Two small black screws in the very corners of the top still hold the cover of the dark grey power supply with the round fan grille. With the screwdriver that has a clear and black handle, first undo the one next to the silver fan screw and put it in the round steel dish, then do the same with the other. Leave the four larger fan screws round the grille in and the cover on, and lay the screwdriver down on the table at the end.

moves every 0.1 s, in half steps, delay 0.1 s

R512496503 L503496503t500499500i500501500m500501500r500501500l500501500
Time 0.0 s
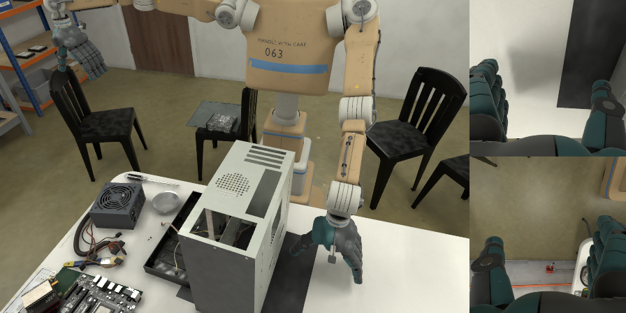C540 R328642573500600500595499470157t500404681i543593684m514593684r486593684l457593684e408577597 L559716385499600500405499531156t500597680i543407683m514407683r486407683l457407683e589637462

R513498501500496500500t500506500i500494500m500494500r500494500l500494500 L507490497498502501500t500494500i500506500m500506500r500506500l500506500
R519502494500492500500t500511500i500489500m500489500r500489500l500489500 L513478485494504501500t500488500i500512500m500512500r500512500l500512500
R528508483501486502500t500511500i500489500m500489500r500489500l500489500 L518456466487508501500t500488500i500512500m500512500r500512500l500512500
R533512472499478503500t500510499i500489500m500489500r500489500l500489500 L518432448481516502500t500490500i500511500m500511500r500511500l500511500
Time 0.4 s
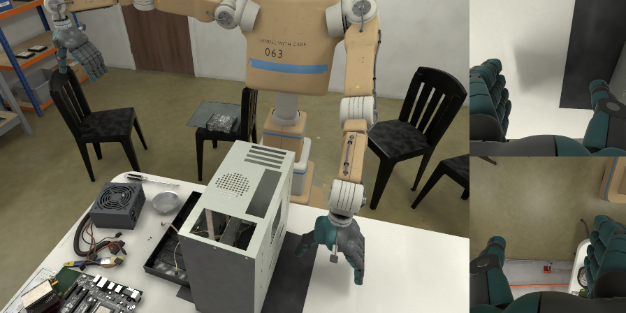C540 R330643570500600500597500476145t500413681i543583684m514583684r486583684l457583684e409574598 L560712381499600495406501534144t500587681i543417684m514417684r486417684l457417684e591637462

R541516464498470501500t500509499i500489500m500489500r500489500l500489500 L513414437478524501500t500490499i500511500m500511500r500511500l500511500
R544520461497468499500t500510499i500489499m500489499r500489499l500489499 L504406439477528502500t500490500i500504500m500504500r500504500l500504500
R543522459499468498500t500510499i500490499m500490499r500490499l500490499 L492396442477534502500t500495500i500504500m500504500r500504500l500504500
R544520461500468500500t500510500i500489500m500489500r500489500l500489500 L484394450476536500500t500497500i500503500m500503500r500503500l500503500
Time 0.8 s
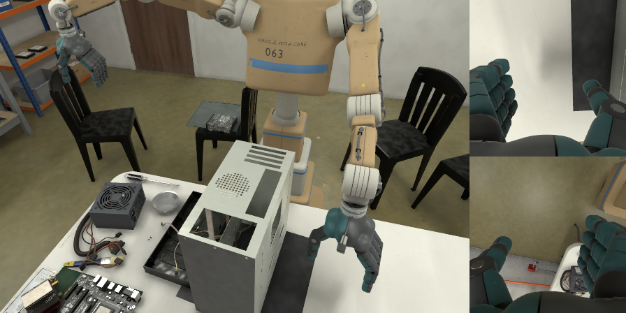C540 R336649560501600500600499499121t500423681i543570683m514570683r486570683l457570683e410569597 L561692367495598479415507553126t500577681i543425684m514425684r486425684l457425684e594633459

R543518459498468501500t500511500i500488500m500488500r500488500l500488500 L476390456476538500500t500501500i500499500m500499500r500499500l500499500
R544518461498470501500t500511500i500488500m500488500r500488500l500488500 L473394464478540499500t500492501i500503500m500503500r500503500l500503500
R544518461498470501500t500511500i500488500m500488500r500488500l500488500 L468390468478542499500t500499500i500502500m500502500r500502500l500502500
R542518462498468501500t500511500i500488500m500488500r500488500l500488500 L467390475477544497500t500495500i500502500m500502500r500502500l500502500
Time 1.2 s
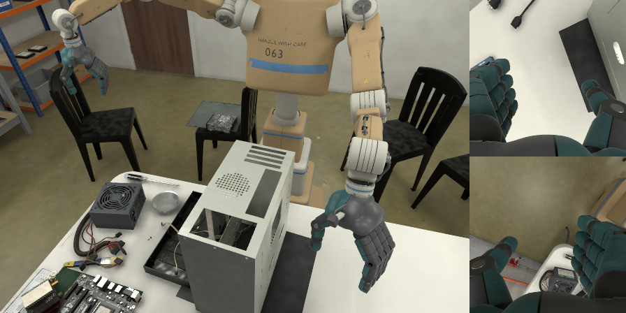C540 R343655550500600501597500523097t500434681i543557684m514557684r486557684l457557684e410568597 L554669358487593464436520574121t500574681i543428684m514428684r486428684l457428684e595628456

R542518462497468499500t500511500i500488500m500488500r500488500l500488500 L463390481476544495500t500484501i500507501m500507501r500507501l500507501
R542518462497468499500t500511500i500488500m500488500r500488500l500488500 L460392485476544495500t500499500i500501500m500501500r500501500l500501500
R539520461498468501500t500511500i500488500m500488500r500488500l500488500 L457388491473546494500t500490500i500506500m500506500r500506500l500506500
R537520460498470501500t500511500i500488500m500488500r500488500l500488500 L457392497475546494500t500507498i500497499m500497499r500497499l500497499
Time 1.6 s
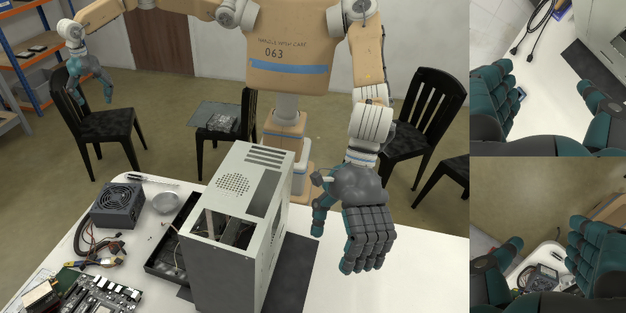C540 R350660540500600500589500546072t500445681i543543684m514543684r486543684l457543684e409578599 L545645354477585453465538586111t500568682i543431684m514431684r486431684l457431684e594622453

R539520459498470501500t500512500i500495500m500495500r500495500l500495500 L453392503474546492500
R539520459500468500500t500512500i500495500m500495500r500495500l500495500 L452392506472548491500t500508499
R536520458500468500500t500512500i500497500m500497500r500497500l500497500 L451394513472548491500
R535522456498470501500t500503499 L451394518471548489500
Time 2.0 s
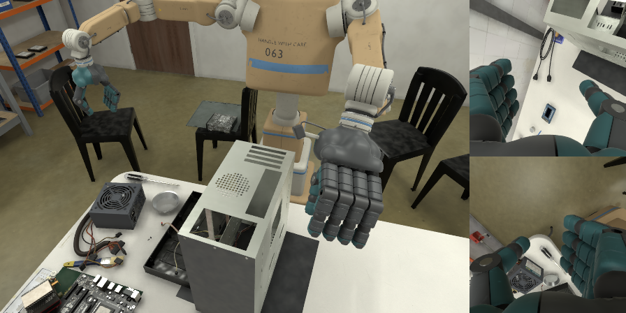C540 R358666530500600501575500566053t500457681i543535684m514535684r486535684l457535684e407591597 L534622354465577447501557582118t500573681i543429683m514429683r486429683l457429683e592615451

R536522458498470501500t500511497i500493499m500493499r500493499l500493499 L448396525468548488500
R536520458498468501500t500504500i500499500m500499500r500499500l500499500 L446400531468550488500
R536520458500468500500t500509498i500497499m500497499r500497499l500497499 L447402534468550488500
R534522459500470500500t500501501i500502500m500502500r500502500l500502500 L447406539468550488500
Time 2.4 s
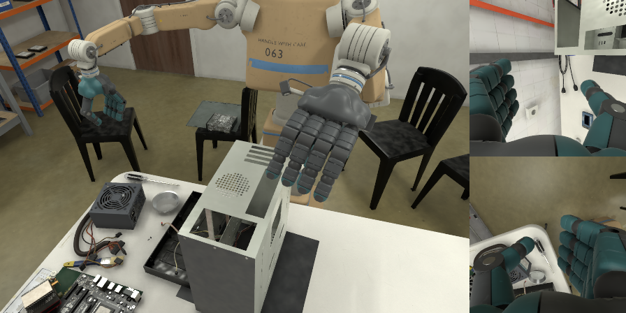C540 R364672520500600500557500582043t500464680i543532683m514532683r486532683l457532683e407604592 L521600360452568445535573559120t500574681i543429683m514429683r486429683l457429683e588608449

R535522456498470501500 L447410543466550487500
R535522456498468501500t500498501 L447416548464548488500
R533522457500468500500 L447422552464548488500
R533522457500470500500 L446424555466548487500
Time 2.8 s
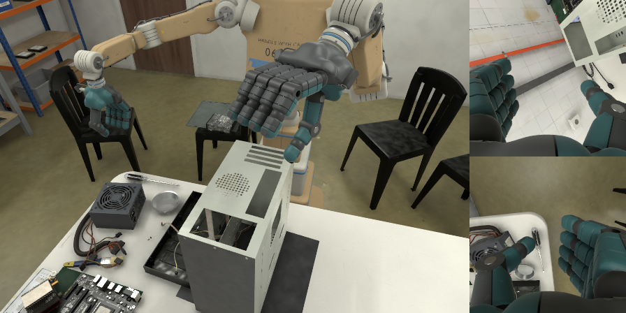C540 R371677510500600500536500593044t500464680i543533683m514533683r486533683l457533683e409616585 L508582370439559448559578520120t500574681i543429683m514429683r486429683l457429683e585603449

R535520456500470500500 L445430559466548489500
R535520456498468501500 L445434564465548490500
R532522459498472501500 L446442566463548490500
R530524465501480502500 L445446568464548492500
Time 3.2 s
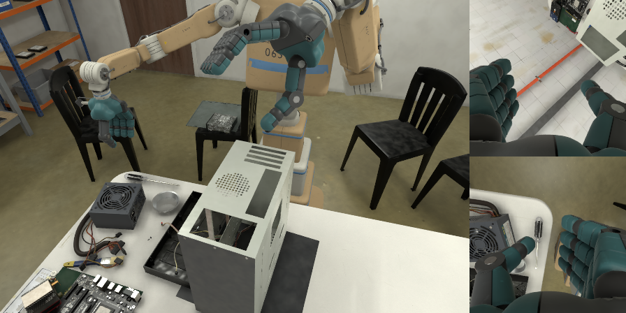C540 R378683500500600500513500599044t500463680i543533683m514533683r486533683l457533683e412627576 L495568384426553457565572476120t500574681i543429683m514429683r486429683l457429683e580597450

R528526470500494500500 L444454571464550492500
R523530479498508501500 L444460575464550494500
R518530486498516501500 L443470578467550495500
R515530489500520500500 L443476578471548498500
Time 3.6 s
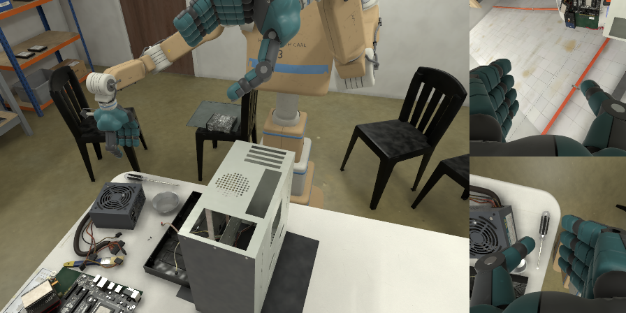C540 R383690494500600500515500599044t500463680i543533683m514533683r486533683l457533683e416635571 L482560400416548474552555435120t500574681i543429683m514429683r486429683l457429683e574594451

R514522492500518500500 L454486564478540499500
R513516494498512501500 L469492544485530500500
R508506499499506503500 L485494526492518501500
hold
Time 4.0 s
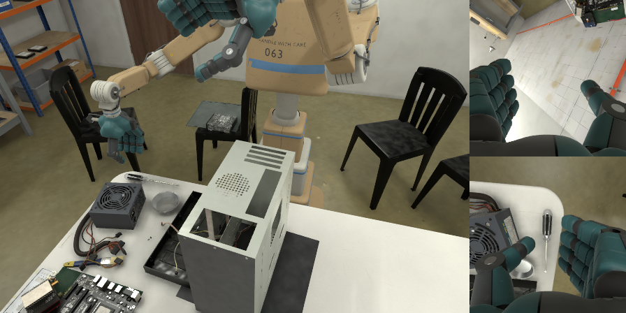C540 R384695493500600500525500597044t500463680i543533683m514533683r486533683l457533683e418638569 L473558410412546488535545418120t500574681i543429683m514429683r486429683l457429683e570593453

R503494501500500500500
hold
hold
hold
hold
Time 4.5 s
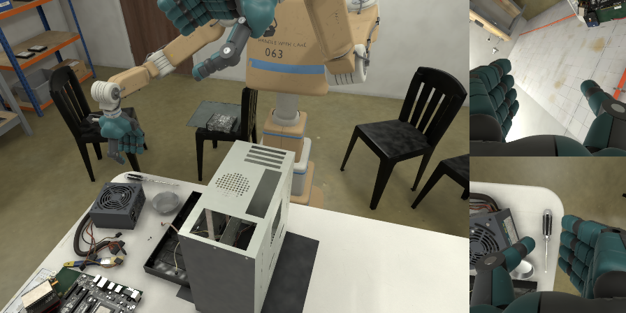C540 R384695493500600500525500597044t500463680i543533683m514533683r486533683l457533683e418638569 L473558410412545488534545418120t500574681i543429683m514429683r486429683l457429683e570593453

R504492505 L507494506
hold
hold
L505496502
hold
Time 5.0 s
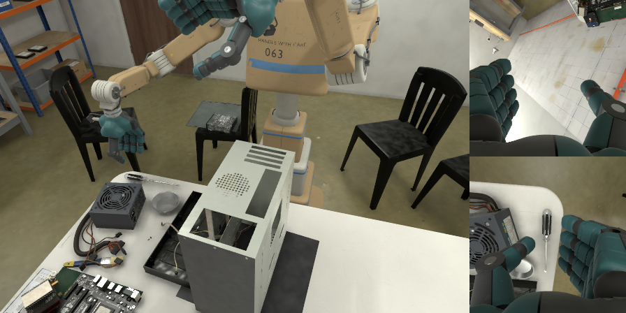C540 R385695493500600500525500597044t500463680i543533683m514533683r486533683l457533683e418638569 L474558411412545488535546418120t500574681i543429683m514429683r486429683l457429683e571593452

Lt500500499i500502500m500502500r500502500l500502500
R505502502 Lt500494500i500507500m500507500r500507500l500507500
R505510502 Lt500489500i500513500m500513500r500513500l500513500
R507526501500502500500 Lt500488500i500513500m500513500r500513500l500513500
R508542499 Lt500488500i500512500m500512500r500512500l500512500
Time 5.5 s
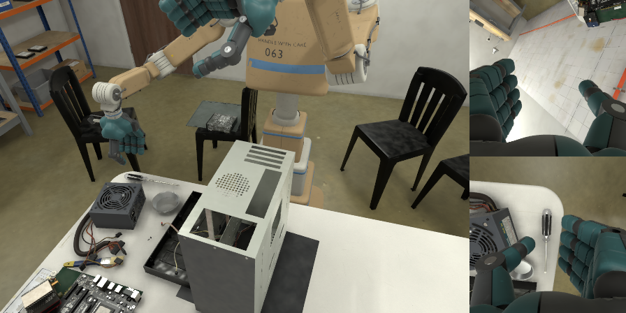C540 R385698493500600500525500597044t500463680i543533683m514533683r486533683l457533683e419640569 L474558411412545488535545418102t500567680i543439683m514439683r486439683l457439683e571593452

R508552499 Lt500488500i500512500m500512500r500512500l500512500
R509556500498502501500 Lt500488500i500512500m500512500r500512500l500512500
R511556500 Lt500488500i500512500m500512500r500512500l500512500
R511554500 Lt500488500i500512500m500512500r500512500l500512500
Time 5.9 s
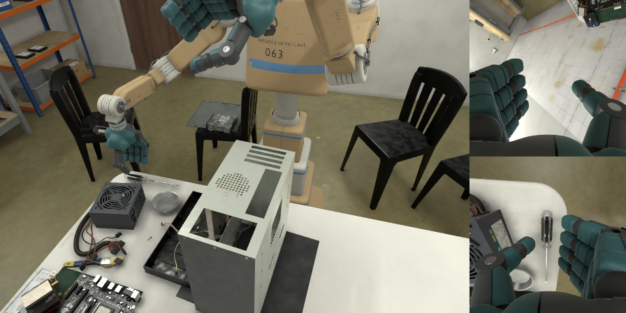C540 R387711492500600500527500596044t500463680i543533683m514533683r486533683l457533683e424646567 L474558411412545488535545418076t500555680i543453683m514453683r486453683l457453683e571593452

R507548501501502502500 Lt500488500i500512500m500512500r500512500l500512500
R504542500 Lt500488500i500512500m500512500r500512500l500512500
R504532500 Lt500488500i500512500m500512500r500512500l500512500
R503524501 Lt500488500i500510500m500510500r500510500l500510500
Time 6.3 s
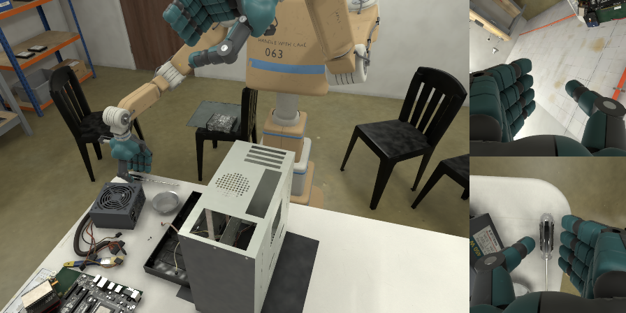C540 R387722492500600500527500596044t500463680i543533683m514533683r486533683l457533683e428651565 L474558411412545488535545418050t500543681i543467683m514467683r486467683l457467683e571593452

R503516501 Lt500488500i500505500m500505500r500505500l500505500
R503510501 Lt500498499i500501500m500501500r500501500l500501500
R503506503 Lt500491497i500504499m500504499r500504499l500504499
R502506504500500500500 Lt500496500i500502500m500502500r500502500l500502500
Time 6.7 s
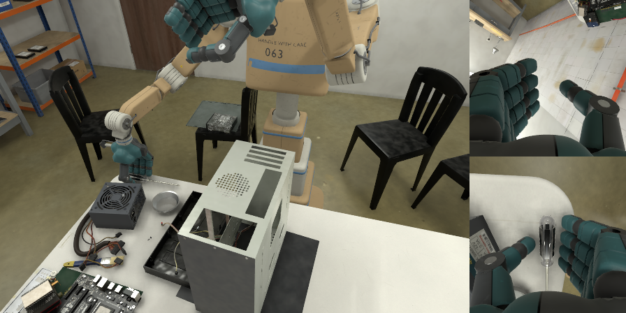C540 R387725491500600500527500596044t500464680i543533683m514533683r486533683l457533683e429652564 L474557411412545488535545418037t500535680i543472683m514472683r486472683l457472683e571593452

Lt500496500
Rl500501500 Lt500497501
Lt500493498i500503499m500503499r500503499l500503499
Rr500501500 Lt500500501i500500501m500500501r500500501l500500501
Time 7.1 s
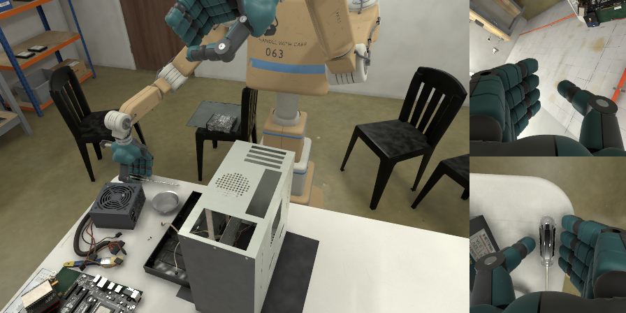C540 R387725491500600500527500596044t500464680i543533683m514533683r486533683l457533683e429651564 L474558411412545488534546418028t500529679i543475683m514475683r486475683l457475683e570593453

Rt500500501r500500501l500500501 Lt500499500i500499500m500499500r500499500l500499500
R502502504t500504500i500496500m500496500r500496500l500496500 Lt500501501
R502496504 Li500499500m500499500r500499500l500499500
Rt500505500i500495500m500495500r500495500l500495500
R504496505t500505500i500496500m500496500r500496500l500496500
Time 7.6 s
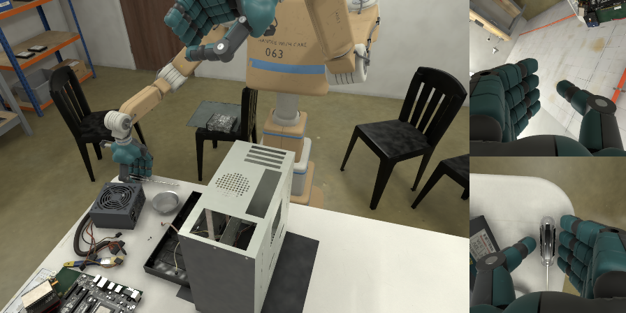C540 R387725491500600500527500596038t500466680i543530683m514530683r486530683l457530683e429651564 L473558410412545488535546418030t500530680i543473683m514473683r486473683l457473683e570593453

Ri500496500m500496500r500496500l500496500
Rt500504500i500496500m500496500r500496500l500496500
Rt500504500i500496500m500496500r500496500l500496500
Rt500504500i500496500m500496500r500496500l500496500
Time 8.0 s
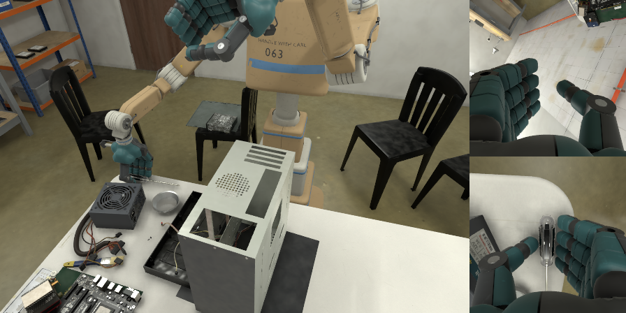C540 R388725492500600500527500596029t500470680i543525683m514525683r486525683l457525683e429652565 L474558411412545488535545418031t500530680i543473683m514473683r486473683l457473683e570593452

Rt500504500i500496500m500496500r500496500l500496500
Rt500504500i500496500m500496500r500496500l500496500
Rt500499500i500496500m500501500r500501500l500496500
Ri500495500m500501500l500495500
hold
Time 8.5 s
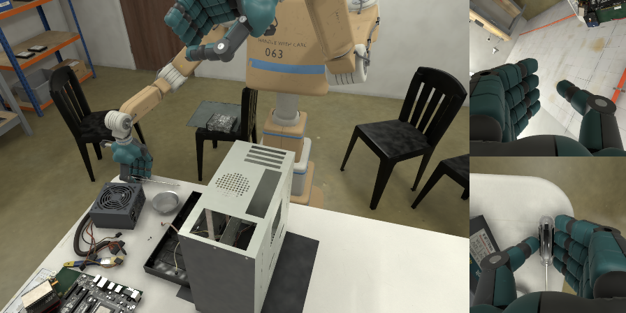C540 R388724492500600500527500596026t500470680i543522684m514522684r486522684l457522684e429652565 L474558411412545488535545418031t500530680i543473683m514473683r486473683l457473683e570593452

hold
R501490502i500495500l500495500
R501480502
R503462501i500495500l500495500
R504444500i500495500l500495500
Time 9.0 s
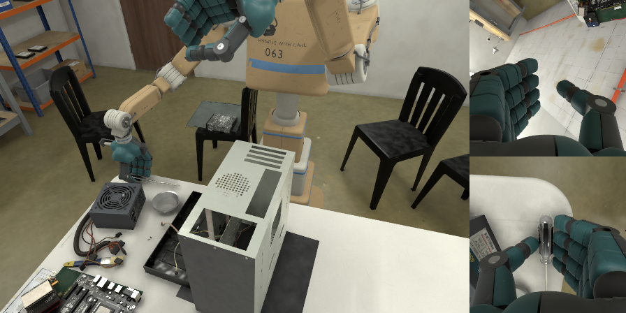C540 R387721492500600500527500596025t500470680i543521683m514521683r486521683l457521683e428650566 L473558411412545488535546418031t500530680i543473683m514473683r486473683l457473683e570593452

R505422498t500505498i500498499m500498499r500498499l500498499
R506406495499502498500t500515495i500494498m500494498r500494498l500494498
R509398490497508493500t500504500i500495500m500495500r500495500l500495500
R510394487495512489500t500502502i500497501m500497501r500497501l500497501
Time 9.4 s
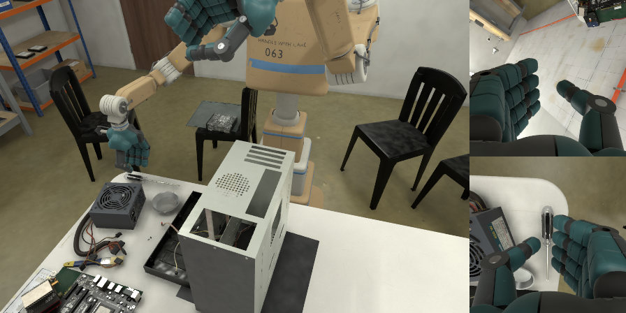C540 R389702490501600499530501595013t500478678i543517682m514517682r486517682l457517682e422643568 L474558411412545488534546418031t500530680i543473683m514473683r486473683l457473683e571593452

R512394484493518484500t500500502i500498501m500498501r500498501l500498501
R516396482490524478500t500502501i500496500m500496500r500496500l500496500
R520396480489528474500t500504500i500495500m500495500r500495500l500495500
R522396477487528475500t500504500i500495500m500495500r500495500l500495500
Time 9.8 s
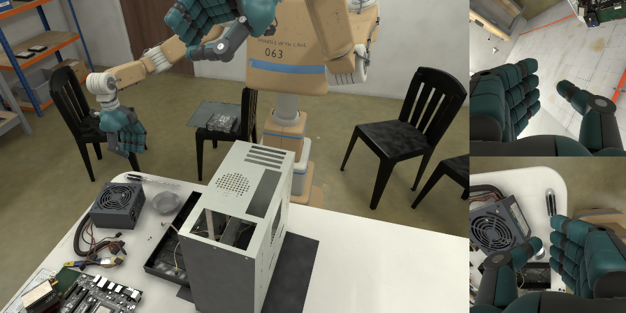C540 R392680486515599491546501589010t500478680i543513683m514513683r486513683l457513683e414631568 L473558411412545488534546418031t500530680i543473683m514473683r486473683l457473683e571593452

R525396473487526475500t500504500i500496500m500496500r500496500l500496500
R529398472488526477500t500504500i500496500m500496500r500496500l500496500
R532400468488528477500t500504500
R535400467488526477500t500504500
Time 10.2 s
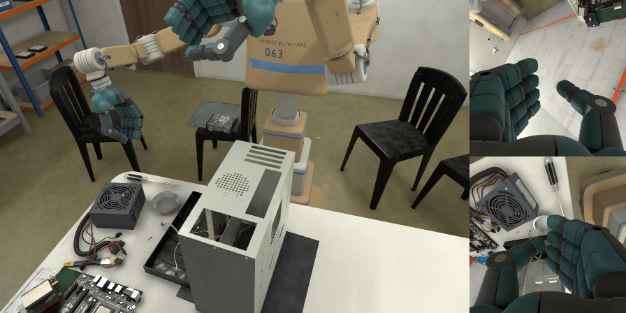C540 R398659480527594478563500578001t500482680i543508683m514508683r486508683l457508683e409619570 L474558411412545488534546418031t500530680i543473683m514473683r486473683l457473683e571593452

R537402466489526474500t500504500
R540404462487526475500t500504500
R542408462488526477500t500504500
R546410462488526477500t500504500
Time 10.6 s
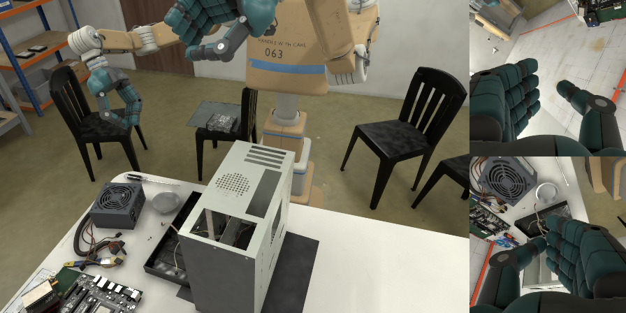C540 R406639471537586464576493564000t500485680i543508683m514508683r486508683l457508683e406611569 L474558411412545488534546418031t500530680i543473683m514473683r486473683l457473683e571593452

R550412460488526477500t500502500
R553414457488526477500t500509495i500495498m500495498r500495498l500495498
R555418456486526478500t500518490i500491496m500491496r500491496l500491496
R559420456486526478500t500524487i500489495m500489495r500489495l500489495
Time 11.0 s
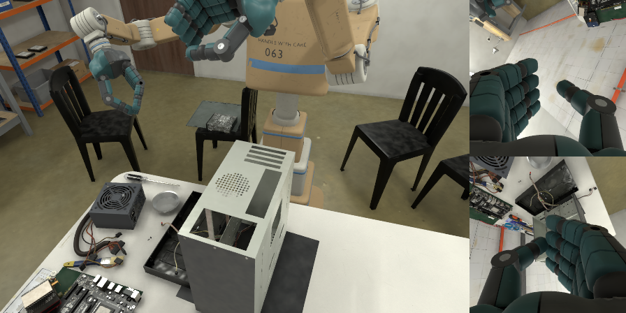C540 R417622461542576450586485548000t500489678i543505682m514505682r486505682l457505682e405606569 L474558411412545488535546418031t500530680i543473683m514473683r486473683l457473683e571593452

R563424454488526477500t500517491i500492497m500492497r500492497l500492497
R567428453487526475500t500511495i500495498m500496498r500496498l500495498
R570432451485526476500t500505497i500498499m500498499r500498499l500498499
R573436452485526476500t500500499i500499500m500501500r500501500l500499500
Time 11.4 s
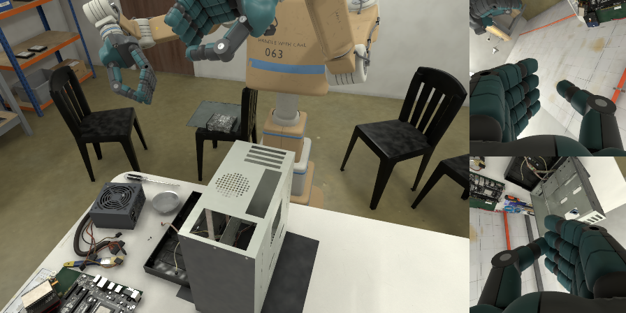C540 R431607450542564436591473532000t500490678i543505682m514505682r486505682l457505682e405606565 L474558411412545488535546418031t500530680i543473683m514473683r486473683l457473683e571593452

R576440451486526478500t500496502i500501501m500503501r500503501l500501501
R581446451486526478500t500497501
R585450449486524478500
R586456448488520479500
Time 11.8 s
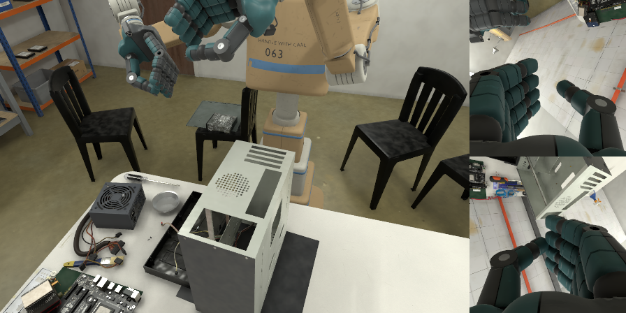C540 R448596439537551423590460517000t500487679i543507683m514507683r486507683l457507683e409613553 L474558411412545488535545418031t500530680i543473683m514473683r486473683l457473683e570593452

R587464450492514486500m500501500r500501500
R583472454495508494500t500509496i500496498m500497498r500497498l500496498
R566478466497504497500t500518491i500492496m500493496r500493496l500492496
R546486480t500523488i500489495m500490495r500490495l500489495
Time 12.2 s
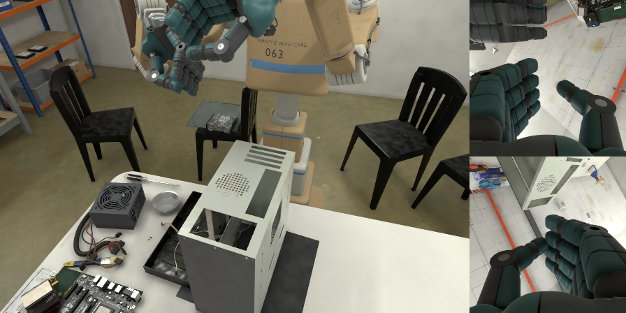C540 R464590429535546418588455512000t500490678i543505682m514505682r486505682l457505682e421623531 L474558410412545488535546418031t500530680i543473683m514473683r486473683l457473683e570593453

R521492493t500516492i500492497m500493497r500493497l500492497
R507494501t500510495i500495498m500496498r500496498l500495498
Rt500504498i500497499m500499499r500499499l500497499
Rt500499500i500499500m500502500r500502500l500499500
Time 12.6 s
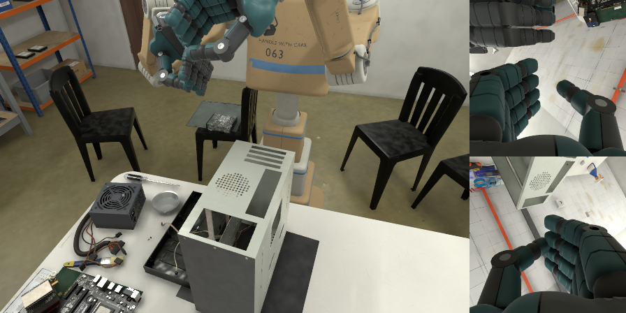C540 R467589428535545418588455512000t500490677i543505682m514505682r486505682l457505682e423624528 L473558411412545488535545418031t500530680i543473683m514473683r486473683l457473683e570593453

Rt500495502i500501501m500503501r500503501l500501501
Rm500503501r500503501
hold
R503496503t500498501
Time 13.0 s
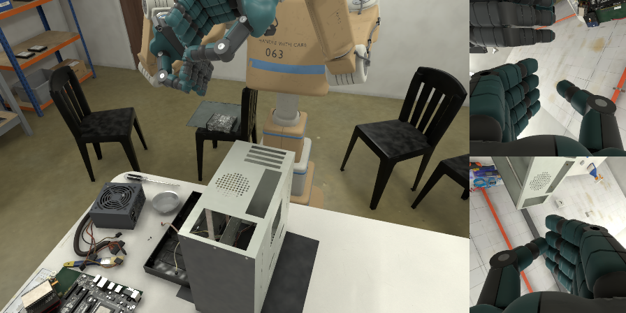C540 R467589427535545418588455512000t500487679i543507683m514507683r486507683l457507683e424624527 L474558410412545488535546418031t500530680i543473683m514473683r486473683l457473683e570593453

Rt500508497i500496499m500497499r500497499l500496499
Rt500518491i500491496m500493496r500493496l500491496
Rt500523487i500489495m500491495r500491495l500489495
Rt500516492i500493497m500494497r500494497l500493497
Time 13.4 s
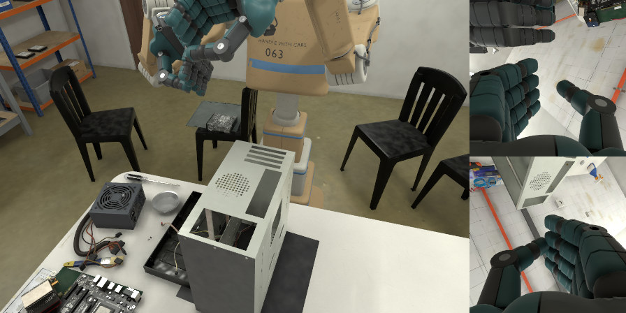C540 R467589427535545418588455512000t500490677i543505682m514505682r486505682l457505682e424624527 L474558411412545488535545418031t500530680i543473683m514473683r486473683l457473683e570593453

R496498506t500511494i500496498m500498498r500498498l500497498
R482500514t500495500i500510501m500512501r500512501l500510501
R459506527501498502500t500476503i500524502m500524502r500524502l500524502
R436514542502492505500t500470503i500520501m500529502r500529502l500521501
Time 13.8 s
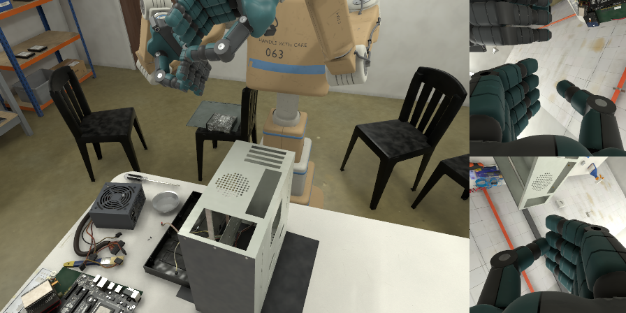C540 R462591430535546418588455512001t500487677i543514683m514514683r486514683l457514683e419622534 L474558410412545488534546418031t500530680i543473683m514473683r486473683l457473683e570593453

R423522552506486513500t500474503i500517501m500522501r500522501l500517501
R417528555508480518500t500484501i500510500m500512500r500512500l500510500
R419534554512476521500m500506500r500506500
R423538554512474521500t500497501
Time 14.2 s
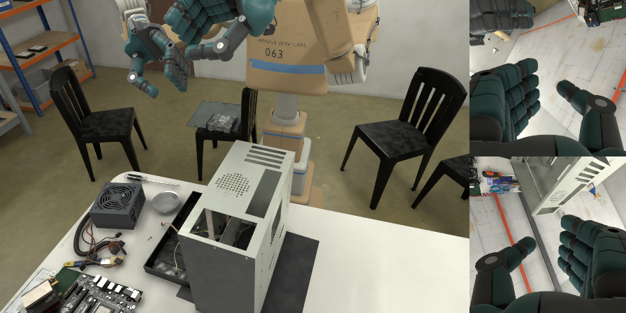C540 R444597442540555427591465523045t500463680i543534684m514534684r486534684l457534684e408611555 L473558411412545488535545418031t500530680i543473683m514473683r486473683l457473683e570593453

R428546554512472523500m500501500r500501500
R428552554513472525500
R432556554512474523500
R437562555512474523500t500501500m500500499r500500499
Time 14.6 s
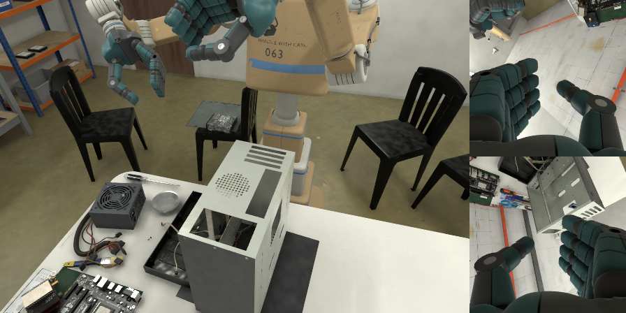C540 R428609453544567440589477540046t500462681i543534684m514534684r486534684l457534684e405605564 L474558411412545488534546418031t500530680i543473683m514473683r486473683l457473683e571593452

R440568553513474525500
R444570551513474525500
R448574550513474525500
R451578548513474525500
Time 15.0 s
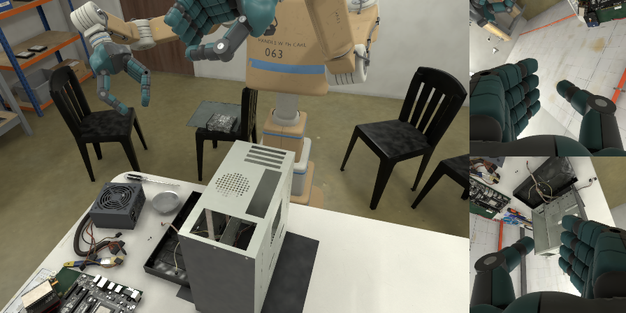C540 R414624464542579455582489556046t500462681i543534683m514534683r486534683l457534683e406607567 L474558411412545488535545418031t500530680i543473683m514473683r486473683l457473683e571593452

R454580549513474525500
R458582547512474523500
R460584544512474523500
R464586542513474525500
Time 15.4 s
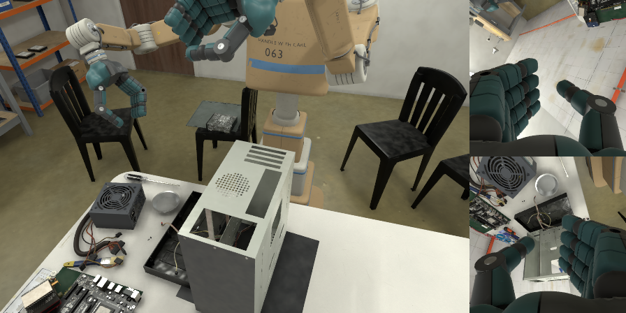C540 R404643474535588469570496571046t500462681i543534683m514534683r486534683l457534683e407613568 L474558411412545488535545418031t500530680i543473683m514473683r486473683l457473683e571593452

R468588541513474525500
R470590540513474525500
R472592536513474525500
R475592533513474525500
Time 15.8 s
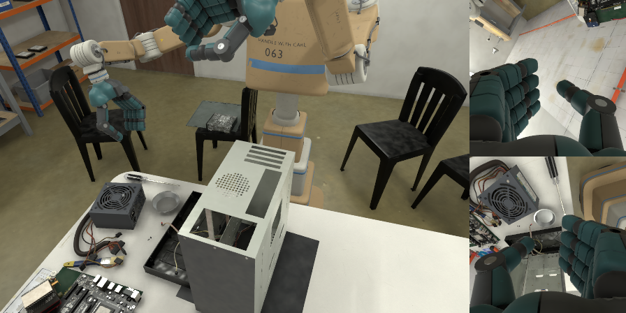C540 R396663482524596484555501584046t500462681i543534683m514534683r486534683l457534683e410622568 L474558411412545488535545418031t500530680i543473683m514473683r486473683l457473683e571593452

R479594531513474525500
R483596530511474526500
R487596525511474524500
R488598523511476524500
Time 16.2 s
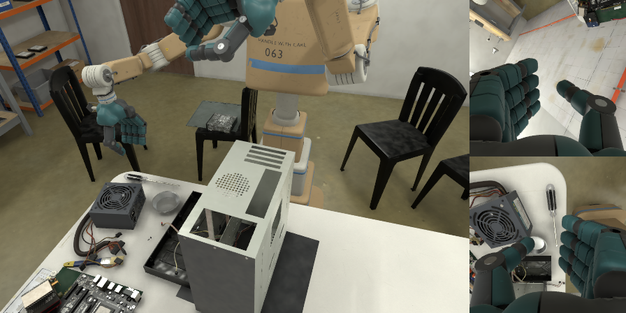C540 R390685488509599495536501593046t500462681i543534683m514534683r486534683l457534683e415634568 L474558411412545488535545418031t500530680i543473683m514473683r486473683l457473683e571593452

R491598519508482518500
R494602516506490513500
R497600512503496507500
R500592509
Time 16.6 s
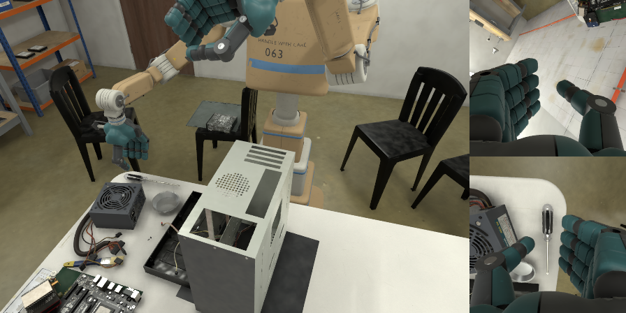C540 R388707492501600501527499596046t500462681i543534683m514534683r486534683l457534683e423645567 L474558411412545488535545418031t500530680i543473683m514473683r486473683l457473683e571593452

R500576504499500503500
R503556503
R505534502
R506518499
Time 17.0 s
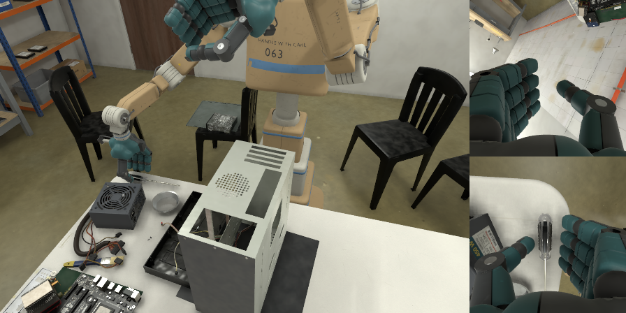C540 R387721492501600500527499596046t500462681i543534683m514534683r486534683l457534683e428650566 L474558411412545488535545418031t500530680i543473683m514473683r486473683l457473683e571593452

R504506500
R503500501
hold
R503496501
hold
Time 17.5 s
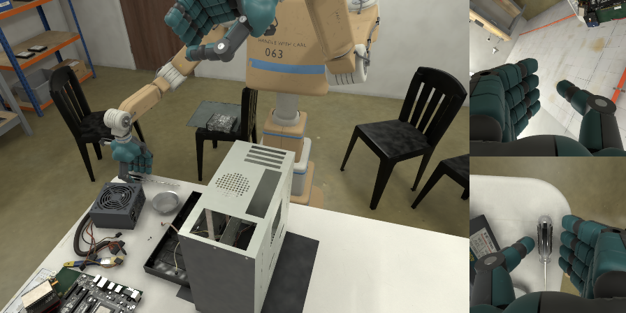C540 R387723492500600500527500596046t500462681i543534683m514534683r486534683l457534683e428651565 L474558411412545488535545418031t500530680i543473683m514473683r486473683l457473683e571593452

R504498498
R503504497
R501506497
R502504499
hold
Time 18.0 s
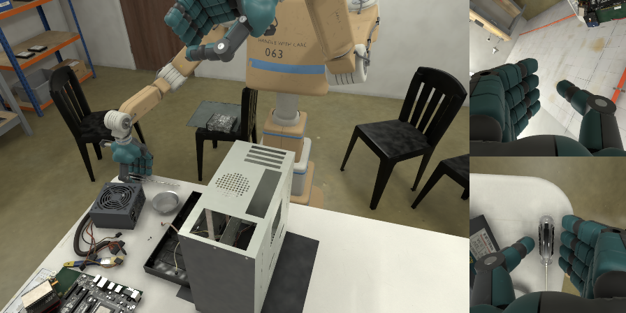C540 R387724491500600500527500596046t500462681i543534683m514534683r486534683l457534683e429651564 L474558411412545488535545418031t500530680i543473683m514473683r486473683l457473683e571593452

R503498503
hold
Rt500505500i500495500m500495500r500495500l500495500
hold
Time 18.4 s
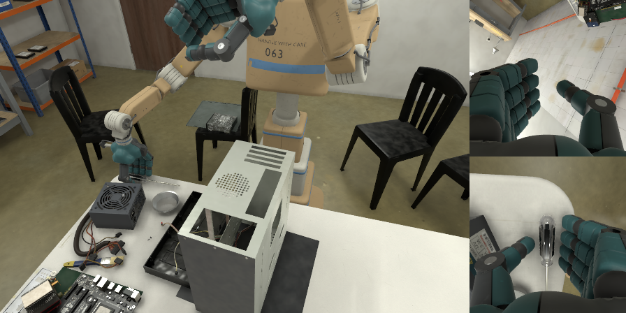C540 R387724491500600500527500596044t500463681i543533683m514533683r486533683l457533683e429652564 L474558411412545488535545418031t500530680i543473683m514473683r486473683l457473683e570593452

Rt500505500i500495500m500495500r500495500l500495500
Rt500505500i500495500m500495500r500495500l500495500
Rt500505500i500495500m500495500r500495500l500495500
Rt500505500i500495500m500495500r500495500l500495500
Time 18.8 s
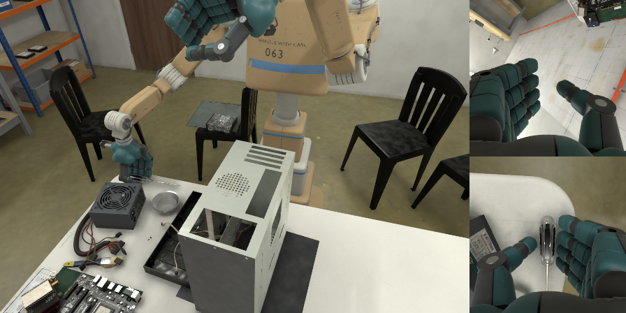C540 R387724491500600500527500596033t500468680i543526683m514526683r486526683l457526683e429652564 L474558411412545488535546418031t500530680i543473683m514473683r486473683l457473683e570593452

Rt500505500i500495500m500495500r500495500l500495500
Rt500505500i500495500m500495500r500495500l500495500
Rt500505500i500495500m500495500r500495500l500495500
Rt500501500i500495500m500495500r500501500l500495500
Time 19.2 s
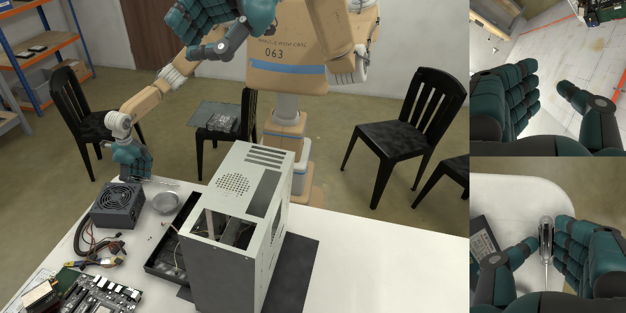C540 R387724491500600500527500596025t500471681i543521684m514521684r486521684l457521684e429651564 L474558411412545488535545418031t500530680i543473683m514473683r486473683l457473683e570593452

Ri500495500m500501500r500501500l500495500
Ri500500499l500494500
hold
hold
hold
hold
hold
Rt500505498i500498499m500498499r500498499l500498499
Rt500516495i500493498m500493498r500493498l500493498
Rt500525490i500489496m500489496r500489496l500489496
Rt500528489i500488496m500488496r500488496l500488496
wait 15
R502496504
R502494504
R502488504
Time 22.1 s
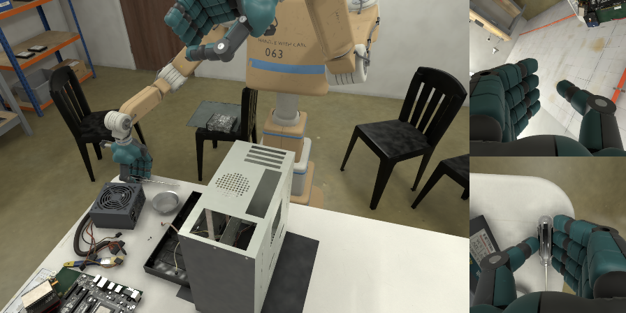C540 R387725491500600500527500596022t500472680i543519683m514519683r486519683l457519683e429651564 L474558411412545488535546418031t500530680i543473683m514473683r486473683l457473683e570593452

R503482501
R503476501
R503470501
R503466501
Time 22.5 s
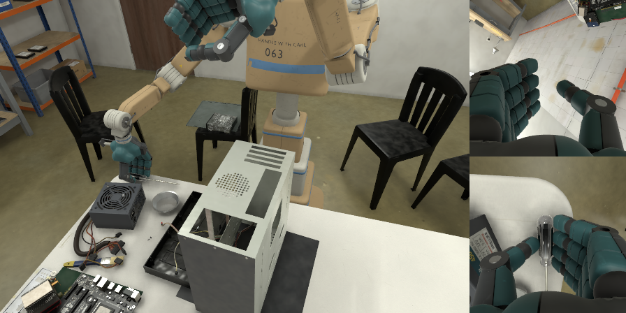C540 R387721492500600500527500596022t500472680i543519683m514519683r486519683l457519683e428650565 L474558411412545488535545418031t500530680i543473683m514473683r486473683l457473683e571593452

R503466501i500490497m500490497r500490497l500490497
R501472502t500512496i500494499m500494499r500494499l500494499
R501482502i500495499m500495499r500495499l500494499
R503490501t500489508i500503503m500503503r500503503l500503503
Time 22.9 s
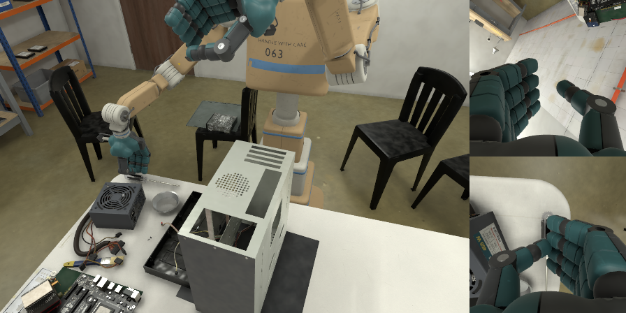C540 R387716492500600500527500596000t500493673i543508680m514509680r486509680l457508680e426648566 L474558411412545488535545418031t500530680i543473683m514473683r486473683l457473683e571593452

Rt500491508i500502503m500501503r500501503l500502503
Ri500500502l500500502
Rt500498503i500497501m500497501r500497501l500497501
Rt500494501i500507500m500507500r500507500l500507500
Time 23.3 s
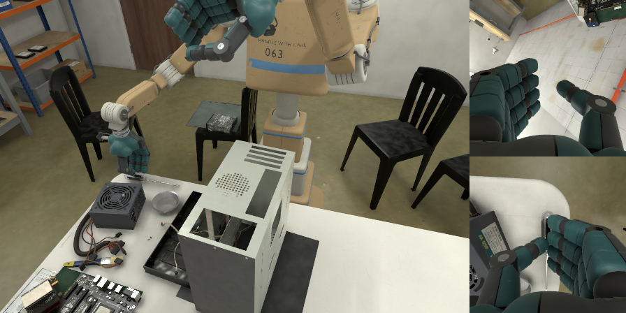C540 R387715492500600500527500596000t500486680i543510683m514510683r486510683l457510683e426648566 L474558411412545488535546418031t500530680i543473683m514473683r486473683l457473683e571593452

Rt500489500i500513500m500513500r500513500l500513500
Rt500483500i500519500m500519500r500519500l500519500
R503496503t500482500i500517500m500517500r500517500l500517500
Ri500512500m500512500r500512500l500512500
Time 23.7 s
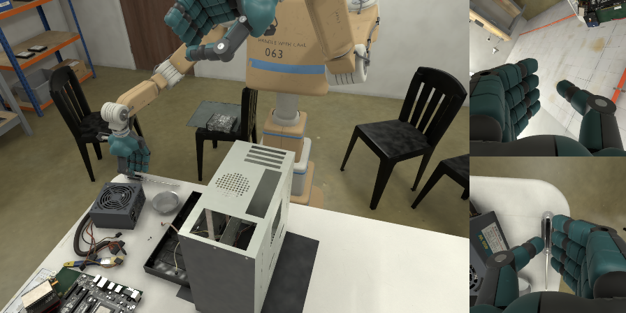C540 R387715492500600500527500596022t500476680i543523683m514523683r486523683l457523683e426648566 L474558411412545488535545418031t500530680i543473683m514473683r486473683l457473683e571593452

hold
hold
hold
hold
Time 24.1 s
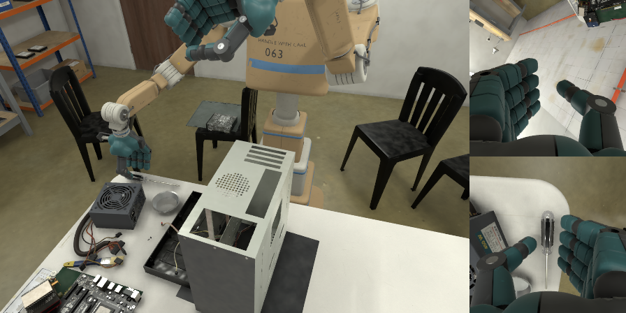C540 R387715492500600500527500596042t500465680i543532683m514532683r486532683l457532683e426648566 L474558411412545488535545418031t500530680i543473683m514473683r486473683l457473683e571593452

R503496501
R503498501
hold
R503498501
R503498501
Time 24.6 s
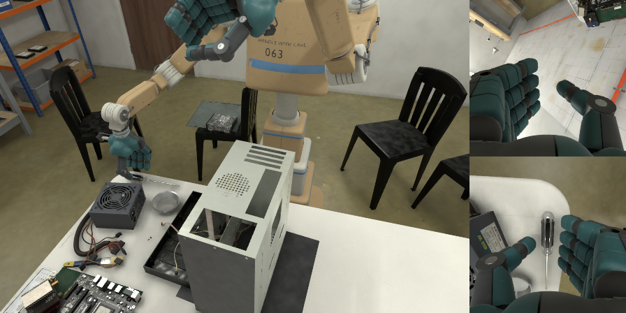C540 R387716492500600500527500596042t500465680i543532683m514532683r486532683l457532683e426649566 L474558411412545488535545418031t500530680i543473683m514473683r486473683l457473683e571593452

R503498503
R503498503498502501500
R503500503
R501504502
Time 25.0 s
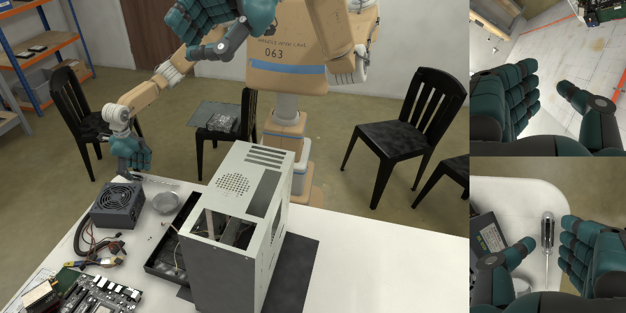C540 R387716492500600500528500596042t500465680i543532683m514532683r486532683l457532683e426649566 L474558411412545488535545418031t500530680i543473683m514473683r486473683l457473683e571593452

R501508502
R503510501
R503510503
R503512503
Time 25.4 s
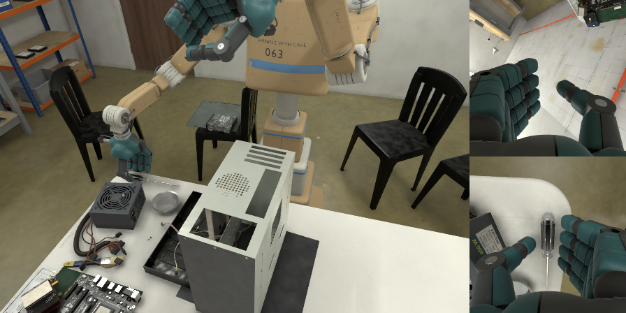C540 R387720492500600500528500596042t500465680i543532683m514532683r486532683l457532683e427650566 L474558411412545488535546418031t500530680i543473683m514473683r486473683l457473683e571593452

R502512504
R502512504
R503510503
R503510503
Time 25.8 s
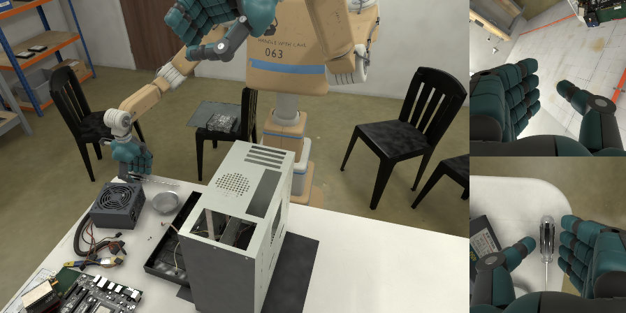C540 R387723492500600500528500596042t500465680i543532683m514532683r486532683l457532683e428651565 L474558411412545488535545418031t500530680i543473683m514473683r486473683l457473683e571593452

R503506501
R503502501
R503500501
hold
hold
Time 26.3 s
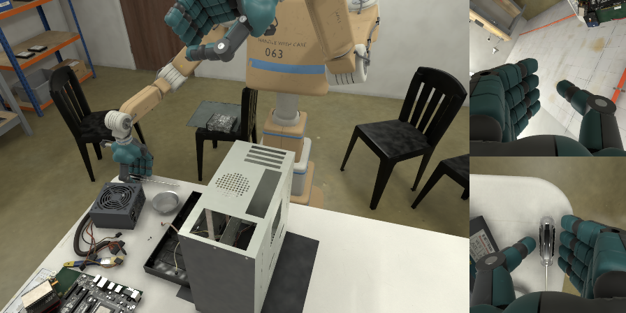C540 R387725492500600500528500596042t500465680i543532683m514532683r486532683l457532683e429651565 L474558411412545488535546418031t500530680i543473683m514473683r486473683l457473683e570593452

Rt500501500i500499500m500499500r500499500l500499500
Rt500504500i500495500m500495500r500495500l500495500
hold
Rt500504500i500495500m500495500r500495500l500495500
Rt500504500i500495500m500495500r500495500l500495500
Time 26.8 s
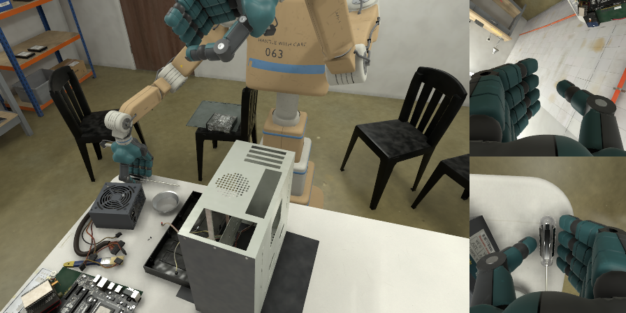C540 R387725492500600500528500596035t500467680i543528683m514528683r486528683l457528683e429651565 L474558411412545488535546418031t500530680i543473683m514473683r486473683l457473683e570593452

Rt500504500i500495500m500495500r500495500l500495500
Rt500504500i500495500m500495500r500495500l500495500
Rt500504500i500495500m500495500r500495500l500495500
Rt500504500i500495500m500495500r500495500l500495500
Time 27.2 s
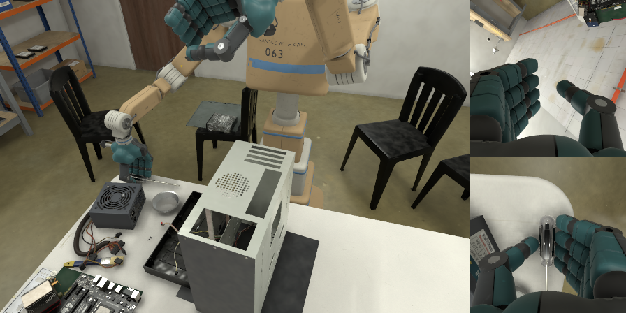C540 R387725492500600500528500596027t500470680i543523683m514523683r486523683l457523683e429651565 L474558411412545488535545418031t500530680i543473683m514473683r486473683l457473683e570593453

Rt500499500i500495500m500495500r500499500l500495500
Ri500495500m500501500r500501500l500495500
Ri500495500l500495500
Ri500495500l500495500
hold
Rm500502500
Ri500494500l500494500
hold
Ri500499500l500498500
Rt500507498i500496499m500496499r500496499l500496499
Rt500517494i500492497m500492497r500492497l500492497
Rt500526490i500488496m500488496r500488496l500488496
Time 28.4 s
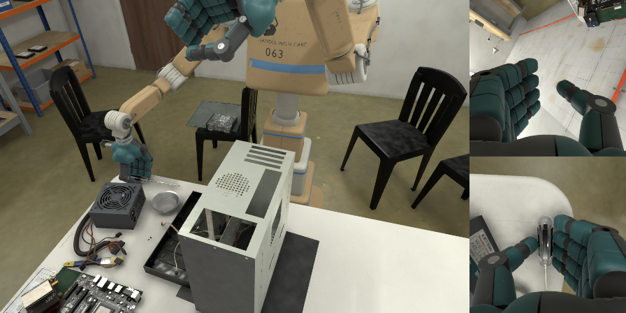C540 R387724492500600500528500596025t500470680i543520684m514520684r486520684l457520684e429651564 L474558411412545488535545418031t500530680i543473683m514473683r486473683l457473683e570593453

Rt500526490i500488496m500488496r500488496l500488496
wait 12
R502498499
hold
R503496501
R503494501
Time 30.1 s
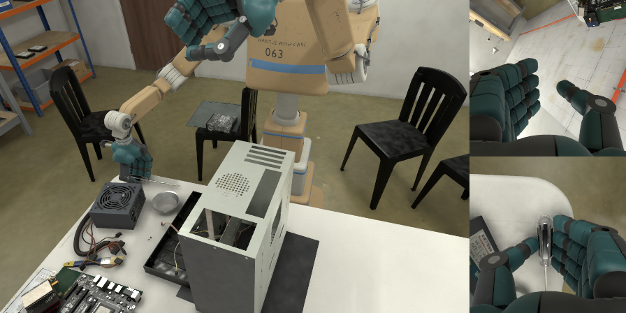C540 R387725492500600500528500596022t500471679i543519683m514519683r486519683l457519683e429651564 L474558411412545488535546418031t500530680i543473683m514473683r486473683l457473683e570593452

R503492501
R503490501
R502490504
R502490504
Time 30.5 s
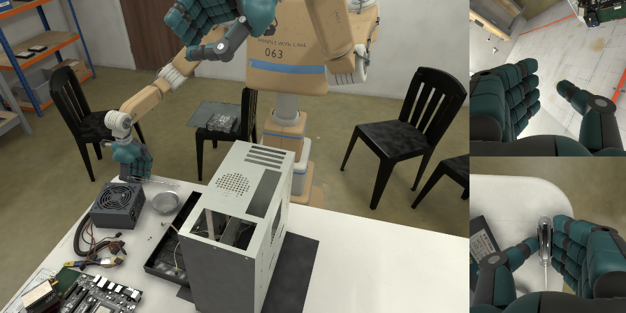C540 R387724492500600500528500596022t500471679i543519683m514519683r486519683l457518683e429651565 L474558411412545488535546418031t500530680i543473683m514473683r486473683l457473683e571593452

hold
R503492501
hold
hold
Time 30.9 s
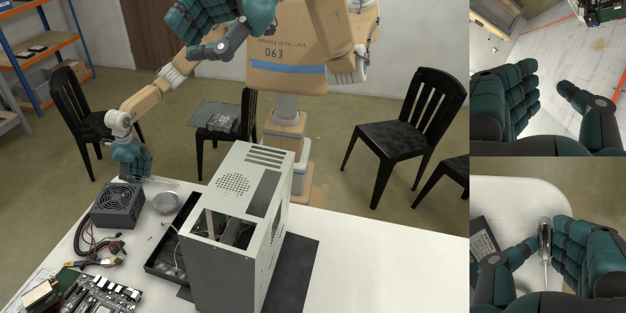C540 R387723492500600500528500596022t500471679i543519683m514519683r486519683l457518683e428651565 L474558411412545488535546418031t500530680i543473683m514473683r486473683l457473683e571593452

hold
R503492501
R503486501
R503478501
R503474503
R502472504
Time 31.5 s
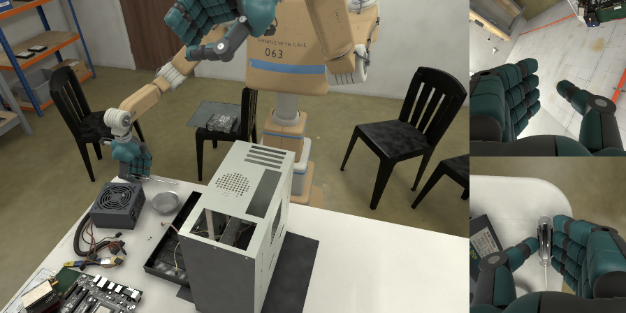C540 R387721492500600500528500596022t500471679i543519683m514519683r486519683l457518683e427650566 L474558411412545488535546418031t500530680i543473683m514473683r486473683l457473683e571593452

R501470502
R501470502
R503472501
R503478501
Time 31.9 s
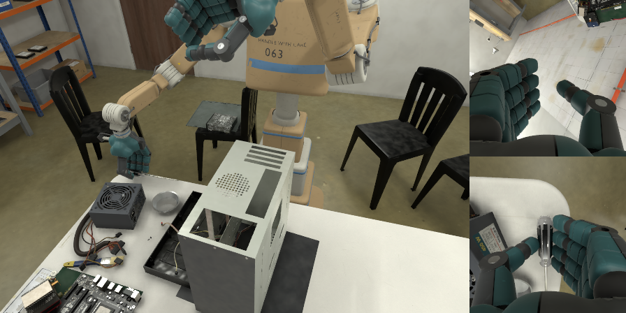C540 R387715492500600500528501596022t500471679i543519683m514519683r486519683l457518683e426648567 L474558411412545488534545418031t500530680i543473683m514473683r486473683l457473683e571593452

R503484501
R503490501
hold
hold
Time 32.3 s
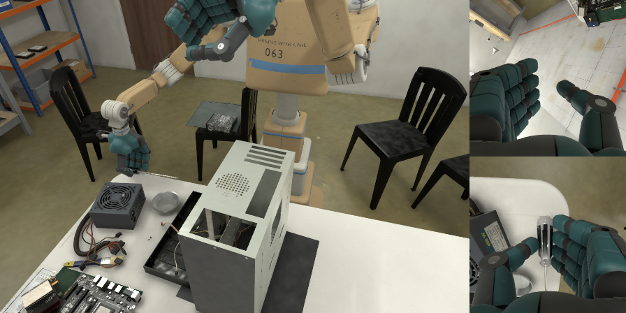C540 R387713492500600500528500596022t500471679i543519683m514519683r486519683l457518683e425648567 L474558411412545488535546418031t500530680i543473683m514473683r486473683l457473683e571593452

R503484501
R503468501
R504446498499502498500
R507428497498504496500
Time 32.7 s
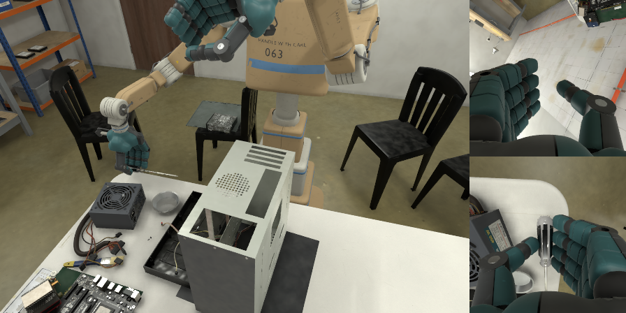C540 R388708491500600500528500596022t500471679i543519683m514519683r486519683l457518683e423645568 L474558411412545488534546418031t500530680i543473683m514473683r486473683l457473683e571593452

R509412491497510493500
R510404489494516487500
R513398485492520482500
R515400485489524476500
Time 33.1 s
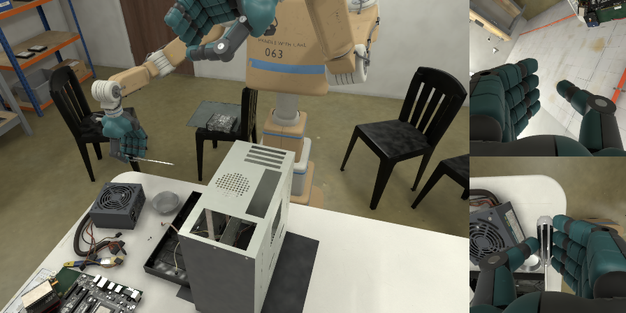C540 R390688489508600495539501592022t500471679i543519683m514519683r486519683l457518683e416635569 L474558411412545488534546418031t500530680i543473683m514473683r486473683l457473683e571593452

R518402481488526477500
R521402478488526477500
R525404473489526476500
R529406472489526476500
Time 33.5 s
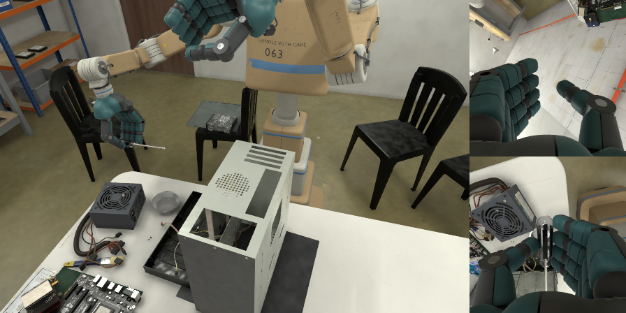C540 R394668483523596484556501583022t500471679i543519683m514519683r486519683l457518683e410623570 L474558411412545488534545418031t500530680i543473683m514473683r486473683l457473683e571593452

R531406471488524477500
R533408470488524479500
R534410469488524479500
R537412466488524479500
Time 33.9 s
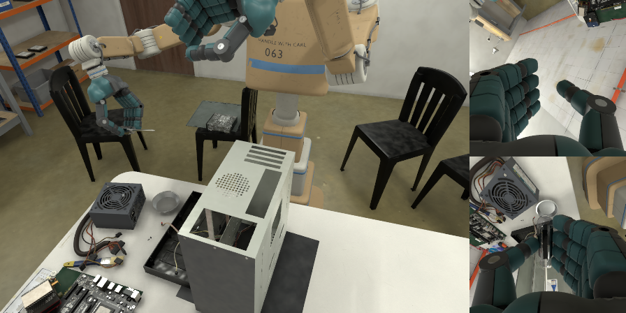C540 R401649476533590471571496571022t500471679i543519683m514519683r486519683l457518683e407614570 L474558411412545488534546418031t500530680i543473683m514473683r486473683l457473683e571593452

R539416465488524479500
R543416463488524479500
R545418464488524479500
R549422463488522479500
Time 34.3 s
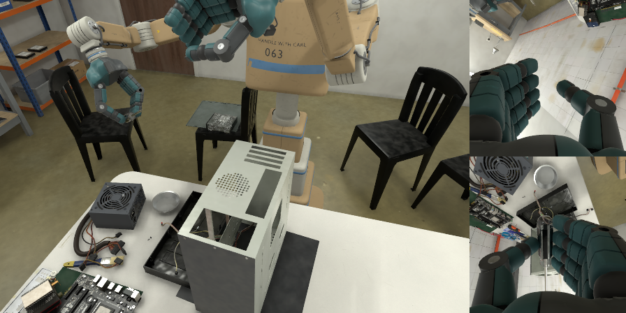C540 R410631468540581458582489557022t500471679i543519683m514519683r486519683l457518683e406608570 L474558411412545488535546418031t500530680i543473683m514473683r486473683l457473683e571593452

R551424462488522479500
R555426460488524479500
R556428459487524480500
R560430458487524482500
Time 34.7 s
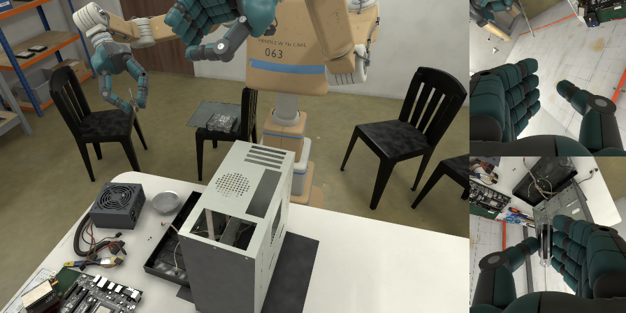C540 R421616458543571444588480542022t500471679i543519683m514519683r486519683l457518683e405605569 L474558411412545488535546418031t500530680i543473683m514473683r486473683l457473683e571593452

R562436457489522481500
R566438455488522479500
R569442454486524478500
R570446456487524480500
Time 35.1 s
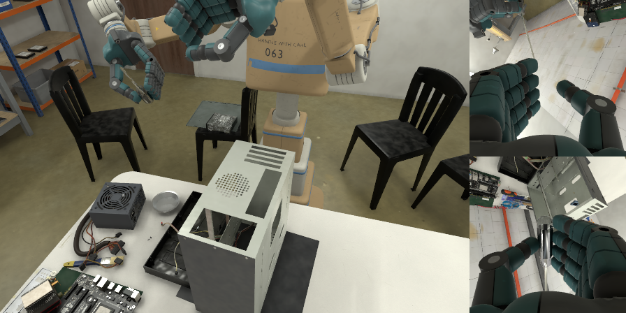C540 R435603447541560432591469528022t500471679i543518683m514519683r486519683l457518683e406606563 L474558410412545488535546418031t500530680i543473683m514473683r486473683l457473683e571593452

R574450456488522479500
R576454455489522481500t500524491r500488495
R582460453488520483500
R583466454490516487500
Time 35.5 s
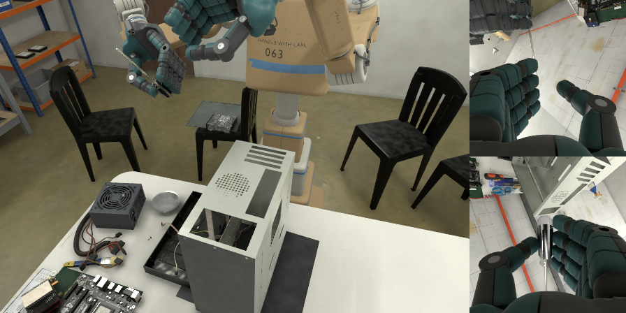C540 R451594437537549421589458515022t500471679i543518683m514518683r486519683l457518683e410615549 L474558411412545488535545418031t500530680i543473683m514473683r486473683l457473683e570593452

R576472459494510492500
R568478465
R550484475499500498500
R531488486
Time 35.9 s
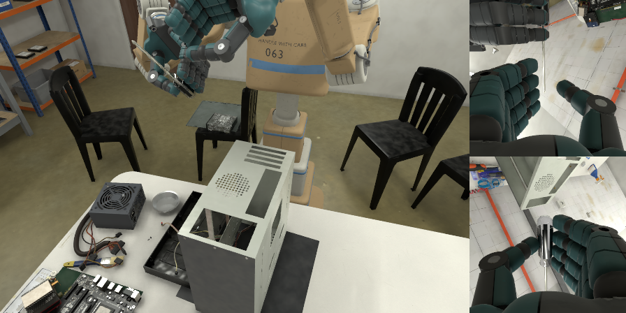C540 R465590428535546418588454512022t500471679i543518683m514518683r486519683l457518683e422623530 L474558410412545488535546418031t500530680i543473683m514473683r486473683l457473683e570593453

R514492498
hold
hold
R503498501
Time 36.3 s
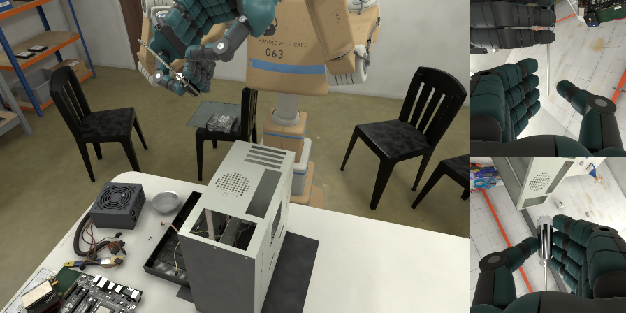C540 R467589428535546418588454512022t500471679i543518683m514518683r486519683l457518683e423624528 L473558411412545488535545418031t500530680i543473683m514473683r486473683l457473683e570593453

L504498500
L498502501t500497499i500501500m500501500r500501500l500501500
L489506500t500499500
L476512500t500496499i500502500m500502500r500502500l500502500
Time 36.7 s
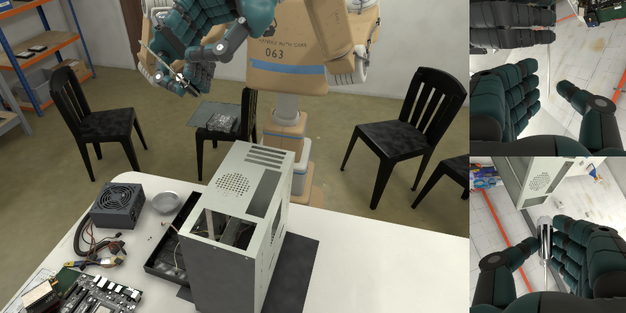C540 R467589427535546418588454512022t500471679i543518683m514518683r486519683l457518683e423624528 L472559410412545488534546418029t500529680i543474683m514474683r486474683l457474683e569593453

L466516498t500492498i500503499m500503499r500503499l500503499
L462518499t500500501i500501500m500501500r500501500l500501500
L464516498t500499501i500502500m500502500r500502500l500502500
L471514500t500500501i500501500m500501500r500501500l500501500
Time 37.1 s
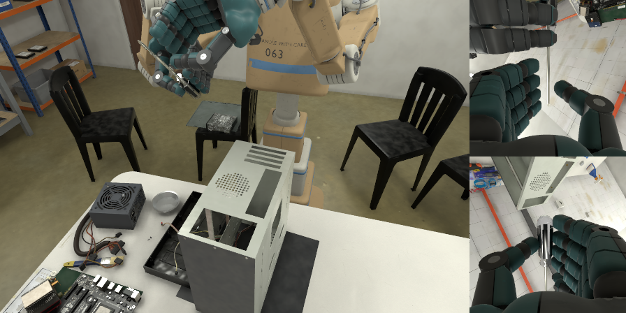C540 R466589427535546418588454512022t500471679i543518683m514518683r486519683l457518683e423624528 L463563409412546488534546418025t500526680i543476683m514476683r486476683l457476683e564593456

L480508500t500490497i500504499m500504499r500504499l500504499
L489504500t500498499i500501500m500501500r500501500l500501500
L496500502t500490497i500504499m500504499r500504499l500504499
L501498502t500502502i500500501m500500501r500500501l500500501
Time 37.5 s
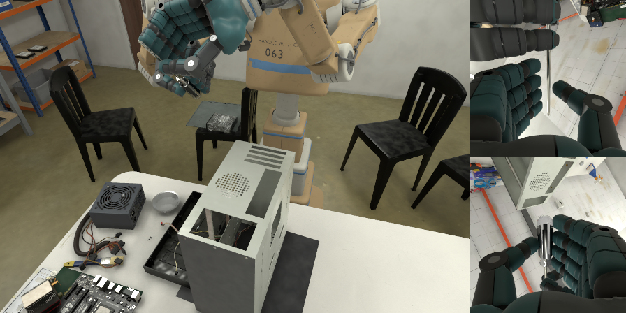C540 R467589428535546418588454512022t500471679i543518683m514518683r486519683l457518683e423624527 L459565408412545488534546418018t500522679i543478683m514478683r486478683l457478683e562593457

Lt500497500i500501500m500501500r500501500l500501500
Lt500504502i500500501m500500501r500500501l500500501
hold
Lt500499501i500502500m500502500r500502500l500502500
Lt500496500i500505500m500505500r500505500l500505500
Li500505500m500505500r500505500l500505500
Lt500495500i500505500m500505500r500505500l500505500
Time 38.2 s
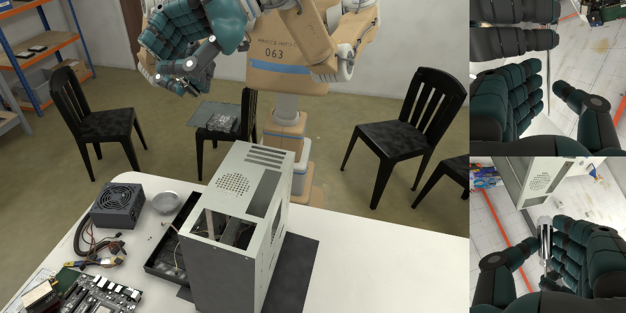C540 R467589428535546418588454512022t500471679i543518683m514518683r486519683l457518683e423624527 L459565408412545488535546418013t500520680i543482683m514482683r486482683l457482683e562593457

Lt500496500i500505500m500505500r500505500l500505500
Lt500496500i500505500m500505500r500505500l500505500
Lt500495500i500505500m500505500r500505500l500505500
Lt500501500i500505500m500505500r500505500l500505500
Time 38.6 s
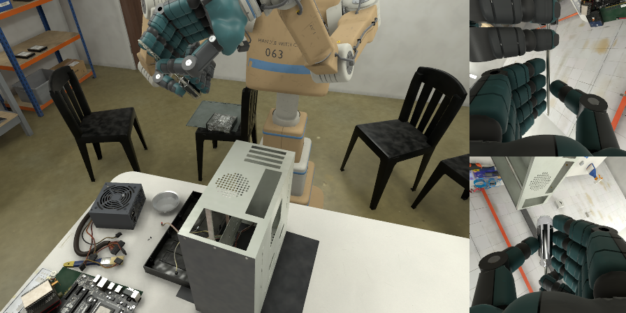C540 R467589428535546418588454512022t500471679i543518683m514518683r486519683l457518683e423624528 L459565408412545488535546418004t500517680i543487684m514487684r486487684l457487684e562593457

Lt500499500i500501500m500501500r500501500l500501500
Lt500490495i500503498m500503498r500503498l500503498
Lt500479490i500507496m500507496r500507496l500507496
Lt500473486i500510495m500510495r500510495l500510495
hold
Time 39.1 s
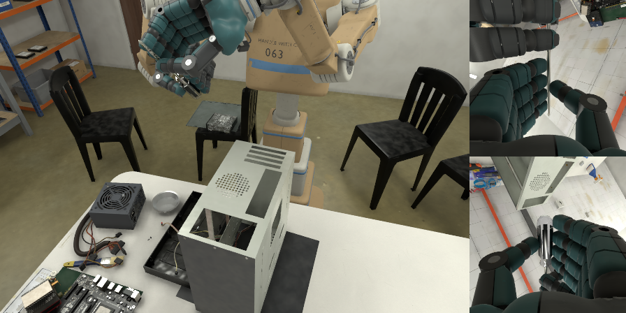C540 R467589428535546418588454512022t500471679i543518683m514518683r486519683l457518683e423624527 L459565408412545488534545418000t500515679i543489683m514489683r486489683l457489683e562593457

Li500510496m500510496r500510496l500510496
Lt500476488
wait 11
L504496505
hold
hold
Rt500512497i500494498m500494498r500494498l500494498
Rt500501500i500501500m500501500r500501500l500501500
Rt500499500
Rt500499500i500502500m500502500r500502500l500502500
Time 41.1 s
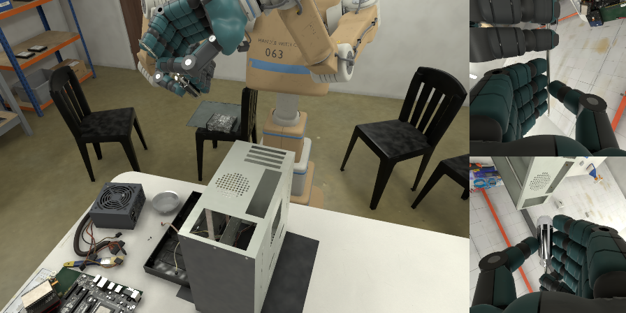C540 R467589428535546418588454512025t500470680i543520684m514520684r486520684l457520684e423624528 L459565408412545488534545418000t500515679i543489683m514489683r486489683l457489683e562593457

Rt500498500i500502500m500502500r500502500l500502500
Rt500498500i500503500m500503500r500503500l500503500
Rt500490500i500512500m500512500r500512500l500512500
Rt500487500i500512500m500512500r500513500l500512500 L506496504
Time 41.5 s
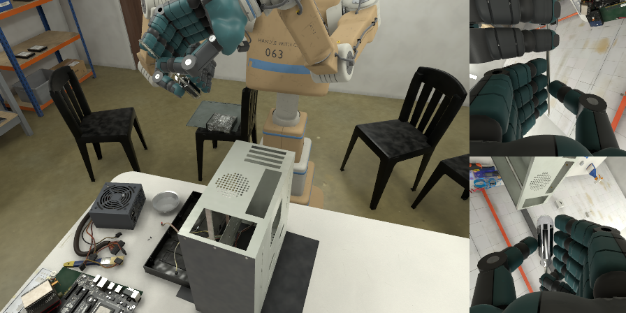C540 R467589428535546418588454512032t500467680i543524684m514524684r486524684l457524684e423624527 L459565409412545488534545418000t500515679i543489683m514489683r486489683l457489683e562593457

Rt500490500i500510500m500510500l500510500
Rt500496500r500505500
Rt500501501
Rt500504501
Rt500504500
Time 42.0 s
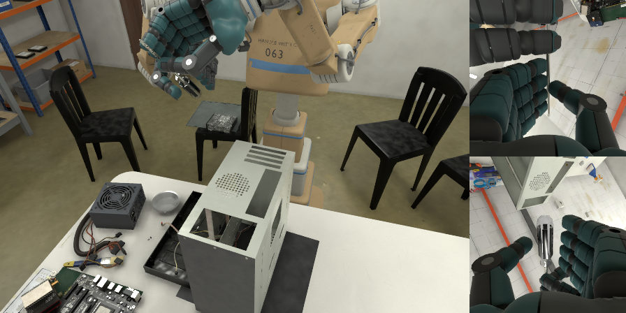C540 R467589427535546418588454512049t500459680i543534684m514534684r486534684l457534684e423624527 L459565409412545488534545418000t500515679i543489683m514489683r486489683l457489683e562593457

hold
hold
Rt500501500
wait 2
L507500497507496501500t500477489m500511495r500511495l500511495
L510506489516492502500
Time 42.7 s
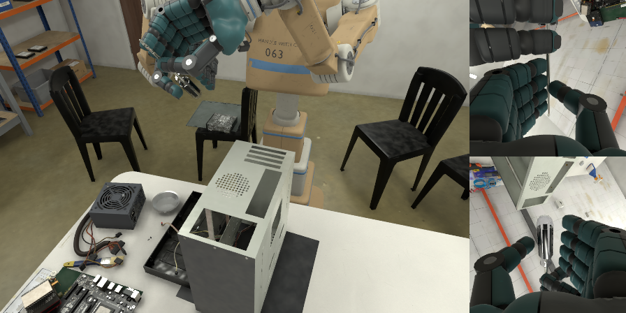C540 R467589428535546418588454512046t500462680i543534684m514534684r486534684l457534684e423624527 L459565408412545488535546418000t500515679i543489683m514489683r486489683l457489683e562593457

L515512480523488503500
L518516477528486505500
L522522475533484505500
L523524479533482505500
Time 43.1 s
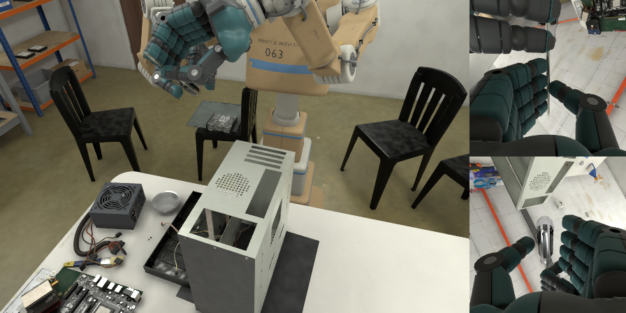C540 R467589427535546418588454512046t500462680i543534684m514534684r486534684l457534684e423624527 L462569403412545488540561432000t500515679i543489683m514489683r486489683l457489683e565594455

L522524481533482505500
L521526484533484505500
L522528486532484503500
L524530489532482503500
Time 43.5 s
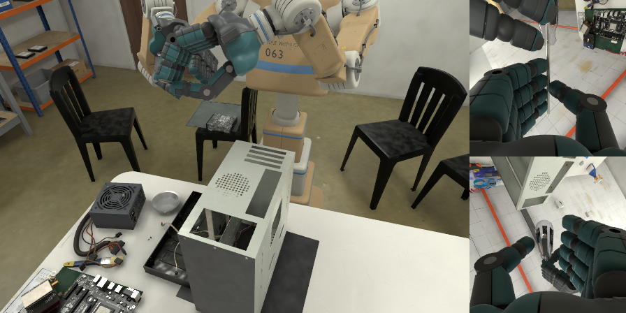C540 R467589428535546418588454512046t500462680i543534684m514534684r486534684l457534684e423624528 L466575398412545488545577455000t500515679i543489683m514489683r486489683l457489683e568599454

L523528492533484505500
L522532495533484505500
L522532499533484505500
L521532504533484505500
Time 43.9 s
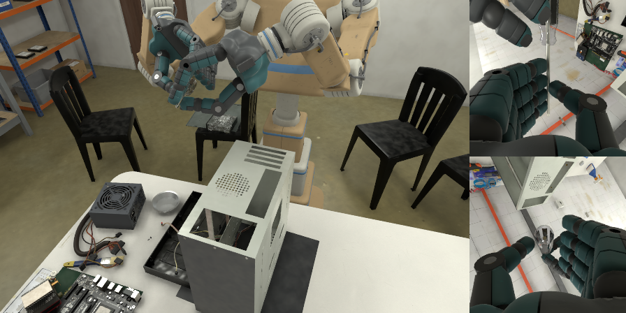C540 R467589427535546418588454512046t500462680i543534684m514534684r486534684l457534684e423624528 L470583396412545488547587482000t500515679i543489683m514489683r486489683l457489683e571606454

L521530504533482505500
L520530506533482505500
L520530511533484505500
L519530513532484503500
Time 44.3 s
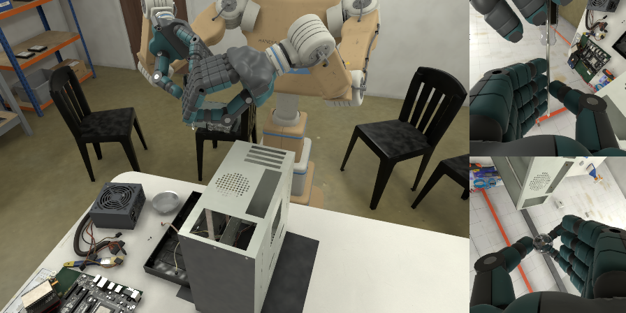C540 R467589428535546418588454512046t500462680i543534684m514534684r486534684l457534684e423624528 L474590397412545487544589510000t500515679i543489683m514489683r486489683l457489683e574614456

L518530516532484503500
L517528519533484505500
L516526521533484505500
L514522522533486505500
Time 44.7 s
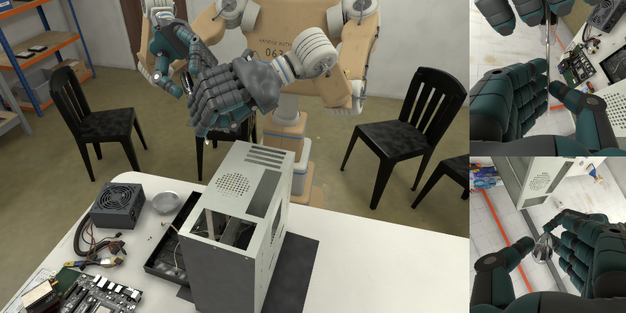C540 R467589428535546418588454512046t500462680i543534684m514534684r486534684l457534684e423624528 L477597400412545487538585538000t500515679i543489683m514489683r486489683l457489683e576622458

L512518521528488503500
L509512516519492503500
L507504510510496502500
L504500505
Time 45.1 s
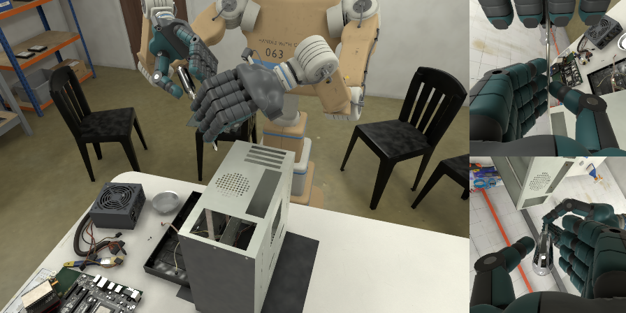C540 R467589428535546418588454512046t500462680i543534684m514534684r486534684l457534684e423624528 L479601403412545487532577555000t500515679i543489683m514489683r486489683l457489683e577627460

hold
hold
hold
Rt500505500i500494500m500494500r500494500l500494500 L505494502
L505492502
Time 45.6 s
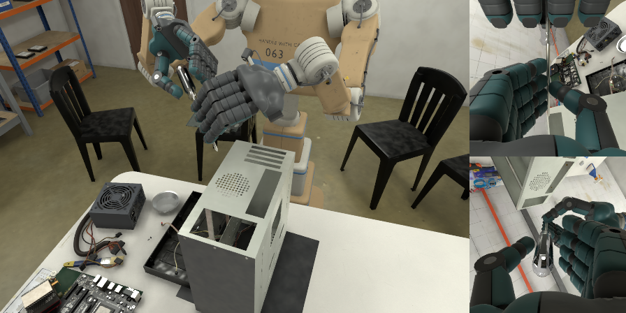C540 R467589427535546418588454512046t500463680i543534684m514534684r486534684l457534684e423624528 L479602403412545487532577555000t500515679i543489683m514489683r486489683l457489683e577627460

Rt500505500 L506490499
Rt500505500i500494500m500494500r500494500l500494500 L506490499
Rt500505500i500495500m500495500r500495500l500495500
Rt500505500i500495500m500495500r500495500l500495500
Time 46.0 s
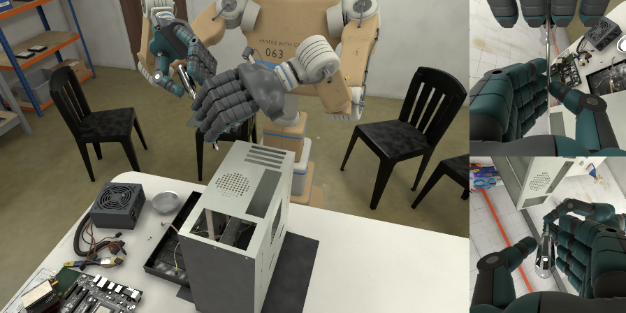C540 R467589427535546418588454512033t500468680i543527684m514527684r486527684l457527684e423624528 L479601403412545487532577555000t500515679i543489683m514489683r486489683l457489683e577626459

Rt500505500i500494500m500494500r500494500l500494500
Rt500505500i500495500m500495500r500495500l500495500
Rt500505500i500495500m500495500r500495500l500495500
Rt500499500i500495500m500495500r500495500l500495500
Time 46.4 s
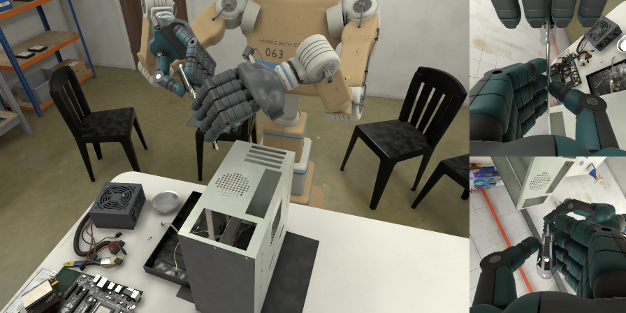C540 R467589428535546418588454512022t500472680i543520684m514520684r486520684l457520684e423624528 L479600403412545488532577555000t500515679i543489683m514489683r486489683l457489683e577626459

Ri500495500m500495500r500495500l500495500
Ri500494500m500494500r500500499l500494500
Ri500494500m500494500r500502500l500494500
Ri500494500m500494500l500494500
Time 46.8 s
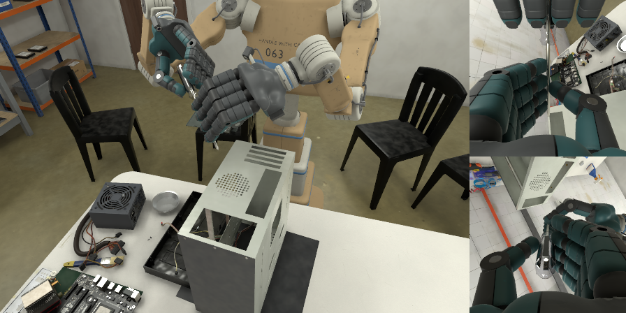C540 R467589428535546418588454512020t500470681i543515684m514515684r486516684l457515684e423624528 L479601403412545487532577555000t500515679i543489683m514489683r486489683l457489683e577626459

Ri500494500m500494500l500494500
Ri500493499m500493499l500493499
Ri500493499m500493499l500493499
Rt500506498i500496498m500496498r500496498l500496498 Lt500478490i500511495
Rt500517495i500492497m500493497r500493497l500492497
Rt500526490i500489495m500489495r500489495l500489495
Rt500529488i500488495m500488495r500489495l500488495
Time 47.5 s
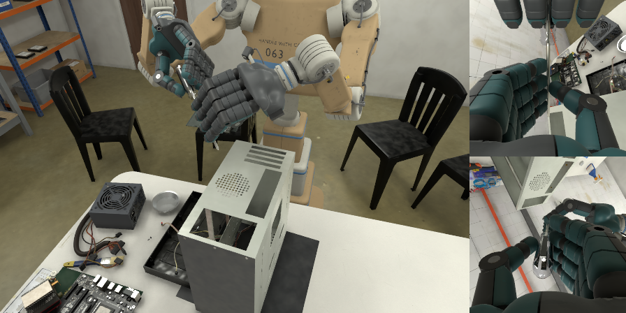C540 R467589428535546418588454512017t500470680i543513684m514513684r486513684l457513684e423624528 L479601403412545487532577555000t500515679i543489683m514489683r486489683l457489683e577626459

Rt500527489r500488495
Lt500488496i500505498m500506498r500506498l500506498
Lt500499500i500499500m500499500r500499500l500501500
Lt500501500l500499500
Lt500501500i500498500m500498500r500498500l500498500
Lt500502499i500498499m500498499r500498499l500498499
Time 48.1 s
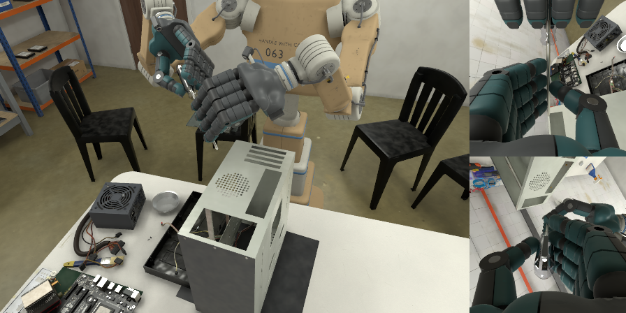C540 R467589427535545418588454513016t500471680i543512684m514512684r486513684l457512684e423624528 L479601403412545487532577555003t500517680i543488683m514488683r486488683l457488683e577626459

Lt500502499i500497499m500497499r500497499l500497499
Lt500509500i500491500m500491500r500491500l500490500
Lt500510501i500489501m500489501r500489501l500489501
hold
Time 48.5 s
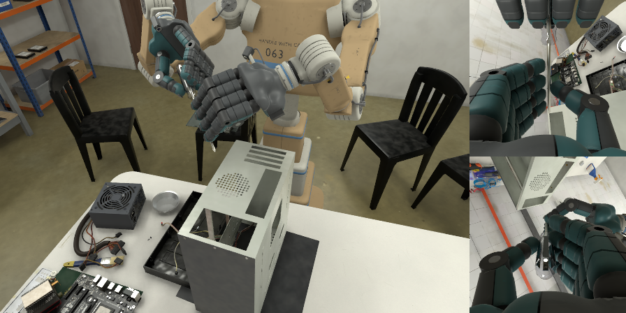C540 R467589427535546418588454512015t500472680i543513684m514513684r486513684l457512684e423624528 L479600403412545488532577555013t500521680i543482683m514482683r486482683l457482683e577626459

hold
Lt500504500i500498500m500498500r500498500l500498500
hold
Li500499500m500499500r500499500l500499500
hold
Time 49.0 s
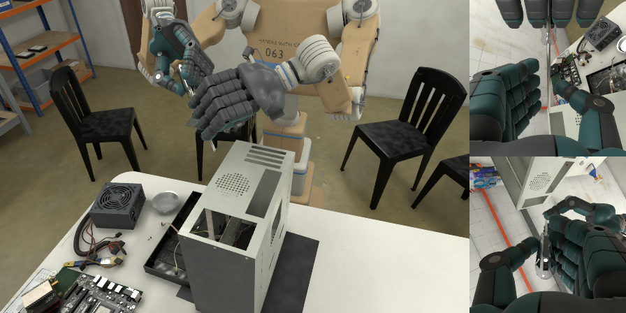C540 R467589427535546418588454512015t500472680i543513684m514513684r486513684l457512684e423624528 L479601403412545488532577555028t500529680i543475684m514475684r486475684l457475684e577626459

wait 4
L509494505
L520488504
L533482505
L545476508
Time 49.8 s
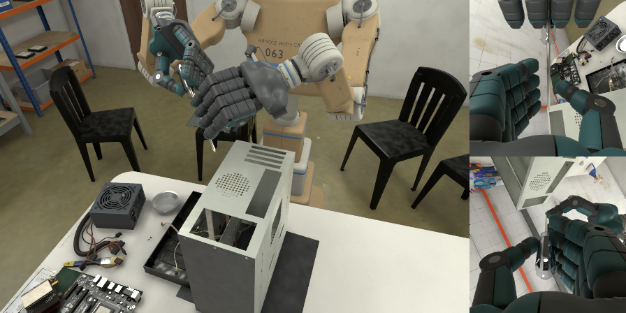C540 R467589427535546418588454512015t500472680i543513684m514513684r486513684l457512684e423624528 L483599403412545487532577555028t500529680i543475684m514475684r486475684l457475684e579626459

L552472509
L552470509
L543474507
L529482507
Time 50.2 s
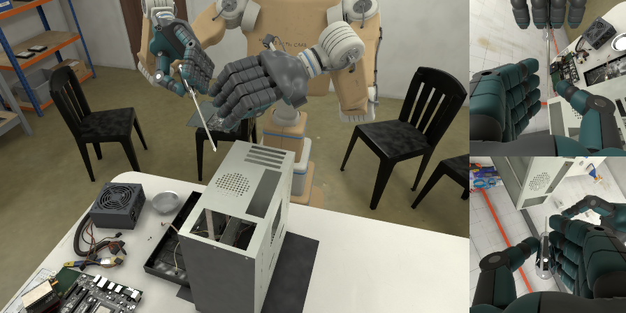C540 R467589428535546418588454512015t500472680i543513684m514513684r486513684l457512684e423624528 L493594405412545487531577555028t500529680i543475684m514475684r486475684l457475684e587625456

L518488505
hold
hold
hold
hold
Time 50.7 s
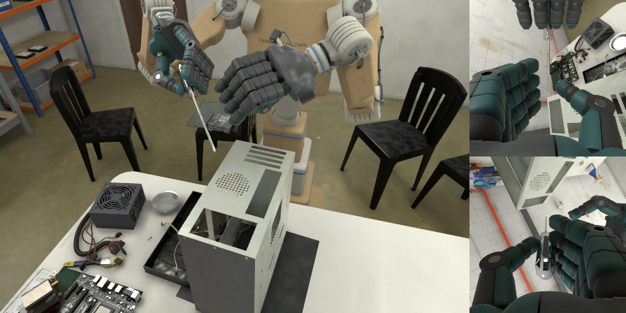C540 R467589427535546418588454512015t500472680i543513684m514513684r486513684l457512684e423624528 L495593405412545488532577555028t500529680i543475684m514475684r486475684l457475684e589625455

hold
R493498499502504499500
R476500495504508498500
R454506490508516494500
R434510485512522492500
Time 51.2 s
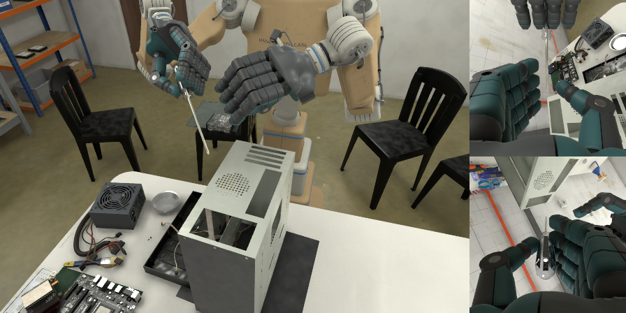C540 R461590426531548418588452505015t500472680i543513684m514513684r486513684l457512684e422623529 L495593405412545488532577555028t500529680i543475684m514475684r486475684l457475684e589625455

R418514484516526491500
R408518484517530490500
R407520487517532488500
R406522491517532488500
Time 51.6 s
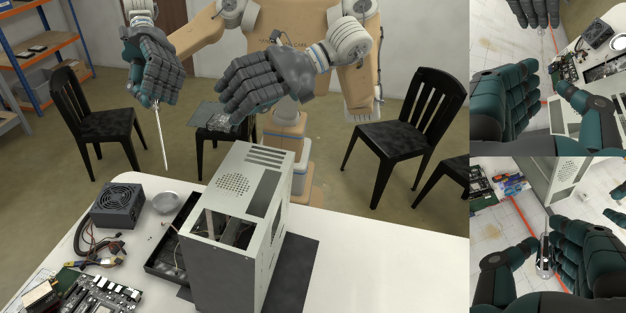C540 R441595422518556419582446480015t500472680i543513684m514513684r486513684l457512684e420619530 L495593405412545488532577555028t500529680i543475684m514475684r486475684l457475684e589625455

R409522497517532488500
R411524502517532490500
R414528508517532490500
R417530511517532488500
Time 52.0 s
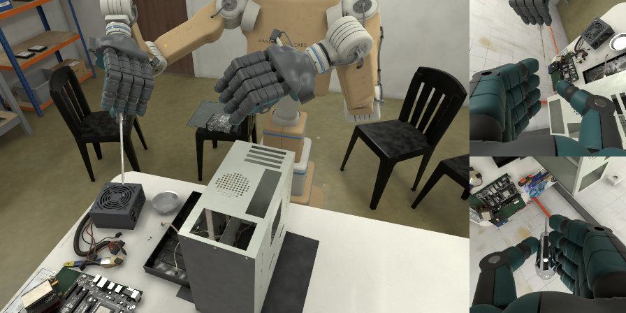C540 R420602421505566425569443455015t500472680i543513684m514513684r486513684l457512684e418616531 L495593405412545488532577555028t500529680i543475684m514475684r486475684l457475684e589625455

R419532514517532488500
R420534518518532487500
R425534523517530488500
R429536527517530490500
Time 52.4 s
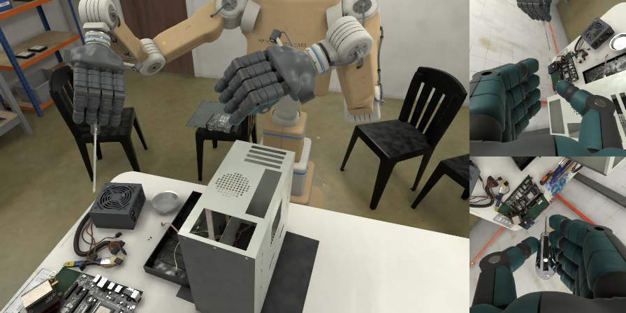C540 R402610425496575434550444433015t500472680i543513684m514513684r486513684l457512684e417613531 L495593405412545488532577555028t500529680i543475684m514475684r486475684l457475684e589625455

R433540532519532489500
R439542534518532487500
R446544535518530487500
R447546539521530488500
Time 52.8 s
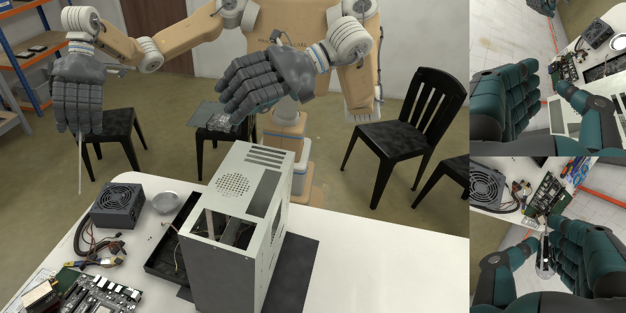C540 R387621432490585448527452417015t500472680i543513684m514513684r486513684l457513684e416612531 L495593405412545488532577555028t500529680i543475684m514475684r486475684l457475684e589625455

R453546543521530488500
R459546545521528488500
R462546548521528488500
R467546550521528488500
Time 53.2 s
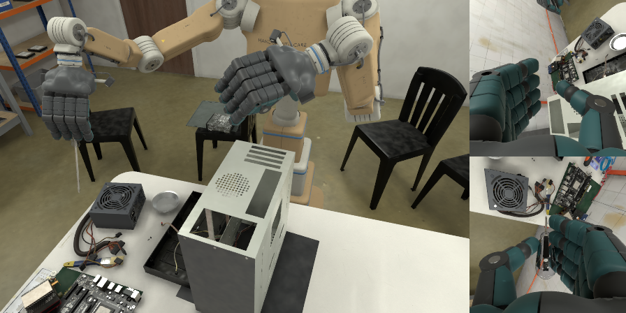C540 R376632441490593464503465407015t500472680i543513684m514513684r486513684l457513684e417611530 L495593405412545488532577555028t500529680i543475684m514475684r486475684l457475684e589625455

R475546551521528488500
R478548554524528489500
R486548557524526489500
R490546557524526489500
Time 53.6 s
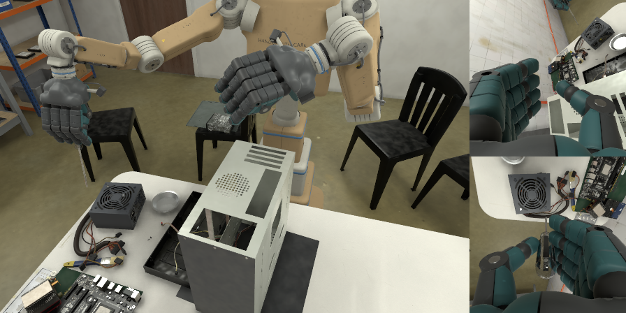C540 R371644452493598483481482404015t500472680i543513684m514513684r486513684l457513684e417611529 L495593405412545488532577555028t500529680i543475684m514475684r486475684l457475684e589625455

R493540553522524490500
R499532547520520491500
R502522534515514493500
R503512523509508496500
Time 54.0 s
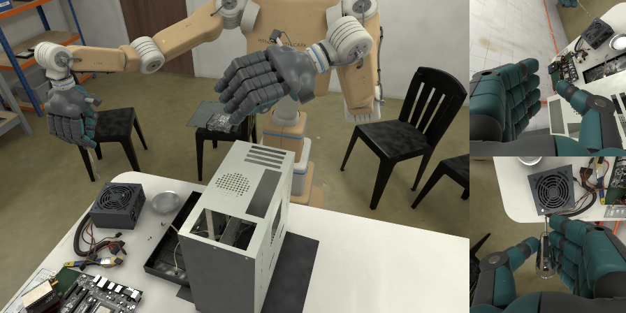C540 R369652462499600498466498406015t500472679i543513684m514513684r486513684l457513684e418611528 L495593405412545488532577555028t500529680i543475684m514475684r486475684l457475684e589625455

hold
R505496506
hold
Rt500525490m500487494r500487494
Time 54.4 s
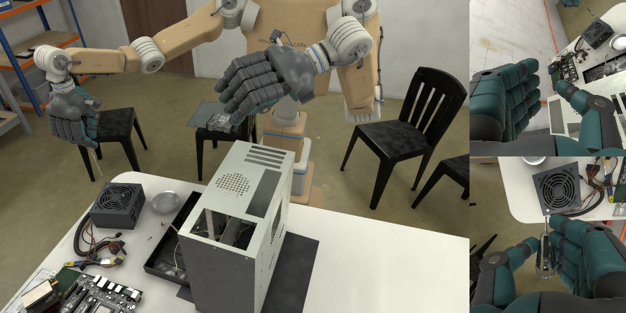C540 R369653463500600500465500406015t500472679i543513684m514513684r486513684l457513684e418611528 L495593405412545488532577555028t500529680i543475684m514475684r486475684l457475684e589625455

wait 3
R506494504
hold
R504494505
hold
hold
R506498504
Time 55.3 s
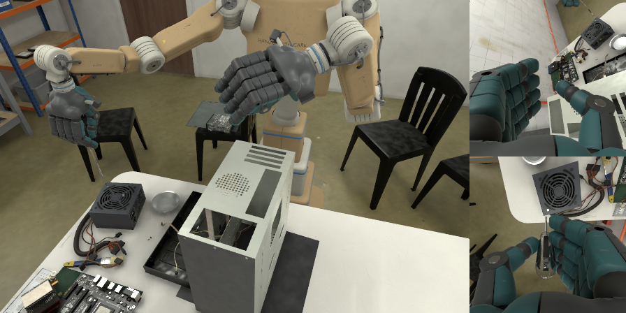C540 R369653463500600500465500406015t500472679i543513684m514513684r486513684l457513684e418611528 L495593405412545488532577555028t500529680i543475684m514475684r486475684l457475684e589625455

R506504504
R506510504
R508516503
R508516503
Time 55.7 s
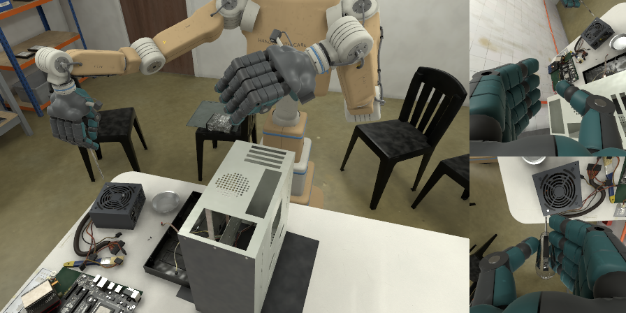C540 R369656463500600500465500406015t500472679i543513684m514513684r486513684l457513684e418612528 L495593405412545488532577555028t500529680i543475684m514475684r486475684l457475684e589625455

R506512504
R506506504
R506502504
hold
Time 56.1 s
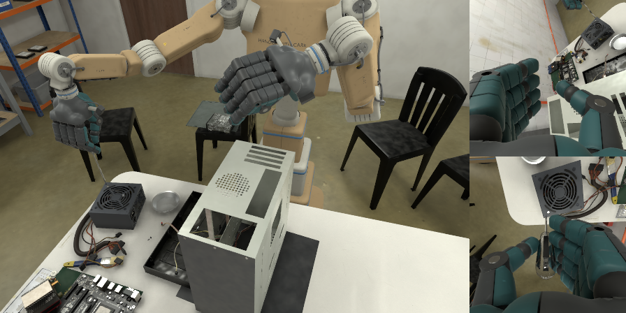C540 R370659463500600500465500406015t500472679i543513684m514513684r486513684l457513684e418614529 L495593405412545488532577555028t500529680i543475684m514475684r486475684l457475684e589625455

hold
R505496502
R505500502
R503504503
R504508505500494500500
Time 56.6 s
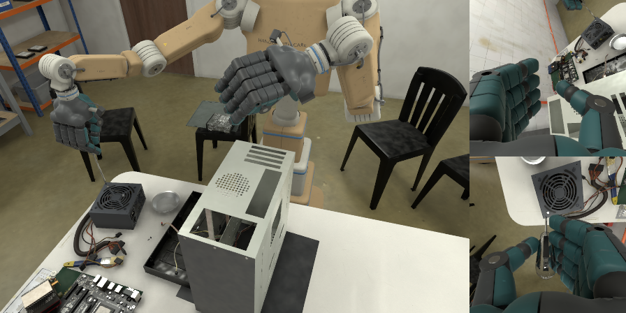C540 R370660463500600500465500406015t500472679i543513684m514513684r486513684l457513684e419614529 L495593405412545488532577555028t500529680i543475684m514475684r486475684l457475684e589625455

R506504504500456500500
R510502502500414500500
R510502502500392500500
R511502504501390502500
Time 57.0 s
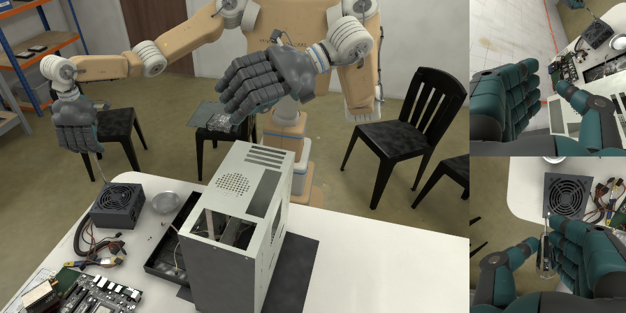C540 R370660463500600499517499401015t500472679i543513684m514513684r486513684l457513684e419615529 L495593405412545488532577555028t500529680i543475684m514475684r486475684l457475684e589625455

R511502504501390502500
R510502507502390499500
R510502507502390499500
R508502507502388499500
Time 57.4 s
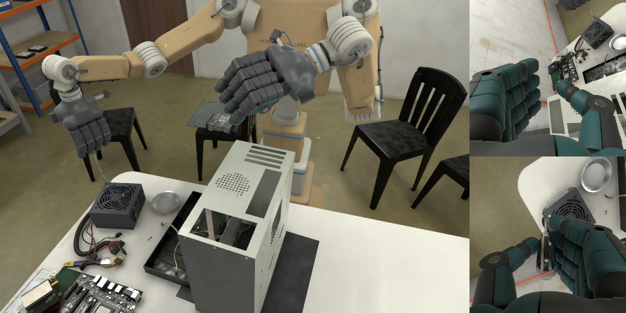C540 R372660463500600500584500446015t500472679i543513684m514513684r486513684l457513684e419616530 L495593405412545488532577555028t500529680i543475684m514475684r486475684l457475684e589625455

R507502510500390500500
R507502510500392500500
R505502511501390502500
R504502509503388501500
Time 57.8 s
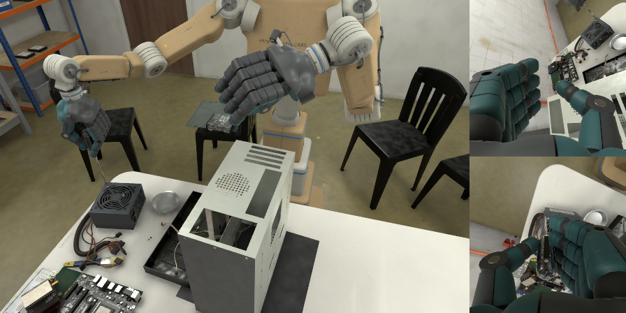C540 R372660465499600499597501526015t500472679i543513684m514513684r486513684l457513684e418617531 L495593405412545488532577555028t500529680i543475684m514475684r486475684l457475684e589625455

R503502507502390499500
R503502507500390500500
R501502508500390500500
R499502507500390500500
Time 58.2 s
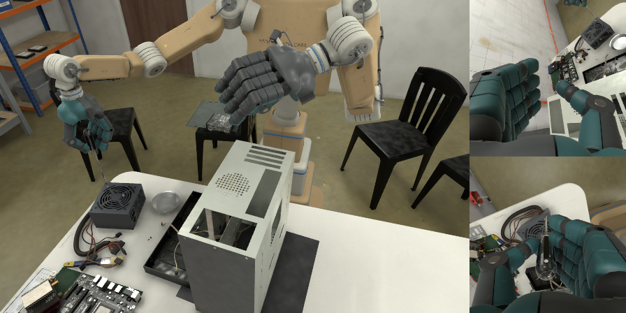C540 R371660466500600500546500589015t500472679i543513684m514513684r486513684l457513684e418617532 L495593405412545488532577555028t500529680i543475684m514475684r486475684l457475684e589625455

R500502504500388500500
R500502504501390502500
R499502503501390502500
R499502503500390500500
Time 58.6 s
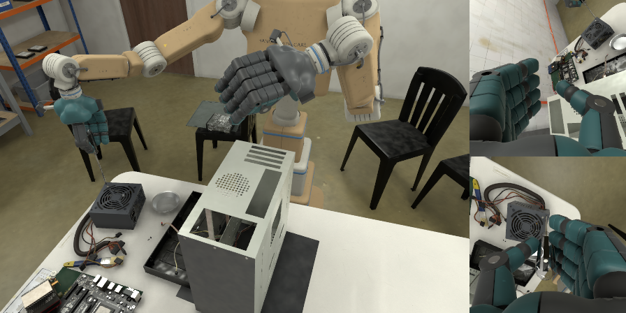C540 R370660466499600500465500594015t500472679i543513684m514513684r486513684l457512684e418616532 L495593405412545488532577555028t500529680i543475684m514475684r486475684l457475684e589625455

R500502500500390500500
R500502500500390500500
R502502499500390500500
R504502498500388500500
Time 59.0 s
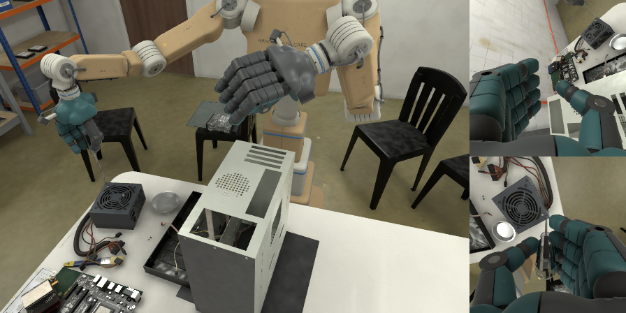C540 R369660465500600500408500538015t500472679i543512684m514512684r486513684l457512684e418615531 L495593405412545488532577555028t500529680i543475684m514475684r486475684l457475684e589625455

R504502498500390500500
R505502498502388499500
R507502497503388501500
R507502497500398500500
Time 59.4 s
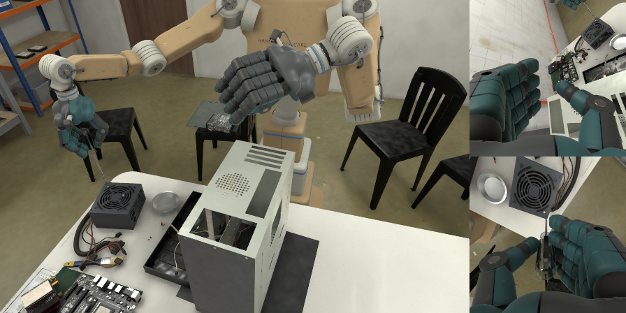C540 R369660464499600500410499457015t500472679i543513684m514512684r486513684l457512684e418615529 L495593405412545488532577555028t500529680i543475684m514475684r486475684l457475684e589625455

R507502501500436500500
hold
hold
Rt500524492m500486494
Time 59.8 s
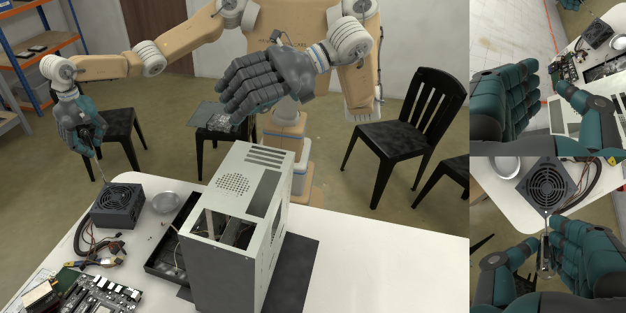C540 R369660464499600500425499434015t500472679i543512684m514512684r486513684l457512684e419615529 L495593405412545488532577555028t500529680i543475684m514475684r486475684l457475684e589625455

R504500505
R504494505
R504488505499506498500
R505486506499548498500
R504488509498592501500
R505492511498612501500
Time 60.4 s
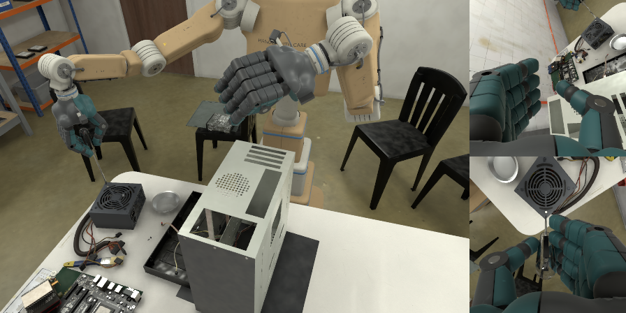C540 R369659464500600500411500455015t500471679i543512684m514512684r486513684l457512684e418614530 L495593405412545488532577555028t500529680i543475684m514475684r486475684l457475684e589625455

R507494510498616501500
R506494508499616498500
R508494507497616499500
R510494507498616501500
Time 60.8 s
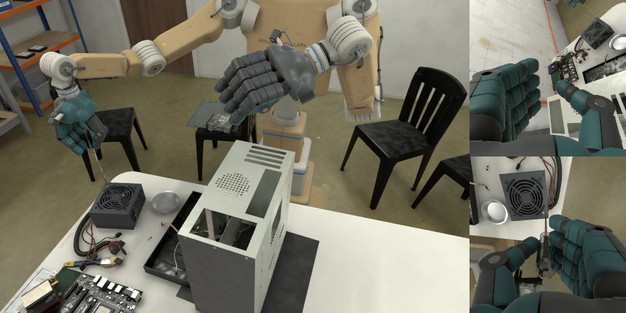C540 R369659465500600500408500540015t500471679i543512684m514512684r486513684l457512684e417615531 L495593405412545488532577555028t500529680i543475684m514475684r486475684l457475684e589625455

R510496507498616501500
R509496505497616499500
R509494505497616499500
R510494502499616498500
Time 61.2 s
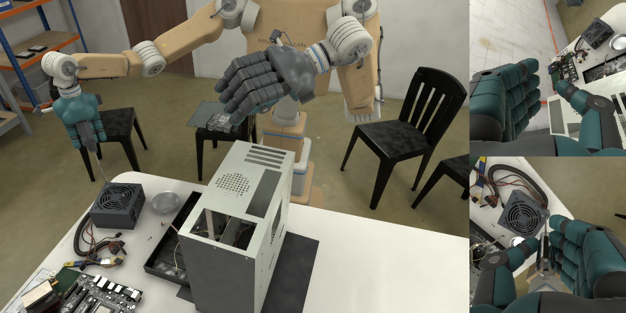C540 R370659466500600499473500596015t500471679i543512684m514512684r486513684l457512684e417616533 L495593405412545488532577555028t500529680i543475684m514475684r486475684l457475684e589625455

R510494502499616498500
R511494500500616500500
R508496499500616500500
R507496497498616501500
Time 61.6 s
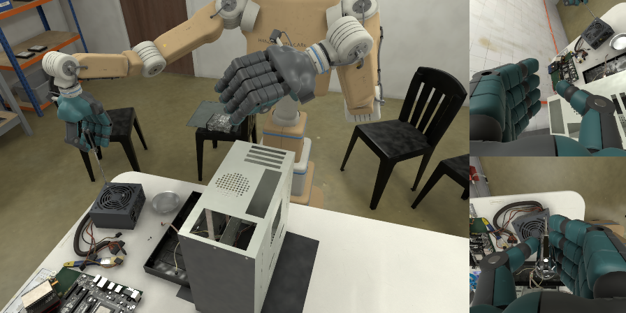C540 R372659465500600500558500582015t500471679i543512684m514512684r486513684l457512684e418616532 L495593405412545488532577555028t500529680i543475684m514475684r486475684l457475684e589625455

R507496497498616501500
R505496498497616499500
R504494498497614499500
R502494499500614500500
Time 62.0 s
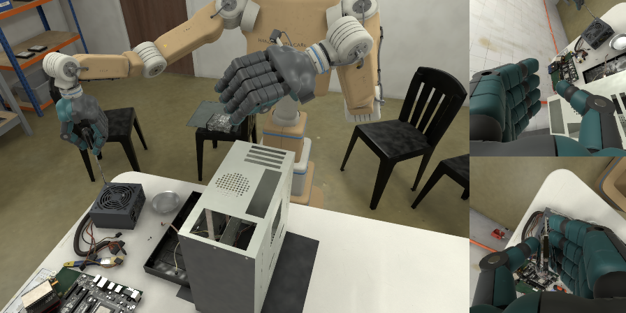C540 R372659464500600500600500507015t500471679i543512684m514512684r486513684l457512684e418616531 L495593405412545488532577555028t500529680i543475684m514475684r486475684l457475684e589625455

R502496499500616500500
R501496497498616501500
R500496500498616501500
R499494503497614499500
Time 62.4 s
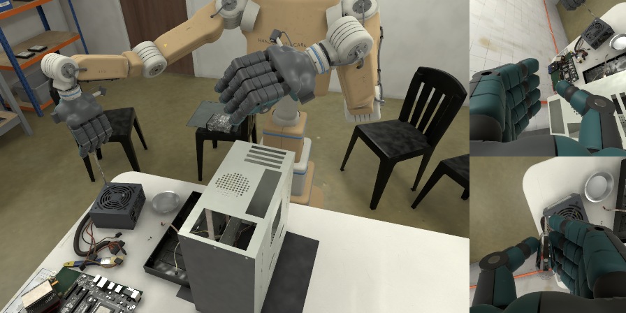C540 R371659463500600500568501427015t500471679i543512684m514512684r486513684l457512684e419615529 L495593405412545488532577555028t500529680i543475684m514475684r486475684l457475684e589625455

R497494503497614499500
R498496505498616501500
R500496504498608501500
R502494505498568501500
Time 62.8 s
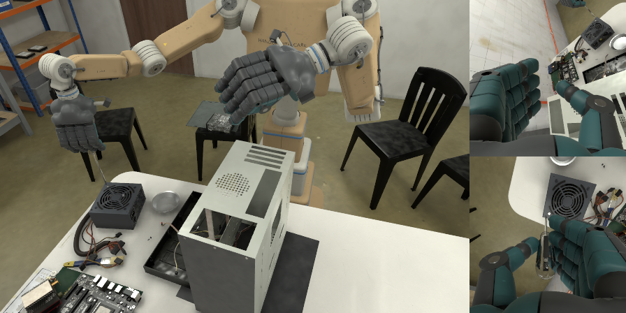C540 R370659463500600500488500401015t500471679i543512684m514512684r486513684l457512684e419614528 L495593405412545488532577555028t500529680i543475684m514475684r486475684l457475684e589625455

hold
R504496505500502500500
hold
hold
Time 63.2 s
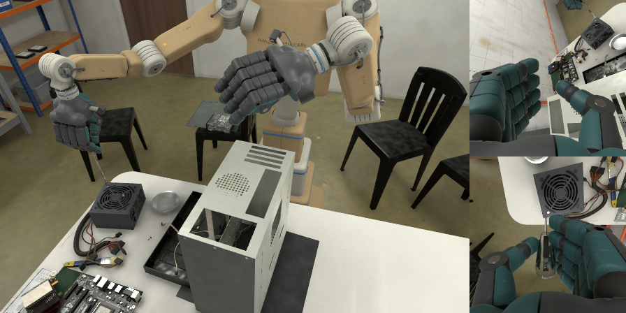C540 R370659463500600500469500405015t500471679i543512684m514512684r486513684l457512684e419614528 L495593405412545488532577555028t500529680i543475684m514475684r486475684l457475684e589625455

R503496503
R503498501
R503506501
R505512502500492500500
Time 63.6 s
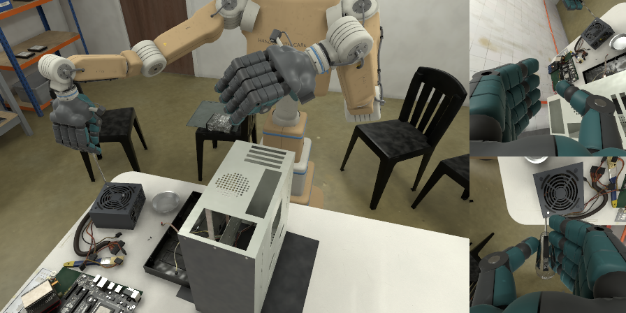C540 R369660463500600500469500405015t500472679i543512684m514512684r486513684l457512684e419614528 L495593405412545488532577555028t500529680i543475684m514475684r486475684l457475684e589625455

R508510503500452500500
R510510502500408500500
R510510502500386500500
R511510504500382500500
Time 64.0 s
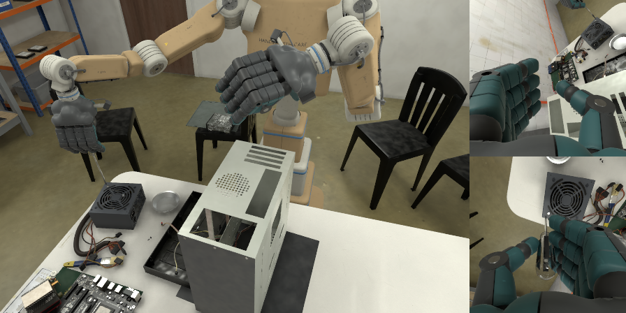C540 R370660462500600499525500403015t500472679i543512684m514512684r486513684l457512684e419615528 L495593405412545488532577555028t500529680i543475684m514475684r486475684l457475684e589625455

R510510507503382501500
R510510509503380501500
R510510509502382499500
R508510512502384499500
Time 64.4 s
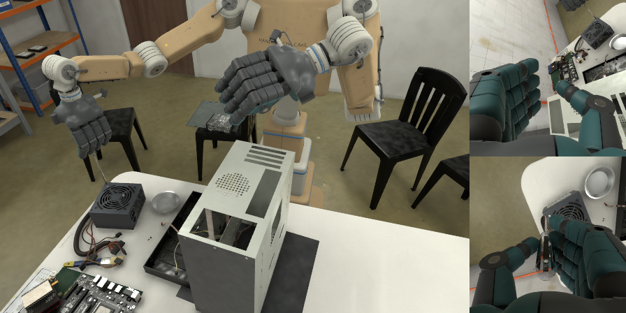C540 R371660463499600500591501459015t500472679i543512684m514512684r486513684l457512684e419616529 L495593405412545488532577555028t500529680i543475684m514475684r486475684l457475684e589625455

R507510510502382499500
R505510511502384499500
R505510511502384499500
R503510512500382500500
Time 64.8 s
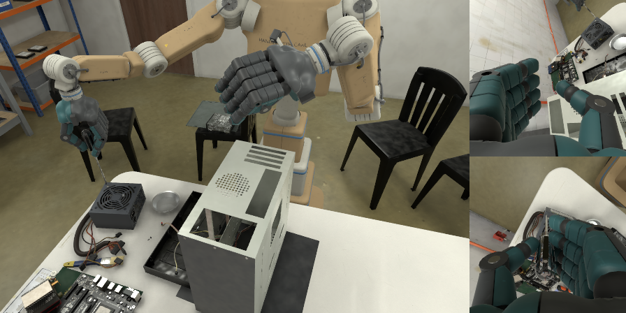C540 R372660464500600500589500545015t500472679i543512683m514512683r486512684l457512683e418616530 L495593405412545488532577555028t500529680i543475684m514475684r486475684l457475684e589625455

R500510511500382500500
R500510511502384499500
R501510508502384499500
R501510506501384502500
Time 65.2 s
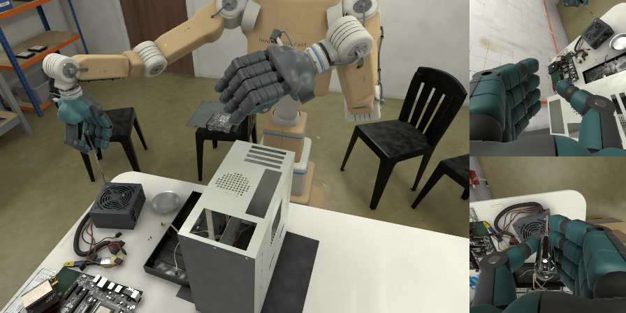C540 R371660466500600500521500598015t500471679i543512683m514512683r486512683l457512683e418616531 L495592405412545488532577555028t500529680i543475684m514475684r486475684l457475684e589625455

R498510505501384502500
R498510505502382499500
R499510503502384499500
R500510500500384500500
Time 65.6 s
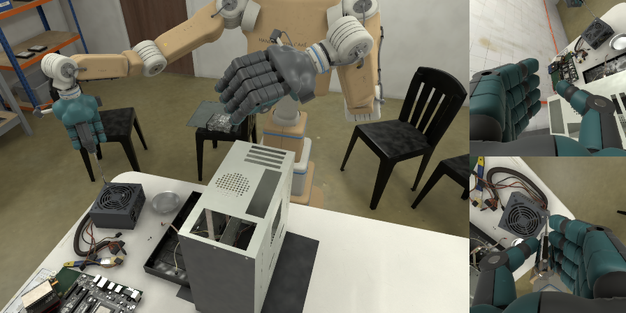C540 R369660466500600500438500578015t500471679i543512683m514512683r486512683l457512683e418615531 L495593405412545488532577555028t500529680i543475684m514475684r486475684l457475684e589625455

R502510499501384502500
R502510499503382501500
R504510498502384499500
R504510498502382499500
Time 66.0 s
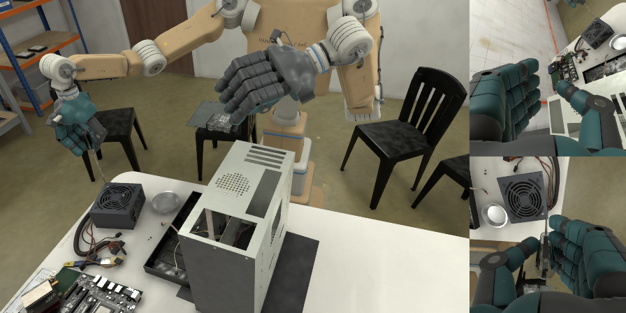C540 R369660464500600500400500502015t500471679i543512683m514512683r486512683l457512683e418614529 L495593405412545488532577555028t500529680i543475684m514475684r486475684l457475684e589625455

R506510499501382502500
R508510499500392500500
R505510502500434500500r500486493
R503510503500478500500
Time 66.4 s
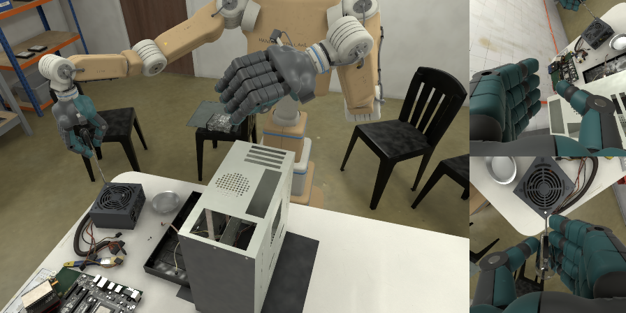C540 R369660463500600499424499435015t500471679i543512683m514512683r486512683l457512683e419614528 L495592405412545488532577555028t500529680i543475684m514475684r486475684l457475684e589625455

R504510505
R506510504500500500500
hold
R506508504
R504498505
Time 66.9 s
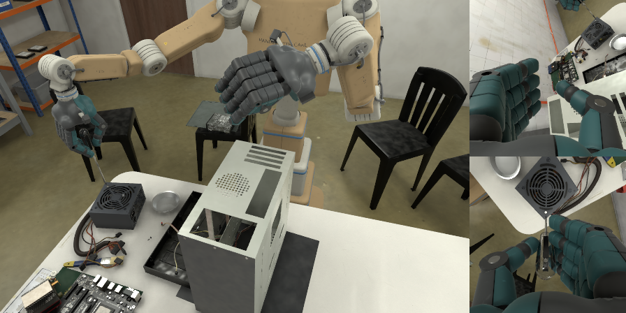C540 R369660463500600500426500433015t500471679i543512683m514512683r486512683l457512683e419614528 L495593405412545488532577555028t500529680i543475684m514475684r486475684l457475684e589625455

R504488505500508500500
R503486507500550500500
R506486508498594501500
R508490512498614501500
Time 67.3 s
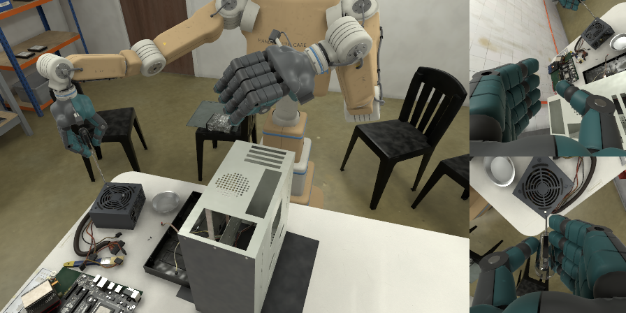C540 R368659464500600500406500465015t500471680i543512683m514512683r486512683l457512683e418614529 L494593405412545488532577555028t500529680i543475684m514475684r486475684l457475684e589625455

R508494512498616501500
R507496510498616501500
R508496507497616499500
R507494506497616499500
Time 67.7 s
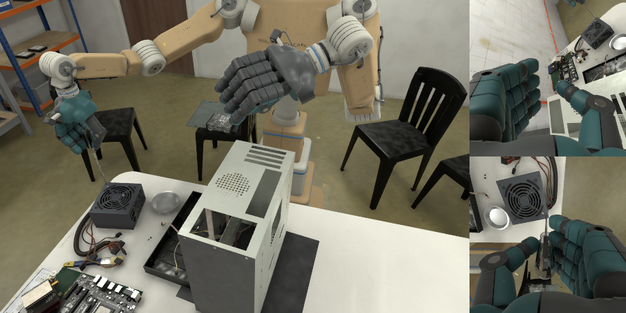C540 R369659465500600500413500550015t500471680i543512683m514512683r486512683l457512683e418615531 L495593405412545488532577555028t500529680i543475684m514475684r486475684l457475684e589625455

R510494507498618501500
R511494506500616500500
R511494504497616499500
R510496502497616499500
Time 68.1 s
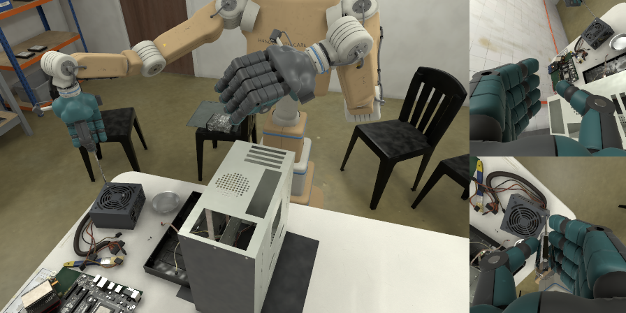C540 R370658466499600500484500599015t500471680i543512683m514512683r486512683l457512683e417616532 L495593405412545488532577555028t500529680i543475684m514475684r486475684l457475684e589625455

R510496502499616498500
R509496500499616498500
R508494499498618501500
R508496499498616501500
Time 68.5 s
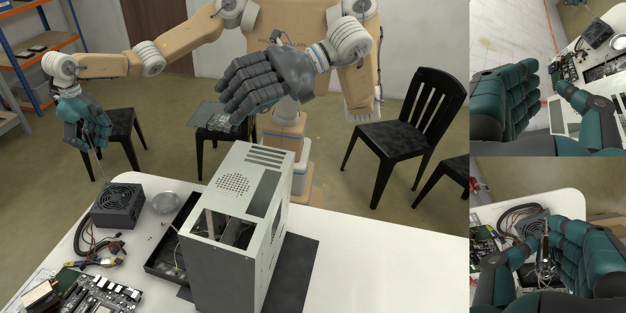C540 R371659465500600500567501574015t500471680i543512683m514512683r486512683l457512683e418616532 L495593405412545488532577555028t500529680i543475684m514475684r486475684l457475684e589625455

R507496497499616498500
R505496498499616498500
R503494497498616501500
R501494497498616501500
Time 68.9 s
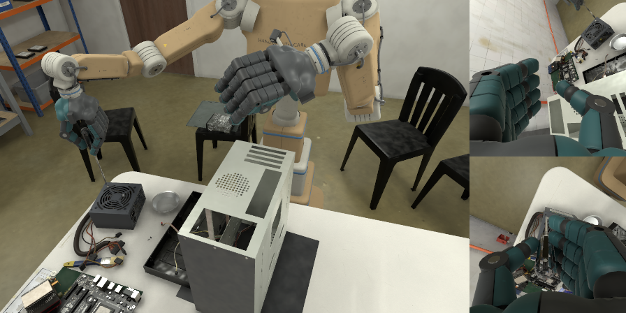C540 R372659464500600500600500495015t500471680i543512683m514512683r486512683l457512683e418616530 L495593405412545488532577555028t500529680i543475684m514475684r486475684l457475684e589625455

R501494497498616501500
R500496500498616501500
R500496500497616499500
R499496503497616499500
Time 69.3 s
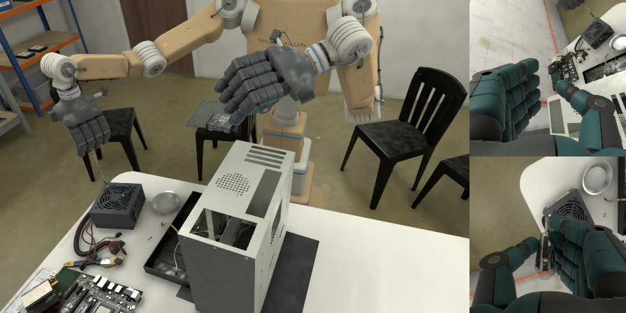C540 R371659463500600500559500419015t500471680i543512683m514512683r486512683l457512683e419615529 L495593405412545488532577555028t500529680i543475684m514475684r486475684l457475684e589625455

R499496503500618500500
R498496505500616500500
R500494504498608501500
R501494506498566501500
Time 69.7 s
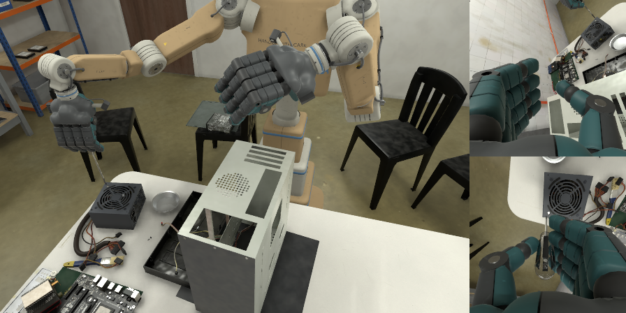C540 R369659463500600500476500403015t500471680i543512683m514512683r486512683l457512683e419614528 L495593405412545488532577555028t500529680i543475684m514475684r486475684l457475684e589625455

R504494505498522501500
hold
hold
R505498506
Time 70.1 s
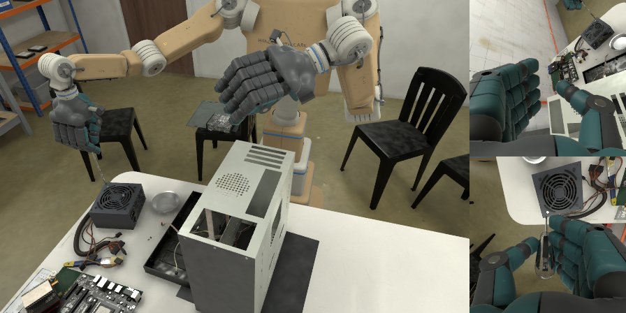C540 R369659463500600500467500406015t500471680i543512683m514512683r486512683l457512683e419614528 L495593405412545488532577555028t500529680i543475684m514475684r486475684l457475684e589625455

R505502511
R504504509
R505504506500492500500
R508502503500452500500
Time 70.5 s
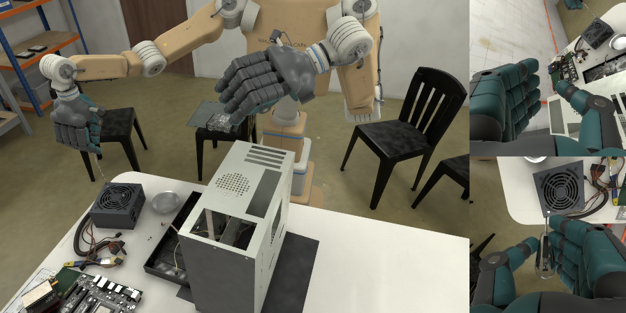C540 R369660464499600500469500405015t500471680i543512683m514512683r486512683l457512683e418615529 L495593405412545488532577555028t500529680i543475684m514475684r486475684l457475684e589625455

R509502500500408500500
R509502500502386499500
R510502502502382499500
R511502504502382499500
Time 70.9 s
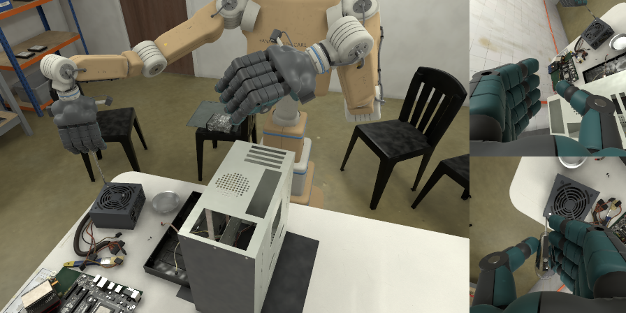C540 R370660463500600500545500411015t500471680i543512683m514512683r486512683l457512683e419615529 L495593405412545488532577555028t500529680i543475684m514475684r486475684l457475684e589625455

R511502506500384500500
R511502506500382500500
R508500507503382501500
R508502507503382501500
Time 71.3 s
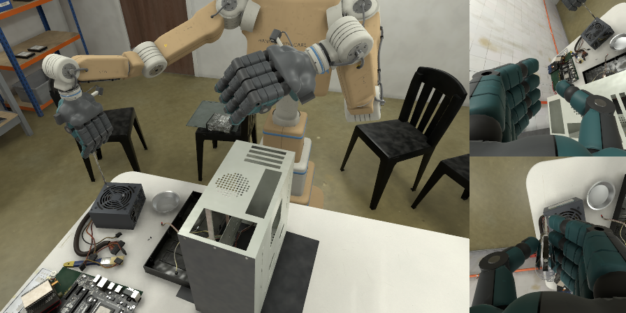C540 R371660464499600500598501479015t500471680i543512683m514512683r486512683l457512683e418616530 L495593405412545488532577555028t500529680i543475684m514475684r486475684l457475684e589625455

R508502507502384499500
R505500511502384499500
R502502510500384500500
R502502510500382500500
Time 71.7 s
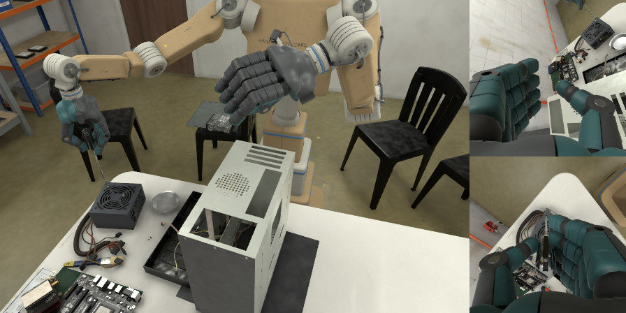C540 R371660465499600500578501563015t500471680i543512683m514512683r486512683l457512683e418617532 L495593405412545488532577555028t500529680i543475684m514475684r486475684l457475684e589625455

R503500507502384499500
R502500505502382499500
R501502506502382499500
R501502506501382502500
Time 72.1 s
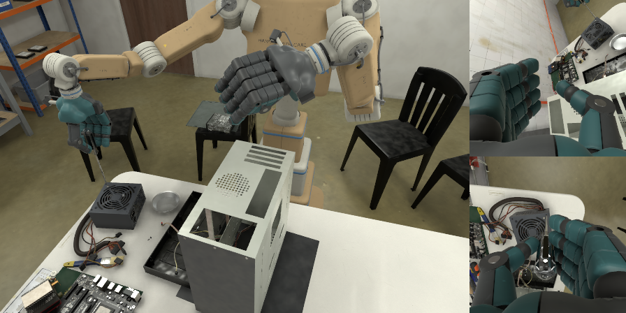C540 R371660466500600500500500600015t500471680i543512683m514512683r486512683l457512683e417617532 L495593405412545488532577555028t500529680i543475684m514475684r486475684l457475684e589625455

R500502504501384502500
R499500503502384499500
R498502501502382499500
R500502500501384502500
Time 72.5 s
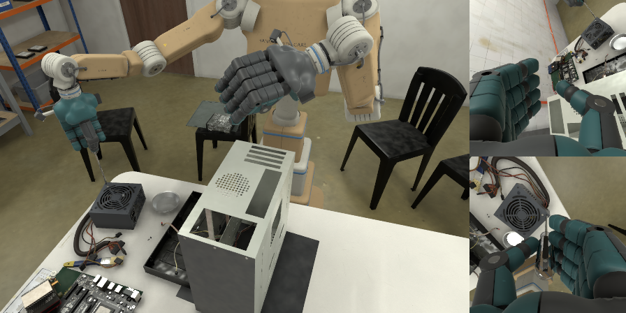C540 R370660466500600500422500563015t500471680i543512683m514512683r486512683l457512683e418616531 L495593405412545488532577555028t500529680i543475684m514475684r486475684l457475684e589625455

R503500501501384502500
R502502499502384499500
R504502498502382499500
R505500498500382500500
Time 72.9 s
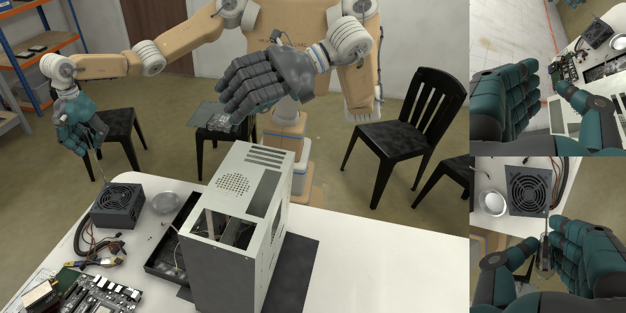C540 R369660465500600500402500480015t500471680i543512683m514512683r486512683l457512683e418615530 L495593405412545488532577555028t500529680i543475684m514475684r486475684l457475684e589625455

R505502498501390502500
R504502500501432502500
R507502501500476500500
R506502504
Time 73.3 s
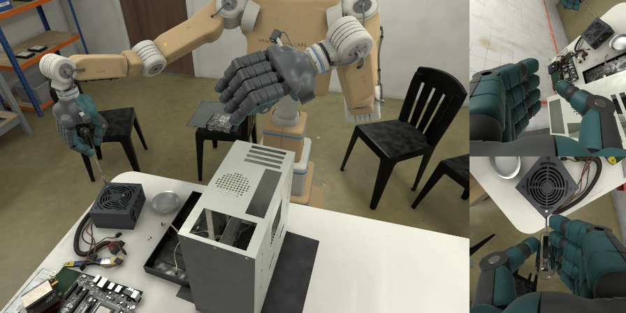C540 R369660464499600500425499433015t500471680i543512683m514512683r486512683l457512683e418615530 L495593405412545488532577555028t500529680i543475684m514475684r486475684l457475684e589625455

hold
R506500504
R505494502
R506488504500508500500
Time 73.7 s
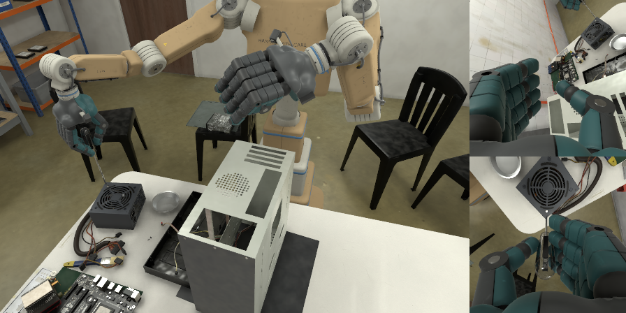C540 R369660464500600500425499434015t500471680i543512683m514512683r486512683l457512683e418615530 L495593405412545488532577555028t500529680i543475684m514475684r486475684l457475684e589625455

R505486506500548500500
R504488509498594501500
R506492508497614499500
R506494508497616499500
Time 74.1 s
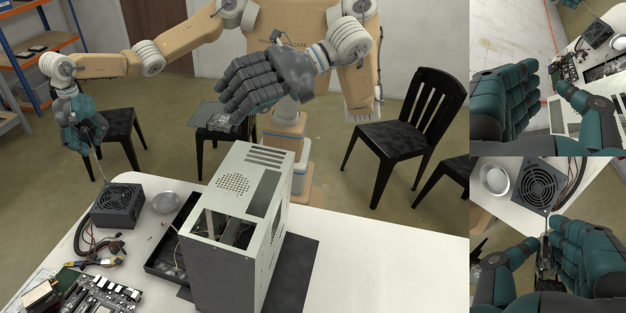C540 R369659465500600500401500486015t500471680i543512683m514512683r486512683l457512683e418615531 L495593405412545488532577555028t500529680i543475684m514475684r486475684l457475684e589625455

R506494508498618501500
R508494507498616501500m500485493
R509494505497616499500
R509494505497616499500
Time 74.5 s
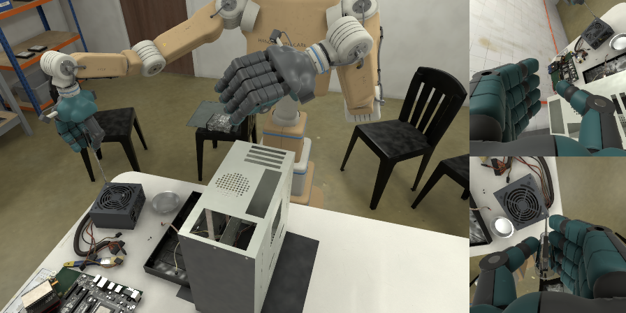C540 R370658466499600500427500568015t500471680i543512683m514512683r486512683l457512683e417616532 L495593405412545488532577555028t500529680i543475684m514475684r486475684l457475684e589625455

R509496505499616498500
R509496505499616498500
R510494502498616501500
R509494500498616501500
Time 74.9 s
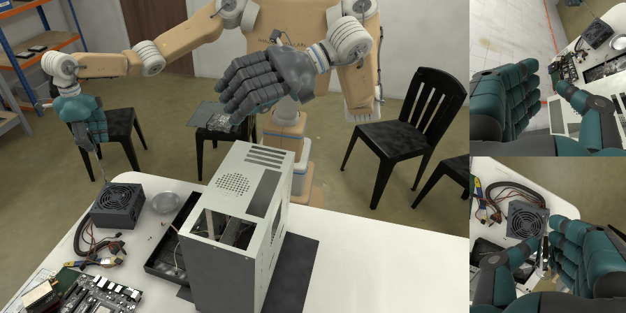C540 R371658466500600500506500600015t500471680i543512683m514512683r486512683l457512683e417616533 L495593405412545488532577555028t500529680i543475684m514475684r486475684l457475684e589625455

R509494500499616498500
R508496499499616498500
R505496498500616500500
R505496498498616501500
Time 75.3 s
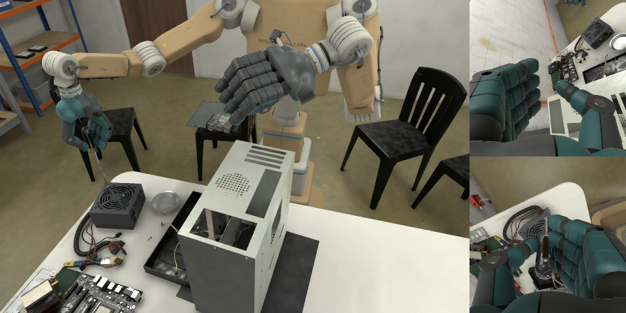C540 R372659465500600500581500559015t500471680i543512683m514512683r486512683l457512683e418616531 L495593405412545488532577555028t500529680i543475684m514475684r486475684l457475684e589625455

R505494498498616501500
R504496500497616499500
R502496499497616499500
R500496500500616500500
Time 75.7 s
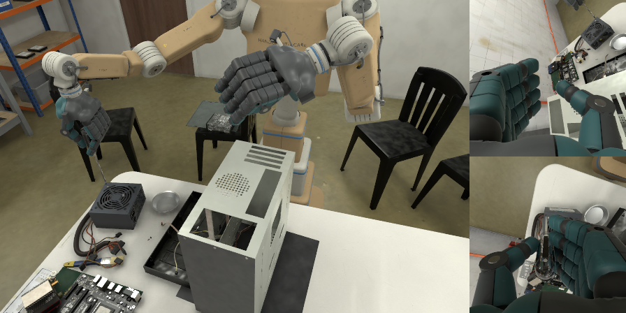C540 R371659464500600500596500474015t500471680i543512683m514512683r486512683l457512683e418616531 L495593405412545488532577555028t500529680i543475684m514475684r486475684l457475684e589625455

R500494500500616500500
R500494500498616501500
R499496503498616501500
R500496504497614499500
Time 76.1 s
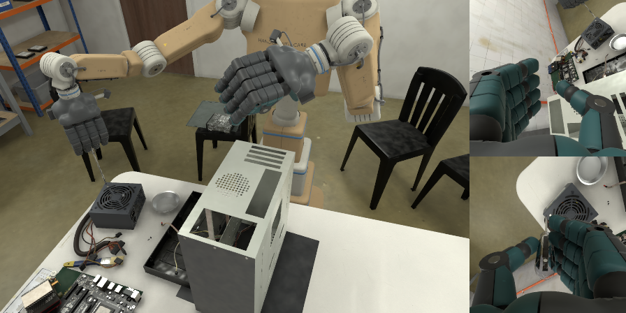C540 R370659463500600500541501409015t500471680i543512683m514512683r486512683l457512683e419615529 L495593405412545488532577555028t500529680i543475684m514475684r486475684l457475684e589625455

R500496504497616499500
R501496506498608501500
R502494505498566501500
R504494505498524501500
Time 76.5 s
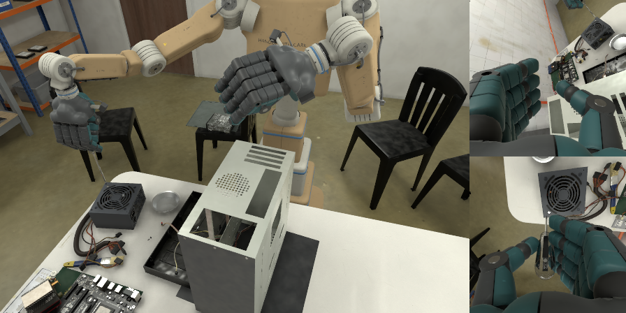C540 R370659464500600500470500405015t500471680i543512683m514512683r486512683l457512683e418614529 L495593405412545488532577555028t500529680i543475684m514475684r486475684l457475684e589625455

hold
hold
R503498503500498500500
R504502505
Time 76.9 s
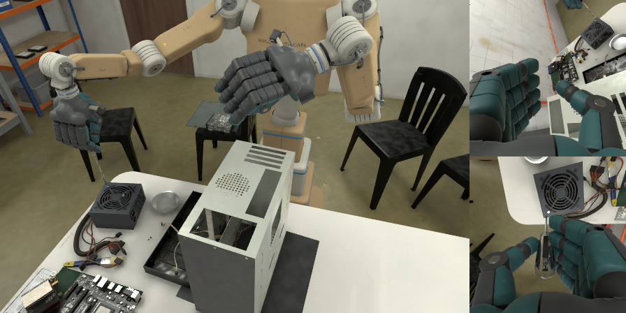C540 R369659464500600500468500405015t500471680i543512683m514512683r486512683l457512683e418614529 L495593405412545488532577555028t500529680i543475684m514475684r486475684l457475684e589625455

R506504504
R506504504500492500500
R505502502500450500500
R507502501500406500500
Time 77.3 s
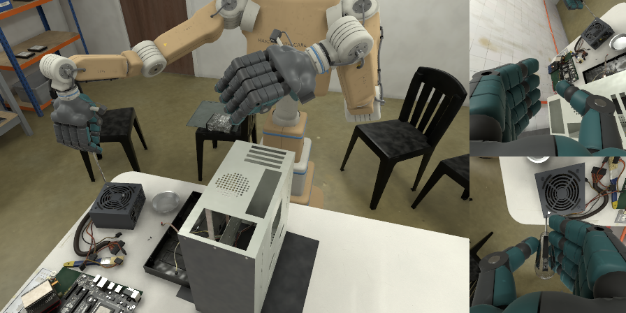C540 R370660464500600500484500401015t500471680i543512683m514512683r486512683l457512683e418615529 L495592405412545488532577555028t500529680i543475684m514475684r486475684l457475684e589625455

R510502502501388502500
R510502502501382502500
R511502504502382499500
R509502505502384499500
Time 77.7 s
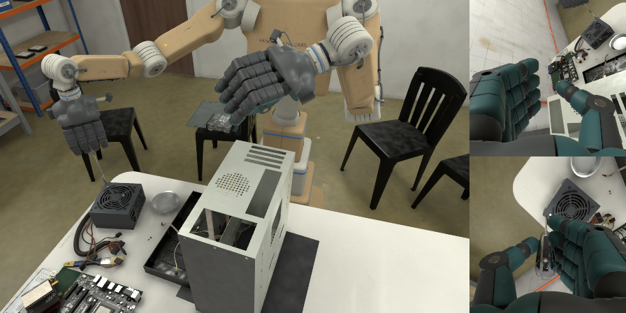C540 R371660464499600500565500424015t500471680i543512683m514512683r486512683l457512683e418616530 L495593405412545488532577555028t500529680i543475684m514475684r486475684l457475684e589625455

R509502505500382500500
R508500507500382500500
R509500509502382499500
R507502510502382499500
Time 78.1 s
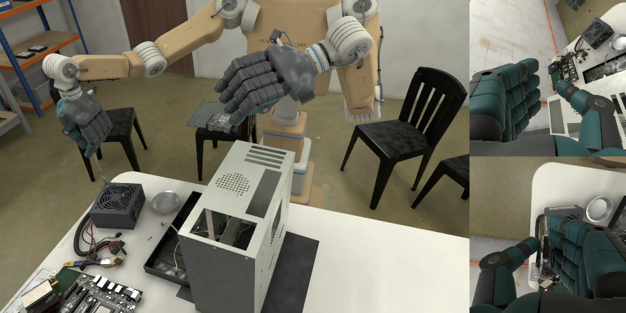C540 R372660464500600500600500503015t500471680i543512683m514512683r486512683l457512683e418616531 L495593405412545488532577555028t500529680i543475684m514475684r486475684l457475684e589625455

R506502508500382500500
R504500509500382500500
R501500508502384499500
R501502508502384499500
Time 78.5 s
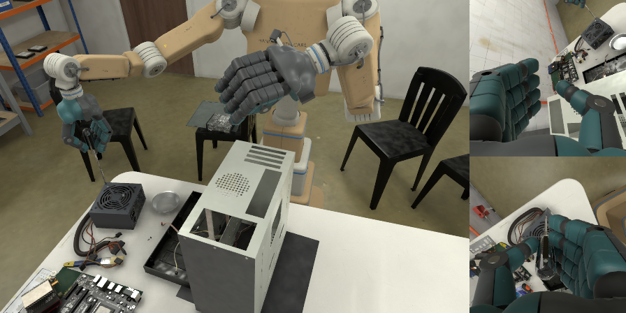C540 R371660466500600500561501579015t500471680i543512683m514512683r486512683l457512683e418617532 L495593405412545488532577555028t500529680i543475684m514475684r486475684l457475684e589625455

R501502508500382500500
R501500506500382500500
R498500505503384501500
R500500504503384501500
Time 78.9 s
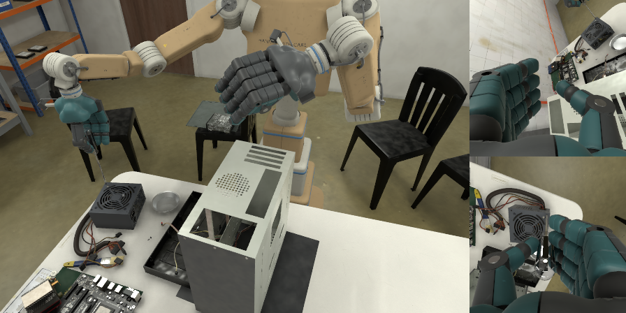C540 R370660466500600500477500597015t500471680i543512683m514512683r486512683l457512683e417617532 L495593405412545488532577555028t500529680i543475684m514475684r486475684l457475684e589625455

R499500503502382499500
R499500503500382500500
R501502502501382502500
R501502502501384502500
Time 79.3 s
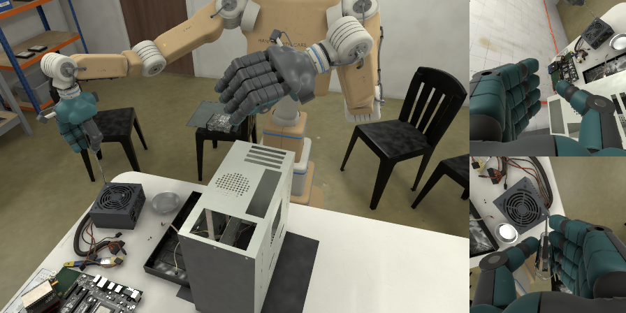C540 R369660466499600499410500543015t500471680i543512683m514512683r486512683l457512683e417616532 L495593405412545488532577555028t500529680i543475684m514475684r486475684l457475684e589625455

R502502499503384501500
R502502499503382501500
R504500498502382499500
R505502498502392499500
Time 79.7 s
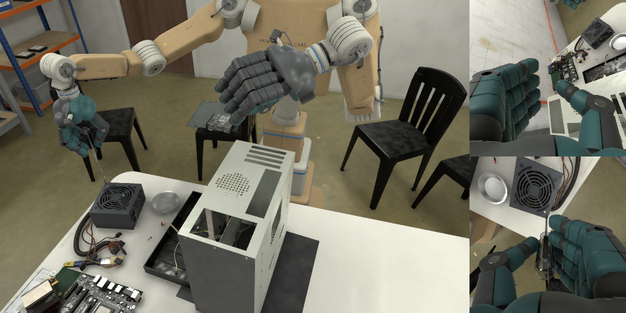C540 R369660465500600500410500457015t500471680i543512683m514512683r486512683l457512683e418615530 L495593405412545488532577555028t500529680i543475684m514475684r486475684l457475684e589625455

R506502499501432502500
hold
R504502505500496500500
hold
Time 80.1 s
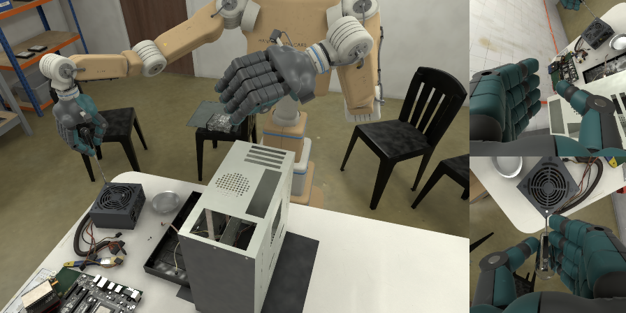C540 R369660464500600500427500432015t500471680i543512683m514512683r486512683l457512683e418615529 L495593405412545488532577555028t500529680i543475684m514475684r486475684l457475684e589625455

hold
R504494505
R504488505500508500500
R505486506498546501500
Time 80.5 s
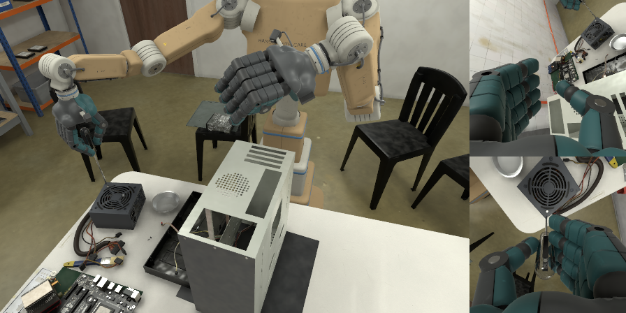C540 R369660464500600500425500434015t500471680i543512683m514512683r486512683l457512683e418614529 L495593405412545488532577555028t500529680i543475684m514475684r486475684l457475684e589625455

R506488508498588501500
R507492510498606501500
R506494508498608501500
R505494506497608499500
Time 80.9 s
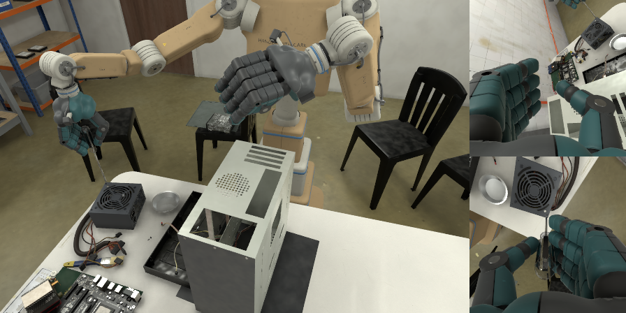C540 R369659465499600500400499500015t500471680i543512683m514512683r486512683l457512683e417615531 L495592405412545488532577555028t500529680i543475684m514475684r486475684l457475684e589625455

R505494506497608499500
R507494506499608498500
R510494507500608500500
R511494504498608501500
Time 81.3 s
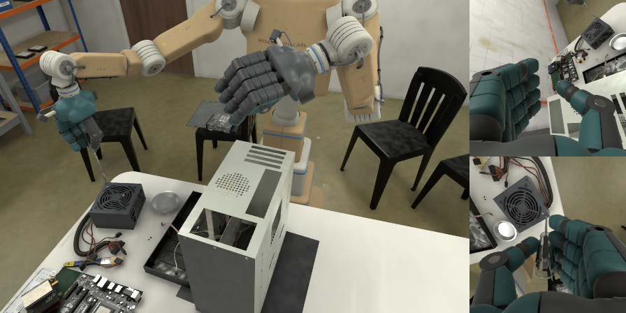C540 R370658466500600500433500574015t500471680i543512683m514512683r486512683l457512683e417615532 L495593405412545488532577555028t500529680i543475684m514475684r486475684l457475684e589625455

R511496504498608501500
R508496503497610499500
R508494503497608499500
R507494501500608500500
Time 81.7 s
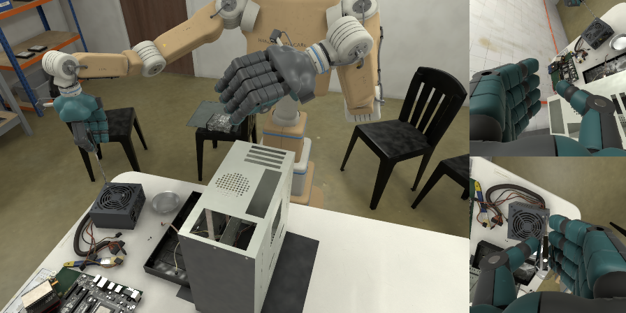C540 R371658466500600499509501600015t500471680i543512683m514512683r486512683l457512683e417616533 L495593405412545488532577555028t500529680i543475684m514475684r486475684l457475684e589625455

R509494500500608500500
R508494499497608499500
R506496499497608499500
R504496498500608500500
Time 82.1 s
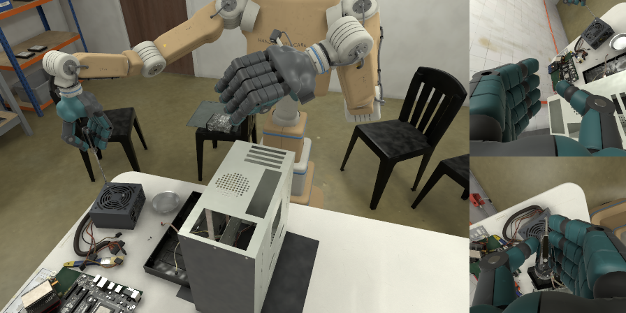C540 R372658465500600500580501561015t500471680i543512683m514512683r486512683l457512683e417616532 L495593405412545488532577555028t500529680i543475684m514475684r486475684l457475684e589625455

R505496498500608500500
R505494498497608499500
R502496499497608499500
R500496500498608501500
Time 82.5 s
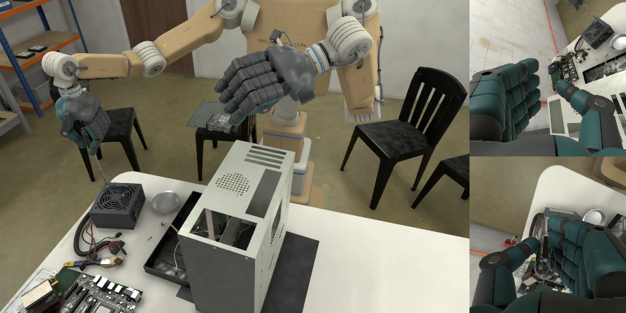C540 R371658464500600500598500482015t500471680i543512683m514512683r486512683l457512683e418616530 L495593405412545488532577555028t500529680i543475684m514475684r486475684l457475684e589625455

R502496499500608500500
R500494500498608501500
R501494502498608501500
R500496504498608501500
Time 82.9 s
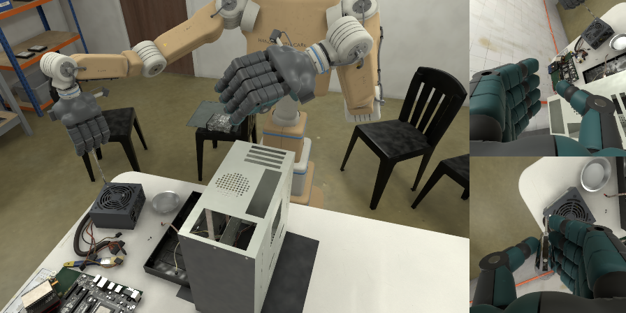C540 R371659463499600500554500416015t500471680i543512683m514512683r486512683l457512683e418615529 L495593405412545488532577555028t500529680i543475684m514475684r486475684l457475684e589625455

R500496504497608499500
R500496504497608499500
R501494506498600501500
R502494505500562500500
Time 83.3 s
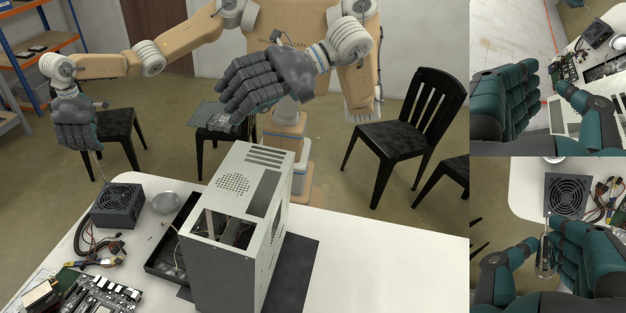C540 R370659464499600500477500403015t500471680i543512683m514512683r486512683l457512683e418614529 L495593405412545488532577555028t500529680i543475684m514475684r486475684l457475684e589625455

R504496505500522500500
hold
hold
R503496503
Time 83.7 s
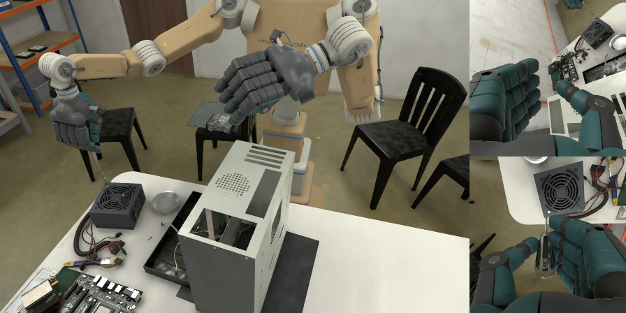C540 R370659464500600500467500405015t500471680i543512683m514512683r486512683l457512683e418614529 L495593405412545488532577555028t500529680i543475684m514475684r486475684l457475684e589625455

R503500503
R505502502
R505504502500492500500
R505502502500450500500
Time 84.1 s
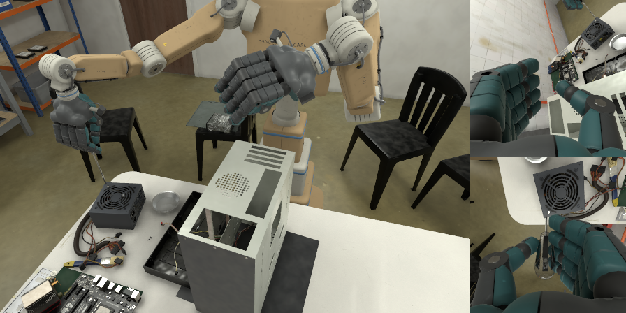C540 R370660463500600500470500405015t500471680i543512683m514512683r486512683l457512683e419615529 L495593405412545488532577555028t500529680i543475684m514475684r486475684l457475684e589625455

R508498503500406500500
R510498502500386500500
R510498502500382500500
R511498504500384500500
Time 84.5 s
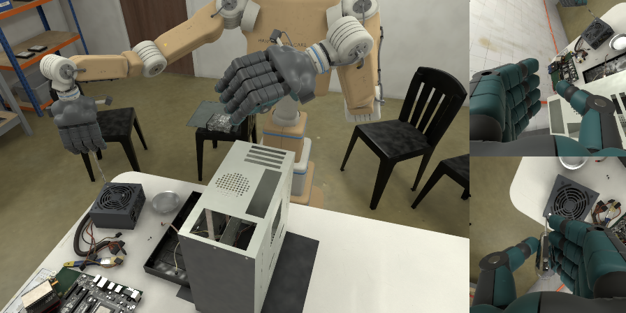C540 R370660463500600500547500412015t500471680i543512683m514512683r486512683l457512683e419615529 L495593405412545488532577555028t500529680i543475684m514475684r486475684l457475684e589625455

R509498505501384502500
R508498507501384502500
R510498507500384500500
R508498507502384499500
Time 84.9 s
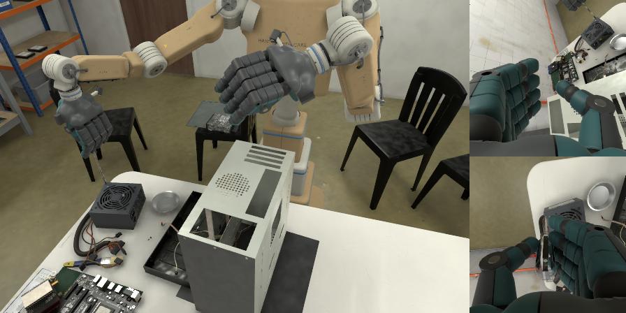C540 R372660464499600500598500481015t500471680i543512683m514512683r486512683l457512683e418616530 L495593405412545488532577555028t500529680i543475684m514475684r486475684l457475684e589625455

R506498508502384499500
R505498506500382500500
R504498509500384500500
R502498510500384500500
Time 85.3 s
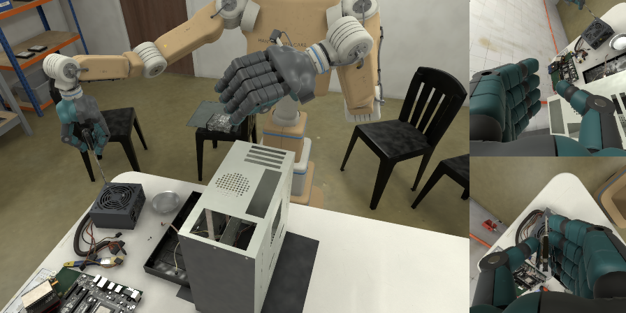C540 R372660465499600500577501564015t500471680i543512683m514512683r486512683l457512683e418617532 L495593405412545488532577555028t500529680i543475684m514475684r486475684l457475684e589625455

R501498508500384500500
R501498506500384500500
R500498504502384499500
R500498504503384501500
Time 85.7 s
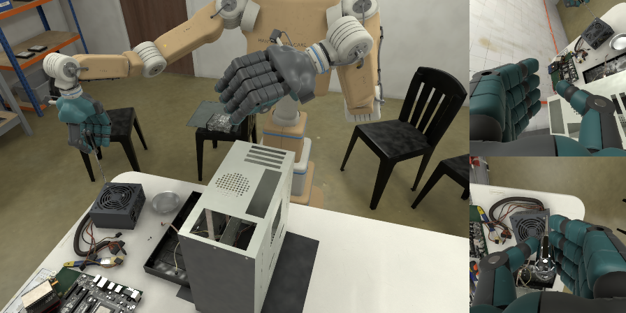C540 R371660466500600500499500600015t500471680i543512683m514512683r486512683l457512683e418616532 L495593405412545488532577555028t500529680i543475684m514475684r486475684l457475684e589625455

R499498503501386502500
R499498503500386500500
R499498503500384500500
R500498500500384500500
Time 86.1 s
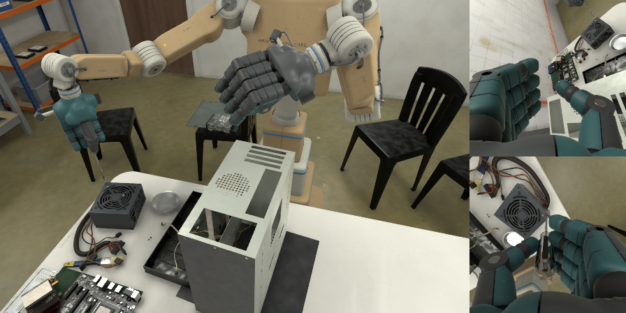C540 R370660466500600500422500562015t500471680i543512683m514512683r486512683l457512683e417616532 L495593405412545488532577555028t500529680i543475684m514475684r486475684l457475684e589625455

R500498500503384501500
R502498499503384501500
R504498498500384500500
R504498498500384500500
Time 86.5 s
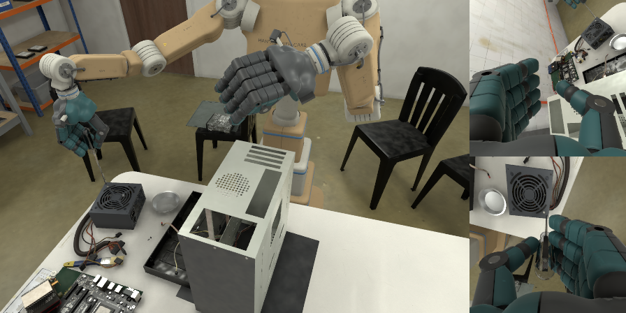C540 R369660465500600500402500479015t500471680i543512683m514512683r486512683l457512683e418615530 L495593405412545488532577555028t500529680i543475684m514475684r486475684l457475684e589625455

R504498500501392502500
R506492499501434502500
R505486502500486500500
R504486505500546500500
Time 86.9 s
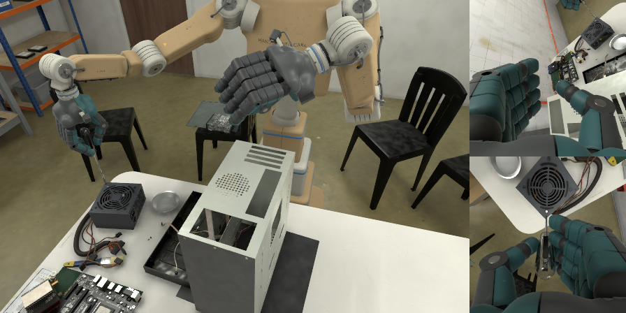C540 R369659464500600500425500434015t500471680i543512683m514512683r486512683l457512683e418614529 L495593405412545488532577555028t500529680i543475684m514475684r486475684l457475684e589625455

R504490509498594501500
R506492508498614501500
R507494510497618499500
R508494507497618499500
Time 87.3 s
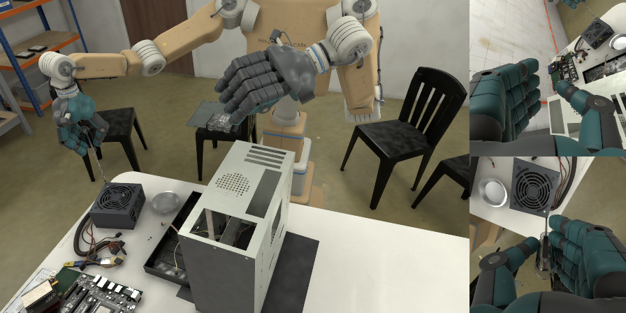C540 R369659465500600500400500507015t500471680i543512683m514512683r486512683l457512683e418615531 L495593405412545488532577555028t500529680i543475684m514475684r486475684l457475684e589625455

R506494508498616501500
R507494506498618501500
R509494505497618499500
R511494504497616499500
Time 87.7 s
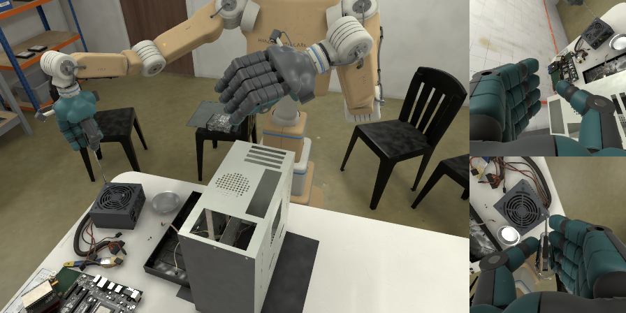C540 R370658466499600500443500582015t500471680i543512683m514512683r486512683l457512683e417616532 L495593405412545488532577555028t500529680i543475684m514475684r486475684l457475684e589625455

R511494504499616498500
R510496502499616498500
R509494500500616500500
R507494501500616500500
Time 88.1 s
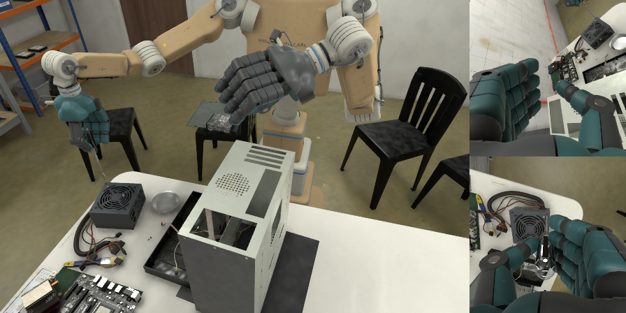C540 R371658466500600500528500596015t500471680i543512683m514512683r486512683l457512683e417616532 L495593405412545488532577555028t500529680i543475684m514475684r486475684l457475684e589625455

R506494499498616501500
R506496499498616501500
R505496498497616499500
R505496498497616499500
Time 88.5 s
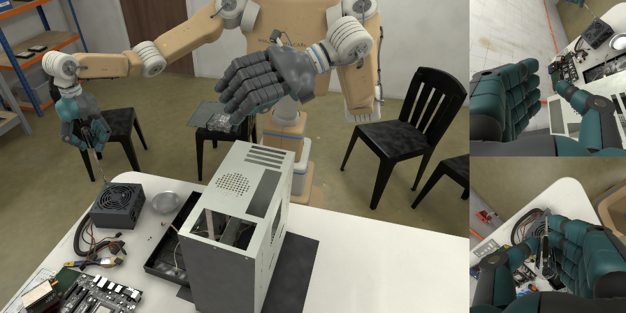C540 R372658465500600500592501539015t500471680i543512683m514512683r486512683l457512683e418616531 L495593405412545488532577555028t500529680i543475684m514475684r486475684l457475684e589625455

R504496498499616498500
R502496499500618500500
R502494499498616501500
R500494500498616501500
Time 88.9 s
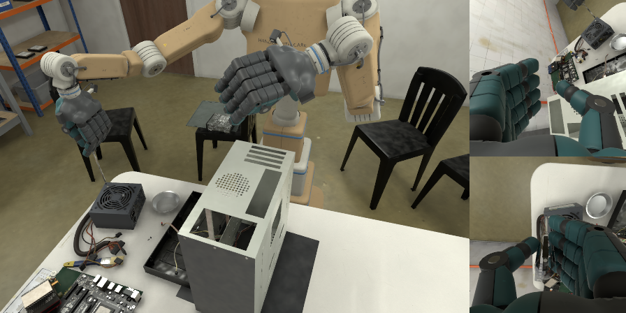C540 R371658463500600500588500453015t500471680i543512683m514512683r486512683l457512683e418615530 L495593405412545488532577555028t500529680i543475684m514475684r486475684l457475684e589625455

R499494503498616501500
R499496503498616501500
R499496503497616499500
R500496504497616499500
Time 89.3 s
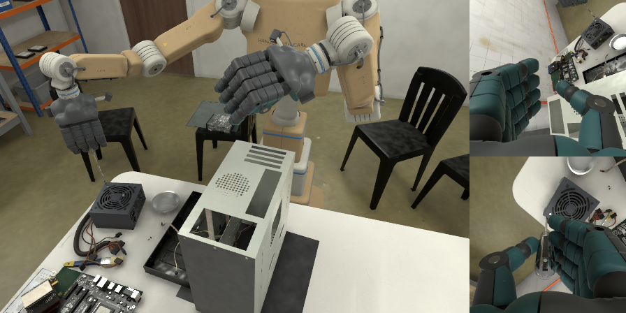C540 R370659463500600500519500402015t500471680i543512683m514512683r486512683l457512683e418614529 L495593405412545488532577555028t500529680i543475684m514475684r486475684l457475684e589625455

R501496506498608501500
R502494505498568501500
R504494505
R504494505500502500500
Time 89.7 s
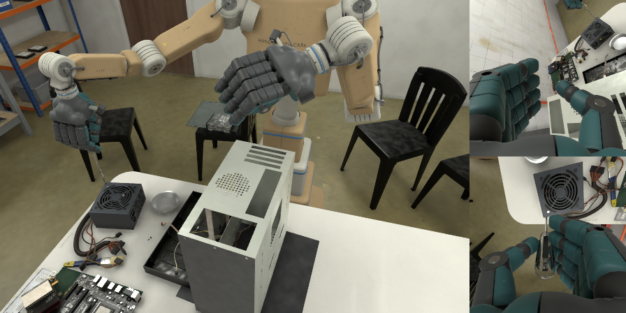C540 R369659464499600500467499405015t500471680i543512683m514512683r486512683l457512683e418614529 L495593405412545488532577555028t500529680i543475684m514475684r486475684l457475684e589625455

hold
hold
R506498504
R506502504
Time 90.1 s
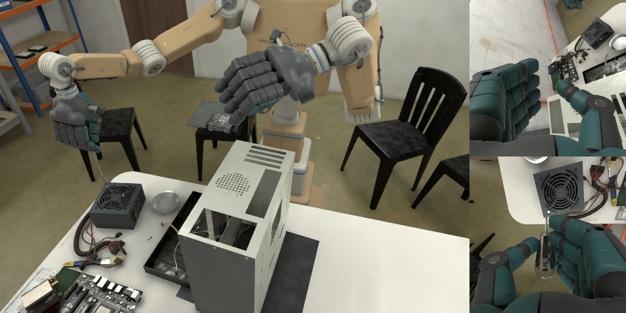C540 R369659464500600500468500405015t500471680i543512683m514512683r486512683l457512683e418614529 L495593405412545488532577555028t500529680i543475684m514475684r486475684l457475684e589625455

R506504504
R506504504500492500500
R508500503500452500500
R509500500500408500500
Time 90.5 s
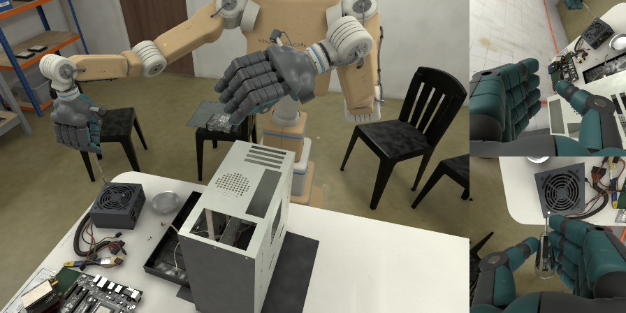C540 R370660464500600500483500401015t500471680i543512683m514512683r486512683l457512683e418615529 L495593405412545488532577555028t500529680i543475684m514475684r486475684l457475684e589625455

R510500502500388500500
R508500503500384500500
R509500505501382502500
R509500505503382501500
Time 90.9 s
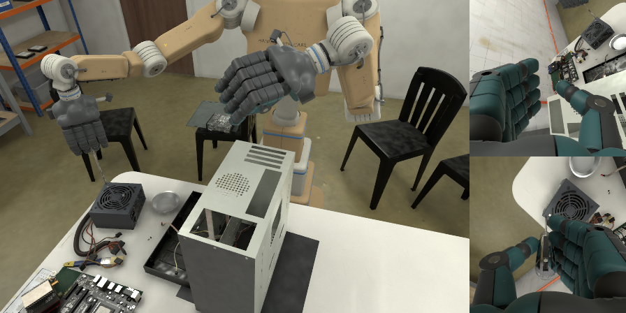C540 R371660463499600500565500424015t500471680i543512683m514512683r486512683l457512683e418616530 L495593405412545488532577555028t500529680i543475684m514475684r486475684l457475684e589625455

R509500505502384499500
R509500505500384500500
R506500508500384500500
R505500511502384499500
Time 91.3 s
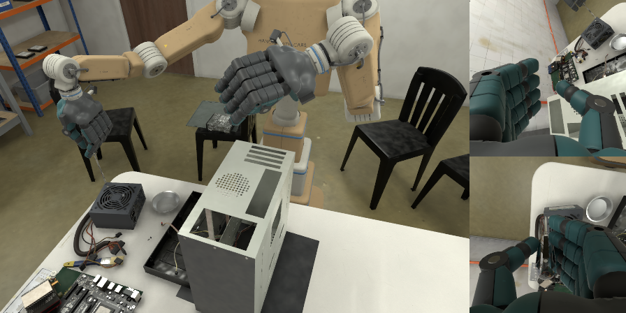C540 R372660464499600500600501502015t500471680i543512683m514512683r486512683l457512683e418617531 L495593405412545488532577555028t500529680i543475684m514475684r486475684l457475684e589625455

R504500509502384499500
R504500509500384500500
R504500509500384500500
R501500508502384499500
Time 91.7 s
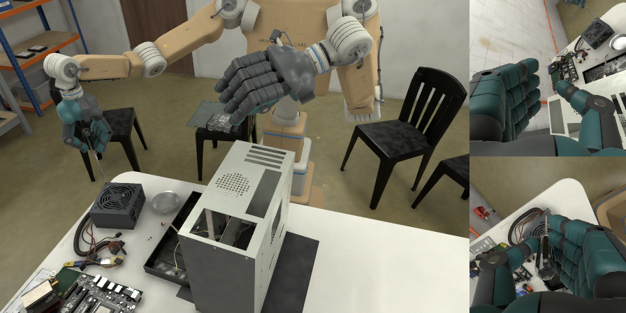C540 R372660465499600500561501579015t500471680i543512683m514512683r486512683l457512683e418617532 L495593405412545488532577555028t500529680i543475684m514475684r486475684l457475684e589625455

R501500506502384499500
R501500506500384500500
R500500504500384500500
R498498505502382499500
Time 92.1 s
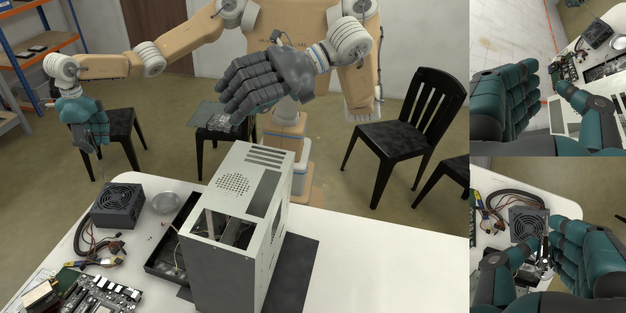C540 R371660466500600499477501597015t500471680i543512683m514512683r486512683l457512683e417617532 L495593405412545488532577555028t500529680i543475684m514475684r486475684l457475684e589625455

R499498503503384501500
R500500500501384502500
R500500500500384500500
R501500502502384499500
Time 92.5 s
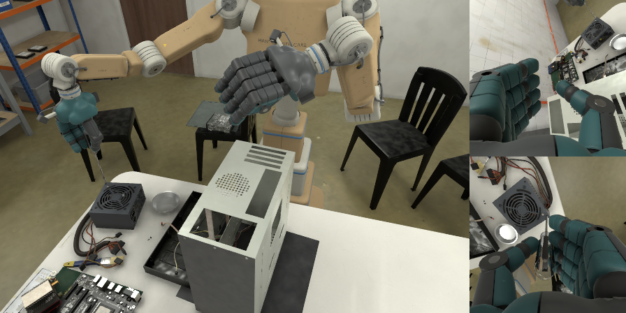C540 R370660465500600500410500544015t500471680i543512683m514512683r486512683l457512683e418616531 L495593405412545488532577555028t500529680i543475684m514475684r486475684l457475684e589625455

R502500499502384499500
R504500498500384500500
R504500498501384502500
R504498500501392502500
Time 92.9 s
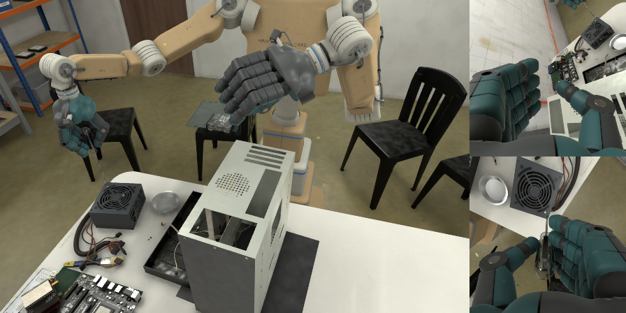C540 R369660465499600500409499458015t500471680i543512683m514512683r486512683l457512683e418615530 L495593405412545488532577555028t500529680i543475684m514475684r486475684l457475684e589625455

R504492500500434500500
R505488502500486500500
R505486506500546500500
R506488508500594500500
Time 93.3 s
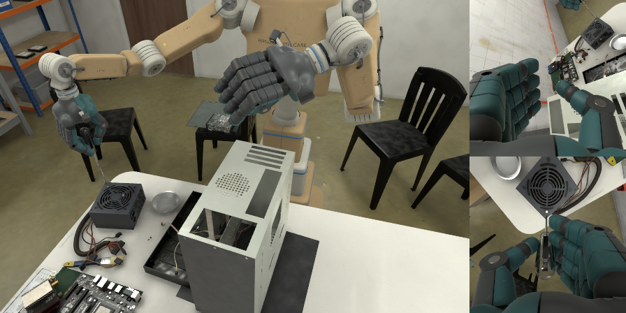C540 R369659464500600500416500445015t500471680i543512683m514512683r486512683l457512683e418614530 L495593405412545488532577555028t500529680i543475684m514475684r486475684l457475684e589625455

R504492509498614501500
R506494508498618501500
R506496508497618499500
R508494507497618499500
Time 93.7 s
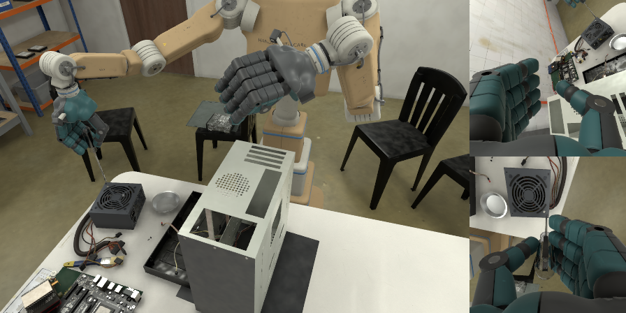C540 R370659465500600500404500529015t500471680i543512683m514512683r486512683l457512683e417615531 L495593405412545488532577555028t500529680i543475684m514475684r486475684l457475684e589625455

R508494507498616501500
R509494505498616501500
R511494504497616499500
R510494502499616498500
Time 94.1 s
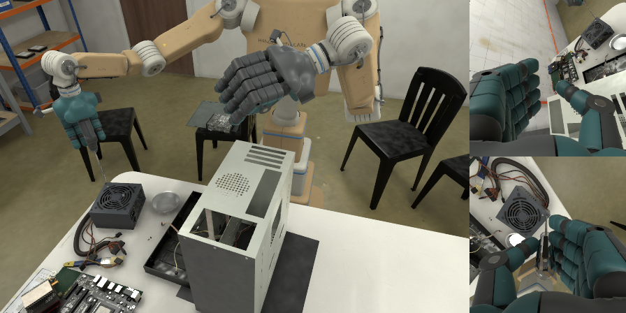C540 R371658466500600499462500593015t500471680i543512683m514512683r486512683l457512683e417616532 L495593405412545488532577555028t500529680i543475684m514475684r486475684l457475684e589625455

R508496503500616500500
R509496500498618501500
R509496500497616499500
R508494499497616499500
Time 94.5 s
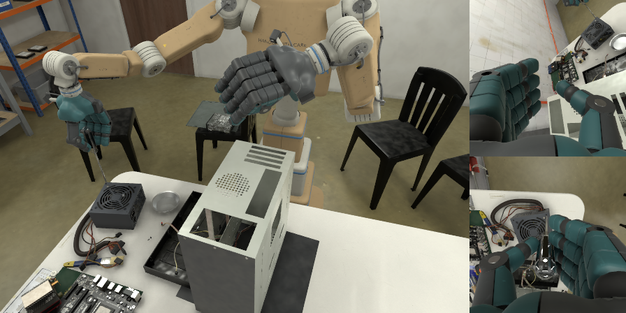C540 R372658465500600500549501587015t500471680i543512683m514512683r486512683l457512683e417616532 L495593405412545488532577555028t500529680i543475684m514475684r486475684l457475684e589625455

R505494498500616500500
R505494498500618500500
R505494498497616499500
R504496498497614499500
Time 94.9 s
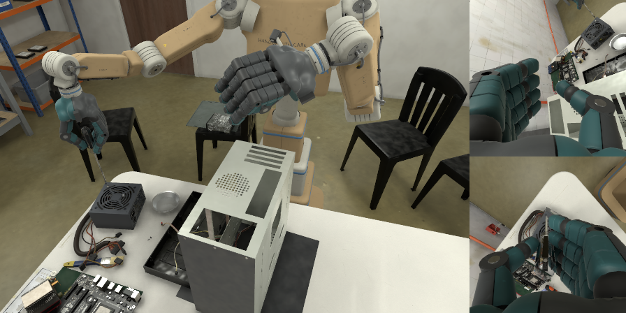C540 R372658464500600500598500518015t500471680i543512683m514512683r486512683l457512683e418616531 L495593405412545488532577555028t500529680i543475684m514475684r486475684l457475684e589625455

R500496500498616501500
R502496499500616500500
R500496500497616499500
R501494502498616501500
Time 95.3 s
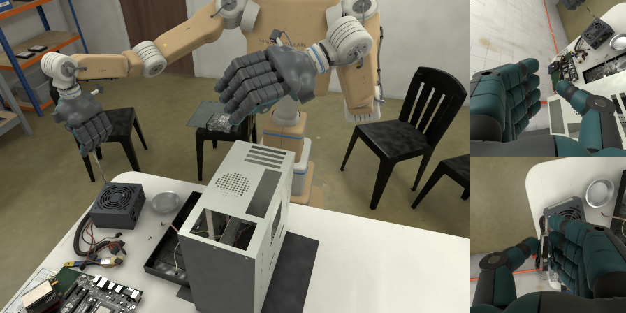C540 R371659463500600500576500435015t500471680i543512683m514512683r486512683l457512683e418615529 L495593405412545488532577555028t500529680i543475684m514475684r486475684l457475684e589625455

R500496504498616501500
R499496503497616499500
R498496505497616499500
R501494506498606501500
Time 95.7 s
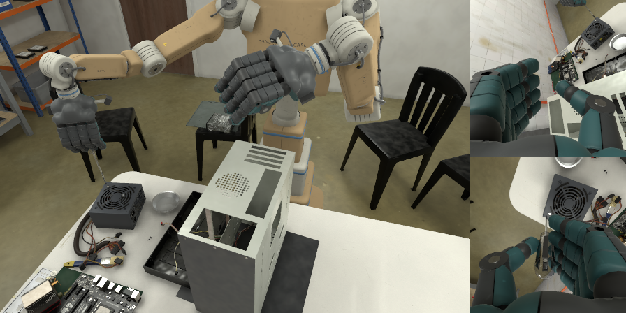C540 R370659463500600500497500400015t500471680i543512683m514512683r486512683l457512683e418614529 L495593405412545488532577555028t500529680i543475684m514475684r486475684l457475684e589625455

R502496505500568500500
hold
hold
hold
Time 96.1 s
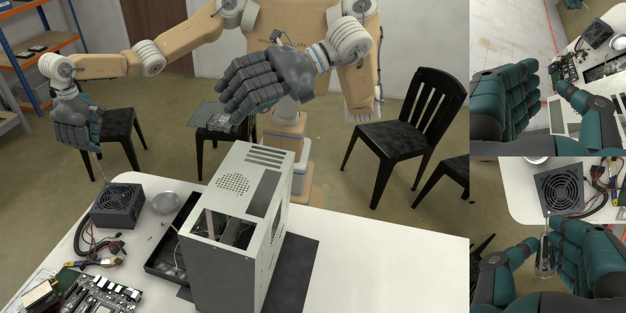C540 R370659464500600500468500405015t500471680i543512683m514512683r486512683l457512683e418614529 L495593405412545488532577555028t500529680i543475684m514475684r486475684l457475684e589625455

R504494505498500501500
R502496504
R502500504
R506504504500492500500
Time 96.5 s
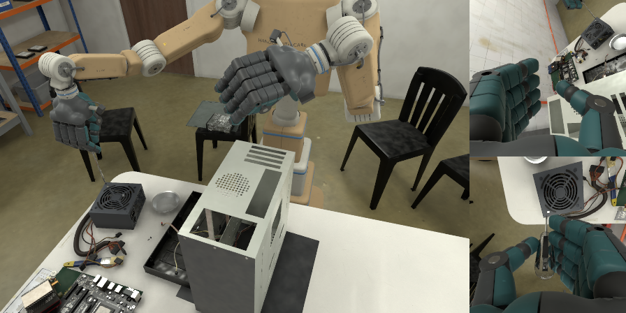C540 R369659464500600500468499405015t500471680i543512683m514512683r486512683l457512683e418614529 L495593405412545488532577555028t500529680i543475684m514475684r486475684l457475684e589625455

R508502503500450500500
R509498500501406502500
R510498502501388502500
R510498502502384499500
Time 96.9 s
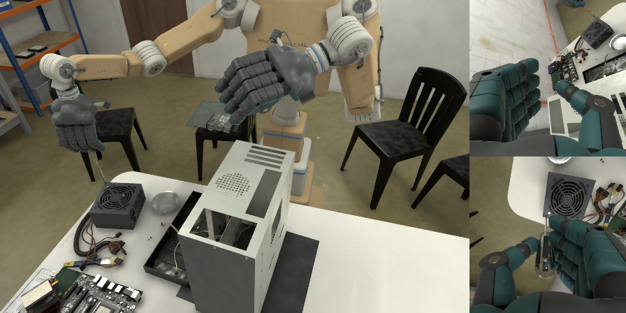C540 R370660463499600499526500403015t500471680i543512683m514512683r486512683l457512683e418615529 L495593405412545488532577555028t500529680i543475684m514475684r486475684l457475684e589625455

R509498505502384499500
R509498505501384502500
R508498507501384502500
R508498507500384500500
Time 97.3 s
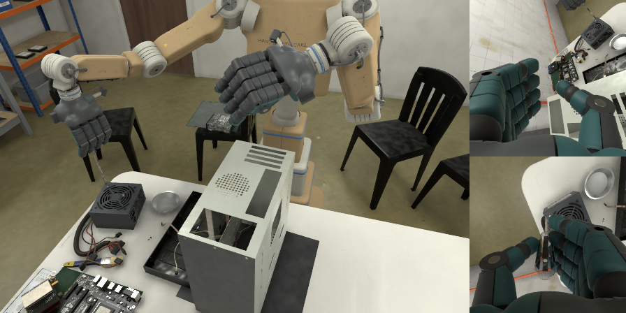C540 R371660464499600500591501459015t500471680i543512683m514512683r486512683l457512683e418616530 L495593405412545488532577555028t500529680i543475684m514475684r486475684l457475684e589625455

R506498508500384500500
R506498508500386500500
R506498508503384501500
R503498507503384501500
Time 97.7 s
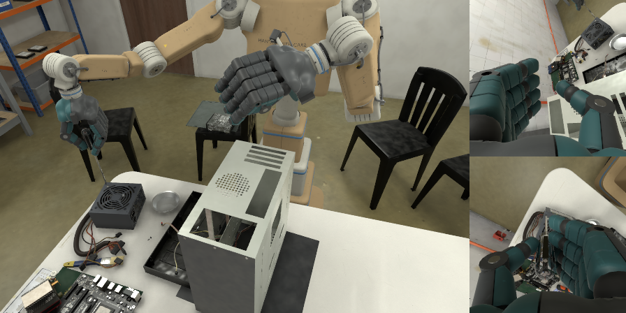C540 R372660465499600500589501545015t500471680i543512683m514512683r486512683l457512683e418617531 L495593405412545488532577555028t500529680i543475684m514475684r486475684l457475684e589625455

R503498507500386500500
R501498508500384500500
R500498509500384500500
R499498507500384500500
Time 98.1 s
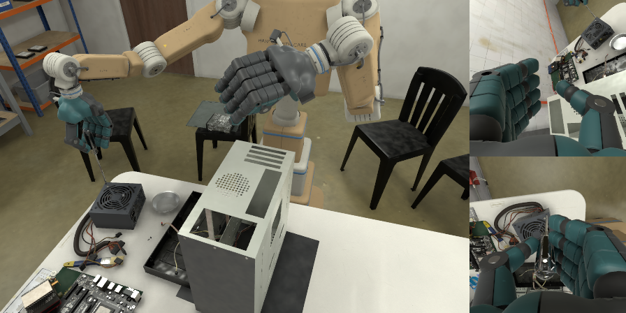C540 R371660466500600500522500598015t500471680i543512683m514512683r486512683l457512683e417617532 L495593405412545488532577555028t500529680i543475684m514475684r486475684l457475684e589625455

R498498505501384502500
R499498503501384502500
R498498501502384499500
R498498501502384499500
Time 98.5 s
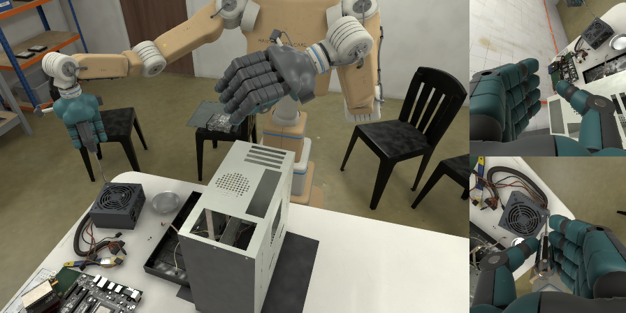C540 R370660466500600500437500578015t500471680i543512683m514512683r486512683l457512683e417616531 L495593405412545488532577555028t500529680i543475684m514475684r486475684l457475684e589625455

R500498500501384502500
R502498499501386502500
R502498499500384500500
R502498499500384500500
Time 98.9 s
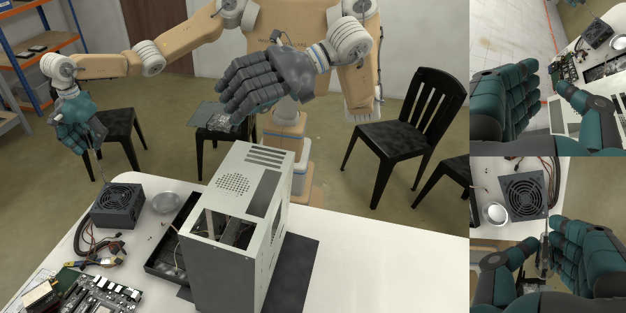C540 R369660465500600500400500501015t500471680i543512683m514512683r486512683l457512683e418615530 L495593405412545488532577555028t500529680i543475684m514475684r486475684l457475684e589625455

R504498498500384500500
R505496498501392502500
R504492500501434502500
R506486504500486500500
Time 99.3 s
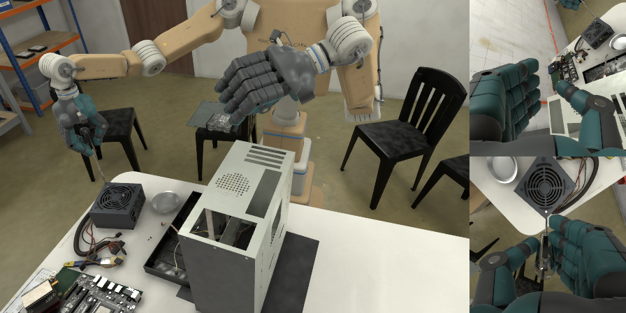C540 R369659464499600500425499434015t500471680i543512683m514512683r486512683l457512683e418615529 L495593405412545488532577555028t500529680i543475684m514475684r486475684l457475684e589625455

R505486506500546500500
R503490507498594501500
R504494509497616499500
R506494508497618499500
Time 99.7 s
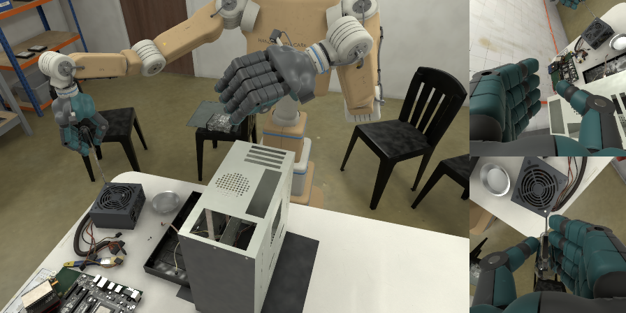C540 R369658465500600500401500485015t500471680i543512683m514512683r486512683l457512683e418614530 L495593405412545488532577555028t500529680i543475684m514475684r486475684l457475684e589625455

R506494508498618501500
R508494507498616501500
R510494507497616499500
R509494505499616498500
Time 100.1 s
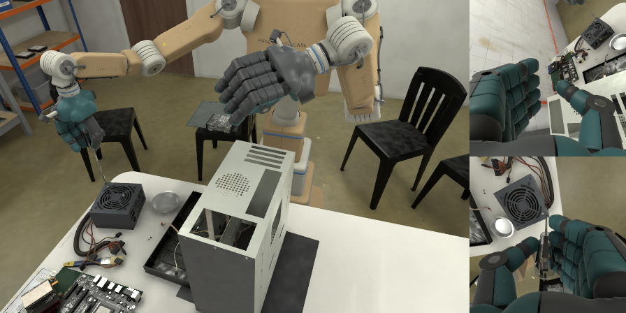C540 R370658466499600499426500567015t500471680i543512683m514512683r486512683l457512683e417615532 L495593405412545488532577555028t500529680i543475684m514475684r486475684l457475684e589625455

R509494505499616498500
R510494502498616501500
R510494502498618501500
R510494502499616498500
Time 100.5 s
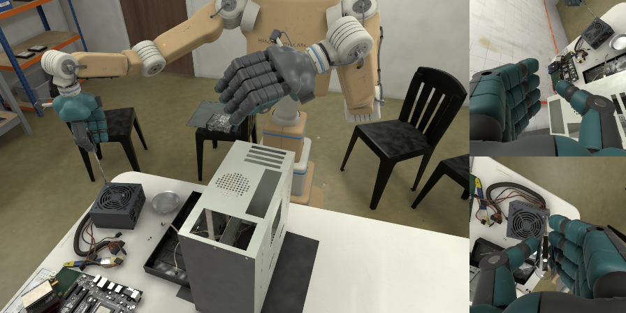C540 R371658466499600500506500600015t500471680i543512683m514512683r486512683l457512683e417616532 L495593405412545488532577555028t500529680i543475684m514475684r486475684l457475684e589625455

R509496500499616498500
R506496499498616501500
R505496498498616501500
R505494498497616499500
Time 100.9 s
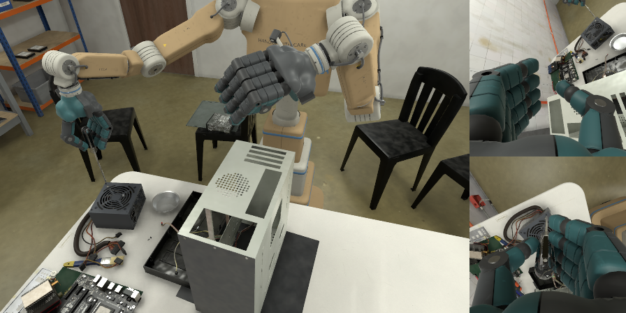C540 R372658465499600500581501558015t500471680i543512683m514512683r486512683l457512683e418616531 L495593405412545488532577555028t500529680i543475684m514475684r486475684l457475684e589625455

R505494498499616498500
R504496498500616500500
R502496499498616501500
R502494499498616501500
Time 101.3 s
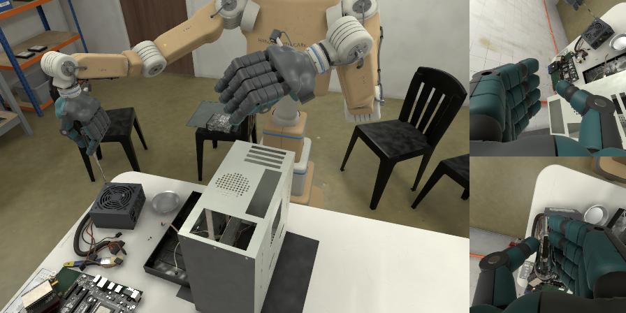C540 R371658464500600500596500474015t500471680i543512683m514512683r486512683l457512683e418615530 L495593405412545488532577555028t500529680i543475684m514475684r486475684l457475684e589625455

R500494500497616499500
R500496500497616499500
R497496503498616501500
R500496504498616501500
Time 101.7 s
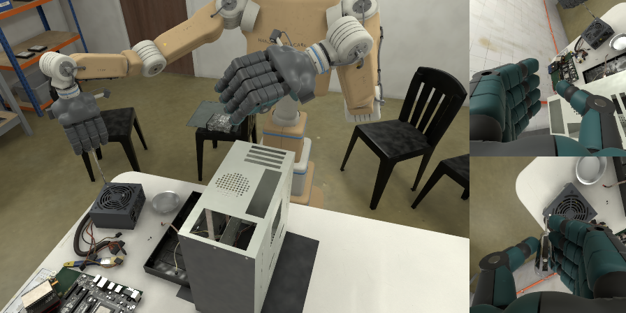C540 R370658463499600500540500408015t500471680i543512683m514512683r486512683l457512683e418614529 L495593405412545488532577555028t500529680i543475684m514475684r486475684l457475684e589625455

R501496506497616499500
R501496506499608498500
R502494505500568500500
R503494503
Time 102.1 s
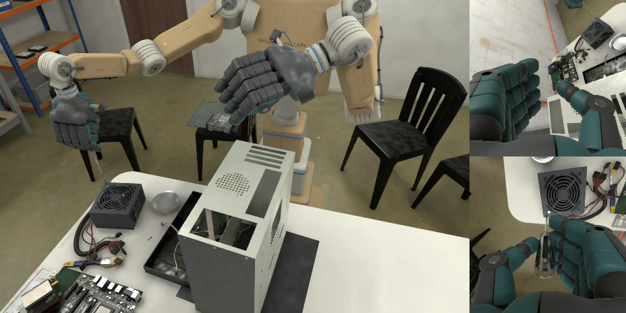C540 R369658464500600500468500405015t500471680i543512683m514512683r486512683l457512683e418614529 L495593405412545488532577555028t500529680i543475684m514475684r486475684l457475684e589625455

hold
hold
R506498504
R506500504
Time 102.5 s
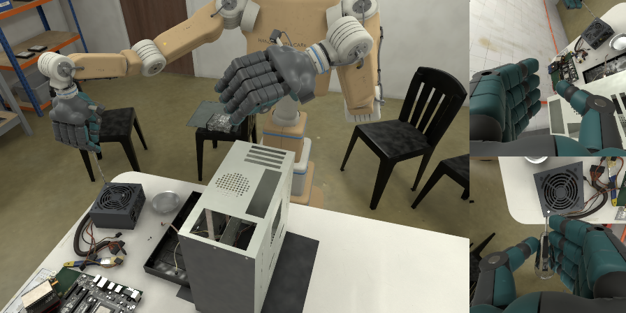C540 R369659464500600500468500405015t500471680i543512683m514512683r486512683l457512683e418614529 L495593405412545488532577555028t500529680i543475684m514475684r486475684l457475684e589625455

R506502504
R506502504500492500500
R508500503500452500500
R510498502500408500500
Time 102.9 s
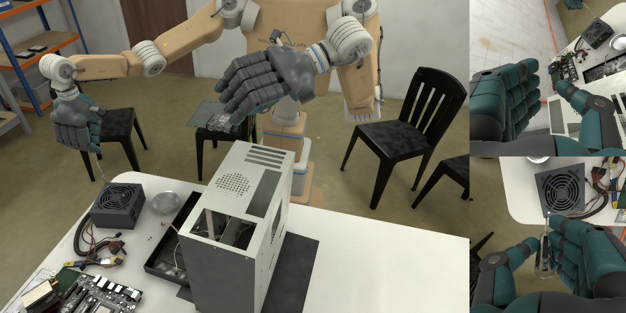C540 R370660463500600500483500401015t500471680i543512683m514512683r486512683l457512683e419615529 L495593405412545488532577555028t500529680i543475684m514475684r486475684l457475684e589625455

R510498502500388500500
R508496503500384500500
R508496503500384500500
R509498505501382502500
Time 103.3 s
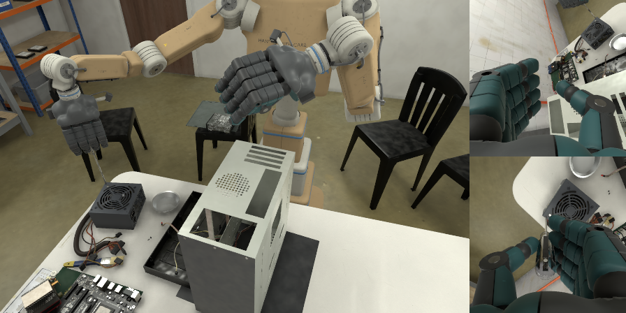C540 R371660463500600500565500424015t500471680i543512683m514512683r486512683l457512683e418615529 L495593405412545488532577555028t500529680i543475684m514475684r486475684l457475684e589625455

R509498505501384502500
R510496507500386500500
R508496507502384499500
R506498508500384500500
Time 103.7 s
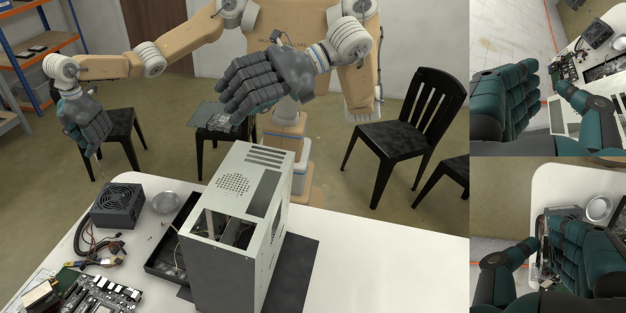C540 R372660464499600500600501502015t500471680i543512683m514512683r486512683l457512683e418616531 L495593405412545488532577555028t500529680i543475684m514475684r486475684l457475684e589625455

R505498506500384500500
R504496509500384500500t500524492r500485493
R503496507502384499500
R501496508502384499500
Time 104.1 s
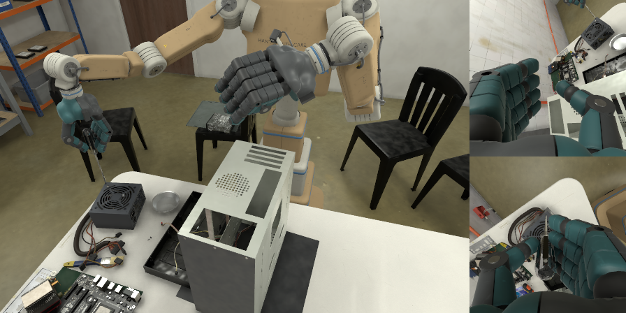C540 R372660465500600500561500579015t500471680i543512683m514512683r486512683l457512683e418617532 L495593405412545488532577555028t500529680i543475684m514475684r486475684l457475684e589625455

R501496506500384500500
R499498507500384500500
R498496505501384502500
R499496503501384502500
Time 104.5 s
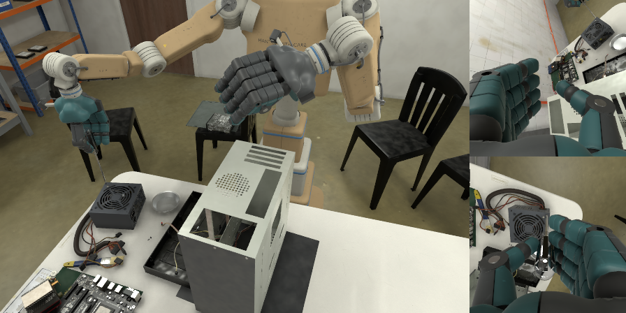C540 R371660466499600500477500597015t500471680i543512683m514512683r486512683l457512683e417617532 L495593405412545488532577555028t500529680i543475684m514475684r486475684l457475684e589625455

R499498503502384499500
R499498503502384499500
R500496500500384500500
R500496500501384502500
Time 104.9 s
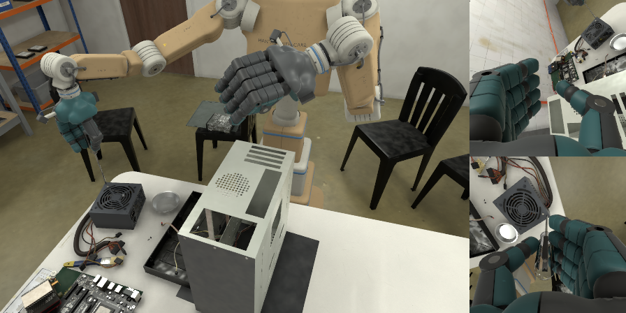C540 R370660466500600500410500544015t500471680i543512683m514512683r486512683l457512683e418615531 L495593405412545488532577555028t500529680i543475684m514475684r486475684l457475684e589625455

R502496499501384502500
R504496498500384500500
R504498498500386500500
R504496498501394502500
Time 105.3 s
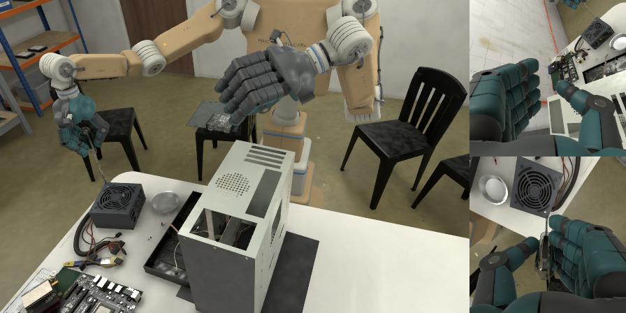C540 R369660465500600499409500458015t500471680i543512683m514512683r486512683l457512683e418615530 L495593405412545488532577555028t500529680i543475684m514475684r486475684l457475684e589625455

R504492500501432502500
R505486502500484500500
R505486506500548500500
R504490509498596501500
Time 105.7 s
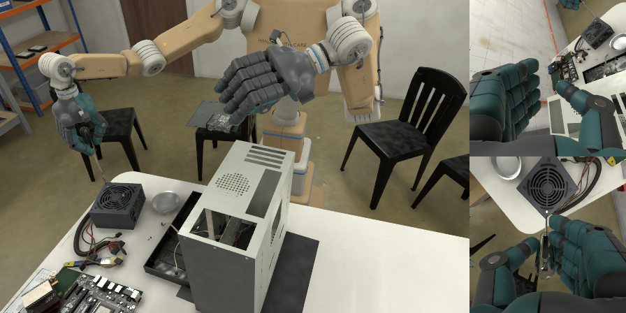C540 R369658464500600500416500446015t500471680i543512683m514512683r486512683l457512683e418614530 L495593405412545488532577555028t500529680i543475684m514475684r486475684l457475684e589625455

R504494509498614501500
R506494508497616499500
R508492507497616499500
R508494507500616500500
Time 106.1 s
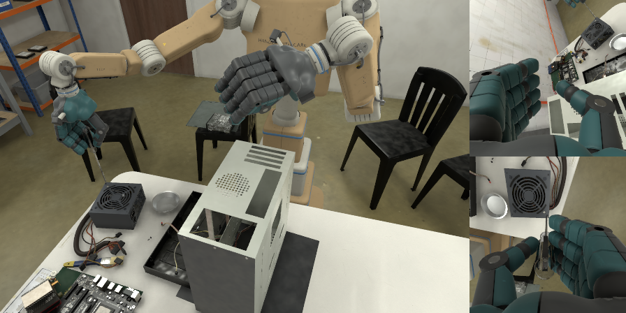C540 R370658465500600500404500530015t500471680i543512683m514512683r486512683l457512683e417615531 L495593405412545488532577555028t500529680i543475684m514475684r486475684l457475684e589625455

R507494506500616500500
R509494505498618501500
R511494504498616501500
R511496504497616499500
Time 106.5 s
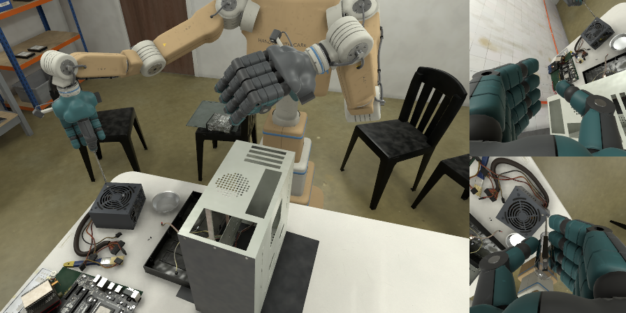C540 R370658466499600500463500593015t500471680i543512683m514512683r486512683l457512683e417616532 L495593405412545488532577555028t500529680i543475684m514475684r486475684l457475684e589625455

R510496502497616499500
R507494501497616499500
R508494499500616500500
R508494499500618500500
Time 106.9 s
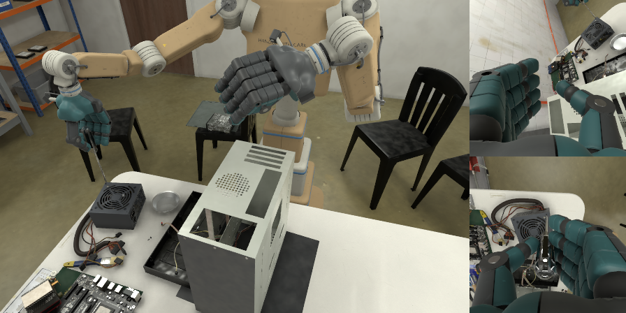C540 R371658465500600500549500587015t500471680i543512683m514512683r486512683l457512683e417616532 L495593405412545488532577555028t500529680i543475684m514475684r486475684l457475684e589625455

R508496499497616499500
R506496499497616499500
R502496499500616500500
R504494498500616500500
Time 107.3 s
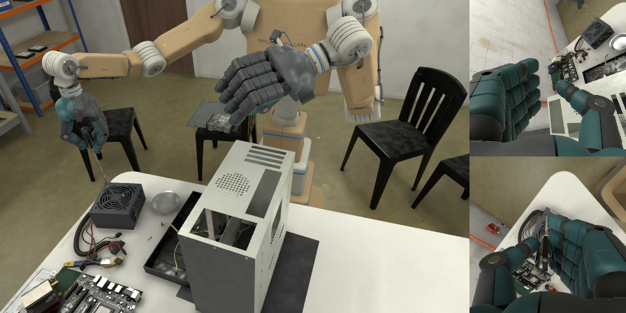C540 R372658464500600500598500517015t500471680i543512683m514512683r486512683l457512683e418616530 L495593405412545488532577555028t500529680i543475684m514475684r486475684l457475684e589625455

R504496498498616501500
R502494499498616501500
R500494500497616499500
R498494501497616499500
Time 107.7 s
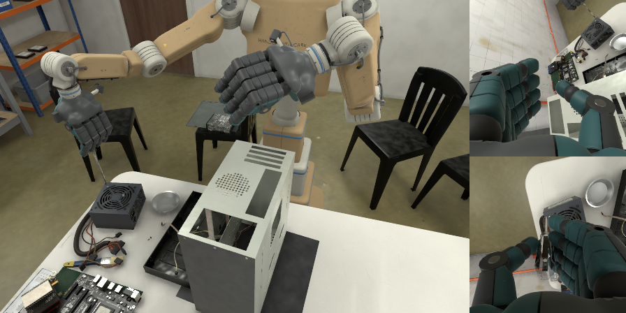C540 R371658463500600500576500435015t500471680i543512683m514512683r486512683l457512683e418615529 L495593405412545488532577555028t500529680i543475684m514475684r486475684l457475684e589625455

R497496503498616501500
R500496504498616501500
R501496506498616501500
R501496506498608501500
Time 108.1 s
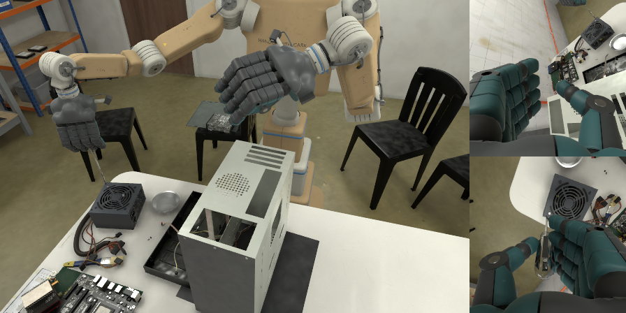C540 R370658463499600500497500400015t500471680i543512683m514512683r486512683l457512683e418614529 L495593405412545488532577555028t500529680i543475684m514475684r486475684l457475684e589625455

R502496504497568499500
hold
R504494505500502500500
hold
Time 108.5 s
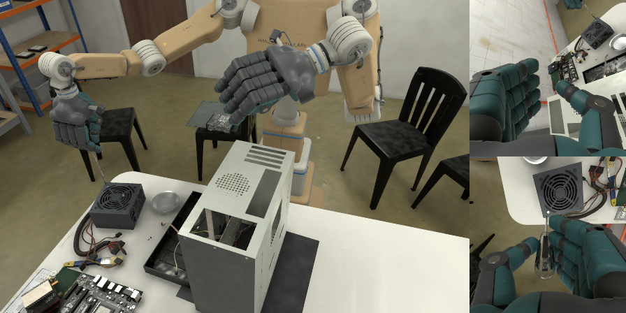C540 R370658464500600500467500405015t500471680i543512683m514512683r486512683l457512683e418614529 L495593405412545488532577555028t500529680i543475684m514475684r486475684l457475684e589625455

hold
R504498505
R505500506
R505500506
R504500505500492500500
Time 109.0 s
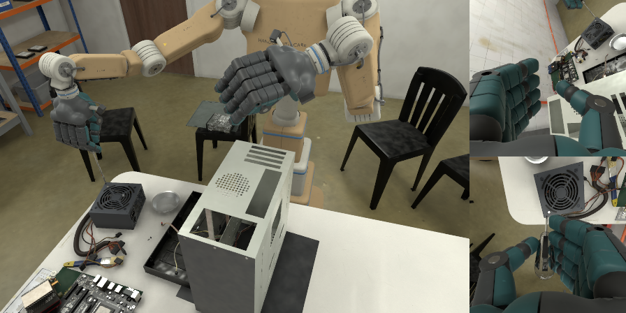C540 R370659464500600500468500405015t500471680i543512683m514512683r486512683l457512683e418615530 L495593405412545488532577555028t500529680i543475684m514475684r486475684l457475684e589625455

R506500504500452500500
R510498502500408500500
R510498502501386502500
R510498502501382502500
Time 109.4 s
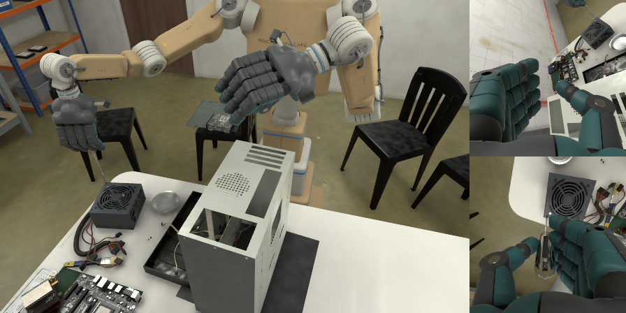C540 R370659464500600500526500403015t500471680i543512683m514512683r486512683l457512683e418615530 L495593405412545488532577555028t500529680i543475684m514475684r486475684l457475684e589625455

R510498502502384499500
R509498505502384499500
R509498505500384500500
R508496507500384500500
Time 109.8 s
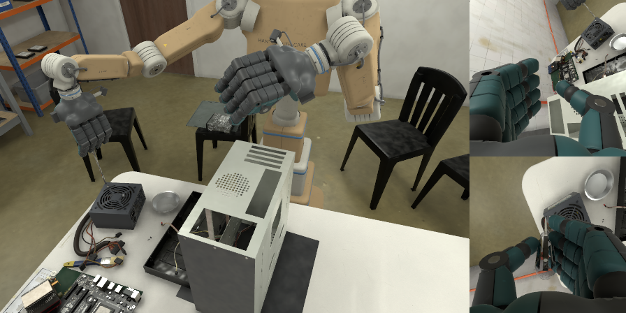C540 R371659464500600500591500459015t500471680i543512683m514512683r486512683l457512683e418616530 L495593405412545488532577555028t500529680i543475684m514475684r486475684l457475684e589625455

R506498508500384500500
R506498508500384500500
R506496508500384500500
R503498507501384502500
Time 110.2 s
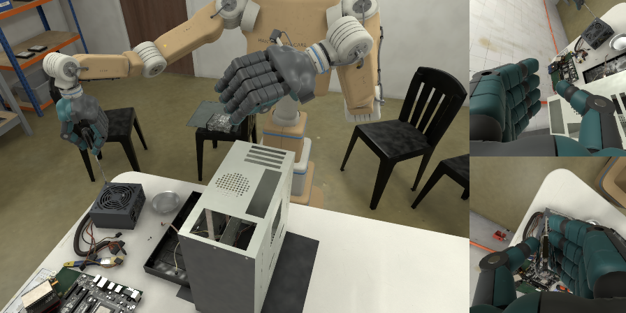C540 R372659465500600499589500545015t500471680i543512683m514512683r486512683l457512683e418617532 L495593405412545488532577555028t500529680i543475684m514475684r486475684l457475684e589625455

R501498508501384502500
R501496508503386501500
R499496507502386499500
R501498506502384499500
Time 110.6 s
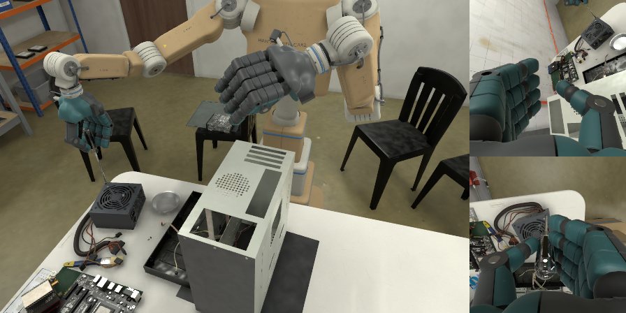C540 R371659466500600500521500598015t500471680i543512683m514512683r486512683l457512683e417617533 L495593405412545488532577555028t500529680i543475684m514475684r486475684l457475684e589625455

R500496504501384502500
R500496504501384502500
R497496503500384500500
R499496503500384500500
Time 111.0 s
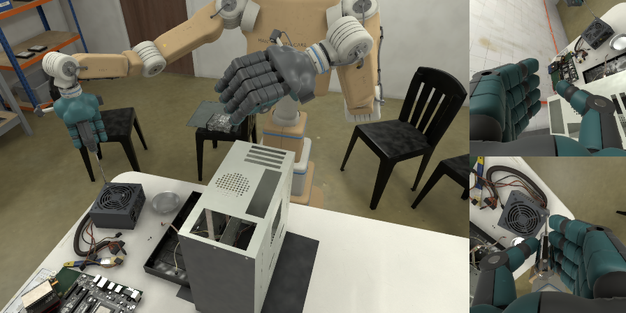C540 R370659466500600500437500578015t500471680i543512683m514512683r486512683l457512683e417616533 L495593405412545488532577555028t500529680i543475684m514475684r486475684l457475684e589625455

R500496500501384502500
R500496500501384502500
R502496499502384499500
R504496498502384499500
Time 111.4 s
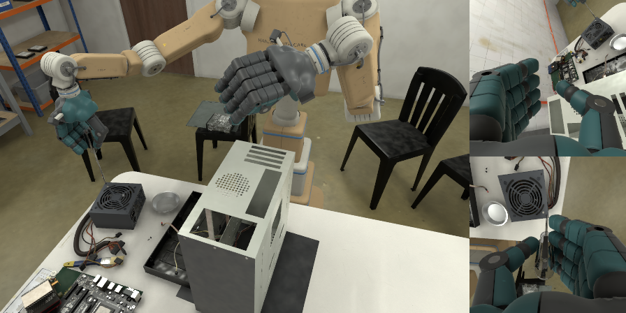C540 R369659466500600500400500500015t500471680i543512683m514512683r486512683l457512683e417615531 L495593405412545488532577555028t500529680i543475684m514475684r486475684l457475684e589625455

R505496498501386502500
R505496498501392502500
R504492500500434500500
R503486503500486500500
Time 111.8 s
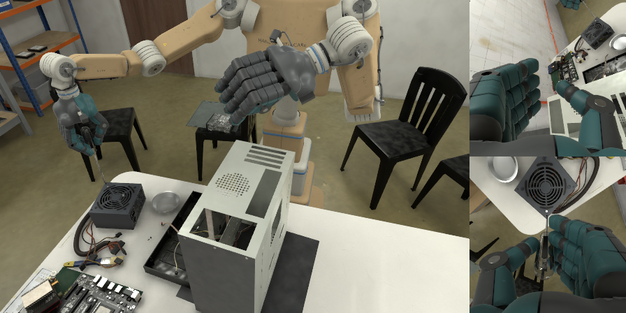C540 R369659465500600499425499434015t500471680i543512683m514512683r486512683l457512683e418615530 L495593405412545488532577555028t500529680i543475684m514475684r486475684l457475684e589625455

R503486507500546500500
R504490509500594500500
R504494509498614501500
R506494508498618501500
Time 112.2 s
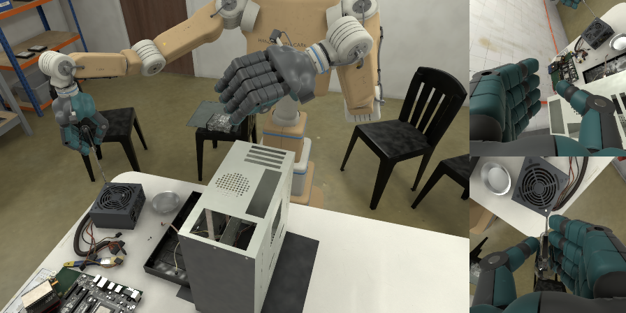C540 R369658466499600500401499485015t500471680i543512683m514512683r486512683l457512683e417615531 L495593405412545488532577555028t500529680i543475684m514475684r486475684l457475684e589625455

R508494507497618499500
R508494507497618499500
R508494507498616501500
R509494505500616500500
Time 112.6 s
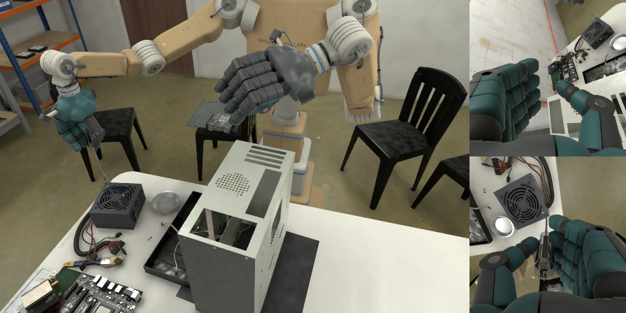C540 R370658466499600500426500567015t500471680i543512683m514512683r486512683l457512683e417616532 L495593405412545488532577555028t500529680i543475684m514475684r486475684l457475684e589625455

R511494504499618498500
R510494502497616499500
R508496503498616501500
R509496500498616501500
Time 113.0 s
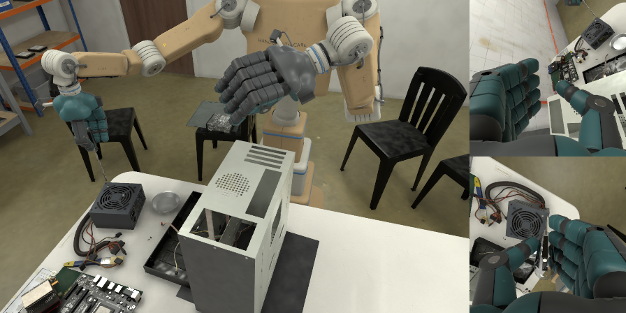C540 R371658466500600500506500600015t500471680i543512683m514512683r486512683l457512683e417616533 L495593405412545488532577555028t500529680i543475684m514475684r486475684l457475684e589625455

R508494499497616499500
R508494499497616499500
R506494499500616500500
R505496498500616500500
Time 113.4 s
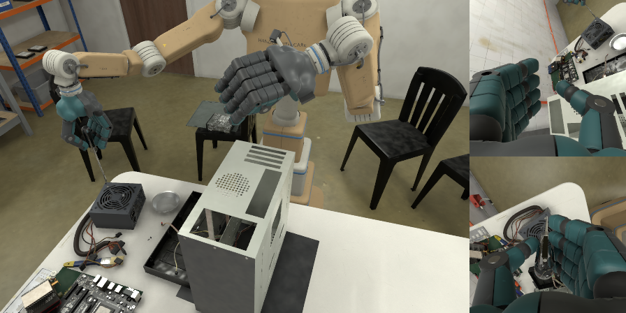C540 R372658466499600500581501558015t500471680i543512683m514512683r486512683l457512683e417616532 L495593405412545488532577555028t500529680i543475684m514475684r486475684l457475684e589625455

R504496498497616499500
R504496498497616499500
R502496499499616498500
R502496499500616500500
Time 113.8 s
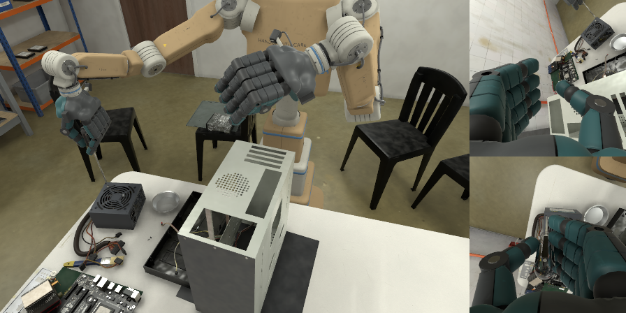C540 R371658464500600500596500473015t500471680i543512683m514512683r486512683l457512683e418615530 L495593405412545488532577555028t500529680i543475684m514475684r486475684l457475684e589625455

R500494500498616501500
R500494500498616501500
R499494503498616501500
R500496504498616501500
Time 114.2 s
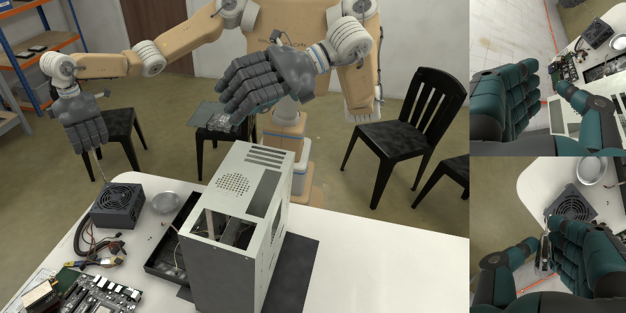C540 R370658464500600500541500409015t500471680i543512683m514512683r486512683l457512683e418615529 L495593405412545488532577555028t500529680i543475684m514475684r486475684l457475684e589625455

R501496506497616499500
R501496506497610499500
R500496504498568501500
hold
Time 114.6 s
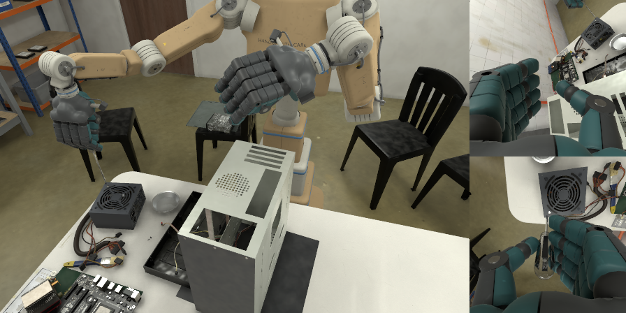C540 R369658464500600500469500405015t500471680i543512683m514512683r486512683l457512683e418614530 L495593405412545488532577555028t500529680i543475684m514475684r486475684l457475684e589625455

R506494504500502500500
hold
hold
R503492503
R502488505
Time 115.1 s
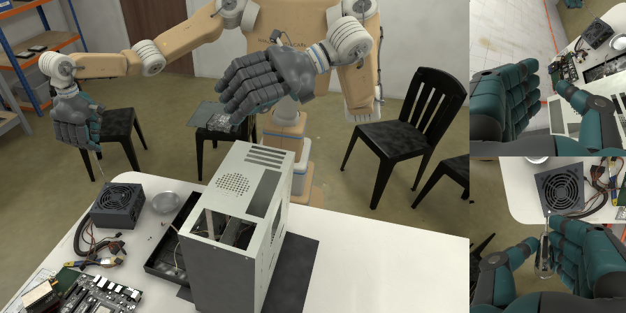C540 R370658464500600500468500405015t500471680i543512683m514512683r486512683l457512683e418614529 L495593405412545488532577555028t500529680i543475684m514475684r486475684l457475684e589625455

R500484511495502498500
R495482518491506495500
R486484528487510490500
R481486537481512487500
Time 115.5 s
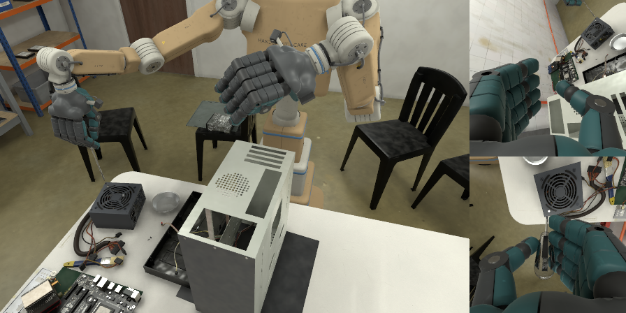C540 R368656467504600494464496407015t500471680i543512683m514512683r486512683l457512683e415613534 L495593405412545488532577555028t500529680i543475684m514475684r486475684l457475684e589625455

R477492546477514484500
R474496549475516483500
R476502550472518482500
R479506551472516482500
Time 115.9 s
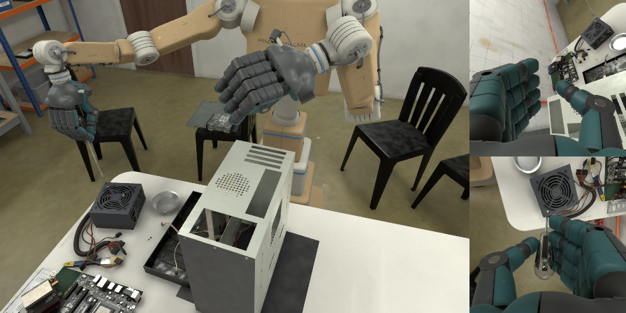C540 R362656476514596476452485413015t500471680i543512683m514512683r486512683l457512683e409611552 L495593405412545488532577555028t500529680i543475684m514475684r486475684l457475684e589625455

R482510552472516482500
R483514551474518481500
R485518550474518481500
R487522550474516481500
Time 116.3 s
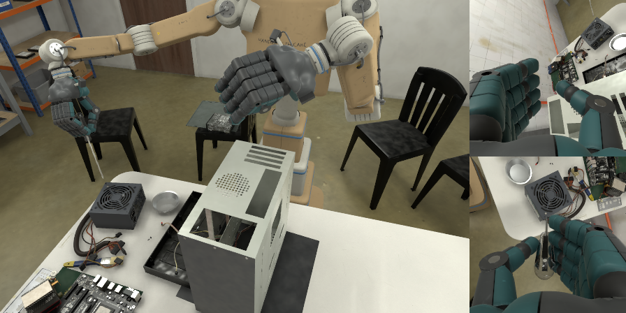C540 R357659485523586455439477424015t500471680i543512683m514512683r486512683l457512683e406611569 L495593405412545488532577555028t500529680i543475684m514475684r486475684l457475684e589625455

R489526549475516483500
R493528547473518484500
R496532545473518484500
R500534544474516481500
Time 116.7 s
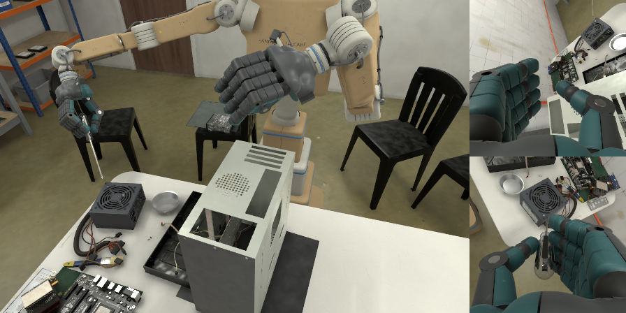C540 R355666495527572436427472438015t500471680i543512683m514512683r486512683l457512683e407613583 L495593405412545488532577555028t500529680i543475684m514475684r486475684l457475684e589625455

R504538542474516481500
R506540537475516483500
R507544536475518483500
R510544533475518483500
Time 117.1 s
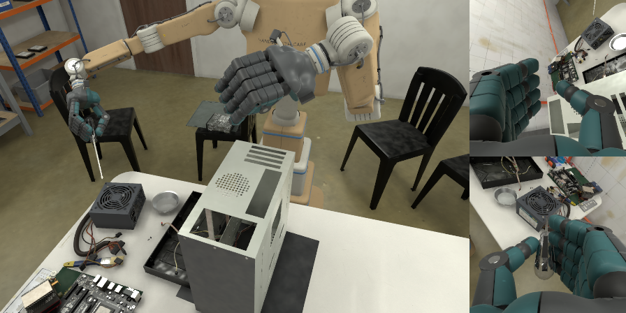C540 R354675502527554420416473453015t500471680i543512683m514512683r486512683l457512683e411620590 L495593405412545488532577555028t500529680i543475684m514475684r486475684l457475684e589624455

R511540530477514484500
R511532524481512487500
R511522515487508490500
R510514509493506494500
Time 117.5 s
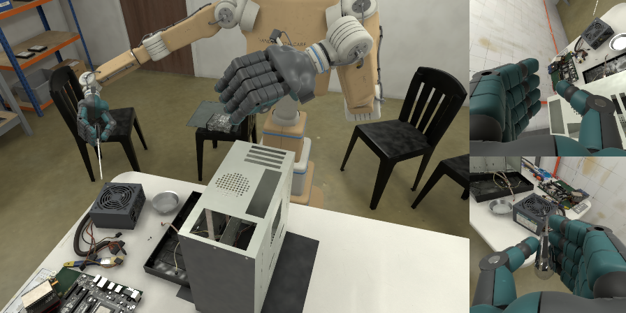C540 R355684507524539411409476465015t500471680i543512683m514512683r486512683l457512683e414628590 L495593405412545488532577555028t500529680i543475684m514475684r486475684l457475684e589624455

R508502503
hold
hold
hold
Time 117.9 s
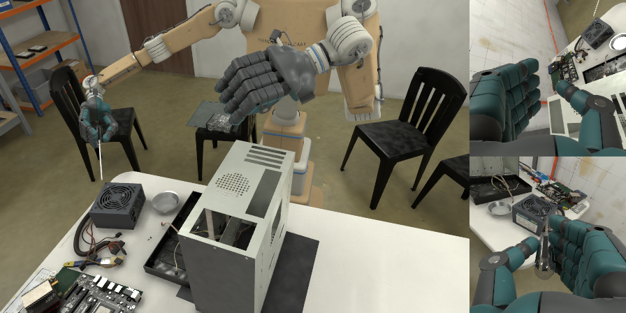C540 R355685507523537410409476466015t500471680i543512683m514512683r486512683l457512683e414629590 L495593405412545488532577555028t500529680i543475684m514475684r486475684l457475684e589624455

hold
hold
Re498508490 Le489498496
R505492502e497510497 Le490500493
R506492504e496512502 Le490500493
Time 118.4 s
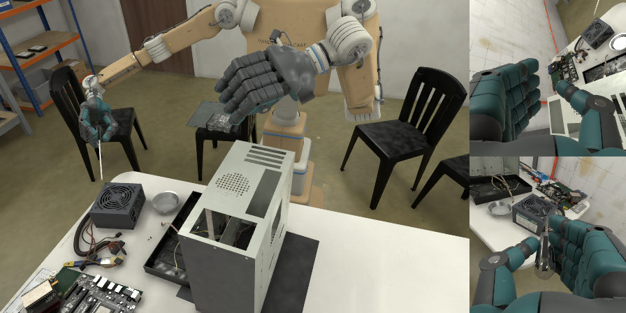C540 R355685507523538410409476466015t500471680i543512683m514512683r486512683l457512683e414630592 L495593405412545488532577555028t500529680i543475684m514475684r486475684l457475684e589625454

Re496512502 L504492500e490500491
Re495514502 Le490502491
Re495516502 Le489504490
Re494518505 L503496503e489504490
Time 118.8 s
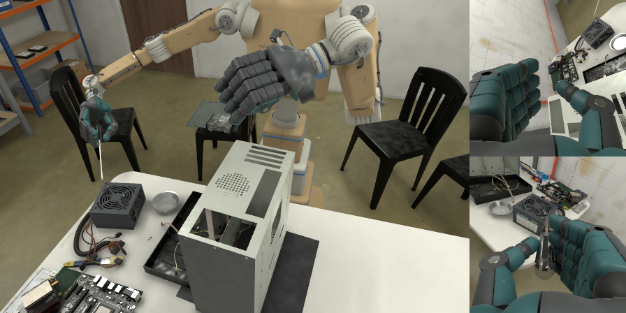C540 R355684507523538410409476466015t500471680i543512683m514512683r486512683l457512683e414631596 L495592405412545488532577555028t500529680i543475684m514475684r486475684l457475684e589626452

R503492503e494518505 Le488506488
Re494518505 Le488506488
Re494516505 Le488504488
R505492502498500501500e493516503 Le489504490
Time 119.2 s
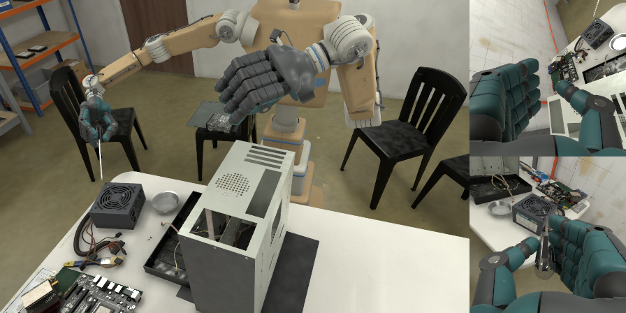C540 R355684507523538410409476466015t500471680i543512683m514512683r486512683l457512683e412633600 L495592405412546488532577555028t500529680i543475684m514475684r486475684l457475684e588628450

Re495516502 Le487504490
Re494516501 L503494503e487504490
Re493514499 Le487506490
Re493514499 Le487506490
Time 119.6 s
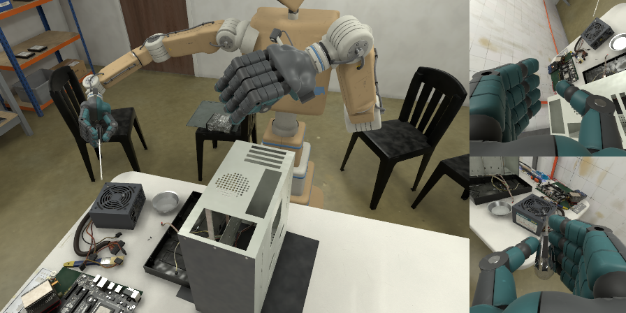C540 R355684507523538410409476466015t500471680i543512683m514512683r486512683l457512683e411633603 L495592405412546488532577555028t500529680i543475684m514475684r486475684l457475684e588629447

Re493512499 Le487506490
Re495510498 Le486506493
R504492505e494510496 Le486504493
Re495508494 Le486506493
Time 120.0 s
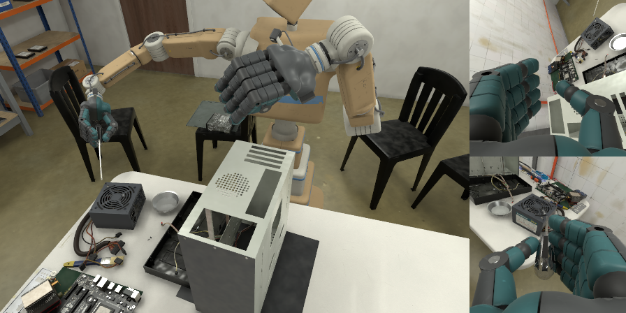C540 R355684507523538410409476466015t500471680i543512683m514512683r486512683l457512683e410632605 L495592405412546488532577555028t500529680i543475684m514475684r486475684l457475684e587631445

R506494504e495506494 Le486506493
R508494503e496504491 Le487506495
Re496506491 Le488504497
Re498506490 Le488504499
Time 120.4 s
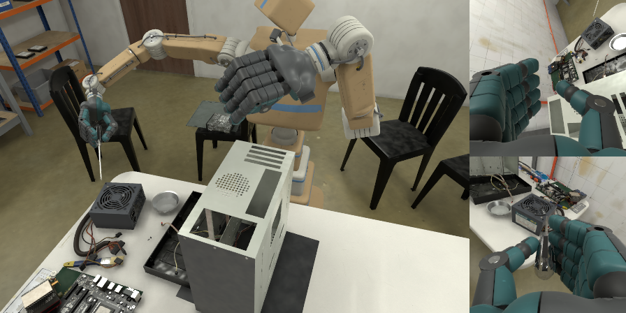C540 R355684507523538410409476466015t500471680i543512683m514512683r486512683l457512683e409629603 L495592405412546488532577555028t500529680i543475684m514475684r486475684l457475684e586632443

Re498506490 L503498503e488504499
Re499508492 Le488504499
R509494505e499510494 Le489504500
Re498512496
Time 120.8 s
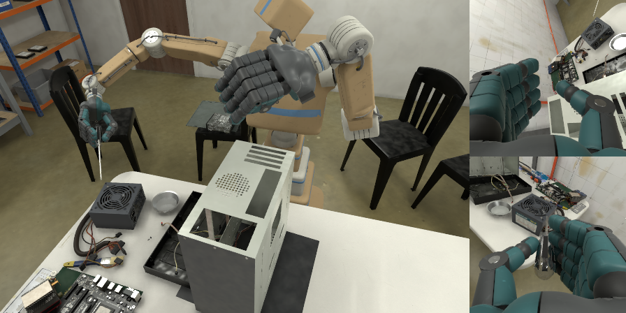C540 R355684507523537410409476466015t500471680i543512683m514512683r486512683l457512683e409627601 L495592405412546488532577555028t500529680i543475684m514475684r486475684l457475684e585632443

hold
hold
hold
hold
R509496505
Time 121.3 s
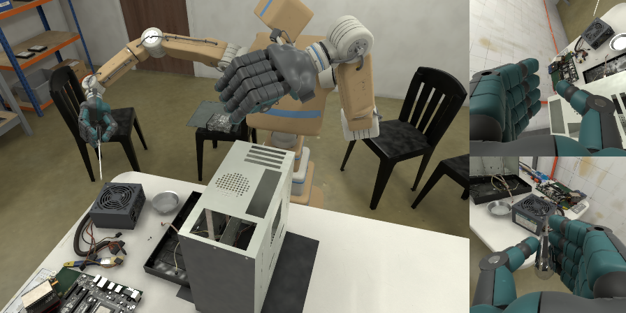C540 R355685507523537410409476466015t500471680i543512683m514512683r486512683l457512683e409627601 L495592405412546488532577555028t500529680i543475684m514475684r486475684l457475684e585632443

R509500505
R511508506
R511512506
R511510504
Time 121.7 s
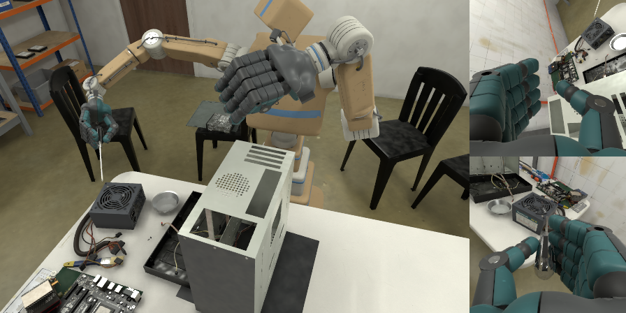C540 R355687507523537410409476466015t500471680i543512683m514512683r486512683l457512683e409630602 L495592405412546488532577555028t500529680i543475684m514475684r486475684l457475684e585632443

R511508504
R509502505
R509498505 L505498502
hold
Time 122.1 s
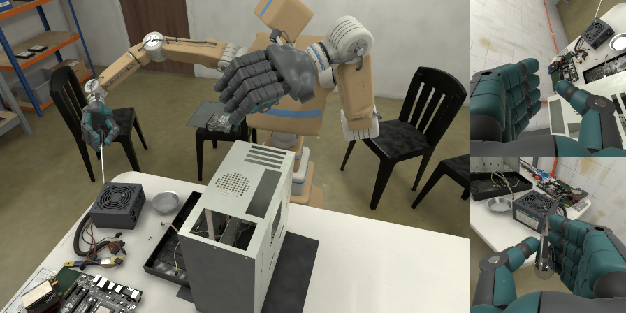C540 R356690507523537410409476466015t500471680i543512683m514512683r486512683l457512683e409632603 L495592405412546488532577555028t500529680i543475684m514475684r486475684l457475684e585632443

hold
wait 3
R509492505
hold
hold
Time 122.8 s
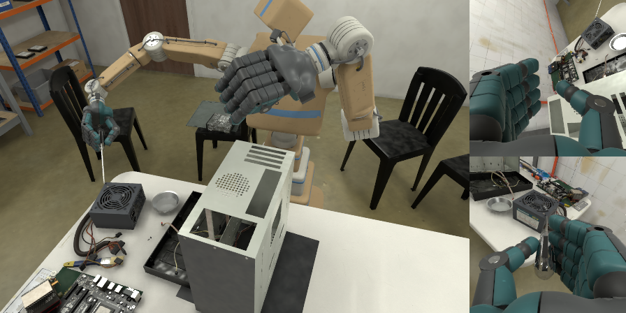C540 R356690507523537410409476466015t500471680i543512683m514512683r486512683l457512683e409632603 L495593405412546488532577555028t500529680i543475684m514475684r486475684l457475684e585633443

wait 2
R510494502
hold
R511494504
hold
R511492504
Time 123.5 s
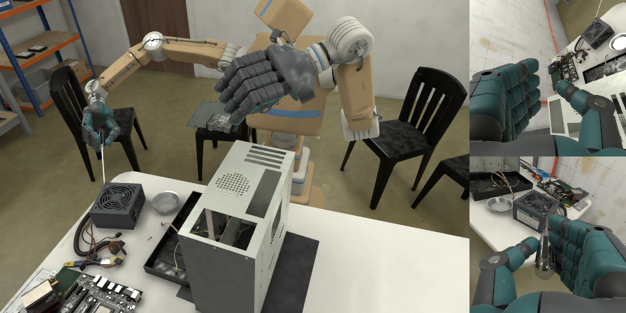C540 R357690507523537410409476466015t500471680i543512683m514512683r486512683l457512683e409632603 L495593405412546488532577555028t500529680i543475684m514475684r486475684l457475684e585633443

hold
R509492505
hold
R509492505
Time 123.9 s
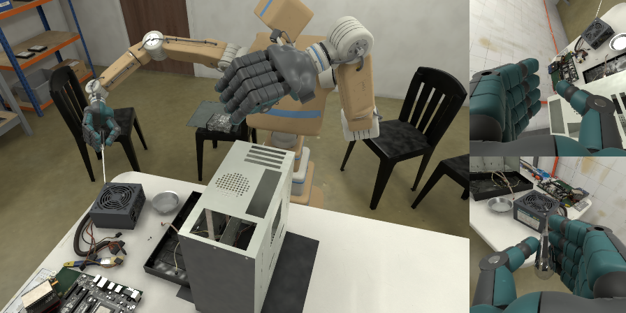C540 R357690507523537410409476466015t500471680i543512683m514512683r486512683l457512683e409631603 L495593405412546488532577555028t500529680i543475684m514475684r486475684l457475684e585633443

hold
hold
R509494505
hold
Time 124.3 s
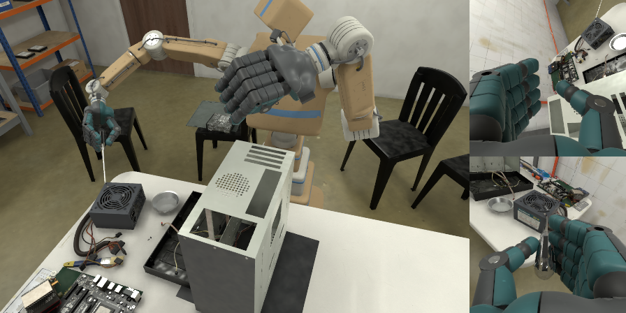C540 R357690507523537410409476466015t500471680i543512683m514512683r486512683l457512683e409631603 L495593405412546488532577555028t500529680i543475684m514475684r486475684l457475684e585633443

hold
hold
R509492505
hold
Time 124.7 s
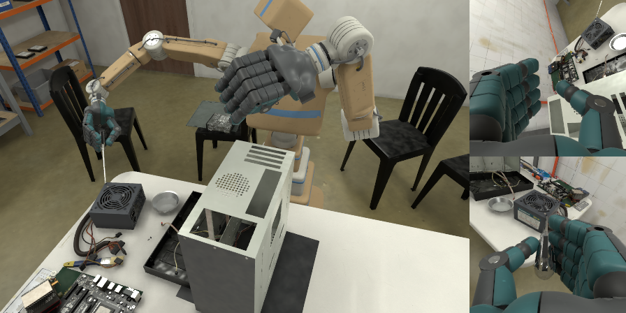C540 R357690507523537410409476466015t500471680i543512683m514512683r486512683l457512683e409631603 L495593405412546488532577555028t500529680i543475684m514475684r486475684l457475684e585633443

hold
hold
hold
R510490502
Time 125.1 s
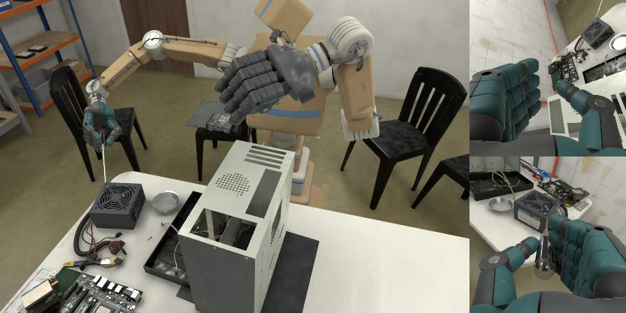C540 R357690507523537410409476466015t500471680i543512683m514512683r486512683l457512683e409630603 L495593405412546488532577555028t500529680i543475684m514475684r486475684l457475684e585633443

hold
hold
hold
R507492506
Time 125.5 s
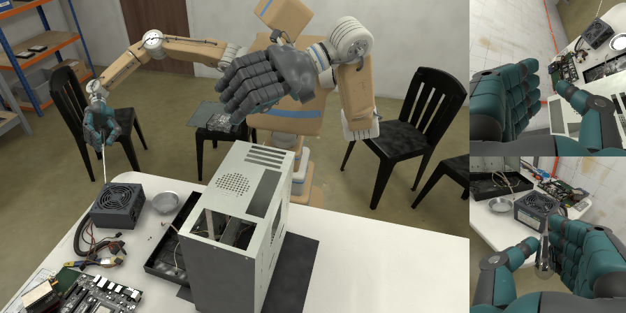C540 R357690507523537410409476466015t500471680i543512683m514512683r486512683l457512683e409630603 L495593405412546488532577555028t500529680i543475684m514475684r486475684l457475684e585633443

R507490506
R509490505
hold
hold
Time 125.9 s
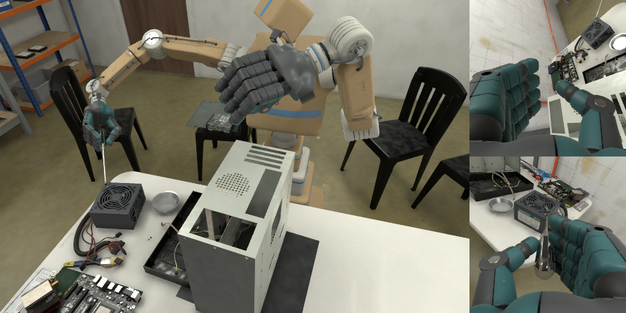C540 R357690507523537410409476466015t500471680i543512683m514512683r486512683l457512683e409629603 L495593405412546488532577555028t500529680i543475684m514475684r486475684l457475684e585633443

hold
R506490504
hold
R504494505497500499500
R502498505495500498500
R501508506488500499500
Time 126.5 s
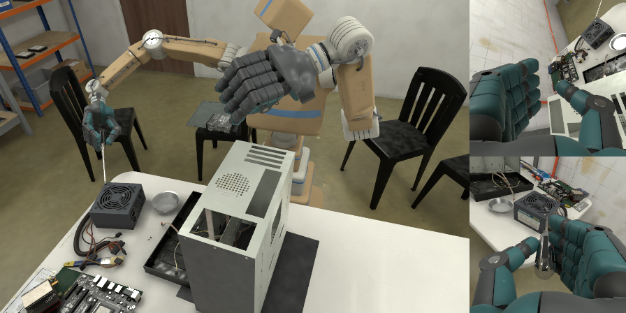C540 R357690507524536410409476467015t500471680i543512683m514512683r486512683l457512683e409633603 L495593405412546488532577555028t500529680i543475684m514475684r486475684l457475684e585633443

R502520505483500497500
R502530505478502495500
R503534503475502494500
R504536500475500494500
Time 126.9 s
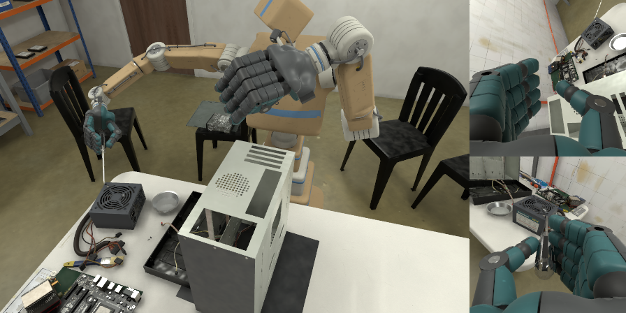C540 R356695508524523406408475470015t500471680i543512683m514512683r486512683l457512683e411653604 L495593405412546488532577555028t500529680i543475684m514475684r486475684l457475684e585633443

R505536498476500495500
R505528498483502497500
R506514499490502498500
R507502501496500500500 L503496503501500502500
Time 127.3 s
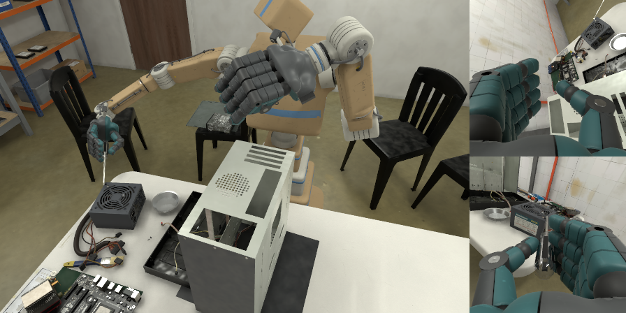C540 R356703507525507403407474474015t500471680i543512683m514512683r486512683l457512683e413667599 L495593405412546488532577555028t500529680i543475684m514475684r486475684l457475684e585633443

hold
hold
Rr500486493
hold
hold
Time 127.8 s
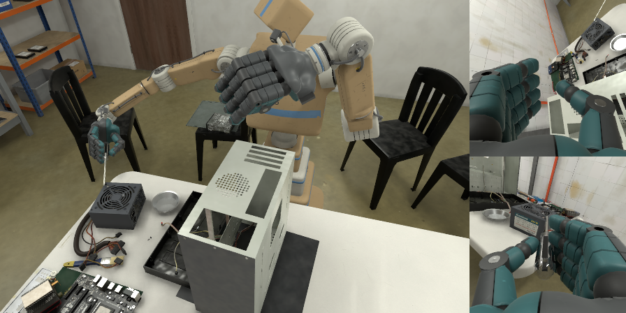C540 R356704508525506403407474474015t500471680i543512683m514512683r486512683l457512683e413668598 L495593405412545488532577556028t500529680i543475684m514475684r486475684l457475684e585633443

R503494501
hold
R503494501
hold
hold
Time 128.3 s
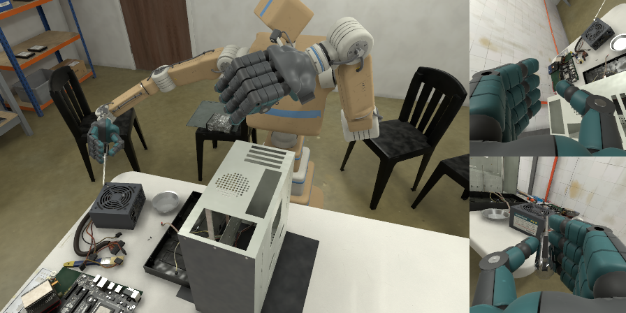C540 R356704507525506403407474475015t500471680i543512683m514512683r486512683l457512683e413668598 L495593405412545488532577556028t500529680i543475684m514475684r486475684l457475684e585633443

hold
R506498504
R504500505
R506500504
hold
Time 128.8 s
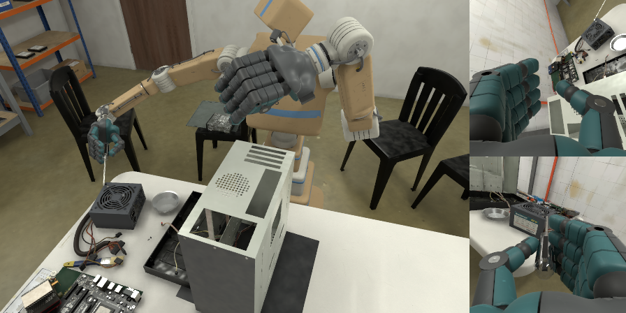C540 R356705508525506403407474475015t500471680i543512683m514512683r486512683l457512683e413669598 L495593405412545488532577556028t500529680i543475684m514475684r486475684l457475684e585633443

R507496501
R508494503
R508494503
R508494503
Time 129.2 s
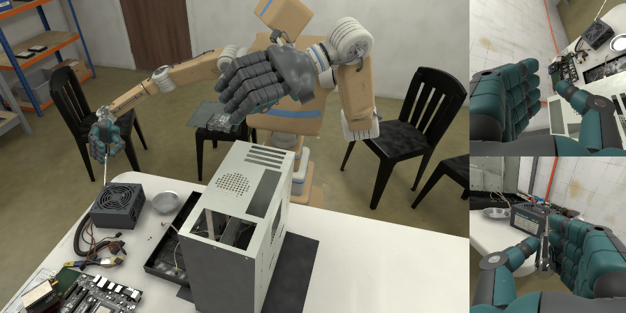C540 R357705508525506403407474474015t500471680i543512683m514512683r486512683l457512683e413669598 L495593405412545488532577556028t500529680i543475684m514475684r486475684l457475684e585633443

hold
R508494503
hold
R508494503
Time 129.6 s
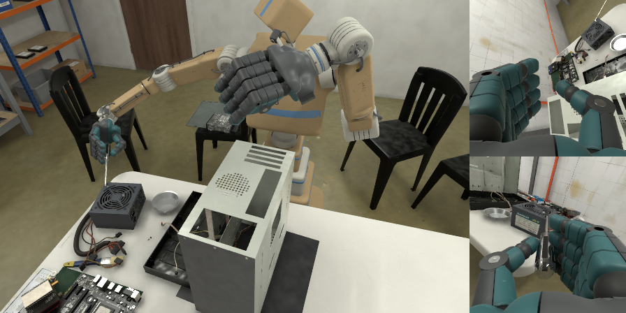C540 R357705508525506403407474475015t500471680i543512683m514512683r486512683l457512683e413668599 L495593405412545488532577556028t500529680i543475684m514475684r486475684l457475684e585633443

hold
R505494502
hold
hold
R506494504
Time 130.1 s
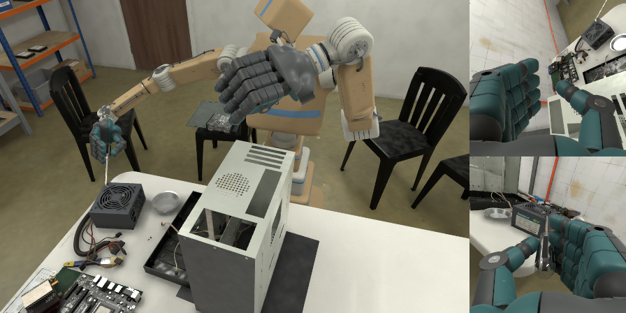C540 R357705508525506403407474475015t500471680i543512683m514512683r486512683l457512683e413668600 L495593405412545488532577556028t500529680i543475684m514475684r486475684l457475684e585633443

R508494503
R509494505
R509494505
R509494505
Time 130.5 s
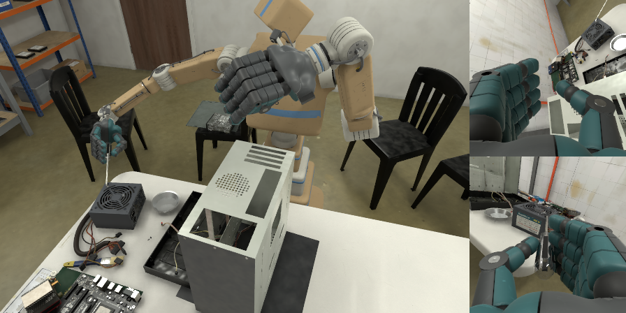C540 R358705509525506403407474475015t500471680i543512683m514512683r486512683l457512683e414668601 L495593405412545488532577556028t500529680i543475684m514475684r486475684l457475684e585633443

R508494503
R508494503
R508494503
hold
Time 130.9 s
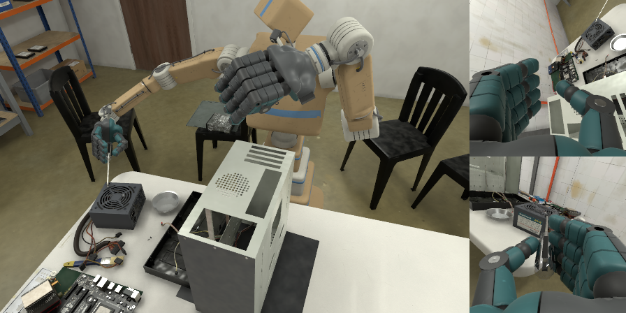C540 R359705509525506403407474475015t500471680i543512683m514512683r486512683l457512683e414667602 L495593405412545488532577556028t500529680i543475684m514475684r486475684l457475684e585633443

hold
hold
R507494501
R510494502
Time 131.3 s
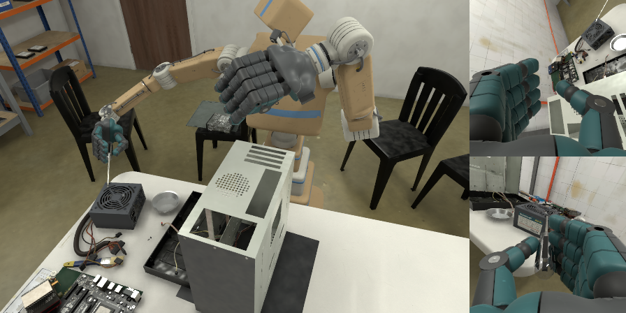C540 R359705509525506403407474475015t500471680i543512683m514512683r486512683l457512683e414667603 L495593405412545488532577556028t500529680i543475684m514475684r486475684l457475684e585633443

hold
R508494503
R508494503
R508494503
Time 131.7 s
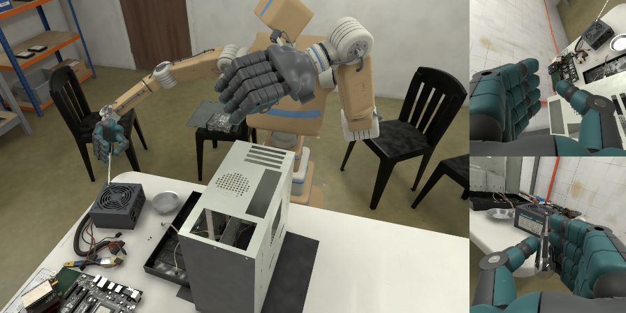C540 R360705509525506403407474475015t500471680i543512683m514512683r486512683l457512683e414666604 L495593405412545488532577556028t500529680i543475684m514475684r486475684l457475684e585633443

R508494503
R508494503
hold
hold
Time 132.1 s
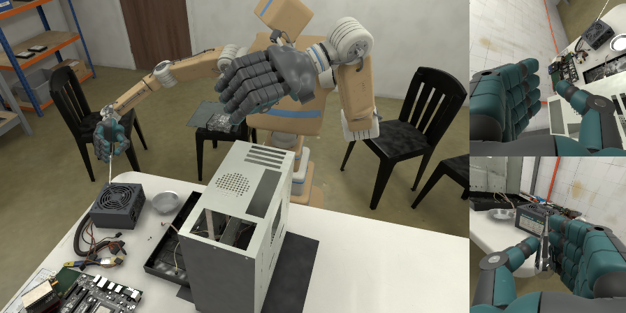C540 R361705509525506403407474474015t500471680i543512683m514512683r486512683l457512683e414666604 L495593405412545488532577556028t500529680i543475684m514475684r486475684l457475684e585633443

hold
R505494502
R508494503
R508494503
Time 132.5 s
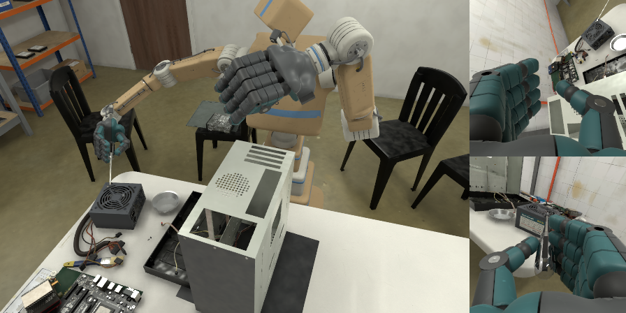C540 R361705510525506403407474475015t500471680i543512683m514512683r486512683l457512683e414665605 L495593405412545488532577556028t500529680i543475684m514475684r486475684l457475684e585633443

R508494503
R508494503
R507494501
hold
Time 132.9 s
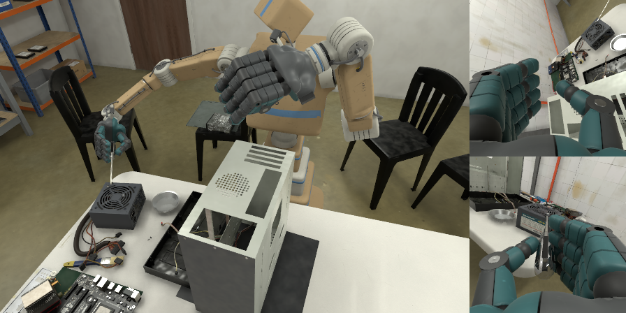C540 R362705510525506403407474475015t500471680i543512683m514512683r486512683l457512683e415665606 L495593405412545488532577556028t500529680i543475684m514475684r486475684l457475684e585633443

hold
R503494503
R501492502
R498488501
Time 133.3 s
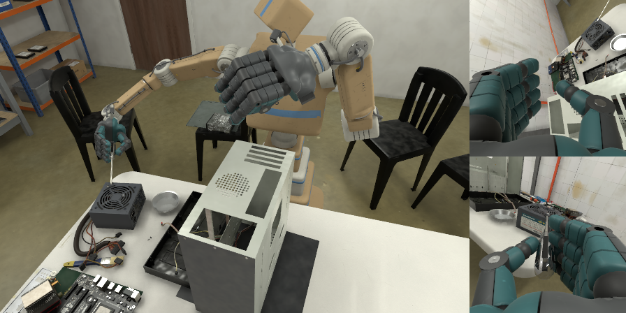C540 R362705510525506403407474475015t500471680i543512683m514512683r486512683l457512683e414665605 L495593405412545488532577556028t500529680i543475684m514475684r486475684l457475684e585633443

R497484499
hold
R503492501
hold
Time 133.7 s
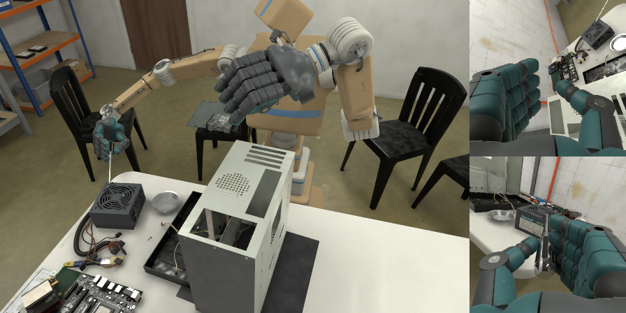C540 R361703509525506403407474474015t500471680i543512683m514512683r486512683l457512683e414664605 L495593405412545488532577556028t500529680i543475684m514475684r486475684l457475684e585633443

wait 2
R503492503
R503488503 L505498502
R504482500e500500491 Le493498503
R504476500e500496491 Le494496505
R505472502e500492491 Le492496506
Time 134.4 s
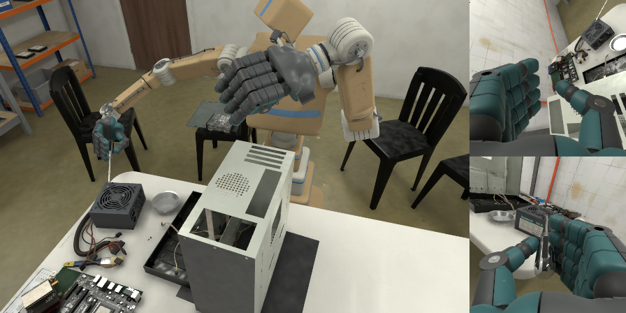C540 R361701509525506403407474475015t500471680i543512683m514512683r486512683l457512683e414662605 L495593405412545488531577556028t500529680i543475684m514475684r486475684l457475684e586633443

R503472503e500492491 Le494498505
R503468503e501488488 L503500501e494496507
R505464502e501484488 L503500501e495494509
R505460502e502480490 Le495494509
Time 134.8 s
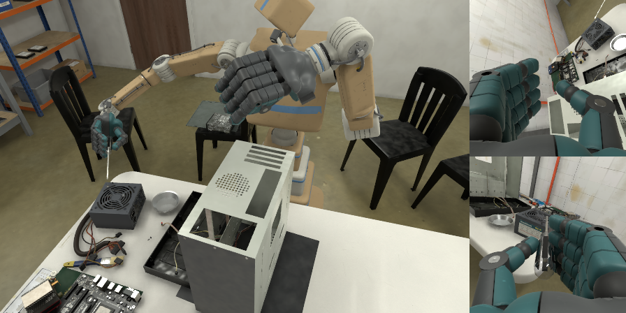C540 R361696509525506403407474474015t500471680i543512683m514512683r486512683l457512683e414657605 L495593405412545488531577556028t500529680i543475684m514475684r486475684l457475684e586632444

R505458502e500478491 Le495494509
R503456503e500476491 Le493492510
R504454500e500474491 Le493490510
R505452502e500472491 Le494492511
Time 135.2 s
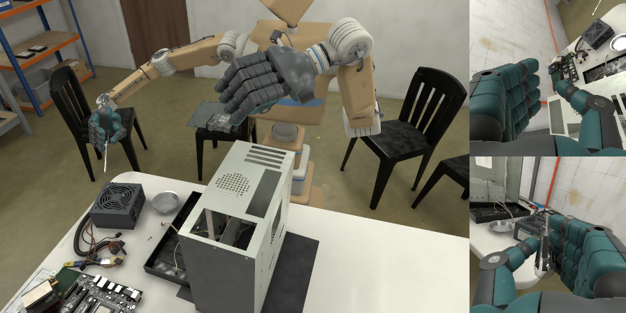C540 R361687509525506403407474475015t500471680i543512683m514512683r486512683l457512683e414649606 L495593405412545488531577556028t500529680i543475684m514475684r486475684l457475684e587631446

R505450502e500470491 Le494490511
R505450502e500470491 Le494490511
R505450502e500472491 Le492490512
R503450503e500470489 L503498503e492490512
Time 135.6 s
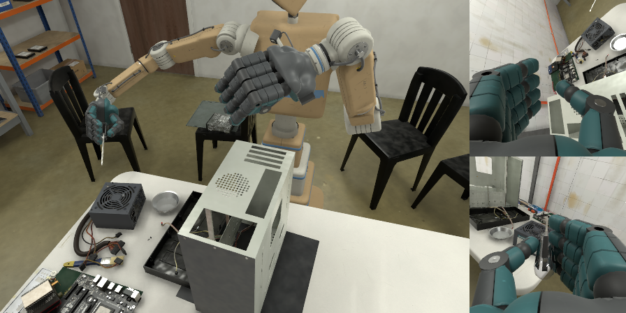C540 R361678509525506403407474474015t500471680i543512683m514512683r486512683l457512683e415640606 L495593405411545488531577556028t500529680i543475684m514475684r486475684l457475684e588630448

R503452503e500472489 Le493488514
R504452500e500472489 Le493488514
R504454500e500474489 Le493486514
R505456502e501476487 Le492486512
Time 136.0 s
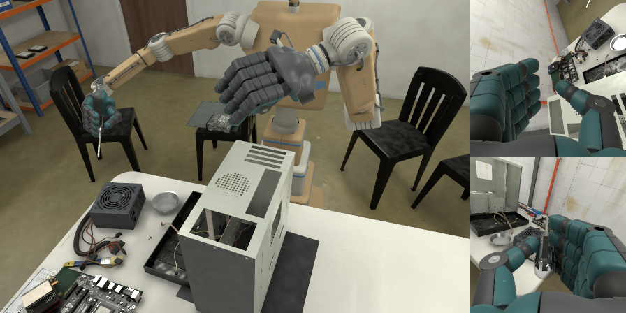C540 R361668509525506403407474474015t500471680i543512683m514512683r486512683l457512683e415631606 L495593405411545488531577556028t500529680i543475684m514475684r486475684l457475684e589628451

R505460502e501476487 Le493486514
R505464502e502480484 Le493486514
R503466503e502482484 Le492486512
R503468503e501486487 Le491486510
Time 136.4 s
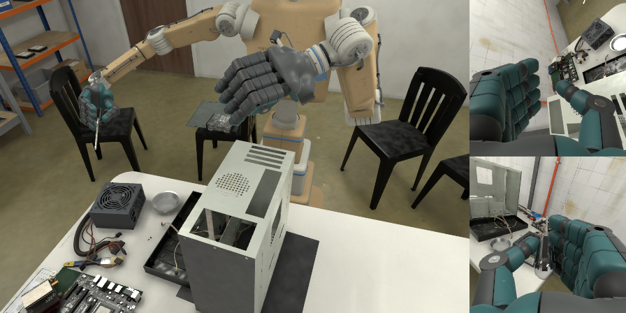C540 R361661509525506403407474475015t500471680i543512683m514512683r486512683l457512683e415624606 L495593405411545488531577556028t500529680i543475684m514475684r486475684l457475684e589626454

R505472502e499490487 Le491488509
R505476502e501494488 L505494502
R505482502e499498487 L505494502
R505486502
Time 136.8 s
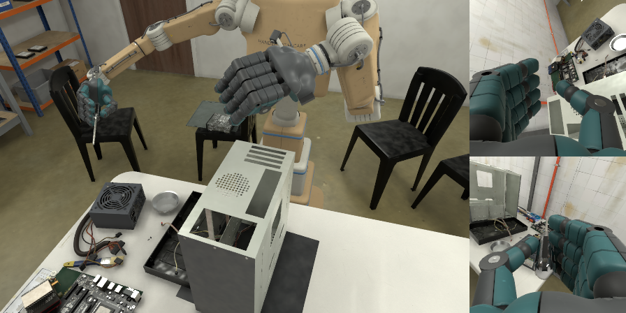C540 R361657509525506403407474475015t500471680i543512683m514512683r486512683l457512683e415620606 L495593405411545488531577556028t500529680i543475684m514475684r486475684l457475684e590625455

hold
hold
hold
R506490495497500503500
R507484486498498510500
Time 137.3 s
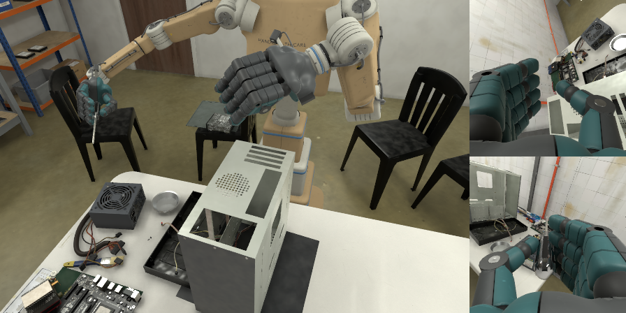C540 R361656509525506403407474475015t500471680i543512683m514512683r486512683l457512683e415620606 L495593405411545488531577556028t500529680i543475684m514475684r486475684l457475684e590625455

R509478472497494517500
R512474462495492522500
R516468451493492529500
R519462445493490534500
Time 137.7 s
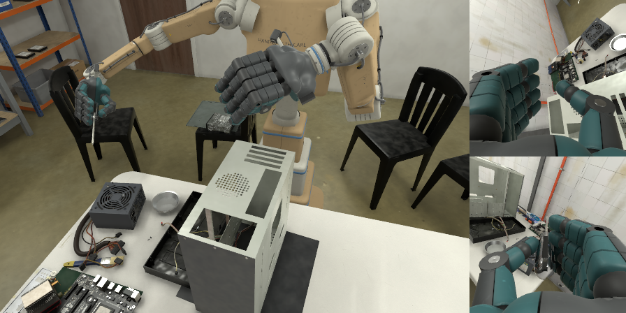C540 R362653502528506404413461472015t500471680i543512683m514512683r486512683l457512683e414620602 L495593405411545488531577556028t500529680i543475684m514475684r486475684l457475684e590625455

R521460445491490535500
R525460447491490535500
R527458448493490534500
R530456449493490534500
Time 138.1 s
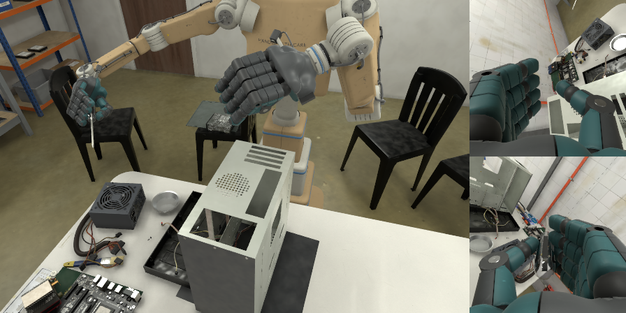C540 R367645489534509406428438468015t500471680i543512683m514512683r486512683l457512683e411618597 L495593405411545488531577556028t500529680i543475684m514475684r486475684l457475684e590625455

R533456450491490535500
R533454452491490535500
R536454453491490535500
R539454454491490535500
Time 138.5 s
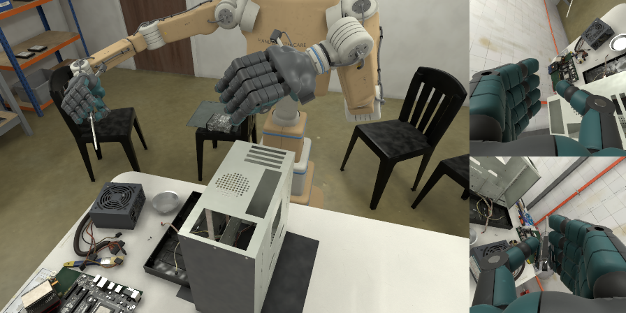C540 R373637478539512409450420468015t500471680i543512683m514512683r486512683l457512683e410615593 L495593405411545488531577556028t500529680i543475684m514475684r486475684l457475684e590625455

R540454456491490535500
R542452457491490535500
R546452460493490534500
R546452462493490534500
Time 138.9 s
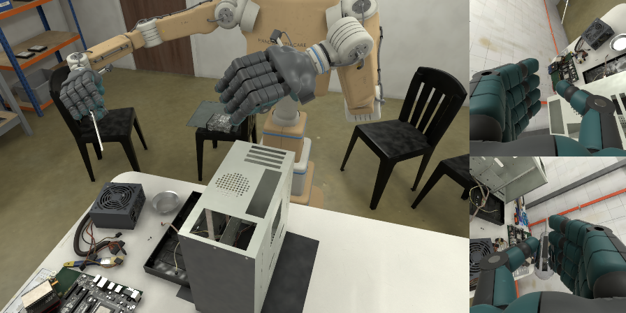C540 R381628467542517411475408470015t500471680i543512683m514512683r486512683l457512683e408611590 L495593405411545488531577556028t500529680i543475684m514475684r486475684l457475684e590625455

R547454464491490535500
R549454463491490533500
R552454464491490533500
R553454466491490535500
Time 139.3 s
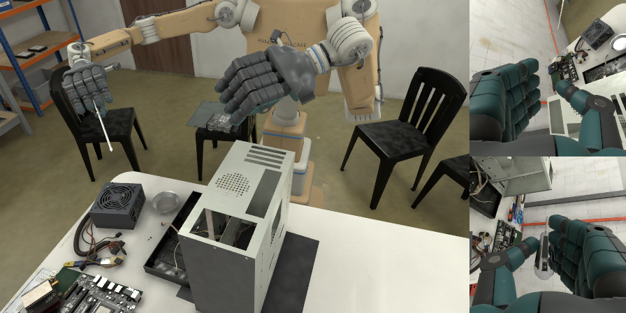C540 R391619458544523413502403475015t500471680i543512683m514512683r486512683l457512683e407608587 L495593405411545488531577556028t500529680i543475684m514475684r486475684l457475684e589625455

R556454468491490535500
R559454469491490535500t500525491m500486493r500487494
R559456469491490535500
R558456472491490535500
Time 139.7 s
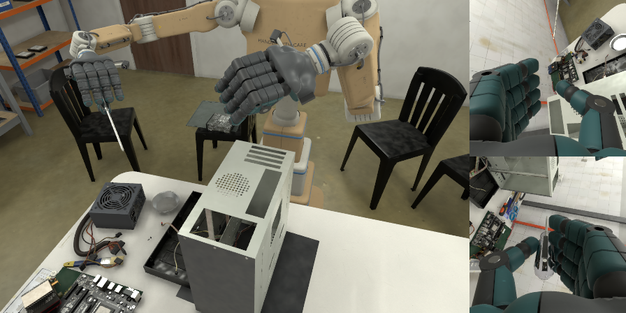C540 R403611450544529415529406483015t500471680i543512683m514512683r486512683l457512683e406606582 L495593405411545488531577556028t500529680i543475684m514475684r486475684l457475684e589625455

R559458471492490532500
R562460472492490532500
R563462474491488535500
R564462476491488535500 L503496503500500500500
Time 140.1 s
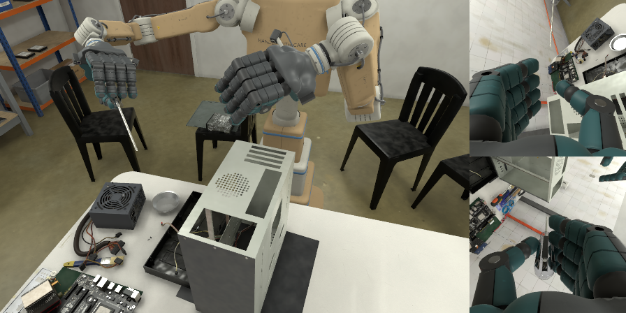C540 R416603443542535417553416491015t500471680i543512683m514512683r486512683l457512683e405607574 L495593405412545488531577556028t500529680i543475684m514475684r486475684l457475684e589625455

R565464478491490533500
R565464480491490533500
R565466480491490535500
R568470481491490535500
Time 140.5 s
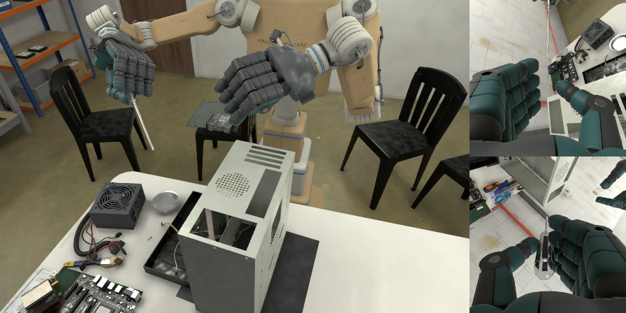C540 R429597437539541417573432501015t500471680i543512683m514512683r486512683l457512683e406610563 L495593405412545488531577556028t500529680i543475684m514475684r486475684l457475684e589625455

R574472480492490530500
R581472479494492527500 L503496501500500500500
R590474480495492522500
R596476479495494513500
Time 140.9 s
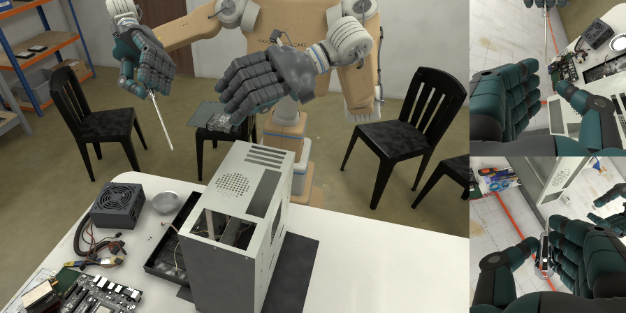C540 R446592432535545418586451510015t500471680i543512683m514512683r486512683l457512683e411616546 L495593405412545488531577556028t500529680i543475684m514475684r486475684l457475684e589625455

R591480483498498505500
R582484487
R560490493 L504496505
R538494496
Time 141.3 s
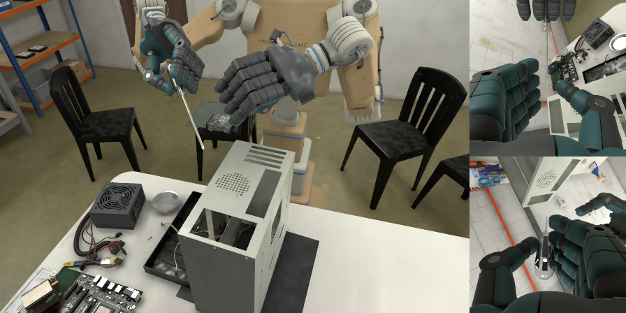C540 R464589428534545418588454512015t500471680i543512683m514512683r486512683l457512683e421623530 L495593405412545488531577556028t500529680i543475684m514475684r486475684l457475684e589625455

R518494501
hold
hold
hold
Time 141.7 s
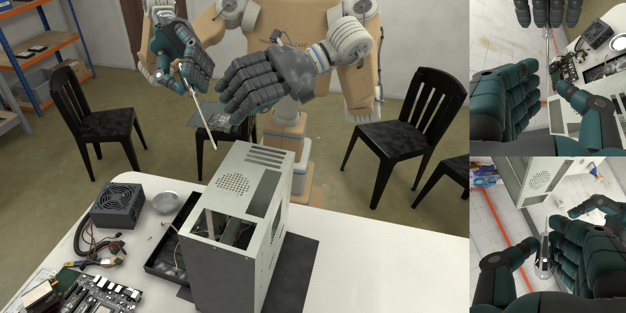C540 R467588428535545418588454512015t500471680i543512683m514512683r486512683l457512683e423624528 L495593405412545488532577556028t500529680i543475684m514475684r486475684l457475684e589625455

hold
hold
R503498503
R503498501
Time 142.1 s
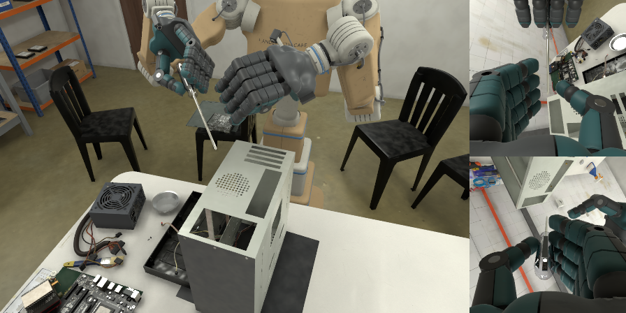C540 R467589428535545418588454512015t500471680i543512683m514512683r486512683l457512683e423624528 L495593405412545488531577556028t500529680i543475684m514475684r486475684l457475684e589625455

hold
R503496503
hold
hold
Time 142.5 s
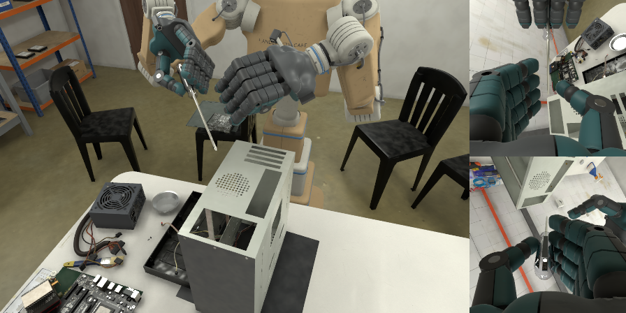C540 R467589428535545418588454512015t500471680i543512683m514512683r486512683l457512683e423624528 L495593405412545488531577556028t500529680i543475684m514475684r486475684l457475684e589625455

L496500502
L489504500
L478510499
L468514497
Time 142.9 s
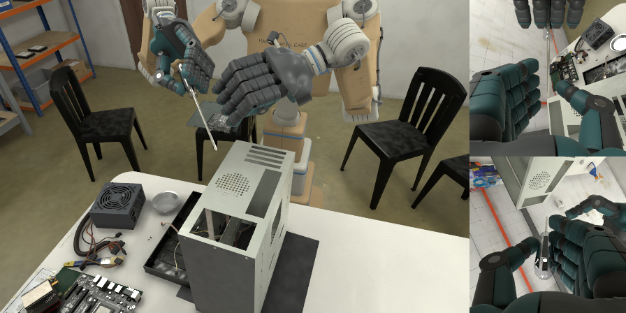C540 R467589428535545418588454512015t500471680i543512683m514512683r486512683l457512683e423624528 L492594405412545488531577556028t500529680i543475684m514475684r486475684l457475684e586625456

L462518497
L462518497t500497500i500503500m500503500r500503500l500503500
L469514499t500495500i500505500m500505500r500505500l500505500
L477510497
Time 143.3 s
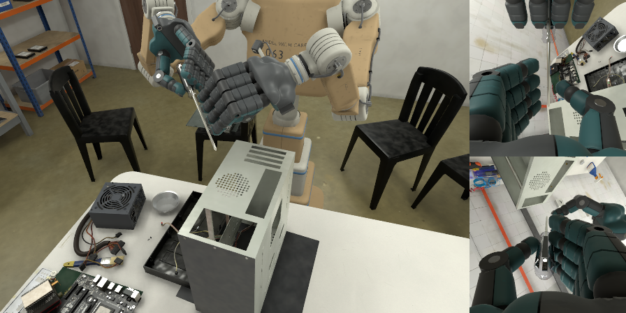C540 R467589428535545418588454512015t500471680i543512683m514512683r486512683l457512683e423624528 L483599404412545488532577556024t500527680i543477684m514477684r486477684l457477684e579626458

L485506500t500494498i500502499m500502499r500502499l500502499
L492504501t500498500i500501500m500501500r500501500l500501500
L496500502t500495498i500503499m500503499r500503499l500503499
Lt500489497i500505499m500505499r500505499l500505499
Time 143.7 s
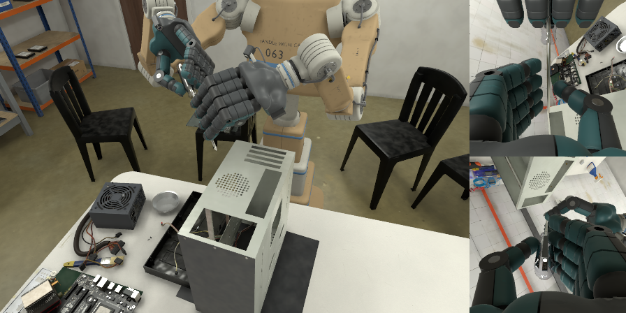C540 R467589428535545418588454512015t500471680i543512683m514512683r486512683l457512683e423624528 L480600403412545488531577556017t500523680i543480683m514480683r486480683l457480683e577626459

Lt500501500i500500501m500500501r500500501l500500501
Lt500498500i500501500m500501500r500501500l500501500
Lt500503502i500500501m500500501r500500501l500500501
Lt500499502i500504500m500504500r500504500l500504500
Li500504500m500504500r500504500l500504500
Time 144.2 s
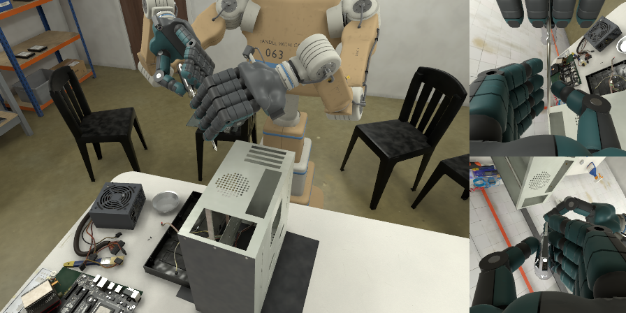C540 R467589428535545418588454512015t500471680i543512683m514512683r486512683l457512683e423624528 L480600403412545488531577556012t500520679i543482683m514482683r486482683l457482683e577626459

Lt500497501i500505500m500505500r500505500l500505500
Lt500496500i500505500m500505500r500505500l500505500
L503496503t500495500i500505500m500505500r500505500l500505500
Lt500495500i500505500m500505500r500505500l500505500
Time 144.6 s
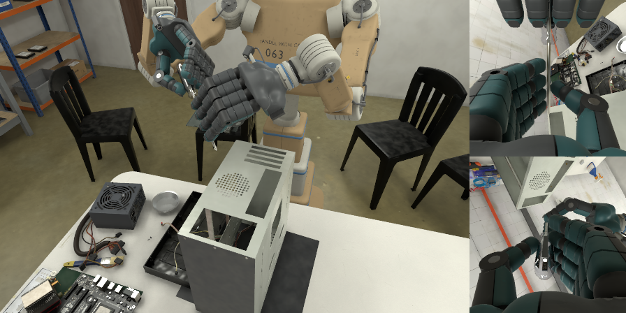C540 R467589428535545418588454512015t500471680i543512683m514512683r486512683l457512683e423624528 L480600403412545488531577556004t500518680i543488683m514488683r486488683l457488683e577626459

Lt500497499i500501500m500501500r500501500l500501500
Lt500488494i500504498m500504498r500504498l500504498
Lt500479489i500508496m500508496r500508496l500508496
Lt500475486i500510495m500510495r500510495l500510495
hold
Lt500477488i500510495m500510495r500510495l500510495
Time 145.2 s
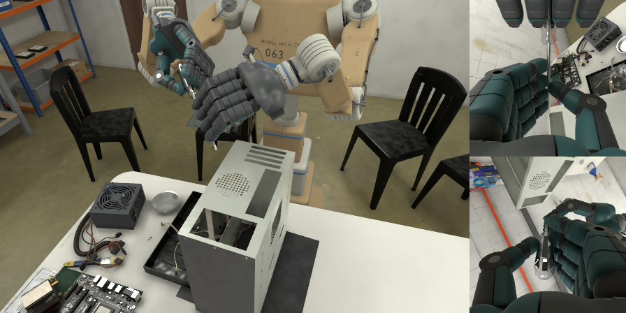C540 R467589428535545418588454512015t500471680i543512683m514512683r486512683l457512683e423624528 L480600403412545488531577556000t500513678i543490683m514490683r486490683l457490683e577626459

Lt500478489
Lt500481491i500510496m500510496r500510496l500510496
Lt500484494i500509497m500509497r500509497l500509497
Lt500487495i500507497m500507497r500507497l500507497
Lt500491497i500506498m500506498r500506498l500506498
Lt500494498i500504498m500504498r500504498l500504498
Lt500497500i500502499m500502499r500502499l500502499
Lt500500501i500501499m500501499r500501499l500501499
hold
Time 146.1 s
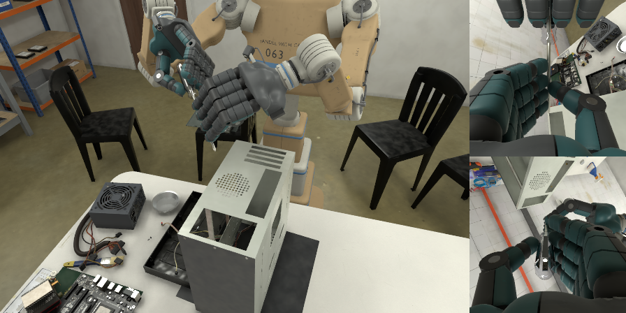C540 R467589428534545418588454512015t500471680i543512683m514512683r486512683l457512683e423624528 L480600403412545488531577556000t500514679i543490683m514490683r486490683l457490683e577626459

Li500501500m500501500r500501500l500501500
Lt500498499
hold
Lt500497499
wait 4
L501498502
hold
hold
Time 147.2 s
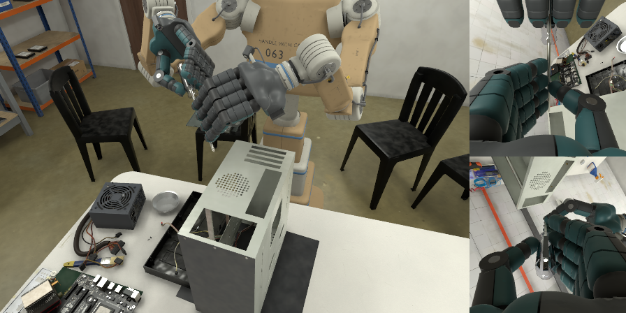C540 R467589428534545418588454512015t500471680i543512683m514512683r486512683l457512683e423624527 L479600403412545488531577556000t500515680i543490683m514490683r486490683l457490683e577626459

Ll500502499
hold
Lt500498500l500501500
Lt500499500
Lt500501500i500499500m500499500r500499500l500499500
Li500498500m500498500r500498500l500498500
Lt500502500i500497500m500497500r500497500l500497500
Lt500503500i500497500m500497500r500497500l500497500
Lt500507500i500493500m500493500r500493500l500493500
Lt500509500i500493500m500493500r500493500l500493500
hold
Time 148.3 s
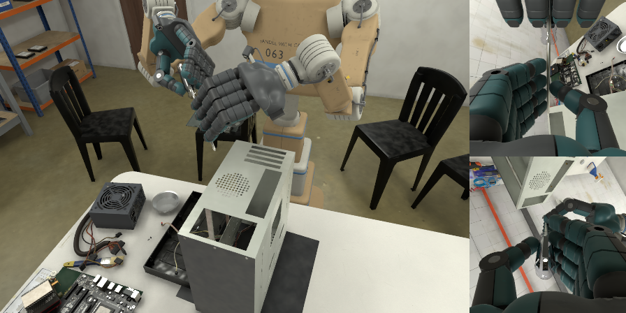C540 R467589428535545418588454512015t500471680i543512683m514512683r486512683l457512683e423624527 L479600403412545488531577556008t500519680i543485683m514485683r486485683l457485683e577626459

Lt500503500
hold
Lt500499500
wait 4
L502498504
L499498503
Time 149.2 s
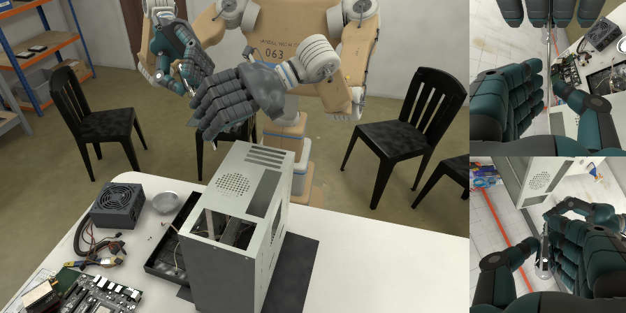C540 R467589428535545418588454512015t500471680i543512683m514512683r486512683l457512683e423624528 L479600403412545488531577556016t500523680i543481683m514481683r486481683l457481683e577626459

L498500501
L498498501
L499498503
hold
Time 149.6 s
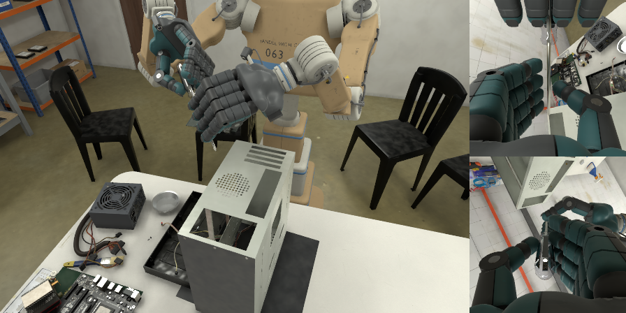C540 R467589428535545418588454512015t500471680i543512683m514512683r486512683l457512683e423624528 L478601403412545488531577556016t500523680i543481683m514481683r486481683l457481683e576626459

hold
hold
L503498503t500496500i500504500m500504500r500504500l500504500
hold
Lt500496500i500504500m500504500r500504500l500504500
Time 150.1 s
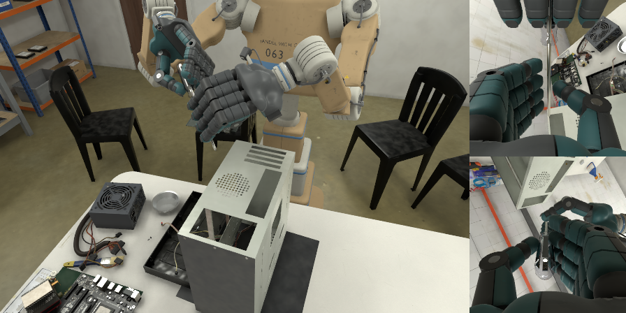C540 R467589428535545418588454512015t500471680i543512683m514512683r486512683l457512683e423624528 L478601403412545488531577556013t500521680i543483683m514483683r486483683l457483683e576626460

Lt500496500i500504500m500504500r500504500l500504500
Lt500496500i500504500m500504500r500504500l500504500
Lt500496500i500504500m500504500r500504500l500504500
Lt500496500i500504500m500504500r500504500l500504500
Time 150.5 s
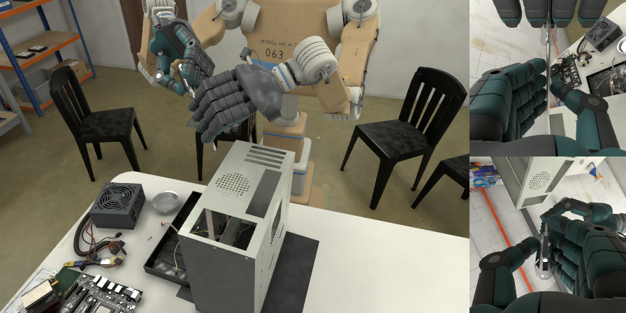C540 R467589428535545418588454512015t500471680i543512683m514512683r486512683l457512683e423624528 L478601403412545488531577556003t500517680i543488683m514488683r486488683l457488683e576626460

Lt500501500i500505500m500505500r500505500l500499500
Lt500496498i500501499m500501499r500501499l500501499
Lt500485494i500505498m500505498r500505498l500505498
Lt500476488i500509496m500508496r500508496l500508496
Lt500475487i500510496m500510496r500510496l500510496
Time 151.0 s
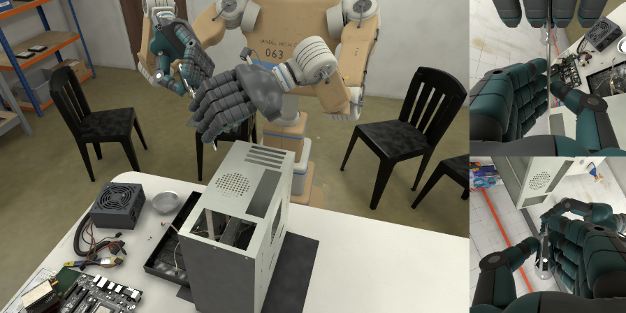C540 R467589428535545418588454512015t500471680i543512683m514512683r486512683l457512683e423624528 L478601403412545488531577556000t500516680i543490683m514490683r486490683l457490683e576626460

Lt500476487i500511495
L503496503
Lm500510496r500510496l500510496
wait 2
Rt500513496i500494498m500493497r500493497l500494498
Rt500499500i500499500m500499500r500500501l500499500
Ri500501500m500501500r500501500l500501500
Rt500499500i500502500m500502500r500502500l500502500
Rt500499500i500502500m500502500r500503500l500502500
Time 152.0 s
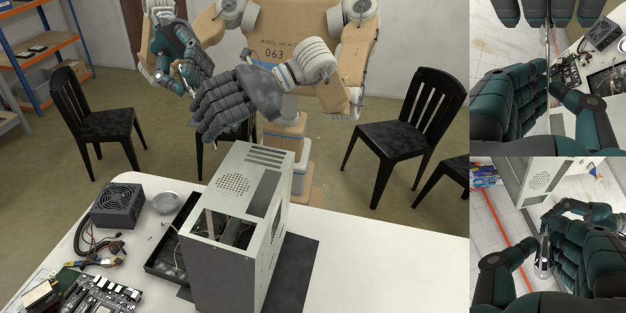C540 R467589428535545418588454512019t500469680i543513684m514513684r486513684l457513684e423624528 L478601403412545487531577555000t500514679i543490683m514490683r486490683l457490683e576626460

Rt500498500i500503500m500503500r500503500l500503500
Rt500491500i500512500m500514500r500514500l500512500
Rt500486500i500516500m500517499r500516499l500516500 Lt500479489m500511495r500511495l500511495
Rt500490500i500515499m500516499r500517499l500515499
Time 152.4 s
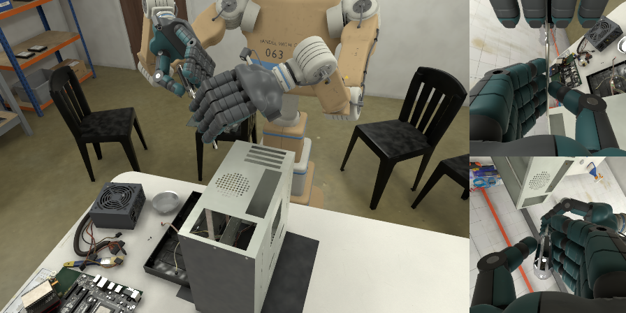C540 R467589428535545418588454512031t500465680i543521684m514521684r486521684l457521684e423624528 L478601403412545487531577556000t500513678i543490683m514490683r486490683l457490683e576626460

Rt500495501i500509500m500509500r500510500l500509500
Rt500501500i500504500m500504500r500504500l500504500
Rt500503500
Rt500505500
Rt500505500
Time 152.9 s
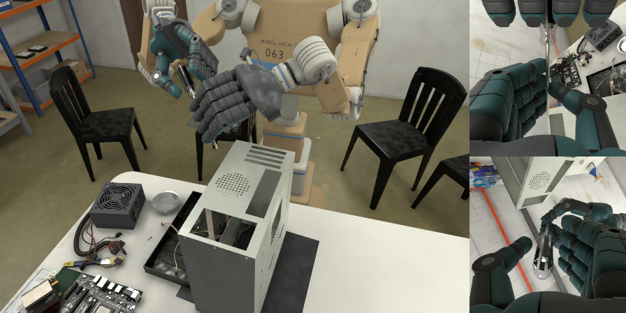C540 R467589428535545418588454512048t500459680i543533684m514533684r486533684l457533684e423624528 L478601403412545487531577556000t500513678i543490683m514490683r486490683l457490683e576626460

Lt500479490
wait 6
Lt500480491i500511495
hold
hold
hold
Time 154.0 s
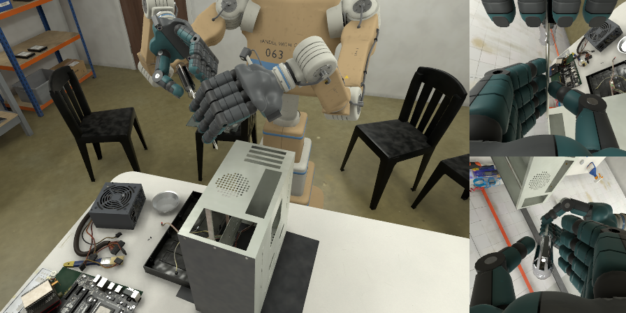C540 R467589428535545418588454512044t500463680i543533684m514533684r486533684l457533684e423624528 L478601403412545487531577556000t500513678i543490683m514490683r486490683l457490683e576626460

hold
R500492511
R496486521
R488478536
R483470549
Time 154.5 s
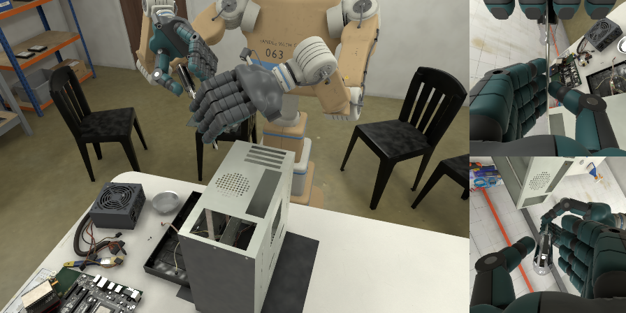C540 R466587430535545418588454512044t500463680i543533684m514533684r486533684l457533684e419620533 L478601403412545488531577556000t500513678i543490683m514490683r486490683l457490683e576626460

R481466556
R478468558501498502500t500503500i500497500m500497500r500497500l500497500
R475478557500494504500t500508500i500492500m500492500r500492500l500492500
R471490552501490508500t500502500i500499500m500499500r500499500l500499500
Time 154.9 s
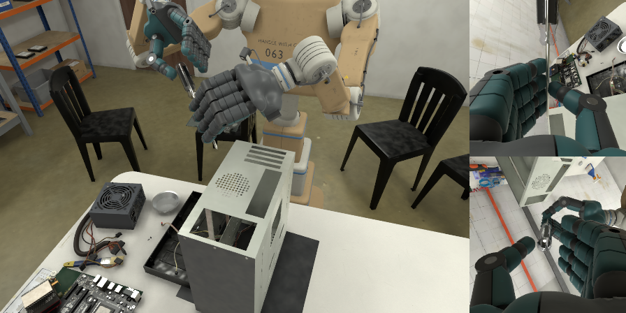C540 R461581442535546418589455512042t500464680i543532683m514532683r486532683l457532683e407606551 L478601403412545488531577556000t500513678i543490683m514490683r486490683l457490683e576626460

R467506548505484515500t500511497i500496499m500496499r500496499l500496499
R465520540505478522500t500504500i500496500m500496500r500496500l500496500
R468530532504474524500t500504500
R471536528506474524500t500503501i500496500m500496500r500496500l500496500
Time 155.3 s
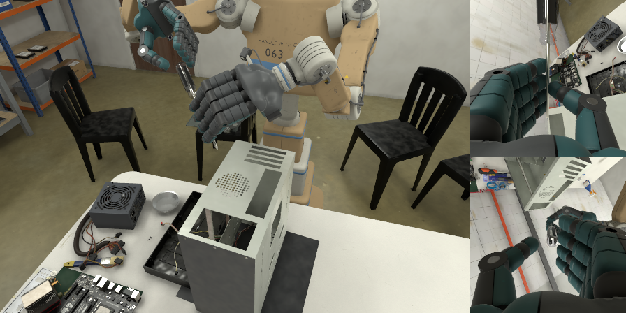C540 R453584452539552424591466523029t500471679i543526683m514526683r486526683l457526683e404595567 L478601403412545488531577556000t500513678i543490683m514490683r486490683l457490683e576626460

R473540527507474525500t500503500i500499500m500499500r500499500l500499500
R473544527507474525500t500513496i500495499m500495499r500495499l500495499
R475550527507474525500t500501500i500499500m500499500r500499500l500499500
R476556526507474525500t500509497i500495499m500495499r500495499l500495499 Lt500481492r500512495l500512495
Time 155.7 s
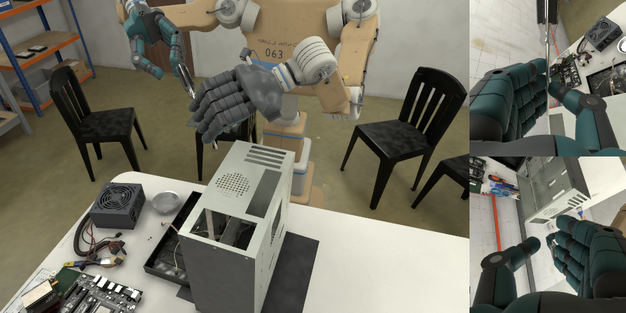C540 R447594457543563435589481541020t500477679i543523683m514523683r486523683l457523683e404596569 L478601403412545488531577556000t500513678i543490683m514490683r486490683l457490683e576626460

R477560521505474526500t500497501i500501500m500501500r500501500l500501500
R476562520505476526500t500497502i500500501m500500501r500500501l500500501
R479564521507476525500
R480568518507474525500
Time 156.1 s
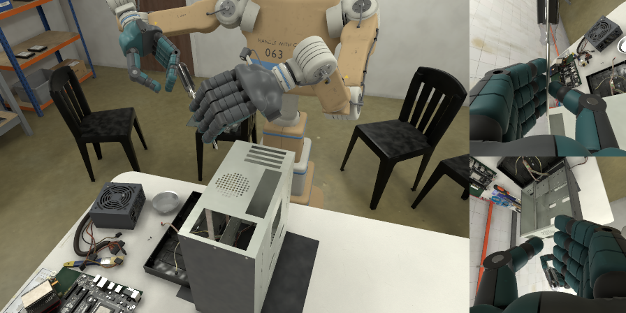C540 R441609461542573446581496558020t500477679i543522683m514522683r486522683l457522683e405603568 L478601403412545487531577556000t500514679i543491683m514491683r486491683l457491683e576626460

R481572515507474525500
R481574515508476527500t500499500
R482576514508476527500
R484580514507474525500 L503496503
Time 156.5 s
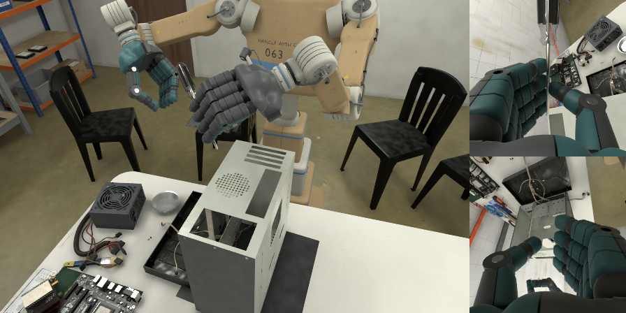C540 R436626464537583458568507573021t500475680i543522684m514522684r486522684l457522684e407614563 L478601403412545487531577556000t500514679i543491683m514491683r486491683l457491683e576626460

R484580514505474526500
R485582511505476526500
R487584510507476525500
R489584509507476525500
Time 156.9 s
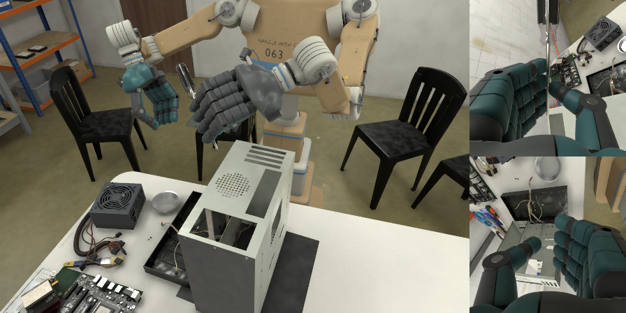C540 R431645466528591468549515586022t500475680i543522684m514522684r486522684l457522684e413627560 L478601403412545487531577556000t500514679i543491683m514491683r486491683l457491683e576626460

R490586507505476526500
R490588507506474528500
R490588507506474528500
R492586506505476526500
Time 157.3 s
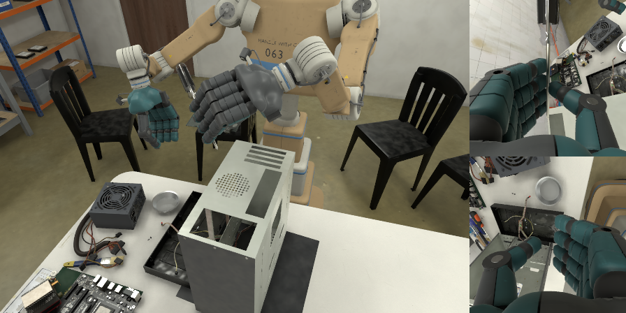C540 R428665468516596476528519594022t500475680i543522684m514522684r486522684l457522684e422642557 L478601403412545487531577556000t500514679i543491683m514491683r486491683l457491683e576626460

R494588505504476524500
R495590504506478524500
R495596504505484520500
R497598503502490514500
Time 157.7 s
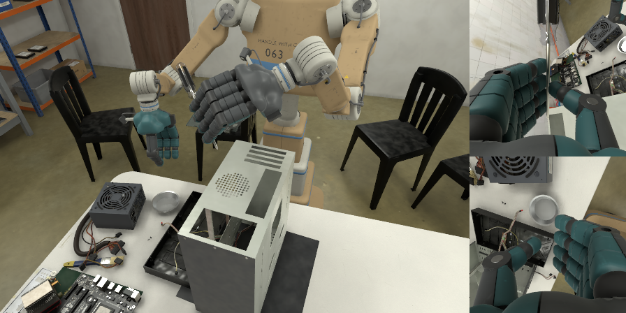C540 R426686468503598482507518598022t500475680i543522684m514522684r486522684l457522684e435656556 L478601403412545487531577556000t500514679i543491683m514491683r486491683l457491683e576626460

R497596503
R497590503499500503500
R499570503
R500542500
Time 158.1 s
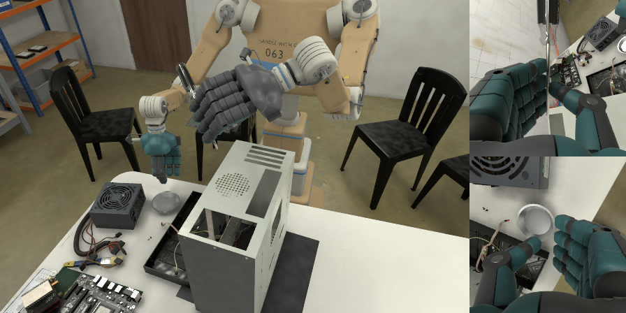C540 R425707469500599484503516599022t500475680i543522684m514522684r486522684l457522684e443663559 L478601403412545487531577556000t500514679i543491683m514491683r486491683l457491683e576626460

R500518500
R501502502499500503500
hold
hold
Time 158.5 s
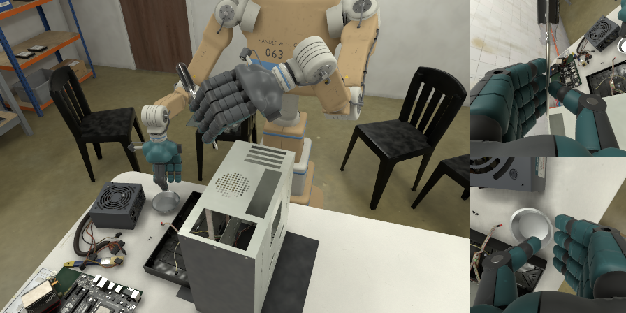C540 R425711469499599483502517598022t500475680i543522684m514522684r486522684l457522684e445664560 L478601403412545487531577556000t500514679i543491683m514491683r486491683l457491683e576626460

hold
hold
R502496499
hold
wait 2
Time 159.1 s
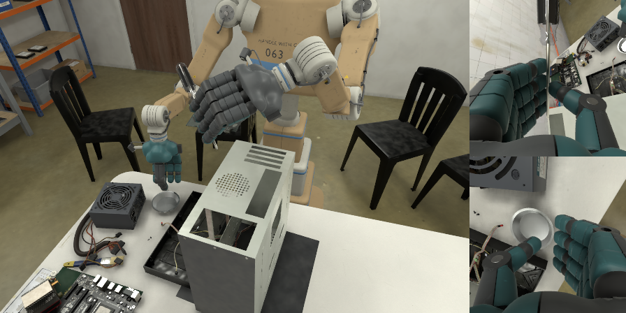C540 R425711469499598483503517598022t500475680i543522684m514522684r486522684l457522684e445664559 L478601403412545487531577556000t500514679i543491683m514491683r486491683l457491683e576626460

R503502501t500501500i500499500m500499500r500499500l500499500
R503510501
R503520501
R504526498
R504526498499502498500
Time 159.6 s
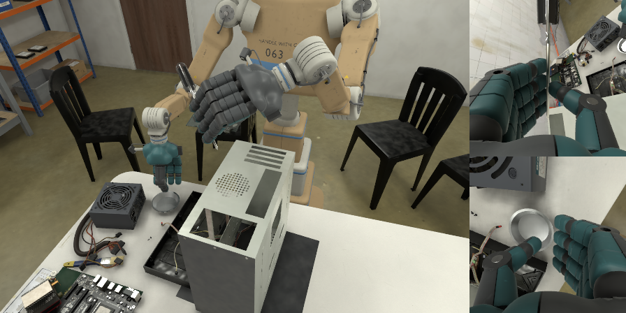C540 R425715468499599483503517598020t500475680i543521684m514521684r486521684l457521684e447665559 L478601403412545487531577556000t500514679i543491683m514491683r486491683l457491683e576626460

R503522501
R503518501
R503514501
R503512501
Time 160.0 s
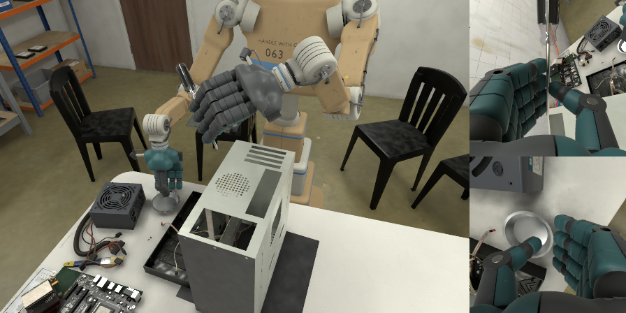C540 R425721468500598483503517598020t500475680i543521684m514521684r486521684l457521684e448666559 L478601403412545487531577556000t500514679i543491683m514491683r486491683l457491683e576626460

R501510502
R501506502
R503502501
Lt500481492r500512494l500512494
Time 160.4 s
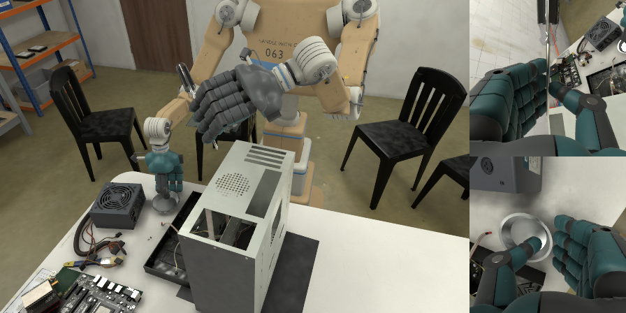C540 R425723468500598482503518598020t500476680i543521684m514521684r486521684l457521684e449667559 L478601403412545487531577556000t500514679i543491683m514491683r486491683l457491683e576626460

hold
hold
R502496504t500505500i500494500m500494500r500494500l500494500
R502498505
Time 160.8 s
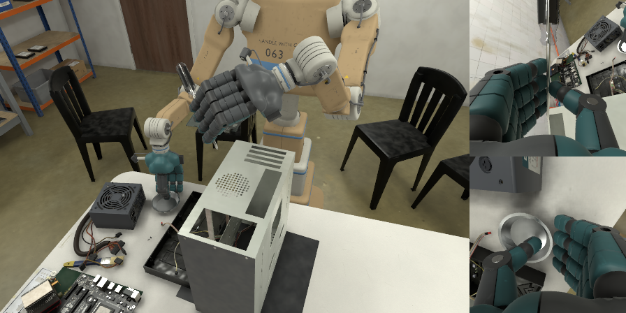C540 R425724468500598482503518598020t500476680i543521684m514521684r486521684l457521684e449667559 L478601403412545487531577556000t500514679i543491682m514491682r486491682l457491682e576626460

R502498505i500494500m500494500r500494500l500494500
R502498505t500505500i500494500m500494500r500494500l500494500
Rt500505500i500494500m500494500r500494500l500494500
R502498504i500494500m500494500r500494500l500494500
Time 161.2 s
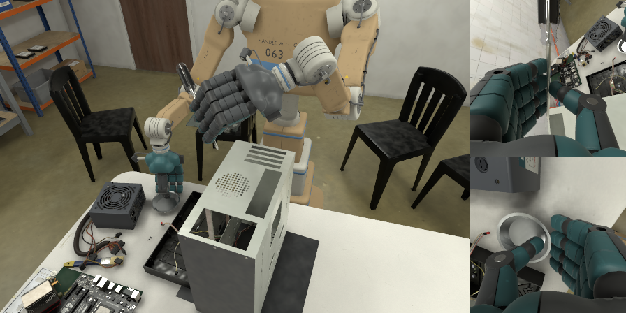C540 R425724469500598482504518598007t500481680i543513684m514513684r486513684l457513684e449667560 L478601403412545487531577556000t500514679i543491682m514491682r486491682l457491682e576626460

Rt500505500i500495499m500495499r500495499l500495499
Rt500505500
Rt500505498
Rt500514493i500494497m500494497r500494497l500494497
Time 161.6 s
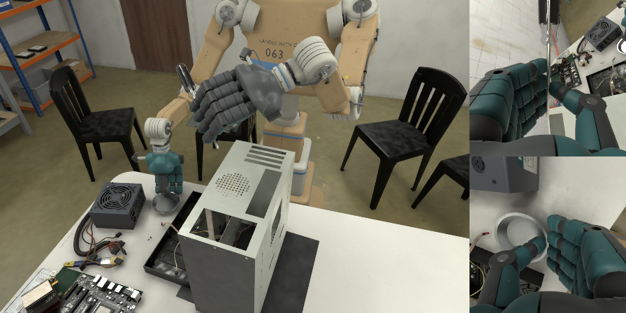C540 R425724469500598482503518598000t500484681i543509684m514509684r486509684l457509684e449667560 L478601403412545487531577556000t500514679i543492682m514492682r486492682l457492682e576626460

Rt500523487i500490495m500490495r500490495l500490495
Rt500524487i500489495m500489495r500489495l500489495
Ri500489495m500489495r500489495l500489495
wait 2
R502492504498500501500
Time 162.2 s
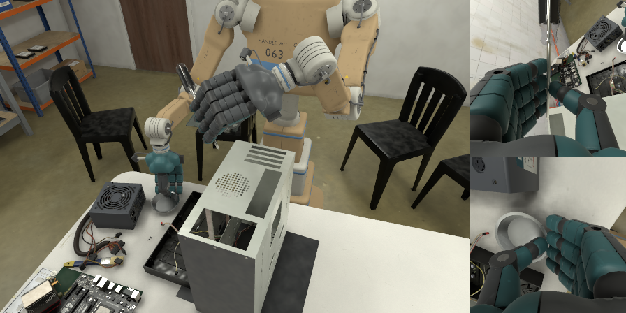C540 R425724469500598482503518598000t500486679i543508683m514508683r486508683l457508683e449667560 L478601403412545487531577556000t500514679i543492682m514492682r486492682l457492682e576626460

R502488505494500501500
R502482505487500501500
R503478507481498502500 Li500509497
R504474514478498501500
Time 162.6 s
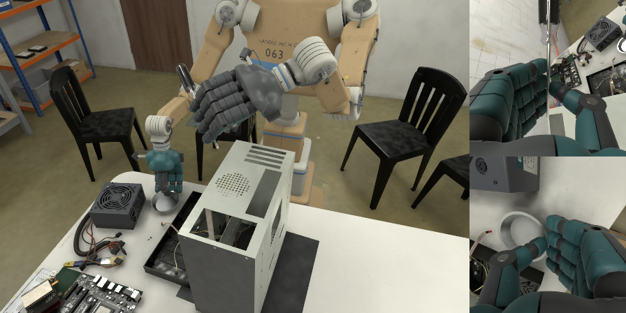C540 R425722469499597476503524597000t500486679i543508683m514508683r486508683l457508683e448667567 L478601403412545488531577556000t500514679i543492682m514492682r486492682l457492682e576626460

R505472520478500501500
R502470530481500502500
R503470536481500502500
R504472538482500499500
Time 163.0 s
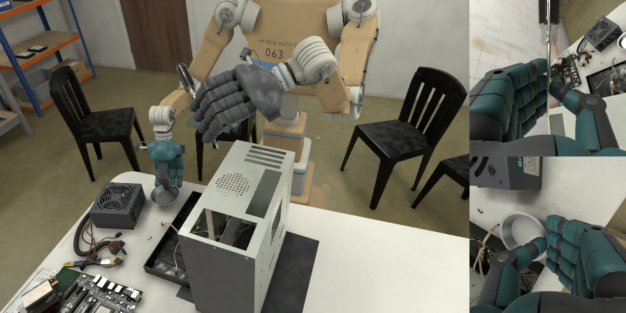C540 R425717474498592462502538592000t500486679i543508683m514508683r486508683l457508683e445665583 L478601403412545488531577556000t500514679i543492682m514492682r486492682l457492682e576626460

R504474538485500500500
R503480527489498500500
R504486518493498499500
R503490507
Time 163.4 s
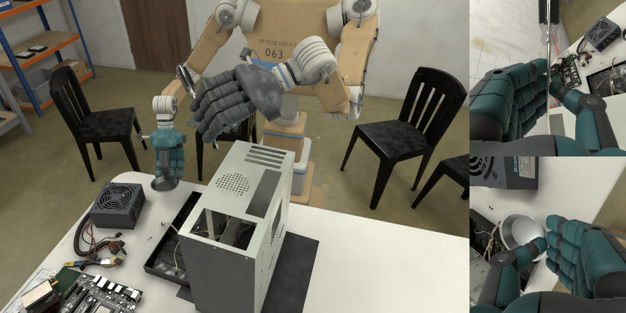C540 R426712481498588453502547588000t500486679i543508683m514508683r486508683l457508683e442661594 L478601403412545488531577556000t500514679i543492682m514492682r486492682l457492682e576626460

hold
hold
hold
R502496504
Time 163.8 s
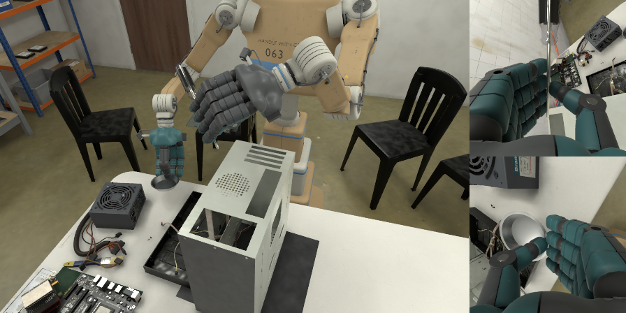C540 R426712481499588452502548588000t500486679i543508683m514508683r486508683l457508683e442661595 L478601403412545487531577556000t500514679i543492682m514492682r486492682l457492682e576626460

hold
R502496504
R500498504
hold
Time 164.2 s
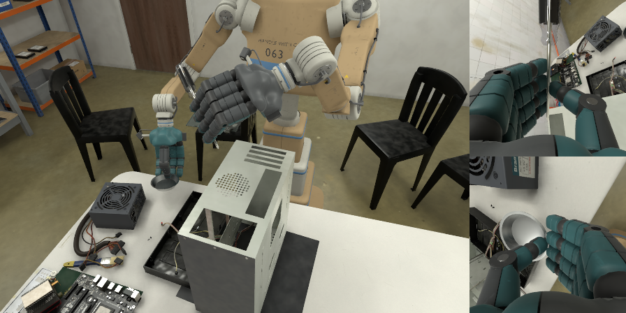C540 R425712481499588452502548588000t500486679i543508683m514508683r486508683l457508683e441660595 L478601403412545487531577556000t500514679i543492682m514492682r486492682l457492682e576626460

hold
hold
R499498507498502501500
R492500512
R482506523496502502500
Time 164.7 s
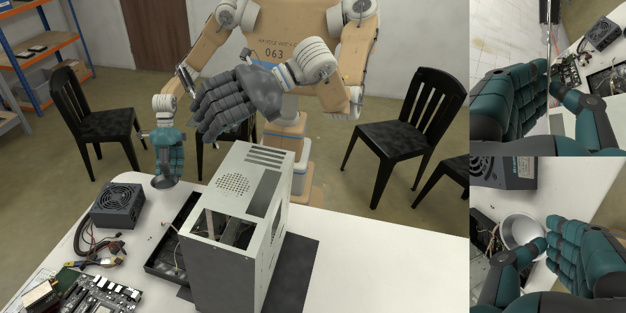C540 R425712482498588452503548587000t500486679i543508683m514508683r486508683l457508683e441659597 L478601403412545487531577556000t500514679i543492682m514492682r486492682l457492682e576626460

R472510530494502501500
R461514539494502501500
R454512540494502501500
R447510539492502501500 Lt500480490m500506498r500506498l500506498
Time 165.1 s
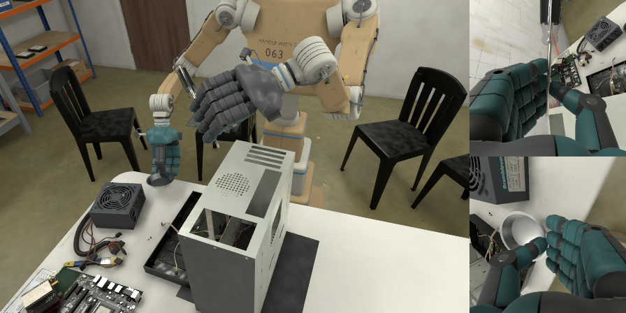C540 R417716489497586449504552586000t500486679i543508683m514508683r486508683l457508683e437652606 L478601403412545488531577556000t500510678i543495681m514495681r486495681l457495681e576626460

R445508533492502501500 Lt500481490
R441508529492504501500 Li500506498
R441504524492504501500 Lt500481490m500507497r500507497l500507497
R439502521492504501500 Li500507497
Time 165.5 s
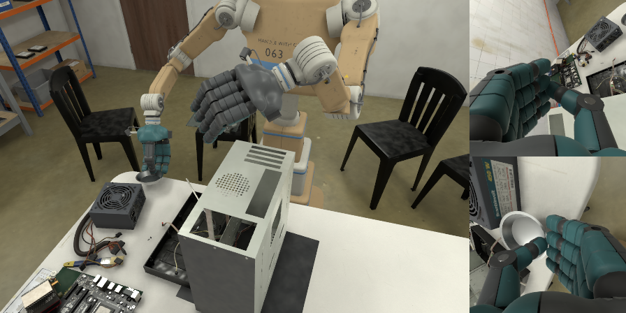C540 R404718495496582444505557582000t500486679i543508683m514508683r486508683l457508683e432644611 L478601403412545488531577556000t500509677i543494681m514494681r486494681l457494681e576626459

R437500515492504501500
R435498507492504501500 Lt500483492i500506498m500506498r500506498l500506498
R437496502493504503500 Lt500488494i500504499m500503499r500503499l500504499
R446494496495504502500 Lt500493497i500502500m500501500r500501500l500502500
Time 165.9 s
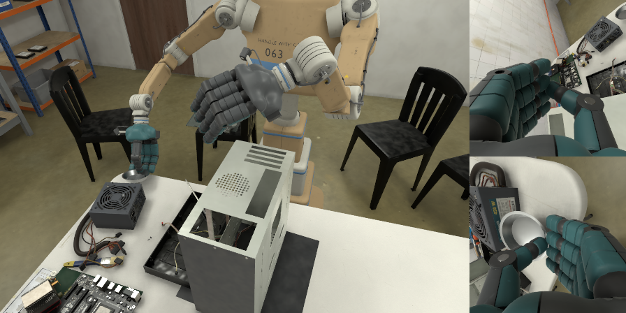C540 R390719497495579439507562579000t500486679i543508683m514508683r486508683l457508683e428641609 L478601403412545488531577556000t500509677i543494682m514494682r486494682l457494682e576626459

R454494494 Lt500498499i500501500m500499500r500499500l500501500
R471494493 Lt500503501i500498501m500497501r500497501l500498501
R490496498 Lt500504501m500496501r500496501
hold
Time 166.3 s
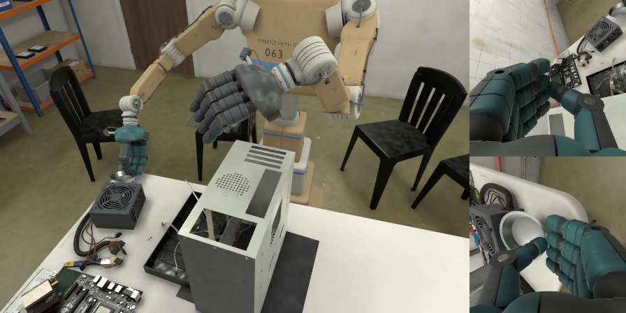C540 R381719496494578437508563577000t500486679i543508683m514508683r486508683l457508683e426641605 L478601403412545488531577556000t500511678i543493682m514493682r486493682l457493682e576626459

hold
R501494497 Lt500494497i500504499m500502499r500502499l500504499
R497494493 Lt500484492i500508497m500507497r500507497l500508497
R495494489 Lt500478488i500511496m500510496r500510496l500511496
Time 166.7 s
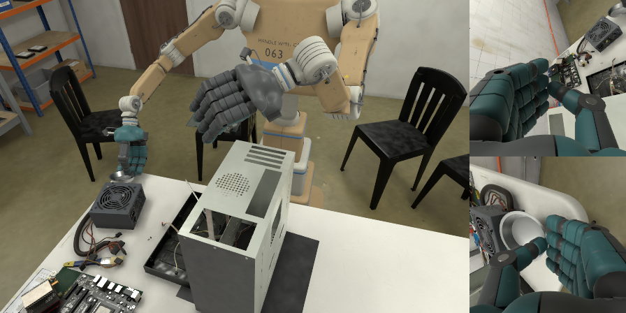C540 R380719495493578438508563577000t500486679i543508683m514508683r486508683l457508683e426641604 L478601403412545488531577556000t500511678i543492683m514492683r486492683l457492683e576626459

R496494491 Lt500482491i500508497m500507497r500507497l500508497
R498494495 Lt500489495i500505498m500504498r500504498l500505498
R501494497 Lt500494497i500503499m500501499r500501499l500503499
R503494497 Lt500499500i500501500m500499500r500499500l500501500
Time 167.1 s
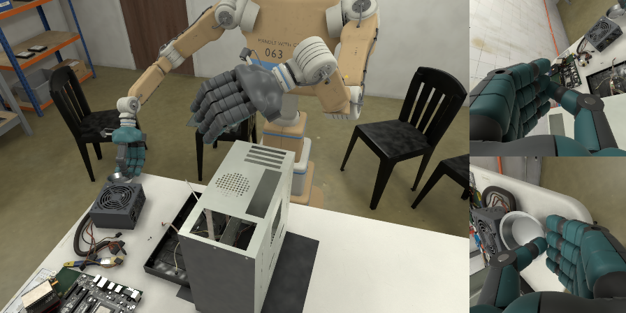C540 R379719493493578438508563577000t500486679i543508683m514508683r486508683l457508683e426642603 L478601403412545488531577556000t500508677i543494682m514494682r486494682l457494682e576626459

R502494495 Lt500504502i500499501m500496501r500496501l500499501
Lt500506502i500498501m500496501r500496501l500498501
R501494497
Lt500503501
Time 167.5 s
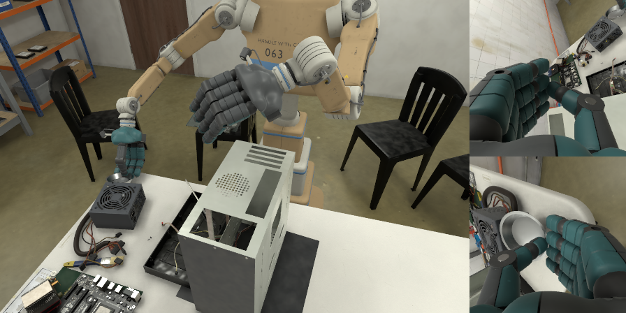C540 R379718492493578438508563578000t500486679i543508683m514508683r486508683l457508683e426642602 L478601403412545488531577556000t500512678i543491683m514491683r486491683l457491683e576626459

R502496499 Lt500493497i500504499m500503499r500503499l500504499
Lt500482492i500509497m500507497r500507497l500509497
Lt500477488i500511495m500510495r500510495l500511495
Lt500483491i500508496m500507496r500507496l500508496
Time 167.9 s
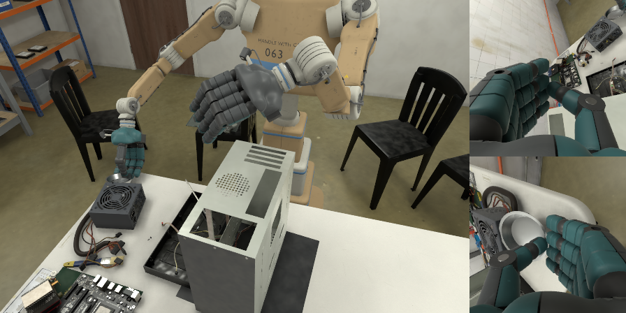C540 R379719492493578438508563577000t500486679i543508683m514508683r486508683l457508683e426643601 L478601403412545488531577556000t500509677i543493682m514493682r486493682l457493682e576626459

Lt500489495i500505498m500504498r500504498l500505498
Lt500495497i500503499m500501499r500501499l500503499
R504494498 Lt500500499i500501500m500499500r500499500l500501500
Lt500505502i500499501m500496501r500496501l500499501
R503494497 Lt500506502i500499501m500496501r500496501l500499501
Lt500505502
hold
Lt500493498i500504499m500502499r500502499l500504499
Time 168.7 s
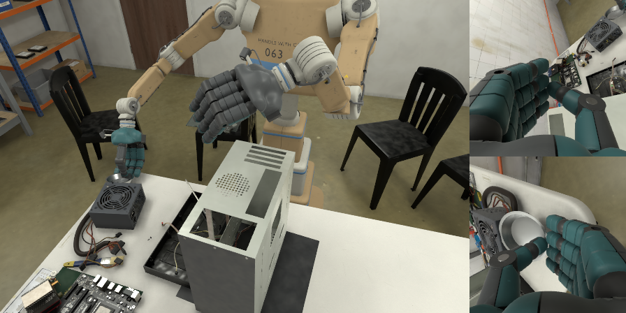C540 R379719492493578438508563577000t500486679i543508683m514508683r486508683l457508683e426643601 L478601403412545488531577556000t500513678i543491683m514491683r486491683l457491683e576626459

Lt500483492i500508497m500507497r500507497l500508497
Lt500477489i500511496m500509496r500509496l500511496
Rt500517492i500492497m500492497r500492497l500492497 Lt500483491i500508497m500507497r500507497l500508497
R502492495t500506498i500497499m500497499r500497499l500497499 Lt500490495i500505498m500503498r500503498l500505498
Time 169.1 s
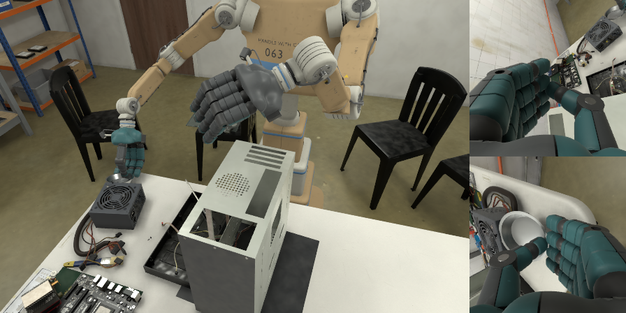C540 R379719492493578438508563577000t500486679i543508683m514508683r486508683l457508683e426643601 L478601403412545488531577556000t500508677i543494682m514494682r486494682l457494682e576626459

Rt500499500i500501500m500501500r500501500l500501500 Lt500495498i500503499m500501499r500501499l500503499
R503492492500500500500t500499500i500501500m500501500r500501500l500501500 Lt500501500i500501500m500498500r500498500l500501500
R503490492t500498499i500501499m500501499r500501499l500501499 Lt500506502i500499501m500496501r500496501l500499501
R503488492t500497500i500501499m500501499r500501499l500501499 Lt500506502i500499501m500496501r500496501l500499501
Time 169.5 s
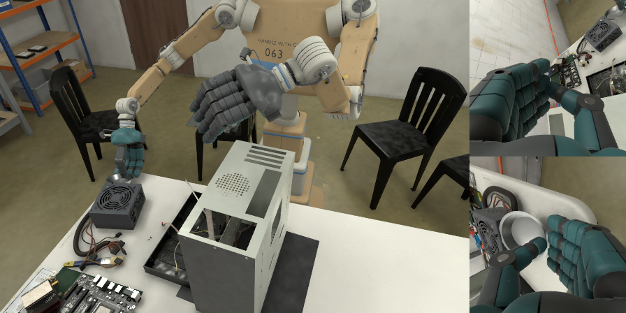C540 R379718491493578438508563578000t500485679i543510684m514511684r486511684l457510684e426643600 L478601403412545488531577556000t500509677i543493682m514493682r486493682l457493682e576626459

R501488493t500493500i500506499m500507499r500507499l500506499
R501490493500498500500t500491501i500509500m500511500r500511500l500509500 Lt500499500i500502500m500499500r500499500l500502500
R501490493t500493501m500511500r500511500 Lt500488495i500506498m500505498r500505498l500506498
R502490495502500499500i500504500m500509500r500509500l500504500 Lt500478489i500510496m500509496r500509496l500510496
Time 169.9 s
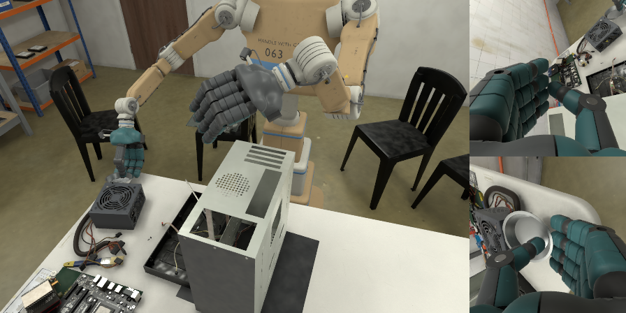C540 R379717489494578438508562578014t500479679i543518683m514518683r486518683l457518683e425643599 L478601403412545488531577556000t500513678i543492683m514492683r486492683l457492683e576626459

R501490497i500501500m500507500r500503500l500501500 Lt500479489i500510496m500509496r500509496l500510496
R502492499r500500501 Lt500486493i500507497m500505497r500505497l500506497
R502494499r500499500 Lt500492496i500504498m500502498r500502498l500504498
R502494499 Lt500497498i500502499m500500499r500500499l500502499
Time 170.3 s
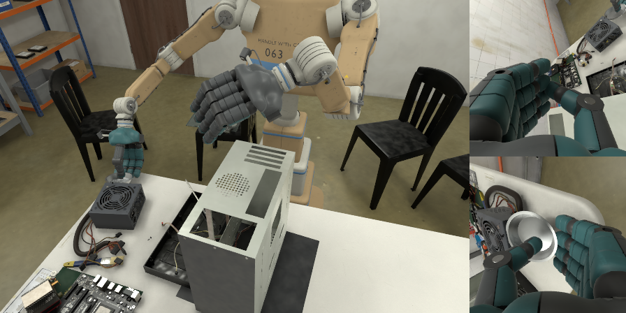C540 R379716488494579439508562578021t500477680i543523683m514523683r486523683l457523683e425643598 L478601403412545488531577556000t500508677i543493682m514493682r486493682l457493682e576626459

Ri500498500m500503500r500498500l500498500 Lt500503501i500500501m500497501r500497501l500500501
Lt500506502i500499501m500496501r500496501l500499501
R503494501501500502500m500502500r500497500 Lt500506502
hold
Rm500501500r500496500 Lt500498500i500502500m500500499r500500499l500502500
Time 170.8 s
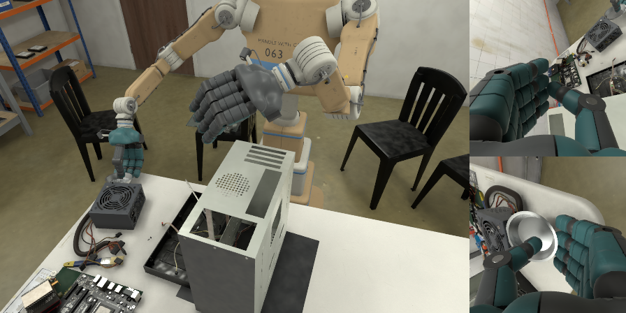C540 R379716488494579439508561579021t500477680i543523684m514523684r486523684l457523684e425643598 L478601403412545488531577556000t500513678i543491683m514491683r486491683l457491683e576626459

R502494499t500497500i500501500m500503500r500498500l500501500 Lt500487495i500507498m500505498r500505498l500507498
R503494497i500501500l500501500 Lt500478489i500511496m500509496r500509496l500511496
R502492495500500500500t500496500i500502500m500505500r500500501l500502500 Lt500479489i500510496m500509496r500509496l500510496
R502492495t500496501m500505500r500501500 Lt500486493i500507497m500505497r500505497l500507497
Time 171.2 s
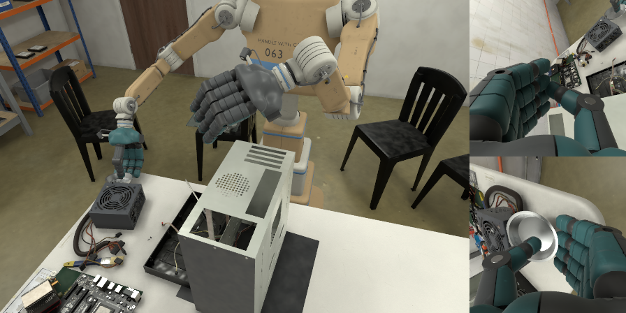C540 R379716488494579439508561579025t500474680i543525684m514525684r486525684l457525684e425643598 L478601403412545488531577556000t500508677i543494682m514494682r486494682l457494682e576626459

R502490495i500502500m500505500l500502500 Lt500492496i500504498m500502498r500502498l500504498
R502490495500500500500t500496500i500502499m500506499r500501499l500502499 Lt500497498i500502499m500500499r500500499l500502499
R502490495 Lt500502500i500500501m500497500r500497500l500500501
R502490495t500495500i500502500m500506499r500502500l500502500 Lt500506502i500499501m500496501r500496501l500499501
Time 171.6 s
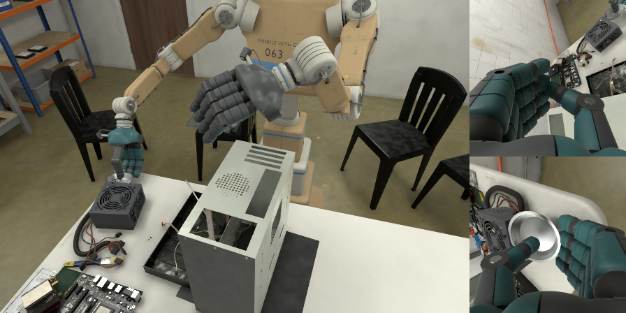C540 R379715487494579440508561579033t500471680i543529684m514529684r486529684l457529684e424643597 L478601403412545488531577556000t500509677i543493682m514493682r486493682l457493682e576626459

R502490495501500502500r500501500 Li500499501l500499501
R502490495503500501500t500495500i500502500m500507499r500502500l500502500
R502492495 Lt500498500i500502500m500499500r500499500l500502500
R502492495t500495500i500502500m500508499r500503500l500502500 Lt500488495i500506498m500505498r500505498l500506498
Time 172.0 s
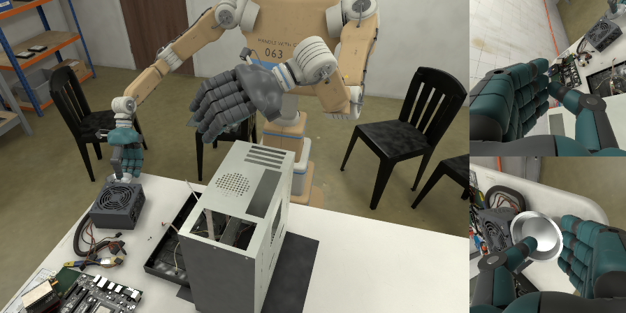C540 R378715486494580441508560580041t500466680i543533684m514533684r486533684l457533684e424643596 L478601403412545488531577556000t500513678i543491683m514491683r486491683l457491683e576626459

R502492495 Lt500478489i500510496m500509496r500509496l500510496
R502490495500500500500t500496500i500502500m500508499r500503500l500502500 Lt500479489i500510496m500509496r500509496l500510496
R502490495t500496500 Lt500486493i500507497m500505497r500505497l500507497
R502490495t500495500i500501500m500508498r500503499l500501500 Lt500492496i500504498m500503498r500503498l500504498
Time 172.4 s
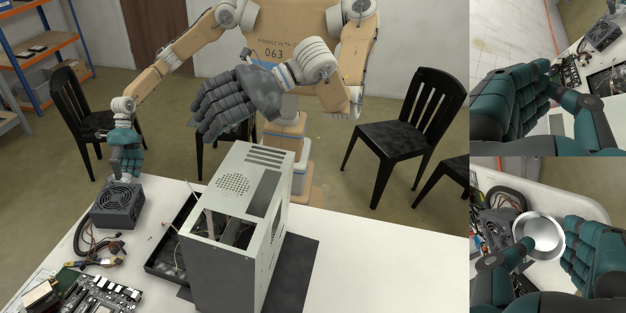C540 R378714485494581441509559580050t500462681i543538684m514538684r486538684l457538684e424643595 L478601403412545488531577556000t500508676i543494682m514494682r486494682l457494682e576626459

R502492495 Lt500498499i500502500m500500499r500500499l500502500
R502492495500500500500t500495500i500501500m500508498r500503499l500501500 Lt500503501i500500501m500498501r500498501l500500501
R502490495502500499500 Lt500506502i500499501m500496501r500496501l500499501
Rt500495500i500501500m500508498r500503499l500501500 Lt500506502
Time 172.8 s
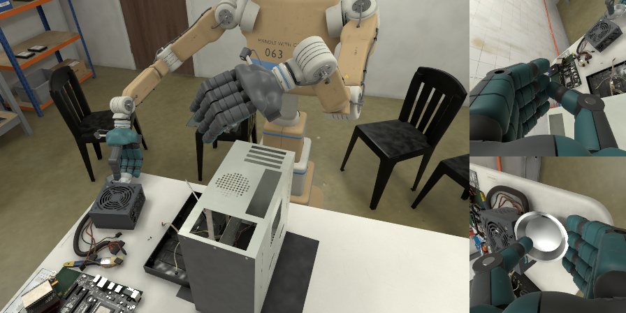C540 R378713484494581442509559581059t500458680i543543683m514543683r486543683l457543683e423643594 L478601403412545488531577556000t500510677i543492683m514492683r486492683l457492683e576626459

R503490497501500502500i500500501m500507499r500503500l500501501
R503492497t500495500i500501501m500508499r500503500 Lt500498500i500502500m500500499r500500499l500502500
R501492497l500500501 Lt500487495i500507498m500505498r500505498l500507498
R501492497i500499500l500499500 Lt500478489i500511496m500509496r500509496l500511496
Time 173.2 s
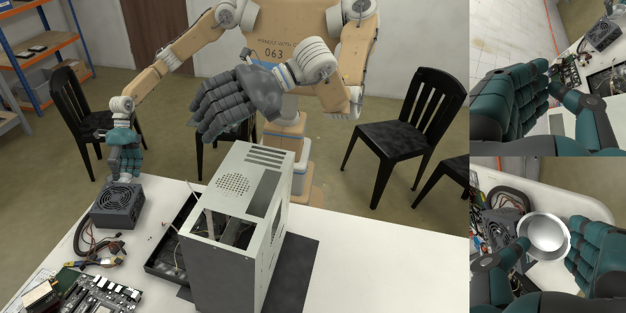C540 R378713483494581442509558581067t500454680i543546683m514546683r486546683l457546683e423643593 L478601403412545488531577556000t500511678i543492683m514492683r486492683l457492683e576626459

Lt500479489i500510496m500509496r500509496l500510496
R502494499500500500500m500503499r500499500 Lt500486493i500507497m500505497r500505497l500507497
Rr500498500 Lt500492496i500504498m500502498r500502498l500504498
Rt500497500i500499500m500504499r500499500l500499500 Lt500497498i500502499m500500499r500500499l500502499
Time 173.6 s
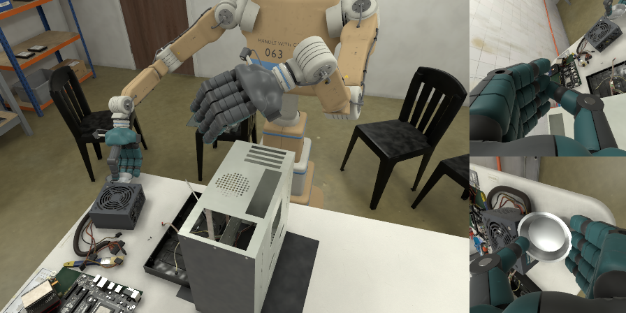C540 R378713483494581442509558581069t500453680i543547683m514547683r486547683l457547683e423643593 L478601403412545488531577556000t500508677i543493682m514493682r486493682l457493682e576626459

R502494499 Lt500503501i500500501m500497501r500497501l500500501
R503492497t500496500i500501500m500506499r500501500l500501500 Lt500506502i500499501m500496501r500496501l500499501
R503492497
R502492495t500496500i500501500m500506499r500501500l500501500
R502492495t500496500i500501500m500506499r500501500l500501500 Lt500498500i500502500m500500499r500500499l500502500
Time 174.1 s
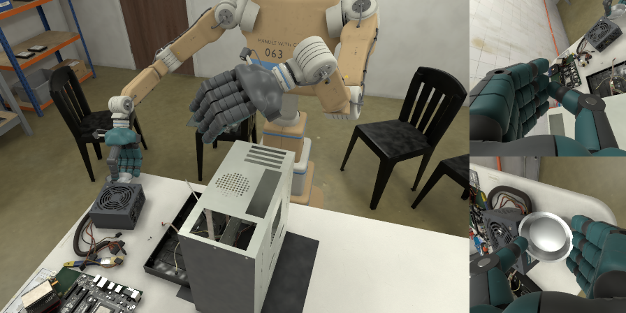C540 R378712483494582442509558581075t500450680i543550683m514550683r486550683l457550683e423643592 L478601403412545488531577556000t500512678i543491683m514491683r486491683l457491683e576626459

R502492495t500496500m500506499r500501500 Lt500488495i500507498m500505498r500505498l500507498
R503492497t500495500i500501501m500506499r500502501l500501501 Lt500478489i500511496m500509496r500509496l500511496
R503490497m500506500 Lt500479489i500510496m500509496r500509496l500510496
R503490497t500495500i500501500m500507499r500503501l500501500 Lt500486493i500507497m500505497r500505497l500506497
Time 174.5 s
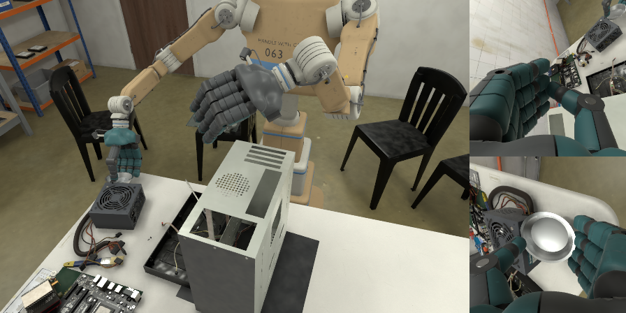C540 R378712482494582442509558581082t500446680i543554683m514554683r486554683l457554683e423643592 L478601403412545488531577556000t500508677i543494682m514494682r486494682l457494682e576626459

R503492497i500501500l500501500 Lt500492496i500504498m500502498r500502498l500504498
R501492497t500495500i500502500m500508499r500503500l500502500 Lt500497498i500502499m500500499r500500499l500502499
Rr500503501 Lt500503501i500500501m500498500r500498500l500500501
R502492499t500495500i500502500m500508499r500504501l500502500 Lt500506502i500499501m500496501r500496501l500499501
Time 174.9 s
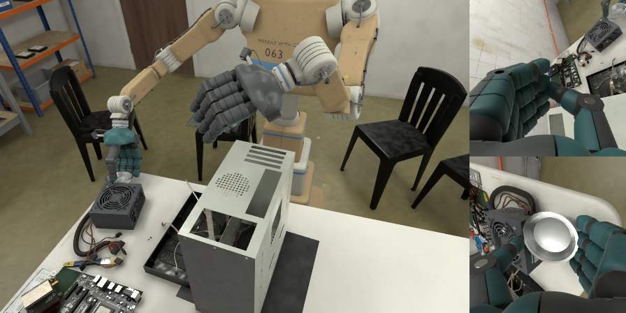C540 R378711481494581442509558581090t500442680i543558683m514558683r486558683l457558683e423643591 L478601403412545488531577556000t500508677i543493682m514493682r486493682l457493682e576626459

R503492497m500507499 Lt500506502
R503492497t500495500i500502500m500509499r500504501l500502500
Rr500503501 Lt500498500i500502500m500499500r500499500l500502500
R501492497t500495500i500501500m500509499r500505501l500501500 Lt500487495i500506498m500505498r500505498l500506498
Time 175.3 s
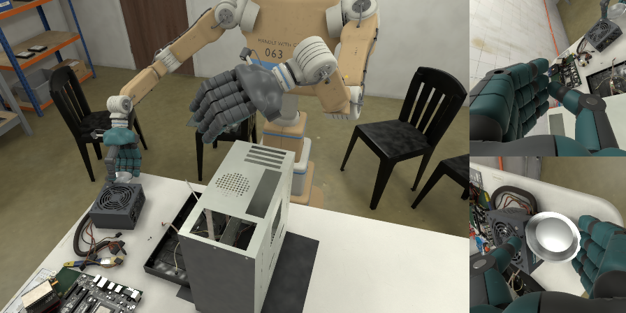C540 R378710480494581442509558581099t500438680i543562683m514562683r486562683l457562683e423643591 L478601403412545488531577556000t500513678i543491683m514491683r486491683l457491683e576626459

R501492497i500501500l500501500 Lt500478489i500510496m500509496r500509496l500510496
R503492497504500500500t500495500i500501500m500509498r500505500l500501500 Lt500479489i500510496m500509496r500509496l500510496
R502494495508500499500i500501500m500509498l500501500 Lt500486493i500507497m500505497r500505497l500507497
R502496495509500500500t500495500i500501500m500507499r500505500l500501500 Lt500492496i500504498m500503498r500503498l500504498
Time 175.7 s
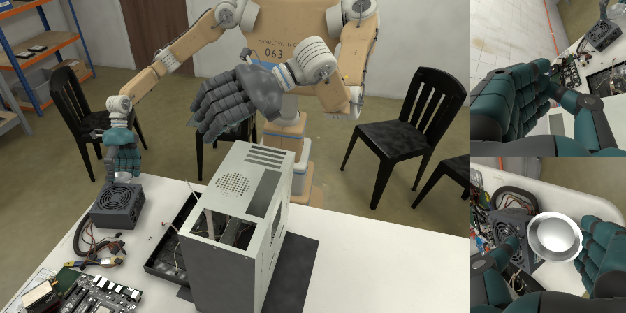C540 R378710479494583444509556582107t500434681i543567683m514567683r486567683l457567683e422643588 L478601403412545488531577556000t500508676i543494682m514494682r486494682l457494682e576626459

R502496495509500500500t500496500r500504501 Lt500497498i500502499m500500499r500500499l500502499
R502496495509500500500t500495500i500501501m500507500r500505501l500501501 Lt500503501i500500501m500498501r500498501l500500501
R502496495508500499500 Lt500506502i500499501m500496501r500496501l500499501
Ri500499500l500499500 Lt500506502l500499501
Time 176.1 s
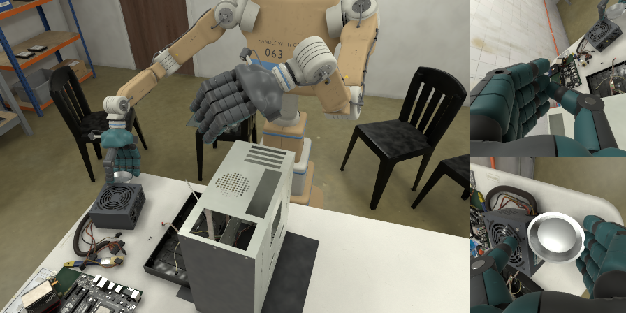C540 R378710478495586450509551586116t500430681i543572683m514572683r486572683l457572683e422644583 L478601403412545488531577556000t500510677i543492683m514492683r486492683l457492683e576626459

R502494499i500497500m500502499r500501500 Lt500504502
Rr500500501 Lt500498500i500502500m500500499r500500499l500502500
Rm500501499r500499500 Lt500487495i500507498m500505498r500505498l500507498
Rm500500499r500498500 Lt500478489i500511496m500509496r500509496l500511496
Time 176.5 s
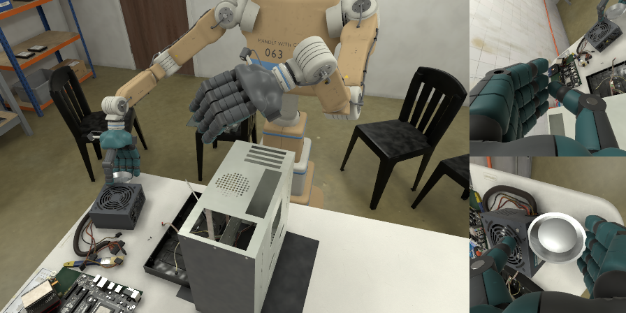C540 R378710478495587451509549586119t500428681i543572683m514572683r486572683l457572683e422644583 L478601403412545488531577556000t500512678i543491683m514491683r486491683l457491683e576626460

R502496499503500501500r500498500 Lt500479489i500510496m500509496r500509496l500510496
R502498499504500500500t500501500m500501500r500500501l500497501 Lt500486492i500507497m500505497r500505497l500507497
R502498499506500499500t500502500m500498501r500498501 Lt500492495i500504498m500502498r500502498l500504498
R503498501t500509501i500495501m500495501r500495501l500495501 Lt500497498i500502499m500500499r500500499l500502499
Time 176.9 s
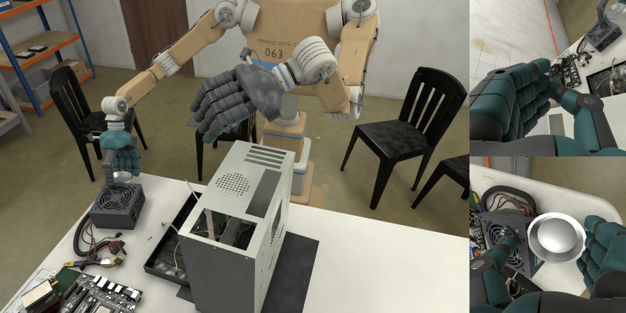C540 R378710477495588453509547588118t500428681i543572683m514572683r486572683l457572683e422644581 L478601403412545488531577556000t500508677i543494682m514494682r486494682l457494682e576626459

R503498501t500518501i500491501m500491501r500491501l500491501 Lt500502500i500500501m500497500r500497500l500500501
R503498503t500527500i500487501m500487501r500487501l500487501 Lt500506502i500499501m500496501r500496501l500499501
Rt500525499 Li500499501l500499501
Rt500490499i500500499m500500499r500500499l500500499 Lt500504502m500497501r500497501
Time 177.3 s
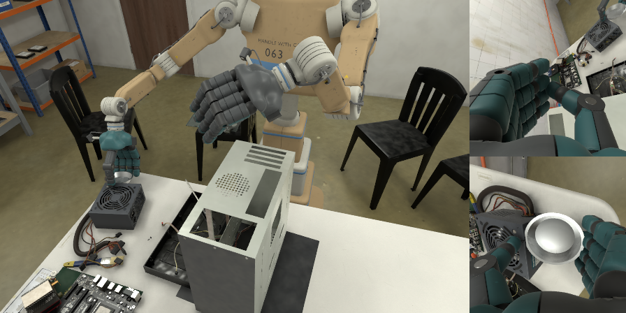C540 R378711478495589454509546588097t500443682i543565684m514565684r486565684l457565684e422644581 L478601403412545488531577556000t500511677i543492683m514492683r486492683l457492683e576626459

Rt500483498 Lt500498500i500502500m500499500r500499500l500502500
Rt500479498 Lt500487495i500506498m500505498r500505498l500506498
Rt500487498 Lt500478489i500510496m500509496r500509496l500510496
Rt500496499 Lt500479489i500510496m500509496r500509496l500510496
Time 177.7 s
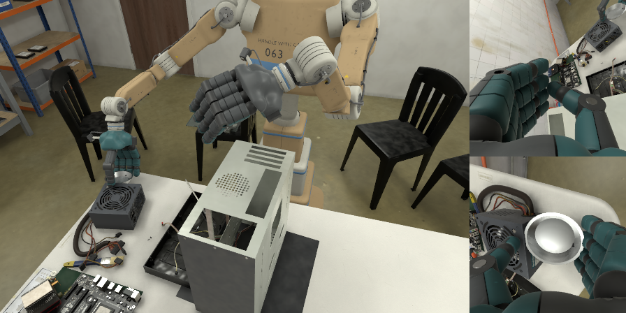C540 R378711478496589454509546588110t500431680i543567683m514567683r486567683l457567683e422644581 L478601403412545488531577556000t500509677i543493682m514493682r486493682l457493682e576626459

Rt500501500 Lt500485492i500507497m500506497r500506497l500507497
Lt500491495i500505498m500503498r500503498l500505498
Rm500498501r500498501 Lt500497498i500502499m500500499r500500499l500502499
Lt500502500i500501500m500498500r500498500l500501500
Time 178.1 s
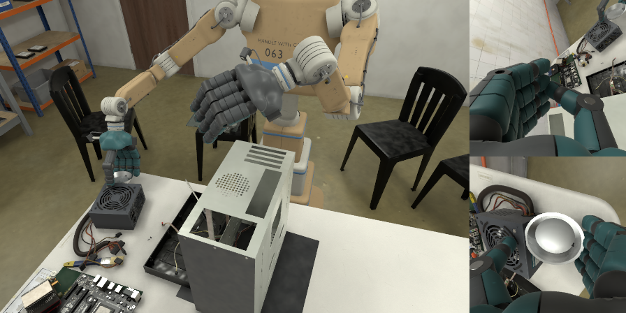C540 R378711478495589454509546588112t500430680i543567683m514567683r486567683l457567683e422644581 L478601403412545488531577556000t500508677i543493682m514493682r486493682l457493682e576626459

R503492501496500500500 Lt500506502i500499501m500496501r500496501l500499501
R503490503487500501500m500497501r500497501 Lt500506502i500499501l500499501
R502488504484500503500
R502486505484500503500t500502500i500498500m500498500r500498500l500498500 Lt500501501m500498500r500498500
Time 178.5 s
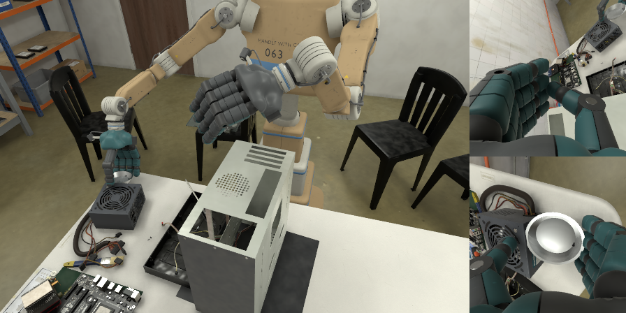C540 R378710478495586449509551586111t500430680i543567683m514567683r486567683l457567683e422643585 L478601403412545488531577556000t500512678i543491683m514491683r486491683l457491683e576626459

R502488505487500501500t500503500 Lt500490496i500505498m500503498r500503498l500505498
R502494504t500506501i500497501m500497501r500497501l500497501 Lt500480490i500509496m500508496r500508496l500509496
R503498501496500502500t500508501i500497501m500497501r500497501l500497501 Lt500478489i500511496m500510496r500510496l500511496
R503498503 Lt500484492i500508497m500506497r500506497l500508497
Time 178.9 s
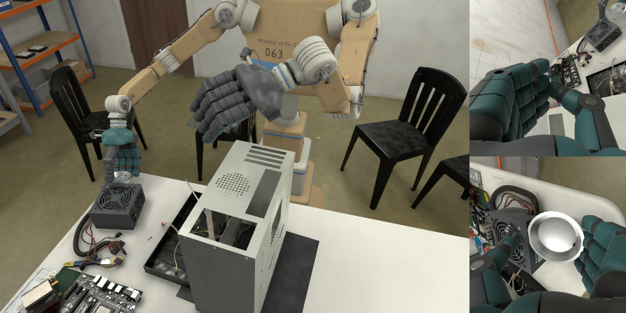C540 R378709479495582443509557582108t500433680i543566684m514566684r486566684l457566684e422643589 L478601403412545488531577556000t500508676i543493682m514493682r486493682l457494682e576626459

Ri500497500m500497500l500497500 Lt500490496i500505499m500503499r500503499l500505499
R502498504r500498500 Lt500496498i500502499m500500499r500500499l500502499
R502500505 Lt500501500i500501500m500498500r500498500l500501500
Rt500502500r500498500 Lt500506502i500498501m500496501r500496501l500498501
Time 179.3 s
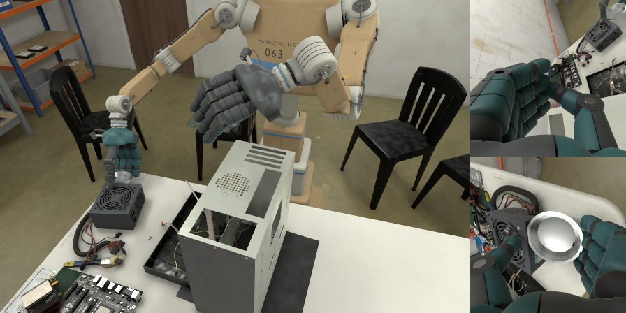C540 R378710479494582443508557581101t500438681i543564684m514564684r486564684l457564684e423643590 L478601403412545488531577556000t500508677i543493682m514493682r486493682l457493682e576626459

R504498505 Li500499501
Rt500505500i500495500m500495500r500495500l500495500
R502496504t500505500 Lt500501501m500499500r500499500l500501500
Rt500505500i500495500m500495500r500495500l500495500 Lt500490496i500505498m500503498r500503498l500505498
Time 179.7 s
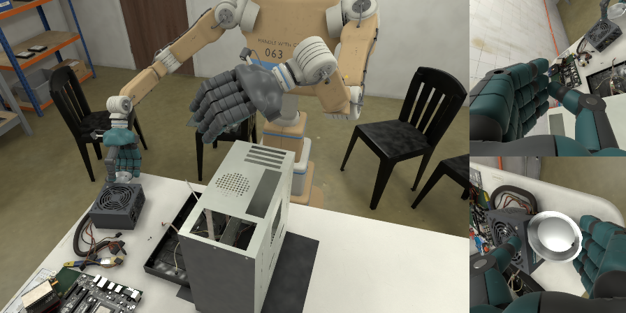C540 R378710480494582443508557581096t500440681i543562684m514562684r486562684l457562684e423643590 L478601403412545488531577556000t500513678i543491683m514491683r486491683l457491683e576626459

Rt500505500i500495500m500495500r500495500l500495500 Lt500481490i500509496m500508496r500508496l500509496
Rt500505500i500495500m500495500r500495500l500495500 Lt500478489i500510496m500509496r500509496l500510496
Rt500497500i500497500m500497500r500497500l500497500 Lt500484492i500508497m500506497r500506497l500508497
Rm500497500r500497500 Lt500490496i500505499m500503499r500503499l500505499
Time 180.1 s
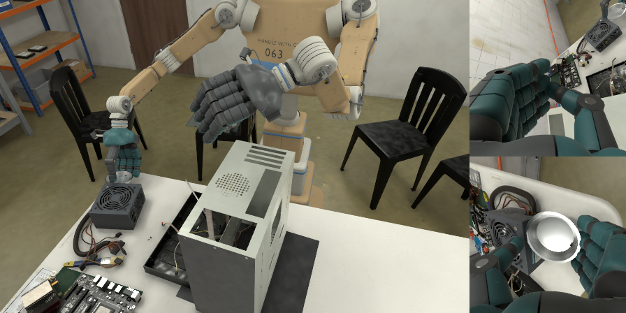C540 R378711480494582443509557582088t500445681i543559684m514559684r486559684l457559684e423643590 L478601403412545488531577556000t500508676i543494682m514494682r486494682l457494682e576626459

R504494498498500501500m500497500r500497500 Lt500496499i500503500m500501500r500501500l500503500
R502496499494500501500 Lt500501500i500501500m500498500r500498500l500501500
R503496501490500502500m500496500r500496500 Lt500506502i500499501m500496501r500496501l500499501
R503496501490500502500
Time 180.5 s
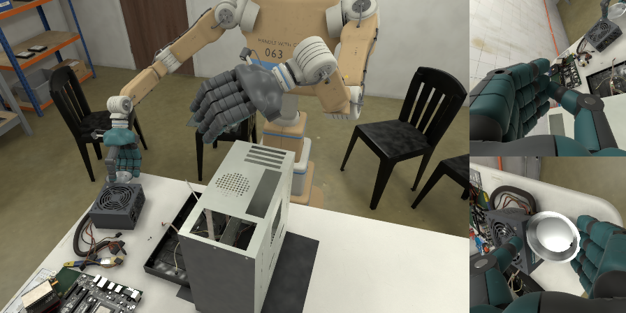C540 R378711480494581441509559580092t500441681i543559684m514559684r486559684l457559684e423643592 L478601403412545488531577556000t500509677i543493683m514493683r486493683l457493683e576626459

R503498501490498502500m500496500r500496500
R503498501489498500500m500496500r500496500
R503498501487500501500m500495500r500495500 Lt500491496i500505498m500503498r500503498l500505498
R503498501488500503500 Lt500481491i500509496m500507496r500507496l500509496
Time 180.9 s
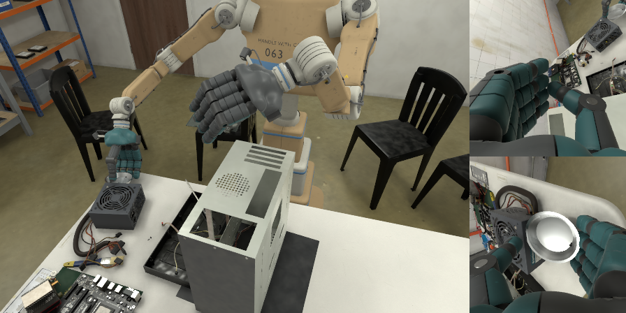C540 R378712481494576435508565576092t500441681i543558684m514558684r486558684l457558684e424643594 L478601403412545488531577556000t500513678i543491683m514491683r486491683l457491683e576626459

R505498502490500502500 Lt500477489i500510496m500509496r500509496l500510496
R505498502490500502500 Lt500483492i500508497m500507497r500507497l500508497
R503498503489500500500 Lt500490495i500505498m500504498r500504498l500505498
R502500504491500500500r500499500 Lt500495498i500503499m500501499r500501499l500503499
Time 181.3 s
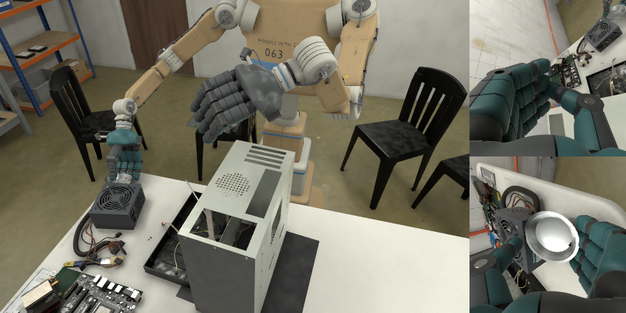C540 R378712481493571430507571570090t500441681i543557684m514557684r486557684l457557684e426644597 L478601403412545488531577556000t500508676i543494682m514494682r486494682l457494682e576626459

R502500504492500501500r500500499 Lt500501500i500501500m500499500r500499500l500501500
R502502504r500501500 Lt500506502i500499501m500496501r500496501l500499501
R503500503498500501500 Lt500506502i500499501l500499501
R503498501498500501500
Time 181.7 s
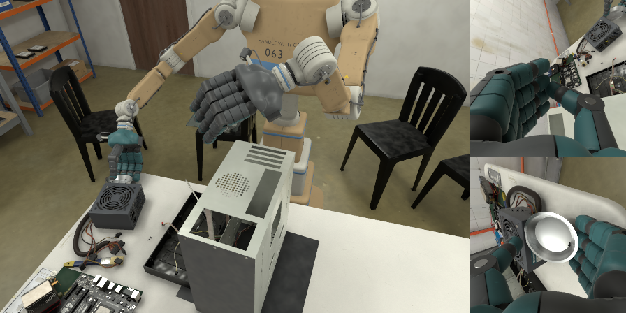C540 R378714481493567427507574567090t500441681i543556684m514556684r486556684l457556684e427645598 L478601403412545488531577556000t500511677i543492683m514492683r486492683l457492683e576626459

R503496501
Lt500492497i500505499m500503499r500503499l500505499
Lt500481491i500509497m500507497r500507497l500509497
Lt500477488i500510496m500509496r500509496l500510496
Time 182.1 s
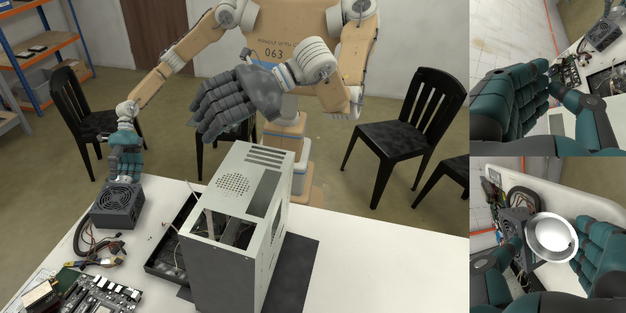C540 R378714481492567426507574566090t500441681i543556684m514556684r486556684l457556684e427646598 L478601403412545488531577556000t500511678i543493682m514493682r486493682l457493682e576626459

Lt500483491i500507497m500506497r500506497l500507497
R504492500 Lt500490495i500505498m500503498r500503498l500505498
Lt500495498i500503499m500501499r500501499l500503499
R504494500m500498500 Lt500501500i500501500m500498500r500498500l500501500
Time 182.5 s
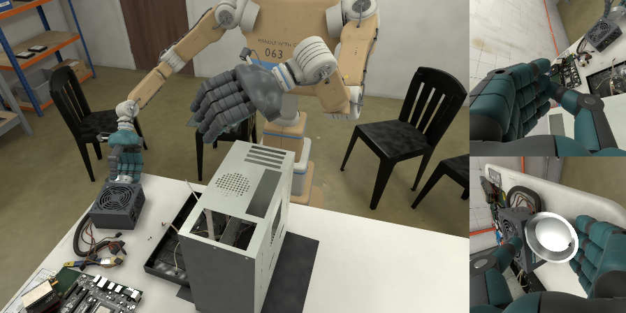C540 R378713481492567426507574567090t500441681i543556684m514556684r486556684l457556684e427645598 L478601403412545488531577556000t500508677i543494682m514494682r486494682l457494682e576626459

Lt500505502i500499501m500496501r500496501l500499501
Lt500506502i500499501m500496501r500496501l500499501
hold
Lt500503501
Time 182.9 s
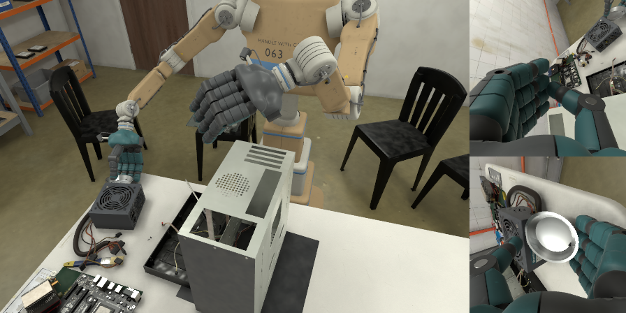C540 R378713481492567426507574567090t500441681i543557684m514557684r486557684l457557684e427646598 L478601403412545488531577556000t500512678i543492683m514492683r486492683l457492683e576626459

Lt500492497i500504499m500502499r500502499l500504499
Lt500482492i500508497m500507497r500507497l500508497
R503496503 Lt500477489i500511496m500509496r500509496l500511496
R502500505 Lt500482490i500509496l500509496
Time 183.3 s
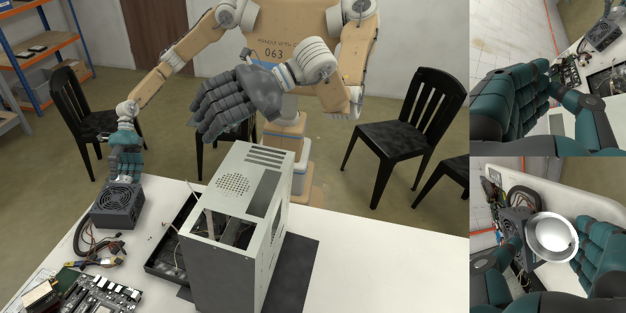C540 R378713481492567426507574567090t500441681i543557684m514557684r486557684l457557684e427646598 L478601403412545488531577556000t500509677i543493682m514493682r486493682l457494682e576626459

R503500507 Lt500488494i500506498m500504498r500504498l500506498
R503500507 Lt500494497i500503499m500501499r500501499l500503499
R503500507m500498499 Lt500499500i500501500m500499500r500499500l500501500
R504500509 Lt500504501i500499500m500497500r500497500l500499500
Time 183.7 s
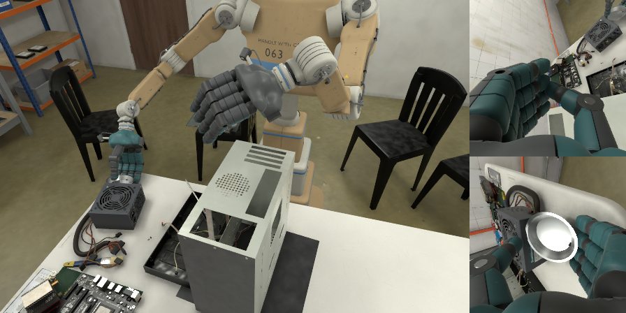C540 R378714482492567426507574566090t500441681i543557684m514557684r486557684l457557684e427646598 L478601403412545488531577556000t500508677i543493682m514493682r486493682l457493682e576626459

R504496509 Lt500506502i500499501m500496501r500496501l500499501
R502494510
R501494508
R503496507 Lt500495498i500503499m500501499r500501499l500503499
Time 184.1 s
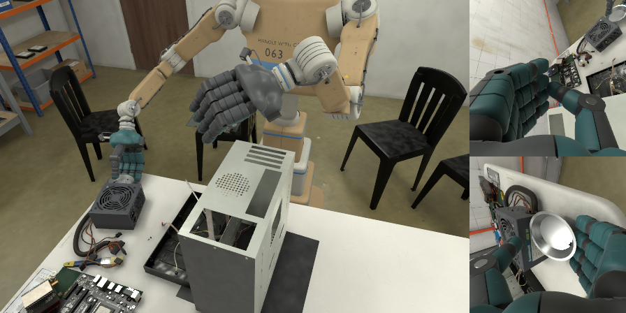C540 R378715484492567426507574567090t500441681i543557683m514557683r486557683l457557683e427645600 L478601403412545488531577556000t500513678i543491683m514491683r486491683l457491683e576626459

Lt500485493i500508497m500506497r500506497l500508497
R502496505 Lt500477488i500511495m500510495r500510495l500511495
Lt500481490i500509496m500508496r500508496l500509496
R502494505 Lt500488494i500506498m500504498r500504498l500506498
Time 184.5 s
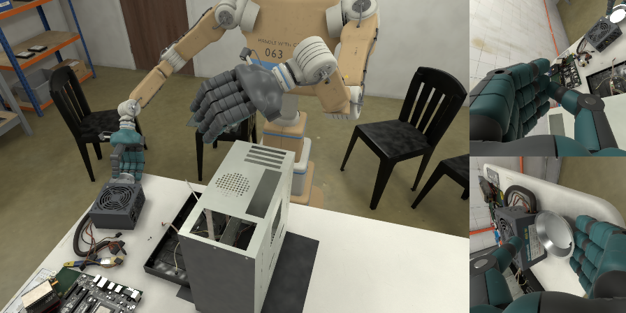C540 R379715485492567426507574567090t500441681i543557683m514557683r486557683l457557683e427645601 L478601403412545488531577556000t500508676i543494682m514494682r486494682l457494682e576626459

Lt500494497i500503499m500501499r500501499l500503499
Lt500499500i500501500m500499500r500499500l500501500
R503496503 Lt500504502i500499501m500497501r500497501l500499501
Lt500507503i500499501m500496501r500496501l500499501
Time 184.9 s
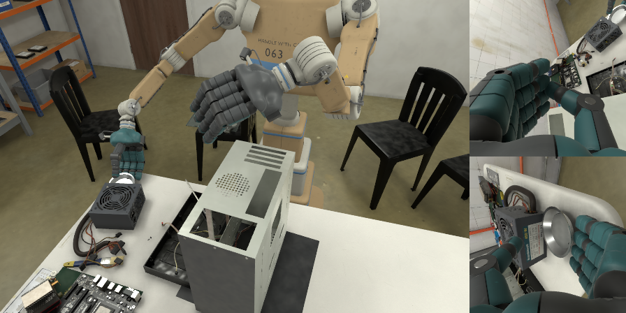C540 R379715485492567426507574567090t500441681i543557683m514557683r486557683l457557683e427645601 L478601403412545488531577556000t500509677i543493682m514493682r486493682l457493682e576626459

Lt500506502
R503494503
Lt500495498i500503499m500501499r500501499l500503499
R502496504m500498500 Lt500484493i500508497m500506497r500506497l500508497
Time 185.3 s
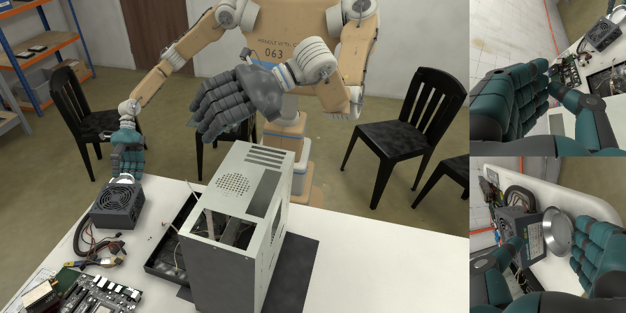C540 R379715485492567426507574567090t500441681i543557683m514557683r486557683l457557683e427644601 L478601403412545488531577556000t500514679i543491683m514491683r486491683l457491683e576626459

R502496504 Lt500477488i500511496m500510496r500510496l500511496
Lt500481490m500508496r500508496
R503494503 Lt500488494i500506498m500504498r500504498l500506498
Lt500494497i500503499m500501499r500501499l500503499
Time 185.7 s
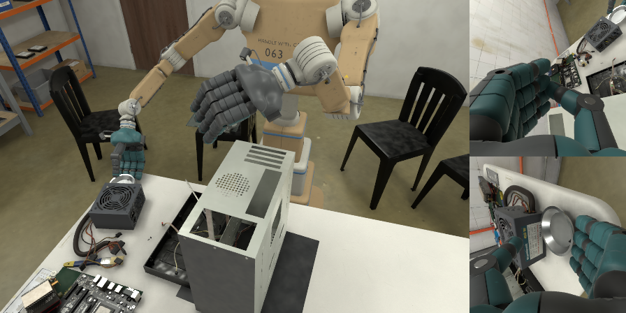C540 R379715486492567426507574567090t500441681i543557683m514557683r486557683l457557683e427644602 L478601403412545488531577556000t500508676i543494682m514494682r486494682l457494682e576626459

Lt500499499i500501500m500499500r500499500l500501500
Lt500504502i500499501m500496501r500496501l500499501
Lt500506502i500498501m500496501r500496501l500498501
Lm500496501r500496501
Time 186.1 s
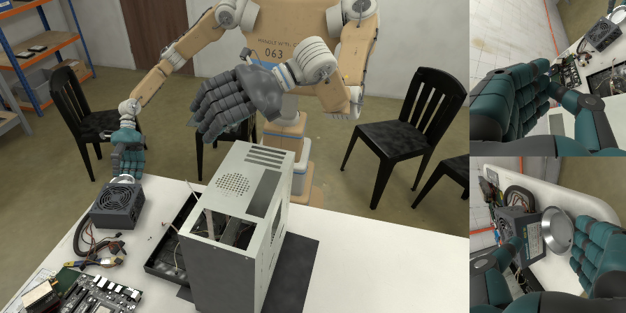C540 R379715486492567426507574567090t500441681i543557683m514557683r486557683l457557683e427644602 L478601403412545488531577556000t500511678i543492683m514492683r486492683l457492683e576626459

hold
R503496503 Lt500495498i500504499m500501499r500501499l500504499
Lt500484493i500508497m500506497r500506497l500508497
R502496505 Lt500505502i500500501m500499501r500499501l500500501
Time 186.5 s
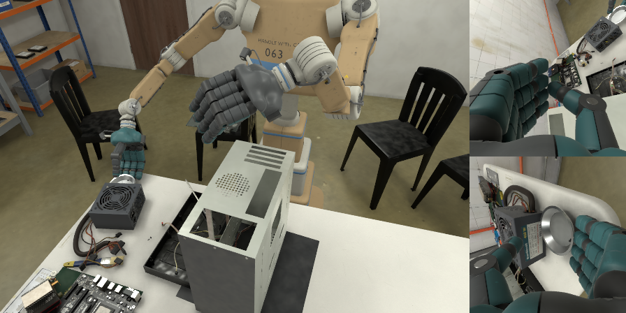C540 R379715486492567426507574567090t500441681i543557683m514557683r486557683l457557683e427644602 L478601403412545488531577556000t500510677i543493682m514493682r486493682l457493682e576626459

Lt500503503i500500501m500499501r500499501l500500501
hold
R503494503
R502496505 Lt500498501
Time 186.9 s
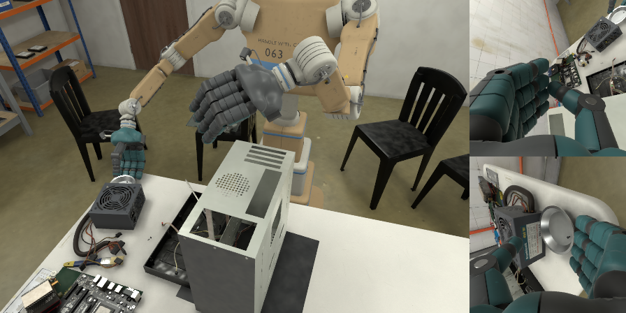C540 R379715487492567426507574567090t500441681i543557683m514557683r486557683l457557683e427644602 L478601403412545488531577556000t500513680i543492683m514492683r486492683l457492683e576626459

R503496507 Lt500492496i500504498m500504498r500504498l500504498
Lt500483491i500509497m500508497r500508497l500509497
R502494505m500499500 Lt500476487i500512495m500512495r500512495l500512495
R503496507 Lt500482491i500509497m500509497r500509497l500509497
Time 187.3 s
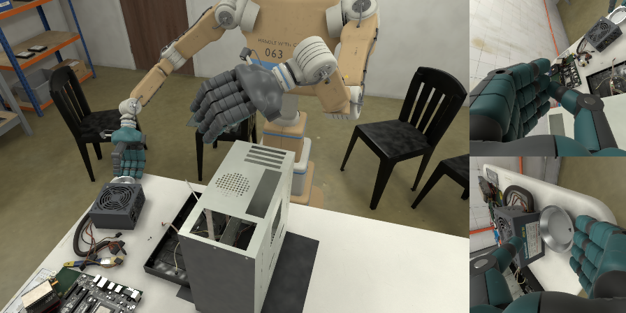C540 R379715487492567426507574567090t500441681i543557683m514557683r486557683l457557683e427643603 L478601403412545488531577556000t500509678i543495682m514495682r486495682l457495682e576626459

R504496509m500499500 Lt500488494i500505498m500505498r500505498l500505498
R503496507m500500501 Lt500494497i500503499m500502499r500502499l500503499
R503496507m500500501 Lt500499499i500501500m500499500r500499500l500501500
R504496509m500499500 Lt500504501i500499501m500497501r500497501l500499501
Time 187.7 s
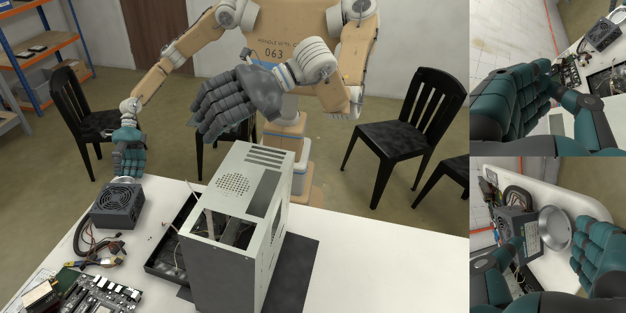C540 R379715489492567426507574567091t500441681i543557684m514557684r486557684l457557684e427643604 L478601403412545488531577556000t500510678i543495683m514495683r486495683l457495683e576626459

R502494510m500499500
R502494510
R503496507
Lt500499499i500501499m500499499r500499499l500501499
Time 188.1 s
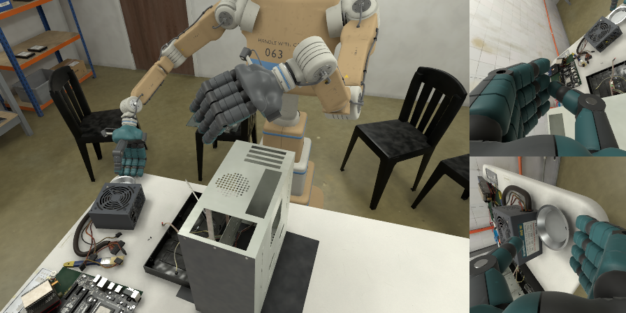C540 R379715491492567426507574567091t500441681i543557684m514557684r486557684l457557684e427642606 L478601403412545488531577556000t500513679i543493683m514493683r486493683l457493683e576626459

Lt500489495i500505498m500504498r500504498l500505498
Lt500480490i500510496m500508496r500508496l500510496
R503494501t500501500i500499500r500499500l500499500 Lt500479489i500510496m500508496r500508496l500510496
R503480501504500498500t500506500i500493500m500493500r500493500l500493500 Lt500486493i500506497m500505497r500505497l500506497
R503462497507502497500t500511500i500488500m500488500r500488500l500488500 Lt500492496i500504498m500502498r500502498l500504498
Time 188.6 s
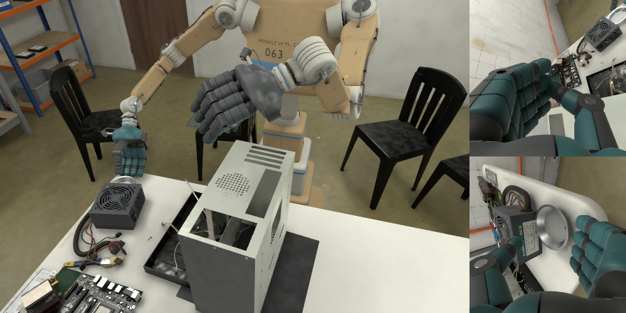C540 R379715491493567426507574567090t500441681i543557684m514557684r486557684l457557684e427641606 L478601403412545488531577556000t500509677i543495682m514495682r486495682l457495682e576626459

R509434481513504494500i500488500m500488500r500488500l500488500 Lt500498499i500502500m500499500r500499500l500502500
R518412466517508490500t500511500i500488500m500488500r500488500l500488500 Lt500503501i500500501m500497501r500497501l500500501
R527402447518514487500t500512500i500488500m500488500r500488500l500488500 Lt500505502i500499501m500497501r500497501l500499501
R533410431515520485500t500512500i500489500m500489500r500489500l500489500
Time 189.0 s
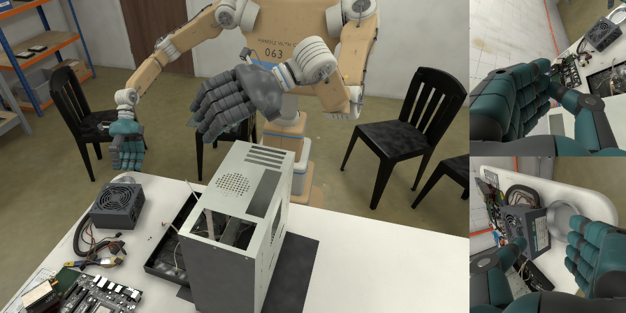C540 R382700485493575434515566574066t500451681i543543684m514543684r486543684l457543684e419632602 L478601403412545488531577556000t500511678i543494683m514494683r486494683l457494683e576626459

R538418417512526482500t500506500i500494500m500494500r500494500l500494500 Lt500503501
R541426410508532479500t500506500i500496500m500496500r500496500l500496500 Lt500499500i500502500m500499500r500499500l500502500
R544438408505534478500t500506498i500497499m500497499r500497499l500497499 Lt500489495i500506498m500504498r500504498l500506498
R548448406505534476500t500502500i500499500m500499500r500499500l500499500 Lt500479490i500510496m500508496r500508496l500510496
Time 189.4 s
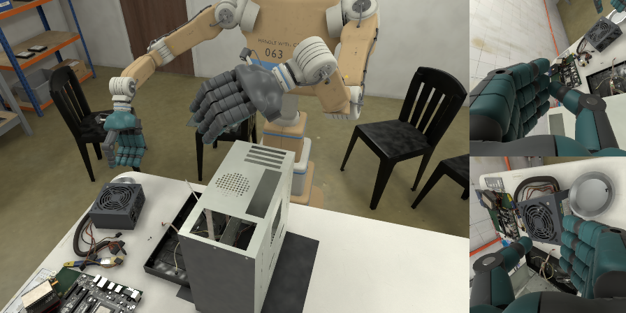C540 R389684467492581443540556573049t500460681i543535684m514535684r486535684l457535684e418637583 L478601403412545488531577556000t500513679i543493683m514493683r486493683l457493683e576626459

R557458407506534475500t500503500 Lt500479489i500510496m500509496r500509496l500510496
R565468410508532474500 Lt500486493i500507497m500505497r500505497l500507497
R575482414512530473500 Lt500492496i500504498m500502498r500502498l500504498
R585496420516528471500t500501500 Lt500497498i500502499m500500499r500500499l500502499
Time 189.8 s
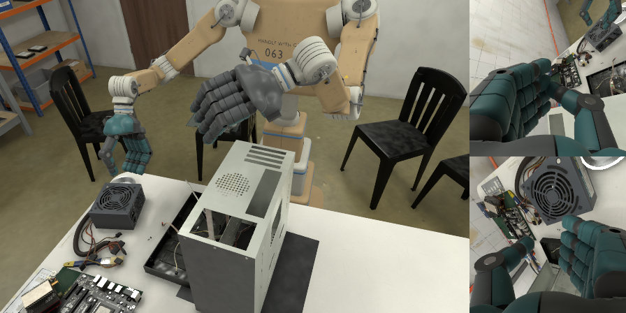C540 R402677447494586450566541563046t500463681i543534684m514534684r486534684l457534684e425646554 L478601403412545487531577556000t500509677i543495682m514495682r486495682l457495682e576626460

R592508432518524472500 Lt500503501i500500501m500497501r500497501l500500501
R600516444523518472500 Lt500505502i500500501m500497501r500497501l500500501
R604528458526514475500 Lm500497501r500497501
R605536471530512478500
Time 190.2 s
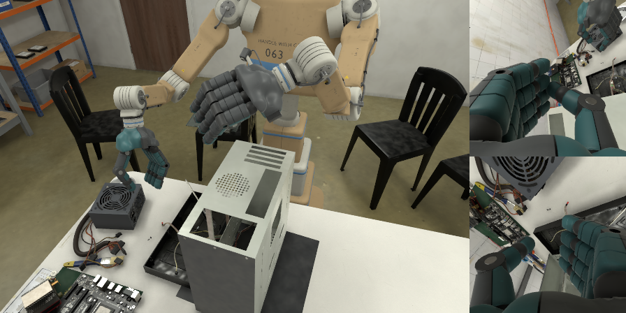C540 R422680433507593464582515555046t500463681i543534684m514534684r486534684l457534684e440648530 L478601403412545487531577556000t500512678i543493683m514493683r486493683l457493683e576626460

R605546486532510479500 Lt500499500m500499500r500499500
R602550498536508482500 Lt500489495i500506498m500504498r500504498l500506498
R594554510535506485500 Lt500480490i500510496m500508496r500508496l500510496
R588554520533504485500 Lt500479489i500510496m500509496r500509496l500510496
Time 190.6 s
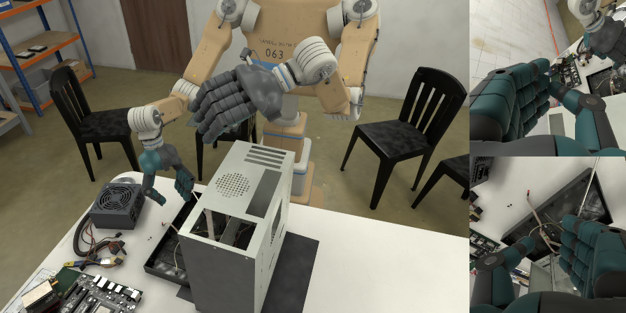C540 R445692431519597488587489549046t500463681i543534684m514534684r486534684l457534684e454648516 L478601403412545487531577556000t500511678i543494683m514494683r486494683l457494683e576626460

R567544523528502490500 Lt500486493i500507497m500505497r500505497l500507497
R546528519519500494500 Lt500492496i500504498m500502498r500502498l500504498
R523512512 Lt500497498i500502499m500500499r500500499l500502499
R510502507502500499500 Lt500503501i500500501m500497500r500497500l500500501
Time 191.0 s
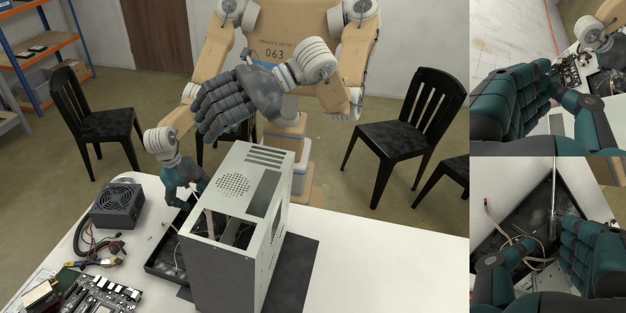C540 R458701435526596506586474544046t500463681i543534684m514534684r486534684l457534684e460648512 L478601403412545487531577556000t500509677i543494682m514494682r486494682l457495682e576626460

Lt500505502i500500501m500497501r500497501l500500501
Lm500497501r500497501
R501496502
Lt500499500i500502500m500499500r500499500l500502500
Lt500489495i500506498m500504498r500504498l500506498
R502498504 Lt500480490i500510496m500508496r500508496l500510496
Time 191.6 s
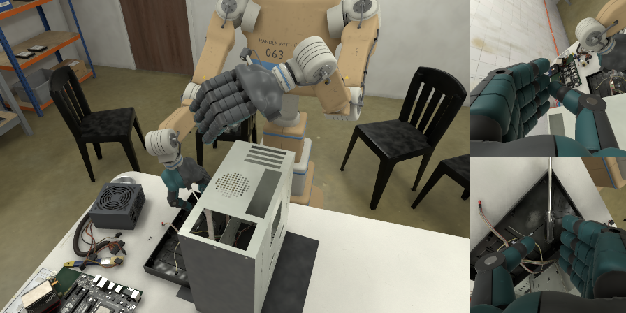C540 R458701435526596506586474544046t500463681i543534684m514534684r486534684l457534684e460647512 L478601403412545488531577556000t500513678i543493683m514493683r486493683l457493683e576626460

Lt500479489i500510495m500509495r500509495l500510495
Lt500486493i500507497m500505497r500505497l500507497
R501496502 Lt500492496i500504498m500502498r500502498l500504498
Lt500498499i500502500m500499500r500499500l500502500
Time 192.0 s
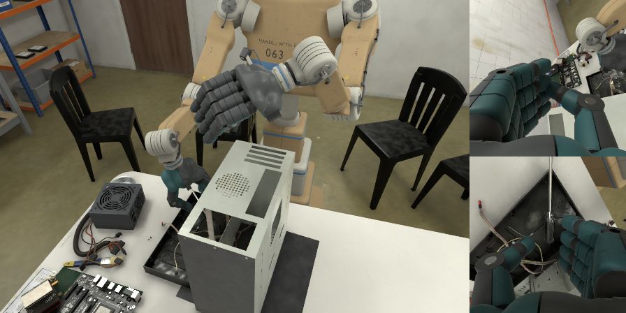C540 R457701435526596506586474544046t500463681i543534684m514534684r486534684l457534684e460647512 L478601403412545488531577556000t500509677i543495682m514495682r486495682l457495682e576626460

R503498503i500499500m500499500r500499500l500499500 Lt500503501i500500501m500497501r500497501l500500501
R508506503 Lt500505502i500500501m500496501r500496501l500499501
R514520502503500501500
R521534502
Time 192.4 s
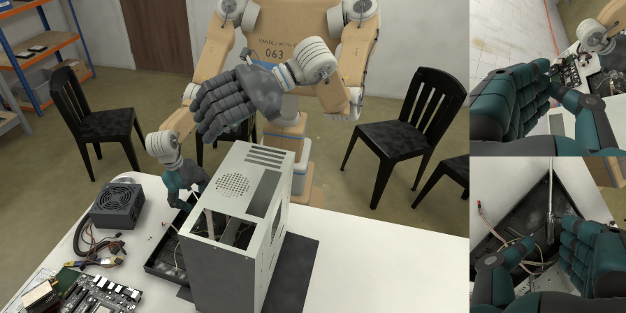C540 R458704435526596507586474544045t500463681i543533684m514533684r486533684l457533684e461648512 L478601403412545488531577556000t500512678i543493683m514493683r486493683l457493683e576626460

R524544500503498503500 Lt500500501i500502499m500499500r500499500l500502499
R525550502503498503500 Lt500489496i500506498m500504498r500504498l500506498
R524546500 Lt500480490i500510496m500508496r500508496l500510496
R521538502501500502500 Lt500479489i500510496m500509496r500509496l500510496
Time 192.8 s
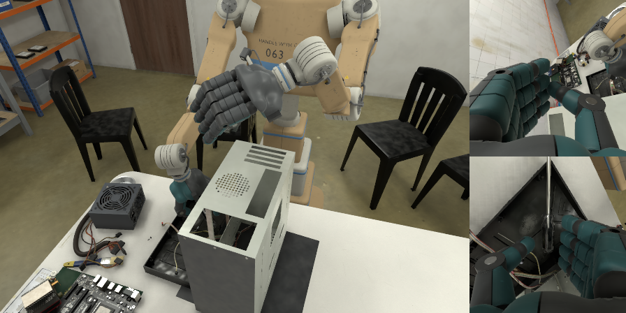C540 R463715435525596509586474544045t500463681i543533684m514533684r486533684l457533684e466648510 L478601403412545487531577556000t500510678i543495683m514494683r486494683l457495683e576626460

R515530504 Lt500486492i500507497m500505497r500505497l500507497
R509518505 Lt500492496i500504498m500502498r500502498l500504498
R507512506 Lt500498499i500502500m500499500r500499500l500502500
R507508506 Lt500503501i500500501m500497501r500497501l500500501
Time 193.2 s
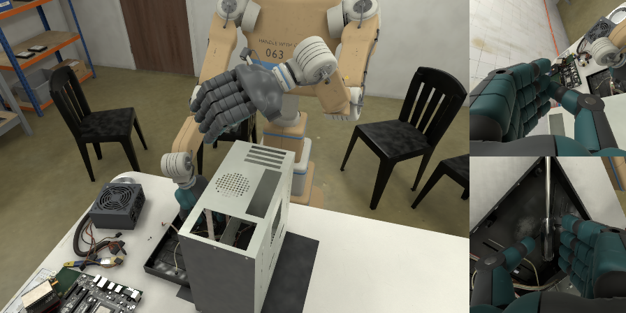C540 R464720435524597509586475544044t500464680i543533684m514533684r486533684l457533684e468649510 L478601403412545488531577556000t500510677i543494682m514494682r486494682l457494682e576626460

R509508505 Lt500505502i500500501m500496501r500496501l500499501
R509508505502498499500
hold
Lt500499500m500499500r500499500l500502500
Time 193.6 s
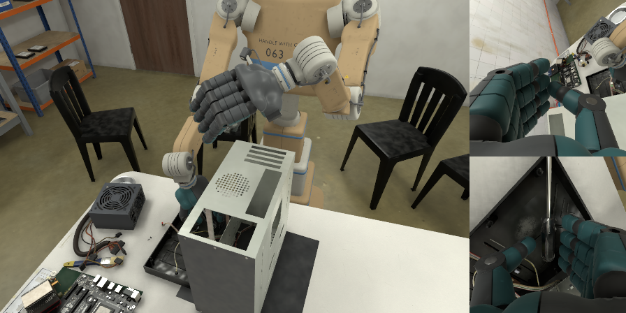C540 R464721434522597509586476544043t500465680i543533684m514533684r486533684l457533684e468649510 L478601403412545488531577556000t500513679i543493683m514493683r486493683l457493683e576626460

Lt500489495i500506498m500504498r500504498l500506498
R507504506t500500501i500499500m500499500r500499500l500499500 Lt500479490i500510496m500509496r500509496l500510496
R504498505t500504499i500497499m500497499r500497499l500497499 Lt500479489i500511496m500509496r500509496l500511496
R502494505t500510498i500495499m500495499r500495499l500495499 Lt500486493i500507497m500505497r500505497l500507497
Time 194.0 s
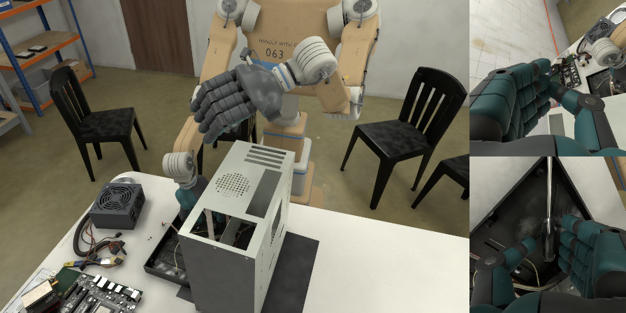C540 R464721434522597509586476544041t500465680i543532684m514532684r486532684l457532684e468649510 L478601403412545488531577556000t500509677i543495682m514495682r486495682l457495682e576626460

R502492510t500519495i500491498m500491498r500491498l500491498 Lt500492496i500504498m500502498r500502498l500504498
R501492513t500523492i500489497m500489497r500489497l500489497 Lt500497498i500502499m500500499r500500499l500502499
R502496514t500496502i500501501m500501501r500501501l500501501 Lt500503501i500500501m500498501r500498501l500500501
R503500512t500489504 Lt500505502i500500501m500497501r500497501l500500501
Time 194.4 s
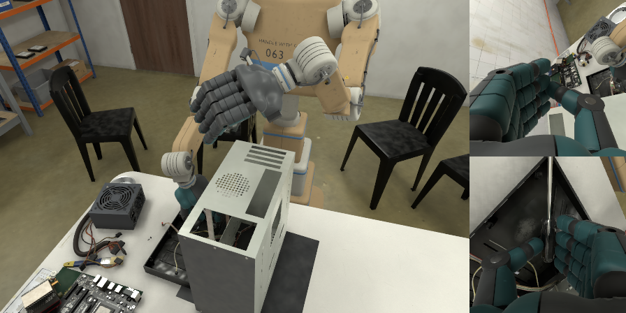C540 R464720436523597510586475545017t500482676i543524682m514524682r486524682l457524682e468650511 L478601403412545488531577556000t500510677i543494683m514494683r486494683l457494683e576626460

R503502507t500483505m500507502
R503502503m500503501
Rt500494501m500501500 Lt500499500m500499500r500499500
Lt500489495i500506498m500504498r500504498l500506498
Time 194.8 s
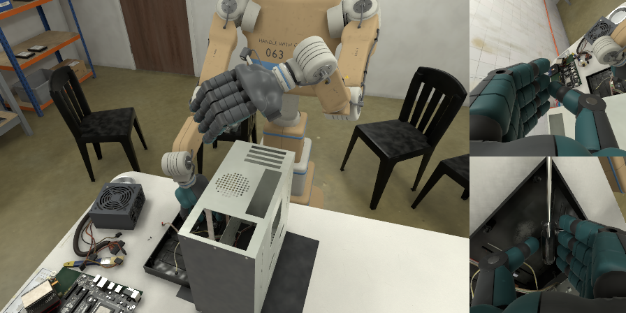C540 R464721437523597510586475545034t500470679i543529684m514529684r486529684l457529684e468650512 L478601403412545488531577556000t500513679i543493683m514493683r486493683l457493683e576626460

Rt500495502 Lt500480490i500510496m500508496r500508496l500510496
Lt500479489i500510496m500509496r500509496l500510496
Rt500501501i500495500m500495500r500495500l500495500 Lt500486493i500507497m500505497r500505497l500507497
R502500504499500503500t500503501 Lt500492496i500504498m500502498r500502498l500504498
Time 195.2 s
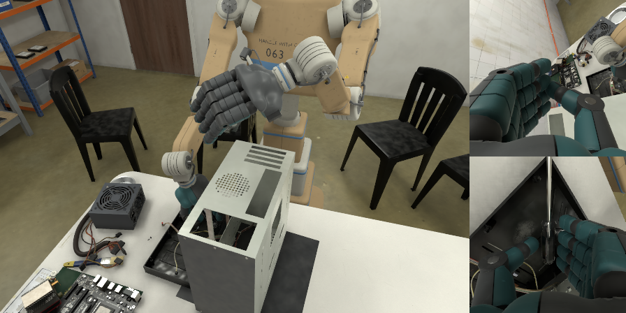C540 R464721436523597510586475545033t500470680i543529684m514529684r486529684l457529684e468650511 L478601403412545488531577556000t500509677i543495683m514495683r486495683l457495682e576626460

R502502504497500503500t500504501i500495500m500495500r500495500l500495500 Lt500497498i500502499m500500499r500500499l500502499
R502500504498500505500t500504501i500495500m500495500r500495500l500495500 Lt500503501i500500501m500497500r500497500l500500501
Rt500504500i500495500m500501500r500495500l500495500 Lt500505502i500500501m500497501r500497501l500499501
Rt500505500i500495500m500501500r500495500l500495500 Lm500497501r500497501
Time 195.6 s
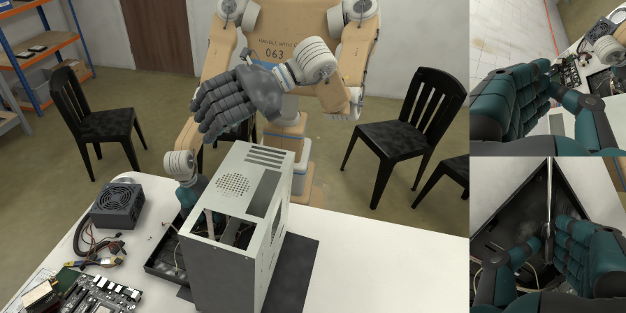C540 R464721436520598508587478545023t500474680i543523684m514523684r486523684l457523684e469652513 L478601403412545488531577556000t500511678i543494683m514494683r486494683l457494683e576626460

Rt500501500i500494500r500499500l500494500
R502500504498500501500 Lt500499500i500502500m500499500r500499500l500502500
Lt500489495i500506498m500504498r500504498l500506498
Rt500500499i500494499l500494499 Lt500480490i500510496m500508496r500508496l500510496
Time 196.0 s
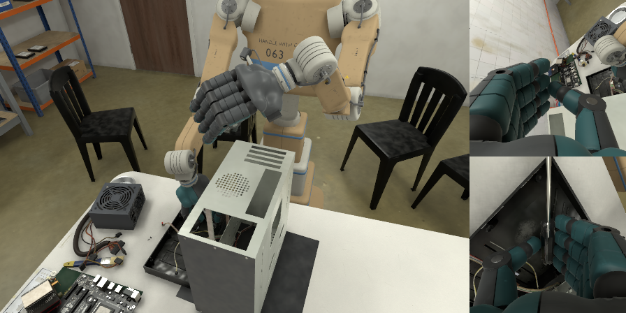C540 R464721436520598508587479545023t500474681i543522684m514522684r486522684l457522684e469652513 L478601403412545488531577556000t500512678i543494683m514494683r486494683l457494683e576626460

R502500504 Lt500479489i500510496m500509496r500509496l500510496
Lt500486493i500507497m500505497r500505497l500507497
Lt500492496i500504498m500502498r500502498l500504498
Rt500500501 Lt500497499i500502499m500499500r500499500l500502499
Rt500502499i500498499m500498499r500498499l500498499 Lt500503501i500500501m500497500r500497500l500500501
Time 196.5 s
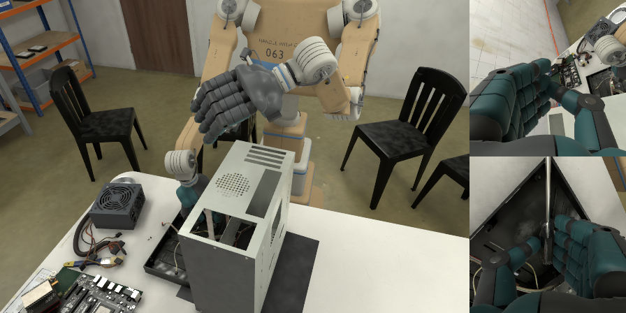C540 R464721436520598508587478545023t500473680i543522684m514522684r486522684l457522684e469652513 L478601403412545488531577556000t500509677i543494682m514494683r486494683l457494682e576626460

Rt500512496i500494498m500494498r500494498l500494498 Lt500505502i500500501m500496501r500496501l500499501
Rt500522492i500490497m500490497r500490497l500490497
Rt500526489i500488496m500488496r500488496l500488496
Ri500488496l500488496 Lt500501500i500502500m500499500r500499500l500502500
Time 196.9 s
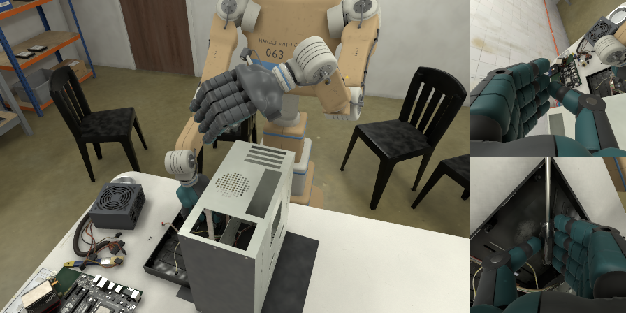C540 R464721436520598508587478545020t500475679i543521683m514521683r486521683l457521683e469652513 L478601403412545488531577556000t500513678i543493683m514493683r486493683l457493683e576626460

Rm500488496r500488496 Lt500489495i500506498m500504498r500504498l500506498
Lt500480490i500510496m500508496r500508496l500510496
Lt500478488i500511495m500509495r500509495l500511495
R499496503 Lt500484492i500508497m500506497r500506497l500508497
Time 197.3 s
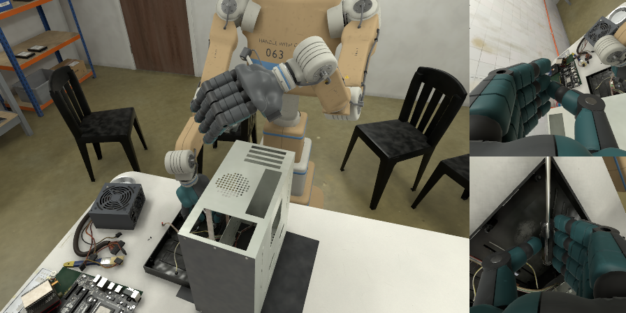C540 R464721436520598508587478545019t500476679i543521683m514521683r486521683l457521683e469652513 L478601403412545488531577556000t500509677i543495682m514495682r486495682l457495682e576626460

R499492503 Lt500490495i500505498m500503498r500503498l500505498
R499488503 Lt500495498i500503499m500500499r500500499l500503499
R499484503 Lt500501500i500501500m500498500r500498500l500501500
R499482503 Lt500506502i500499501m500496501r500496501l500499501
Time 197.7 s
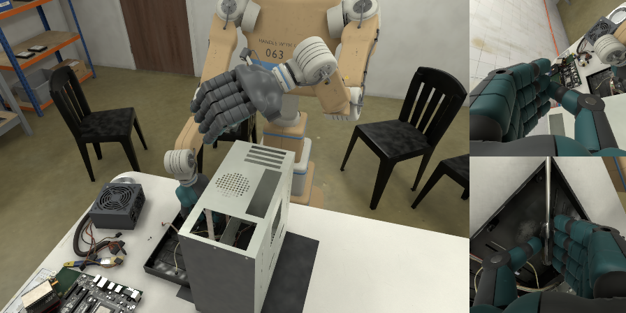C540 R464720436520598508587479545019t500476679i543521683m514521683r486521683l457521683e468652513 L478601403412545488531577556000t500510677i543494683m514494683r486494683l457494683e576626460

R501482502
hold
Lt500500501i500502499m500498500r500498500l500502499
Lt500489496i500506498m500504498r500504498l500506498
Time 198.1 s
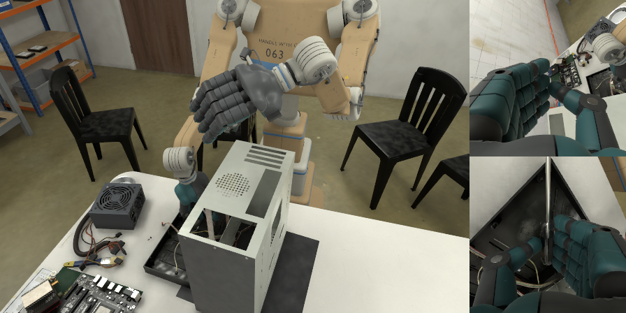C540 R463718436520598508587479545019t500476679i543521683m514521683r486521683l457521683e468652513 L478601403412545488531577556000t500514678i543493683m514493683r486493683l457493683e576626460

Lt500479490i500510496m500508496r500508496l500510496
Lt500478488i500511496m500509496r500509496l500511496
Lt500484492i500508497m500506497r500506497l500508497
R503494503 Lt500490495i500505498m500503498r500503498l500505498
R504494505 Lt500495498i500503499m500500499r500500499l500503499
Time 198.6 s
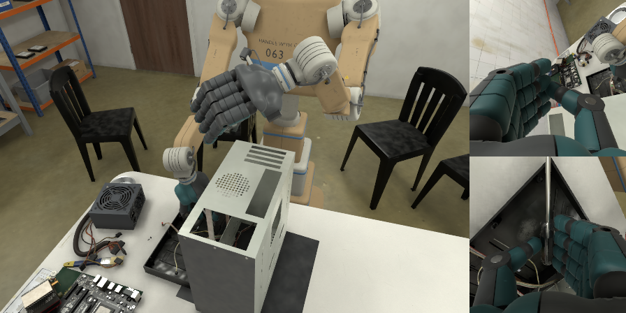C540 R463718436520598508587479545019t500476679i543521683m514521683r486521683l457521683e468652513 L478601403412545488531577556000t500509677i543495682m514495682r486495682l457495682e576626460

Lt500501500i500501500m500498500r500498500l500501500
R503496503 Lt500506502i500499501m500496501r500496501l500499501
Lm500496501r500496501
hold
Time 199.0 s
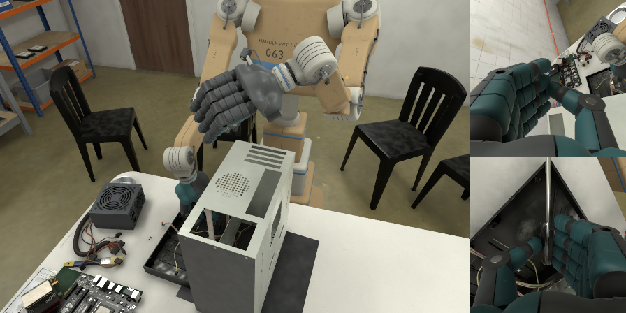C540 R464718436520598508587479545019t500476679i543521683m514521683r486521683l457521683e468652513 L478601403412545488531577556000t500512678i543493683m514493683r486493683l457493683e576626460

R495486498496502500500 L502492504496502500500t500504502i500498501m500495501r500495501l500498501
R484472494489504496500i500487495l500487495 L502488504490506498500t500508502i500492501m500489501r500489501l500492501
R465448491478504495500 L499478507481510497500t500512501i500487500m500485500r500485500l500487500
R450428487469502494500 L497470508472514497500t500511501i500488500m500487500r500487500l500488500
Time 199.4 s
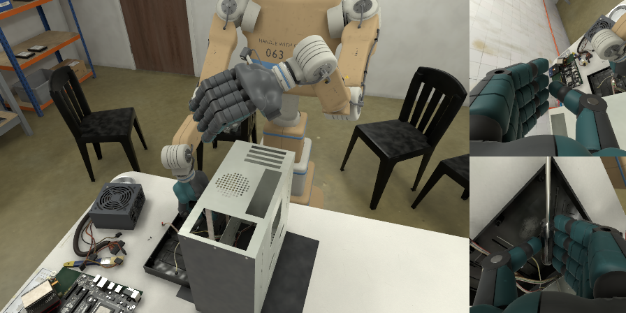C540 R461714435522598502587480545019t500476679i543521683m514521683r486521683l457521683e464654517 L478600403412545488534579551004t500517680i543487684m514487684r486487684l457487684e575624459

R444416488463494497500 L496464511468516497500
R445410490462488499500 L496464511467518495500t500504500
R453408493462480504500 L498464510465518496500
R461412496465476509500 L499462507465518496500
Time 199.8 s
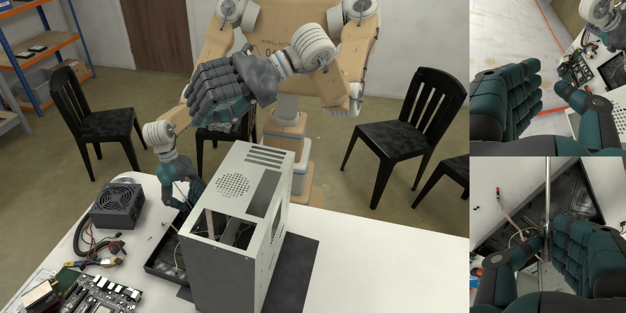C540 R449696431524594476584492554019t500476679i543521683m514521683r486521683l457521683e451654527 L476593405412545488541587525023t500526680i543478684m514478684r486478684l457478684e574620458

R471418498468472512500 L500462509465516496500t500499500m500501500r500501500
R478420499469470514500 L498462510467516495500
R481424502472470517500 L498464510467518495500
R486428504473468519500 L499464512465518496500
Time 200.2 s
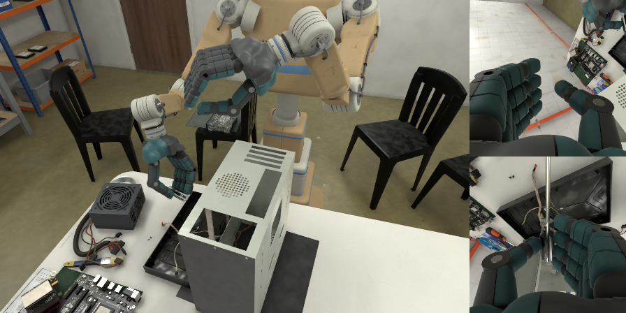C540 R442679430522588459570515570019t500476679i543521683m514521683r486521683l457521683e442652534 L475585406412545488546589496022t500526680i543478684m514478684r486478684l457478684e572614456

R492430501476468520500 L499462512465518496500
R495432502476470520500 L499462512465518496500
R499434503477468521500 L499462513465518496500
R499438503478468523500 L498464514468518497500
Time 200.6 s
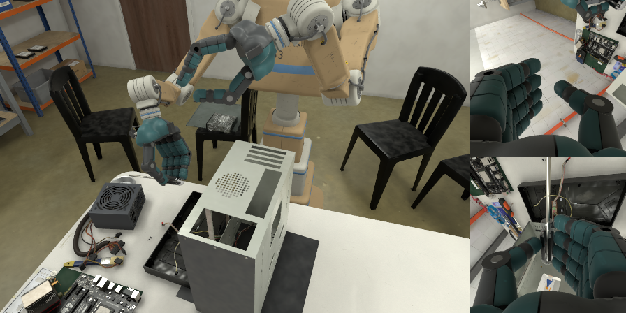C540 R440665430520583448548538579019t500476679i543521683m514521683r486521683l457521683e436649538 L474578408412546488547582466022t500525680i543478684m514478684r486478684l457478684e571609455

R503438503479470522500 L498462514468516497500
R506438504479470522500 L499464513465516496500
R507440501480468524500 L499464513465518496500
R510442502480468524500 L499464513465518496500
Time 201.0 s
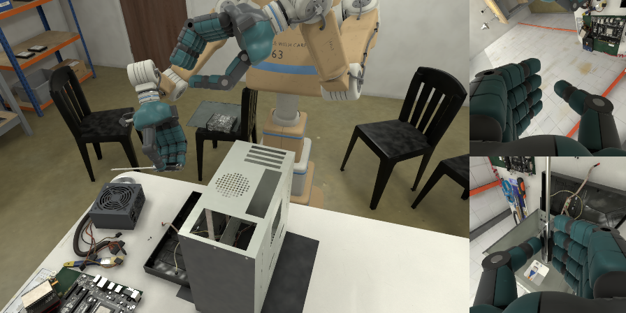C540 R440652431520577440520557580019t500476679i543521683m514521683r486521683l457521683e431645540 L472571411412545488543568440021t500525680i543478684m514478684r486478684l457478684e570604454

R512440501480470524500 L500464515465518496500
R513442501481470526500 L500464515467516495500
R516442502479470527500 L500464515467516495500
R518442501479470527500 L502466514468516497500
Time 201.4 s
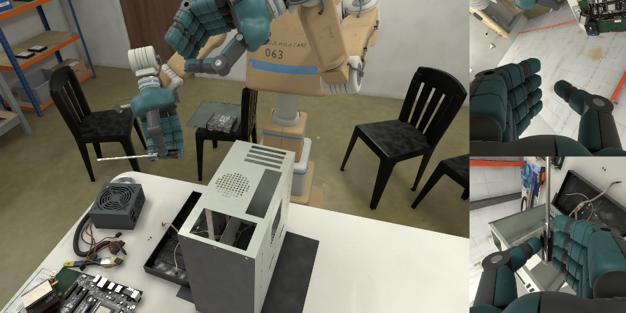C540 R442640430520572434489569571019t500476679i543521683m514521683r486521683l457521683e427641541 L471564413412546488536548420021t500525680i543478684m514478684r486478684l457478684e568598454

R518442501481472526500 L503472512475512498500
R521442502481470526500 L504480509484508498500
R522442501482470528500 L502490505493504499500
R523440498480472529500
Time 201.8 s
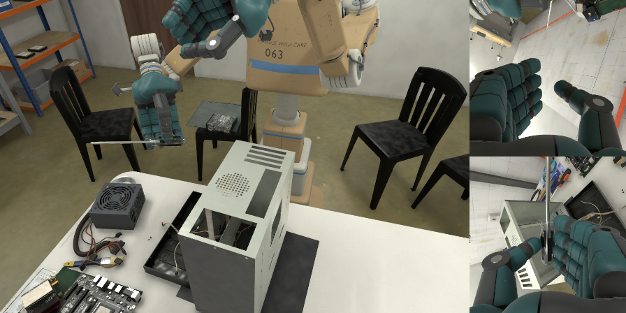C540 R446628430522566428460573555019t500476679i543521683m514521683r486521683l457521683e424637540 L471559415412546488530533410021t500525680i543478684m514478684r486478684l457478684e568595454

R528440499479472527500 L503496503
R528440499479472527500t500523491i500486495
R530436500479472527500
R534434498479472527500
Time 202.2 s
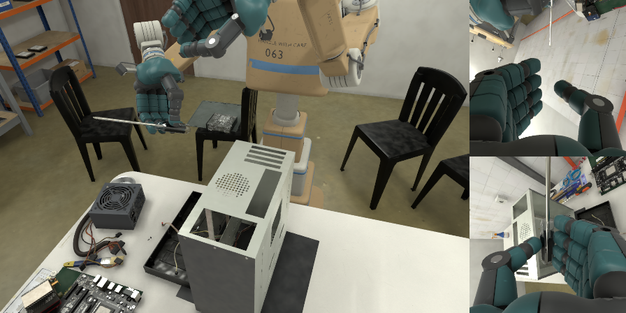C540 R451616429525559423435569532019t500476679i543521683m514521683r486521683l457521683e422633538 L471559415412546488529533410021t500525680i543478684m514478684r486478684l457478684e568595454

R538432496477474528500
R542430496477474528500
R547426497476472526500
R549424498478474523500
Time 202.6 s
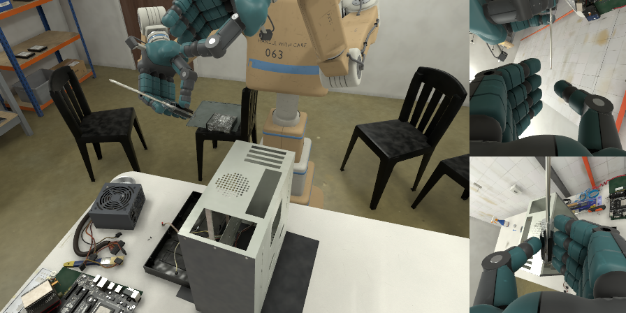C540 R459601428529552420417556506019t500476679i543521683m514521683r486521683l457520683e423628532 L471559415412546488529533410021t500525680i543478684m514478684r486478684l457478684e568595454

R541438499481480517500
R530454500487486510500
R518474501494492505500
hold
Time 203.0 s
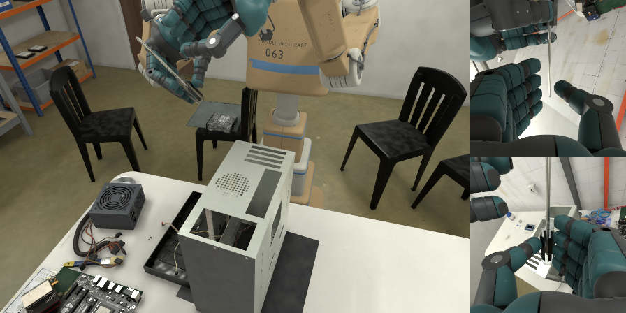C540 R467589427535546418412546488019t500476679i543521683m514521683r486521683l457520683e424624527 L471559415412546488529533410021t500525680i543478684m514478684r486478684l457478684e568595454

hold
hold
hold
hold
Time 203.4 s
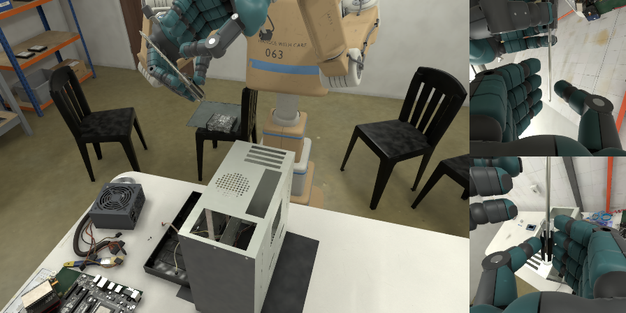C540 R467589427535546418412546487019t500476679i543521683m514521683r486521683l457520683e424624527 L471559415412546488529533410021t500525680i543478684m514478684r486478684l457478684e568595454

L507496501
hold
hold
L504496505
hold
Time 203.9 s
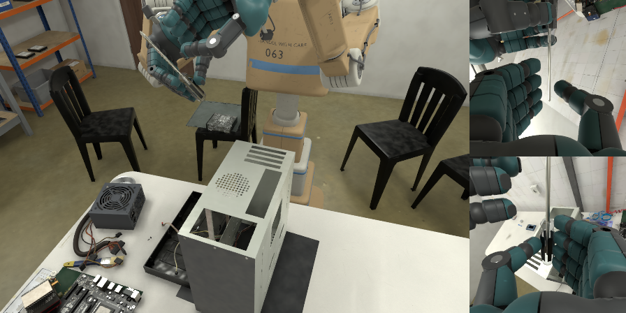C540 R467589427535546418412546488019t500476679i543521683m514521683r486521683l457520683e424624527 L471559415412546488529533410021t500525680i543478684m514478684r486478684l457478684e568595454

L502498504i500501500l500501500
L496500500t500496499i500502499m500502499r500502499l500502499
L487506499t500499500i500501500m500501500r500501500l500501500
L477512497t500495498i500502499m500502499r500502499l500502499
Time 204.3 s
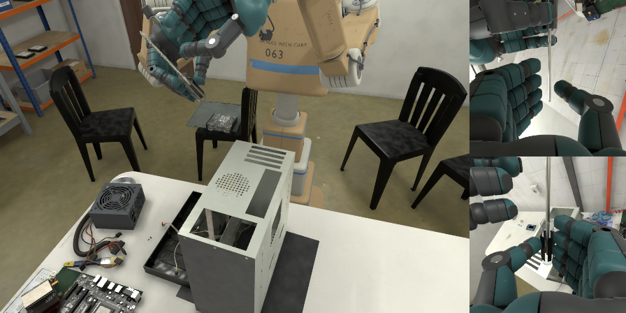C540 R467589427535546418412546488019t500476679i543521683m514521683r486521683l457520683e424624527 L470559415412546488529533410020t500524680i543479683m514479683r486479683l457479683e567595454

L468516497t500492497i500504499m500504499r500504499l500504499
L466516498498500501500t500500501i500500501m500500501r500500501l500500501
L471514498i500499501m500499501r500499501l500499501
L481510497t500504502
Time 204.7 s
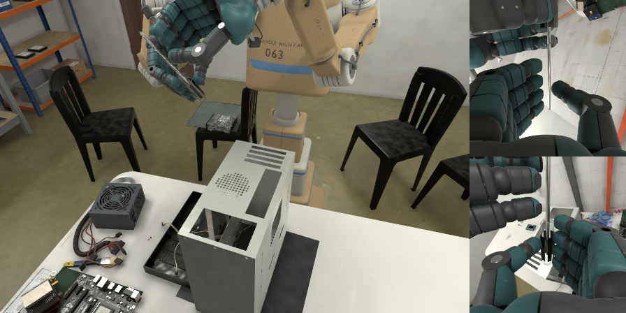C540 R467589427535546418412546488019t500476679i543521683m514521683r486521683l457520683e424624527 L462564414412546488529532410014t500521679i543480683m514480683r486480683l457480683e562596457

L493506499
L501500502
hold
hold
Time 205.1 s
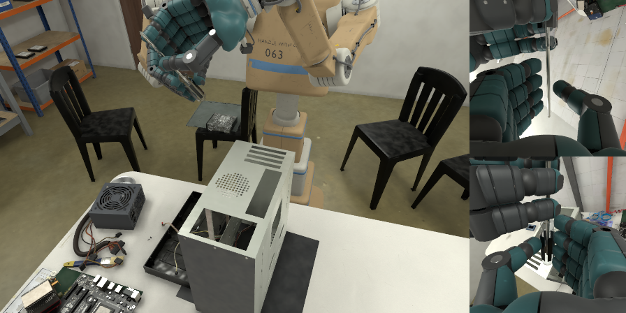C540 R467589427535546418412546488019t500476679i543521683m514521683r486521683l457520683e424624527 L460565413412545488529532410018t500523680i543479684m514479684r486479684l457479684e561596457

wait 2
Lt500499500i500502500m500502500r500502500l500502500
Lt500495500i500506500m500506500r500506500l500506500
hold
Li500506500m500506500r500506500l500506500
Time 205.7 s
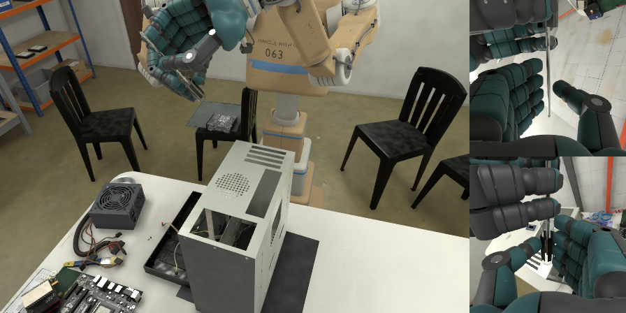C540 R467589427535546418412546488019t500476679i543521683m514521683r486521683l457520683e424624527 L460565413412545488529532410011t500521680i543484684m514484684r486484684l457484684e561596457

L503496503t500495500i500506500m500506500r500506500l500506500
Lt500495500i500506500m500506500r500506500l500506500
Li500506500m500506500r500506500l500506500
Lt500496499i500502499m500502499r500502499l500502499
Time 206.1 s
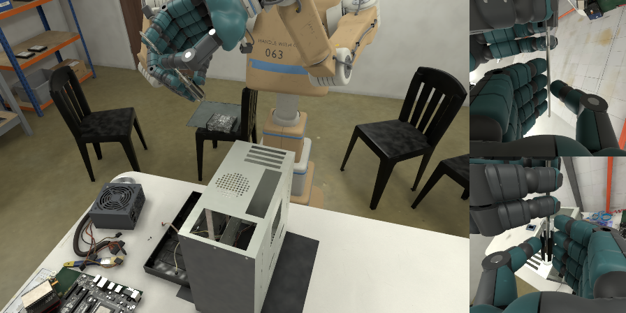C540 R467589427535546418412546488019t500476679i543521683m514521683r486521683l457520683e424624527 L460565413412545488529532410002t500517680i543490684m514490684r486490684l457490684e561596457

Rt500522491i500486494l500486494 Lt500486494i500505497m500505497r500505497l500505497
Lt500477488i500509495m500509495r500509495l500509495
Lt500475486i500510495m500510495r500510495l500510495
Lt500475487i500511495m500511495r500511495l500511495
L504498505500500500500t500476488
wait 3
L505496502
hold
hold
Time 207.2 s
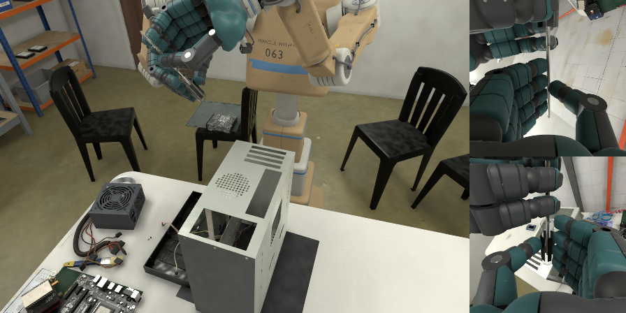C540 R467589427535546418412546487019t500475679i543520683m514520683r486520683l457520683e424624527 L460565413412545488529533410000t500515679i543490683m514490683r486490683l457490683e561596457

Rt500517494i500489496m500491497r500492497l500489496
Rt500506498i500496499m500497499r500497499l500496499
Rt500499500i500501500m500501500r500501500l500501500
Rt500499500i500502500m500502500r500502500l500502500
Rt500499500i500502500m500502500r500502500l500502500
Rt500498500i500502500m500502500r500502500l500502500
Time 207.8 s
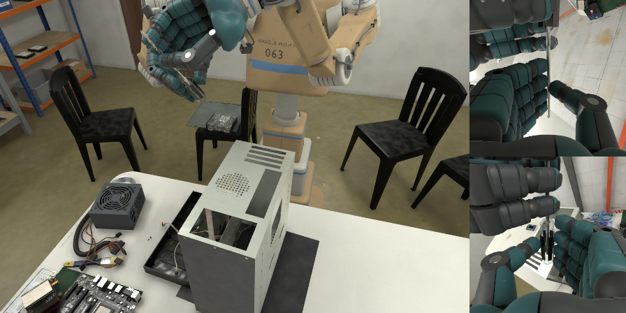C540 R467589427535546418412546487024t500474679i543523684m514523684r486523684l457523684e424624527 L460565413412545488529532410000t500515679i543490683m514490683r486490683l457490683e561596457

Rt500494500i500507500m500507500r500507500l500507500
Rt500488501i500510500m500510500r500510500l500510500
Rt500491501
Rt500494501
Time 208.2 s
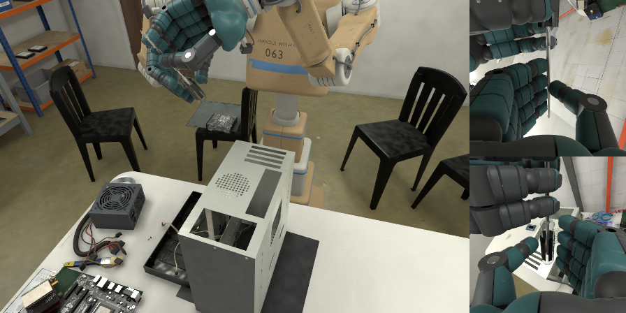C540 R467589427535546418412546488040t500466680i543531684m514531684r486531684l457531684e424624527 L460565413412545488529532410000t500515679i543490683m514490683r486490683l457490683e561596457

hold
Rt500499500
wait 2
L506498499504498500500
L507500492512494501500
L511504484519490503500
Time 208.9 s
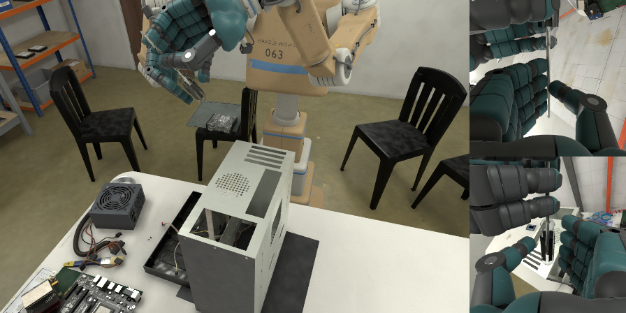C540 R467589427535546418412546488043t500464680i543533684m514533684r486533684l457533684e424624527 L460565412412546488530535411000t500515679i543490683m514490683r486490683l457490683e562596457

L514508478526488504500
L517512475530484504500
L517514475533484505500
L519516478531484506500
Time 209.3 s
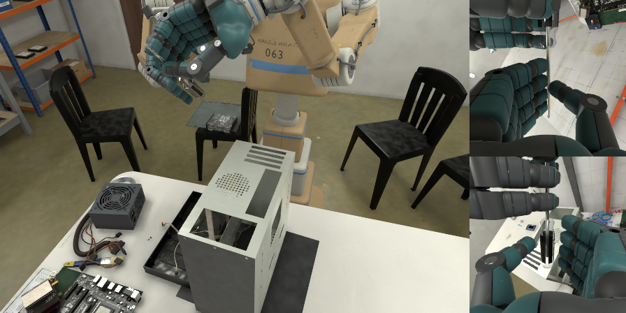C540 R467589427535546418412546488043t500464680i543533684m514533684r486533684l457533684e424624527 L462568407412546488538553424000t500515679i543490683m514490683r486490683l457490683e564596456

R503496503 L520518480530484504500
L519518483532484503500
L519520483532484503500
L519522485533482505500
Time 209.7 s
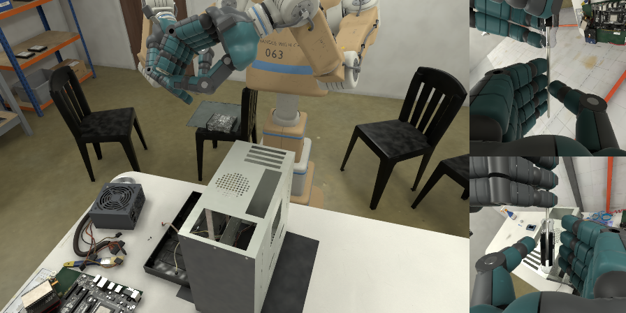C540 R467589427535546418412546488043t500464680i543533684m514533684r486533684l457533684e424624527 L465573402412546488544570444000t500515679i543490683m514490683r486490683l457490683e567598455

L520524487531482506500
L520524491530484504500
L521526493530484504500
L520524495533484505500
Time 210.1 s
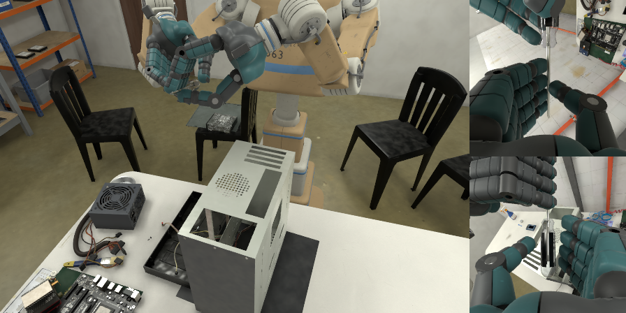C540 R467589427535546418412546488043t500464680i543533684m514533684r486533684l457533684e424624527 L469579398412545488547582468000t500515679i543490683m514490683r486490683l457490683e570603454

L520526495533484505500
L519526498532484503500
L521528502532484503500
L520526504531484506500
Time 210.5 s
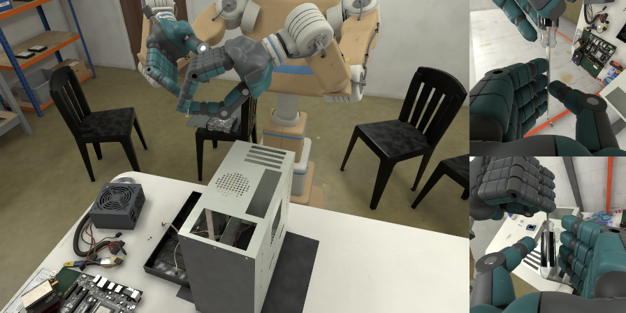C540 R467589427535546418412546488043t500464680i543533684m514533684r486533684l457533684e424624527 L472586397412546488546588496000t500515679i543490683m514490683r486490683l457490683e572609455

L518528507531484506500
L517526510532486503500
L516526512532486503500
L517524514533484505500
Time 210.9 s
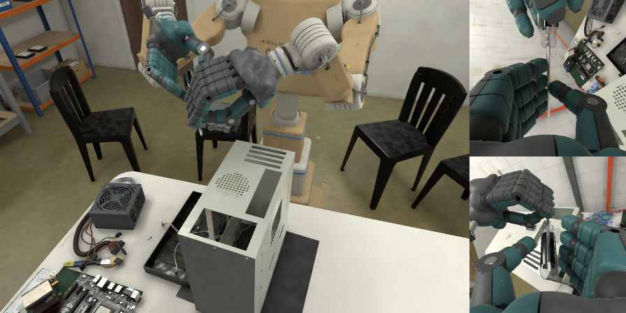C540 R467589427535546418412546487043t500464680i543533684m514533684r486533684l457533684e424624527 L476592398412546488542588522000t500515679i543490683m514490683r486490683l457490683e575616456

L515524515533484505500
L514522516530486504500
L512520517528486503500
L509514516521490504500
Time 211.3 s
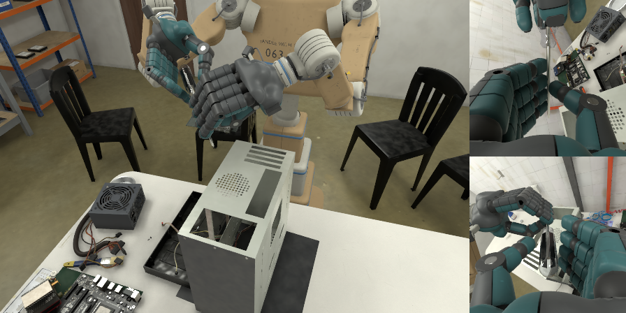C540 R467589427535546418412546488043t500464680i543533684m514533684r486533684l457533684e424624527 L478598401412545488535581548000t500515679i543490683m514490683r486490683l457490683e576623458

L508508512514494502500
hold
Lt500477489i500512495m500512495r500512495
hold
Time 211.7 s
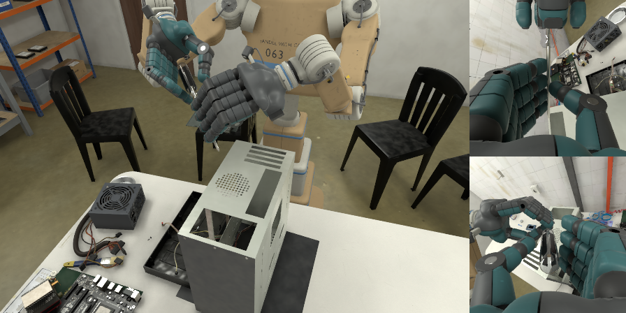C540 R467589427535546418412546488043t500464680i543533684m514533684r486533684l457533684e424624527 L479600402412545488532577556000t500515679i543490683m514490683r486490683l457490683e577625459

hold
L506496508
Rt500503500i500497500m500497500r500497500l500497500 L507498515
Rt500505500i500495500m500495500r500495500l500495500
Rt500505500i500495500m500495500r500495500l500495500
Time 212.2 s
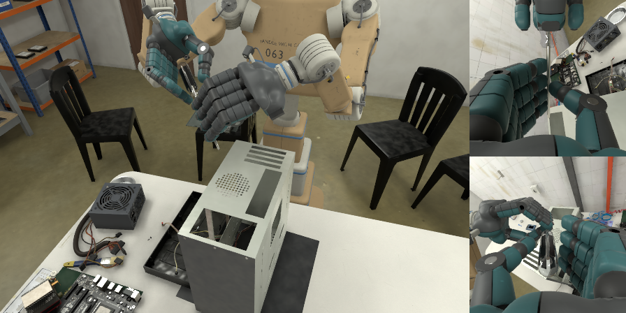C540 R467589427535546418412546488042t500465680i543532684m514532684r486532684l457532684e424624527 L480601404412546488532577556000t500515679i543490683m514490683r486490683l457490683e577626459

Rt500505500i500495500m500495500r500495500l500495500
Rt500505500i500495500m500495500r500495500l500495500
Rt500505500i500495500m500495500r500495500l500495500
Rt500505500i500495500m500495500r500495500l500495500
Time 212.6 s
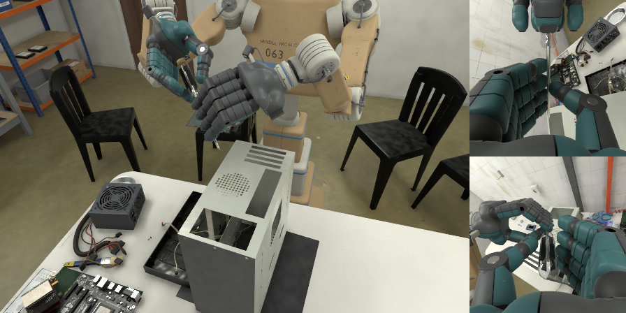C540 R467589427535546418412546488030t500470680i543526684m514526684r486526684l457526684e424624527 L479601404412546488532577556000t500515679i543490683m514490683r486490683l457490683e577626459

Rt500505500i500495500m500495500r500495500l500495500
Rt500505500i500495500m500495500r500495500l500495500
Rt500505500i500495500m500495500r500495500l500495500
Rt500499500i500495500m500495500r500495500l500495500
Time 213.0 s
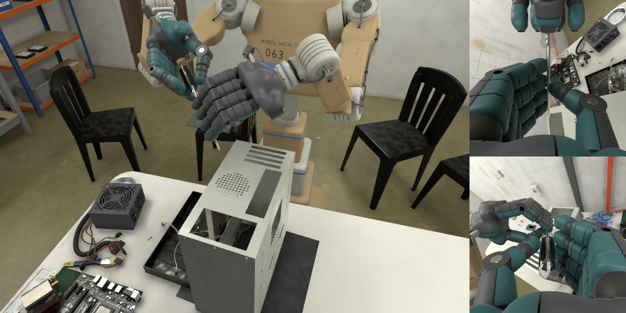C540 R467589427535546418412546488019t500475681i543520684m514520684r486520684l457520684e424624527 L479600404412546488532577556000t500515679i543490683m514490683r486490683l457490683e577626459

Rt500499500i500494500m500500499r500500499l500494500
Ri500494500m500501500r500501500l500494500
Ri500494500l500494500
hold
Ri500493499l500493499
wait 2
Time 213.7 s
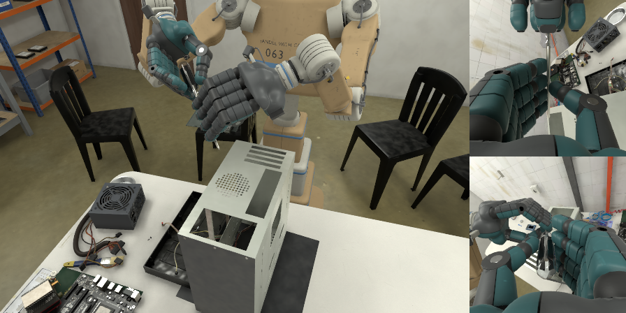C540 R467589427535546418412546488018t500473681i543517684m514517684r486517684l457517684e423624527 L480600404412545488532577556000t500515679i543490683m514490683r486490683l457490683e577626459

hold
hold
hold
Ri500497499l500497499
Rt500511496i500494498m500494498r500494498l500494498
Rt500521492i500490496m500490496r500490496l500490496
Rt500528488i500487495m500487495r500487495l500487495
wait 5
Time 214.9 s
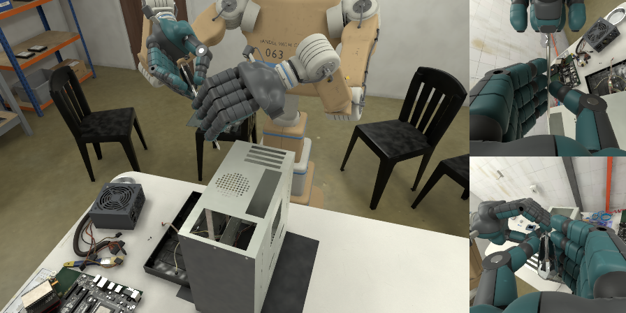C540 R467589427535546418412546488015t500475680i543516683m514516683r486516683l457515683e424624527 L479600404412546488532577556000t500515679i543490683m514490683r486490683l457490683e577626459

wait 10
Lt500489496i500506498m500506498r500506498l500506498
Lt500499500i500500499m500500499r500500499l500499500
Lt500501500i500499500m500499500r500499500
Lt500501500i500498500m500498500r500498500l500498500
Lt500502500i500498500m500498500r500498500l500498500
Lt500503500i500498500m500497500r500497500l500497500
Lt500510500i500490500m500490500r500490500l500490500
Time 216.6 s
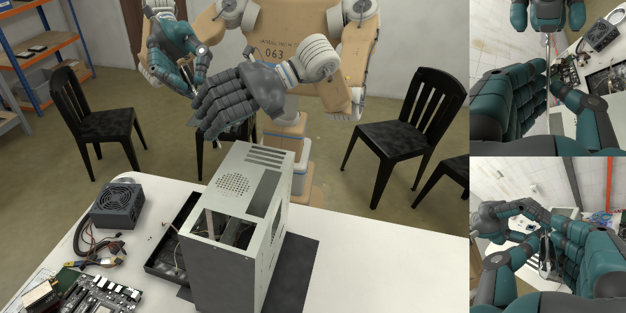C540 R467589427535546418412546488014t500475679i543516683m514516683r486516683l457516683e424624527 L480600404412546488532577556005t500518680i543487683m514487683r486487683l457487683e577626459

Li500490500m500490500r500490500l500490500
hold
Lt500503501
hold
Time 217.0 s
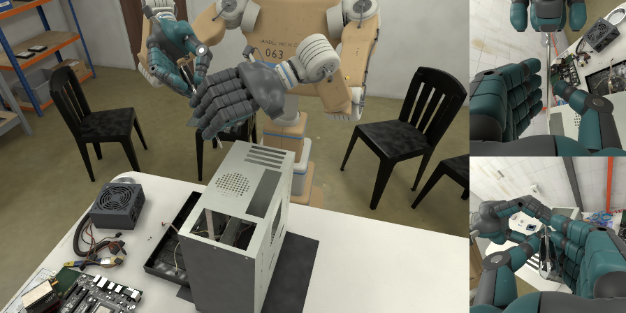C540 R467589427535546418412546488014t500476679i543516683m514516683r486516683l457516683e424624527 L479600404412545488532577556023t500526681i543477684m514477684r486477684l457477684e577626459

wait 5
L511494504
L520488504
L534482507
L548474509
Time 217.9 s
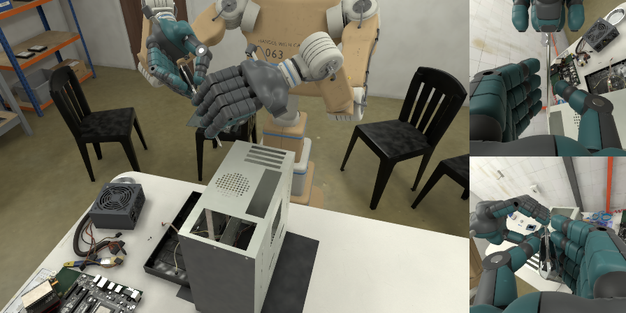C540 R467589427535546418412546488014t500476679i543516683m514516683r486516683l457516683e424624527 L483599405412545488532577556023t500526681i543477684m514477684r486477684l457477684e579626458

L559468509
Rt500524490m500487495r500487495 L563466509
L550472508
L524486505
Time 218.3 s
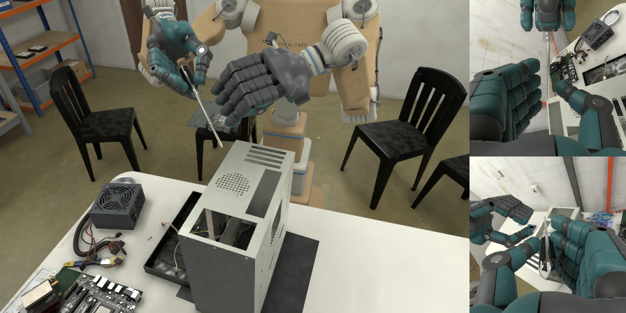C540 R467589427535546418412546487014t500475679i543516683m514516683r486516683l457515683e424624527 L495593406412545488532577556023t500526681i543477684m514477684r486477684l457477684e588625455

hold
hold
hold
hold
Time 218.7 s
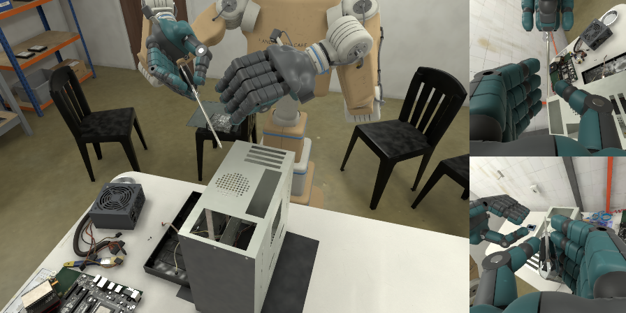C540 R467589427535546418412546488014t500475679i543516683m514516683r486516683l457515683e423624527 L495593406412546488532577556023t500526681i543477684m514477684r486477684l457477684e589625455

hold
L505496502
hold
hold
R490496498504508494500
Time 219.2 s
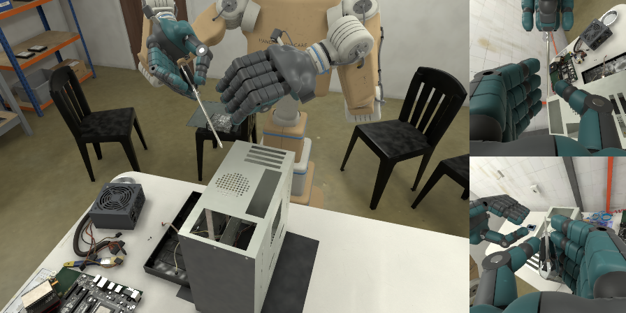C540 R467589427535546418412546488014t500475679i543516683m514516683r486516683l457515683e424624527 L495593406412546488532577556023t500526681i543477684m514477684r486477684l457477684e589625455

R477496493508518483500
R459498486516530471500
R440500479520540461500
R430500476521548453500
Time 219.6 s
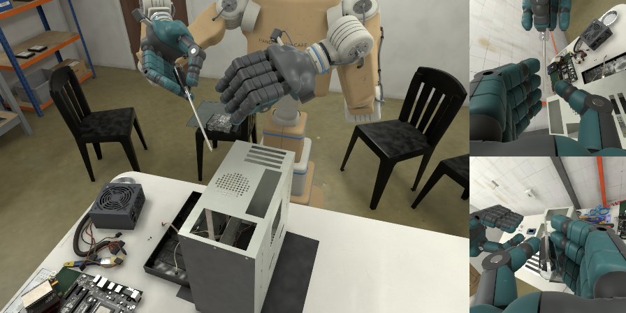C540 R460590424529548417420560507014t500475679i543516683m514516683r486516683l457515683e423622527 L495593406412546488532577556023t500526681i543477684m514477684r486477684l457477684e589625455

R429500479519550450500
R428502482519552450500
R427504484517552451500
R430506485516552451500 L505496502
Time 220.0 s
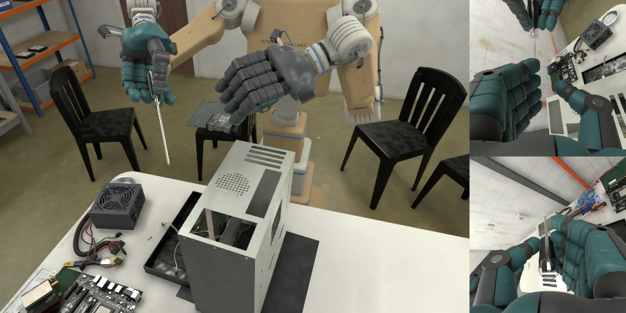C540 R443591419516553417457580542014t500475679i543516683m514516683r486516683l457515683e421619527 L495593406412546488532577556023t500526681i543477684m514477684r486477684l457477684e589625455

R429508488513554450500
R431510492513554450500
R431512493511554451500
R432512495509554452500
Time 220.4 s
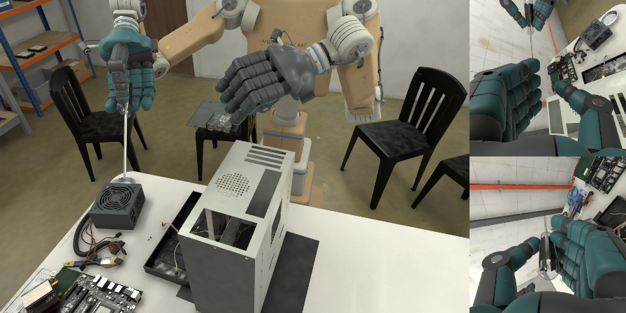C540 R426594416504558419510581558014t500475679i543516683m514516683r486516683l457515683e421616526 L495593406412546488532577556023t500526681i543477684m514477684r486477684l457477684e589625455

R433516497508556450500
R436518500507556453500
R437522502507556453500
R439522505506558454500
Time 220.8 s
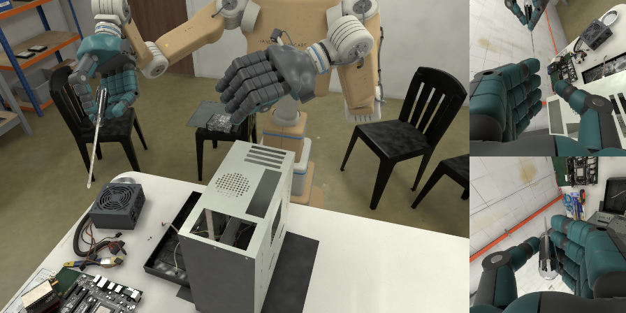C540 R411599415494564424561563548014t500476679i543516683m514516683r486516683l457515683e421614525 L495593406412546488532577556023t500526681i543477684m514477684r486477684l457477684e589625455

R442524506506558454500
R442528508506560456500
R446532511505560456500
R449534514503560457500
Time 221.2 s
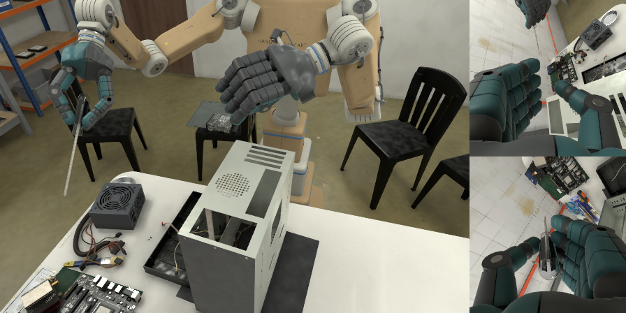C540 R397606416486572432593533515014t500475679i543516683m514516683r486516683l457515683e421612523 L495593406412546488532577556023t500526681i543477684m514477684r486477684l457477684e589625455

R450538516504562459500
R455540518504562459500
R458542519504562461500
R461544522504564461500
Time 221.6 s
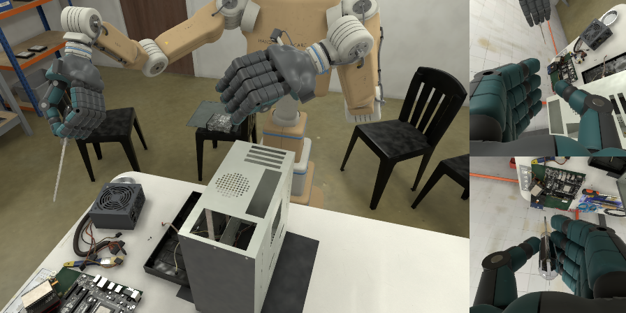C540 R385616419481580443595501470014t500475679i543515683m514516683r486516683l457515683e422610521 L495593406412546488532577556023t500526681i543477684m514477684r486477684l457477684e589625455

R467546524503564463500
R470550526504564465500
R471552528505564467500
R476552530506566469500
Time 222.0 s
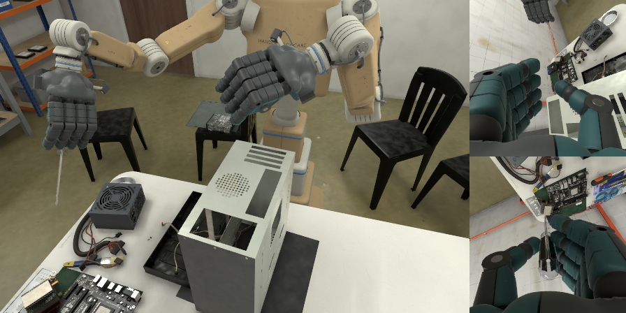C540 R377628424480587456567479429014t500475679i543515683m514516683r486516683l457515683e423609519 L495593406412546488532577556023t500526681i543477684m514477684r486477684l457477684e589625455

R482556532508568470500
R488556536509568472500
R493558538508568474500
R496558539509566476500
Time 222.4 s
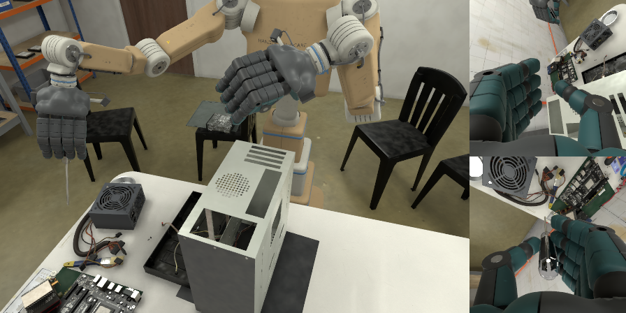C540 R372641431482594472517475405014t500475679i543515683m514516683r486516683l457515683e425609517 L495593406412546488532577556023t500526681i543477684m514477684r486477684l457477684e589625455

R500554539511562480500
R503538531509548485500
R505524522505530491500
R508506512503514497500
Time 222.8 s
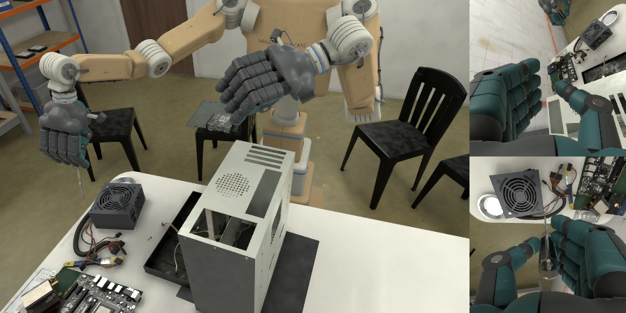C540 R371653438487598485474482405014t500475679i543515683m514516683r486516683l457515683e426609515 L495593406412546488532577556023t500526681i543477684m514477684r486477684l457477684e589625455

R508498507
hold
hold
R504498505
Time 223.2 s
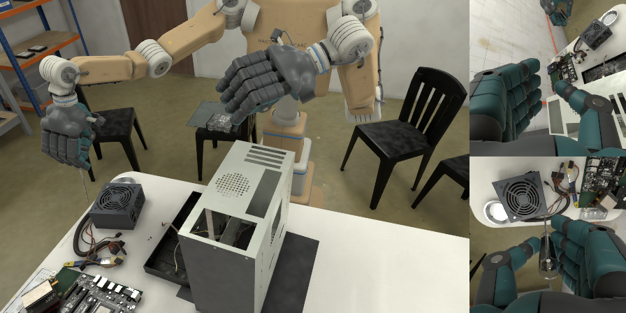C540 R372654438487598487470483406014t500475679i543515683m514516683r486516683l457515683e426609514 L495593406412546488532577556023t500526681i543477684m514477684r486477684l457477684e589625455

R506502504
R508508503500502500500t500523491m500486494r500486494
R507514501
R507516501500502500500
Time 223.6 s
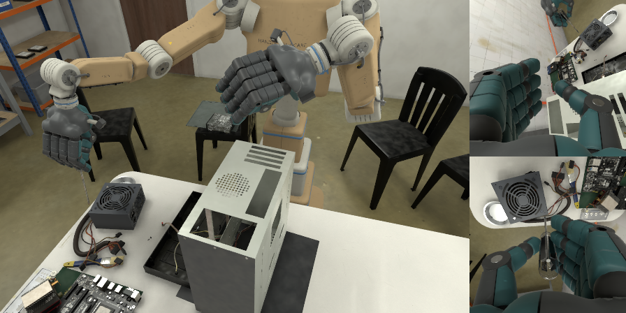C540 R372657438488598487469484406014t500475679i543515683m514516683r486515683l457515683e427609514 L495593406412546488532577556023t500526681i543477684m514477684r486477684l457477684e589625455

R507514501
R505510502497502499500
R506504504
R506498504500502500500
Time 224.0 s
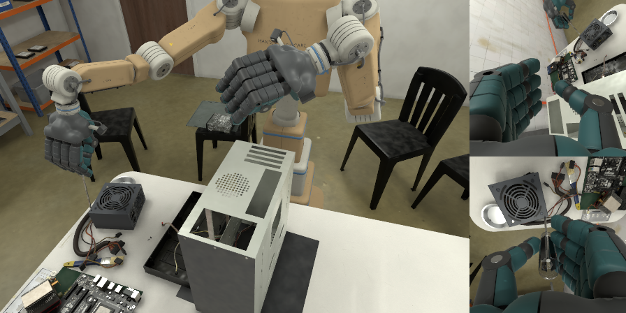C540 R372660437488598487468483407014t500475679i543515683m514516683r486515683l457515683e427610514 L495593406412546488532577556023t500526681i543477684m514477684r486477684l457477684e589625455

hold
hold
hold
hold
hold
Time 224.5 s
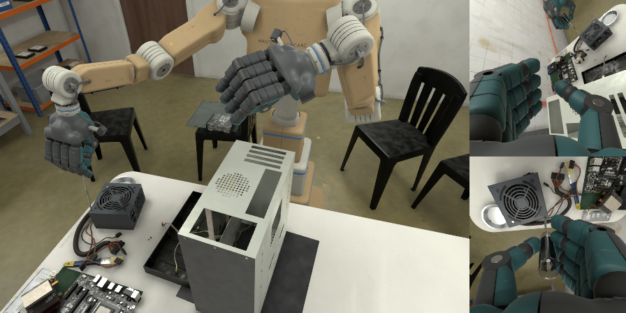C540 R372660437488598487468484407014t500475679i543515683m514516683r486515683l457515683e428610513 L495593406412546488532577556023t500526681i543477684m514477684r486477684l457477684e589625455

R506494508
R508494507
hold
hold
hold
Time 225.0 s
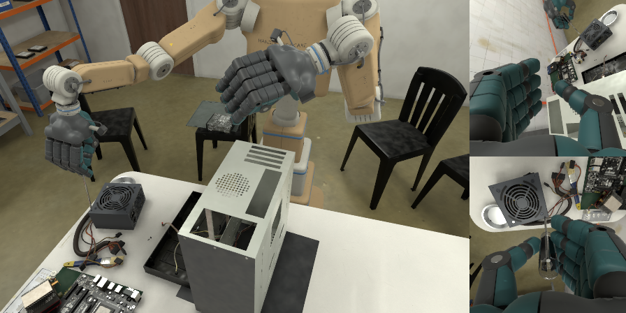C540 R372660437488598487468484407014t500475679i543515683m514516683r486515683l457515683e428610514 L495593406412546488532577556023t500526681i543477684m514477684r486477684l457477684e589625455

R506496504
R505500502
R504508500
R503512503501492502500
R505508506505452506500
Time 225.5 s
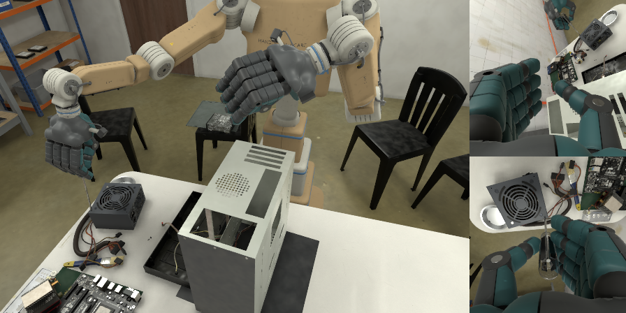C540 R372661436488598487470484406014t500475679i543515683m514515683r486515683l457515683e428609512 L495592406412545488532577556023t500526681i543477684m514477684r486477684l457477684e589625455

R506508508509408511500
R505508506512386512500
R505508506514382511500
R508508507514384511500
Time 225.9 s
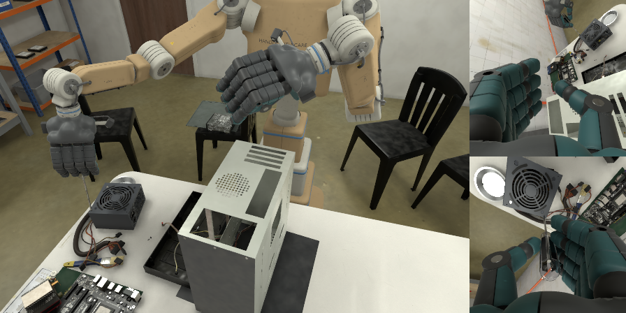C540 R372661436490599486546492412014t500476679i543515683m514515683r486515683l457515683e428608512 L495592406412546488532577556023t500526681i543477684m514477684r486477684l457477684e589625455

R509508509513384514500
R507508510513384514500
R505508511513384514500
R506508508512384512500
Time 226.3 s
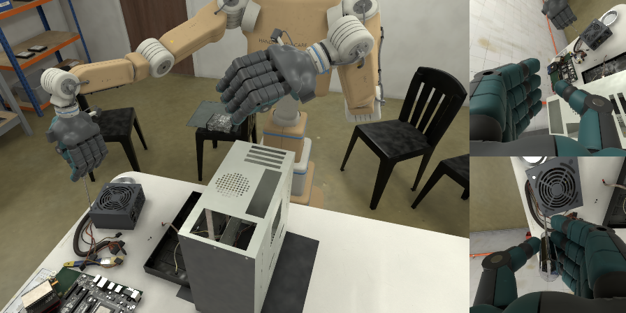C540 R373662437492599487598505479014t500476679i543515683m514515683r486515683l457515683e428607511 L495592406412546488532577556023t500526681i543477684m514477684r486477684l457477684e589625455

R505508511515384513500
R507508510515384513500
R506508508513384514500
R504508509512384512500
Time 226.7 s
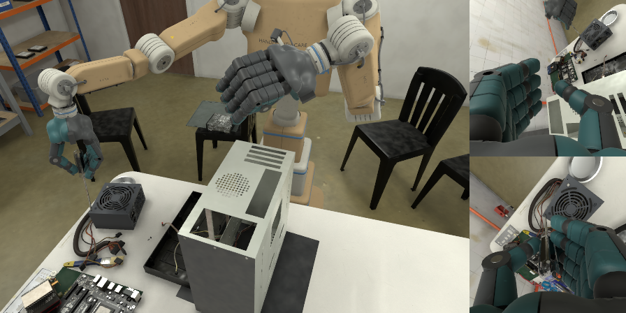C540 R372662437493599490577511562014t500476679i543515683m514515683r486515683l457515683e430601508 L495593406412545488532577556023t500526681i543477684m514477684r486477684l457477684e589625455

R505508511512384512500
R507508510513382514500
R506508508511384515500
R506508508510386513500
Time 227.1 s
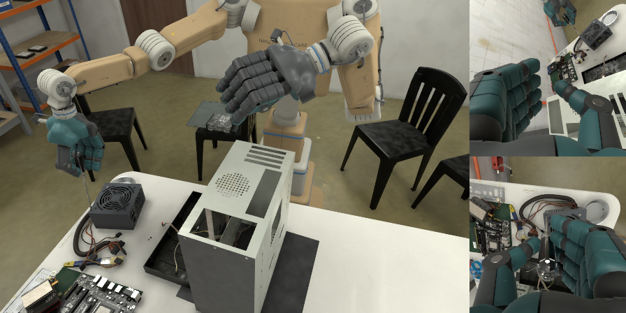C540 R372661437491599492501508600014t500475679i543515683m514515683r486515683l457515683e431599507 L495593406412546488532577556023t500526681i543477684m514477684r486477684l457477684e589625455

R506508508512384512500
R506508508512384512500
R508508507512382512500
R508508507512384512500
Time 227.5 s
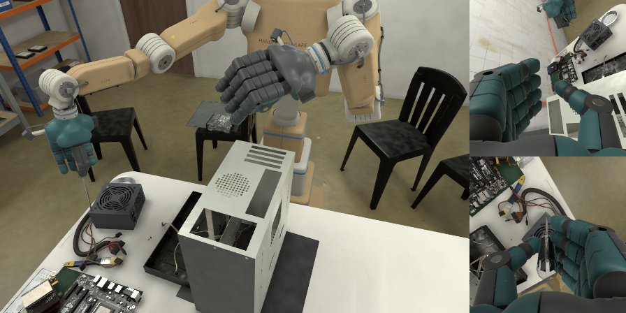C540 R371661437488599492423496564014t500475679i543515683m514515683r486515683l457515683e430603508 L495593406412546488532577556023t500526681i543477684m514477684r486477684l457477684e589625455

R507508506512386512500
R507508506512384512500
R506508508514384511500
R506508508514384511500
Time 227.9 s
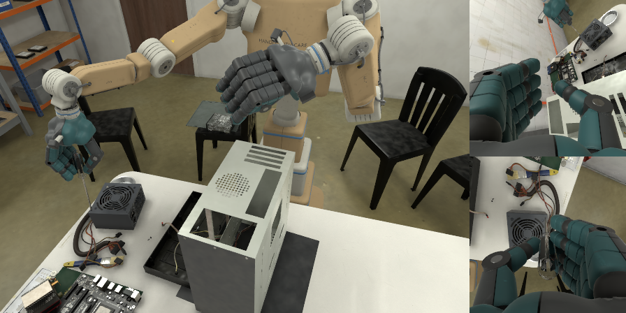C540 R371661436486599490403485481014t500475679i543515683m514515683r486515683l457515683e430607510 L495592406412546488532577556023t500526681i543477684m514477684r486477684l457477684e589625455

R508508507511392510500
R506508508508432507500
hold
hold
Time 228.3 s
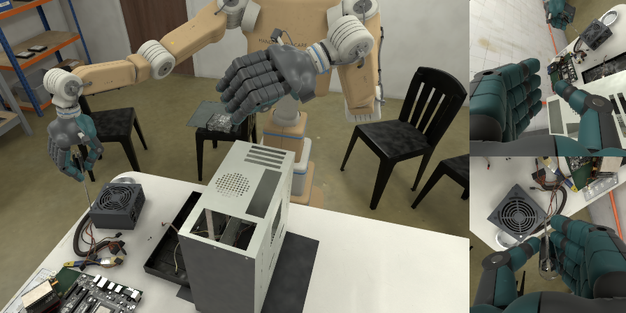C540 R372661436487598488426482435014t500476679i543515683m514515683r486515683l457515683e429608511 L495592406412546488532577556023t500526681i543477684m514477684r486477684l457477684e589625455

hold
R506496508500500500500
R507486510499508498500
R506484508493548494500
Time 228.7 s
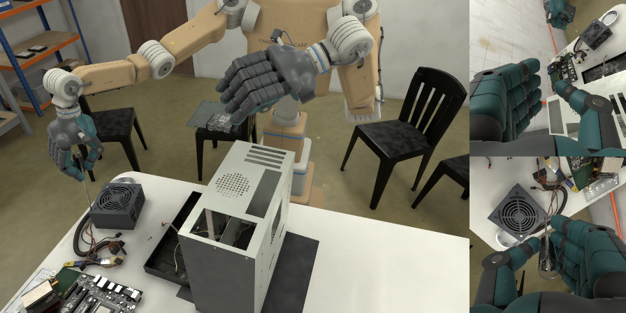C540 R372661437487599489425483437014t500475679i543515683m514515683r486515683l457515683e429609512 L495593406412546488532576556023t500526681i543477684m514477684r486477684l457477684e589625455

R506486508489592490500
R509492511488612488500
R509492509486614489500
R507494510486616489500
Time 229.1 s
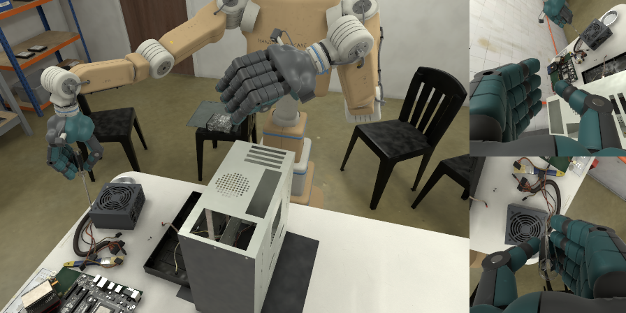C540 R372660437487599491401488509014t500475679i543515683m514515683r486515683l457515683e429607511 L495592406412545488532577556023t500526681i543477684m514477684r486477684l457477684e589625455

R507494510488614488500
R509494509488614488500
R510494509486614489500
R511494510486614489500
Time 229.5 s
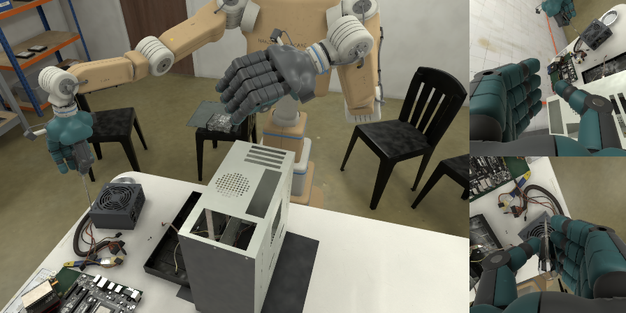C540 R372660437489599492443500582014t500475679i543515683m514515683r486515683l457515683e430604509 L495593406412546488532577556023t500526681i543477684m514477684r486477684l457477684e589625455

R509494511488616488500
R509494509488614488500
R512494508486614489500
R513496510486614489500
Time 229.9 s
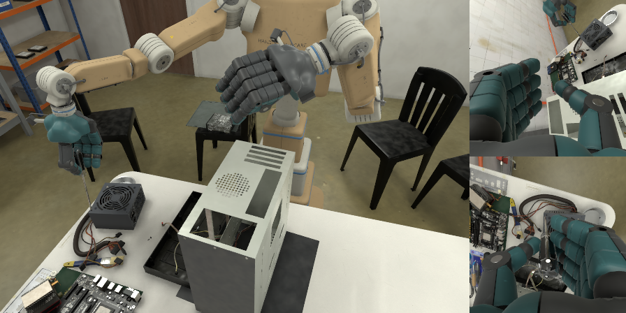C540 R372660437492599492528510596014t500475679i543515683m514515683r486515683l457515683e430602509 L495593406412546488532577556023t500526681i543477684m514477684r486477684l457477684e589625455

R510496509488616488500
R510494507488616488500
R511494506486614489500
R510496509486614489500
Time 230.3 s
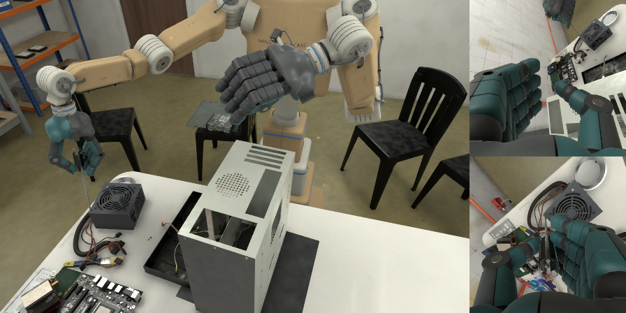C540 R373660437493599489592511538014t500475679i543515683m514515683r486515683l457515683e429604511 L495593406412546488532577556023t500526681i543477684m514477684r486477684l457477684e589625455

R510496507485614487500
R509494505485614487500
R507496506488614488500
R506494504488614488500
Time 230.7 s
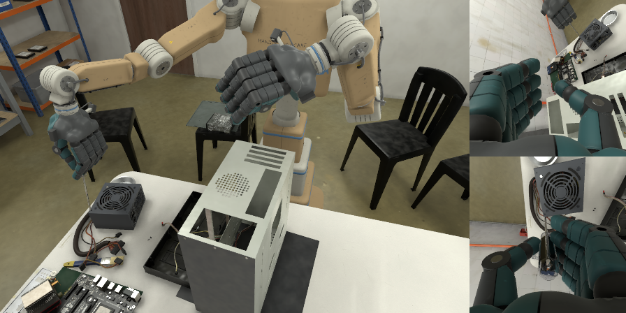C540 R373660437491599487588501453014t500475679i543515683m514515683r486515683l457515683e428608513 L495593406412546488532577556023t500526681i543477684m514477684r486477684l457477684e589625455

R506496504485614487500
R504496505485614487500
R502494505487614486500
R504494505488614488500
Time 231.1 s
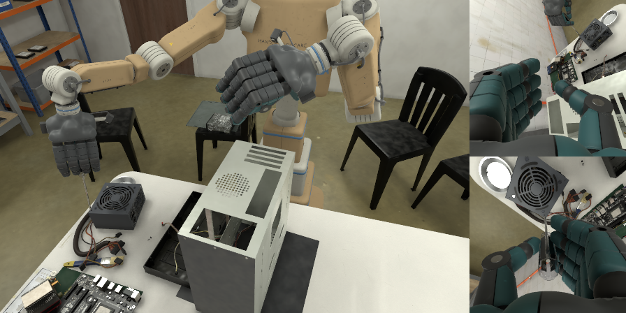C540 R372660437489598486520489403014t500475679i543515683m514515683r486515683l457515683e428610513 L495593406412546488532577556023t500526681i543477684m514477684r486477684l457477684e589625455

R504494505488606488500
R507496506490566493500
R505494506
R505496506500502500500
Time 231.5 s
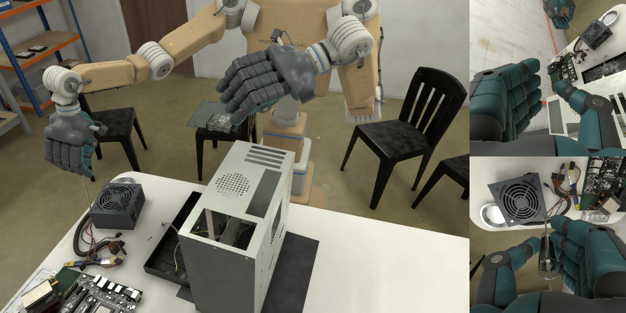C540 R372660437488598487469483406014t500475679i543515683m514515683r486515683l457515683e428611514 L495593406412546488532577556023t500526681i543477684m514477684r486477684l457477684e589625455

hold
hold
R507496506
R508500507
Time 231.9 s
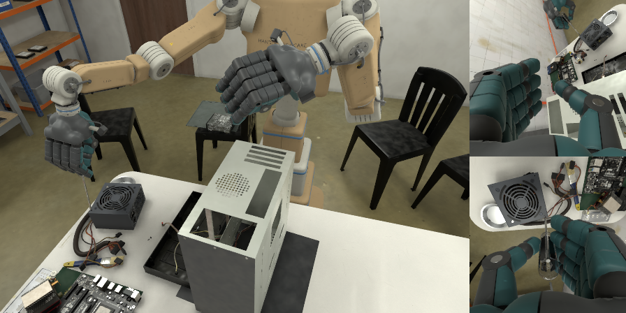C540 R372660437488598487469484406014t500475679i543515683m514515683r486515683l457515683e428610513 L495593406412546488532577556023t500526681i543477684m514477684r486477684l457477684e589625455

R507504506
R504506505500492500500
R507502506505452506500
R508502507509408511500t500522492m500485494r500486494
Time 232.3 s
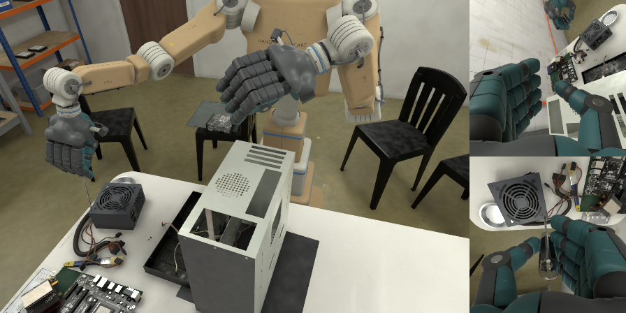C540 R372661437488598487485485402014t500475679i543515683m514515683r486515683l457515683e428611513 L495592406412546488532577556023t500526681i543477684m514477684r486477684l457477684e589625455

R507502506512388512500
R505502506513384514500
R507502506513384514500
R508502507513386514500
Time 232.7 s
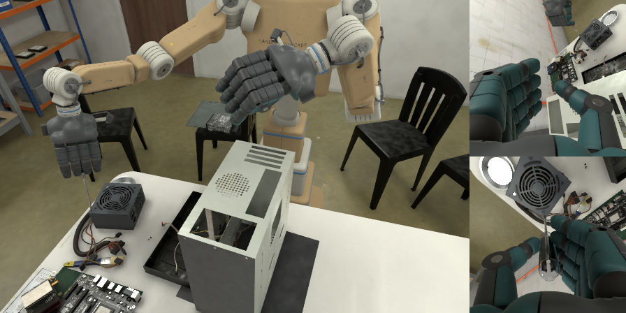C540 R373661437490599486565496424014t500475679i543515683m514515683r486515683l457515683e428610514 L495593406412546488532577556023t500526681i543477684m514477684r486477684l457477684e589625455

R506502508513384514500
R506502508513384514500
R506502508513384514500
R506502508513386514500
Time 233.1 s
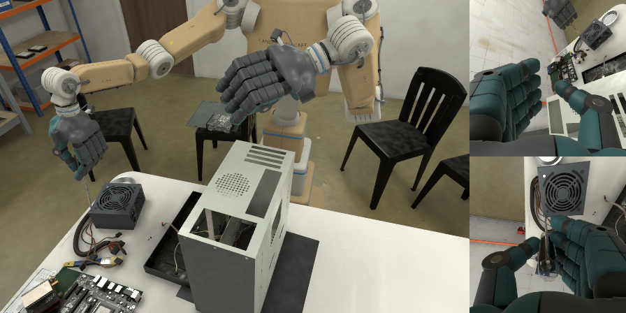C540 R373661437492599487600508503014t500475679i543515683m514515683r486515683l457515683e428608513 L495593406412546488532577556023t500526681i543477684m514477684r486477684l457477684e589625455

R506502508513386514500
R506502508513384514500
R505502506513384514500
R505502506513384514500
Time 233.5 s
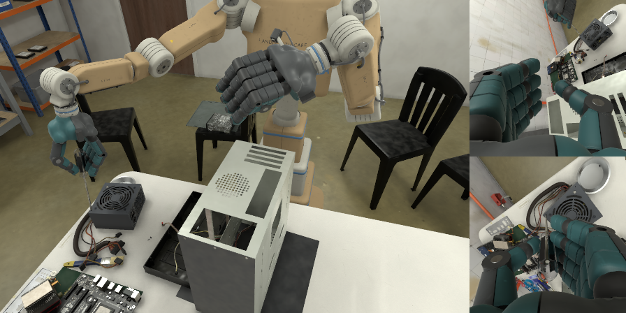C540 R373662438492599490561513579014t500475680i543515683m514515683r486515683l457515683e429606511 L495593406412546488532577556023t500526681i543477684m514477684r486477684l457477684e589625455

R505496506513384514500
R504496509513386514500
R506496508513386514500
R506496508512386512500
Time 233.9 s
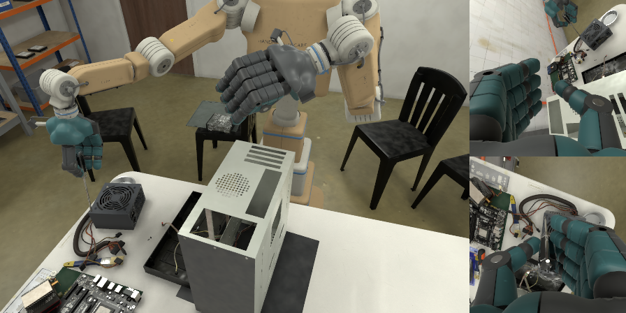C540 R372662438490599491476506597014t500475680i543515683m514515683r486515683l457515683e429606510 L495593406412546488532577556023t500526681i543477684m514477684r486477684l457477684e589625455

R505496506512388512500
R505496506513388514500
R507496506513386514500
R507496506513386514500
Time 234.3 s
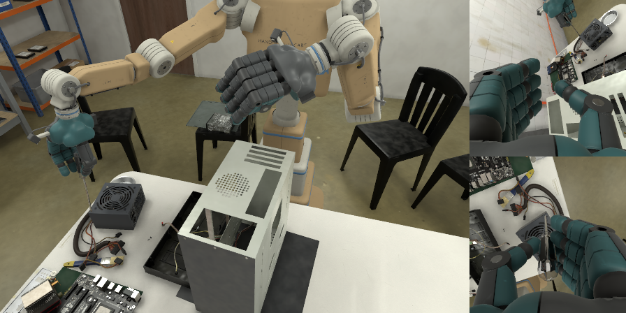C540 R372662437488599491410493544014t500475680i543515683m514515683r486515683l457515683e429607511 L495593406412546488532577556023t500526681i543477684m514477684r486477684l457477684e589625455

R505496506512386512500
R504496505512386512500
R506496504513386514500
R509494505513394514500
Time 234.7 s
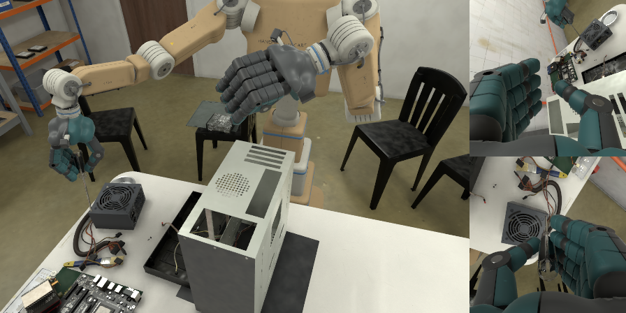C540 R372662437487598488411483459014t500475680i543515683m514515683r486515683l457515683e428610513 L495593406412546488532577556023t500526681i543477684m514477684r486477684l457477684e589625455

R509488505508434507500
R507482506503486501500
R506482508495546494500
R506488508489594490500
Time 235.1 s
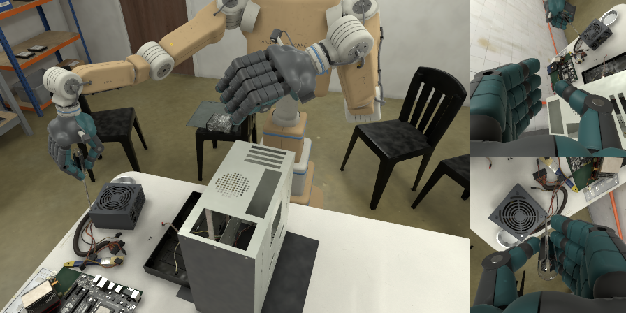C540 R372660437487599489418483446014t500475680i543515683m514515683r486515683l457515683e428609513 L495593406412546488532577556023t500526681i543477684m514477684r486477684l457477684e589625455

R506494508486612489500
R508494507485614487500
R506494508487616486500
R506494508487616486500
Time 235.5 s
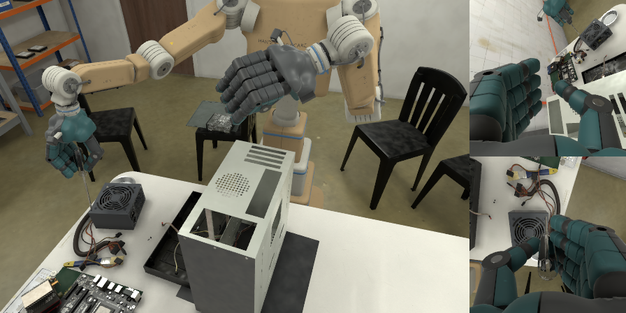C540 R372660438488599491405491529014t500475680i543515683m514515683r486515683l457515683e429607511 L495593406412546488532577556023t500526681i543477684m514477684r486477684l457477684e589625455

R510494507486616489500
R509494509486616489500
R509494509488614488500
R509494509487616486500
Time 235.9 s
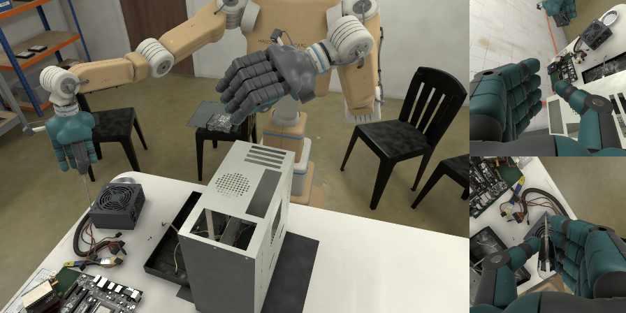C540 R372660438490599492462504592014t500475680i543515683m514515683r486515683l457515683e429605510 L495593406412546488532577556023t500526681i543477684m514477684r486477684l457477684e589625455

R512494508485616487500
R510496509486614489500
R510496507488614488500
R510494507487614486500
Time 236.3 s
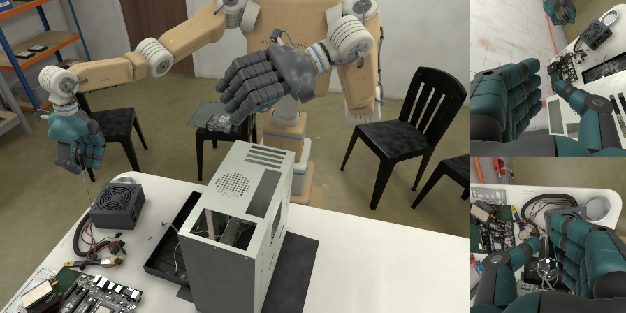C540 R373660438492599490548512587014t500475680i543515683m514515683r486515683l457515683e429606511 L495593406412546488532577556023t500526681i543477684m514477684r486477684l457477684e589625455

R511494504485614487500
R509496505486616489500
R507496506488616488500
R507494506487614486500
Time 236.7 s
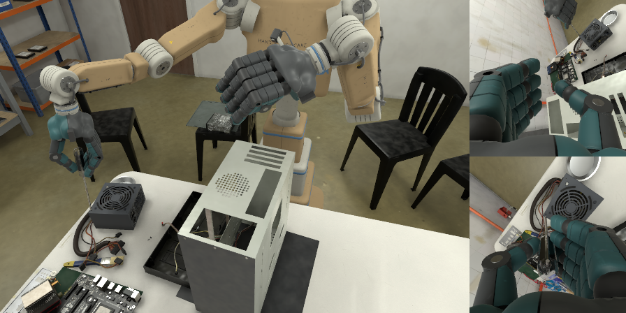C540 R373660438492599488598510517014t500475680i543515683m514515683r486515683l457515683e428608513 L495593406412546488532577556023t500526681i543477684m514477684r486477684l457477684e589625455

R506494504485614487500
R506494504485614487500
R506494504487616486500
R504494505487614486500
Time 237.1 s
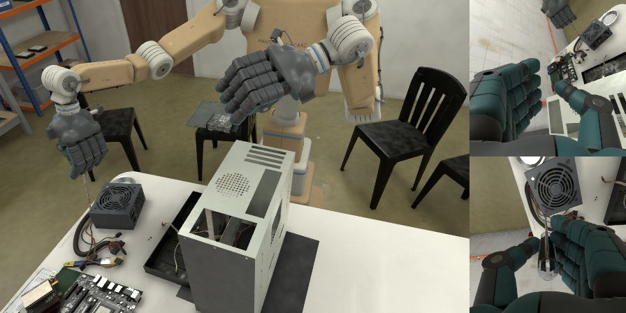C540 R373660437491599486576498435014t500475680i543515683m514515683r486515683l457515683e427610514 L495593406412546488532577556023t500526681i543477684m514477684r486477684l457477684e589625455

R505494502485616487500
R504496505485616487500
R504496505487614486500
R502496505488606488500
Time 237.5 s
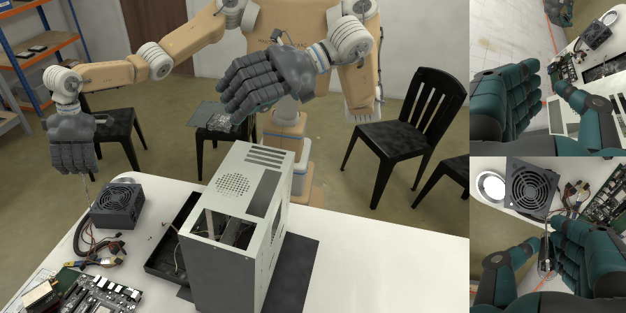C540 R372660437489598486498486401014t500475680i543515683m514515683r486515683l457515683e427610514 L495593406412546488532577556023t500526681i543477684m514477684r486477684l457477684e589625455

R504494505492566493500
hold
R507494506
hold
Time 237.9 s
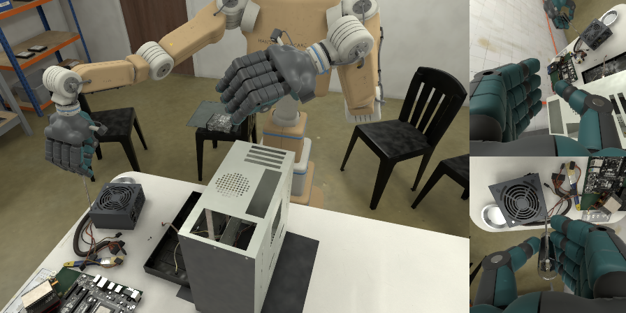C540 R372660437488598487469484406014t500475680i543515683m514515683r486515683l457515683e428610514 L495593406412546488532577556023t500526681i543477684m514477684r486477684l457477684e589625455

hold
R503496507
R501500508
R503504507
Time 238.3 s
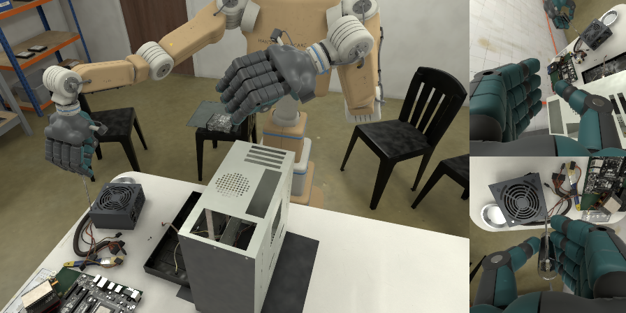C540 R372661437488598487469484406014t500475680i543515683m514515683r486515683l457515683e428610514 L495593406412546488532577556023t500526681i543477684m514477684r486477684l457477684e589625455

R505506506501494502500
R507504506505452506500
R507504506510408513500
R507504506513388514500
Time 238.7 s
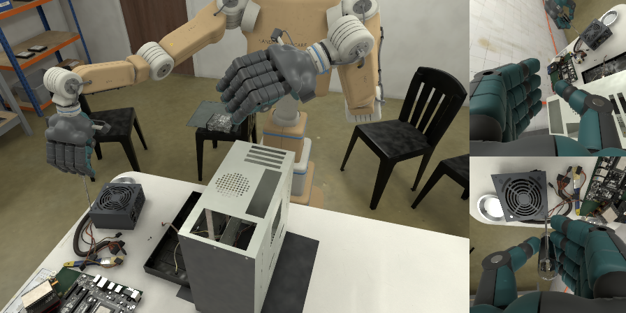C540 R372661437488598486505486401014t500475680i543515683m514515683r486515683l457515683e427611514 L495592406412545488532577556023t500526681i543477684m514477684r486477684l457477684e589625455

R507504506513384514500
R506504508514384516500
R506504508514384516500
R506504508513386514500
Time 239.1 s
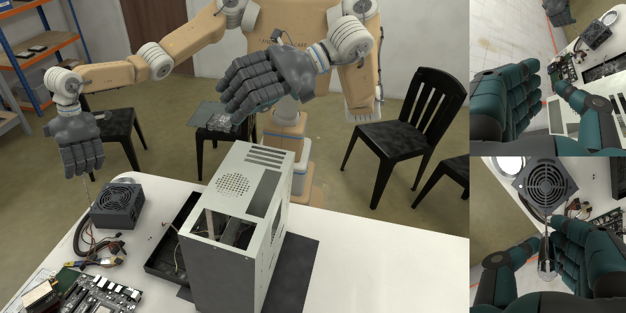C540 R372661438490598485580500440014t500475680i543515683m514515683r486515683l457515683e427611515 L495593406412546488532577556023t500526681i543477684m514477684r486477684l457477684e589625455

R506504508513384514500
R506504508514384516500
R503504507514384516500
R503504507514384516500
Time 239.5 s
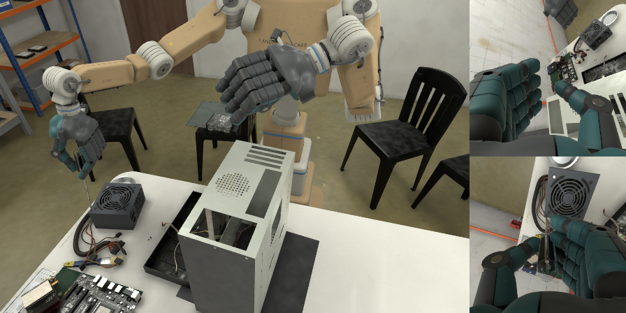C540 R373661438491599486596512524014t500475680i543515683m514515683r486515683l457515683e427610514 L495593406412546488532577556023t500526681i543477684m514477684r486477684l457477684e589625455

R503504507513384514500
R503504507513384514500
R503504507512384517500
R505500506512384517500
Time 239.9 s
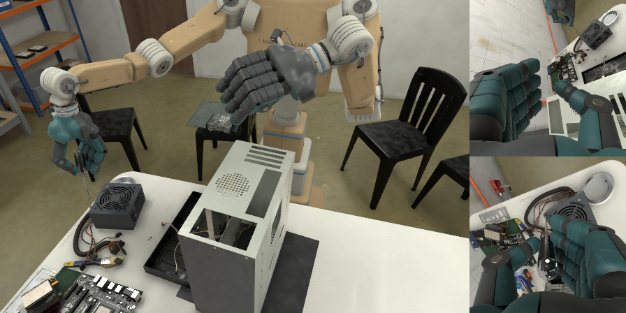C540 R372662438492599488541514590014t500475680i543515683m514515683r486515683l457515683e428608513 L495593406412546488532577556023t500526681i543477684m514477684r486477684l457477684e589625455

R503496507513386514500
R505496506513386514500
R507496506511386515500
R505496506512386517500
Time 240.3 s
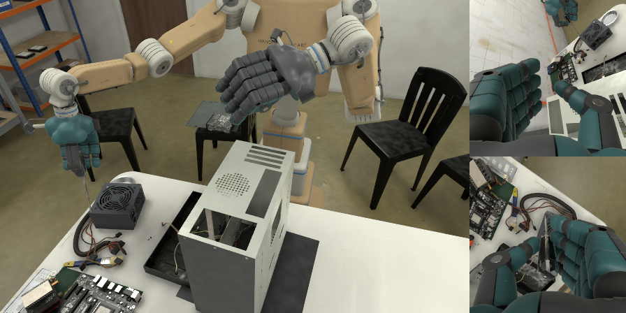C540 R371662438491599489455506589014t500475680i543515683m514515683r486515683l457515683e428608512 L495593406412546488532577556023t500526681i543477684m514477684r486477684l457477684e589625455

R505496506514386516500
R506496504513386514500
R506496504513386514500
R506496504514386516500
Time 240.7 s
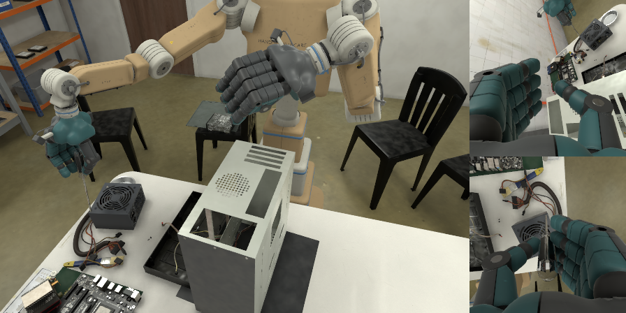C540 R371662438489599489403492523014t500475680i543515683m514515683r486515683l457515683e428608512 L495593406412546488532577556023t500526681i543477684m514477684r486477684l457477684e589625455

R506496504514386516500
R509496505513386514500
R509494505512396512500
R508488507508436507500
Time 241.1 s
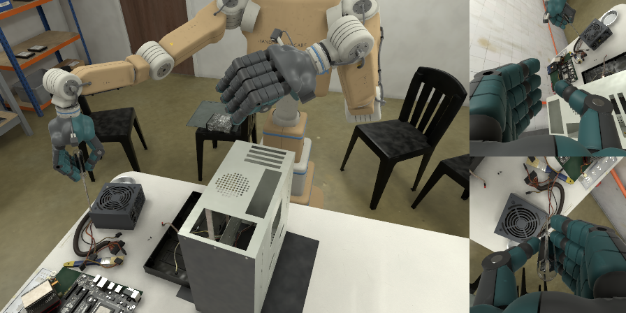C540 R371662437488598488421483442014t500475680i543515683m514515683r486515683l457515683e428610513 L495593406412546488532577556023t500526681i543477684m514477684r486477684l457477684e589625455

R508482507501486502500
R506482508496546495500
R505488506491594489500
R505492506487614486500
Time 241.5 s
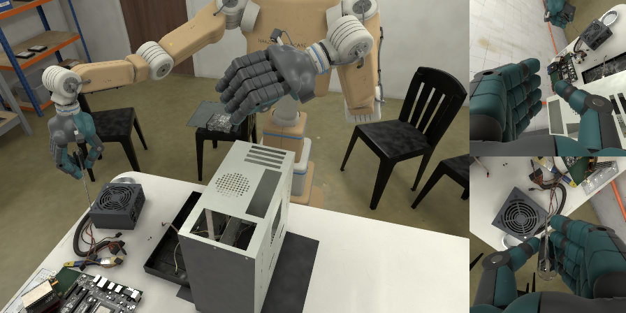C540 R371660438488599489408485465014t500475680i543515683m514515683r486515683l457515683e428609513 L495592406412546488532577556023t500526681i543477684m514477684r486477684l457477684e589625455

R506494508485614487500
R507494510485614487500
R507494510487616486500
R506494508487616486500
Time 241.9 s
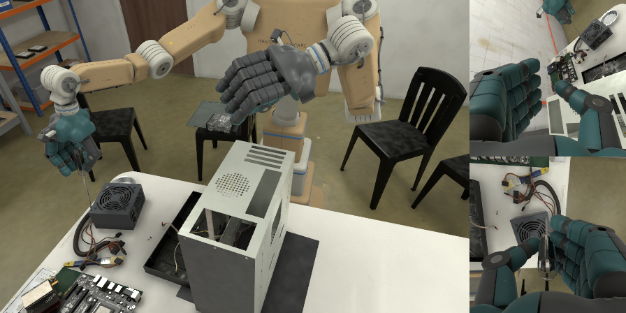C540 R371660439489599490413496549014t500475680i543515683m514515683r486515683l457515683e428608512 L495593406412546488532577556023t500526681i543477684m514477684r486477684l457477684e589625455

R510494507487616486500
R510494507485614487500
R509494509485614487500
R509496509487614486500
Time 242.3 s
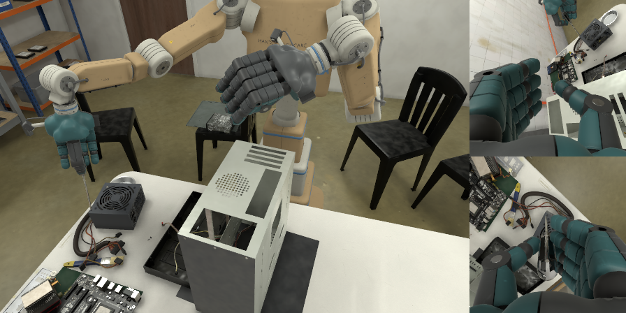C540 R372660439491599489483509598014t500475680i543515683m514515683r486515683l457515683e427608513 L495593406412546488532577556023t500526681i543477684m514477684r486477684l457477684e589625455

R510496507487606486500
R509496505491566491500
R505494506497524497500
hold
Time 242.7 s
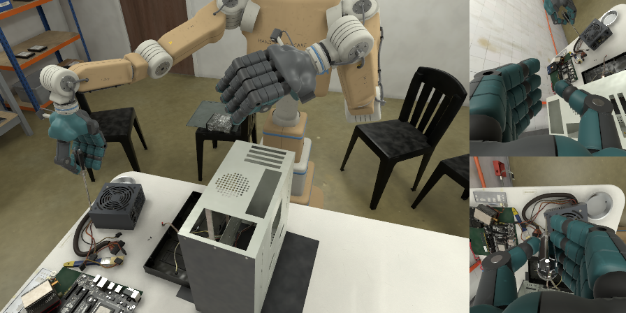C540 R372660439492599488535514593014t500475680i543515683m514515683r486515683l457515683e427608514 L495593406412546488532577556023t500526681i543477684m514477684r486477684l457477684e589625455

hold
R508496507495546494500
R509496505490596487500
R508494503487614486500
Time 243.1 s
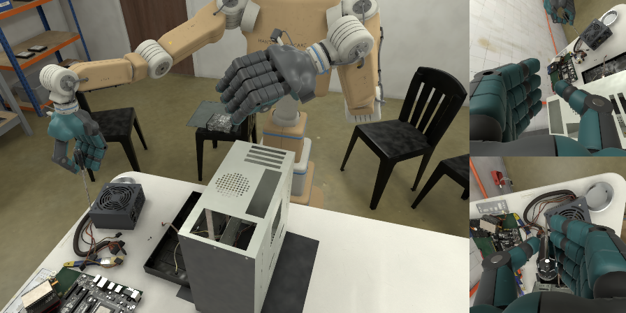C540 R372660439492599488565514574014t500475680i543515683m514515683r486515683l457515683e427609514 L495593406412546488532577556023t500526681i543477684m514477684r486477684l457477684e589625455

R508494503487616486500
R509494505487614486500
R506494504487614486500
R505494502487616486500
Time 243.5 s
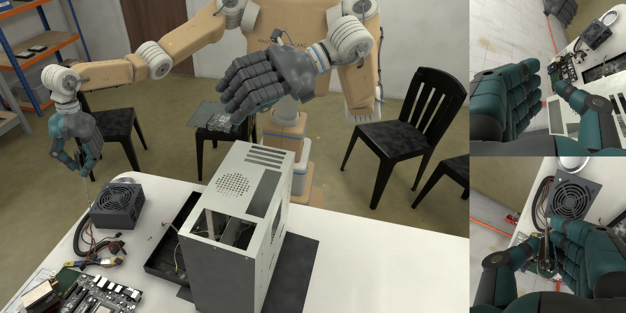C540 R373660438491599486600508496014t500475680i543515683m514515683r486515683l457515683e427610515 L495593406412546488532577556023t500526681i543477684m514477684r486477684l457477684e589625455

R505496502487616486500
R506496504487614486500
R504496505485614487500
R503494503485616487500
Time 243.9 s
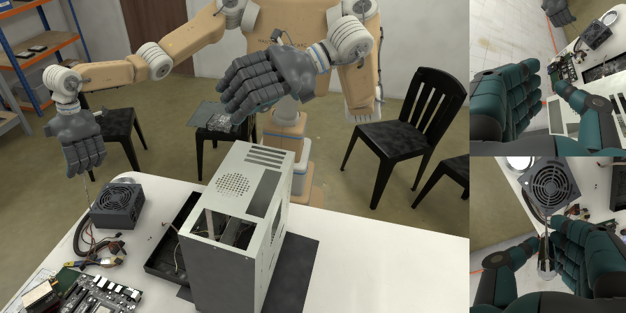C540 R372660438489598486560495420014t500475680i543515683m514515683r486515683l457515683e427612515 L495593406412546488532577556023t500526681i543477684m514477684r486477684l457477684e589625455

R503494503486614484500
R503494503486614484500
R504494505488606488500
R505496506492566493500
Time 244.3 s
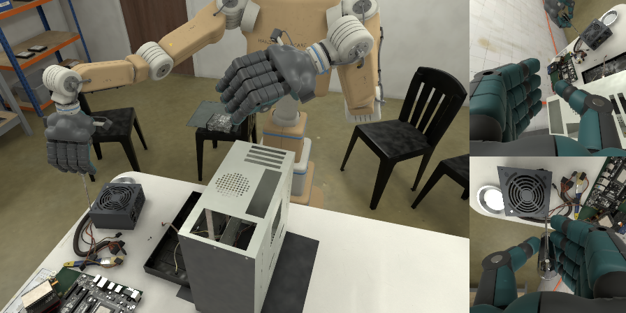C540 R372660437488598487479485404014t500475680i543515683m514515683r486515683l457515683e427611514 L495593406412546488532577556023t500526681i543477684m514477684r486477684l457477684e589625455

hold
hold
hold
R504496505
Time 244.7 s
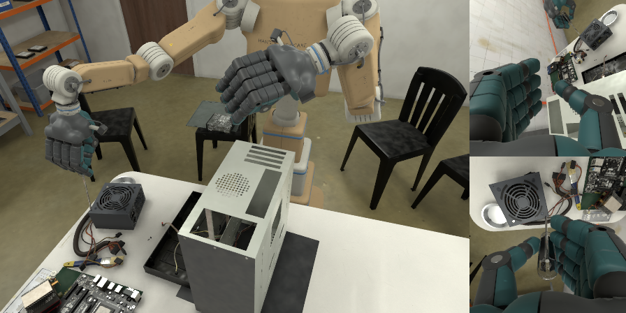C540 R372660438488598487469484406014t500475680i543515683m514515683r486515683l457515683e427611514 L495593406412546488532577556023t500526681i543477684m514477684r486477684l457477684e589625455

R504498505
R506502504
R506504504501492502500
R507502506505452506500
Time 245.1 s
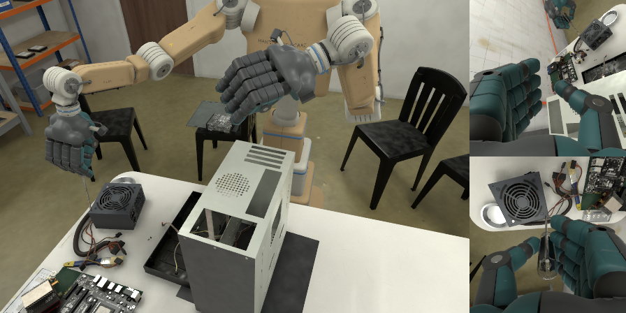C540 R372661437488598487472484405014t500475680i543515683m514515683r486515683l457515683e428611514 L495593406412546488532577556023t500526681i543477684m514477684r486477684l457477684e589625455

R507500506511408510500
R507500506513390514500
R507502506513386514500
R508502507515384513500
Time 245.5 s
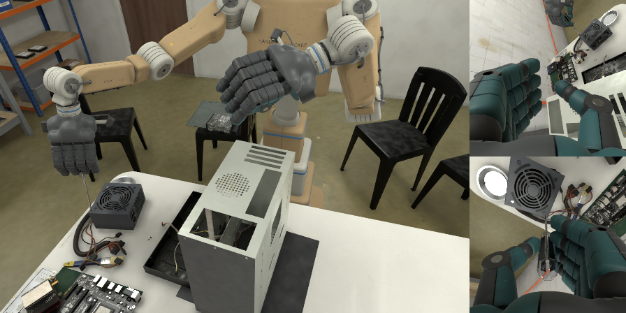C540 R372661437489598486547493412014t500475680i543515683m514515683r486515683l457515683e427611514 L495593406412546488532577556023t500526681i543477684m514477684r486477684l457477684e589625455

R508502507515386515500
R508502507514386516500
R506502508515384513500
R504502509515386513500
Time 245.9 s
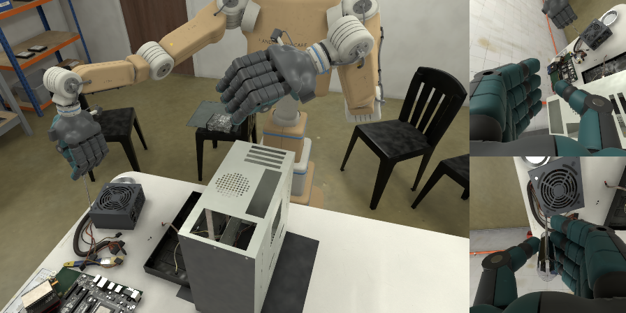C540 R373661438491599487598507481014t500475680i543515683m514515683r486515683l457515683e428610513 L495593406412546488532577556023t500526681i543477684m514477684r486477684l457477684e589625455

R504502509513386514500
R504502509514384516500
R503502507514384516500
R505502506515386515500
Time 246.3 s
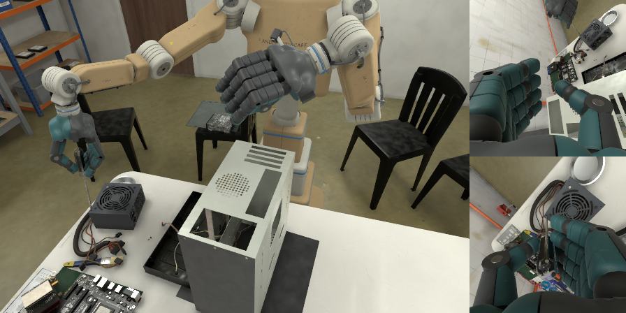C540 R372661438491599489576515563014t500475680i543515683m514515683r486515683l457515683e428609513 L495592406412546488532577556023t500526681i543477684m514477684r486477684l457477684e589625455

R503502507515386515500
R502500505513386514500
R502500505513384514500
R502500505513384514500
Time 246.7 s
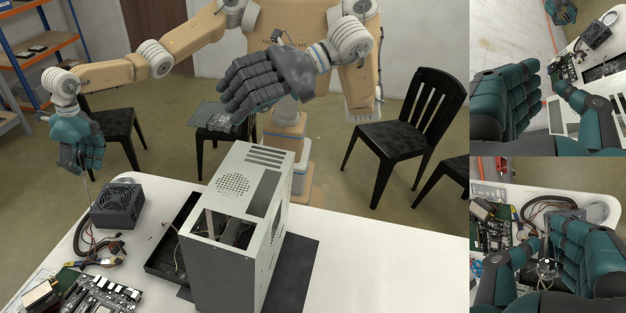C540 R372661439490599490499510600014t500475680i543515683m514515683r486515683l457515683e428608512 L495593406412546488532577556023t500526681i543477684m514477684r486477684l457477684e589625455

R504500505513386514500
R504500505513386514500
R505500502513384514500
R505500502513386514500
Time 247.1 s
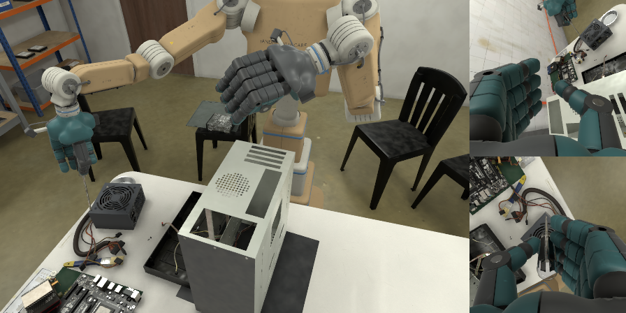C540 R371661438488599490422497562014t500475680i543515683m514515683r486515683l457515683e428609513 L495593406412546488532577556023t500526681i543477684m514477684r486477684l457477684e589625455

R506500504513386514500
R506500504513384514500
R504500505513386514500
R506500504515386515500
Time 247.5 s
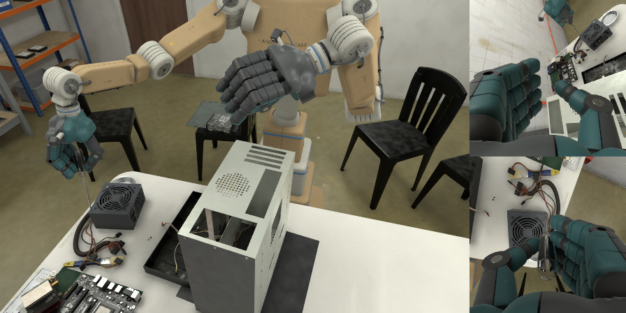C540 R371661438487598488403485479014t500475680i543515683m514515683r486515683l457515683e428610513 L495592406412546488532577556023t500526681i543477684m514477684r486477684l457477684e589625455

R506500504513394514500
R509494505508432507500
R506488508503486501500
R505486506494546496500
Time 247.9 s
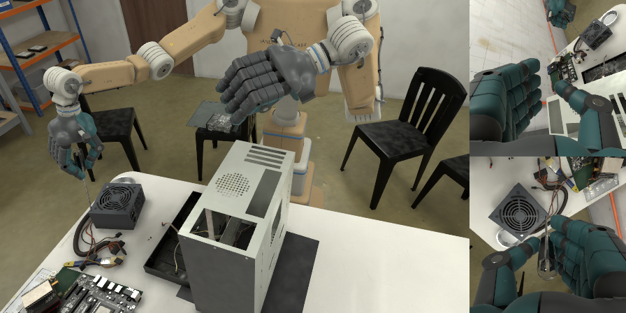C540 R372661438488599488426483435014t500475680i543515683m514515683r486515683l457515683e428610514 L495593406412546488532576556023t500526681i543477684m514477684r486477684l457477684e589625455

R505488506487594490500
R506492508485612487500
R506492508485616487500
R506494508485616487500
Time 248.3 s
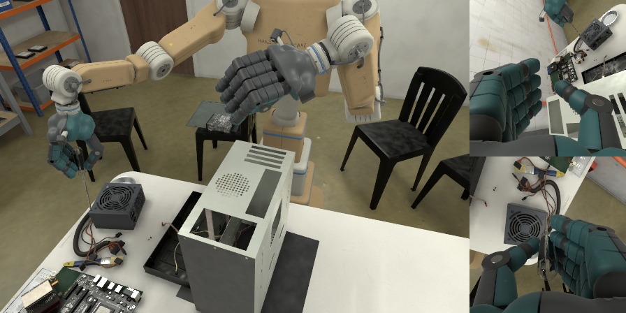C540 R371660438487599489401488508014t500475680i543515683m514515683r486515683l457515683e428610514 L495592406412546488532577556023t500526681i543477684m514477684r486477684l457477684e589625455

R508494507485616487500
R508494507485614487500
R508494507485614487500
R508494507485614487500
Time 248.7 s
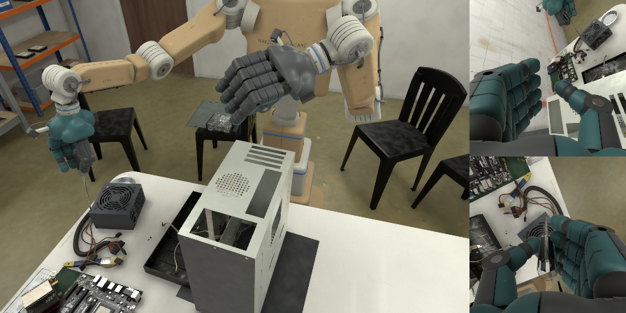C540 R372660439488599490443502582014t500475680i543515683m514515683r486515683l457515683e428609513 L495593406412546488532577556023t500526681i543477684m514477684r486477684l457477684e589625455

R510494507485614487500
R510496507485614487500
R507496506485614487500
R506494504485616485500
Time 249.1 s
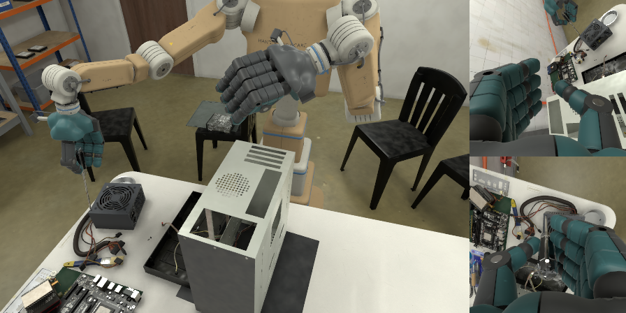C540 R372660439489599490527513595014t500475680i543515683m514515683r486515683l457515683e428609513 L495593406412546488532577556023t500526681i543477684m514477684r486477684l457477684e589625455

R508494503485614485500
R509494505487616486500
R509496505487614486500
R508494503485614487500
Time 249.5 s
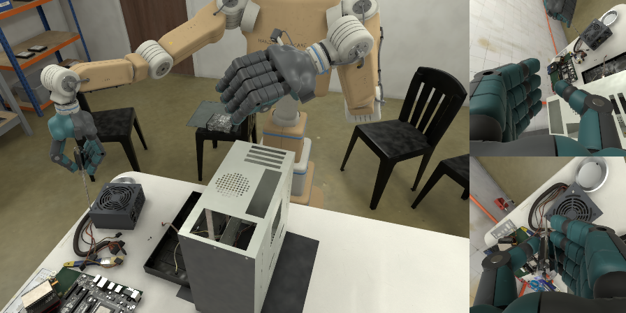C540 R373660438491599488591513539014t500475680i543515683m514515683r486515683l457515683e427609513 L495593406412546488532577556023t500526681i543477684m514477684r486477684l457477684e589625455

R506496504485614487500
R504494505485614487500
R504494505485614487500
R504494505485614487500
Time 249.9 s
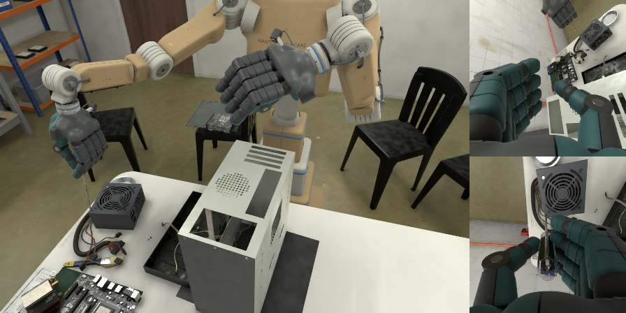C540 R373660438490599487588503453014t500475680i543515683m514515683r486515683l457515683e427611514 L495593406412546488532577556023t500526681i543477684m514477684r486477684l457477684e589625455

R504496505487614486500
R503496503485616485500
R505494502485616487500
R502496505485614487500
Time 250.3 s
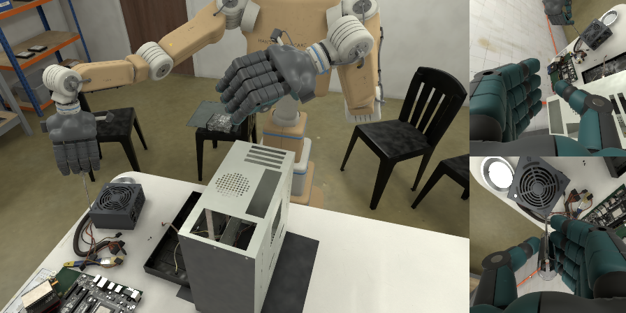C540 R372660438488598487520489403014t500475680i543515683m514515683r486515683l457515683e427611514 L495593406412546488532577556023t500526681i543477684m514477684r486477684l457477684e589625455

R504494505485606487500
R505496506492566493500
R504494505497524497500
hold
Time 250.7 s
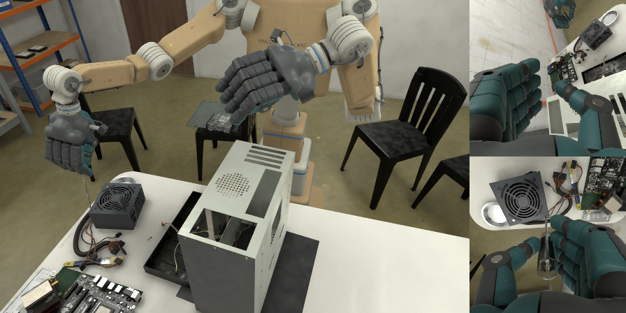C540 R372660438488598487468484407014t500475680i543515683m514515683r486515683l457515683e427611514 L495593406412546488532577556023t500526681i543477684m514477684r486477684l457477684e589625455

hold
R507498506
R507500506
R507504506
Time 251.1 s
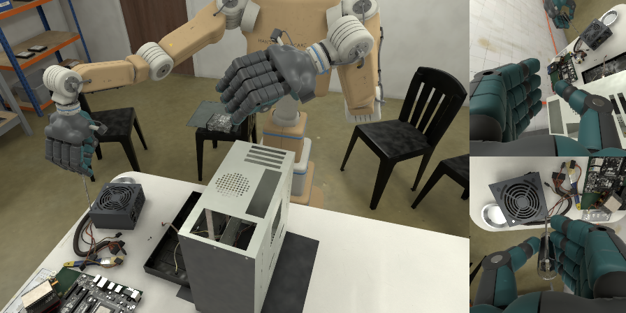C540 R372661438488598487469484406014t500475680i543515683m514515683r486515683l457515683e427611514 L495593406412546488532577556023t500526681i543477684m514477684r486477684l457477684e589625455

R506504504501492502500
R506500504505450506500
R507500506511408510500
R507500506515388513500
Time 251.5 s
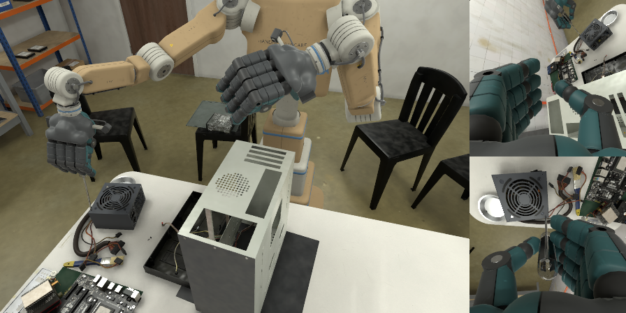C540 R372661438489598486505487401014t500475680i543515683m514515683r486515683l457515683e427611514 L495593406412546488532577556023t500526681i543477684m514477684r486477684l457477684e589625455

R507500506515384515500
R507500506513386514500
R508500507513386514500
R506500508515384515500
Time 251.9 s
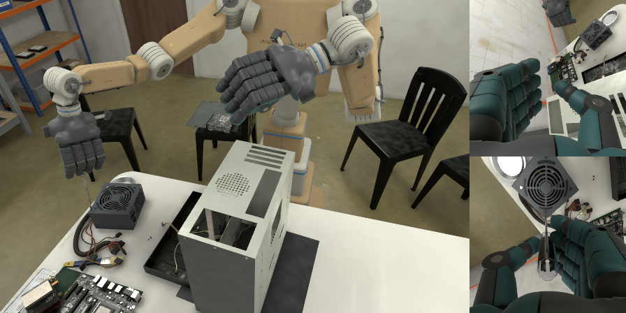C540 R373661438490599486580500441014t500475680i543515683m514515683r486515683l457515683e427611514 L495593406412546488532577556023t500526681i543477684m514477684r486477684l457477684e589625455

R506500508515386513500
R505500506515386513500
R505500506513386514500
R505500506513386514500
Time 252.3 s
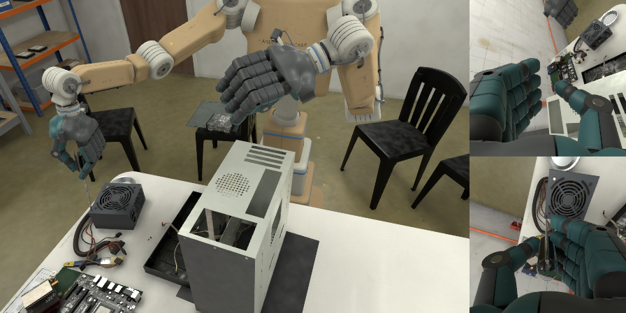C540 R373661438491599488596512524014t500475680i543515683m514515683r486515683l457515683e428609513 L495593406412546488532577556023t500526681i543477684m514477684r486477684l457477684e589625455

R504500509514386516500
R503500507514384516500
R505500506513386514500
R504500505515386513500
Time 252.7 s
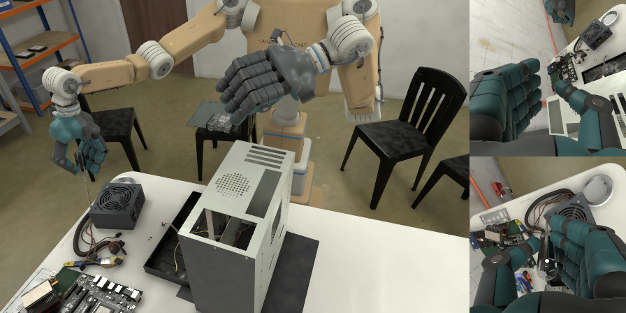C540 R372661439490599489542514590014t500475680i543515683m514515683r486515683l457515683e428609513 L495593406412546488532577556023t500526681i543477684m514477684r486477684l457477684e589625455

R504498505515384515500
R504498505513386514500
R502500505513386514500
R502500505513386514500
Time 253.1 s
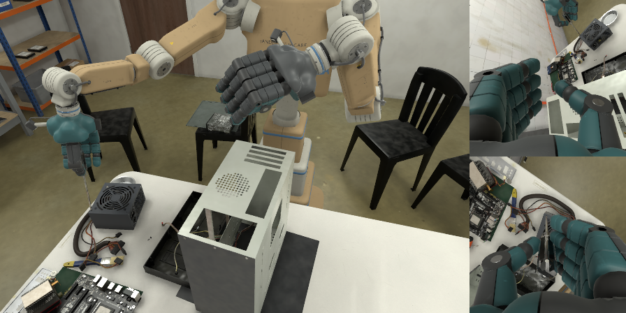C540 R372661439489599490457504590014t500475680i543515683m514515683r486515683l457515683e428609513 L495593406412546488532577556023t500526681i543477684m514477684r486477684l457477684e589625455

R506500504513384514500
R505498502513386514500
R505498502513384514500
R505498502515384513500
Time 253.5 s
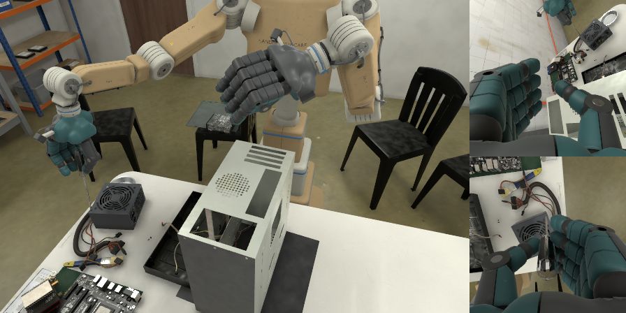C540 R372661438487599489403490523014t500475680i543515683m514515683r486515683l457515683e428610513 L495593406412546488532577556023t500526681i543477684m514477684r486477684l457477684e589625455

R506498504515386513500
R508500503513386514500
R506498504513394514500
R505492506508434507500
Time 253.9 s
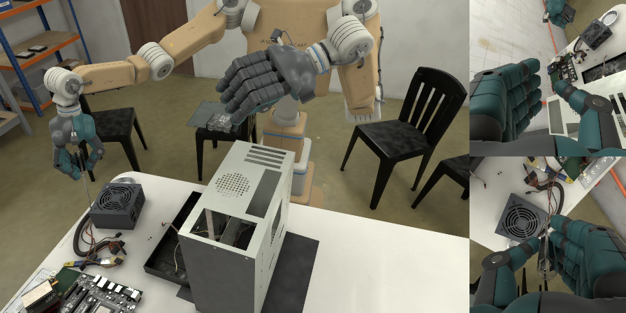C540 R372661438487598488421482442014t500475680i543515683m514515683r486515683l457515683e428611514 L495593406412546488532577556023t500526681i543477684m514477684r486477684l457477684e589625455

R507486506501486502500
R505486506493546494500
R506490508489592490500
R506492508485612487500
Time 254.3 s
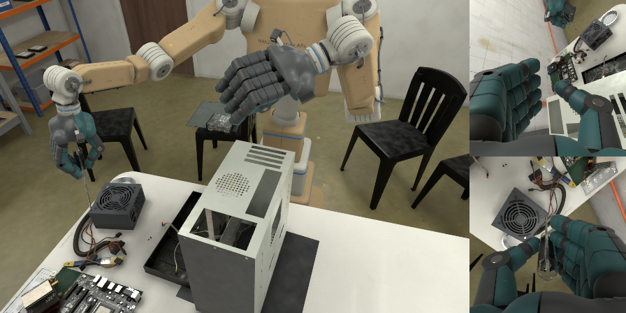C540 R372660438487598488408484464014t500475680i543515683m514515683r486515683l457515683e427611514 L495593406412546488532577556023t500526681i543477684m514477684r486477684l457477684e589625455

R507494506485616487500
R506494508485616487500
R508494507485614487500
R506494508485616487500
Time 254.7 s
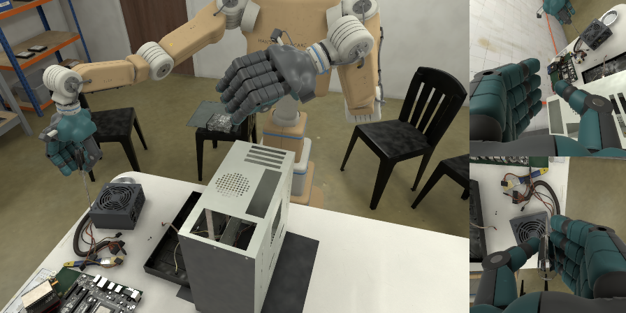C540 R372660439487599489413494549014t500475680i543515683m514515683r486515683l457515683e428610514 L495593406412546488532577556023t500526681i543477684m514477684r486477684l457477684e589625455

R508494507485616487500
R508494507485614487500
R507494506485614487500
R509494505485616487500
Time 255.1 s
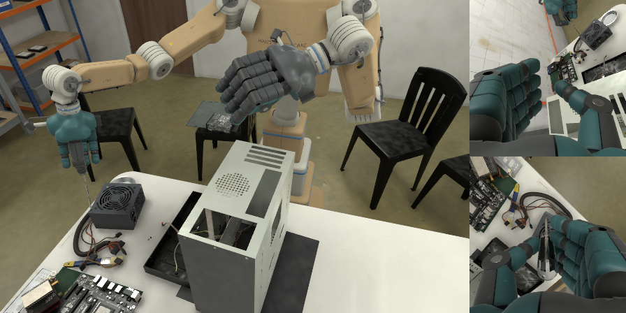C540 R372660439489599490483508598014t500475680i543515683m514515683r486515683l457515683e428609513 L495593406412546488532577556023t500526681i543477684m514477684r486477684l457477684e589625455

R509494505485614487500
R509496505485614487500
R509494505485616487500
R508494503485614487500
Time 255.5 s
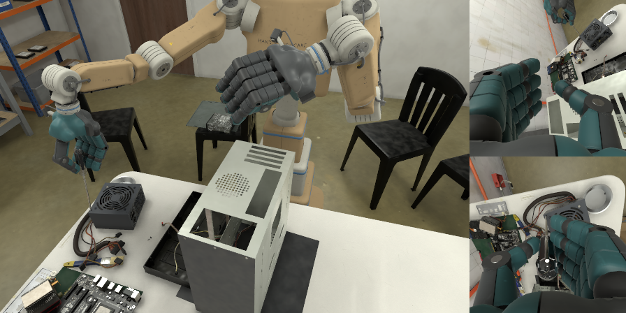C540 R373660439490599489565515574014t500475680i543515683m514515683r486515683l457515683e427610514 L495593406412546488532577556023t500526681i543477684m514477684r486477684l457477684e589625455

R506494504485614487500
R506494504485614487500
R506494504485616487500
R506496504485614487500
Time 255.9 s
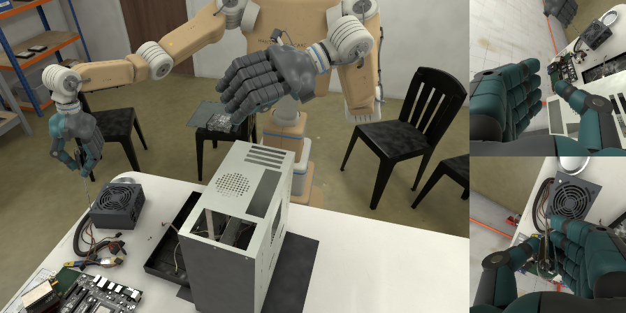C540 R373660438490599488599510496014t500475680i543515683m514515683r486515683l457515683e427610514 L495593406412546488532577556023t500526681i543477684m514477684r486477684l457477684e589625455

R506496504485614485500
R503496503485614485500
R503494503485616487500
R504494505485614487500
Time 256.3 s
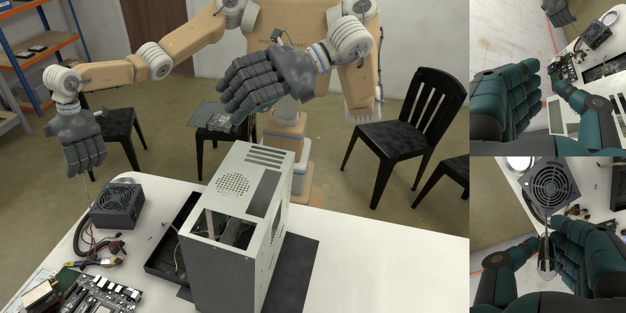C540 R373660438489599487560496420014t500475680i543515683m514515683r486515683l457515683e427611515 L495593406412546488532577556023t500526681i543477684m514477684r486477684l457477684e589625455

R504496505485614487500
R502496505485614487500
R504494505485608487500
R504494505491566491500
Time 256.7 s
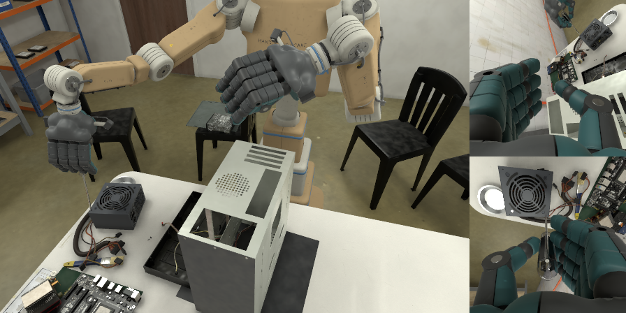C540 R372660438488598487479484404014t500475680i543515683m514515683r486515683l457515683e427612515 L495593406412546488532577556023t500526681i543477684m514477684r486477684l457477684e589625455

R504494505497522497500
hold
hold
R505498506
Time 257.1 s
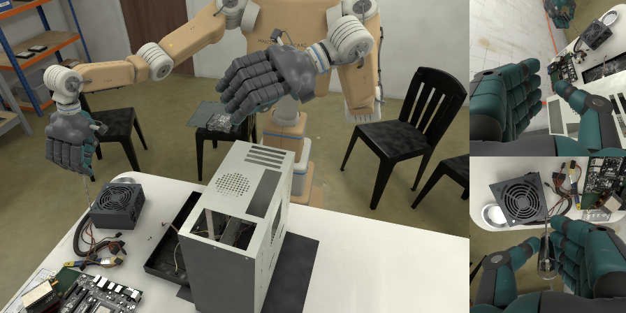C540 R372660438488598487469484406014t500475680i543515683m514515683r486515683l457515683e427611515 L495593406412546488532577556023t500526681i543477684m514477684r486477684l457477684e589625455

R505500506500500500500
R504502505
R505502502501492502500
R506502504505452506500
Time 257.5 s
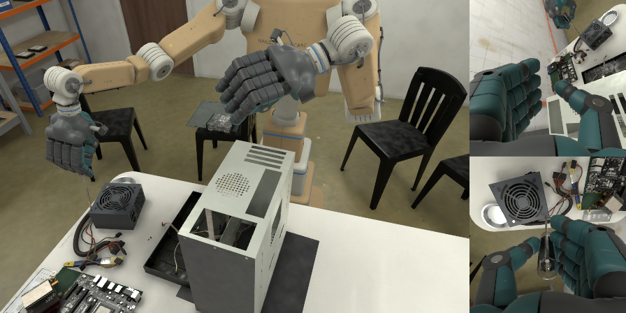C540 R372661438488598487471484406014t500475680i543515683m514515683r486515683l457515683e427611514 L495592406412546488532577556023t500526681i543477684m514477684r486477684l457477684e589625455

R507502506511408510500
R507502506515388513500
R507502506515384513500
R507502506515384513500
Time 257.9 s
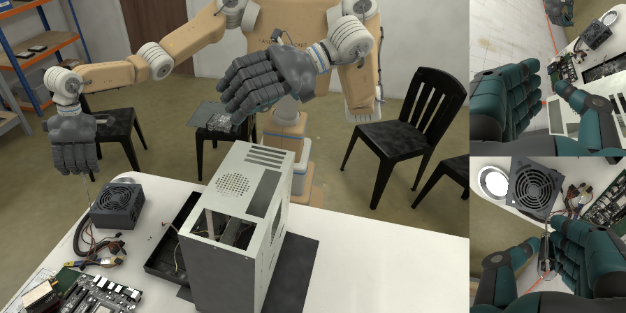C540 R373661438489599487547493412014t500475680i543515683m514515683r486515683l457515683e427611514 L495593406412546488532577556023t500526681i543477684m514477684r486477684l457477684e589625455

R506502508513384514500
R508502507513386514500
R506500508515384515500
R506500508515384515500
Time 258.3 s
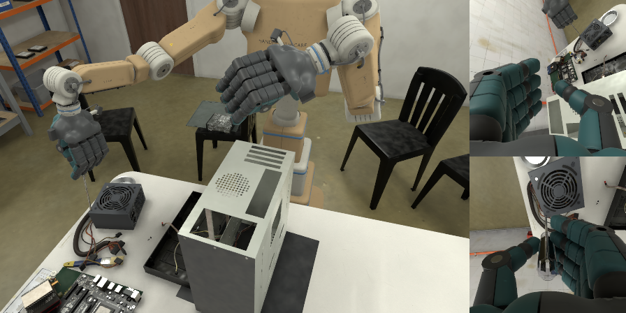C540 R373661438490599487598507480014t500475680i543515683m514515683r486515683l457515683e427610514 L495593406412546488532577556023t500526681i543477684m514477684r486477684l457477684e589625455

R506500508515384513500
R504500509515384513500
R504500509513384514500
R503500507513384514500
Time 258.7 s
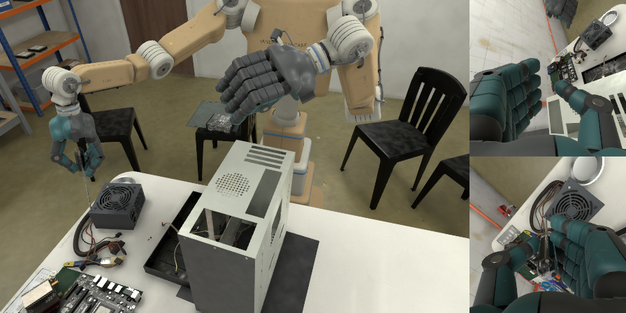C540 R373661439491599489576515563014t500475680i543515683m514515683r486515683l457515683e427610514 L495593406412546488532577556023t500526681i543477684m514477684r486477684l457477684e589625455

R503500507514386516500
R504500505515384515500
R504500505515384515500
R504500505513384514500
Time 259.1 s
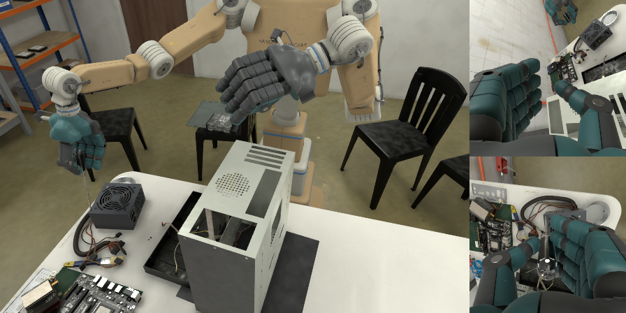C540 R372661439489599490498510599014t500475680i543515683m514515683r486515683l457515683e428609513 L495593406412546488532577556023t500526681i543477684m514477684r486477684l457477684e589625455

R503500507513386514500
R502500505515386513500
R503500503515386513500
R505500502513384514500
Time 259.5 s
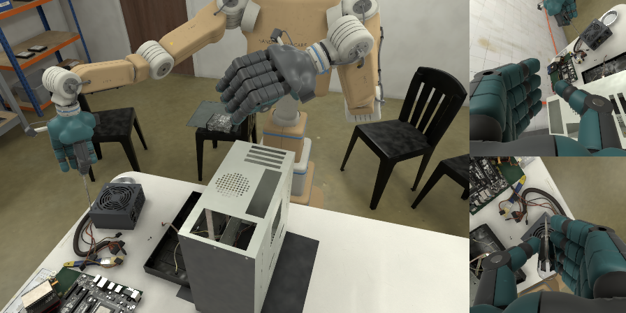C540 R372661439488599490422497563014t500475680i543515683m514515683r486515683l457515683e428609513 L495592406412546488532577556023t500526681i543477684m514477684r486477684l457477684e589625455

R506500504514384516500
R504500505514384516500
R506502504515386513500
R506502504515384513500
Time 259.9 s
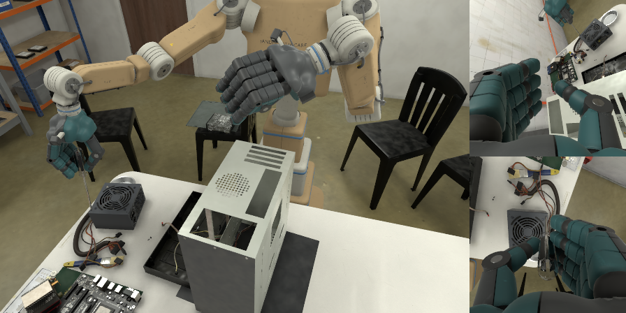C540 R372661438487598488403485480014t500475680i543515683m514515683r486515683l457515683e428611514 L495592406412546488532577556023t500526681i543477684m514477684r486477684l457477684e589625455

R506500504513392514500
R504494505509434509500
R505490506503484501500
R507488506493546494500
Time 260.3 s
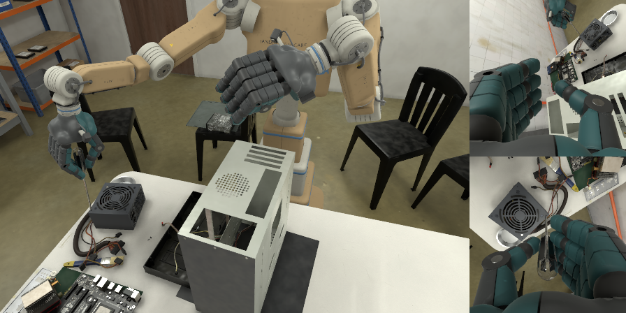C540 R372661438488598488426483435014t500475680i543515683m514515683r486515683l457515683e427611514 L495593406412546488532577556023t500526681i543477684m514477684r486477684l457477684e589625455

R506488508487594490500
R507492510485612487500
R506494508485616487500
R505494506485616487500
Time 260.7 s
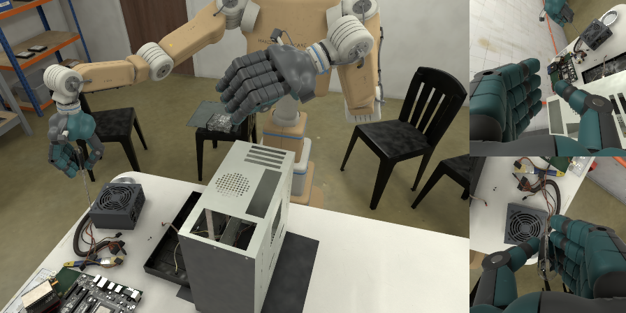C540 R372660439487598489401488508014t500475680i543515683m514515683r486515683l457515683e427611514 L495592406412546488532577556023t500526681i543477684m514477684r486477684l457477684e589625455

R507494506485616487500
R508496507485614487500
R508496507485614487500
R508494507485614487500
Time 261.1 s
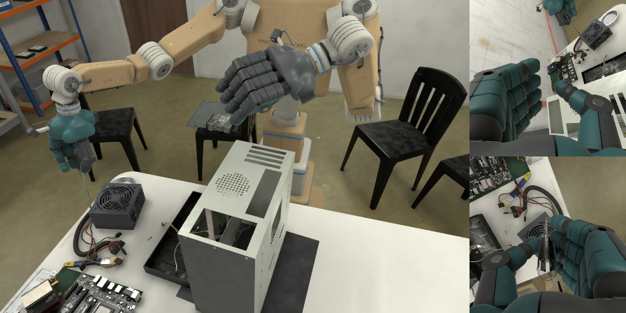C540 R372660439488599490443501582014t500475680i543515683m514515683r486515683l457515683e428610514 L495593406412546488532577556023t500526681i543477684m514477684r486477684l457477684e589625455

R508492507485614487500
R509494505485614487500
R509494505485614487500
R509494505485614487500
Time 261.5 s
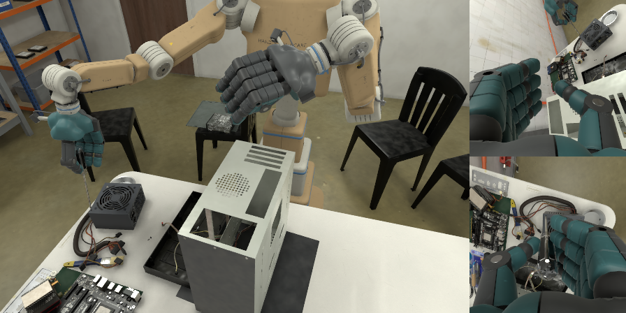C540 R373660439489599490527513595014t500475680i543515683m514515683r486515683l457515683e427610514 L495593406412546488532577556023t500526681i543477684m514477684r486477684l457477684e589625455

R506494504485614487500
R508496503485616487500
R508494503485616487500
R506494504485614487500
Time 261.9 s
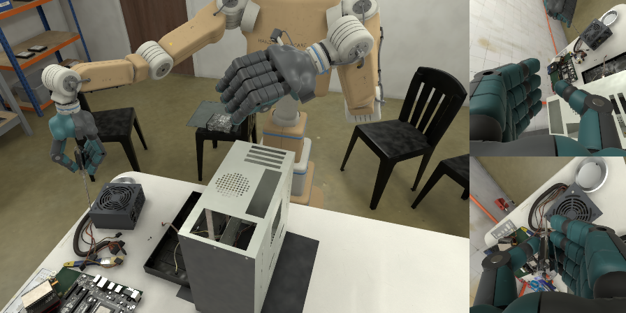C540 R373660439490599489591513538014t500475680i543515683m514515683r486515683l457515683e427610514 L495593406412546488532577556023t500526681i543477684m514477684r486477684l457477684e589625455

R506494504485614487500
R506496504485614487500
R504496505485614487500
R503496503485614487500
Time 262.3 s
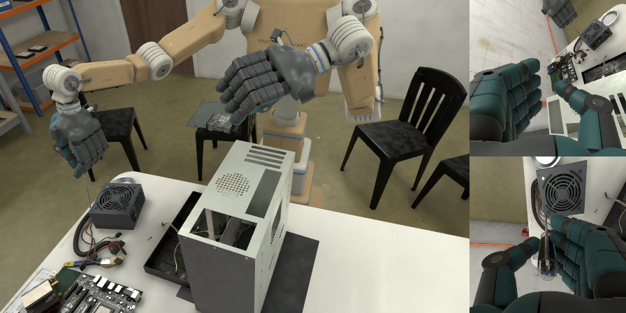C540 R373660438490599487589503454014t500475680i543515683m514515683r486515683l457515683e427611515 L495593406412546488532577556023t500526681i543477684m514477684r486477684l457477684e589625455

R503494503485616485500
R504494505485614485500
R502496505485614487500
R502496505485614487500
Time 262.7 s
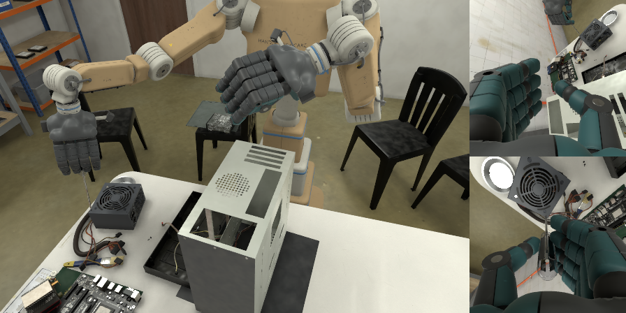C540 R372660438489598487520489403014t500475680i543515683m514515683r486515683l457515683e427611515 L495593406412546488532577556023t500526681i543477684m514477684r486477684l457477684e589625455

R504494505486606489500
R504494505492566493500
R506494504497522497500
hold
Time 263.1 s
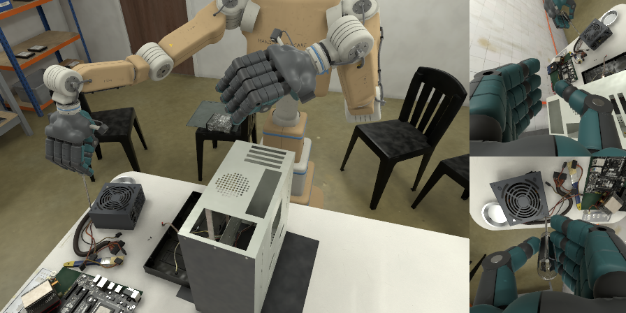C540 R372660438488598487469484406014t500475680i543515683m514515683r486515683l457515683e427611514 L495593406412546488532577556023t500526681i543477684m514477684r486477684l457477684e589625455

hold
R505498506
R504500505
R505502502
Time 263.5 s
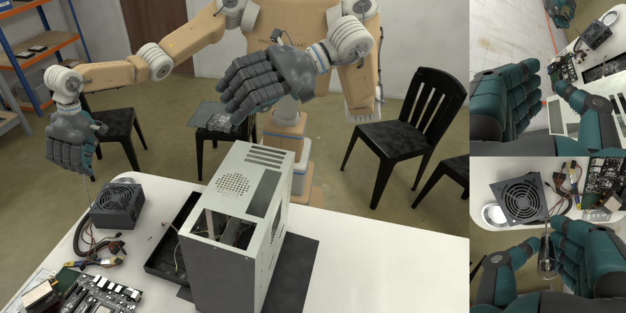C540 R372661438488598487469484406014t500475680i543515683m514515683r486515683l457515683e427612515 L495593406412546488532577556023t500526681i543477684m514477684r486477684l457477684e589625455

R505502502500492500500
R506500504505452506500
R507500506512408512500
R507502506515388513500
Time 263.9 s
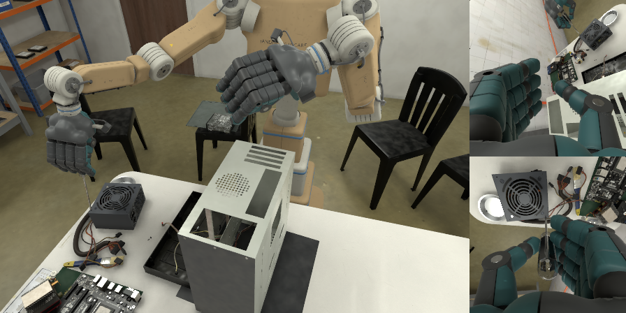C540 R372661438488598487505487401014t500475680i543515683m514515683r486515683l457515683e427611514 L495593406412546488532577556023t500526681i543477684m514477684r486477684l457477684e589625455

R507500506515386513500
R508500507513386514500
R508500507513386514500
R506500508515386513500
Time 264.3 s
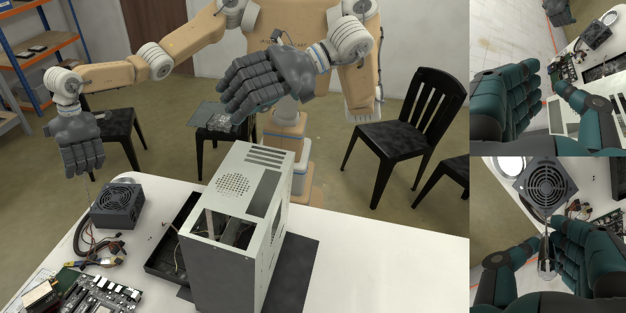C540 R373661438490599487580500440014t500475680i543515683m514515683r486515683l457515683e427611515 L495593406412546488532577556023t500526681i543477684m514477684r486477684l457477684e589625455

R505500506515386513500
R505500506513386514500
R506500508514386516500
R504500509515386515500
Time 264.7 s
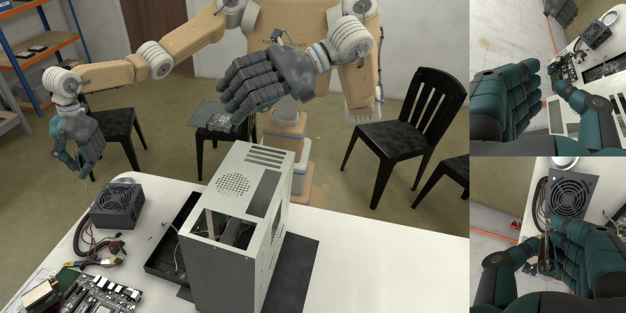C540 R373661438490599488596512524014t500475680i543515683m514515683r486515683l457515683e427610514 L495593406412546488532577556023t500526681i543477684m514477684r486477684l457477684e589625455

R503500507515384515500
R505500506513384514500
R505500506513386514500
R502498505515386513500
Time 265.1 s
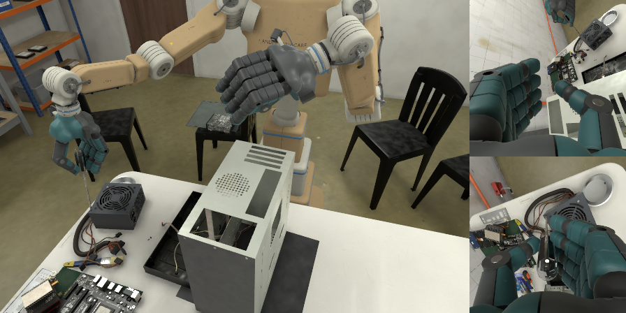C540 R372661439490599489541514590014t500475680i543515683m514515683r486515683l457515683e428610513 L495593406412546488532577556023t500526681i543477684m514477684r486477684l457477684e589625455

R504498505515386513500
R504500505513386514500
R504500505513386514500
R502498505513386514500
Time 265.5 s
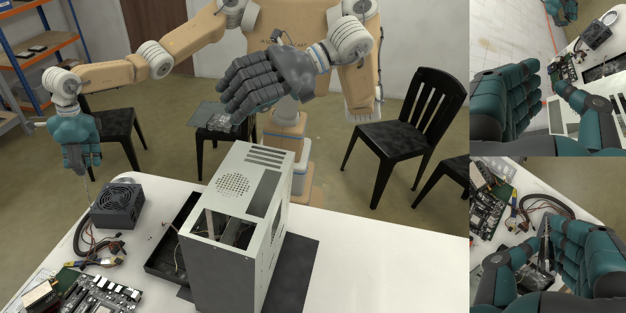C540 R372661439489599490456504590014t500475680i543515683m514515683r486515683l457515683e428609513 L495593406412546488532577556023t500526681i543477684m514477684r486477684l457477684e589625455

R504498505513386514500
R504498505513386514500
R505498502513386514500
R505498502513386514500
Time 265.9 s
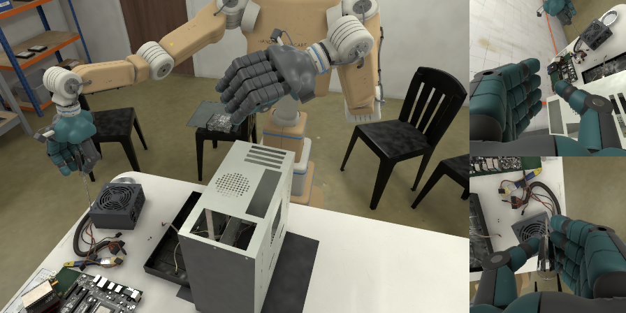C540 R372661438487599489403490524014t500475680i543515683m514515683r486515683l457515683e428610514 L495593406412546488532577556023t500526681i543477684m514477684r486477684l457477684e589625455

R505498502513384514500
R506500504515386513500
R506498504513394514500
R506492504508434507500
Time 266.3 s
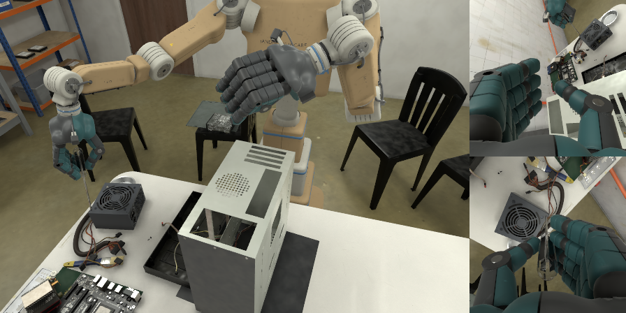C540 R372661438487598487421482441014t500475680i543515683m514515683r486515683l457515683e428611514 L495593406412546488532577556023t500526681i543477684m514477684r486477684l457477684e589625455

R505488506501486502500
R507486506493546494500
R506490508489594490500
R506492508485612487500
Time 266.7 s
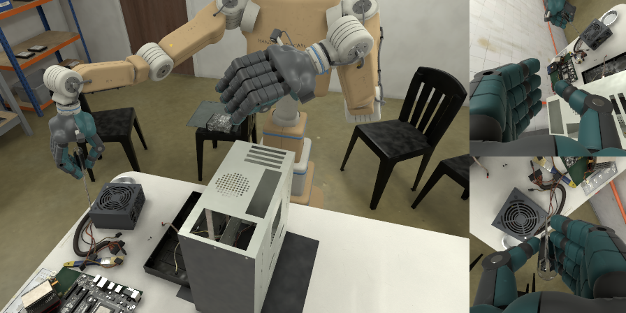C540 R372660438487598488408483464014t500475680i543515683m514515683r486515683l457515683e427611514 L495593406412546488532577556023t500526681i543477684m514477684r486477684l457477684e589625455

R506494508485616487500
R506494508485616487500
R507494506485614487500
R508496507485614487500
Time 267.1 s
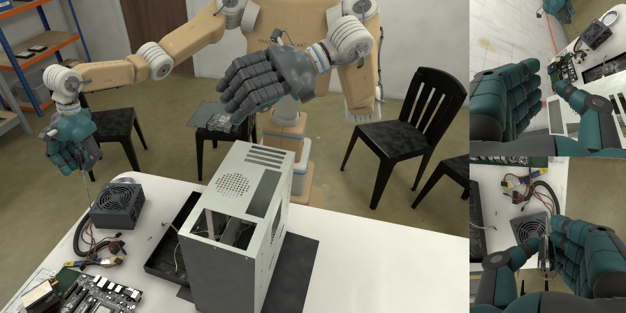C540 R372660439487599489413494550014t500475680i543515683m514515683r486515683l457515683e428610514 L495593406412546488532577556023t500526681i543477684m514477684r486477684l457477684e589625455

R508494507485614487500
R508494507485616487500
R507494506485614487500
R509494505485614487500
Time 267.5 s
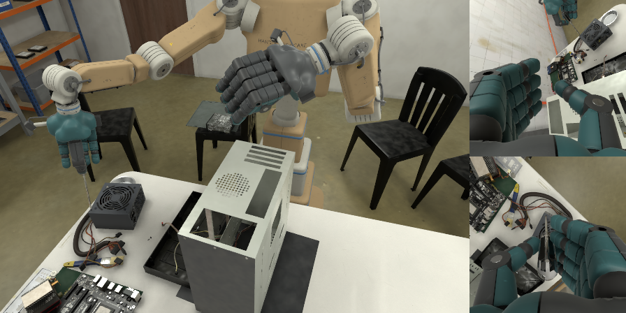C540 R372660439489599490483508598014t500475680i543515683m514515683r486515683l457515683e428610513 L495593406412546488532577556023t500526681i543477684m514477684r486477684l457477684e589625455

R509494505485616487500
R509494505485616487500
R507494506485614487500
R506494504485614487500
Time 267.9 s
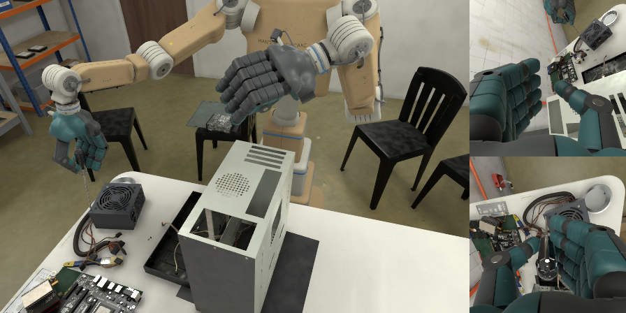C540 R373660439490599489565515574014t500475680i543515683m514515683r486515683l457515683e427610514 L495593406412546488532577556023t500526681i543477684m514477684r486477684l457477684e589625455

R506494504485614487500
R508494503485614487500
R506496504485616487500
R506496504485616487500
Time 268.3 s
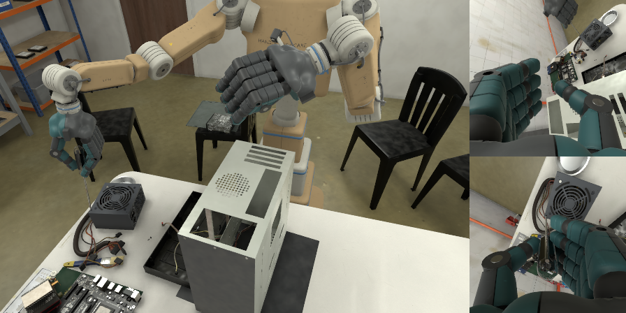C540 R373660438490599488599510495014t500475680i543515683m514515683r486515683l457515683e427610514 L495593406412546488532577556023t500526681i543477684m514477684r486477684l457477684e589625455

R506496504485614487500
R503494503485614487500
R503494503485614485500
R503494503485614485500
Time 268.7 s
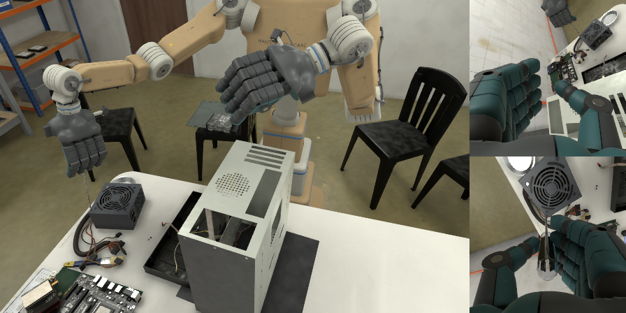C540 R373660438489599487560496420014t500475680i543515683m514515683r486515683l457515683e427611514 L495593406412546488532577556023t500526681i543477684m514477684r486477684l457477684e589625455

R502496505485616487500
R504496505485616487500
R504496505486606489500
R504494505492564493500
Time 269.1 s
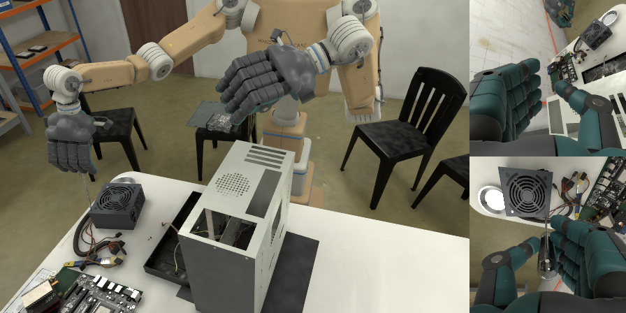C540 R372660438488598487479485404014t500475680i543515683m514515683r486515683l457515683e427611515 L495593406412546488532577556023t500526681i543477684m514477684r486477684l457477684e589625455

R505494506497522497500
hold
hold
R506496504
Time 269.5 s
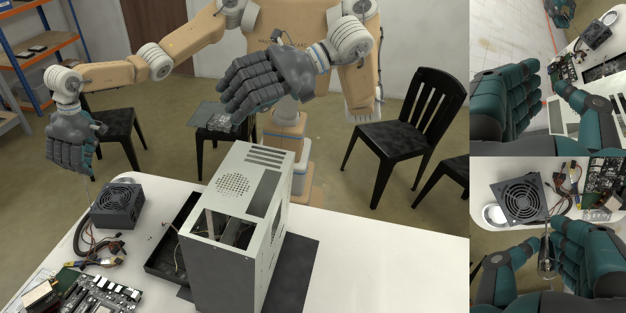C540 R372660438488598487469484406014t500475680i543515683m514515683r486515683l457515683e427611515 L495593406412546488532577556023t500526681i543477684m514477684r486477684l457477684e589625455

R505498502
R505502502
R506502504501492502500
R506500504505452506500
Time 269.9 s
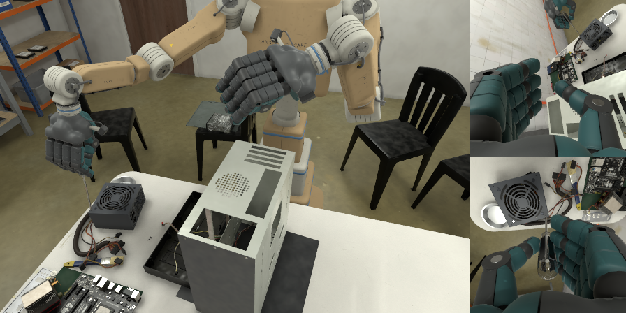C540 R372661437488598487472484405014t500475680i543515683m514515683r486515683l457515683e427611514 L495593406412546488532577556023t500526681i543477684m514477684r486477684l457477684e589625455

R507498506511408510500
R507498506515388513500
R507498506513386514500
R507498506513386514500
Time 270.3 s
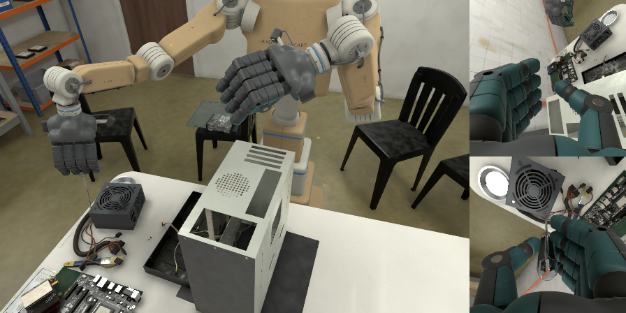C540 R373661437489598486548493412014t500475680i543515683m514515683r486515683l457515683e427611514 L495593406412546488532577556023t500526681i543477684m514477684r486477684l457477684e589625455

R506498508515386513500
R506498508515386513500
R507498506513386514500
R505498506514386516500
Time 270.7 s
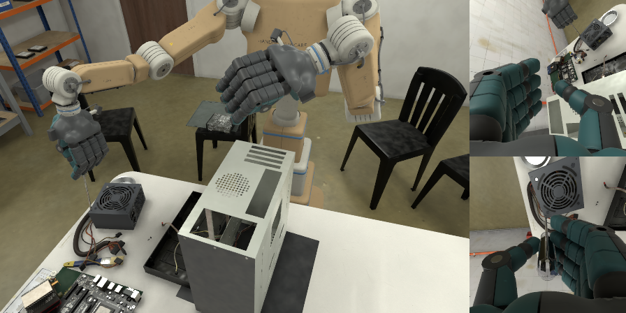C540 R373661438491599487598507480014t500475680i543515683m514515683r486515683l457515683e427610514 L495593406412546488532577556023t500526681i543477684m514477684r486477684l457477684e589625455

R505498506514386516500
R505498506515386513500
R503498507515386513500
R503498507513384514500
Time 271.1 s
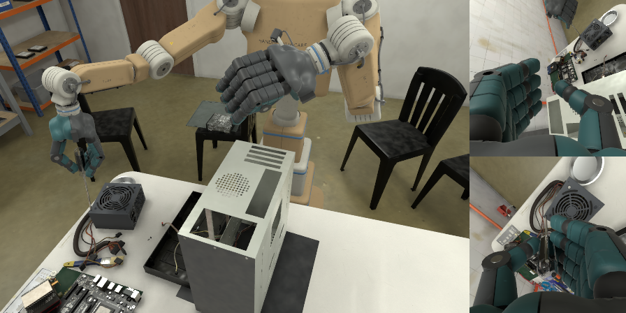C540 R373661438491599489576514563014t500475680i543515683m514515683r486515683l457515683e428609513 L495593406412546488532577556023t500526681i543477684m514477684r486477684l457477684e589625455

R505498506513386514500
R503498507514386516500
R504498505513386514500
R504498505513386514500
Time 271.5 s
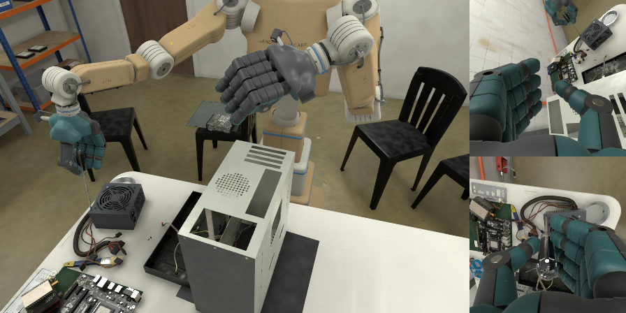C540 R372661439489599490498510599014t500475680i543515683m514515683r486515683l457515683e428609513 L495593406412546488532577556023t500526681i543477684m514477684r486477684l457477684e589625455

R504498505513386514500
R504498505513386514500
R503498503513386514500
R503498503513386514500
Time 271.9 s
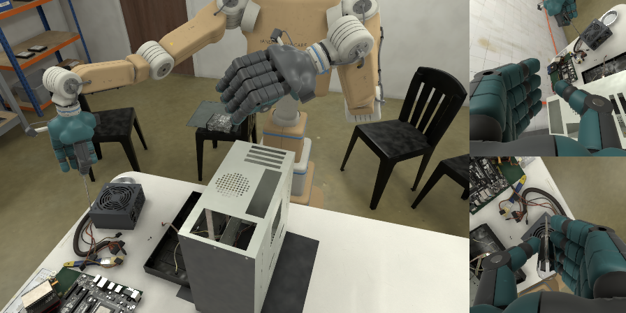C540 R372661439488599490422497563014t500475680i543515683m514515683r486515683l457515683e428610513 L495593406412546488532577556023t500526681i543477684m514477684r486477684l457477684e589625455

R505498502513384514500
R505498502513384514500
R505498502515386513500
R505498502515386513500
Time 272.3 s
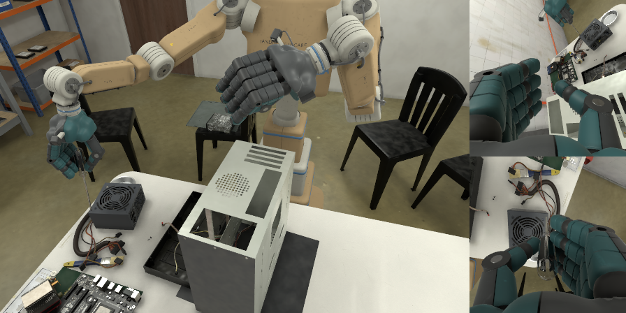C540 R372661438487598488403485479014t500475680i543515683m514515683r486515683l457515683e428610513 L495593406412546488532577556023t500526681i543477684m514477684r486477684l457477684e589625455

R508496503513394514500
R507492506506434508500
R505488506501478502500
R505486506500498500500
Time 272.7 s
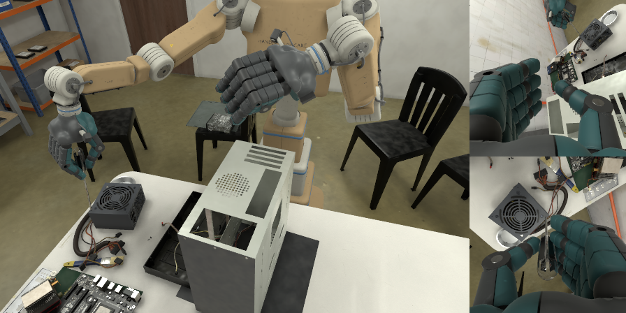C540 R372660438487598487428482433014t500475680i543515683m514515683r486515683l457515683e427611514 L495593406412546488532577556023t500526681i543477684m514477684r486477684l457477684e589625455

hold
hold
hold
R506492504
R505490506500504500500
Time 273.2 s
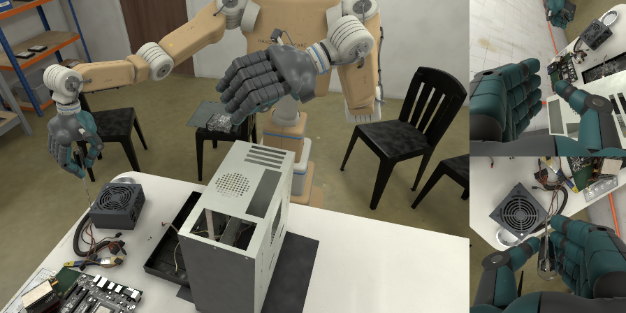C540 R372660438487598487427482434014t500475680i543515683m514515683r486515683l457515683e427611514 L495593406412546488532577556023t500526681i543477684m514477684r486477684l457477684e589625455

R504486509497514497500
R501484513491530495500
R497484519487552490500
R495488524482570484500
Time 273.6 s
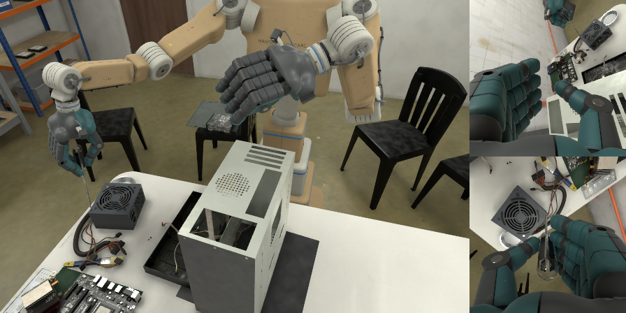C540 R372658439488598486417482447014t500475680i543515683m514515683r486515683l457515683e425612517 L495593406412546488532577556023t500526681i543477684m514477684r486477684l457477684e589625455

R494490527478580481500
R493492527479584479500
R494494525480584476500
R494496525481584473500
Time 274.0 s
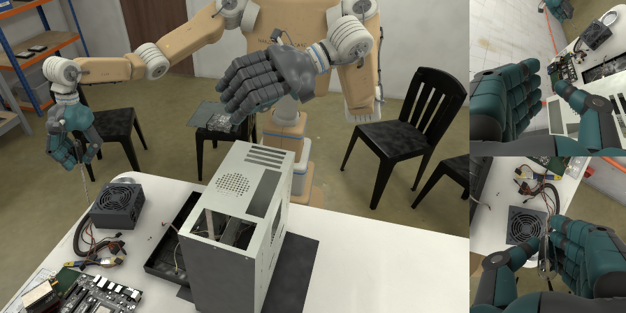C540 R369657444491597478401493507014t500475680i543515683m514515683r486515683l457515683e420615526 L495592406412546488532577556023t500526681i543477684m514477684r486477684l457477684e589625455

R493498527482584471500
R493498527482582471500
R492500526483582468500
R494502525485582465500
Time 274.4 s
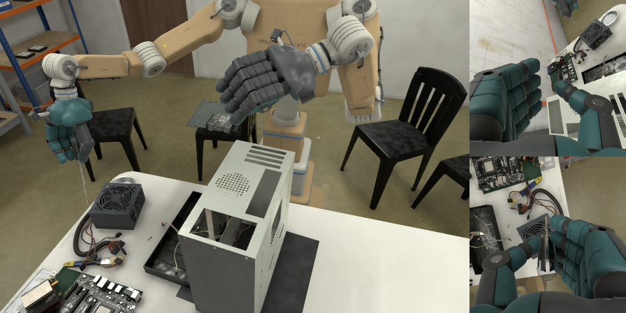C540 R367657448496595470425517564014t500475680i543515683m514515683r486515683l457515683e416617536 L495593406412546488532577556023t500526681i543477684m514477684r486477684l457477684e589625455

R493502523486580464500
R494504525486580463500
R495504522487578462500
R493506523488580459500
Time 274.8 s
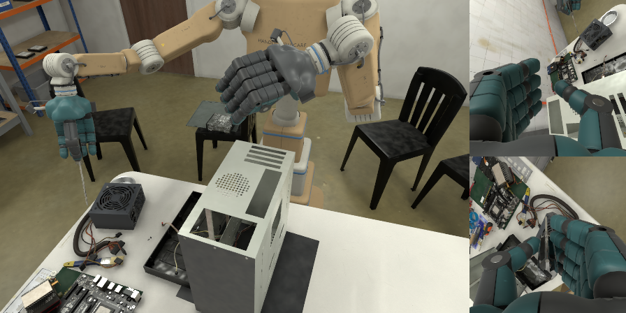C540 R365659453501592461483538591014t500475680i543515683m514515683r486515683l457515683e413619545 L495593406412546488532577556023t500526681i543477684m514477684r486477684l457477684e590625455

R493506523489578457500
R493508523489576455500
R493508523490576454500
R495508522491574451500
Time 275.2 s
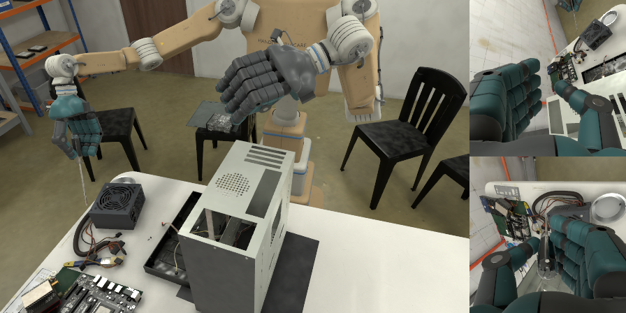C540 R362661457505588452550539578014t500475680i543515683m514515683r486515683l457515683e411619554 L495593406412546488532577556023t500526681i543477684m514477684r486477684l457477684e590625455

R496508520491572451500
R496508520493572450500
R496508520494568448500
R495508518496562451500
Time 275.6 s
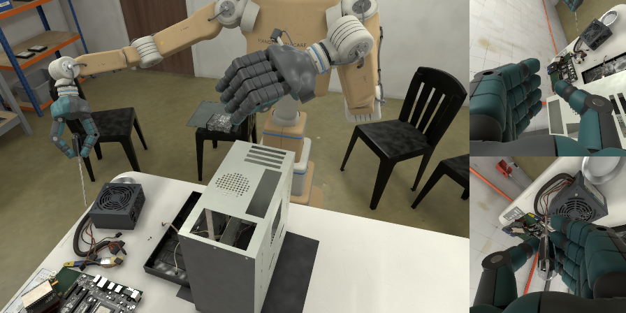C540 R361664460509582444593513535014t500475680i543515683m514515683r486515683l457515683e410620561 L495593406412546488532577556023t500526681i543477684m514477684r486477684l457477684e590625455

R498506514497546464500
R501500508497530477500
R502498505499514487500
hold
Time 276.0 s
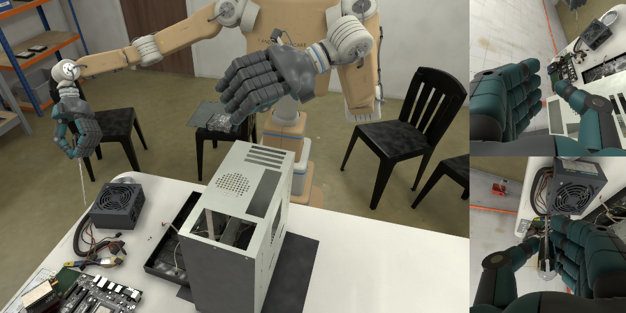C540 R360666462511578439599489504014t500475680i543515683m514515683r486515683l457515683e410621564 L495593406412546488532577556023t500526681i543477684m514477684r486477684l457477684e590625455

R503494503
hold
hold
L503494503
hold
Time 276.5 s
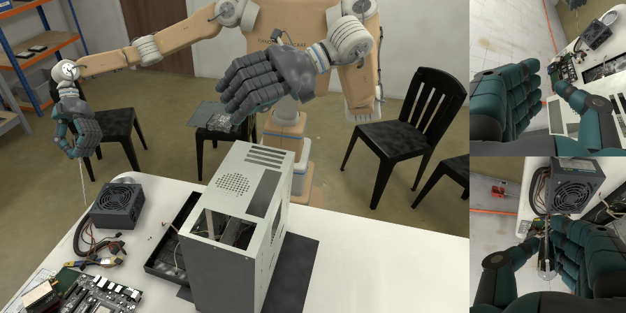C540 R359666462512578439599488505014t500475680i543515683m514515683r486515683l457515683e410621563 L495593406412546488532577556023t500526681i543477684m514477684r486477684l457477684e590625455

R503492503e500508485 Le491498495
Re498514486 Le490502491
hold
Re499512483 Le490500493
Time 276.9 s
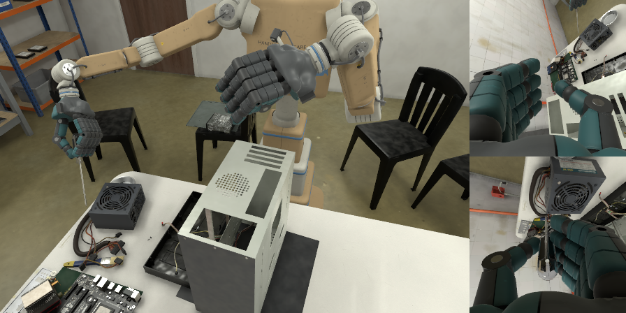C540 R359666462512579439599488504014t500475680i543515683m514515683r486515683l457515683e409622564 L495593406412546488532576556023t500526681i543477684m514477684r486477684l457477684e589625454

Re499518483 Le490502491
Re497522484 Le489506490
Re497520484 L503492503e489502490
R503492503e497522484 Le489502490
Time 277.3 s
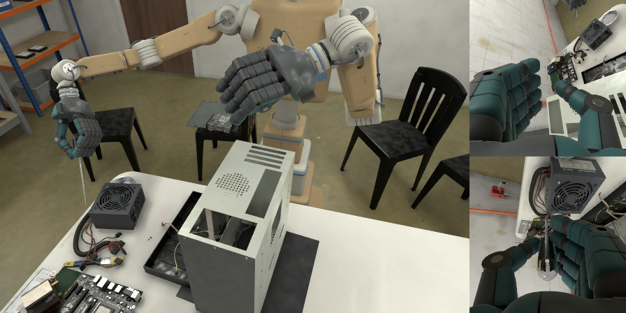C540 R359666462512578439599489504014t500475680i543515683m514515683r486515683l457515683e408626564 L495592406412546488532576556023t500526681i543477684m514477684r486477684l457477684e589627451

Re496524482 Le489504490
Re496524482 Le489506490
R503494503498500501500e496526482 Le489506490
Re496526482 Le489506490
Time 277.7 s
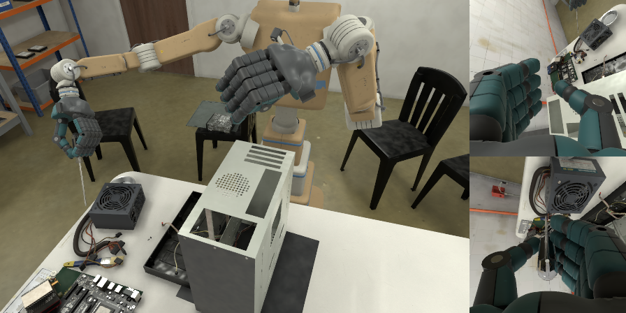C540 R360666462512578439599489505014t500475680i543515683m514515683r486515683l457515683e406630565 L495592406412546488532576556023t500526681i543477684m514477684r486477684l457477684e588628449

Re495526480 Le487504490
Re497526477 Le487504490
Re497526477 Le488506492
R503494503e497526477 Le488506492
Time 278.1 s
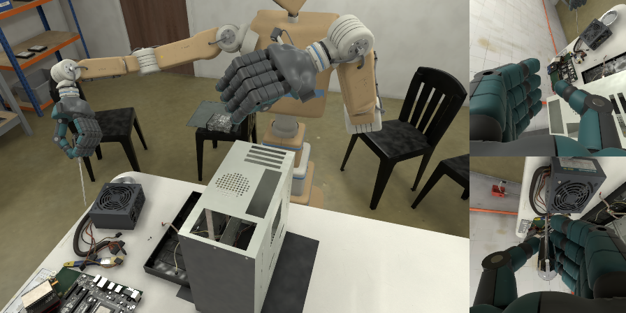C540 R360666462512578439599489505014t500475680i543515683m514515683r486515683l457515683e405635564 L495592406412546488532576556023t500526681i543477684m514477684r486477684l457477684e588630446

Re498526477 Le488506492
Re498526475 Le488504492
Re498528475 L503496503501498502500e487506495
R503496503e498528475 Le487506495
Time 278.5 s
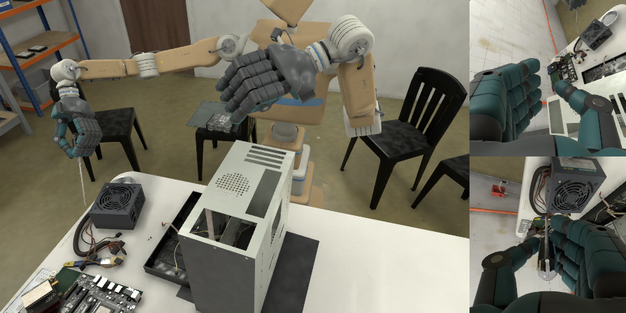C540 R360666462512578439599489505014t500475680i543515683m514515683r486515683l457515683e404639563 L495592406412546488532576556023t500526681i543477684m514477684r486477684l457477684e587631444

Re498528475 Le487504495
Re498528475 Le487504495
Re499524474 Le488502497
Re499522474 Le488502499
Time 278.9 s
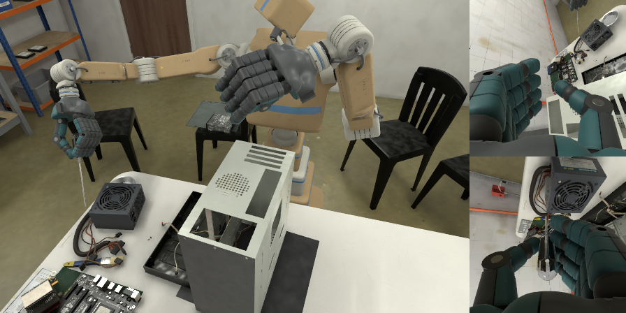C540 R359666462512578439599489505014t500475680i543515683m514515683r486515683l457515683e403643562 L495592406412546488532576556023t500526681i543477684m514477684r486477684l457477684e586632443

R503496503e500520476 Le488502499
Re500518476 L505500502
hold
Re502512479 Le489500500
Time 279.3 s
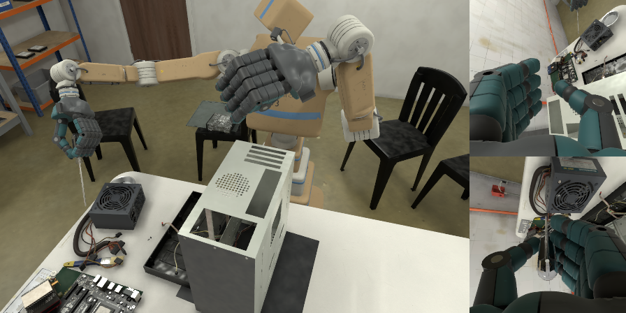C540 R359666462512578439599489505014t500475680i543515683m514515683r486515683l457515683e403645561 L495592406412546488532576556023t500526681i543477684m514477684r486477684l457477684e585633442

hold
hold
hold
hold
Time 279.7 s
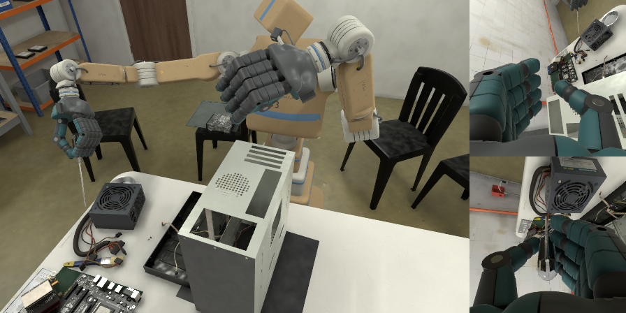C540 R359666462512578439599489505014t500475680i543515683m514515683r486515683l457515683e403646561 L495592406412545488532576556023t500526681i543477684m514477684r486477684l457477684e585633442

R502500505500506496500
R501502506500512489500 L503498501
R498504510497522479500
R497506512495528474500
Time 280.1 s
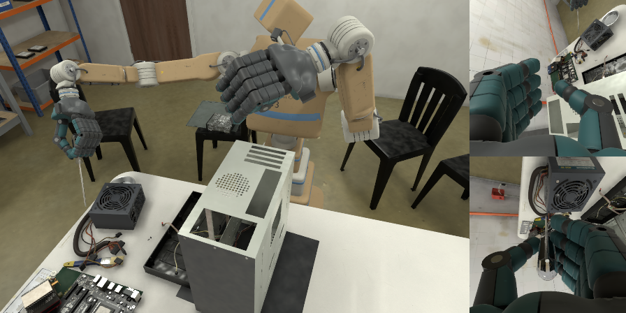C540 R359667463513577437598480495014t500475680i543515683m514515683r486515683l457515683e402646563 L495592406412545488532576556023t500526681i543477684m514477684r486477684l457477684e585633442

R498506514495532469500
R498506514496532467500
R498508514495532465500
R496510515497532464500
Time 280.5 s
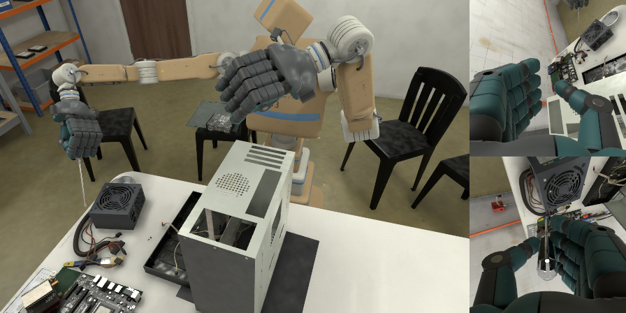C540 R357669465516571432586456474014t500475680i543515683m514515683r486515683l457515683e402646568 L495592406412545488532576556023t500526681i543477684m514477684r486477684l457477684e585633442

R496510515497530464500
R497508512497530464500
R497510512499530463500
R498510514499530463500
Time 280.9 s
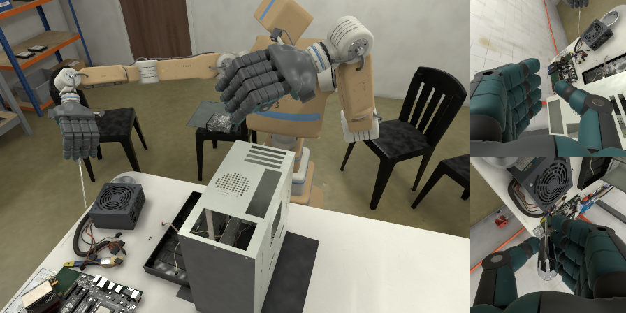C540 R356672467518566427562434457014t500475680i543515683m514515683r486515683l457515683e403647572 L495592406412545488532576556023t500526681i543477684m514477684r486477684l457477684e585633442

R498512514499528463500
R495512513499528463500
R497512512498526461500
R499512512500526461500
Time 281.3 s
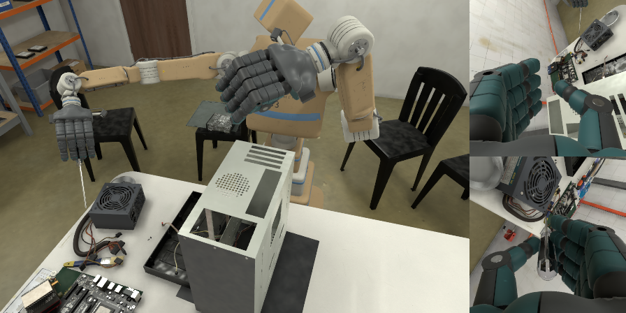C540 R354675468521559422529420447014t500475680i543515683m514515683r486515683l457515683e403649574 L495592406412545488532576556023t500526681i543477684m514477684r486477684l457477684e585633442

R497514512500526461500
R497512512500524461500
R499514512502524460500
R499514512502524460500
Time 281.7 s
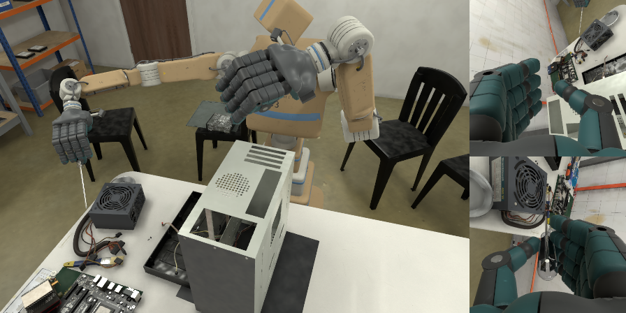C540 R352679470523553419493418444014t500475680i543515683m514515683r486515683l457515683e403651575 L495592406412545488532576556023t500526681i543477684m514477684r486477684l457477684e585633442

R499514512502522460500
R499514512501522458500
R498514510503522457500
R498516510503520457500
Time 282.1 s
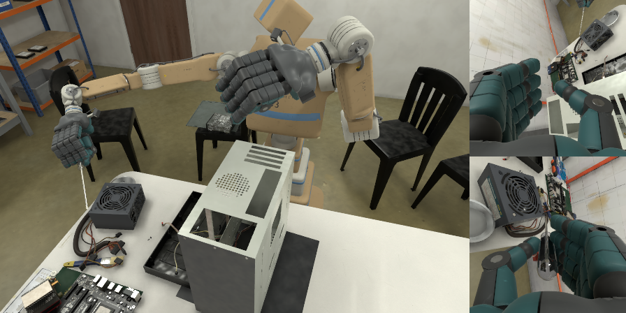C540 R351683472526547416458427446014t500475680i543515683m514515683r486515683l457515683e404655574 L495592406412545488532576556023t500526681i543477684m514477684r486477684l457477684e585633442

R500516509503520457500
R500516509503518457500
R498514510504518459500
R501514508503516463500
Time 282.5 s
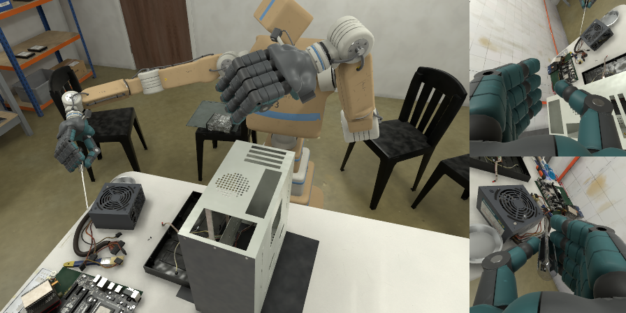C540 R349687473528540413429447453014t500475680i543515683m514515683r486515683l457515683e404659571 L495592406412545488532576556023t500526681i543477684m514477684r486477684l457477684e585633442

R503510507503512472500
R504502505503506481500
R504498505500502491500
hold
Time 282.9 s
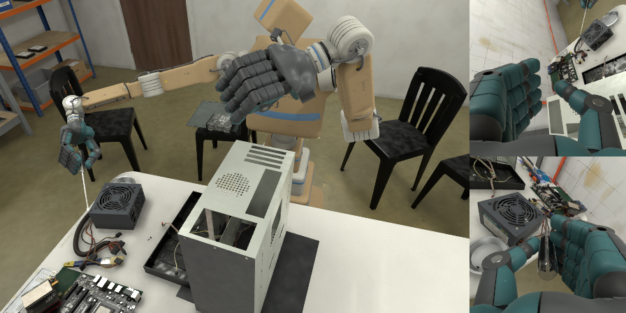C540 R348690474529537412419460456014t500475680i543515683m514515683r486515683l457515683e405661568 L495592406412545488532576556023t500526681i543477684m514477684r486477684l457477684e585633442

hold
hold
R509494505
R512494503
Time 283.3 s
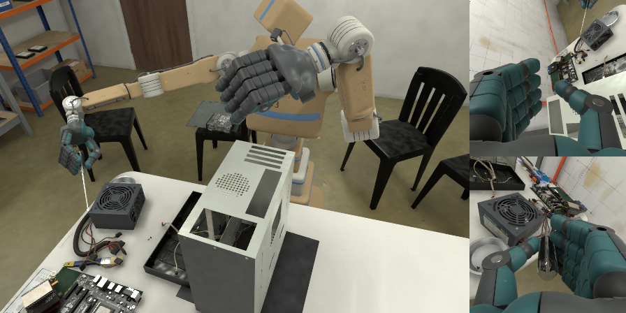C540 R349690474530537412419460456014t500475680i543515683m514515683r486515683l457515683e405661569 L495592406412545488532576556023t500526681i543477684m514477684r486477684l457477684e585633442

R512494503
R511494504500502500500
R509494505
hold
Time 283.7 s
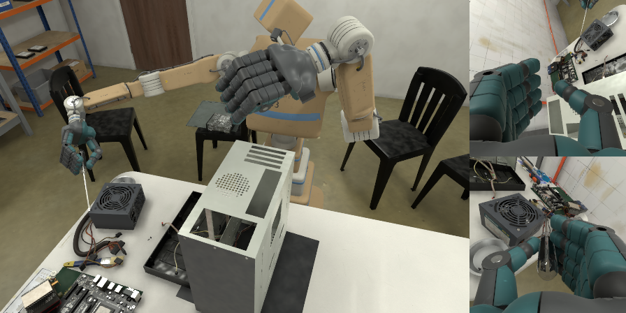C540 R350690474529537412419460457014t500475680i543515683m514515683r486515683l457515683e405661572 L495592406412545488532576556023t500526681i543477684m514477684r486477684l457477684e585633442

hold
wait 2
R508496503
hold
hold
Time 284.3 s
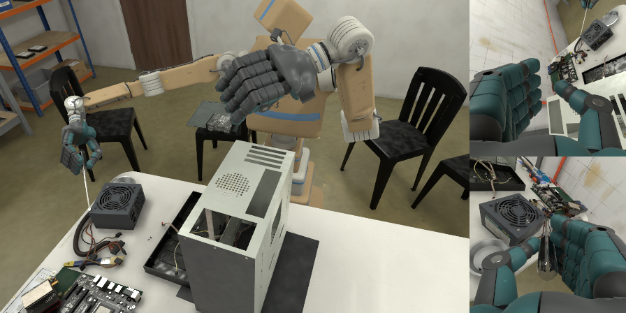C540 R350690474529537412419460457014t500475680i543515683m514515683r486515683l457515683e405661572 L495592406412545488532576556023t500526681i543477684m514477684r486477684l457477684e585633442

hold
R506494504
hold
R508494503
R509494505
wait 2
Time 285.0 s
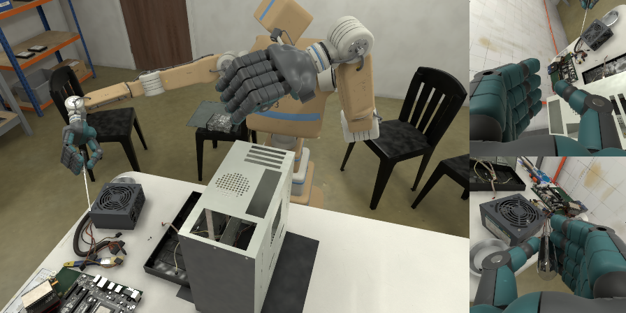C540 R350690474529537412419460457014t500475680i543515683m514515683r486515683l457515683e405661573 L495592406412545488532576556023t500526681i543477684m514477684r486477684l457477684e585633442

hold
R508496503
hold
R506494504
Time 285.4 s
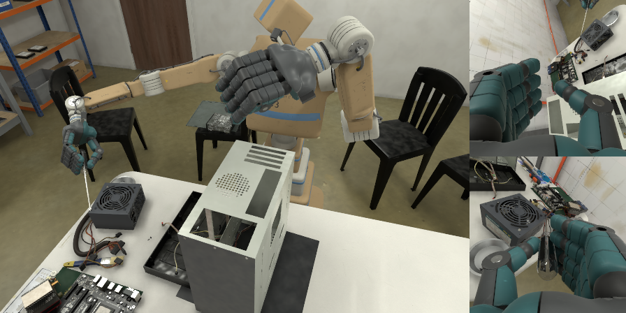C540 R351690474529537412419460457014t500475680i543515683m514515683r486515683l457515683e405661573 L495593406412545488532576556023t500526681i543477684m514477684r486477684l457477684e585633442

hold
hold
hold
R506492504
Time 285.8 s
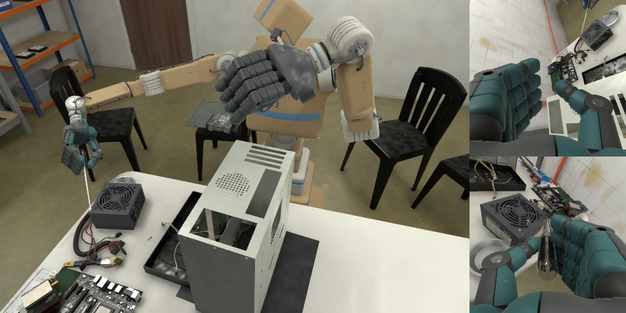C540 R351690474529537412419460457014t500475680i543515683m514515683r486515683l457515683e405661573 L495592406412545488532576556023t500526681i543477684m514477684r486477684l457477684e585633442

hold
hold
R506492504
hold
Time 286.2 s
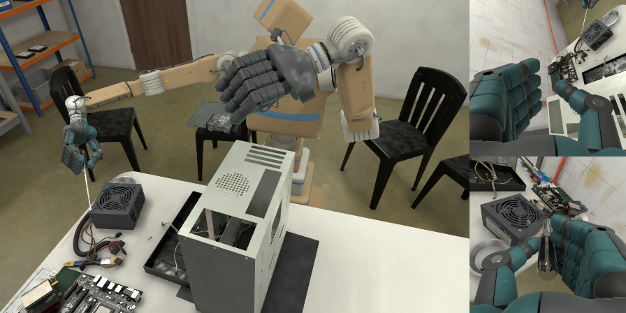C540 R351690474529537412419460457014t500475680i543515683m514515683r486515683l457515683e405661574 L495592406412545488532576556023t500526681i543477684m514477684r486477684l457477684e585633442

hold
R506494504
hold
hold
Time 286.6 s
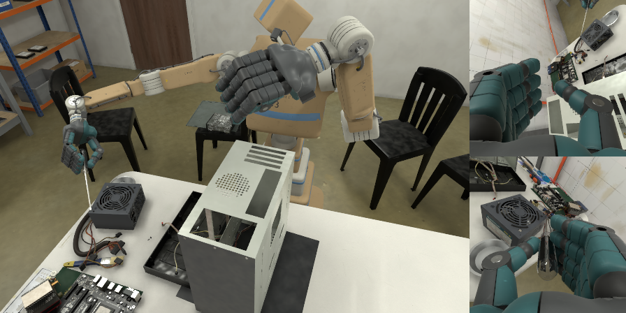C540 R351690474529537412419460457014t500475680i543515683m514515683r486515683l457515683e405661574 L495592406412545488532576556023t500526681i543477684m514477684r486477684l457477684e585633442

hold
R504496505497500499500
R504500505496502495500
R505508506492504493500
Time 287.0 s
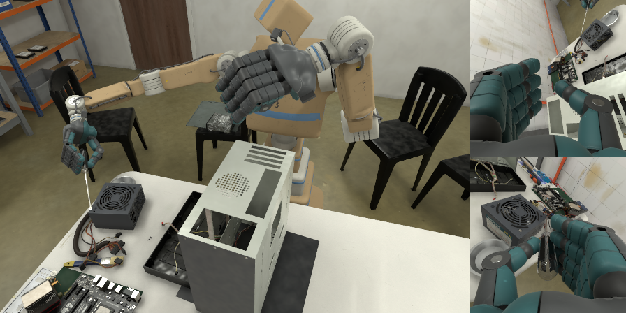C540 R351690474529536411419461457014t500475680i543515683m514515683r486515683l457515683e405661574 L495592406412545488532576556023t500526681i543477684m514477684r486477684l457477684e585633442

R507514506489506490500
R509518505485506487500
R511522504485506485500
R514524502485506485500
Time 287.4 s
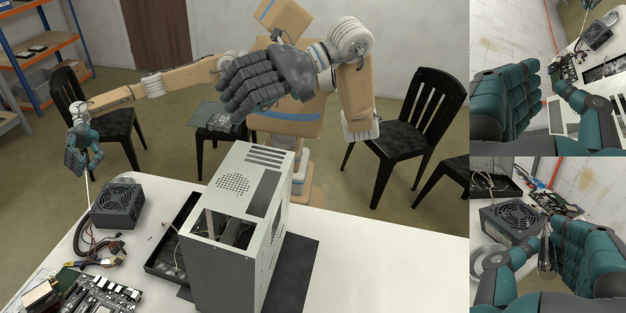C540 R351694475528525408414465464014t500475680i543515683m514515683r486515683l457515683e407667574 L495592406412545488532576556023t500526681i543477684m514477684r486477684l457477684e585633442

R515526500485506487500
R516526502485506487500
R514524502487506486500
R512516503491504491500
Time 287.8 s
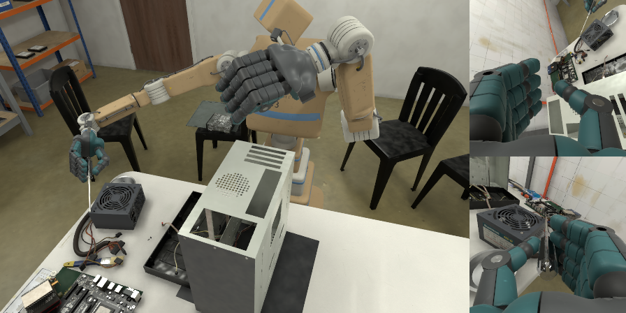C540 R353701474526512404409471471014t500475680i543515683m514515683r486515683l457515683e409675574 L495593406412545488532576556023t500526681i543477684m514477684r486477684l457477684e585633442

R510508502493502494500
R508500503
hold
hold
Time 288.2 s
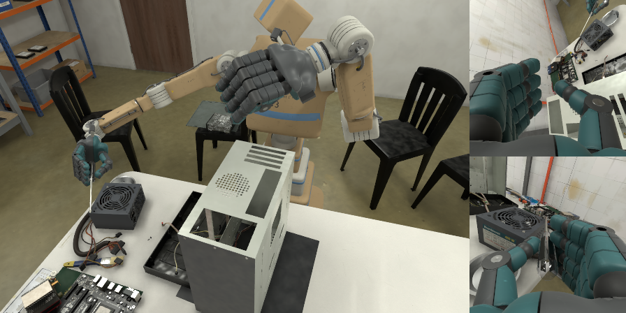C540 R354703474525507403407474474014t500475680i543515683m514515683r486515683l457515683e410677574 L495592406412545488532576556023t500526681i543477684m514477684r486477684l457477684e585633442

hold
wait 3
R504494500
hold
hold
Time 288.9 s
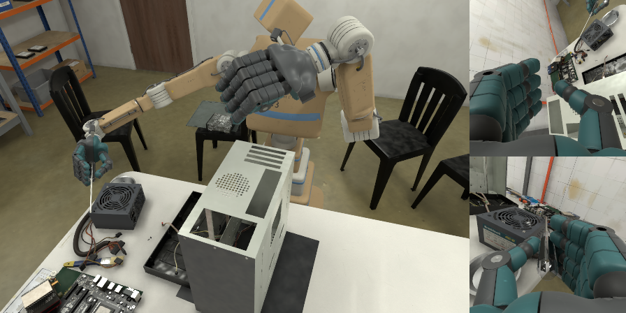C540 R354703474525507404407474474014t500475680i543515683m514515683r486515683l457515683e410677573 L495592406412545488532576556023t500526681i543477684m514477684r486477684l457477684e585633442

hold
R508494503
R508496503
hold
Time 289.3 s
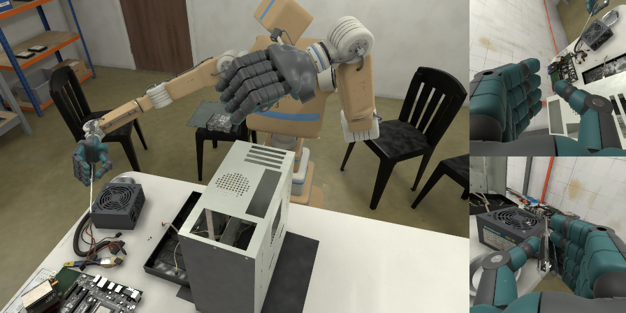C540 R354703474525507404407474474014t500475680i543515683m514515683r486515683l457515683e410677573 L495592406412545488532576556023t500526681i543477684m514477684r486477684l457477684e585633442

R506498504
hold
R508496503
hold
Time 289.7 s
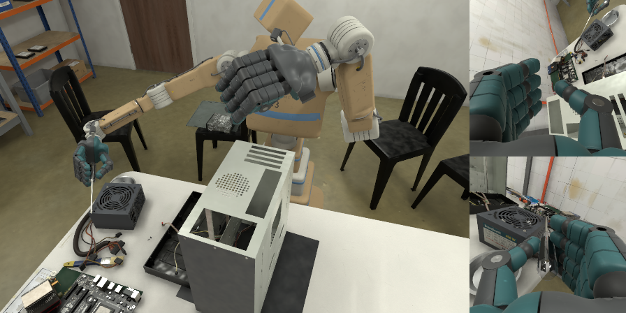C540 R354704474525507404407474474014t500475680i543515683m514515683r486515683l457515683e410677574 L495593406412545488532576556023t500526681i543477684m514477684r486477684l457477684e585633442

hold
hold
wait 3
R508494503
hold
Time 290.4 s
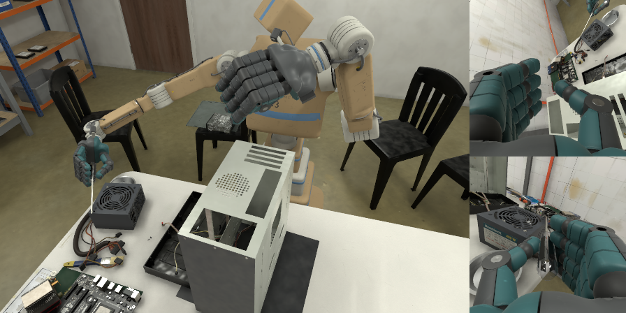C540 R355704474525507404407474474014t500475680i543515683m514515683r486515683l457515683e410677574 L495592406412545488532576556023t500526681i543477684m514477684r486477684l457477684e585633442

R509494505
hold
R508494503
R510494502
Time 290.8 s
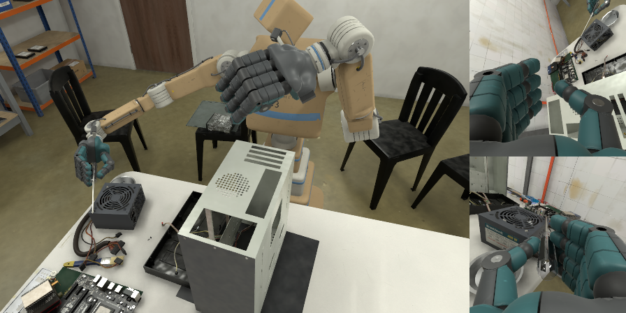C540 R355704475525507404407474474014t500475680i543515683m514515683r486515683l457515683e411677576 L495592406412545488532576556023t500526681i543477684m514477684r486477684l457477684e585633442

hold
hold
hold
R508494503
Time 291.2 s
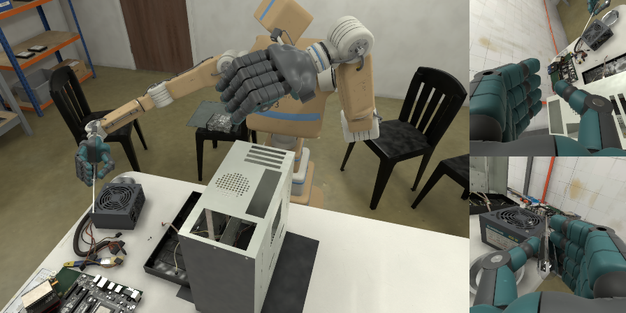C540 R356704475525507404407474474014t500475680i543515683m514515683r486515683l457515683e411677576 L495592406412545488532576556023t500526681i543477684m514477684r486477684l457477684e585633442

R509494505
R509494505
R508492503
R510492502
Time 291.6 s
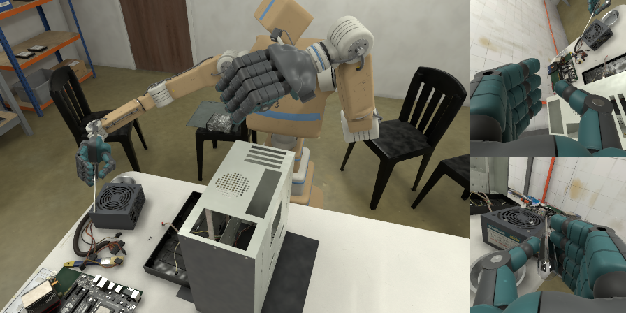C540 R357704475525507404407474474014t500475680i543515683m514515683r486515683l457515683e411677578 L495592406412545488532576556023t500526681i543477684m514477684r486477684l457477684e585633442

R511494504
hold
R508494503
R508494503
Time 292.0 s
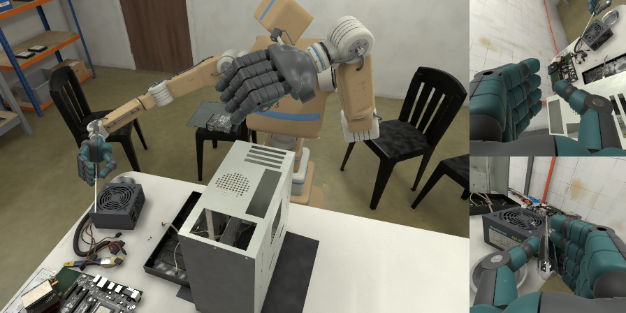C540 R358704475525507404407474474014t500475680i543515683m514515683r486515683l457515683e411677580 L495592406412545488532576556023t500526681i543477684m514477684r486477684l457477684e585633442

R509494505
R509494505
R509494505
hold
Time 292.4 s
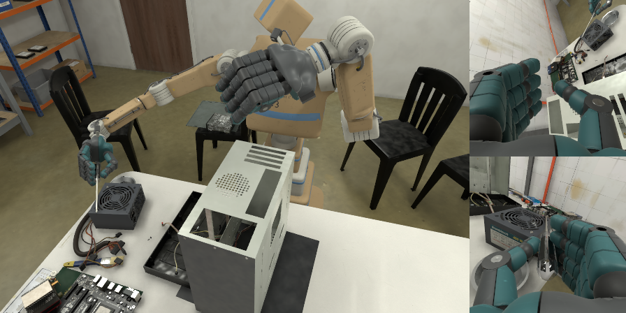C540 R359704476525507404407474474014t500475680i543515683m514515683r486515683l457515683e411677581 L495592406412545488532576556023t500526681i543477684m514477684r486477684l457477684e585633442

hold
hold
R507494501
R510494502
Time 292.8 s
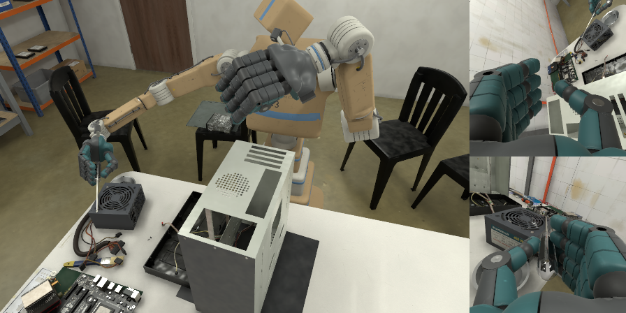C540 R359704476525507404407474474014t500475680i543515683m514515683r486515683l457515683e411677582 L495593406412545488532576556023t500526681i543477684m514477684r486477684l457477684e585633442

R511494504
R511494504
R509494505
R509494505
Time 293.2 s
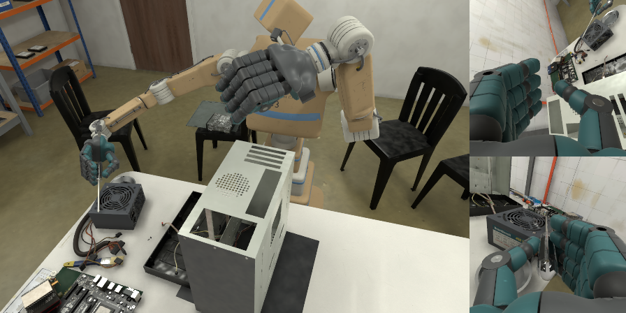C540 R360704476525507404407474474014t500475680i543515683m514515683r486515683l457515683e411677584 L495592406412545488532576556023t500526681i543477684m514477684r486477684l457477684e585633442

R511494504
R511494504
R511494504
R511494504
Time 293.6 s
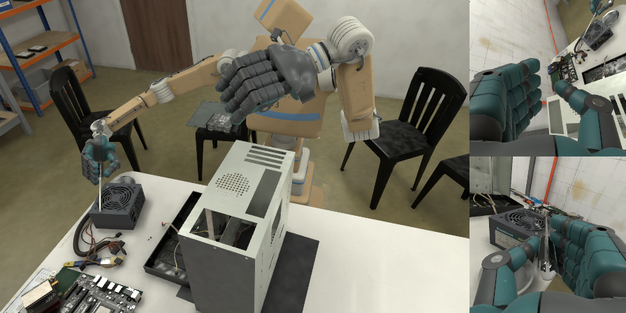C540 R361704476525507404407474474014t500475680i543515683m514515683r486515683l457515683e412676586 L495592406412545488532576556023t500526681i543477684m514477684r486477684l457477684e585633442

R509494505
R509494505
R511494504
hold
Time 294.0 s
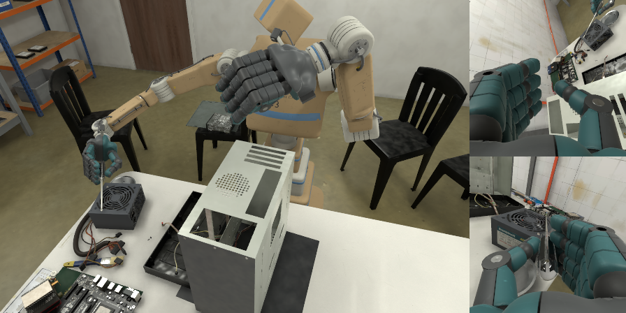C540 R363704477525507404407474474014t500475680i543515683m514515683r486515683l457515683e412676587 L495592406412545488532576556023t500526681i543477684m514477684r486477684l457477684e585633442

R506494504
R505494502
hold
hold
hold
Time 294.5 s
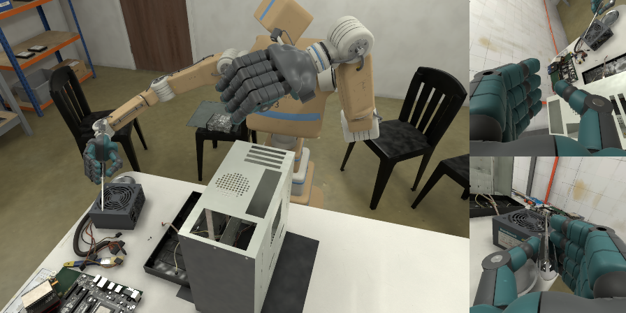C540 R363704477525507404407474474014t500475680i543515683m514515683r486515683l457515683e412676588 L495592406412545488532576556023t500526681i543477684m514477684r486477684l457477684e585633442

R506494504
R509494505500498500500
hold
R506494504
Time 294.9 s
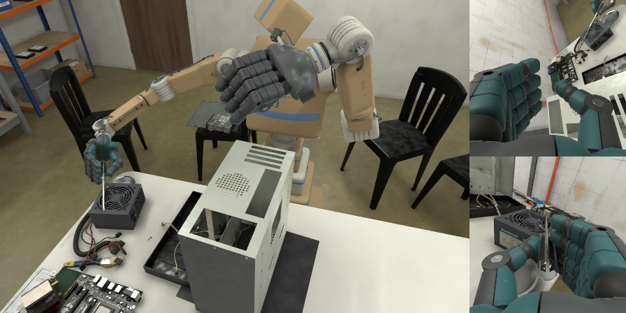C540 R364704477526507404407474473014t500475680i543515683m514515683r486515683l457515683e412676588 L495592406412545488532576556023t500526681i543477684m514477684r486477684l457477684e585633442

R506494504500498500500
R506494504
R508494503498498501500
R508494503498498501500
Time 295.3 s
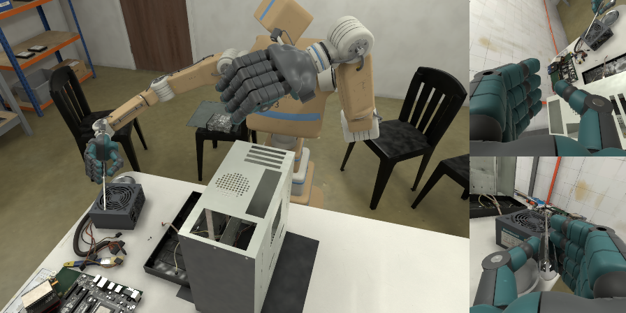C540 R364704477527507404408474472014t500475680i543515683m514515683r486515683l457515683e412676588 L495592406412545488532576556023t500526681i543477684m514477684r486477684l457477684e585633442

R506494504500498500500
R506494504
R506494504501498502500
R506494504
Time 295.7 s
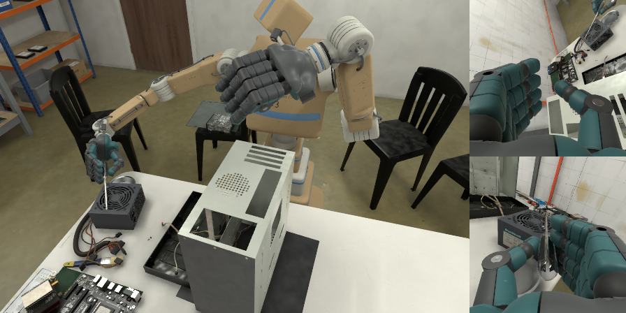C540 R365704478529507405408474470014t500475680i543515683m514515683r486515683l457515683e412676588 L495592406412545488532576556023t500526681i543477684m514477684r486477684l457477684e585633442

R506494504500498500500
hold
hold
hold
hold
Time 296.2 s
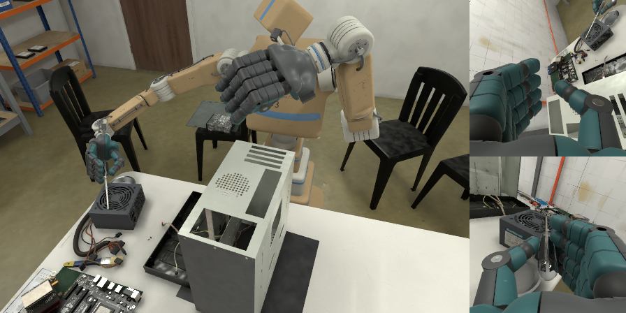C540 R365704478530507405408474469014t500475680i543515683m514515683r486515683l457515683e412676587 L495592406412545488532576556023t500526681i543477684m514477684r486477684l457477684e585633442

R505492502
hold
R503490501
hold
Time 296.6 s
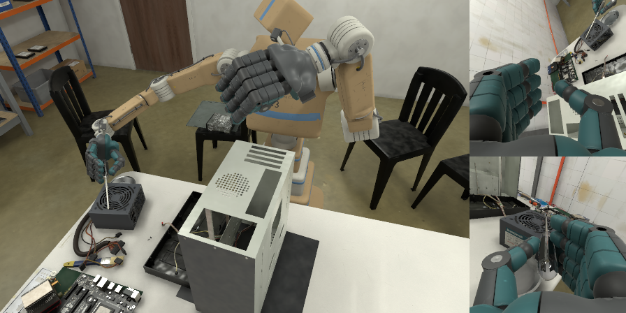C540 R365704478530507405408474469014t500475680i543515683m514515683r486515683l457515683e412676588 L495592406412545488532576556023t500526681i543477684m514477684r486477684l457477684e585633442

R503490503
R502488504
R501484502
R500482500
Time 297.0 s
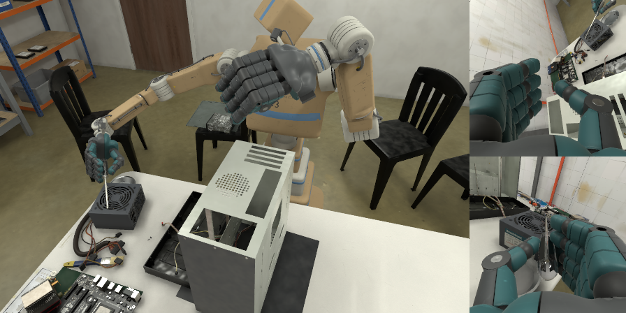C540 R365702478530507405408474469014t500475680i543515683m514515683r486515683l457515683e411675588 L495592406412545488532576556023t500526681i543477684m514477684r486477684l457477684e585633442

R497482499
hold
hold
hold
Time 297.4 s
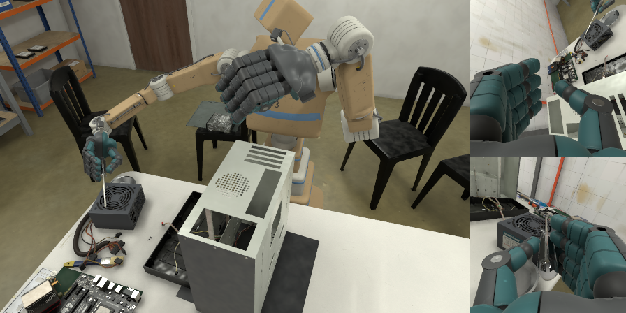C540 R364701477530507405408474469014t500475680i543515683m514515683r486515683l457515683e411674587 L495592406412545488532576556023t500526681i543477684m514477684r486477684l457477684e585633442

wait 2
R505492502
R503486503 L503498503
R503482503e501498482 Le493498503
R503478503e501494482
R505474502e501492482 Le494496505
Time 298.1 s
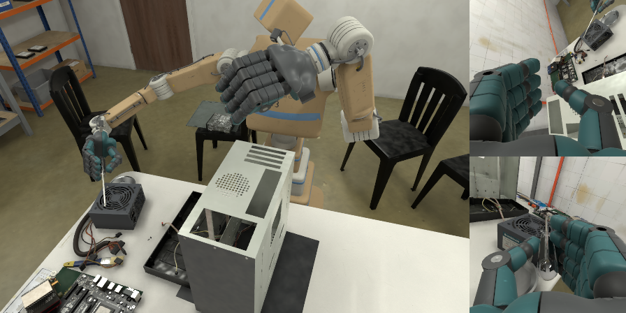C540 R364699477530507405408474469014t500475680i543515683m514515683r486515683l457515683e411672587 L495592406412545488531576556023t500526681i543477684m514477684r486477684l457477684e585633443

R505474502e502490484 L504502500e494498505
R503468503e501484482 Le494496505
R503464503e501482482 Le494496507
R505462502e503478481 L503498503e494494507
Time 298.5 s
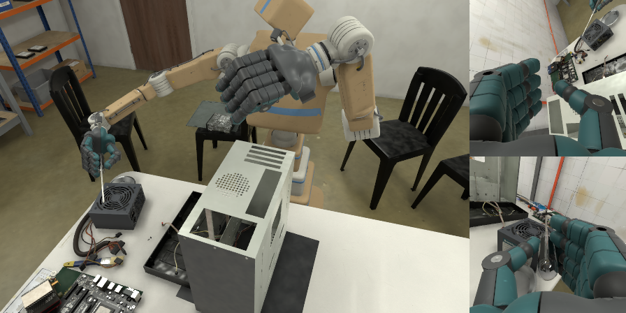C540 R364693478530507405408474469014t500475680i543515683m514515683r486515683l457515683e411667587 L495593406412545488531576556023t500526681i543477684m514477684r486477684l457477684e586632443

R505460502e503476481 Le495494509
R503456503e501474482 Le495494509
R503454503e501472482 Le495494509
R503452503e501468482 Le496492511
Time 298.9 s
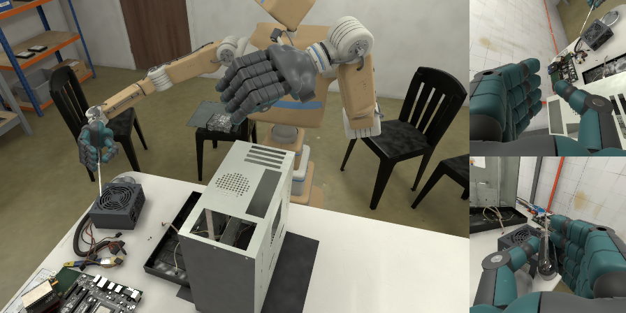C540 R364685477530507405408474469014t500475680i543515683m514515683r486515683l457515683e411659587 L495593406412545488531576556023t500526681i543477684m514477684r486477684l457477684e587632445

R505452502e503468481 L503498503e494490511
R505450502e503466481 Le494490511
R503450503e503466481 Le494490511
R503450503e501466482 Le494488511
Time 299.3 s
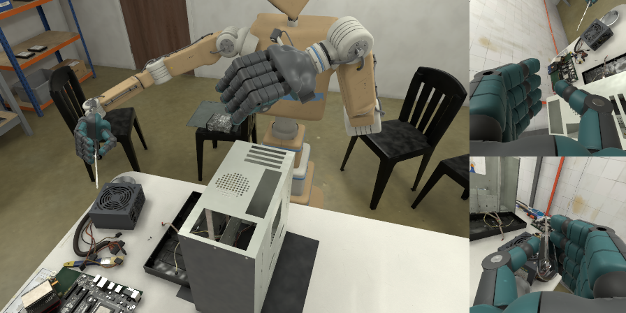C540 R364675477530507405408474469014t500475680i543515683m514515683r486515683l457515683e412650587 L495593406412545488531577556023t500526681i543477684m514477684r486477684l457477684e588630447

R505452502e501466482 Le494488511
R505452502e502466479 Le495486513
R505452502e502466479 Le495486513
R505454502e502468479 Le493486514
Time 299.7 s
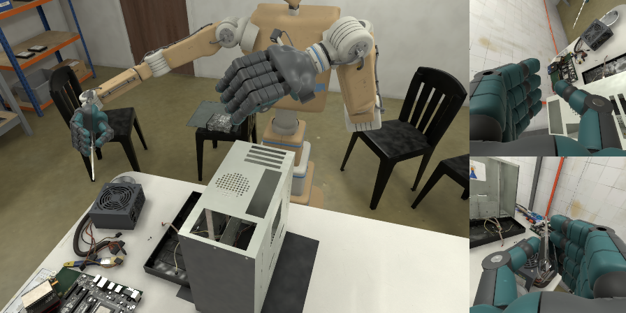C540 R364666477530507405408474469014t500475680i543515683m514515683r486515683l457515683e412641586 L495593406412545488531576556023t500526681i543477684m514477684r486477684l457477684e589628450

R503456503e502470479 Le492486512
R504460505e500472480 Le492486512
R504462505e501474482 Le493488510
R505464502e500478480 Le493488508
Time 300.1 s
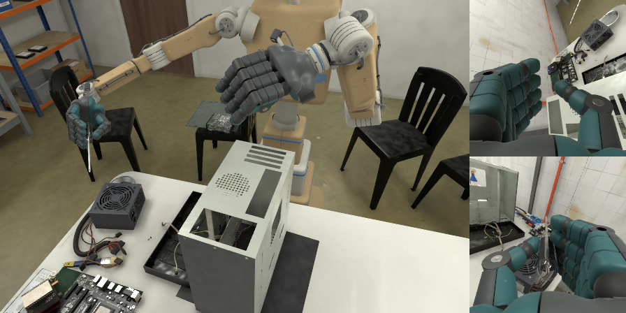C540 R364658477530507405408474469014t500475680i543515683m514515683r486515683l457515683e412633586 L495593406412545488531576556023t500526681i543477684m514477684r486477684l457477684e589627453

R505468502e500482480 Le493488508
R505472502e500484480 L503494503e492486506
R504476505e500488480 Le491490504
R503480503e500492480
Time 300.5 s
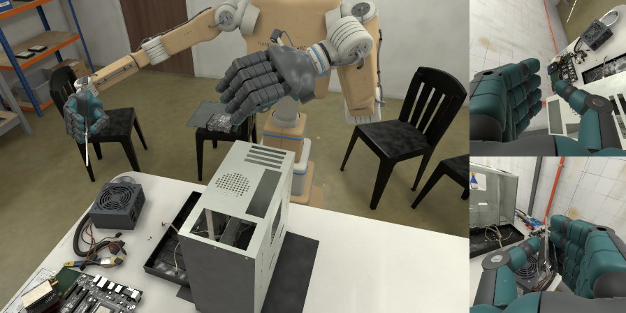C540 R364653477530507405408474469014t500475680i543515683m514515683r486515683l457515683e413628586 L495592406412545488531576556023t500526681i543477684m514477684r486477684l457477684e590625455

R503484503
R505488502
hold
hold
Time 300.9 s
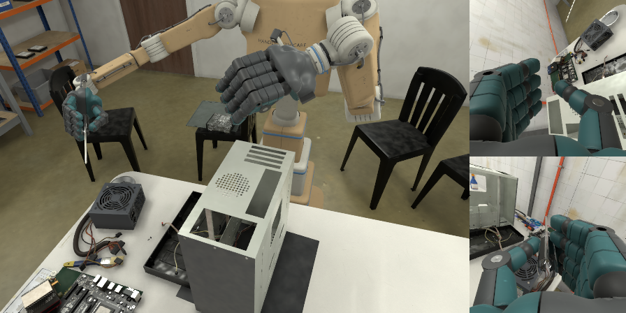C540 R364651477530507405408474469014t500475680i543515683m514515683r486515683l457515683e412627586 L495593406412545488531576556023t500526681i543477684m514477684r486477684l457477684e590625455

hold
R508484499498498505500
R514476492497496512500
R521464479495494522500
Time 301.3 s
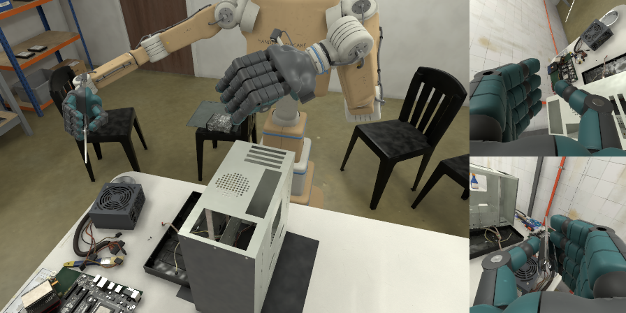C540 R365649476531507405410470468014t500475680i543515683m514515683r486515683l457515683e412626586 L495593406412545488531576556023t500526681i543477684m514477684r486477684l457477684e590625455

R527454473492492530500
R530446469491490533500
R533444470491488535500
R534446469491490535500
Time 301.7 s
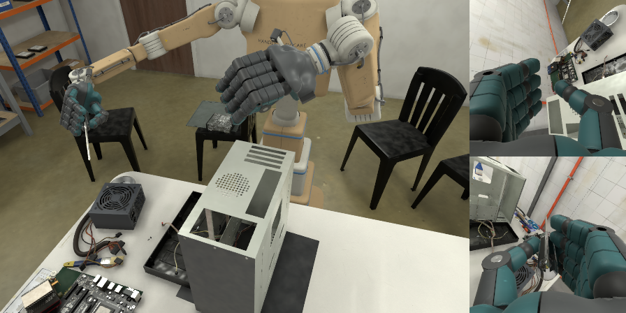C540 R371639469536509407423447465014t500475680i543515683m514515683r486515683l457515683e410622585 L495593406412545488531576556023t500526681i543477684m514477684r486477684l457477684e590625455

R537448470490490535500
R541448473490490535500
R541446473491490535500
R542448472491490535500
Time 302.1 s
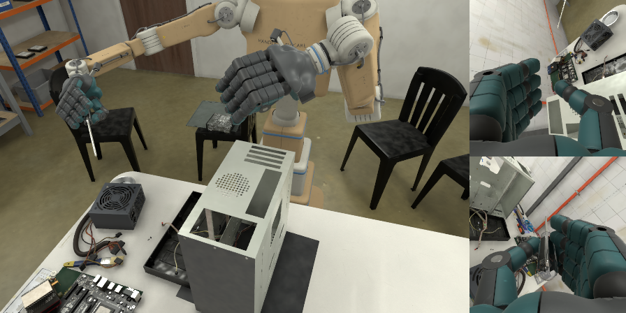C540 R379629462540513409442427464014t500475680i543515683m514515683r486515683l457515683e409618585 L495593406412545488531576556023t500526681i543477684m514477684r486477684l457477684e590625455

R545448473490488535500
R546452475490488535500
R546452475491490533500
R548452476491490533500
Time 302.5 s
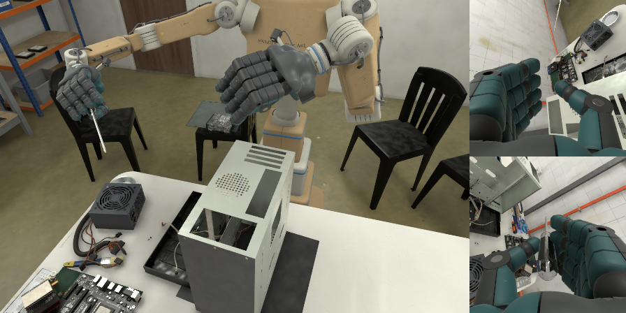C540 R388620456544518412466412466014t500475680i543515683m514515683r486515683l457515683e407613583 L495593406412545488531576556023t500526681i543477684m514477684r486477684l457477684e590625455

R549454478490490535500
R551454477490490535500
R554456478491490535500
R554458478491490535500
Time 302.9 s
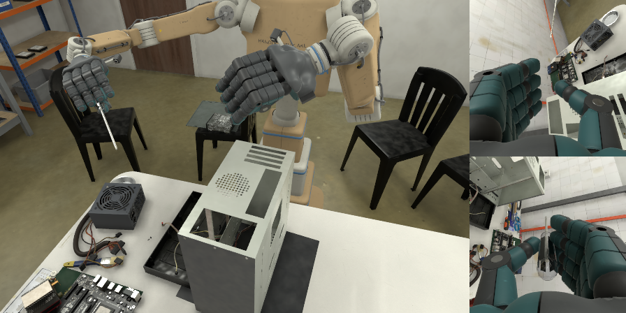C540 R399611450545523414494405471014t500475680i543515683m514515683r486515683l457515683e406610581 L495593406412545488531576556023t500526681i543477684m514477684r486477684l457477684e590625455

R555458480490488535500
R555460480489488534500
R557462481491490533500
R560462482491490535500
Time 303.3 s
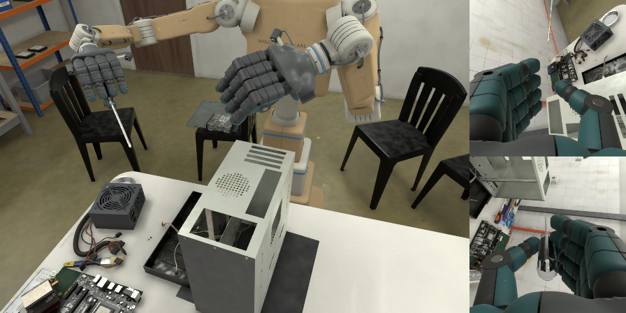C540 R410604444545529416521405479014t500475680i543515683m514515683r486515683l457515683e406608577 L495593406412545488531576556023t500526681i543477684m514477684r486477684l457477684e589625455

R560462482490490535500
R560466482489490534500
R561468484491490533500
R561470484491490535500
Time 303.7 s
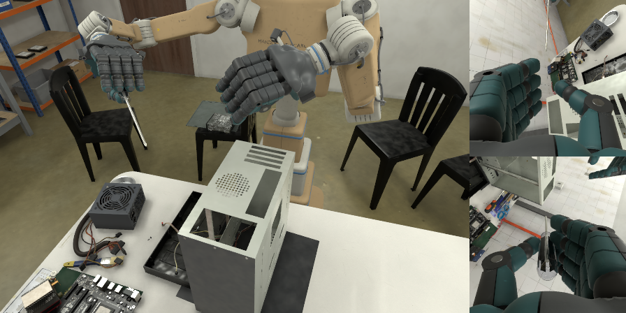C540 R423598440543535417547412488014t500475680i543515683m514515683r486515683l457515683e405608571 L495593406412545488531576556023t500526681i543477684m514477684r486477684l457477684e589625455

R563472485491488535500
R565472484491488533500
R565474484491490533500
R566476486490490535500
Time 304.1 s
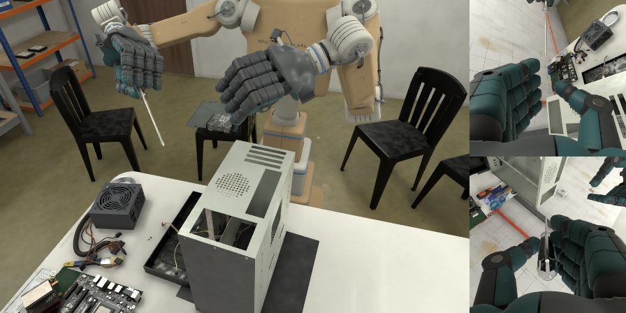C540 R437593436541540418569427498014t500475680i543515683m514515683r486515683l457515683e407611560 L495593406412545488531576556023t500526681i543477684m514477684r486477684l457477684e589625455

R566480486490490535500
R570482486491490533500
R577482485492490532500
R587484483494492525500
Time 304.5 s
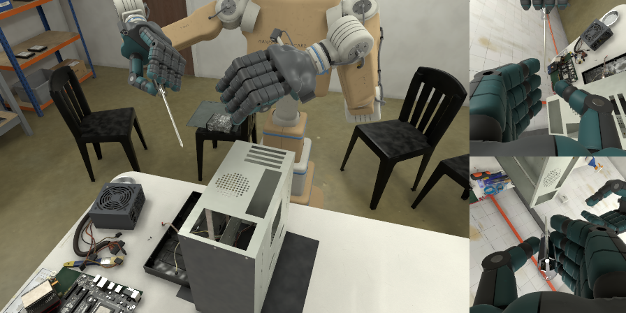C540 R451590432536544418585448509014t500475680i543515683m514515683r486515683l457515683e412617545 L495592406412545488531576556023t500526681i543477684m514477684r486477684l457477684e589625455

R591486483495494518500
R576490488
R551492492
R526496499
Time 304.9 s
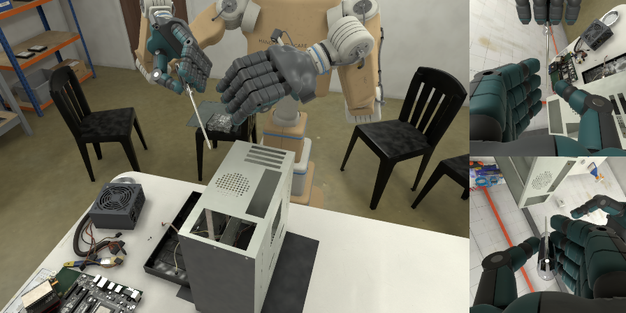C540 R467589428534545418588455512014t500475680i543515683m514515683r486515683l457515683e422624529 L495593406412545488531576556023t500526681i543477684m514477684r486477684l457477684e589625455

R508496503
hold
hold
hold
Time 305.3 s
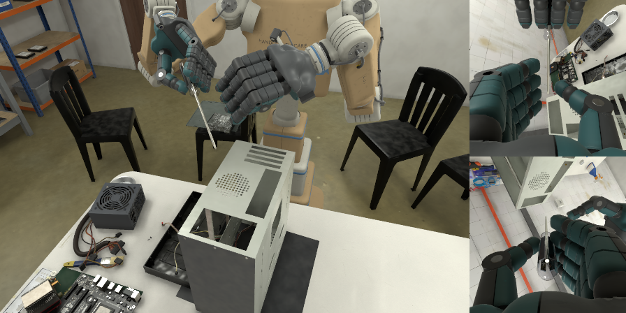C540 R467589428535545418588455512014t500475680i543515683m514515683r486515683l457515683e423624528 L495592406412545488531576556023t500526681i543477684m514477684r486477684l457477684e589625455

hold
hold
R502498504
hold
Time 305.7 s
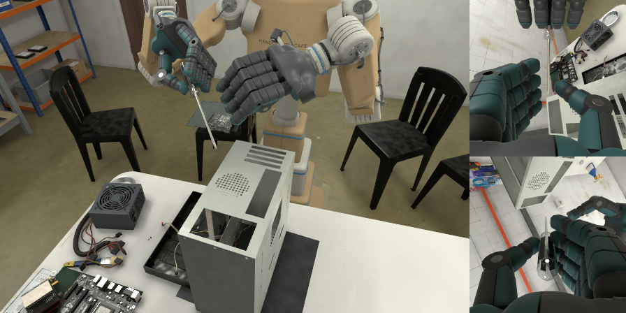C540 R468589428535545418588455512014t500475680i543515683m514515683r486515683l457515683e423624528 L495593406412545488531576556023t500526681i543477684m514477684r486477684l457477684e589625455

hold
hold
hold
L496500502t500499500i500501500m500501500r500501500l500501500
L486504502499502498500
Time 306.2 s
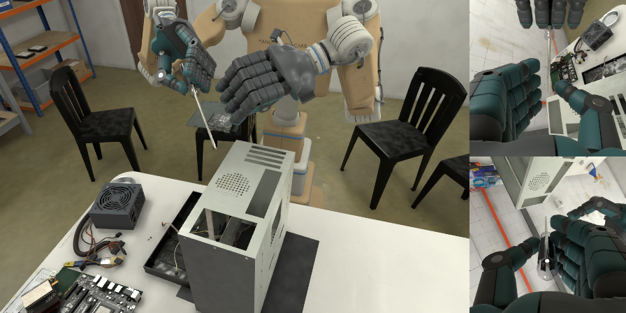C540 R468589428535545418588455512014t500475680i543515683m514515683r486515683l457515683e423624528 L495593406412545488531576556023t500526681i543477684m514477684r486477684l457477684e589625455

R503496501 L470512502
L459518501498502501500
L454522501
L454520501498500501500
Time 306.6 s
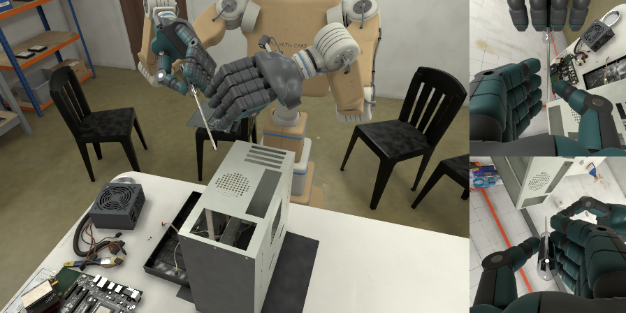C540 R467589428535545418588455512014t500475680i543515683m514515683r486515683l457515683e423624528 L486597406412545489533577555022t500525681i543478683m514478683r486478683l457478683e581626458

L463516501
L472512501498500501500
L484506503
L492502501
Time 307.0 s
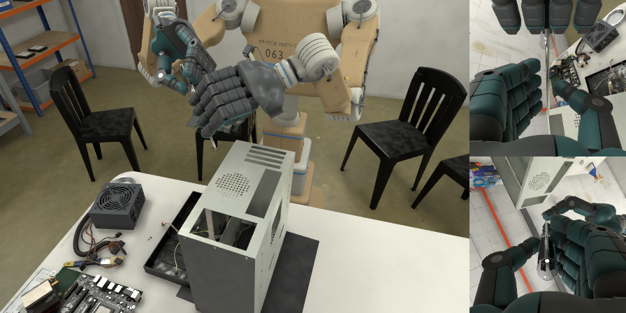C540 R468589428535545418588455512014t500475680i543515683m514515683r486515683l457515683e423624528 L478601405411545489533577554022t500525681i543478683m514478683r486478683l457478683e576627460

hold
hold
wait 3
L502496504
hold
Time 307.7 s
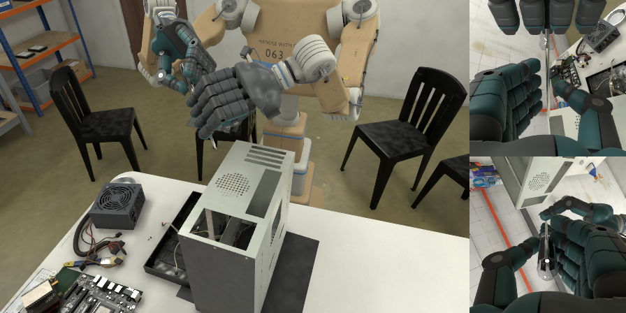C540 R468589428535545418588455512014t500475680i543515683m514515683r486515683l457515683e423624528 L478601405411545489532577554022t500525681i543478683m514478683r486478683l457478683e576627460

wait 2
Lt500494500i500505500m500505500r500505500l500505500
hold
Li500505500m500505500r500505500l500505500
Lt500494500i500505500m500505500r500505500l500505500
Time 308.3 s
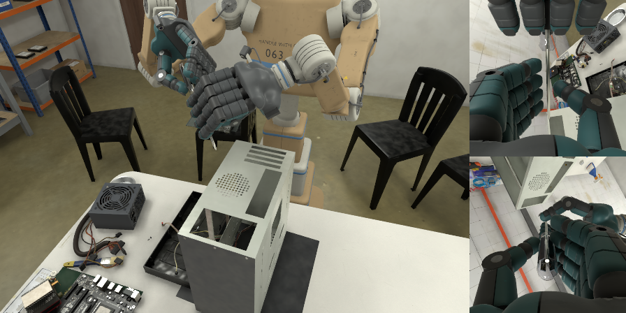C540 R468589428535545418588455512014t500475680i543515683m514515683r486515683l457515683e423624528 L477601405411545489532577554014t500521681i543482683m514482683r486482683l457482683e575627460

Lt500494500i500505500m500505500r500505500l500505500
Li500505500m500505500r500505500l500505500
Lt500494500i500505500m500505500r500505500l500505500
Lt500494500i500505500m500505500r500505500l500505500
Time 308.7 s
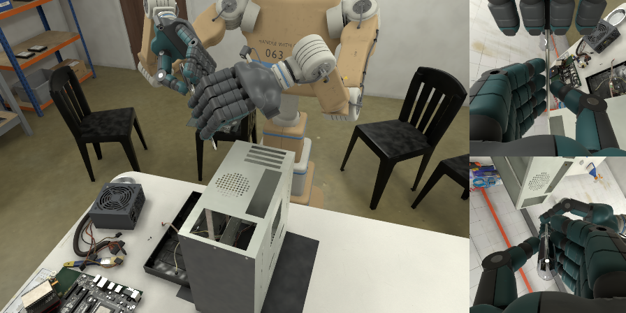C540 R468589428535545418588455512014t500475680i543515683m514515683r486515683l457515683e423624528 L477601405411545489532577554003t500516681i543487684m514487684r486487684l457487684e575627460

Lt500499500i500502500m500502500r500502500l500501500
Lt500490495i500503498m500503498r500503498l500503498
Lt500480489i500507496m500507496r500507496l500507496
Lt500473485i500510495m500510495r500510495l500510495
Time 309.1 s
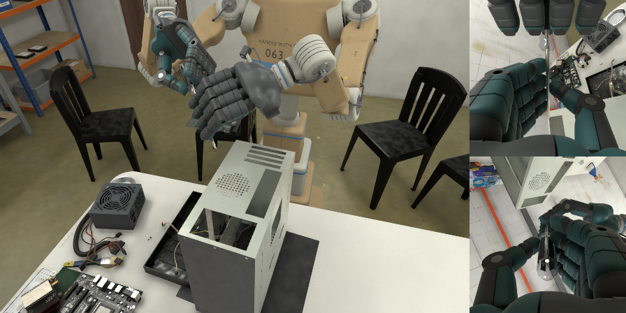C540 R468589428535545418588455512014t500475680i543515683m514515683r486515683l457515683e423624528 L477601405411545489532577554000t500513680i543490683m514490683r486490683l457490683e575627460

Lt500476487
Lt500479489i500510496m500510496r500510496l500510496
L505494502t500483491
Lm500508497r500508497
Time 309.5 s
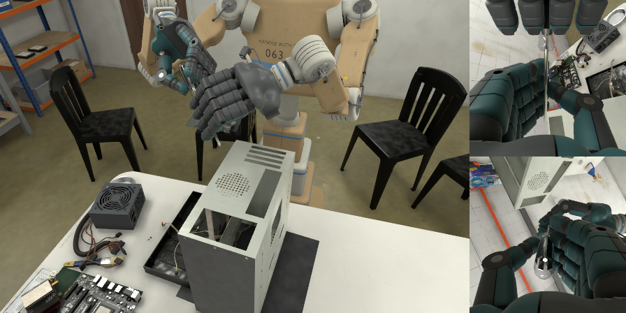C540 R468589428536544418588454513014t500474680i543514683m514514683r486514683l457514683e423625528 L477601405411545489532577555000t500507677i543492682m514492682r486492682l457492682e575627460

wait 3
Li500509496l500509496
hold
Lt500482490
Li500508497l500508497
hold
hold
Lt500491495i500504498m500504498r500504498l500504498
Lt500501500i500500499m500500499r500500499l500500499
Li500499500m500499500r500499500l500499500
Lt500501500i500498500m500498500r500498500l500498500
Lt500501500i500498500m500498500r500498500l500498500
Lt500502500i500497500m500497500r500497500l500497500
Lt500511501i500491501m500491501r500491501l500491501
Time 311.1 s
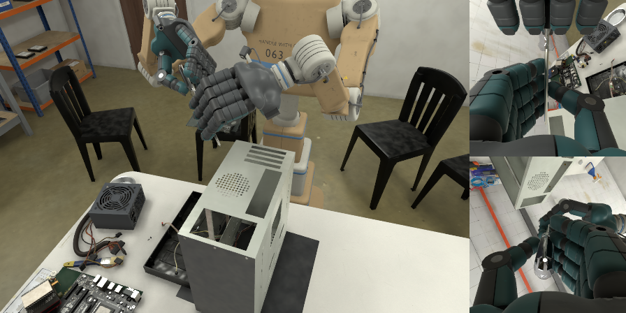C540 R468589428535544418588454513014t500474680i543514683m514514683r486514683l457514683e423625528 L477601405411545489532577554000t500511678i543490682m514490682r486490682l457490682e575627460

Lt500514502i500491501m500491501r500491501l500491501
Lt500515502
Li500496501m500496501r500496501l500496501
Lt500504501
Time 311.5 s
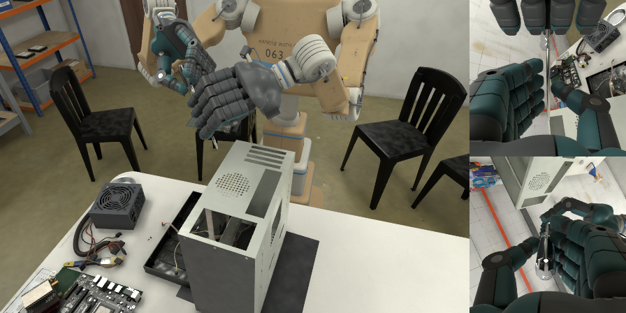C540 R467589428535545418588454512014t500474680i543514683m514514683r486514683l457514683e423625528 L478601405411545489532577554016t500523680i543481683m514481683r486481683l457481683e576626460

Lt500500501
Li500499500m500499500r500499500l500499500
hold
Lt500499500
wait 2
L506494504499498498500t500499500i500501500m500501500r500501500l500501500
L508492503497496497500t500493498i500503499m500503499r500503499l500503499
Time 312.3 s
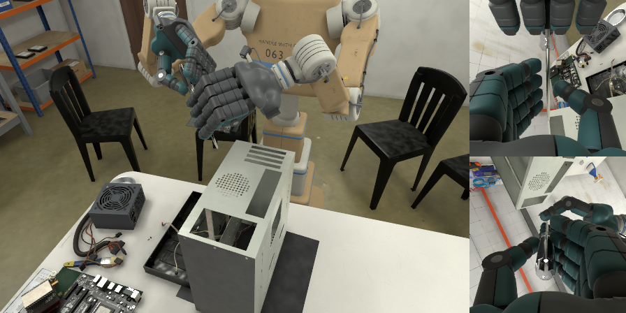C540 R468589428535545418588455512014t500474680i543514683m514514683r486514683l457514683e423624528 L478601405412546488533577554019t500525681i543479684m514479684r486479684l457479684e575626460

L506492504t500497500i500502500m500502500r500502500l500502500
Lt500494498i500503499m500503499r500503499l500503499
Lt500487495i500506498m500506498r500506498l500506498
Lt500497499i500501500m500501500r500501500l500501500
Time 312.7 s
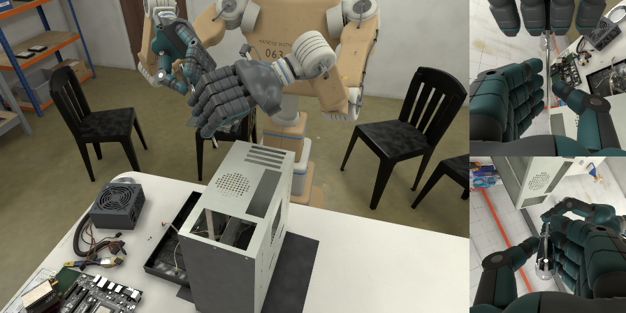C540 R468589428535545418588455512014t500474680i543514683m514514683r486514683l457514683e423624528 L478600405412546487533578554010t500519679i543483683m514483683r486483683l457483683e575627460

Lt500493497i500502499m500502499r500502499l500502499
Lt500506502i500498501m500498501r500498501l500498501
Lt500507503i500498501m500498501r500498501l500498501
L505496502
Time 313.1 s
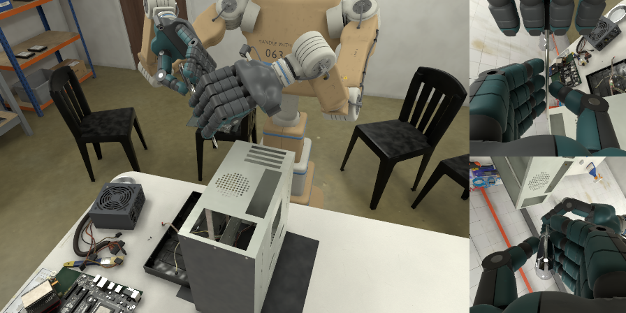C540 R468589428535545418588455512014t500474680i543514683m514514683r486514683l457514683e423625528 L478600405412546487533578554009t500518679i543483683m514483683r486483683l457483683e575627460

L506496504
Lt500501500
L503496503
Lt500499500
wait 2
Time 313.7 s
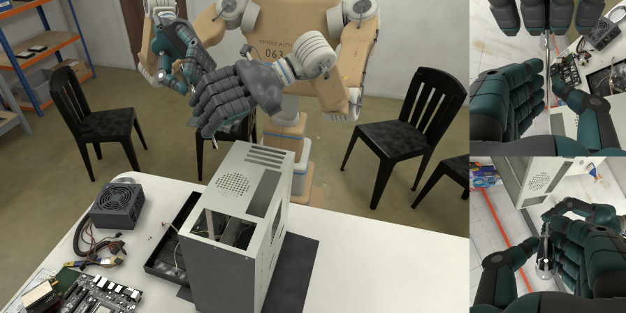C540 R468589428535545418588455512014t500474680i543514683m514514683r486514683l457514683e423624528 L478600405412546487533578554013t500521680i543483683m514483683r486483683l457483683e575627460

Lt500495500i500504500m500504500r500504500l500504500
hold
Rt500524490m500487494 Lt500495500i500505500m500505500r500505500l500505500
Lt500495500i500505500m500505500r500505500l500505500
Lt500495500i500504500m500504500r500504500l500504500
L505496502t500500499i500505500m500505500r500505500l500505500
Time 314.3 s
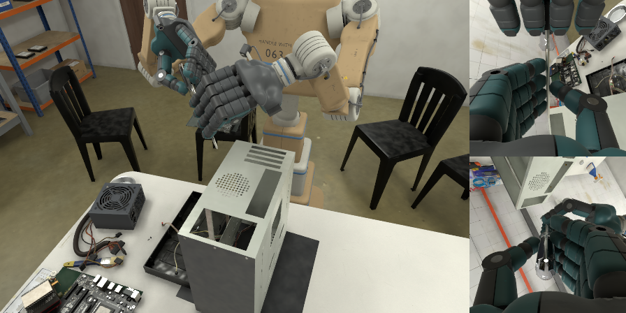C540 R468589428535545418588455512014t500474680i543514683m514514683r486514683l457514683e423624528 L478600405412546487533578554003t500516681i543488683m514488683r486488683l457488683e575627460

Lt500495498i500502499m500502499r500502499l500502499
Lt500485493i500505497m500505497r500505497l500505497
Lt500475488i500508496m500508496r500508496l500508496
Lt500473486i500510495m500510495r500510495l500510495
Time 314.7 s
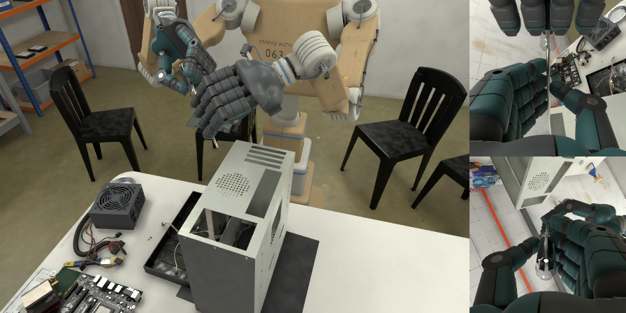C540 R468589428535545418588454513014t500474680i543514683m514514683r486514683l457514683e423625528 L479600405412546487533578554000t500514680i543489683m514489683r486489683l457489683e575627460

L503496503t500475487
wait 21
Rt500513496i500495498m500494497r500494497l500495498
Rt500499500i500499500m500499500r500499500l500499500
Ri500501500m500501500r500501500l500501500
Rt500499500i500501500m500502500r500502500l500501500
Rt500499500i500502500m500502500r500502500l500502500
Rt500498500i500503500m500503500r500503500l500503500
Rt500491500i500512500m500511500r500511500l500512500
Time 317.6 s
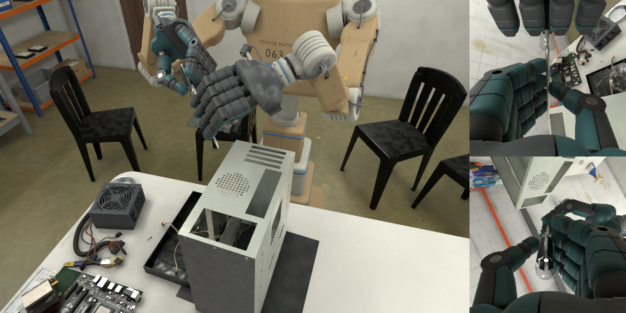C540 R468589428535545418588455512020t500472680i543517683m514517683r486517683l457517683e423624528 L479600405412546486533578554000t500514679i543489683m514489683r486489683l457489683e575627460

Rt500486499i500515500m500518499r500518499l500515500
Rt500490500i500513500m500517500r500518500l500513500
Rt500495500m500508500r500509500
Rt500501500r500503500
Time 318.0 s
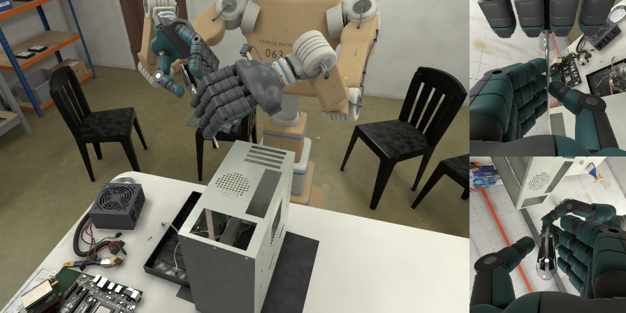C540 R468589428535545418588455512045t500463680i543533683m514533683r486533683l457533683e423624528 L479600405412546486533578554000t500514679i543489683m514489683r486489683l457489683e575627460

hold
Rr500499500
Rr500500501
Rr500500501
Rr500500501
Rr500499500
R501494508r500499500
R496488520r500499500
R488478536r500499500
R481466556r500499500 Lt500477489i500510496m500510496r500510496l500510496
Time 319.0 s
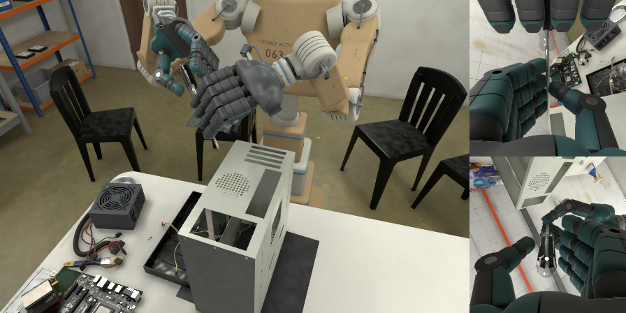C540 R466588431535545418588454512044t500463680i543533684m514533684r486533684l457533684e419621533 L479600405412546487533578554000t500514679i543489683m514489683r486489683l457489683e575627460

R473460567r500499500
R467462567500502500500r500499500
R454470549501506497500t500494500i500506500m500506500r500506500l500506500 L513494494499498498500
R434480525501514497500t500489500i500511500m500511500r500511500l500511500 L525492478497496499500
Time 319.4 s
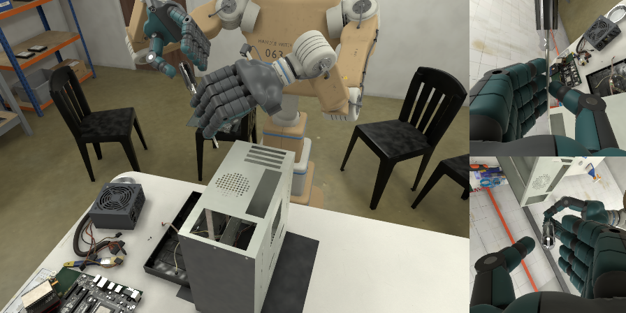C540 R459581444533545417588454511045t500463680i543533684m514533684r486533684l457533684e406603555 L479600406412546486533578554000t500514679i543489683m514489683r486489683l457489683e576626460

R416488498499522494500t500484500i500516500m500516500r500516500l500516500 L547486457495492498500
R402494478500526491500t500481500i500518500m500518500r500518500l500518500 L568482437492488497500
R394498469500528489500t500479500i500519500m500519500r500519500l500519500 L583478430489484496500
R392500465497530488500t500479500i500519500m500519500r500519500l500519500 L591478429489482494500
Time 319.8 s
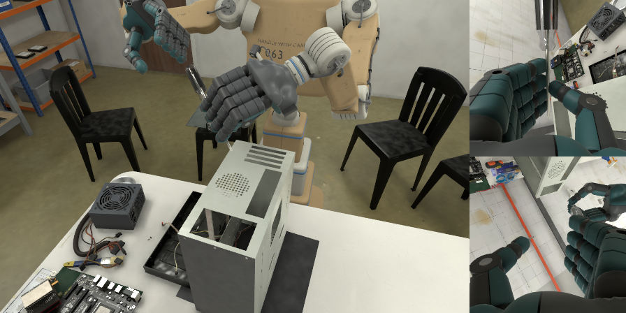C540 R439579442522544413586449496077t500449681i543551684m514551684r486551684l457551684e404598563 L490597394415547478531580552000t500514679i543489683m514489683r486489683l457489683e585623455

R391502468496530486500t500478500i500519500m500519500r500519500l500519500 L593480434489484494500
R391508468496528486500t500478500i500518500m500518500r500518500l500518500 L595482438489484494500
R392516469498528486500i500513500m500513500r500513500l500513500 L598488441490482491500
R396524468500528485500t500490499 L599490443491482489500
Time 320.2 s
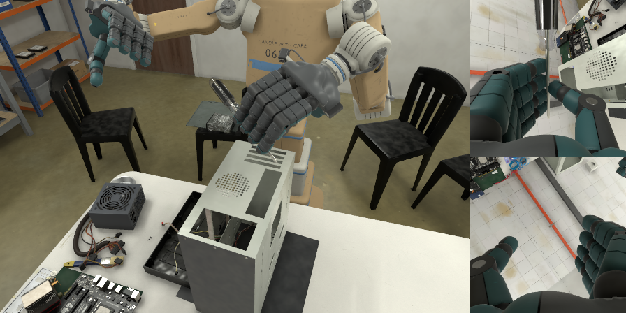C540 R415580434508541409577440480122t500426681i543573684m514573684r486573684l457573684e405602561 L510594379421549463529583548000t500514679i543489683m514489683r486489683l457489683e598619451

R398534469502528484500 L603496447492482488500
R403546469501528482500 L607502450494480487500
R410556470503528481500 L606510457496482486500
R416566474505526482500 L606518463497482484500
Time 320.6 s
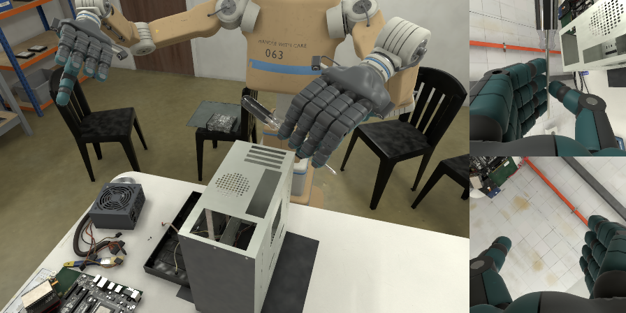C540 R392589426496542409563430465133t500419680i543578684m514578684r486578684l457578684e408609553 L532595367432554450530582548000t500514679i543489683m514489683r486489683l457489683e611617450

R427576474507524482500 L606528468499482483500
R436586474509524481500 L604534473501482482500
R447594473512522482500 L604546478504482480500
R458600475513520481500 L599554482507484482500
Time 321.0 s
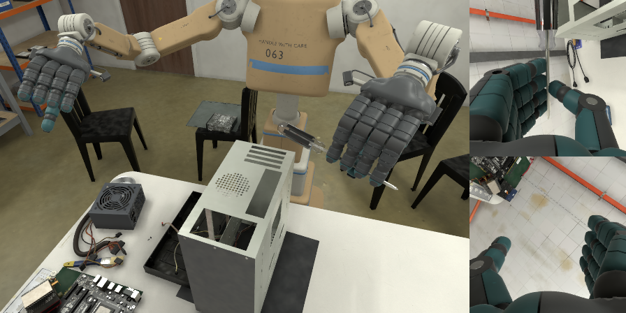C540 R375607420487549414544425451134t500419680i543578684m514578684r486578684l457578684e412615544 L555602360447562442535578552000t500514679i543489683m514489683r486489683l457489683e622618452

R472604477513518481500 L594562489510484483500
R483610481516516482500 L590568495512484482500
R493614485519514483500 L585574504514484483500
R505612487519512483500 L578580509517486484500
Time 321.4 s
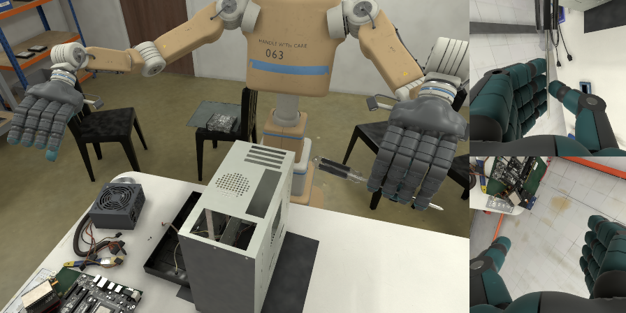C540 R368632415486560422526426438134t500419680i543578684m514578684r486578684l457578684e418620534 L575618357463573442538569562000t500514679i543489683m514489683r486489683l457489683e629621455

R515614489519512483500 L574586513517488484500
R523610492519510483500 L569588517518488486500
R530610498521508484500 L565592523520488487500
R535608504521508484500 L558592527520490487500
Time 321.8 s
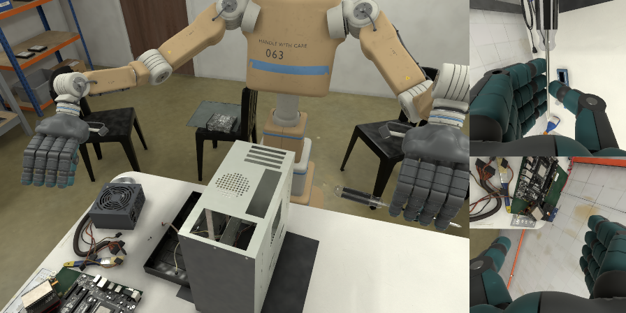C540 R370657412489573432511433427134t500419680i543578684m514578684r486578684l457578684e424624525 L591638360477583449539555574000t500514679i543489683m514489683r486489683l457489683e634628459

R540604511519508485500 L551594532521492488500
R540600517519506485500 L549594535522492490500
R535580519518504486500 L545594541524492489500
R527552516513504490500 L540594546525492491500
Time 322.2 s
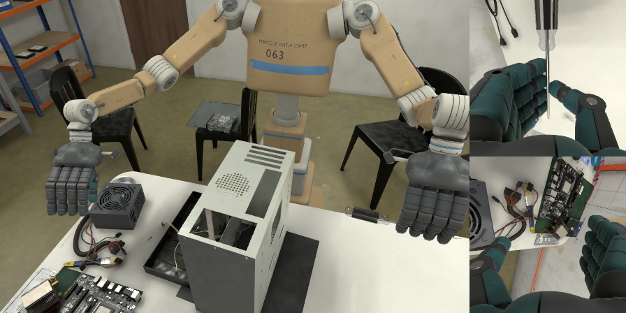C540 R378681414496583444500444417134t500419680i543578684m514578684r486578684l457578684e430625519 L602659367488592462538539584000t500514679i543489683m514489683r486489683l457489683e635635464

R517526514 L535596550523492492500
R511508510504502498500 L535594554523492492500
L532592558524492494500
R502492504500500500500 L527590560524494496500
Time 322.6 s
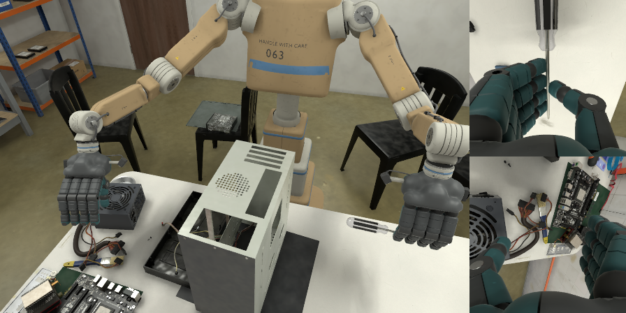C540 R380687416498586449496449414134t500419680i543578684m514578684r486578684l457578684e431626518 L610681378496598479535521591000t500514679i543489683m514489683r486489683l457489683e636642469

L523590562524494496500
R504494505 L521586563523494497500
L516570556519496498500
L512548543513498499500
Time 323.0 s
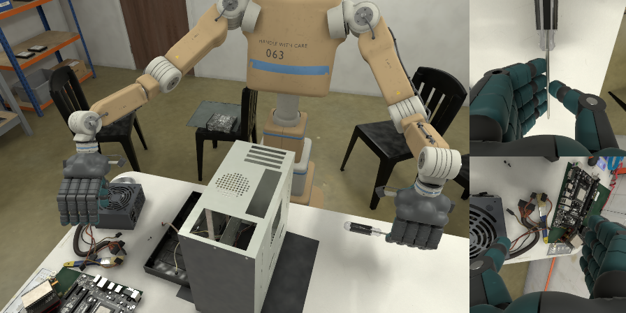C540 R380687415498586449497449414134t500419680i543578684m514578684r486578684l457578684e431625517 L615701391499600496531504595000t500514679i543489683m514489683r486489683l457489683e636649475

L507524525508498499500
L503508512
hold
hold
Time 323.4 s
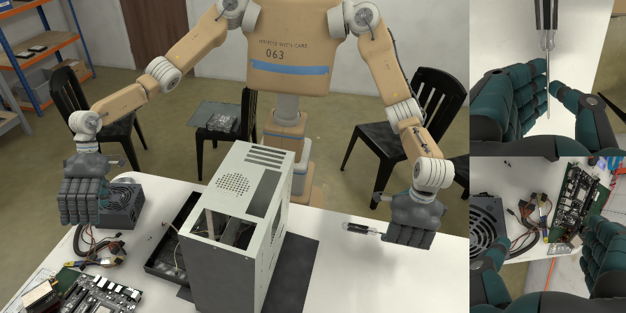C540 R380687416498586449497449414134t500419680i543578684m514578684r486578684l457578684e431625517 L616707396500600501530499595000t500514679i543489683m514489683r486489683l457489683e635650476

L501494502
hold
hold
L498494501
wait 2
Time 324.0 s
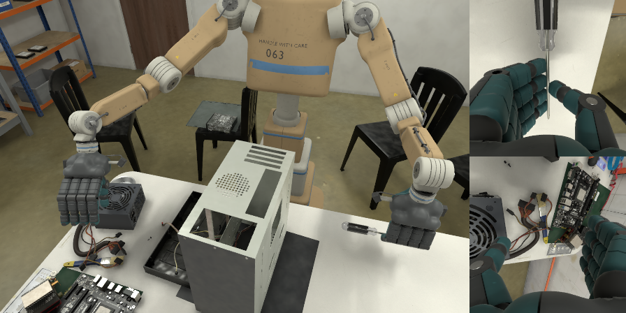C540 R380687416498586449497449414134t500419680i543578684m514578684r486578684l457578684e431625517 L615706395500600501530499595000t500514679i543489683m514489683r486489683l457489683e635650476

hold
R503496507 L502502504
R504500509 L502510504
R505506511 L501522502
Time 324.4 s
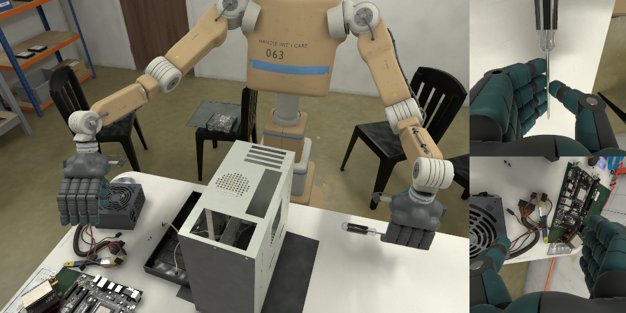C540 R380688416498586449497449414134t500419680i543578684m514578684r486578684l457578684e431625517 L615708396501600501530499595000t500514679i543489683m514489683r486489683l457489683e634650476

R505508511498500501500 L501530502499500503500t500478489i500511495m500511495r500511495l500511495
R503510512 L499536503
R504510514 L500536504
R505504511 L501534502
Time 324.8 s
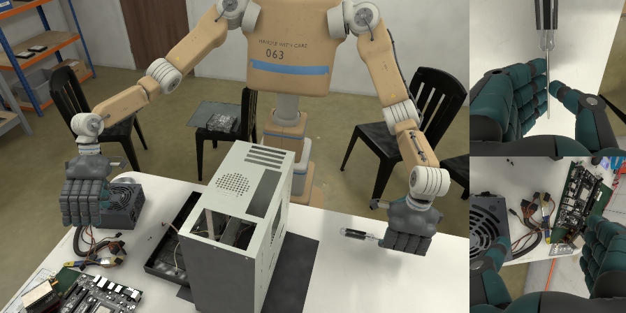C540 R380691417498586448497448415134t500419680i543578684m514578684r486578684l457578684e431628519 L615716395500600501530499595000t500514679i543490683m514490683r486490683l457490683e633652477

R504502509 L503532501
L501524502498500501500
L500514504
L502504504
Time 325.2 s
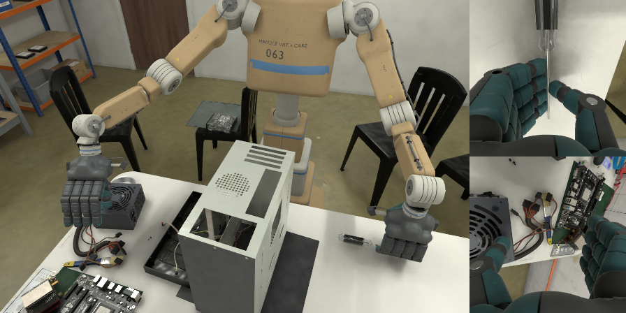C540 R380692418498586448497448415134t500419680i543578684m514578684r486578684l457578684e431628520 L615722395500600500530500595000t500514679i543490683m514490683r486490683l457490683e631653478

hold
hold
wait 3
R503492507
hold
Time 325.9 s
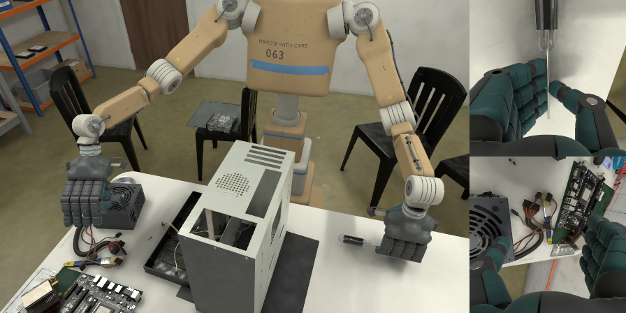C540 R380691418498586448497448415134t500419680i543578684m514578684r486578684l457578684e431628520 L615722395500600500530500595000t500514679i543490683m514490683r486490683l457490683e631653478

hold
hold
R506498504
R506500504
R507500506
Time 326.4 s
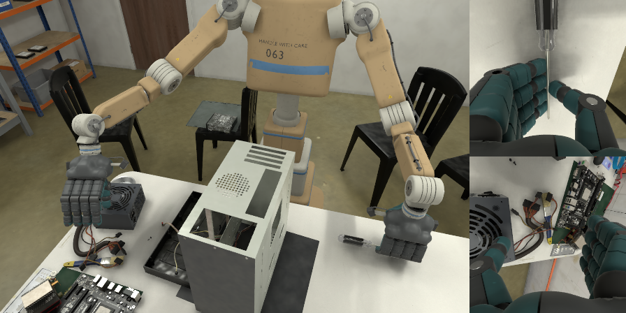C540 R380692418498586448497448415134t500419680i543578684m514578684r486578684l457578684e431629520 L615722395500600500530500595000t500514679i543490683m514490683r486490683l457490683e631653478

hold
R506496508
hold
R502496510
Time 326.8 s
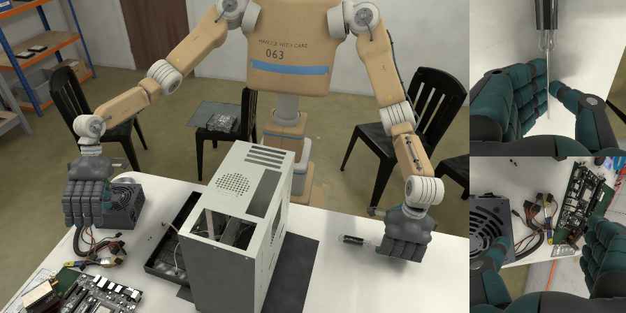C540 R381692418498586448497448414134t500419680i543578684m514578684r486578684l457578684e431630521 L615722395500600500530500595000t500514679i543490683m514490683r486490683l457490683e631653478

hold
R504496509
R504494509
R503496512
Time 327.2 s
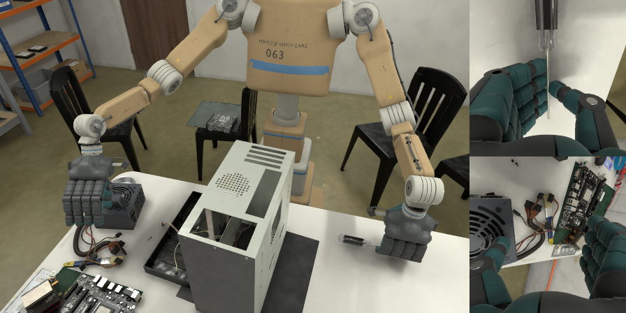C540 R381692419498586448497448415134t500419680i543578684m514578684r486578684l457578684e431631522 L615722395500600500530500595000t500514679i543490683m514490683r486490683l457490683e631653478

hold
hold
hold
R504494505
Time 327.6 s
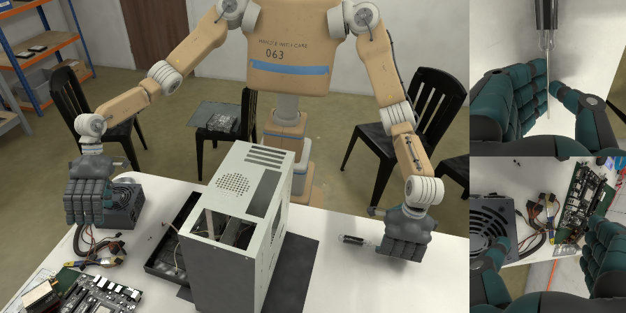C540 R381693420498586448497448415134t500419680i543578684m514578684r486578684l457578684e431631523 L615722395500600500530500595000t500514679i543490683m514490683r486490683l457490683e631653478

hold
R502494510
R502494510
R502496510
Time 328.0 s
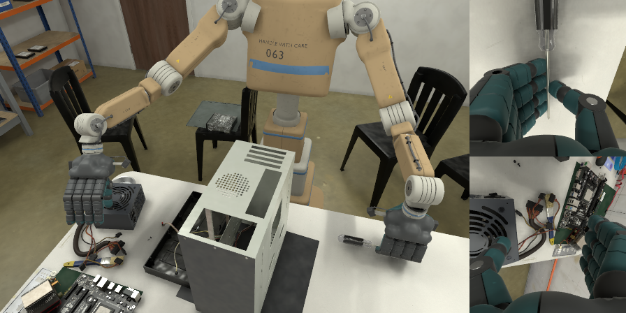C540 R381692421498586448497448414134t500419680i543578684m514578684r486578684l457578684e430632524 L615722395500600500530500595000t500514679i543490683m514490683r486490683l457490683e631653478

R504496509
R502496510
R502494510
R502494510
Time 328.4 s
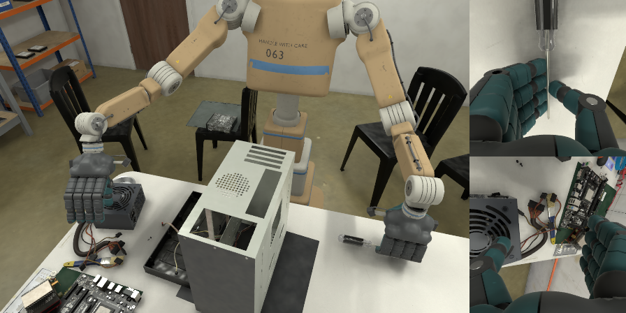C540 R380692422498586448497448414134t500419680i543578684m514578684r486578684l457578684e430633525 L615722395500600500530500595000t500514679i543490683m514490683r486490683l457490683e631653478

R502496510
R502496510
R502496510
R502496510
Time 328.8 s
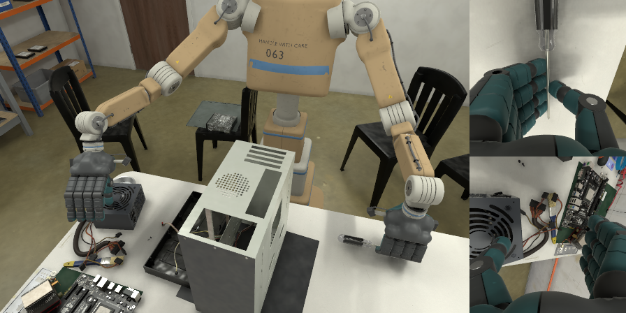C540 R380692423498586448497448415134t500419680i543578684m514578684r486578684l457578684e429634527 L615722395500600500530500595000t500514679i543490683m514490683r486490683l457490683e631653478

Lt500479490
hold
hold
hold
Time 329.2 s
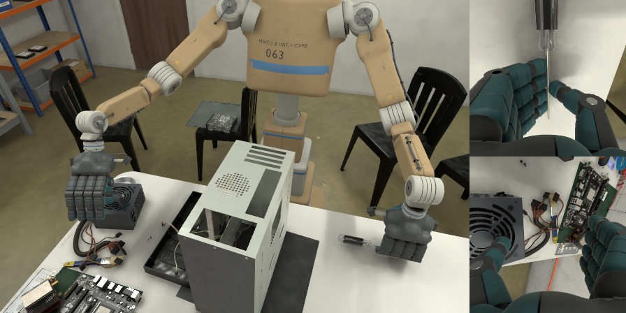C540 R380692424498586448497448414134t500419680i543578684m514578684r486578684l457578684e429634527 L615722395500600500530500595000t500514679i543490683m514490683r486490683l457490683e631653478

hold
R501494502
R498496501
R496496502
R498496505
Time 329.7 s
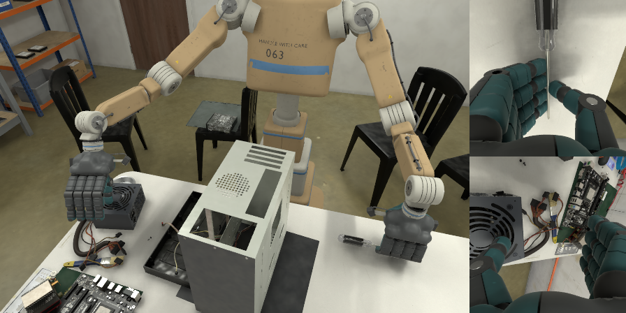C540 R380692423498586448497448415134t500419680i543578684m514578684r486578684l457578684e429633526 L615722395500600500530500595000t500514679i543490683m514490683r486490683l457490683e631653478

R500494509
R500494511
R503496512
R504496509
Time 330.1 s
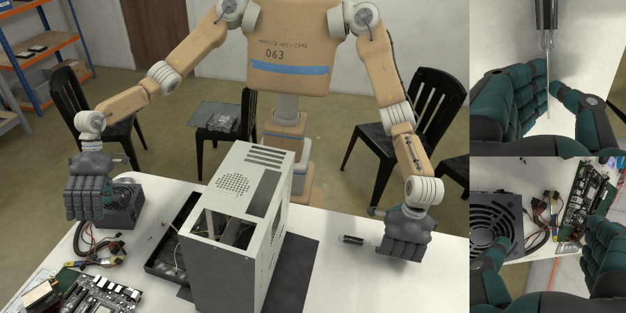C540 R379692424498586448497448414134t500419680i543578684m514578684r486578684l457578684e429634528 L615722395500600500530500595000t500514679i543490683m514490683r486490683l457490683e631653478

R503496507
R501494508
R502496510
R502496510
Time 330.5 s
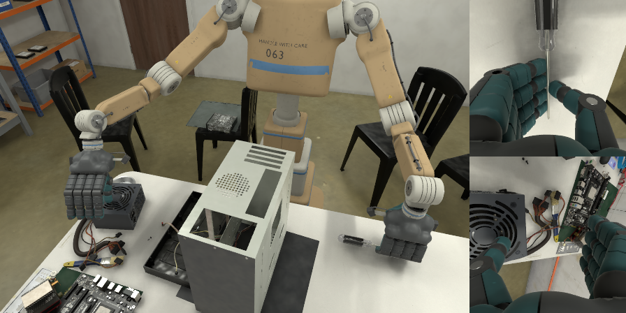C540 R379692425498586448497448415134t500419680i543578684m514578684r486578684l457578684e428635529 L615722395500600500530500595000t500514679i543490683m514490683r486490683l457490683e631653478

R504496509
hold
hold
hold
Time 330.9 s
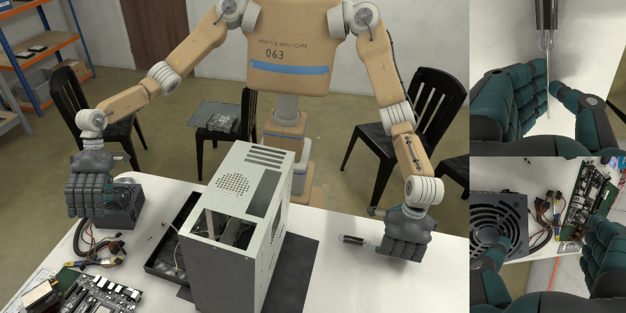C540 R379692426498586448497448414134t500419680i543578684m514578684r486578684l457578684e428635530 L615722395500600500530500595000t500514679i543490683m514490683r486490683l457490683e631653478

hold
R503496507
R502496510
R502496510
R502494510
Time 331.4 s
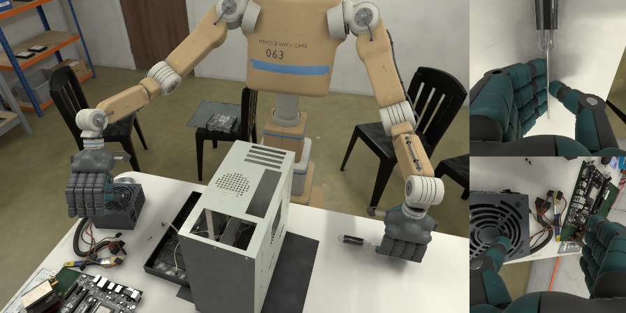C540 R379693427498586448497448415134t500419680i543578684m514578684r486578684l457578684e428636531 L615722395500600500530500595000t500514679i543490683m514490683r486490683l457490683e631653478

R503496512
R502496510
R502496510
R502494510
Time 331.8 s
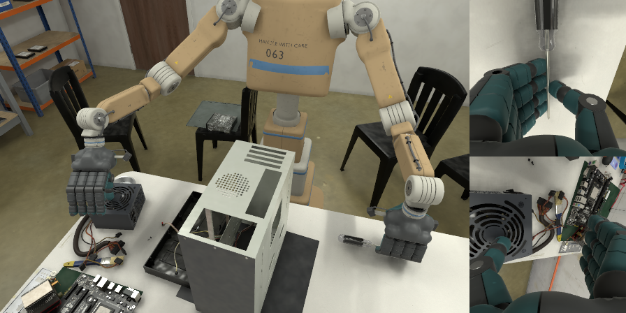C540 R379693429498586448497448415134t500419680i543578684m514578684r486578684l457578684e427637533 L615722395500600500530500595000t500514679i543490683m514490683r486490683l457490683e631653478

R502496510
R502496510
R502496510
R502494510
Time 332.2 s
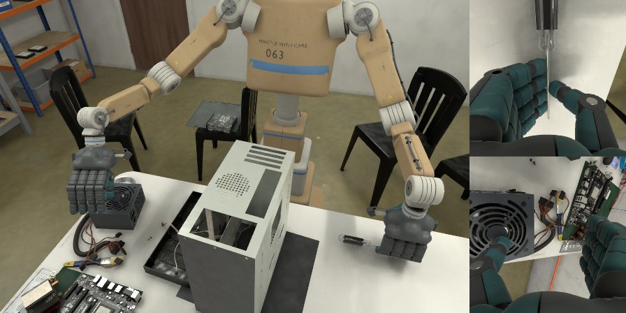C540 R379693430498586448497448414134t500419680i543578684m514578684r486578684l457578684e427638535 L615722395500600500530500595000t500514679i543490683m514490683r486490683l457490683e631653478

hold
hold
hold
hold
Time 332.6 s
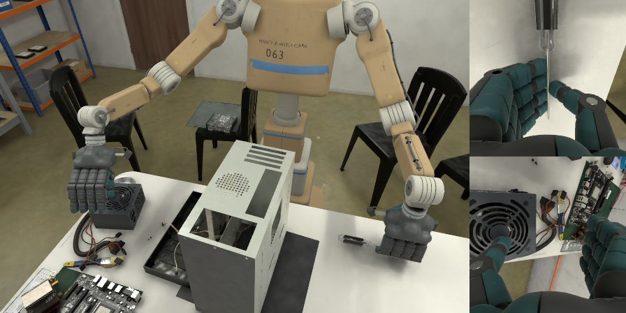C540 R379692431498586448497448414134t500419680i543578684m514578684r486578684l457578684e427638536 L615722395500600500530500595000t500514679i543490683m514490683r486490683l457490683e631653478

R503498503502500499500
R504498505504500500500
R502498505504500500500
R502498505504500500500
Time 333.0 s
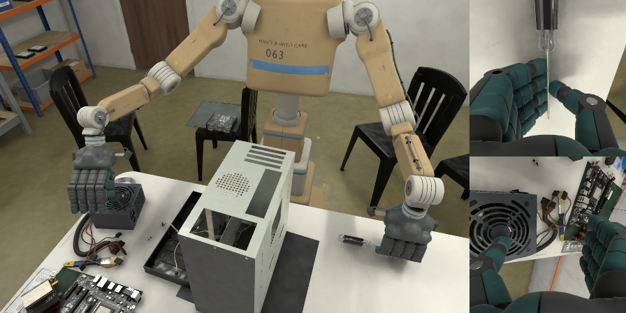C540 R380693431498587450497450413134t500419680i543578684m514578684r486578684l457578684e427637534 L615722395500600500530500595000t500514679i543490683m514490683r486490683l457490683e631653478

R502500505504500500500
R502498505504500500500
R502498505506500499500
R502498505507500501500
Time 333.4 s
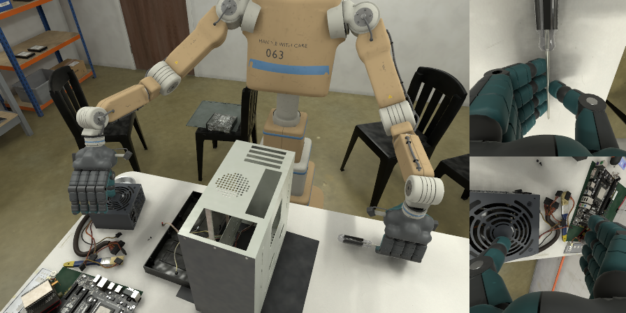C540 R379694432498588453497453412134t500419680i543578684m514578684r486578684l457578684e427636532 L615722395500600500530500595000t500514679i543490683m514490683r486490683l457490683e631653478

R502498505505500502500
R503500507504502500500
R502500505504502500500
R502498505504500500500
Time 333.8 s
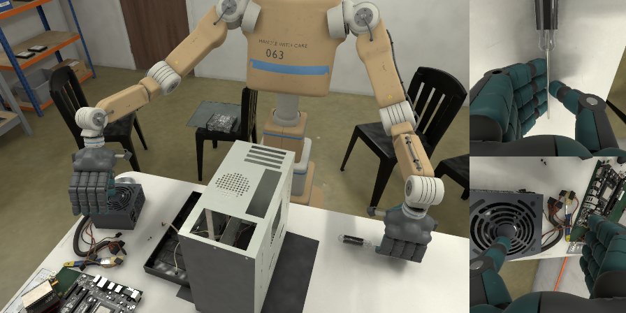C540 R380694433498590457496457410134t500419680i543578684m514578684r486578684l457578684e428635531 L615722395500600500530500595000t500514679i543490683m514490683r486490683l457490683e631653478

hold
hold
hold
R503496501
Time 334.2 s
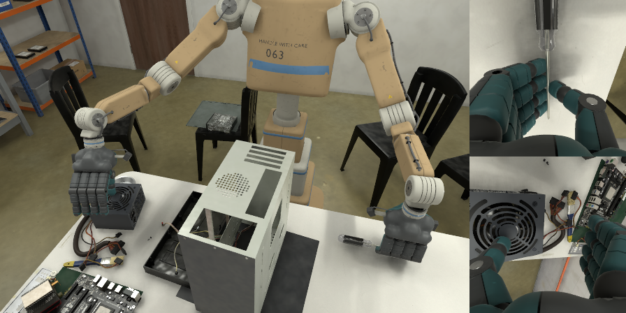C540 R379695433498591459497459409134t500419680i543578684m514578684r486578684l457578684e428635530 L615722395500600500530500595000t500514679i543490683m514490683r486490683l457490683e631653478

R499496498
R497496499
R495496502
R494494505
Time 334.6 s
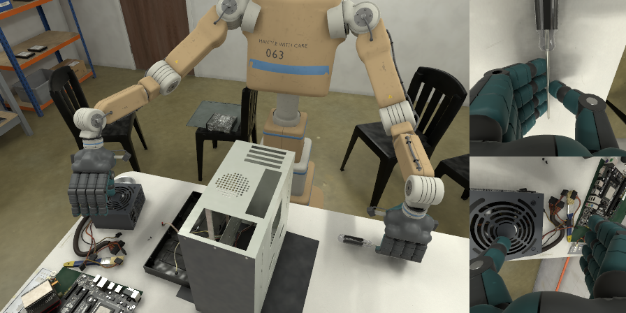C540 R379695432498591459497459409134t500419680i543578684m514578684r486578684l457578684e428633528 L615722395500600500530500595000t500514679i543490683m514490683r486490683l457490683e631653478

R494494505500500500500
hold
hold
hold
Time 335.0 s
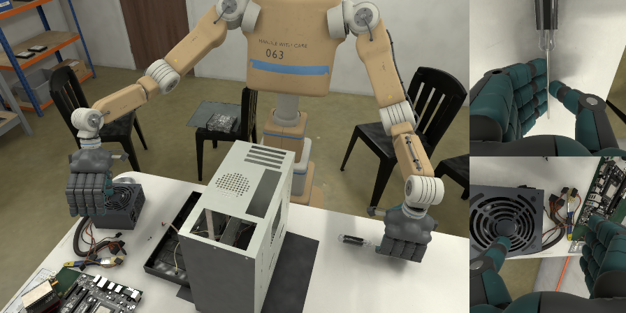C540 R377695432498591459497459409134t500419680i543578684m514578684r486578684l457578684e428632528 L615722395500600500530500595000t500514679i543490683m514490683r486490683l457490683e631653478

R503498507
R504498509503500501500
hold
R502496505502500499500
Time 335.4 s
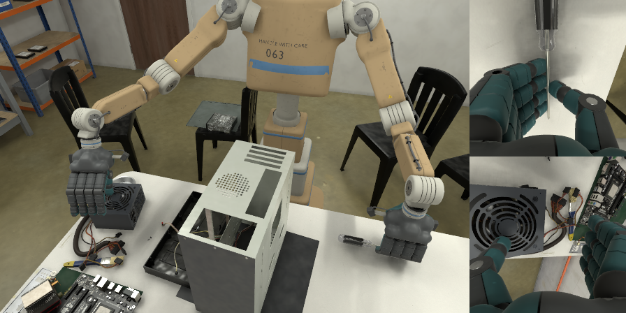C540 R377695433498592460497460408133t500419680i543578684m514578684r486578684l457578684e428633528 L615722395500600500530500595000t500514679i543490683m514490683r486490683l457490683e631653478

R503498507504500498500
R504498509
R504496509503500501500
R502496510
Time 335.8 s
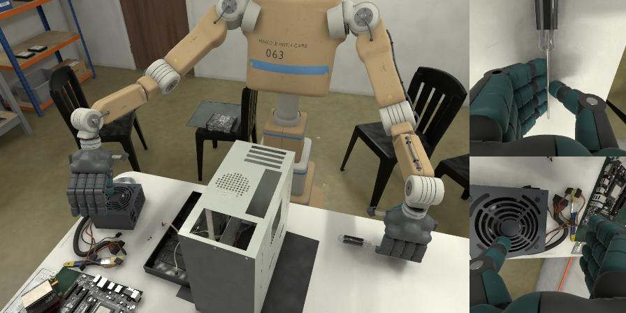C540 R377695434499593462497462408133t500419680i543578684m514578684r486578684l457578684e428632527 L615722395500600500530500595000t500514679i543490683m514490683r486490683l457490683e631653478

R503496507503500501500
R503498507 Lt500480491i500512495m500512495r500512495l500512495
R504496505502500499500
hold
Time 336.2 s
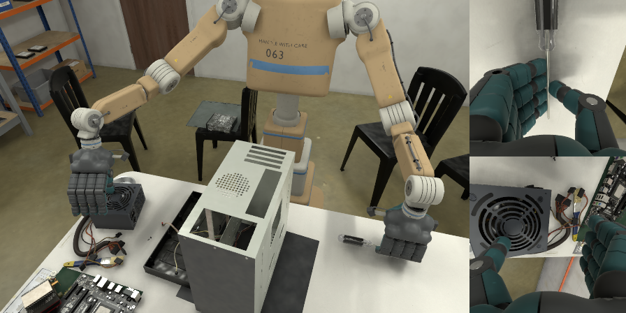C540 R377696435498593464497464407133t500419680i543578684m514578684r486578684l457578684e428632527 L615722395500600500530500595000t500515680i543490683m514490683r486490683l457490683e631653478

hold
hold
hold
R502496505
R503496507
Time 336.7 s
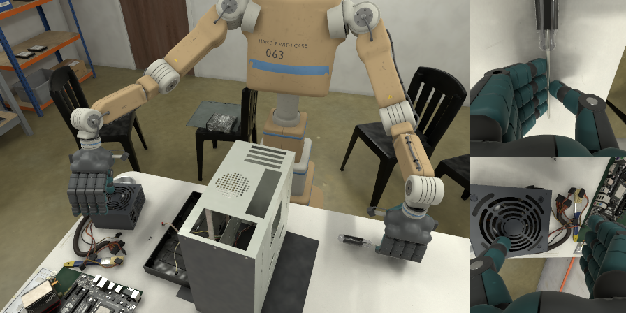C540 R377696435499593464497464407133t500419680i543578684m514578684r486578684l457578684e428632527 L615722395500600500530500595000t500515680i543490683m514490683r486490683l457490683e631653478

R502496510
R502496510503500501500
R502498510
R505496506
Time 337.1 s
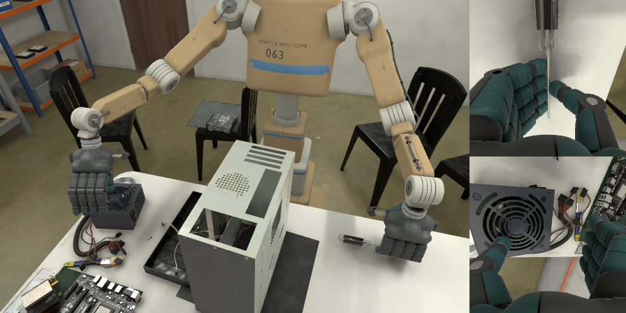C540 R377696436498594465497465406133t500419680i543578684m514578684r486578684l457578684e428632527 L615722395500600500530500595000t500515680i543490683m514490683r486490683l457490683e631653478

R504498509502502499500
hold
R503496507
R504496509
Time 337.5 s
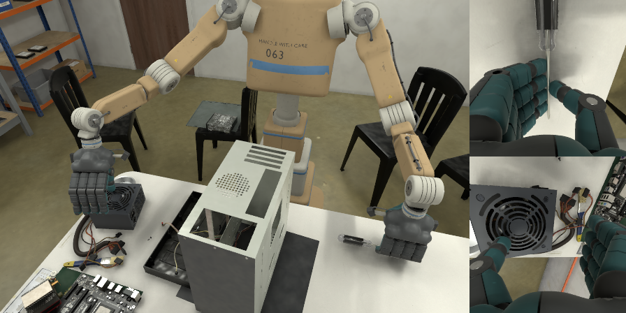C540 R378696437498594466496466406133t500419680i543578684m514578684r486578684l457578684e428632528 L615722395500600500530500595000t500515680i543490683m514490683r486490683l457490683e631653478

R502496510503500501500
R501496508
hold
hold
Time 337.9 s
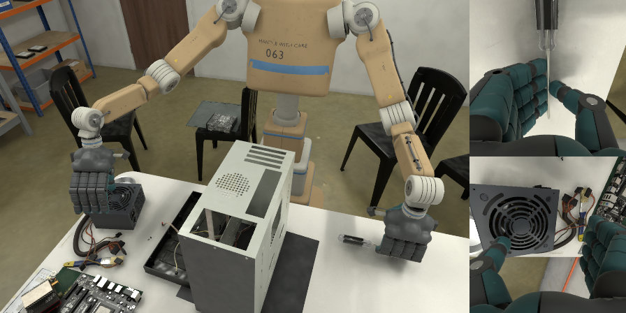C540 R377697438498594467496467406133t500419680i543578684m514578684r486578684l457578684e428633528 L615722395500600500530500595000t500515680i543490683m514490683r486490683l457490683e631653478

hold
R503494503
R503494501
R500494500
R496496502
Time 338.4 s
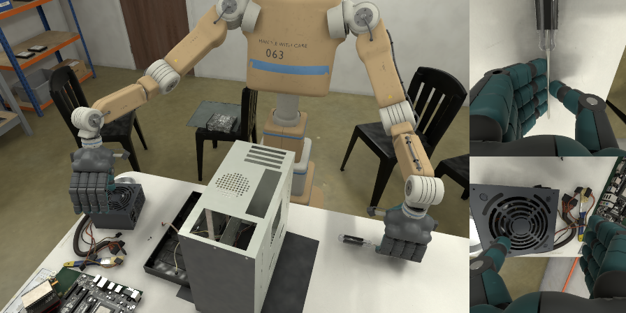C540 R377696438498594467496467406133t500419680i543578684m514578684r486578684l457578684e428632528 L615722395500600500530500595000t500515680i543490683m514490683r486490683l457490683e631653478

R495496504
R496496506
hold
R502494504
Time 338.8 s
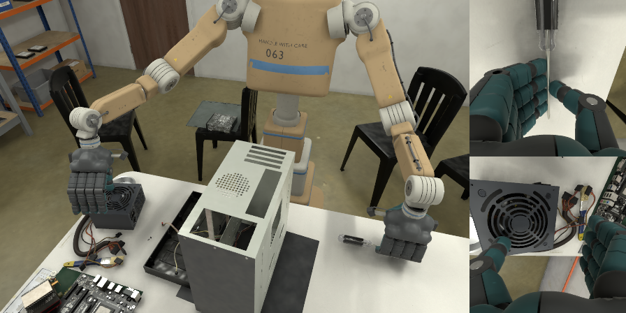C540 R376696438498594467496467406133t500419680i543578684m514578684r486578684l457578684e427631527 L615722395500600500530500595000t500515680i543490683m514490683r486490683l457490683e631653478

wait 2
R502496505500500500500
R503496507
R504496509
R504496509502500499500
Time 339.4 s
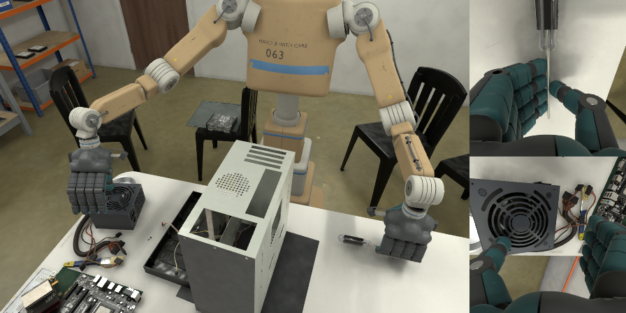C540 R376696438498594467496467406133t500419680i543578684m514578684r486578684l457578684e427631528 L615722395500600500530500595000t500515680i543490683m514490683r486490683l457490683e631653478

R502496510
R504496509
R504498509
R504496509503500501500
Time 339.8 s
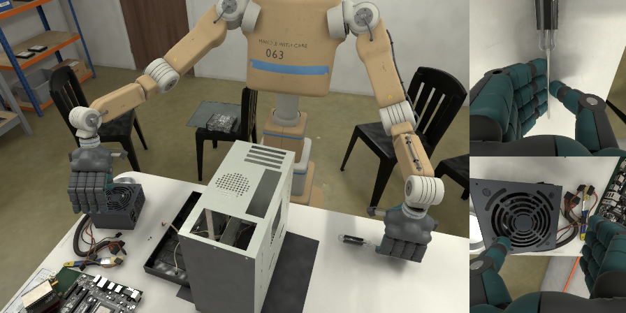C540 R376697439499595468496468405133t500419680i543578684m514578684r486578684l457578684e427632528 L615722395500600500530500595000t500515680i543490683m514490683r486490683l457490683e631653478

R504496509
R503496507
hold
hold
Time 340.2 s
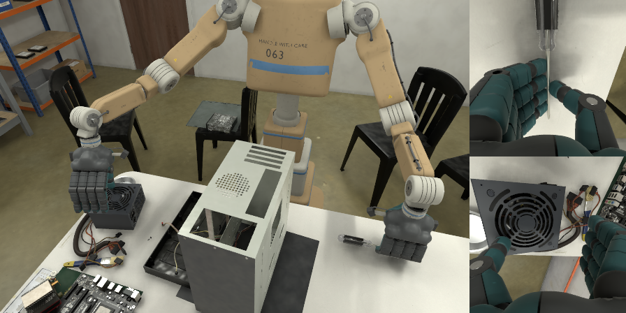C540 R376697441498595469496469405133t500419680i543578684m514578684r486578684l457578684e427632528 L615722395500600500530500595000t500515680i543490683m514490683r486490683l457490683e631653478

hold
R502496505
R503496507
R504494509
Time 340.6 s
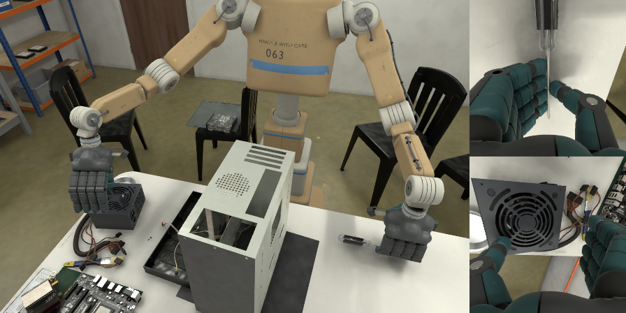C540 R376697441498595469497469405133t500419680i543578684m514578684r486578684l457578684e427632529 L615722395500600500530500595000t500515680i543490683m514490683r486490683l457490683e631653478

R502494510
hold
R503496507
R503496507
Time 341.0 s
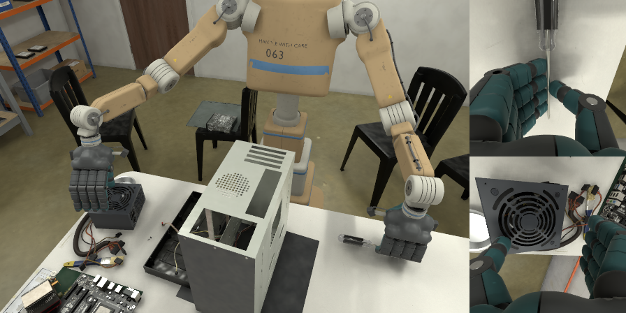C540 R376697442498595469497469405133t500419680i543578684m514578684r486578684l457578684e426633530 L615722395500600500530500595000t500515680i543490683m514490683r486490683l457490683e631653478

R503496507
R503496507
R503496507
hold
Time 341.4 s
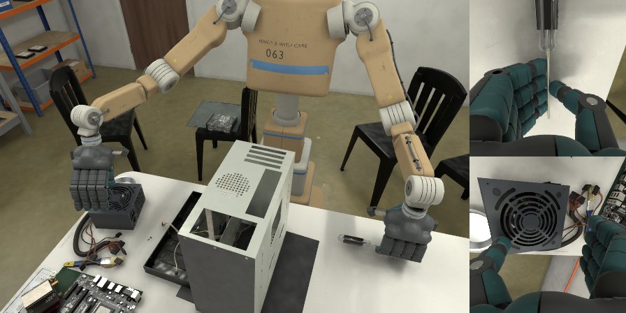C540 R376697443498595469497469405133t500419680i543578684m514578684r486578684l457578684e426633531 L615722395500600500530500595000t500515680i543490683m514490683r486490683l457490683e631653478

hold
hold
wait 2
R503494503
R503490501
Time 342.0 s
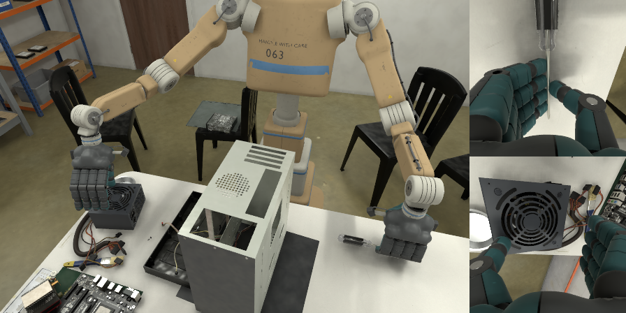C540 R376697443498595469496469405133t500419680i543578684m514578684r486578684l457578684e426633531 L615722395500600500530500595000t500515680i543490683m514490683r486490683l457490683e631653478

R502482499
R502474499501496502500
R503466501501492502500t500503500i500499499m500499499r500499499l500499499
R505466506501482506500t500509500i500493499m500493499r500493499l500493499
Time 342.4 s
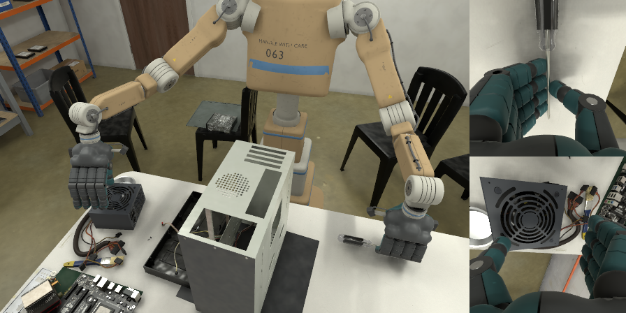C540 R376693442499595470500470405133t500419680i543578684m514578684r486578684l457578684e425632531 L615722395500600500530500595000t500515680i543490683m514490683r486490683l457490683e631653478

R505470515502470510500t500512500i500489500m500489500r500489500l500489500
R503476523503462512500t500512500i500488500m500488500r500488500l500488500
R504476524503458512500t500512500i500487500m500487500r500487500l500487500
R506480528503458512500t500512500i500488500m500488500r500488500l500488500
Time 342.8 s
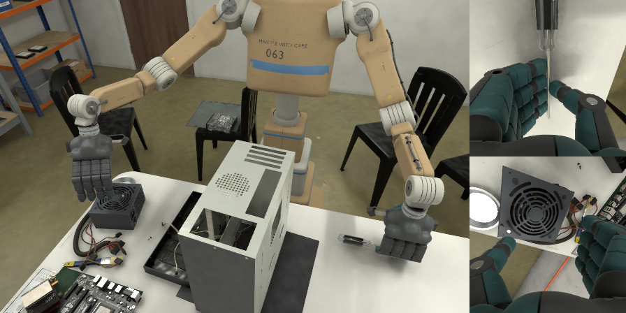C540 R376687446498596471528473408108t500431680i543565683m514565683r486565683l457565683e423632535 L615722395500600500530500595000t500515680i543490683m514490683r486490683l457490683e631653478

R506480532503458512500t500512500i500488500m500488500r500488500l500488500
R505480535503456512500t500512500i500488500m500488500r500488500l500488500
R503482536503456512500t500512500i500488500m500488500r500488500l500488500
R504484538503458512500t500512500i500488500m500488500r500488500l500488500
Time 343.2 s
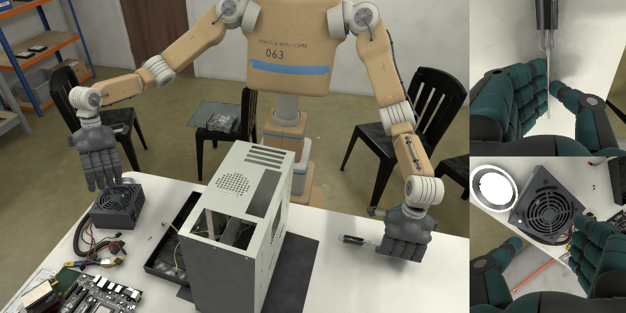C540 R377684453499596472559479423082t500443680i543551684m514551684r486551684l457551684e421633542 L615722395500600500530500595000t500515680i543490683m514490683r486490683l457490683e631653477

R505486540503458512500t500512500i500488500m500488500r500488500l500488500
R503488540503458512500t500512500i500488500m500488500r500488500l500488500
R503490540502458510500t500512500i500488500m500488500r500488500l500488500
R503490540502456510500t500512500i500488500m500488500r500488500l500488500
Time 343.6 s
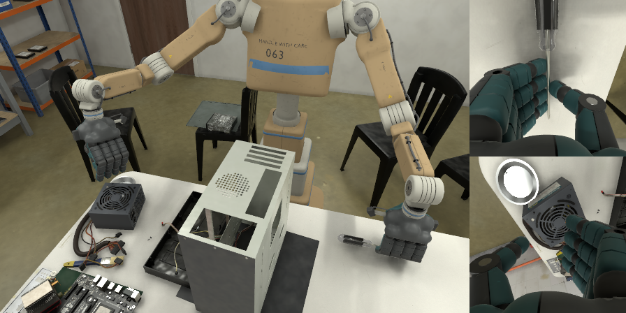C540 R377682461498596474583487446056t500455680i543537684m514537684r486537684l457537684e418634551 L615722395500600500530500595000t500515680i543490683m514490683r486490683l457490683e631653477

R503492540503456512500t500512500i500488500m500488500r500488500l500488500
R503492540503458512500t500512500i500488500m500488500r500488500l500488500
R505494540502458510500t500512500i500495500m500495500r500495500l500495500
R504496538502458510500t500508500i500499500m500499500r500499500l500499500
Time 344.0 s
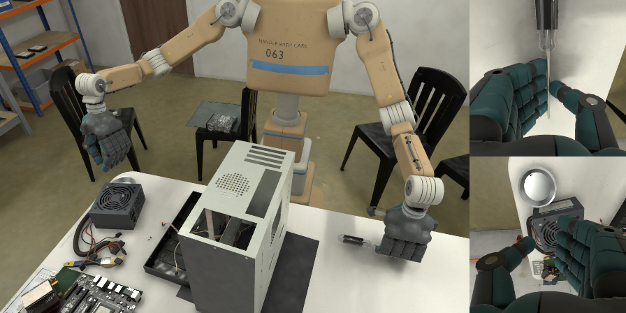C540 R378681470499597475597495477031t500467681i543524684m514524684r486524684l457524684e415633560 L615722395500600500530500595000t500515680i543490683m514490683r486490683l457490683e631653477

R502498539505456511500t500507498i500497499m500497499r500497499l500497499
R504500538505456511500t500502500i500497500m500497500r500497500l500497500
R503500536502456510500t500503500i500499500m500499500r500499500l500499500
R502502534502456510500t500512497i500496499m500496499r500496499l500496499
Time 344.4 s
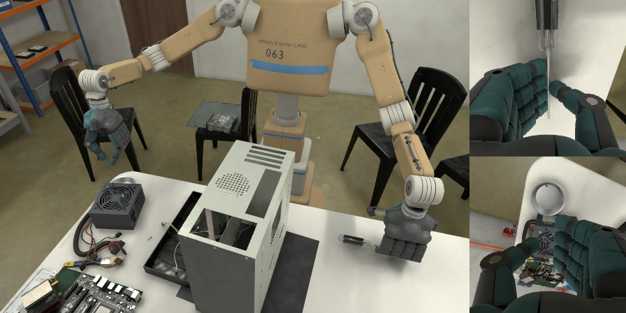C540 R378682477499597477599504511024t500472680i543522683m514522683r486522683l457522683e414631568 L615722395500600500530500595000t500515680i543490683m514490683r486490683l457490683e631653477

R501504532502456510500t500501500i500499500m500499500r500499500l500499500
R504506529502456510500t500503500i500498500m500498500r500498500l500498500
R502508530504458509500t500498502i500501501m500501501r500501501l500501501
R501508528504458509500t500499501
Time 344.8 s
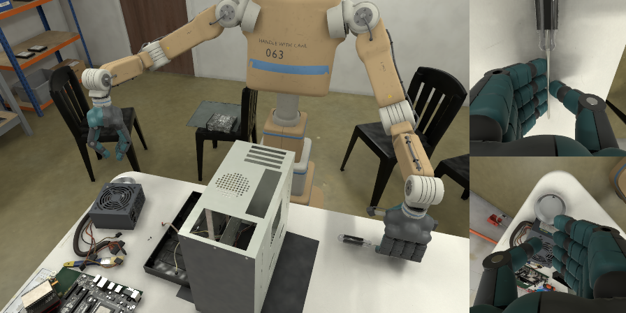C540 R378684484499598478590511543018t500476680i543520683m514520683r486520683l457520683e413630574 L615722395500600500530500595000t500515680i543490683m514490683r486490683l457490683e631653477

R504510524502456510500i500501500m500501500r500501500l500501500
R503514523502456510500
R503514521502456510500
R502516519504456509500
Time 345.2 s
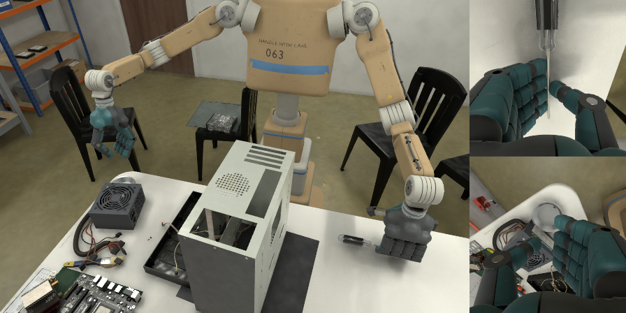C540 R378688488499598480569516571020t500476680i543521683m514521683r486521683l457521683e413630578 L615722395500600500530500595000t500515680i543490683m514490683r486490683l457490683e631653477

R503518516504456509500
R502520514501456508500
R501522513501456508500
R502524510502456510500
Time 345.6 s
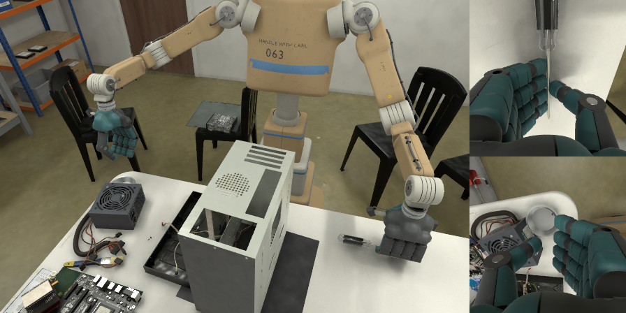C540 R378693491499598481540518590020t500476680i543521683m514521683r486521683l457521683e414632579 L615722395500600500530500595000t500515680i543490683m514490683r486490683l457490683e631653477

R503526507502456510500
R503530507503462507500
R502536505502468505500
R501542502500478504500
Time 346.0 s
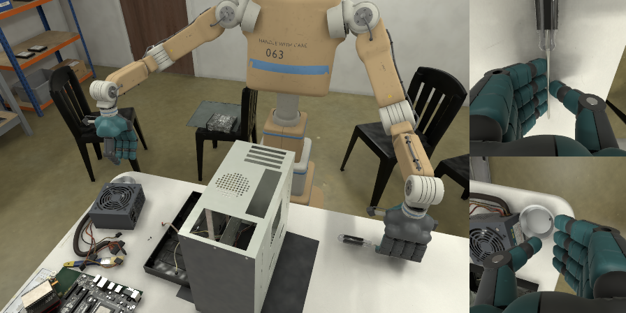C540 R378701492499598483511517598020t500476680i543521683m514521683r486521683l457521683e417637578 L615722395500600500530500595000t500515680i543490683m514490683r486490683l457490683e631653477

R501546502499490503500
R502544499501498502500
R502542499501500502500
R504530498
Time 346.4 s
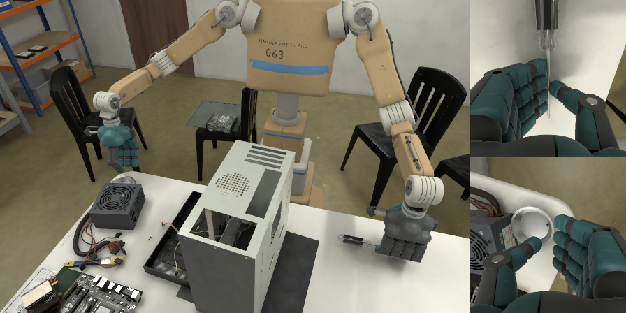C540 R377712492499599483506517598020t500476680i543521683m514521683r486521683l457521683e420642575 L615722395500600500530500595000t500515680i543490683m514490683r486490683l457490683e631653477

R503518501
R503506501
hold
hold
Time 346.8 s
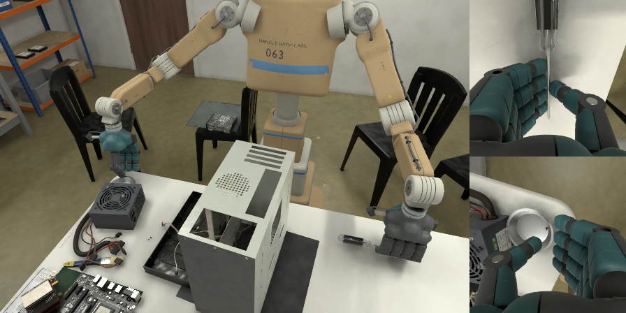C540 R377715492499598483506517598020t500476680i543521683m514521683r486521683l457521683e421644574 L615722395500600500530500595000t500515680i543490683m514490683r486490683l457490683e631653477

hold
hold
hold
R501496502
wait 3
R504496500500504500500
R506498499500510500500
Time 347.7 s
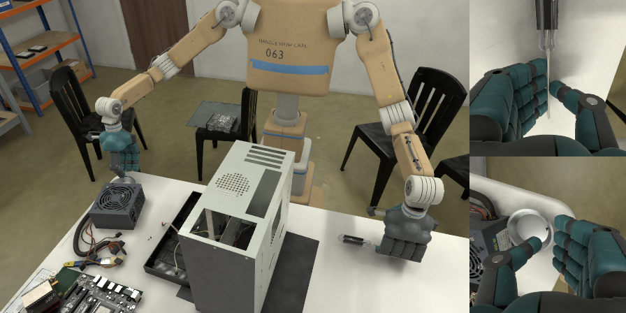C540 R377715491499599483507517598020t500476680i543521683m514521683r486521683l457521683e421644574 L615722395500600500530500595000t500515680i543490683m514490683r486490683l457490683e631653477

R508500499500518500500
R513502499500524500500
R514504498500528500500
R514506498500530500500
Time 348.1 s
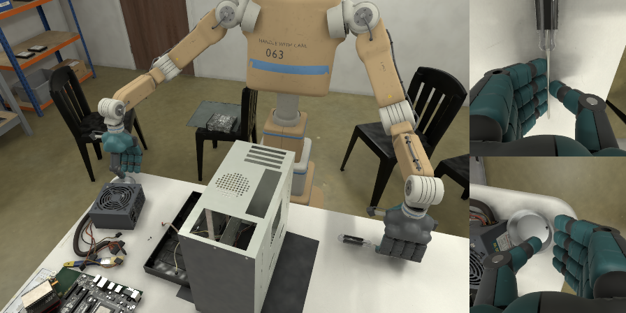C540 R379716491496599483524517596020t500476680i543521683m514521683r486521683l457521683e423646574 L615722395500600500530500595000t500515680i543490683m514490683r486490683l457490683e631653477

R514506498498528501500
R512508497498524501500
R510512498500516500500
R506514499500510500500
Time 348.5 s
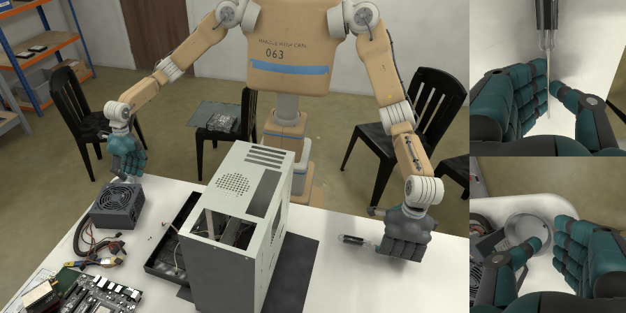C540 R381719490493598484541517590020t500476680i543521683m514521683r486521683l457521683e425649574 L615722395500600500530500595000t500515680i543490683m514490683r486490683l457490683e631653477

R504514500
R503514503
R502510504
R501506502
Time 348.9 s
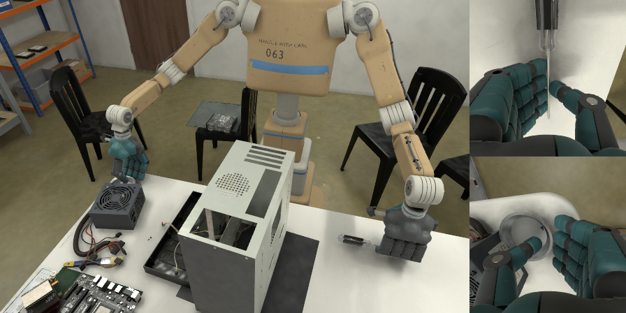C540 R382723490493598484543517589020t500476680i543521683m514521683r486521683l457521683e427650573 L615722395500600500530500595000t500515680i543490683m514490683r486490683l457490683e631653477

hold
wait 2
R503496503t500505500i500495500m500495500r500495500l500495500
hold
R502496504t500505500
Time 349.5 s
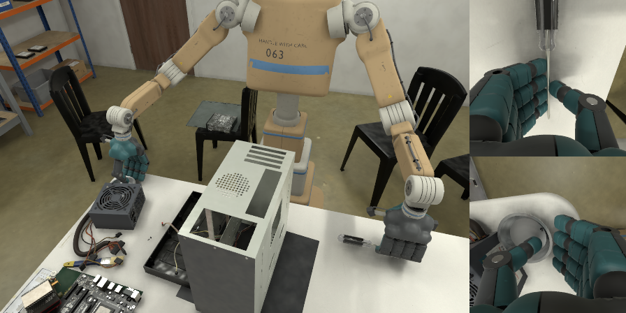C540 R382724490493598484542517589016t500477680i543519683m514519683r486519683l457519683e427651573 L615722395500600500530500595000t500515680i543490683m514490683r486490683l457490683e631653477

R502496504t500505500i500495500m500495500r500495500l500495500
R502498505t500505500i500495500m500495500r500495500l500495500
Rt500505500i500495500m500495500r500495500l500495500
R503496503t500505500i500495500m500495500r500495500l500495500
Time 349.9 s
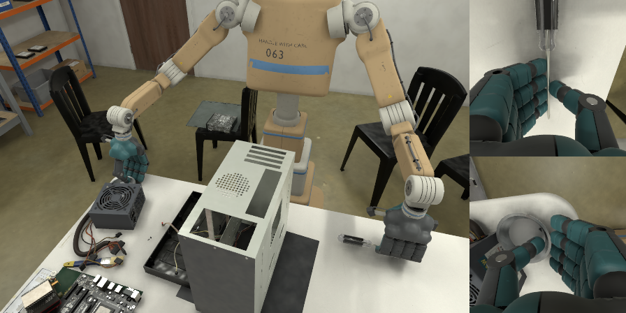C540 R382724491493598484542517589005t500482680i543513683m514513683r486513683l457513683e427651574 L615722395500600500530500595000t500515680i543490683m514490683r486490683l457490683e631653477

R503496503t500505500i500495500m500495500r500495500l500495500
Rt500505500m500501500
Rt500503498i500499499m500499499r500499499l500499499
Rt500511495i500496498m500496498r500496498l500496498
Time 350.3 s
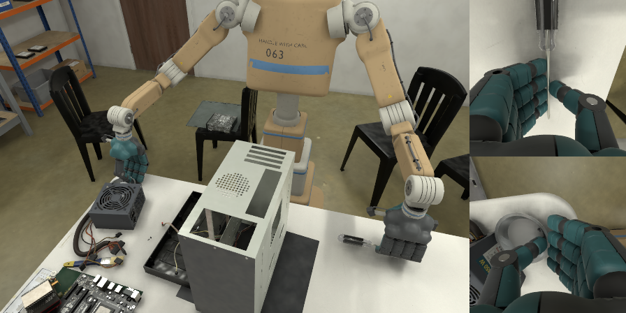C540 R382724491493598484542517589000t500486681i543510684m514510684r486510684l457510684e427651574 L615722395500600500530500595000t500515680i543490683m514490683r486490683l457490683e631653477

Rt500519490i500492496m500492496r500492496l500492496
Rt500521489i500491496m500491496r500491496l500491496
Rt500522488i500490496m500490496r500490496l500490496
Rm500490496r500490496
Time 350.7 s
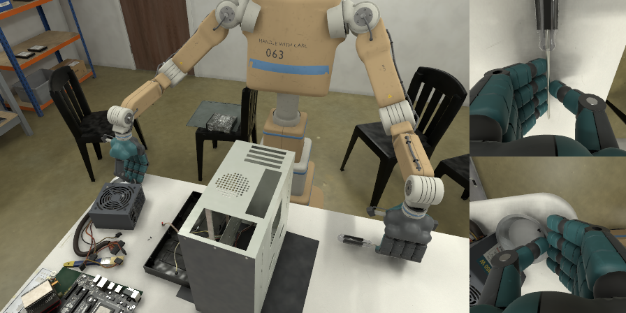C540 R382724491493598484542518589000t500489679i543509683m514509683r486509683l457509683e427651574 L615722395500600500530500595000t500515680i543490683m514490683r486490683l457490683e631653477

Ri500490496l500490496
hold
hold
R502494505498498501500
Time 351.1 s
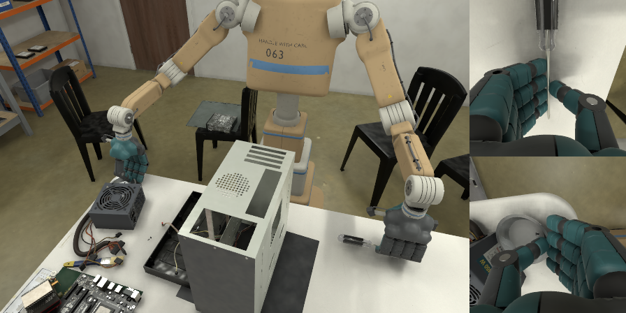C540 R382724491493598484543518589000t500489679i543508683m514508683r486508683l457508683e427651574 L615722395500600500530500595000t500515680i543490683m514490683r486490683l457490683e631653477

R504490509496498502500
R502486514494496505500
R503484516489494505500t500517492i500493497m500492497r500492497l500493497
R502486514486492504500t500514493i500494497m500493497r500493497l500494497
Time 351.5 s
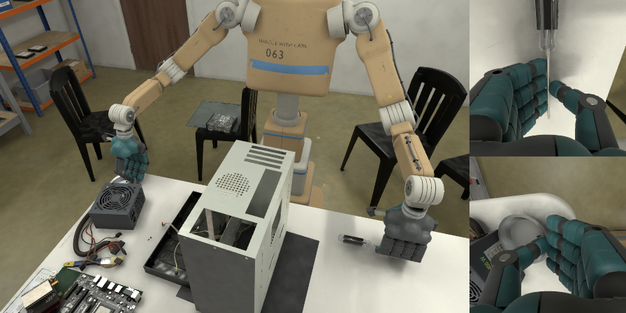C540 R382723493491598480540522589000t500489679i543508683m514508683r486508683l457508683e426650581 L615722395500600500530500595000t500515680i543490683m514490683r486490683l457490683e631653477

R498486510485488505500
R498488505483488506500t500517492i500493497m500492497r500492497l500493497
R498490505482488504500t500519490i500492496m500491496r500491496l500492496
R497492503482486504500t500522489i500491496m500490496r500490496l500491496
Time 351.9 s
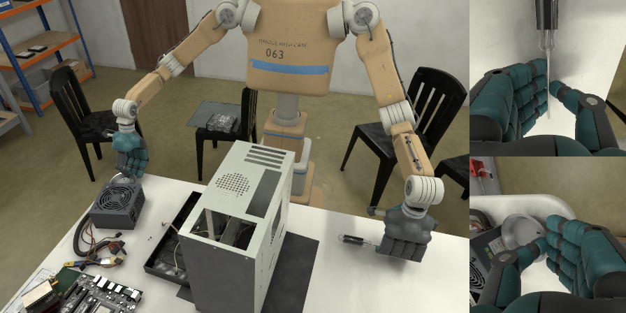C540 R382721494490594468532534589000t500489679i543508683m514508683r486508683l457508683e425646590 L615722395500600500530500595000t500515680i543490683m514490683r486490683l457490683e631653477

R495492504481486506500
R497492503481488506500
R497490503480488505500t500521489
R497490503480486505500
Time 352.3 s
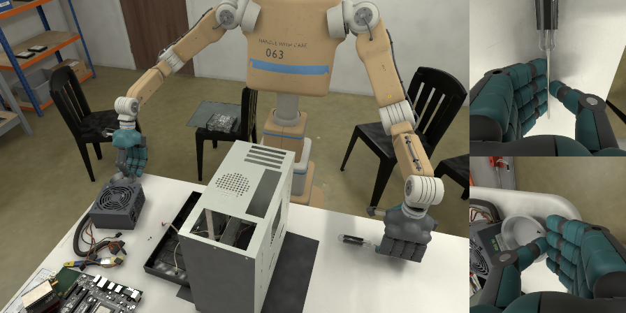C540 R380720494490588454521547586000t500489679i543508683m514508683r486508683l457508683e425644597 L615722395500600500530500595000t500515680i543490683m514490683r486490683l457490683e631653477

R497494503483486506500
R497494503483488506500
R497492503482488504500
R498494505486492504500
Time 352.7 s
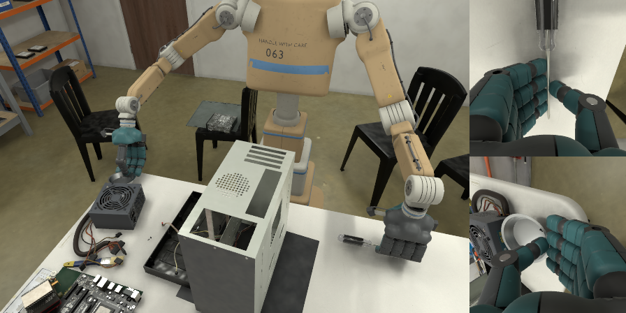C540 R379719494493581442511558580000t500489679i543508683m514508683r486508683l457508683e425642602 L615722395500600500530500595000t500515680i543490683m514490683r486490683l457490683e631653477

R499494503493494503500
R501494502496498502500
hold
hold
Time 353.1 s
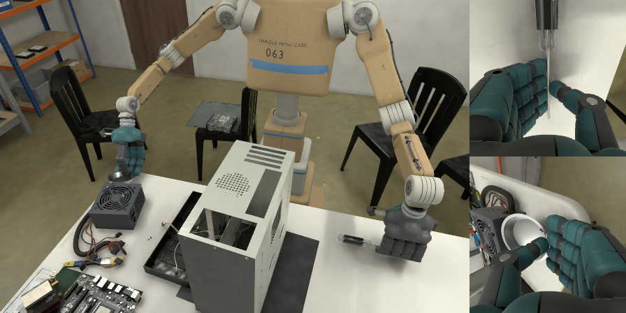C540 R379719494494578437508563577000t500489679i543508683m514508683r486508683l457508683e426642603 L615722395500600500530500595000t500515680i543490683m514490683r486490683l457490683e631653477

hold
hold
R503496501
R504498500
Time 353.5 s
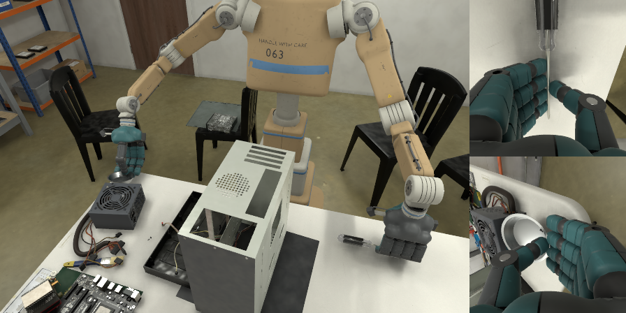C540 R379719494494578438508563577000t500489679i543508683m514508683r486508683l457508683e426642603 L615722395500600500530500595000t500515680i543490683m514490683r486490683l457490683e631653477

hold
hold
R501494502
hold
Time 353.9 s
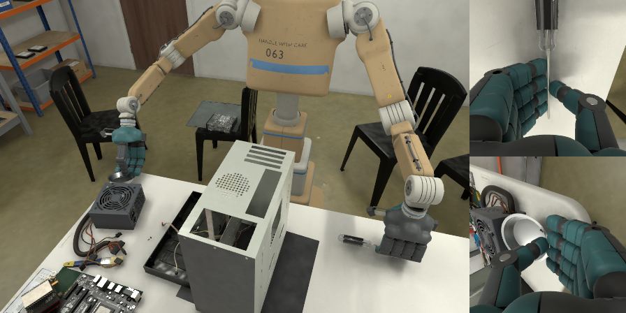C540 R379719494494578438508563577000t500489679i543508683m514508683r486508683l457508683e426642603 L615722395500600500530500595000t500515680i543490683m514490683r486490683l457490683e631653477

R500492500
R498490496
R497488493
R499492492
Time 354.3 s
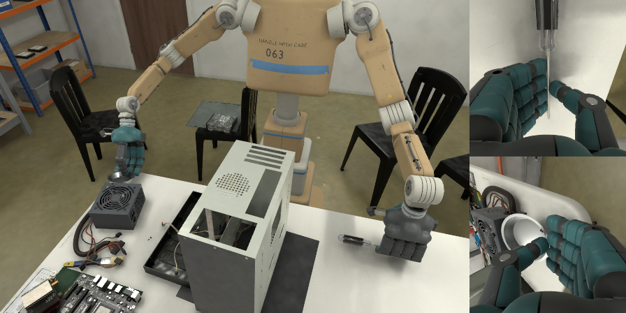C540 R378718493494578438508563578000t500489679i543508683m514508683r486508683l457508683e425642602 L615722395500600500530500595000t500515680i543490683m514490683r486490683l457490683e631653477

R501494493
R504496494
R503494497
R502494499
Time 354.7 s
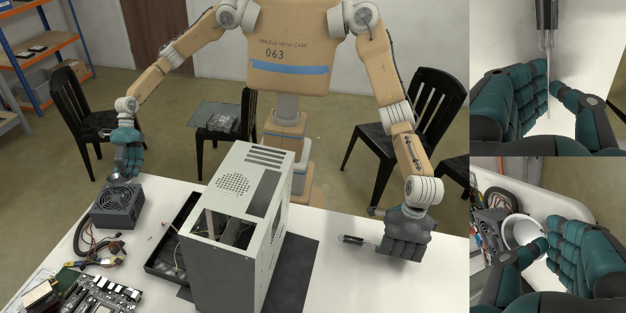C540 R378718492494578438508563578000t500489679i543508683m514508683r486508683l457508683e425642601 L615722395500600500530500595000t500515680i543490683m514490683r486490683l457490683e631653477

R501494497
Rm500489495r500489495
hold
hold
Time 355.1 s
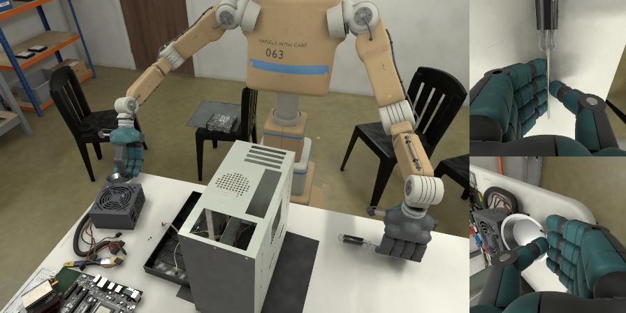C540 R378718492494578438508563578000t500489679i543508683m514508683r486508683l457508683e425643600 L615722395500600500530500595000t500515680i543490683m514490683r486490683l457490683e630653477

R503494501
R503496503
hold
R501498502
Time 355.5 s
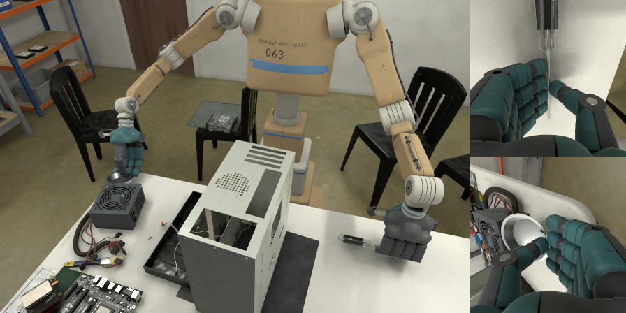C540 R378718492494578438508563577000t500489679i543508683m514508683r486508683l457508683e425642601 L615722395500600500530500595000t500515680i543490683m514490683r486490683l457490683e631653477

R500498500
R501496497
hold
hold
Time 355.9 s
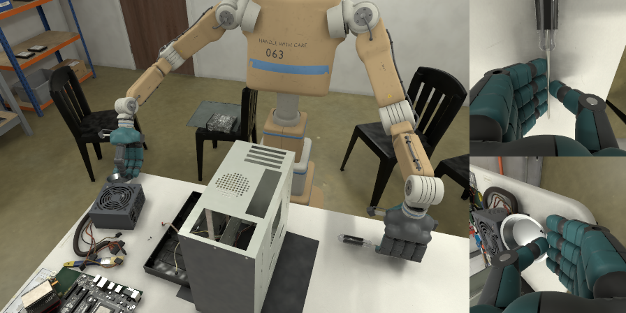C540 R378718491494578438508563578000t500489679i543508683m514508683r486508683l457508683e425643600 L615722395500600500530500595000t500515680i543490683m514490683r486490683l457490683e631653477

R503494503
R502494505
R503496507
R502498505
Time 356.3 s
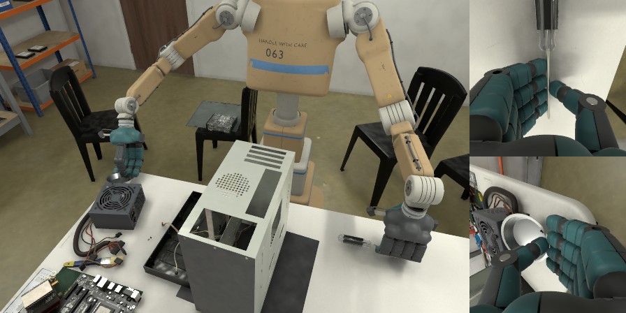C540 R378718492494578437508563577000t500489679i543508683m514508683r486508683l457508683e425642601 L615722395500600500530500595000t500515680i543490683m514490683r486490683l457490683e631653477

hold
R501496497
R502496495
R502496495
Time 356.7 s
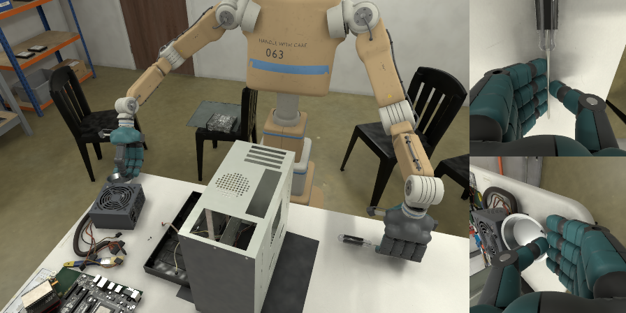C540 R378718492494578437508563577000t500489679i543508683m514508683r486508683l457508683e425643600 L615722395500600500530500595000t500515680i543490683m514490683r486490683l457490683e631653477

Rt500520490
hold
hold
R503494497t500510495i500495498m500494497r500494497l500495498
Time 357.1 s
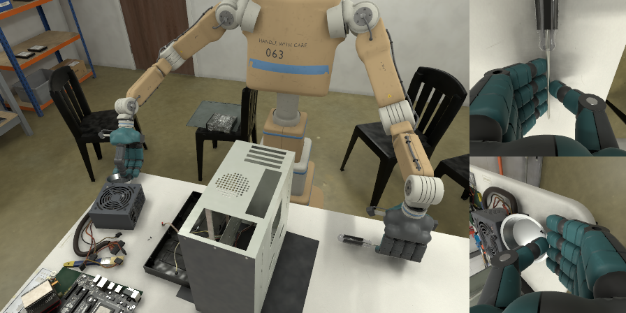C540 R378719492494578438508563578000t500489679i543508683m514508683r486508683l457508683e425643600 L615722395500600500530500595000t500515680i543490683m514490683r486490683l457490683e630653477

R502492495t500500499i500499500m500499500r500499500l500499500
R501490493t500499500i500501500m500501500r500501500l500501500
R500488491500498500500t500498500i500502500m500502500r500502500l500502500
R501488488t500498500i500502499m500502499r500502499l500502499
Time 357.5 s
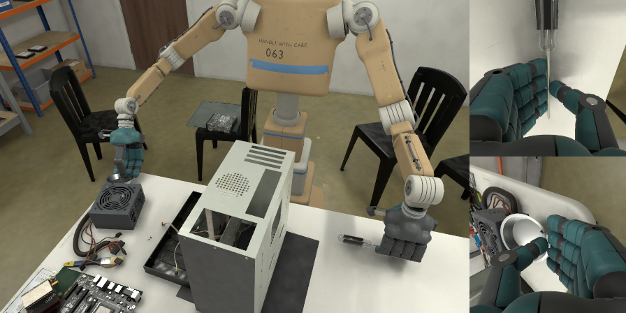C540 R378718491494578438508562578000t500487679i543510683m514510683r486510683l457510683e425643599 L615722395500600500530500595000t500515680i543490683m514490683r486490683l457490683e630653477

R501488488500500500500t500497500i500502499m500502499r500502499l500502499
R501490493t500490501i500508500m500509500r500509500l500508500
R502488495i500508500m500511500r500511500l500508500
R502490495t500492501m500510500r500510500
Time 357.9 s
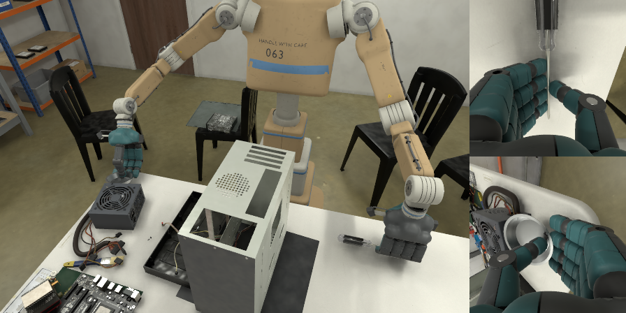C540 R378717489494578438508562578008t500483679i543517683m514517683r486517683l457517683e425643598 L615722395500600500530500595000t500515680i543490683m514490683r486490683l457490683e631653477

R502492495t500495501i500503500m500508500r500508500l500503500
R501492497r500504500
R501492497503500501500
Rt500498500r500501500
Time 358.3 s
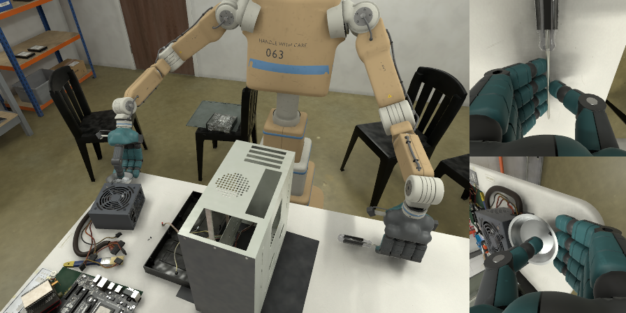C540 R378716488494579438508562578021t500477680i543523683m514523683r486523683l457523683e424643597 L615722395500600500530500595000t500515680i543490683m514490683r486490683l457490683e631653477

R502494499500500500500m500502500
Rm500501500r500499500
hold
Rm500500501
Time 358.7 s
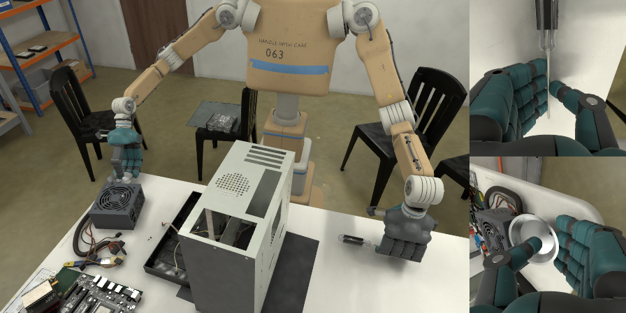C540 R377716488494579439508561579022t500476680i543524683m514524683r486524683l457524683e424643597 L615722395500600500530500595000t500515680i543490683m514490683r486490683l457490683e631653477

Rm500499500r500498500
hold
Rm500499500r500497500
Ri500498500m500498500l500498500
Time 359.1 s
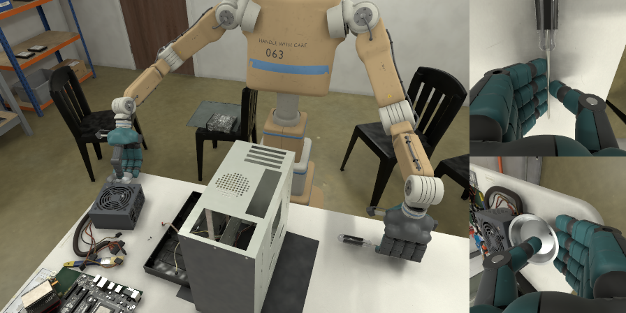C540 R377716488494579439508561579022t500476680i543523684m514523684r486523684l457523684e424643597 L615722395500600500530500595000t500515680i543490683m514490683r486490683l457490683e631653477

Rt500498500i500501500m500501500r500499500l500501500
R504494498i500501500m500501500l500501500
R503492497t500497501i500502500m500502500r500501500l500502500
R502492495t500497501m500503500r500501500
R501490493t500497500i500501499m500502499r500501499l500501499
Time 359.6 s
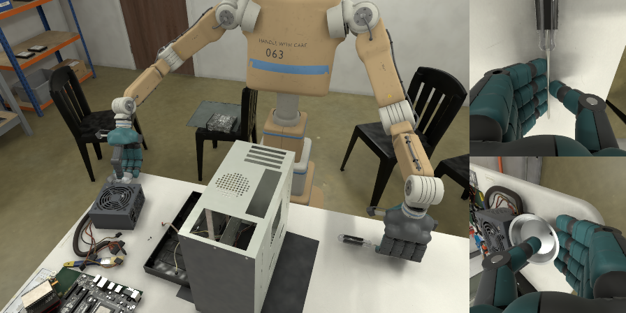C540 R378716488494579439508561579026t500474680i543525684m514525684r486525684l457525684e424643597 L615722395500600500530500595000t500515680i543490683m514490683r486490683l457490683e631653477

R501490493500500500500t500496500i500502499m500503499r500502499l500502499
Rt500497500i500500499r500500499l500500499
R502492495502500499500t500495500i500502500m500504499r500503499l500502500
R502490495
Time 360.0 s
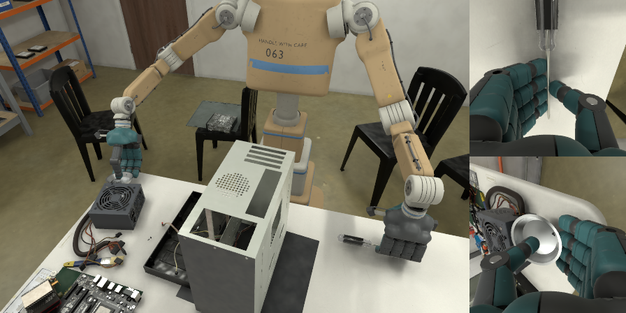C540 R377715487495579440508561579032t500471681i543529684m514529684r486529684l457529684e424643596 L615722395500600500530500595000t500515680i543490683m514490683r486490683l457490683e631653477

R501490493t500495500i500503500m500505500r500504500l500503500
R502490495501500502500t500497500i500501500m500503499r500502499l500501500
R504490494t500495500i500502500m500505499r500504499l500502500
R504492494t500497500r500502499
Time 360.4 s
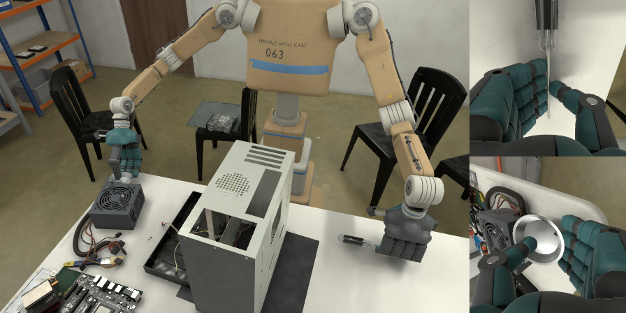C540 R377715486494580441508560580042t500466681i543534684m514534684r486534684l457534684e423643595 L615722395500600500530500595000t500515680i543490683m514490683r486490683l457490683e631653477

R502492495t500495500i500502500m500505499r500504499l500502500
R502492495500500500500
R502490495t500495499i500501500m500505499r500504499l500501500
R502490495
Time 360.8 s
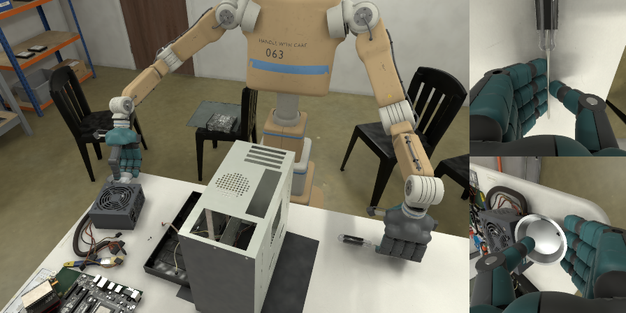C540 R377714485494581441507559580051t500462681i543538683m514538683r486538683l457538683e423643594 L615722395500600500530500595000t500515680i543490683m514490683r486490683l457490683e631653477

R502490495500500500500t500495499i500501500m500505499r500504499l500501500
R502492495t500496500i500501500m500505499l500501500
R502492495500500500500t500495500i500501500m500506499r500504499l500501500
R502490495502500499500t500495500i500501500m500505499r500504499l500501500
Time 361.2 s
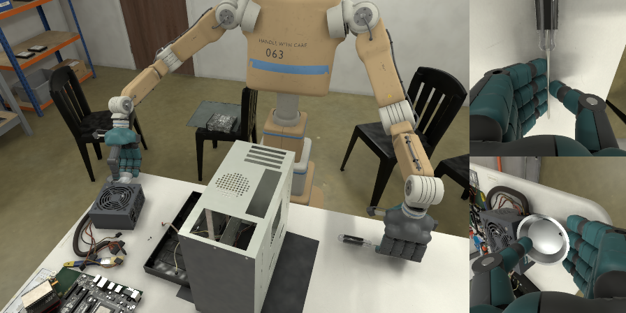C540 R377713484495581441508559581059t500458680i543543683m514543683r486543683l457543683e423643593 L615722395500600500530500595000t500515680i543490683m514490683r486490683l457490683e631653477

R502490495t500495500i500501500m500506499r500504499l500501500
hold
R501494497m500503500r500502500
R502494499m500501500r500501500
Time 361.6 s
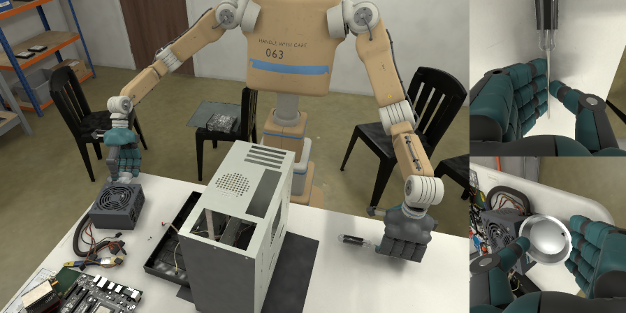C540 R377713483495581442508558581068t500454680i543547683m514547683r486547683l457547683e423643592 L615722395500600500530500595000t500515680i543490683m514490683r486490683l457490683e631653477

Rr500499500
hold
Rt500497500i500499500m500501500r500501500l500499500
R503494497r500500501
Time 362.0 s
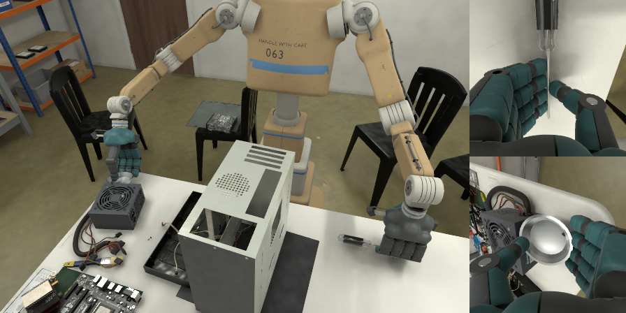C540 R377713483495581442508558581069t500453680i543547683m514547683r486547683l457547683e423643592 L615722395500600500530500595000t500515680i543490683m514490683r486490683l457490683e631653477

R502492495t500495500i500501500m500503500r500502500l500501500
R502492495m500503500
R502490495t500496500i500501500m500503500r500502500l500501500
Rt500496500i500501500m500503500r500502500l500501500
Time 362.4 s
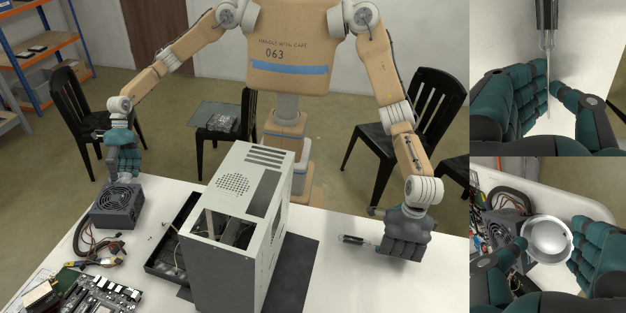C540 R377712483495582442508558581075t500449680i543550683m514550683r486550683l457550683e423643591 L615722395500600500530500595000t500515680i543490683m514490683r486490683l457490683e631653477

R502490495t500496500i500501500m500504500r500503500l500501500
R502490495t500496500i500501500m500504500r500503500l500501500
R502492495t500496500i500501500m500504500r500503500l500501500
R502492495t500496500i500501500m500505500r500503500l500501500
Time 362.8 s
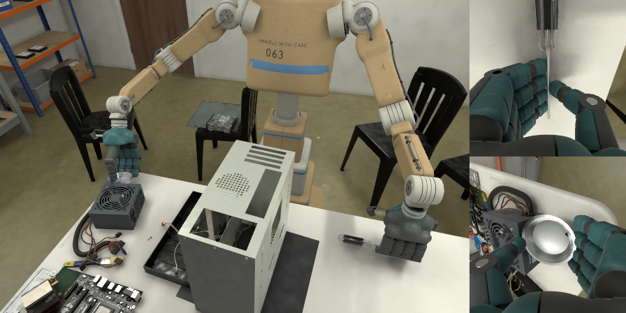C540 R377712482495582442508558581083t500446680i543554683m514554683r486554683l457554683e422643591 L615722395500600500530500595000t500515680i543490683m514490683r486490683l457490683e631653477

R502492495t500496500r500503500
R502490495t500495500i500501500m500505500r500504500l500501500
hold
R505490496t500495500i500501500m500506500r500504500l500501500
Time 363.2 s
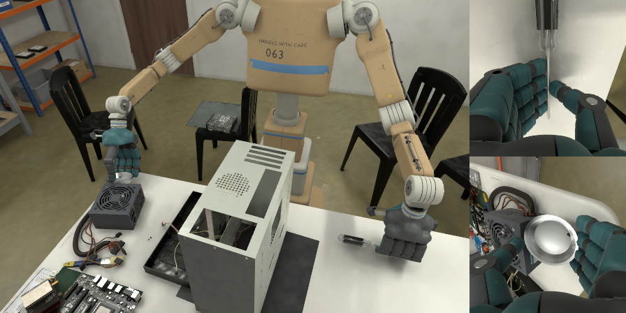C540 R377711481495582442508558581091t500442680i543558683m514558683r486558683l457558683e422643590 L615722395500600500530500595000t500515680i543490683m514490683r486490683l457490683e631653477

R504490494m500504500
Rt500495500i500502500m500506500r500505500l500502500
R503492497
R503492497t500495500i500502500m500507500r500506500l500502500
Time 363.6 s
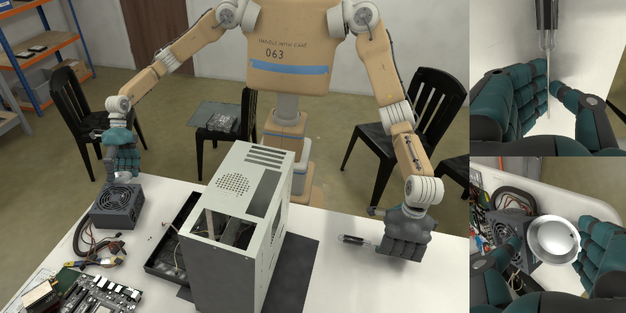C540 R377710480495581442508558581098t500438680i543562683m514562683r486562683l457562683e422643589 L615722395500600500530500595000t500515680i543490683m514490683r486490683l457490683e631653477

R501492497m500505500r500504501
R501494497504500500500t500495500i500501500m500507500r500506500l500501500
R502494495507500501500m500505500r500504501
R501496493509500500500t500495500i500501500m500507500r500506500l500501500
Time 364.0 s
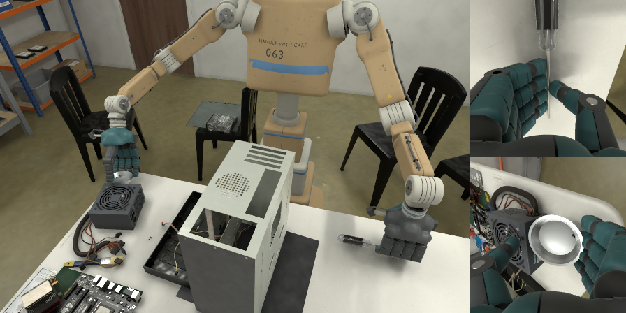C540 R377710479495583444508556582107t500434680i543566683m514566683r486566683l457566683e422643587 L615722395500600500530500595000t500515680i543490683m514490683r486490683l457490683e631653477

R501496493508500499500
R502496495508500499500t500495500i500501500m500507500r500506500l500501500
R502496495509500500500m500506500
R503496497506500499500i500499500l500499500
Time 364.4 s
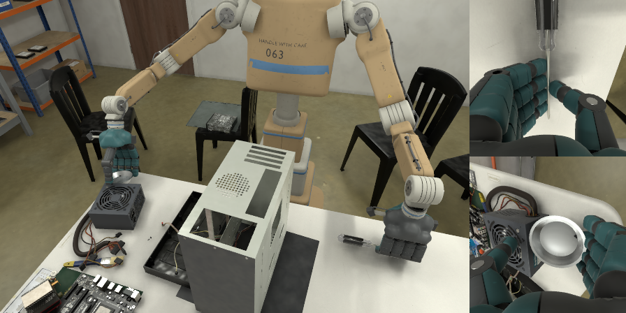C540 R376710478495586449508551586115t500430680i543571683m514571683r486571683l457571683e422643582 L615722395500600500530500595000t500515680i543490683m514490683r486490683l457490683e631653477

hold
Rm500503500
Rm500502500r500501501
Rm500501500r500500501
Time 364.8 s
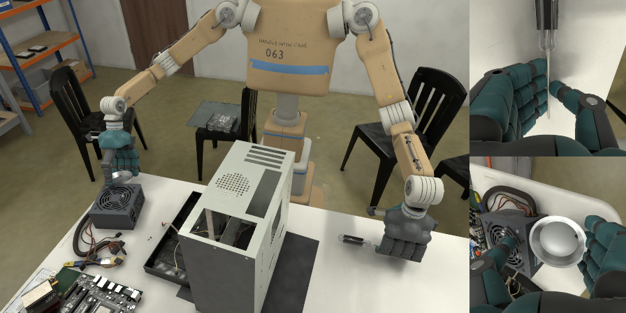C540 R377710477496587451508549587118t500428680i543572683m514572683r486572683l457572683e421643582 L615722395500600500530500595000t500515680i543490683m514490683r486490683l457490683e631653477

R502498499503500501500
R502498499506500499500t500501500
R502498499506500499500t500503500i500498500m500499500r500499500l500498500
R502500499506500499500t500510501i500495501m500496501r500496501l500495501
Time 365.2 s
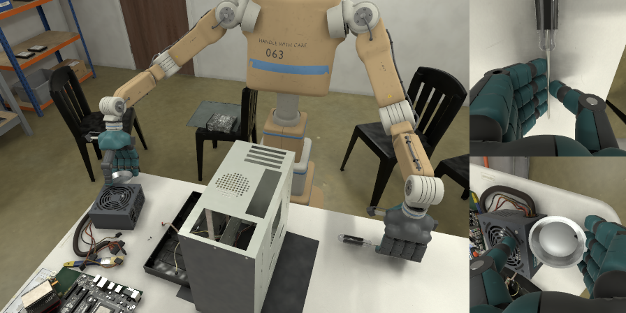C540 R376710477496589454508546588118t500429680i543572683m514572683r486572683l457572683e421644579 L615722395500600500530500595000t500515680i543490683m514490683r486490683l457490683e631653477

R503500501t500519501i500492501m500492501r500492501l500492501
R503498503t500528499i500488501m500488501r500488501l500488501
Rt500523499
Rt500490499i500498499m500498499r500498499l500498499
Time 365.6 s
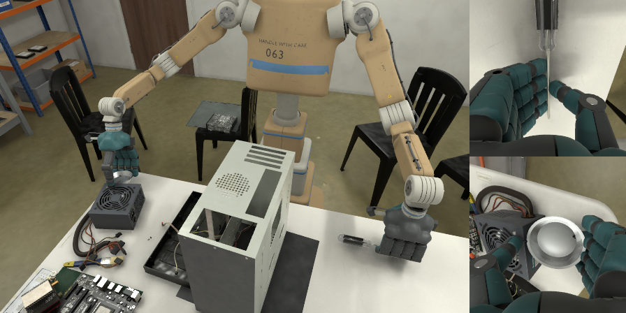C540 R376711478496589455508545589095t500445681i543565684m514566684r486566684l457565684e421644579 L615722395500600500530500595000t500515680i543490683m514490683r486490683l457490683e631653477

Rt500482499
Rt500479499i500501500l500501500 L500498500
Rt500483498
Rt500494499
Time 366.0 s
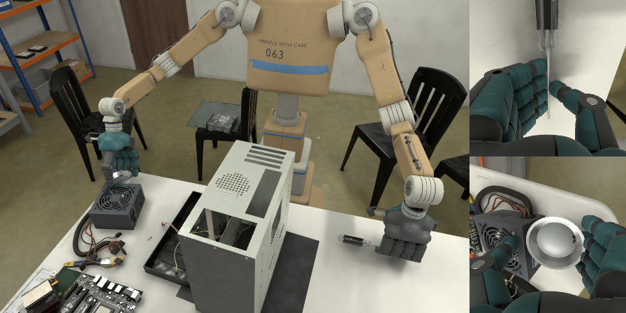C540 R376712478496589455508545589113t500429680i543567683m514567683r486567683l457567683e422644579 L615722395500600500530500595000t500515680i543490683m514490683r486490683l457490683e630653477

Rt500501500
Rt500504500m500498500r500498500
hold
hold
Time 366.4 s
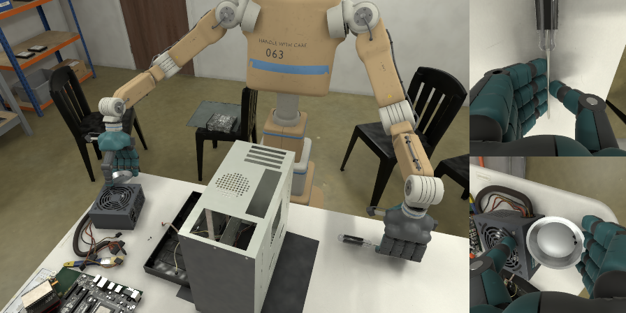C540 R376711478496589455508545589113t500429680i543567683m514567683r486567683l457567683e422644579 L615722395500600500530500595000t500515680i543490683m514490683r486490683l457490683e631653477

Rm500497500r500497500
Rt500502501m500497501r500497501
hold
hold
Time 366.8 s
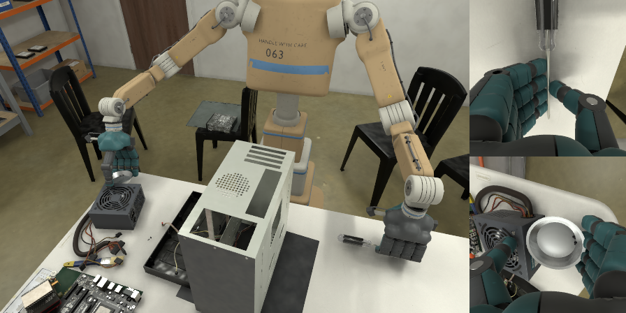C540 R376711478496590456508545589111t500430680i543567684m514567684r486567684l457567684e422644579 L615722395500600500530500595000t500515680i543490683m514490683r486490683l457490683e631653477

R503492501495502502500i500499500m500496500r500496500l500499500
R503492501490502502500
R503492503487500501500
R503494501486498502500
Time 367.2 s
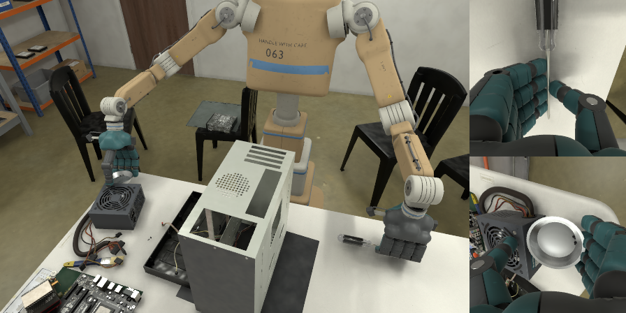C540 R377711478495587451509550586109t500431680i543566683m514566683r486566683l457566683e422644582 L615722395500600500530500595000t500515680i543490683m514490683r486490683l457490683e631653477

R503494501486500502500
R503494501487500501500
R503494503487500501500
R503494503487500501500
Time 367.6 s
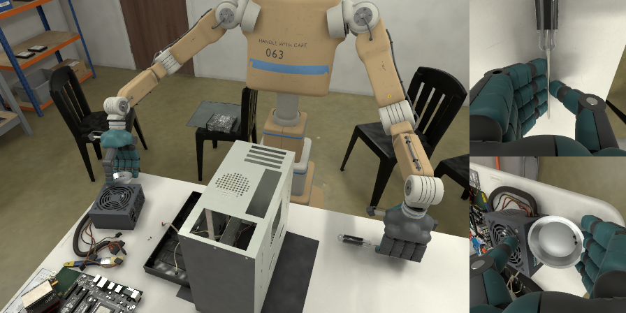C540 R377711478495582443508558581109t500431681i543566683m514566683r486566683l457566683e422644587 L615722395500600500530500595000t500515680i543490683m514490683r486490683l457490683e631653477

R503496503487500501500
R502496504487500501500
R502498505487500501500
R502498505487500501500
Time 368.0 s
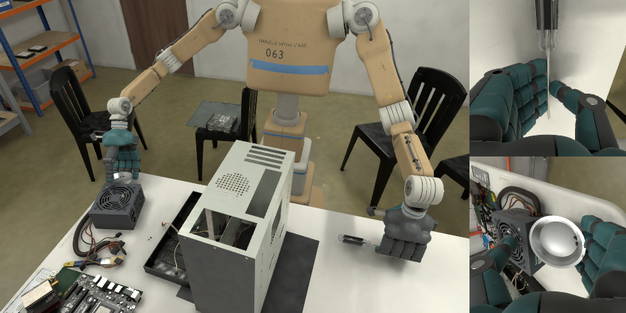C540 R377711479494576435508565576109t500431681i543566683m514566683r486566683l457566683e423644591 L615722395500600500530500595000t500515680i543490683m514490683r486490683l457490683e630653477

R504498505487500501500
R502498505487500501500
R502498505487500501500
R503498507488500503500
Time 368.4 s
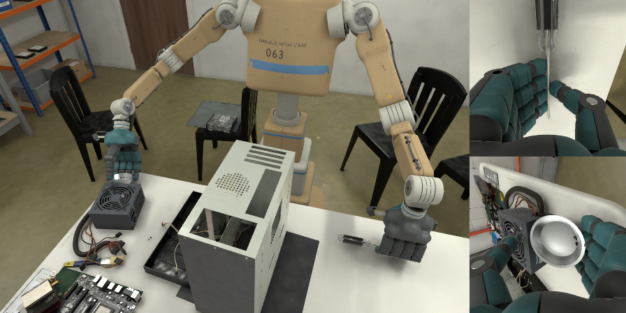C540 R377711479494570429507572569109t500431681i543565683m514565683r486565683l457565683e425644595 L615722395500600500530500595000t500515680i543490683m514490683r486490683l457490683e630653477

R502500505490500502500m500499500
R502500504494500501500m500501500
hold
hold
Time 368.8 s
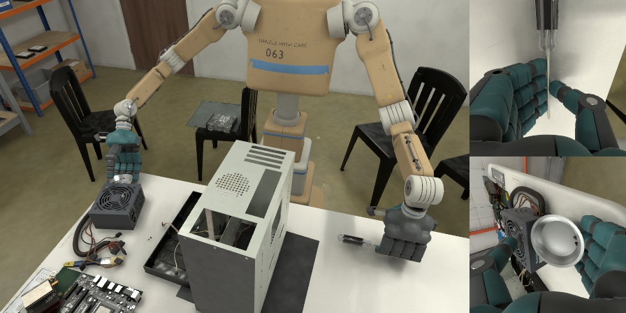C540 R377712480493566425506575566109t500431681i543565683m514565683r486565683l457565683e426645596 L615722395500600500530500595000t500515680i543490683m514490683r486490683l457490683e630653477

hold
hold
Rr500498501
hold
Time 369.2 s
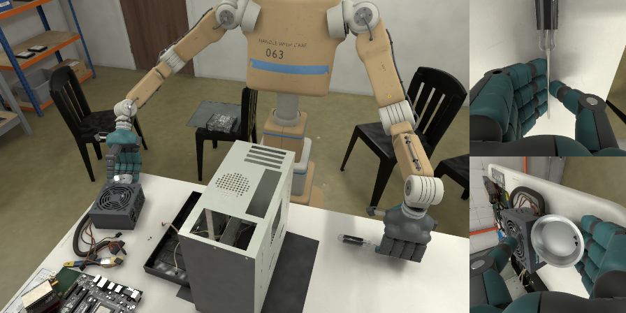C540 R377712480493566425506575566109t500431681i543565684m514565684r486565684l457565684e426645596 L615722395500600500530500595000t500515680i543490683m514490683r486490683l457490683e630653477

hold
hold
Rr500498500
hold
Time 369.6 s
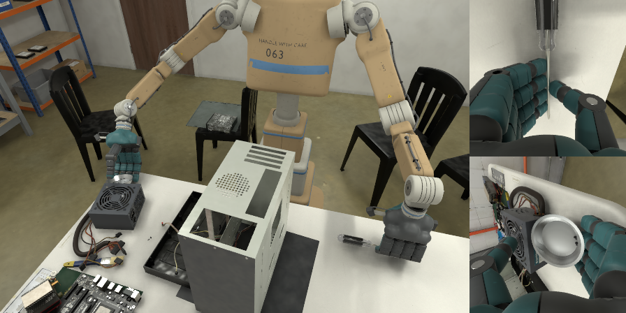C540 R377712480493566425506575566109t500431681i543566684m514566684r486566684l457566684e426645596 L615722395500600500530500595000t500515680i543490683m514490683r486490683l457490683e630653477

hold
hold
R503496501498500501500
R502496504
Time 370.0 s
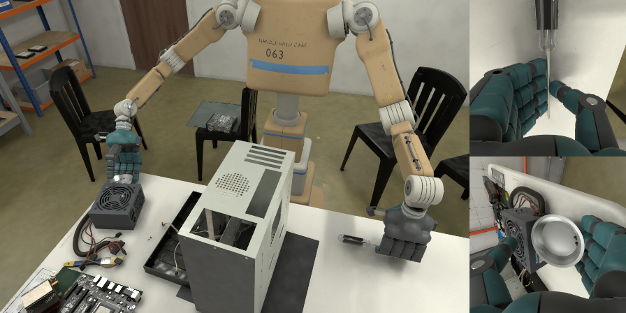C540 R377712480493566425506575565109t500431681i543566684m514566684r486566684l457566684e426645596 L615722395500600500530500595000t500515680i543490683m514490683r486490683l457490683e630653477

R502498505
R502500505
R504502505
R505502506
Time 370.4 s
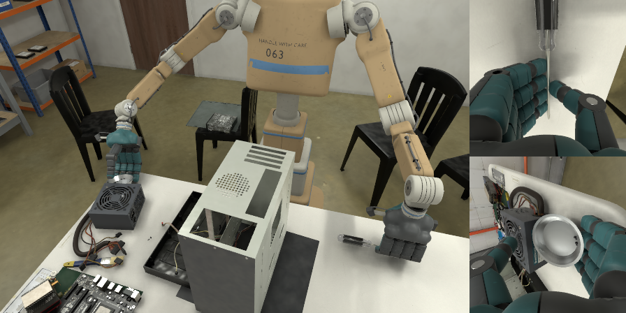C540 R377713481493565425506576565109t500431681i543566684m514566684r486566684l457566684e426646597 L615722395500600500530500595000t500515680i543490683m514490683r486490683l457490683e630653477

R503500507
R503498507
R502496505
R502496505
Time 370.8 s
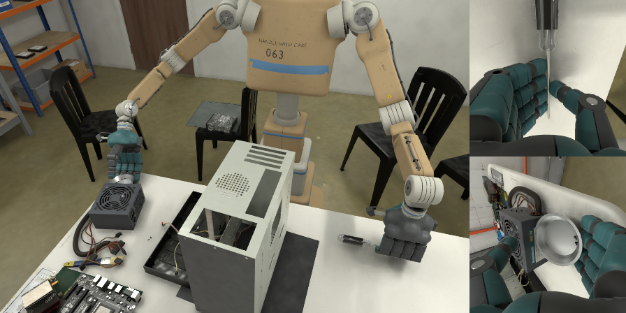C540 R377713482493565425506576565109t500431681i543566684m514566684r486566684l457566684e427645598 L615722395500600500530500595000t500515680i543490683m514490683r486490683l457490683e630653477

R502496505
R502496505
R502496505
Rr500499500
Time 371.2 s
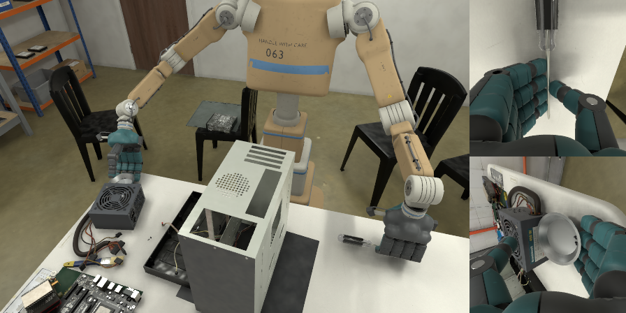C540 R377713483493565425506576565109t500431681i543566684m514566684r486566684l457566684e427645598 L615722395500600500530500595000t500515680i543490683m514490683r486490683l457490683e630653477

R502496504
R502496504
R502496504
R502496504
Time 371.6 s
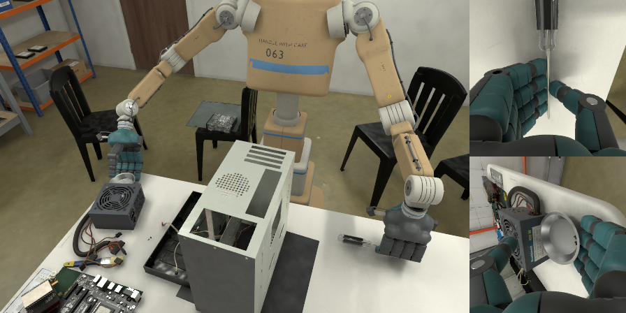C540 R377713483493566425506576565109t500431681i543566684m514566684r486566684l457566684e427645599 L615722395500600500530500595000t500515680i543490683m514490683r486490683l457490683e630653477

hold
hold
R502496504
Rl500501500
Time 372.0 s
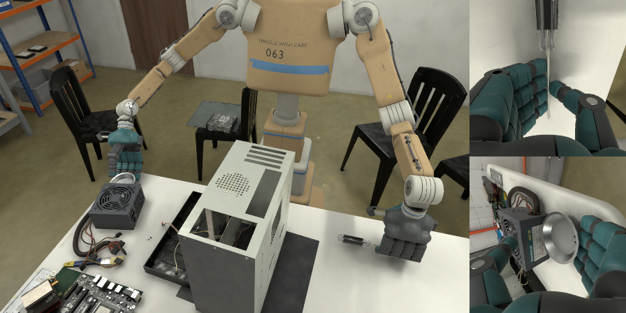C540 R377714483493566425506576565109t500431681i543566684m514566684r486566684l457566684e426645599 L615722395500600500530500595000t500515680i543490683m514490683r486490683l457490683e630653477

hold
R503496503
hold
hold
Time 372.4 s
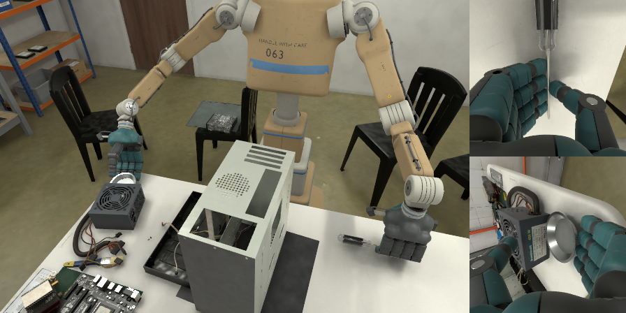C540 R377713484493566425506576565109t500431681i543566684m514566684r486566684l457566684e427645600 L615722395500600500530500595000t500515680i543490683m514490683r486490683l457490683e630653477

R502496504
hold
R502496504
R502496504
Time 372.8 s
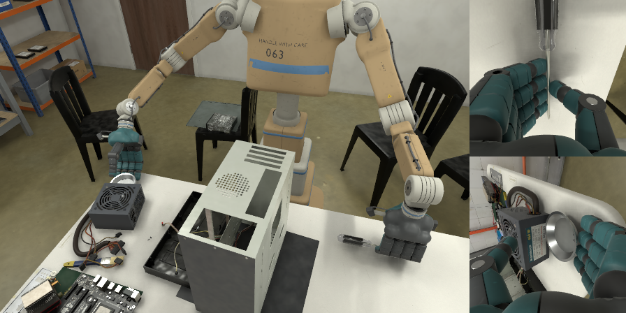C540 R377714484493566425506576565109t500431681i543566684m514566684r486566684l457566684e427645600 L615722395500600500530500595000t500515680i543490683m514490683r486490683l457490683e630653477

hold
R502496505
hold
R502496505
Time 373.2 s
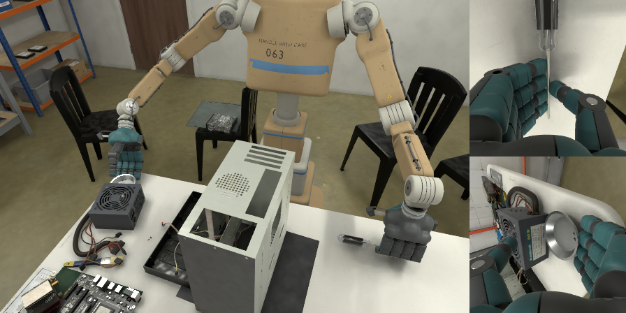C540 R377713485493566425506576565109t500431681i543566684m514566684r486566684l457566684e426644600 L615722395500600500530500595000t500515680i543490683m514490683r486490683l457490683e630653477

R502496505r500500499
R502496505r500501500
R503496507r500501500l500502500
R503496507r500501500
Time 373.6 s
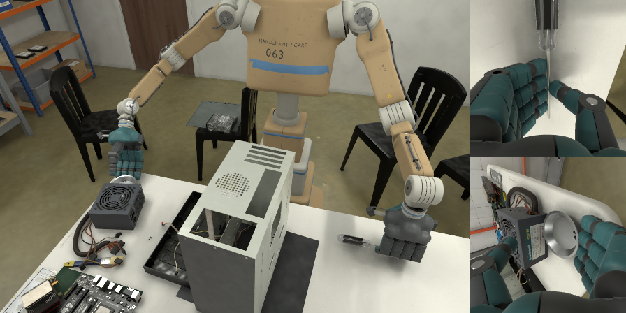C540 R377713486493566425506576565109t500431681i543566684m514566684r486566684l457566684e426644601 L615722395500600500530500595000t500515680i543490683m514490683r486490683l457490683e630653477

R503496507r500501500
R503496507r500500499
R504496509r500500499
R504496509r500500499
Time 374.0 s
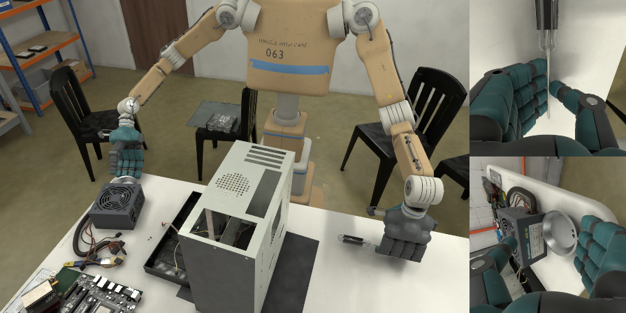C540 R377713487493566425506576565109t500431681i543566683m514566683r486566683l457566683e426643603 L615722395500600500530500595000t500515680i543490683m514490683r486490683l457490683e630653477

R502496510r500499500
R502496510r500499500
Rr500499500
Rr500499500
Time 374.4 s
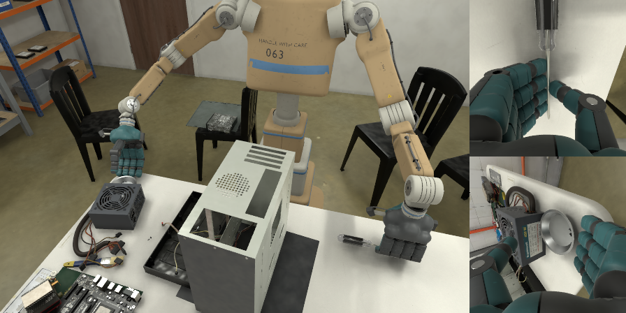C540 R378713489493566425506576565109t500431681i543566683m514566683r486566683l457566683e426642604 L615722395500600500530500595000t500515680i543490683m514490683r486490683l457490683e630653477

Rr500499500
Rr500499500l500501500
Rr500499500
Rr500499500
R500496500r500499500
Rr500499500
Rr500499500
Rr500499500
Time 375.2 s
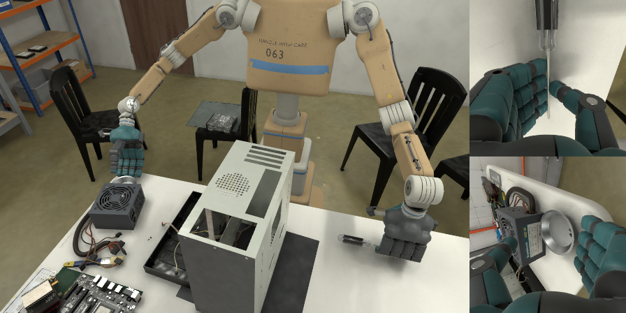C540 R377713488493566425506576565109t500431681i543566683m514566683r486566683l457566683e426642603 L615722395500600500530500595000t500515680i543490683m514490683r486490683l457490683e630653477

Rr500499500
R503494501t500502500i500497500m500497500r500497500l500498500
R502490504502498499500t500508500i500491500m500491500r500491500l500492500
R500488504503496501500t500512500i500488500m500488500r500488500l500488500
R499484503504492500500t500512500i500488500m500488500r500488500l500488500
R499482503508488499500t500511500i500488500m500488500r500488500l500488500
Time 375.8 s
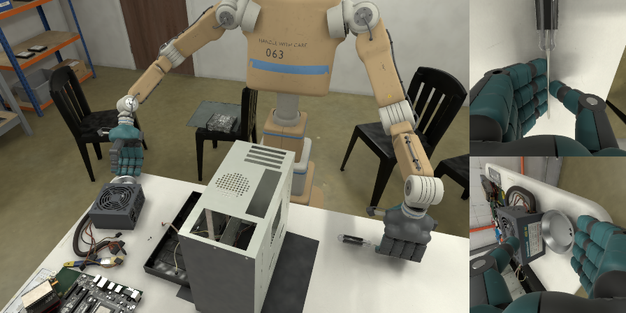C540 R377712489495567426504574567090t500440681i543555683m514555683r486555683l457555683e425641603 L615722395500600500530500595000t500515680i543490683m514490683r486490683l457490683e630653477

R497484503511484500500t500512500i500488500m500488500r500488500l500488500
R497486503511482500500t500512500i500488500m500488500r500488500l500488500
R497488503509484500500t500512500i500488500m500488500r500488500l500488500
R496490502510484502500t500512500i500488500m500488500r500488500l500488500
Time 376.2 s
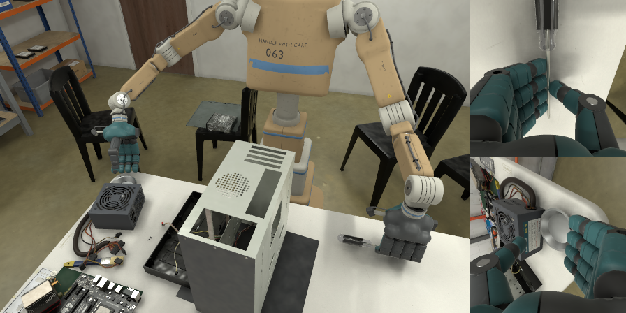C540 R376710489504572431496569572065t500451681i543542684m514542684r486542684l457542684e421638599 L615722395500600500530500595000t500515680i543490683m514490683r486490683l457490683e630653477

R495492502512484501500t500512500i500488500m500488500r500488500l500488500
R496492502512484501500t500512500i500488500m500488500r500488500l500488500
R496492502512484501500t500512500i500488500m500488500r500488500l500488500
R496492502512484501500t500513500i500495500m500495500r500495500l500495500
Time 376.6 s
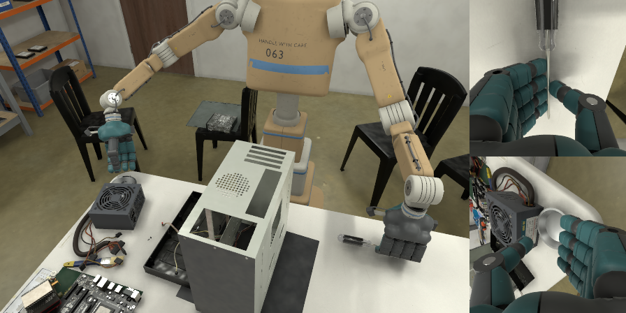C540 R375709490512578438486563577039t500463681i543527684m514527684r486527684l457527684e419637593 L615722395500600500530500595000t500515680i543490683m514490683r486490683l457490683e630653477

R496494500511484504500t500513500i500495500m500495500r500495500l500495500
R497496499511484504500t500504499
R497496499511484504500t500510496i500493498m500493498r500493498l500493498
R496496502511484504500t500502500i500499500m500499500r500499500l500499500
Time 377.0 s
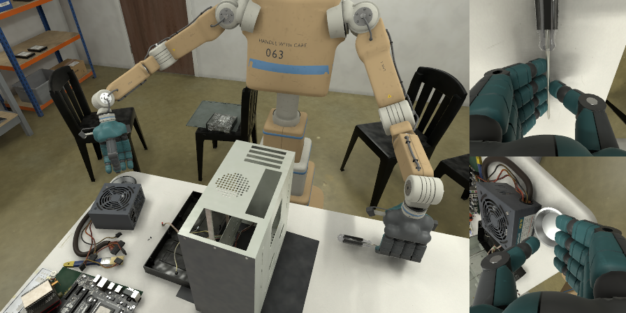C540 R374709489517583446475556579024t500473680i543522683m514522683r486522683l457522683e417637586 L615722395500600500530500595000t500515680i543490683m514490683r486490683l457490683e631653477

R496496502511484504500t500510497i500497499m500497499r500497499l500497499
R496496500511484504500t500499501i500501501m500501501r500501501l500501501
R497496499511484504500t500502500i500499500m500499500r500499500l500499500
R497496499511484506500t500508497i500495499m500495499r500495499l500495499
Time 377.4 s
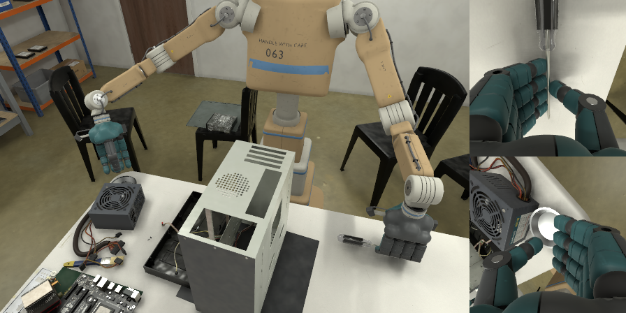C540 R372709489521587455464549579018t500477679i543521683m514521683r486521683l457521683e416637578 L615722395500600500530500595000t500515680i543490683m514490683r486490683l457490683e631653477

R497498499511484506500t500499501i500501500m500501500r500501500l500501500
R497498499511484506500
R497498499510484507500i500503501m500503501r500503501l500503501
R497498499510484507500
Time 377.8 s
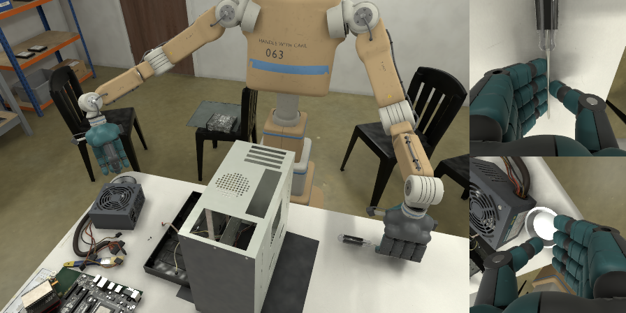C540 R371710489522591465452541577018t500478680i543521683m514521683r486521683l457521683e416636570 L615722395500600500530500595000t500515680i543490683m514490683r486490683l457490683e631653477

R497500499510484507500
R497500499510484507500
R497500499508486507500
R499500498508484507500
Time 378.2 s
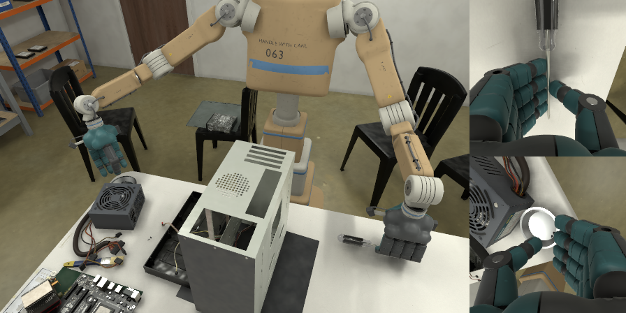C540 R370711488521594474441534573019t500477680i543522684m514522684r486522684l457522684e417636562 L615722395500600500530500595000t500515680i543490683m514490683r486490683l457490683e631653477

R500502500510484507500
R499502498509484509500
R497502499509484509500
R499504498508484507500
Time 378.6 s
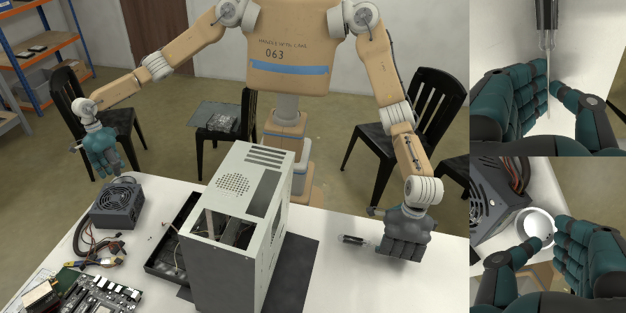C540 R369712488519597482430526567020t500476680i543522684m514522684r486522684l457522684e418635556 L615722395500600500530500595000t500515680i543490683m514490683r486490683l457490683e631653477

R500506496508484507500
R500510496507486510500
R500514496504490509500
R501518497502492505500
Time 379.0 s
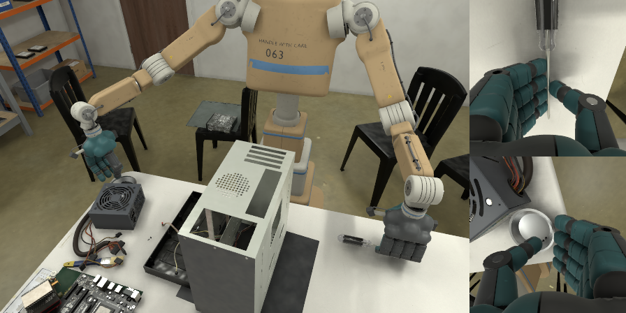C540 R368716487515598489422519560020t500476680i543522684m514522684r486522684l457522684e419636550 L615722395500600500530500595000t500515680i543490683m514490683r486490683l457490683e631653477

R502518499
R504520500
R503520503501500502500
R503516503
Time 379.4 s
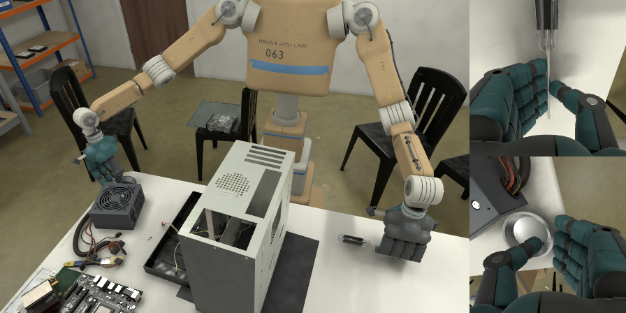C540 R368721486514598489421518559020t500476680i543522684m514522684r486522684l457522684e421636545 L615722395500600500530500595000t500515680i543490683m514490683r486490683l457490683e631653477

R503512503
R506506504
R505498502
hold
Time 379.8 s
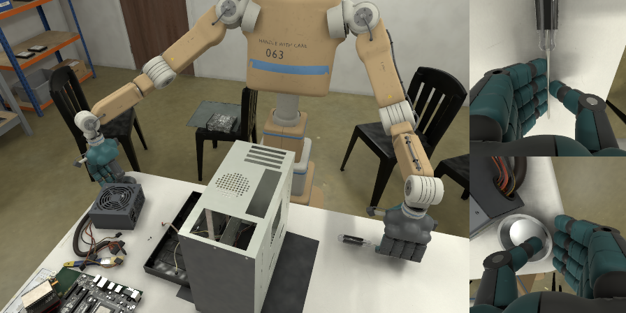C540 R368723486514598490421517559019t500476680i543521684m514521684r486521684l457521684e421635543 L615722395500600500530500595000t500515680i543490683m514490683r486490683l457490683e631653477

hold
Rt500502500i500497500m500497500r500497500l500497500
R504500505t500504500i500495500m500495500r500495500l500495500
Ri500495500m500495500r500495500l500495500
Rt500504500i500495500m500495500r500495500l500495500
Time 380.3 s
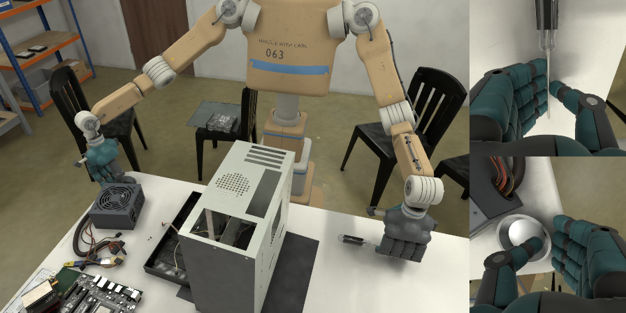C540 R367724487514599490421517559013t500479680i543517683m514517683r486517683l457517683e421635543 L615722395500600500530500595000t500515680i543490683m514490683r486490683l457490683e631653477

R505500502t500504500i500495500m500495500r500495500l500495500
R504500505t500504500i500495500m500495500r500495500l500495500
Rt500504500i500496500m500496500r500496500l500496500
R506500504t500504500i500496500m500496500r500496500l500496500
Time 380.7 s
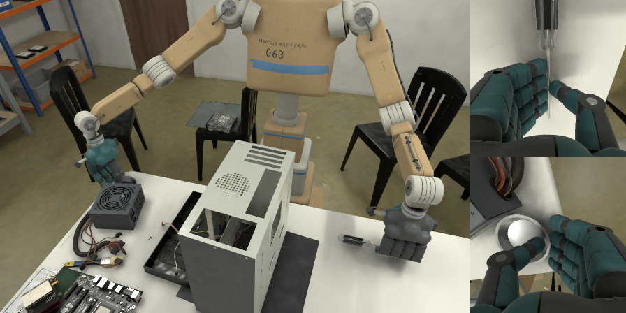C540 R367724487514599490421517559004t500483680i543512683m514512683r486512683l457512683e421635542 L615722395500600500530500595000t500515680i543490683m514490683r486490683l457490683e631653477

Rt500504500i500496500m500496500r500496500l500496500
Rt500503499i500499500m500499500r500499500l500499500
Rt500513494i500496498m500496498r500496498l500496498
Rt500522489i500492496m500492496r500492496l500492496
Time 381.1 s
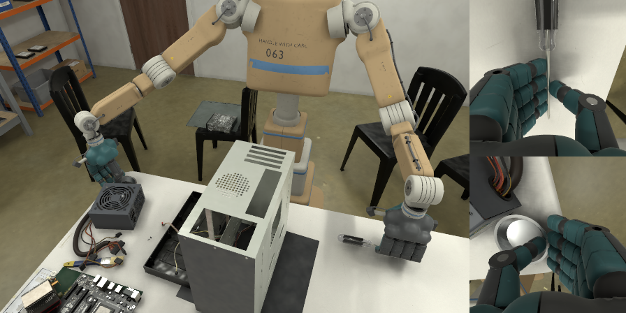C540 R367724487514599490421517559000t500484680i543510683m514510683r486510683l457510683e421634542 L615722395500600500530500595000t500515680i543490683m514490683r486490683l457490683e631653477

Rt500524487i500491495m500491495r500491495l500491495
Rt500523488i500490496m500490496r500490496l500490496
R506496504
hold
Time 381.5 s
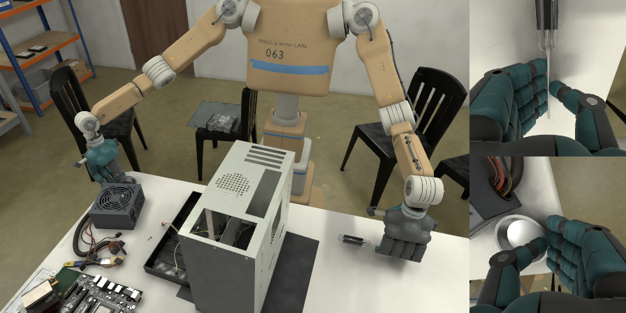C540 R367724487514598490421517558000t500487679i543509682m514509682r486509682l457509682e421635542 L615722395500600500530500595000t500515680i543490683m514490683r486490683l457490683e631653477

hold
R505494506499502498500
R506492508498502496500
R506486513496502495500
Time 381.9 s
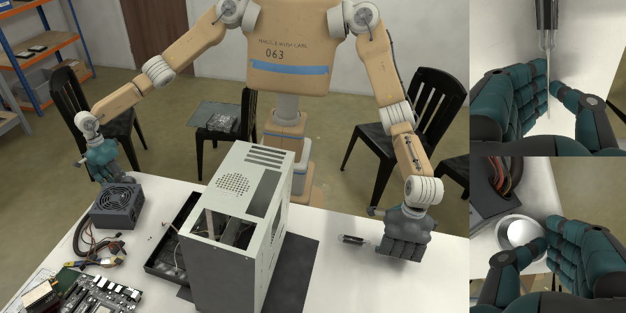C540 R367724487516598489421519559000t500487679i543508683m514508683r486508683l457508683e421634542 L615722395500600500530500595000t500515680i543490683m514490683r486490683l457490683e631653477

R507482516493504494500
R507480521492506493500
R508478523491508491500
R512478521491508489500
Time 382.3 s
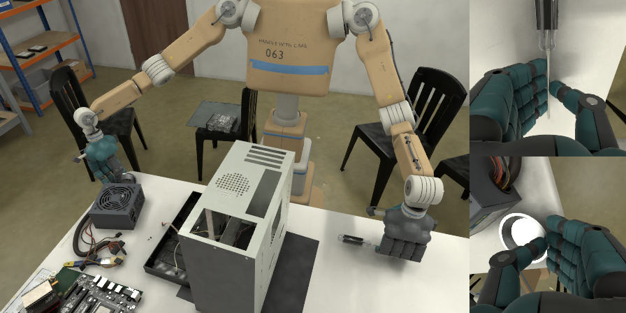C540 R368721491520596483425526561000t500487679i543508683m514508683r486508683l457508682e419635550 L615722395500600500530500595000t500515680i543490683m514490683r486490683l457490683e631653477

R511480519491508489500
R509484516494506492500
R509488511496504495500
hold
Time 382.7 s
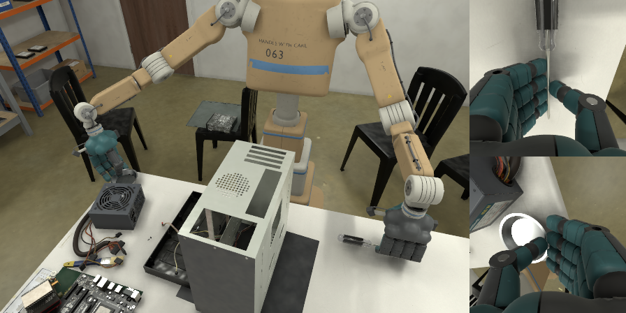C540 R369719493525594478430534563000t500487679i543508683m514508683r486508683l457508682e418636556 L615722395500600500530500595000t500515680i543490683m514490683r486490683l457490683e631653477

hold
hold
hold
hold
R506492504
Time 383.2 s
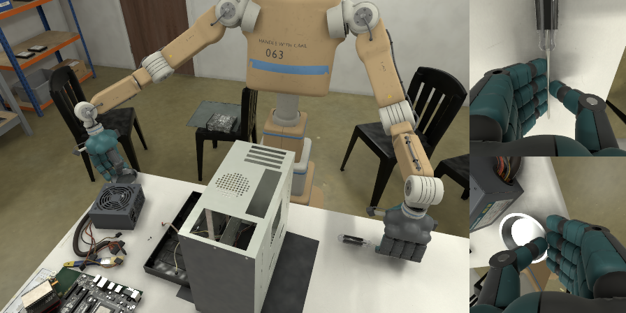C540 R369719493525594477430534563000t500487679i543508683m514508683r486508683l457508682e418636556 L615722395500600500530500595000t500515680i543490683m514490683r486490683l457490683e631653477

hold
hold
R505496502499500498500
hold
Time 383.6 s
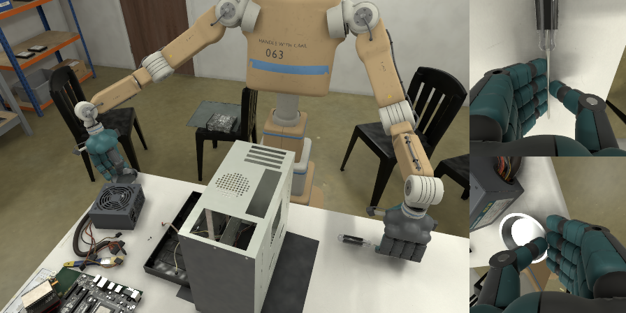C540 R369718494525594477430534563000t500487679i543508683m514508683r486508683l457508682e418636557 L615722395500600500530500595000t500515680i543490683m514490683r486490683l457490683e631653477

R505494502
R509492505
R518492505501504502500
R536494506498508501500
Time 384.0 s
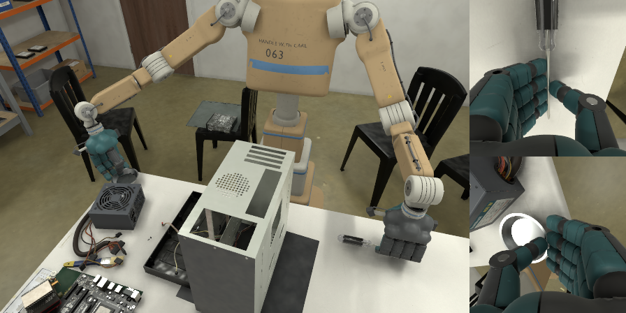C540 R370718494526594477430534563000t500487679i543508683m514508683r486508683l457508682e418637560 L615722395500600500530500595000t500515680i543490683m514490683r486490683l457490683e631653477

R553492507498510501500
R567492507500512500500
R572492505499512498500
R573494502497512497500
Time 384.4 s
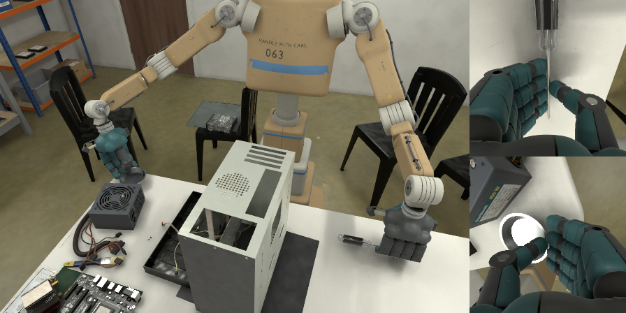C540 R382718495523594476435533569000t500487679i543508682m514508683r486508683l457508682e420642576 L615722396500600500530500595000t500515680i543490683m514490683r486490683l457490683e631653477

R572492499497514499500
R572492494499516498500
R572494490499516498500
R570496486498514496500
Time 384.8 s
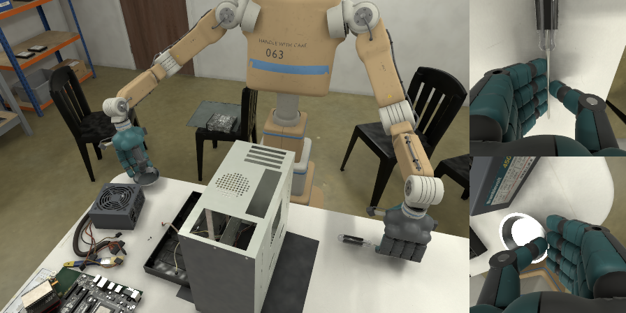C540 R397717494520594473443533575000t500487679i543508682m514508683r486508683l457508682e424646586 L615722395500600500530500595000t500515680i543490683m514490683r486490683l457490683e631653477

R569496478498516496500
R564496471499518498500
R561496464499520498500
R553500457499520498500
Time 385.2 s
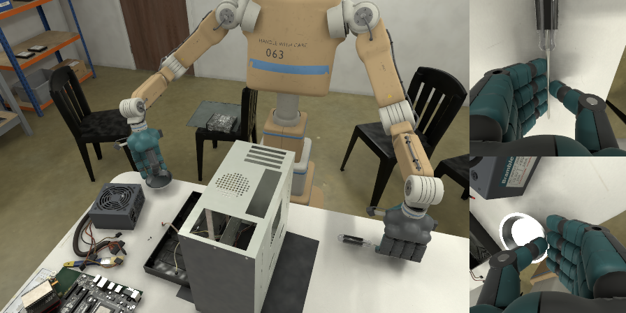C540 R412717488517594470454534582000t500487679i543508682m514508683r486508683l457508682e430653586 L615722395500600500530500595000t500515680i543490683m514490683r486490683l457490683e630653477

R545502449499520498500
R534506443500518500500
R520512443500514500500
R511514451498508501500
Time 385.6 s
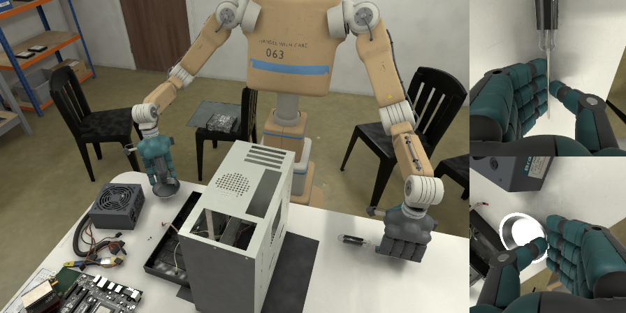C540 R420719477513594468467534588000t500487679i543508682m514508683r486508683l457508682e438661575 L615722395500600500530500595000t500515680i543490683m514490683r486490683l457490683e630653477

R504512470t500521489
R502506484
hold
R500496500
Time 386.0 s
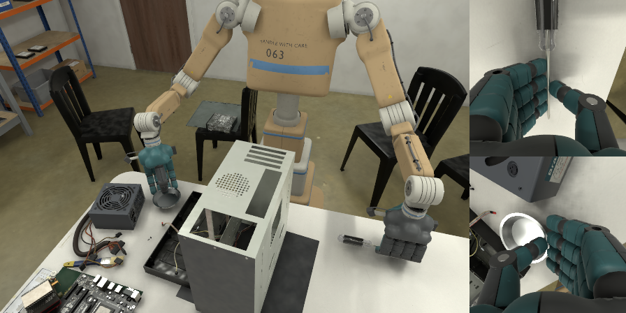C540 R421722470512594468469534589000t500486679i543508682m514508683r486508683l457508682e440663571 L615722395500600500530500595000t500515680i543490683m514490683r486490683l457490683e631653477

hold
hold
hold
hold
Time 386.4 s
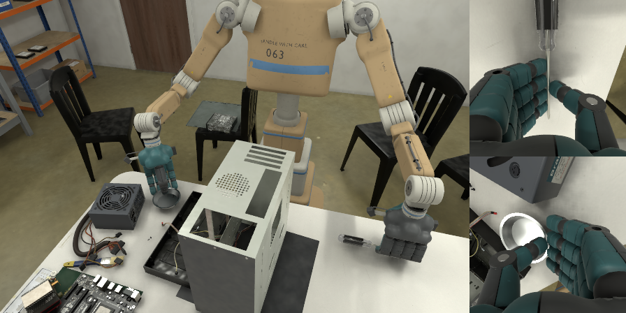C540 R421722470512594468468534588000t500486679i543508682m514508683r486508683l457508682e440663571 L615723395500600500530500595000t500515680i543490683m514490683r486490683l457490683e631653477

R496498502500502500500
hold
hold
hold
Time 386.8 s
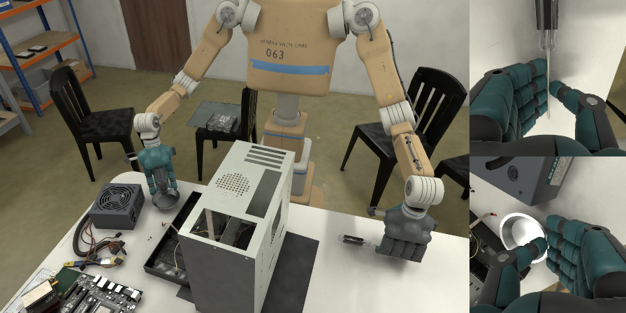C540 R420723470511594468469534589000t500486679i543508682m514508683r486508683l457508682e440663570 L615723395500600500530500595000t500515680i543490683m514490683r486490683l457490683e631653477

R501496502501500502500
R501498502503500501500
R502498499507500501500
R500500500511500504500
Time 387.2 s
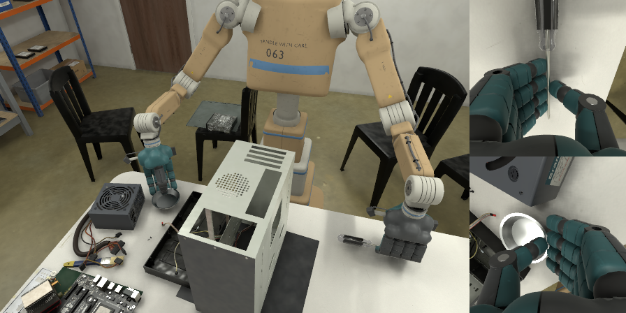C540 R420723470511595469469532589000t500486679i543508682m514508683r486508683l457508682e441663568 L615722395500600500530500595000t500515680i543490683m514490683r486490683l457490683e631653477

R500500500511500506500
R503500501512500503500
R504500500512500503500t500521490m500490495r500490495
R502500499511500504500
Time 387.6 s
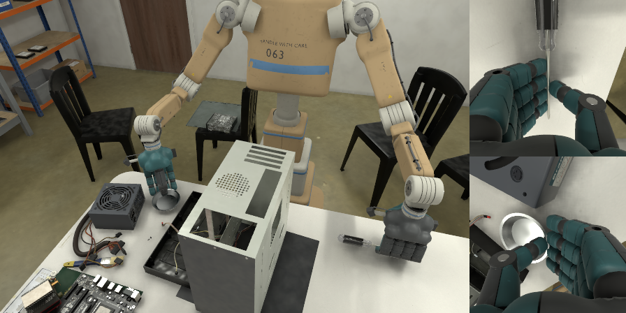C540 R420724470508597478468523592000t500486679i543508682m514508683r486508683l457508682e443664562 L615723395500600500530500595000t500515680i543490683m514490683r486490683l457490683e631653477

R501500502508500503500
R501500502505500502500
hold
hold
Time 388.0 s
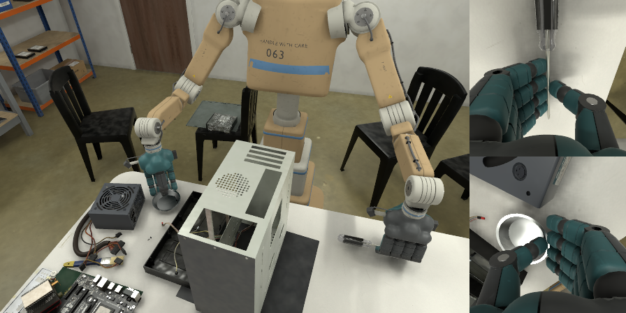C540 R421724470506598483468518593000t500486679i543508682m514508683r486508683l457508682e444664560 L615723395500600500530500595000t500515680i543490683m514490683r486490683l457490683e631653477

hold
Rt500511496i500496498m500495498r500495498l500496498
Rt500501500i500501500m500501500r500501500l500501500
Rt500499500
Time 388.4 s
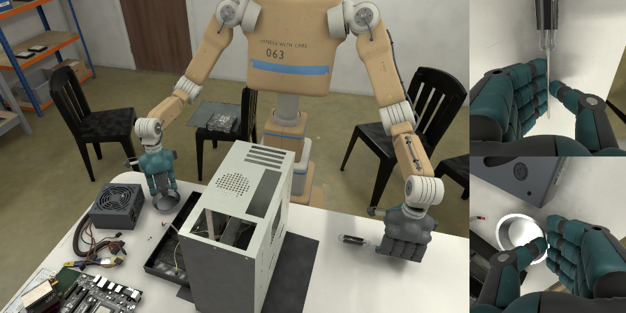C540 R421724470506598483468518593000t500486679i543509683m514509683r486509683l457509683e444664560 L615723395500600500530500595000t500515680i543490683m514490683r486490683l457490683e631653477

R501498502t500498500i500501500m500501500r500501500l500501500
Rt500498500i500501500m500501500r500501500l500501500
Rt500497500i500502500m500502500r500502500l500502500
Rt500490500i500510500m500510500r500510500l500510500
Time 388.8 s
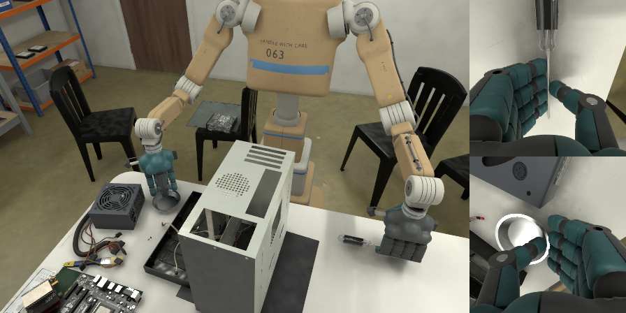C540 R421724470506598483468518593001t500484679i543511683m514511683r486511683l457511683e444664560 L615723395500600500530500595000t500515680i543490683m514490683r486490683l457490683e631653477

Rt500488501i500510500m500512500r500512500l500510500
Rt500492501i500509500m500509500r500509500l500509500
Rt500497501l500507501
Rl500505501
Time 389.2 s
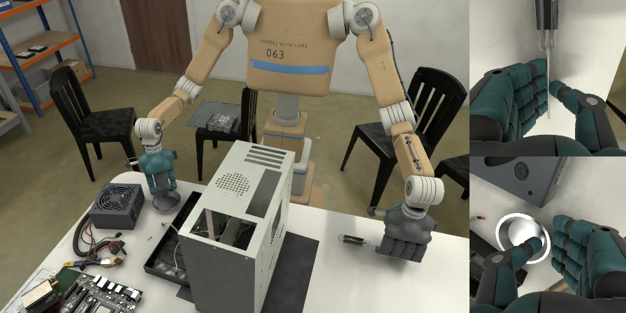C540 R421724469506598483468518593020t500475680i543521683m514521683r486521683l457521683e444664559 L615723395500600500530500595000t500515680i543490683m514490683r486490683l457490683e631653477

hold
R500492504l500504501
R500482504r500501501l500504501
R499462503l500502501
R501440502l500500501
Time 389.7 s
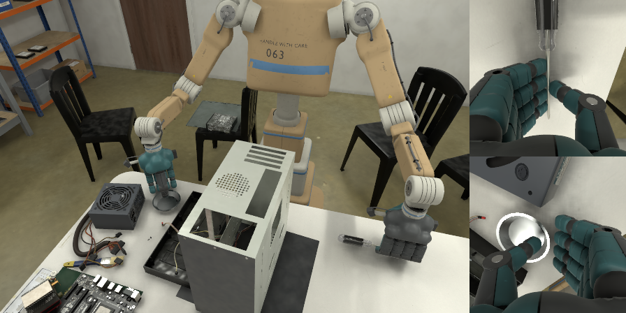C540 R421722470506598483468518593022t500475680i543522683m514522683r486522683l457522683e442663560 L615723395500600500530500595000t500515680i543490683m514490683r486490683l457490683e631653477

R502424504
R501420506
R502420510
R503420516
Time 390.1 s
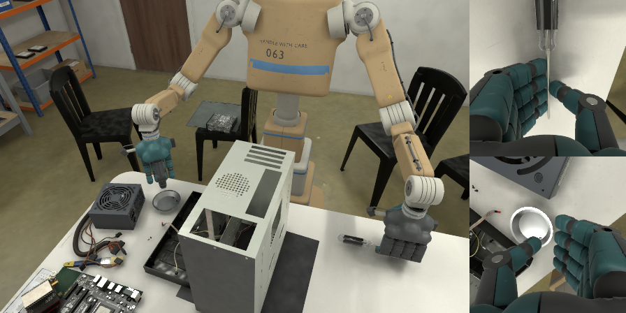C540 R421706471505598483468518593022t500475680i543522683m514522683r486522684l457522684e436658561 L615723395500600500530500595000t500515680i543490683m514490683r486490683l457490683e631653477

R503424523
R505430531
R505442531
R504460524
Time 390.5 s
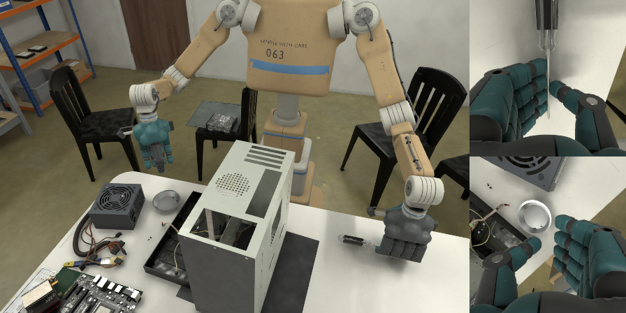C540 R422691476505598483468518593022t500475680i543522684m514522683r486522684l457522684e428651566 L615723395500600500530500595000t500515680i543490683m514490683r486490683l457490683e631653477

R503478516
R501490508
L501496502
hold
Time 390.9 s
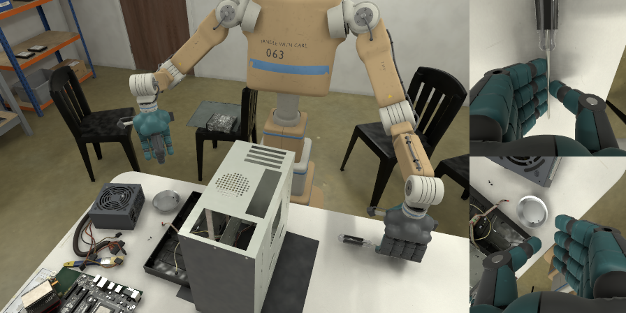C540 R422687478506598483467518593022t500475680i543522684m514522683r486522684l457522684e426649567 L615722395500600500530500595000t500515680i543490683m514490683r486490683l457490683e631653477

hold
L502498504
hold
L501502502
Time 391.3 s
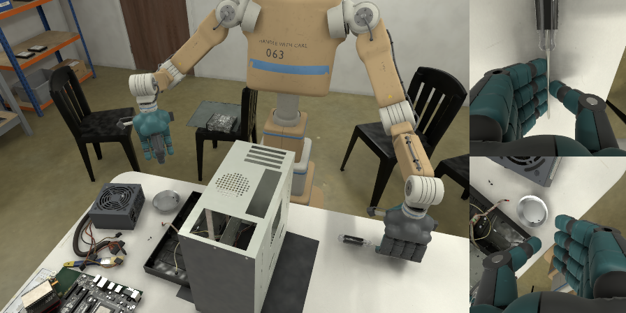C540 R422687478506598483467518593022t500475680i543522684m514522683r486522684l457522684e426649567 L615723395500600500530500595000t500515680i543490683m514490683r486490683l457490683e631653477

L501504502
L501504502
L501504502
L501502502
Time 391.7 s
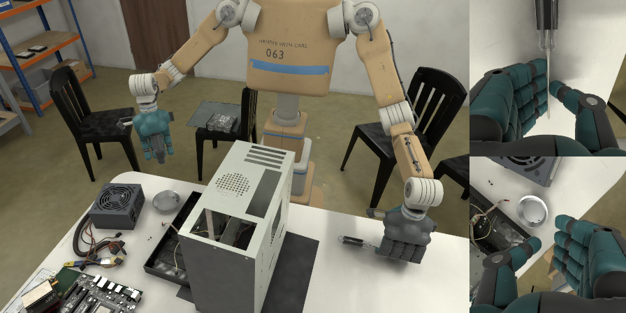C540 R422687478506598483467518593022t500475680i543522684m514522683r486522684l457522684e426649567 L615725395500600500530500595000t500515680i543490683m514490683r486490683l457490683e630653477

L499500503
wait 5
L502498504
hold
hold
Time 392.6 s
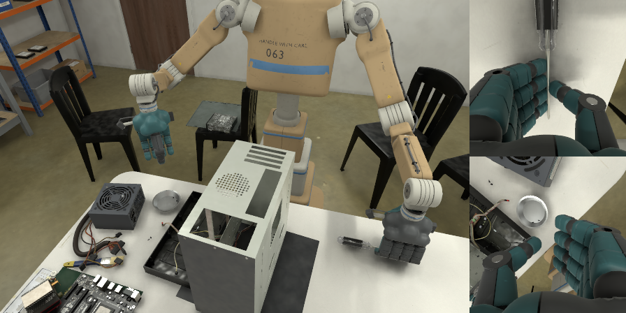C540 R422687478506598483467518593022t500475680i543522684m514522683r486522684l457522684e426649567 L615725395500600500530500595000t500515680i543490683m514490683r486490683l457490683e630653477

L502500504
L502502504
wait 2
L502500504
L502498504t500485494i500509496m500509496r500509496l500509496
Lt500495498i500503499m500503499r500503499l500503499
Lt500501500i500499500m500499500r500499500l500499500
Lt500501500i500499500m500499500r500499500l500499500
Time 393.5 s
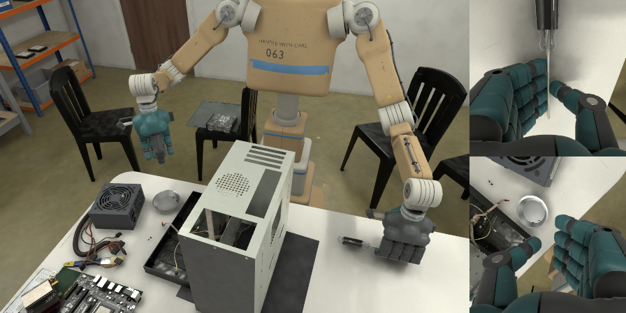C540 R422687478506598483467518593022t500475680i543522684m514522683r486522684l457522684e426650567 L615725395500600500530500595001t500516680i543489683m514489683r486489683l457489683e630653477

Lt500502500i500498500m500498500r500498500l500498500
Lt500503500i500498500m500498500r500498500l500498500
Lt500506500i500494500m500494500r500494500l500494500
L501498502t500512500i500489500m500489500r500490500l500491500
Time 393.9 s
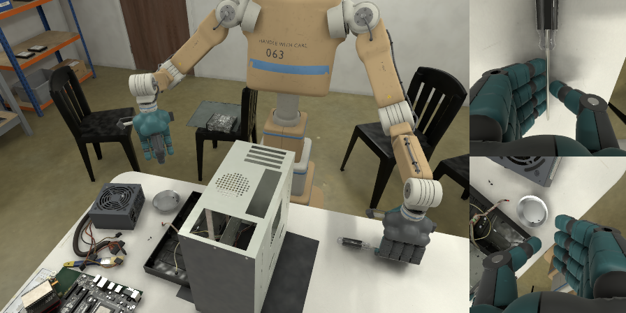C540 R422687478506598483467518593022t500475680i543522684m514522683r486522684l457522684e426649567 L615725395500600500530500595006t500517680i543486683m514486683r486486683l457486683e630653477

Lt500514501i500487500m500491500l500491500
Lt500513501
Lt500510501i500494500
Lt500508500i500499500
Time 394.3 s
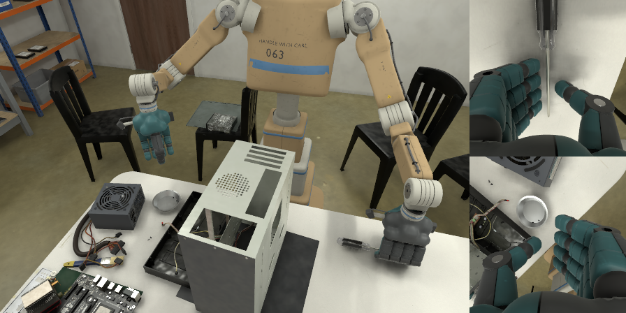C540 R422687478506598483467518593022t500475680i543522684m514522683r486522684l457522684e426649567 L615725395499600500530500595026t500529680i543476683m514476683r486476683l457476683e630653477

Lt500505500
L502490504
L502476504t500501500
L503458501t500496500
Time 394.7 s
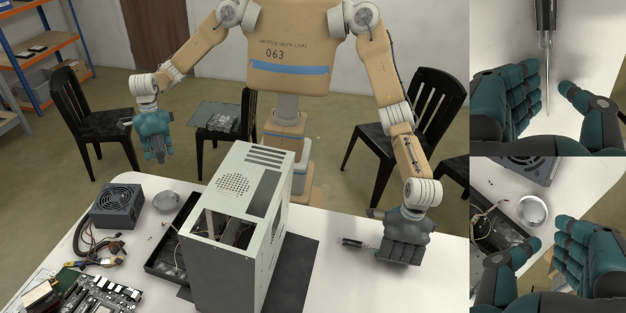C540 R422687478506598483467518593022t500475680i543522684m514522683r486522684l457522684e426650567 L615723396499600500530500595031t500533680i543476683m514476683r486476683l457476683e631653478

L502444504t500494500
L503434507
L502430510
L505430511
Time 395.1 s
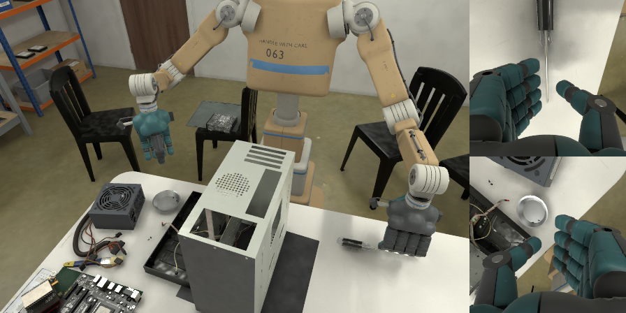C540 R422687478506598483467518593022t500475680i543522684m514522683r486522684l457522684e426649567 L615710397500600499530501595026t500528680i543476683m514476683r486476683l457476683e635652478

L504430514
L507434515
L507440515
L505456511
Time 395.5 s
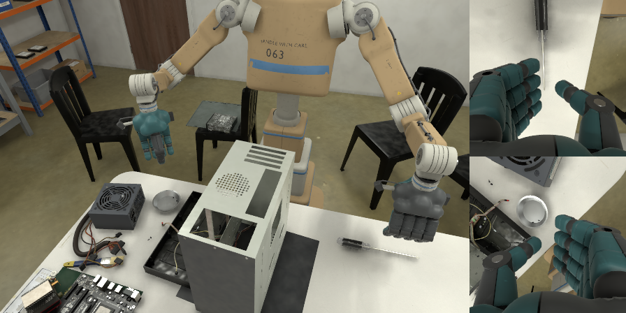C540 R422687478506598483467518593022t500475680i543522684m514522683r486522684l457522684e426649567 L616696399500600499530501595025t500527680i543476683m514476683r486476683l457476683e640649477

L501472508
L502484505
L502492504
hold
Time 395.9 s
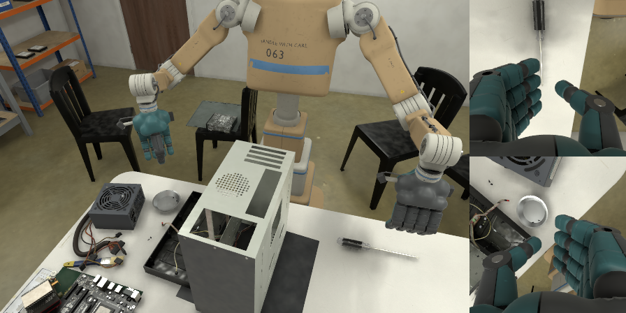C540 R422687478506598483467518593022t500475680i543522684m514522683r486522684l457522684e426650567 L617693400500600500530500595025t500527680i543476683m514476683r486476683l457476683e642647477

hold
hold
hold
hold
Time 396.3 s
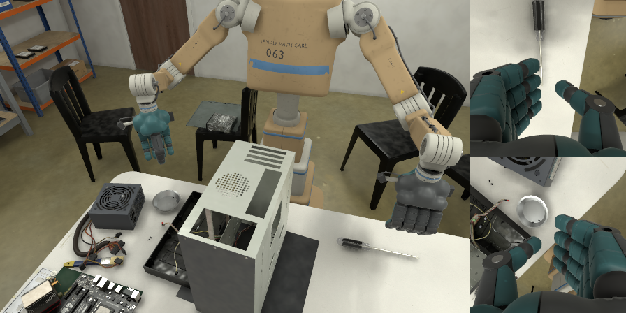C540 R422687478506598483467518593022t500475680i543522684m514522683r486522684l457522684e426650567 L617693400500600500530500595025t500527680i543476683m514476683r486476683l457476683e642647477

hold
hold
hold
hold
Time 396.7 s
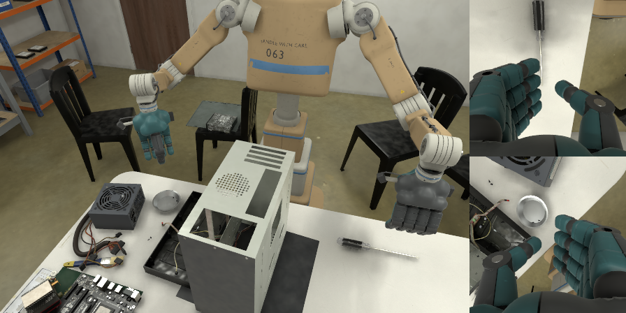C540 R422687478506598483467518593022t500475680i543522684m514522683r486522684l457522684e426650567 L617693400500600500530500595025t500527680i543476683m514476683r486476683l457476683e642647477

done
